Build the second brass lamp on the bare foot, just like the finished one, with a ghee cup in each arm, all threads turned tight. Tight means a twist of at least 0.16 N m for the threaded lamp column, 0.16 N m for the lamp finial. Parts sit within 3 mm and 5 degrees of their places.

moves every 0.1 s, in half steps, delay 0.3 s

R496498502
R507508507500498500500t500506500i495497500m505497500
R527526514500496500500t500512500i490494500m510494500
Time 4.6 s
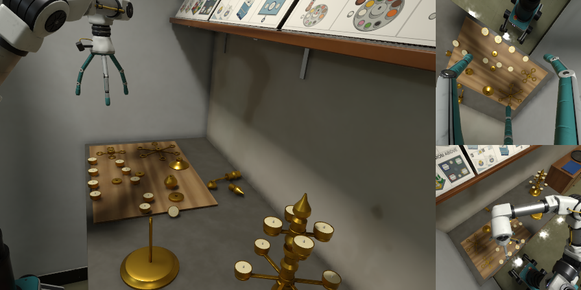C522 R405572521500600500458500591175t500404700i583548700m417548700e402501431

R552550524500492500500t500512500i490494500m510494500
R575570536500490500500t500511500i491495500m509495500
R589584542500486500500t500511500i490495500m510495500
R597590544500486498500t500511500i490495500m510495500
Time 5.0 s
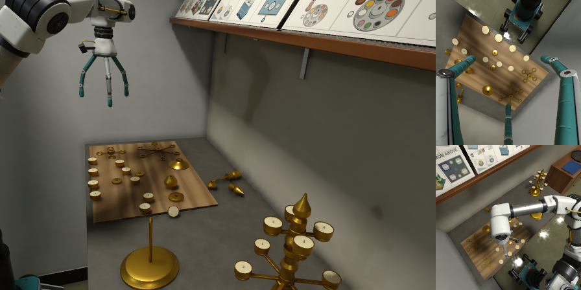C522 R408574522500600500456500590161t500413700i575543700m425543700e403502432

R599590544500486498500t500511500i491495500m509495500
R597590544500486498500t500511500i491494500m509494500
R597592544500486498500t500511500i491494500m509494500
R598592546500486498500t500511500i490494500m509494500
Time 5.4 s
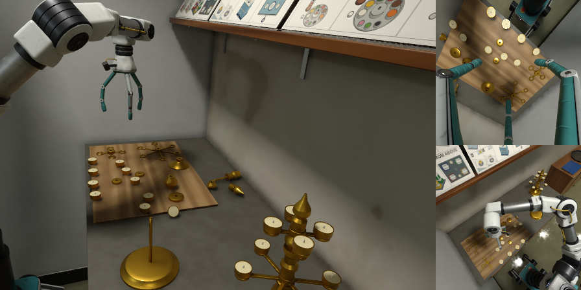C522 R423588529499600500449500586133t500427700i563537700m437537700e411511439

R598592546502486498500t500511500i490494500m510494500
R599590544502486498500t500511500i490494500m510495500e539596559
R597590544502486498500t500511500i490494500m510495500e533602559
R597592544500486496500t500512500i490494500m510494500e524608568
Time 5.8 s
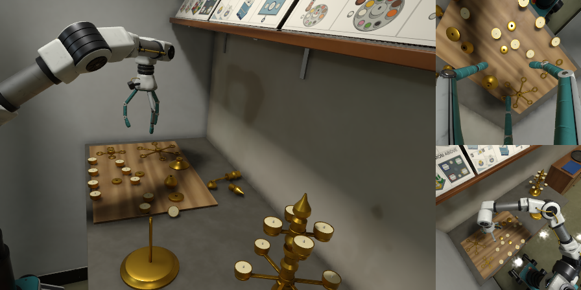C522 R440604537499600499442500582106t500442700i552530700m448530700e419523449

R595590544500486496500t500512500i490494500m510494500
R593586544500486496500t500512500i489494500m510494500e503626583
R579572537500488498500t500512500i489494500m511494500
R560556527500490498500t500506500i489494500m511494500
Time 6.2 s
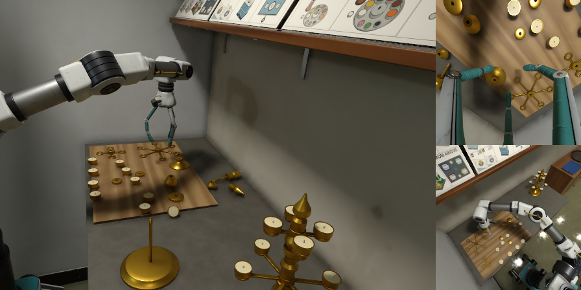C522 R458620544499600500436500577076t500457700i539522700m461523700e424540459

R535532517t500506500i495497500m505497500
R513514507i496498500m505497500
R502504502t500507498i494496498m506496498
Rt500501500i498499500m502499500
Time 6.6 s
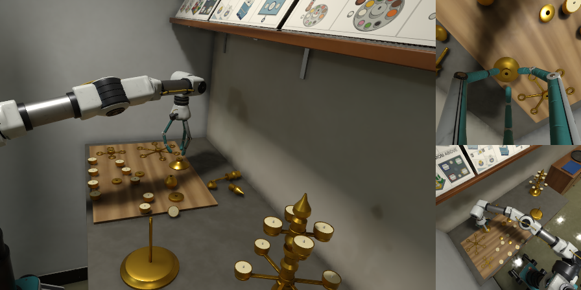C522 R471633550499600499431500572048t500469700i526515700m474515700e423559473

R496498500
hold
Ri501501500
hold
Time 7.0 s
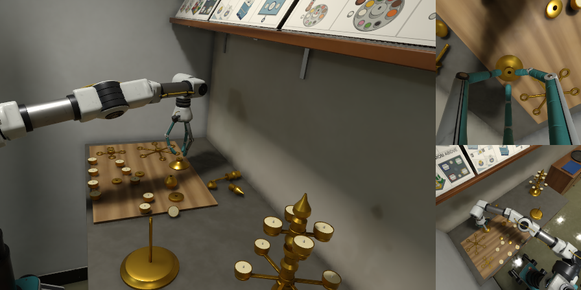C522 R472634551500600500430500571038t500474699i522512699m478513699e422562476

R494496499
R492496499
R492496497
R492496497
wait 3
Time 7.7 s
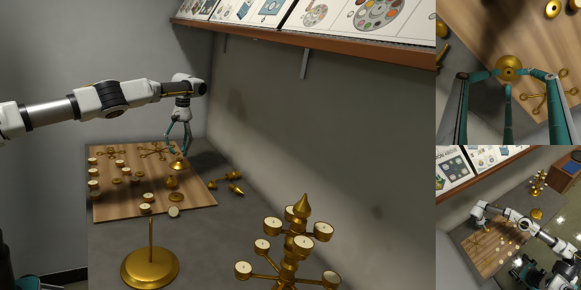C522 R472634551500600500430500571041t500473700i523513700m477513700e423562475

R494516499
R492534497
R492544497
R496540498
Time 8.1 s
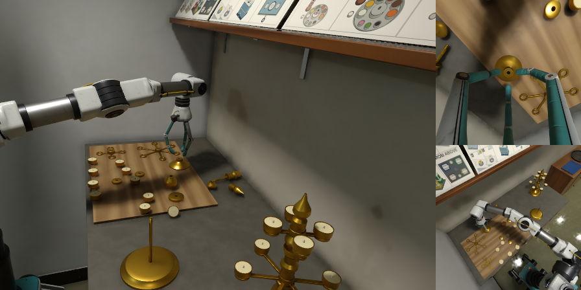C522 R472633551500600500430500572041t500473700i523513700m477513700e423561475

R496526498
hold
R496502500
hold
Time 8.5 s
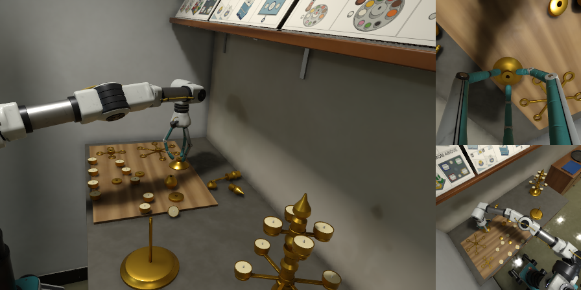C522 R471640551500600500430500571041t500473700i523513700m477513700e424563474

hold
R496498500t500506500i495497500m505497500
Rt500512500i490494500m510494500
Rt500507498i492495498m508495498
Rt500501500i499499500m501499500
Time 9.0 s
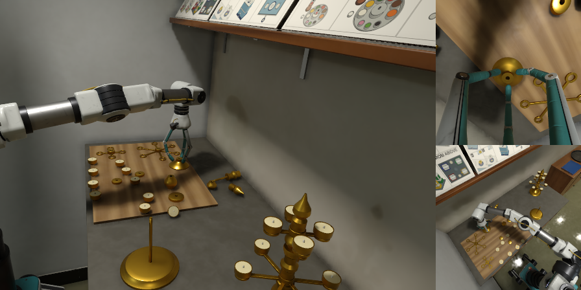C522 R471642551500600500430500572041t500473700i523513700m477513700e424564474

Rt500505498i496497498m505497498
Rt500514497i486492496m515491495
Rt500522493i475486490m526485490
Rt500526491i469482486m531482486
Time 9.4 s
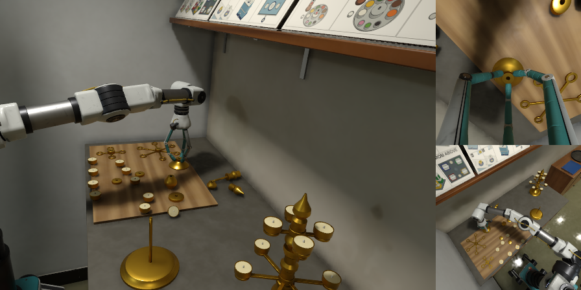C522 R471642551500600500430500572027t500480699i517510699m483510699e424564474

R497486494t500524491i471482486m530482486
R496464482t500522492i473483488m528483488
R496444457t500520492i474484488m526484488
R494434425t500520493i475485489m526484489
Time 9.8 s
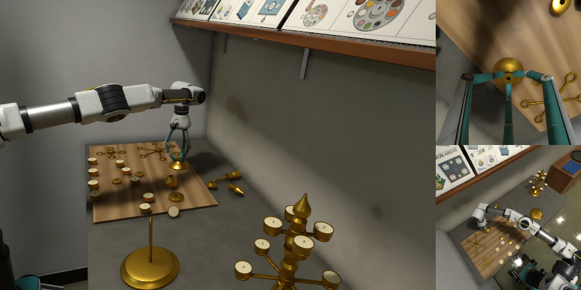C522 R471642551500600500430500572022t500483699i515509699m485509699e424564474

R495432397t500519493m525484489
R494434379i474484488m526483488
R495438371
R493444369
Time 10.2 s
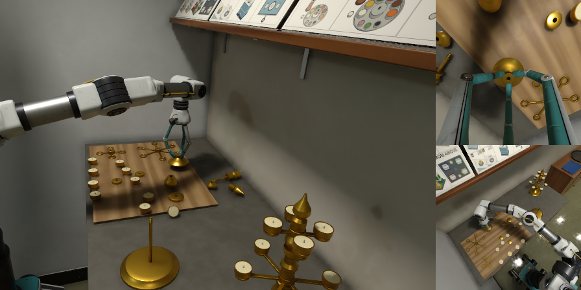C522 R471634542501600500430501572022t500484699i515509699m485510699e427556466

R493450367500500502500
R493456365e503462370
R494460363t500520493i473484488m527483488e497468373
R496462361
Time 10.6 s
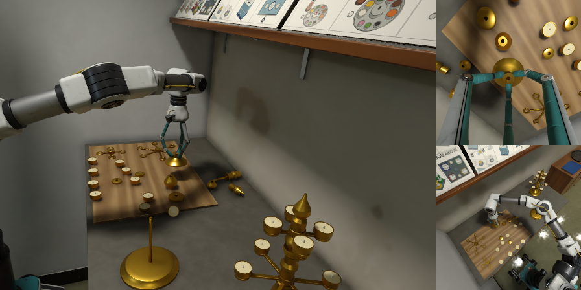C522 R471624520501600500430500572022t500483699i515509699m485509699e432544442

R496464361
R495464363
R494464363
R494462363498502500500e476518376
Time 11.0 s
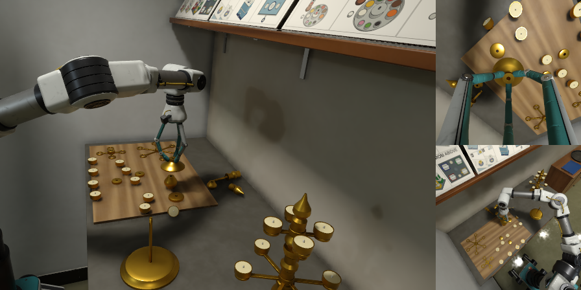C522 R471618497501600501430500572022t500483699i515509699m485509699e432537418

R494462363
R495464363
R495462363
R494462363
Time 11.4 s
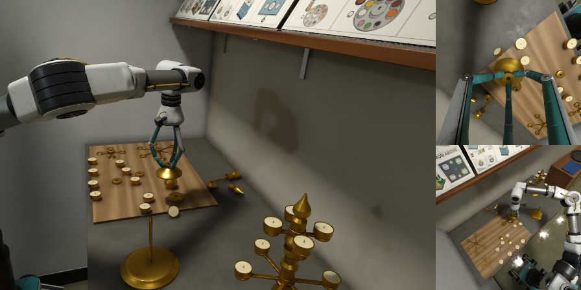C522 R470612473501600501431500572022t500483699i515509699m485509699e428537396

R493462363
R493464363e452528408
R493464363e449530413
R494468361e449532419
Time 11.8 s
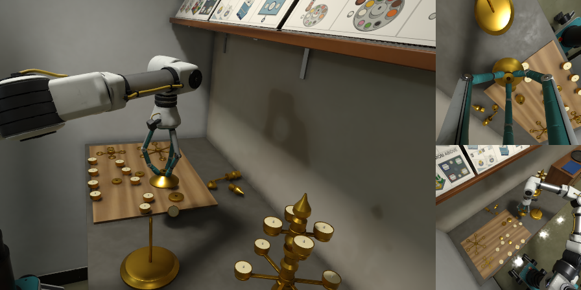C522 R470606449501600501431500572022t500483699i515509699m485509699e422541377

R493474363
R495486367
R495498387
R495510417
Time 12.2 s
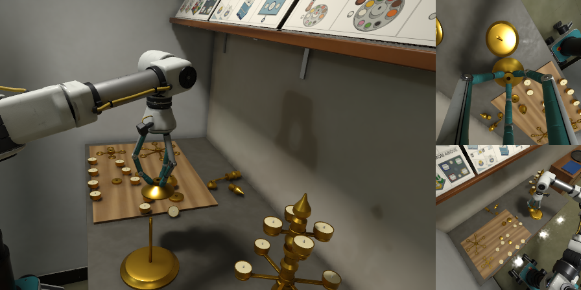C522 R470601425501600501431500572022t500483699i515509699m485509699e413546361

R496512450
Rt500519494i472485487m526484488
R497500494
hold
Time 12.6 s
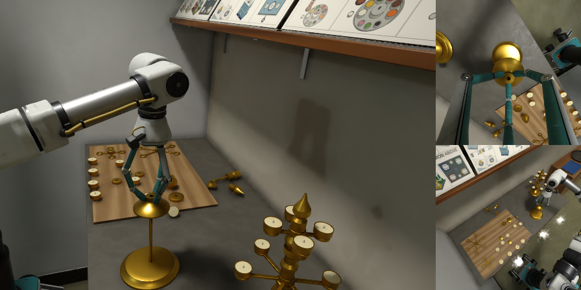C522 R470601407500600501431500572022t500483699i515509699m485509699e406554350

hold
R498496502500502500500
hold
R498502500
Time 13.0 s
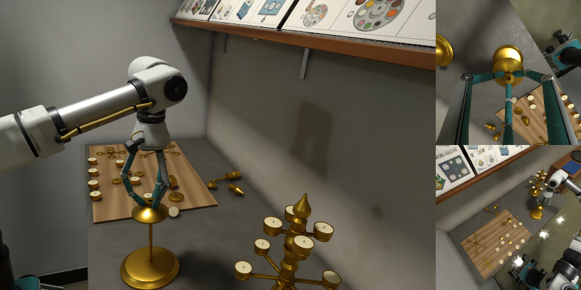C522 R470602405500600500431500572022t500483699i514509699m485509699e405555349

R498506498498500502500
R498510498
R498510500
R498510502i474484488
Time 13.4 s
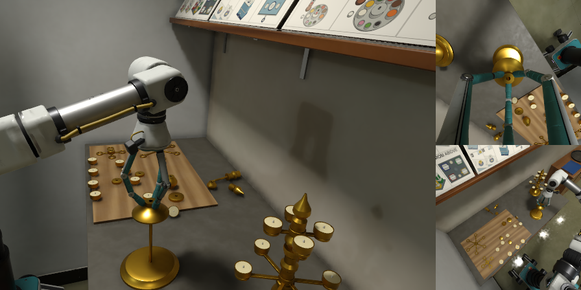C522 R470603405500600500431500573022t500483699i514509699m485509699e405555349

R498510500
hold
hold
R496496502
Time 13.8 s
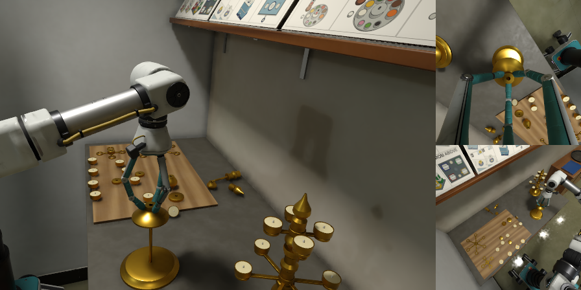C522 R470605404499600499431500573022t500483699i515509699m485509699e405556349

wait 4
R498496504
hold
hold
hold
R498502502500490498500
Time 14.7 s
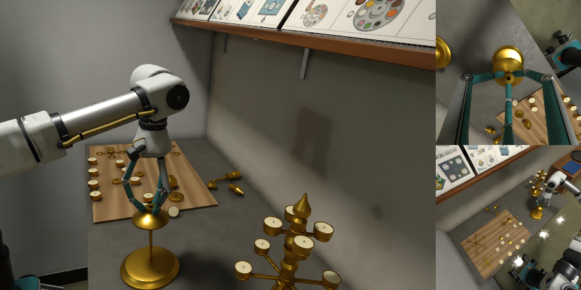C522 R470606404499600499431500573022t500483699i515509699m485509699e405556349

R498508502500480498500
R496512502502468500500
R496510504502462500500
R498506504500458500500t500518494i473486488m525484489e498502498
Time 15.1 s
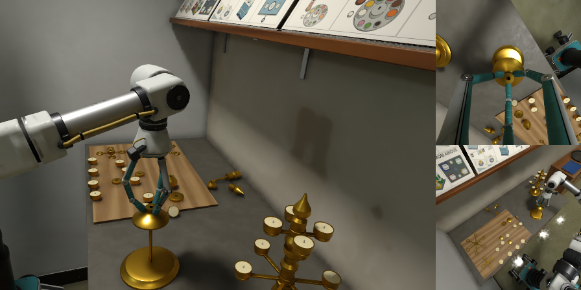C522 R470607405500600499429500571022t500483699i515509699m485509699e405556349

R498500504500458500500
R498496504500458500500
R496498504500458500500
R496498504500458498500
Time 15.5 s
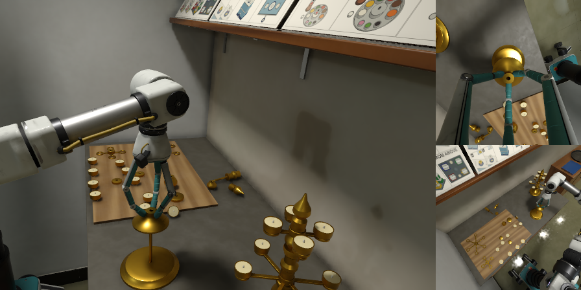C522 R470609405500600499416500554022t500483699i515509699m485509699e405558348

R496498502500458498500
R496496500500460500500
R498498500500464500500
R498500502500470500500i473485487
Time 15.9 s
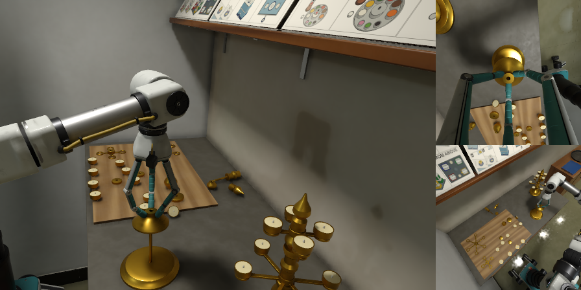C522 R470609405500600499405500531022t500483699i515509699m485509699e405557348

R498502504500478500500
hold
hold
Rt500519494i472484487m526484488
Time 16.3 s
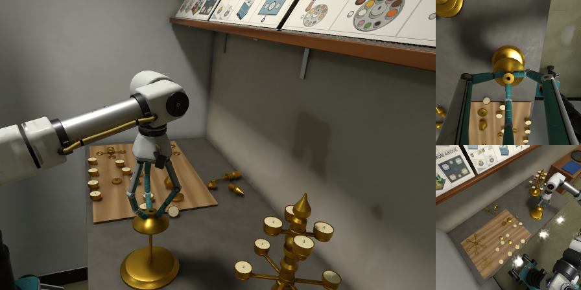C522 R470610405500600499401500511022t500483699i515509698m485509699e405558348

hold
hold
R498512504
R498532502
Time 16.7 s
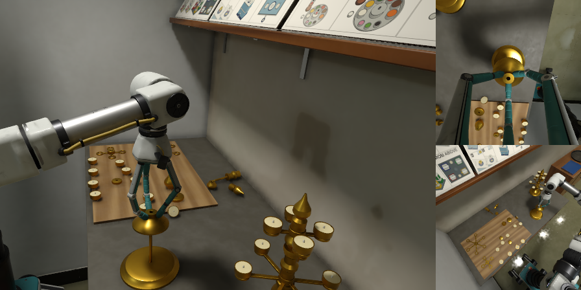C522 R470610405500600499400500507022t500483699i515509698m485509699e405558348

R498558502
R498576504
R498592504
R498600504
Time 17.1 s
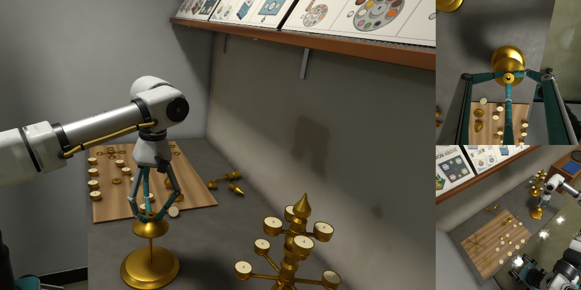C522 R470613404499600499400500507022t500483699i515509698m485509699e405559348

R498594504
R498578504502500498500
R498556504
R498536504
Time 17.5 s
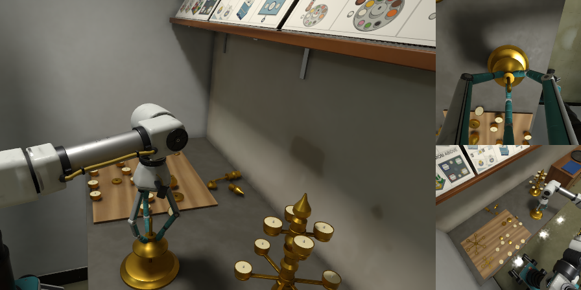C522 R470629404499600499400499507022t500483699i515509698m486509699e405564346

R498518504
hold
hold
hold
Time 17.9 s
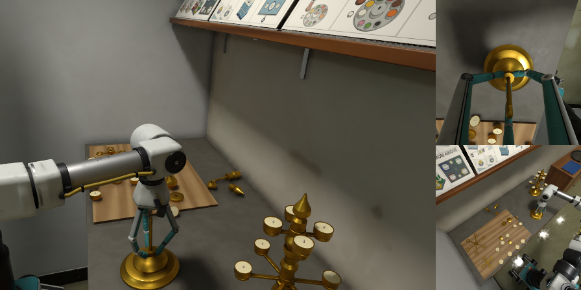C522 R470639405500600500400500507022t500483699i515508698m486509699e404568345

R498500504t500509497i485492494m513492495
Rt500499500i500500501m500500501
Ri501500500m499500500
Rt500499500i501501500m498500500
Rt500498500i500501499m498501499
Rt500497500i501501500m497501500
Rt500491500i506504500m492504500
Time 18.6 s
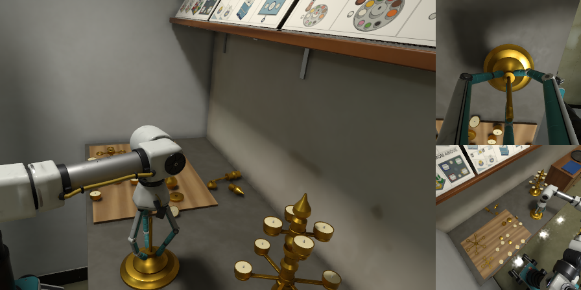C522 R470639405500600500400500507026t500481699i518510699m485510699e404568345

Rt500487500i513508500m488507500
Rt500483500i515509500m485509500
Rt500487500i511507500m487507500
hold
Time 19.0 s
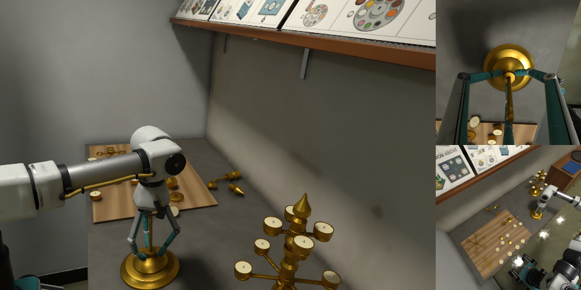C522 R470640405500600500400500507037t500474699i522512699m479512699e404568345

hold
R498484500
R498462500
R498430502
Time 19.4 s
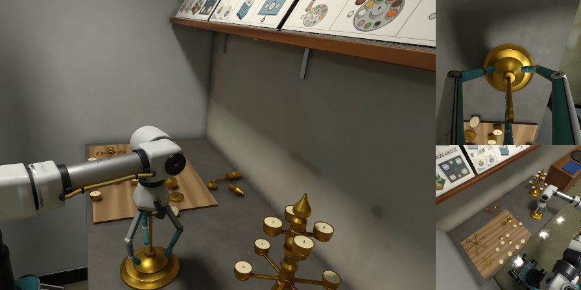C522 R470640405500600500400500507069t500459699i535520699m465521699e404568345

R496400504
R497378508498498500500
R497366510
R499372516498496500500
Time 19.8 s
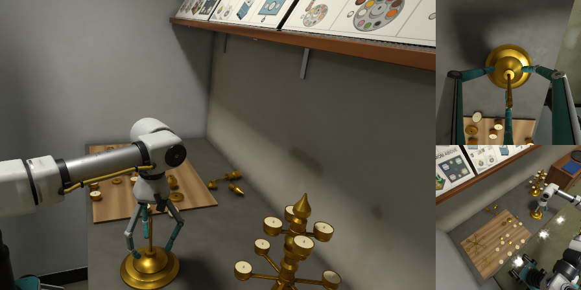C522 R470633405500600500400500507070t500459699i535521699m464521699e404567345

R498386522500494500500
R499414536500488500500
R501442558500482500500
R503474583500476502500
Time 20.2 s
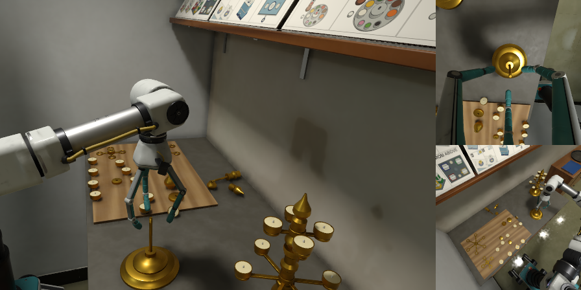C522 R471612406500600499400501506070t500459699i535521699m464521699e406562348

R507502607500470502500e543464558
R508524621500466500500
R508542625500464500500
R506552625500464498500
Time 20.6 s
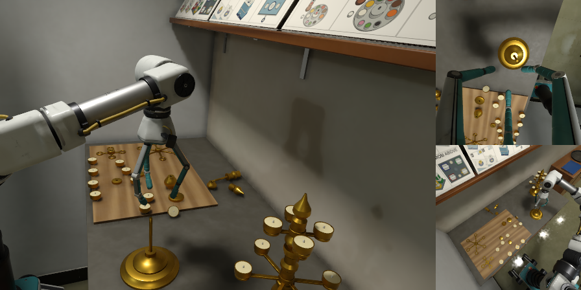C522 R471603417500600500400500495070t500459699i535521699m464521699e411555354

R506558621502464498500
R506558621502464498500
R508558621502464500500
R508558621502464500500e547504586
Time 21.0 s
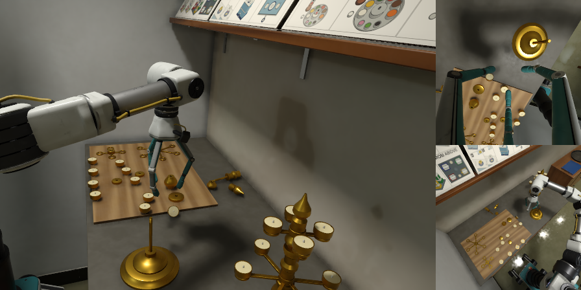C522 R473610438500600499403499474070t500459699i535521699m464521699e419550366

R508558621502464500500e544504592
R506558621502466498500
R506560621502466498500
R507564611502468498500
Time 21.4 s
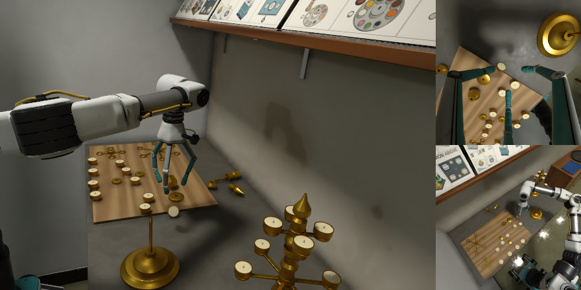C522 R475620458499600499411499454070t500459699i535521699m464521699e428550381

R504568595502472500500
R502566568502480498500
R501556540502488498500
R498540518
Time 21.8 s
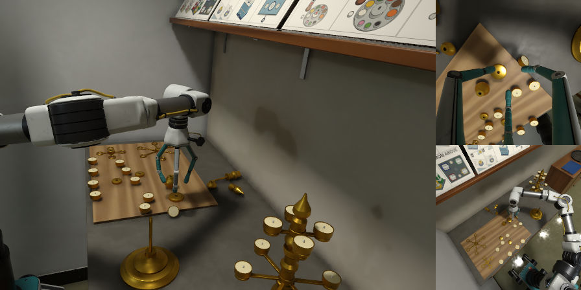C522 R476631478499600499422499437070t500459699i535521699m464521699e435552398

hold
hold
hold
R498498502
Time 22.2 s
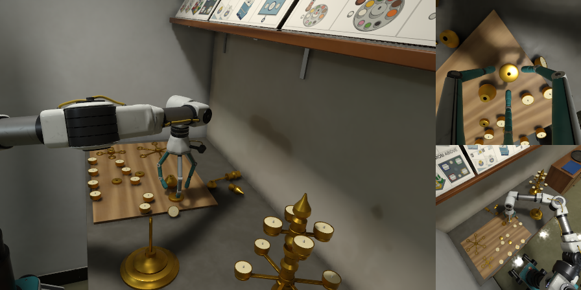C522 R477641485500600500427500432070t500459699i535521699m464521699e438557405

R498498502
R498500502
R496510500
R496522498
R496528498
R498526498
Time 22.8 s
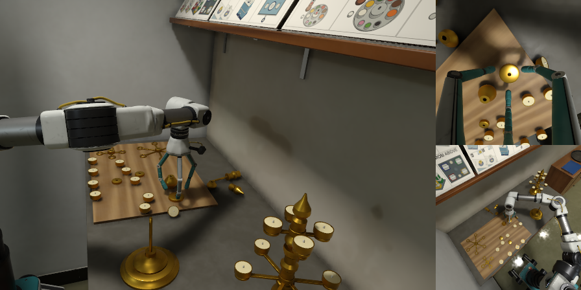C522 R477641485500600500427500432070t500459699i535521699m464521699e438557405

R498516500
hold
hold
hold
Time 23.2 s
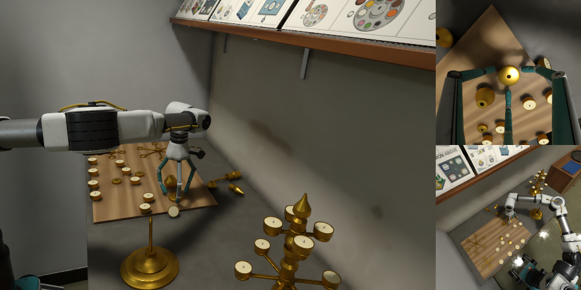C522 R477646485500600500427500432070t500459699i535521699m464521699e438559405

hold
Rt500505500i496497500m504497500
Rt500511500i491494500m509495500
Rt500503500i496497500m504498500
Rt500510498i487493497m513493497
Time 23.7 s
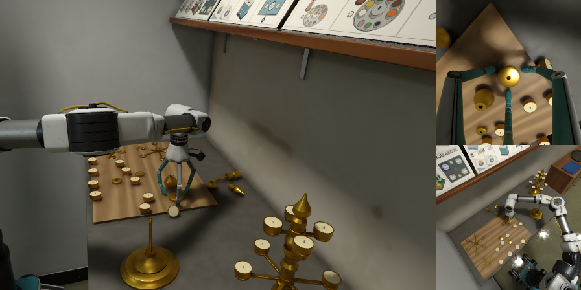C522 R477647485500600500427500432070t500459699i535521699m464521699e438560405

Rt500503500i498499500m502499500
Rt500504500i495497500m504498500
Rt500510498i486492497m514492497
Rt500519495i475486492m525486492
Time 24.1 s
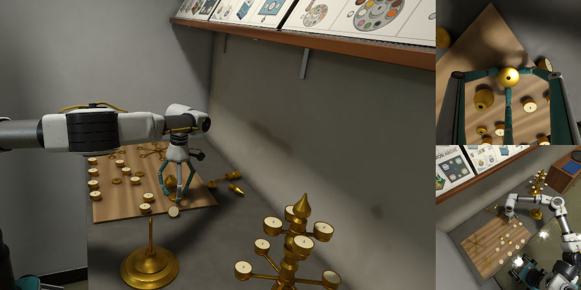C522 R477647485500600500427500432050t500468698i527515698m473516698e438560405

R496484498
R497460490t500516496i478488493m521488493
R495432469t500514497i480489494m519489495
R491414441t500513497i482489494m518489495
R489410415t500512497i482490495m517490495e471464421
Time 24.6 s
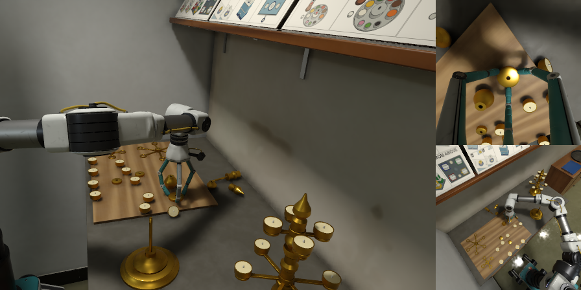C522 R477646484500600500427500432048t500470698i526515699m474515699e438560405

R487416393i483490495
R486424380t500511497m517491495
R484430374
R485432372
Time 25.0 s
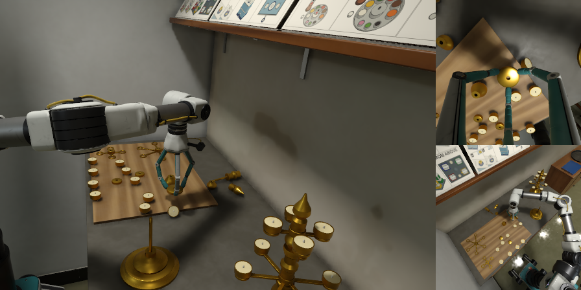C522 R476633474501600500427501432048t500470698i526515699m473515699e435555396

R485432372t500513498i482490495m518490495
R487430374498502502500t500513497i481489494m520489494
R485430374e447504419
R485434374e446510423
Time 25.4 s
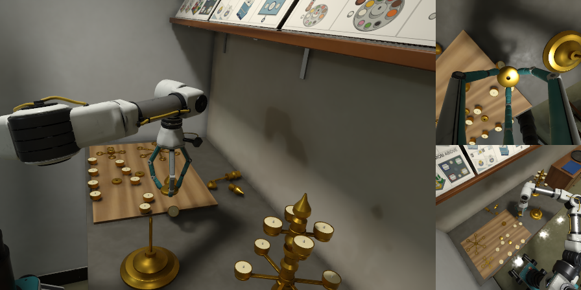C522 R474621452500600501427501432048t500470698i526515699m474515699e428552378

R485438372m519490494e444516425
R485452370e446526429
R485470370e445530433
R485492386e451534442
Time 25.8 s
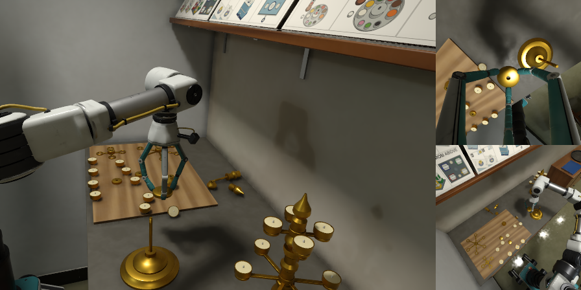C522 R472610431500600501426500433048t500470698i526515699m474515699e418553363

R489506415e464534457
R492512449
hold
R497502494
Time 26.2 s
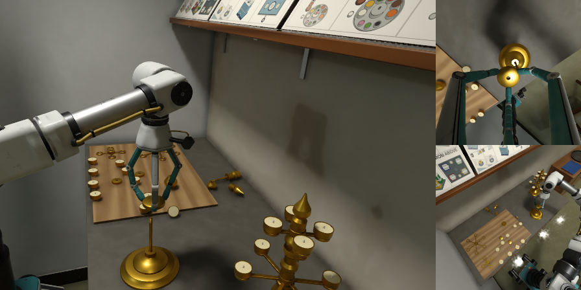C522 R470606409500600501426501433048t500470698i526515699m474516699e409558351

hold
hold
hold
R496502500500500498500
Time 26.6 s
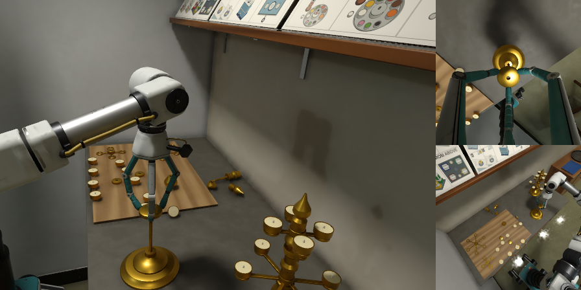C522 R470608405500600500426500433048t500470698i526515699m474516699e406561348

R496506500
R496510500
R496510500
R496510500t500512498i481490495m518490495
R496510500
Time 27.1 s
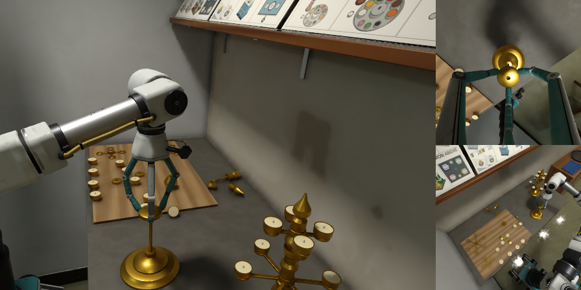C522 R470609404500600500426500433048t500470698i526515699m474516699e406562348

hold
hold
Rt500512497i482491494m518491495
hold
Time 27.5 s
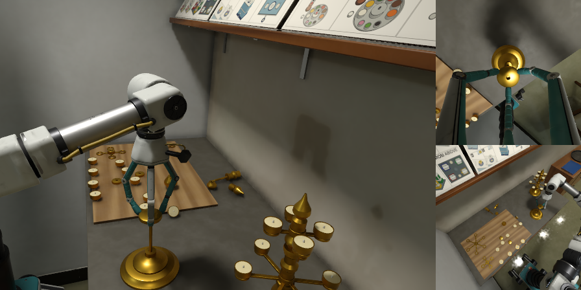C522 R470611404500600500426500433048t500469699i526515699m474515699e405563347

Rt500511497i483492495m517492495
hold
R496500502500496498500t500512498i482491495m518491495
R498506502500486498500t500513497i480490494m520490494
R498510502500474500500t500514497
R498512502500466500500
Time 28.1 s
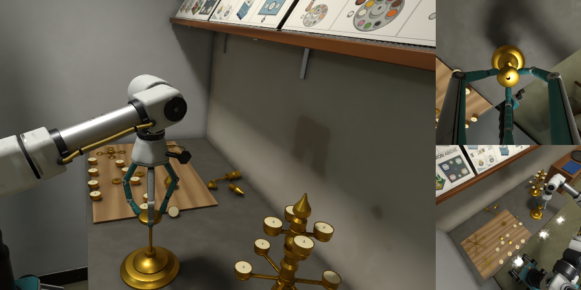C522 R470611404500600500426500433048t500469698i526515699m474515699e405563347

R498508502500460500500t500513497
R498504502500458500500
R498500502500458500500
R496498504500458500500
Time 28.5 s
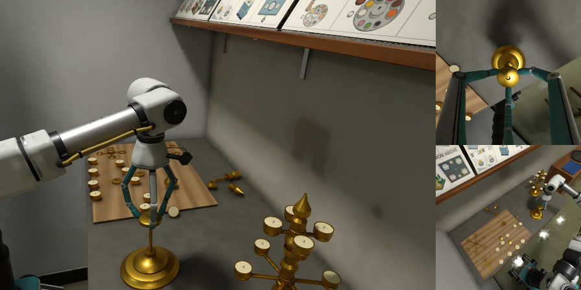C522 R470613404501600500435501424048t500470698i526515699m474515699e405564347

R494498503500458500500
R492498499500458500500
R494498498502460500500
R496498498502462500500
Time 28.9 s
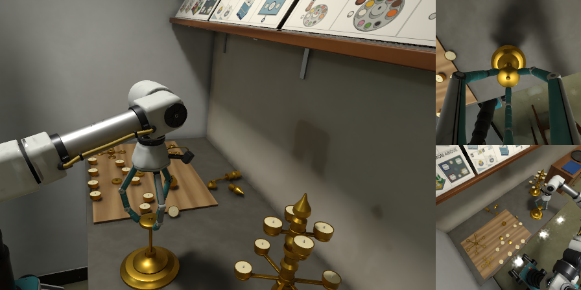C522 R470614404500600500455500411048t500470698i526515699m474515699e405564347

R498500500500468500500
R498502502500474500500
R496502502500484500500
R496500502
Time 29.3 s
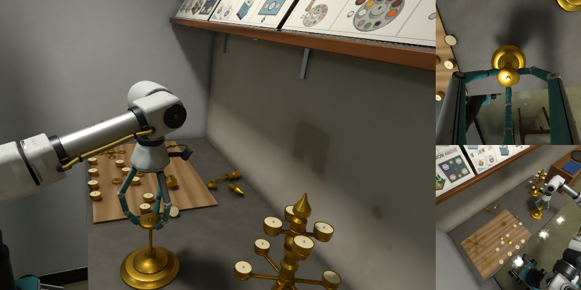C522 R470614404500600501478501402048t500469698i526515699m474515698e405565346

hold
hold
R496514502
R496534502e494506496
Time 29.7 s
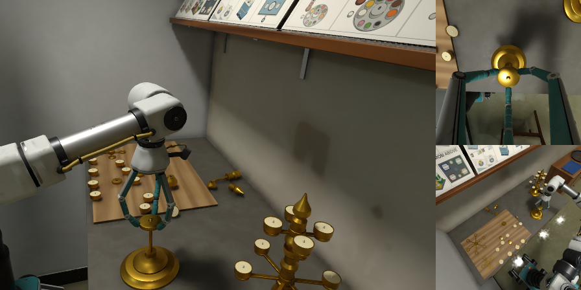C522 R470615404500600501490501401048t500469698i526515699m474515698e405565346

R496560502
R496574502
R496580502
R496574500
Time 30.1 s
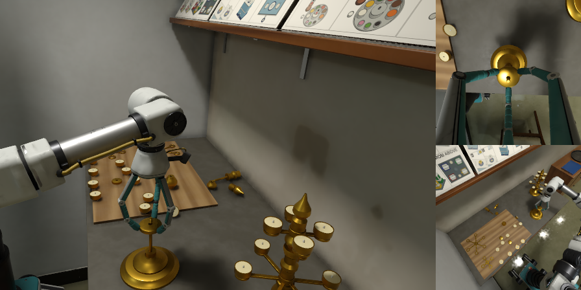C522 R470619404500600501490501401048t500470698i526515699m474515698e405566346

R496556500
R496538500
R496518502
hold
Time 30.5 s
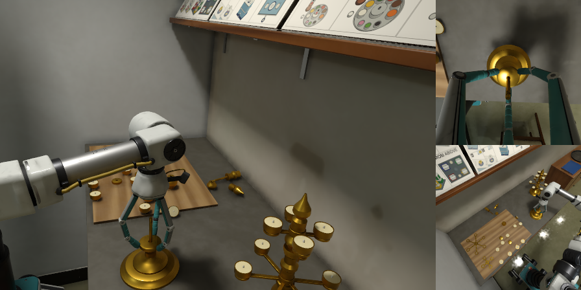C522 R470632404500600501490501401048t500469698i526515699m474515698e404569345

hold
R496502502500498500500t500510498i484492496m514492496
Rt500503499i495497499m505497499
Rt500499500i501500500m499500500
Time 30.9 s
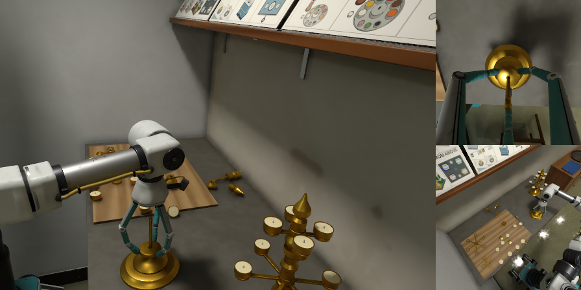C522 R470636404500600501490501401048t500470698i526515699m474515698e403570344

Rt500499500i501501500m499501500
Rt500498500i501501500m498501500
Rt500498500i501501500m498501500
R498496500t500494500i505503500m495503500
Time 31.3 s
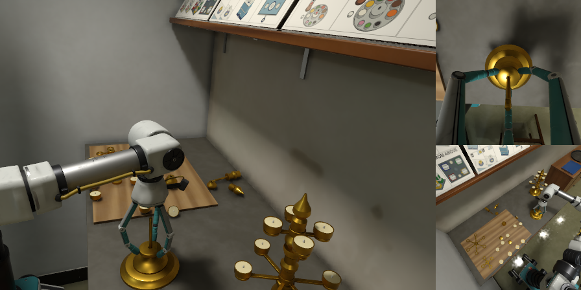C522 R470636404500600501491501400051t500468698i528516699m473516698e403570344

Rt500494501i506504501m494503501
Rt500495501
R498496502m497501501
R498492502t500499500
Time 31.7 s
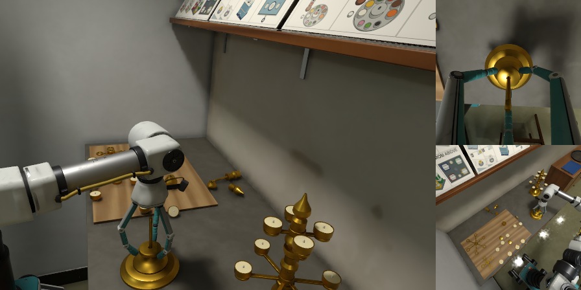C522 R470637404500600501491501400059t500464698i532518699m470518698e403570344

R498470504
R498448506
R496434518
R497438536
R496456568e531462533
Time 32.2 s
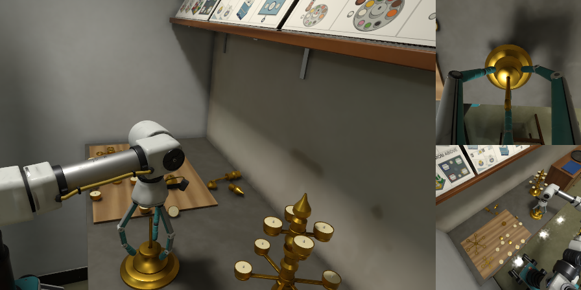C522 R470635404500600501491501400067t500460699i535520700m466520700e403570344

R498474598
R498488622498502500500
R497496636
R496500642
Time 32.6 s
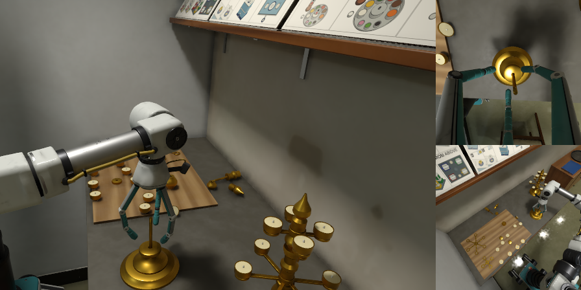C522 R470626409500600501491501400067t500460699i535520700m466520700e406566347

R496500644
R496500644e559470591
R498500644e556470599
R496500644e552474603
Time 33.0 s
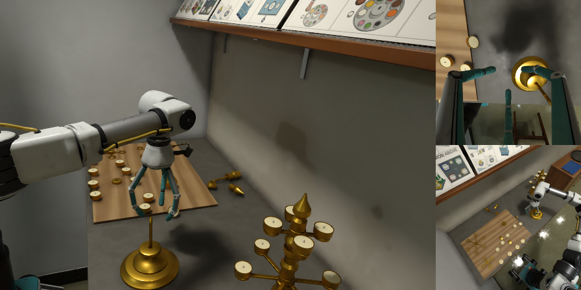C522 R470625431500600500490500401067t500460699i535520700m466520700e417558360

R496500644e549476612
R496502644
R496500644
R496502642
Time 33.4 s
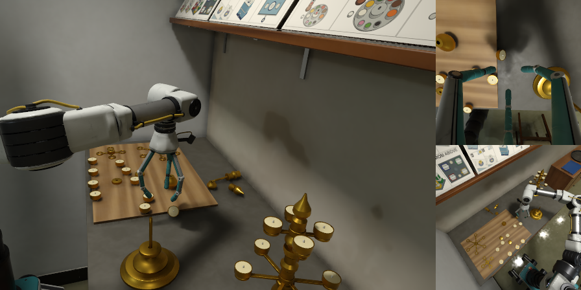C522 R470625455500600500490500401067t500460699i535520700m466520700e427552377

R496502640
R497510628500502498500
R497518610
R497528578
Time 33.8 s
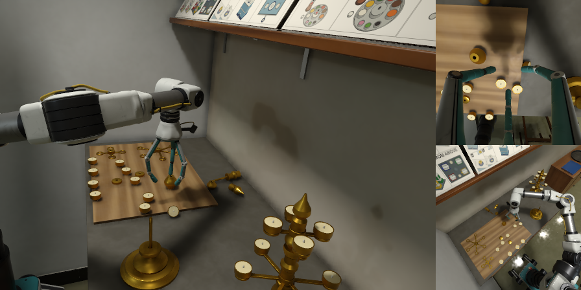C522 R470626480500600500490500401067t500460699i535520700m466520700e434549398

R496532550e508514545
R498524524502500500500
hold
hold
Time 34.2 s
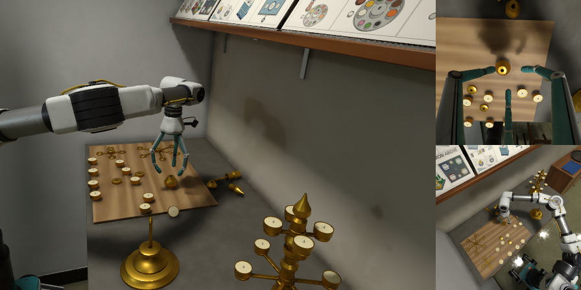C522 R469629499500600499489499401067t500460699i535520700m466520700e437551417

hold
hold
R496510502t500501500i498499500m502499500
R494524501t500506500i492495499m508496499
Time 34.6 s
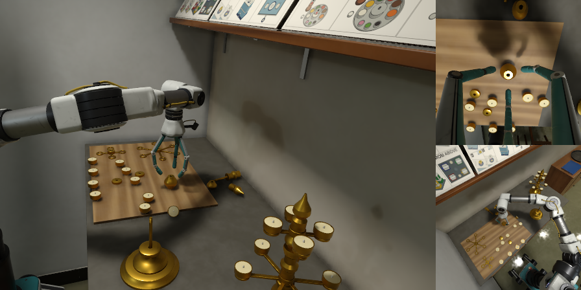C522 R470632502500600500489500401067t500460699i535520700m466520700e438552419

R494542501t500502500i498499500m502499500
R496550500t500504500i494497499m505497499
R496546500t500499500i502501500m497502500
R498534500i502501500
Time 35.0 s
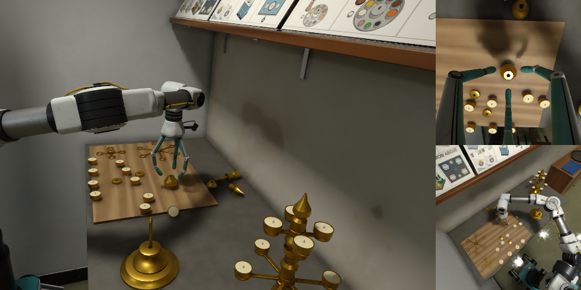C522 R469634503500600500489500401062t500462699i533519700m468518699e438552419

hold
hold
hold
R496498502
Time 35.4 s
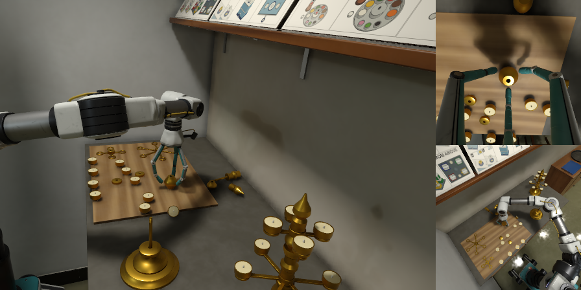C522 R469642502500600500489500401059t500463699i531518699m469518699e439556419

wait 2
Rt500505500i496497500m504497500
Rt500511500i491495500m509495500
Rt500503500i496498500m504498500
Rt500510498i487493497m513493497
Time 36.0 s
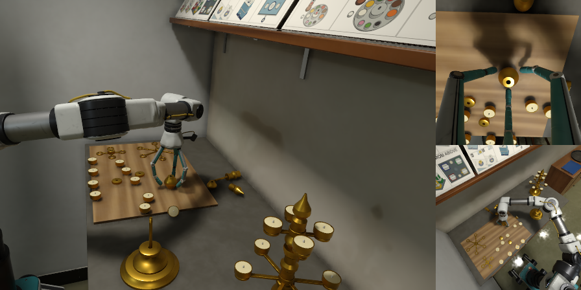C522 R469643502500600500489500401061t500463699i532519699m468519699e439557419

Rt500503500i498499500m502499500
Rt500504499i496497499m504497499
Rt500509497i486492496m513492496
Rt500518495i476486492m524486492
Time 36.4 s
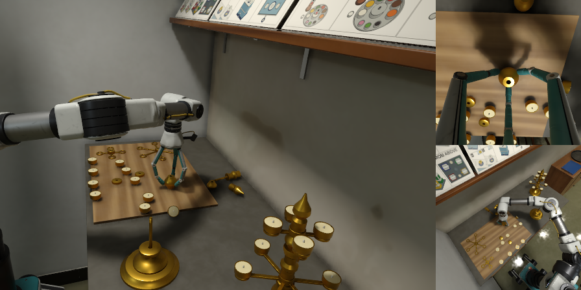C522 R469643502500600500489500401041t500473698i523513698m477514698e439557419

R498486496t500517495
R497468486i477487492m522489493
R497448464t500515496i478488492m521490493
R497438436t500514496i479488493m520491494
R498436409i480489493m519491494e483472416
R499440392t500513497
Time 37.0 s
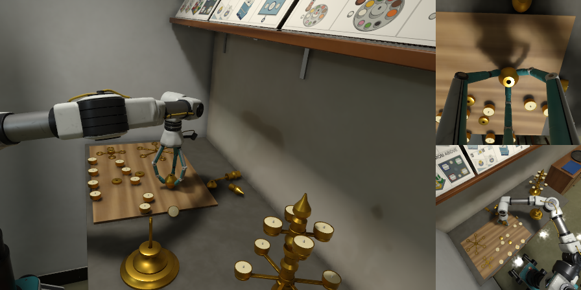C522 R469640501500600500489500401038t500475698i523513699m478512698e439556418

R496442381
R496444379
R496446377
R498444379t500512497m518492495
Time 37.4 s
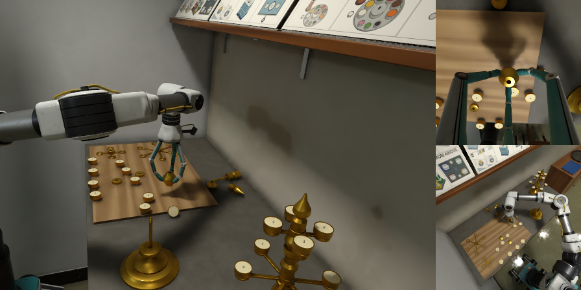C522 R469630486500600501489501401038t500475698i523513699m478513698e436551405

R498444379498502500500i481489494e458498404
R496444379e456502408
R496446377t500511497i481490494e453506412
R496446377e453512416
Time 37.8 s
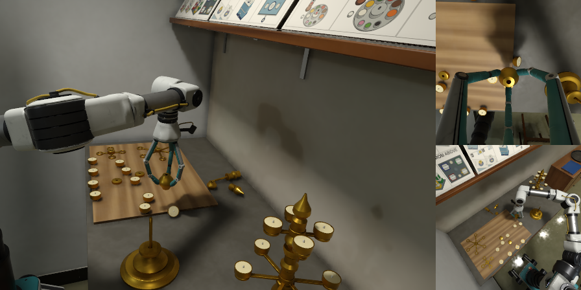C522 R470622465500600501489501401038t500475698i523513699m478513698e430550386

R498446377e451514420
R498444379m517492495e450514426
R496446379
R496446377
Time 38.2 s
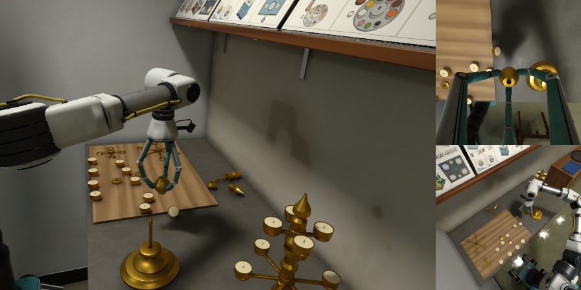C522 R470613444500600501488501401038t500475698i523513699m478513698e422551370

R496456379
R498468381
R498486400
R496502425
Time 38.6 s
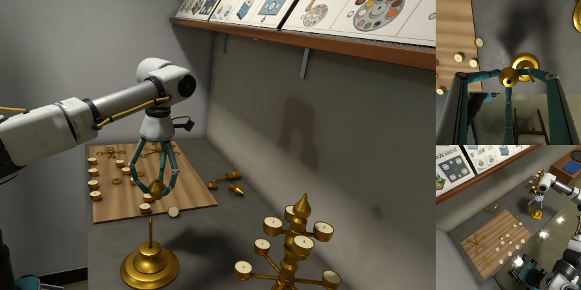C522 R470604422500600501488501401038t500475698i523513699m478513698e414553358

R496508455
R498504480498502500500
hold
hold
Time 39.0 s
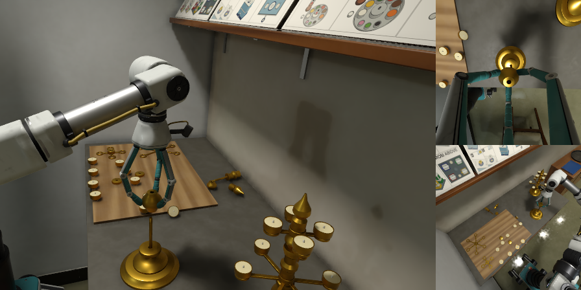C522 R470603406500600501488501401038t500475698i523513699m478513698e407559350

hold
R494502503498500500500
R494508503t500510498i481491494m517493495
R494510503
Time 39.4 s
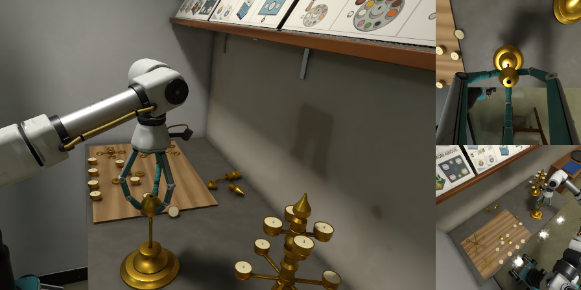C522 R470603404500600500487500401038t500475698i523513699m478513698e406560349

R496510502
R496510502
R496510502i482491494m517494495
Rt500509498
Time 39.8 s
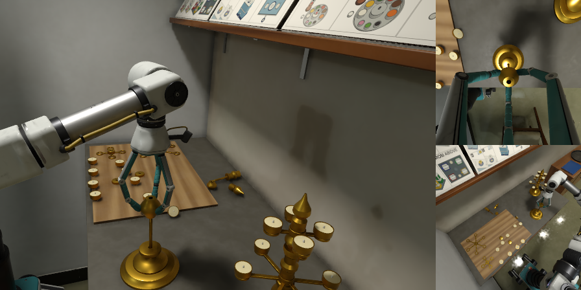C522 R470605404500600499487499401039t500475698i523513699m478513698e406560349

Ri482492494
Rm516494495
R498496500
hold
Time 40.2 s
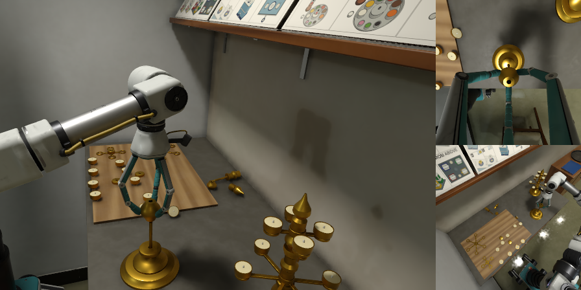C522 R470607404500600499487499401039t500475698i523513699m479513698e406561348

hold
R496496502
R496498502
R496502502500510500500
R496508502500520500500
R498510502500530500500
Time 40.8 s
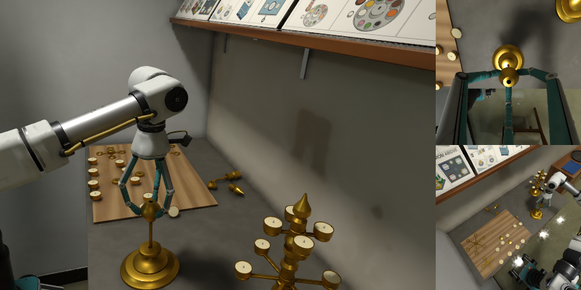C522 R470607404500600499487499401039t500475698i523513699m478513698e406561348

R498510502500536500500
R498506502500540500500e496498498
R500502502500542500500
R498500504500544500500
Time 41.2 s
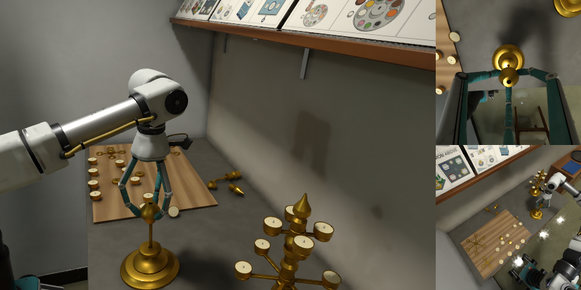C522 R470609404500600499478499402039t500475698i523513699m478513698e406562348

R496500504500544500500
R494496501500542500500
R492496499500542500500
R496496498500540500500
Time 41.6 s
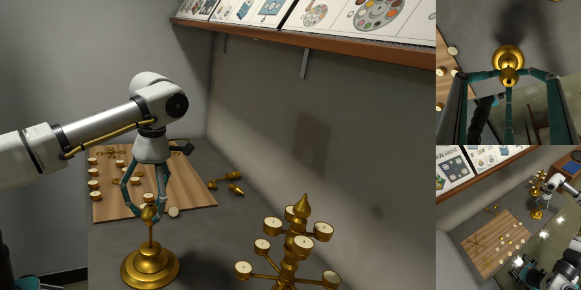C522 R470610404499600499455499411039t500475698i523513699m479514698e406561348

R498498498500536500500i480492494m517493495
R498500500500528500500
R498502502498522500500
hold
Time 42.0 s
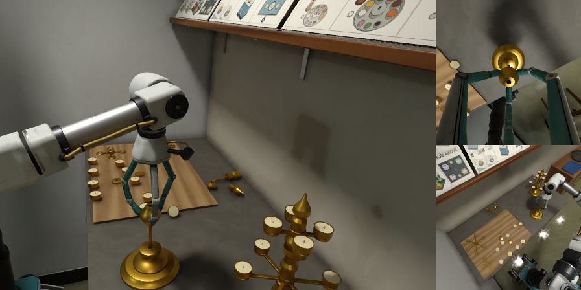C522 R470610404499600500434499425039t500475698i523513699m479513698e406562348

hold
hold
hold
R496512502
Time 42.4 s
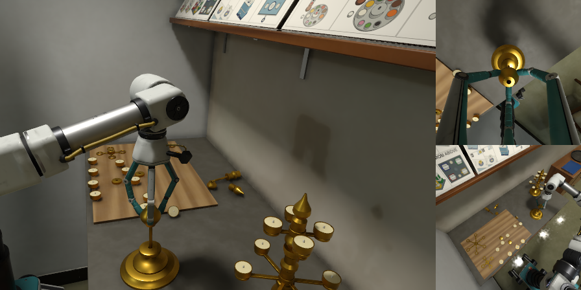C522 R470611404499600499424499435039t500475698i523513699m478513698e406562348

R496528502
R496550502
R496564500
R496568500
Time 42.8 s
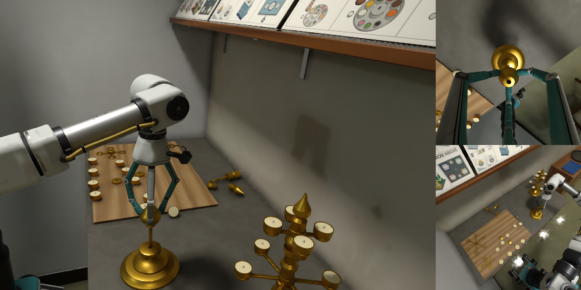C522 R470612404499600499424499435039t500475698i523513699m478513698e406562348

R496562500
R496546502
R496530502t501508498m517494495
hold
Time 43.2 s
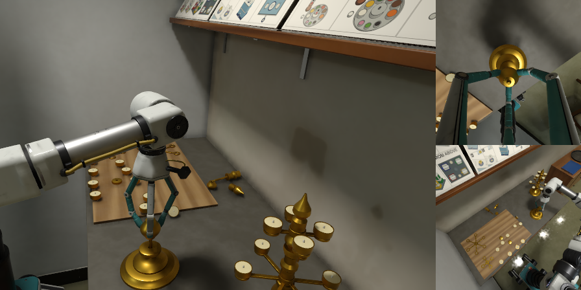C522 R470622404499600499424499435039t500475698i523513699m478513698e405565346

R496504500
hold
hold
Rt500504499i490496497m508497498
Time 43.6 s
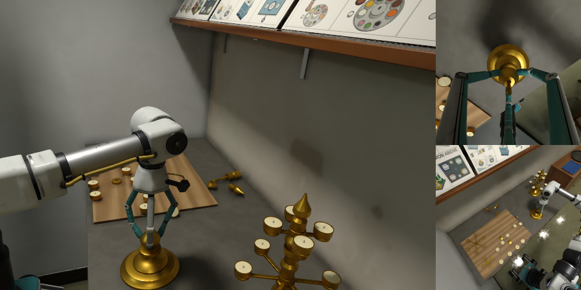C522 R470629404499600499424499435039t500475698i523513699m478513698e405567346

Rt500501500i500500501m500500501
Rt500499500i501501500m499501500
Rt500499500i501501500m499501500
Rt500498500i501501500m499501500
R498498502t500498500i502501500m498502500
Rt500492500i506503500m494504500
Ri506503500m493504500
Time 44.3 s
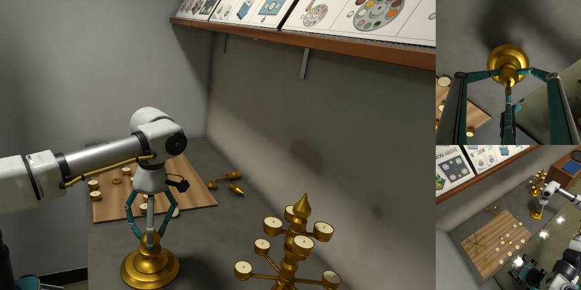C522 R470629404499600499424499435043t500472698i524514699m477514699e405568346

Rt500495501
Rm497501501
R498484502
R498460502e498484502
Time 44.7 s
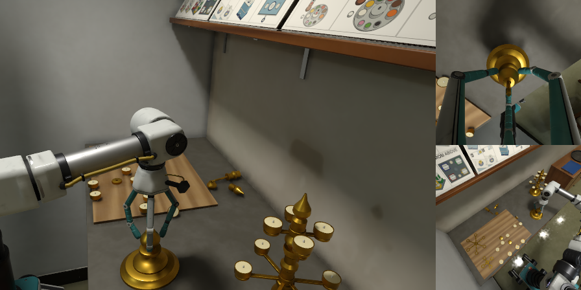C522 R470629404499600499424499435055t500465698i529517699m471517699e405568346

R496428504
R493396507t500499500
R489384517
R481388531
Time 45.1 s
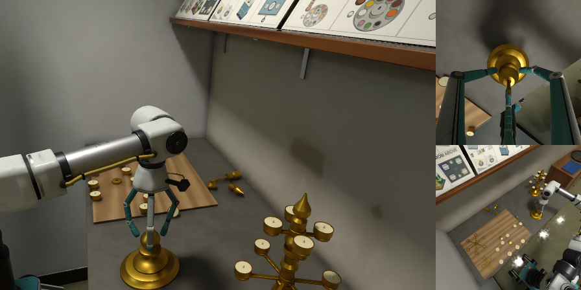C522 R470627404499600499424499435059t500464699i531518699m468518700e405567346

R472412550
R462444571
R452476590500500500500e518470526
R445504604
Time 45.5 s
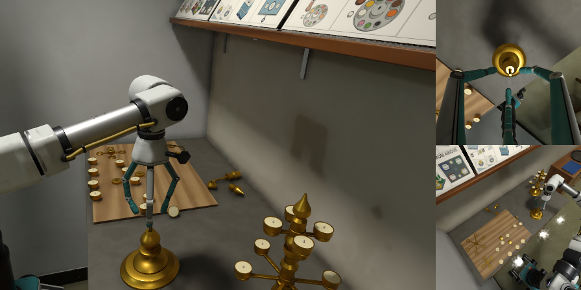C522 R469610407499600499424499435060t500463699i531518699m468518700e406561349

R438524613
R436536617
R438540619502502500500
R438540617e534480547
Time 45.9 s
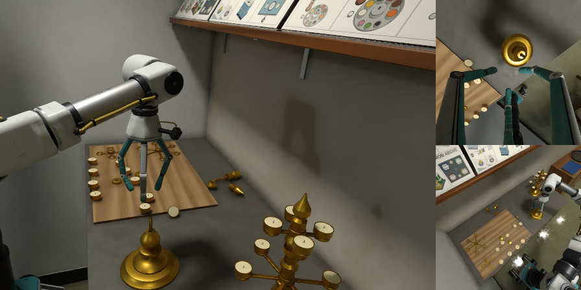C522 R462604420500600499424499435060t500463699i531518699m468518700e410555353

R436540617
R436540617
R436540617
R438542617e542480578
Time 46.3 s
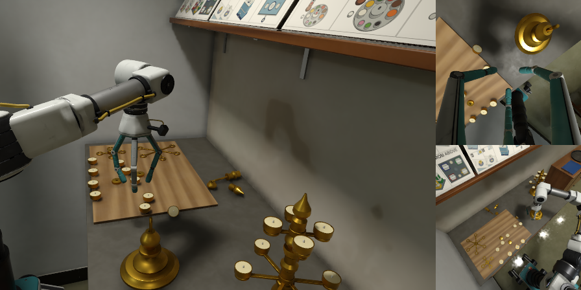C522 R452610440500600499423499436060t500463699i531518699m468518700e416552361

R438542617e541480586
R438540617e538478594
R436540617
R438540617
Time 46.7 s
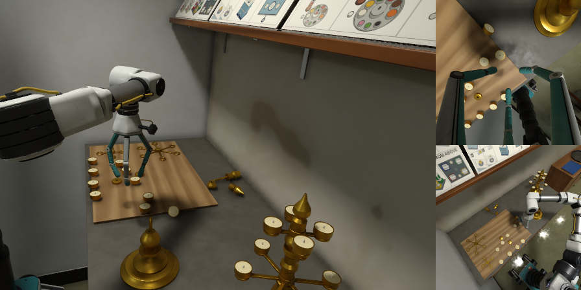C522 R441618460500600499423499436060t500463699i531518699m468518700e423547374

R438540617502502498500i501501501
R438542617
R441548607e521500612
R450558592
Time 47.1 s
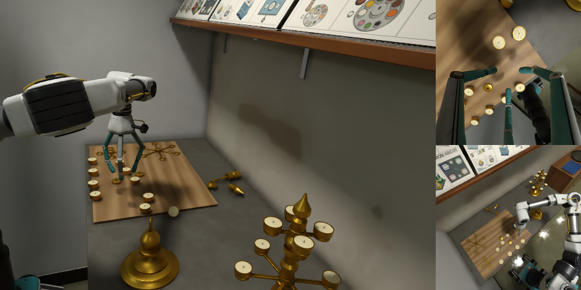C522 R431625480500600499423499436060t500463699i531518699m468518700e430543393

R462560567
R476554542
R486540521
hold
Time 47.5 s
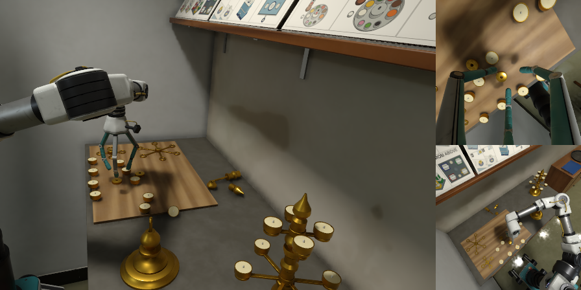C522 R422633498500600499423499436061t500463699i532519700m468518700e434542413

hold
R496500502
hold
hold
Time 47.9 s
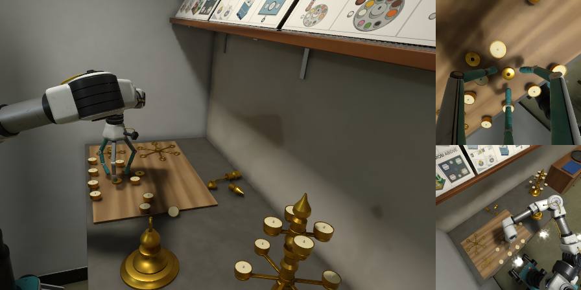C522 R419641504500600499423500436061t500463699i532519700m468518700e435545420

hold
R498510500t500503500i497498500m503498500
R498522500i496497499m504498499
R498530500t500510498i487492497m513492497
R498526502t500501500i498499500m502499500
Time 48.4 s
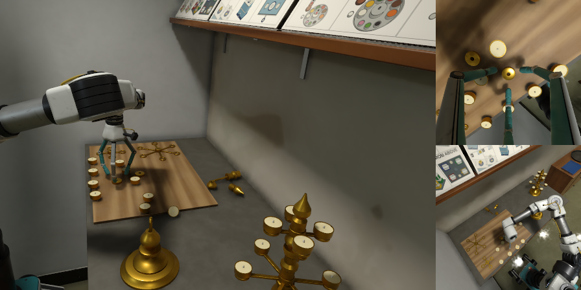C522 R418642504500600500423500436060t500463699i532519700m468518700e436546420

R498516502t500500501i502501501m498501501
R498506502502500500500t500497501
hold
hold
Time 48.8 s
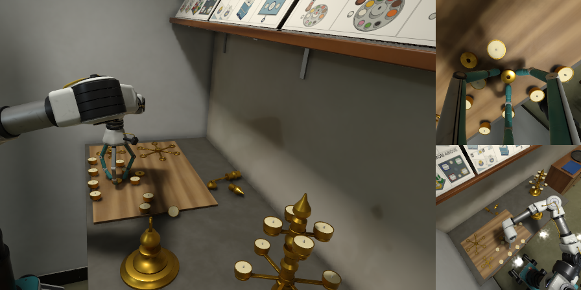C522 R419646504500600500423500436045t500469699i524514699m476514699e436548421

hold
Rt500503500i497499500m503499500
Rt500508500i492496500m507496500
Rt500501500i498499500m502499500
Rt500507499i491495498m509495498
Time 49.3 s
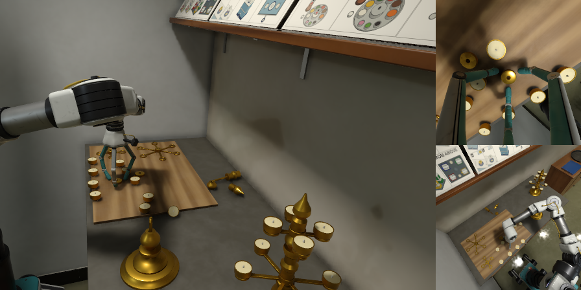C522 R419647504500600501423500436052t500468699i528516700m472516700e437548421

Rt500502500i498499500m502499500
Rt500504500i496498500m504498500
Ri499499500m500499500
Rt500509497i488493496m511493496
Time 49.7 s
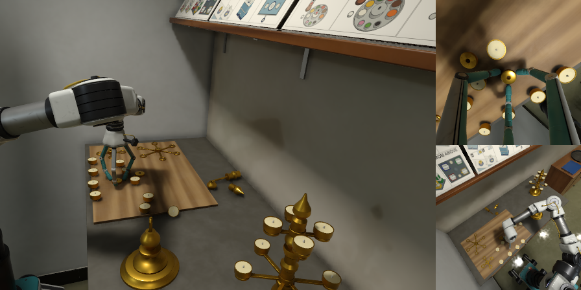C522 R419647504500600501423500436041t500472699i523513699m477513699e437548421

Rt500517495i479487492m521488492
Rt500521493i474485489m527485490
R498494500
R501476494m525485490
R505452484i474485489
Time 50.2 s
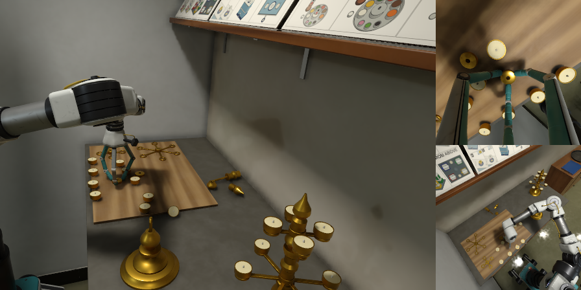C522 R419647504500600501423500436031t500478698i519511699m481511698e437548421

R515434463
R527426440e483472420
R541432415
R549440398
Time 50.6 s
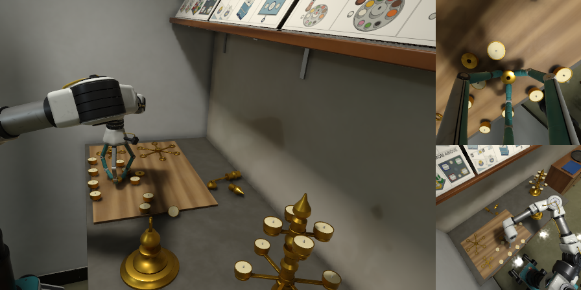C522 R419644503500600501423500436030t500478698i519511699m482511698e436547419

R553450390
R556454386
R556454386e463516387
R556454384e457516388
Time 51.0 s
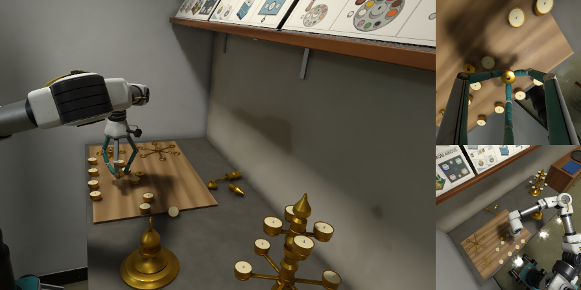C522 R426633491500600501423501437030t500478698i519511699m482511698e433544403

R556454386
R556454386498502500500
R556456386
R556456386
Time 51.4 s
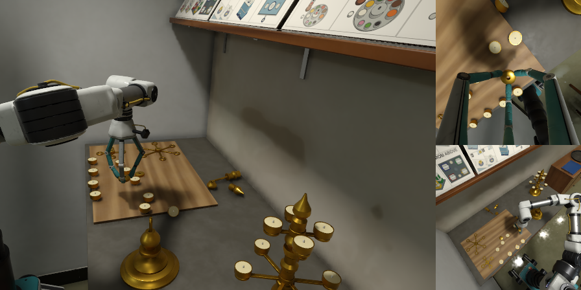C522 R436625471500600501423501436030t500478698i519511699m482511698e427546382

R556454384e454526428
R556454384e455524436
R556454386e457522442
R556454386
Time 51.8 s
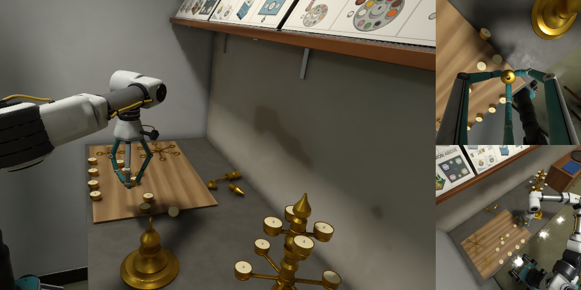C522 R446618451500600501422501437030t500478698i519511699m482511698e419551366

R556456386
R556460384t500518494i473486489
R554474388
R549486396
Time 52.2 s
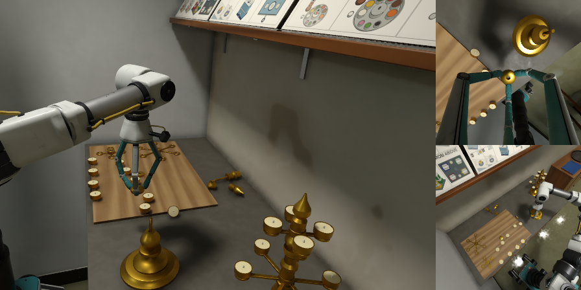C522 R456610431500600501422500437030t500478698i519511699m482511698e412555355

R539502417
R527510442
R512510471
hold
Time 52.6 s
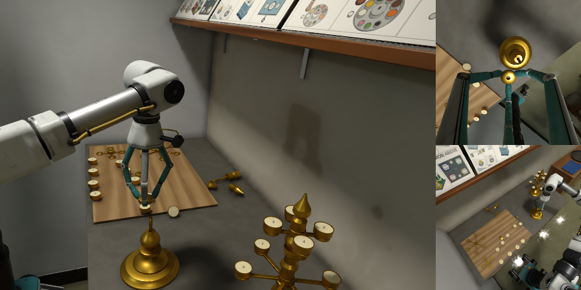C522 R466606412499600501422500437030t500478698i518511699m482511698e407559350

hold
hold
R498502500
R498508500
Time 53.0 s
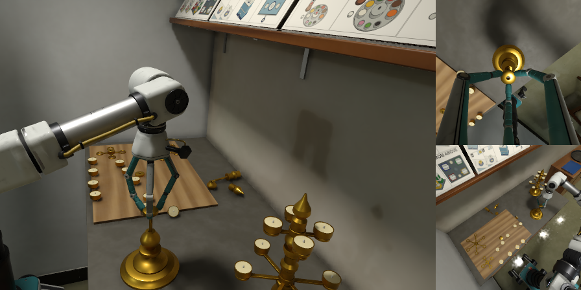C522 R470608404500600501422500437030t500478698i518511699m482511698e406561348

R498510500500502498500
R496510502
R496510502
R496510502
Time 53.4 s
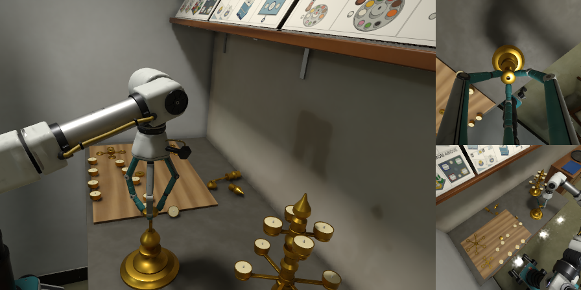C522 R470608404500600500422500437030t500478698i518511699m482511698e406562348

R498508502
Ri474485489m526486489
hold
hold
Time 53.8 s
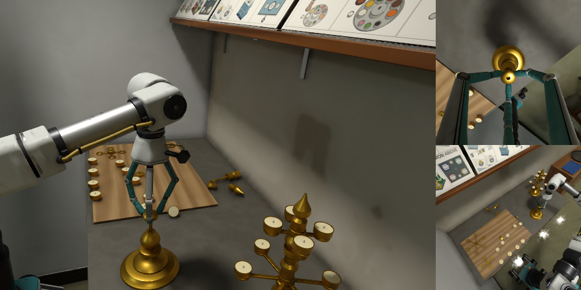C522 R470611404501600500422501438030t500478698i518511699m482511698e405563347

R496502502500490500500
R496508502500478500500e496498498
R498512500500468500500
R498510500500462500500
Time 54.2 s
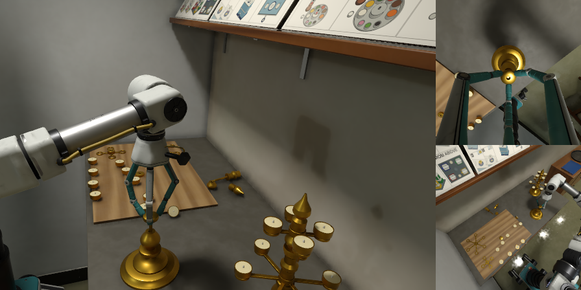C522 R470611404500600500422501438030t500479698i518511699m482512698e405563347

R498506502500460500500
R498502502500458500500
R498500504500458500500
R494498503500458500500
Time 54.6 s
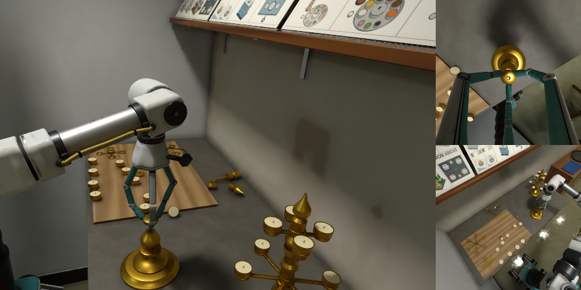C522 R470613404500600501432501426030t500478698i518511699m482512698e405563347

R494498501500458500500
R494498498500458500500
R496498496500460500500
R500498498500464500500
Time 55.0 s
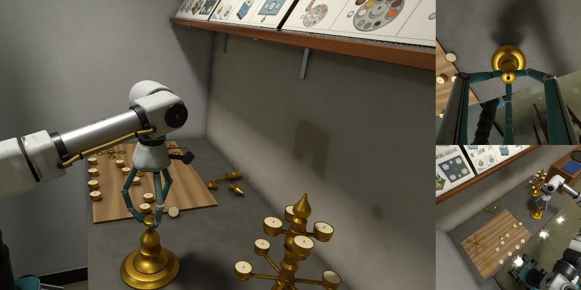C522 R470614404500600501453500412030t500479698i519511699m482512698e405563347

R498502500500472500500t500518495i472487489m525485490
R498504502500478498500
hold
hold
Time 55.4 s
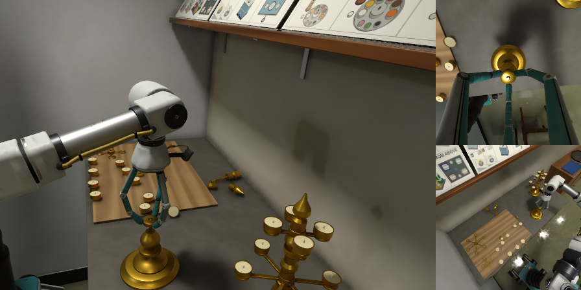C522 R470614404500600501475500403030t500478698i519511699m482511698e405564347

hold
hold
R496510502
R496524502i474485489
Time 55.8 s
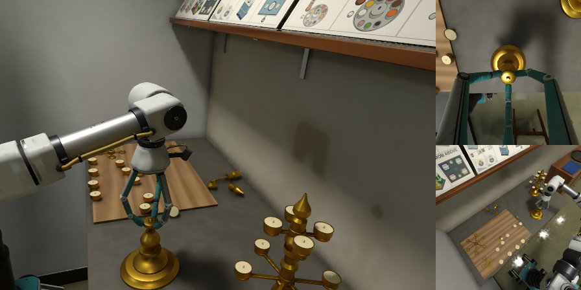C522 R470615404500600501484501401030t500478698i518511699m482511698e405564346

R496530502
R498524502
R498512502
hold
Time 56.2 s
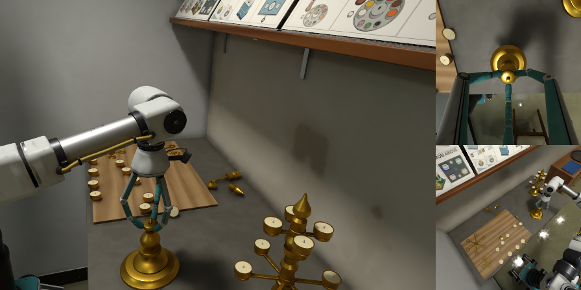C522 R470618404500600501484501401030t500478698i518511699m482511698e405565346

hold
Rt500513497i480489493m520489493
Rt500504499i493496498m507496498
Rt500499500i501500500m499500500
Rt500499500i501501500m499501500
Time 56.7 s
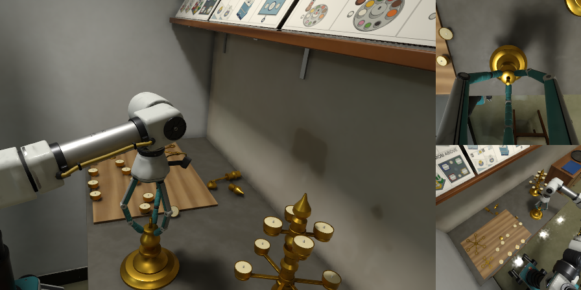C522 R470620404500600501484501401030t500478698i518511699m482511698e404566346

Rt500499500i501501500m499501500
Rt500498500i502501500m499501500
R496498502t500494500i506503500m495503500
Rt500493500m494503500
Rt500496501m495502501
Ri502501501
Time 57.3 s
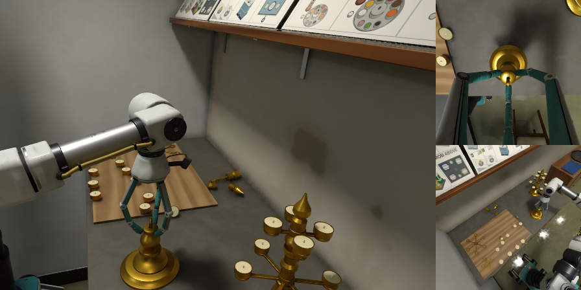C522 R470621404500600501484501401036t500475698i521512699m479513699e404566346

R498492502t500500501
R498470502
R498442506t500499500e505480508
R494416518e513466517
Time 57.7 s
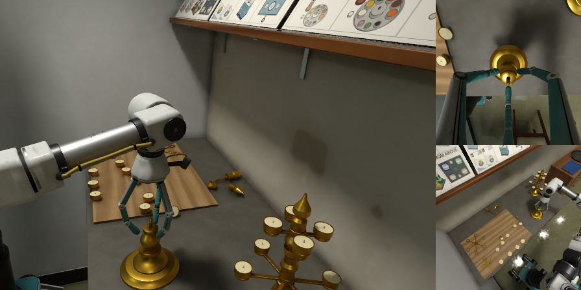C522 R470621404500600501484501401049t500469699i527515699m473515700e404566346

R493406532e520458526
R491424553e527456534
R492454576e531460539
R490494597
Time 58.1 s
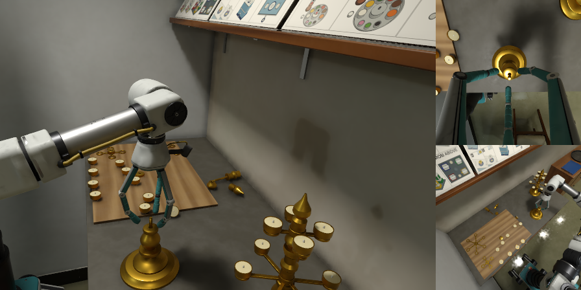C522 R470611405500600501484501401050t500469699i527516700m473515700e405563347

R488524615
R487544627
R487552633
R487554635e550482570
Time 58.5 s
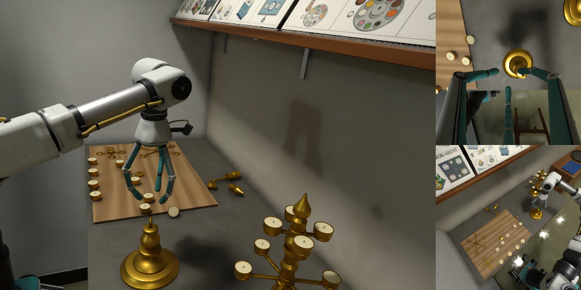C522 R469605418500600500484500401050t500468699i527516700m473515700e410556353

R485554635e550482576
R485554633e551486585
R487554633e551494589
R487556633e550500595
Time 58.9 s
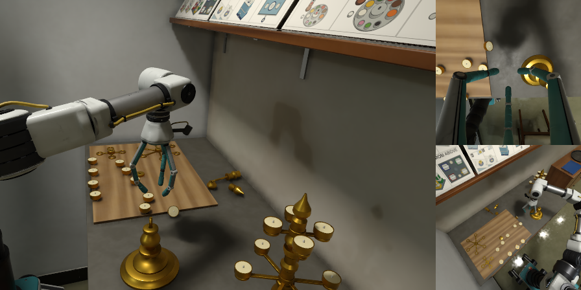C522 R467614441500600500484500401050t500468699i527516700m473515700e419552364

R487556633e548504600
R487556627e542504600
R488556617e536510595
R488552589
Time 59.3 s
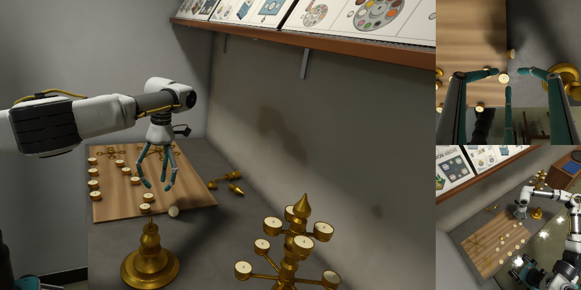C522 R465624463500600500484500401050t500468699i527516700m473515700e428549380

R491544557
R496526528
hold
hold
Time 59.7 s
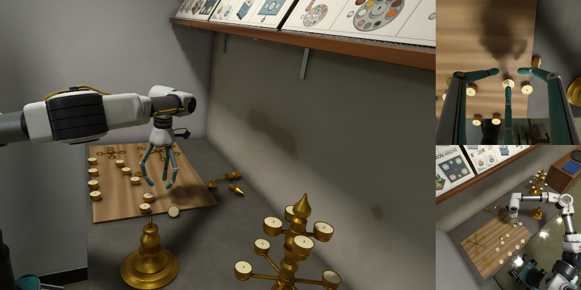C522 R464634482500600500484500401050t500468699i527516700m473515700e434550397

hold
hold
R496498502
B499504500
B497516500
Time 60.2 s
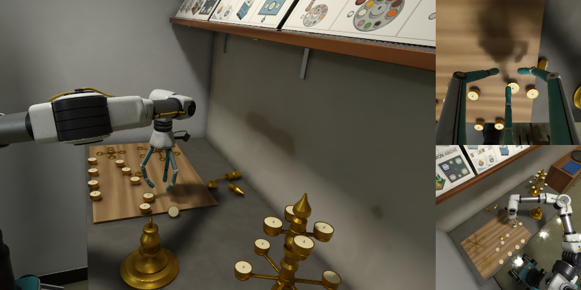C522 R464636484500600501484501401050t500468699i527516700m473515700e435551400

B494532500
B491544500
B491547500
B492540500
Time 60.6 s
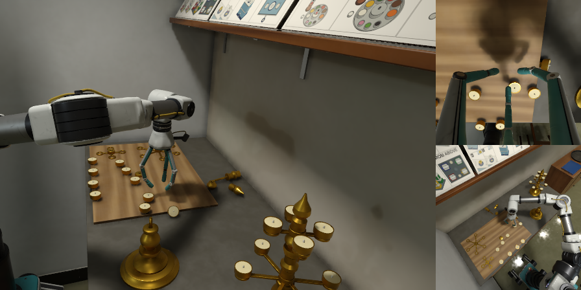C522 R462637486500600501484501401050t500468699i527516700m473515700e434551402

B495525500
hold
R508502479502500502500
hold
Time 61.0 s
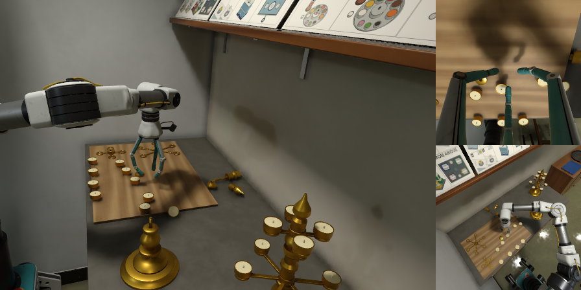C522 R449636505501600500485500401050t500468699i527516700m473515700e423551419

hold
hold
hold
hold
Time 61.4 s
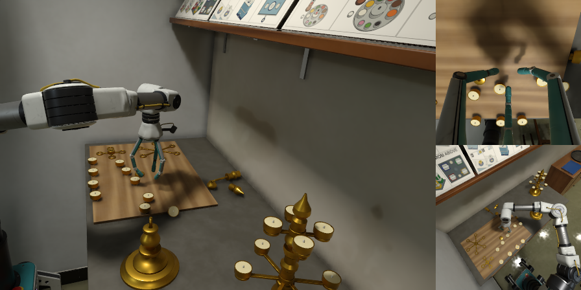C522 R450637502500600501484501401050t500468699i527516700m473515700e421552417

hold
hold
hold
R496496526t500501500i499499500m501499500
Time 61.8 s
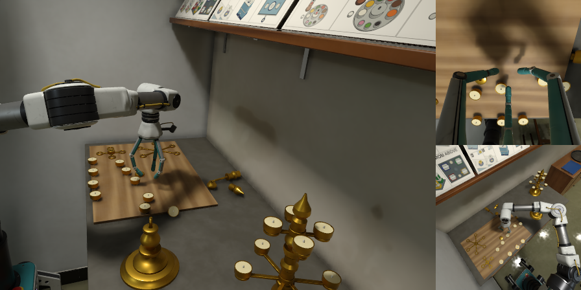C522 R450636503500600500485500401050t500468699i527516700m473515700e421552419

R493494554t500503500i495497499m505497499
R490496593t500508498i490494497m510494497
R488498617t500501500i500500499m500501500
R487500633i503502501m496502501
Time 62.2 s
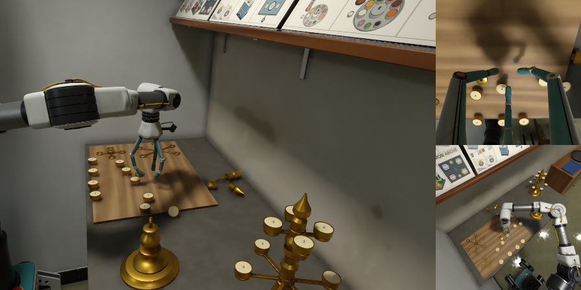C522 R450636505500600501484501401048t500469699i526515700m474515700e422552420

R486502639e503504631
R484504639500498498500
R486502639
R486502639
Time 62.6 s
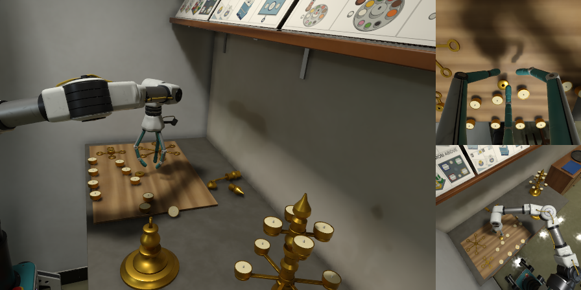C522 R448636524499600500484500401044t500471699i524514699m475514699e424552436

R486502639
R486504639
R486504639
R487506635502498498500
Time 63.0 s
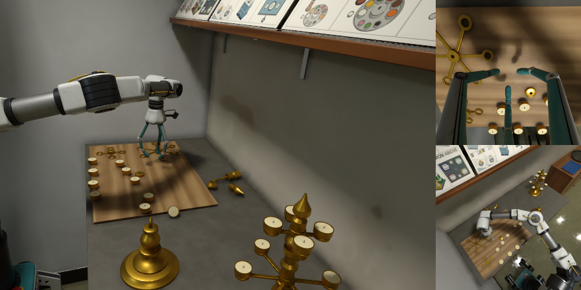C522 R446637548500600499485499401046t500471699i525515700m474514699e422553460

R488510623
R488514597
R490516565
R495512534
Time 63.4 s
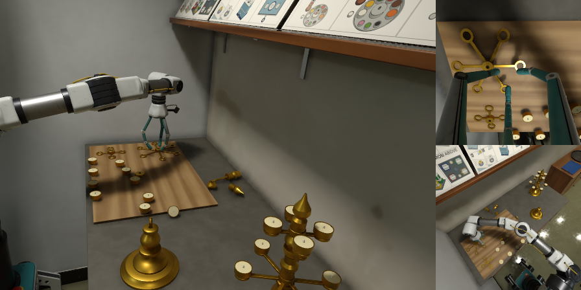C522 R444638572499600500486499401046t500471699i525515700m474514699e414560485

R497506514
hold
hold
R496498500500500500500
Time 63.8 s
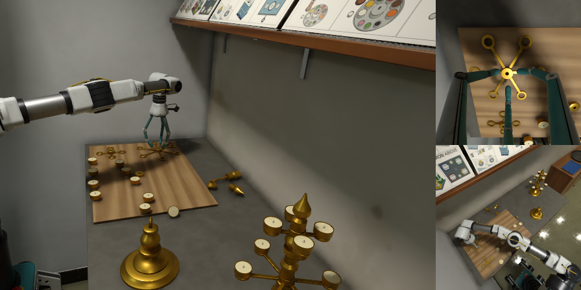C522 R443641583500600500486500401046t500471699i525515700m474514699e405567501

hold
hold
hold
R496510500
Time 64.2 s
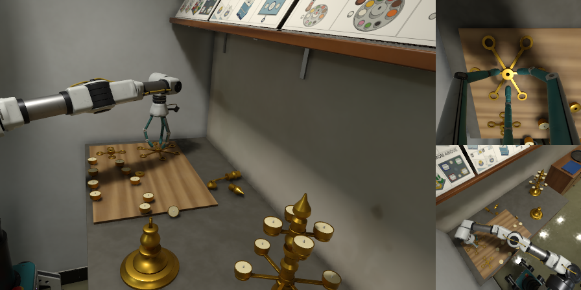C522 R443641583500600500486500401046t500471699i525515700m474514699e405568501

R496524502
R496532502
R496528502
R496518500
hold
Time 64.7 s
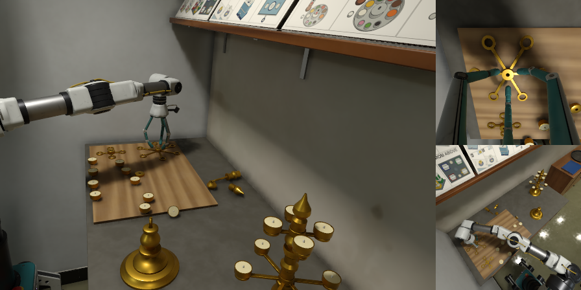C522 R443643583500600500486500401046t500471699i525515700m474514699e405569502

hold
R496498500
hold
hold
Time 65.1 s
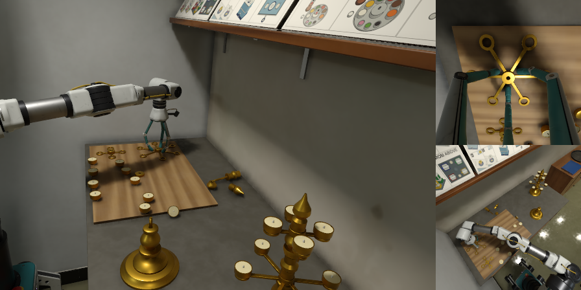C522 R443647583500600500486500401046t500471699i525515700m474514699e405571502

Rt500505500i495497500m505498500
Rt500511500i490494500m510495500
Rt500504499i495497499m505497499
Rt500511497i485491495m515491495
Rt500503500i498499500m502499500
Rt500505499i492496498m508496498
Rt500514496i481490493m518490494
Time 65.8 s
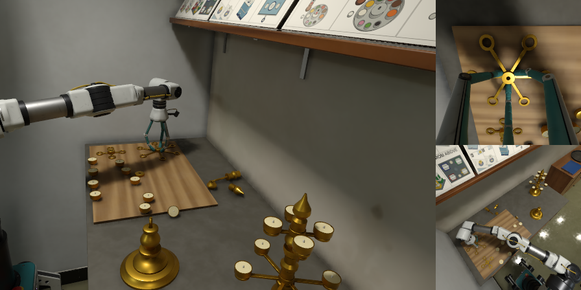C522 R443647583500600500486500401029t500479699i518510699m482511699e405571502

Rt500522492i471483487m529483487
R497488492t500520493i473484488m527485488
R500468480t500518493i475485489m525485489
R504452454500502500500t500518494i476486490m523486490
R509446422500504500500t500517494i477486490
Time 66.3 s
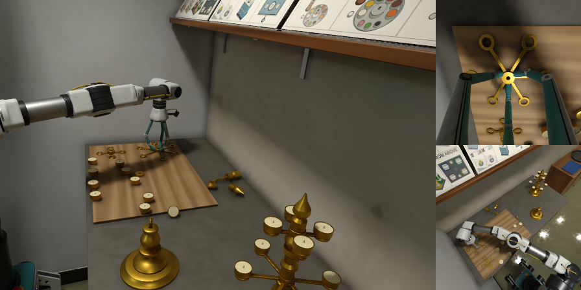C522 R443647583500600500486500401024t500482698i515509699m484509699e405571502

R511450395500504500500
R515454375500504500500i477485490e559442371
R517458367500506500500e550448364
R516460363e540454365
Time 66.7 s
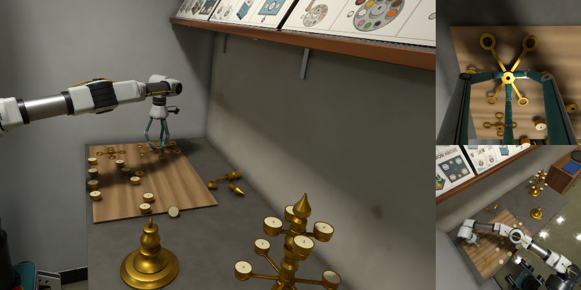C522 R444641577500600500485500401023t500482698i515509699m484510699e410565494

R516462363500506502500e533466370
R516462365e523468371
R516462365498506502500
R516462365
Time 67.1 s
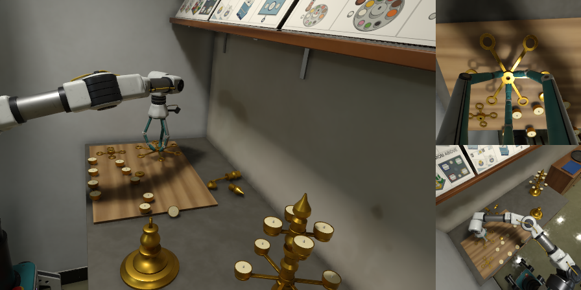C522 R448635555501600501482501402023t500482698i515509699m484510699e420554469

R516462365498506502500
R518462365
R517460365498504500500
R515460365498504500500
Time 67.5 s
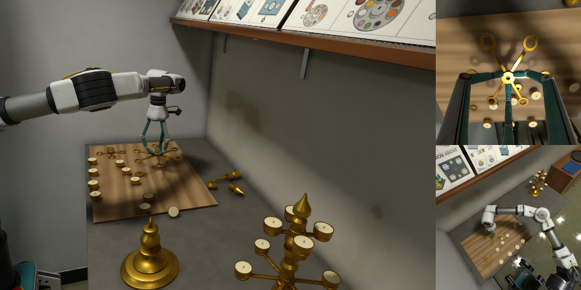C522 R451629532500600501480501402023t500482698i515509699m484510699e423549447

R515460367498506500500e477496388
R515462365e473496393
R517462367500506502500m522485490e469502395
R515462365e465508395
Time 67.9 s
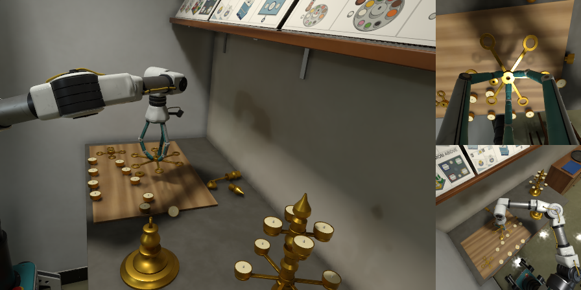C522 R455623509500600500477501403023t500482698i515509699m484510699e421547425

R515462365500504500500e462514398
R515462365498504500500e462514408
R515462367498506500500e457514412
R515462367
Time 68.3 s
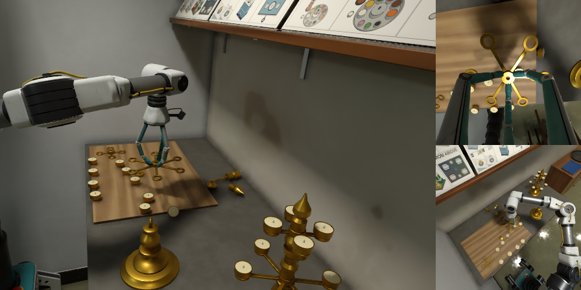C522 R458617486500600501474501403023t500481698i515509699m484509699e416547406

R517462365498506500500i478484490m523486490
R517462365
R515464365498506500500
R515468365
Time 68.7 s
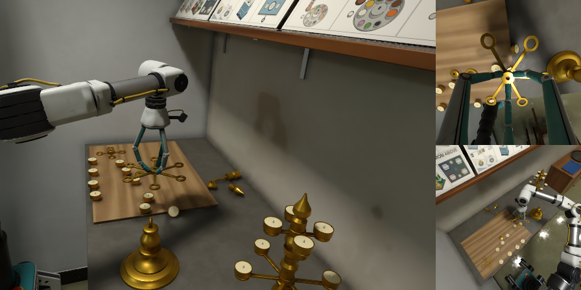C522 R461611462500600501471501404023t500481698i514509699m484509699e409549390

R516478363498506500500e460524446
R518486363e464524453
R515494365498506500500e466524457
R515498369
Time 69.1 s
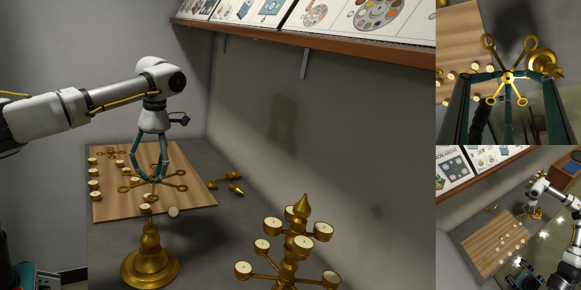C522 R465606439500600501468501405023t500481698i515509699m484509699e402553378

R512504387498504500500
R509510416
R504510452498502500500
R500506478
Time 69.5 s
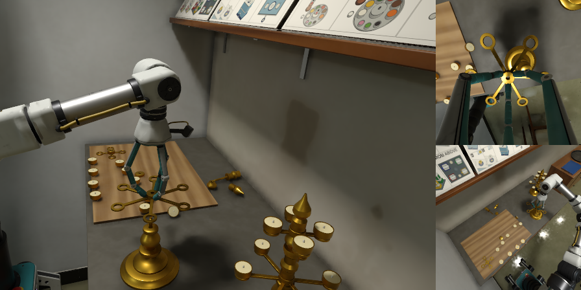C522 R469605415500600500466500406023t500481698i515509699m484509699e395558370

hold
hold
hold
hold
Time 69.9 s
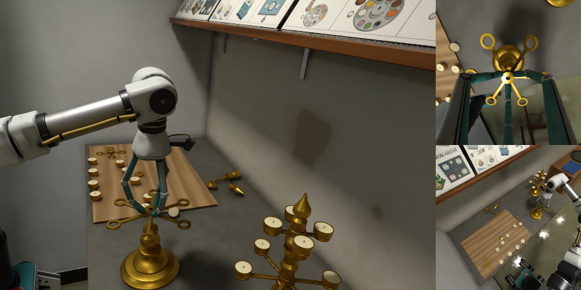C522 R470608404500600500464500407023t500481698i515509699m484509699e393561367

Ri479483490m523485490
R496494504
hold
hold
hold
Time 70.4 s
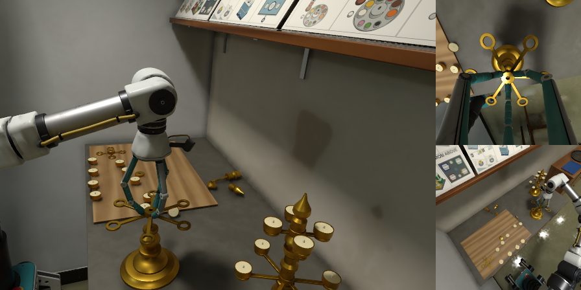C522 R470608403500600500464500407023t500481698i515508699m484509699e393561367

R496500502t500519494i477484489m523485489
R496504502
R496508502
R496508502
R496508502
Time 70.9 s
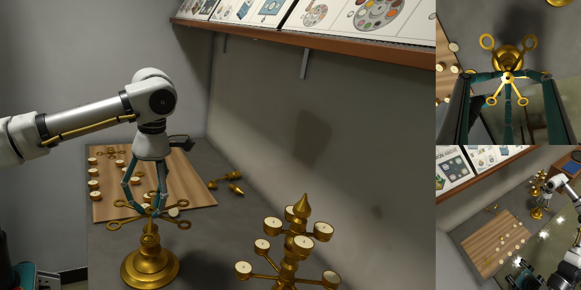C522 R470608404500600500464499407023t500481698i515508698m485509698e393561367

R496508502
R496506502
hold
hold
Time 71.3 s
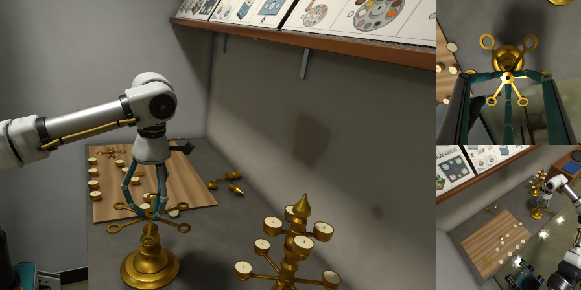C522 R470610404500600500464499407023t500481698i515508698m485509698e392562367

hold
R496500502502510500500
R496506502502520500500
R496510502500532500500
R496510502500538500500
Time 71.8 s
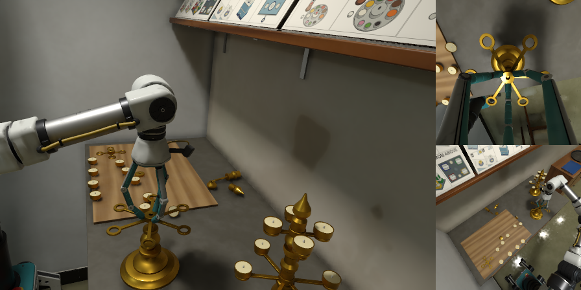C522 R470611404500600500464499407023t500481698i515508698m485509698e392562367

R498504502500542500500
R498500502500542500500m522484489
R498496504500542500500
R494496503500542500500
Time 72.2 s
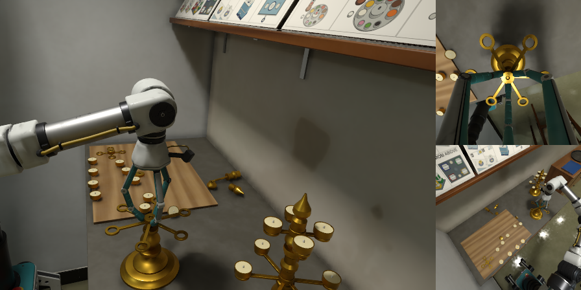C522 R470613404499600500451500413023t500481698i515508698m485509698e392563366

R492496501500542498500e496496498
R492496499500542498500e498498498
R496496498500540500500e498496500
R498496500500536500500
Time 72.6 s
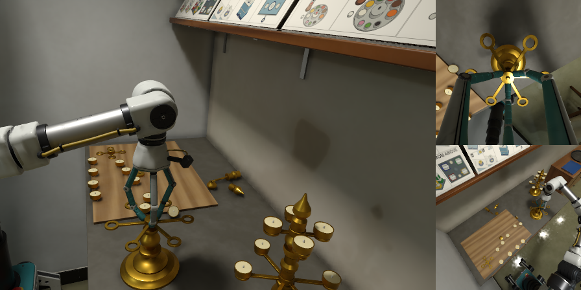C522 R470614404499600500430500428023t500481698i515508698m484508698e392564366

R498500502500528500500
R496500504500522500500
hold
hold
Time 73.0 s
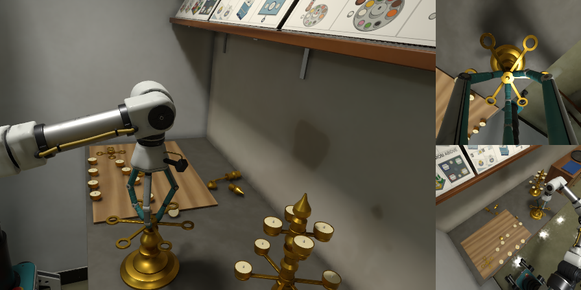C522 R470615404500600500415500447023t500480698i515508698m484508698e391563366

hold
hold
R498504502500496500500
R498512502500492500500
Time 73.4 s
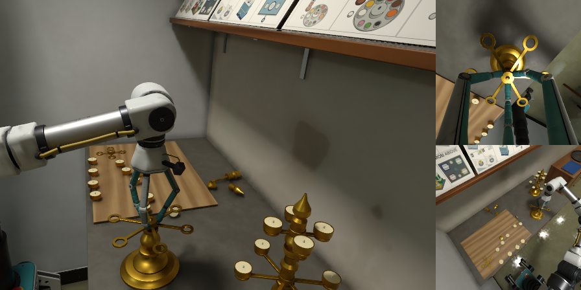C522 R470615404499600501411500455023t500480698i515508698m484508698e391563366

R496512502500492500500
hold
hold
hold
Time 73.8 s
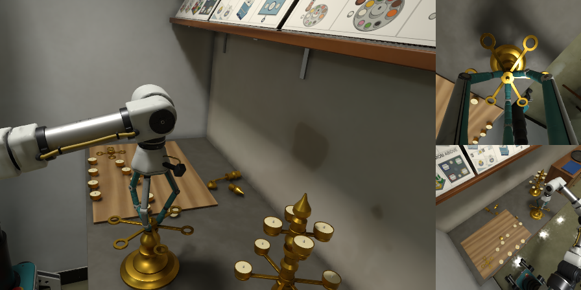C522 R470617404499600501412500453023t500480698i515508698m484508698e391564366

R498502500t500515496i483487493m518488493
Rt500505499i494495498m506496498
Rt500499500i501500500m499500500
Rt500499500i501501500m499501500
Rt500498500i502501500m499501500
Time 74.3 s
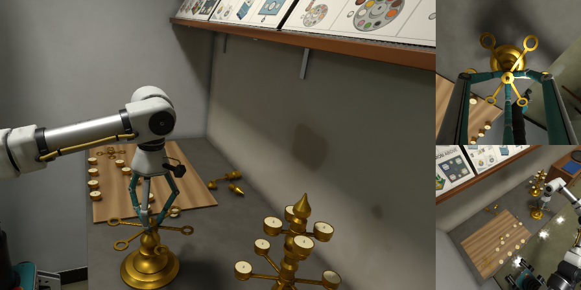C522 R470617404500600501413500452024t500480698i515508698m484508698e391564365

Rt500498500i502501500m499501500
R496498502t500494500i506503500m495503500
R496496502t500494500i506504500m494505500
Rt500497501i505504501m494505501
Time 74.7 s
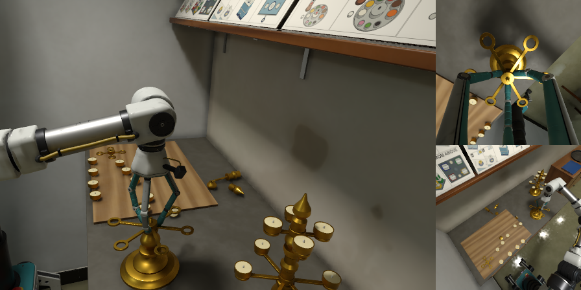C522 R470618404499600501413500452029t500478699i517509699m482509699e391564365

Rt500499501i503502501m497503501
R496492502m499501501
R497472506500500498500
R501448512
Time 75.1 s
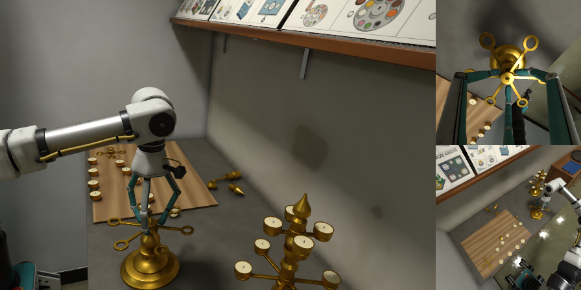C522 R470618404499600501412500452043t500472699i523513699m475514699e391564365

R506432527501498494500
R512434545501498492500
R524454574501498486500
R534478599504498482500
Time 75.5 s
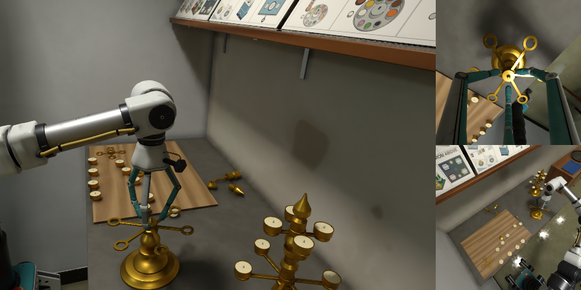C522 R470613405500600501412501452044t500472700i524514700m475514700e392563366

R538502618504498480500
R541516626506496478500e533478539
R541522628506496478500e535484541
R543526628506496476500e534486543
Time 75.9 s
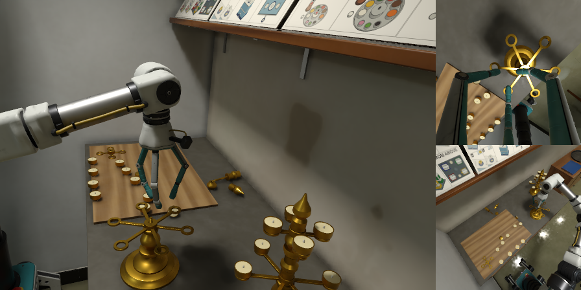C522 R475606418508600502413508451044t500472700i524514700m475514700e395558370

R541530628506498476500e536492545
R543532628506498476500e538494549
R541532628508496477500e540496554
R542534626508496477500e541500558
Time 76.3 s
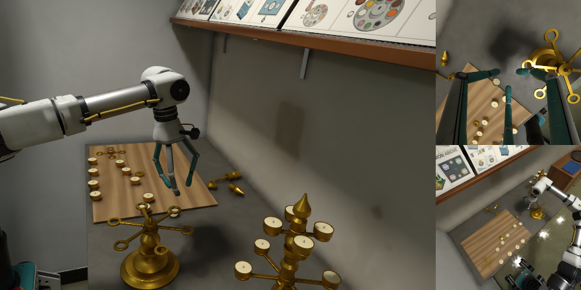C522 R484610439520598505416520449044t500472700i524514700m475514700e401554378

R542536626508496477500e541496564
R543536626506496476500e542500570
R543534628508496477500e542502574
R543534626508496477500
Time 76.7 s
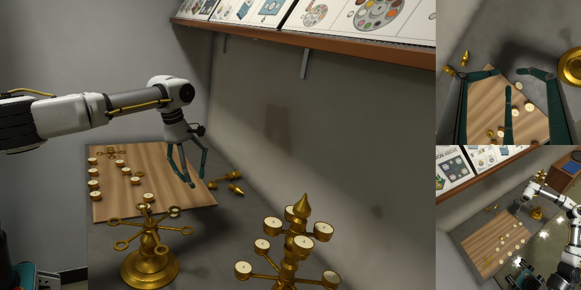C522 R492616461533594508420532449044t500472700i524514700m475514700e408553388

R541534626508496477500
R542534626508496477500
R543536626506496476500
R543536626506496476500
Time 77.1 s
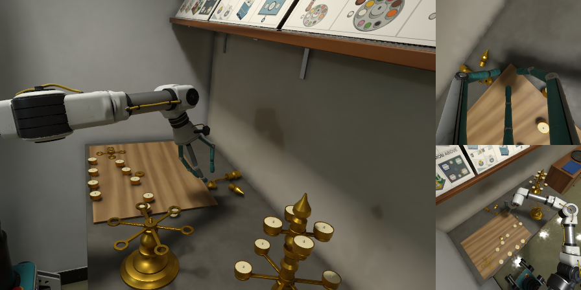C522 R501622483544589513426544448044t500472700i524514700m475514700e415552401

R543536626508498477500
R541534626508498477500
R540536620508496479500e521526606
R537538612506496478500e516532600
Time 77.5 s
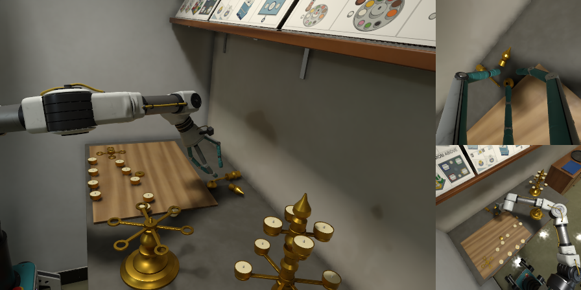C522 R510629505555582516434555449044t500472700i524514700m475514700e422554417

R529536587506498482500e511532581
R517532560505498488500e509534557
R507518531e504520528
hold
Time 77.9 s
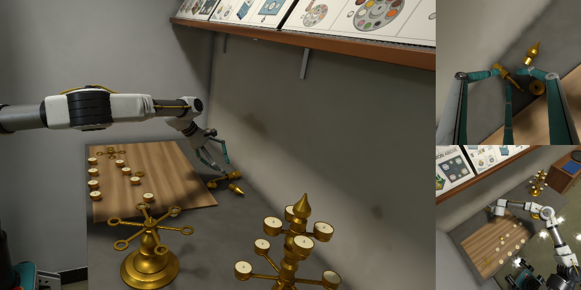C522 R518635525564574521442564450044t500472700i524514700m475514700e425558435

R498500502500500498500
R498498500
hold
hold
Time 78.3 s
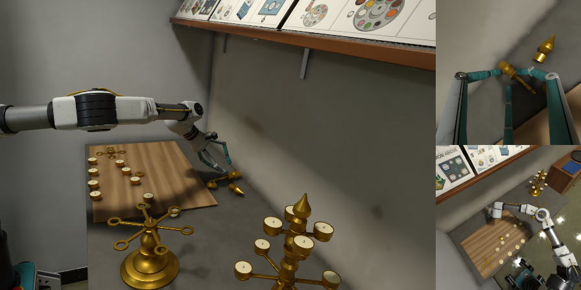C522 R520638531566572522444567451044t500472700i524514700m475514700e426561442

hold
hold
R496498500
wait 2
R506506501t500496500i503502500m497501500
R514516503
R525528508i503502500
R529534513
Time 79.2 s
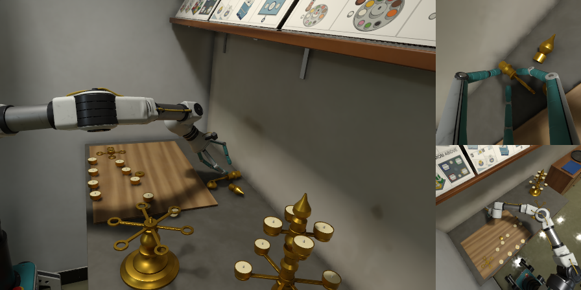C522 R520639531566571522444567451044t500472700i524514700m475514700e426561442

R527530510
R519522508
R510510505
hold
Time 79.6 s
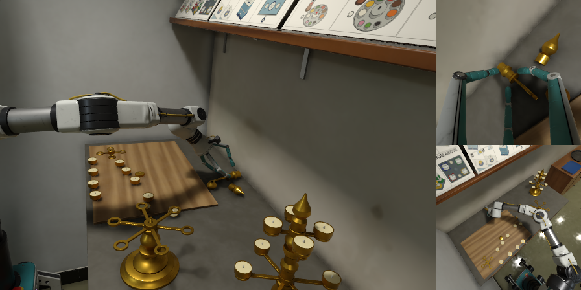C522 R524643532566572522444567451051t500468700i527516700m472515700e427565445

Rm500501500
hold
hold
Ri494497501m506497500
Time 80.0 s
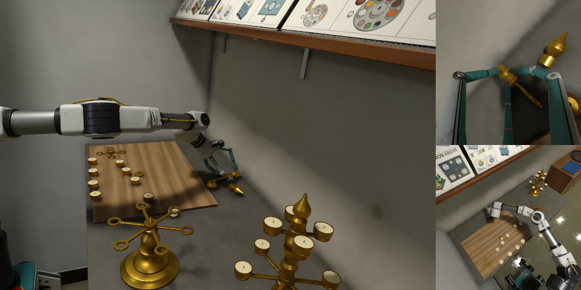C522 R527646533566572522444567450051t500468700i528516700m472515700e427568448

Rm505498502
Ri494497501
Ri493496500m501500501
Ri492495499
Ri492495499
Ri494496499
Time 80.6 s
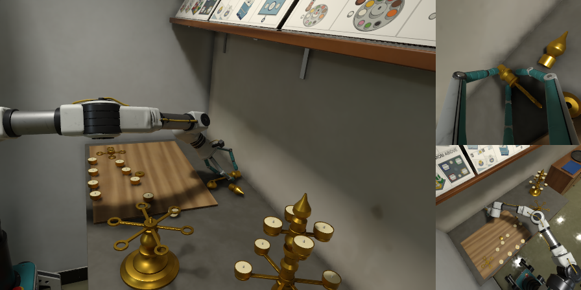C522 R527646533566572522444567450043t500468700i522513701m477513701e427568448

hold
hold
Rm501500500
Ri499500500m502499501
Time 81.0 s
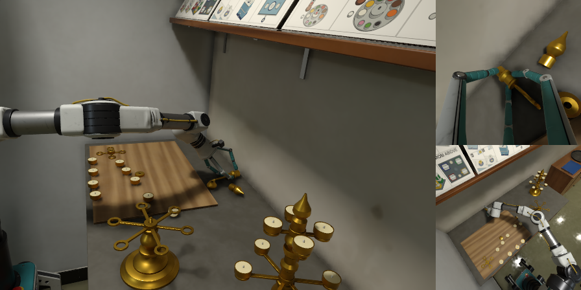C522 R527646533566571522444567450036t500468700i513507700m477513701e427568448

R496480502m503499501
R496454500m504499501
R494434497498496504500i498499500
R489426491495492508500
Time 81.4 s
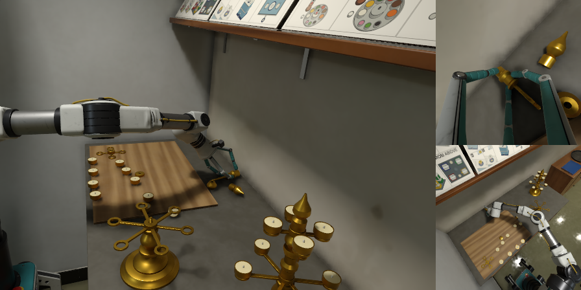C522 R527646533566571522444567450036t500468700i512507700m477513702e427568448

R483438483489486515500i499500500m501499500
R478450474484482521500i501500500
R471462467480476526500
R467466465478472528500
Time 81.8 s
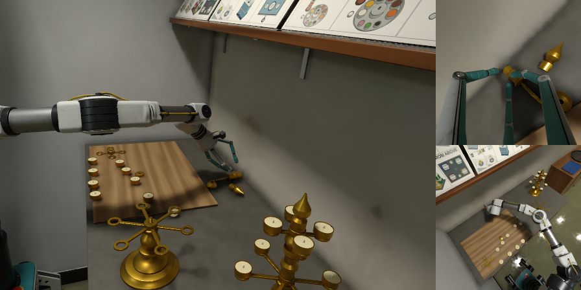C522 R526636532564574523444565448032t500468700i511506700m481513702e427565446

R465468465475470530500
R463470465473470530500
R463472467472470528500
R463472467470470528500
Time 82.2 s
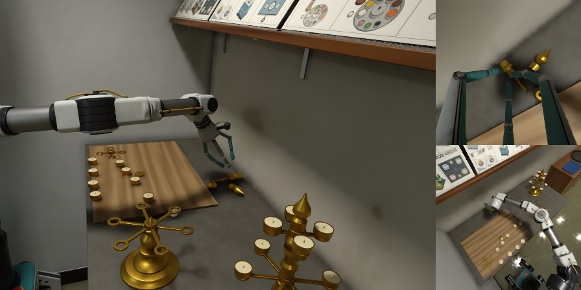C522 R521631526549585521444549433032t500468700i512506700m481512702e426563443

R463476467468470525500
R463480467466470523500
R463486467466470521500
R463490467464470521500
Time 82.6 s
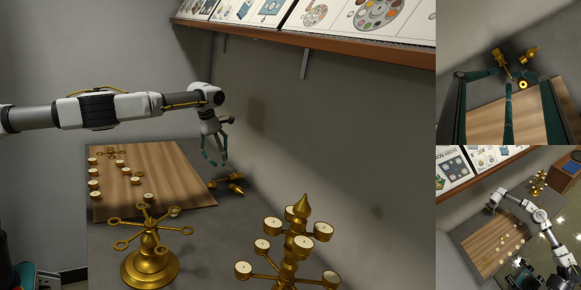C522 R514627519531594513451528417032t500468700i512506700m481512702e426562447

R461492467464470519500
R461496469462470517500
R459498466463472515500
R459502466461472515500
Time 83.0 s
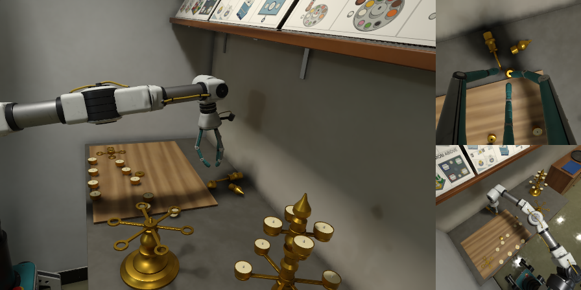C522 R508625513518598498465505407032t500468700i512506700m481512702e424560457

R459510466461472513500
R457518468461470511500
R459526468463472509500
R462532473467476507500
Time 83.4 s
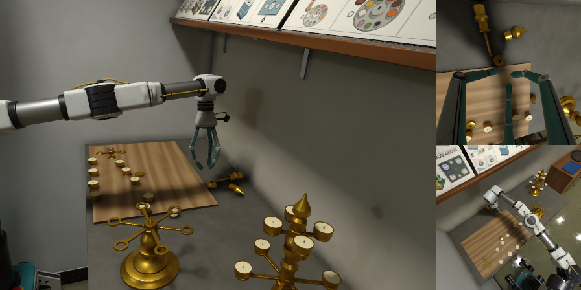C522 R501626506511597479482481403032t500468700i512506700m481512702e423560465

R472538480474482504500
R479544486482488502500
R487536491
hold
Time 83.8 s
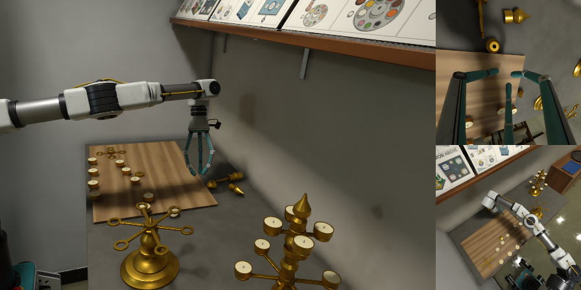C522 R495630500511591461499461408032t500468700i512506700m481512702e422560465

hold
hold
Rt500505500i504503500m499500498
R502496504506504501500t500503500i513508500m494503497
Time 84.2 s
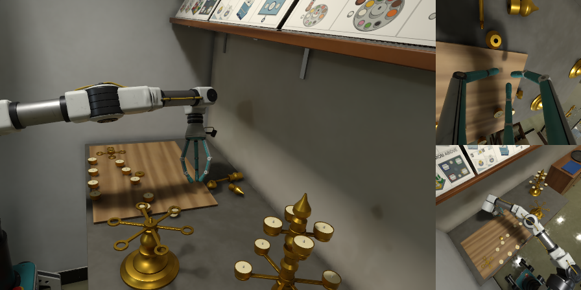C522 R494636498512589456502455411032t500468700i512506700m481512702e423562465

R509492509514512501500t500501500i514509500m493503498
R517490515522520500500i510506500m494503499
R523488518528526500500
R524490520532528499500
R524490520534530497500
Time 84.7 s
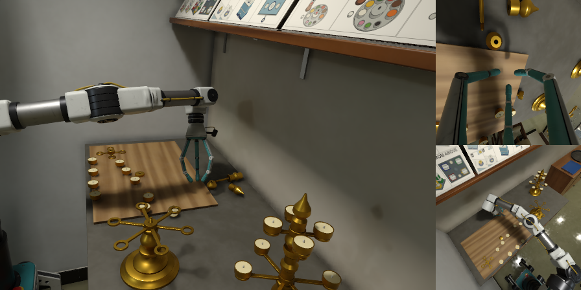C522 R494636498510590458500458409042t500471700i522513700m477514700e423563465

R524494522535530495500
R524496520535532493500
R524498522535530491500
R522496520535530489500
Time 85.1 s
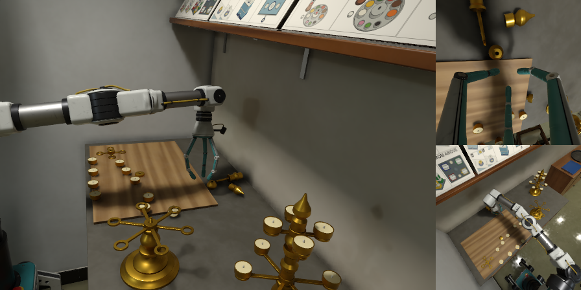C522 R498635503505596474486475404047t500470700i526515700m474515700e423566468

R520496520535530489500
R520496522533532487500
R520496524533532485500
R520498524531532485500
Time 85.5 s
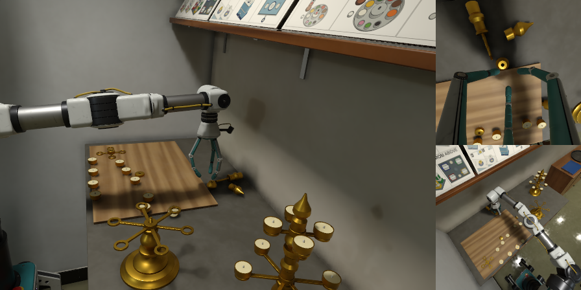C522 R504635508506600493467495406047t500470700i526515700m474515700e424567463

R520498522532530483500
R520498524532530481500
R520500524530530478500
R518498526530530478500e501500444
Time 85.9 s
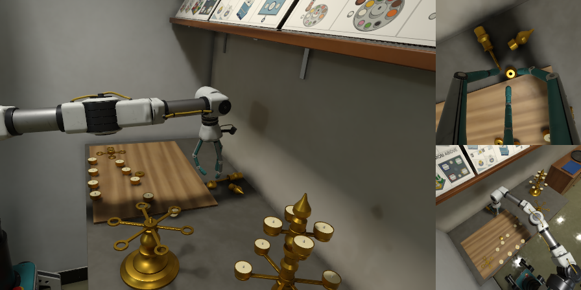C522 R508635513514598510451516414047t500470700i526515700m474515700e426566451

R518500526528532478500e498502452
R518500528528532476500
R518502528526530474500
R518502528524530474500
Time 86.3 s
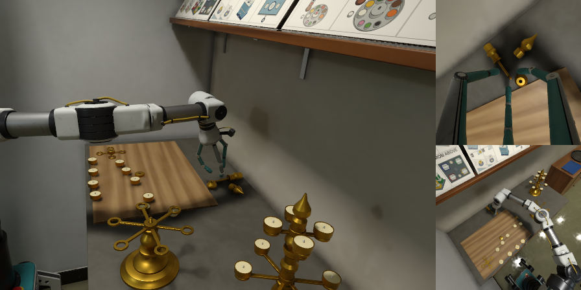C522 R513635518529593523440536429047t500470700i526515700m474515700e427567439

R516504527520528474500
R514508525518526475500
R510516521514520481500
R507522515509514487500
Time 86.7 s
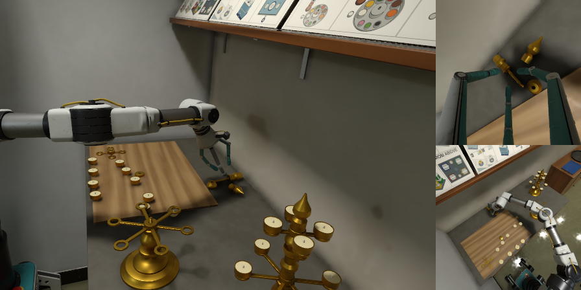C522 R518635523546584530435555448047t500470700i526515700m474515700e427566433

R501518508505508492500
hold
hold
hold
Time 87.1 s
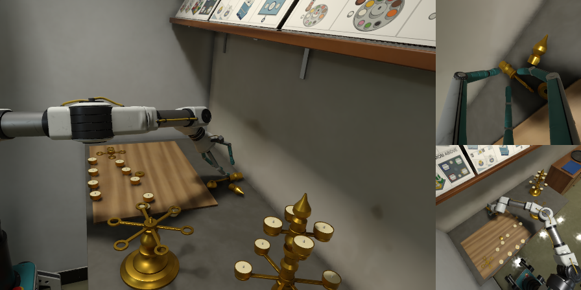C522 R522637526560575530436567462047t500470700i526515700m474515700e427565433

hold
R504506504
R513516509
R523530514500498498500
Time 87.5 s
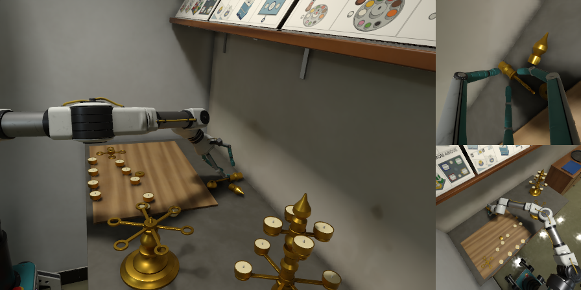C522 R522638527561573530436568463047t500470700i526515700m474515700e427565434

R529536516
R527534514
R519522512
R509510507
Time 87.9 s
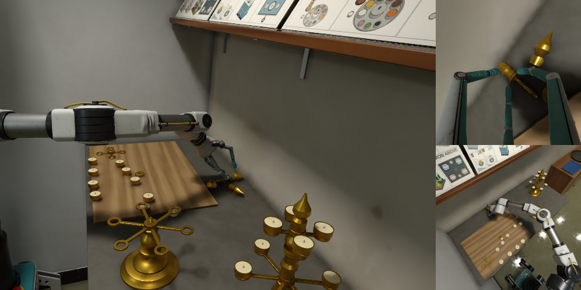C522 R525642528561573530437568463047t500470700i526515700m474515700e427568436

R502502502
hold
hold
Ri493496500m507496500
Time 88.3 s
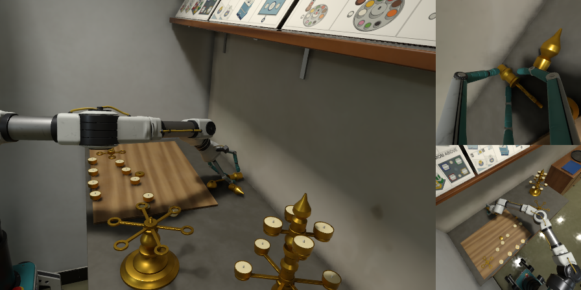C522 R529646530561573530437568463047t500470700i526515700m474515700e428573441

Ri494496501m506497501
Ri494496501m506497501
Ri493496500m506496500
Ri492495499m507495499
Ri491495498m507495499
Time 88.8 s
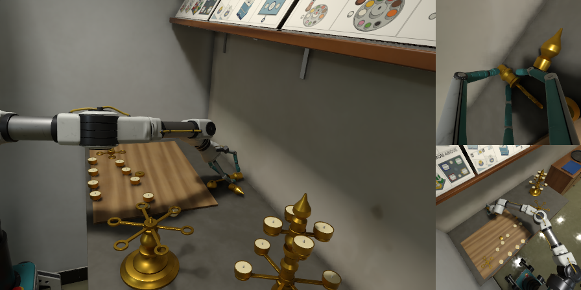C522 R529646530562573530437568463040t500470700i521512700m479512700e428573441

Ri490495498m508496499
Ri489495497m509497499
Ri488496496m511497497
Ri487498496m513498496
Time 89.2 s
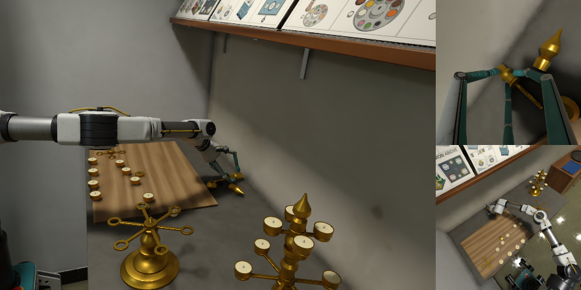C522 R529646530562573530437568463033t500470700i517509701m483509700e428573441

Ri486499496m514499496
Ri485501496m515500496
hold
hold
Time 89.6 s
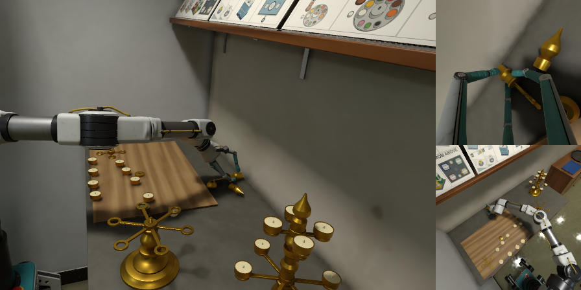C522 R529646530562573530437568463031t500470700i515507700m482509701e428573441

R496470500
R494444497498500502500
R489424491496498506500
R479422482493494511500
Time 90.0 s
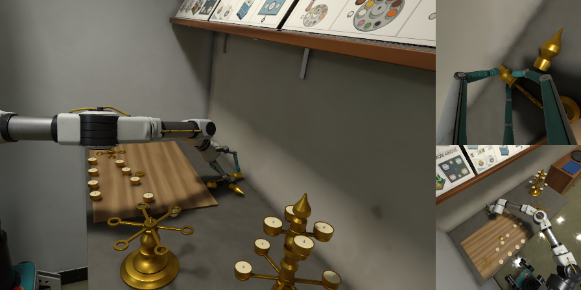C522 R529646530562573530437568463032t500470700i514508700m482511701e428573441

R468430469488488521500
R461444459484484527500
R456450452479480532500
R450458450477478534500
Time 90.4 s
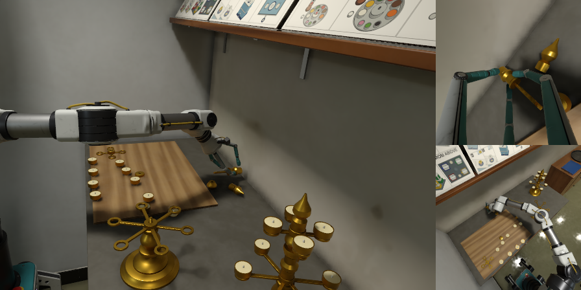C522 R528637529559575529436566461033t500470700i514509700m482513702e427568439

R448462449475478536500
R446468447473478536500
R446476449473478534500
R448482449471478534500
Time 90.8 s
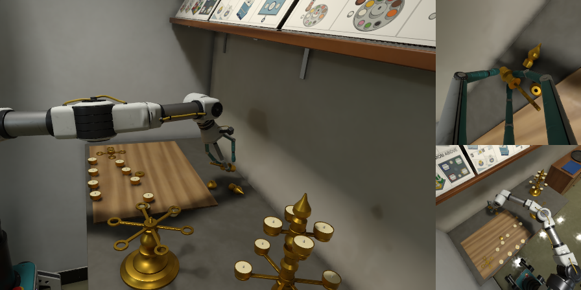C522 R520630520542587526431549447033t500470700i514509700m482513702e427565437

R448486449469478532500
R448488449467478531500
R446492449467478529500
R446496449465478529500
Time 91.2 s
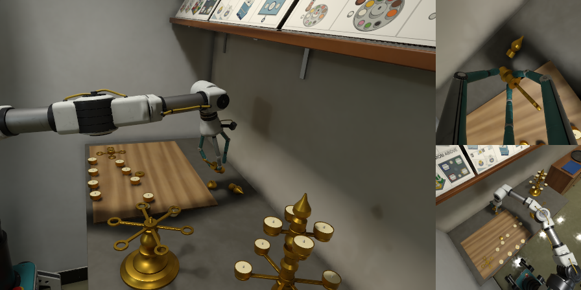C522 R511627511521597515431526432033t500470700i514509700m482513702e426562442

R446502449466478527500
R444510451464478525500
R444514449462478525500
R444518449462480523500
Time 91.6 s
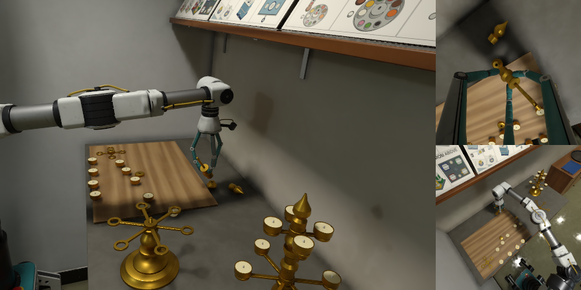C522 R501626501502600498439500421033t500470700i514509700m482513702e425561451

R448522455466482521500
R455528462470484518500
R466532471479488512500
R475534484485492509500
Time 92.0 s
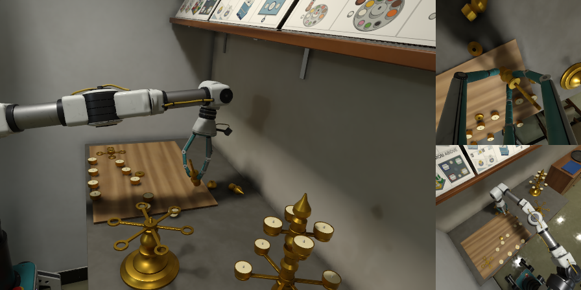C522 R492628491490597477451475417033t500470700i514509700m482513702e425563457

R485524491
hold
hold
hold
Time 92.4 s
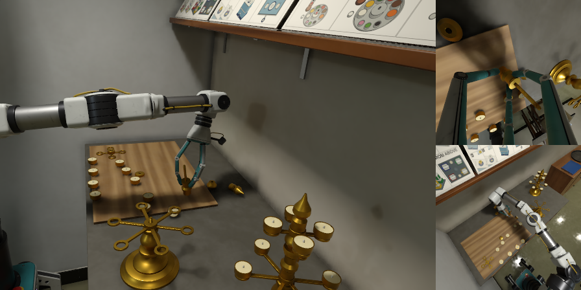C522 R486634484484591463460459418033t500470700i514509700m482513702e425565458

hold
hold
hold
R494496501
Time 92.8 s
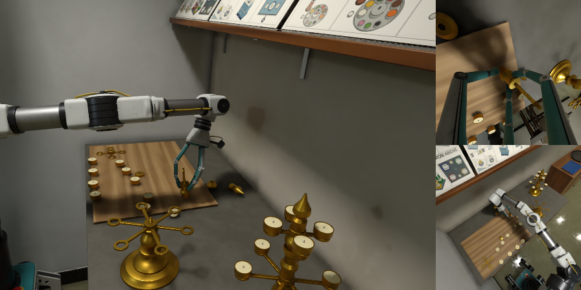C522 R486636484483591461461458418033t500470700i514509700m482513702e425566458

hold
hold
R492498503492486503500
R490500505486474505500
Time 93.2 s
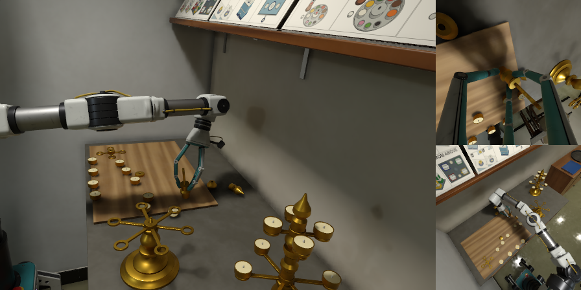C522 R486636484483591461461458418033t500470700i514509700m482513702e425566458

R487502507479462508500
R487502507479460508500
R488502505477460506500
R488504505478460504500
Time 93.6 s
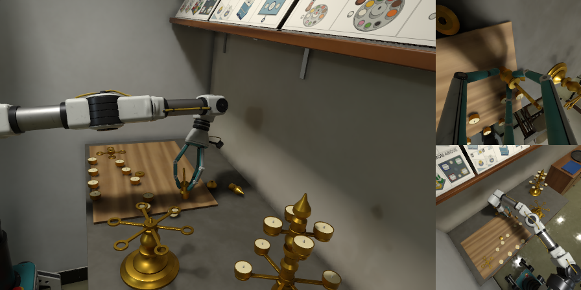C522 R485636484485588455470453417033t500470700i514508700m482512702e425566460

R488504505478460504500
R486504505478460502500e495488514
R486504505476460502500
R486504503478462500500
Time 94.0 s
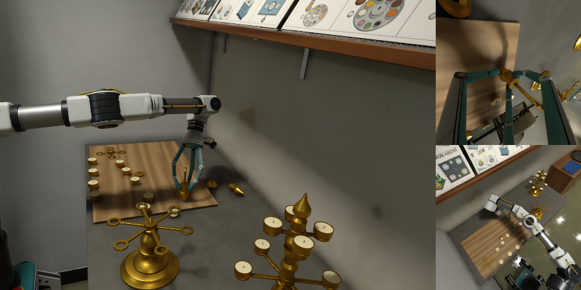C522 R485637484495581442491442419033t500470700i514508700m482512702e424566464

R490502503484472501500
hold
R496496500
hold
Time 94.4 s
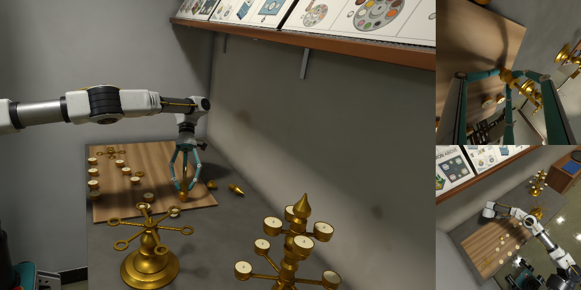C522 R484638484509573432510431428033t500470700i514508700m482512702e423563465

hold
hold
R496498502503500494500
R494500501505500490500
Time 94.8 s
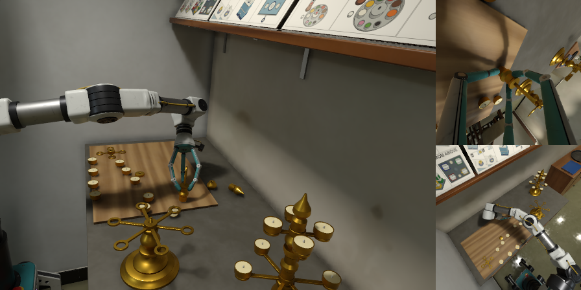C522 R484638484511571431513430430032t500470700i514508700m482512702e423562465

R494500499
R496500500
hold
hold
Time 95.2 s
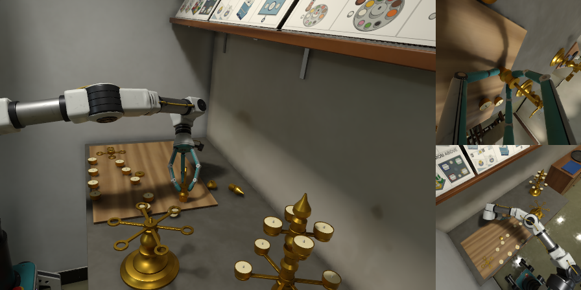C522 R484639484514572432510431429032t500470700i514508700m482512702e423561464

hold
hold
Ri493500498m508498498
Ri500500501m500500501
Rt500499500i501501500m499501500
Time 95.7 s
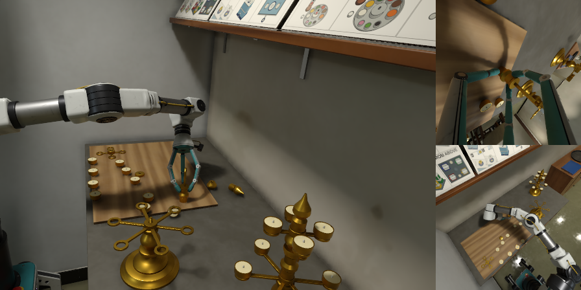C522 R484639484514572432510431428032t500470700i514508700m482512702e423561463

R496496500502500500500t500498500i501502500m499501500
R496494496514500501500t500497500i502502499m499502499
R497490492528500504500t500496500m498502499
R497486488538500507500t500492500i510506500m491505499
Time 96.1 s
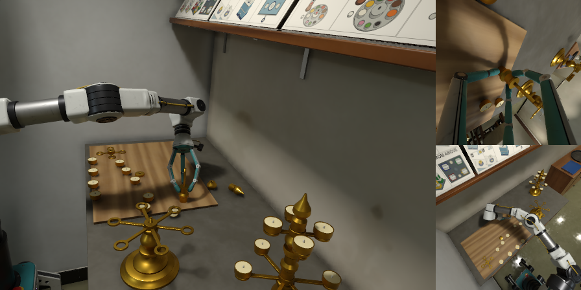C522 R484639484514572432510431428035t500469700i515508701m480512702e423561463

R497484488541500510500t500492500i514508500m489505499
R499486490541500510500t500496500i511507500m492503499
R499488490543500510500t500501500m497501499
R499488490544500508500t500504500m500500499
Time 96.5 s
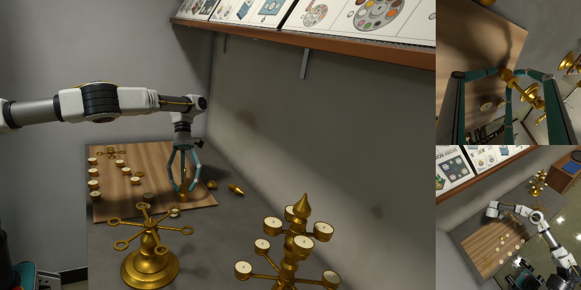C522 R484639483512582444512443419049t500463700i522512700m475516701e424558454

R497490488544500508500t500504500
R497492488543500510500t500504500
R497494488541500510500
R499496488541502510500
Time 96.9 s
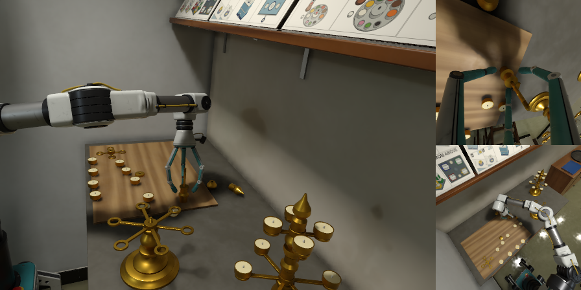C522 R484638483507594466514466407058t500463700i530517700m470518700e425557438

R499496490540500507500
R499496492530500507500
R496496496516500503500
Rm501499500
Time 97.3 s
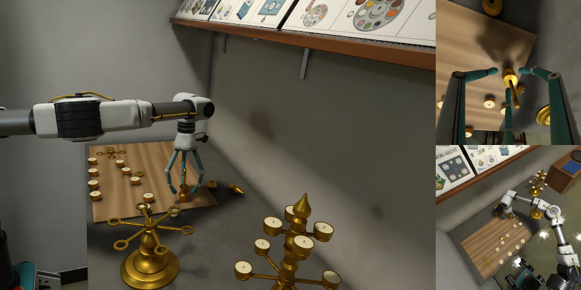C522 R483638482502600490515490402056t500466700i530517700m470518700e424560422

hold
hold
hold
hold
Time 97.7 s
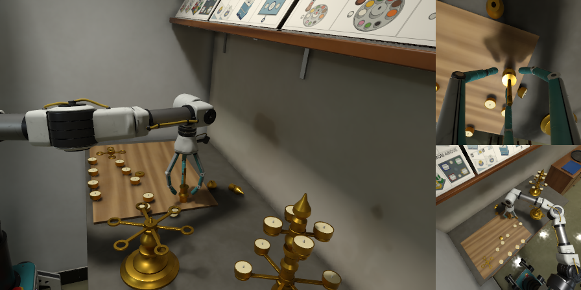C522 R483638482500600500515500401056t500466700i530517700m470517700e423562415

hold
R498496502
hold
hold
R498498500
R498498500
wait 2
R496514498t500501500i499499500m501500500
R496532496t500506499i492495498m507496498
R496544496t500503500i497498500m502499500
R498542498t500504499i495497499m504497499
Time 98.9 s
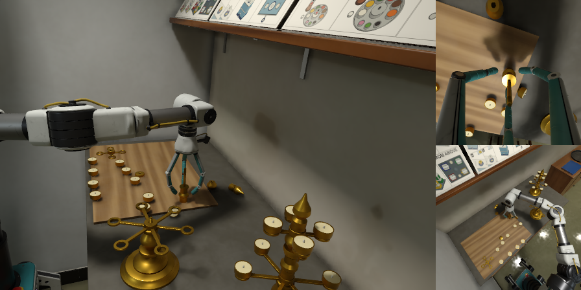C522 R484638482500600500515500401056t500466700i530517700m471517700e423562415

R496528500t500510498i489494497m511493498
Rt500501500i501501500m500500501
Rm497502501
hold
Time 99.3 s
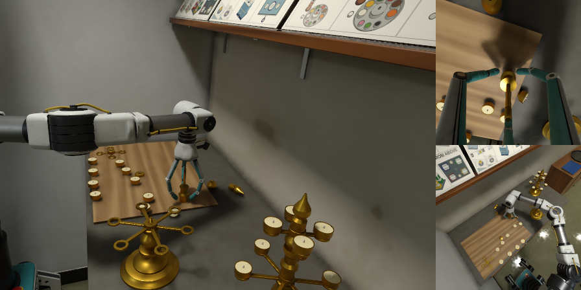C522 R483644481500600500515500401047t500470699i525514699m474515699e423565415

hold
hold
Rt500505500i495497500m505497500
Rt500511500i490494500m510494500
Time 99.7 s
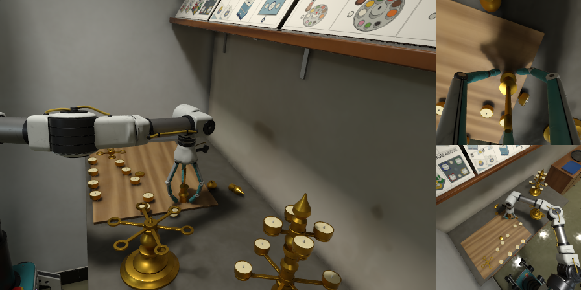C522 R483646481500600500515500401045t500471699i525515699m475514699e424566415

Rt500511500i490494500m510494500
Rt500503499i496498499m504498499
Rt500511497i486492495m514492495
Rt500517494i480488491m520488491
R496484496t500521493i475485490m525486490e500494500
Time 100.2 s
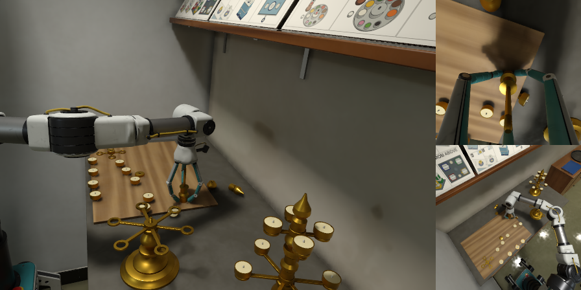C522 R483646481500600500515500401027t500481699i517510699m483510699e424566415

R495462488500498500500t500521493i474485489m526486489e495482492
R493436465500496500500t500521493i472484488m527485488
R485416441500492500500t500521492i471482486m528484487
R481410412500490500500t500519493i473483487m527485488
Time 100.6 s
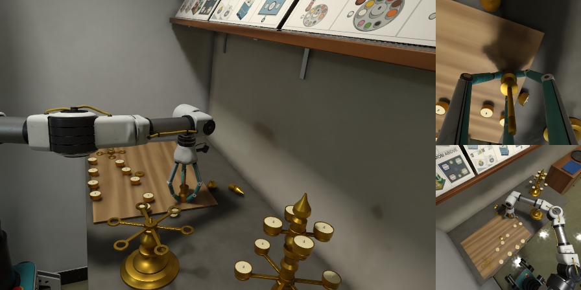C522 R483646481500600500515500401020t500484698i515509698m486508698e424566415

R477412396500486500500i474484488m526486488
R475416388500486500500t500518494i475484489m525487489
R476420386500486500500
R476420384500486500500
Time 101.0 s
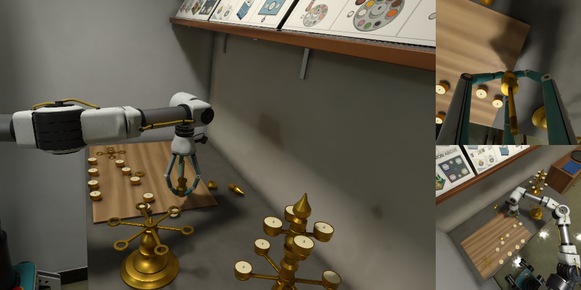C522 R482633470500600500520500402019t500485698i514509698m487508698e420561407

R476420384500486502500
R474424383498484502500t500517494
R474428381498484502500m524487490e455496440
R474438377498484500500e453500440
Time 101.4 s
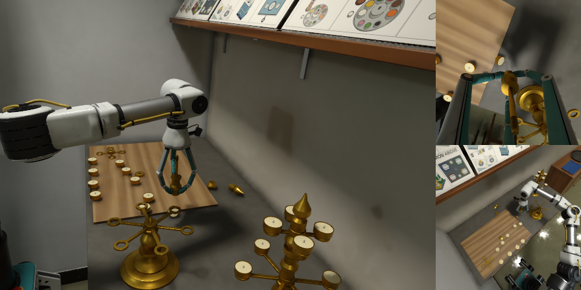C522 R478620450501600501528501404019t500485698i515509699m487508698e413558392

R475448371498484500500i474485489e451506440
R473462371498484500500
R473474373498484500500
R477488392500486502500
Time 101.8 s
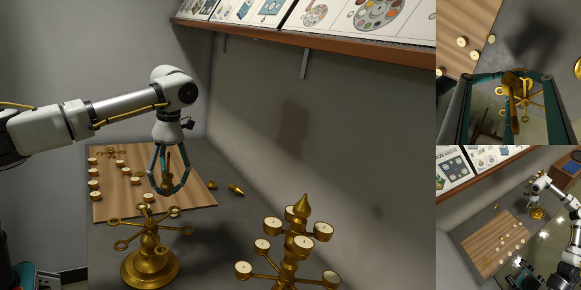C522 R475609429500600501537501407020t500484698i515509699m487508698e404558380

R483500420500490500500
R488506451
R492504479498498500500t500516495i475485489m524488490
R495498494
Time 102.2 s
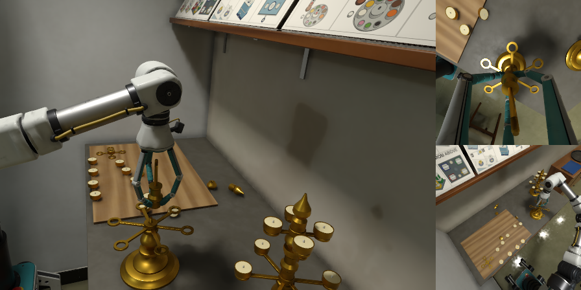C522 R471605409500600501545501411020t500485698i515509699m487508698e396561370

hold
hold
R496502502498500500500
R494506501496500500500
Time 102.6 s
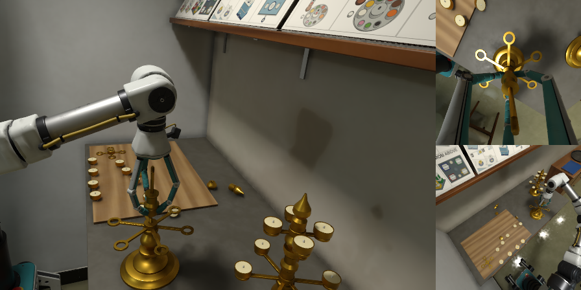C522 R470606404500600501547501412020t500485698i515509699m487508698e393563367

R494510501
R496508502t500515495i476485489m524489490
R496508502
R496508502
R496506502
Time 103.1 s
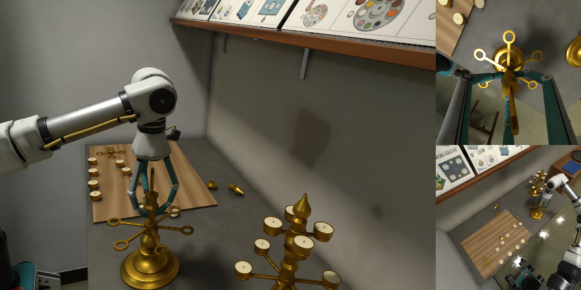C522 R470608404500600499547499412020t500484698i515509699m487508698e393563367

hold
Rt500516495i474486489
hold
hold
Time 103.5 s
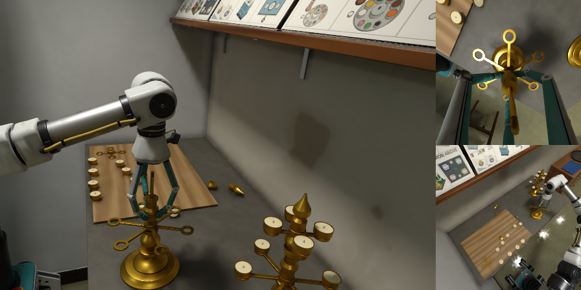C522 R470610404500600499547499412020t500484698i515509699m487508698e393564367

R498500500502514500500
R498504500502528500500t500515495i475487489m523489490
R498504500502528500500
hold
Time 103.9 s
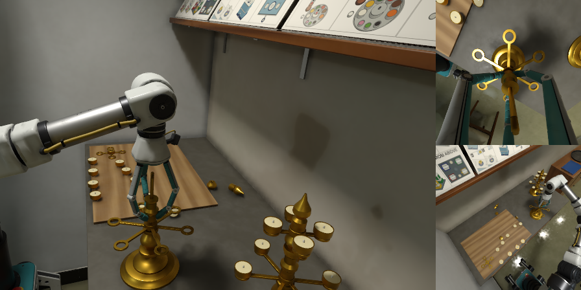C522 R470610404500600499547499412020t500484698i515509699m487508698e393564367

hold
Rt500517494i474487489
hold
hold
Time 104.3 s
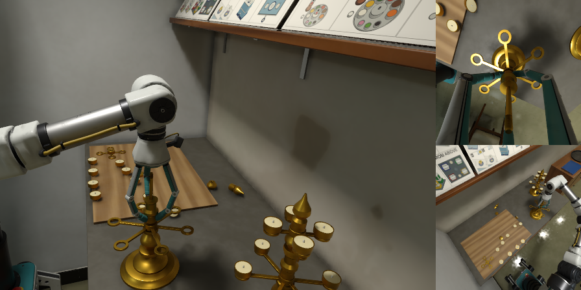C522 R470611404500600500535500406020t500483698i515508698m487508698e393565367

R498496500500544500500t500516495i476488490m522490491
R498496500500590500500i477489491m521491492
R498496500500624500500t501515495e500494502
R498498500500636500500i478490491m520491492
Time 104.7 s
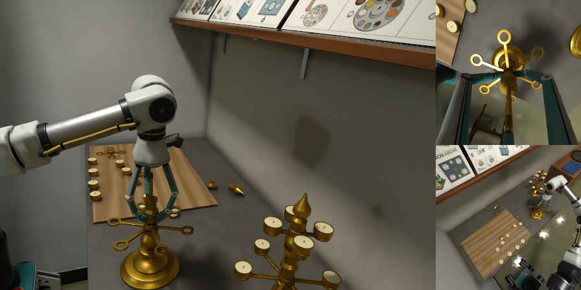C522 R470611404500600500533500406020t500483698i515508698m487508698e393565367

R498496498500640500500t501514495
R498498498500640500500m519492493
R498496498500640500500
R496496498500640500500
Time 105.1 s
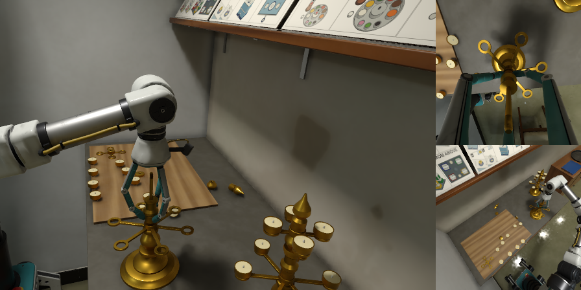C522 R470611404500600500466500406020t500483698i515508698m487508698e393564367

R496496498498640500500
R496496498498640500500m520491492e500494502
R496496498500638500500
R494496497500638500500
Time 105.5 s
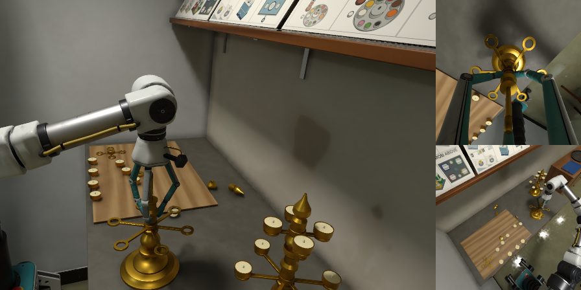C522 R470611404500600501408500460020t500483698i514509698m486508698e393565367

R494496497500640500500
R494496497500640500500
R494496499498640500500t501514496i479488492m522491492
R494496499498640500500e498498500
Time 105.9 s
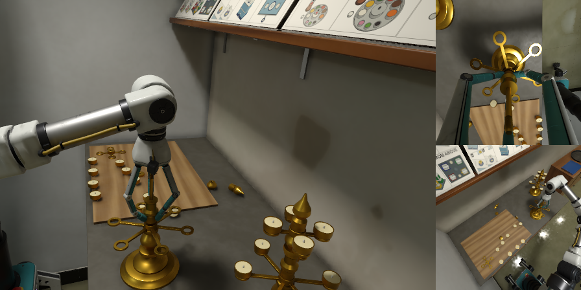C522 R470611404500600501408500539020t500484698i514509698m486508698e393565366

R494496499500640500500
R494496499500640500500
R494496499500638500500t501512496i480489492m520491492
R494496501500638502500i481490493m519492493
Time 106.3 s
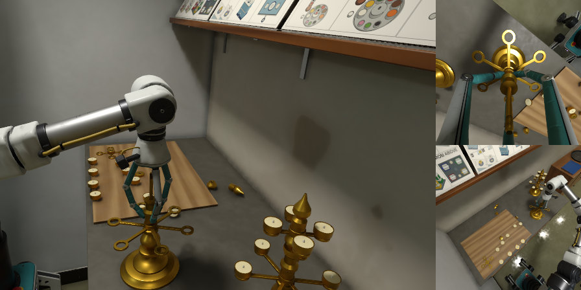C522 R470612404500600500465500594020t500484698i514509698m486509699e393565366

R494496501500638502500t501510497i482490493m518492493e500496502
R494496501500632500500t501510497m517492493
R496496502498594500500t501510497
R496496502498550500500t501510497i482491493
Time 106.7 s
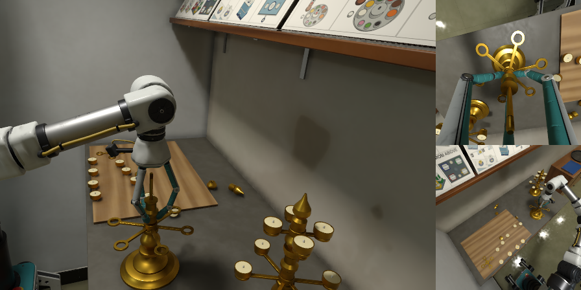C522 R470612404500600500544500590020t500484698i515509699m487509699e393565366

hold
R496496502500504500500
hold
hold
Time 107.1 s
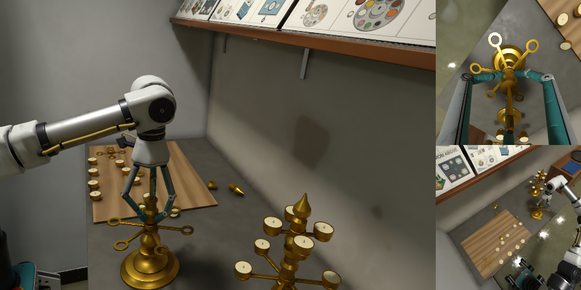C522 R470612404500600500582500557020t500484698i515509699m487509698e392564366

R496498502t500505498i490495497m508496497
R496498502500492500500t500500501i500500501m501500500
R496498502500456500500t500499500i501500500m499500500
R496498502500414500500t500498500i501501500m499501500
R496498502500384500500t500498499i502501499m499501499
R496496502500372500500t500497500i502501500m499502500
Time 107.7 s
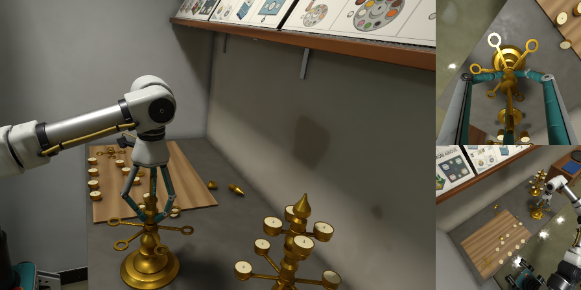C522 R470612404500600500582500557022t500483698i516510699m486510699e392564366

R496496502500368500500t500496500i504501500m498502500e502498502
R498496500500366500500t500497500i502501500
R498496502500366500500
R498498502500366498500t500499500m499501500
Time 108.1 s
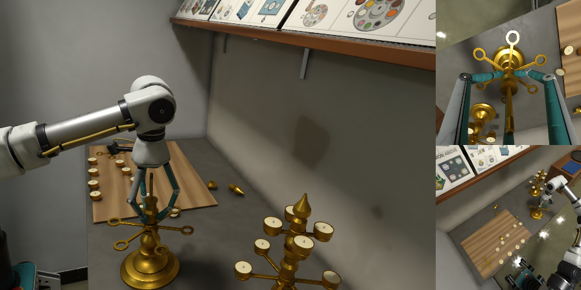C522 R470612404500600500538500592027t500481698i518511699m484511698e393565366

R496498502500366498500t500498501i501500501m498500501
R496498502500366498500m497500501e498496500
R496496502500366500500t500498501
R498496502500366500500i501500500
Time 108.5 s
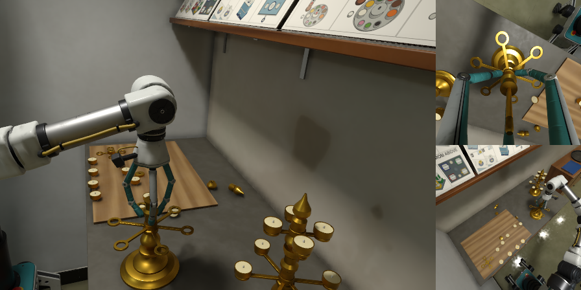C522 R470612404500600501462499592032t500478698i520512699m482512699e393565366

R498496502500366500500
R498498500500366498500
R496496502500366498500
R496496502500366498500
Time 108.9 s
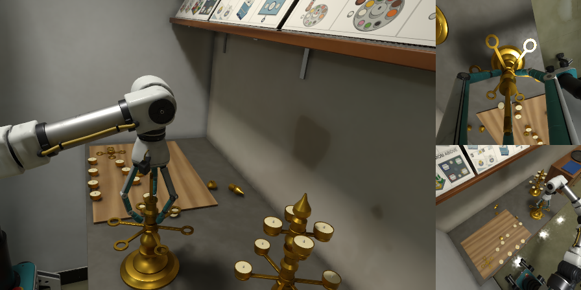C522 R470612404500600501407499538036t500476699i521512700m479512700e393564366

R496496502500366500500
R498496502500366500500e500496502
R496498502500368500500
R496496502500368500500
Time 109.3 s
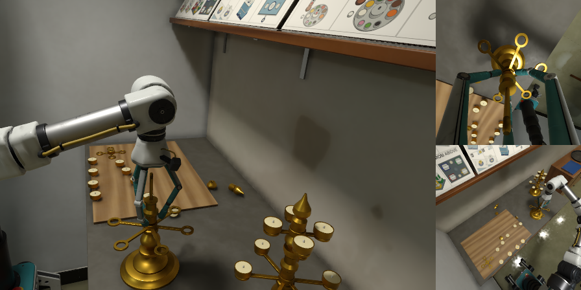C522 R470612404500600500408500461036t500475700i522512700m479512700e393565366

R496496502500366500500
R498498500500366500500
R498498500500366498500
R496496502500366498500e500500500
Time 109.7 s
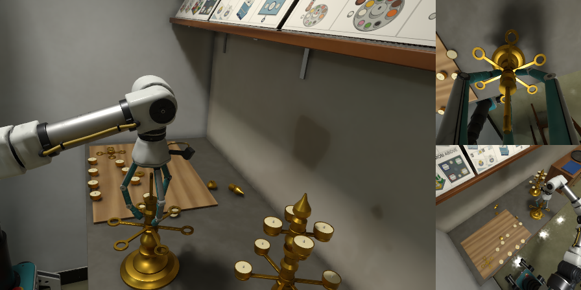C522 R470612404499600500462500408036t500475700i522512700m479512700e393565367

R496496502500366500500
R496496502500366500500
R498496502500366500500
R496498502500374500500
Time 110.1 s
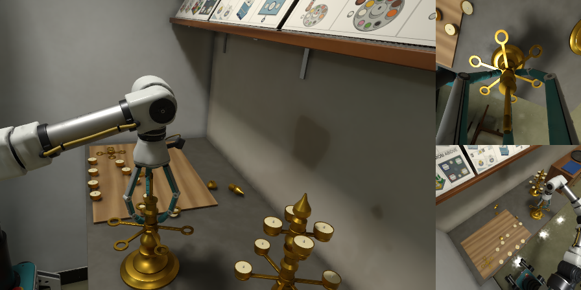C522 R470612404500600500539500408036t500475700i522512700m479512700e393565367

R496496502500410500500e498498500
R496498502500452500500
hold
hold
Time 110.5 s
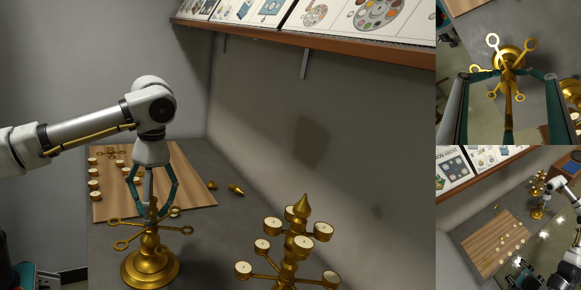C522 R470612404500600500592500462036t500475700i522512700m479512700e393565367

hold
hold
Rt500505500i495497500m505497500
hold
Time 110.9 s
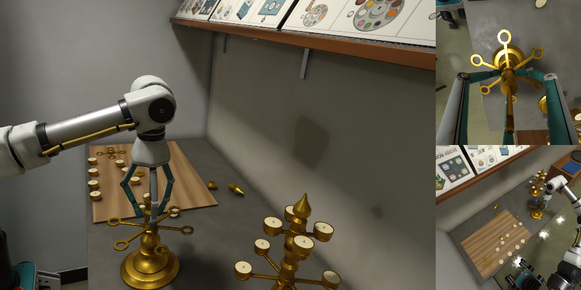C522 R470612404500600500598500482036t500475700i522512700m479512700e393565366

Rt500505500
Rm502499499
Rt500507498i491495497m508495497
R498496502500506500500t500512496i484491494m515491494
R498496502500542500500
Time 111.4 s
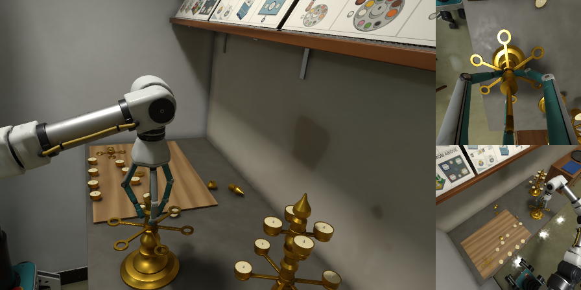C522 R470612404500600500598500482026t500481700i517510700m484509700e393565366

R498496502500586500500t500508498i488494496m510494497
R498496502500618500500t500507498m510495497
R498496502500630500500
R498496502500632500500m509495497e500494502
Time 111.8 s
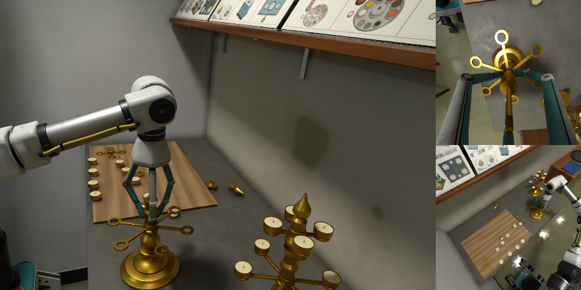C522 R470612404500600500595500470021t500483699i516508699m487508698e393565367

R498496502500634500500t500509497i487494496m511495496
R498496500500634500500t500510497i486493495m512494496
R498496500500634500500t500511496i485492494m514493495
R498496500500634500500
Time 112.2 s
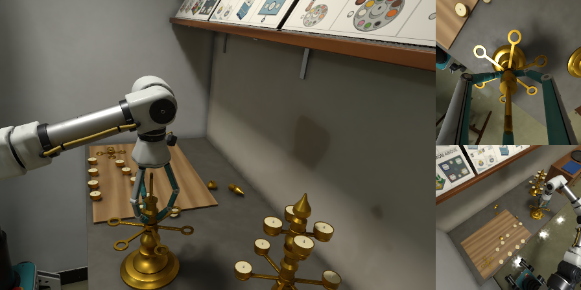C522 R470612404499600500549500413021t500483699i516508699m486507699e393565367

R498496500498634500500i485493495
R498496500498634500500t500512496m515493494
R498496500498634500500t500513496i483491494m517492494e498500500
R498496498500634498500
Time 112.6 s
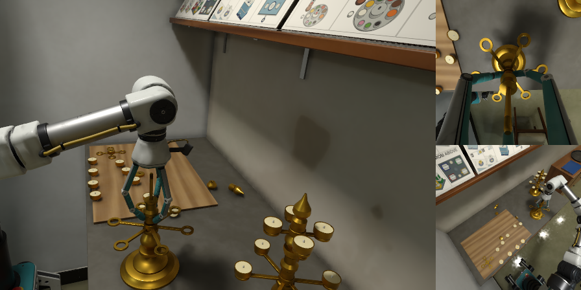C522 R470612404499600500473500404021t500483698i515508699m486507699e393565367

R496496498500636498500
R496496498500636500500
R496496498500634500500e502496502
R496496498500634500500
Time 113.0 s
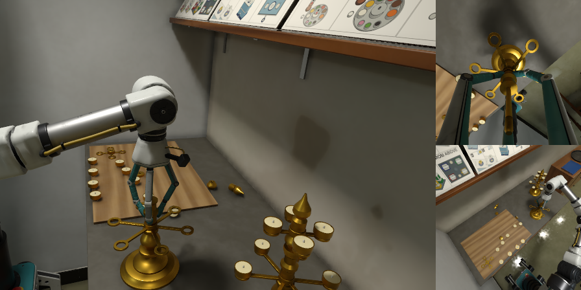C522 R470612404500600500413500451020t500483698i515508699m486507699e393565367

R496496498498634500500
R496496498500634500500
R496496498500634500500t500511496i485491494m517493493
R494496497500634500500
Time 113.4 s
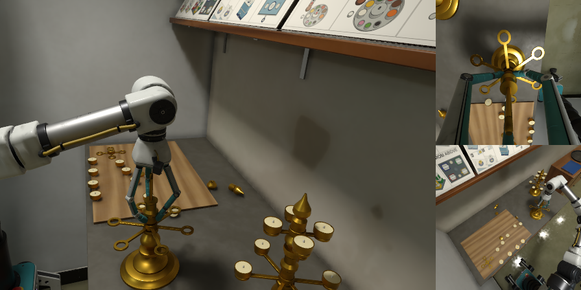C522 R470612404500600501404500527020t500483698i515508699m486507699e393565366

R494496499500634500500e498496500
R494496499500634500500
R494496499500634500500t500512497i482489493m519491493
R494496499500634502500
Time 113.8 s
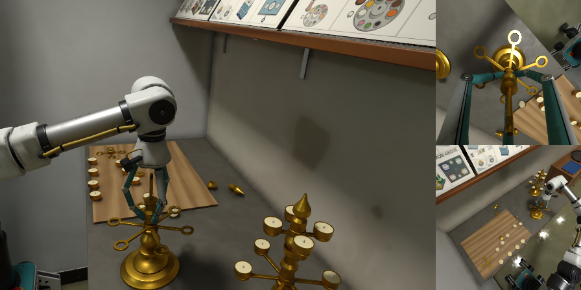C522 R470612404500600501451500587020t500484698i515509699m486508698e393565366

R494496501500634502500t500513496i481489492m519490492
R494496501500634500500t500512496i482489493m518490493
R494496501500628500500t500511496i483490493m517491493e502496502
R496496502500592500500t500510497i483491494m516492494
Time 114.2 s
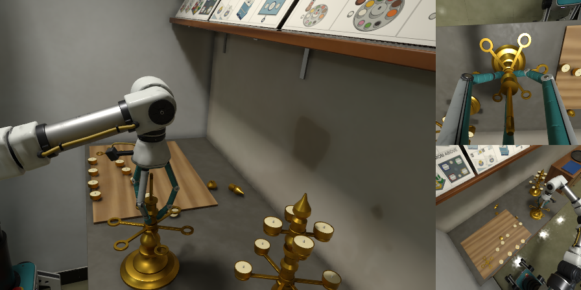C522 R470612404500600500527500596020t500484698i515509699m487508698e392565366

Ri484491494
hold
hold
Rt500509497m515492494
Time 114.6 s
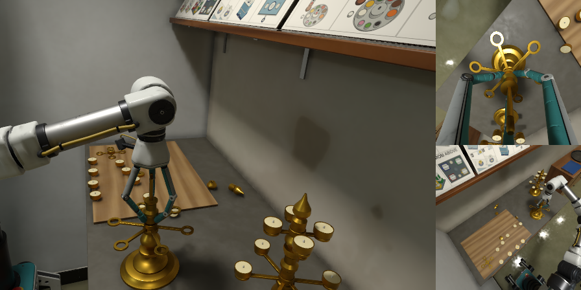C522 R470612404500600500581500559020t500484698i516509699m487508698e392565366

Ri484492494
hold
hold
R496494504
Rt500510497i483491494m516492494
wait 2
Rt500505498i491496497m508496497
R494494503500492500500t500500499i500500501m501500500
R494494503500456500500t500499500i501500500m499500500
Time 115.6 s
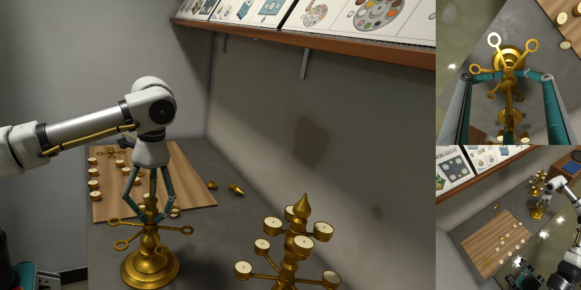C522 R470612404500600500583500556020t500484698i516508699m487508698e392564366

R496496502500416500500t500499500i502501500m499501500
R496496502500384500500t500498500i502501499m500501499
R498498502500372500500t500497500i503501499m500502499
R496498502500368500500t500495501i504502500m497504500
R496498500500366498500t500496501m495503501e500500500
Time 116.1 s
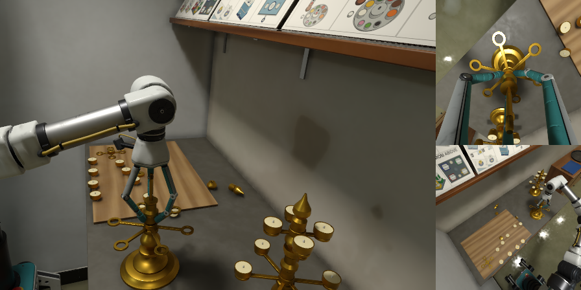C522 R470612404500600500569500572025t500482698i517509699m483508699e392564366

R496496500500366498500t500497501i502502501
R498496502500366498500t500498500
R498498502498366500500
R498498502498366500500t500499500
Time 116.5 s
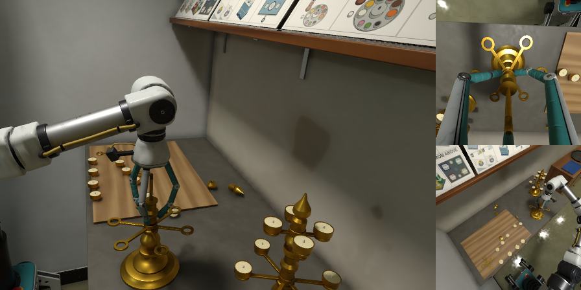C522 R470612404500600501500499600033t500477699i521511699m481512699e393565366

R496498502500366500500e502500502
R496496502500366500500
R496496502500368500500
R498496502500368500500
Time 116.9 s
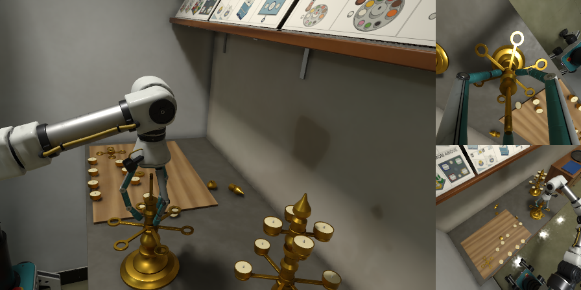C522 R470612404500600500429500571037t500475699i521512700m479512699e393565367

R496496502500366500500e502498502
R496496500500366498500
R496496502500366498500
R496498500500366500500
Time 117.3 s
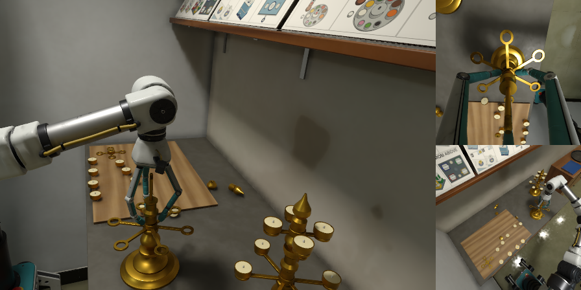C522 R470612404499600500400499500037t500475699i521512700m479512699e393565367

R498498502500366500500
R498498502500366500500e502496502
R496496502500366500500
R496496502500366500500
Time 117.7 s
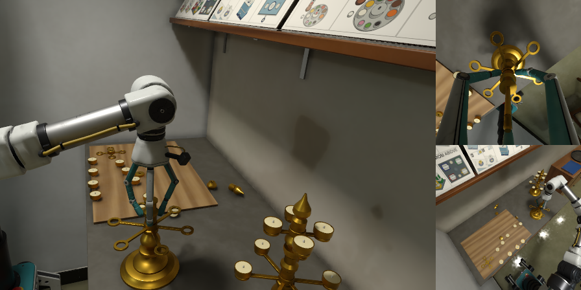C522 R470612404500600500429500429037t500475699i521512700m479512699e393565367

R496498502500366500500
R498498502500368500500
R498496500500368500500
R496496502500366500500e502498502
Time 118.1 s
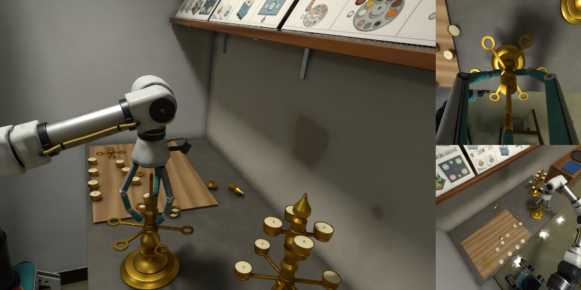C522 R470612404500600500501500400037t500475699i521512700m479512699e393565367

R496496502500366500500
R496496502500372500500
R498496502500410500500
R498498500500452500500
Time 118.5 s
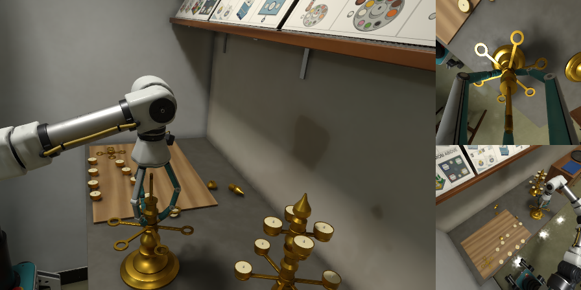C522 R470612404500600499571500429037t500475699i521512700m479512699e393565367

hold
R496496502
hold
hold
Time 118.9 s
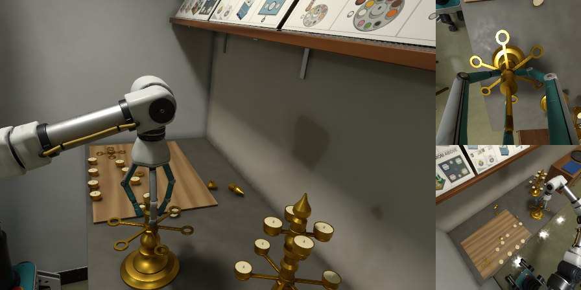C522 R470612404500600500598500480037t500475699i521512700m479512699e393565367

Rt500505500i495497500m504498500
hold
Rt500505500i495497500m504498500
Rt500504500i497498500m504498500
Rt500503499i495497498m504498499
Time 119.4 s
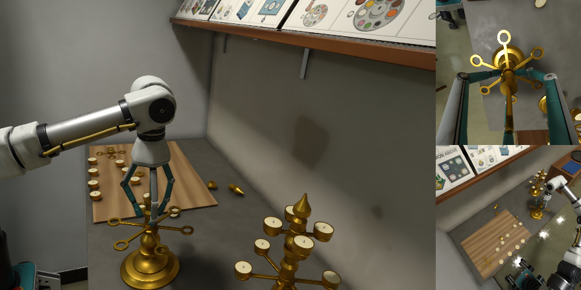C522 R470612404500600500598500482035t500476699i521512700m479512699e393565366

R498498502500506500500t500509497i487493495m511493496
R498498502500542500500i487493495m511494496
R496496502500586500500
R496496502500618500500t500509497i487493495m511494496e502498502
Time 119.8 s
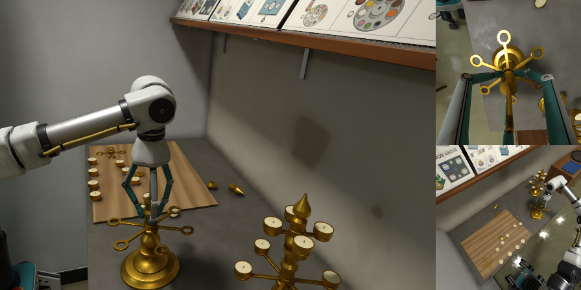C522 R470612404500600500598500481024t500482699i516509700m484509699e393565366

R496496502500630500500i486493495m511493496
R498496500500632500500
R498496500500634500500i485494495m511492496
R498496500500634500500e500494502
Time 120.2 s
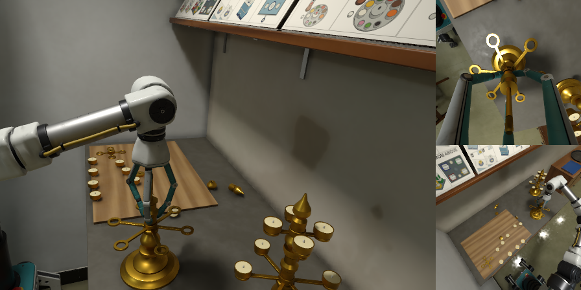C522 R470612404500600500584500446021t500483698i516508699m486509698e393565367

R496496500500634500500t500510497
R496496500500634500500i485494495
R496496500500634500500t500511496i484493494m512492495
R496496500500634500500t500513496i482492493m514491494
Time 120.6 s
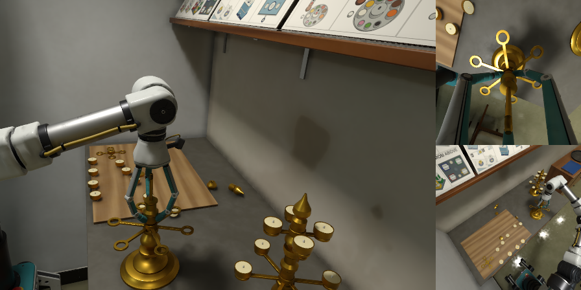C522 R470612404499600500521500402021t500483698i515508699m486508698e393565367

R496496500498634500500t500515495i480491492m517490493
R496496502498634500500t500516495i478490492m519489493
R496496502500634500500m519489492e502496502
R496496500500634500500
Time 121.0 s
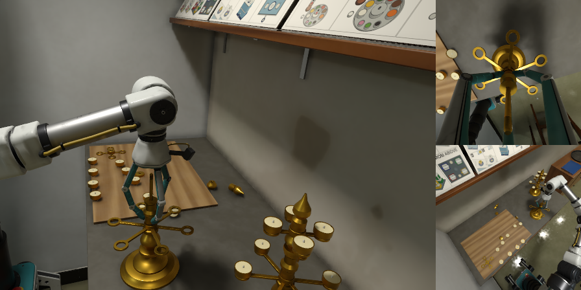C522 R470612404499600500446500416021t500483698i515507699m486508698e393565367

R496496500500634500500t500513496i482492494m515492494
R496496500500634500500t500511497i485494495m513493495
R496496502500634500500t500513496i483492494m515492494
R494496501500634500500t500511497i486493495m513493495
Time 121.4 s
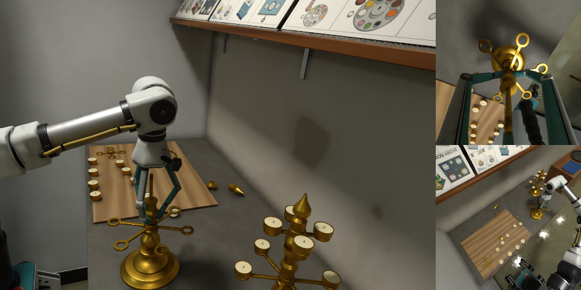C522 R470612404500600500402500479020t500483698i514507699m486507698e393565366

R494496501500634500500t500509497i487494495m512493495e498496500
R496496502500634500500m512493496
R496496502500634500500t500511497i485493495m514492495
R496496502500634500500t500513496i482491493m517490493
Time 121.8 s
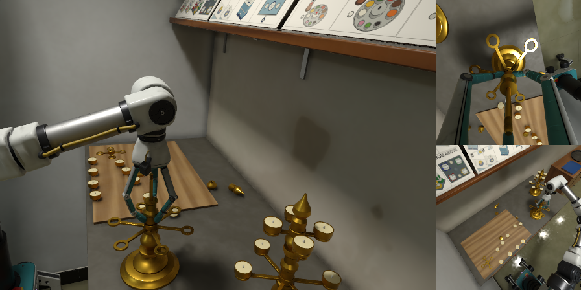C522 R470612404500600501416500554021t500483698i514508699m485508698e393565366

R496496502500634500500t500510497i486494495m513493495
R496496502500634500500
R496496502500634500500i487494495
R496496502500634500500e502498502
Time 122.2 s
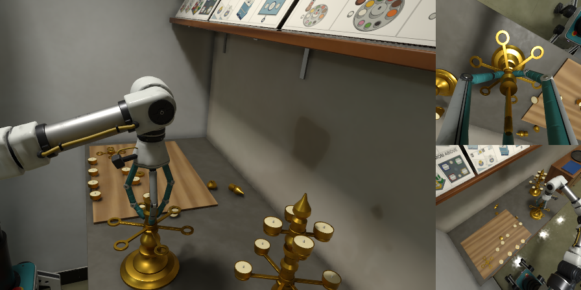C522 R470612404500600500479500598021t500483698i514508699m485508698e392565366

R496496502500626500500
R496496502500590500500
R496496502500548500500
hold
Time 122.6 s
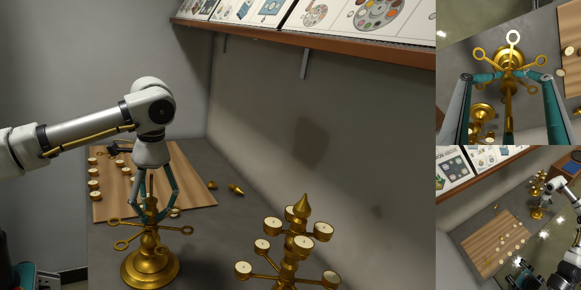C522 R470612404500600500554500584021t500483698i515508699m485509698e393565366

hold
hold
hold
Rt500504499i493497498m506496498
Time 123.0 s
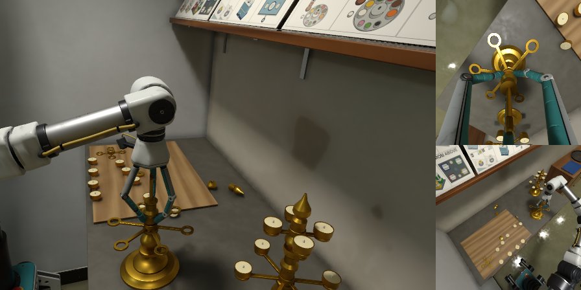C522 R470612404500600500583500556021t500483698i515508699m486509698e393565366

R496496502500492500500t500501500i500500501m500500501
R496496502500456500500t500499500i501500500m499500500
R498496502500414500500t500498500i501501500m499501500
R498498502500384500500t500498499i502501499m499501499e500494502
R498496502500372500500t500497500i503501500m499502500
R496496502500368500500t500497500i503501500m498502500
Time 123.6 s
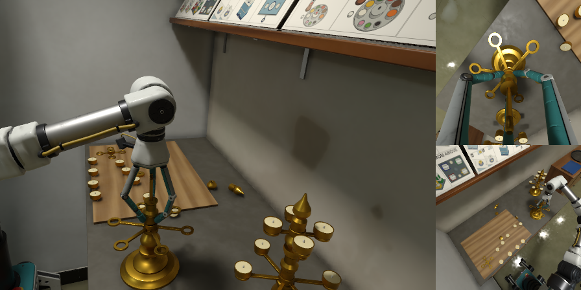C522 R470612404500600500579500562024t500482699i516509700m484509699e393565366

R496496502500366500500t500497501i503502500m497502500
R496498502500366500500t500497501i503502500m497502500
R498498500500366500500t500497501
R498496500500366498500
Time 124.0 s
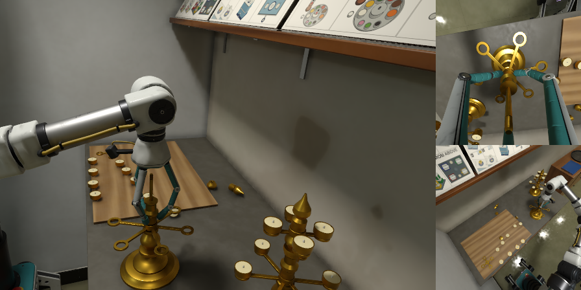C522 R470612404500600500519500598029t500479698i519510699m482511699e392564366

R498496502500366498500
R496498502500366500500e498500500
R496496502500366500500m499500500
R496496502500366500500
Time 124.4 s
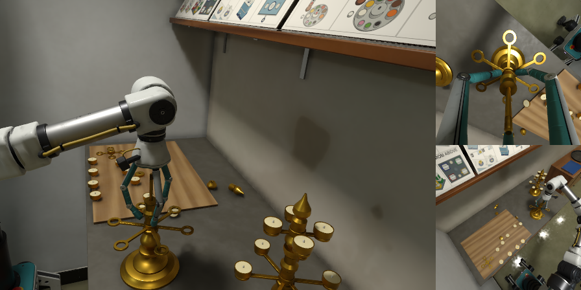C522 R470612404500600500444500583036t500476699i521512699m479512699e393565366

R496496502500366498500
R498498502500366498500
R498496502500366500500e500498502
R496498502500366500500
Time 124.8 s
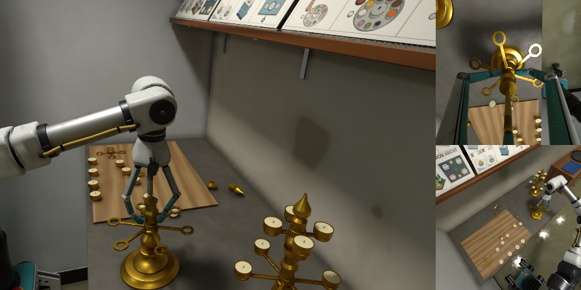C522 R470612404499600500402499519036t500476699i522512699m479512699e393565367

R496496502500366500500
R496496500500366500500
R496498500500366500500
R498498502500366500500e500494502
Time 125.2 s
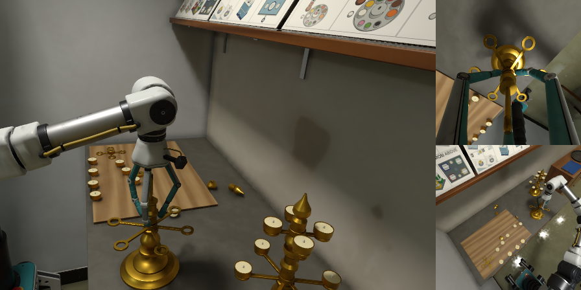C522 R470612404499600500417500444037t500476699i522512699m479512699e393565367

R498496502500366500500
R496496502500366498500
R496496502500368498500
R496498502500368500500
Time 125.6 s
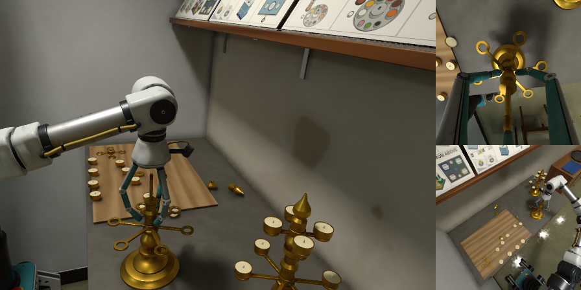C522 R470612404499600500482500402037t500476699i522512699m479512699e393565367

R498496502500366500500
R498498502500366500500
R498496502500374500500
R496498500500410500500e502496502
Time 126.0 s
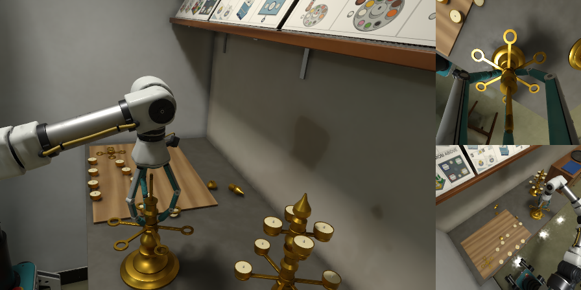C522 R470612404500600500556499417037t500476699i522512699m479512699e393565366

R496496502500452500500
hold
R496496502500496500500
hold
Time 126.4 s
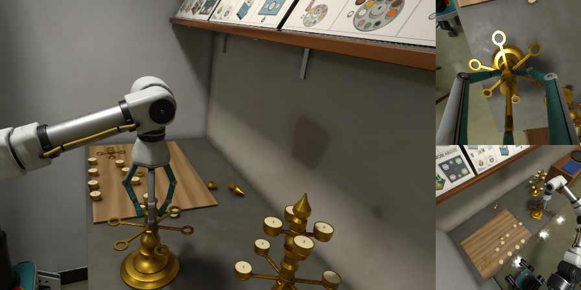C522 R470612404500600500597500475037t500476699i522512699m479512699e393565366

hold
Rt500505500i496498500m503498500
hold
Rt500505500i496498500
Rt500504500i496498500m503498500
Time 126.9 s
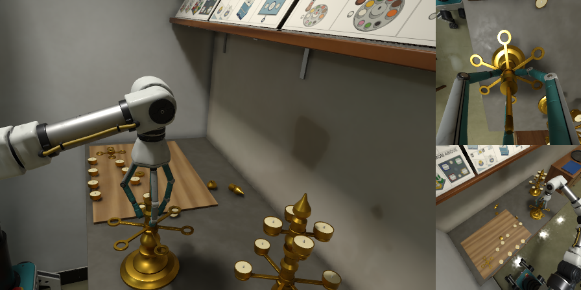C522 R470612404500600500598500483037t500476699i522512699m479512699e393565366

hold
R498496502500506500500m503498500
R498498502500544500500t500503499i497498499
R498498500500586500500t500508498i491495497m507496498
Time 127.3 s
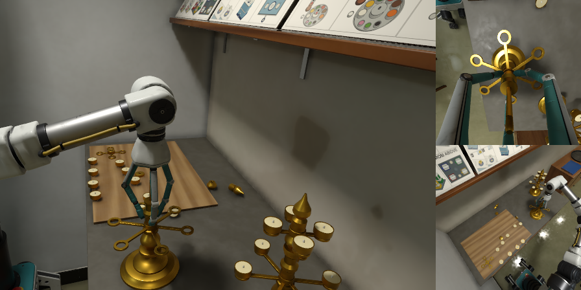C522 R470612404500600500598500482027t500482699i517510699m482510699e393565366

R498498500500618500500t500508497i490495496m508495497
R496498500500630500500t500508497i489496496m509494496
R496496500500632500500t500508497i488497496m508494497
R496496500500634500500t500509497i487497496m509493497e502496502
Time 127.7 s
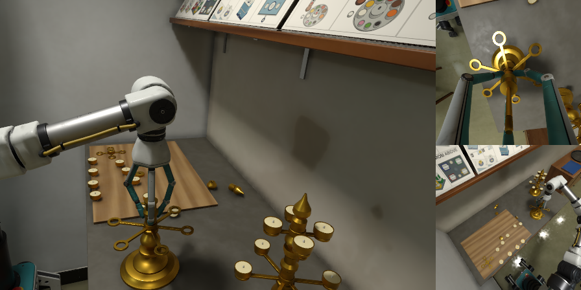C522 R470612404500600500593500462023t500483699i516508699m485509699e393565367

R496496500500634500500t500512497i484496495m511492496
R496496500500634500500t500513496i482495494m513490495
R496496500500634500500
R496496500500634500500t500512496m512490495
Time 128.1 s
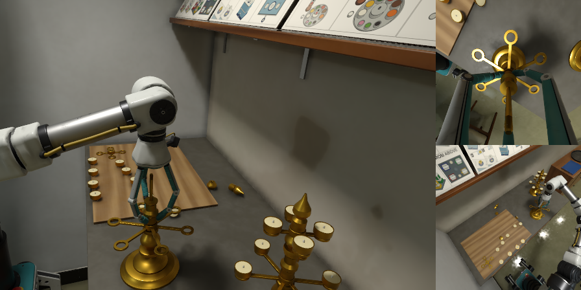C522 R470612404500600500541500409021t500484699i516507699m486509698e393565367

R494496499498634500500t500511496i484496495m512491495e498498500
R494496499500634500500m511492495
R494496499500634500500t500511497i485497496
R494496499500634500500t500512496i484496495m512492495
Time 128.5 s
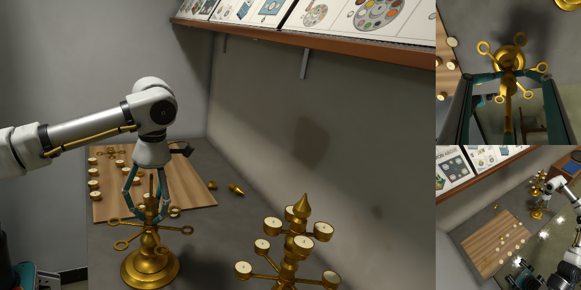C522 R470612404500600500464500407020t500484699i515507699m485508698e393565367

R494496501500634500500i483496495m513491495
R494496501500634500500e502496502
R494496501500634500500
R494496501500634500500
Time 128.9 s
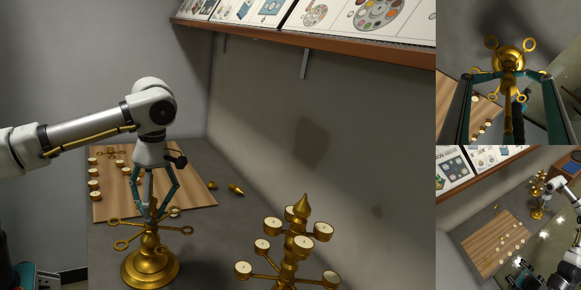C522 R470612404500600500409500460020t500484699i514507699m484508698e393565366

R496496504500634500500
R496496504500634500500
R496496504500634500500t500510497i488496496m513493496
R496496504500634500500t500507498i490498497m510495497e500494502
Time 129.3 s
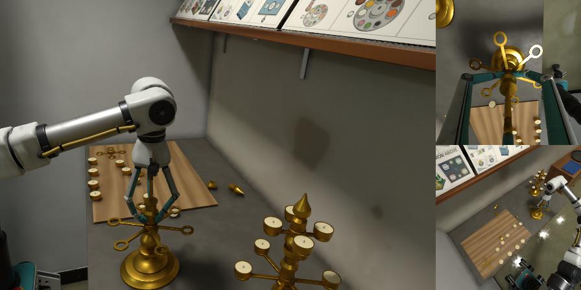C522 R470612404500600500407500536020t500484699i514508699m484508698e392565366

R496496504500634500500
R496496502500634500500
R498496502500634500500
R498496502500634500500
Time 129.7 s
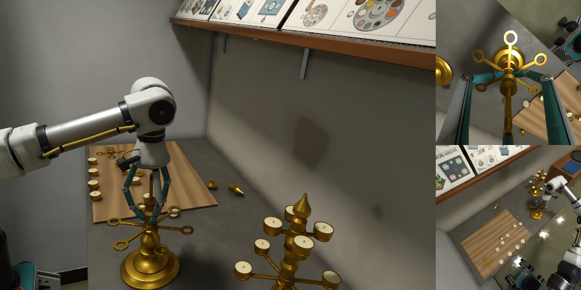C522 R470612404500600500460500592021t500484699i514508699m484508699e393565366

R498496502500634500500
R498496502500626500500
R498496502500590500500t500509498i487496496m511493496
R498496502500548500500t500510497i485495495m513492495
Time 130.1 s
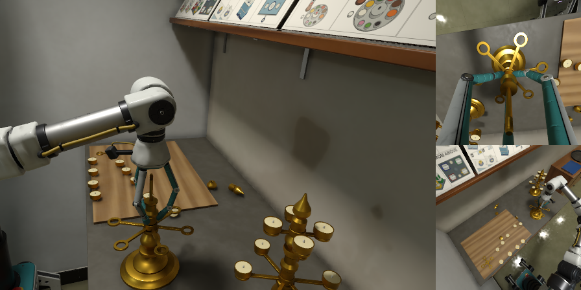C522 R470612404500600500537500593021t500484699i514508699m484509699e392565366

Rt500511496i484495494m514491494
Rt500510497i484495495m514491495
Ri485496495m513492495
Ri485495495m514491495
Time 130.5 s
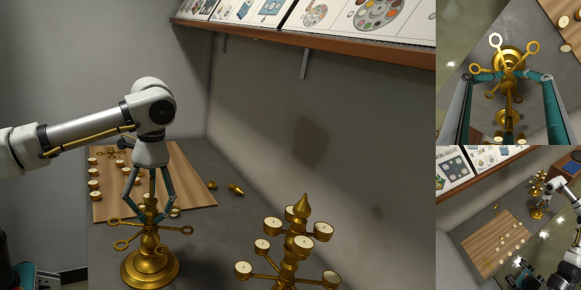C522 R470612404500600500581500558021t500484699i514508699m484509699e393565366

Rt500505499i492498498m507496498
Rt500500499i499500500m501500500
R498496500500476500500t500499500i501501500m499501500
R498496500500436500500t500499500i501501500m499501500e496494500
R496498500500398498500t500499500i501501500m498501500
R496498502500376498500t500498500i502501500m498501500
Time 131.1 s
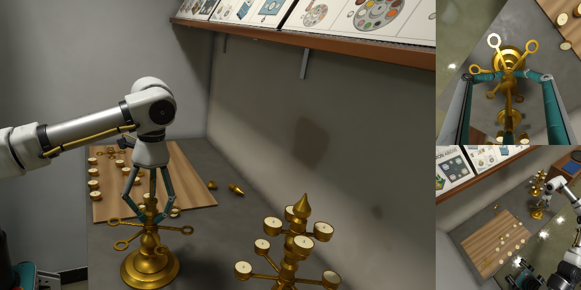C522 R470612404500600500582500557022t500483699i515508699m484509699e393565366

R496498502500368500500t500494500i505502500m496502500
R498498502500366500500
R498496502500366500500i503502500
R496496502500366500500m499501500
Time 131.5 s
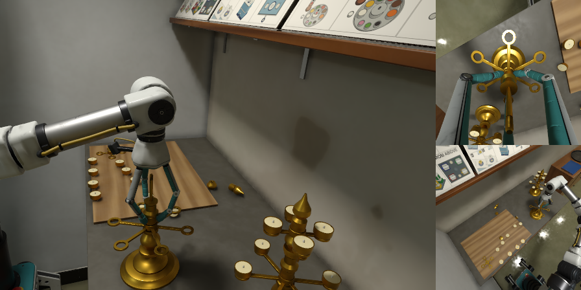C522 R470612404501600500547499588026t500481699i517510699m482510699e392565366

R496496500500366500500t500499500e500494502
R496498502500366498500
R498496502500368498500
R496496502500368498500
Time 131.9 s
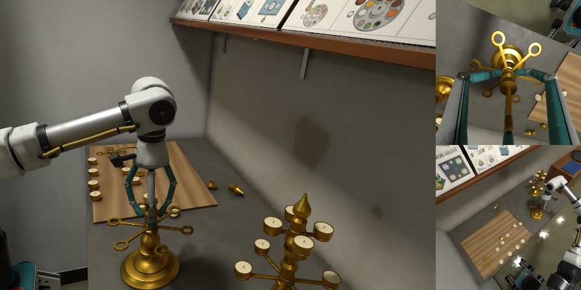C522 R470612404500600501470499595036t500476699i521512699m479512699e393565366

R498496502500366500500
R498496502500366500500
R496498502500366500500
R496498502500366498500e498498500
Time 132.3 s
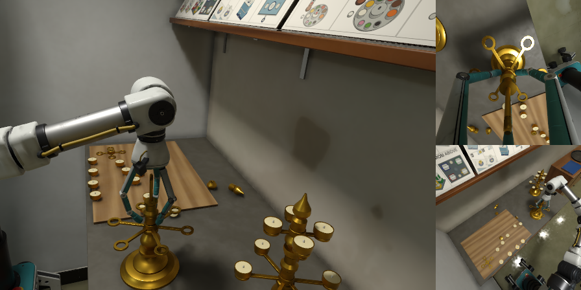C522 R470612404500600501412500547036t500475699i521512699m479512699e393565366

R496498502500366498500
R496496502500366498500
R498496502500366500500
R498496502500366500500
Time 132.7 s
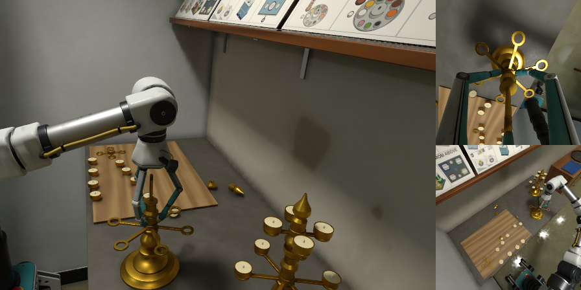C522 R470613404499600500404499470036t500475699i521512699m479512699e393565367

R498496500500368500500
R496498502500368500500e498498500
R496498502500366500500
R496496502500366500500
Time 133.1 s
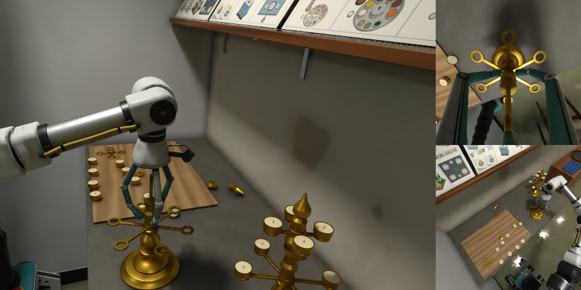C522 R470612404499600500454500411036t500475699i521512699m479512699e393565367

R496496502500366500500
R498498500500366500500
R496498500500366500500
R496496502500366500500
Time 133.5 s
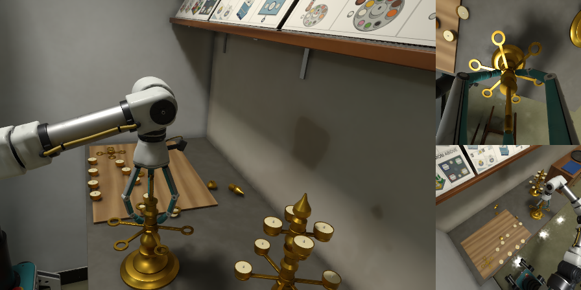C522 R470612404499600500530500405036t500475699i521512699m479512699e393565367

R496496502500390500500e498498500
R498496502500432500500
hold
hold
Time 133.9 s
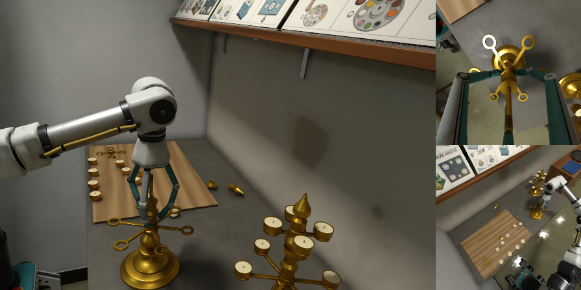C522 R470612404500600499589500454036t500475699i521512699m479512699e393566367

hold
hold
Rt500502500i498499500m501499500
Rt500504500i496498500m503498500
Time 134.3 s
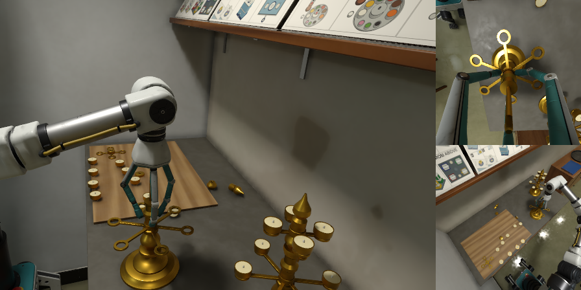C522 R470612404500600499598500482036t500475699i521512699m479512699e393565367

hold
Rt500504500i496498500m503499500
Rt500504500i497498500m503499500
R496498502500506500500t500504500i497498500m503498500
R496498502500544500500i501500500m503498501
R496498502500588500500t500505498i492495497m505497498
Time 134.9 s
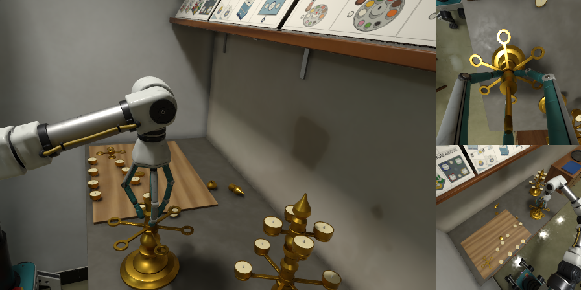C522 R470612404500600499598500482028t500479699i517510699m482510699e393565367

R496496500500622500500t500509497i486492495m511494496
R496496500500636500500t500510496i482491493m514491494
R496496502500638498500i483493494m511491495e498496500
R496496502500640498500t500509497i484494495m510491496
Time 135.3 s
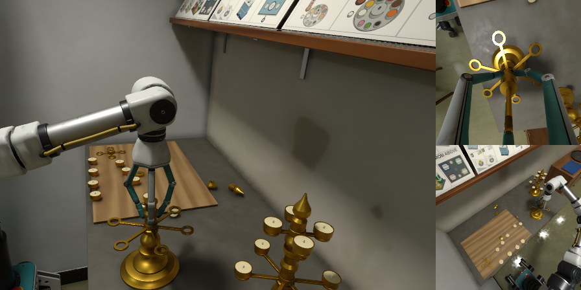C522 R470612404500600499592500461024t500483699i517509699m485510699e393565367

R496496502500638500500i483494495
R496496502500640500500t500511497i482493494m512490495
R496496502500640500500
R496496502500640500500
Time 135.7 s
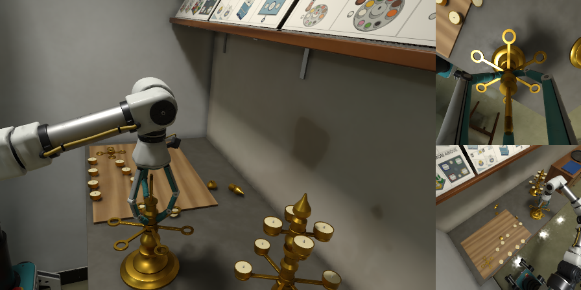C522 R470613404500600500537500407021t500483698i516508699m487509698e393565366

R496496500500638500500i482493493m513490494
R496496500500638500500e498498500
R496496502500640500500
R496494502500640500500t500512496m514490494
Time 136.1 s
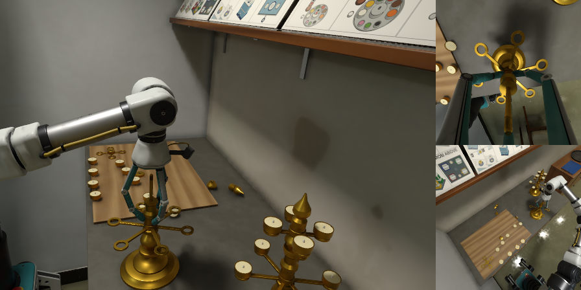C522 R470613404500600500457500410021t500483698i515508699m486509698e393565367

R496496502500640500500
R496496502500638500500t500513495i481492493m515489493
R496496502500638500500t500514496m516488493e498498500
R496494502500640500500t500515495i480491492m517488492
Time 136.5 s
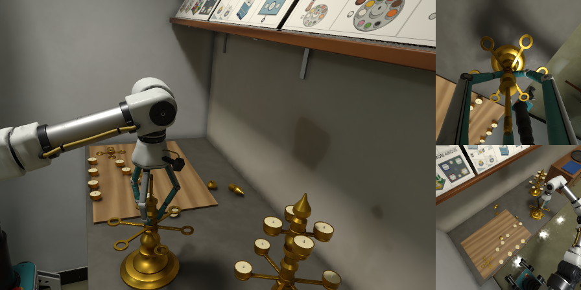C522 R470613404500600500405500470021t500483698i514508698m486508698e393565366

R496494502500640500500i479490492m519487492
R496496502500640500500t500516495i478489492
R496496502500638500500i478489491m519487491
R496496502500640500500
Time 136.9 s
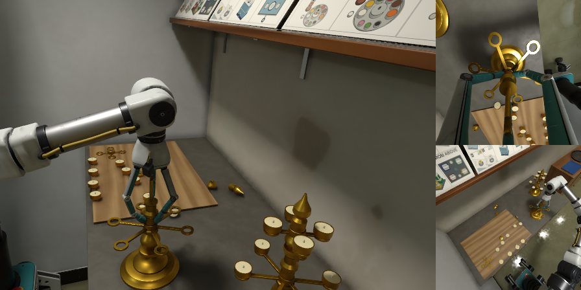C522 R470613404500600501412500548020t500483698i514509698m485508698e392565366

R496494500500640500500i479489492e500492502
R496494500500632500500t500515495i479490492m518486492
R496494500500594500500i477493492m515484492
Ri475495491m512481492
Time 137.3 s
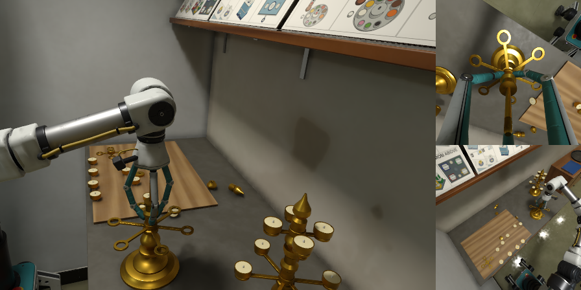C522 R470613404500600501475499597020t500484698i514508699m486509698e392566366

R494494501500518502500t500514495i474498491m509479493
Rt500513496i474499492m509478493
Ri474500492m509478493
Ri473500491m513485493
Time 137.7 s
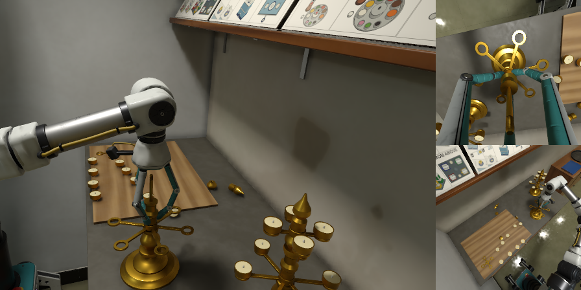C522 R471613404501600500534499594021t500484698i517504699m490513698e392565366

R494496503500508500500m514488493
R494496503500522500500
R494494503500526500500t500511497i474500492m514489494
hold
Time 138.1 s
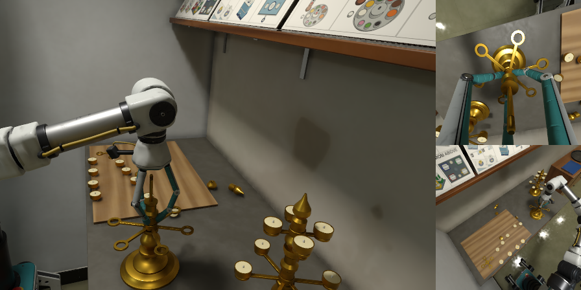C522 R470613404500600500536500593020t500485698i517506699m486506698e392564366

Ri474501492m514487494
R498496504
Rt501509497i477502493m514487494
Rt501508497i478502493m513488494
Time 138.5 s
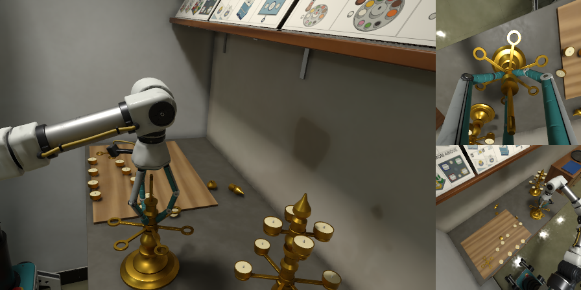C522 R470613404500600500546500589020t500485698i516506699m485508698e392565366

R498496504500506498500i479502494
R498496504498530498500t501507498i480502494
R498496504498552500500t500509497i479502493m515487493
R500496502500548500500i478502493m516487493
R500496502500530500500
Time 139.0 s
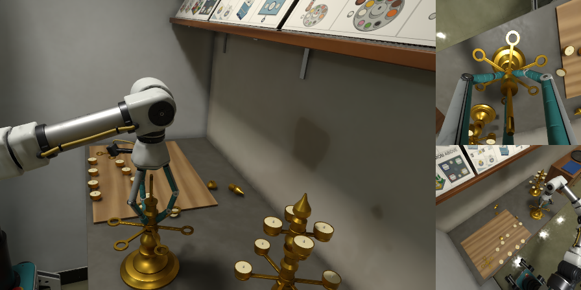C522 R470613404500600500548500588020t500485698i515506699m484508698e392565366

Rt500510497i477503493m516483492
hold
Rm514482493
Rm513482493
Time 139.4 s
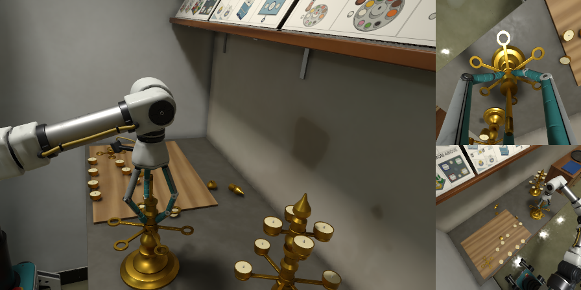C522 R470613404500600500567500574020t500485698i515505698m485510698e392565366

R498496502500506500500
R500496502500520500500
R500496502500524500500
R500496502500520500500m512480493
hold
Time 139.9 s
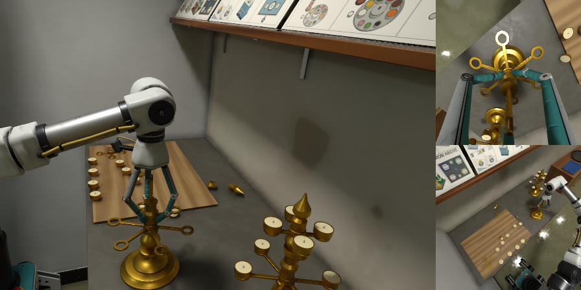C522 R470613404500600500569500573020t500485698i515504698m485510698e392565366

Ri478506494m511479493
hold
hold
Rt500505499i490500498m506491497
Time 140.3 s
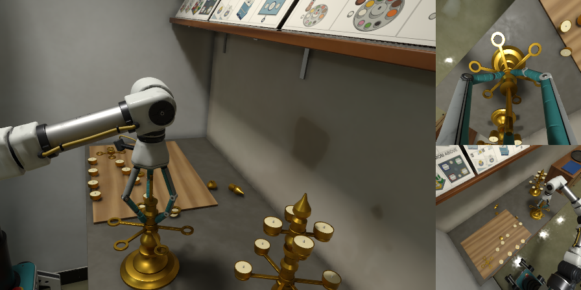C522 R470613404500600500576500565020t500485698i515503698m485511698e393565366

Rt500501500i500499500m501500500
R498496500t500499500i501501500m499500500
Rt500499500m498500500
Rt500498500i501503500m497500500
Rt500497500i501503500m497501500
Rt500491500i508509500m492504500
Rt500489501i510511501m491504501
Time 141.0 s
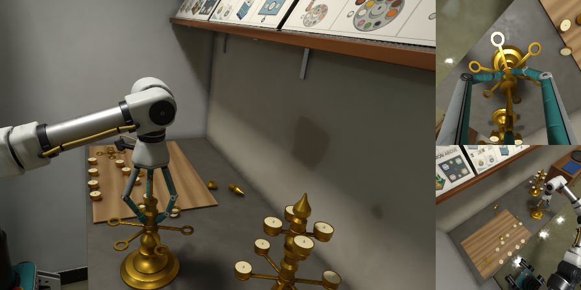C522 R470613404500600500577500564024t500483698i518502699m484512699e393565366

Rt500490501i508509501
Rm496501501
Ri500502500m498500500
hold
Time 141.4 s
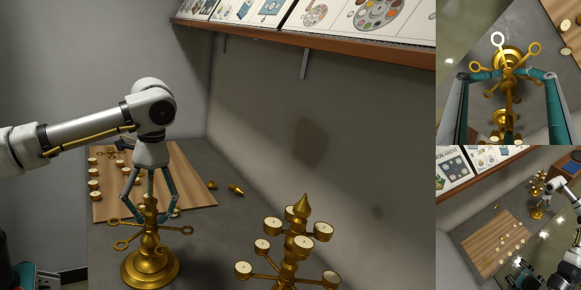C522 R470613404500600500577500564040t500474699i524511699m477515699e393565366

R496482502
R496456502
R498424504
R496396506
R493394513500496500500
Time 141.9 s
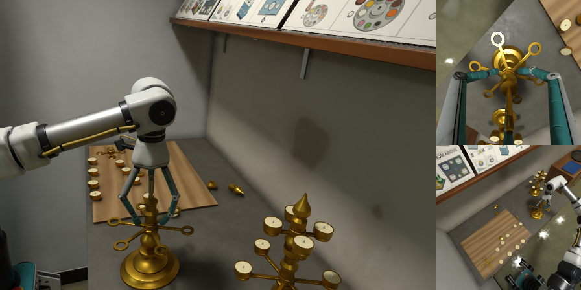C522 R470612404500600500577500564050t500469699i527516700m473516699e393565366

R489410529500490500500e512456525
R481444553498480500500e510466521
R475478584498472500500e516482521
R469514606498464500500e515500515
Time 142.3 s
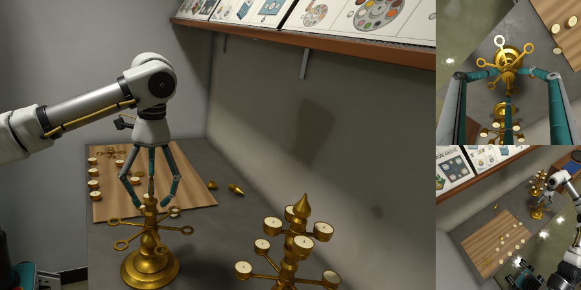C522 R470598405500600500576500564050t500469699i527516700m473516699e395560370

R466544618500460500500e517510513
R466564620502460500500e519516514
R464574619502460500500e521516516
R464582613502462500500e523518518
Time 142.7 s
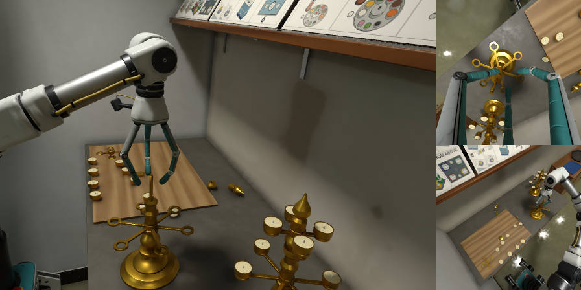C522 R467592417500600499566500575050t500469699i527516700m473516699e397555373

R467590608502462500500e522514520
R469598600502466500500
R470604594502468500500
R473608586502470500500
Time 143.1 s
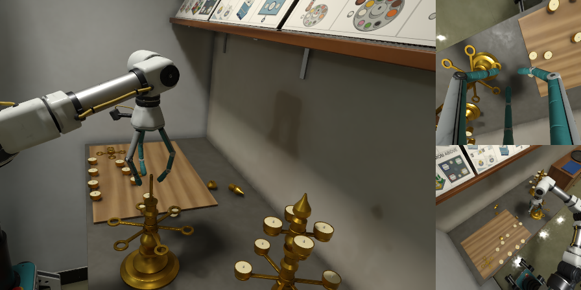C522 R461604436501600499547500588050t500469699i527516700m473516699e401557376

R475610578502472500500
R481598561502478500500
R487578539
R492550519502494500500
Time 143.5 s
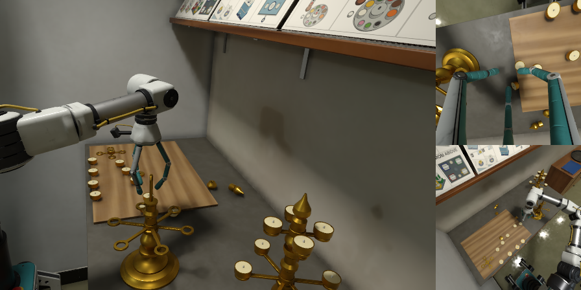C522 R457622453501600499529501596050t500469699i527516700m473516699e405559381

R496526506
hold
hold
hold
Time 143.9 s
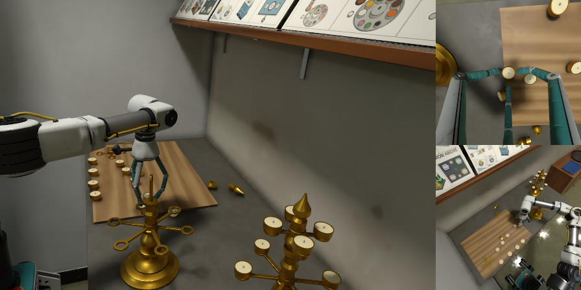C522 R454637461500600500519500598050t500469699i527516700m473516699e409563384

R496496502
hold
R496504502
R498520500
R498532500
R498534500e502506500
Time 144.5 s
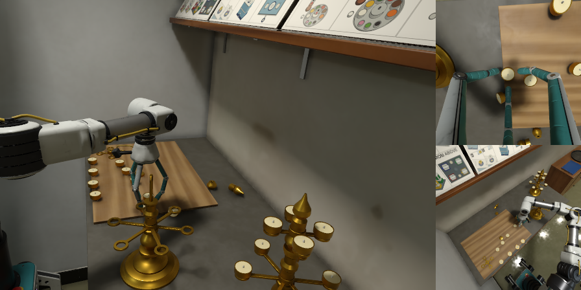C522 R454639461500600500519500598050t500469699i527516700m473516699e409564384

R496526500
hold
hold
hold
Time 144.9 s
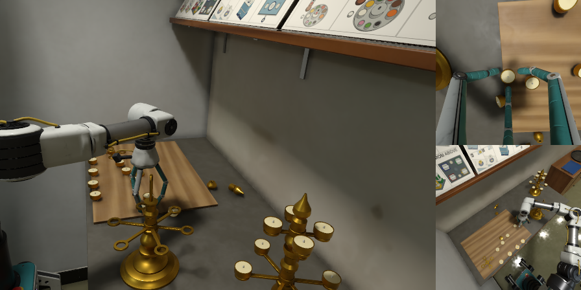C522 R454643461500600500519500598050t500469699i527516700m473516699e409565384

R498498502
hold
hold
hold
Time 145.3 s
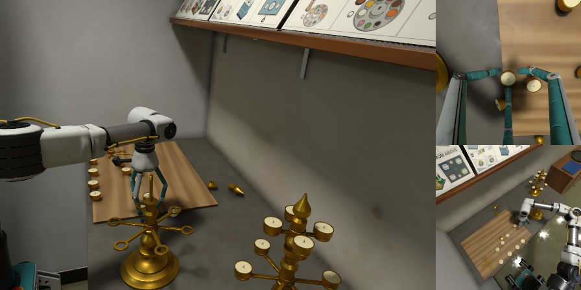C522 R454645461500600500519500598050t500469699i527516700m473516699e409565384

hold
R500498500
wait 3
Rt500503500i498498500m502499500
Rt500508500i493496500m507496500
Rt500501500i498499500m502499500
Rt500507499i491495498m509495498
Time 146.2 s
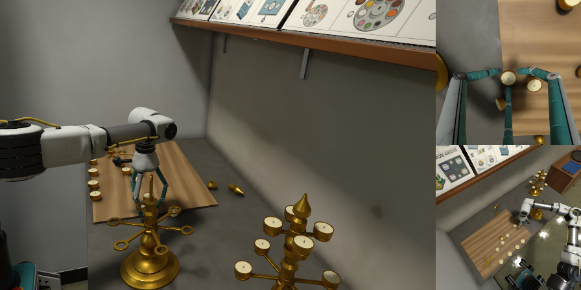C522 R455645461500600500519500598050t500469699i527516700m473516699e409565384

Rt500502500i498499500m502499500
Rt500505500i496498500m504498500
Rt500503499i496498499m504498499
Rt500511496i485491495m515491495
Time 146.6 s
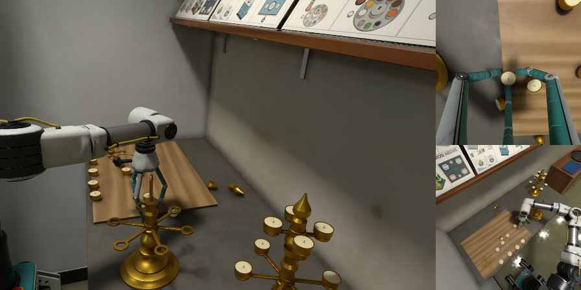C522 R455645461500600500519500598035t500476699i520512699m480512699e409565384

Rt500519493i476486490m524486490
Rt500520493i473485489m526485489
R498492500t500519494i474485489
R502472496
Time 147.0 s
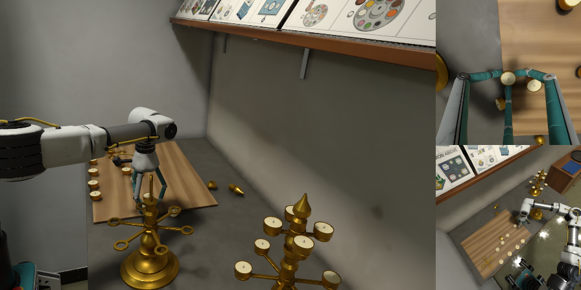C522 R455645461500600500519500598031t500478698i519511699m481511699e409565384

R513446487
R531418470498498500500m526485489
R546402452498496500500
R557392439
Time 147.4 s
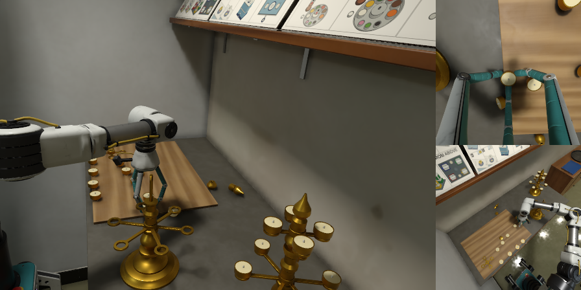C522 R455643460500600500519500598030t500479698i518511699m481511698e409565384

R562392429500496500500
R561392423500496500500
R559394419e492474499
R551396414498496500500e494470503
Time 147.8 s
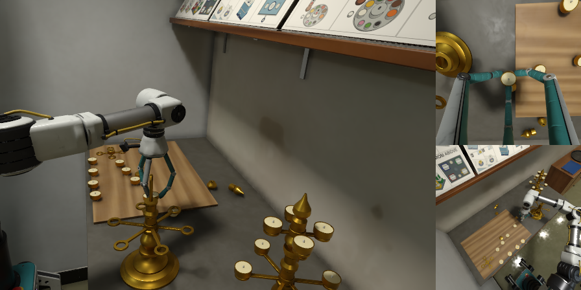C522 R463627452500600500517500599030t500479698i519511699m481511698e407562383

R548396410498496498500e496468506
R542398407498494498500e494468505
R536398405
R528398402498496500500
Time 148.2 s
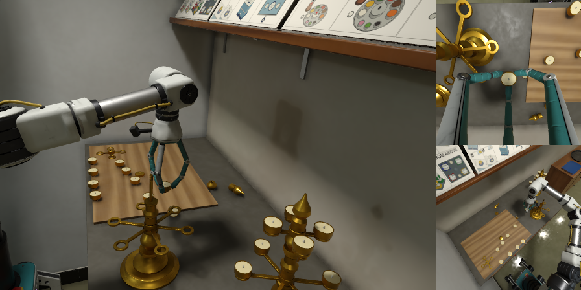C522 R474610438500600501515499599030t500479698i519511699m481511698e406557383

R521398399498496500500
R515400397498494500500t500517495i473485489
R507406396
R500430400498496498500e489462507
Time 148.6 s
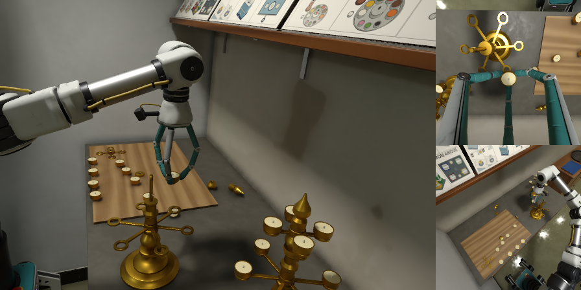C522 R481593421500600501512499599030t500479698i519511699m481511698e405551383

R496462405498496498500e484476495
R493508413e484502477
R490548423498496500500e481528462
R489590437i473486489m527486489
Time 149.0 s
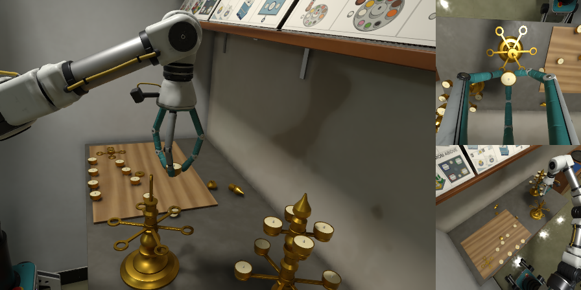C522 R483579404500600501509499600030t500479698i518511699m481511698e404545385

R488614449498498500500
R488626457
R489622465
R490598475
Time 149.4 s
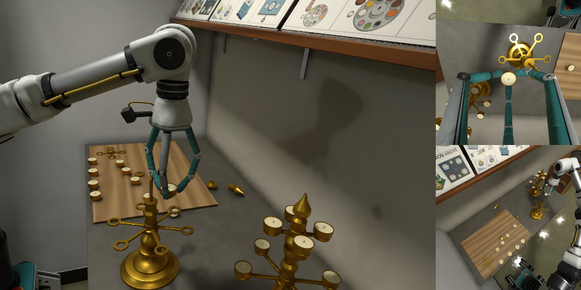C522 R482588391500600500507500600030t500479698i518511699m481511698e400547379

R491570485
R493538493500498498500
hold
hold
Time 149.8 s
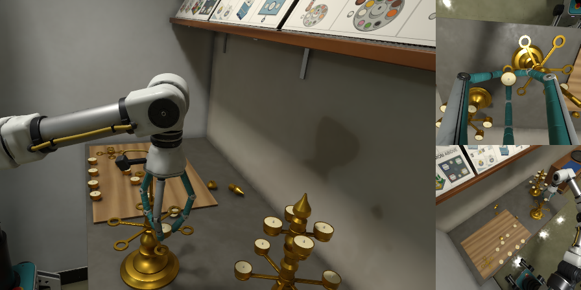C522 R481608384500600500507500600030t500479698i518511699m482512698e395559370

R498496502500500500500
hold
hold
hold
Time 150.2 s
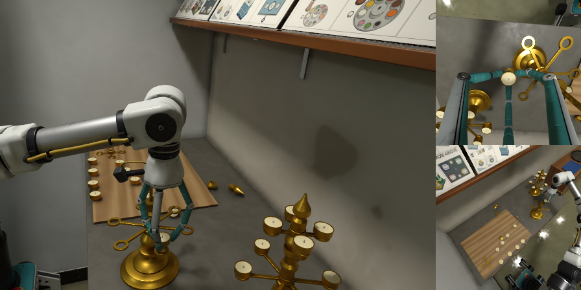C522 R480612384501600500506500600030t500479698i518511699m482512698e394562368

hold
Ri472486488
R494496501
hold
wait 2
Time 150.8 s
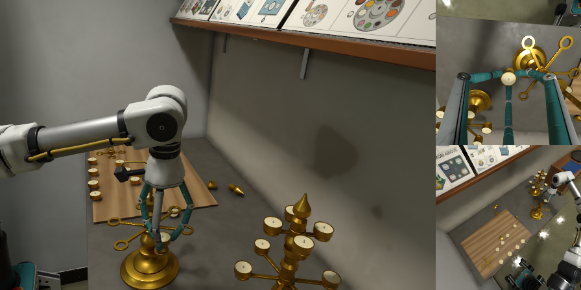C522 R480612384500600500506500600030t500479698i518511699m482512698e394561369

hold
R496504504502500500500
R494512503504500500500
R494516503
R496514502
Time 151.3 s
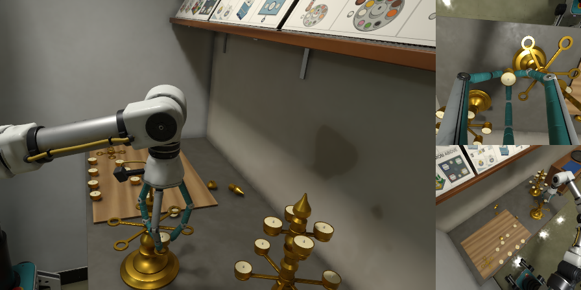C522 R480612384500600500506500600030t500479698i518511698m482512698e394562368

R496512502
R496510502
R496506502
R496502502
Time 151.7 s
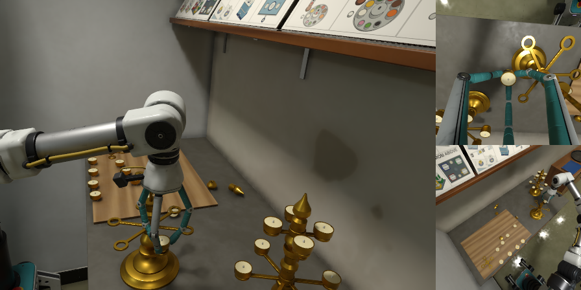C522 R480614384500600501506499600030t500479698i518511698m482512698e394563368

hold
hold
Rt500516496m527484489
hold
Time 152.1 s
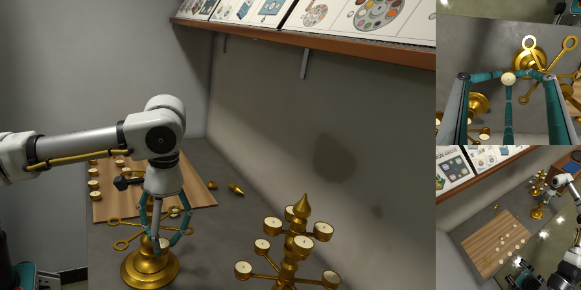C522 R480616384500600501506499600030t500479698i518511698m482512698e393564367

Rt500508498i486493495m514492495
Rt500501499i500500501m500501500
Rt500500499i501501500
Rt500499500i502501500m499502500
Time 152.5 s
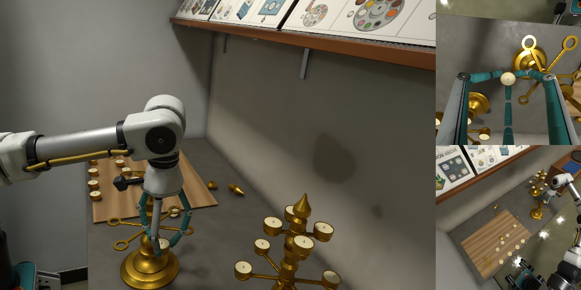C522 R480616384500600501506499600030t500478698i517511698m481511698e393564367

Rt500498500m499501500
Rt500498500i502501500m498501500
Rt500494500i505503500m495503500
Rt500494501i506503501
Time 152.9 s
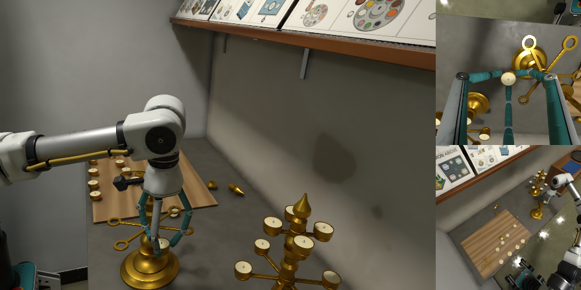C522 R480616384500600502506499600035t500477698i520513699m479513699e393564367

Rm496502501
Rt500498501i503501501
R496482502
R496458504i501500500
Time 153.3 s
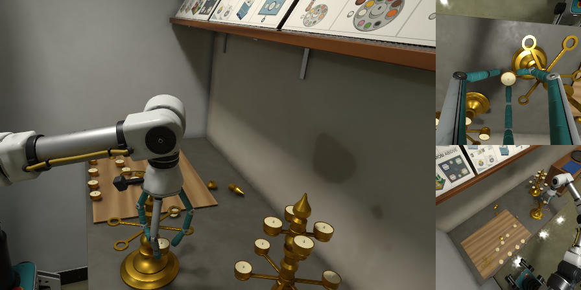C522 R480616384500600501506499600047t500470699i525515699m474516699e393564367

R493424509500498500500
R490394519500494500500
R489372531498490500500e519442536
R486362541498488500500e519434542
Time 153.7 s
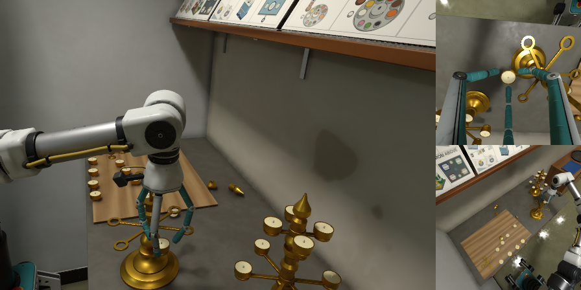C522 R480612384500600502506498600050t500469699i527516700m473516700e394563368

R484368549498486500500e518430546
R481380555500486500500e514430545
R478404566500482500500e507436539
R473432584500476500500e504452528
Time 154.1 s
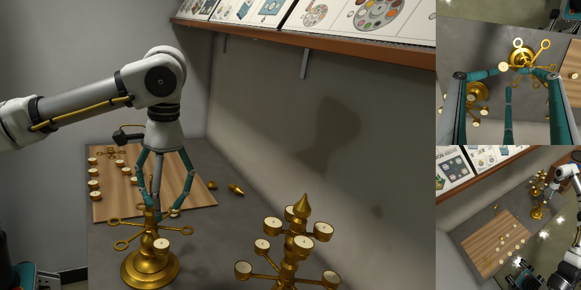C522 R479592389500600501501499600050t500469699i527516700m473516700e396554372

R465464603498470500500e502472518
R462488621500464500500
R463514625500462500500
R464540621500464500500
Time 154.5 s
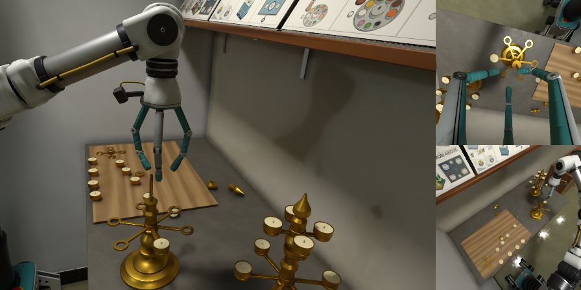C522 R475577401500600501489499599050t500469699i527516700m473516700e397543378

R464566611500468502500
R467584604502470502500
R469594600502470500500
R470598598502470500500e516526503
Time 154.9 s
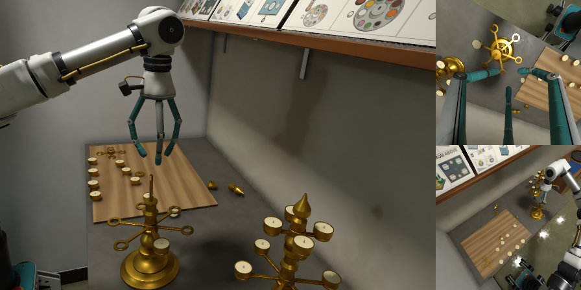C522 R470580422501600500468500595050t500469699i527516700m473516700e398542380

R469598600502470500500
R469598600502472500500
R467600600502472500500
R470598598502472500500
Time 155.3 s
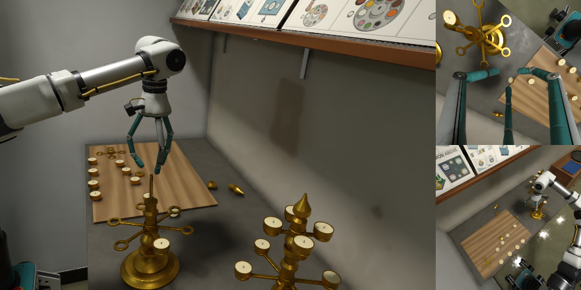C522 R465596438500600500452500588050t500469699i527516700m473516700e401547380

R470598598502470500500
R470598598502470500500e533512541
R470598596502472500500e536516547
R470596592500474500500e536516549
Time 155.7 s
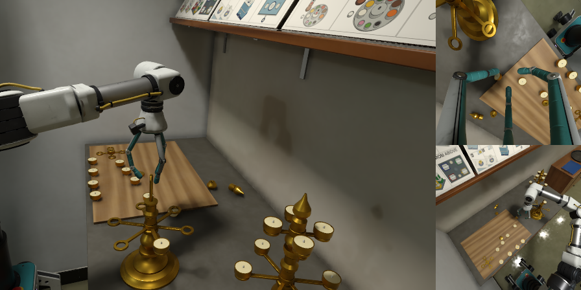C522 R460614455500600500438500578050t500469699i527516700m473516700e405550385

R475586576500478498500e531520541
R483566557502484498500
R487542533502490498500
R493520515502494500500
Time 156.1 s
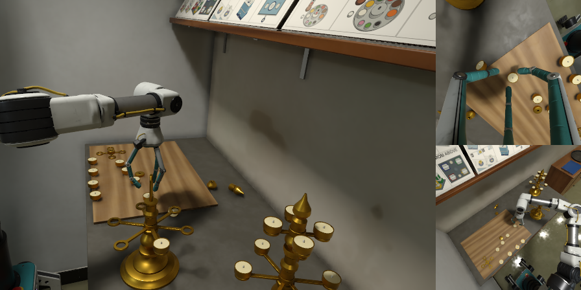C522 R455631471499600499426500567050t500469699i527516700m473516700e411552393

hold
hold
hold
hold
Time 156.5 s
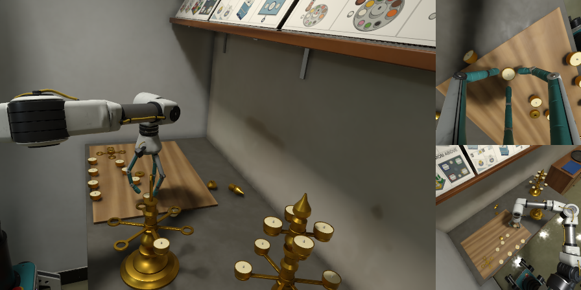C522 R454638477500600500422500562050t500469699i527516700m473516700e414554398

hold
hold
R498498500
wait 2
R498512502
R498526502
R496536502
R496532500
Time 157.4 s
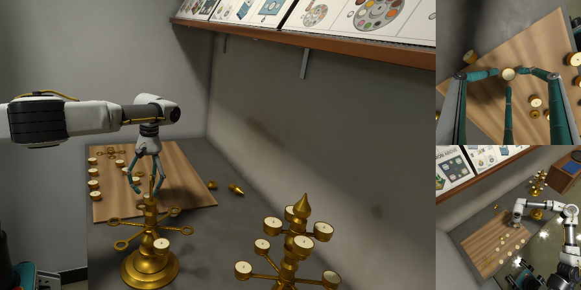C522 R454639477500600500422500562050t500469699i527516700m473516700e414554398

R496520500
hold
R498500502
hold
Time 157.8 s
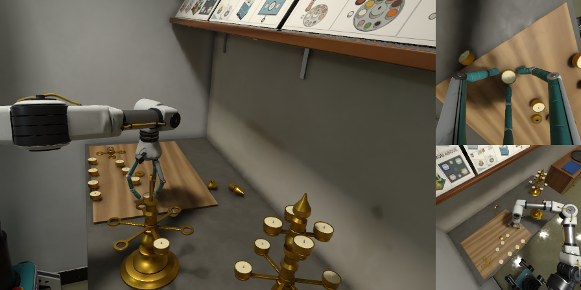C522 R454644477500600500422500562050t500469699i527516700m473516700e415556398

hold
Rt500505500i495497500m505497500
Rt500511500i490494500m510494500
Rt500503500i495497499m505497499
Rt500510497i486492496m514492496
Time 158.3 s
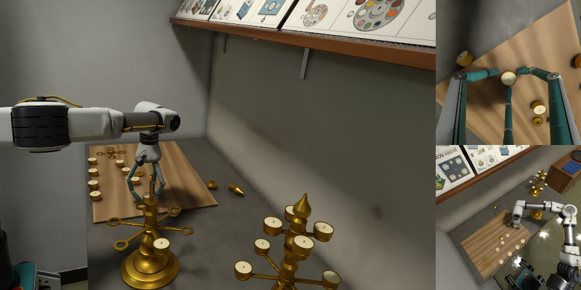C522 R454645477500600500422500562049t500469699i527516700m473516700e415557398

Rt500504499i495497498m505496498
Rt500513497i485491496m515491496
Rt500520494i475486491m525486491
Rt500522493i472484489m528484489
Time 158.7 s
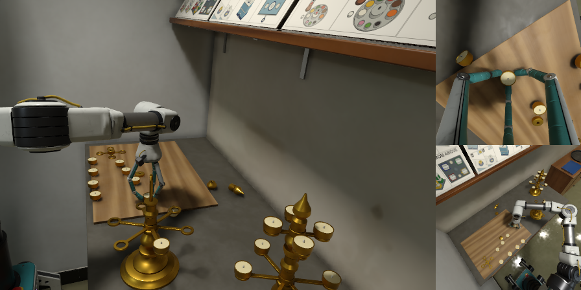C522 R454645477500600500422500562032t500477698i519511699m481511699e415557398

R496484496
R499462488i473483489
R501438466
R505420440
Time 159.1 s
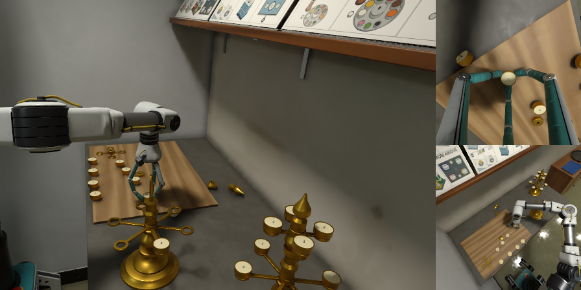C522 R454645477500600500422500562030t500479698i519511699m482511699e415557398

R507412414500502500500e457490434
R508408400e453488434
R509410394
R509412392
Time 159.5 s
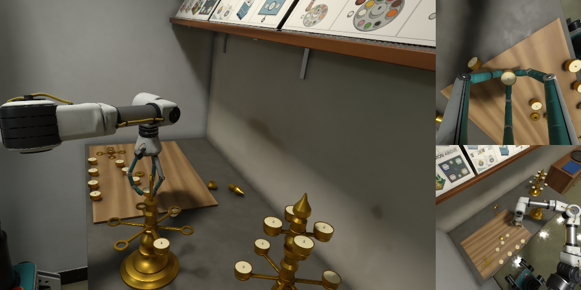C522 R455635470500600500422500562030t500479698i519511699m482511699e413555393

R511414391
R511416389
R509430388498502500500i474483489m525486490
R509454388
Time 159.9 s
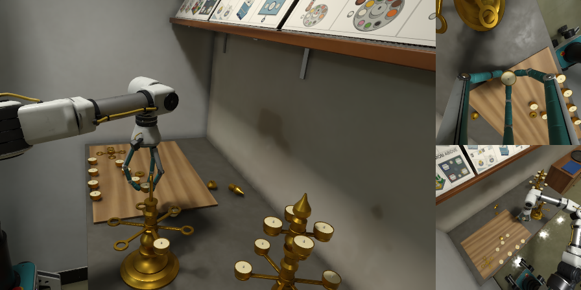C522 R457620452500600501422499563030t500479698i519511699m483510699e404554382

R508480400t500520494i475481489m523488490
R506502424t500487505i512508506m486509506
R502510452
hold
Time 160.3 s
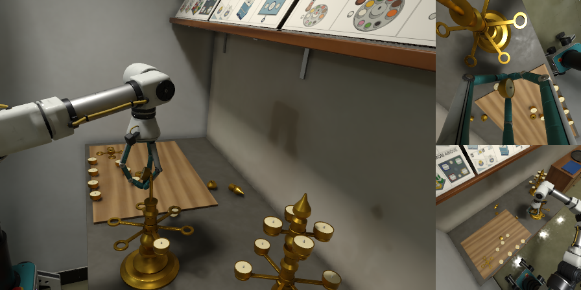C522 R459610433500600501423499563000t500493694i505501694m497501694e397556373

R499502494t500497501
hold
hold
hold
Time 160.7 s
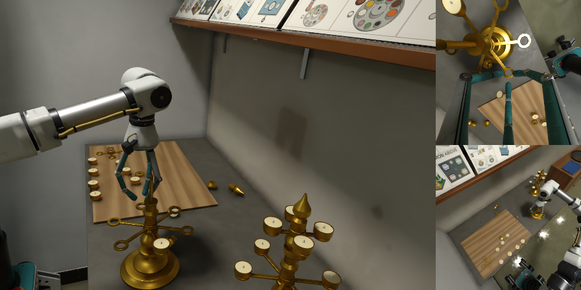C522 R460611424500600501423500563026t500480699i516509700m483510700e394560369

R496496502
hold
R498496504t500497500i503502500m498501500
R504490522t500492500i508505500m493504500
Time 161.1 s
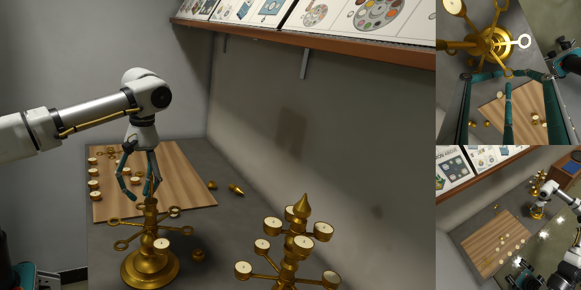C522 R460612424500600500423500563027t500480699i517509700m483510700e394560369

R512484547t500490500i509506500m491505500
R523478578i507504500
R533478603
R538478620
R539478626
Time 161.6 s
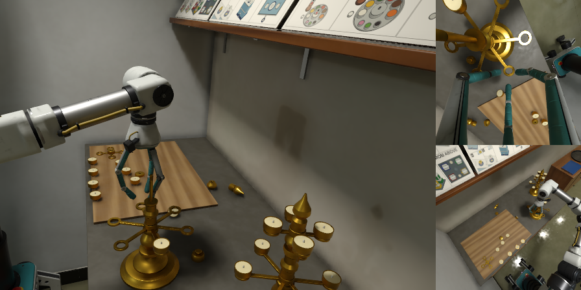C522 R461611427500600500423500563041t500472699i523514700m477513700e396558371

R538478622e554464595
R535480613e546468592
R527484589e534474575
R519488564e524486554
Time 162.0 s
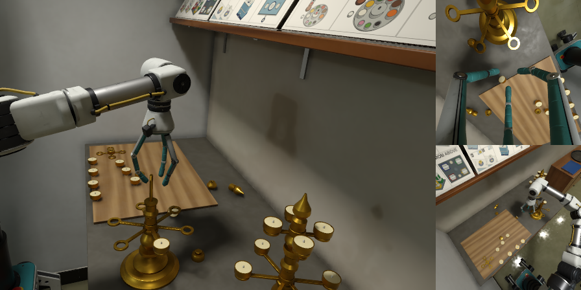C522 R468607446500600500423500563048t500469699i527515700m474515700e405551384

R509492535
hold
hold
hold
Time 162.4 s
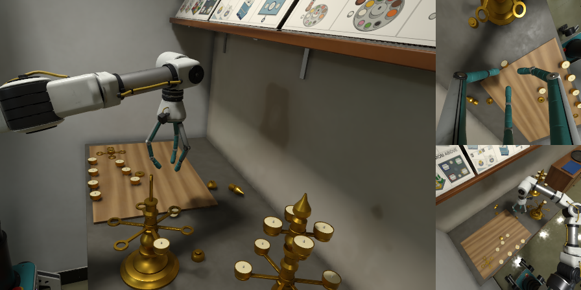C522 R473605462499600500423500563048t500469699i527515700m474515700e412546399

hold
hold
B500499500
B500493500
B499482500
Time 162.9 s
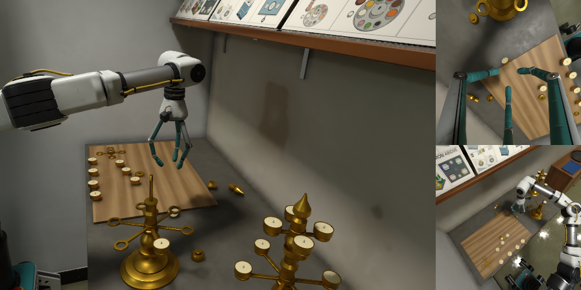C522 R474605464500600500423500563048t500469699i527515700m474515700e413545400

B498469500
B497458499
B497448499
B497443499
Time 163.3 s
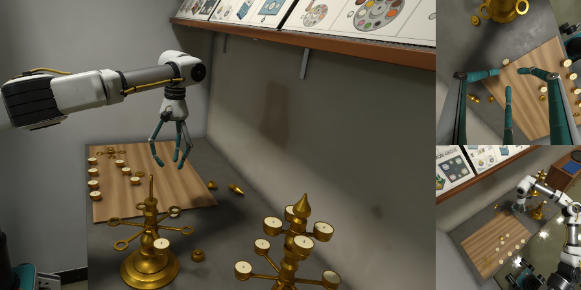C522 R475604461500600499423501563048t500469699i527515700m474515700e414545397

B497440500
B496441500
B496445499
B497452499
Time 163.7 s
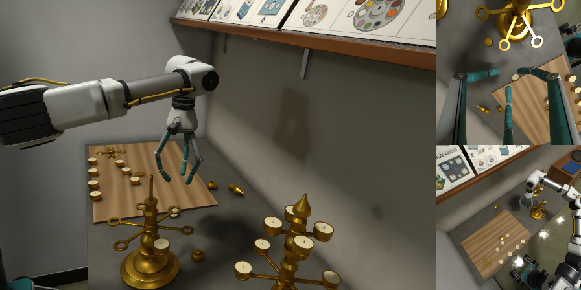C522 R484605438500600500423500564048t500469699i527515700m474515700e421546377

B498460499
B499471500
B499484500
hold
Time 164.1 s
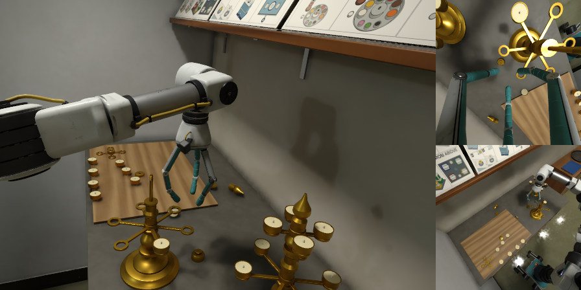C522 R493605416500600501423499564048t500469699i527515700m474515700e430545355

hold
hold
hold
hold
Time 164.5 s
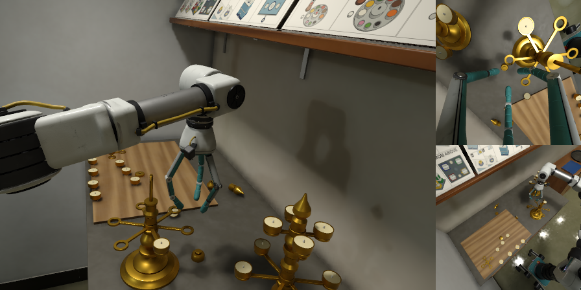C522 R495605411500600500423500564048t500469699i527515700m474515700e433545348

hold
hold
hold
hold
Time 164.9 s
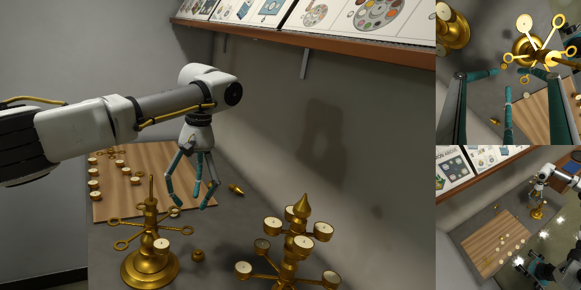C522 R494604412500600500423500564048t500469699i527515700m474515700e433545348

hold
R498498506496504494500
R497500510491510489500
R497500516483516483500
R496502522478522478500
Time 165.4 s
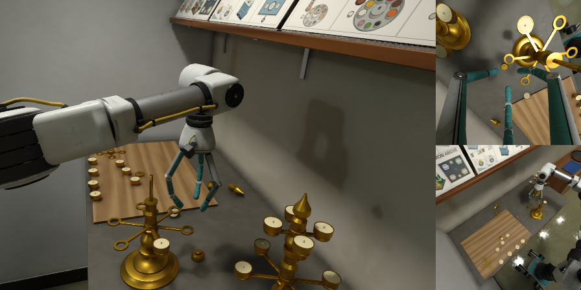C522 R495605411500600500423500564048t500469699i527515700m474515700e433545348

R496502526474524474500
R498504526472526474500
R498504526470526475500
R500504526470528475500
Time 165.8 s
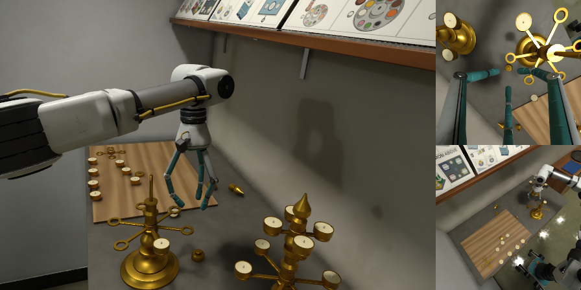C522 R495605413510599490430514570048t500469699i527515700m474515700e433543350

R500506526468526477500
R502506528468526477500
R502506526468526479500
R502508526467526481500
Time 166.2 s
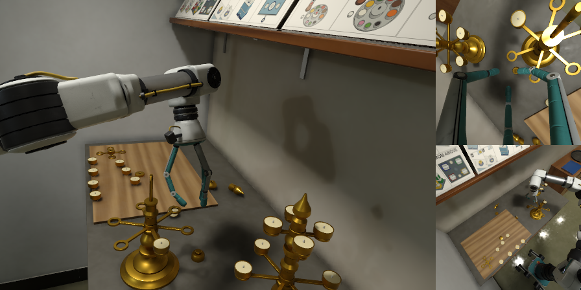C522 R496606416521593471446536576048t500469699i527515700m474515700e434538360

R502508524465528483500
R504508526465526485500
R506508527465526485500
R506510527465526487500
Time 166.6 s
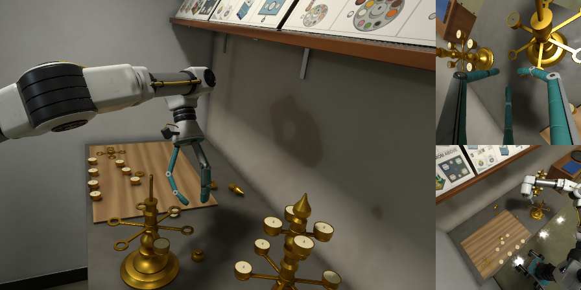C522 R497607419525583450463556574048t500469699i527515700m474515700e436535375

R504514524465524487500
R502522522467522489500
R503540518473518492500
R501560512478514494500
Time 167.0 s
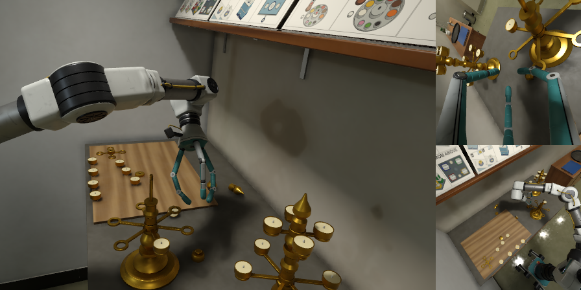C522 R499608422521569431479573565048t500469699i527515700m474515700e438537395

R501588510482512497500
R501612510484510497500
R501622510486510497500
R501618508488508497500
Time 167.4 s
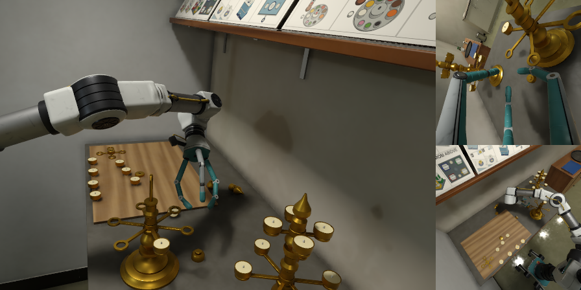C522 R499615424516556419489583555048t500469699i527515700m474515700e439546411

R500594506490506497500
R498566504
R496536502
R496514500
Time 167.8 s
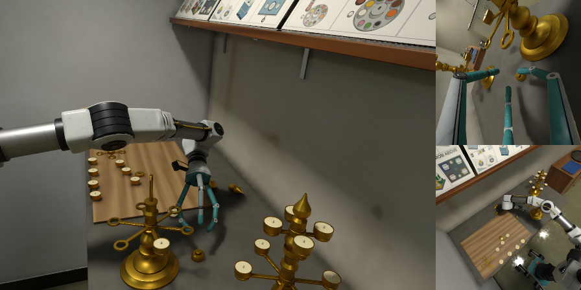C522 R500635425511549413493587548048t500469699i527515700m474515700e441563421

hold
R496498500500500500500
hold
hold
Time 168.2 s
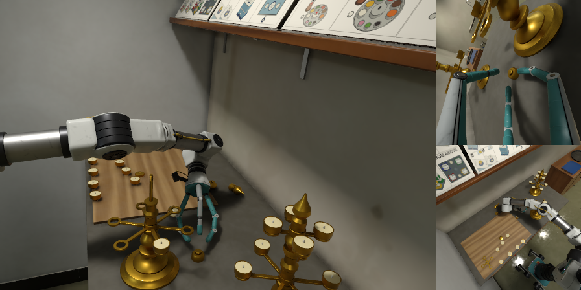C522 R500641425511547412494588547048t500469699i527515700m474515700e441570424

hold
hold
R496496498
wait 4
R497502490
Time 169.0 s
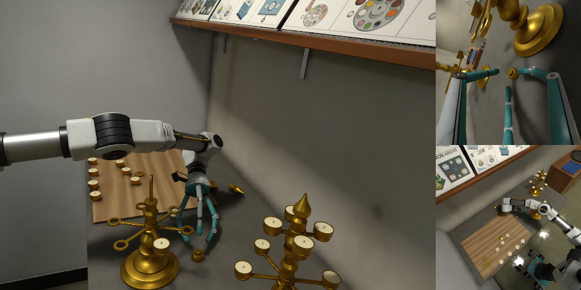C522 R500641425511547412494588547048t500469699i527515700m474515700e441570424

R498510478
R499518462e510502481
R502522456
R501518462
R500512472
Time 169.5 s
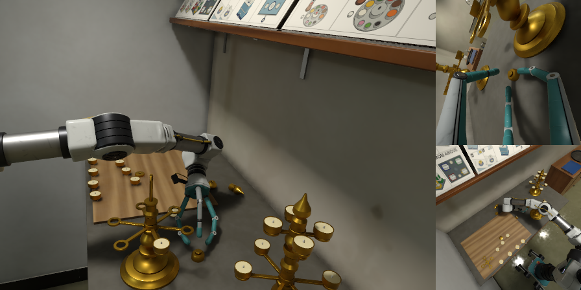C522 R500643423511547412494588547048t500469699i527515700m474515700e441570422

R499506484
hold
R496498498
hold
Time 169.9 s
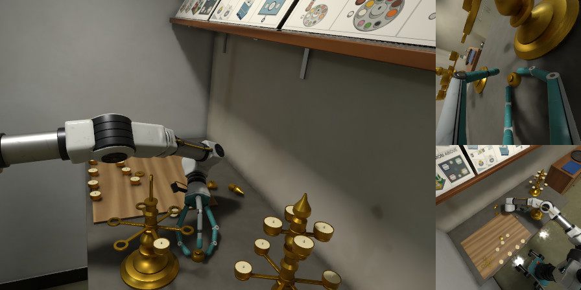C522 R500646417511547412494588547048t500469699i527515700m474515700e443569418

hold
Ri493496500m507496500
hold
Ri493496500m507496500
Ri492496499m508496499
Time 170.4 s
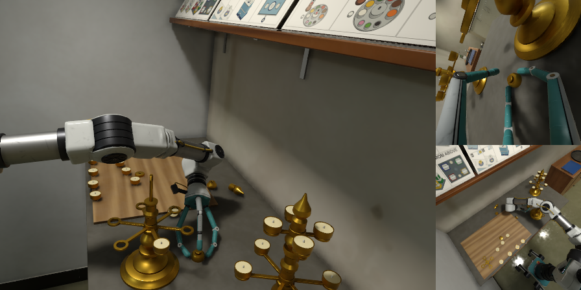C522 R500646416511547412494588547048t500469699i527515700m474515700e443569417

Ri491496498m510496498
Ri489497498m512496497
Ri487498497m513497497
Ri486499497m514498497
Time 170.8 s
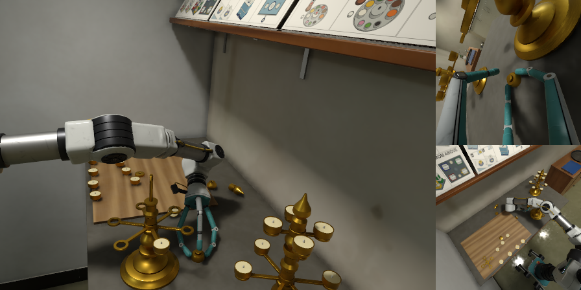C522 R500646416511547412494588547041t500469699i522511700m478511701e443569417

Ri485501497m514500497
hold
hold
R498486500
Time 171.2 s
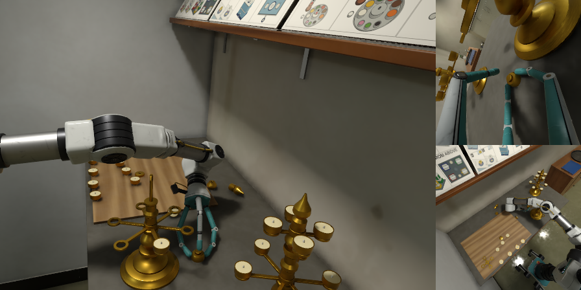C522 R500646416511547412494588547040t500469699i522511700m479511700e443569417

R498474502
R498466502504498500500
R498464506510498503500
R499462508514496505500
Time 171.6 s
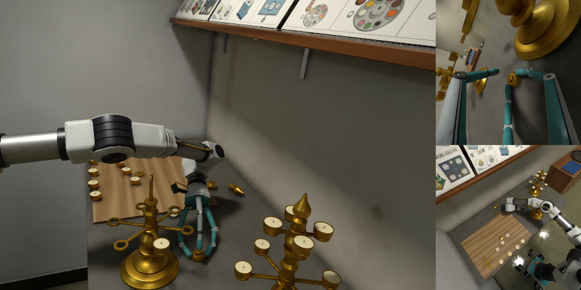C522 R501645416511547412494588547041t500469699i522513701m478512701e443569417

R501462508517494507500
R503468508519494508500
R503478508521494508500
R503486510525492510500
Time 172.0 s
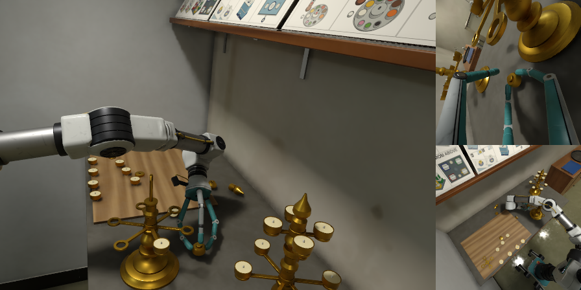C522 R501640417511552415491585551041t500469699i522513701m478512701e443564414

R505490514529490512500
R507490517535488513500
R507492517539488515500
R509494517541486515500
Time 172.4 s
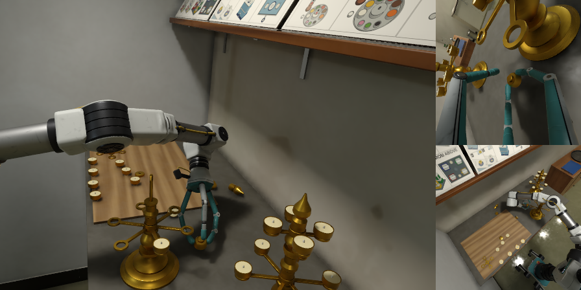C522 R502638419512563423484577561041t500469699i522513701m478512701e444558408

R511494517543486517500
R511494519545486518500
R511494519545486518500
R511496519545486518500
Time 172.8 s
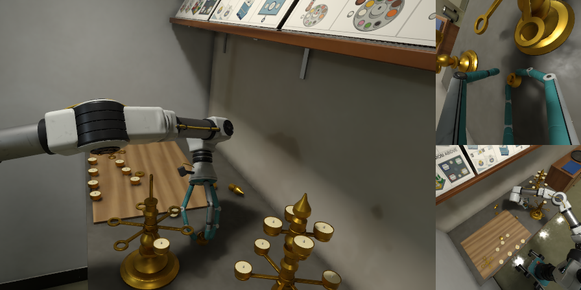C522 R504638423511580440473560575041t500469699i522513701m478512701e445555398

R513496517545486516500
R513498519545486516500
R513498519545486516500
R511500519545486518500
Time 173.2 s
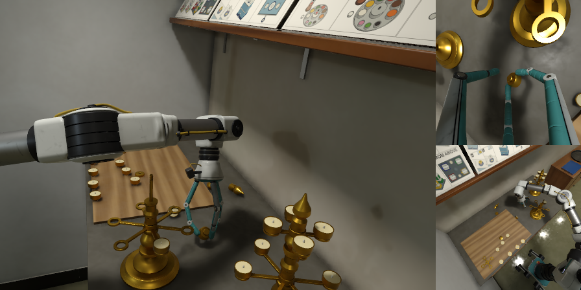C522 R506639428505593464461535585041t500469699i522513701m478512701e445555387

R513500519543486518500
R513502519541486515500
R511502517539488515500
R507502517533490513500
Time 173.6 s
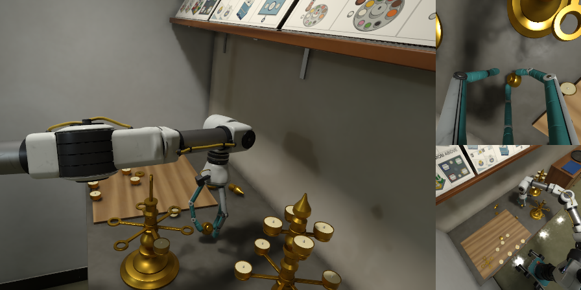C522 R507640433497599489452508587041t500469699i522513701m478512701e446560378

R507504513529490510500
R505512512523492508500
R505518512521492508500
R501520510518494505500
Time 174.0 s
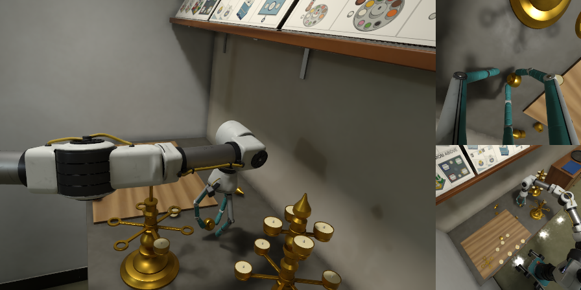C522 R509640437488599510446485583041t500469699i522513701m478512701e446566374

R501520508516496505500
R498518504510498503500
R498518502
hold
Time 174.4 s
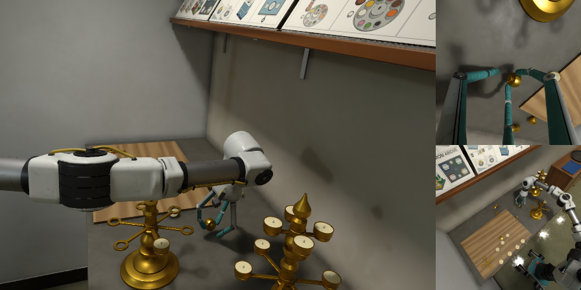C522 R510644440483596521443473578041t500469699i522513701m478512701e447571374

hold
R496498502
hold
hold
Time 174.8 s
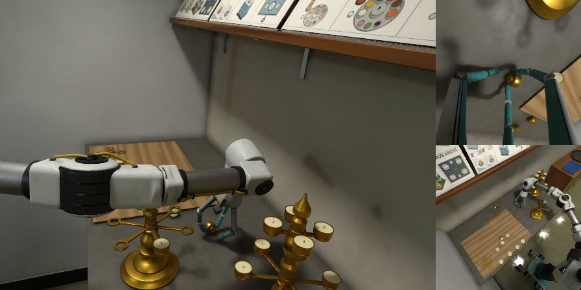C522 R510646440482595524443469576041t500469699i522513701m478512701e447574374

hold
Ri489499498m511499498
Ri496500499m504500499
Ri501500500m499500500
Rt500498500i501501500m499501500
Rt500497500i501501500m499501500
Rt500496500i502502500m498502500
Rt500494500i505503499m494504499
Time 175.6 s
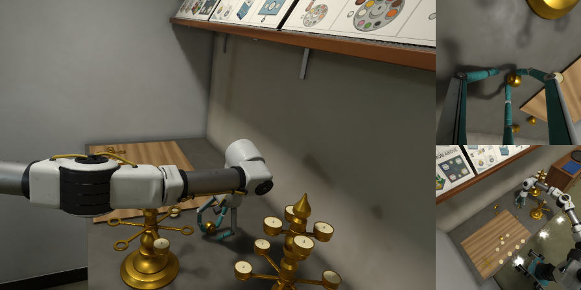C522 R510647440482595524443470576043t500469699i523514701m477512701e447575374

Rt500495500i508504499m492505499
Rt500498500i506503499m494504499
Rt500501500i503501499
R496494502t500503500
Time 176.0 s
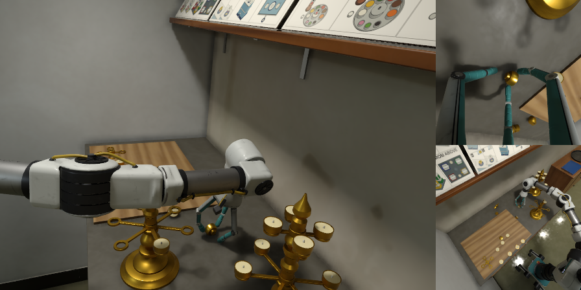C522 R510647440482595524443469576053t500463699i527516701m473515700e447575374

R496474502t500502500m501500500
R494452504496500498500
R492440505491500493500
R489444509483500489500
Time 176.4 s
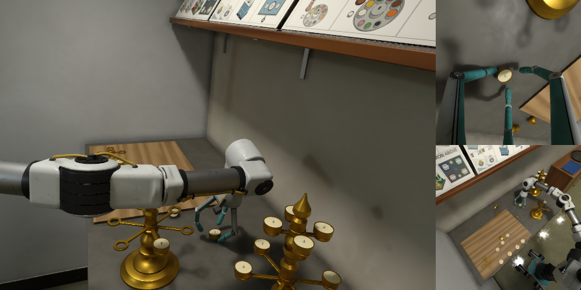C522 R510646440482595524443469576060t500464699i531518699m469518700e447574374

R487458515475500482500
R484472519470500477500
R482480521466500473500e498450528
R482486521464500473500e493450534
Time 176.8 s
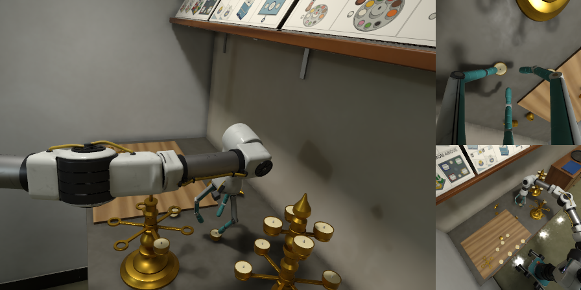C522 R510638441486597519442477578059t500464699i531518699m469518700e447569374

R482488521462500473500
R482490521462500473500
R482492523462500471500
R482494521462500471500
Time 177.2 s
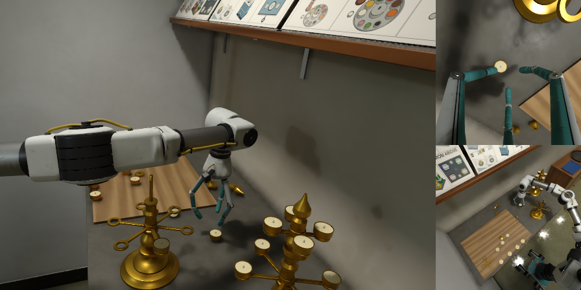C522 R509635443501600499440501580059t500464699i531518699m469518700e446560377

R482494521462500471500
R482494521460500473500
R482494521460502473500
R482498521462502473500
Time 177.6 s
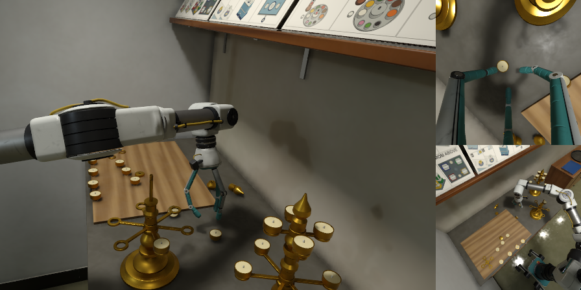C522 R507634444517596477443529577059t500464699i531518699m469518700e445553386

R482502519462500471500
R484506519462500471500
R484512519462500471500
R484518521462500473500
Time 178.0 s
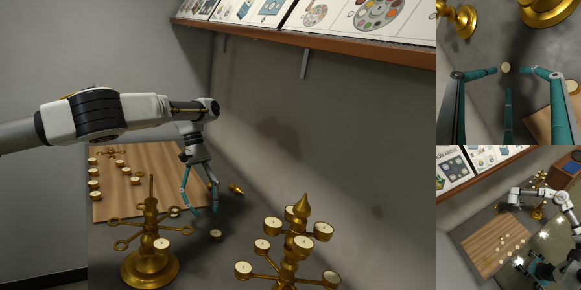C522 R506633446532584457450554568059t500464699i531518699m469518700e443549399

R484524519464500473500
R485526517466500475500
R489528513474500480500
R491530509481500486500
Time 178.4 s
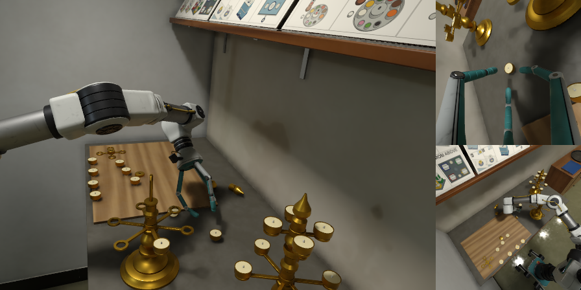C522 R504635448544566440461575554059t500464699i531518699m469518700e440550414

R494522504489500491500
hold
hold
hold
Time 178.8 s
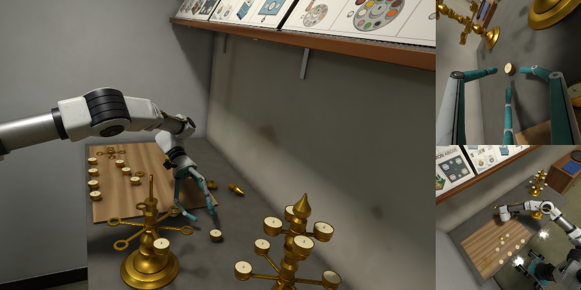C522 R503639450551551431470586542059t500464699i531518699m469518700e437557427

R500486496506502504500t500503500i498499500m503498500
R505474492513502511500t500502500i497498500m503498499
R509470485523502516500t500508498i489494498m511494497
R512476481530500523500t500502500i497499500m501499500
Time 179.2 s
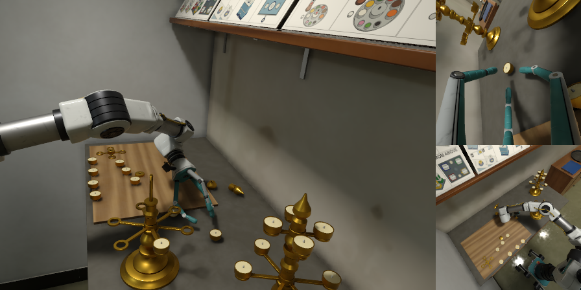C522 R503640450552550430471587540059t500464699i531518699m470518700e437558428

R512486477534500525500t500506499i493496499m507496499
R516490475538500527500t500498501i504502501m496502501
R514492475538500527500m497502501
R516492473538500527500e517496409
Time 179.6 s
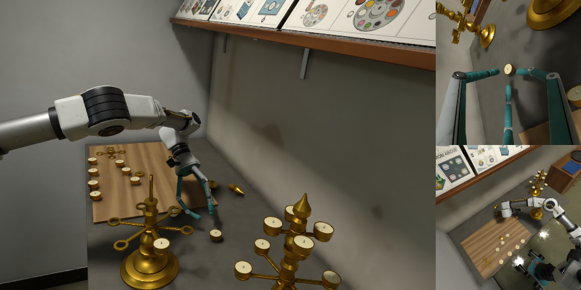C522 R505637448545563437463577551045t500470699i524514699m476514699e439554420

R516492473538500527500
R516494473538502525500
R516496473538502525500
R516496473538500527500
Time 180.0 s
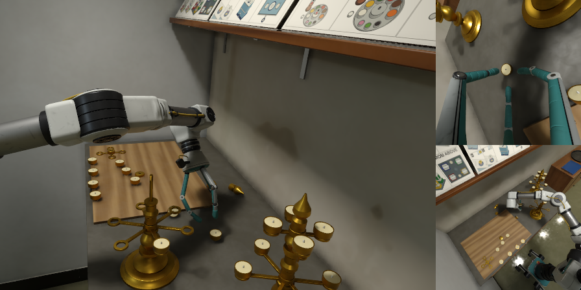C522 R507637444533582453452557566050t500469699i527516699m473516700e443551404

R518496473538500527500
R518496473538500527500
R516502473536500525500
R514506475534500523500
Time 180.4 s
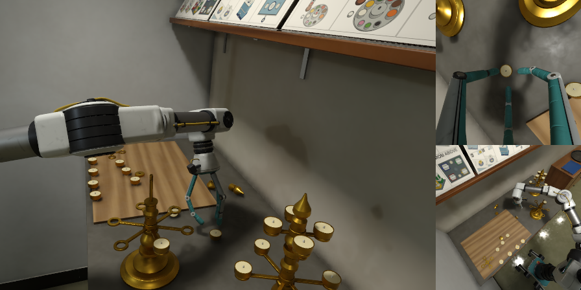C522 R509638441519594473445533577050t500469699i527516699m473516700e445553390

R512512479527502518500
R507512487519502512500
R502510494511500507500
hold
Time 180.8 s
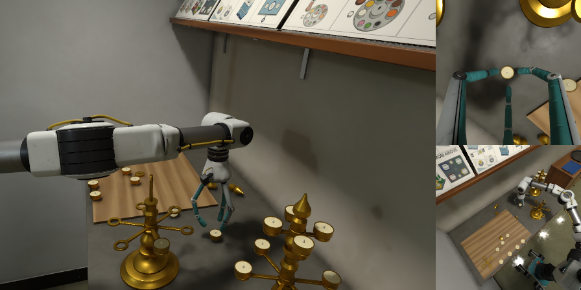C522 R511639438504600493442508581050t500469699i527516699m473516700e446559379

hold
hold
hold
hold
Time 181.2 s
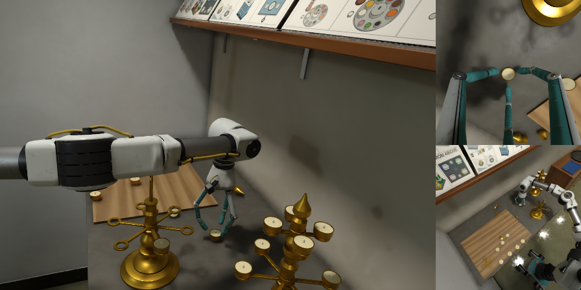C522 R512641437500600500442500582050t500469699i527516699m473516700e446563376

hold
R496498504
hold
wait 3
R498512498
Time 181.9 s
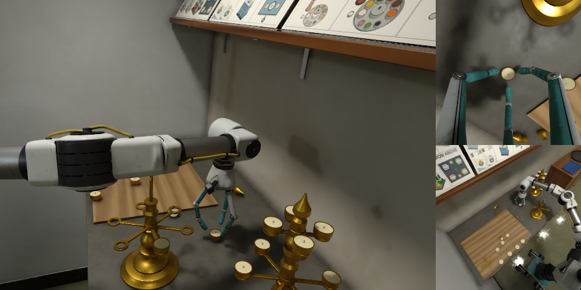C522 R512641437500600500442500582050t500469699i527516699m473516700e446563376

R498526498
R498534498
R496530500
R496518500
hold
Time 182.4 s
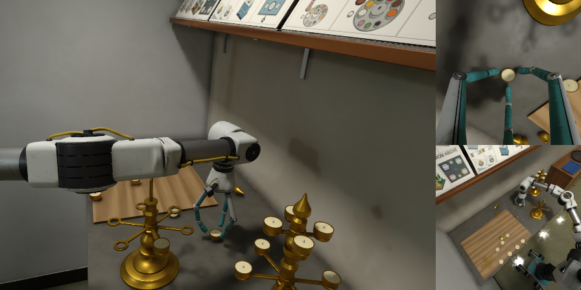C522 R512644437500600500442500582050t500469699i527516699m473516700e446564376

hold
hold
hold
Rt500505500i496497500m505497500
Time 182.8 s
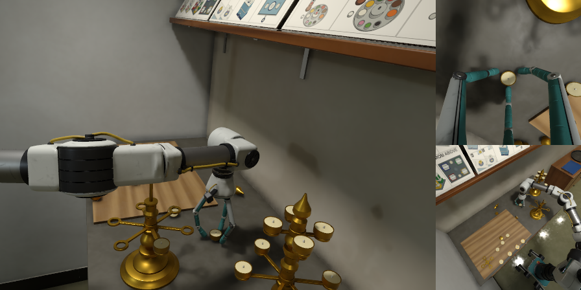C522 R512648437500600500442500582050t500469699i527516699m473516700e447566376

Rt500511500i491495500m510494500
Rt500503500i496498500m505497499
Rt500510498i487493497m513492496
Rt500503500i500500501m501500500
Rt500506499i493496498m508496498
Rt500513496i482490494m518490494
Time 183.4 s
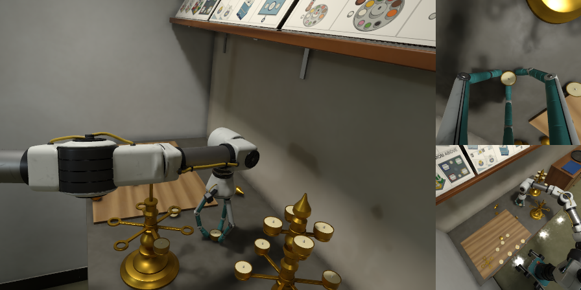C522 R512648437500600500442500582035t500476699i521512699m480512700e447566376

Rt500520493i471483488m528483488
R494484502i473485489m526484489
R492458501t500518494
R482426499500498500500m526485489
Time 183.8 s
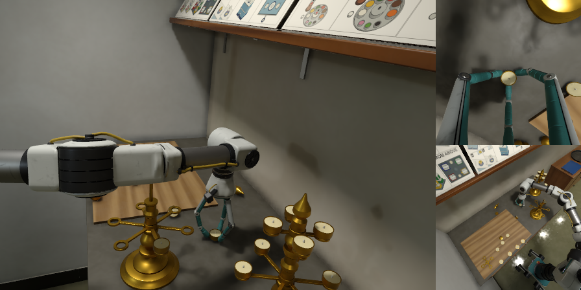C522 R512648437500600500442500582031t500478699i520512699m482511699e447566376

R468398493500494500500
R453380490500490500500
R443374487498488500500e479440462
R433378487498486500500e475440460
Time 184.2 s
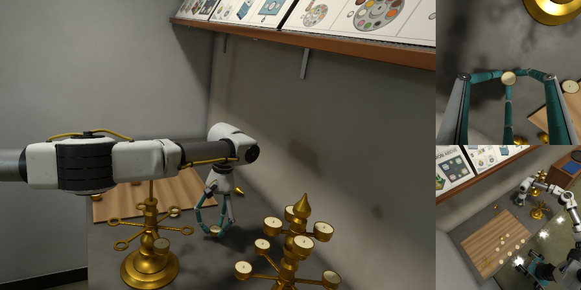C522 R511643437500600500442500581030t500479698i519511699m482511699e446563375

R427384484498484500500
R415404483500482502500
R399430480500478502500
R384458475500476502500
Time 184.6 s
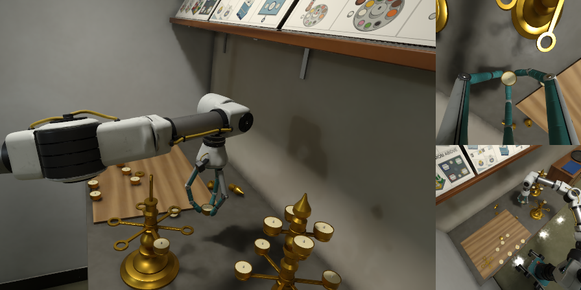C522 R503622435501600500437500578030t500479698i519512699m482511699e443553368

R372478472500472502500i473485489m527485489
R368492471500472502500e468504421
R370500473500472502500e468508425
R387508479500476502500e473508440
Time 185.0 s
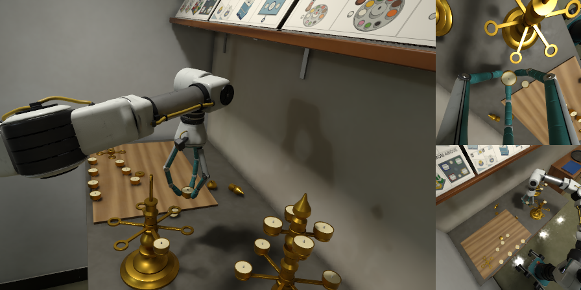C522 R488609431501600500428501569030t500479698i519512699m482511699e438547357

R415516483500482502500
R447516490500488502500
hold
hold
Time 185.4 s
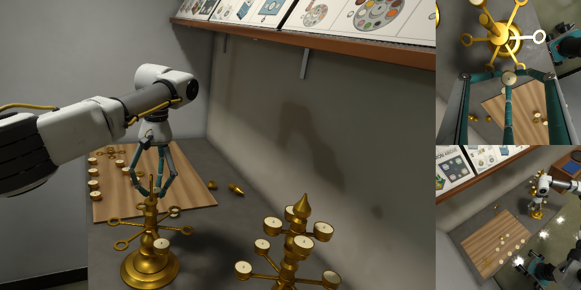C522 R466609426501600500418501557030t500480698i519512699m482511699e432547344

Ri473486489m528486489
hold
hold
R498504500500500502500
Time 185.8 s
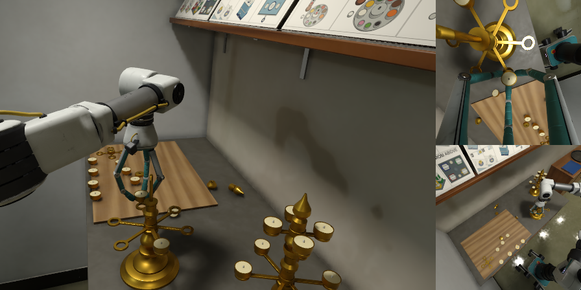C522 R460611425500600500415500553030t500480698i519512699m482511699e431549341

R500512498
R500516498500500502500
R500516500
R498514502
R496512502t500517495i472486489m528485488
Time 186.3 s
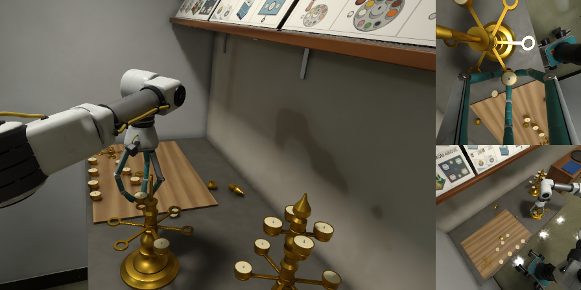C522 R460613425499600500415499553030t500480698i519512699m482511699e431549341

hold
hold
hold
hold
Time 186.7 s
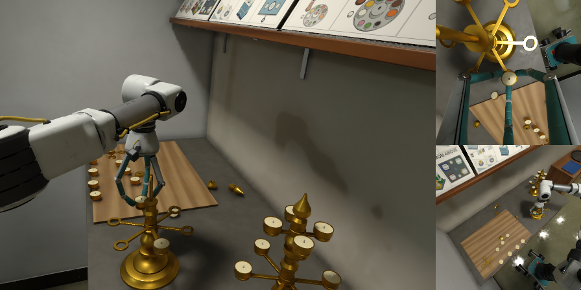C522 R460616424499600500415499553030t500480698i519512699m482511699e431550341

R498498502t500508497i485493495m515493495
Rt500501500i500500501m500500501
Rt500499500i501500500m499500500
Rt500499500i501501500m499501500
Rt500498500i501501499m499501499
Rt500498500i502501500m498501500
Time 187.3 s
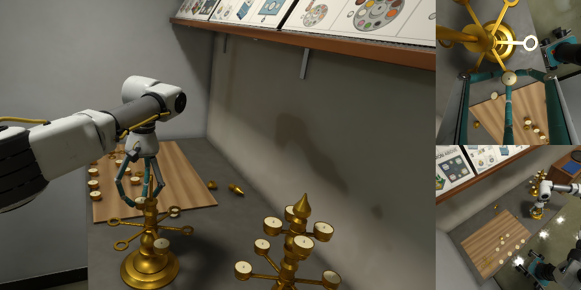C522 R460616425499600500415499553033t500479698i521513700m481512700e431551341

Rt500493501i505503500m494503500
Rt500493501i505502500m494503500
hold
Rt500498500m498501500
R496484500t500499500
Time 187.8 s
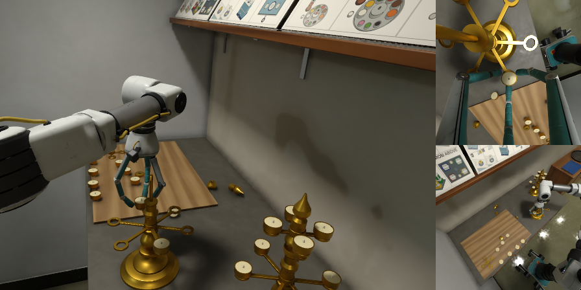C522 R460616425499600500415499553040t500475699i523514699m478513699e431551341

R496462502t500499500
R492442505500498500500
R485432513500496500500
R470440528500490500500
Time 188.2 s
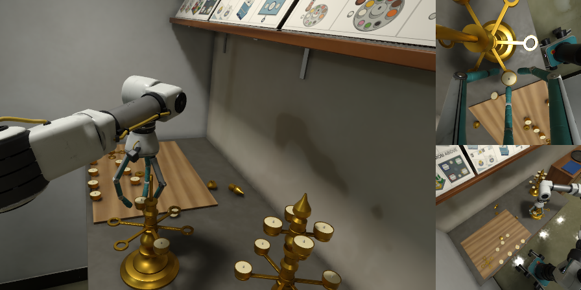C522 R460616424499600500415499553049t500469699i527516699m473516699e431551341

R450458548500482500500
R430484567500474500500e511476541
R417506582500468500500
R411528587500466500500
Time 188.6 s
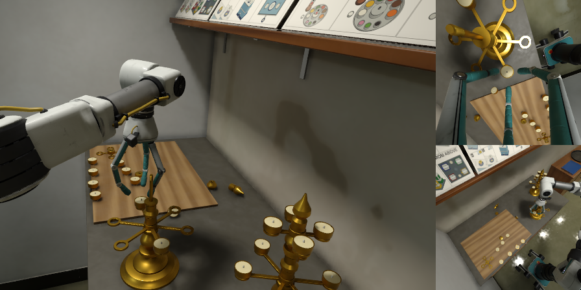C522 R458606426499600500414499551049t500469699i527516699m473516699e431547343

R409544587500466500500
R409556585500466500500
R411562585500466500500
R413564585500466500500e526504580
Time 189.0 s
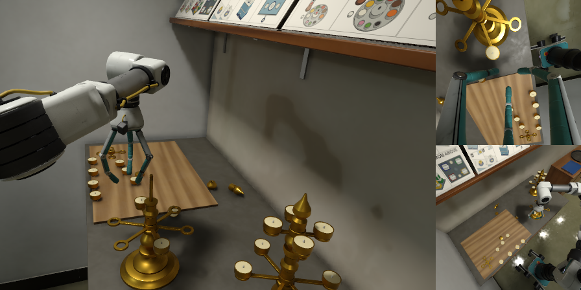C522 R446606438499600500406499535049t500469699i527516699m473516699e434543352

R413564585502468500500
R413564583502468500500
R411564583502468500500
R417566578502468500500
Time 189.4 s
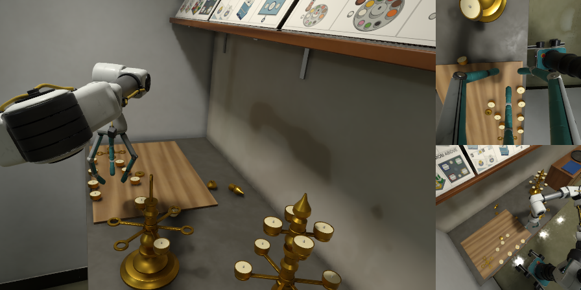C522 R431616453500600499401500516049t500469699i527516699m473516699e438543365

R428566568502472500500
R446562552502480500500
R465554531502488500500
R481540515
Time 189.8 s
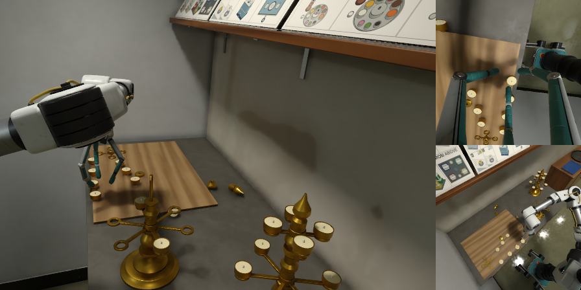C522 R417627467500600499400500497049t500469699i527516699m473516699e442544383

Re502506504
R496508502
hold
hold
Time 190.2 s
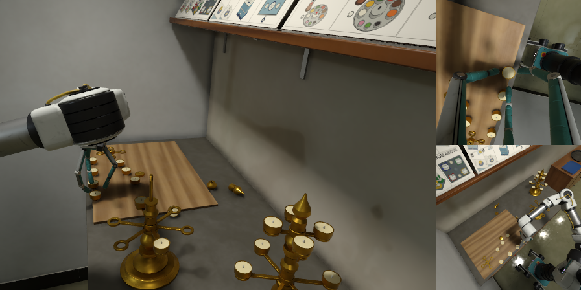C522 R410637474500600500401500487049t500469699i527516699m473516699e443548393

hold
hold
hold
R500510498
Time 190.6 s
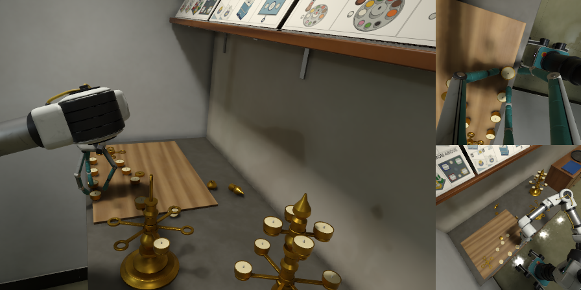C522 R410639474500600500401500487049t500469699i527516699m473516699e443548394

R502524496
R502534496
R500534500
R496524502
R496510502
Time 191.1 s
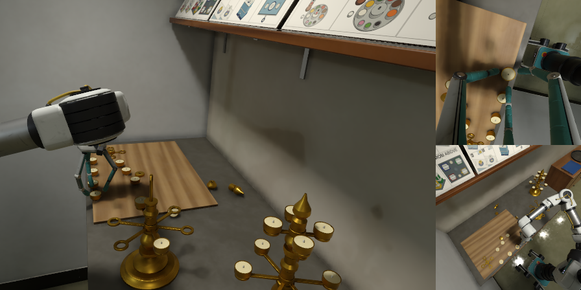C522 R410640474500600500401500487049t500469699i527516699m473516699e443549393

hold
hold
hold
hold
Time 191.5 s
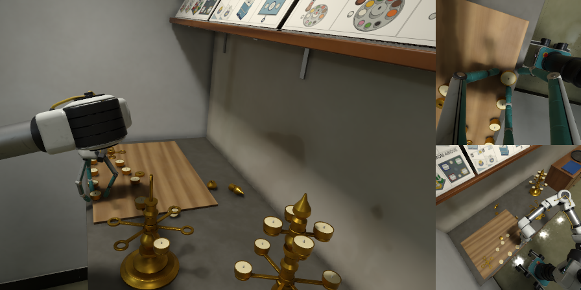C522 R410645473500600500401500487049t500469699i527516699m473516699e444551394

hold
R500500500
hold
hold
R498498502
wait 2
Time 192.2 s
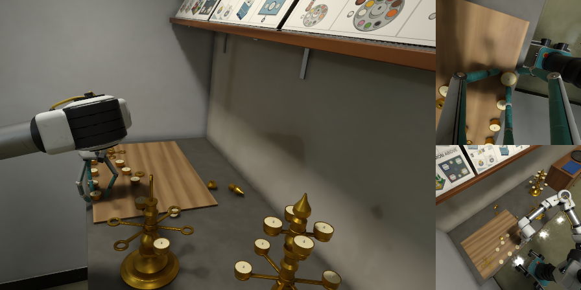C522 R411645473500600500401500487049t500469699i527516699m473516699e444551394

Rt500505500i496497500m504497500
Rt500511500i491495500m509494500
Rt500503499i495497499m504497499
Rt500510497i487492496m513492496
Rt500503500i500501500m500501500
Rt500507499i492496498m508496498
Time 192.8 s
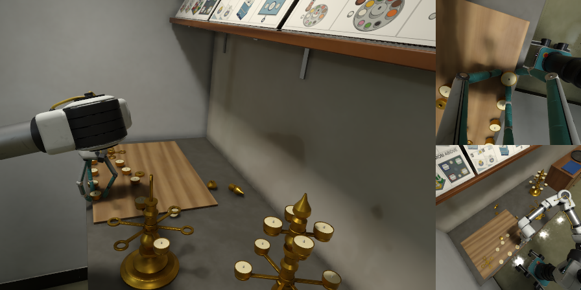C522 R411645473500600500401500487036t500477699i521512699m479512699e444551394

Rt500514496i482490494m518489494
Rt500520493i472483489m528483489
R502486498i474484489
R512464495
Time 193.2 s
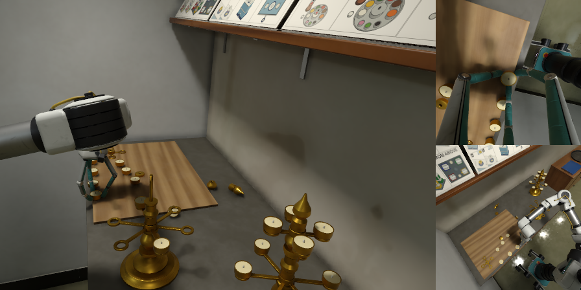C522 R411645473500600500401500487032t500478699i520512699m480512699e444551394

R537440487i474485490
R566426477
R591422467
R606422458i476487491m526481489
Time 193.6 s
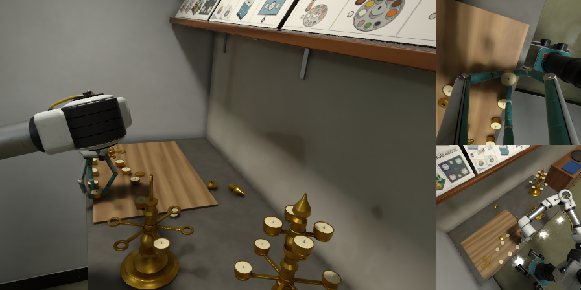C522 R412642473500600500401500487030t500479698i519511698m481511699e444551393

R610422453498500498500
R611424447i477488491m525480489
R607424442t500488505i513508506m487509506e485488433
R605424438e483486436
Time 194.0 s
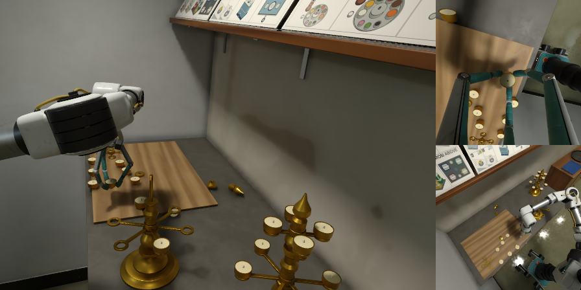C522 R428629467500600500401500487023t500481698i514508697m485511698e443548381

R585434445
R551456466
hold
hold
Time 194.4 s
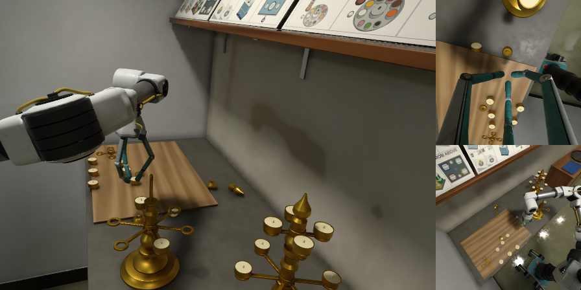C522 R446617457500600500401500487023t500481699i515508699m485509699e441546370

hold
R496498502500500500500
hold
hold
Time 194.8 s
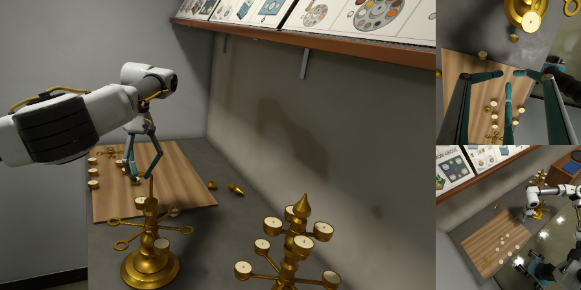C522 R451613454500600500401500487027t500480699i517509700m483510699e439545366

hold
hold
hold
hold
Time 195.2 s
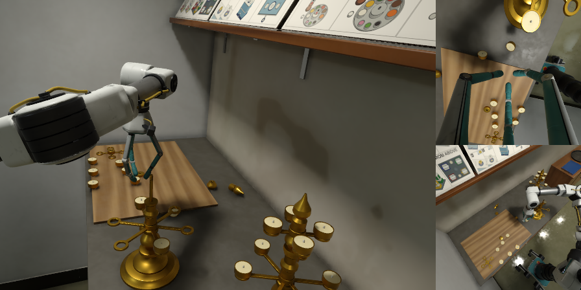C522 R451613454500600500401500487027t500480699i517509700m483510699e439545366

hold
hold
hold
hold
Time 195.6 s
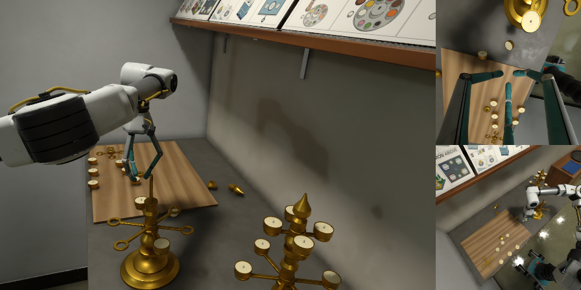C522 R451613454500600500401500487027t500480699i517509700m483510699e439545366

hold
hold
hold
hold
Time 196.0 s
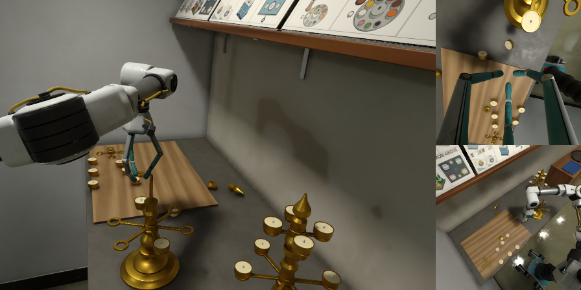C522 R451613454500600500401500487027t500480699i517509700m483510699e439545366

R504506498492500503500t500494500i506503500m495503500
R510516497483500507500t500490500i509505500m491505500
R518532497473502510500i508505500
R524542498467502513500
R526550496461502515500
R531552494459502517500
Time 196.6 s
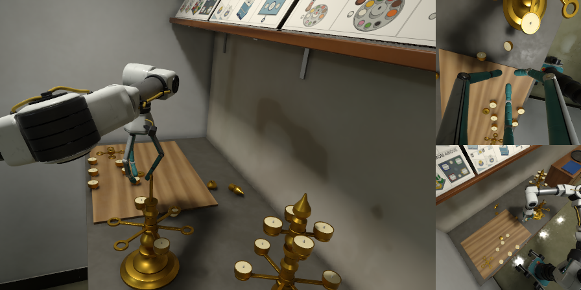C522 R452614453498600496401498487038t500474699i522512700m478513699e440545369

R529554492458502519500
R529554492458502519500
R529554492459502517500e505534609
R529554492457502517500e495532612
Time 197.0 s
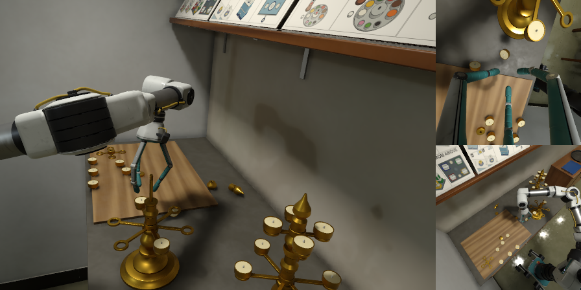C522 R456622451489596475401487490047t500470699i526515700m474515699e443548383

R529554492459502515500e493544610
R525554492463502515500e491554606
R521548494471500512500e489548589
R512536495479500508500e488536569
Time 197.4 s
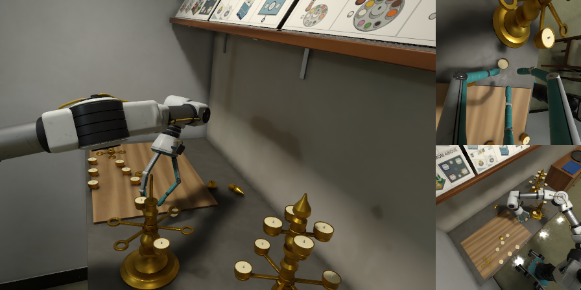C522 R461631448478585453404474497047t500470699i526515700m474515699e444554400

R504520496e491516541
R500508498e496510520
hold
hold
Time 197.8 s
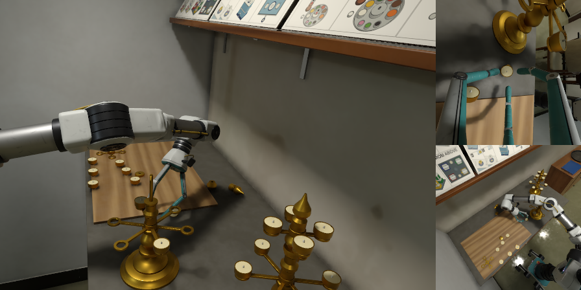C522 R465639446471573438406465503047t500470699i526515700m474515699e442561416

hold
hold
hold
hold
R494496502
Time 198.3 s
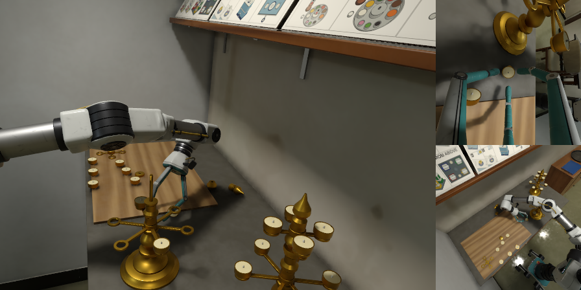C522 R465640446471571436406465504047t500470699i526515700m474515699e442561418

hold
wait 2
R498498500
hold
R496500498
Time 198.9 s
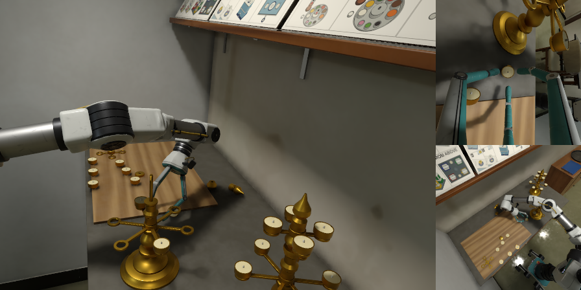C522 R465640446471572436406465504047t500470699i526515700m474515699e442561418

R495506492
R491516483
R488526475
R484532471
R486528473
R488522479
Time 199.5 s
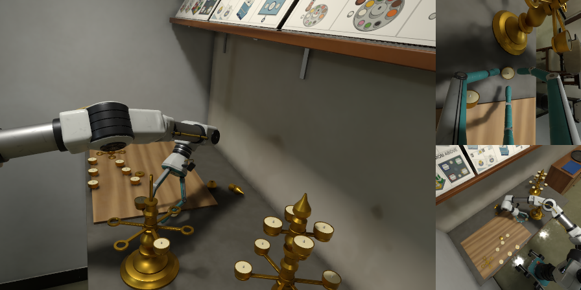C522 R464642444471571436406465504047t500470699i526515700m474515699e442561417

hold
hold
hold
R496498500
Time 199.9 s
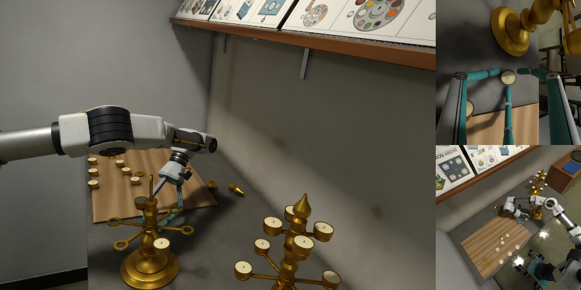C522 R463647440471572436406465504047t500470699i526515700m474515699e444562412

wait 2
Rt500505500i495497500m505497500
Rt500510500m509495500
Rt500504500m504498500
Rt500504500i495497500m504498500
Rt500503499i494496498m505497498
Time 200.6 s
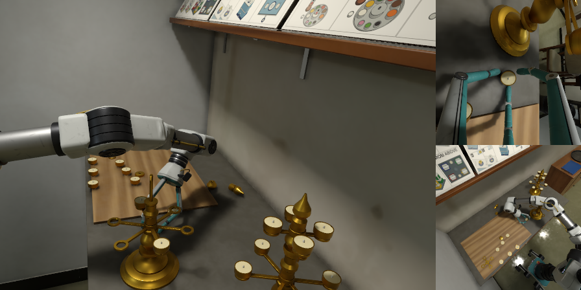C522 R462647439471572436406465504042t500473699i523514700m476514699e444562411

Rt500509497i488493496m512493496
Rt500514495i482490493m518489493
Rt500514495i481490493m519490493
R496482500t500513496
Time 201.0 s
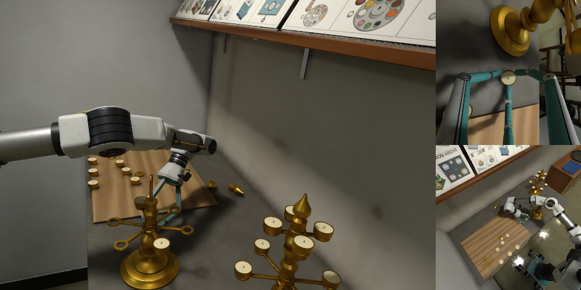C522 R462647439471572436406465504033t500477699i520511700m480511699e444562411

R496458500i482489493m519489493
R486424497502500498500t500512497
R473394490506500498500
R457376483508500497500
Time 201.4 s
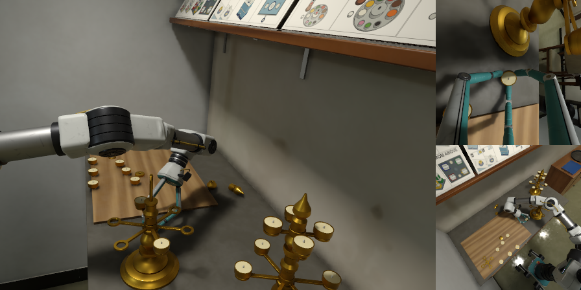C522 R462646439471571436406465504031t500479698i519511699m481511699e444562411

R448368476510500497500
R442370473510500495500e478412428
R440372471510500495500t500515495i479488492m522489492
R435390465513500493500t500517495i476487491m525487491
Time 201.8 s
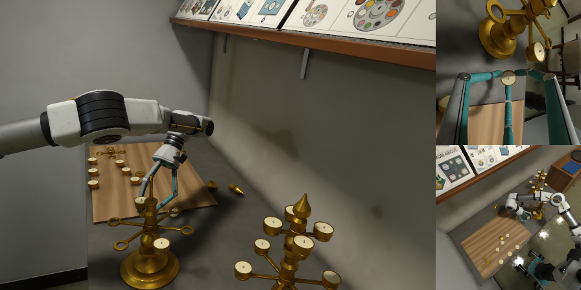C522 R458629437472574439406467502031t500479698i519511699m481511699e443552404

R425416456517500493500t500518494i475486490m526486490
R419448437523498492500
R413470415531498488500t500519494i473485489m527485489e462476330
R424484394537498485500e450496301
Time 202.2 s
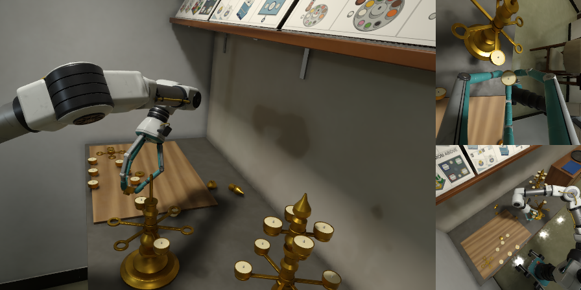C522 R448609432476580445404471499030t500479698i519511699m481511699e438537391

R448488379542498481500
R484492376544498481500
R522496375543498483500
R556498380539498485500
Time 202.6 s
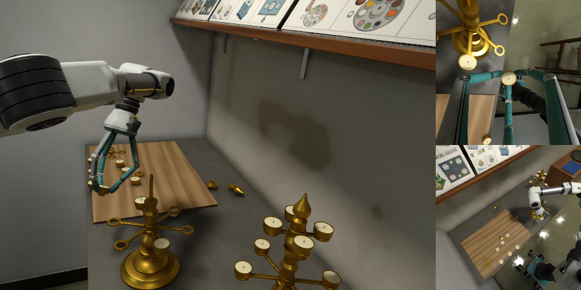C522 R436605418483590460402479493030t500480698i519511699m481511699e432531364

R579498388535498485500e429602364
R590502405529498486500e440588401
R585508423523498490500
R569518445515498491500
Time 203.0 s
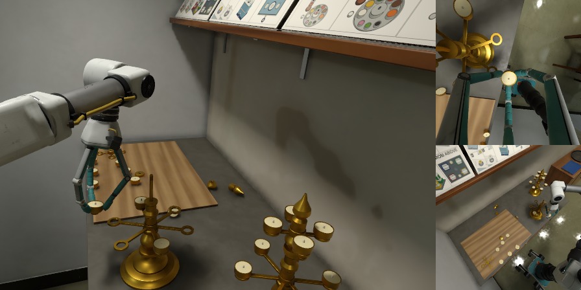C522 R441605399493599485401491488030t500480698i519511699m481511699e420544329

R545528466508498495500
R524526482
R509516493m528486489
R502506500500500498500
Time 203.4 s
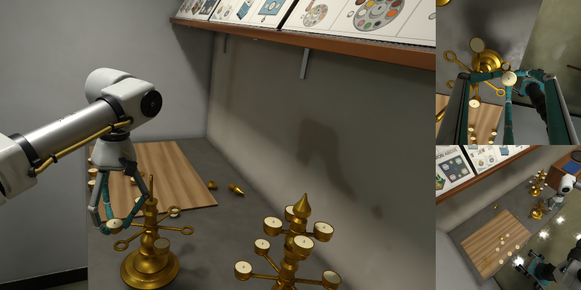C522 R455608386499600499401499486030t500480698i519511699m481511699e411557315

R498500502
R496498502500500498500
hold
hold
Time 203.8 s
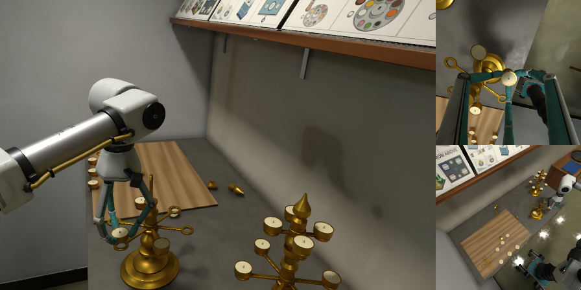C522 R458611385500600500401500486030t500480698i519511699m481511699e410560314

R498504504
R498512504500500498500
R498516504
R498514502
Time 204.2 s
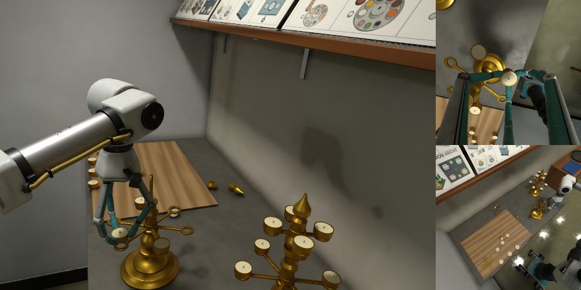C522 R458611385500600500401500486030t500480698i519511699m481511699e410560313

R498512502
R498512502t500518495i472486489
hold
hold
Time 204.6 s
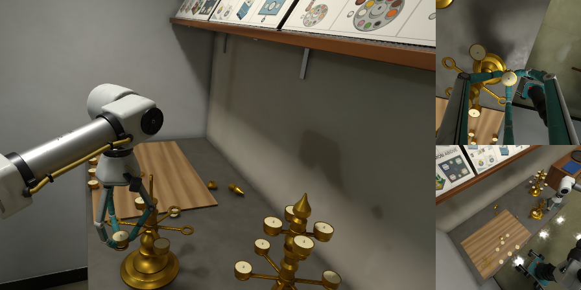C522 R458614385501600500401501486030t500480698i519511699m481511699e410561313

hold
R496498502
hold
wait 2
Rt500513496i479489492m522489492
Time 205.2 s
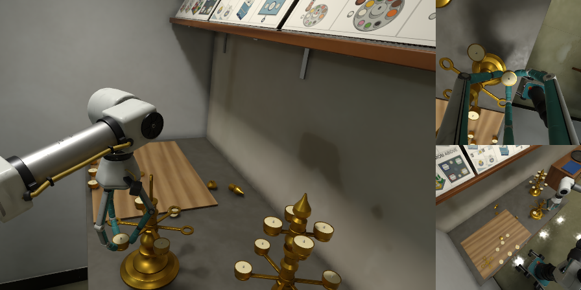C522 R458615385501600500401501486030t500480698i519511699m481511699e410562313

Rt500505499i493496498m507496498
Rt500499500i501500500m499500500
Rt500499500i501501500m499501500
Rt500498500i501501500m499501500
Rt500498500i501501500m499501500
Rt500494500i505503500m495503500
Rt500493500i506503500m494503500
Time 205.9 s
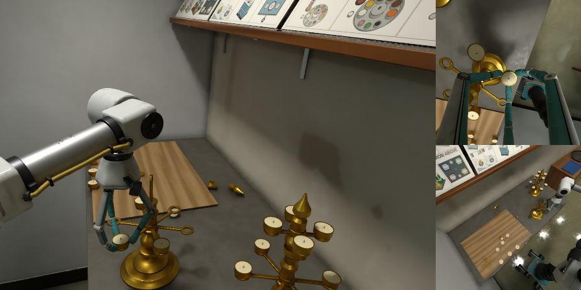C522 R458615385501600500401501486035t500478698i521512699m479513699e410562313

Rt500494501
hold
R498492502
R498470502
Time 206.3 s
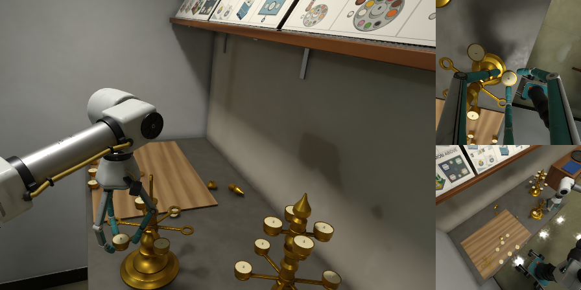C522 R458615385501600500401501486047t500471698i526515699m474515699e410562313

R496442506
R495408518e509458519
R491384531e514436531
R488372545
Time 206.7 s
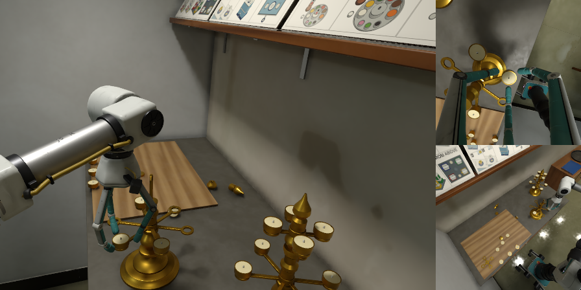C522 R458613385501600500401501486050t500469699i527516699m473516699e410561313

R486370555
R485384561
R484402569
R481440581
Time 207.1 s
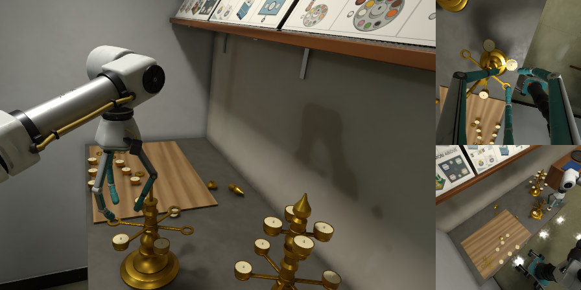C522 R457594391501600500401501486050t500469699i527516699m473516699e412552318

R478478595e524454556
R477518609e528466556
R476546618e531474561
R474562622e537482567
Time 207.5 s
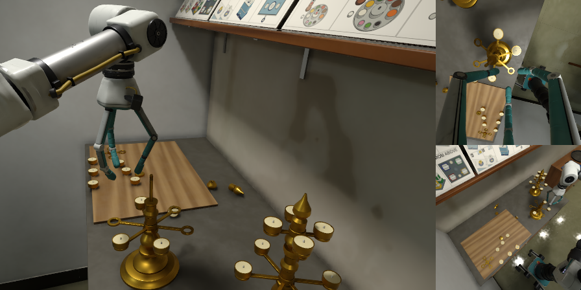C522 R455580403501600500401501486050t500469699i527516699m473516699e416540328

R474568622502502500500e538486571
R472570622
R472570622
R474570622
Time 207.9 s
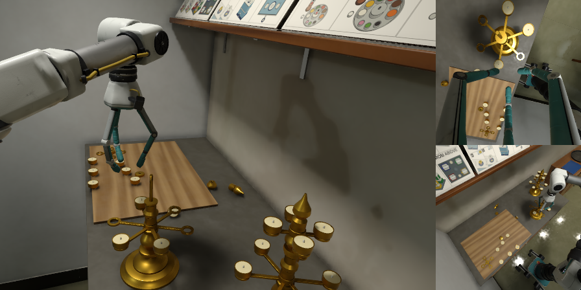C522 R451587422501600499401501486050t500469699i527516699m473516699e421533339

R474570622502500500500e538498595
R474570622e534498603
R474570622
R474570622
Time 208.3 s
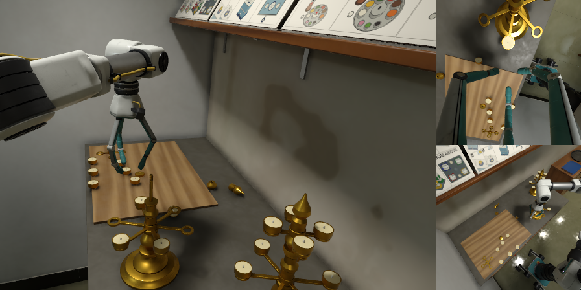C522 R447600443501600499401501487050t500469699i527516699m473516699e428531354

R474570622
R474570622
R474570620
R474570622502502500500e510530619
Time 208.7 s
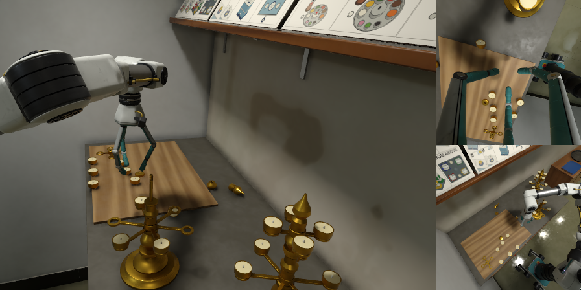C522 R443612464500600499401500487050t500469699i527516699m473516699e434530374

R474570620
R475570616
R475570606
R481560583
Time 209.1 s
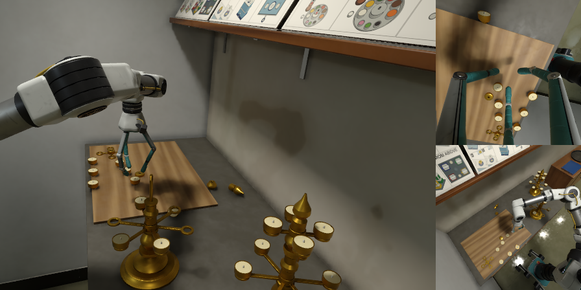C522 R439624485500600499401500487050t500469699i527516699m473516699e437535395

R486546555
R492526529
hold
hold
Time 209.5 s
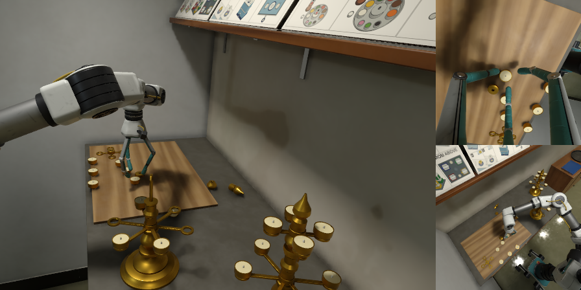C522 R436636502500600499401500488050t500469699i527516699m473516699e436541414

hold
hold
R500512498
R502524496
R502534496
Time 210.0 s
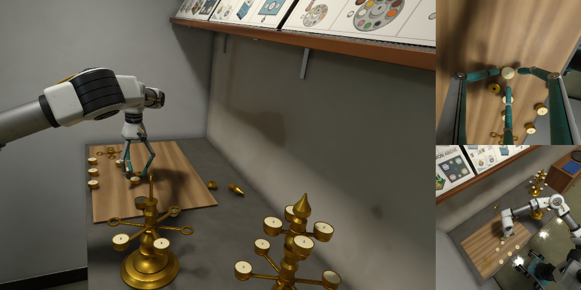C522 R435639504500600500401500488050t500469699i527516699m473516699e436543418

R502532500
R498522502
hold
hold
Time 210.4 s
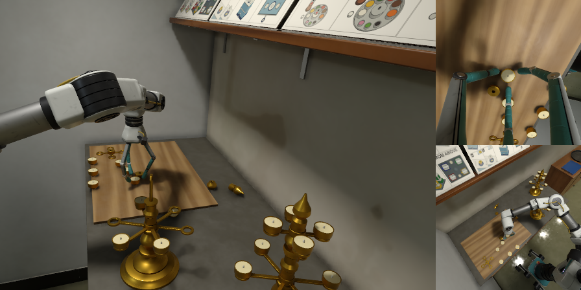C522 R436642504500600500401500488050t500469699i527516699m473516699e437545417

hold
Rt500503500i498499500m502499500
R498498500t500508500i493496500m507496500
Rt500502500i499499500m501499500
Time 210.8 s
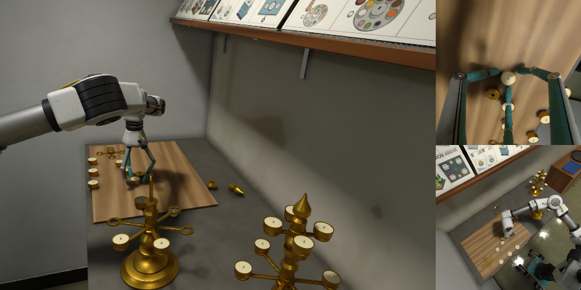C522 R436645504500600500401500488050t500469699i527516699m473516699e437547418

Rt500506498i492495498m508495498
Rt500502500i499499500m501499500
Rt500504501i497498501m503498501
Rt500499500i499500500m501499500
Rt500508497i488493496m512493496
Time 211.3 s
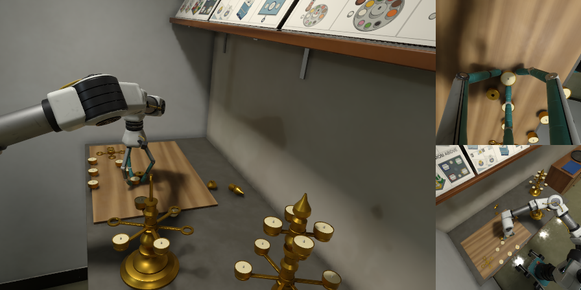C522 R436645504500600500401500488040t500474699i523513699m477513699e437547418

Rt500516494i478487492m522488492
Rt500520494i474485490m526486490
R498494500i475486490
R503478492m524486490
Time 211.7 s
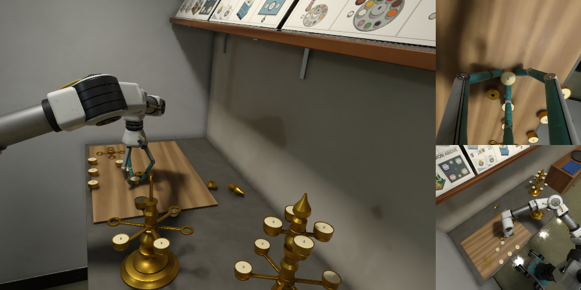C522 R436645504500600500401500488032t500478698i519511698m481511698e437547418

R510458479500498500500t500518494
R524442452500496500500
R538438427500492500500e508470422
R552440406500490500500
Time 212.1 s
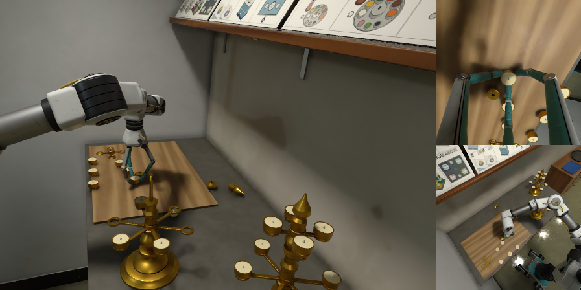C522 R436643503500600500401500488030t500479698i519511698m482511698e437546417

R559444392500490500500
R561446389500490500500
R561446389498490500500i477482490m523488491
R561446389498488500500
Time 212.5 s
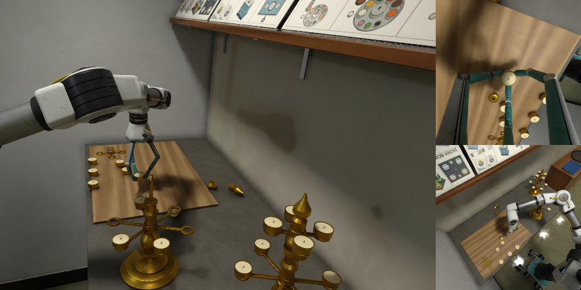C522 R444634490500600500401500483030t500479698i518512698m482510698e439541405

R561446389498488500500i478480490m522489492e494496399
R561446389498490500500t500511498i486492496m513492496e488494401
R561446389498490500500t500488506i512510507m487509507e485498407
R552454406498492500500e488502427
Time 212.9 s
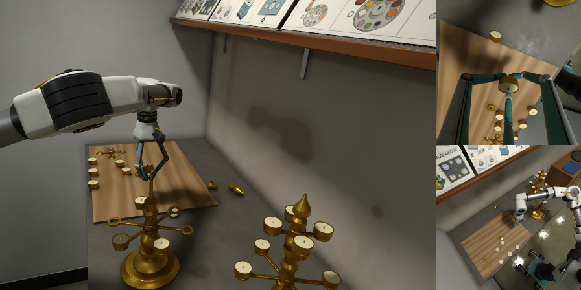C522 R455625471500600501403501477000t500492694i505500693m496501693e440539386

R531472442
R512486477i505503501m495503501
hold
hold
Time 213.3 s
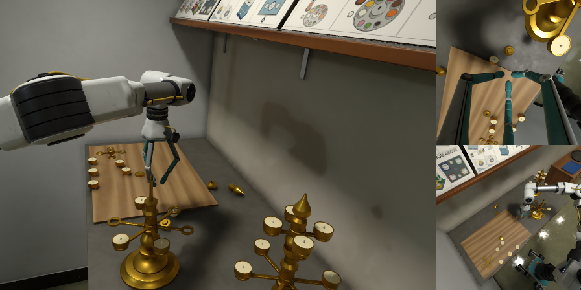C522 R465617453500600501404500472022t500481699i515508699m486509699e437538369

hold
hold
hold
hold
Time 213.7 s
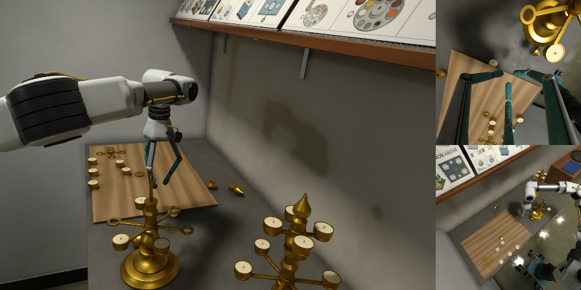C522 R466616452500600500404500471027t500480700i517510700m483510699e437538367

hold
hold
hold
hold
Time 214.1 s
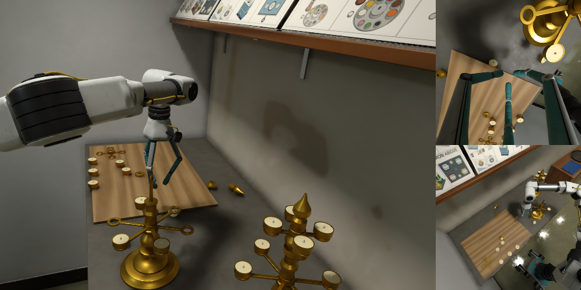C522 R466616452500600500404500471027t500480700i517510700m483510699e437538367

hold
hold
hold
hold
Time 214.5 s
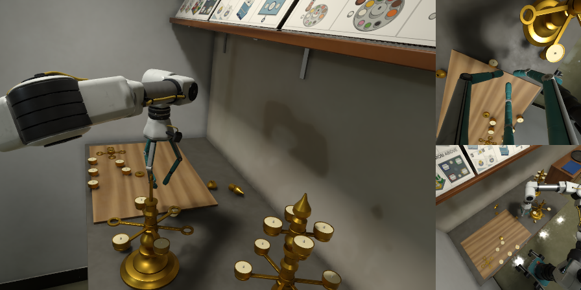C522 R466616452500600500404500471027t500480700i517510700m483510699e437538367

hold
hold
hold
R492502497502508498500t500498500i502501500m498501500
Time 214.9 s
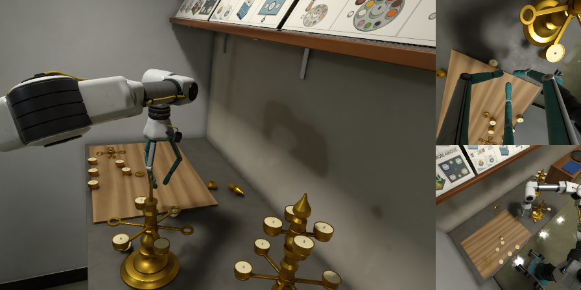C522 R466616452500600500404500471027t500480700i517510700m483510699e437538367

R488506495502516494500t500493500i506504500m493504500
R481510490503528490500t500489500i510506500m490506500
R477512490501536486500
R473514490501542484500m496502500
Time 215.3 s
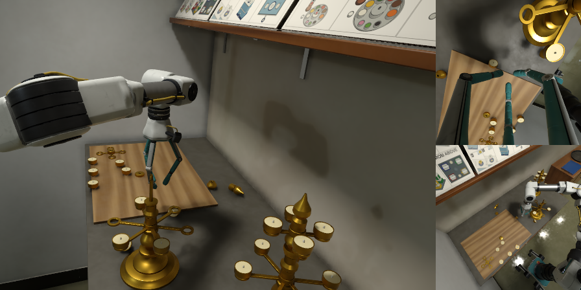C522 R466616452501600501404501473029t500479700i518510700m482511699e437538367

R473516490501544484500
R473518488499546486500
R473518488499546486500
R473518490497544486500e489476507
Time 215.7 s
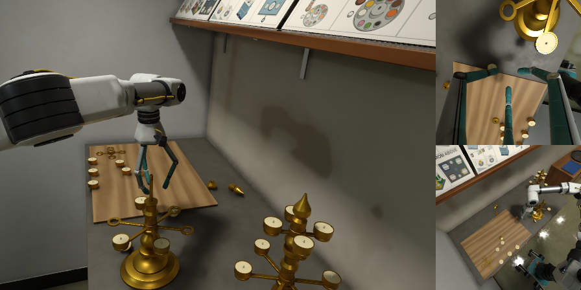C522 R463619450509600501401509494050t500469700i527516700m473516699e435537364

R473516490497544484500
R473516492495544486500e494480520
R475518492493546485500e506500523
R475518492493546485500e510504529
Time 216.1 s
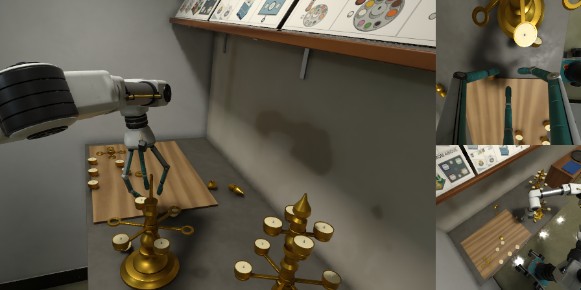C522 R459622447517598497404517520050t500469700i527516700m473516699e433534363

R477518492493544485500
R475516490491544485500
R475518490491544487500
R477520492489546489500
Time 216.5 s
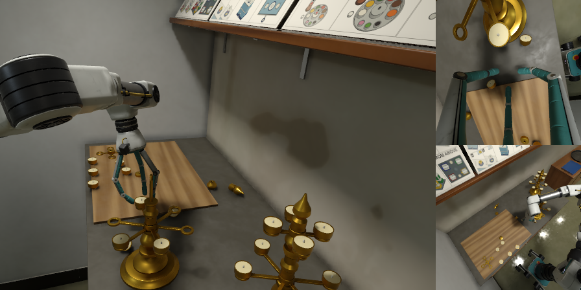C522 R456625445524596488414527544050t500469700i527516700m473516699e433531368

R478518494489546489500
R477518492489546489500
R477518492489544489500
R479518490487544491500
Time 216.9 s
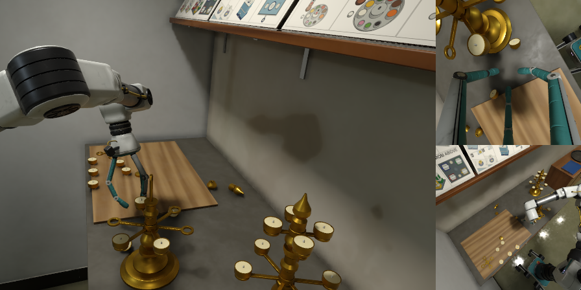C522 R452629442526594476431535563050t500469700i527516700m473516699e433529375

R481518486487544491500
R488518471485546493500e503504534
R496518455487544493500
R503518438486544495500
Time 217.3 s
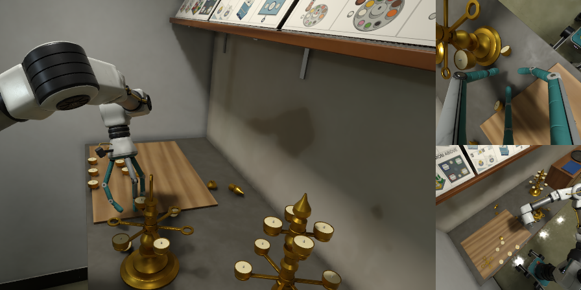C522 R449632440524590463452544576050t500469700i527516700m473516699e434528385

R509516433486540497500e516526475
R509514441488532497500e521536470
R508508454492522497500e518534471
R502504476494512498500e514526481
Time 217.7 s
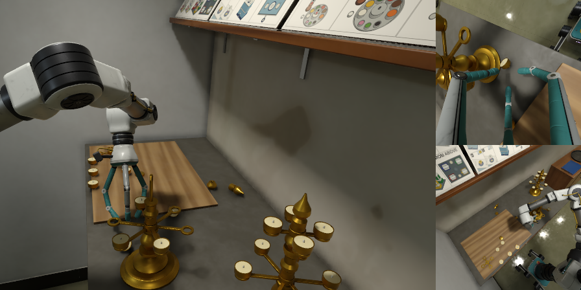C522 R448635431516586451475552582050t500469700i527516700m473516699e434529389

Re507512493
R498498498498502500500
hold
hold
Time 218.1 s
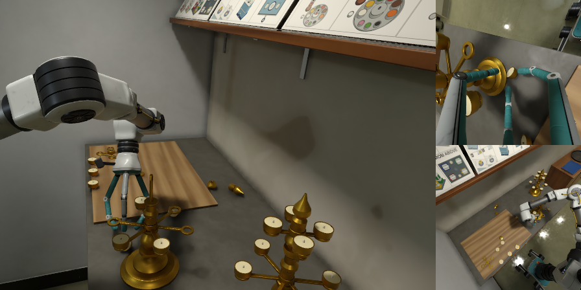C522 R449637423510583445486556582050t500469700i527516700m473516699e437534385

hold
R500506498500504500500
R501516490500510500500
R504530480500510500500
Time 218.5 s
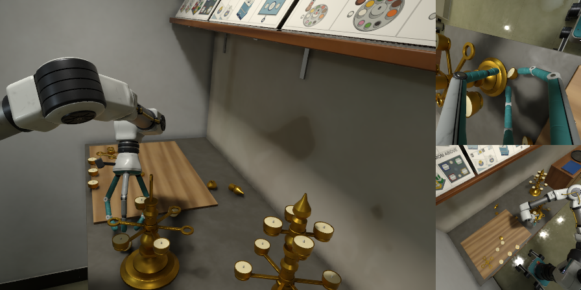C522 R449637423509583445486556582050t500469700i527516700m473516699e437534385

R502538474500508500500
R502538474
R500530480e512528477
R499518488e509524483
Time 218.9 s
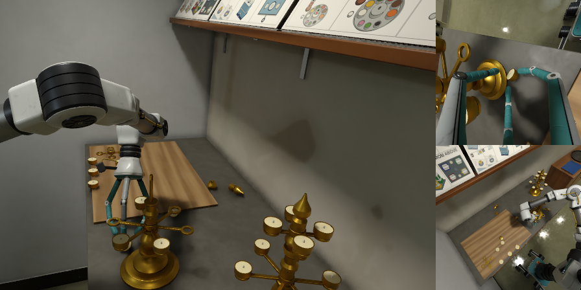C522 R450640421507583444490556582050t500469700i527516700m473516699e438536384

hold
hold
hold
hold
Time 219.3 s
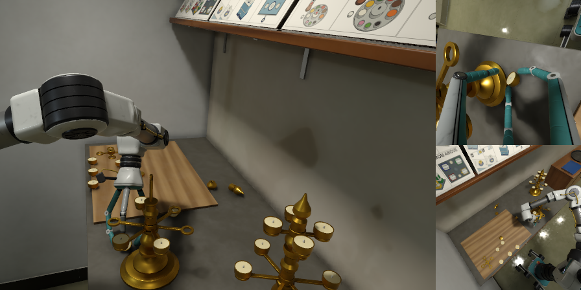C522 R450645418506583444491556582050t500469700i527516700m473516699e440540381

hold
hold
R498498502
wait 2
Ri494496500m506497500
hold
Ri494496500m506497500
Ri493497500m506496500
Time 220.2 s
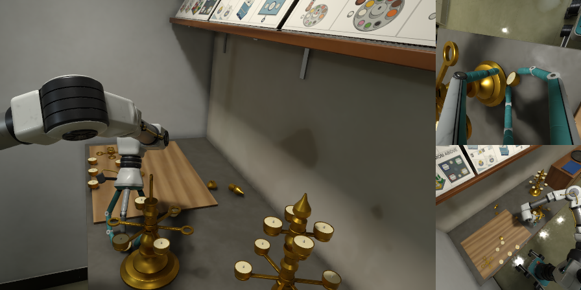C522 R450645418506583444491556582050t500469700i527516700m473516699e440541381

Ri493497500
Ri491498499m506497500
Ri489498498m509498499
Ri488498497m511499498
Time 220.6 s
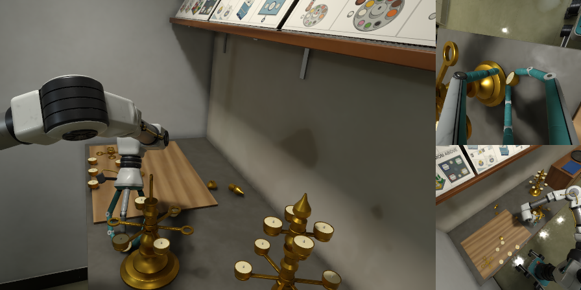C522 R450645418506583444491556582042t500469700i523512700m477512700e440541381

Ri487499497m513500497
hold
hold
R498486502
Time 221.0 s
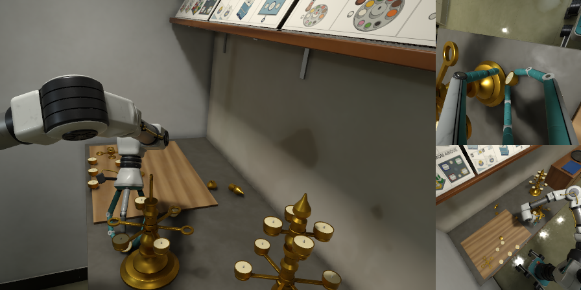C522 R450645418506583444491556582041t500469700i521511701m477512701e440541381

R498472504498498500500
R495460510494496498500
R495458516488496497500
R494470522484494497500
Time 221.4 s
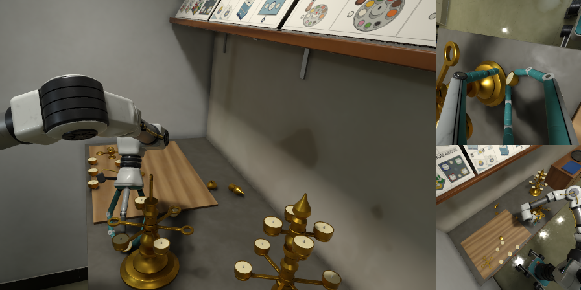C522 R450645418506583444491556582042t500469700i521511701m477513701e440541381

R494482526482494497500
R493494532478490494500
R491498537473488492500
R490502545467486491500
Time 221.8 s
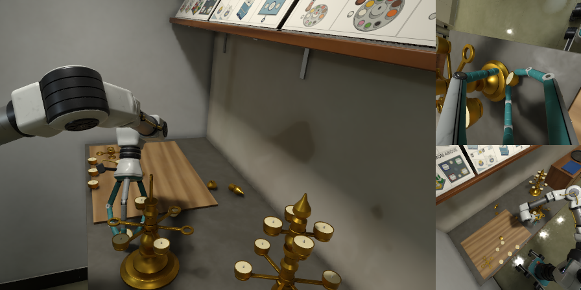C522 R450639420509579439489561578042t500469700i521511701m477513701e439538385

R490502553461484489500
R488504555459482491500
R488504553461482489500
R488504547467484491500
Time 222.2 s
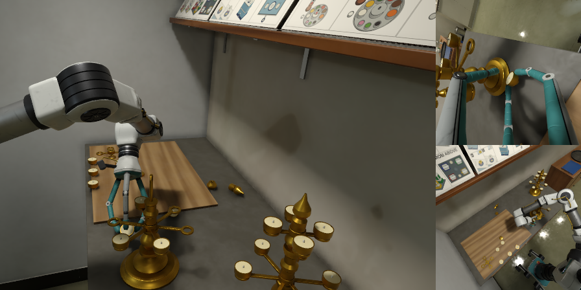C522 R450638426516568428487574566042t500469700i521511701m477513701e438538401

R489504537471486492500
R492506529476490494500
R492512523482492495500
R494526520486494495500
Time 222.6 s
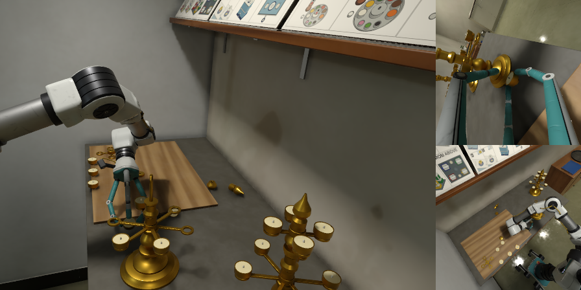C522 R449638434527549417486587547042t500469700i521511701m477513701e434544423

R495538516488494497500
R495540512
R498530506
R498516502498498498500
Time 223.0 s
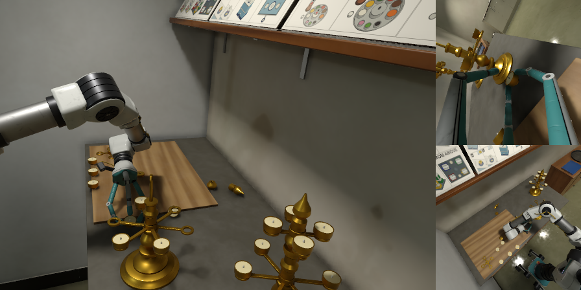C522 R449640437533539414487592536042t500469700i521511701m477513701e431550434

hold
hold
R498498500500500500500
hold
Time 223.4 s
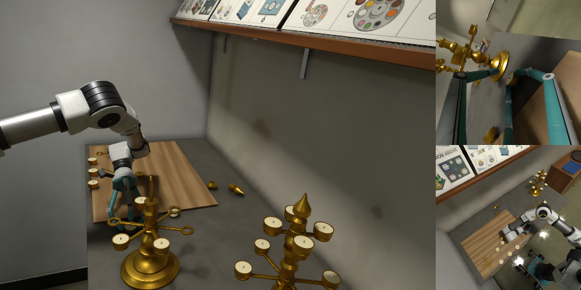C522 R448645438534536413487593533042t500469700i521511701m477513701e431555438

hold
hold
Ri490499498m509499498
Ri497500499m503500499
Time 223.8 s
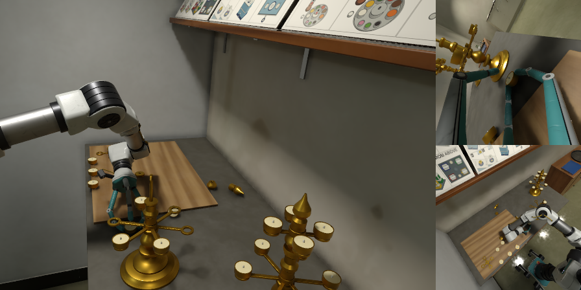C522 R449645438534536413487593533042t500469700i521511701m477513701e431556438

Ri501500500m499500500
Rt500498500i501501500m499501500
Rt500497500i502501500m499501500
Rt500496500i502502500m498502500
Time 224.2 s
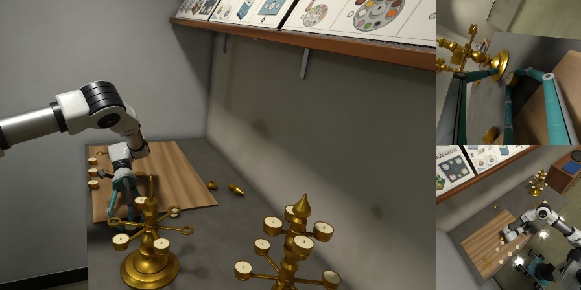C522 R449645438534536413487593533043t500469700i522511701m476514701e431556438

R496498502t500495500i505504500m495503500
Rt500497500i507505499m495503499
Rt500501500i505504499
Rt500503500i502502499m499500499
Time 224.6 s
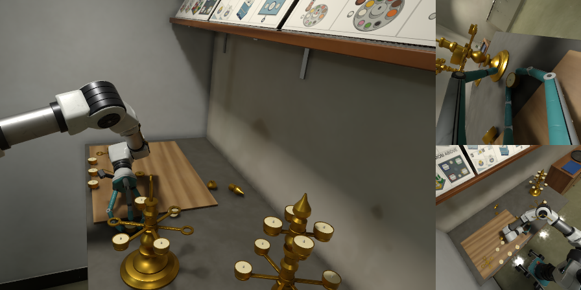C522 R449645438534536413487593533048t500465700i524512701m474515701e431556438

R498494500t500503500
R498474500t500502500
R498450500502500500500m501500500
R498434500508502503500
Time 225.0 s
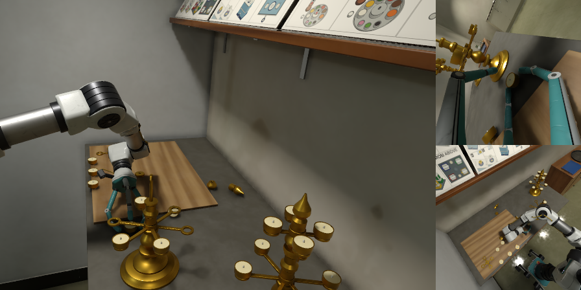C522 R448645438534536413487593533056t500465700i530517700m470517700e431556438

R498432500516504505500
R500440498525506510500
R500446498533508513500
R502452496539508513500
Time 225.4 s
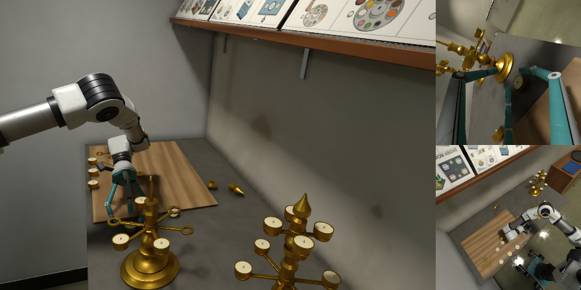C522 R448638438534538414486592536055t500466700i529517700m471517700e430551436

R502452496541508513500
R502454496543508514500
R500454496545508514500
R500456494545510514500e507466384
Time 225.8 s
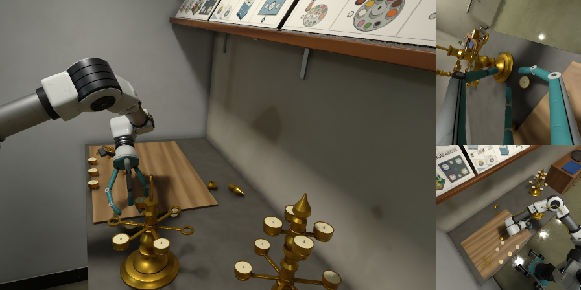C522 R449630438527557422482582554055t500467700i529517700m471517700e433540423

R500456494545510514500
R502460494545510514500
R500464494545508512500
R501472492545508512500
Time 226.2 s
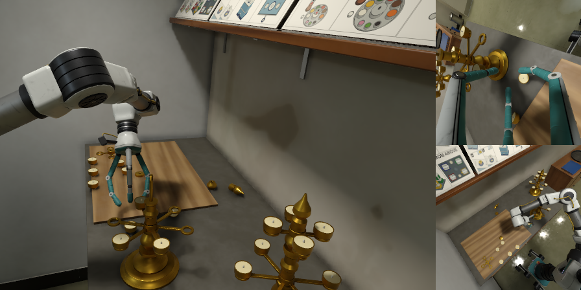C522 R449624438518577439479564574055t500467700i529517700m471517700e435532404

R501478492545508510500
R501486492545510510500
R501494492545510510500
R501498492543510510500
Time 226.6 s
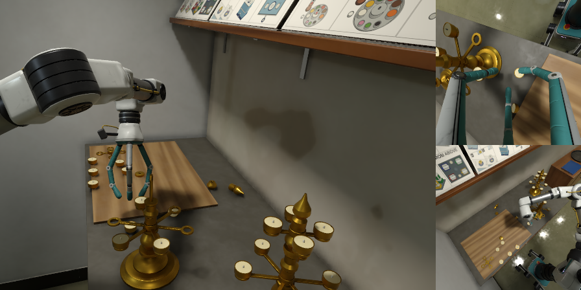C522 R449620439509592461479540589055t500467700i529517700m471517700e435530383

R501500492542508507500
R498500494534506505500
R498500498524504504500
R498498500514502501500
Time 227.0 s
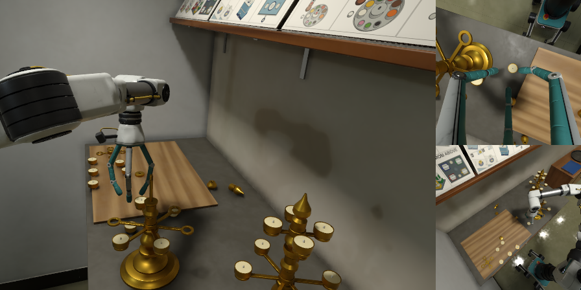C522 R449620439502599486483514598055t500467700i529517700m471517700e434535364

hold
hold
hold
hold
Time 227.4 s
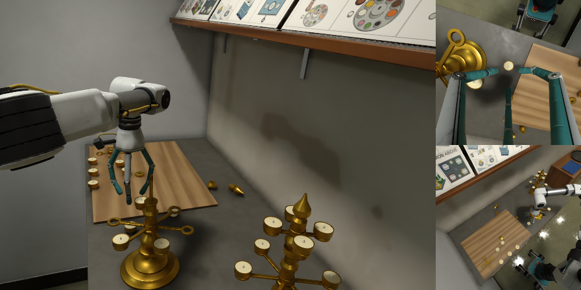C522 R449620439500600500485500599055t500467700i529517700m471517700e433541352

R498512502t500502500i498499500m502499500
R496526500498500502500t500505499i494497499m506496498
R496548500t500502500i498499500m501499500
R498566500e510522499
R498584502
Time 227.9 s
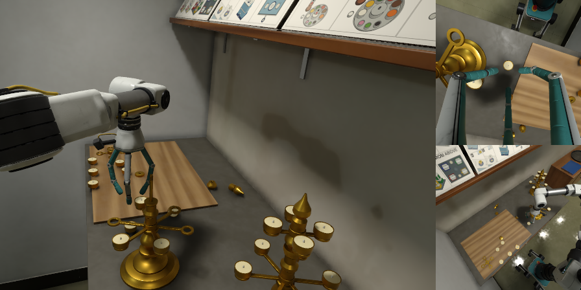C522 R449620439500600500485500599054t500467700i529517700m471517700e433541351

R498592500
R496588502
R496576500
R496554500
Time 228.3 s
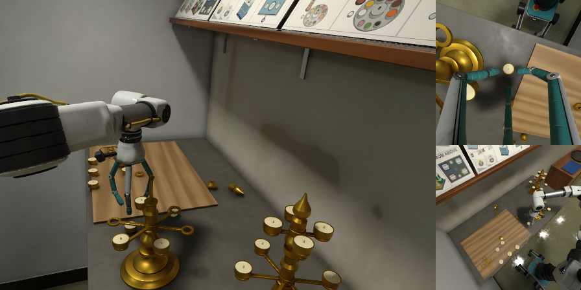C522 R449631439499600499485500599049t500469700i527516700m473515700e435544353

R496536500
R498518500
hold
R498500502
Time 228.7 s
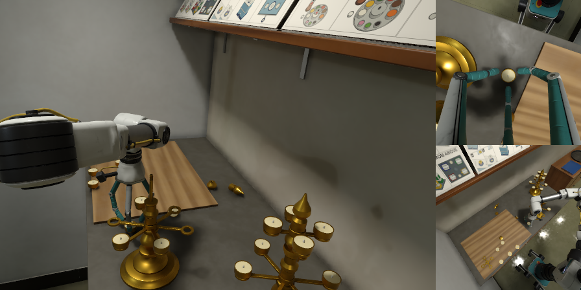C522 R449645439499600499485501599050t500469700i527516700m473516700e437550354

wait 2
Rt500505500i496497500m505497500
hold
Rt500505500i496497500m505497500
Rt500505500i495498500m505497500
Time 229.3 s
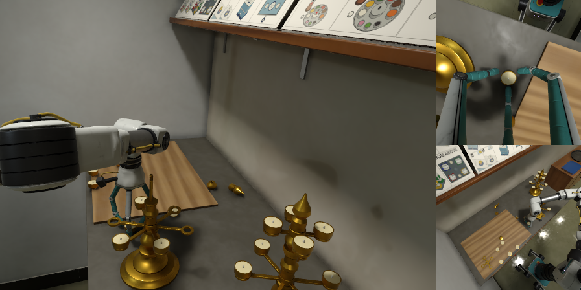C522 R449647439499600500485500599050t500469700i527516700m473516700e438551354

Rt500501500i499500500m501499500
Rt500505499i493497499m507496498
Rt500511497i487492496m514492496
Rt500516495i481489493m519489493
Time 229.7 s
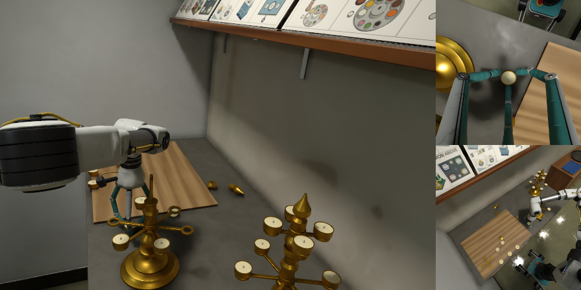C522 R449647439499600500485500599037t500475700i522512700m479512700e438551354

R498484502t500513496i483490494m517491494
R498462502t500511497i485491495m514492495
R498430502t500510497i487491495m513492495e487474491
R498400500t500509498i487492496e481464486
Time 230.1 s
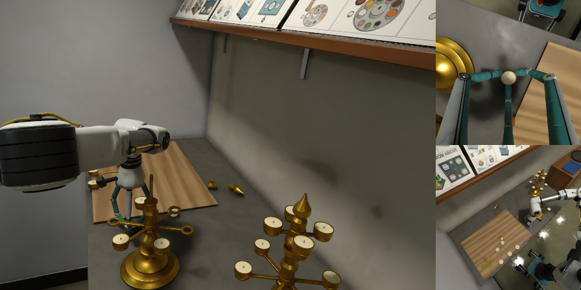C522 R449647439499600500485500599031t500478699i520511699m482510699e438551354

R500378500m512492496e477456486
R500368500e475454486
R504366498500498500500
R508366495500496500500
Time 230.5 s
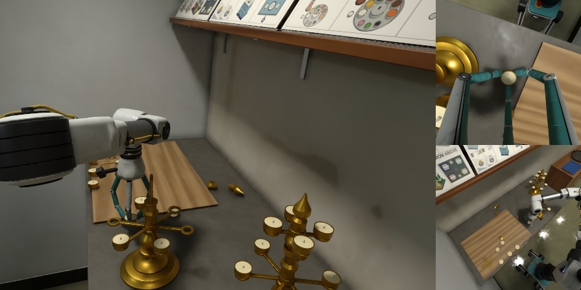C522 R449638439499600500485500599031t500478699i520512699m482510699e436547353

R521378490500490500500i488493496m512494496
R536402481498486500500
R558430473498478500500m511494496
R581458460498472500500t500509497i489493496
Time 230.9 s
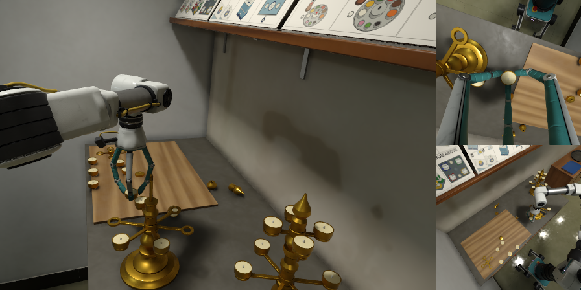C522 R450616438500600500484500599031t500478699i519512699m482510699e432539351

R600480452500466500500
R611500447500462498500
R604518450500462498500t500510498i486491496m513492496e510526495
R588534457498468498500t500512497i484490494m516491495
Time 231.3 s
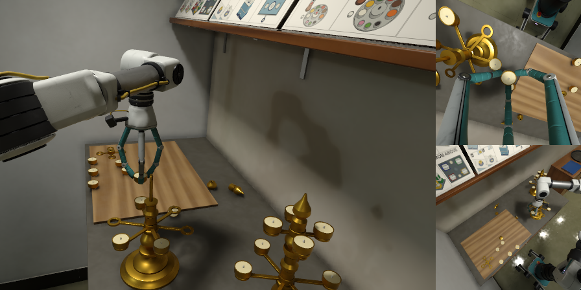C522 R459602434499600500473500596031t500478699i520512699m482511699e430537350

R563542469498476498500i483489494
R538544481
R517536491500494498500t500511497i485491495m514492495
R504520498500498498500
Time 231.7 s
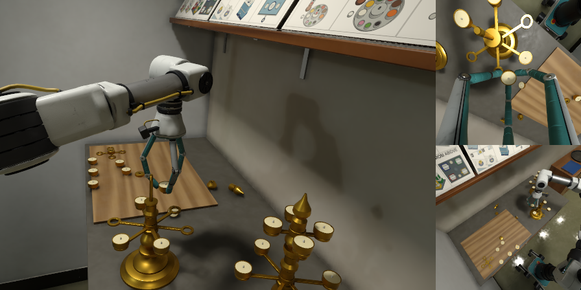C522 R477604425499600500453499588031t500478699i520512699m482510699e432542349

Ri486491495m513492495
Rt500510497
hold
hold
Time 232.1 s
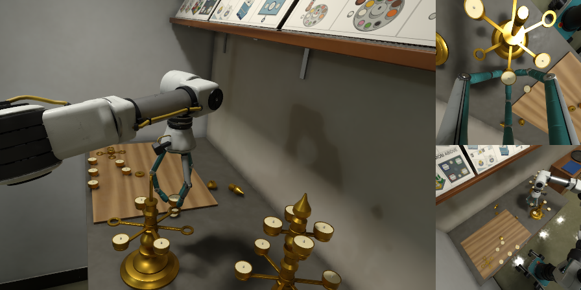C522 R483611423499600500448500585031t500478699i520511699m482510699e433545349

R498504502502500500500
R498512504t500512497i484491495m514492495
R498516504
R498516504
R496512502
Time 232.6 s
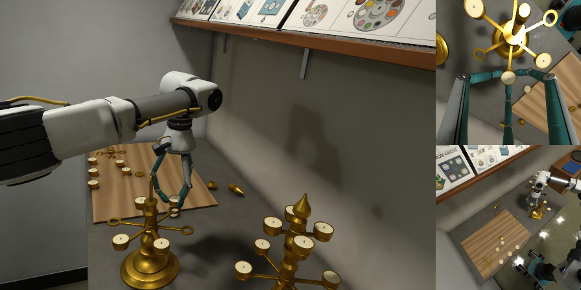C522 R483611423500600500448500585031t500478699i520511699m482510699e433545349

R496512500
hold
hold
Rt500510497i486491495
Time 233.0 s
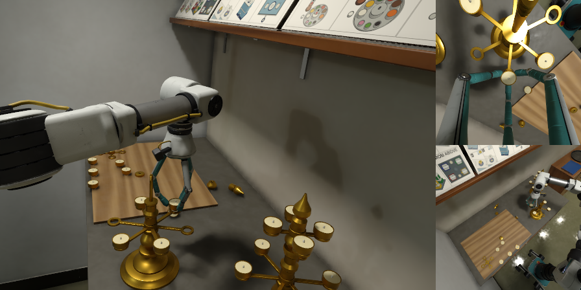C522 R483615423500600501448499585031t500478699i520511699m482510699e434546349

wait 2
Rt500505499i493495498m507496498
Rt500500501i499500500m500500501
Rt500499500i501501500m499500500
Rt500499500i501501500m499501500
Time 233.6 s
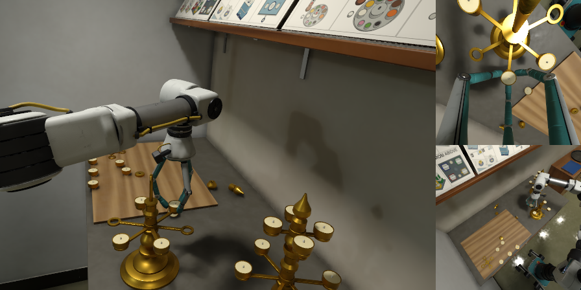C522 R483616423500600501448499585031t500478699i520511699m482510699e434547348

Rt500498499i502501500m499501499
Rt500497500i502501500m498501500
Rt500493500i505503500m493504500
hold
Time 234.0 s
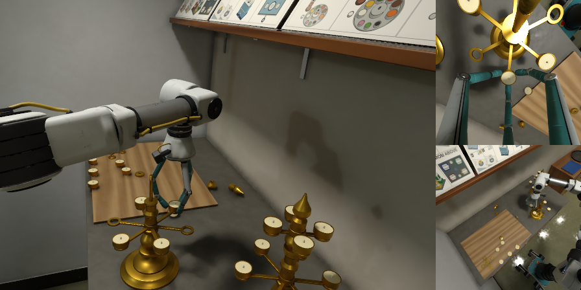C522 R483616423500600501448499585035t500476699i521513699m480511699e434547348

hold
hold
R496484502i501500500
R496458504
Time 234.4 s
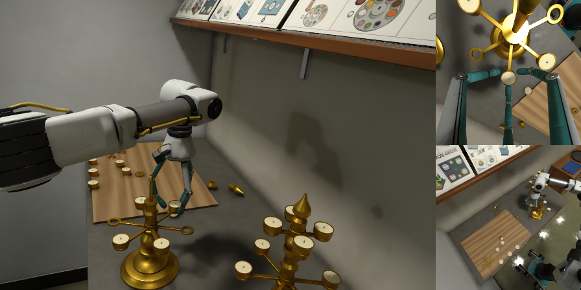C522 R483616423500600501448499585047t500470699i526515699m475515699e434547348

R489438509500496500500
R481432516500492500500
R459444533500484500500e495474514
R435462555500474500500
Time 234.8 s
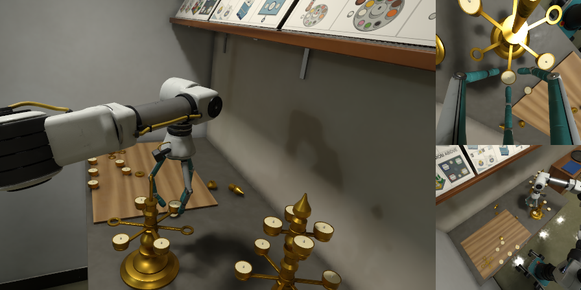C522 R483614423500600501448499585049t500469699i527516699m473516699e434546348

R410484573500464500500
R397504586500458500500
R392520590500456500500
R390532591500456500500
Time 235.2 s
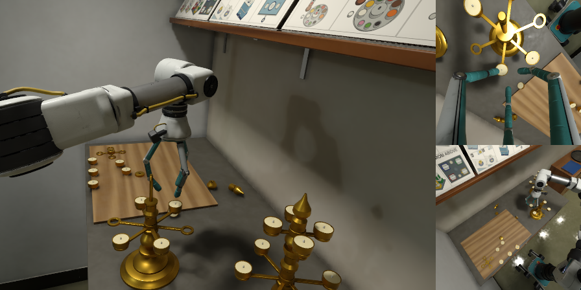C522 R477604428500600501441499581050t500469699i527516699m473516699e433542351

R390540589500456500500e516496551
R390544589500456500500e517496560
R390544589500458500500e517496566
R390544589500458502500e520504574
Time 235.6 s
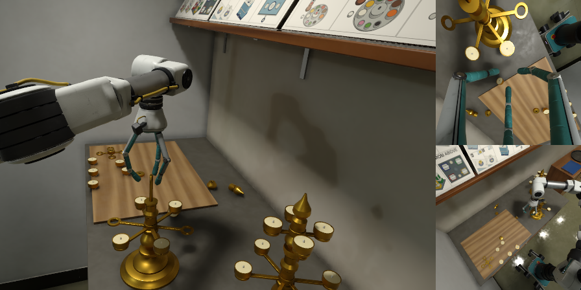C522 R460607442500600500423500564050t500469699i527516699m473516699e435540357

R392546590500456502500e517502582
R392544590502456500500
R392546590502456500500
R392544590502456500500
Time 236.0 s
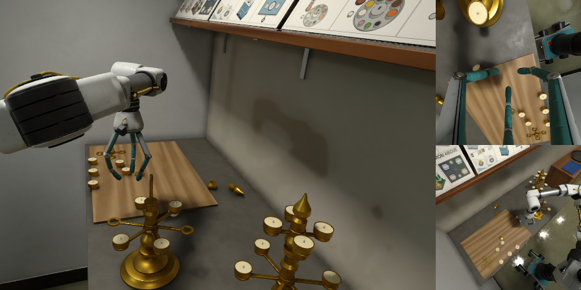C522 R442615458500600500409500542050t500469699i527516699m473516699e437538369

R393546588500456500500
R393546588500456500500
R397548582502460500500
R408550575502464500500
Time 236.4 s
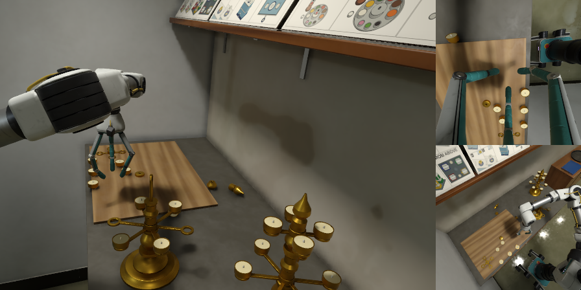C522 R424623473500600500401500517050t500469699i527516699m473516699e439539387

R429552556502474500500
R455548536502482500500
R476538518e500518526
R489522507e501512510
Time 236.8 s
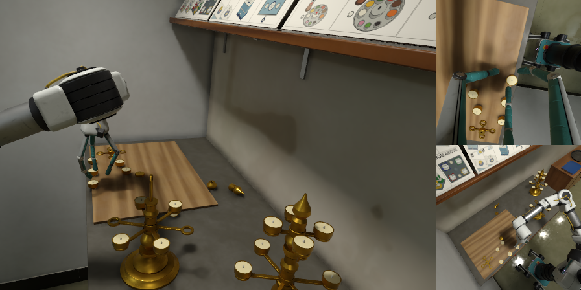C522 R407631487501600499400501493050t500469699i527516699m473516699e438541406

Re500504504
hold
hold
hold
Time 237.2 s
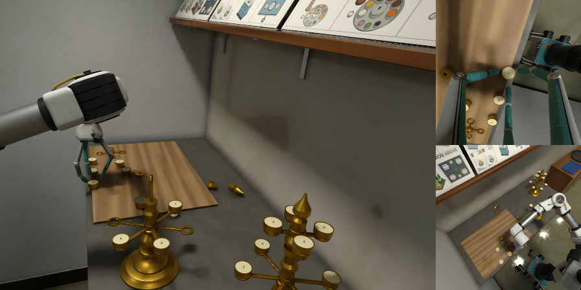C522 R401638492501600500401501485050t500469699i527516699m473516699e438544414

hold
hold
R500510498
R502522496
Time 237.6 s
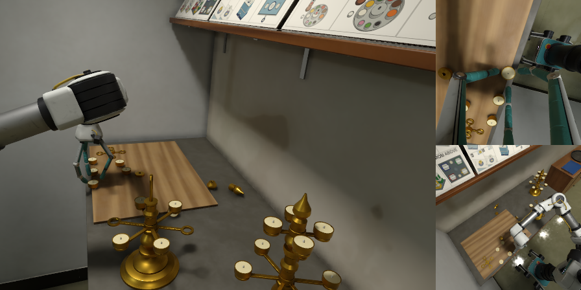C522 R401639492500600500401500485050t500469699i527516699m473516699e438544414

R502532496498500502500
R500530498
R498520500
hold
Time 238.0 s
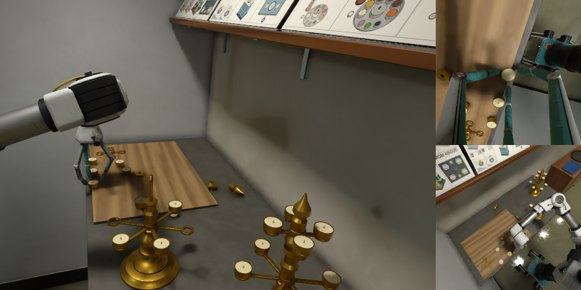C522 R402641491500600500401500485050t500469699i527516699m473516699e438545414

hold
hold
Rt500502500i498499500m502499500
Rt500507500i493496500m504498500
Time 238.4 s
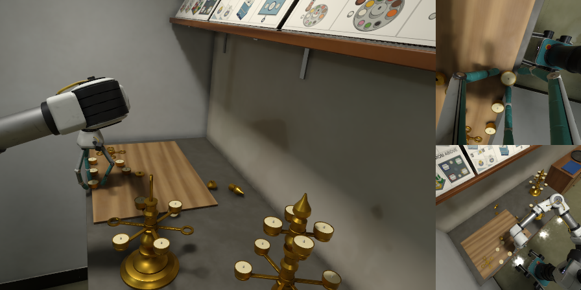C522 R402644491500600499401499485050t500469699i527516699m473516699e439547414

Rt500509500i496498500
Rt500504500i496498500m504498500
Rt500503500i496498500m504498500
Rm504497500
Ri498498499m502498499
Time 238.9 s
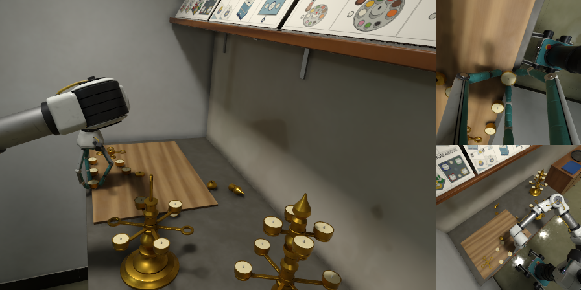C522 R402645491500600499401499485038t500477699i522513699m477514699e439548414

Rt500507498i491495497m509495497
Rt500513496i484491494m516491494
Rt500514496i482490494m518490494
R498496500t500513496m518490494
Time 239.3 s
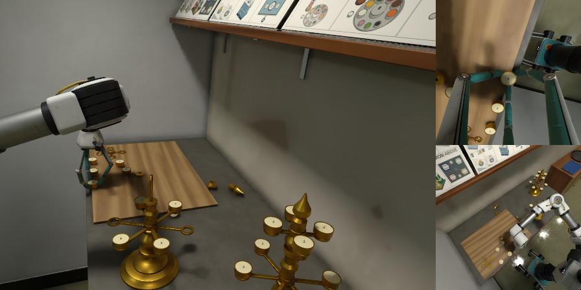C522 R402645491500600499401499485034t500477699i520511699m479512699e439548414

R508476497
R521456490
R550438476
R575434464
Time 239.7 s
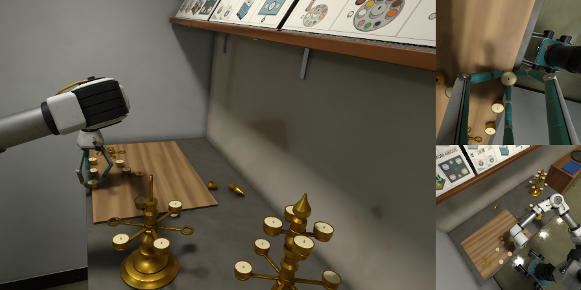C522 R402644491500600499401499485031t500480698i519511699m480511699e439548414

R598434452
R607436442
R609438437
R610438433e502492404
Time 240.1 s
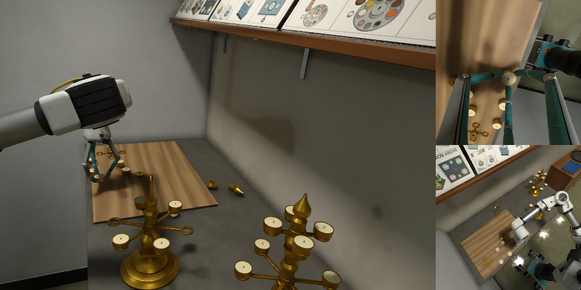C522 R411635487500600500401500485031t500480698i519511699m480512699e440545406

R606438430t500510498i480493494m520492494e497492409
R604436428e493490415
R600436424500502498500
R599436420t500508497i482494494m518493494
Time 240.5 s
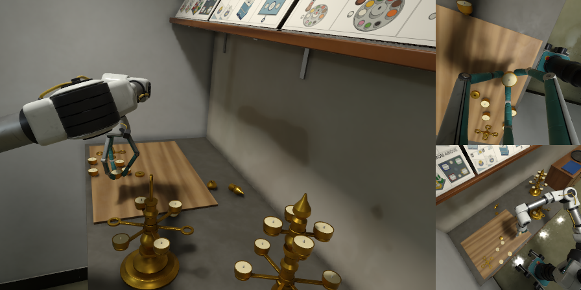C522 R430625476499600500401499485030t500481698i520509699m479511699e441544390

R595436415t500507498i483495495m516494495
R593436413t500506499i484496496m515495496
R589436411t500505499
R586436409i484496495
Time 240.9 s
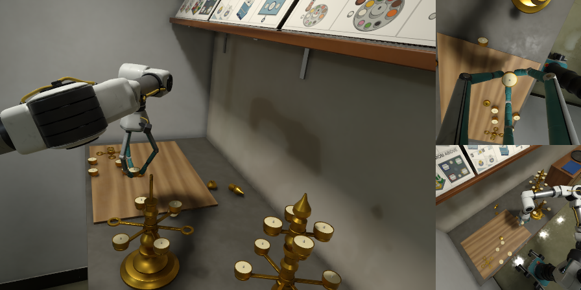C522 R448614463500600501401500486030t500482698i520510699m480512699e440542375

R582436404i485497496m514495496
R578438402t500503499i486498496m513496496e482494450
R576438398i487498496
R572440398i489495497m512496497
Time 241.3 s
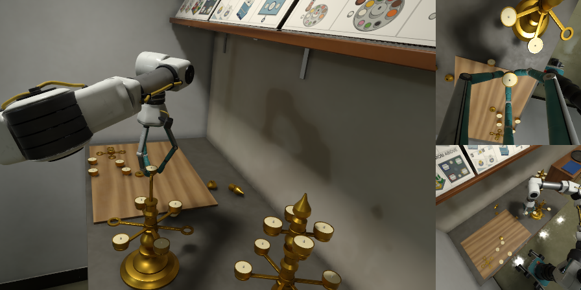C522 R464603447500600501401500486031t500482698i520511699m479512699e438542364

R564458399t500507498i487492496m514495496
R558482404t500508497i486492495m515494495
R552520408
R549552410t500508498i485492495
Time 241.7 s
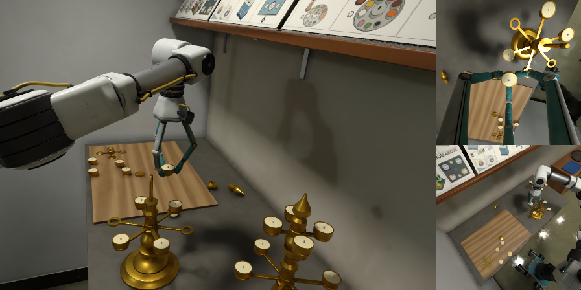C522 R478594430499600501401500486032t500480699i518513699m480513699e435542355

R545576411498502500500t500510498i483490494m517492495e490542449
R539582419t500511497i482490493m518491494
R527572438
R515554459t500510497i483491494m517492495
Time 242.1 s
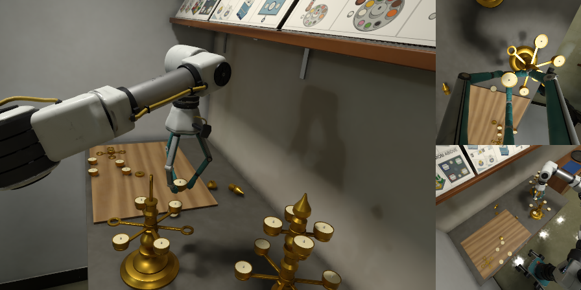C522 R487598414499600500401500486031t500480698i519513699m481513699e433545347

R506532480
R500512494
Rt500509497i484491495m516492495
hold
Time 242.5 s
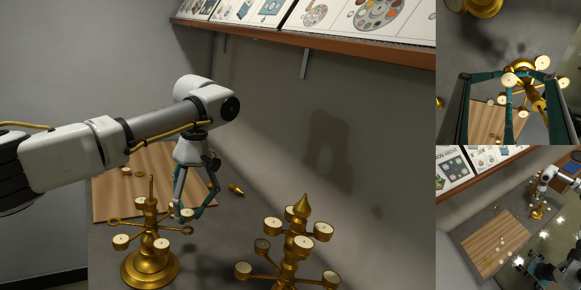C522 R492610403499600500401499486031t500480698i518513699m481513699e431552340

hold
R500498500
R502502498t500510497i483490493m517491494
R502506498500500502500
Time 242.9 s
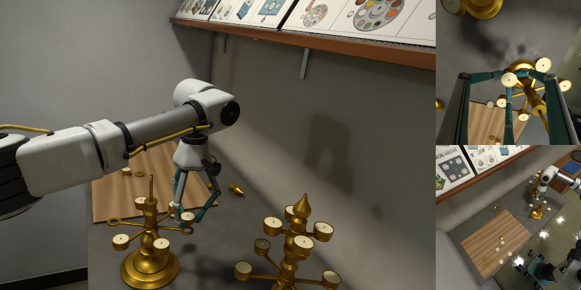C522 R493611403500600500401500486031t500480698i519513699m481513699e431552340

R500510498i482489493
R498512500
R496512502
R496512502
R498510502
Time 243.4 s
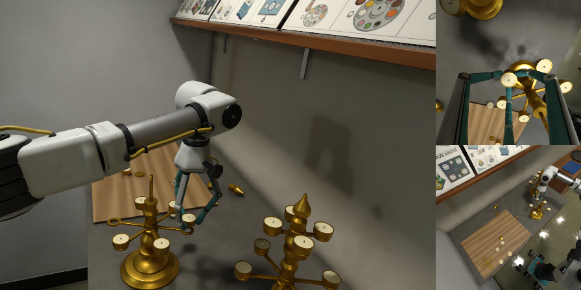C522 R493612402499600500401499486031t500480698i518512699m481513699e431553340

R498508502
hold
hold
hold
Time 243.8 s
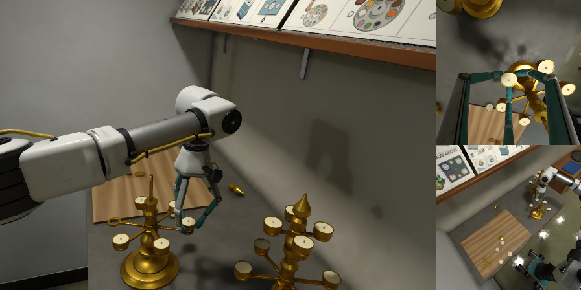C522 R493615402498600500401498486031t500480698i519512699m481512699e432554340

Rt500509498i487492496m513493496
Rt500503499i495497499m505498499
Rt500499500i501500500m499500500
Rt500499500i501501500m499501500
Rt500498500i501501500m498501500
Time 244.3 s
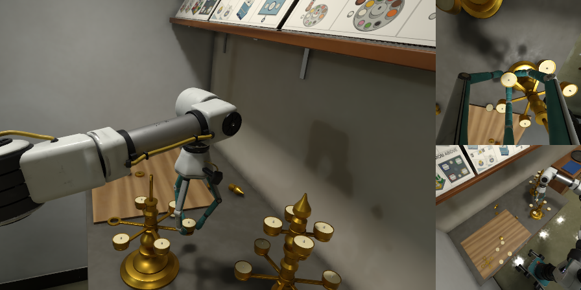C522 R493616402499600500401499486031t500480698i519512699m481512699e432554340

Rt500498500i502501500m498501500
Rt500495500i504502500m496502500
Rt500494500i504502500m496502500
Rt500495501i504501500m496501500
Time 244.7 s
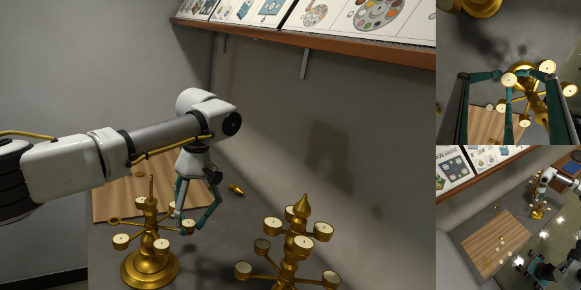C522 R493616402499600500401499486035t500478698i521513699m479514699e432554340

Rt500497501
R496492502
R496474506t500499500
R495452514500498498500
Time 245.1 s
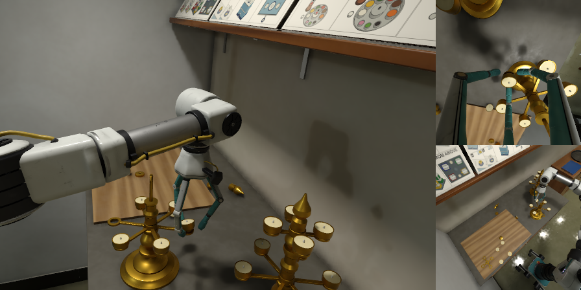C522 R493616402499600500401499486046t500471699i525515699m474516699e432554340

R489446535500496498500
R483452559500492500500
R475472590500488500500e522478554
R468484618500486500500e527478568
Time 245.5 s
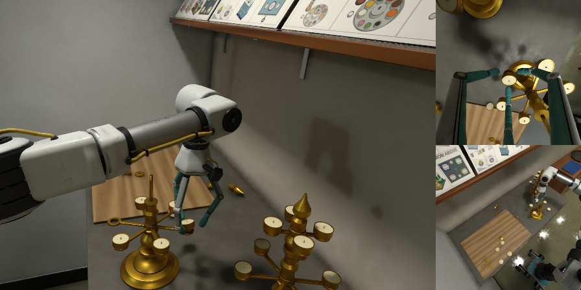C522 R493613403499600500401499486048t500470699i526515699m473516699e432553340

R461494633500484500500e526480574
R455498639500482500500
R451504638500482500500
R447508636500482498500
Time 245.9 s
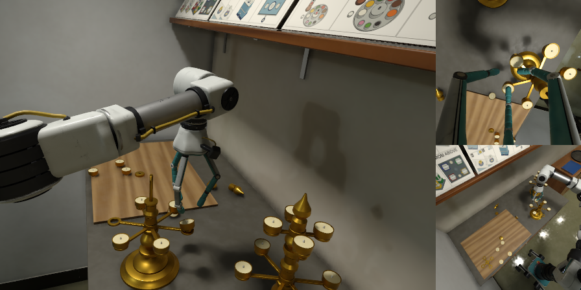C522 R490607416499600500402499480048t500470699i526515699m473516699e435549348

R443518634500482498500
R439528630502482500500
R438534627502482500500e517506584
R434538623502482500500e513506583
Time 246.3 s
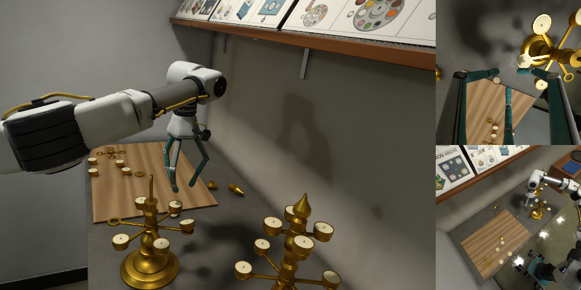C522 R483607439499600499405499470048t500470699i526515699m473516699e439546363

R430538621502482500500e509504585
R424540618502482500500e507508587
R422540618502482500500e505512593
R418538616500484498500e503518593
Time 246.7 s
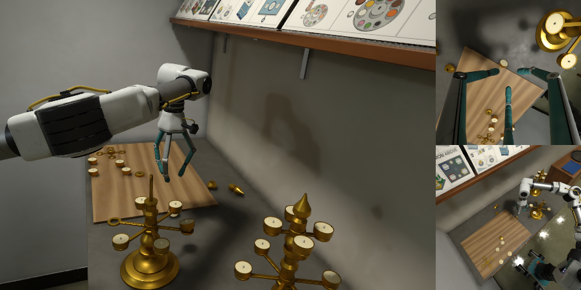C522 R473613461500600499408499460048t500470699i526515699m473516699e442546378

R415538613500484498500e499518592
R413538611502484498500e492518596
R409538607502482500500e490516596
R405538605502482500500
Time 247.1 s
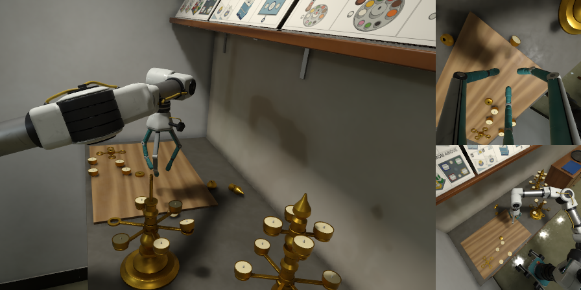C522 R460620481500600499413499451048t500470699i526515699m473516699e443547394

R401538602502482500500
R400538600502482500500
R402540594502484500500
R407540585500486500500
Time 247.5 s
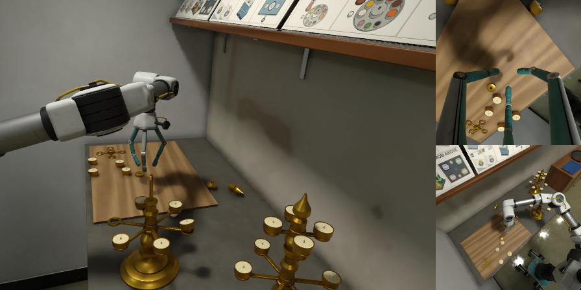C522 R445627500500600499418500442048t500470699i526515699m473516699e440549411

R425538564500488500500
R446532544
R472520522502496498500
R487510509
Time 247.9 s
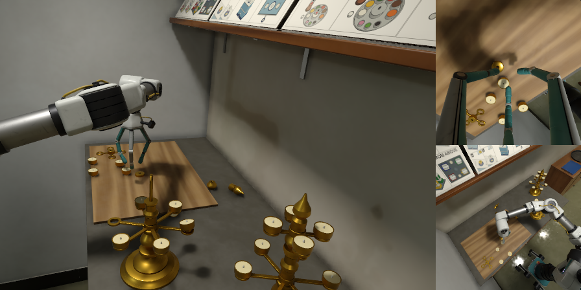C522 R429634516500600500424500435048t500470699i526515699m473516699e436553428

hold
hold
hold
R500512500t500499500i501501500
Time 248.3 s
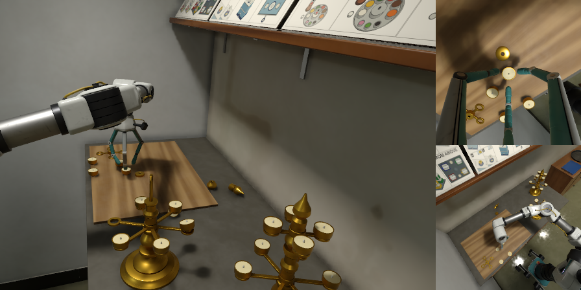C522 R422638522500600500427500432048t500470699i526515699m473516699e433555433

R502524498500500502500
R502532498
R500530498
R498518500
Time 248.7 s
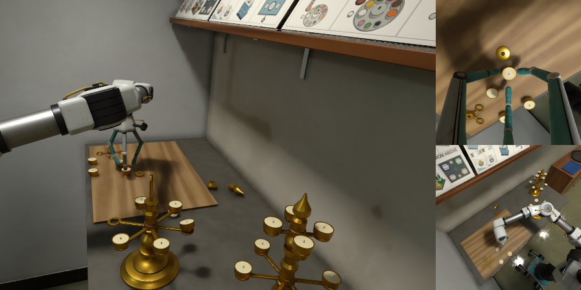C522 R422640522500600500427500432049t500469699i526515699m473516699e433556433

hold
hold
hold
Rt500502500i498499500m501499500
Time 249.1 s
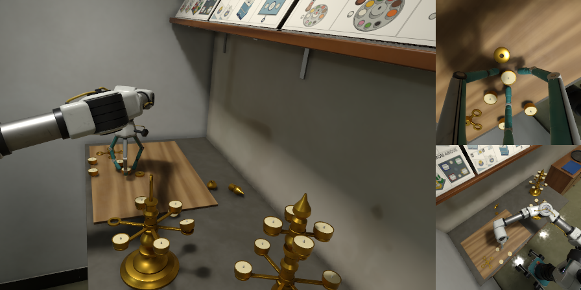C522 R423644521500600500427500432049t500469699i527516699m473516699e434559433

Rt500508500i494496500m506496500
Rt500501500i498499500m502499500
Rt500506498i492495498m509495498
Rt500503500i498499500m502499500
Rt500503501i497498501m503498501
Rt500498501i501501501m499501501
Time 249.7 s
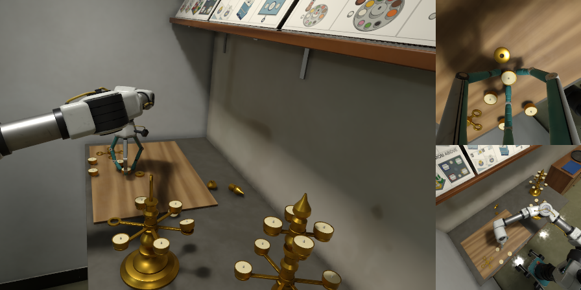C522 R423645521500600500427500432040t500474699i523513699m477513699e434559433

Rt500503499i493496498m507496498
Rt500510496i486492495m514492495
Rt500516495i480489493m520489493
R498496498t500515496m518490494
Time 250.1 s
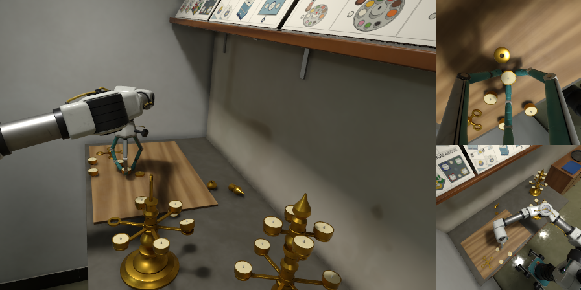C522 R423644521500600500427500432036t500475700i521512700m480512699e434559433

R499478490t500513497i482489494
R502460474
R508446445i482488494
R515444413m518490494
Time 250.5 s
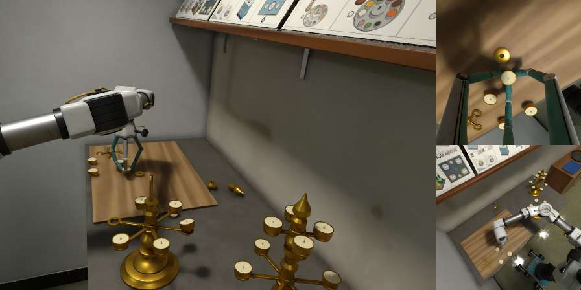C522 R423645521500600500427500432031t500478698i519511699m482511698e434559433

R523448389
R524452378e530464378
R524454372
R525454370
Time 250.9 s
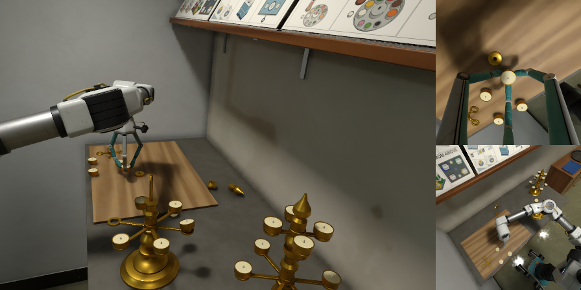C522 R424637513500600500427500432031t500477698i519511699m482510698e437554425

R525452370
R524454372
R524454372
R522454371498502500500e491490369
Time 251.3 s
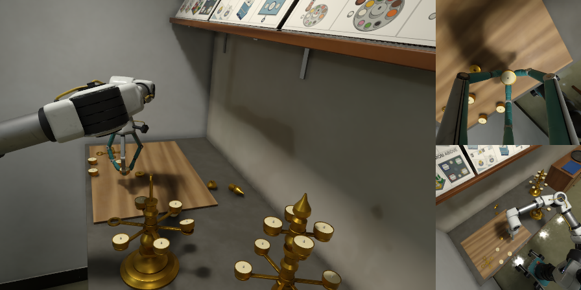C522 R429630492500600501427501432031t500477698i519511699m482510698e442548403

R522454371e483492366
R523454369
R525456370
R526454372
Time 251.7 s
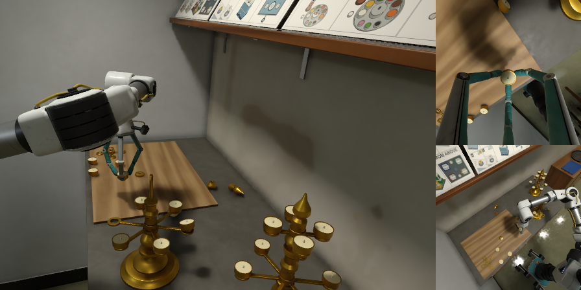C522 R434622470500600501427501432031t500477698i519511699m482510698e442546380

R524454372
R522456371e453518382
R525460370
R525468370
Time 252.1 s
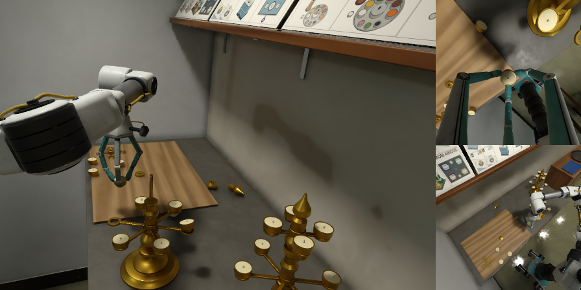C522 R439615447500600501426501433031t500477698i519511699m482510698e438547358

R524484372
R522502381
R515516409
R509522439
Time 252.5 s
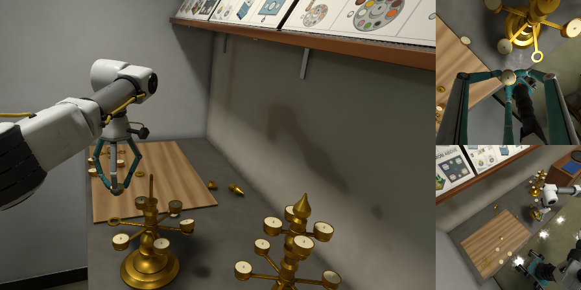C522 R444608425500600501426501432031t500477698i519511699m482510698e429550338

R504516470
hold
R498500498
hold
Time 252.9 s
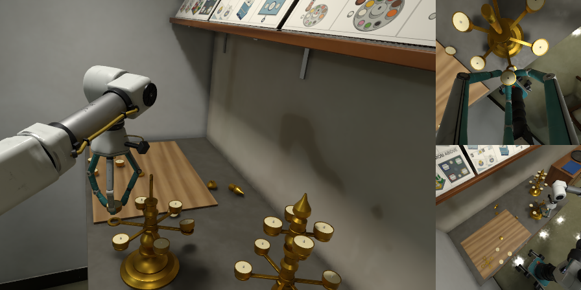C522 R447610407500600501426501433031t500477698i519511699m482510698e422558325

hold
R496504502498502502500
R496512502
R496516504498500502500
R496514502
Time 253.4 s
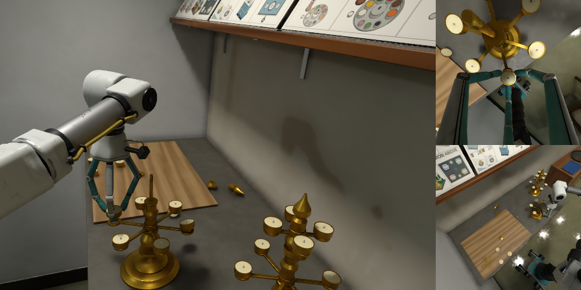C522 R448611405500600500426500432031t500477698i519511699m482510698e421559324

R496512502e495502494
R496512502
hold
hold
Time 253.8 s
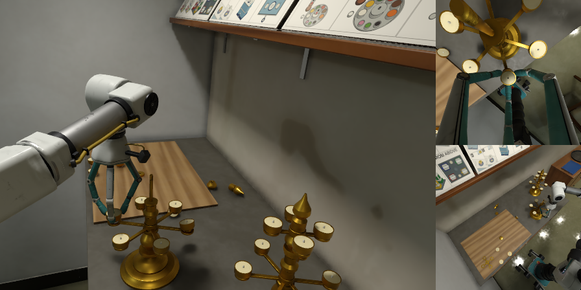C522 R447614406499600499426498433031t500477698i519511699m482510698e422560324

R498500500
hold
hold
Rt500507498i490495497m509495497
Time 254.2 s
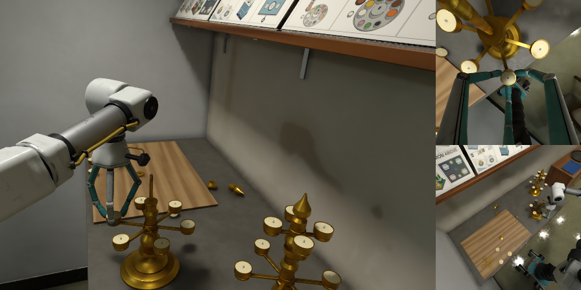C522 R447615406499600499426499433031t500477698i519511699m482510698e421559324

R498498502t500499500i500500501m500499500
Ri501500500m499500500
Rt500498500i502500500m499501500
Rt500498500i502501499m499501500
Rt500497500i502501500m498501500
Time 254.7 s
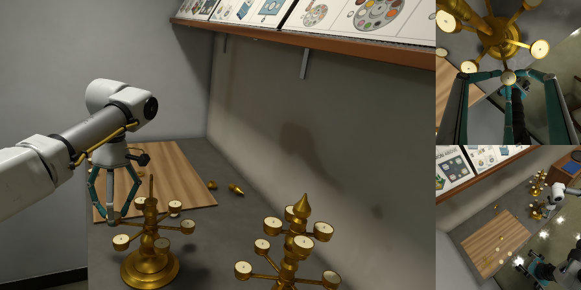C522 R447616406499600499426499433033t500476698i520512699m481511699e421559323

Rt500494500i506504500m493504500
Rt500495501
Rt500496501
Rm498501501
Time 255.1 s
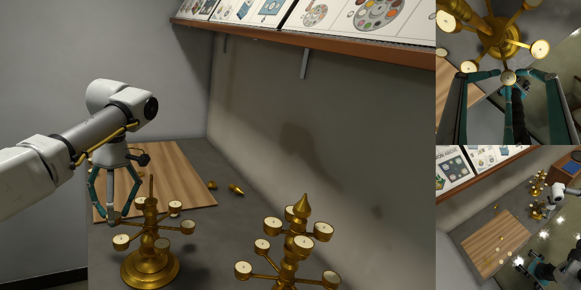C522 R447616406499600499426499433038t500473698i522512699m479512699e421559323

R496484502i501501500
R496458502
R495438512
R494432526
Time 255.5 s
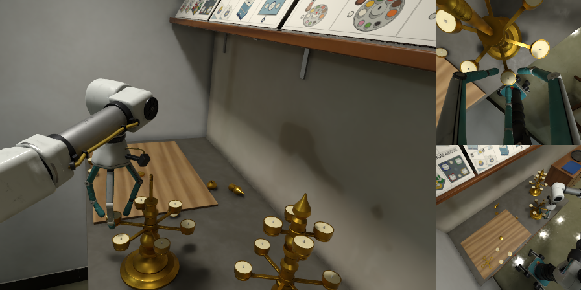C522 R447616406499600499426498433051t500468699i527516699m473516699e421559323

R494446550
R489466581e533458561
R487486611
R483504631
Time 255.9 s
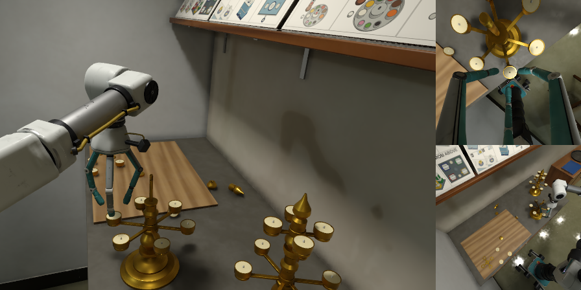C522 R447607408499600499426499433051t500468699i528516699m472516700e422557326

R485518637
R483532637
R483540637502502498500e543484612
R483544637e537486613
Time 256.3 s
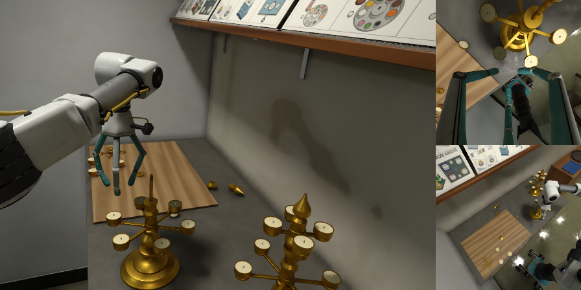C522 R445605426499600499426498433051t500468699i528516699m472516700e429549339

R483544637
R483544635
R483544635
R483542635
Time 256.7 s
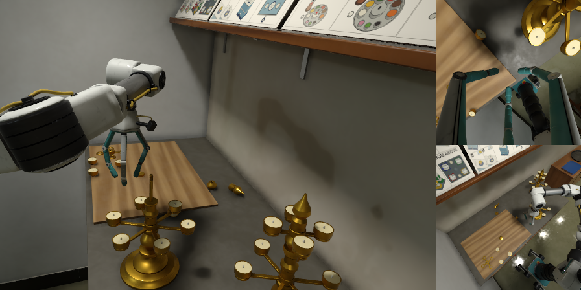C522 R443611449499600498426498433051t500468699i528516699m472516700e437545360

R483542637
R483542637
R483544635502502498500e496518626
R483544635
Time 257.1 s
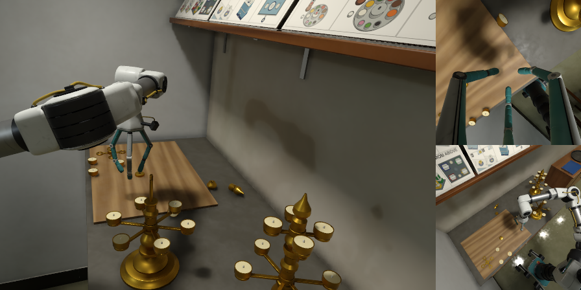C522 R441619472499600498426498433051t500468699i528516699m472516700e442545382

R483544635
R483544635
R486546627
R485550611
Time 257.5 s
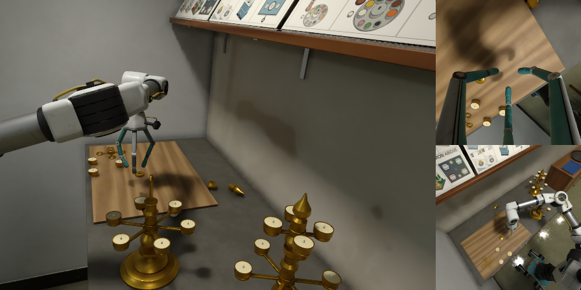C522 R438627496499600499425498434051t500468699i528516699m472516700e441548405

R489550583
R492550554
R496538526
hold
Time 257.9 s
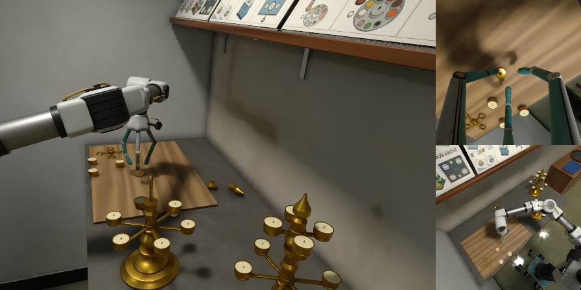C522 R436635517499600498425498434051t500468699i528516699m472516700e436554427

R498506504
R496500502502500498500
hold
hold
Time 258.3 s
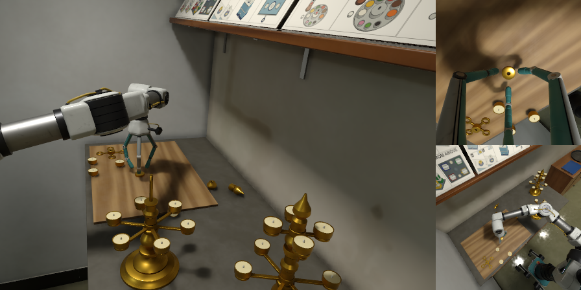C522 R435641522499600499425499434051t500468699i528516699m472516700e434559433

R500510498
R502520496
R502528496
R500526498
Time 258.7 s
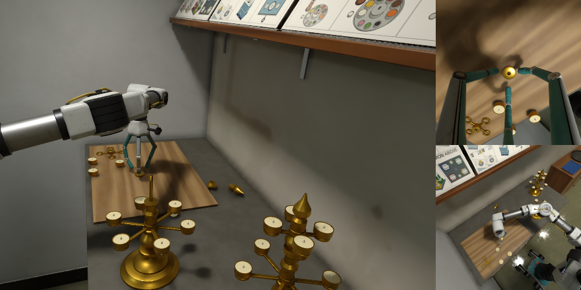C522 R435642522500600500425500434051t500468699i528516699m472516700e435559433

R498518500
hold
hold
hold
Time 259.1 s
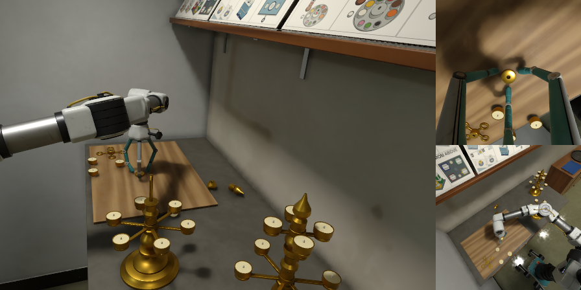C522 R436646521500600500425500434051t500468699i528516699m472516700e435561432

hold
R496498502t500505500i496497500m505497499
Rt500511500i491495500m509495499
Rt500503500i496498500m505497499
Rt500510498i488493497m513492497
Rt500503500i498499500m502499500
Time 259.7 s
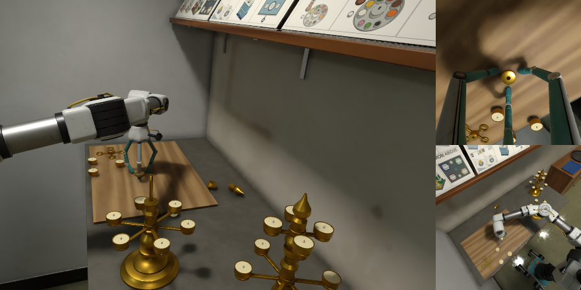C522 R436647521500600500425500434049t500469699i527516699m473515700e435562432

Rt500504499i495497499m504498499
Rt500511496i485492495m514492495
Rt500519493i475485490m524486490
R498486494t500519494i475485490m524486490
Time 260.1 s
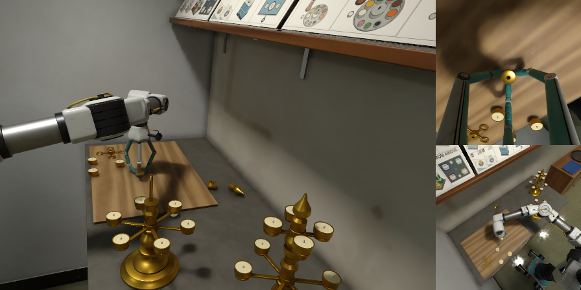C522 R436647521500600500425500434033t500477699i520512699m481511699e435562433

R501462484t500519494i474485490m525485490
R509438463
R517424433m525485490
R526420408
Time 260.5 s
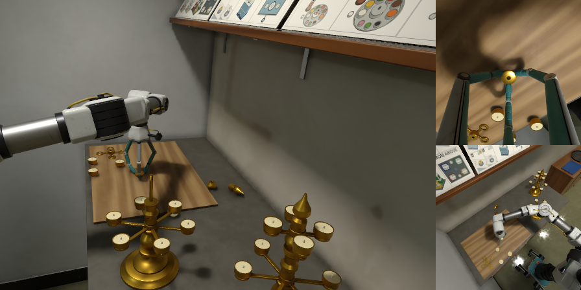C522 R436647521500600500425500434031t500479698i519512698m482511698e435562432

R529420390e525450392
R529420384
R529420384
R529424384
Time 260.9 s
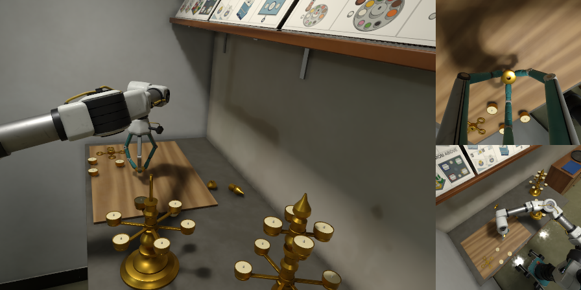C522 R439636512500600500425500434030t500479698i519512698m482511698e439555422

R531424384498502502500
R531422384
R530420382
R531422384
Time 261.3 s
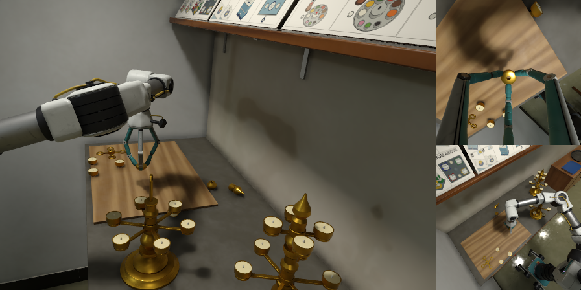C522 R445623492500600501425501434030t500479698i519512698m482511698e442547402

R532422382m526486490e482480394
R531422384e478482398
R529422384e476486404
R529422384e474490406
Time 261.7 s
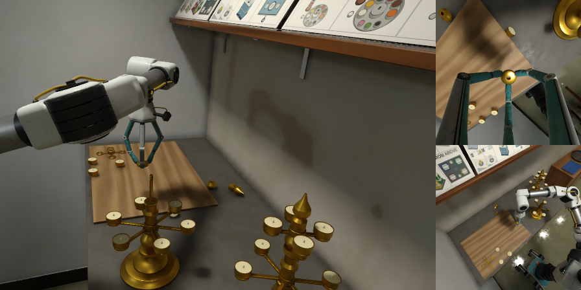C522 R451610471500600501424500435030t500479698i519512698m482511698e441543383

R529422384
R529422384
R529422384
R532424382e468496429
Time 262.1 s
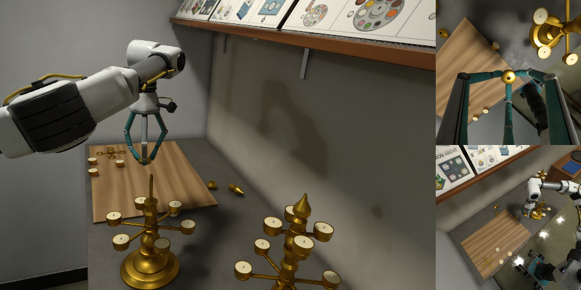C522 R456597451500600501424500435030t500479698i519512698m482511698e437540365

R532426380e457482430
R532440378498502500500e449476430
R530460378e452488428
R527484394e465508437
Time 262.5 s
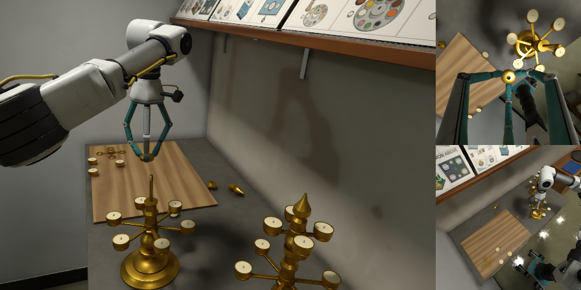C522 R462584431500600501424500435030t500479698i519512698m482511698e432539352

R521504417e480522450
R512512451e489522467
R504508478
Rt500518495i474485489m526485489
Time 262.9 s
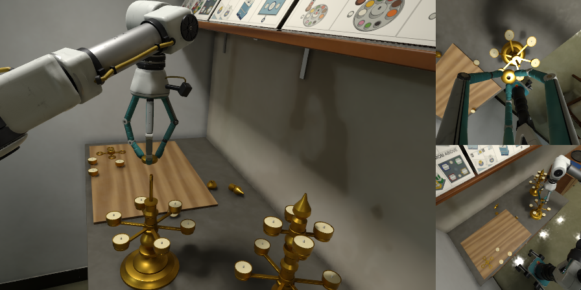C522 R468577410500600501424500435030t500479698i519512698m482511698e424537340

hold
hold
hold
R496502502
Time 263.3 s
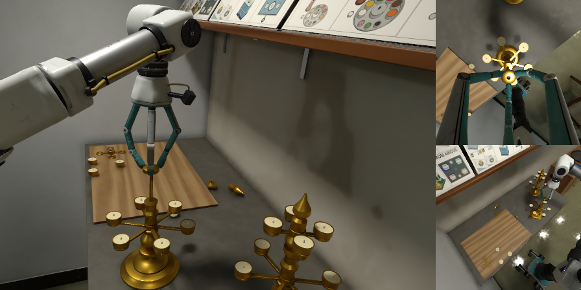C522 R470579404500600500424500435030t500479698i519512698m482511698e423539336

R496508504500500498500
R496510504
R496510504
R496510502
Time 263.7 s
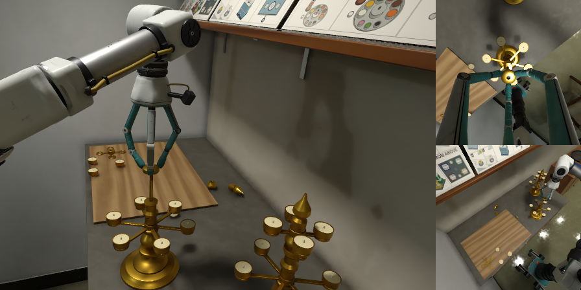C522 R470579404500600500424500435030t500479698i519512698m482511698e423539336

R496510502
R496508502
hold
hold
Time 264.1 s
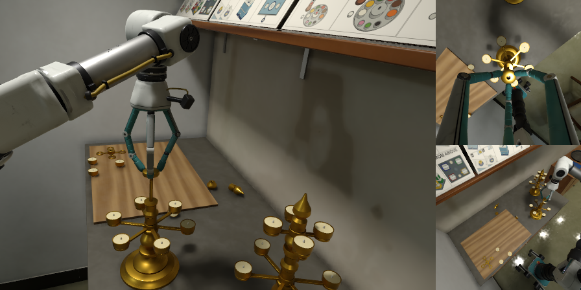C522 R470581404500600500424500435030t500479698i519512698m482511698e423540336

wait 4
R496496502
hold
hold
R496502502500490500500
R494508502500480500500
R494512500500468500500
R496512500500462500500
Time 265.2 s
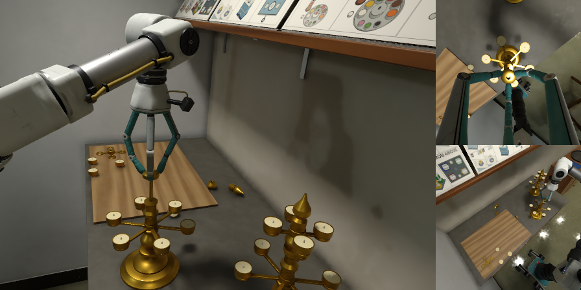C522 R470582404500600500424500435030t500479698i519512698m482511698e423541335

R498508502500458500500
R498504502500458500500
R496504504500458500500
R494504504500458500500e500506496
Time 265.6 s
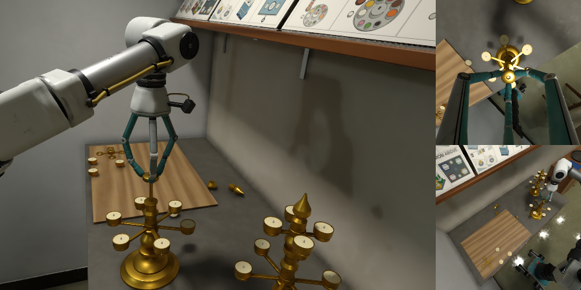C522 R470584404500600500435500424030t500478698i519511698m482511698e423542335

R494504502500458500500
R492498497500458500500
R494496498500460500500
R496498498500462500500i473487489m525487489
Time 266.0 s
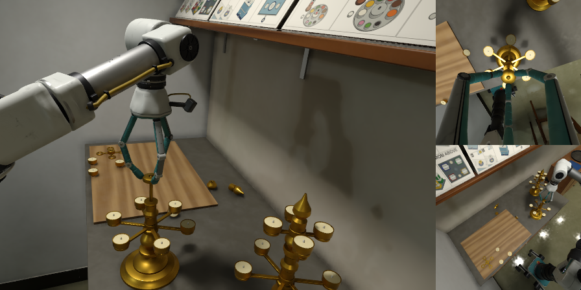C522 R470585404500600500455500411030t500478698i519511698m482511698e424543334

R496500500500470502500
R496502502500478500500
R496502502
hold
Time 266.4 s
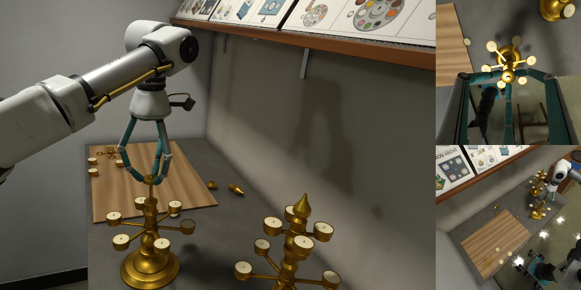C522 R470585404500600500478500402030t500478698i519511698m483510698e424544334

hold
hold
R496516502
R496534502
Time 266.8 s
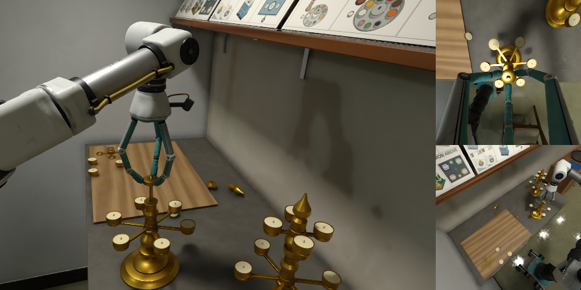C522 R470586404500600500488500401030t500478698i519511698m483511698e424545334

R496554502e497522484
R496560500
R494552500
R496538500
R496520502t500518495m525486490
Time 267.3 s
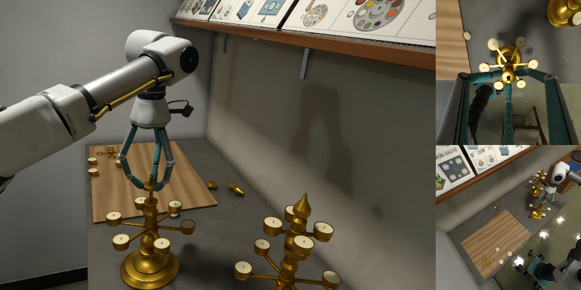C522 R470591404500600500487500401030t500478698i519511698m482511698e424547333

hold
hold
Rt500513496i479490493m519489493
Rt500505499i493496498m507496498
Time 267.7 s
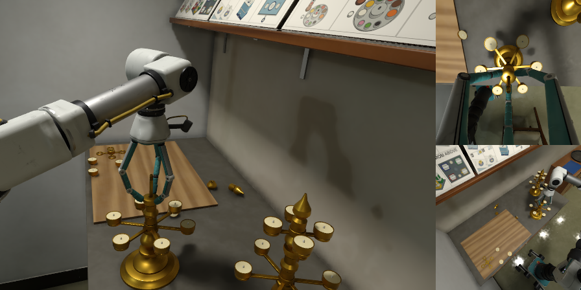C522 R470598404500600500487501401030t500478698i519511698m483511698e424549331

Rt500499500i501500500m499500500
Rt500499500i501501500m499501500
Rt500498500i501501500m499501500
Rt500498500i501501500m498501500
Rt500494500i504503500m494503500
Rt500493501i506503501m493504501
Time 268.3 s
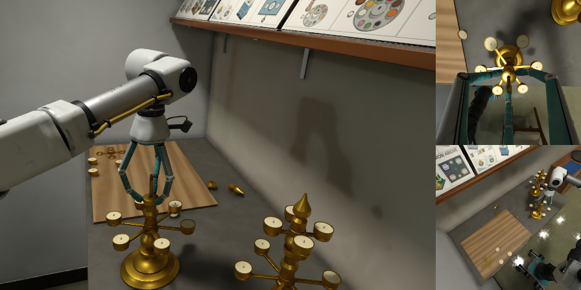C522 R470599404500600500487500401034t500477699i521512699m481512698e424549331

Rm494503501
Rm496502501
R496494502t500499500
R498472504t500499500
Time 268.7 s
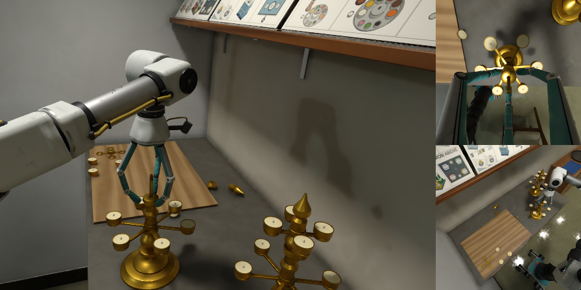C522 R470599404500600500487500401045t500471699i525515699m476514698e424550331

R501444508
R507412519
R512394529e510448547
R517404539
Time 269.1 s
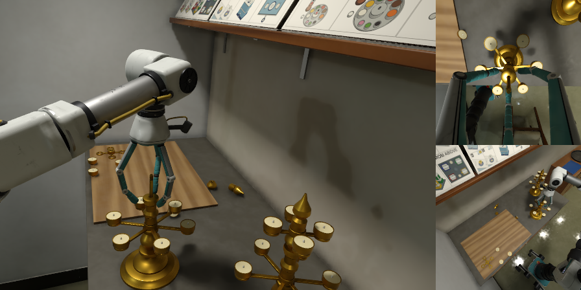C522 R470598404500600500487500401051t500468699i528516699m472516699e424549331

R520432546
R526480552
R531524561
R537562569
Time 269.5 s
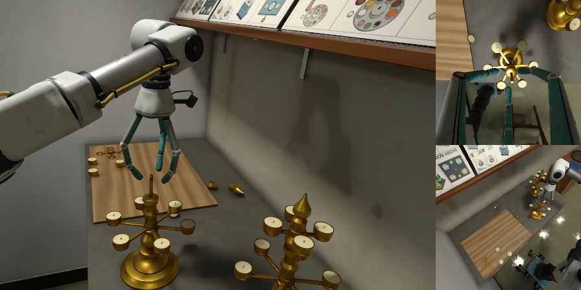C522 R472583408500600501487501401051t500468699i528516699m472516699e426541338

R540586577
R544598582
R543602584e539530561
R542600582e537528565
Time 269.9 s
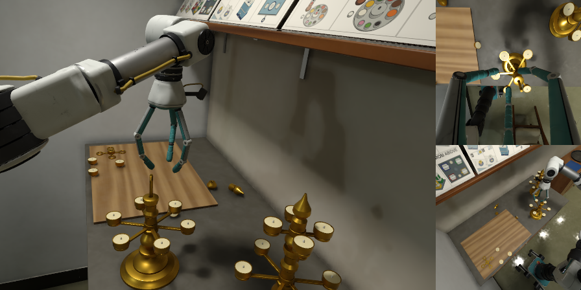C522 R477584418500600500487500401051t500468699i528516699m472516699e430539348

R538594575
R529576561
R521554544
R510528525
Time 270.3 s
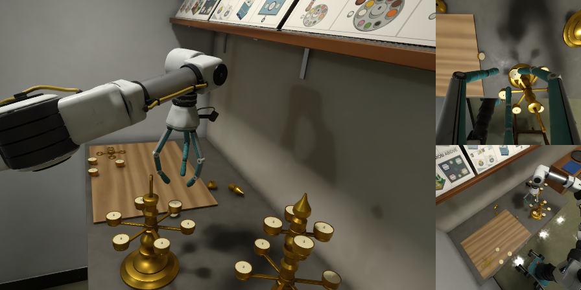C522 R485601432500600500487500401051t500468699i528516699m472516699e437544358

hold
hold
hold
B500501500
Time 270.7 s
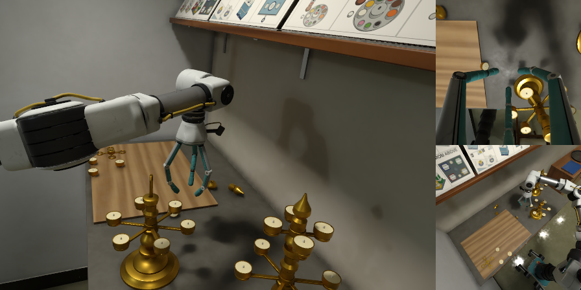C522 R490612440500600500487500401051t500468699i528516699m472516699e440547366

B503508500
B508522500
B513536500
B517547500
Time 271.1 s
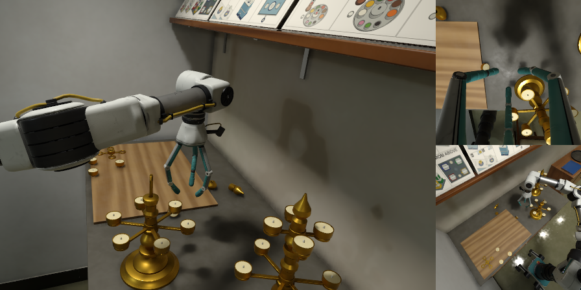C522 R490613441500600500487501401051t500468699i528516699m472516699e440548366

B519552500
B519551499
B517543500
B512531500
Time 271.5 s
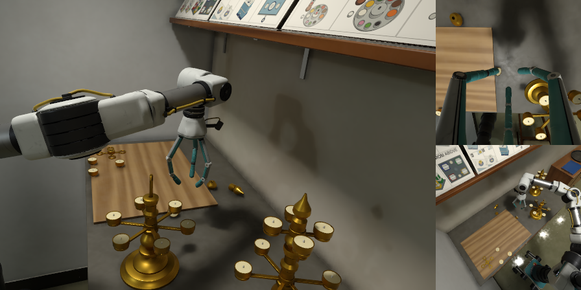C522 R489613458500600501487501401051t500468699i528516699m472516699e439547381

B506516500
hold
hold
hold
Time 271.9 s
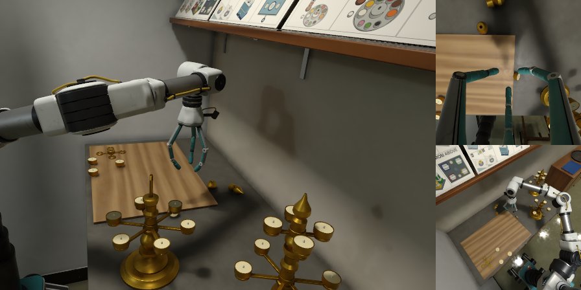C522 R486613478500600499488499401051t500468699i528516699m472516699e437547400

hold
hold
hold
hold
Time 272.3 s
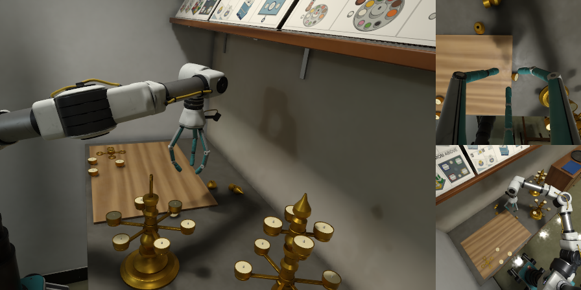C522 R488613474500600501487501401051t500468699i528516699m472516699e437548400

hold
hold
R498500502
R507508517
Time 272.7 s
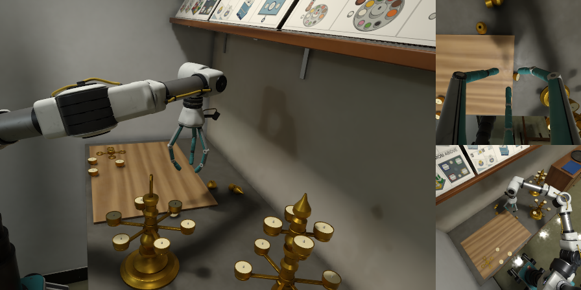C522 R487613476500600500487500401051t500468699i528516699m472516699e437548401

R515520535
R529536559
R540548577
R547558588
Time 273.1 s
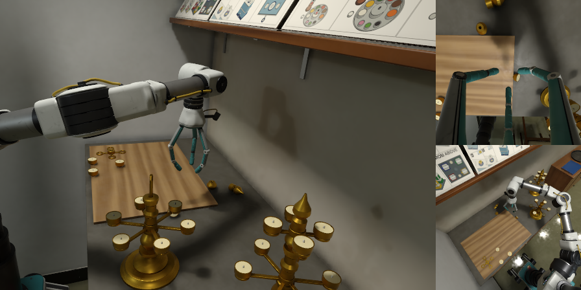C522 R488614477500600500487500401051t500468699i528516699m472516699e438548402

R549560594500502500500
R549562594
R549560594500502498500
R545560588
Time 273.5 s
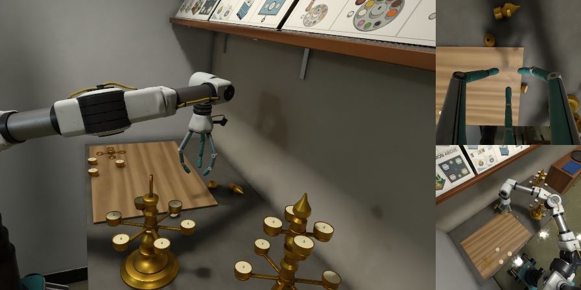C522 R495622490499600500487500401051t500468699i528516699m472516699e441552415

R540558577
R529550559
R519538538
R509520519
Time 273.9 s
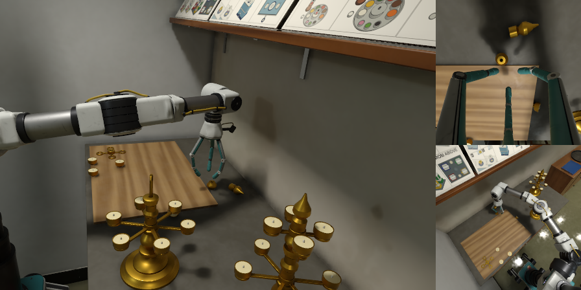C522 R503633505499600500486500401051t500468699i528516699m472516699e442560437

hold
hold
hold
R498514498
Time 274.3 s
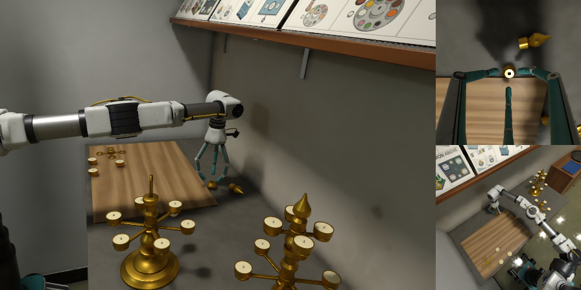C522 R507639512499600500486500401051t500468699i528516699m472516699e440568451

R500532496
R500544496
R498542498
R496526500
R494512500
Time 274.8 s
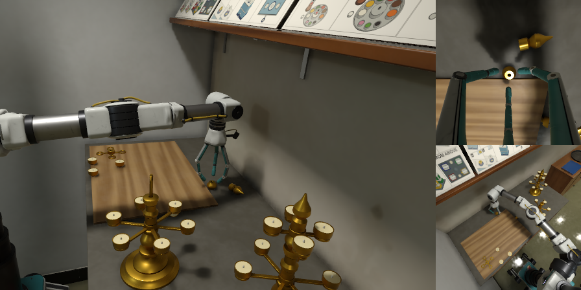C522 R508642512500600500486500401051t500468699i528516699m472516699e440569452

hold
hold
Rt500503500i498499500m501499501
Rt500508500i493496500m506496501
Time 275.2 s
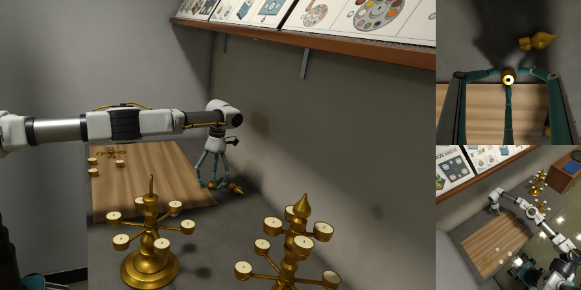C522 R508647511500600500486500401051t500468699i528516699m472516699e441572451

Rt500501500i498499500m501499500
Rt500506498i491495498m510494498
Rt500514496i482490494m520488494
Rt500523493i473484490m529483490
Ri477486491
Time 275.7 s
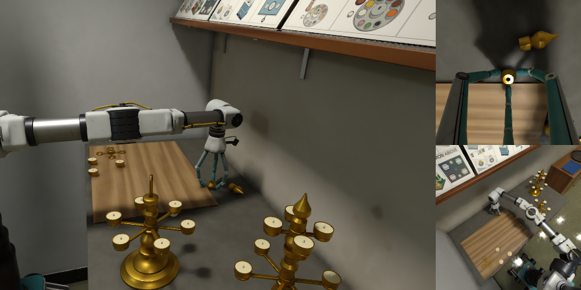C522 R508647511500600500486500401043t500473699i523513699m474515700e441572451

Ri477486491
R496494500
R493474493m523488492
R489454485
R481446460
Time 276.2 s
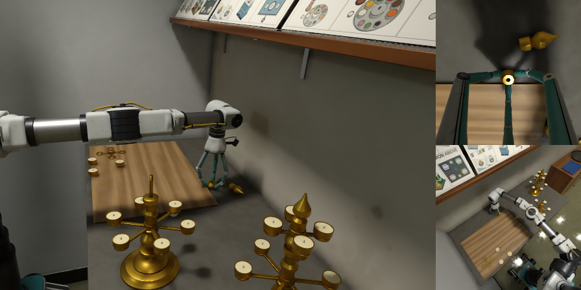C522 R508648511500600500486500401029t500479697i518510698m482510697e441572451

R469456435
R458474404
R451488390e508468352
R456496402e502476380
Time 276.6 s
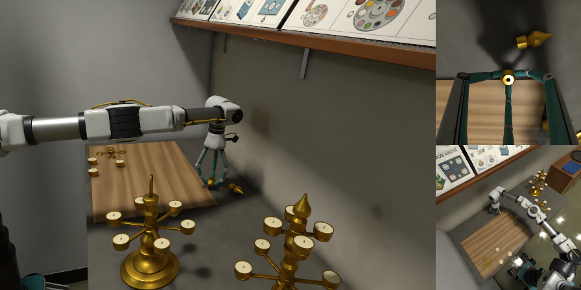C522 R507642509500600500486500401029t500479697i518510698m482510698e442568446

R464498427
R477498462i476487490
hold
R494496498
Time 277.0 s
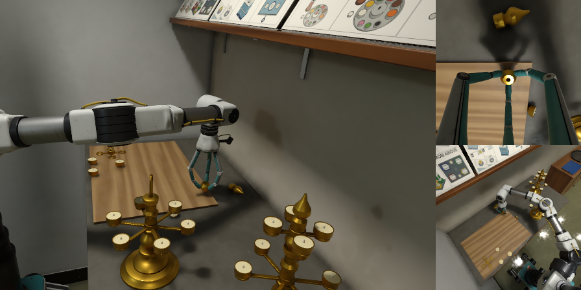C522 R501640492501600500486500401029t500479697i518510698m482510698e444561422

hold
hold
B499496500
B497485500
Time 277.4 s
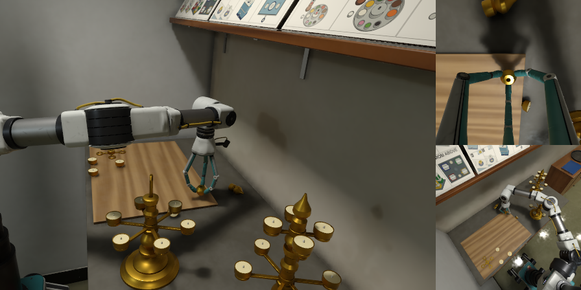C522 R498640487500600500486500401029t500479697i518510698m482510698e443560416

B494473500
B493470500
B495478500
Rt500516495m523489491
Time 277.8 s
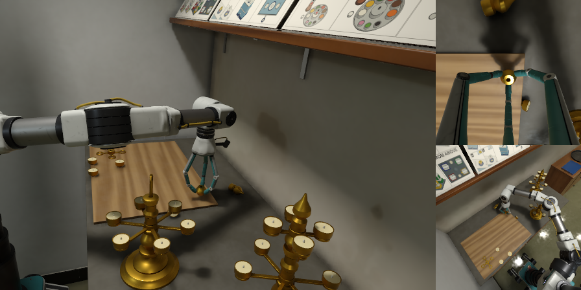C522 R498640486500600500486500401029t500479697i518510698m482510698e444560414

hold
hold
hold
hold
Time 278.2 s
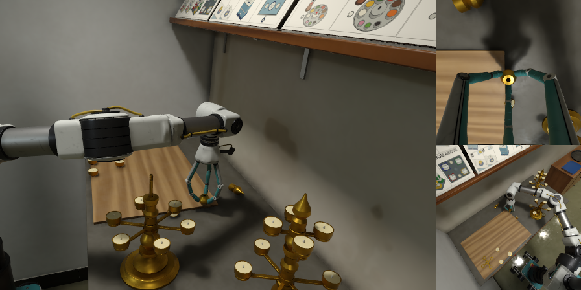C522 R502641473499600501486501401029t500479697i518510698m482511698e446560404

R501500492
hold
hold
hold
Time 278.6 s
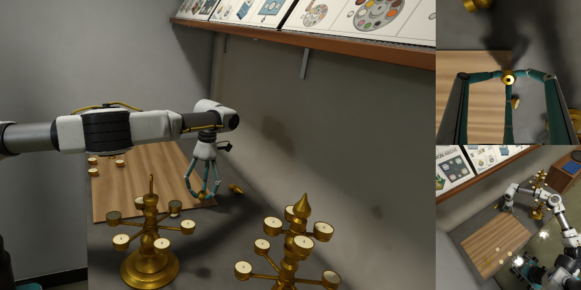C522 R500640478500600500486500401029t500479697i518510698m482511698e445560406

hold
hold
R489478485
R483456465
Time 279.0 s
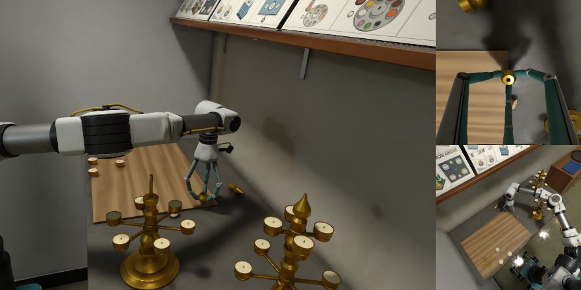C522 R500640476500600500486500401029t500479697i518510698m482511698e446560405

R473430440
R466414423
R461404411
R459400406
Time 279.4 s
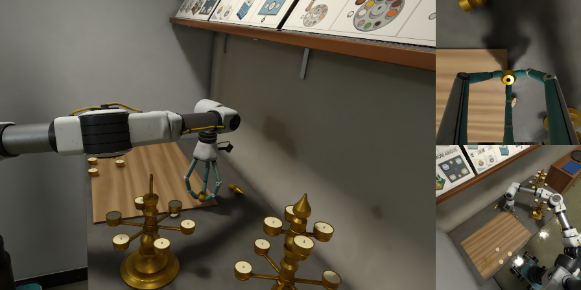C522 R499638474500600500486500401029t500479697i518510698m482511698e445559402

R457400404
R457400406
R457400406498502502500e460472425
R457400406e458474428
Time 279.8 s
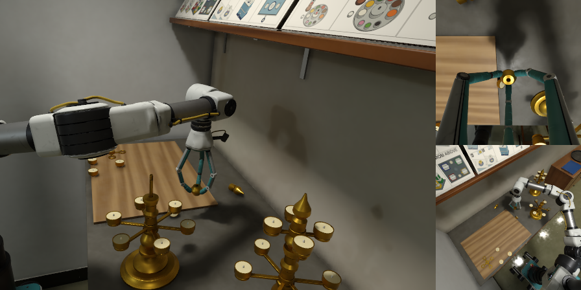C522 R494623460501600501486501401029t500479697i518510698m482511698e440552387

R457400406e457478432
R457400406i475488491m524489491e457482436
R457400408
R457398408
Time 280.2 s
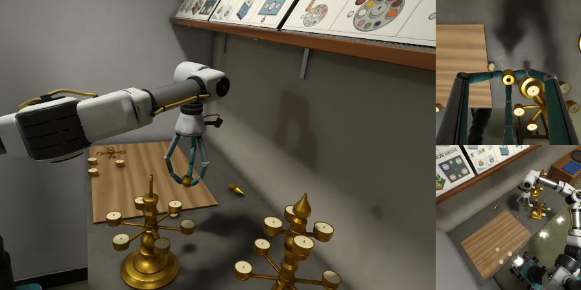C522 R487606443501600500485501401029t500479697i518510698m482511698e433547373

R457400406
R457404404e452480450
R457424406e452484450
R459444412e452490450
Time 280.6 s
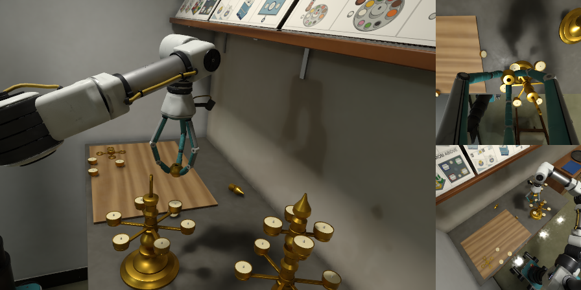C522 R481590427500600500485500401029t500479697i518511698m482511698e426544362

R466476429e461504455
R476498448t501515496i474487490e471510464
R484506471
hold
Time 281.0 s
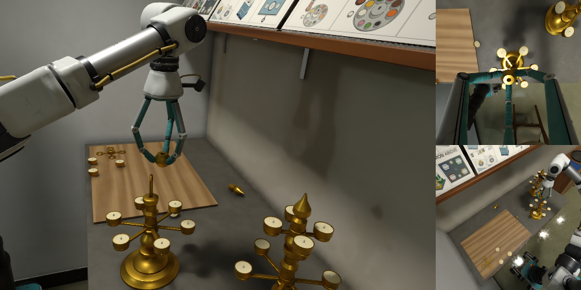C522 R474576411500600500485500401029t500479697i518511698m482511698e418542353

hold
hold
R492498505498502500500
R487502507
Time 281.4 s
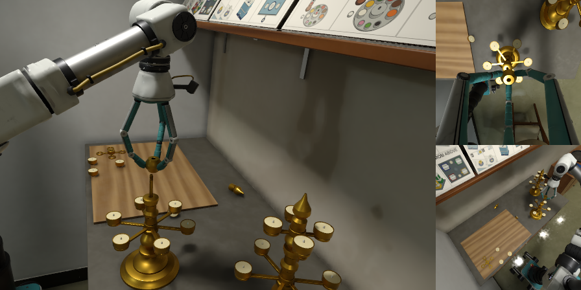C522 R471576404500600500485500401029t500479697i518511698m482511698e414543348

R487504507
R492506503
R496506502
R496508502
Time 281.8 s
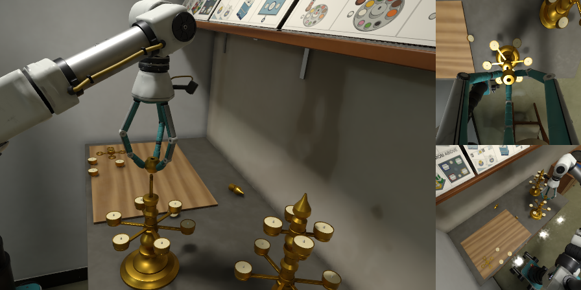C522 R471577404500600499485499401029t500479697i518511698m482511698e414543348

R496510502
R496510502
R496508500
hold
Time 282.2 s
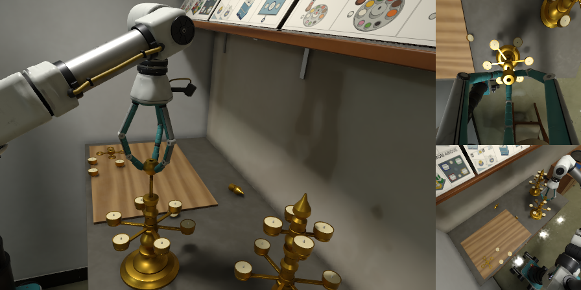C522 R470578404500600499484499401029t500479697i518511698m482511698e414544348

hold
hold
hold
hold
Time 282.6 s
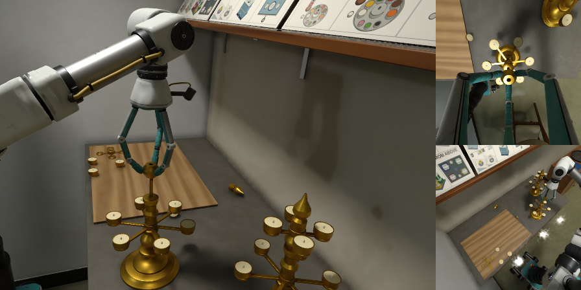C522 R470580404500600499484499401029t500479697i518511698m482511698e413545347

R498496502
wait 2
R498502502500510498500t501514496i473488489
R498508500500520498500
R496512500500530500500
R496512500498536500500
R498508502498540500500
R500502502500542500500
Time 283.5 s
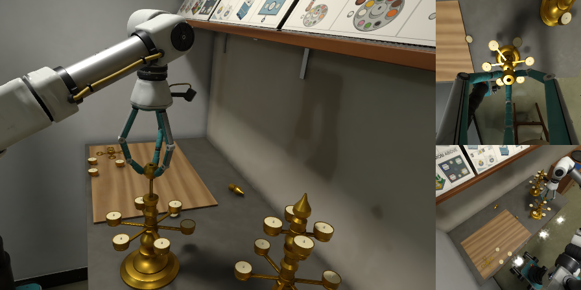C522 R470581404500600499480499402029t500479697i518511698m482511698e413545347

R498500502500544500500
R496498504500544500500e496498498
R494498502500542500500
R494498500500542500500
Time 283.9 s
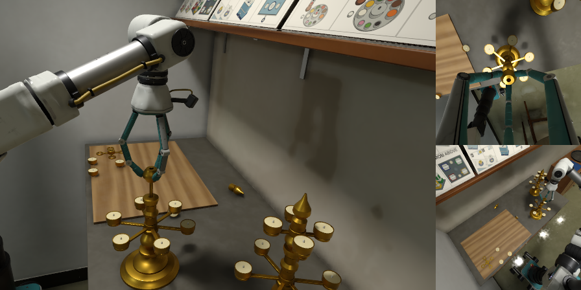C522 R470583404500600499459499409029t500479697i518511698m482511698e414546346

R496500498500540500500
R498500498500536500500
R498502498500528500500
R498502500500520500500t501514497i473487489
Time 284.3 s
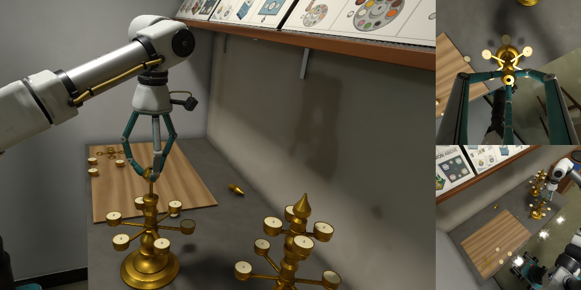C522 R470583404499600499437499422029t500479697i518511698m482511698e413545346

R498502502498512500500
hold
hold
R496498500
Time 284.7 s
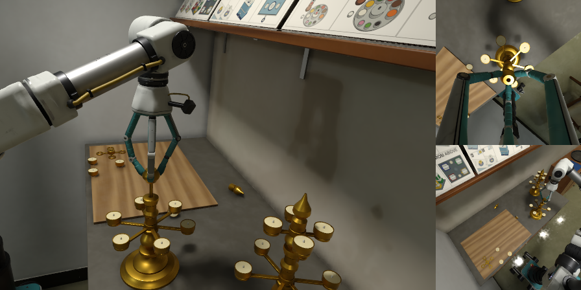C522 R470583404499600499424499435029t500479698i517511698m482511698e413546346

Rt501514496i475487489m524491491
hold
R496504500t501513496i475487490m523491492
R496518500
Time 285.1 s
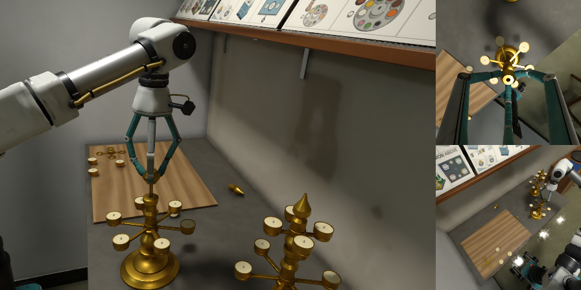C522 R470584404499600499422498437029t500479698i517511698m482510698e413546346

R496534500
R498544500
R498542500t501514496
R496534500
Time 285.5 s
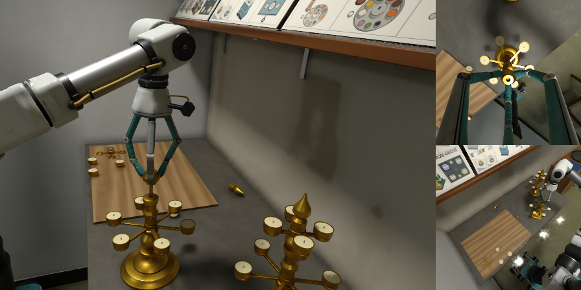C522 R470585404499600499422498437029t500479698i517510698m482510698e413546346

R496522500
hold
hold
hold
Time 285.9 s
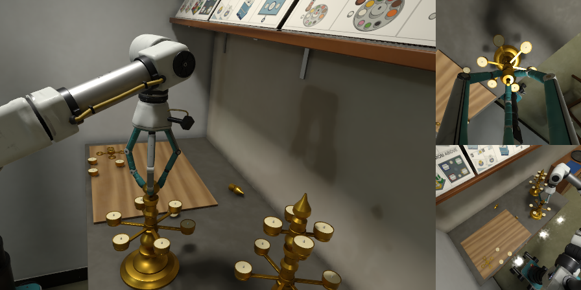C522 R470592404499600499422498437029t500479698i517510698m482510698e413550344

Rt501507498i487493495m512496496
Rt500499500i500500501m500500501
Ri501500500m499500500
Rt500499500i501501500m499501500
Rt500499500i501501500m499501500
R498498502t500498500i502502500m499502500
Rt500493500i506503500m495504500e496496498
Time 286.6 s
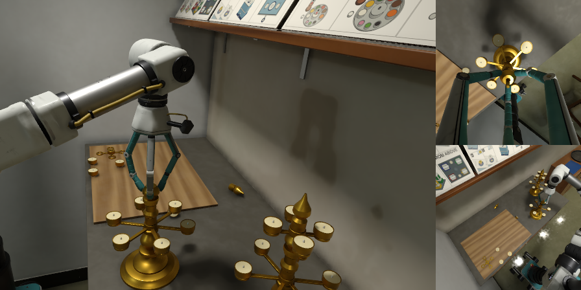C522 R470594404499600499422498437033t500477698i519511698m480511698e413551344

Rt500493501i506503501m494504501
Ri505503501
Rt500499501i503502501m498501501
R498484502
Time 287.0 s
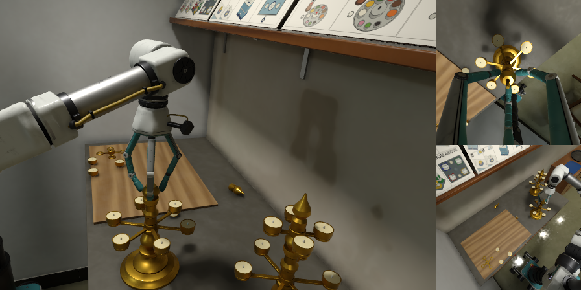C522 R470594404499600498422498437042t500472698i523513698m476514698e413551344

R496458502
R494426506
R491398513
R486396529
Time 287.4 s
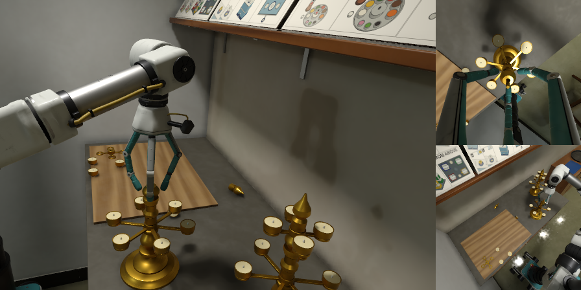C522 R470593404499600499422498437049t500469700i527516699m473516699e413550344

R476416548e505452535
R462452571e505458533
R452486596500502500500
R443512614
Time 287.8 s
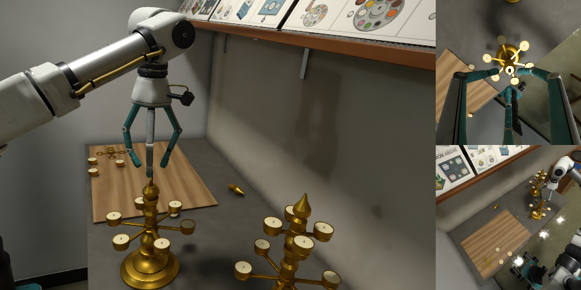C522 R469578407499600499422499437049t500469700i527516699m473516699e414543348

R440532624
R440542624e523486538
R438548623e523482544
R438548623e524480550
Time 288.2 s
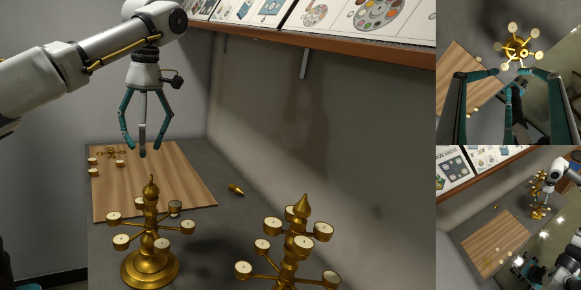C522 R461576422499600498422499438049t500469700i527516699m473516699e415536354

R438550623e527480558
R440548624502502500500e529480565
R440548622e530482573
R440548622e528480578
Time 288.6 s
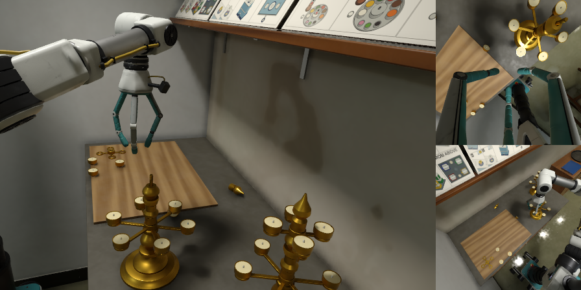C522 R451584443499600498422498438049t500469700i527516699m473516699e420532363

R440550622
R440548624
R440548624
R438550623e520490604
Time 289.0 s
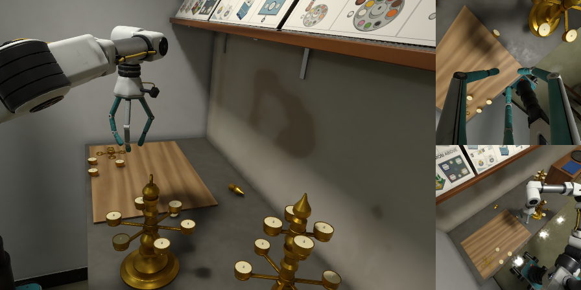C522 R442593464500600498421498438049t500469700i527516699m473516699e424527377

R438550621e513490607
R438548621504502498500
R440548622
R440548624
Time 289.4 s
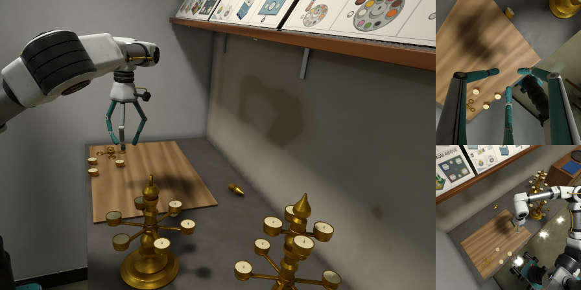C522 R432601485499600498421498438049t500469700i527516699m473516699e429524395

R440550624502500500500
R440550624e492514624
R440550622
R440548622
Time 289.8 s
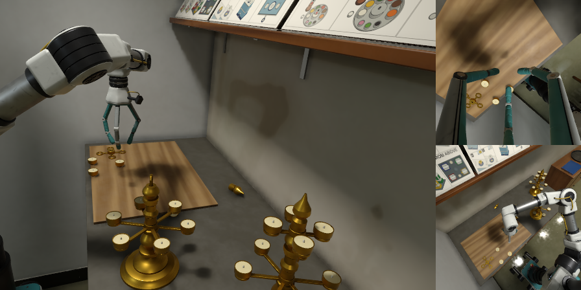C522 R422610506500600499421499439049t500469700i527516699m473516699e429523416

R440550622
R440548622502502500500
R438548621
R438548621
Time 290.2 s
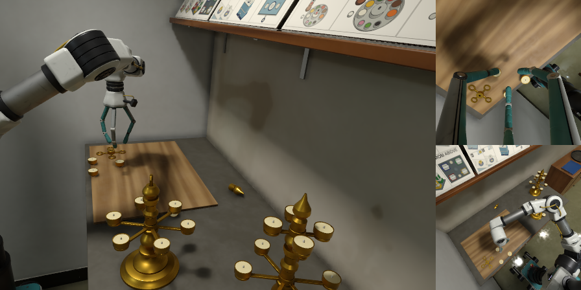C522 R412619527500600499421499439049t500469700i527516699m473516699e427526439

R440550622
R443552616e445556610
R448554604e442552598
R457554581e454550577
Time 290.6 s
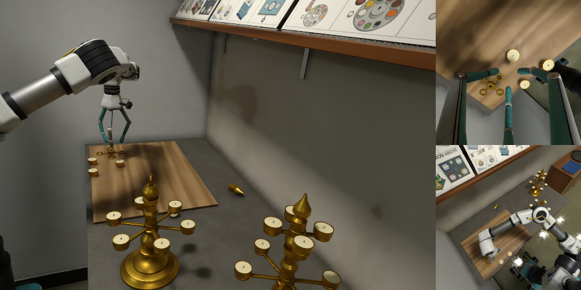C522 R402627547499600499420499440049t500469700i527516699m473516699e421533460

R474552552e474546550
R486540529
hold
hold
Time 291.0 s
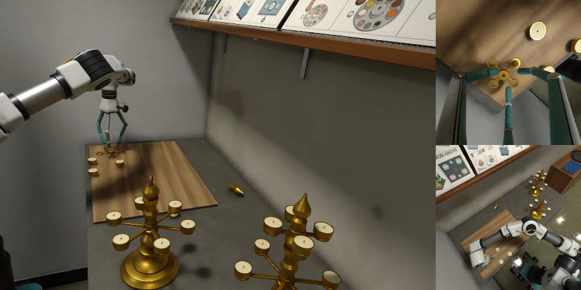C522 R394637564499600499420499440049t500469700i527516699m473516699e411542478

hold
hold
R498498498
R498500498t500502500i499499500m501499500
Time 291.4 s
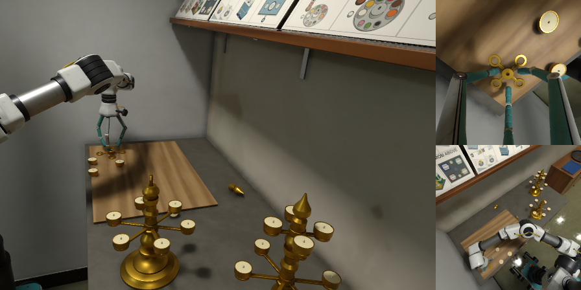C522 R393641567499600499420499440049t500469700i527516699m473516699e409546482

R500510500t500505499i495497499m505497499
R502522502502502498500t500501500i499499500m501499500
R500528502
R498524500
R496514498
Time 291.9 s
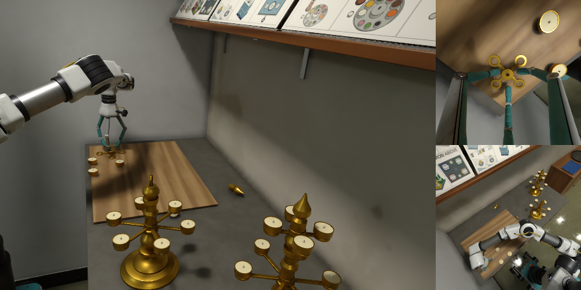C522 R393642567500600500420499440043t500472699i524514699m476514699e410546481

R498506500
hold
hold
hold
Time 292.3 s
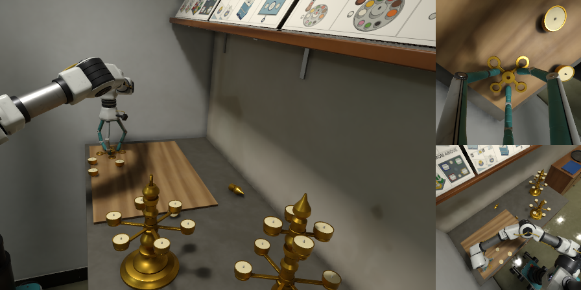C522 R393646567500600500420500440046t500471700i525515699m475515699e410548482

hold
R498498498
R498500498
R500500498
hold
R500498498
hold
R498498498
hold
Rt500506500i496497500m505497500
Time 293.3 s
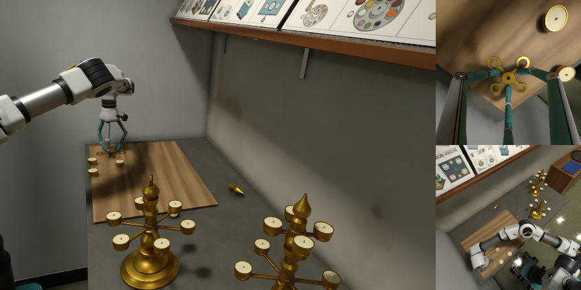C522 R394646567500600501420500440046t500471700i525515699m475515699e410549482

Rt500511500i491494500m509495500
Rt500505499i493496499m506496499
Rt500513496i483490495m516491495
Rt500513496i484490495m516491495
Rt500510498i489493497m510494498
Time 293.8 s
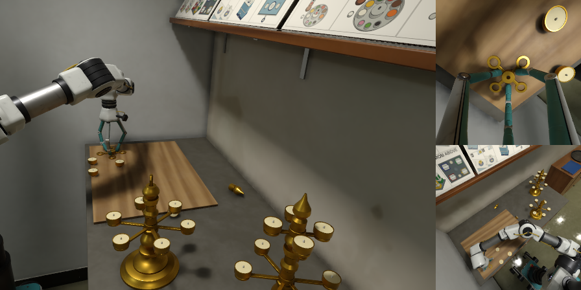C522 R393646567500600501420500440032t500478700i520512700m481511699e410549482

R500486494t500511497i486491495m511494496
R505466484500498500500t500513496i484489494m514492495
R515446463500496500500i483488493m515491494
R527434436i484489494m514492495
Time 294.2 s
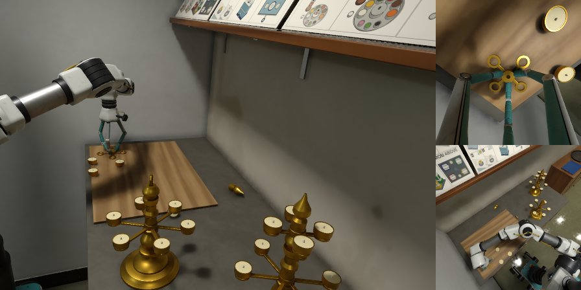C522 R394646567500600501420500440024t500480699i516510699m485508698e410549482

R539432411500494500500t500513496i483488493m515491494
R547434393500492500500t500515495i481487492m517490493
R551438386498492500500t500517495i479486491m519489492
R551442384498492500500i478485491m520488492
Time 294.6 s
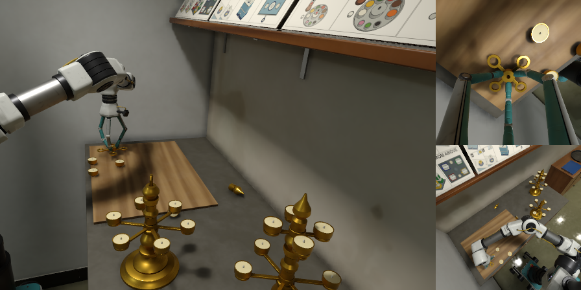C522 R397638560500600501421501439024t500481698i516511699m486508698e413543476

R551444384498492500500e541458385
R551446384498492500500i479485491e538464381
R551446384498492500500e532468378
R551446384498492502500t500516495i481485492m518489493e528476378
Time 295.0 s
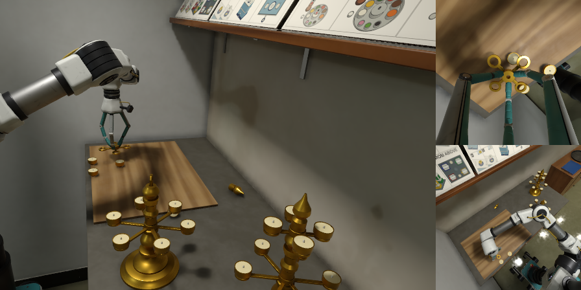C522 R406628541501600501424501435023t500481698i515511699m486508698e423534458

R551446384498492502500
R551446384498492500500
R551446386498492500500
R549444386498492500500
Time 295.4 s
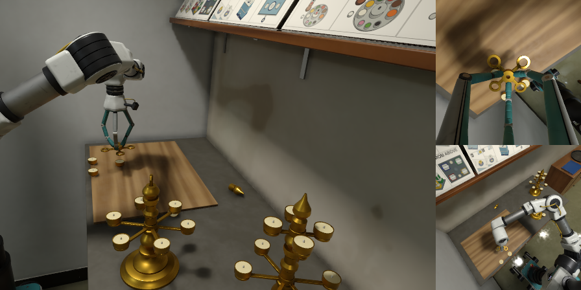C522 R415619521500600501427501432023t500481698i515510699m486508698e428527437

R549444386498492500500
R551446386498492500500e494500379
R551446386498492500500
R549446386498492500500
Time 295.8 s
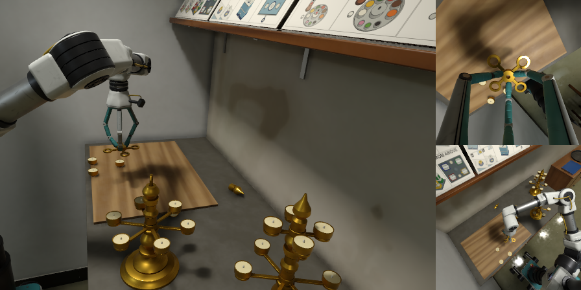C522 R425610501500600501430501428023t500481698i516510699m486508698e431525415

R549446386498492500500
R551446386498492500500
R551444386498492500500e476522400
R551444386498494500500t500515495i482485492m517489493e472522403
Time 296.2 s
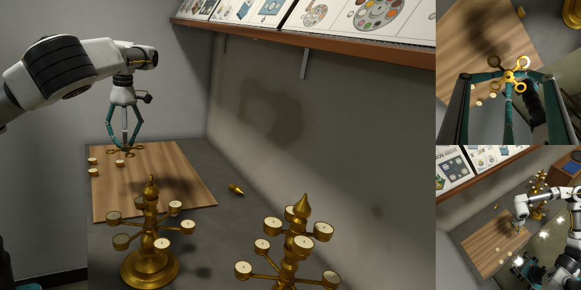C522 R434602481500600501434501425023t500481698i516510699m486508698e430526394

R551446386498494500500e471524411
R549446386498492500500e471528415
R551446386498492498500e472530424
R549444386498492498500t500517495i481485491m518489492e471528432
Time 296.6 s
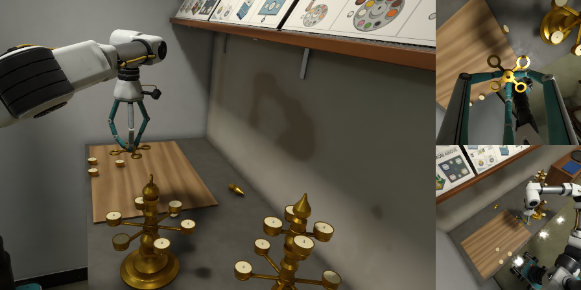C522 R443593461500600501437501422023t500481698i516510699m486508698e426530376

R549444386498492500500e473526440
R549446386498492500500e474526446
R551450384498492500500e476524452
R554458382498492500500e478528454
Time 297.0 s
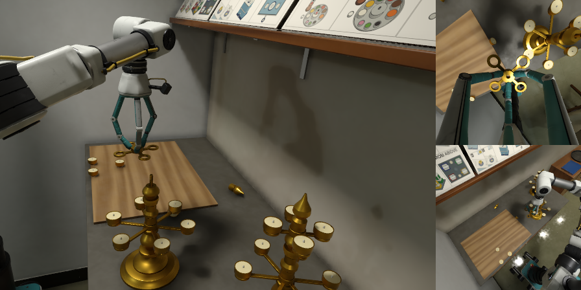C522 R453584442500600501441501419023t500481698i516510699m486508698e421534363

R552472382498492500500e479528458
R549488386498492500500
R542502403498492498500
R532510428
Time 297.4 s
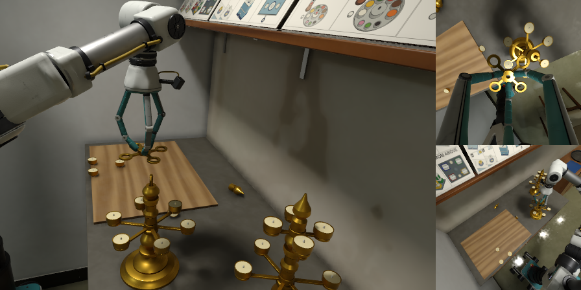C522 R462576421500600501445501417023t500481698i516510699m486508698e416538354

R517510457
R506506480
hold
hold
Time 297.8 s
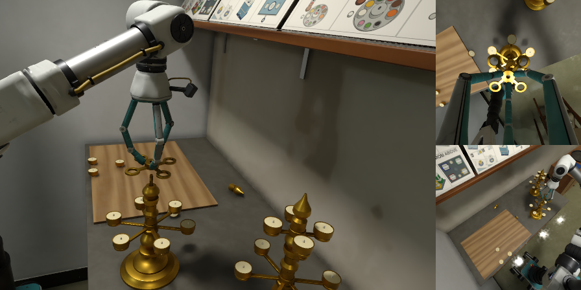C522 R470577405500600501448501415023t500481698i516510699m486508698e414543348

hold
Ri481484491m517488492
hold
R496496504
hold
R496494504
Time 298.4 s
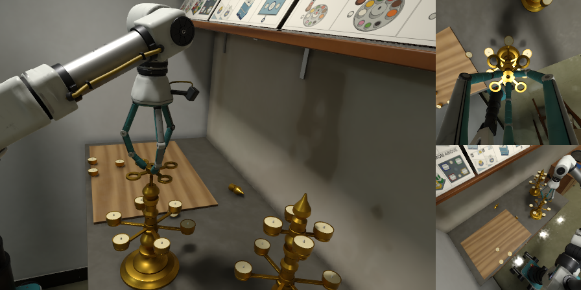C522 R470578404500600500448500415023t500480698i516510699m486508698e413545347

hold
hold
R496496502
hold
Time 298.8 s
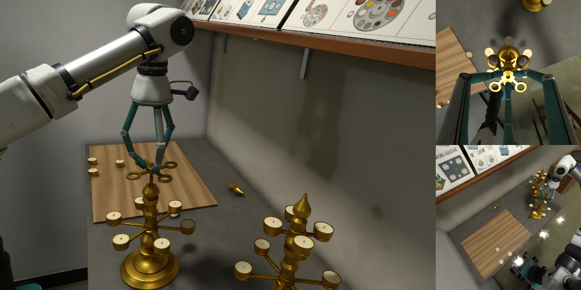C522 R470578404500600500448500415023t500480698i516510699m486508698e414545347

hold
R494498502
R490502501
R490504501
R492506501
R496506502
R498508502
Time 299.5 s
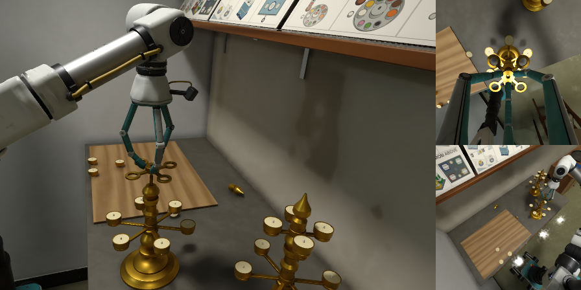C522 R470578404500600500448500415023t500480698i516510699m486508698e413545347

R498508502
R496510502
Ri481483491m517489493
hold
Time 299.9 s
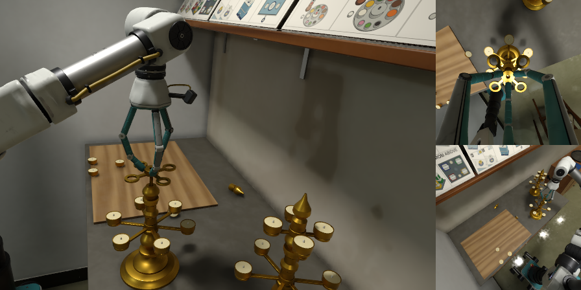C522 R469580404500600500448500415023t500480698i516510699m486508698e413546346

hold
hold
R496502502500490500500
R496508502500480500500
R498512500500468500500
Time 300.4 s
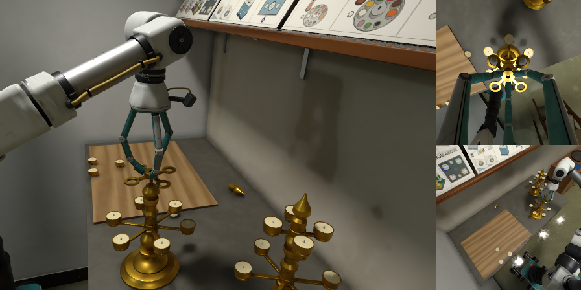C522 R469582404500600500448500415023t500480699i516509699m486508698e413547346

R498512500500462500500
R500506502500458500500e498506496
R500502502500458498500
R496498504500458498500
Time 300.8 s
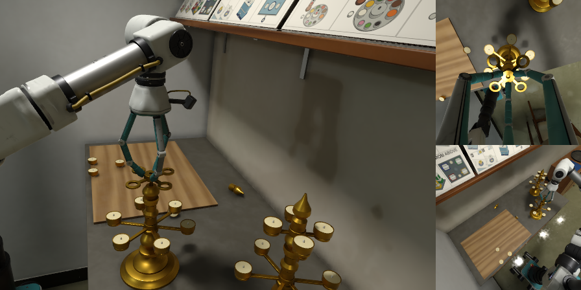C522 R469583404500600500459500409023t500480699i516509699m486508698e413548345

R494498502500458498500
R494498500500458500500
R496498498500458500500t501517495m516489493
R498496498500460500500
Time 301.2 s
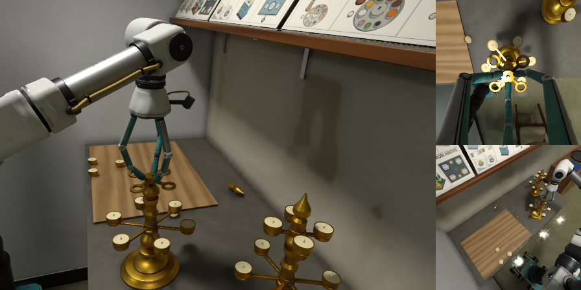C522 R470584404500600501483501401023t500480699i516510699m486508698e413548345

R500498498500464500500
R500500500500470500500
R498502502500478500500
R496502504
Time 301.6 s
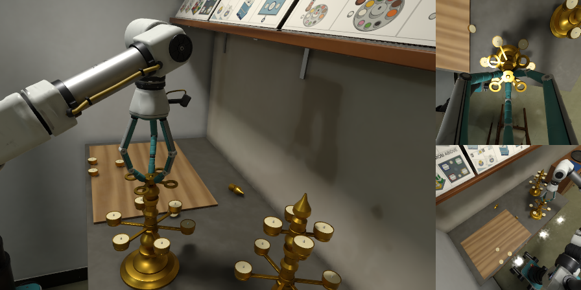C522 R470585403500600501507501400023t500480699i516509699m486508698e413549345

hold
Rt501517495m515490494
hold
hold
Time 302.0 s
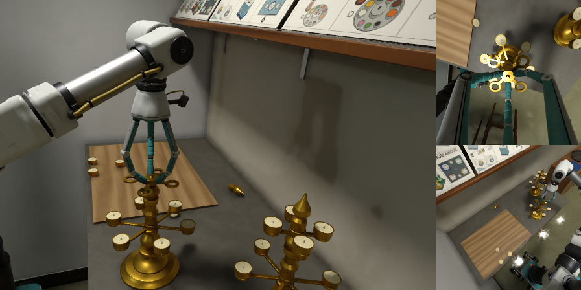C522 R470586404500600501519501402023t500480699i516509699m486508698e414550345

R496504500500498500500e496502496
R496512500500496500500e495508492
R496512502e496506494
hold
hold
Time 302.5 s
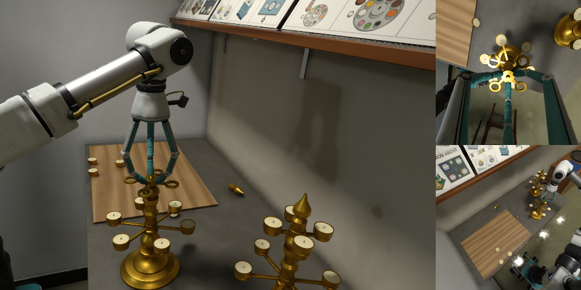C522 R470586404500600501520501402023t500480699i516509699m486508698e414550345

R498502502
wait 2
Rt500508497i490492496m507495497
Rt500501500i500500501m500500501
Rt500499500i501500500m499500500
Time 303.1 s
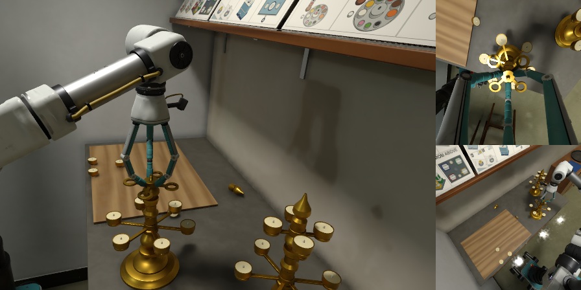C522 R470587404500600501521501402024t500480699i516510699m486508698e413550344

Rt500498500i501501500m499501500
Rt500498500i502501499m499501499
Rt500498500i502501500m498501500
Rt500493500i507503500m493504500
Rt500492501i506503501m493504501
Rt500493501m494504501
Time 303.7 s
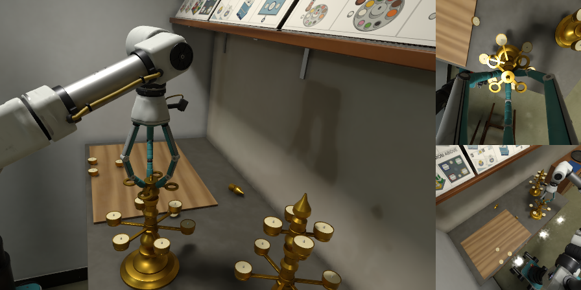C522 R470588404500600501521501402029t500477699i518511699m484509698e413550344

Rt500499500
R496486504t500502500
R495466508
R494452520
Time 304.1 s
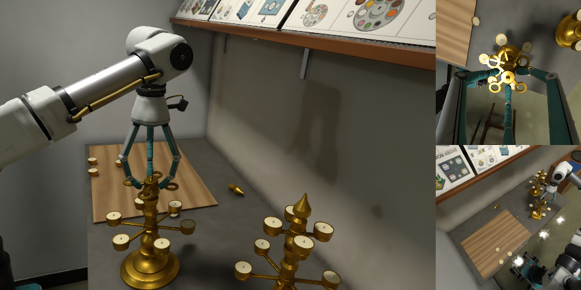C522 R470588404500600501521501402044t500469700i524514699m477513699e413550344

R491450537
R489464563
R487482591
R485500611e528466550
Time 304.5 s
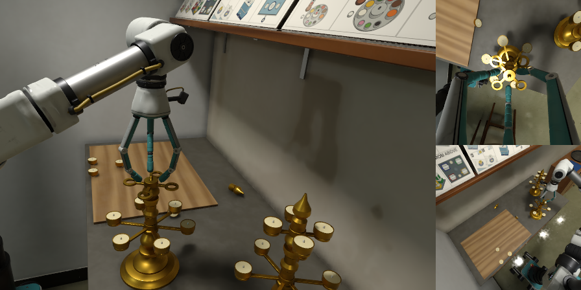C522 R469583405500600501521501402043t500472699i524514700m476514699e414548345

R482518621e530470555
R480538621e530480551
R481556615e532492549
R483570607
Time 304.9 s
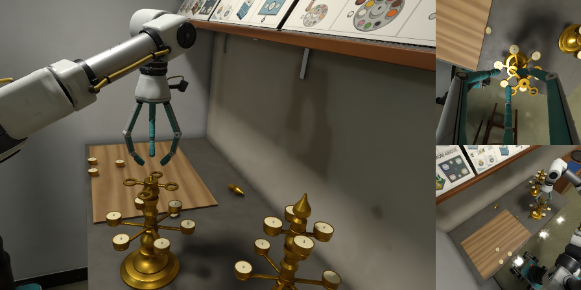C522 R468581420500600500521500402043t500472699i524514700m476514699e418542353

R484578603
R484580601
R484580601
R484578599e535506559
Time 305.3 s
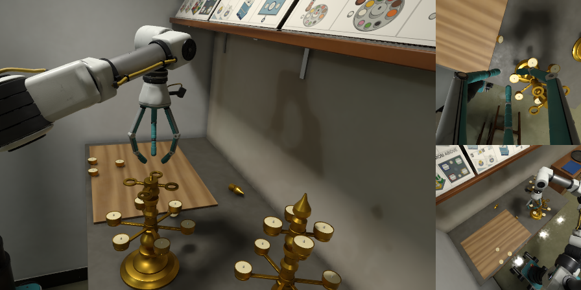C522 R465591440500600500521500402043t500472699i524514700m476514699e423539362

R484576595
R487564581
R489548561
R493528538
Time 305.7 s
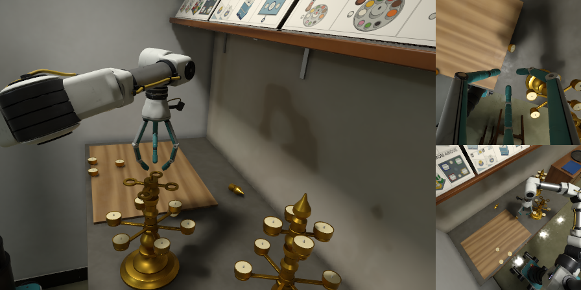C522 R463605457500600500521500402043t500472699i524514700m476514699e430540373

R495512518
hold
hold
hold
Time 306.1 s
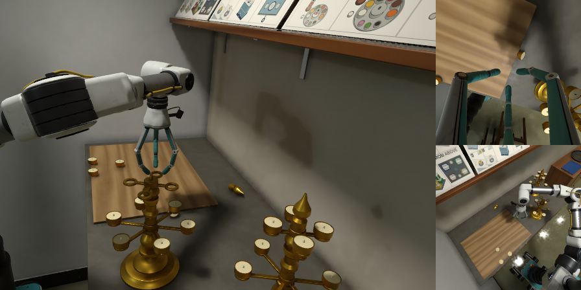C522 R462613466500600500521500402043t500472699i524514700m476514699e434540381

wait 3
R498498500
hold
hold
B504499500
B517499500
B531499500
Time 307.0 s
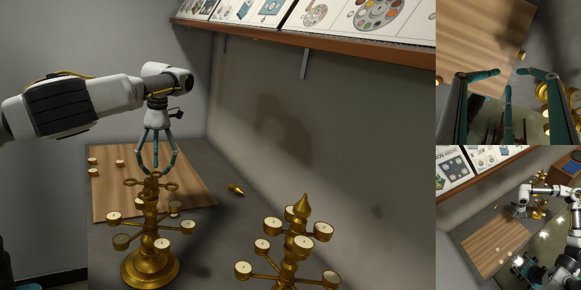C522 R462613467500600501521501402043t500472699i524514700m476514699e434541381

B538498500
B534498500
B521499500
hold
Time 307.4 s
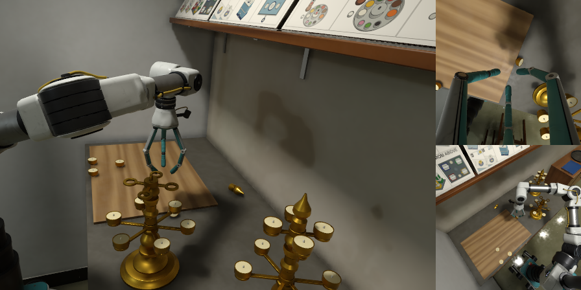C522 R470613470500600501521501402043t500472699i524514700m476514699e440541384

hold
hold
hold
hold
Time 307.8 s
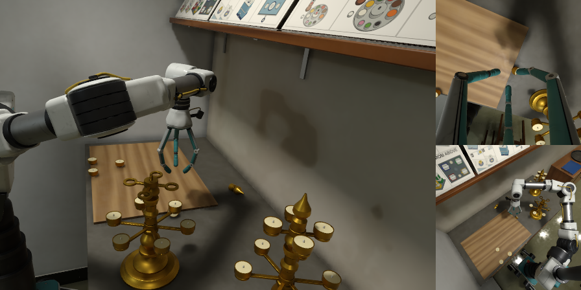C522 R477613473500600501521501402043t500472699i524514700m476514699e449541387

hold
hold
hold
R498500502
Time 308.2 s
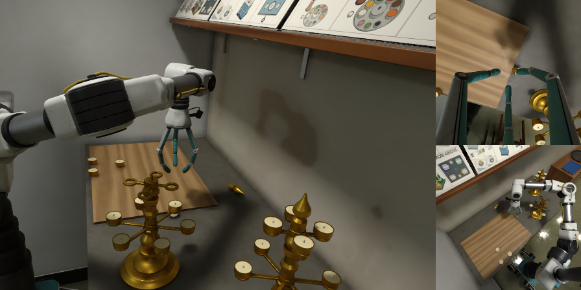C522 R477613473500600501521501402043t500472699i524514700m476514699e449541388

R498510502e514542495
R498528502e529584494
R500550502500500502500e539620495
R502566500e540634497
R500566500e538632499
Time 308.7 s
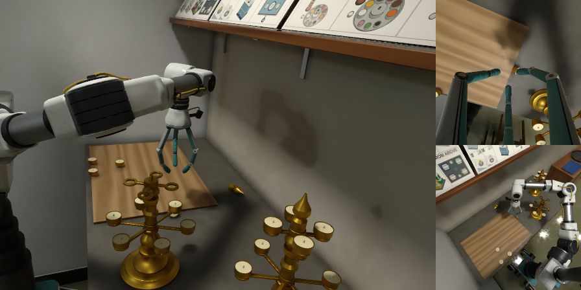C522 R477613473500600501521501402043t500472699i524514700m476514699e450542387

R498556500498500500500e532612501
R496550502e530604502
R496550502e530604504
R496548502e530610504
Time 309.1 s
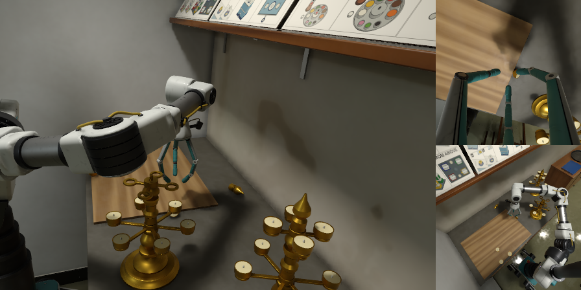C522 R477624473499600501521501402043t500472699i524514700m476514699e456563387

R496536500500500498500e528604504
R500500500
hold
hold
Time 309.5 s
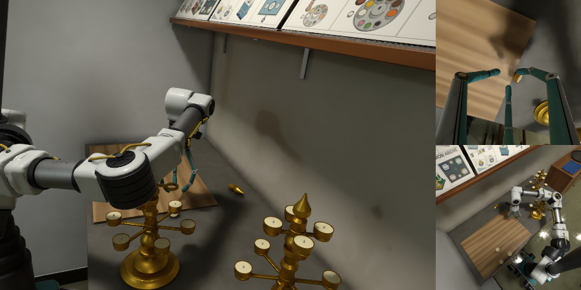C522 R477631473499600501521501402043t500472699i524514700m476514699e460577387

hold
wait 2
Re493480491
Re487454493
Re481436490
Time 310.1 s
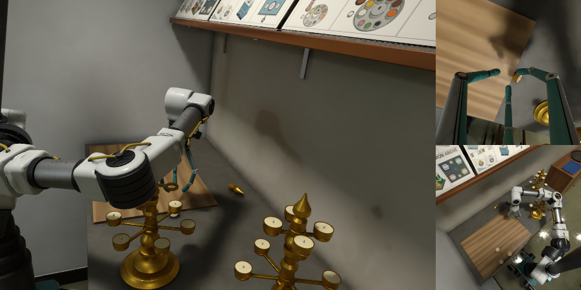C522 R477631473500600501521501402043t500472699i524514700m476514699e460577387

hold
Re474432494
Re472426500
R498496502e466416499
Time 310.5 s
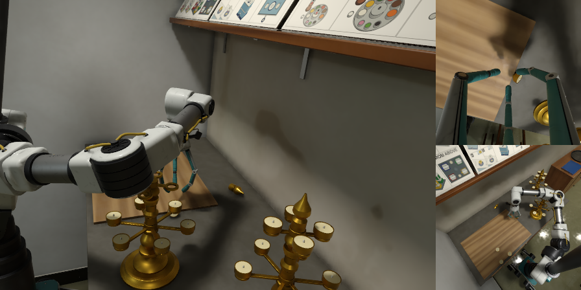C522 R477631473500600500521500402043t500472699i524514700m476514699e458571387

Re470430504
Re469432510
Re467430513
Re464428521
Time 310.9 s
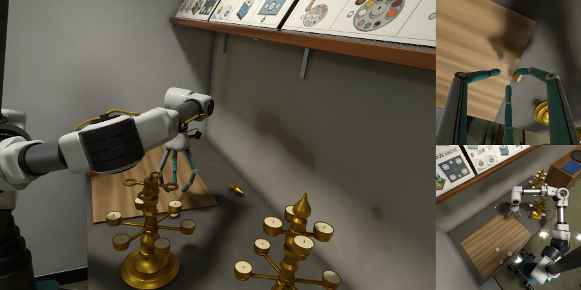C522 R477631473500600500521500402043t500472699i524514700m476514699e454558387

Re462428525
Re462432527
Re470450522
hold
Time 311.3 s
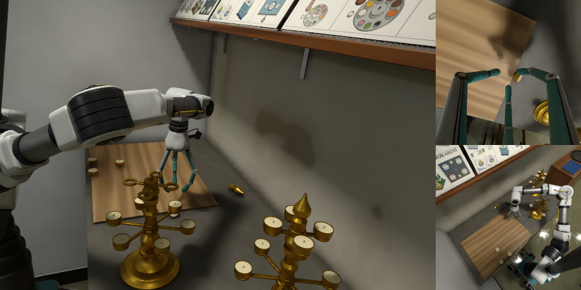C522 R477631473500600500521500402043t500472699i524514700m476514699e448546389

hold
hold
hold
hold
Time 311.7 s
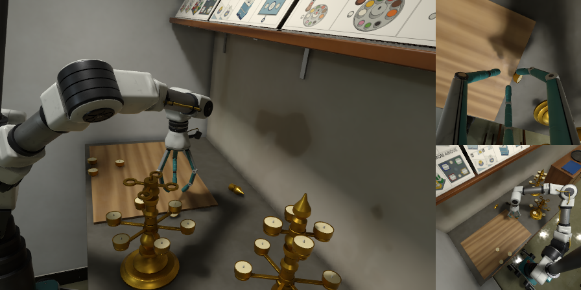C522 R477631473500600500521500402043t500472699i524514700m476514699e442536393

R501498512500508500500t500495500i505503500m495503500e512512505
R504498526500518500500t500493500i506504500m493504500e521520514
R509498543500532500500e532528527
R512496555500540500500e537534535
R511494561500546500500e539536541
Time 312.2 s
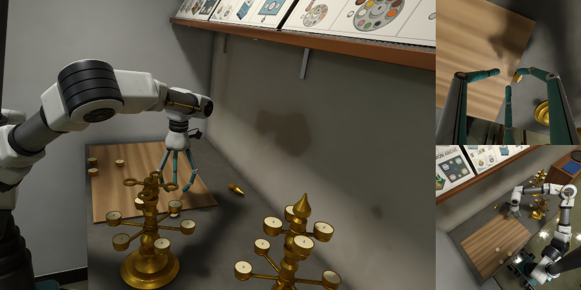C522 R477631474500600501519501402049t500469699i527515700m474515699e443536393

R513496563500548500500e540540545
R513496563500550500500e538540547
R515496565500550500500e539546545
R515496563500548498500e532538551
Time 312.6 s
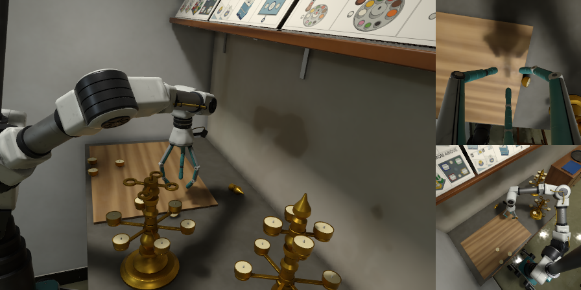C522 R480631483500600500496500400058t500465699i530518700m469518699e448540399

R515496563500548498500
R517494560500548498500
R520494556500548500500
R526496550500548500500
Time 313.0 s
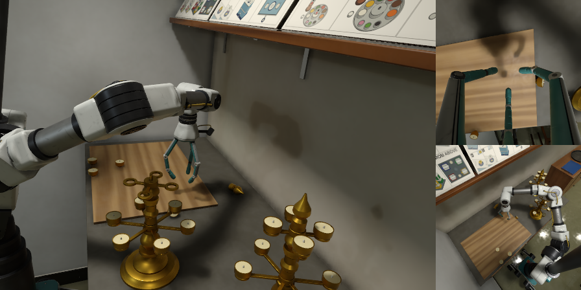C522 R483631493500600500467500406058t500465699i530518700m469518699e454547408

R533500543500548500500e514524547
R537500535500550498500e515526543
R542500529500550498500e513526539
R544500528500548498500
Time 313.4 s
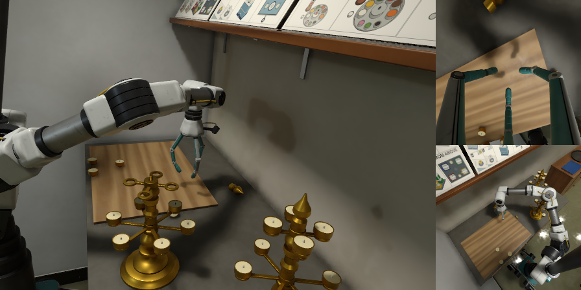C522 R487630503499600500442500419058t500465699i530518700m469518699e455547418

R546498526500548498500
R548500526500548498500
R550500524500548498500e512534545
R548500526500548500500e512538547
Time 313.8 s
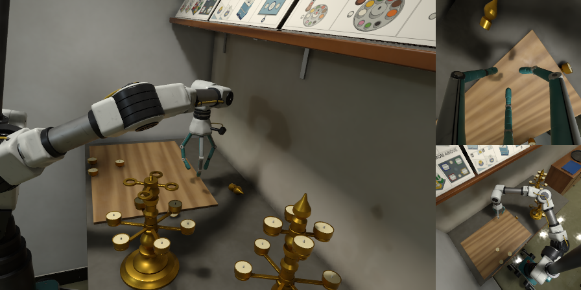C522 R494631508500600500421500439058t500465699i530518700m469518699e457551425

R548500524500550500500e512538549
R546502522500550498500
R547500520500548498500
R545500516500548498500
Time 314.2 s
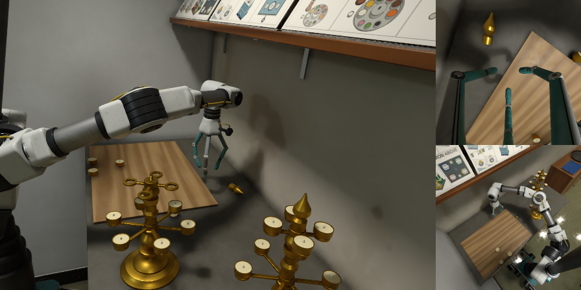C522 R503631512500600500407500464058t500465699i530518700m469518699e458555433

R543500509500548498500
R542504501500548498500e505540533
R539504491500548500500
R535506483500550500500
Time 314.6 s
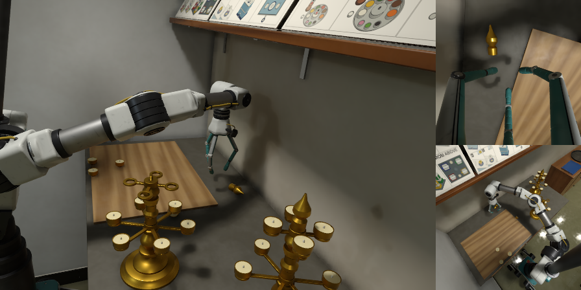C522 R511631515500600500400500492058t500465699i530518700m469518699e459559441

R534508477500550500500
R532508474500548498500
R532506472500548498500
R532506470500548498500
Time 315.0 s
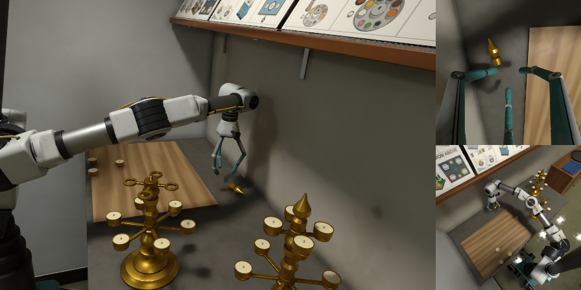C522 R519633514499600500402499521058t500465699i530518700m469518699e459564445

R532508470500548500500
R532508471498548500500
R532508471498548500500
R530506472500548500500
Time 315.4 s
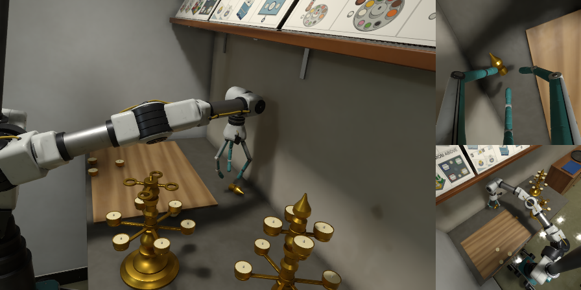C522 R525634509500600501412500548058t500465699i530518700m469518699e460567445

R526506474500544498500
R520506478500536498500
R513502483500526498500
hold
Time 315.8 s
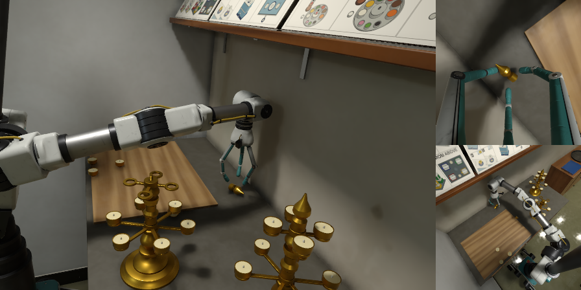C522 R531636504500600500429500571058t500465699i530518700m469518699e461571447

R500500496500506500500
hold
hold
hold
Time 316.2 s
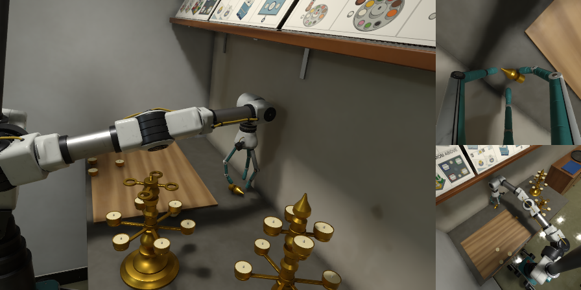C522 R534637502500600501440500580058t500465699i530518700m469518699e461573448

hold
hold
hold
R490498499
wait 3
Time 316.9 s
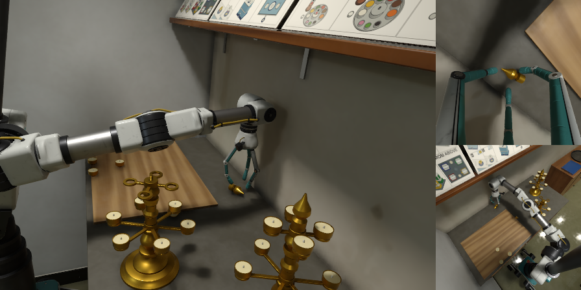C522 R535637502500600500441500580058t500465699i530518700m469518699e461574448

hold
R496510500
R498524500498500500500
R500542502
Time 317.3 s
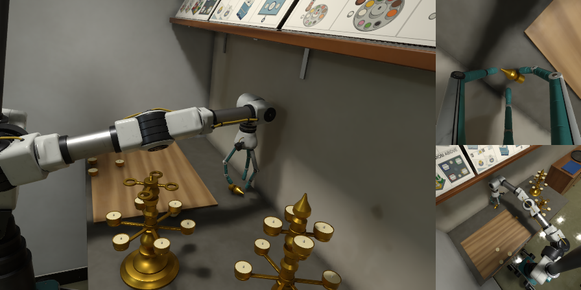C522 R534637502500600500441500580058t500465699i530518700m469518699e461573447

R498550502
R496544500
R494532498
hold
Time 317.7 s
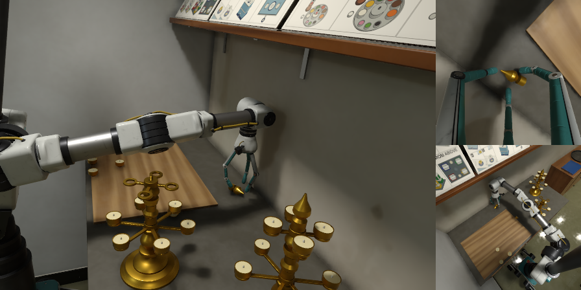C522 R535642502500600500441500580058t500465699i530518700m469518699e462575448

hold
R494500500
R494498500
hold
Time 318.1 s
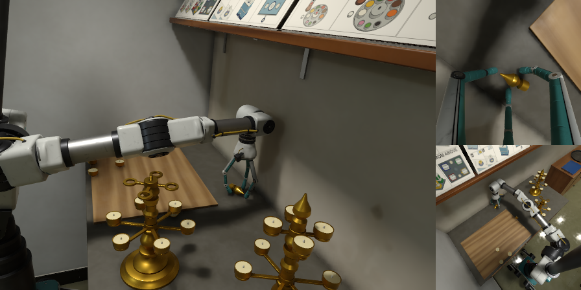C522 R535647502500600500441500580058t500465699i530518700m469518699e463578447

hold
Ri495497501m504498501
hold
Ri495497500m504497501
Ri494496499m505497500
Ri494496499m506497500
Ri495497500m506497500
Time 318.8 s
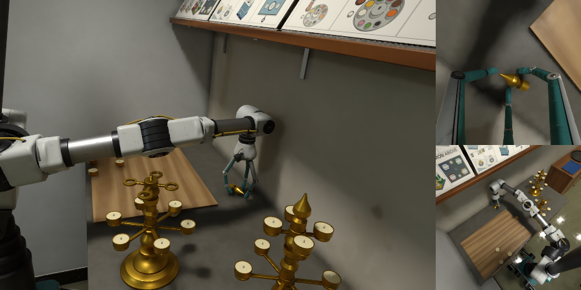C522 R535648502500600500441500580053t500465699i527516700m472516700e463578447

Ri495497500m506497500
Ri495497500m506496499
Ri494497500m507496499
Ri493497499m509496498
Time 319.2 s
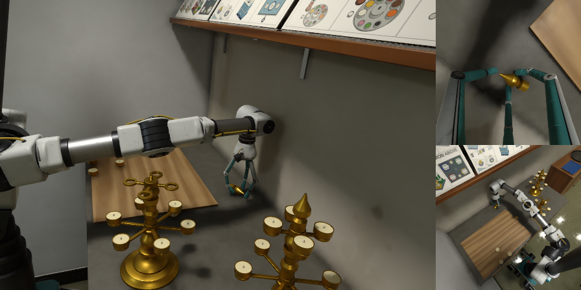C522 R535647502500600500441500580044t500465699i521512700m477513700e463578447

Ri491498498m510497498
Ri489499497m510498497
Ri489500497m511499497
hold
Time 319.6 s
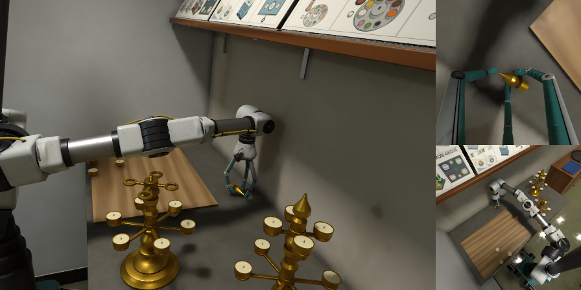C522 R535647502500600500441500580042t500465699i520510701m479511701e463578447

R494494502494500496500
R491486507483496487500
R489480515474494480500e485488537
R486476519470492476500e483484541
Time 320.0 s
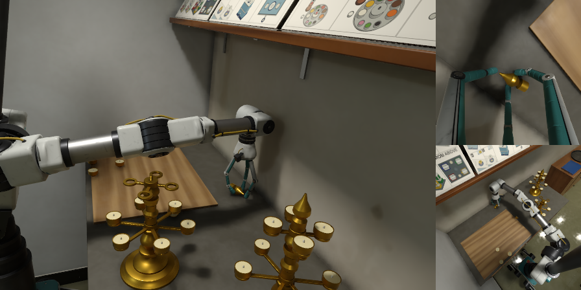C522 R535647502500600500441500580042t500465699i520511700m479511700e463578447

R484478521468492473500e483486543
R482478521464490471500e478484546
R480480522464490471500e476488548
R480484522464490471500e476492552
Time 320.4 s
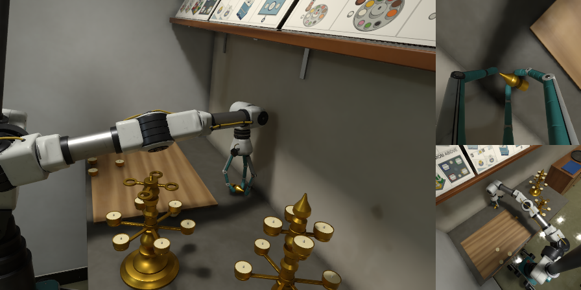C522 R534645503509599488439515578042t500465699i520511701m479512700e461574451

R482486523468490471500e478496546
R480488520468490471500e478498546
R480490522470492470500e478502546
R478492520470492470500e478504546
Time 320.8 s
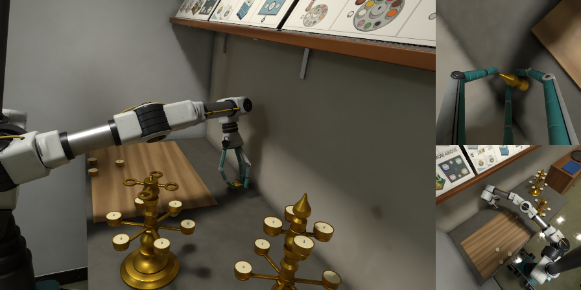C522 R533642505527591469440541569042t500465699i520511701m479512700e457570457

R478494520470492470500e478510546
R478496518470490470500e480514547
R478498520470490470500
R478500518470490470500
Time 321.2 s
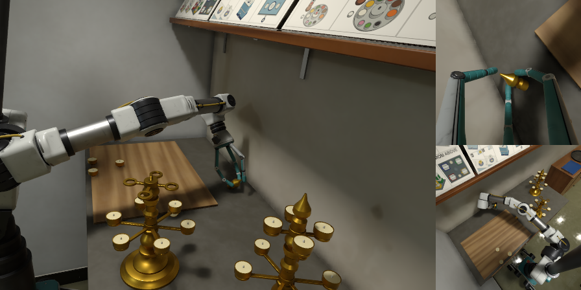C522 R532640508544578456445562556042t500465699i520512701m479512700e453569464

R476502520470492468500e478532548
R474504518471492466500e480538547
R474506518471492466500e483546543
R475508516471490466500e481544543
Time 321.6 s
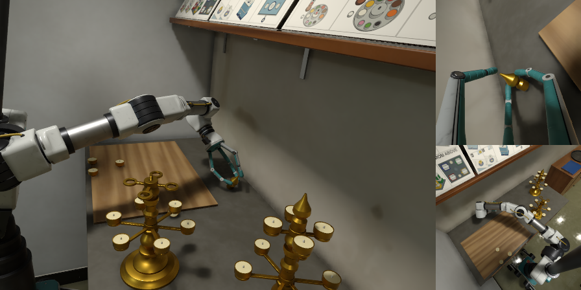C522 R530639510559561447455579541042t500465699i520512701m479512700e449569471

R475510516473490466500e481548543
R477512514473490466500e483554537
R481508511478492472500e488550529
R487506507
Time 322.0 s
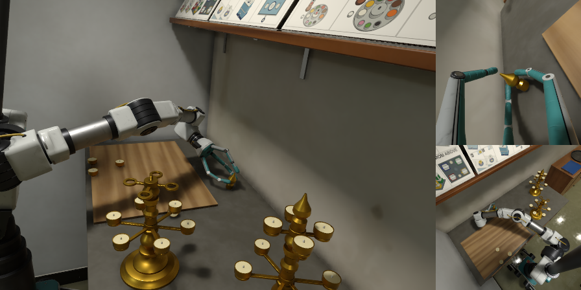C522 R527639513572538441471593524042t500465699i520512700m479512700e446575478

hold
R496498500498500498500
hold
hold
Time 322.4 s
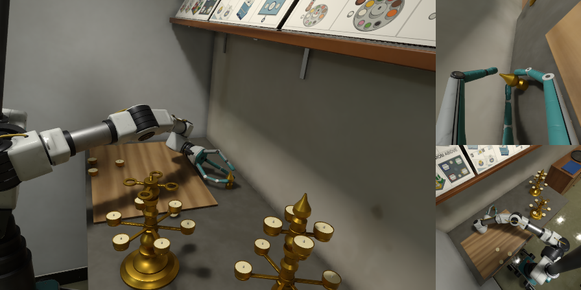C522 R524639515579518441486598511042t500465699i520511700m479512700e444581483

hold
hold
R500496500
hold
hold
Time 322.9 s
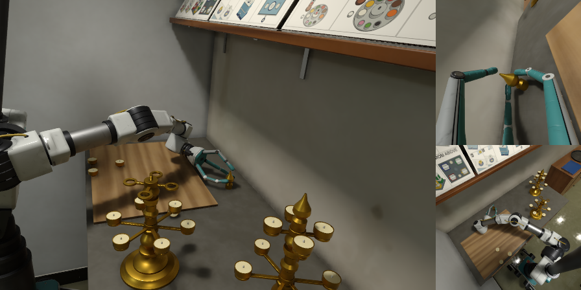C522 R524639515579517441487599510042t500465699i520511700m479511700e444582483

hold
Ri492499498m508499498
Ri497500499m503499499
R498498502i501500500m499500500
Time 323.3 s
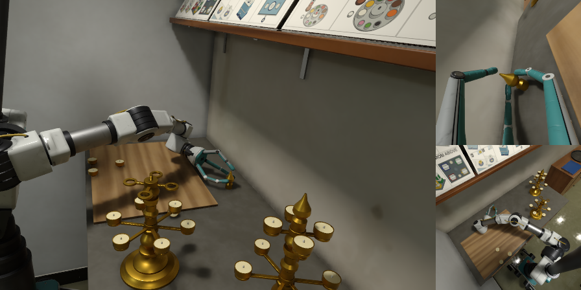C522 R525639515579517441487599510042t500465699i520511700m479512700e444582483

R498496500502500502500t500498500i501501500m499501500
R500494500509500513500t500497500i502501500m499501500
R502490496518500524500t500496500i502502500m498502500
R504488494526500532500t500494500i506504500m494504500
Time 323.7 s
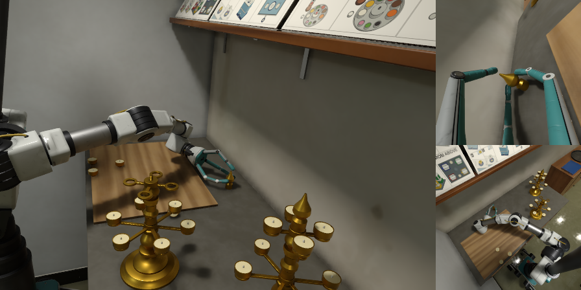C522 R525639515579517441487599510044t500465699i521511700m478512700e444582483

R504488494527500536500t500492500i513508499m488507499
R504486496529500538500t500495500i511507499m490506499
R504488496529500538500t500499500
R504488494529500538500t500503500i501501500m499501500
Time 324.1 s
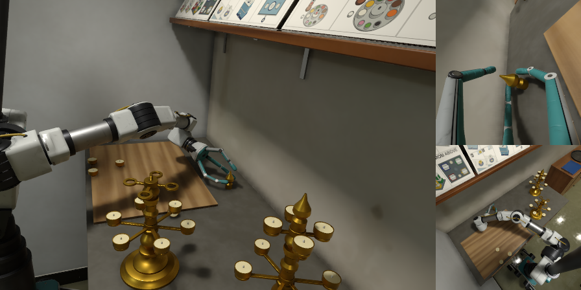C522 R525639515576533444474594520055t500459699i526514700m474515700e447577478

R504490494529500538500t500504500
R504490496529500538500t500504500
R504490496529500538500t500503500
R504490496529500536500
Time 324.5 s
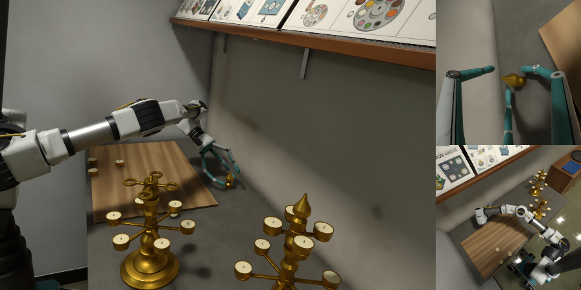C522 R526640514565558451453581535069t500457699i535520699m466520700e452572469

R504492494529500536500
R502492494529500536500
R502494494527498538500
R504494496527500538500
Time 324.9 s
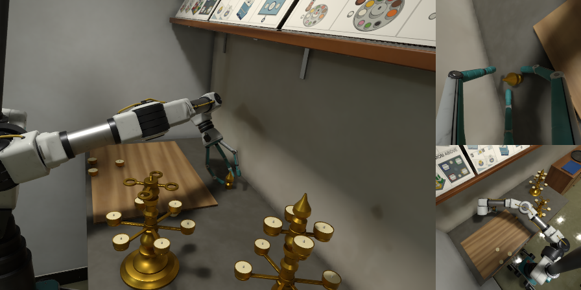C522 R526640515550579463437562547066t500460699i534519700m466520700e456570459

R504494496529500538500
R502494496529500536500
R502494496529500536500
R502494496529500536500
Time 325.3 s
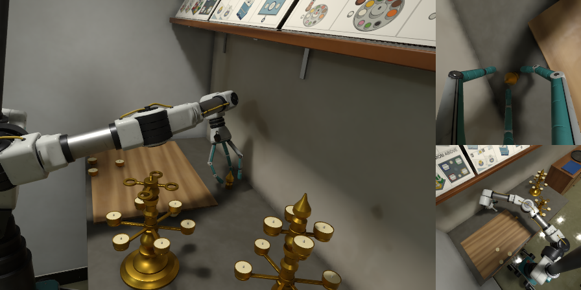C522 R526640514530593477426538555066t500461699i534519700m466520700e459572453

R500496498527500536500
R498498498518500526500
hold
hold
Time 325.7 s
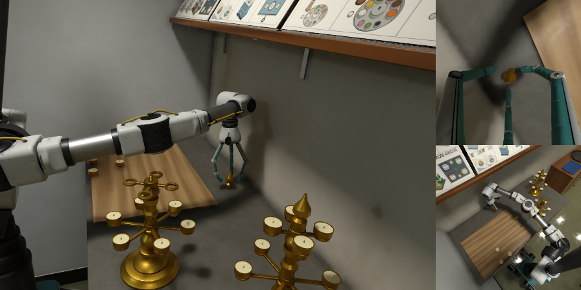C522 R525640515509599494420511559066t500461699i534519700m466520700e461576451

hold
hold
Rt500503500i497499500m503498500
R496498500t500508500i492496500m507496500
R496506500t500502500i497499500m502498500
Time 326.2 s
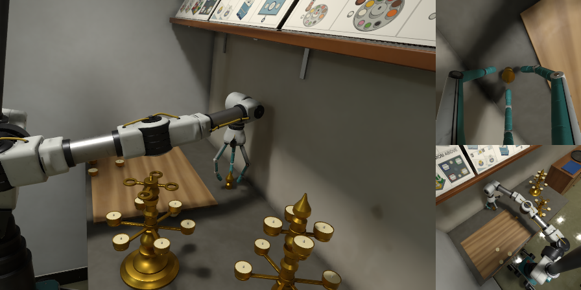C522 R525640515500600499420500560066t500461699i534519700m466520700e461579453

R496518500502500500500t500506499i492495498m508495498
R496532500t500504500i497498500m503498500
R496538500i496498500m504498500
R494534500t500500501i500500501
R494526500t500506499i492495498m509495498
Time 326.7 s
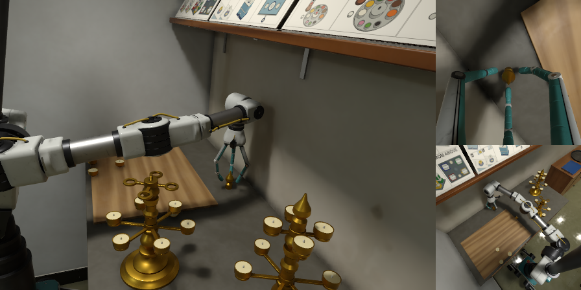C522 R525641515500600499420500560055t500466699i528517699m471516699e461580453

Rt500502500i500499500m501500500
R496504500t500501500i501500500
hold
hold
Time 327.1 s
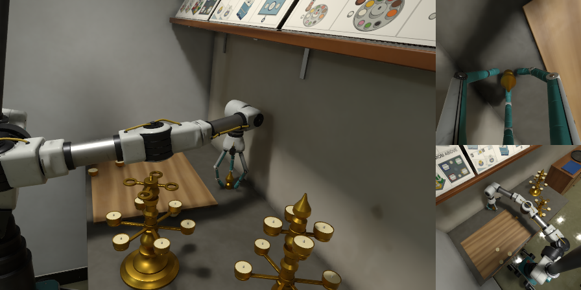C522 R525648515500600500420500560044t500470700i524514699m476514699e462583451

hold
hold
hold
Re496492506
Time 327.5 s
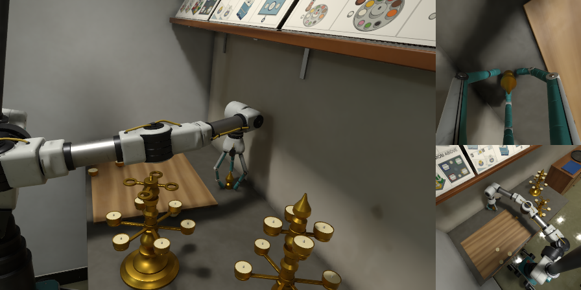C522 R525648515500600500420500560044t500472699i525514699m476514699e462583451

Re494480506
hold
Re493482509
hold
R496498500e491482509
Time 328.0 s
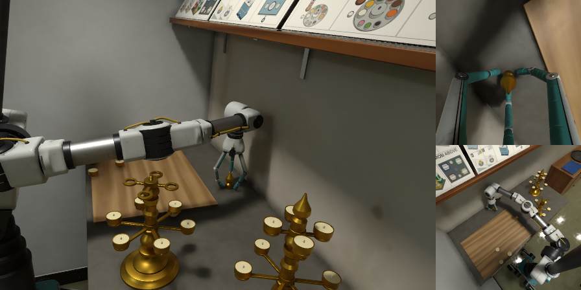C522 R525649515500600500420500560044t500472699i525514699m476514699e462581451

Re493484513
Re491480511
Re491484511
Re491484513
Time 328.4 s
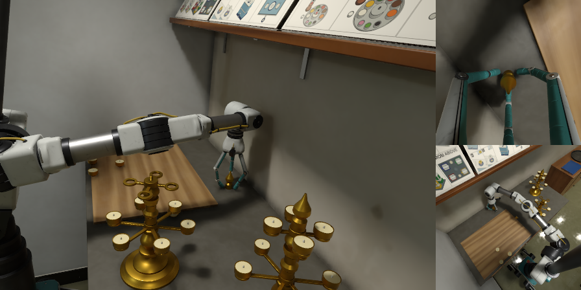C522 R525649515500600500420500560044t500472699i525514699m476514699e461577451

hold
Re493494511
hold
hold
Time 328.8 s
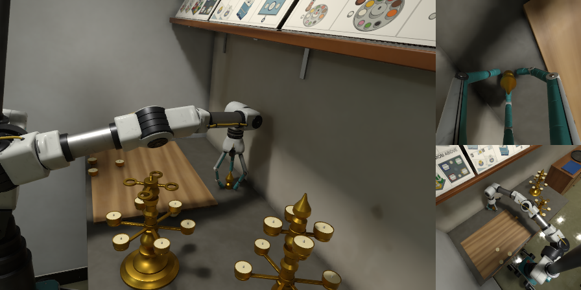C522 R525649515500600500420500560044t500472699i525514699m476514699e460572452

hold
hold
Rt500503500i498499500m502499500
Rt500508500i493497500m507496500
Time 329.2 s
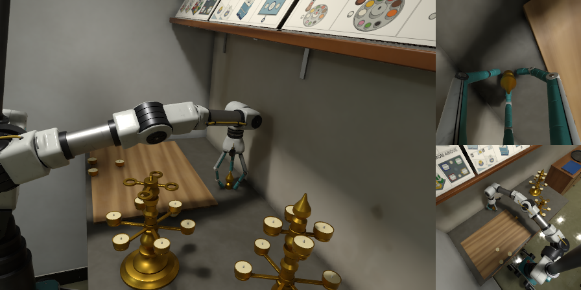C522 R525648515500600500420500560044t500472699i525514699m476514699e459570453

Rt500512500i490495500m510494500
Rt500501500i499500500m501499500
Rt500508497i491494497m510494497
Rt500517494i480488492m520488492
Rt500526491i469482487m531482487
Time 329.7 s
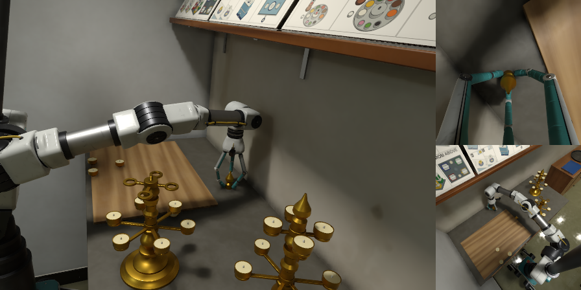C522 R525648515500600500420500560026t500481700i517510699m483510699e459570453

Rt500522493i474484489m525485489
R496494500i474484489m525484489
R494476500500498498500t500522492
R492458499500496498500e502502502
R484448499500490498500e502496496
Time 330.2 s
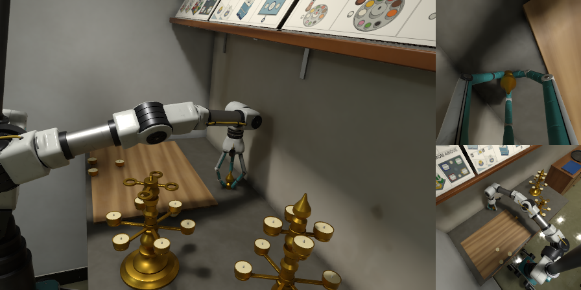C522 R525649515500600500420500560019t500484698i514509698m487508698e459570453

R478450498500484500500t500521493i476483489m524485489e503496492
R468464497500474500500i475483488m525484488e505488482
R460474499500468500500e506486474
R454478500500462500500i476483489m524484489e507488468
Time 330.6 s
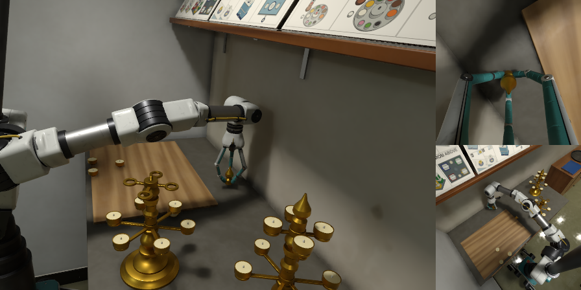C522 R524643515501600500418500557019t500484698i514509698m487508698e459568452

R450480498500458500500e509492467
R450482500500456500500e509498467
R452484500500456500500t500520493i477484489m523485489e509500469
R452482500500460500500
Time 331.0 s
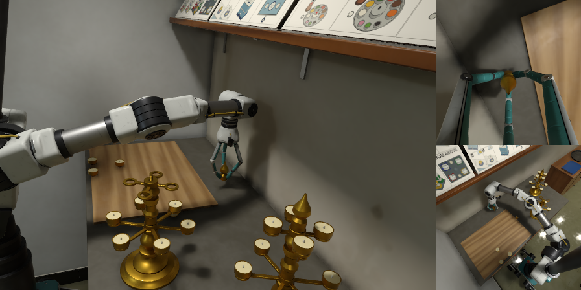C522 R518638515500600500408500540019t500484698i514509698m487508698e459564446

R454484498500462502500
R464488499500470502500
R474490500500478502500
R484492501
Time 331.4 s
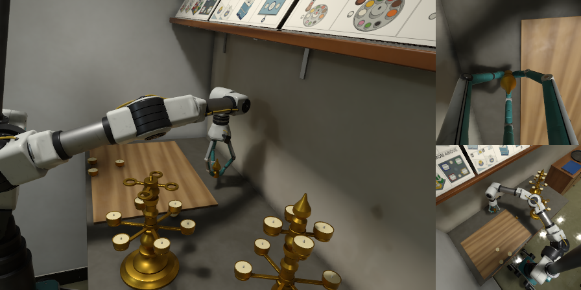C522 R510636515501600501401500516019t500484698i514509698m487508698e460562440

hold
hold
hold
R496490500500500498500e502504502
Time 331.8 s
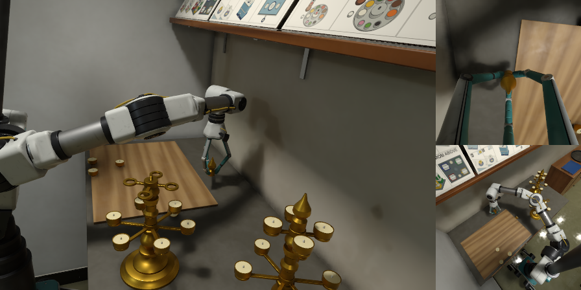C522 R506635515500600501400500504019t500484698i514509698m487508698e460560437

R494474500i477483489m523484489e500502502
R494452500e496496504
R494434500500500498500e491488509
R494428500e489482515
R498432502e484476519
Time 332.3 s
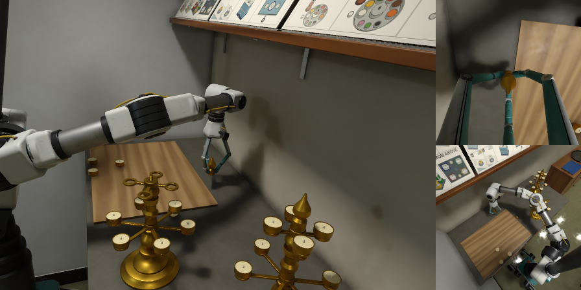C522 R506633515500600501400500504019t500483698i514508698m487508698e460560437

R498438502e484476519
R498452502e486482521
R498470502m522483490e490490519
R498488502498500500500e495502516
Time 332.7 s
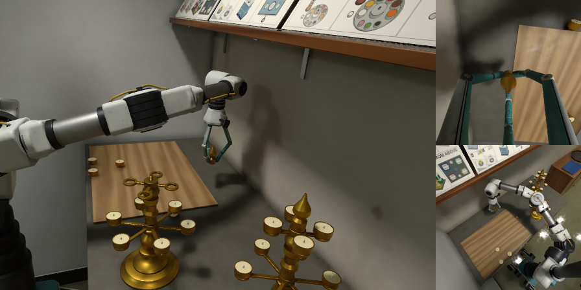C522 R506621515500600501400500504019t500483698i514508698m487508698e458556438

hold
hold
R500496500
hold
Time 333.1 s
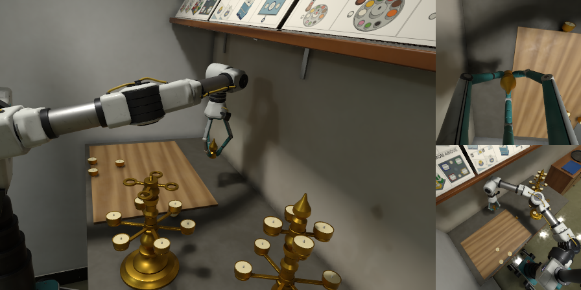C522 R506617515500600500400500504019t500483698i514508698m487508698e456553440

hold
hold
B494500500
B480500500
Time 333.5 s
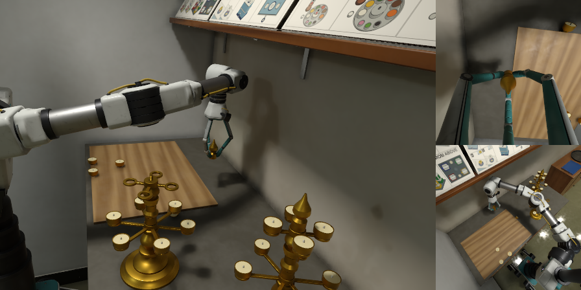C522 R506617515500600500400500504019t500483698i514508698m487508698e456553440

B464500500
B452499500
B445499500
Ri478483490m521484490 B444499500
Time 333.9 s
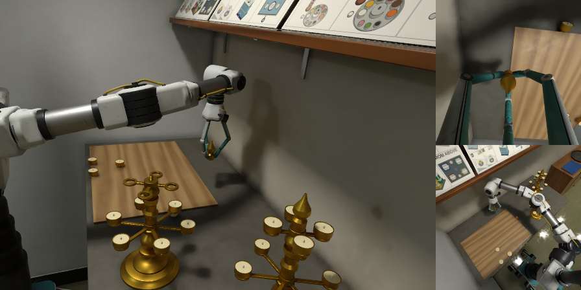C522 R502618513500600500400500504019t500483698i514508698m487508698e453553439

B450500500
B460500499
B474500499
hold
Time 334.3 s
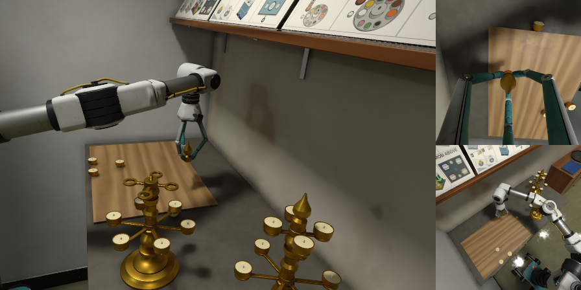C522 R481617502501600500400501504019t500483698i514508698m487508698e433553429

hold
hold
hold
hold
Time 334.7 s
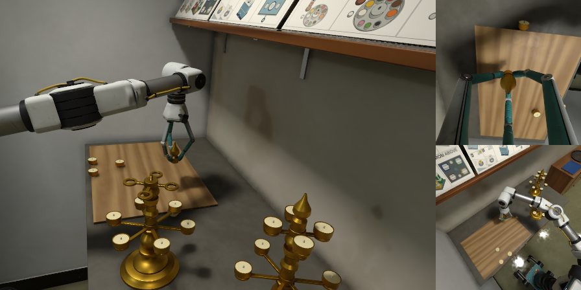C522 R472617498501600500400501504019t500483698i514508698m487508698e422553424

hold
hold
R496486480500490500500
R493472455500480500500
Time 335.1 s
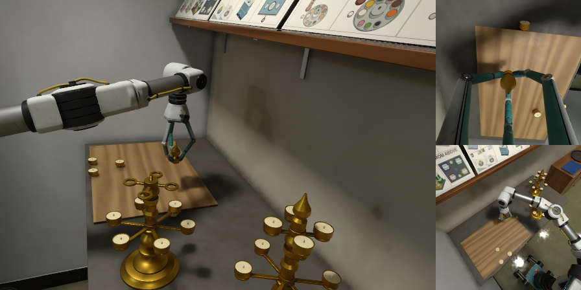C522 R473617499501600500400500504019t500483698i514508698m487508698e423553424

R494456425500468500500
R493446405500460500500
R492440395500454500500
R492436391500450500500t500520494i478482490
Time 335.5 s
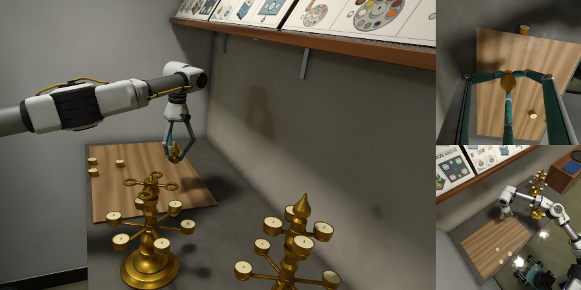C522 R473615494501600500400501497019t500483698i514508698m487508698e423552421

R493436389500450500500
R493436389500450502500
R493436389498450502500t500520493i479484490m520485491
R493436389498450502500t500519493i480485490m518486491
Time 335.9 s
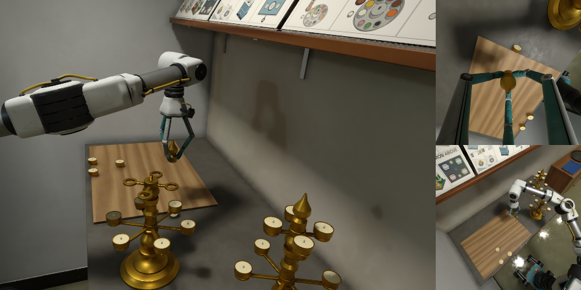C522 R472605477501600501404501471020t500483699i514508698m487507698e424548404

R493436389498450500500t500518494i481485491m518487492
R493438389500450500500i482485492m517487492
R493438389500450500500
R493438389498450500500e473482432
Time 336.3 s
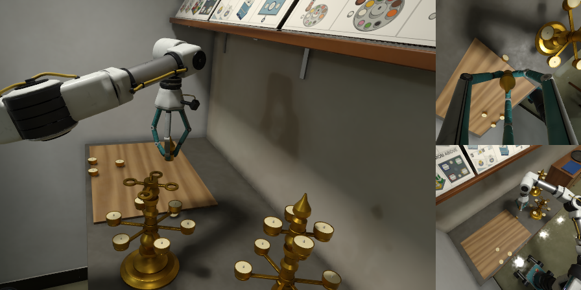C522 R472595457500600501417501444020t500482699i514507698m487507698e422545388

R493438389498450500500e467476433
R491442391498450500500e461468435
R493448391498450500500e461470439
R493456391498450500500e461478439
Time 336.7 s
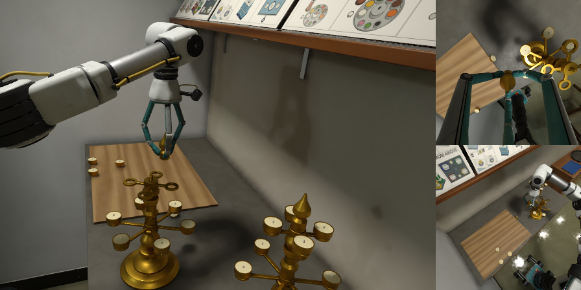C522 R471585438500600501437501422020t500482699i515507698m487507698e418543374

R492466393498452502500e461486441
R492478399500456502500e466498443
R494494419500464500500
R494508443500474500500i482486492m516487493
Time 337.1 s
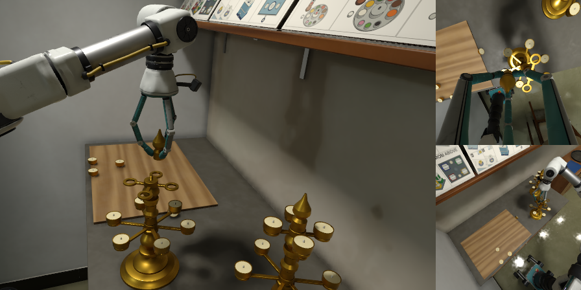C522 R471577419500600500463500407020t500482699i515507698m487507698e411537363

R496510470498484500500
hold
hold
hold
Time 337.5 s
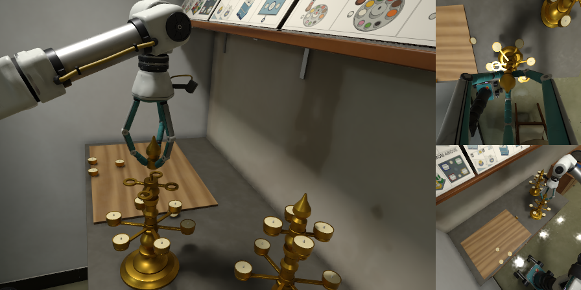C522 R470577406500600501482501402020t500482699i515507698m487507698e406538354

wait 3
R496496504
hold
hold
R494500500
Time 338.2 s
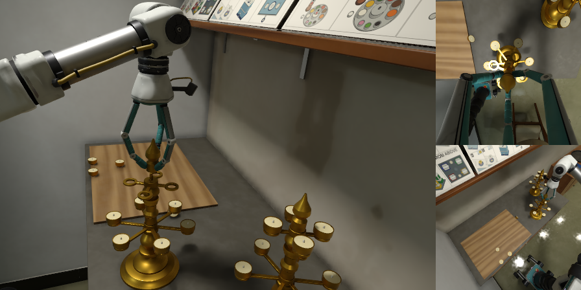C522 R470577405500600500484500401020t500482699i515507698m487507698e406538353

R492504497502500498500
R492508497
R494508498
R496510500
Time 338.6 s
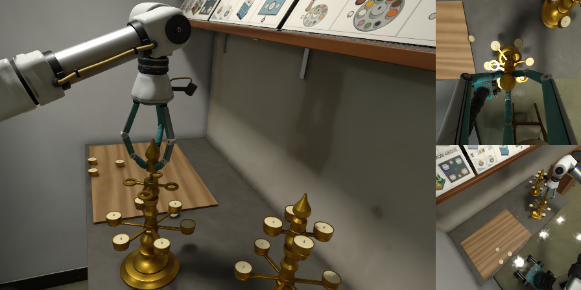C522 R470578405500600500484500401020t500482699i515507698m487507698e406538353

R496510502
R496508502
Rm515486493
hold
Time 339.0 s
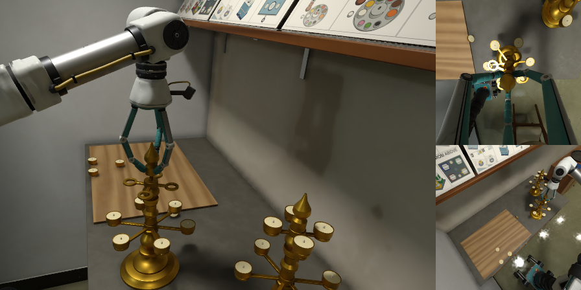C522 R470580404500600501484501401020t500482699i515507698m487507698e405540351

hold
R498494502
R498488502
R496488502
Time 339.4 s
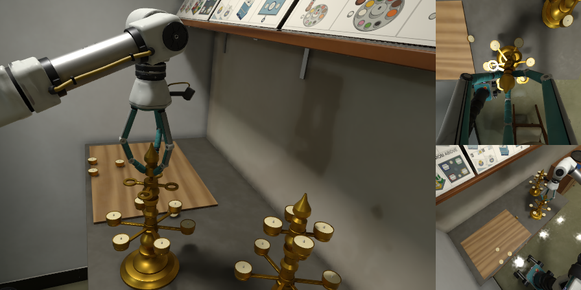C522 R470580404501600501484501401020t500482699i514507698m487506698e405540351

hold
hold
R496494502
hold
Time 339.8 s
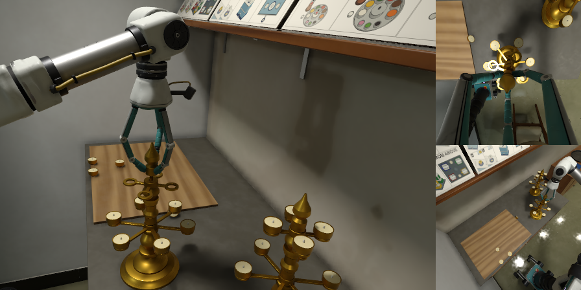C522 R470579404500600501484501401020t500482699i514507698m486506698e405540351

hold
R496498500
R496502498500500502500
R496506498
R496508500
R496506502
hold
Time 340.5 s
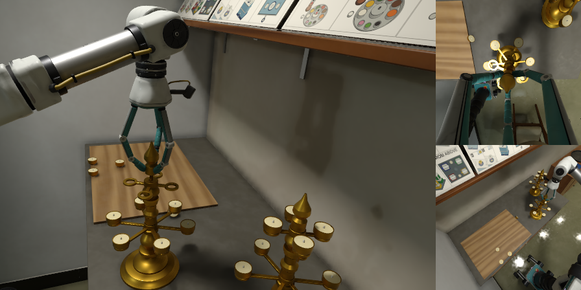C522 R470579404500600501484501401020t500482699i514507698m486506698e405540351

hold
hold
R496500504500516500500
R496504504498528500500
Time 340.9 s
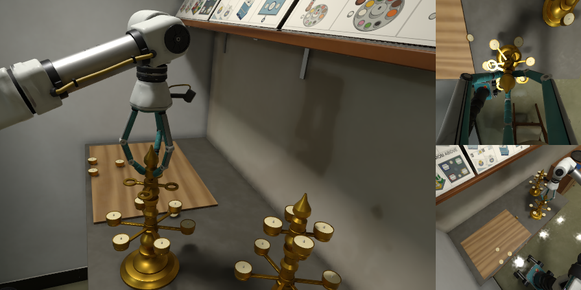C522 R470581404499600501484501401020t500482699i514507698m486506698e406541351

R496506504498528500500
hold
hold
hold
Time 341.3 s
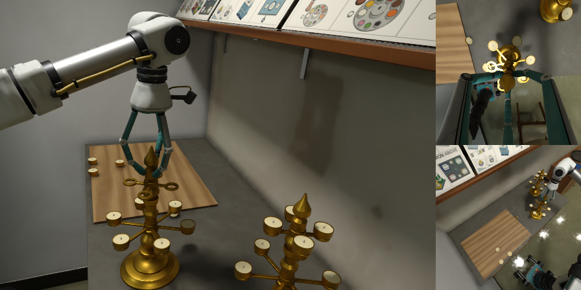C522 R470582404499600500475500403020t500482699i514507698m487506698e406541351

hold
R496496504500544500500t500517494i483486492m513487494
R496496504500588500500t500516495i484487493m512488495e496498498
R496496504500622500500
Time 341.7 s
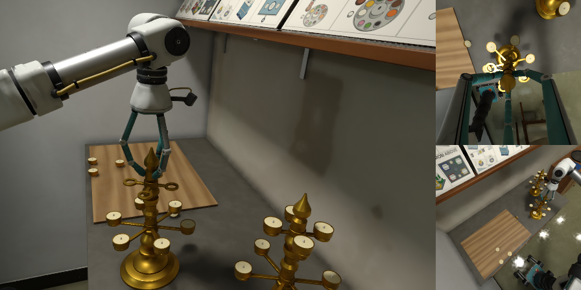C522 R470582404500600500470500405020t500482699i515507698m487507698e406541351

R498498504500632500500i484488493m511488495
R498498504500636500500t500515495i485488493
R498498502500636500500e496496498
R498496502500636500500
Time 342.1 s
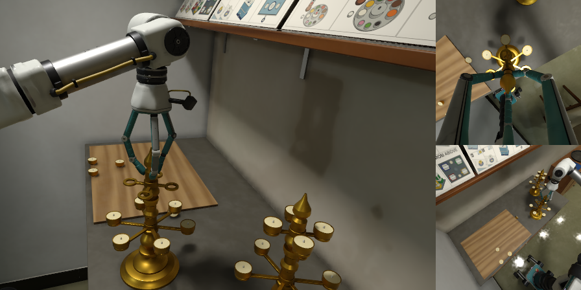C522 R470582404500600500429500430020t500482699i515507698m487507699e405540351

R498496502500636500500
R498498502498636500500e498494502
R498498502498634500500
R498496500498634500500
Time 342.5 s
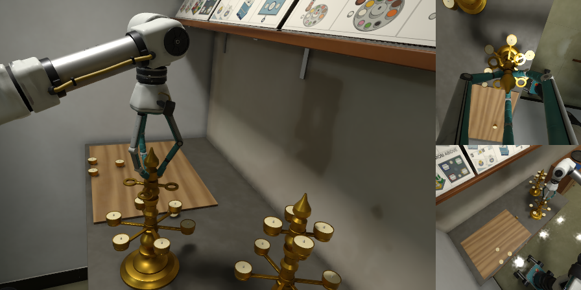C522 R470582404500600501400500501020t500482699i515507698m487507699e405539351

R498496500500636500500e496494500
R496496500500636500500
R496496500500636500500
R496496500500636500500
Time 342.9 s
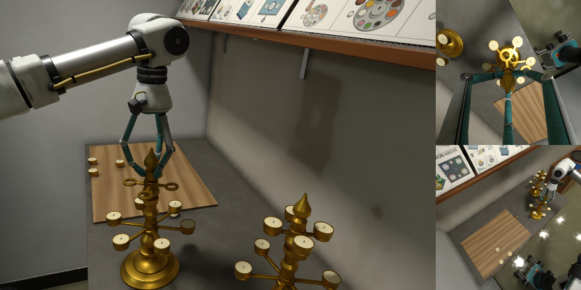C522 R470582405500600500431500572020t500482699i515507698m486507699e404538351

R496496500500636500500e494492500
R494496500500636500500
R494496500500628500500
R494496500500590500500
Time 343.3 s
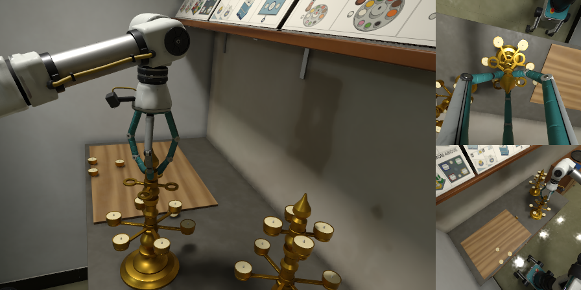C522 R470582405500600500503500600020t500482699i514507698m486507699e404537351

R494496500500548500500
hold
hold
hold
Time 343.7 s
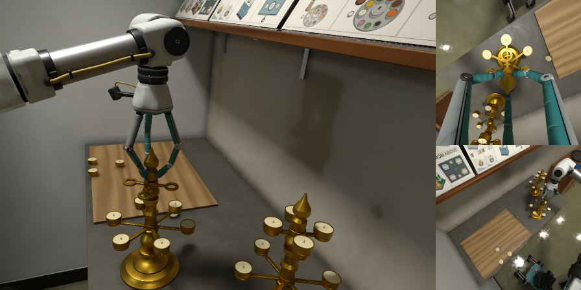C522 R470582404500600500564500577020t500483699i514508698m486507699e403535351

R494496502
Rt500508497i493494497m506494497
Rt500501500i500500501m500500501
R494498502500474500500t500499500i501500500m499500500
R494498502500432500500t500498500i501500500m499500500
R496498502500392500500t500498500i502500499m499500499e504508500
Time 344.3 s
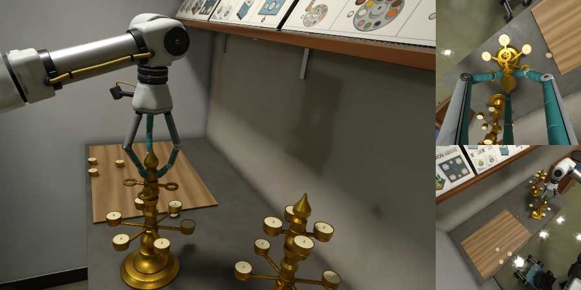C522 R470582404500600500567500574021t500482698i515508698m486508699e403535351

R496498502500370500500t500497500i502501500m499501500
R496496502500364500500t500496500i503502500m497502500
R496496502500362500500t500498500
R496498500500362500500i502501500m497502500
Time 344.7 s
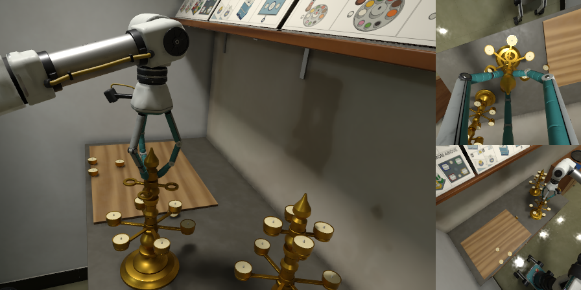C522 R470582404500600500532500595026t500480699i516509698m483508699e403536351

R498498500500362498500t500499500i502501500m498502500e504512496
R498498502500362498500t500498501i502501501
R496496502500362498500i502501501
R496498502500362500500m499501500e504508500
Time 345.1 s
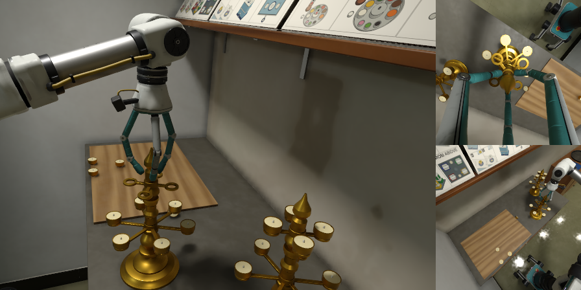C522 R470582404500600500454500589032t500477699i519511699m480511699e404537351

R496498500500362500500
R496496502500360500500
R496496502500360498500
R498496502500362498500e504508500
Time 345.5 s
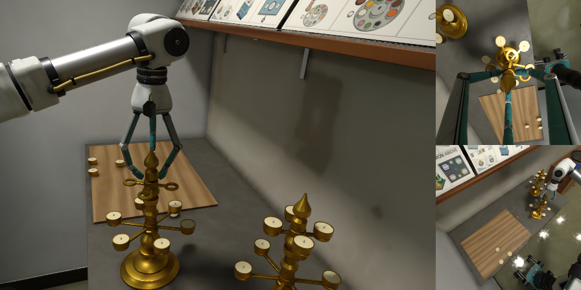C522 R470582404500600500404500528036t500475700i521512700m479512699e404539350

R498498502500362498500
R496496502500362500500
R496496502500362500500
R496498502500362500500e504508500
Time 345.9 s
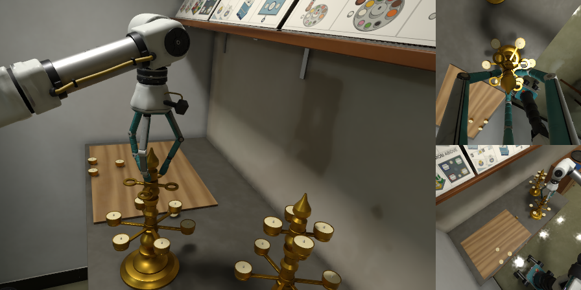C522 R470582404500600500414500449037t500475700i521512700m478512699e405540351

R498498500500362500500
R496496502500360498500
R496496502500360498500
R496498502500360500500e504506500
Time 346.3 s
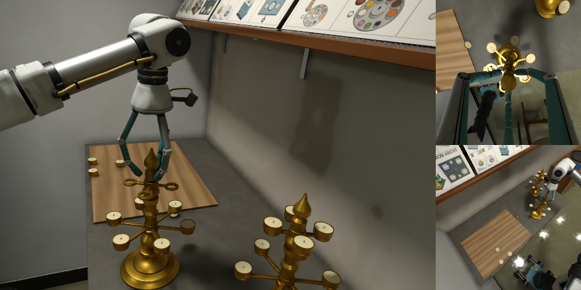C522 R470582404499600500478500402037t500475700i521512700m478512699e406541351

R498498502500362500500
R498498502500362500500
R496498502500362500500
R496498500500362500500e502506500
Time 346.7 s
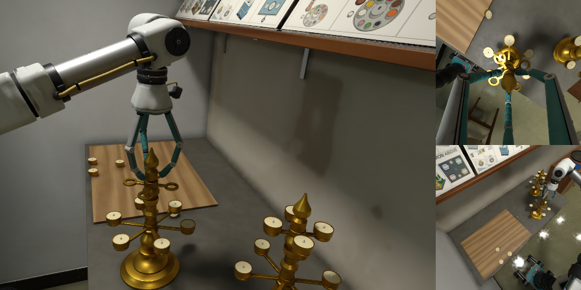C522 R470582404500600500556500417037t500475700i521512700m478512699e406542351

R496496502500362500500
R496496502500386500500
R496496502500428500500
hold
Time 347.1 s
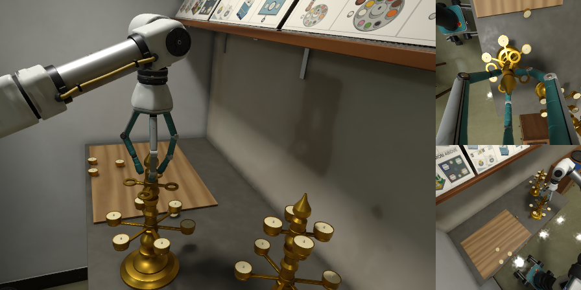C522 R470582404500600500599500484037t500475700i521512700m478512699e407543351

hold
hold
hold
Rt500503500i497499500m502499500
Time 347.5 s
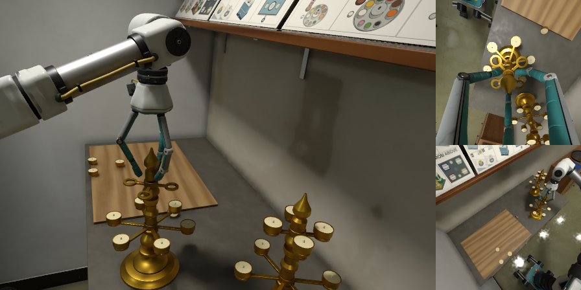C522 R470582404500600500597500525037t500475700i521512700m478512699e407543351

Rt500505500i495498500m504498500
Rt500505500m504498500
Rt500505500i496497500m504498500
Ri497498500m504498500
R498496502500506500500t500504499i495497499m504498499
R498498502500544500500t500508497i490494496m509495497
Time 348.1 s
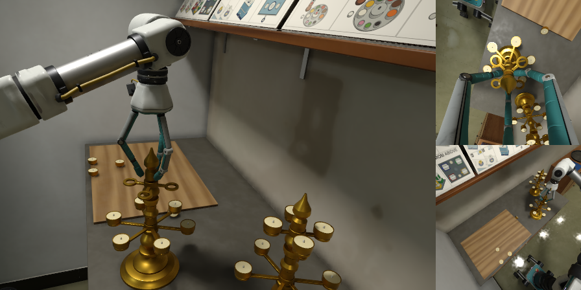C522 R470582404500600500597500525028t500480700i517510700m481511699e407543351

R496498502500588500500t500506498i491495497m508496497
R496498502500622500500i492497497m506496498e496494498
R496496502500634500500i491497498m506495498
R496496502500638500500t500505498i491497497m506494497
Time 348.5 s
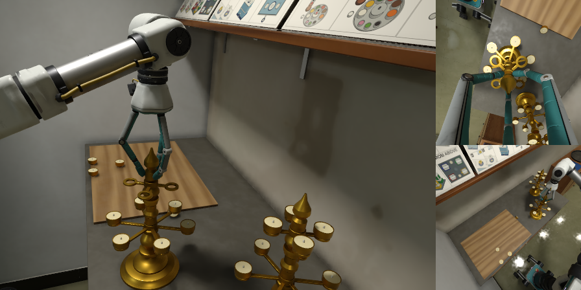C522 R470582404499600500598501519022t500483699i515508699m484509699e407543351

R496496500498638500500t500506498i490497497m507494497
R496496500498640500500m507493497
R496496500498640500500t500507498i488496496m508493497e496498498
R496496500500640500500t500508497i486495495m510492496
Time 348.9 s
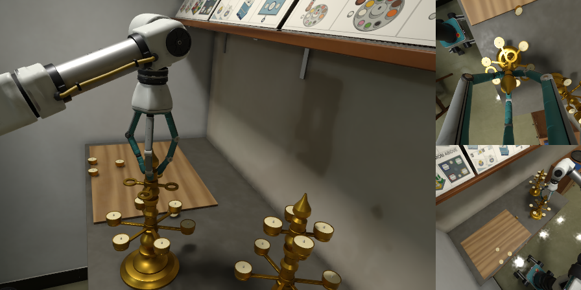C522 R470582405499600500585501448022t500484699i515508699m485510699e406542351

R494496502500638498500t500509497i484494495m512491496
R494496502500638500500t500510497e496496498
R494496502500638500500i483494494m513491495
R494496502500638500500m512491495
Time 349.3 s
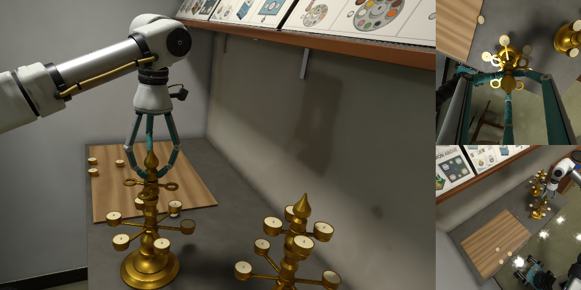C522 R470582404499600500520500402021t500484699i515508699m485509699e406542351

R494496502500638500500
R494496502500638500500i484495494m511491495e496492500
R494496502500640500500
R494496504500640500500
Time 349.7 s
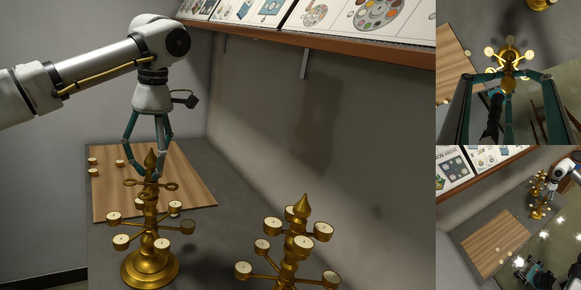C522 R470583404500600500443500418021t500484698i515508699m485509699e405541351

R496496504500638500500
R496496504500638500500t500511497i484495495m513491495
R496496504500638500500e498492502
R496496504500638500500
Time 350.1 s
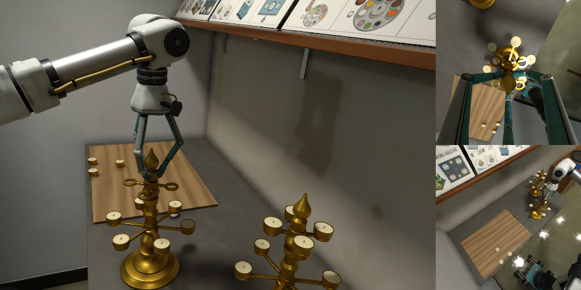C522 R470583404500600500401500486021t500484699i515507699m485508699e405539350

R496496504500638500500
R496496504500640500500t500510497i484495495
R496496504500640500500e498490504
R498496504500640500500i485496495m512492495
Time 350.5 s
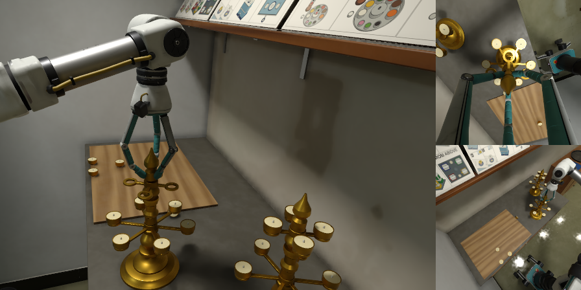C522 R470583404500600500421500562021t500484699i514508699m485508699e404538350

R498496504500638500500
R498496502500638500500
R498496502500630500500t500510497m512492496
R498496502500594500500
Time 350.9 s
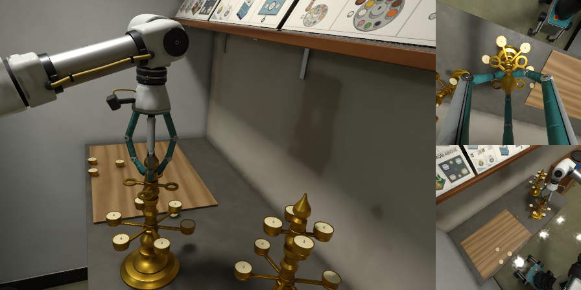C522 R470583404500600500491500600021t500484699i514508699m485508699e403536351

hold
Rt500509497i486495495
hold
hold
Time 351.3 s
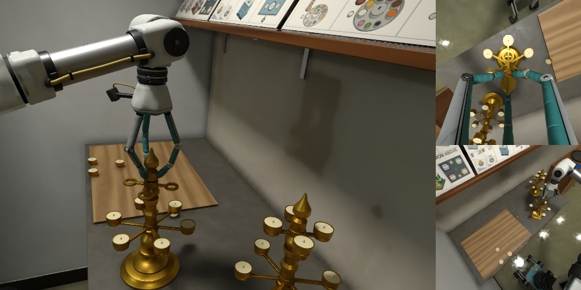C522 R470583404500600499561501579021t500484699i514508699m484508699e403535351

Rt500507498i490497497m509494497
R498496502500492500500t500502499i497499499m503498499
R498496502500456500500t500499500i501500500m499500500e498502498
R496496502500412500500t500499500i501501500m499501500
R496496502500380500500t500499500i501501500m499502500
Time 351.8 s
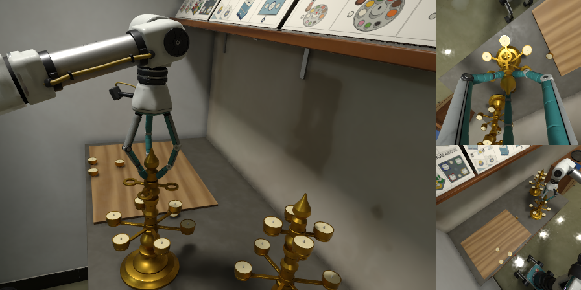C522 R470583404500600500566501575021t500484699i514508699m484508699e403535351

R496498500500366500500t500499500i502501500m498502500
R498498502500364500500t500495500i505503500m496503500e502512496
R496498502500362500500t500495500i505503500
R496496502500362498500t500496500
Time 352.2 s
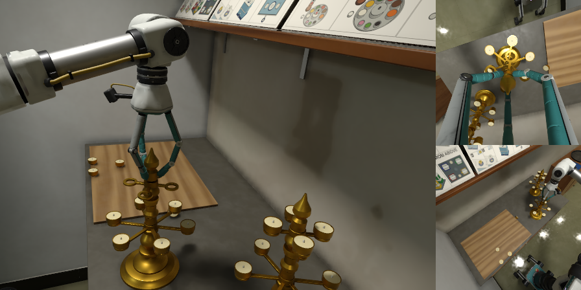C522 R470582404500600500532500595025t500481699i515509699m482509699e403536351

R496498500500362500500i502501500
R498498500500362500500m500501500e504510498
R496498500500360500500
R496496502500360500500
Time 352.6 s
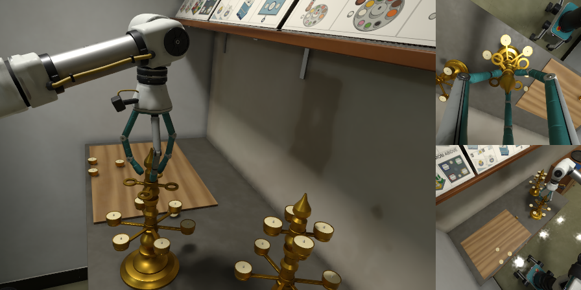C522 R470582404500600500454500589035t500476699i521512699m478512699e404537351

R496496502500362500500
R498498502500362500500e504510500
R498498502500362500500
R496496502500360498500
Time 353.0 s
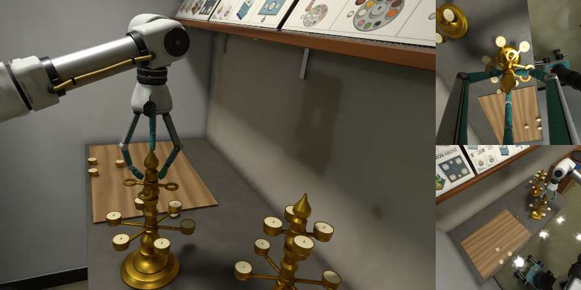C522 R470582404500600500404500527037t500476699i521512699m479513699e405539350

R496496502500362498500
R496498502500362500500e502508498
R496498502500362500500
R496496502500362500500
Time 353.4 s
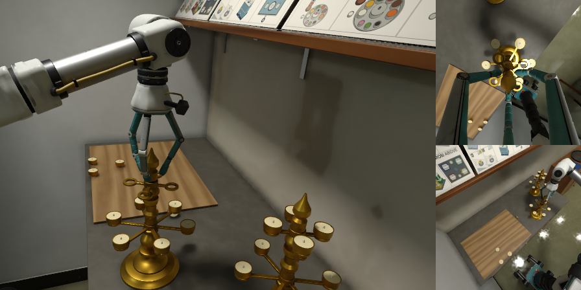C522 R470582404500600500414500448037t500476699i521512699m479513699e405540351

R496496502500360500500
R498498500500360500500e504508500
R498498502500362500500
R498498502500362500500
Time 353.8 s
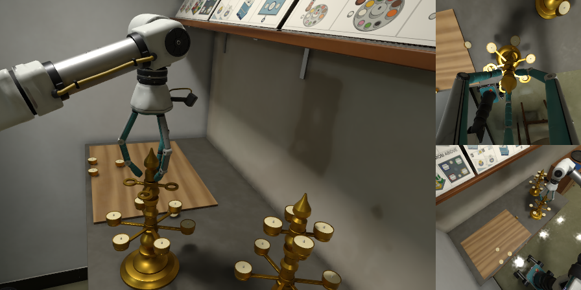C522 R470583404500600500479500402037t500476699i521512699m479513699e406541351

R496496502500362500500
R496498500500362500500e502504500
R496496502500362500500
R496496502500362500500
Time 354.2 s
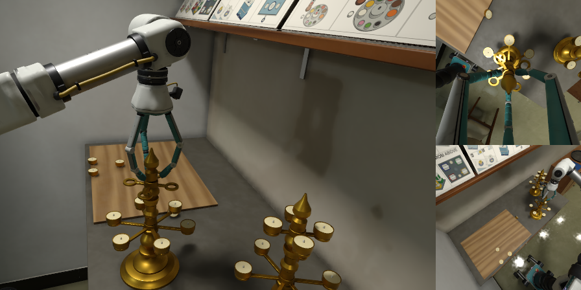C522 R470582404500600500557500418037t500476699i521512699m479513699e406542351

R496496502500368500500
R496498502500406500500
R496498500500450500500
hold
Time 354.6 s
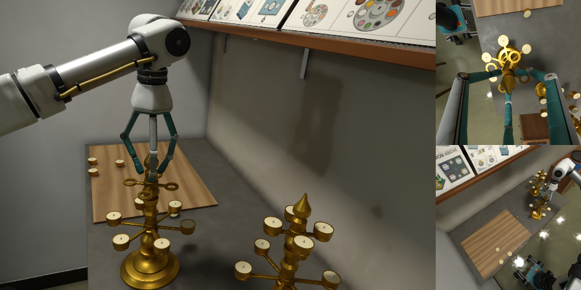C522 R470582404500600500599500484037t500476699i521512699m479513699e407543351

hold
R498498502
hold
hold
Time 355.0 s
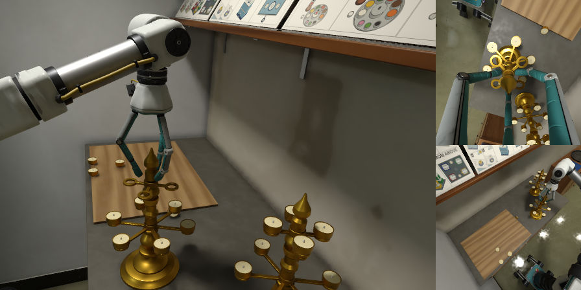C522 R470582404500600500597500526037t500476699i521512699m479513699e407544351

Rt500502500i498499500m502499500
R496496502500498500500t500504500i496498500m504498500
hold
R496496502500500500500t500504500i496498500m504498500
Rt500504500i496498500m503498500
R496498502500508500500t500502499i497498499m503498499
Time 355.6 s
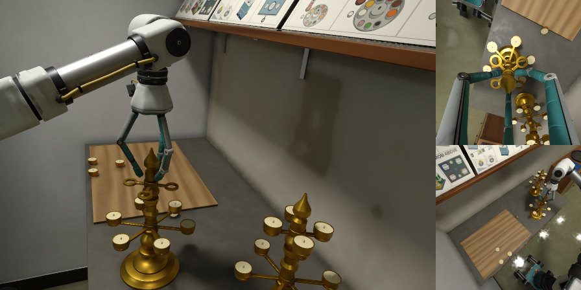C522 R470583404500600500597500526033t500478699i520511699m480512699e407544351

R498498502500544500500t500509497i488493496m513492496
R498498502500588500500t500514495i482490493m519489493e498496500
R496498502500622500500t500513496m517489493
R496496502500634500500i483494494m515489494
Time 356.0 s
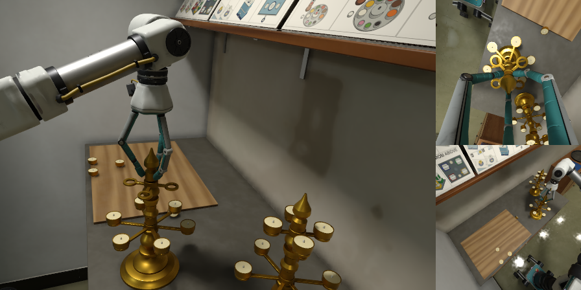C522 R470582404500600500597500525024t500482699i515509699m484510699e407544351

R496496502500638500500t500511497m514489494
R496496502500638500500t500510497i484495494m513489494e496496498
R496496502500640500500t500509498i484496495m513489495
R496496500500638500500i485496495m512489495
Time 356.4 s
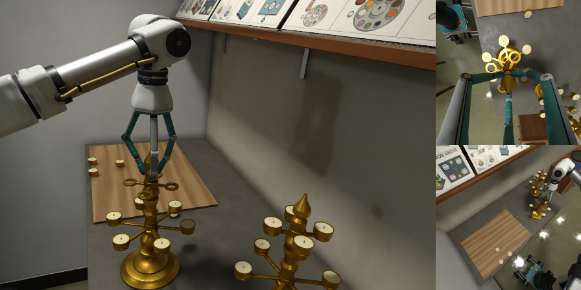C522 R470583404500600500594500466020t500484698i515507698m486510699e407543351

R496496500500638500500t500509497i484495494m513489494
R494498502500638500500t500511497i482495494m514488494e496494498
R494498502498640500500t500512496m515488493
R494496502498640500500i481494493m516487493
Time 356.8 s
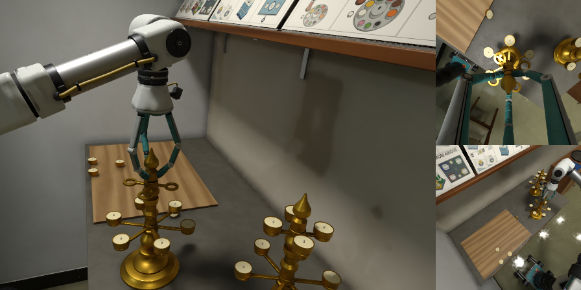C522 R470583404499600500540501408020t500484698i515507699m486510699e406542351

R494496502500638500500m515487493
R494496502500638500500t500511496i481495493
R494496502500638500500e498496500
R494496504500638500500
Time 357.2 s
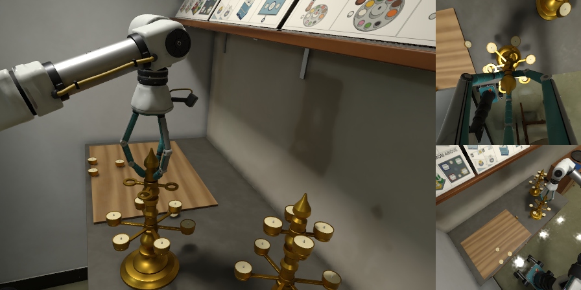C522 R470583404500600500461500408020t500484698i515507698m486509699e406541351

R494496504500638500500t500513496i480495493m517487493
R496496504500640500500t500514495i479494492m518486492e498492502
R496496504500640500500t500515495i478494492m519486492
R496496504500638500500
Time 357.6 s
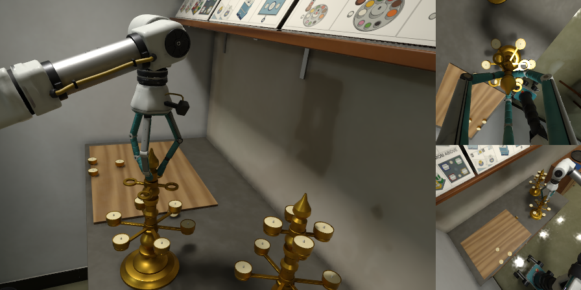C522 R470583404500600500406500465020t500483698i514507698m485508699e405540350

R496496504500638500500
R496496504500638500500e498494502
R496496504500638500500
R496496504500638500500
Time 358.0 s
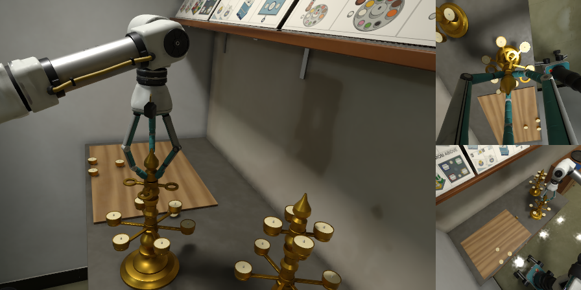C522 R470583404500600500410500544020t500484698i514507698m485508699e404539350

R498496504500638500500
R498496504500640500500e498490504
R498496504500640500500
R498496502500632500500
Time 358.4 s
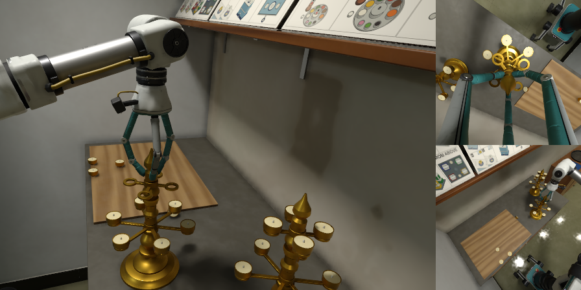C522 R470583404500600500470500595020t500484698i513507698m485508699e404537350

R498496502500594500500
Rt500514496i480494493
hold
hold
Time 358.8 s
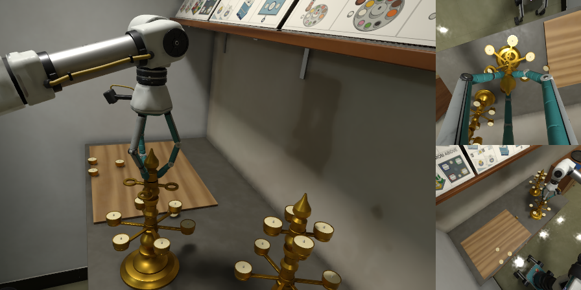C522 R470583404500600500549500587020t500484698i513508698m485508699e403536351

hold
Rt500510497i485496495m514490494
R498496502500492500500t500503499i495499498m505497498
R498496502500456500500t500499500i501500500m499500500
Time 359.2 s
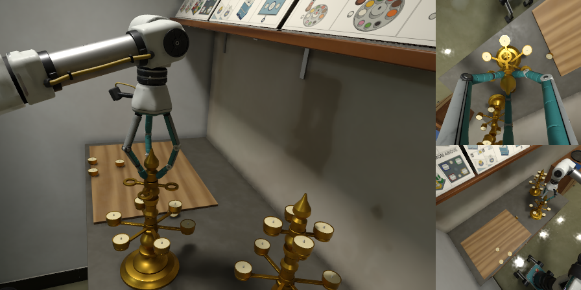C522 R470583404500600500566500575020t500484698i513508698m485508699e403535351

R498496502500412500500t500499500i501501500m499501500
R496498500500380500500t500499500i501501500m499501500e504508498
R496498500500366500500t500499500i502501500m499502500
R496498502500362500500t500497500i504501500m497502500
R496498502500360500500i504501500
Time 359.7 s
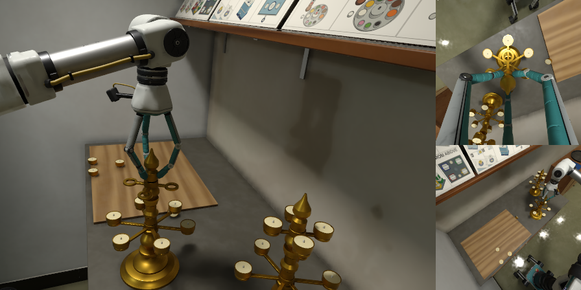C522 R470583405500600500549500587024t500481699i515508699m483508699e403536351

R498498500500360500500t500498500i503502500m497502500
R498498500500362500500t500498500i502502500e504510498
R496498502500362500500t500498501i502501501
R496496502500362498500t500498501i502501501
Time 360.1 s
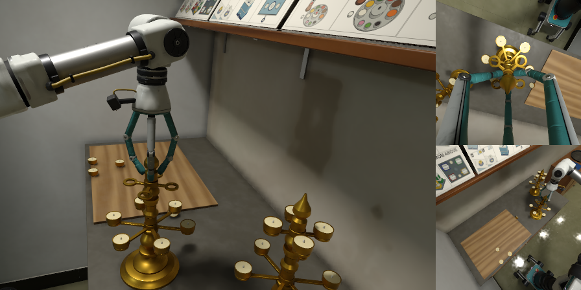C522 R470583404500600500472500596031t500478699i518510699m480511699e404537351

R496496502500360498500
R496498500500360500500t500499500e502508498
R496498502500360500500
R496496502500362500500
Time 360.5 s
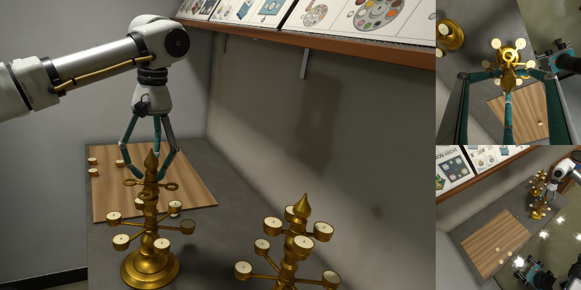C522 R470583404500600500411500545036t500476699i521512699m479512699e405539351

R496496502500362500500
R498496502500362500500
R498498502500360500500e504506502
R496498502500360498500
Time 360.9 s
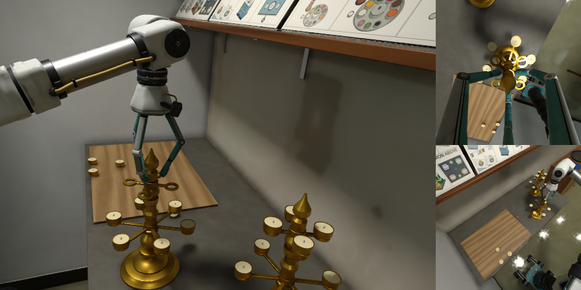C522 R470583404500600500406500465037t500475699i521512700m479512699e405540350

R496496502500360498500
R496496500500362500500
R496496502500362500500
R498498502500362500500e504508500
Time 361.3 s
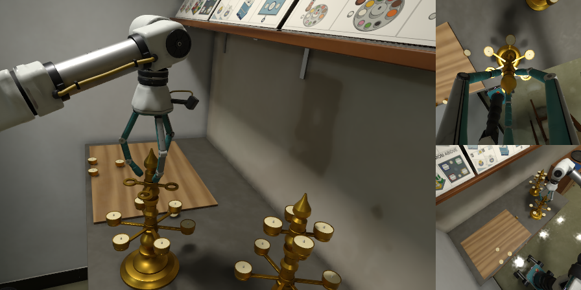C522 R470583404500600500461500408037t500475699i521512700m479512699e406541351

R496498502500360500500
R496498500500360500500
R496498502500362500500e502506500
R498498502500362500500
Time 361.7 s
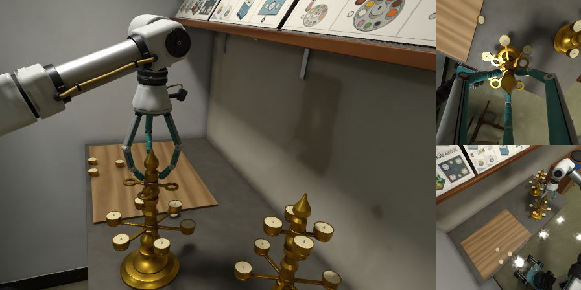C522 R470583404500600500540500408037t500475699i521512700m479512699e406542351

R496496502500362500500
R496496502500368500500
R496496502500406500500
R498498500500450500500
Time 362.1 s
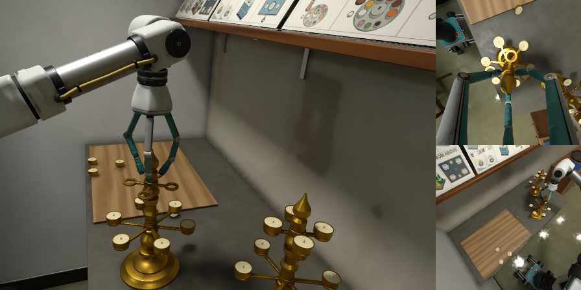C522 R470583404500600500594500467037t500475699i521512700m479512699e407543351

hold
hold
hold
hold
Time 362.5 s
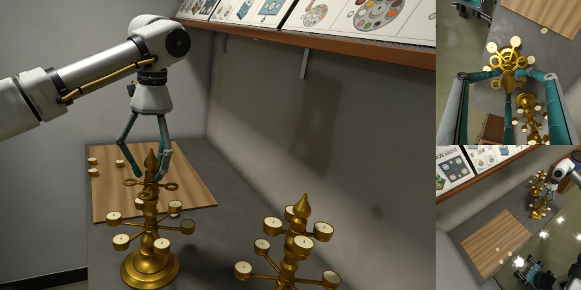C522 R470583404500600500597500526037t500475699i521512700m479512699e407544351

Rt500505500i495498500m504498500
R496496502500498500500
Rt500505500i495497500
R496496502500500500500t500504500i496498500m504498500
Rt500503499i496497499m504498499
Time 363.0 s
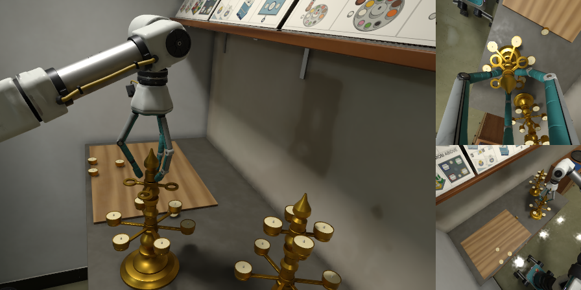C522 R470583404500600500596500528032t500478699i519511700m481511699e407544351

R496498502500508500500t500510497i487492495m512493496
R496498502500546500500t500516494i480488491m520489492e500498500
R496498502500588500500
R496496502500622500500t500514496i481491493m517489494
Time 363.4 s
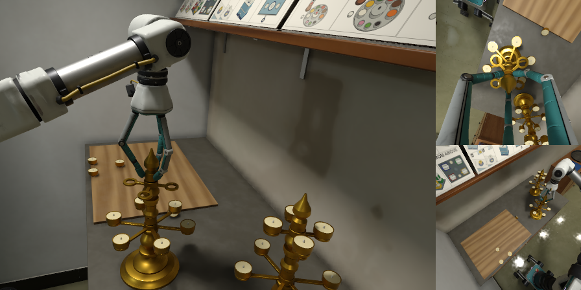C522 R470583404500600500596500528023t500482699i515509700m484509699e407544351

R498496502500634500500t500513496i480493493e498494500
R498496502500638500500t500508498i486497496m509490496
R496496502498640500500
R496496502498640500500t500508498i487497496m509491496
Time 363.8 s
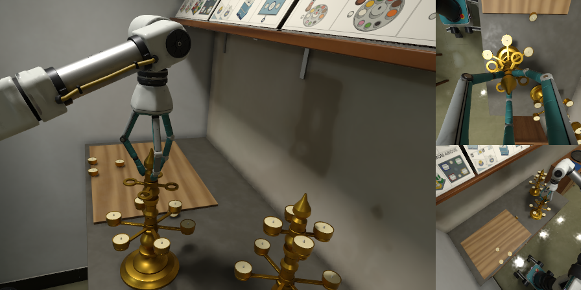C522 R470583404499600500598501478020t500484698i515506699m487510698e407544351

R496496502500640500500t500507498i487497496m509491496e496496498
R496496502500638500500m508491496
R496496500500638498500i487497496
R496498502500638500500t500508498m509491496
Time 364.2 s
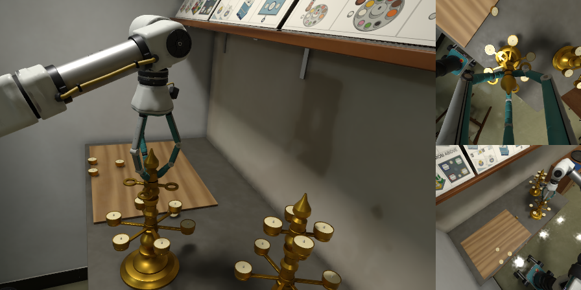C522 R470583404499600500551500414021t500483699i515507699m486509699e407543351

R494498502500640500500t500509497i485496495m511491495e496494498
R494498502500640500500
R494496502500640500500t500511497i484494495m513490495
R494496502500640500500t500512496i482493493m514489494
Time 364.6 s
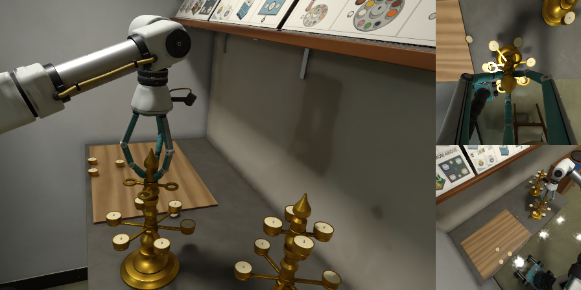C522 R470583404500600500472500404021t500483699i514508699m485509699e406542350

R496496502500638500500t500513496i481493493m515489494
R496496502500638500500e498492502
R494496504500638500500
R494496504500640500500
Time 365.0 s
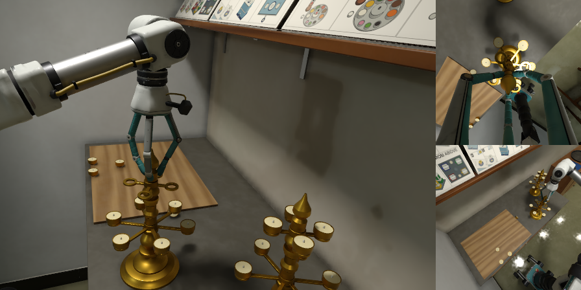C522 R470583404500600501411500455021t500483699i514508699m485508698e405541350

R496496504500640500500
R496496504500640502500e500490506
R496496504500638502500i482494494m515490494
R496496504500638500500
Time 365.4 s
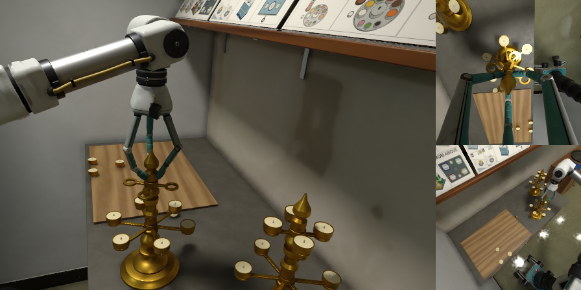C522 R470583404501600500406500534020t500483699i514508699m485508698e404539350

R496496504500640500500
R496496504500640500500
R496496504500640500500e498494502
R498496504500638500500
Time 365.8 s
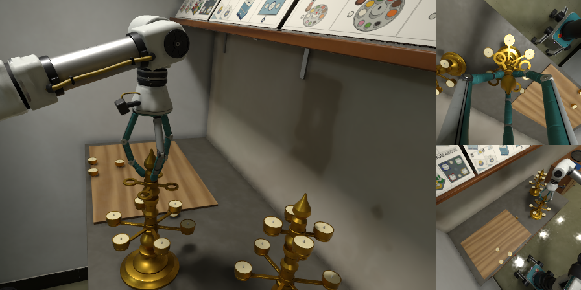C522 R470583404500600500460500592020t500483699i514508699m485508698e404538350

R498496502500632500500
R498496502500594500500
Rt500512496i484494494
hold
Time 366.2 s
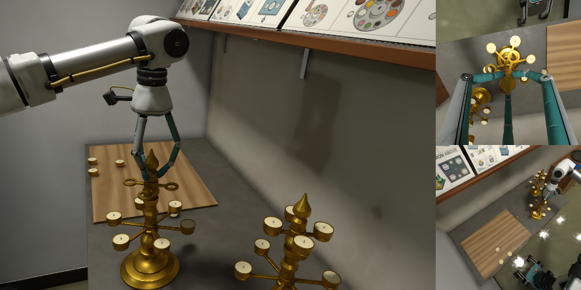C522 R470583404500600500540500592020t500483699i514508699m485508698e403536351

R496496502500504500500
hold
hold
hold
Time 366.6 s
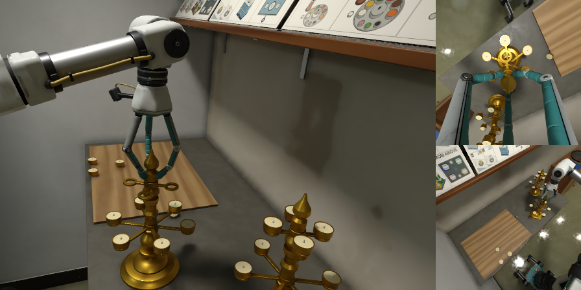C522 R470583404500600500566500575020t500483699i514508699m485508698e403536351

Rt500506498i491497497m508495497
R498496502500492498500t500499500i500500501m501500500
R498496502500454498500i501500500m499500500
R496496502500412500500t500499500i501501500m499501500e500504498
R496498502500378500500t500499500i501501499m498501500
R496498502500366500500t500498500i502501500m498502500
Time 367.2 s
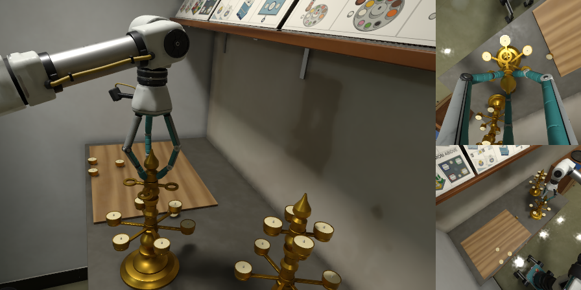C522 R470583404500600500564500577023t500482699i515508699m484509699e403536351

R496498502500362500500t500495500i505503500m497503500
R498498500500360500500i505503500
R498498500500360500500i504502500m498502500e506510500
R496498500500360500500
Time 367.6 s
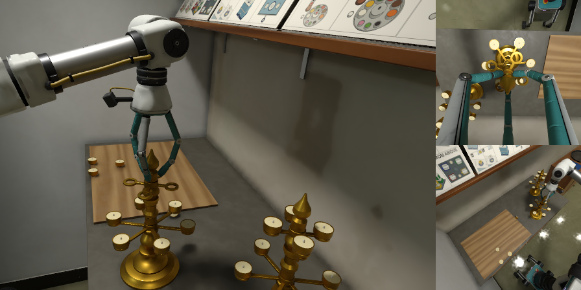C522 R470583405500600500501500600028t500480699i516510699m481510699e403537351

R496496502500360498500t500499501
R496496502500360498500
R496498502500360498500e506508500
R496498502500360500500
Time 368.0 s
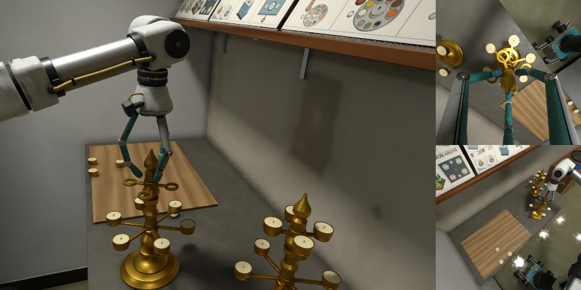C522 R470583404500600500428500569036t500476699i521512699m479512699e404538350

R496498502500360500500
R498496502500360500500
R498496502500360498500e504508500
R498496500500360498500
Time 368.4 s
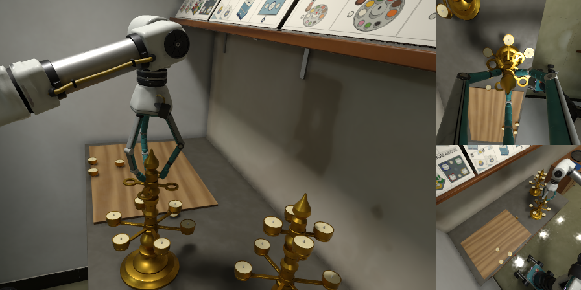C522 R470583404500600500400500494036t500475700i521512699m479512699e405540350

R496496502500360498500
R496498502500360500500
R496498502500360500500e506506502
R496498502500360500500
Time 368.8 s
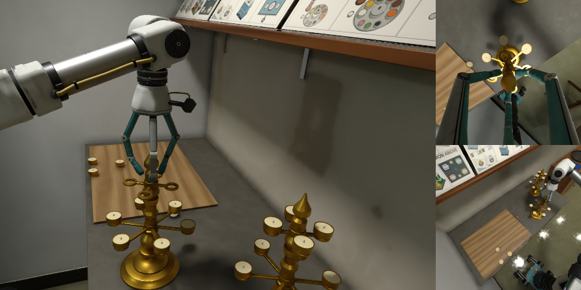C522 R470583404500600500437500423036t500475700i521512699m479512699e405541350

R496496500500360500500
R496498500500360500500
R498498502500360500500e502506500
R498498502500360500500
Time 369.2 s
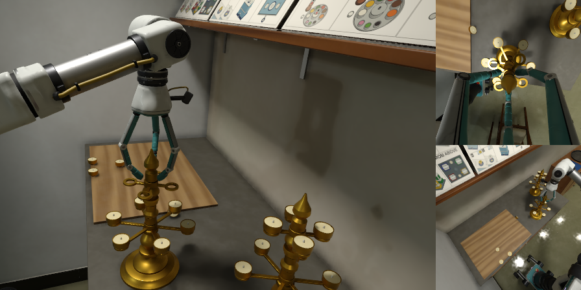C522 R470583404500600500514500401036t500475700i521512699m479512699e406542351

R496496502500360500500
R496496502500360500500
R496498502500362500500e500504498
R496498502500368500500
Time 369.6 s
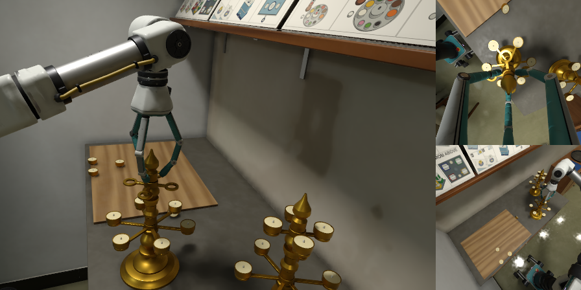C522 R470583404500600500582500443036t500475700i521512699m479512699e407543351

R496496502500406500500
R496496502500450500500
R498498500
hold
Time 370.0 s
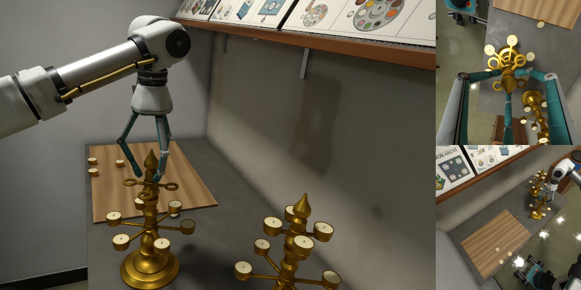C522 R470583404500600500598500518036t500475700i521512699m479512699e407543351

hold
hold
R496496502500500500500t500506500i497498501m503498501
hold
Rt500506499i496498500m504498500
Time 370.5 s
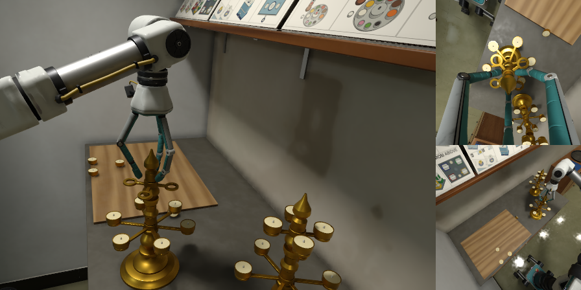C522 R470583404500600500595500531036t500475700i521512699m479512699e407543351

Rt500504500i495498500m505497500
R498498502t500506499i493496498m507496498
R498498502500506500500t500511497i486492495m514492495
R498498502500544500500t500507497i491495496m510494496
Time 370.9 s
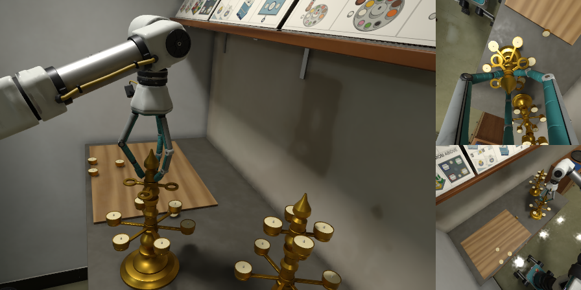C522 R470583404500600500595501531027t500482699i518510700m482510700e407543351

R496498502500586500500t500505498i494497498m507496498
R496496502500618498500t500504498m505496498
R496496502500632498500t500505499i493497498m506495498
R498496502500636500500t500506498i491497497m507494497e496498498
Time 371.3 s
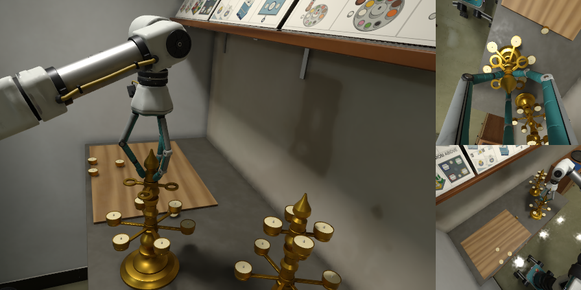C522 R470583404499600500598501519022t500484699i515508699m485509699e407544351

R498496502500636500500t500507498i490496497m508494497
R496496502500636500500
R496496502500636500500e496494498
R496498502500636500500
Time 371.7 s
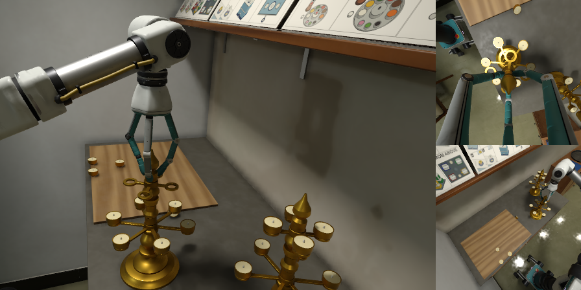C522 R470583404500600500584500446022t500484699i515508699m485509699e407544351

R496496502500636500500
R496496502500636500500
R496496502500636500500e498496500
R496496502500636500500
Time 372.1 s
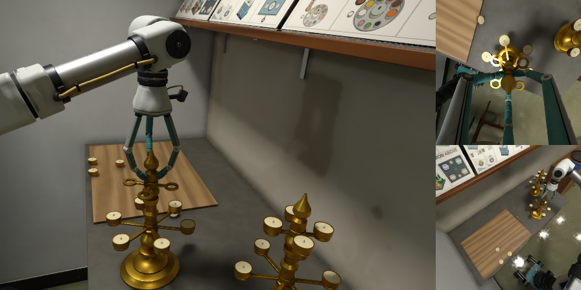C522 R470583404500600500520500402022t500484699i516508699m485509699e406542350

R496496502498636500500
R496496502498636500500i490497497m507494497
R496496502500636500500e496494500
R496496502500636500500
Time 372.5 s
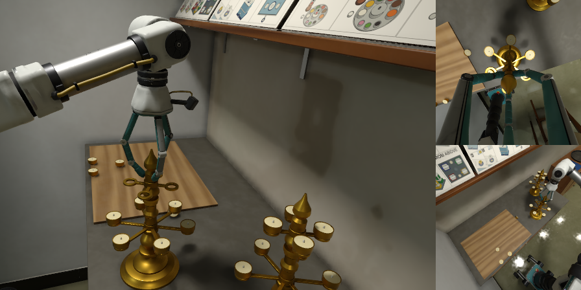C522 R470583404500600501444500417021t500484699i516508699m485509699e406541350

R494496502500636500500
R494496502500636500500
R494496502500636500500t500508498i488497496m508493497e498494500
R494496502500636500500t500510497i486496495m510493496
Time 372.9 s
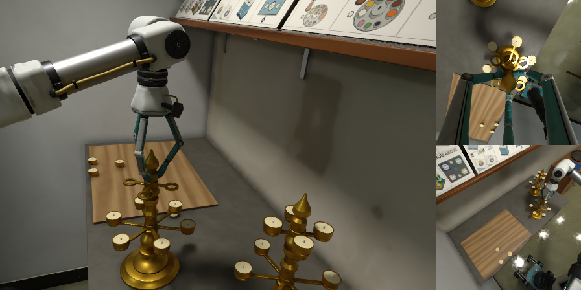C522 R470583404500600500402500483021t500484699i516508699m485509699e405540350

R496496502500636500500t500511497i485495495m512492496
R496496502500636500500t500511496
R496496502500636500500e498492502
R496496504500636500500
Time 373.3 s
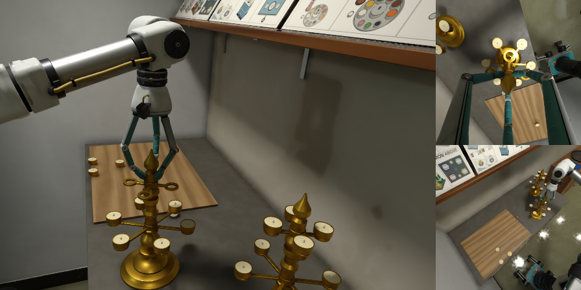C522 R470583404500600500419500558021t500483699i515508699m485508699e404539350

R494496504500628500500i484497495m509490496
R494496504500592500500t500511497i483500495m509487496
Ri483504496m508484495
R498496504500518500500t500510497i484507496m506482495
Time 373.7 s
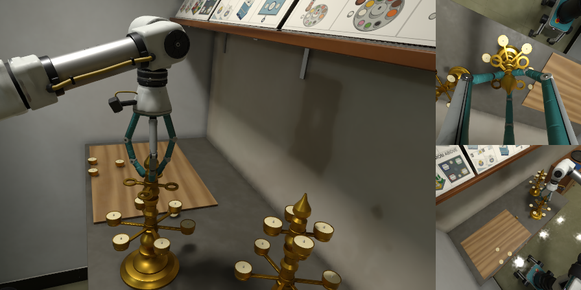C522 R470583404500600500485500599020t500484698i516504698m487511699e404537350

Rt500509497i484508496m505481495
Ri485508497m504482496
Rt501508498i486508497m504483496
R498496502500512500500t501509498
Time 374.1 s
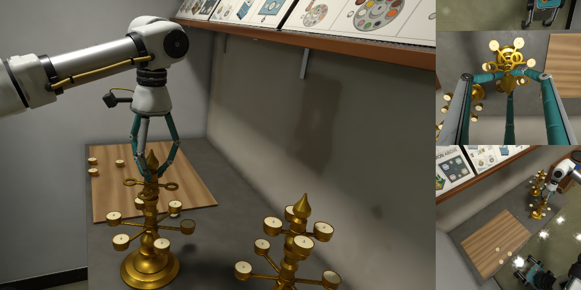C522 R470583404500600500515500599020t500484698i515502698m488513699e403537350

R498496502500530500500t501509498
R498496502500538500500
hold
Rt501508498i488508498m503485497
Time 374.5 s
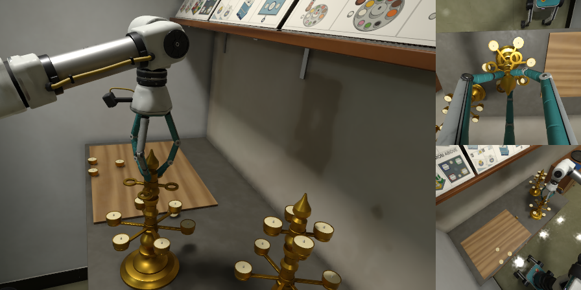C522 R470583404500600500519500598020t500484699i515502698m488512699e404537351

Rt501507498
Rt501507498i489508498m502486497
Rt501507498i490508498
R498498502500506500500t501506498m502487497
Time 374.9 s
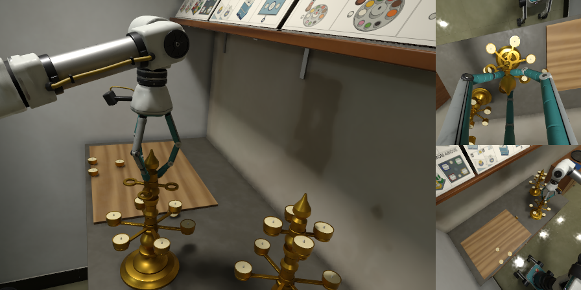C522 R470583404500600500532500595020t500484699i515502698m488513699e404537351

R498498502500526500500t501506498
R498498502500546500500t501508498i488507498m503486497e498498500
R498496502500542498500t501509497i486507497m504484496
Rt501511497i484507497m505481496
R498498502500510500500t501512496i488500497m504482496
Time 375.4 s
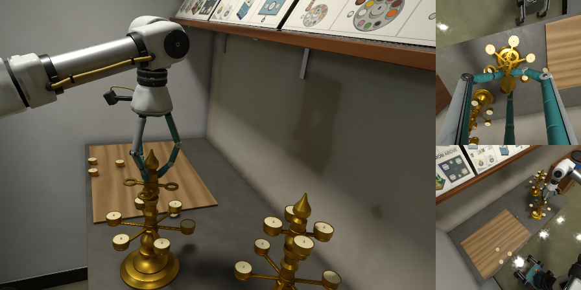C522 R470583404500600500539500592021t500484699i516502698m487513699e404537351

R498498500t501513496i489499497
Rt501512496i490499497
hold
R498498498500512500500t501511497i491499498
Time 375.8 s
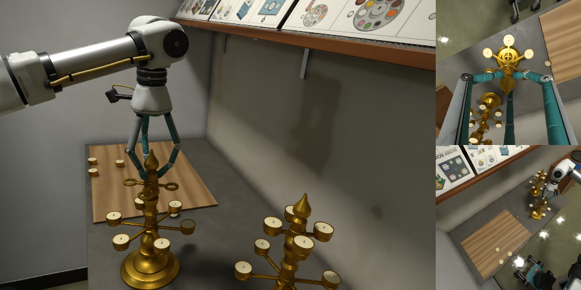C522 R470583405500600500552500585021t500482699i511509698m488513699e403536351

R498498498500534500500
R498498500500542500500t501512496i491498497
hold
Rt501510496i492501497m503483496
hold
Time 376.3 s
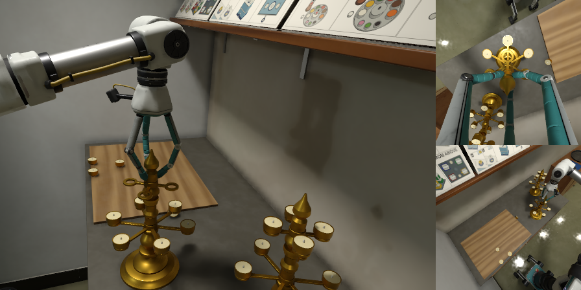C522 R470583405499600500558500581020t500483699i512509698m488513699e403536351

Rt501511496i491502498m503482496
R498496498t501515495i486499496m505478494
Rt501513496i488498497m509488496
Rt500504499i496499499m502494499
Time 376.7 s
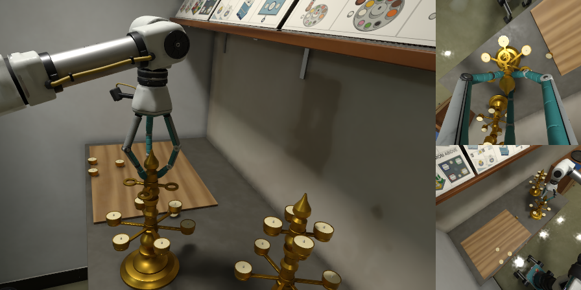C522 R470583405499600500568500573020t500483698i512507698m490514698e403536351

R498496498500496498500t500499500i501500500m499500500
R498496498500466498500t500498500i501501500m498500500
R498496498500430498500t500498500i501502500m497500500
R496498500498404500500t500498500i501502500m497500500e504508500
R496498502498394500500t500496500i502502499m496501500
R496498502498390500500t500498500i502501499
R496496502500390500500i502501500m497501500e504506500
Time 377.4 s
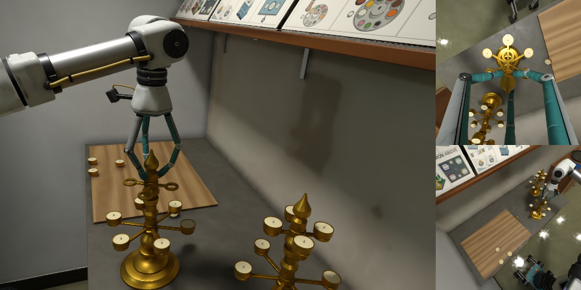C522 R470583404500600500549500587025t500480699i515509699m488515698e403536350

R496498500500390500500t500499500i503501501m496499500
R496496502500396500500t500498501i504502502m496498501
R496498502500426500500m496497501
R498498502500460500500
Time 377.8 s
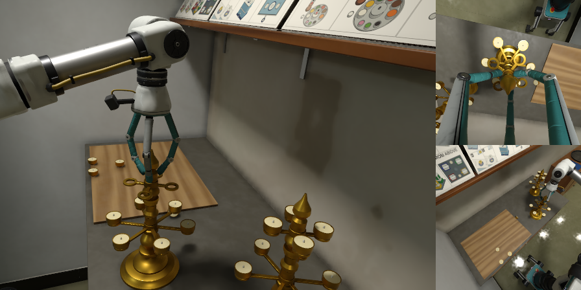C522 R470583404500600500487500599031t500478699i517511698m484516698e404537350

hold
R496496502i501500500m499499500
hold
hold
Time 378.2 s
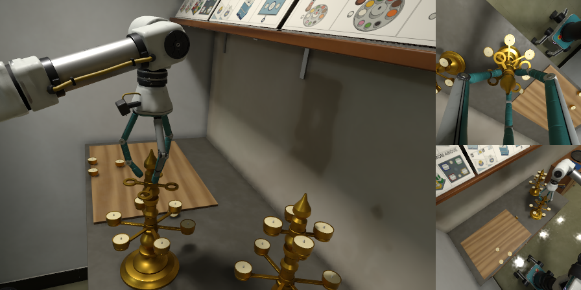C522 R470583404500600500449500586036t500476700i521512700m479513699e404538350

Rt500505500i495497500m504498500
hold
Rt500505500m504498500
Rt500504500i497498500m504497500
Rt500506498i493496498m506496498
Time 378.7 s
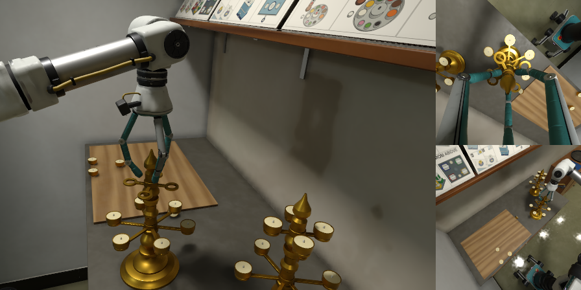C522 R470583404500600500448500586035t500477700i521512700m479512699e404538350

R498496502500504500500t500512496i485492494m514492495
R496496502500524500500t500509497i489494496m511494496
R496496502500548500500t500506498i492495497m507495497
R496496502500568498500t500507498i491495497m507494497
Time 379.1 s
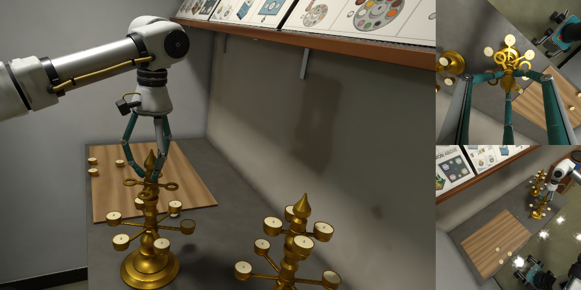C522 R470583404500600500448500586022t500482699i515508699m484509699e404538350

R496496502500570500500i489496497m507492497e498494502
R494496502500552500500t500510497i485496495m509489496
Rt500512496i482496494m511489495
Rt500510497i485499496m509489496
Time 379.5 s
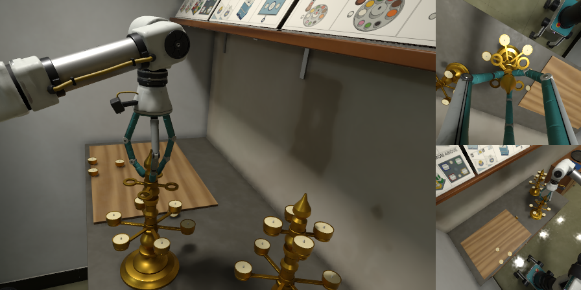C522 R470583404500600500474500596022t500483699i516506699m487511698e404538350

R498496502t500511496i484500495m510487495
Ri483500495m511486495
Rt500511497
R498496502500522500500t500511497i482500495m511485495
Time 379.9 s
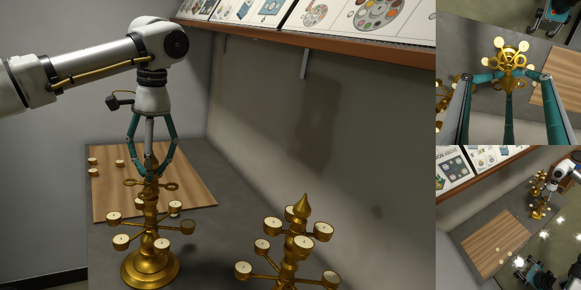C522 R470583404500600500490500600020t500483698i515504699m486510699e403537350

R498496502500558500500t500512496i481500494m511484494
R498496502500572500500
R498496502500554500500t500511497i481503495m509483495
Rt500510497i481506495m507481495
hold
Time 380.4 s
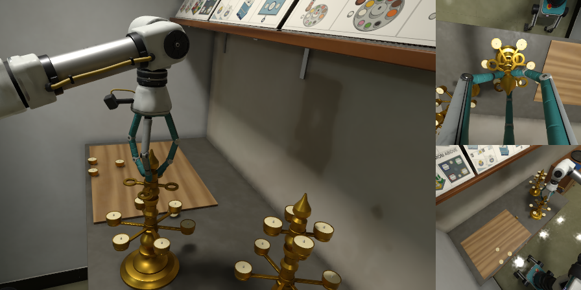C522 R470583404500600500508500600020t500484698i515503699m487511699e404537351

Ri482507496
hold
Rt500507498i487505497m505486496
Rt500502499i496502499m502495499
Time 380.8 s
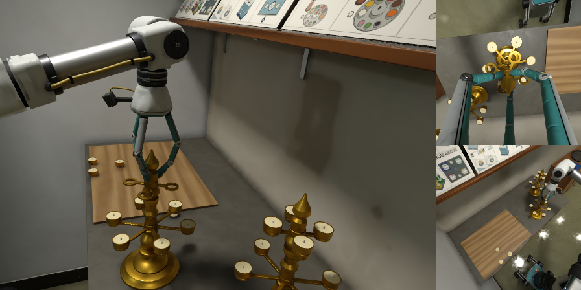C522 R470583404500600500524500597021t500483698i516501698m488513699e403537351

Rt500499500i500501500m499500500
Rt500499500i501501500m499500500
Rt500498500i501502500m498501500
Rt500498500i501502500m497501500
Rt500494500i505506500m494502500
Rt500488501i511512501m489503501
R496498502t500490501i509511501m490502501
Rm493501501
Rt500498500i501503500
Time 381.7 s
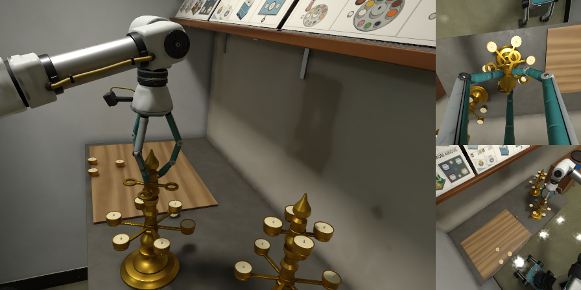C522 R470583404500600500525500597032t500478698i520506699m483515699e403537351

Rm498500500
R496492502
R496472502
R496442502
R496408504
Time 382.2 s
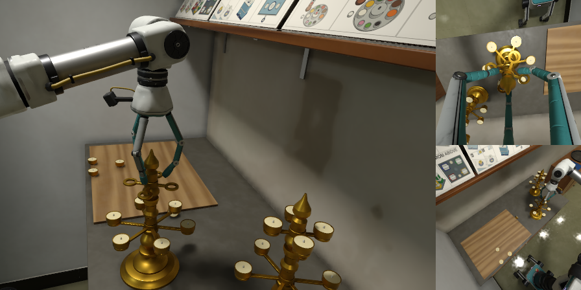C522 R470583404500600500525500597050t500469699i528516700m473516700e403537351

R494386506
R487388515498494498500e496448546
R478406528498488498500
R462442547498480500500
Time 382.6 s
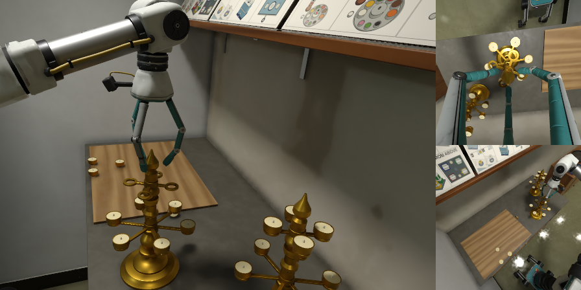C522 R470573404500600500525500597050t500469699i528516700m473516700e403534353

R451476566500474500500
R441516582500466500500
R435542593500462500500
R428562599500460500500
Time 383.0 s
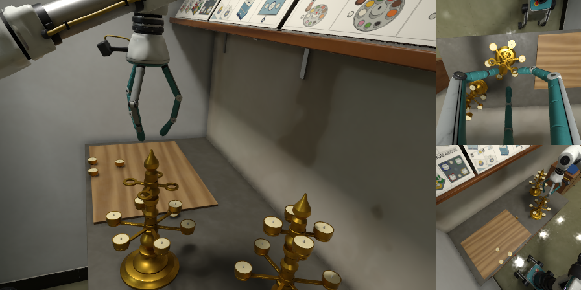C522 R466559410500600500518500598050t500469699i528516700m473516700e402526360

R428568601500460500500e512516501
R426570601502458500500e513514507
R426570599502458502500
R426572599502458502500
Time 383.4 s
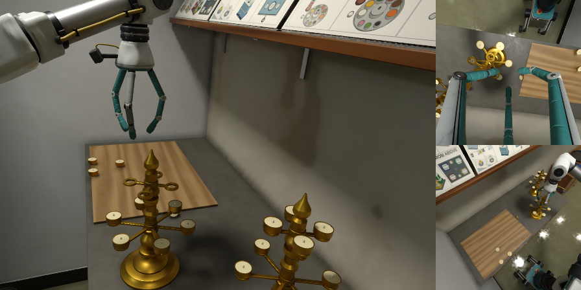C522 R456567425501600499496501600050t500469699i528516700m473516700e404527361

R428572599502460502500
R428572599502460500500
R428570601502458500500
R428570601500458500500e526506554
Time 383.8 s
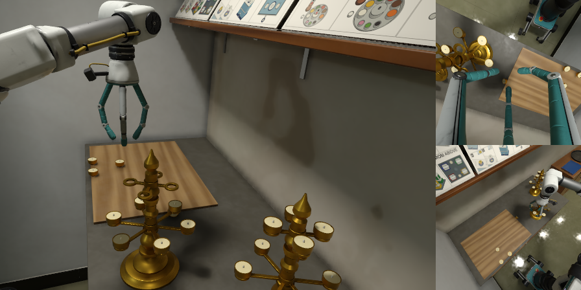C522 R444579442500600499471501596050t500469699i528516700m473516700e406528364

R428570601500458502500e527506564
R426572599500460502500e527508566
R426572599502460500500e527512570
R428572599502458500500
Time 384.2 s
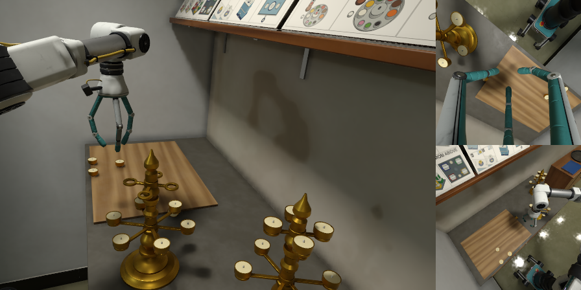C522 R432592459501600499449501586050t500469699i528516700m473516700e411530372

R428570599502458500500
R428570601502458500500
R428570601502460500500
R428572599502460500500
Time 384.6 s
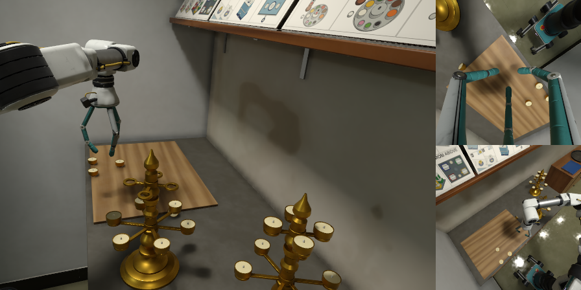C522 R420604476501600499430501571050t500469699i528516700m473516700e415530385

R428572599502458500500
R428572599502458500500e504528607
R430572597502460500500e500534608
R437572587502464500500e496536600
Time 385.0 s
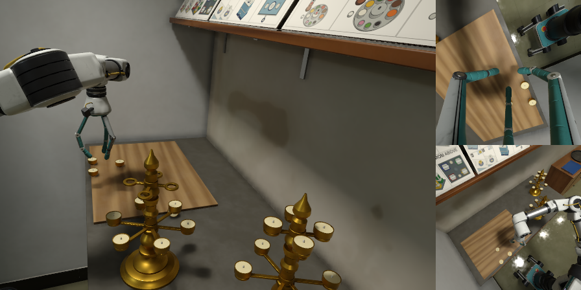C522 R408617492500600499415501552050t500469699i528516700m473516700e418534403

R446574574502468500500
R460566551502478500500
R476554530
R489532513
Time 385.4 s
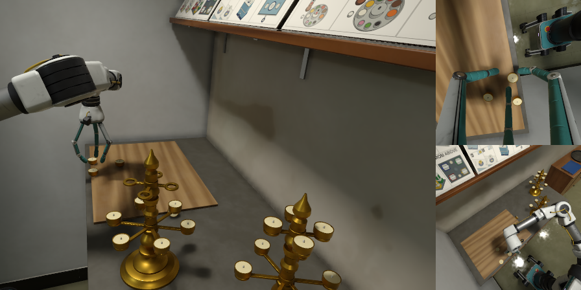C522 R397629508500600500405500531050t500469699i528516700m473516700e418539422

R496514504500498500500
hold
hold
hold
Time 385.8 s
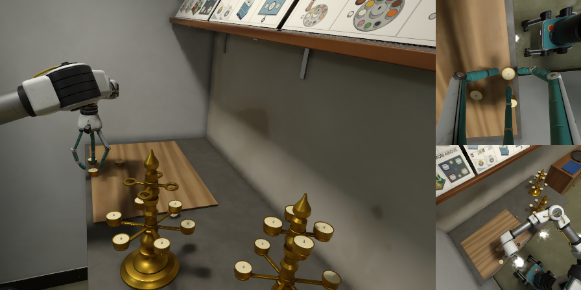C522 R393638514500600500403500524050t500469699i528516700m473516700e418544431

R498512500
R498526500
R498534500
R498530500
R498518500
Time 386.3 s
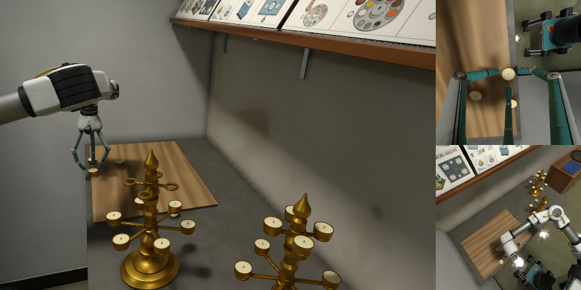C522 R393639514500600500403500523050t500469699i528516700m473516700e418544431

hold
hold
hold
Rt500502500i497499500m502498500
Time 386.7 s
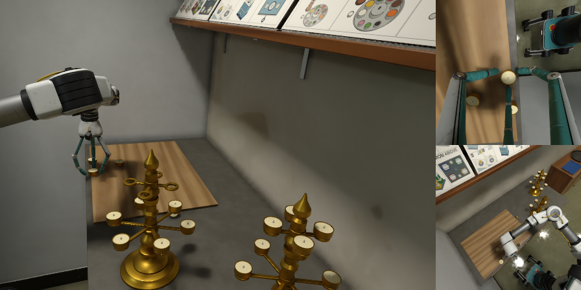C522 R393644513500600500403500523050t500469699i528516700m473516700e419547432

Rt500508500i493496500m504497500
Rt500510500i496498500m504497500
Rt500504500i496497500m505497500
Rt500503500i496498500m505497500
Ri498499500m502499500
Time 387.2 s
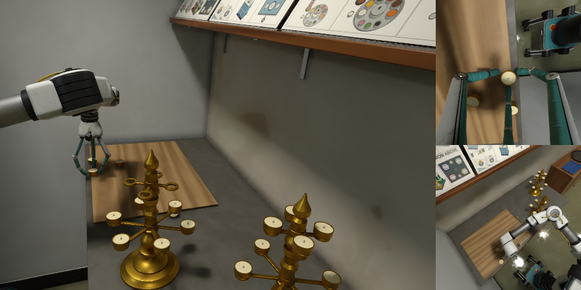C522 R393644513500600500403500523041t500474699i523513700m476514700e419547432

Rt500507498i492496497m507496497
Rt500512497i486492495m514492495
R496496500t500513496i484491494m516491494
R499476490
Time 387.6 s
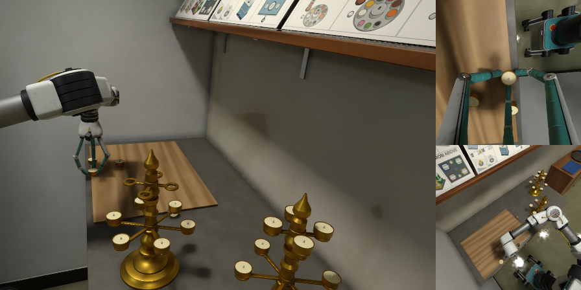C522 R393644513500600500403500523034t500478699i521512700m479512700e419547432

R502452476500498500500t500510497
R510432449500494500500m515492495
R518424421500490500500
R526422400500486500500
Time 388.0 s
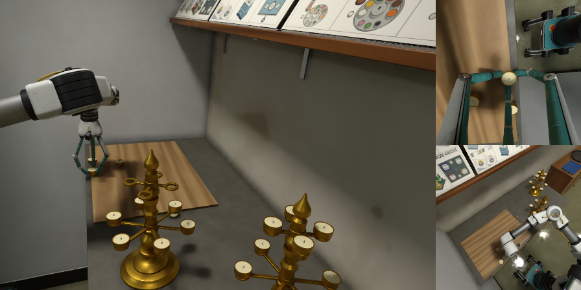C522 R394643513500600500403500523031t500480698i520512699m480511699e419547431

R531422388500486500500
R533424384500486500500
R535422386498486500500e495480365
R539424387498484500500e486484371
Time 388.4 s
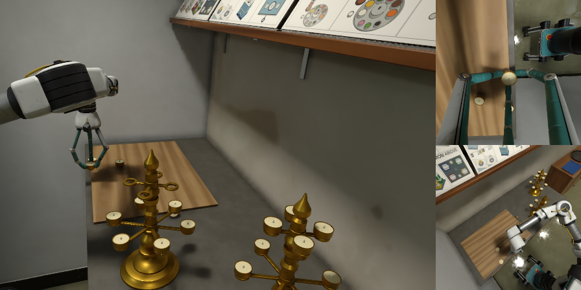C522 R397630499500600501402500517031t500480699i520512699m480511699e420541417

R541422389498484500500
R545422391498486500500
R545422391498486500500
R548422393498486500500
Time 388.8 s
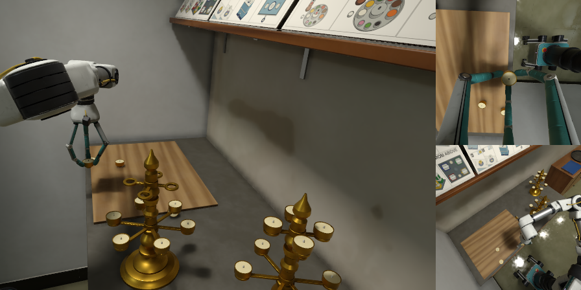C522 R404617480500600501400500509031t500480699i520512699m480511699e420537394

R552422394498484500500m516493495
R554424396498484500500e465510405
R556422396498484500500e463508413
R558422398498486500500
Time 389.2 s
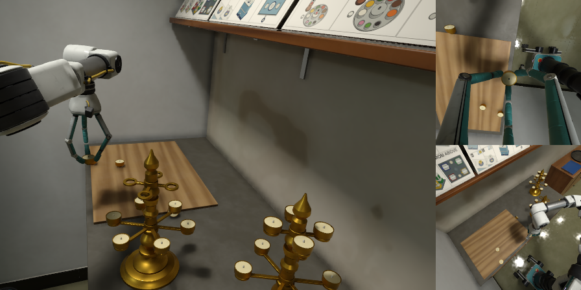C522 R413604461500600501400500500031t500480699i520512699m480511699e416538374

R562422401498486500500
R566422403498486500500
R568422403498486498500
R570422405498486498500e473496464
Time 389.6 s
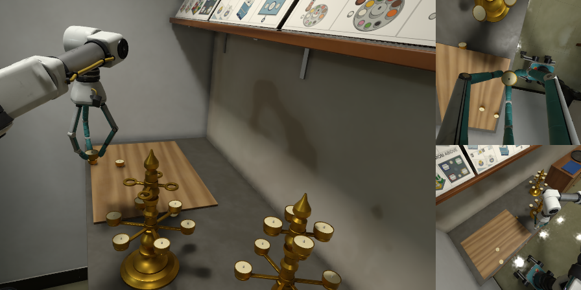C522 R423592443500600501400500491031t500480699i520512699m480512699e410539358

R571422407498484498500e464472471
R573422409498484500500i485493495e466464479
R577422410498484498500e473466490
R579424412498486498500e478464500
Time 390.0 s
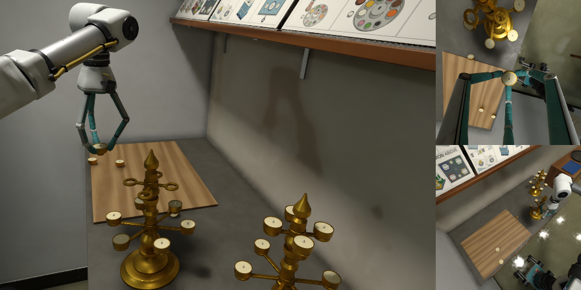C522 R435579426500600501402500483031t500480699i520511699m480512699e405541350

R583432412498486498500e479456508
R587448415498486498500e483460513
R587472417498486498500e495476514
R576508430498488498500e506500506
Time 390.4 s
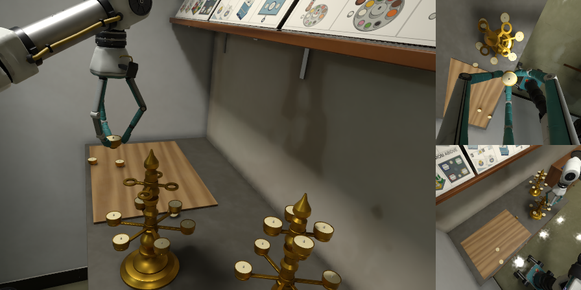C522 R449566411499600501404499474031t500480698i520512699m480512699e400534348

R563542445498490498500
R541576463498492498500
R526596474
R513590487
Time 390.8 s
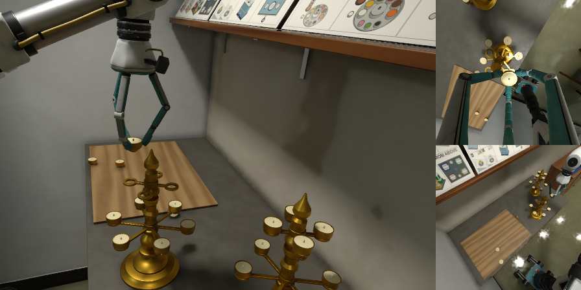C522 R464563397499600501406499466031t500480698i520512699m480512699e398529350

R506568494500498498500
R500536500
hold
R496502502
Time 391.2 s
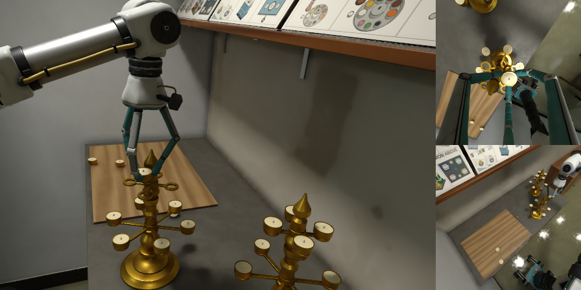C522 R469578392499600500407499464031t500480698i520512699m480512699e400536346

hold
hold
R500504502
R500512502498500502500
R500516502
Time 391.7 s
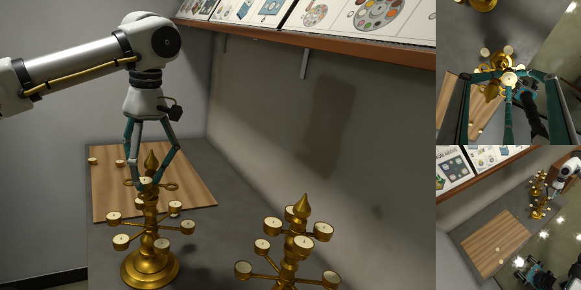C522 R469582392500600501407500463031t500480698i520512699m480512699e400539344

R498514502
R498512502
R496510502m516494495
R496508502
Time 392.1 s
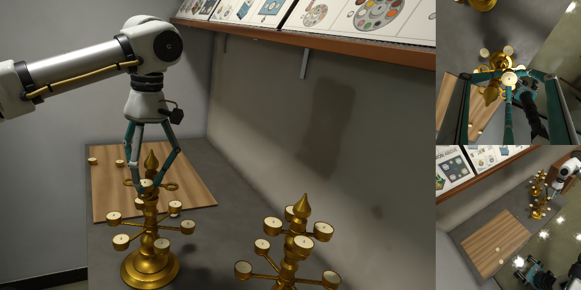C522 R470584392499600500407499463031t500480698i520512699m480512699e400539345

hold
hold
Rt500510497i483492495m516493495
hold
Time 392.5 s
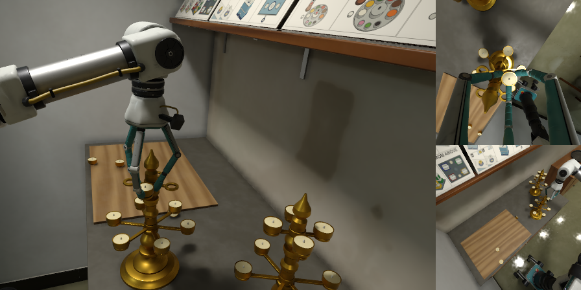C522 R470586392499600500407499463031t500481698i520512699m480512699e400540344

hold
Rt500505499i491496498m508496498
Rt500499500i500499500m500499500
Ri501500500m499500500
Rt500498500i501501500m499501500
Rt500498500i501501500m499501500
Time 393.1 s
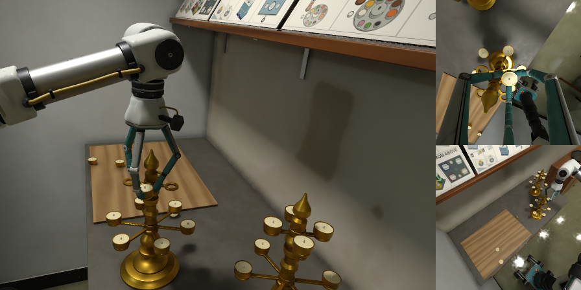C522 R470586392499600500407499463031t500481698i520512699m480513699e400540344

Rt500497500i502501500m498502500
Rt500491501i506503500m494503500
hold
Rt500493501
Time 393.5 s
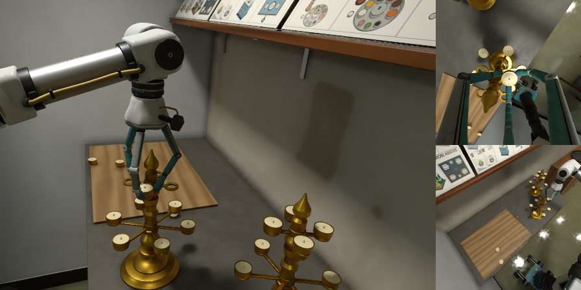C522 R470586392499600500407499463036t500478698i522513699m478514699e400540344

hold
R498482502m499500500
R498458504
R497424508500504498500
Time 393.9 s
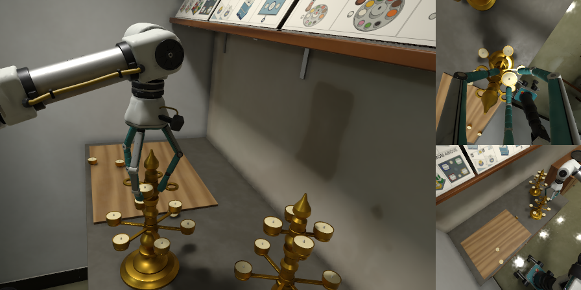C522 R470586392499600500407499463050t500469699i527516699m473516699e400540344

R497394516500510498500
R498384528500516496500
R499394540500524494500
R498420552501530492500
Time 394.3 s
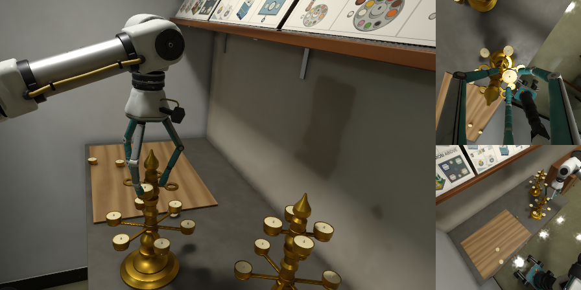C522 R470581393499600500407499463052t500468700i528516699m472516699e401538346

R499448560501538492500
R501470568503544490500
R502486574501546490500e505478535
R502498576501546488500
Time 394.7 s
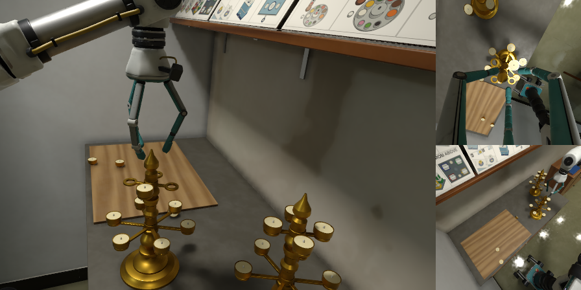C522 R470563398502600500403502475052t500468700i528516699m472516699e402530354

R500508576499546488500
R500528576499546488500
R502560574499546490500
R502588574499546490500
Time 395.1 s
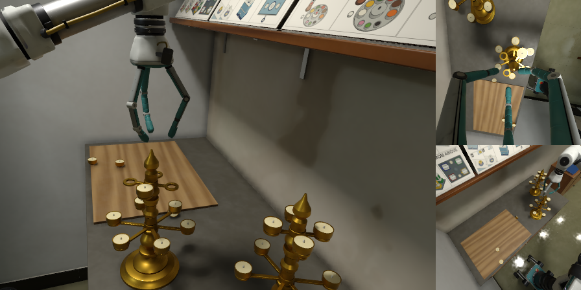C522 R472560410508600499400508501052t500468700i528516699m472516699e402525360

R502606576499546490500
R502614576497548490500e526516532
R502616578497548490500
R502618578495546490500
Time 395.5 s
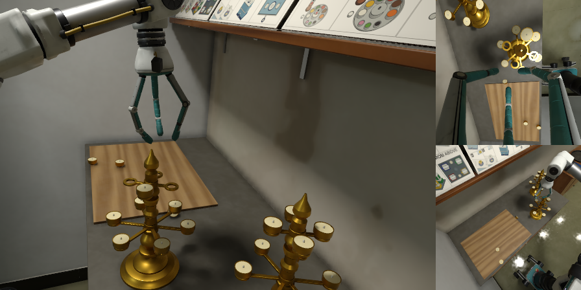C522 R473569423513599495405514528052t500468700i528516699m472516699e405525365

R502618578495546490500
R504620577495546492500
R504620577495546492500e548546582
R504620577493546491500e547554590
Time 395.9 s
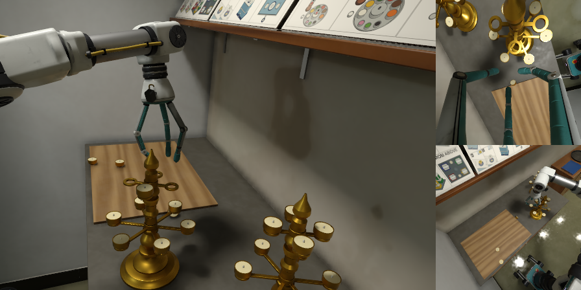C522 R474589435517598488417521553052t500468700i528516699m472516699e409527372

R504620579493546491500e544556602
R504616577492546493500
R504612575492544493500
R503598564494538494500
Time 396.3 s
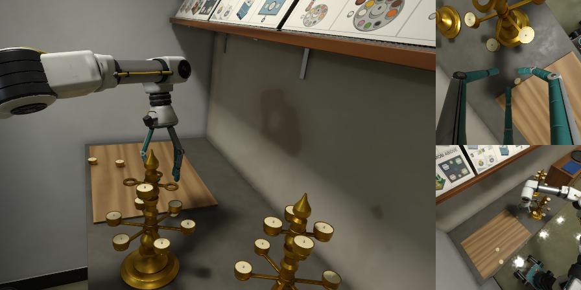C522 R475609448517596479436527572052t500468700i528516699m472516699e417533386

R502576548494528496500e521564570
R500546530498518496500e515550539
R499520514e510534521
R498506504500504498500
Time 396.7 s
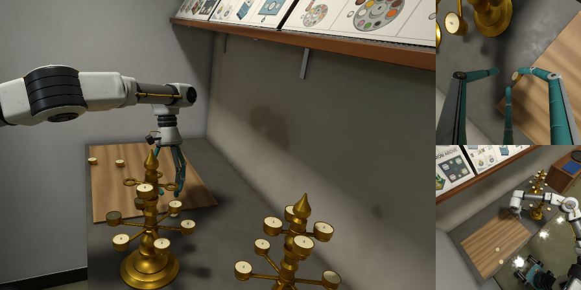C522 R476629460514594470457533584052t500468700i528516699m472516699e422542405

hold
hold
hold
R498496502
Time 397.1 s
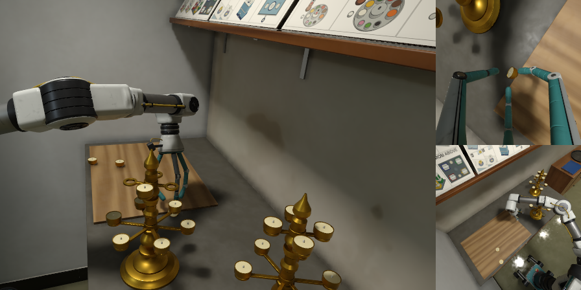C522 R477635463513594468465534587052t500468700i528516699m472516699e424548410

hold
R498502500
R500514494
R501530488
R503544484
R503546484
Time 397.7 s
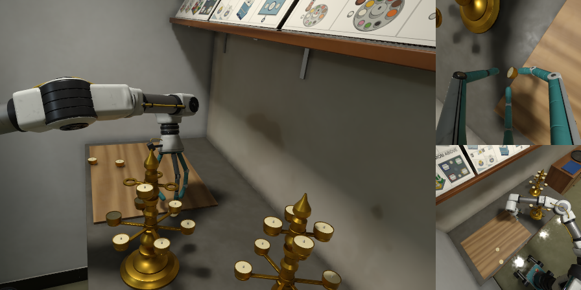C522 R477636463513594468465534587052t500468700i528516699m472516699e424548410

R503540486
R501524492
hold
R498502500
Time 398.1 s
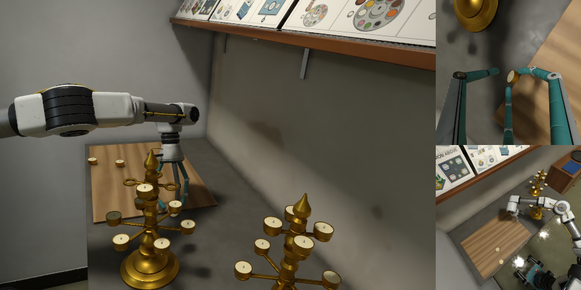C522 R478643461513594468465534587052t500468700i528516699m472516699e425551409

hold
hold
hold
Ri494496501m506497501
hold
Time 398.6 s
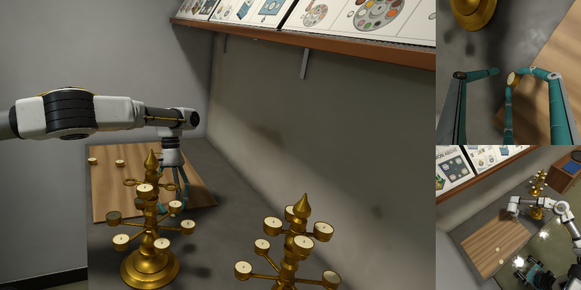C522 R478646460513594468465534587052t500468700i528516699m472516699e425553408

Ri494496500m506496500
Ri493496499m507496499
Ri491496499m508495499
Ri490496498m509496499
Ri489497497m510497498
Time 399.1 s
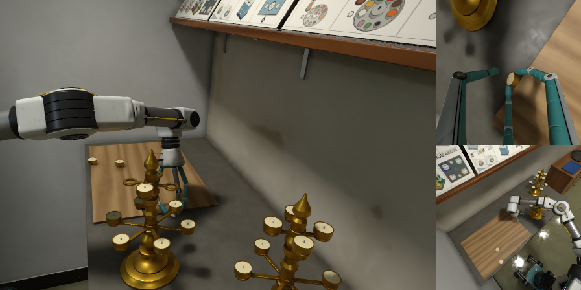C522 R478646460513594468465534587044t500468700i523513700m477514700e425553408

Ri488498497m512498497
Ri487500497m513500497
Ri486501497m514501497
hold
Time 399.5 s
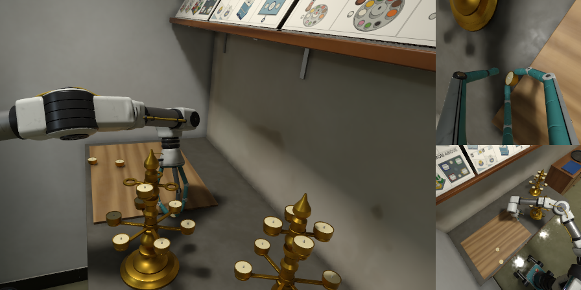C522 R478646460513594468465534587041t500468700i522510700m477511701e425553408

hold
R496486502
R496476502498498500500
R492466505494496498500
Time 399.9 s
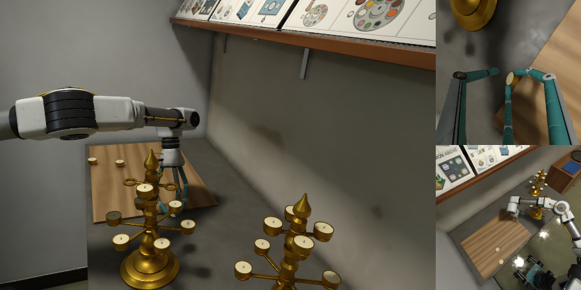C522 R478646460513594468465534587042t500468700i521512700m477513701e425553408

R489464509490494495500
R487468513487494491500
R485476515485494491500
R483486517483492489500
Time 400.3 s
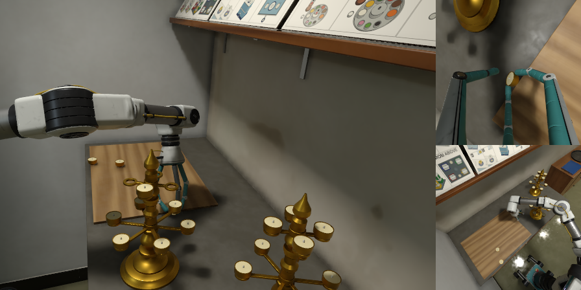C522 R478643460513594467464535587042t500468700i521512700m477513701e425551408

R480492519481492488500
R476496522475488484500
R470498526471486482500
R468500530468484479500
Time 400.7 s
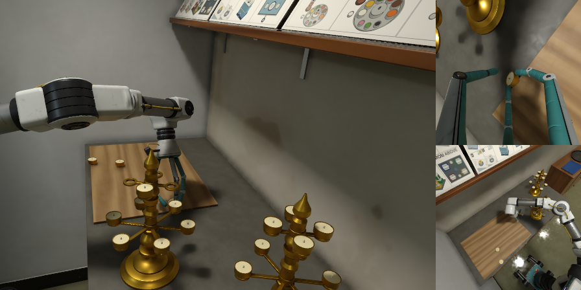C522 R476639462519590461463544582042t500468700i521512700m477513701e423548413

R465500531466484479500
R463502533464484477500
R463502531464482477500
R466502529466484477500
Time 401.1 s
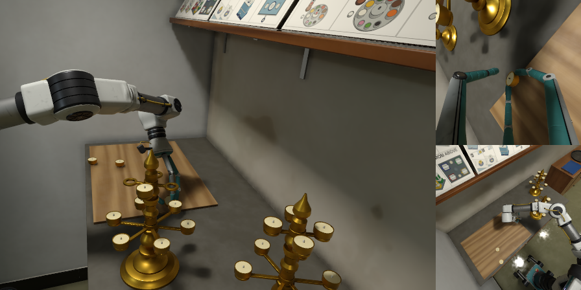C522 R473638465531580449462560571042t500468700i521512700m477513701e421546424

R468502528468484479500
R472502522471486482500
R476504520475488486500
R481508515481490488500
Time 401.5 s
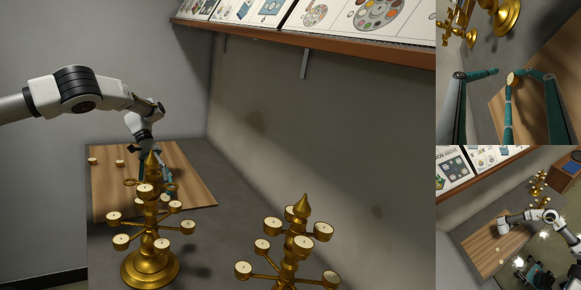C522 R468638469547563438465577553042t500468700i521512700m477513701e416547439

R483514513485492489500
R485520511487494491500
R487524509489496493500
R489524507492498495500
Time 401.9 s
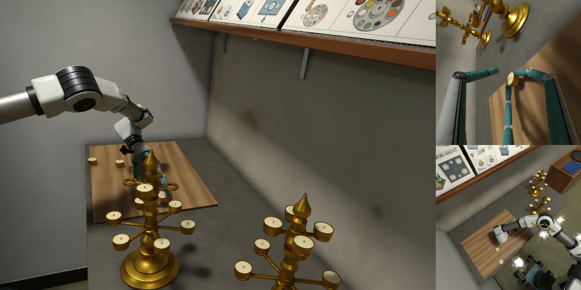C522 R465638472557549433469587538042t500468700i521512700m477513701e412550449

R494520504
R496512502
R498504500
hold
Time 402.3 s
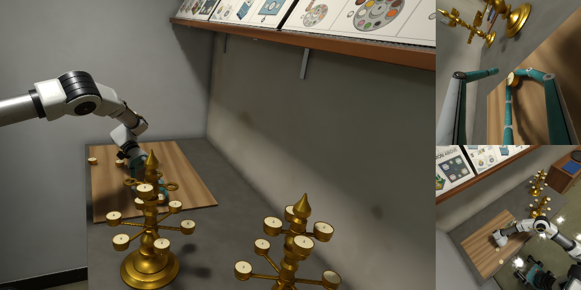C522 R464641474561541432472591531042t500468700i521512700m477513701e410554454

hold
Ri490499498m510499498
Ri496500499m503500499
Ri500501500m500501500
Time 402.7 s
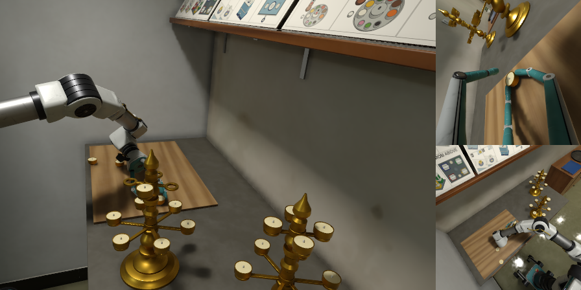C522 R463643474561541432473591530042t500468700i521512700m477512701e409556455

Rt500498500i501501500m499501500
Rt500497500i501502500m499502500
Rt500496500i502502500m498502500
Rt500496500i505504500m495504500
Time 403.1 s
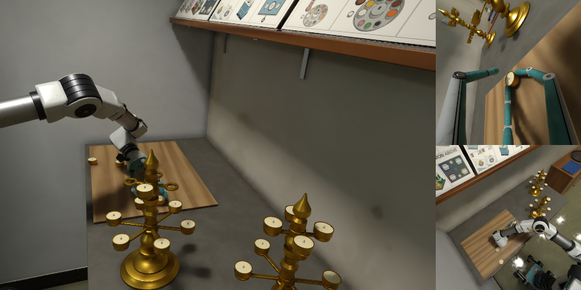C522 R464643474561541432473591530043t500468700i522512700m476512701e410556455

Rt500498500i507504499m495504499
Rt500501500i505503499
Rt500503500i502501499m499501499
R498494500t500503500
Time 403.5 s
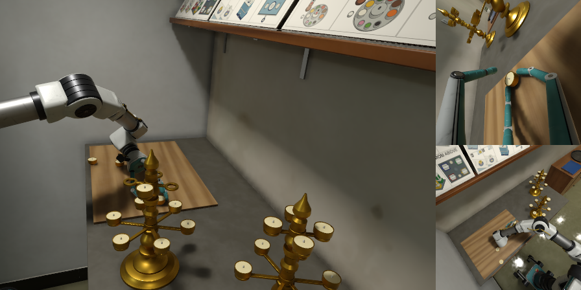C522 R464643474561541432473591530053t500463700i526515701m473515701e410556455

R498474500
R496452500502500502500
R496440502504500504500e497454482
R498442500509500509500e500450474
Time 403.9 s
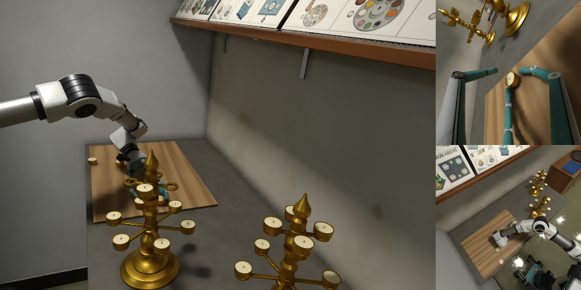C522 R464643474561541432473591530055t500466700i529517699m471517700e410556455

R500458500515500513500e509458461
R500472498523500520500e518462445
R500484496528500526500
R502486496532500529500
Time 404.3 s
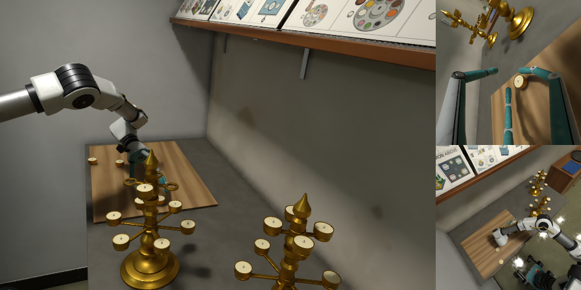C522 R464634474560545433470589533055t500466700i529517699m471517700e409549452

R500490496534502529500
R502492496536502531500
R502494496536500531500
R502494494536500531500
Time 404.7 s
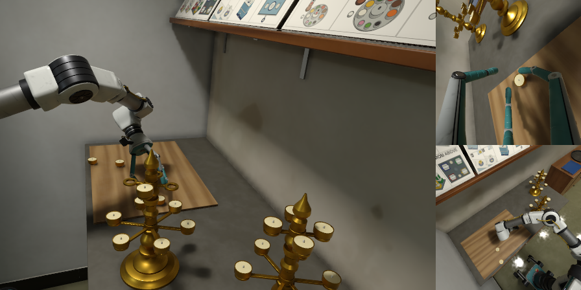C522 R464633474552563442457577547055t500466700i529517699m471517700e413542441

R502496494534500531500
R502496494532500529500
R502496498523500520500
R500496500513500511500
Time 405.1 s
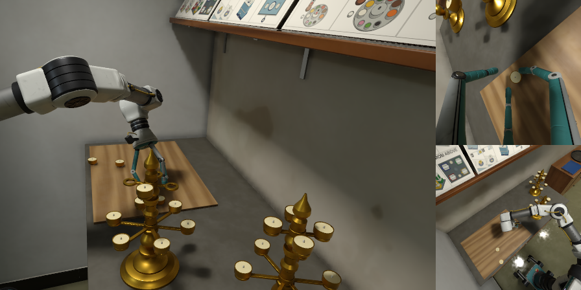C522 R463633474538582457445557561055t500466700i529517699m471517700e418540426

hold
R496498502
hold
hold
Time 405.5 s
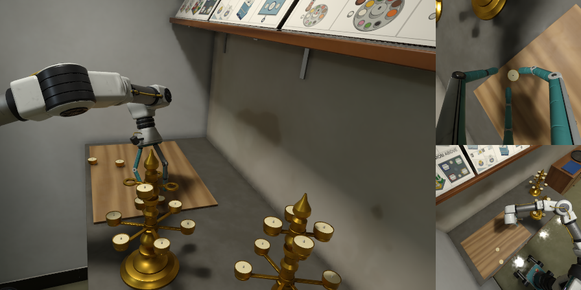C522 R464634474528590468440543567055t500466700i529517699m471517700e421542415

hold
R500498498511500509500t500502500i498499500m502499500
R500498496523502520500t500505499i494497499m506497499
R505500492532502527500t500502500i498499500m502499500
R505502490534500529500
R505510492534500529500
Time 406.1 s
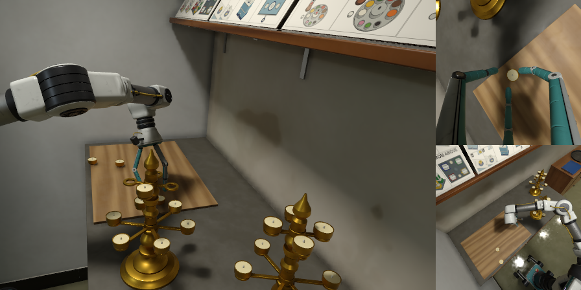C522 R463634474527591469439541568054t500467700i529517699m471517700e421542414

R504514494532500527500
R502516496524500522500
R500512498519500516500
R498508500
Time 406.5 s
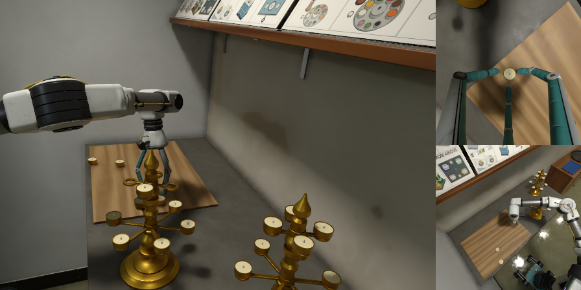C522 R463635474511599487435517574049t500469700i526516699m473516700e424547401

R498502500
hold
hold
R500510500
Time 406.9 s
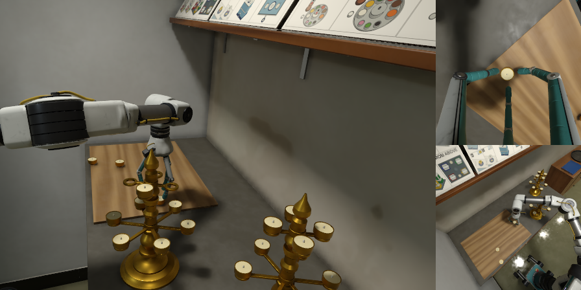C522 R463638474500600499434501575050t500469700i527516699m473516700e425553394

R502522498
R502532498
R500530500
R498520500
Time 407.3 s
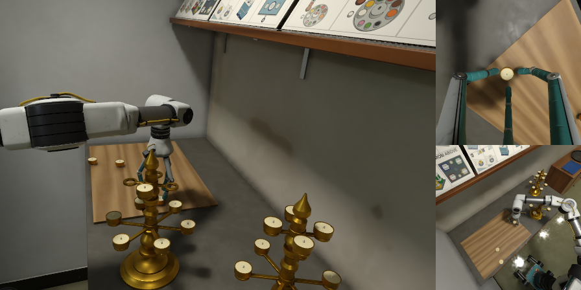C522 R463639474500600500434500575050t500469700i527516699m473516700e425554394

hold
hold
R498498502
hold
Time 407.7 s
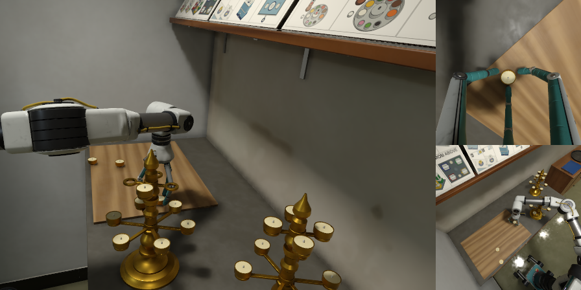C522 R464644474500600500434500575050t500469700i527516699m473516700e426556394

hold
Rt500505500i496497500m504497500
hold
Rt500505500m504497500
Rt500505500i496498500m504498500
Rt500505500i496498500m504498500
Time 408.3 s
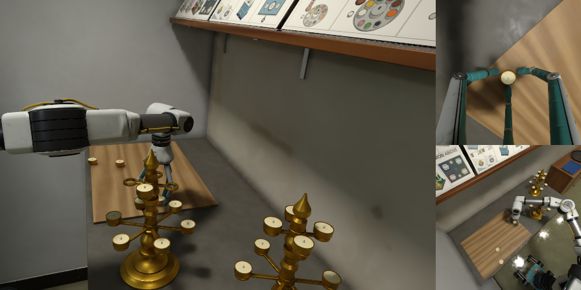C522 R464645474500600500434500575048t500470700i526515699m474515700e426557394

Rt500502499i497499499m503499499
Rt500507498i492495498m509495498
Rt500510497i487492496m513492496
R498484496t500511497i487492496m513492496
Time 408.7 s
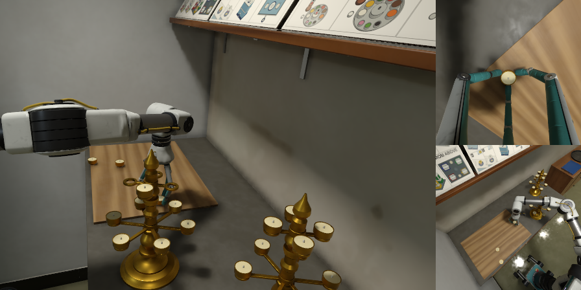C522 R464645474500600500434500575035t500477700i521512699m479512700e426557394

R499460490i487493496
R500428474500498500500t500509497m512493496
R502404454500496500500t500508498i488493496
R503388434500494500500m512494496e480456444
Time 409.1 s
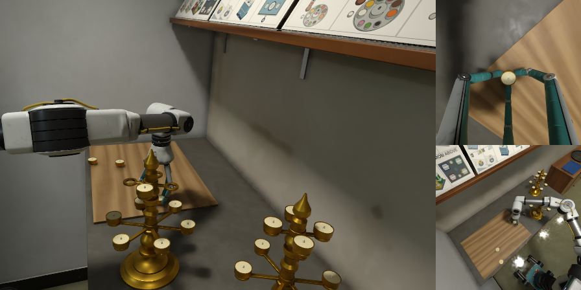C522 R464644474500600500434500575031t500478699i520511699m481511699e426556394

R506384422500492500500e477456438
R507382416500492500500e475456440
R507382416500492502500
R507382416498492502500
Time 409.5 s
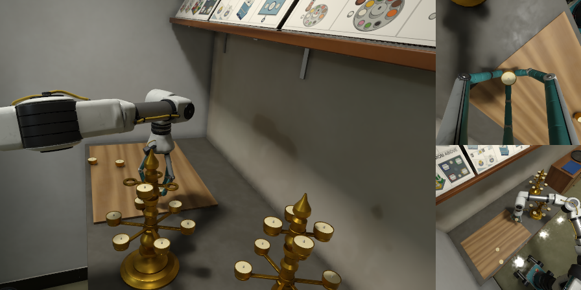C522 R465631467500600500432500574031t500479699i519511699m481511699e424551388

R507384416498492500500
R507384416498492500500t500510498i486492496m513492496
R507384414498492500500
R507386414500492500500t500510497i486492495m514492495
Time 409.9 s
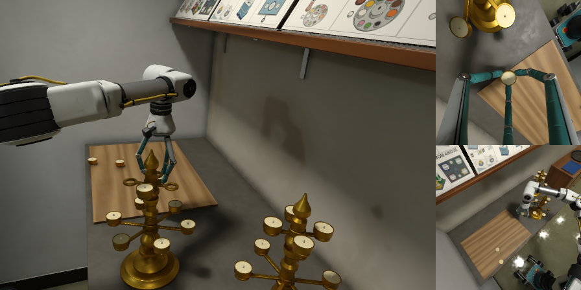C522 R467611453500600501429499570031t500479699i520511699m481511699e419543377

R507392412498490500500
R507412408498490500500t500509498i487493496m513493496
R507440406498490500500e477492460
R507472414500492500500e479502456
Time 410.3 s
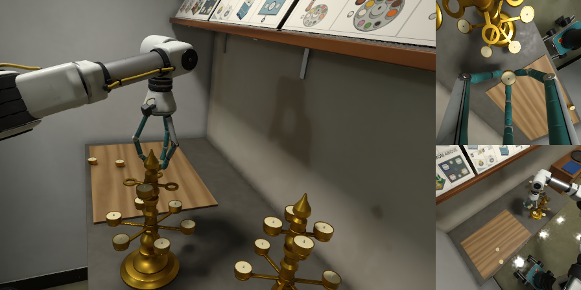C522 R468592438500600500426500567031t500479699i519511699m481511699e414538369

R505498430500494500500
R502510454498496500500t500508497i488493496m512494496
Rt500508498i489494497m511494497
R496502494t500507498
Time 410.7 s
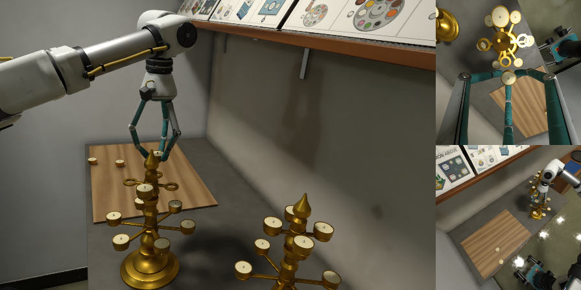C522 R470580422500600500422500562031t500479699i519511699m481511699e410536362

Rt500508498i488493496m512493496
hold
hold
R498504502502500502500
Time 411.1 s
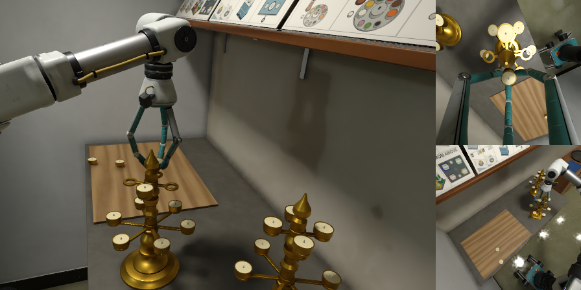C522 R471582416500600500421500561031t500478699i520511699m481511699e409537359

R498512500
R498516500
R496516500
R496512502
R496512502
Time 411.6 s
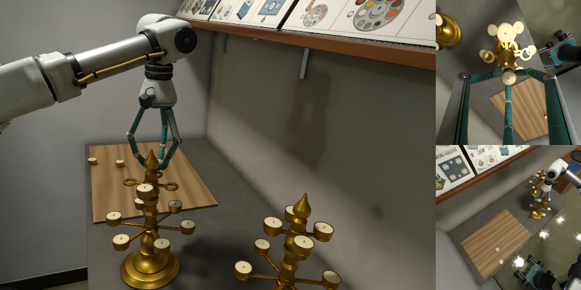C522 R471583416499600500421499561031t500478699i520511699m481511699e409538358

hold
hold
hold
hold
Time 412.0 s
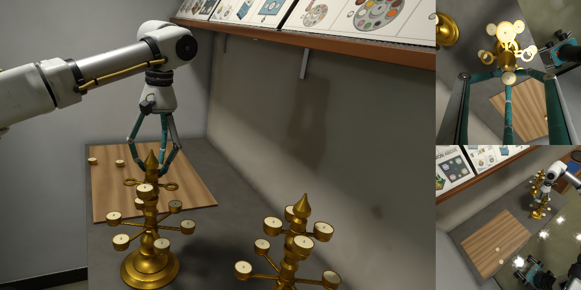C522 R471586416499600500421499561031t500478699i520511699m481511699e409539358

Rt500504499i494496498m506497498
Rt500501500i500500501m500500501
Rt500499500i501501500m499500500
Rt500498500i501501500m499501500
Rt500498499i502501499m498501499
Rt500497500i502501500m498501500
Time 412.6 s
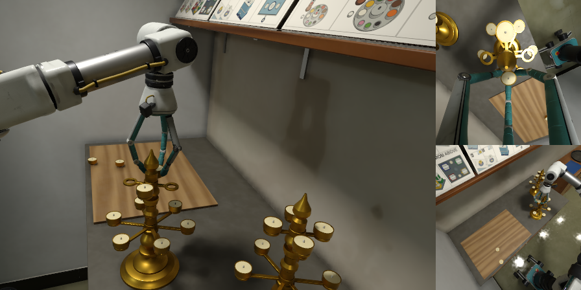C522 R471586416499600501421499561033t500478699i520511699m480511699e409539357

Rt500493500i505503500m494503500
Rt500494501
Ri504502500
hold
R496484502t500499500
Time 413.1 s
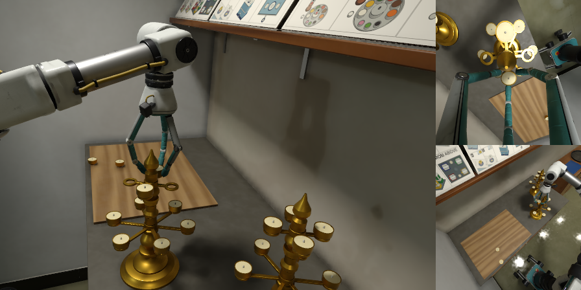C522 R471586416499600501421499561041t500473699i523513699m477513699e409539357

R496458504
R493438511
R486432523500498500500
R474446546500496500500
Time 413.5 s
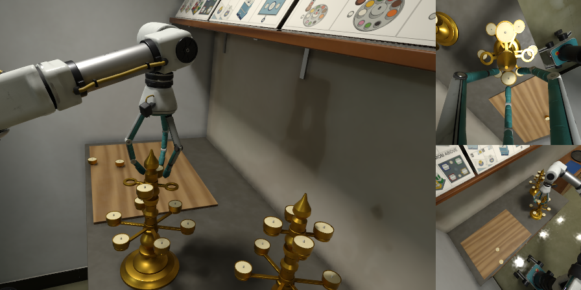C522 R471586416499600500421499561049t500469699i527516699m473515699e409539357

R462468575500492500500
R448494600500490500500e509484537
R441518616500488500500
R438538620500488500500
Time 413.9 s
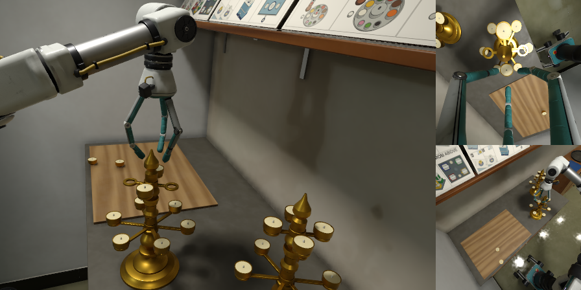C522 R469576419499600501420499560050t500468699i527516699m473515699e409535362

R438552620500488500500
R440560620500490500500
R440562620502490500500
R439562618502490500500e522506558
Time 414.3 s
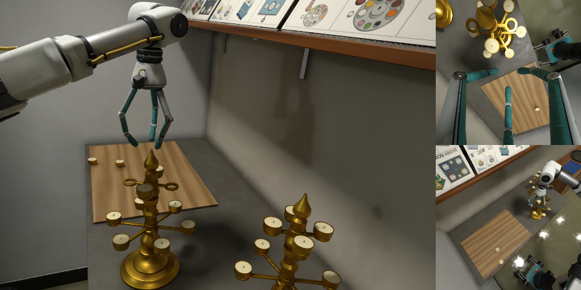C522 R461578437499600500417499555050t500468699i527516699m473515699e411532369

R439562618502488500500
R439562616500488500500
R441562618500488500500
R441562618502490500500
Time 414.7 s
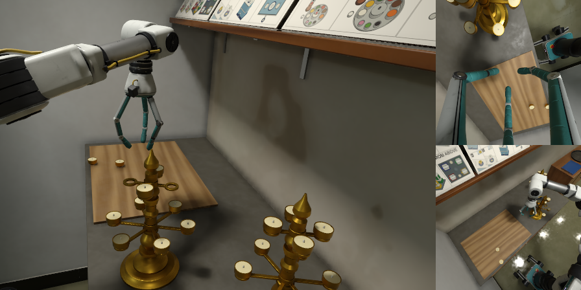C522 R451588457499600500413499550050t500468699i527516699m473515699e415534378

R441562618502490500500
R441562616502488498500
R441562616502488498500
R441562618502488500500e504520601
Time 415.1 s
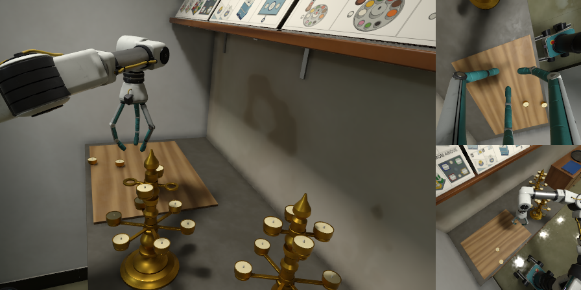C522 R441599477499600499410499544050t500468699i527516699m473515699e418535392

R441562618502490500500
R439562618500490500500
R439562616500488498500
R441562616500488498500
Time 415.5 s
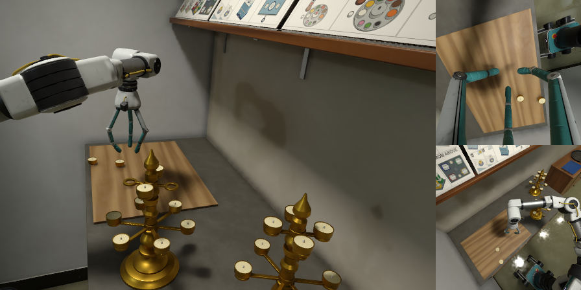C522 R432610497500600500407500538050t500468699i527516699m473515699e420538409

R441562616502488498500
R443564610502490500500
R448566598502490500500
R462564575
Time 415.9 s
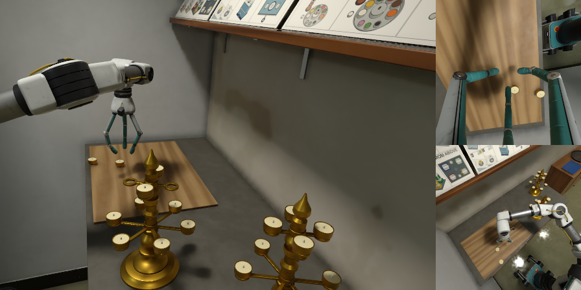C522 R422621517500600499405500531050t500468699i527516699m473515699e418542429

R474558548502496498500
R486542525
R493522510
R496508502
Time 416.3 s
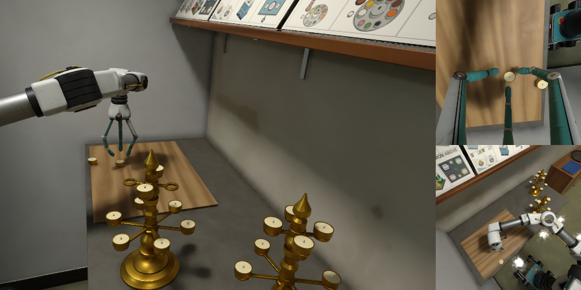C522 R413633534499600499403500526050t500468699i527516699m473515699e413550446

hold
hold
hold
hold
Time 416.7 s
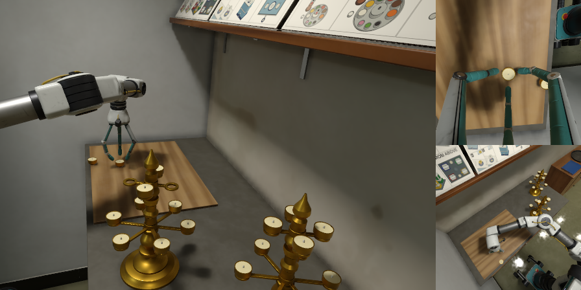C522 R412638537500600500403500525050t500468699i527516699m473515699e413553448

R498512502
R496526502
R496534502
R496528502
R496518500
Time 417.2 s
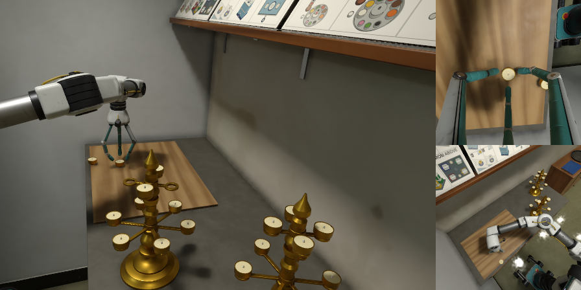C522 R412639537500600500403500525050t500468699i527516699m473515699e413553448

hold
R498502500
hold
hold
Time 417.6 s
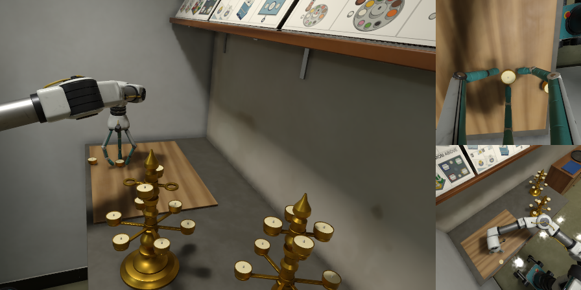C522 R412644537500600500403500525050t500468699i527516699m473515699e413556449

hold
hold
R498498500
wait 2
Rt500505500i495498500m504498500
Rt500510500i491495500
Rt500505500i496498500m504498500
Rt500505500i496497500m504498500
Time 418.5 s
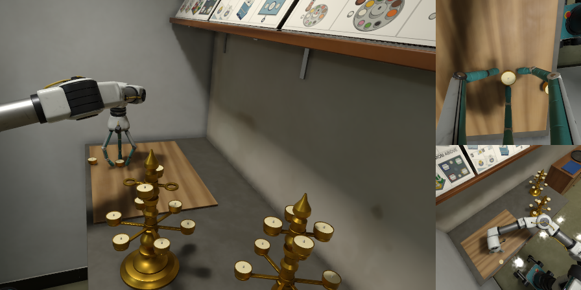C522 R412645537500600500403500525050t500469699i527516699m473515699e414556449

Rm504498500
Rt500501500i499499500m501500500
Rt500505498i493496498m506496498
Rt500510497i487492496m512493496
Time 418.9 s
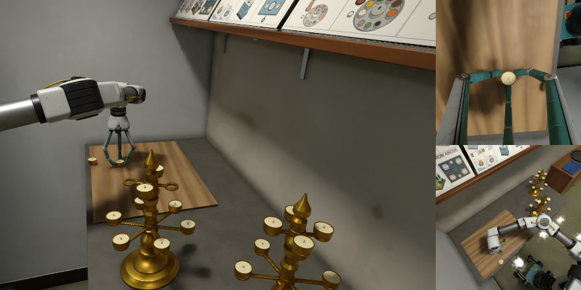C522 R412645537500600500403500525035t500477700i521512699m478512699e414556449

R502486496t500512496i485491494m514492495
R511464489i485491495m515491495
R528442472500498500500t500511497
R548430448t500512497i484491495m516491495
R566426427498496500500i484490494m516490494
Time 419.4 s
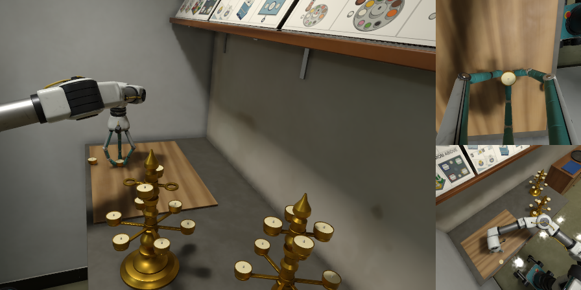C522 R412644537500600500403500525032t500479699i519511699m480512699e414556449

R577424414500496500500m517490494
R579426408498494500500e521464415
R580426404
R576428402498496500500
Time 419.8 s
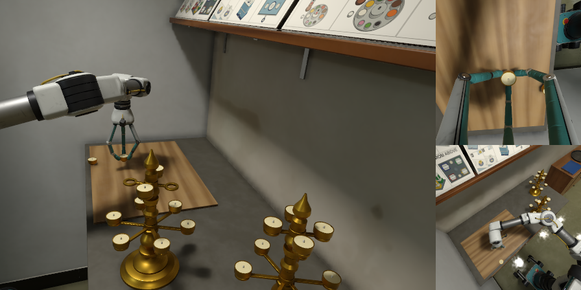C522 R419634530500600500403500524031t500479699i518511699m480512699e416551440

R574428401500496500500
R574428399500494500500
R570428397
R568426397498494500500
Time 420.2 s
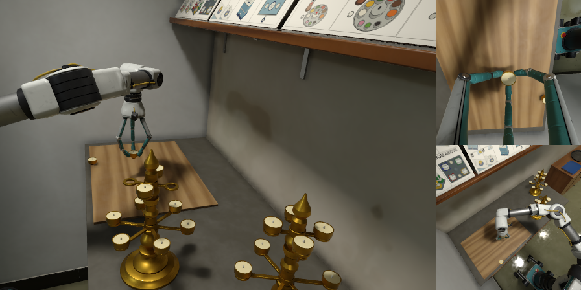C522 R433622513500600500402500521031t500479699i519511699m480511699e420544425

R564426395m516490495
R562426395498496500500
R561426392498496500500
R557426390498496500500
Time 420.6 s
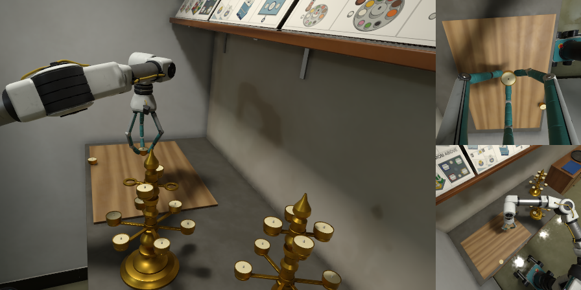C522 R446610496500600501402500518031t500479699i519511699m480511699e421541410

R555426390500494500500e485478435
R551426388e485482437
R549426387500494498500e484482443
R545426385
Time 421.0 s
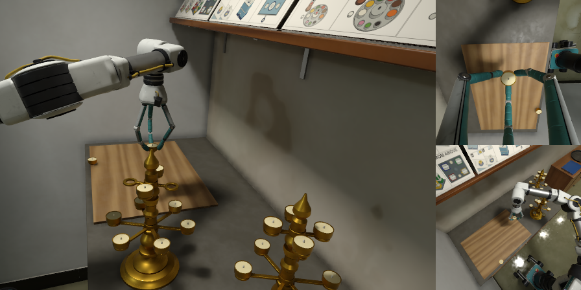C522 R457598478500600500401500516031t500479699i519511699m480511699e420538397

R543426383498496500500
R541426383498496500500
R539426381498496500500
R535428382498494500500
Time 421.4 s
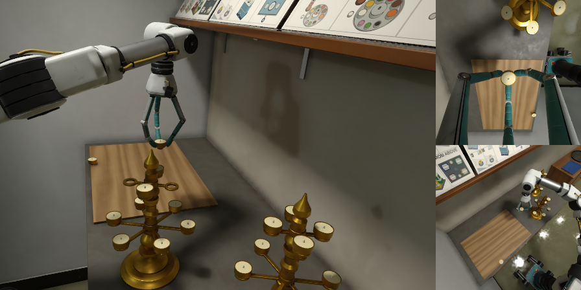C522 R467586458500600501401500513031t500479699i519511699m480511699e417534386

R531426380
R529434380498496498500
R527444380498496498500
R523470387498496500500t500511497i484491495m515490495
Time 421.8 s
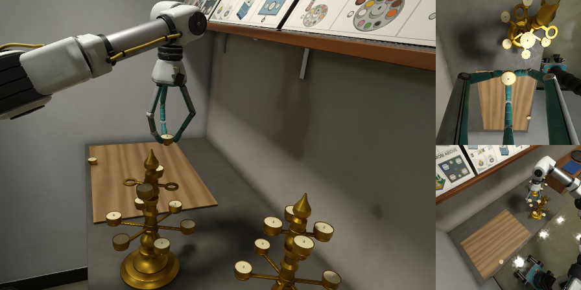C522 R474573438500600501401499510031t500479699i519511699m480511699e414532378

R518502401498496500500
R512544421
R509580439e495540437
R503590458498498500500
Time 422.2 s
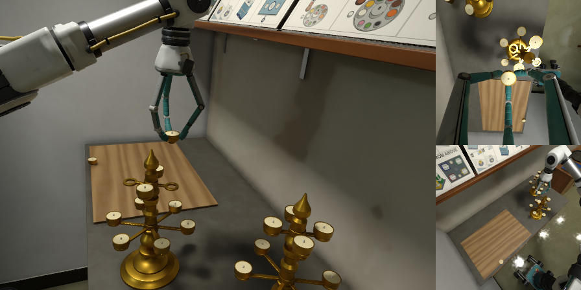C522 R480564417500600501400500508031t500479699i519511699m480511699e411530373

R500578476
R499552490
R496526496
R496508500
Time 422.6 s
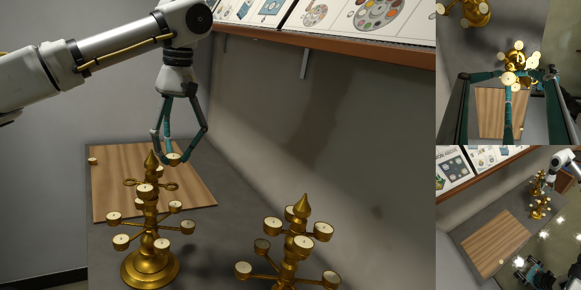C522 R482575405500600500400500507031t500479699i518511699m480511699e410535363

hold
hold
hold
hold
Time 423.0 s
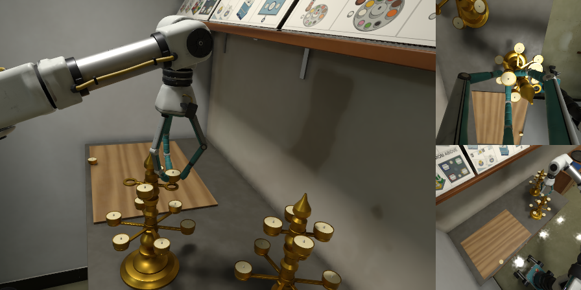C522 R482582403500600499400500506031t500479699i518511699m480511699e410539360

R496496502
R494496504
hold
hold
R496496502
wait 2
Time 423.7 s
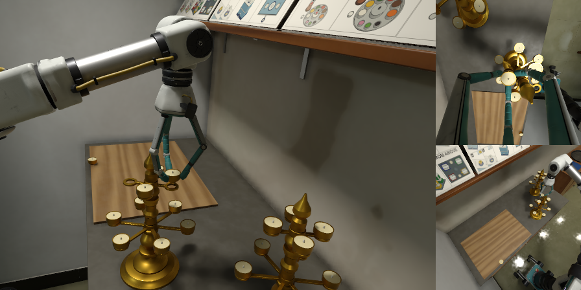C522 R482582403500600499400500506031t500479699i518511699m480511699e410539360

R496504500502500500500
R496512500
R496516500502500502500
R496514500
R496512502
R496510502
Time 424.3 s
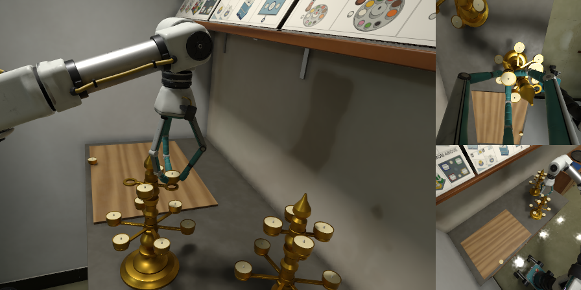C522 R482583403499600500400499506031t500479699i518511699m480511699e410539359

R496506502
hold
hold
hold
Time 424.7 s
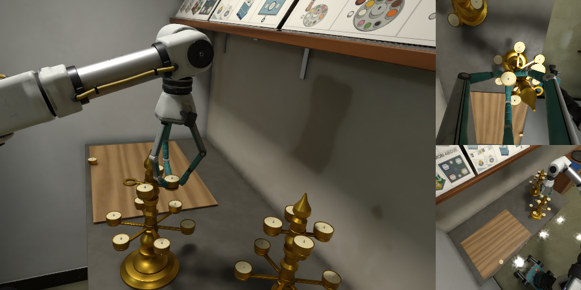C522 R482586403499600500400499506031t500479699i518511699m480511699e410541358

R496498500t500508498i488493496m512493496
Rt500503499i496497499m504498499
Rt500499500i501500500m499500500
Rt500499500i501501500m499501500
Rt500498500i502501500m499501500
Rt500498500i502501500m498501500
Rt500495500i505503500m496502500
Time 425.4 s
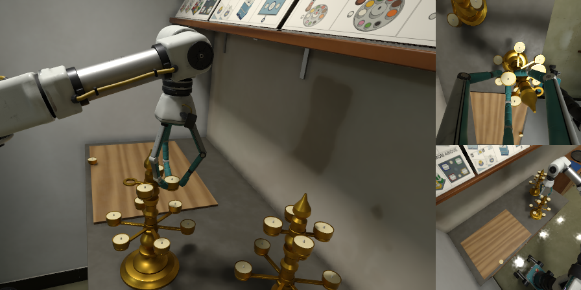C522 R482586403499600500400499506034t500477699i520511699m479512699e410541358

Rt500495500i505503500m496502500
hold
Rt500498500i502501500m499501500
R496492502
R496472504
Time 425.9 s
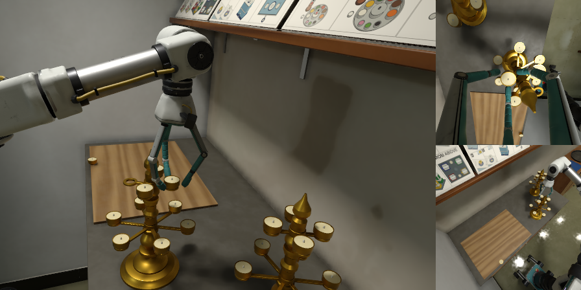C522 R482586403499600500400499506045t500471699i525515699m474514699e410541358

R493444508
R489410513
R482388521
R474388530
R467404542500498498500e493446544
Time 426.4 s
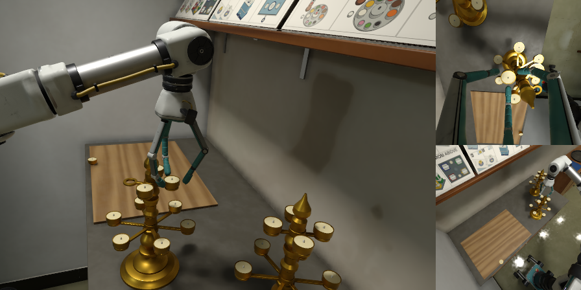C522 R482583403498600501400498506047t500470699i526515699m474515699e410540359

R453436561e488456527
R442466576498498500500
R431502591498498500500
R426528599500496500500
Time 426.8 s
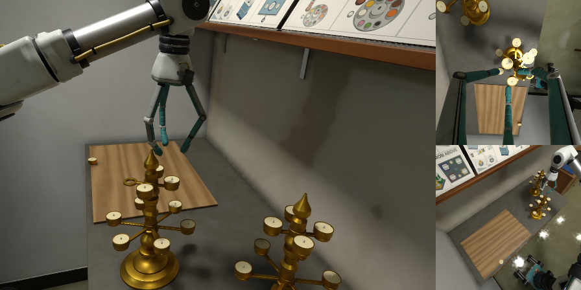C522 R479565408499600501400499506047t500470699i526515699m474515699e409531366

R424548602
R422556600
R422558600502498500500
R424560600
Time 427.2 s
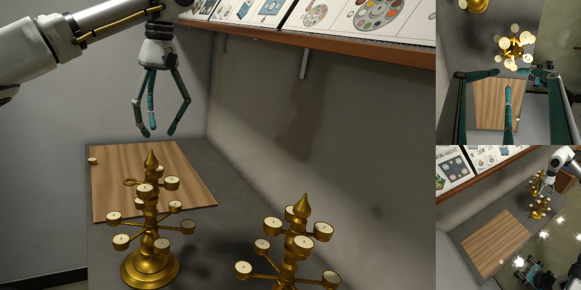C522 R469564422500600500400500504047t500470699i526515699m474515699e408528368

R424560600502496502500e513508519
R424560600
R424562600
R424560600500498500500
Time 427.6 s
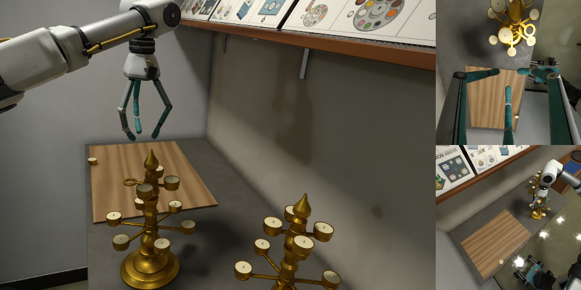C522 R456574439500600500400500503047t500470699i526515699m474515699e410530368

R424560600500496500500
R424560600
R424560600e518504558
R424562600502498500500e515502563
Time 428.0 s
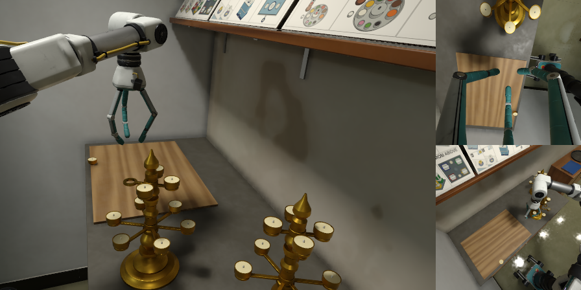C522 R444584456500600500400500501047t500470699i526515699m474515699e412530375

R424560600502498500500e515504569
R424562598502496500500e514508577
R424560598e512508583
R424562598
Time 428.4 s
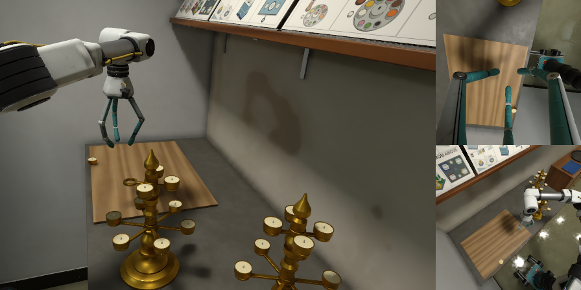C522 R431595473500600500400500500047t500470699i526515699m474515699e415530386

R424560600502498500500
R424560600
R426560601502496500500
R426560601
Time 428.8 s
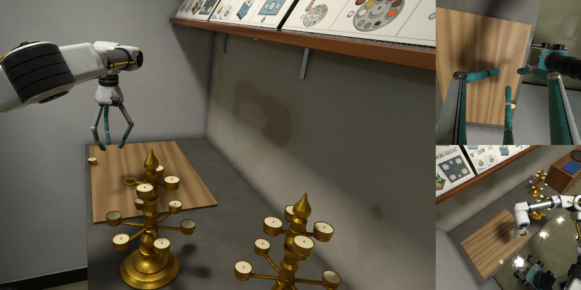C522 R419606489500600500400500498047t500470699i526515699m474515699e417530401

R424562600
R424562600500498500500
R424562600500496498500e475526608
R424560598e469530610
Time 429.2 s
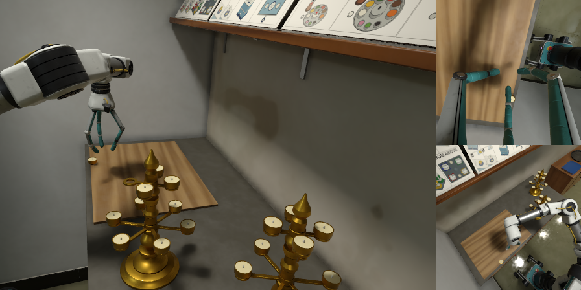C522 R406617507500600500400500496047t500470699i526515699m474515699e416533419

R429560593e468532598
R433560585502498500500e469538590
R451554566
R464542545502498500500
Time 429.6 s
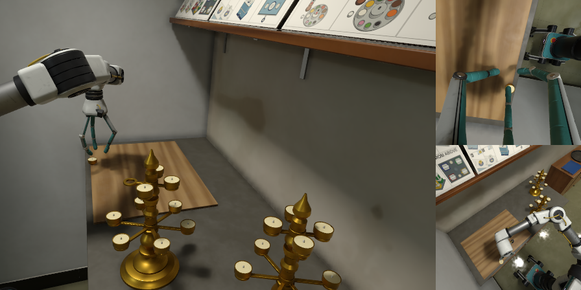C522 R394627524500600499400500495047t500470699i526515699m474515699e412538439

R480524523
hold
hold
hold
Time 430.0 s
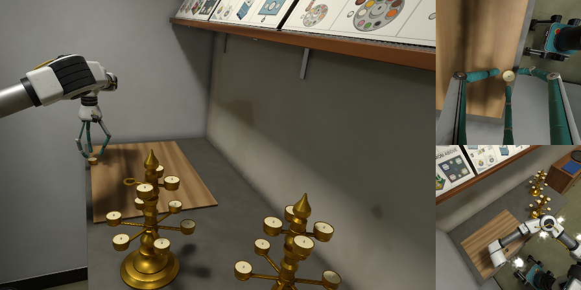C522 R385637536500600499400500494047t500470699i526515699m474515699e407543452

hold
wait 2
R500500498
hold
hold
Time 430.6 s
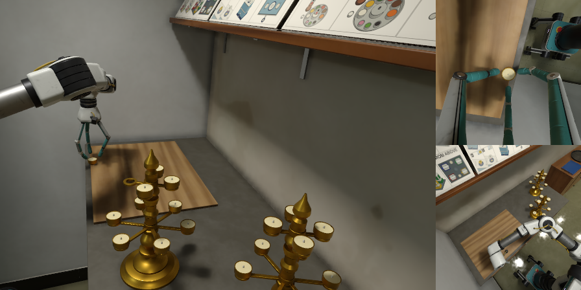C522 R384638537500600500400500493047t500470699i526515699m474515699e407544453

hold
hold
R496512502t500499500i501500500m499501500
R496524502
R496532502
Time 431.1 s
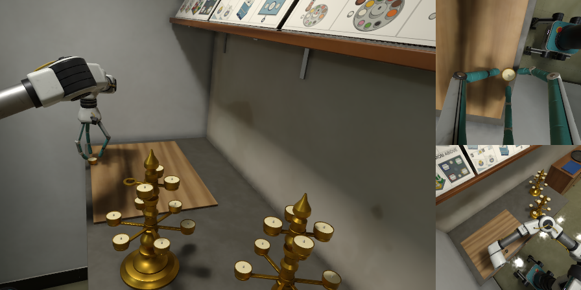C522 R384639537500600500400500493047t500470699i526515699m474515699e407544453

R498530502
hold
R498508500
hold
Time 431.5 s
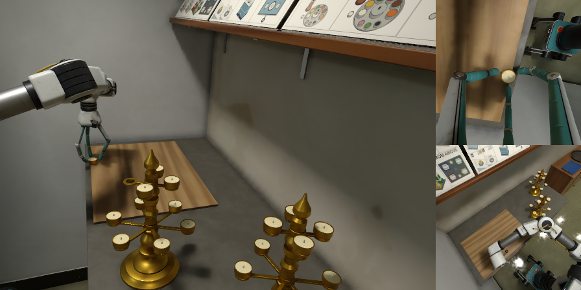C522 R384643537500600500400500493049t500469699i527515699m473516699e407546454

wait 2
Rt500501500i498499500m502499500
Rt500507500i496498500m507496500
Rt500509500m508495500
Rt500503500i496498500m504498500
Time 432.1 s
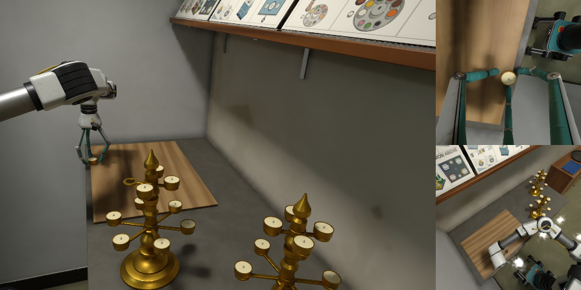C522 R384644537500600500400500493049t500469699i527515699m473516699e408547454

Rt500503500i496498500m503498500
Ri496498500
Rt500502500i497498499m503498499
Rt500507498i490494497m510494497
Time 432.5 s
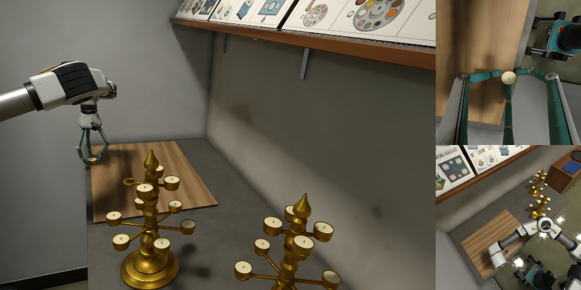C522 R384644537500600500400500493036t500476699i522513699m480512699e408547454

Rt500512496i483490494m517490494
Rt500514496i482490494m518490494
R498496500t500513496
R503476492
R510454479500498500500
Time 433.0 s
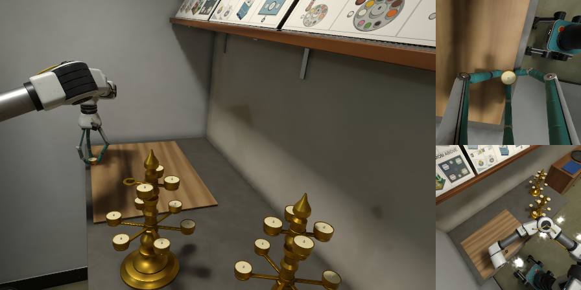C522 R384644537500600500400500493032t500478698i520512699m482510699e408547454

R526438450500494500500t500512497i483489494
R540432425500492500500
R552432404500490500500
R559432392500490500500
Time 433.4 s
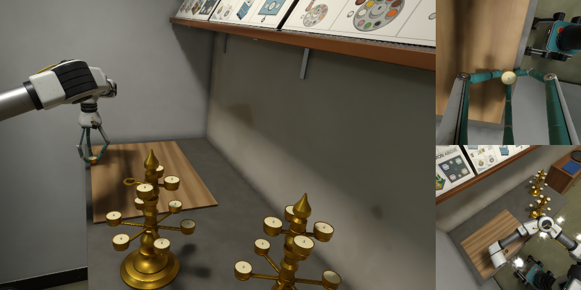C522 R385642536500600500400500493031t500479698i520512699m482510699e408545452

R559436388498488500500
R559436386498488500500e526474378
R559436388498488500500e518474375
R559434388498488500500
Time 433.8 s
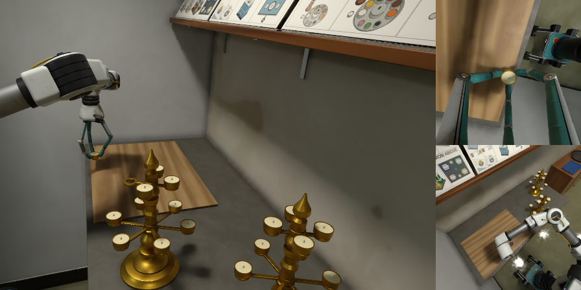C522 R393630521500600501401500488031t500478698i520511699m482510699e414539435

R559436388498488500500
R561436388498488500500
R561436388498488500500
R561436388498488500500
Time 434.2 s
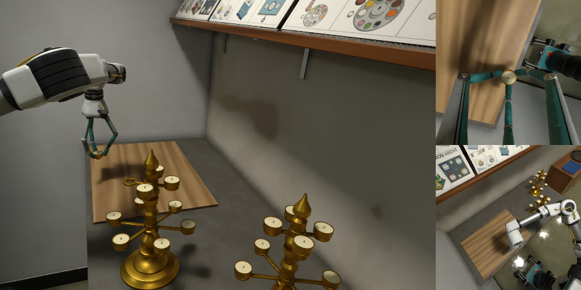C522 R404620502500600501402500481031t500478698i520511699m482510699e418534414

R559436390498488500500e487502391
R559436390498488500500e480500394
R559436390498488500500
R559436388498490500500
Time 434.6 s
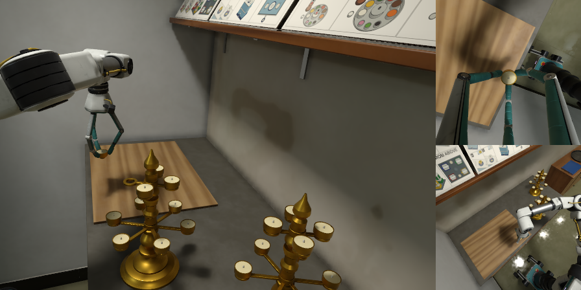C522 R415609482500600501403500474031t500478698i520511699m482510699e418533393

R559436388498490500500
R561436388498488500500
R559436388498488500500
R559436388498488498500e471510432
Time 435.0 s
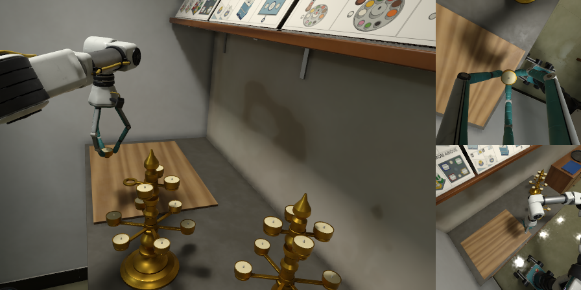C522 R426599463500600501406500467031t500478698i520511699m482510699e414534375

R559436388498488498500e469506437
R559434388498488498500
R561434390498488500500
R561436390498490500500e471492462
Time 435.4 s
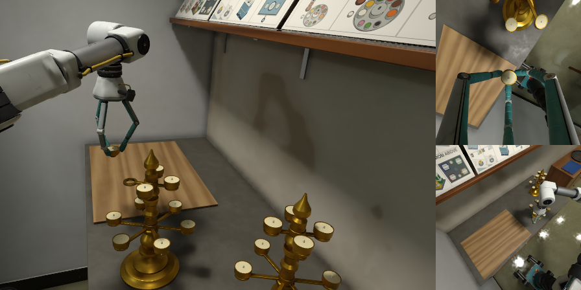C522 R436588444500600501408500461031t500478698i520511699m482510699e410537361

R559438392498490500500e470488468
R554442396498490498500e474488474
R545458411498490498500
R536484431498492500500
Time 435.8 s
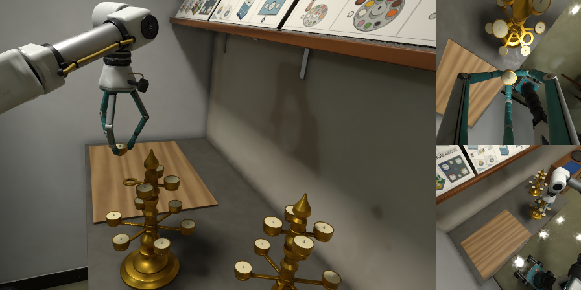C522 R448578425499600501411500454031t500478698i520511699m482510699e405537353

R522520456
R510550477
R503562490
R500556496500500498500
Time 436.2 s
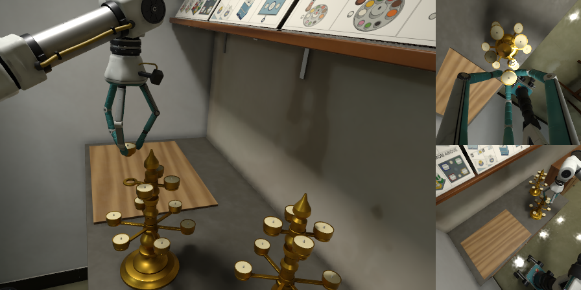C522 R456570408500600501414500450031t500478698i520511699m482510699e402536349

R498534500
hold
hold
hold
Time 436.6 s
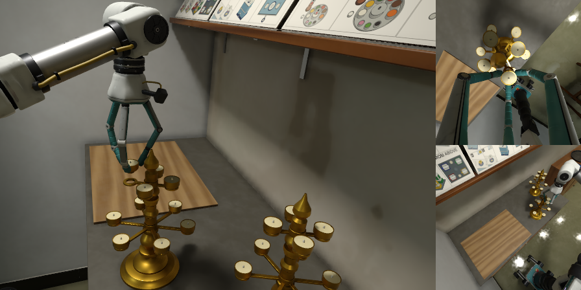C522 R458580405500600500414500449031t500478698i520511699m482510699e401541345

R496498502
hold
R496502504
R498508506498500502500
R498514506
R498514504
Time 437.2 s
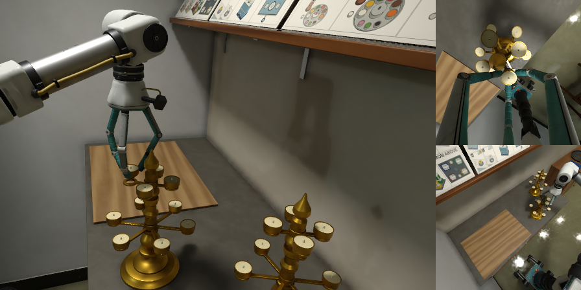C522 R458582405500600500414500449031t500478698i520511699m482510699e401542344

R496514502
R496512500
R496510502
hold
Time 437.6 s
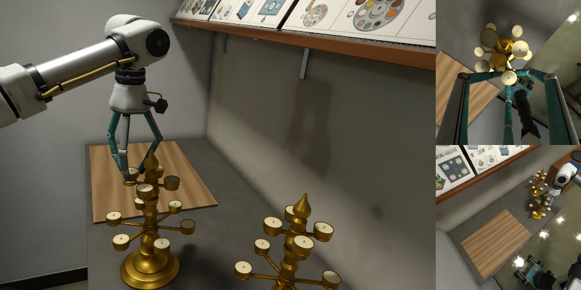C522 R458584406499600499414499449031t500478698i520511699m482510699e402542345

R496500502
hold
hold
hold
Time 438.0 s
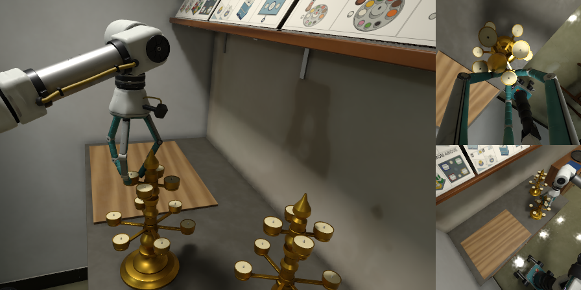C522 R458586406499600499414499449031t500479698i520511699m482511699e402543344

Rt500509498i487492496m513492496
Rt500503499i495497499m504497499
Rt500499500i501500500m499500500
Rt500499500i501501500m499501500
Rt500498500i502501500m499501500
Rt500498500i502501500m498501500
Rt500495500i504502500m494503500
hold
Rt500496501m496503500
Ri501501500m498501500
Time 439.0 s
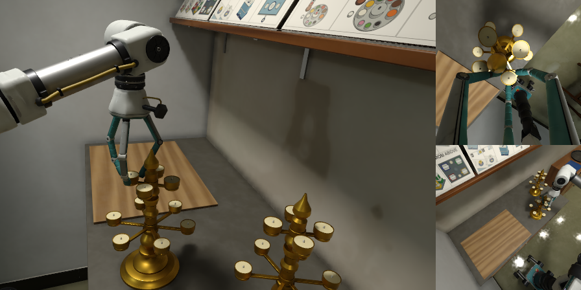C522 R458586405499600499414499449036t500475699i523513699m480512699e402544344

R498492502
R498470502e500488506
R496442502e499472514
R496410504
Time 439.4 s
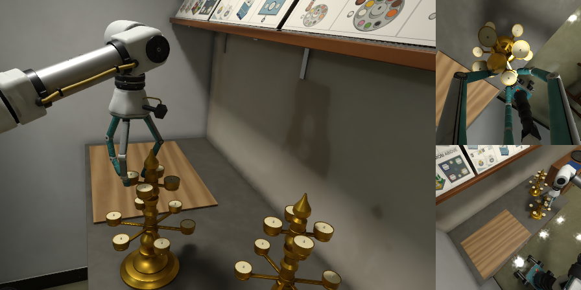C522 R458586405499600499414499449047t500470699i526515699m474515699e402544344

R496392506
R497404518e503452540
R497430534e505456542
R499468562e514466549
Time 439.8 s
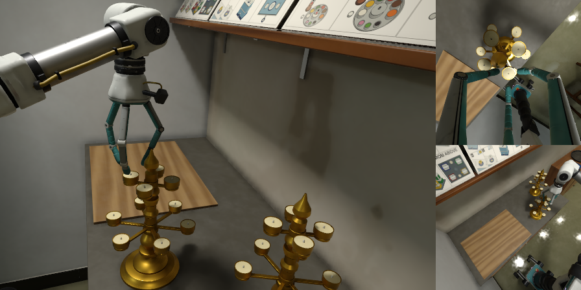C522 R458576405499600500414499449047t500470700i526515699m474515699e402540346

R501498590e524478556
R503522615e531486565
R504534631
R502536633500500500500
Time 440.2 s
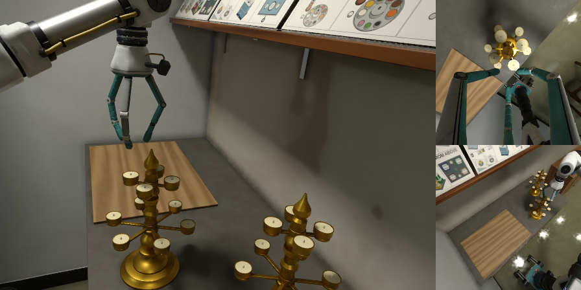C522 R458566412499600500414499449047t500470700i526515699m474515699e402532353

R500534626
R500528602
R500520574
R499508540
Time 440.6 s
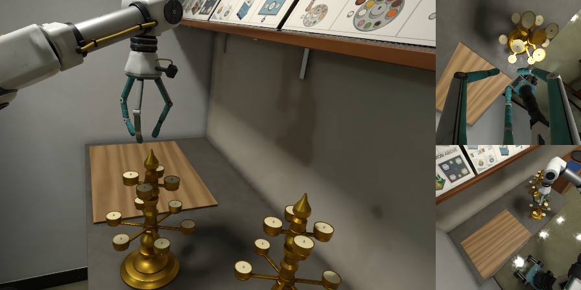C522 R459571433499600499414498449047t500470700i526515699m474515699e408529366

hold
R498498504
hold
hold
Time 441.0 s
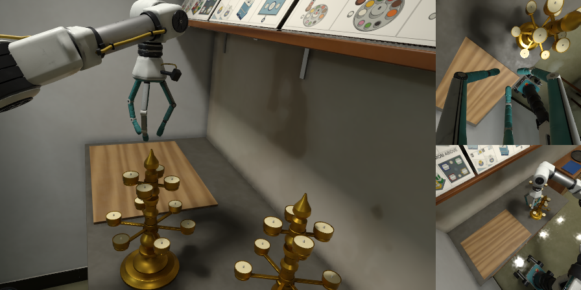C522 R460575445499600499414498449047t500470700i526515699m474515699e412529376

hold
hold
hold
hold
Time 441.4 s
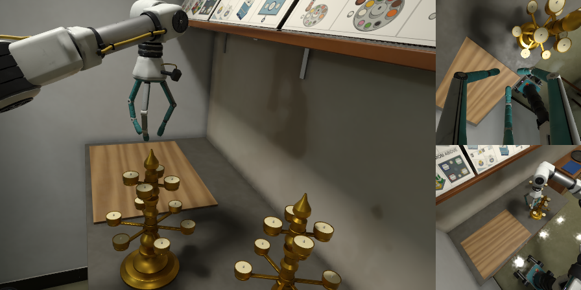C522 R460575446499600499414499449047t500470700i526515699m474515699e412529376

hold
hold
hold
hold
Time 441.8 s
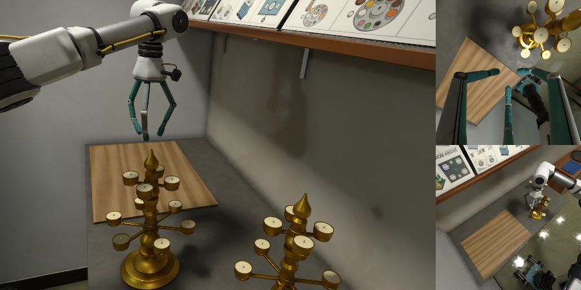C522 R460575446499600499414499449047t500470700i526515699m474515699e412529376

hold
hold
hold
hold
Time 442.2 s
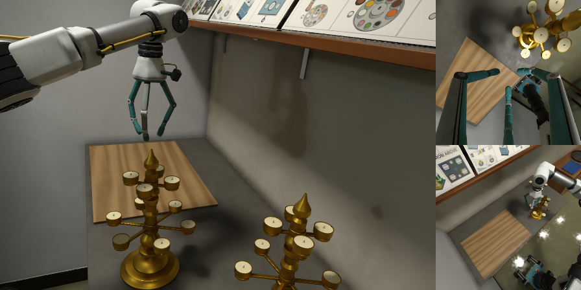C522 R460575446499600499414499449047t500470700i526515699m474515699e412529376

done
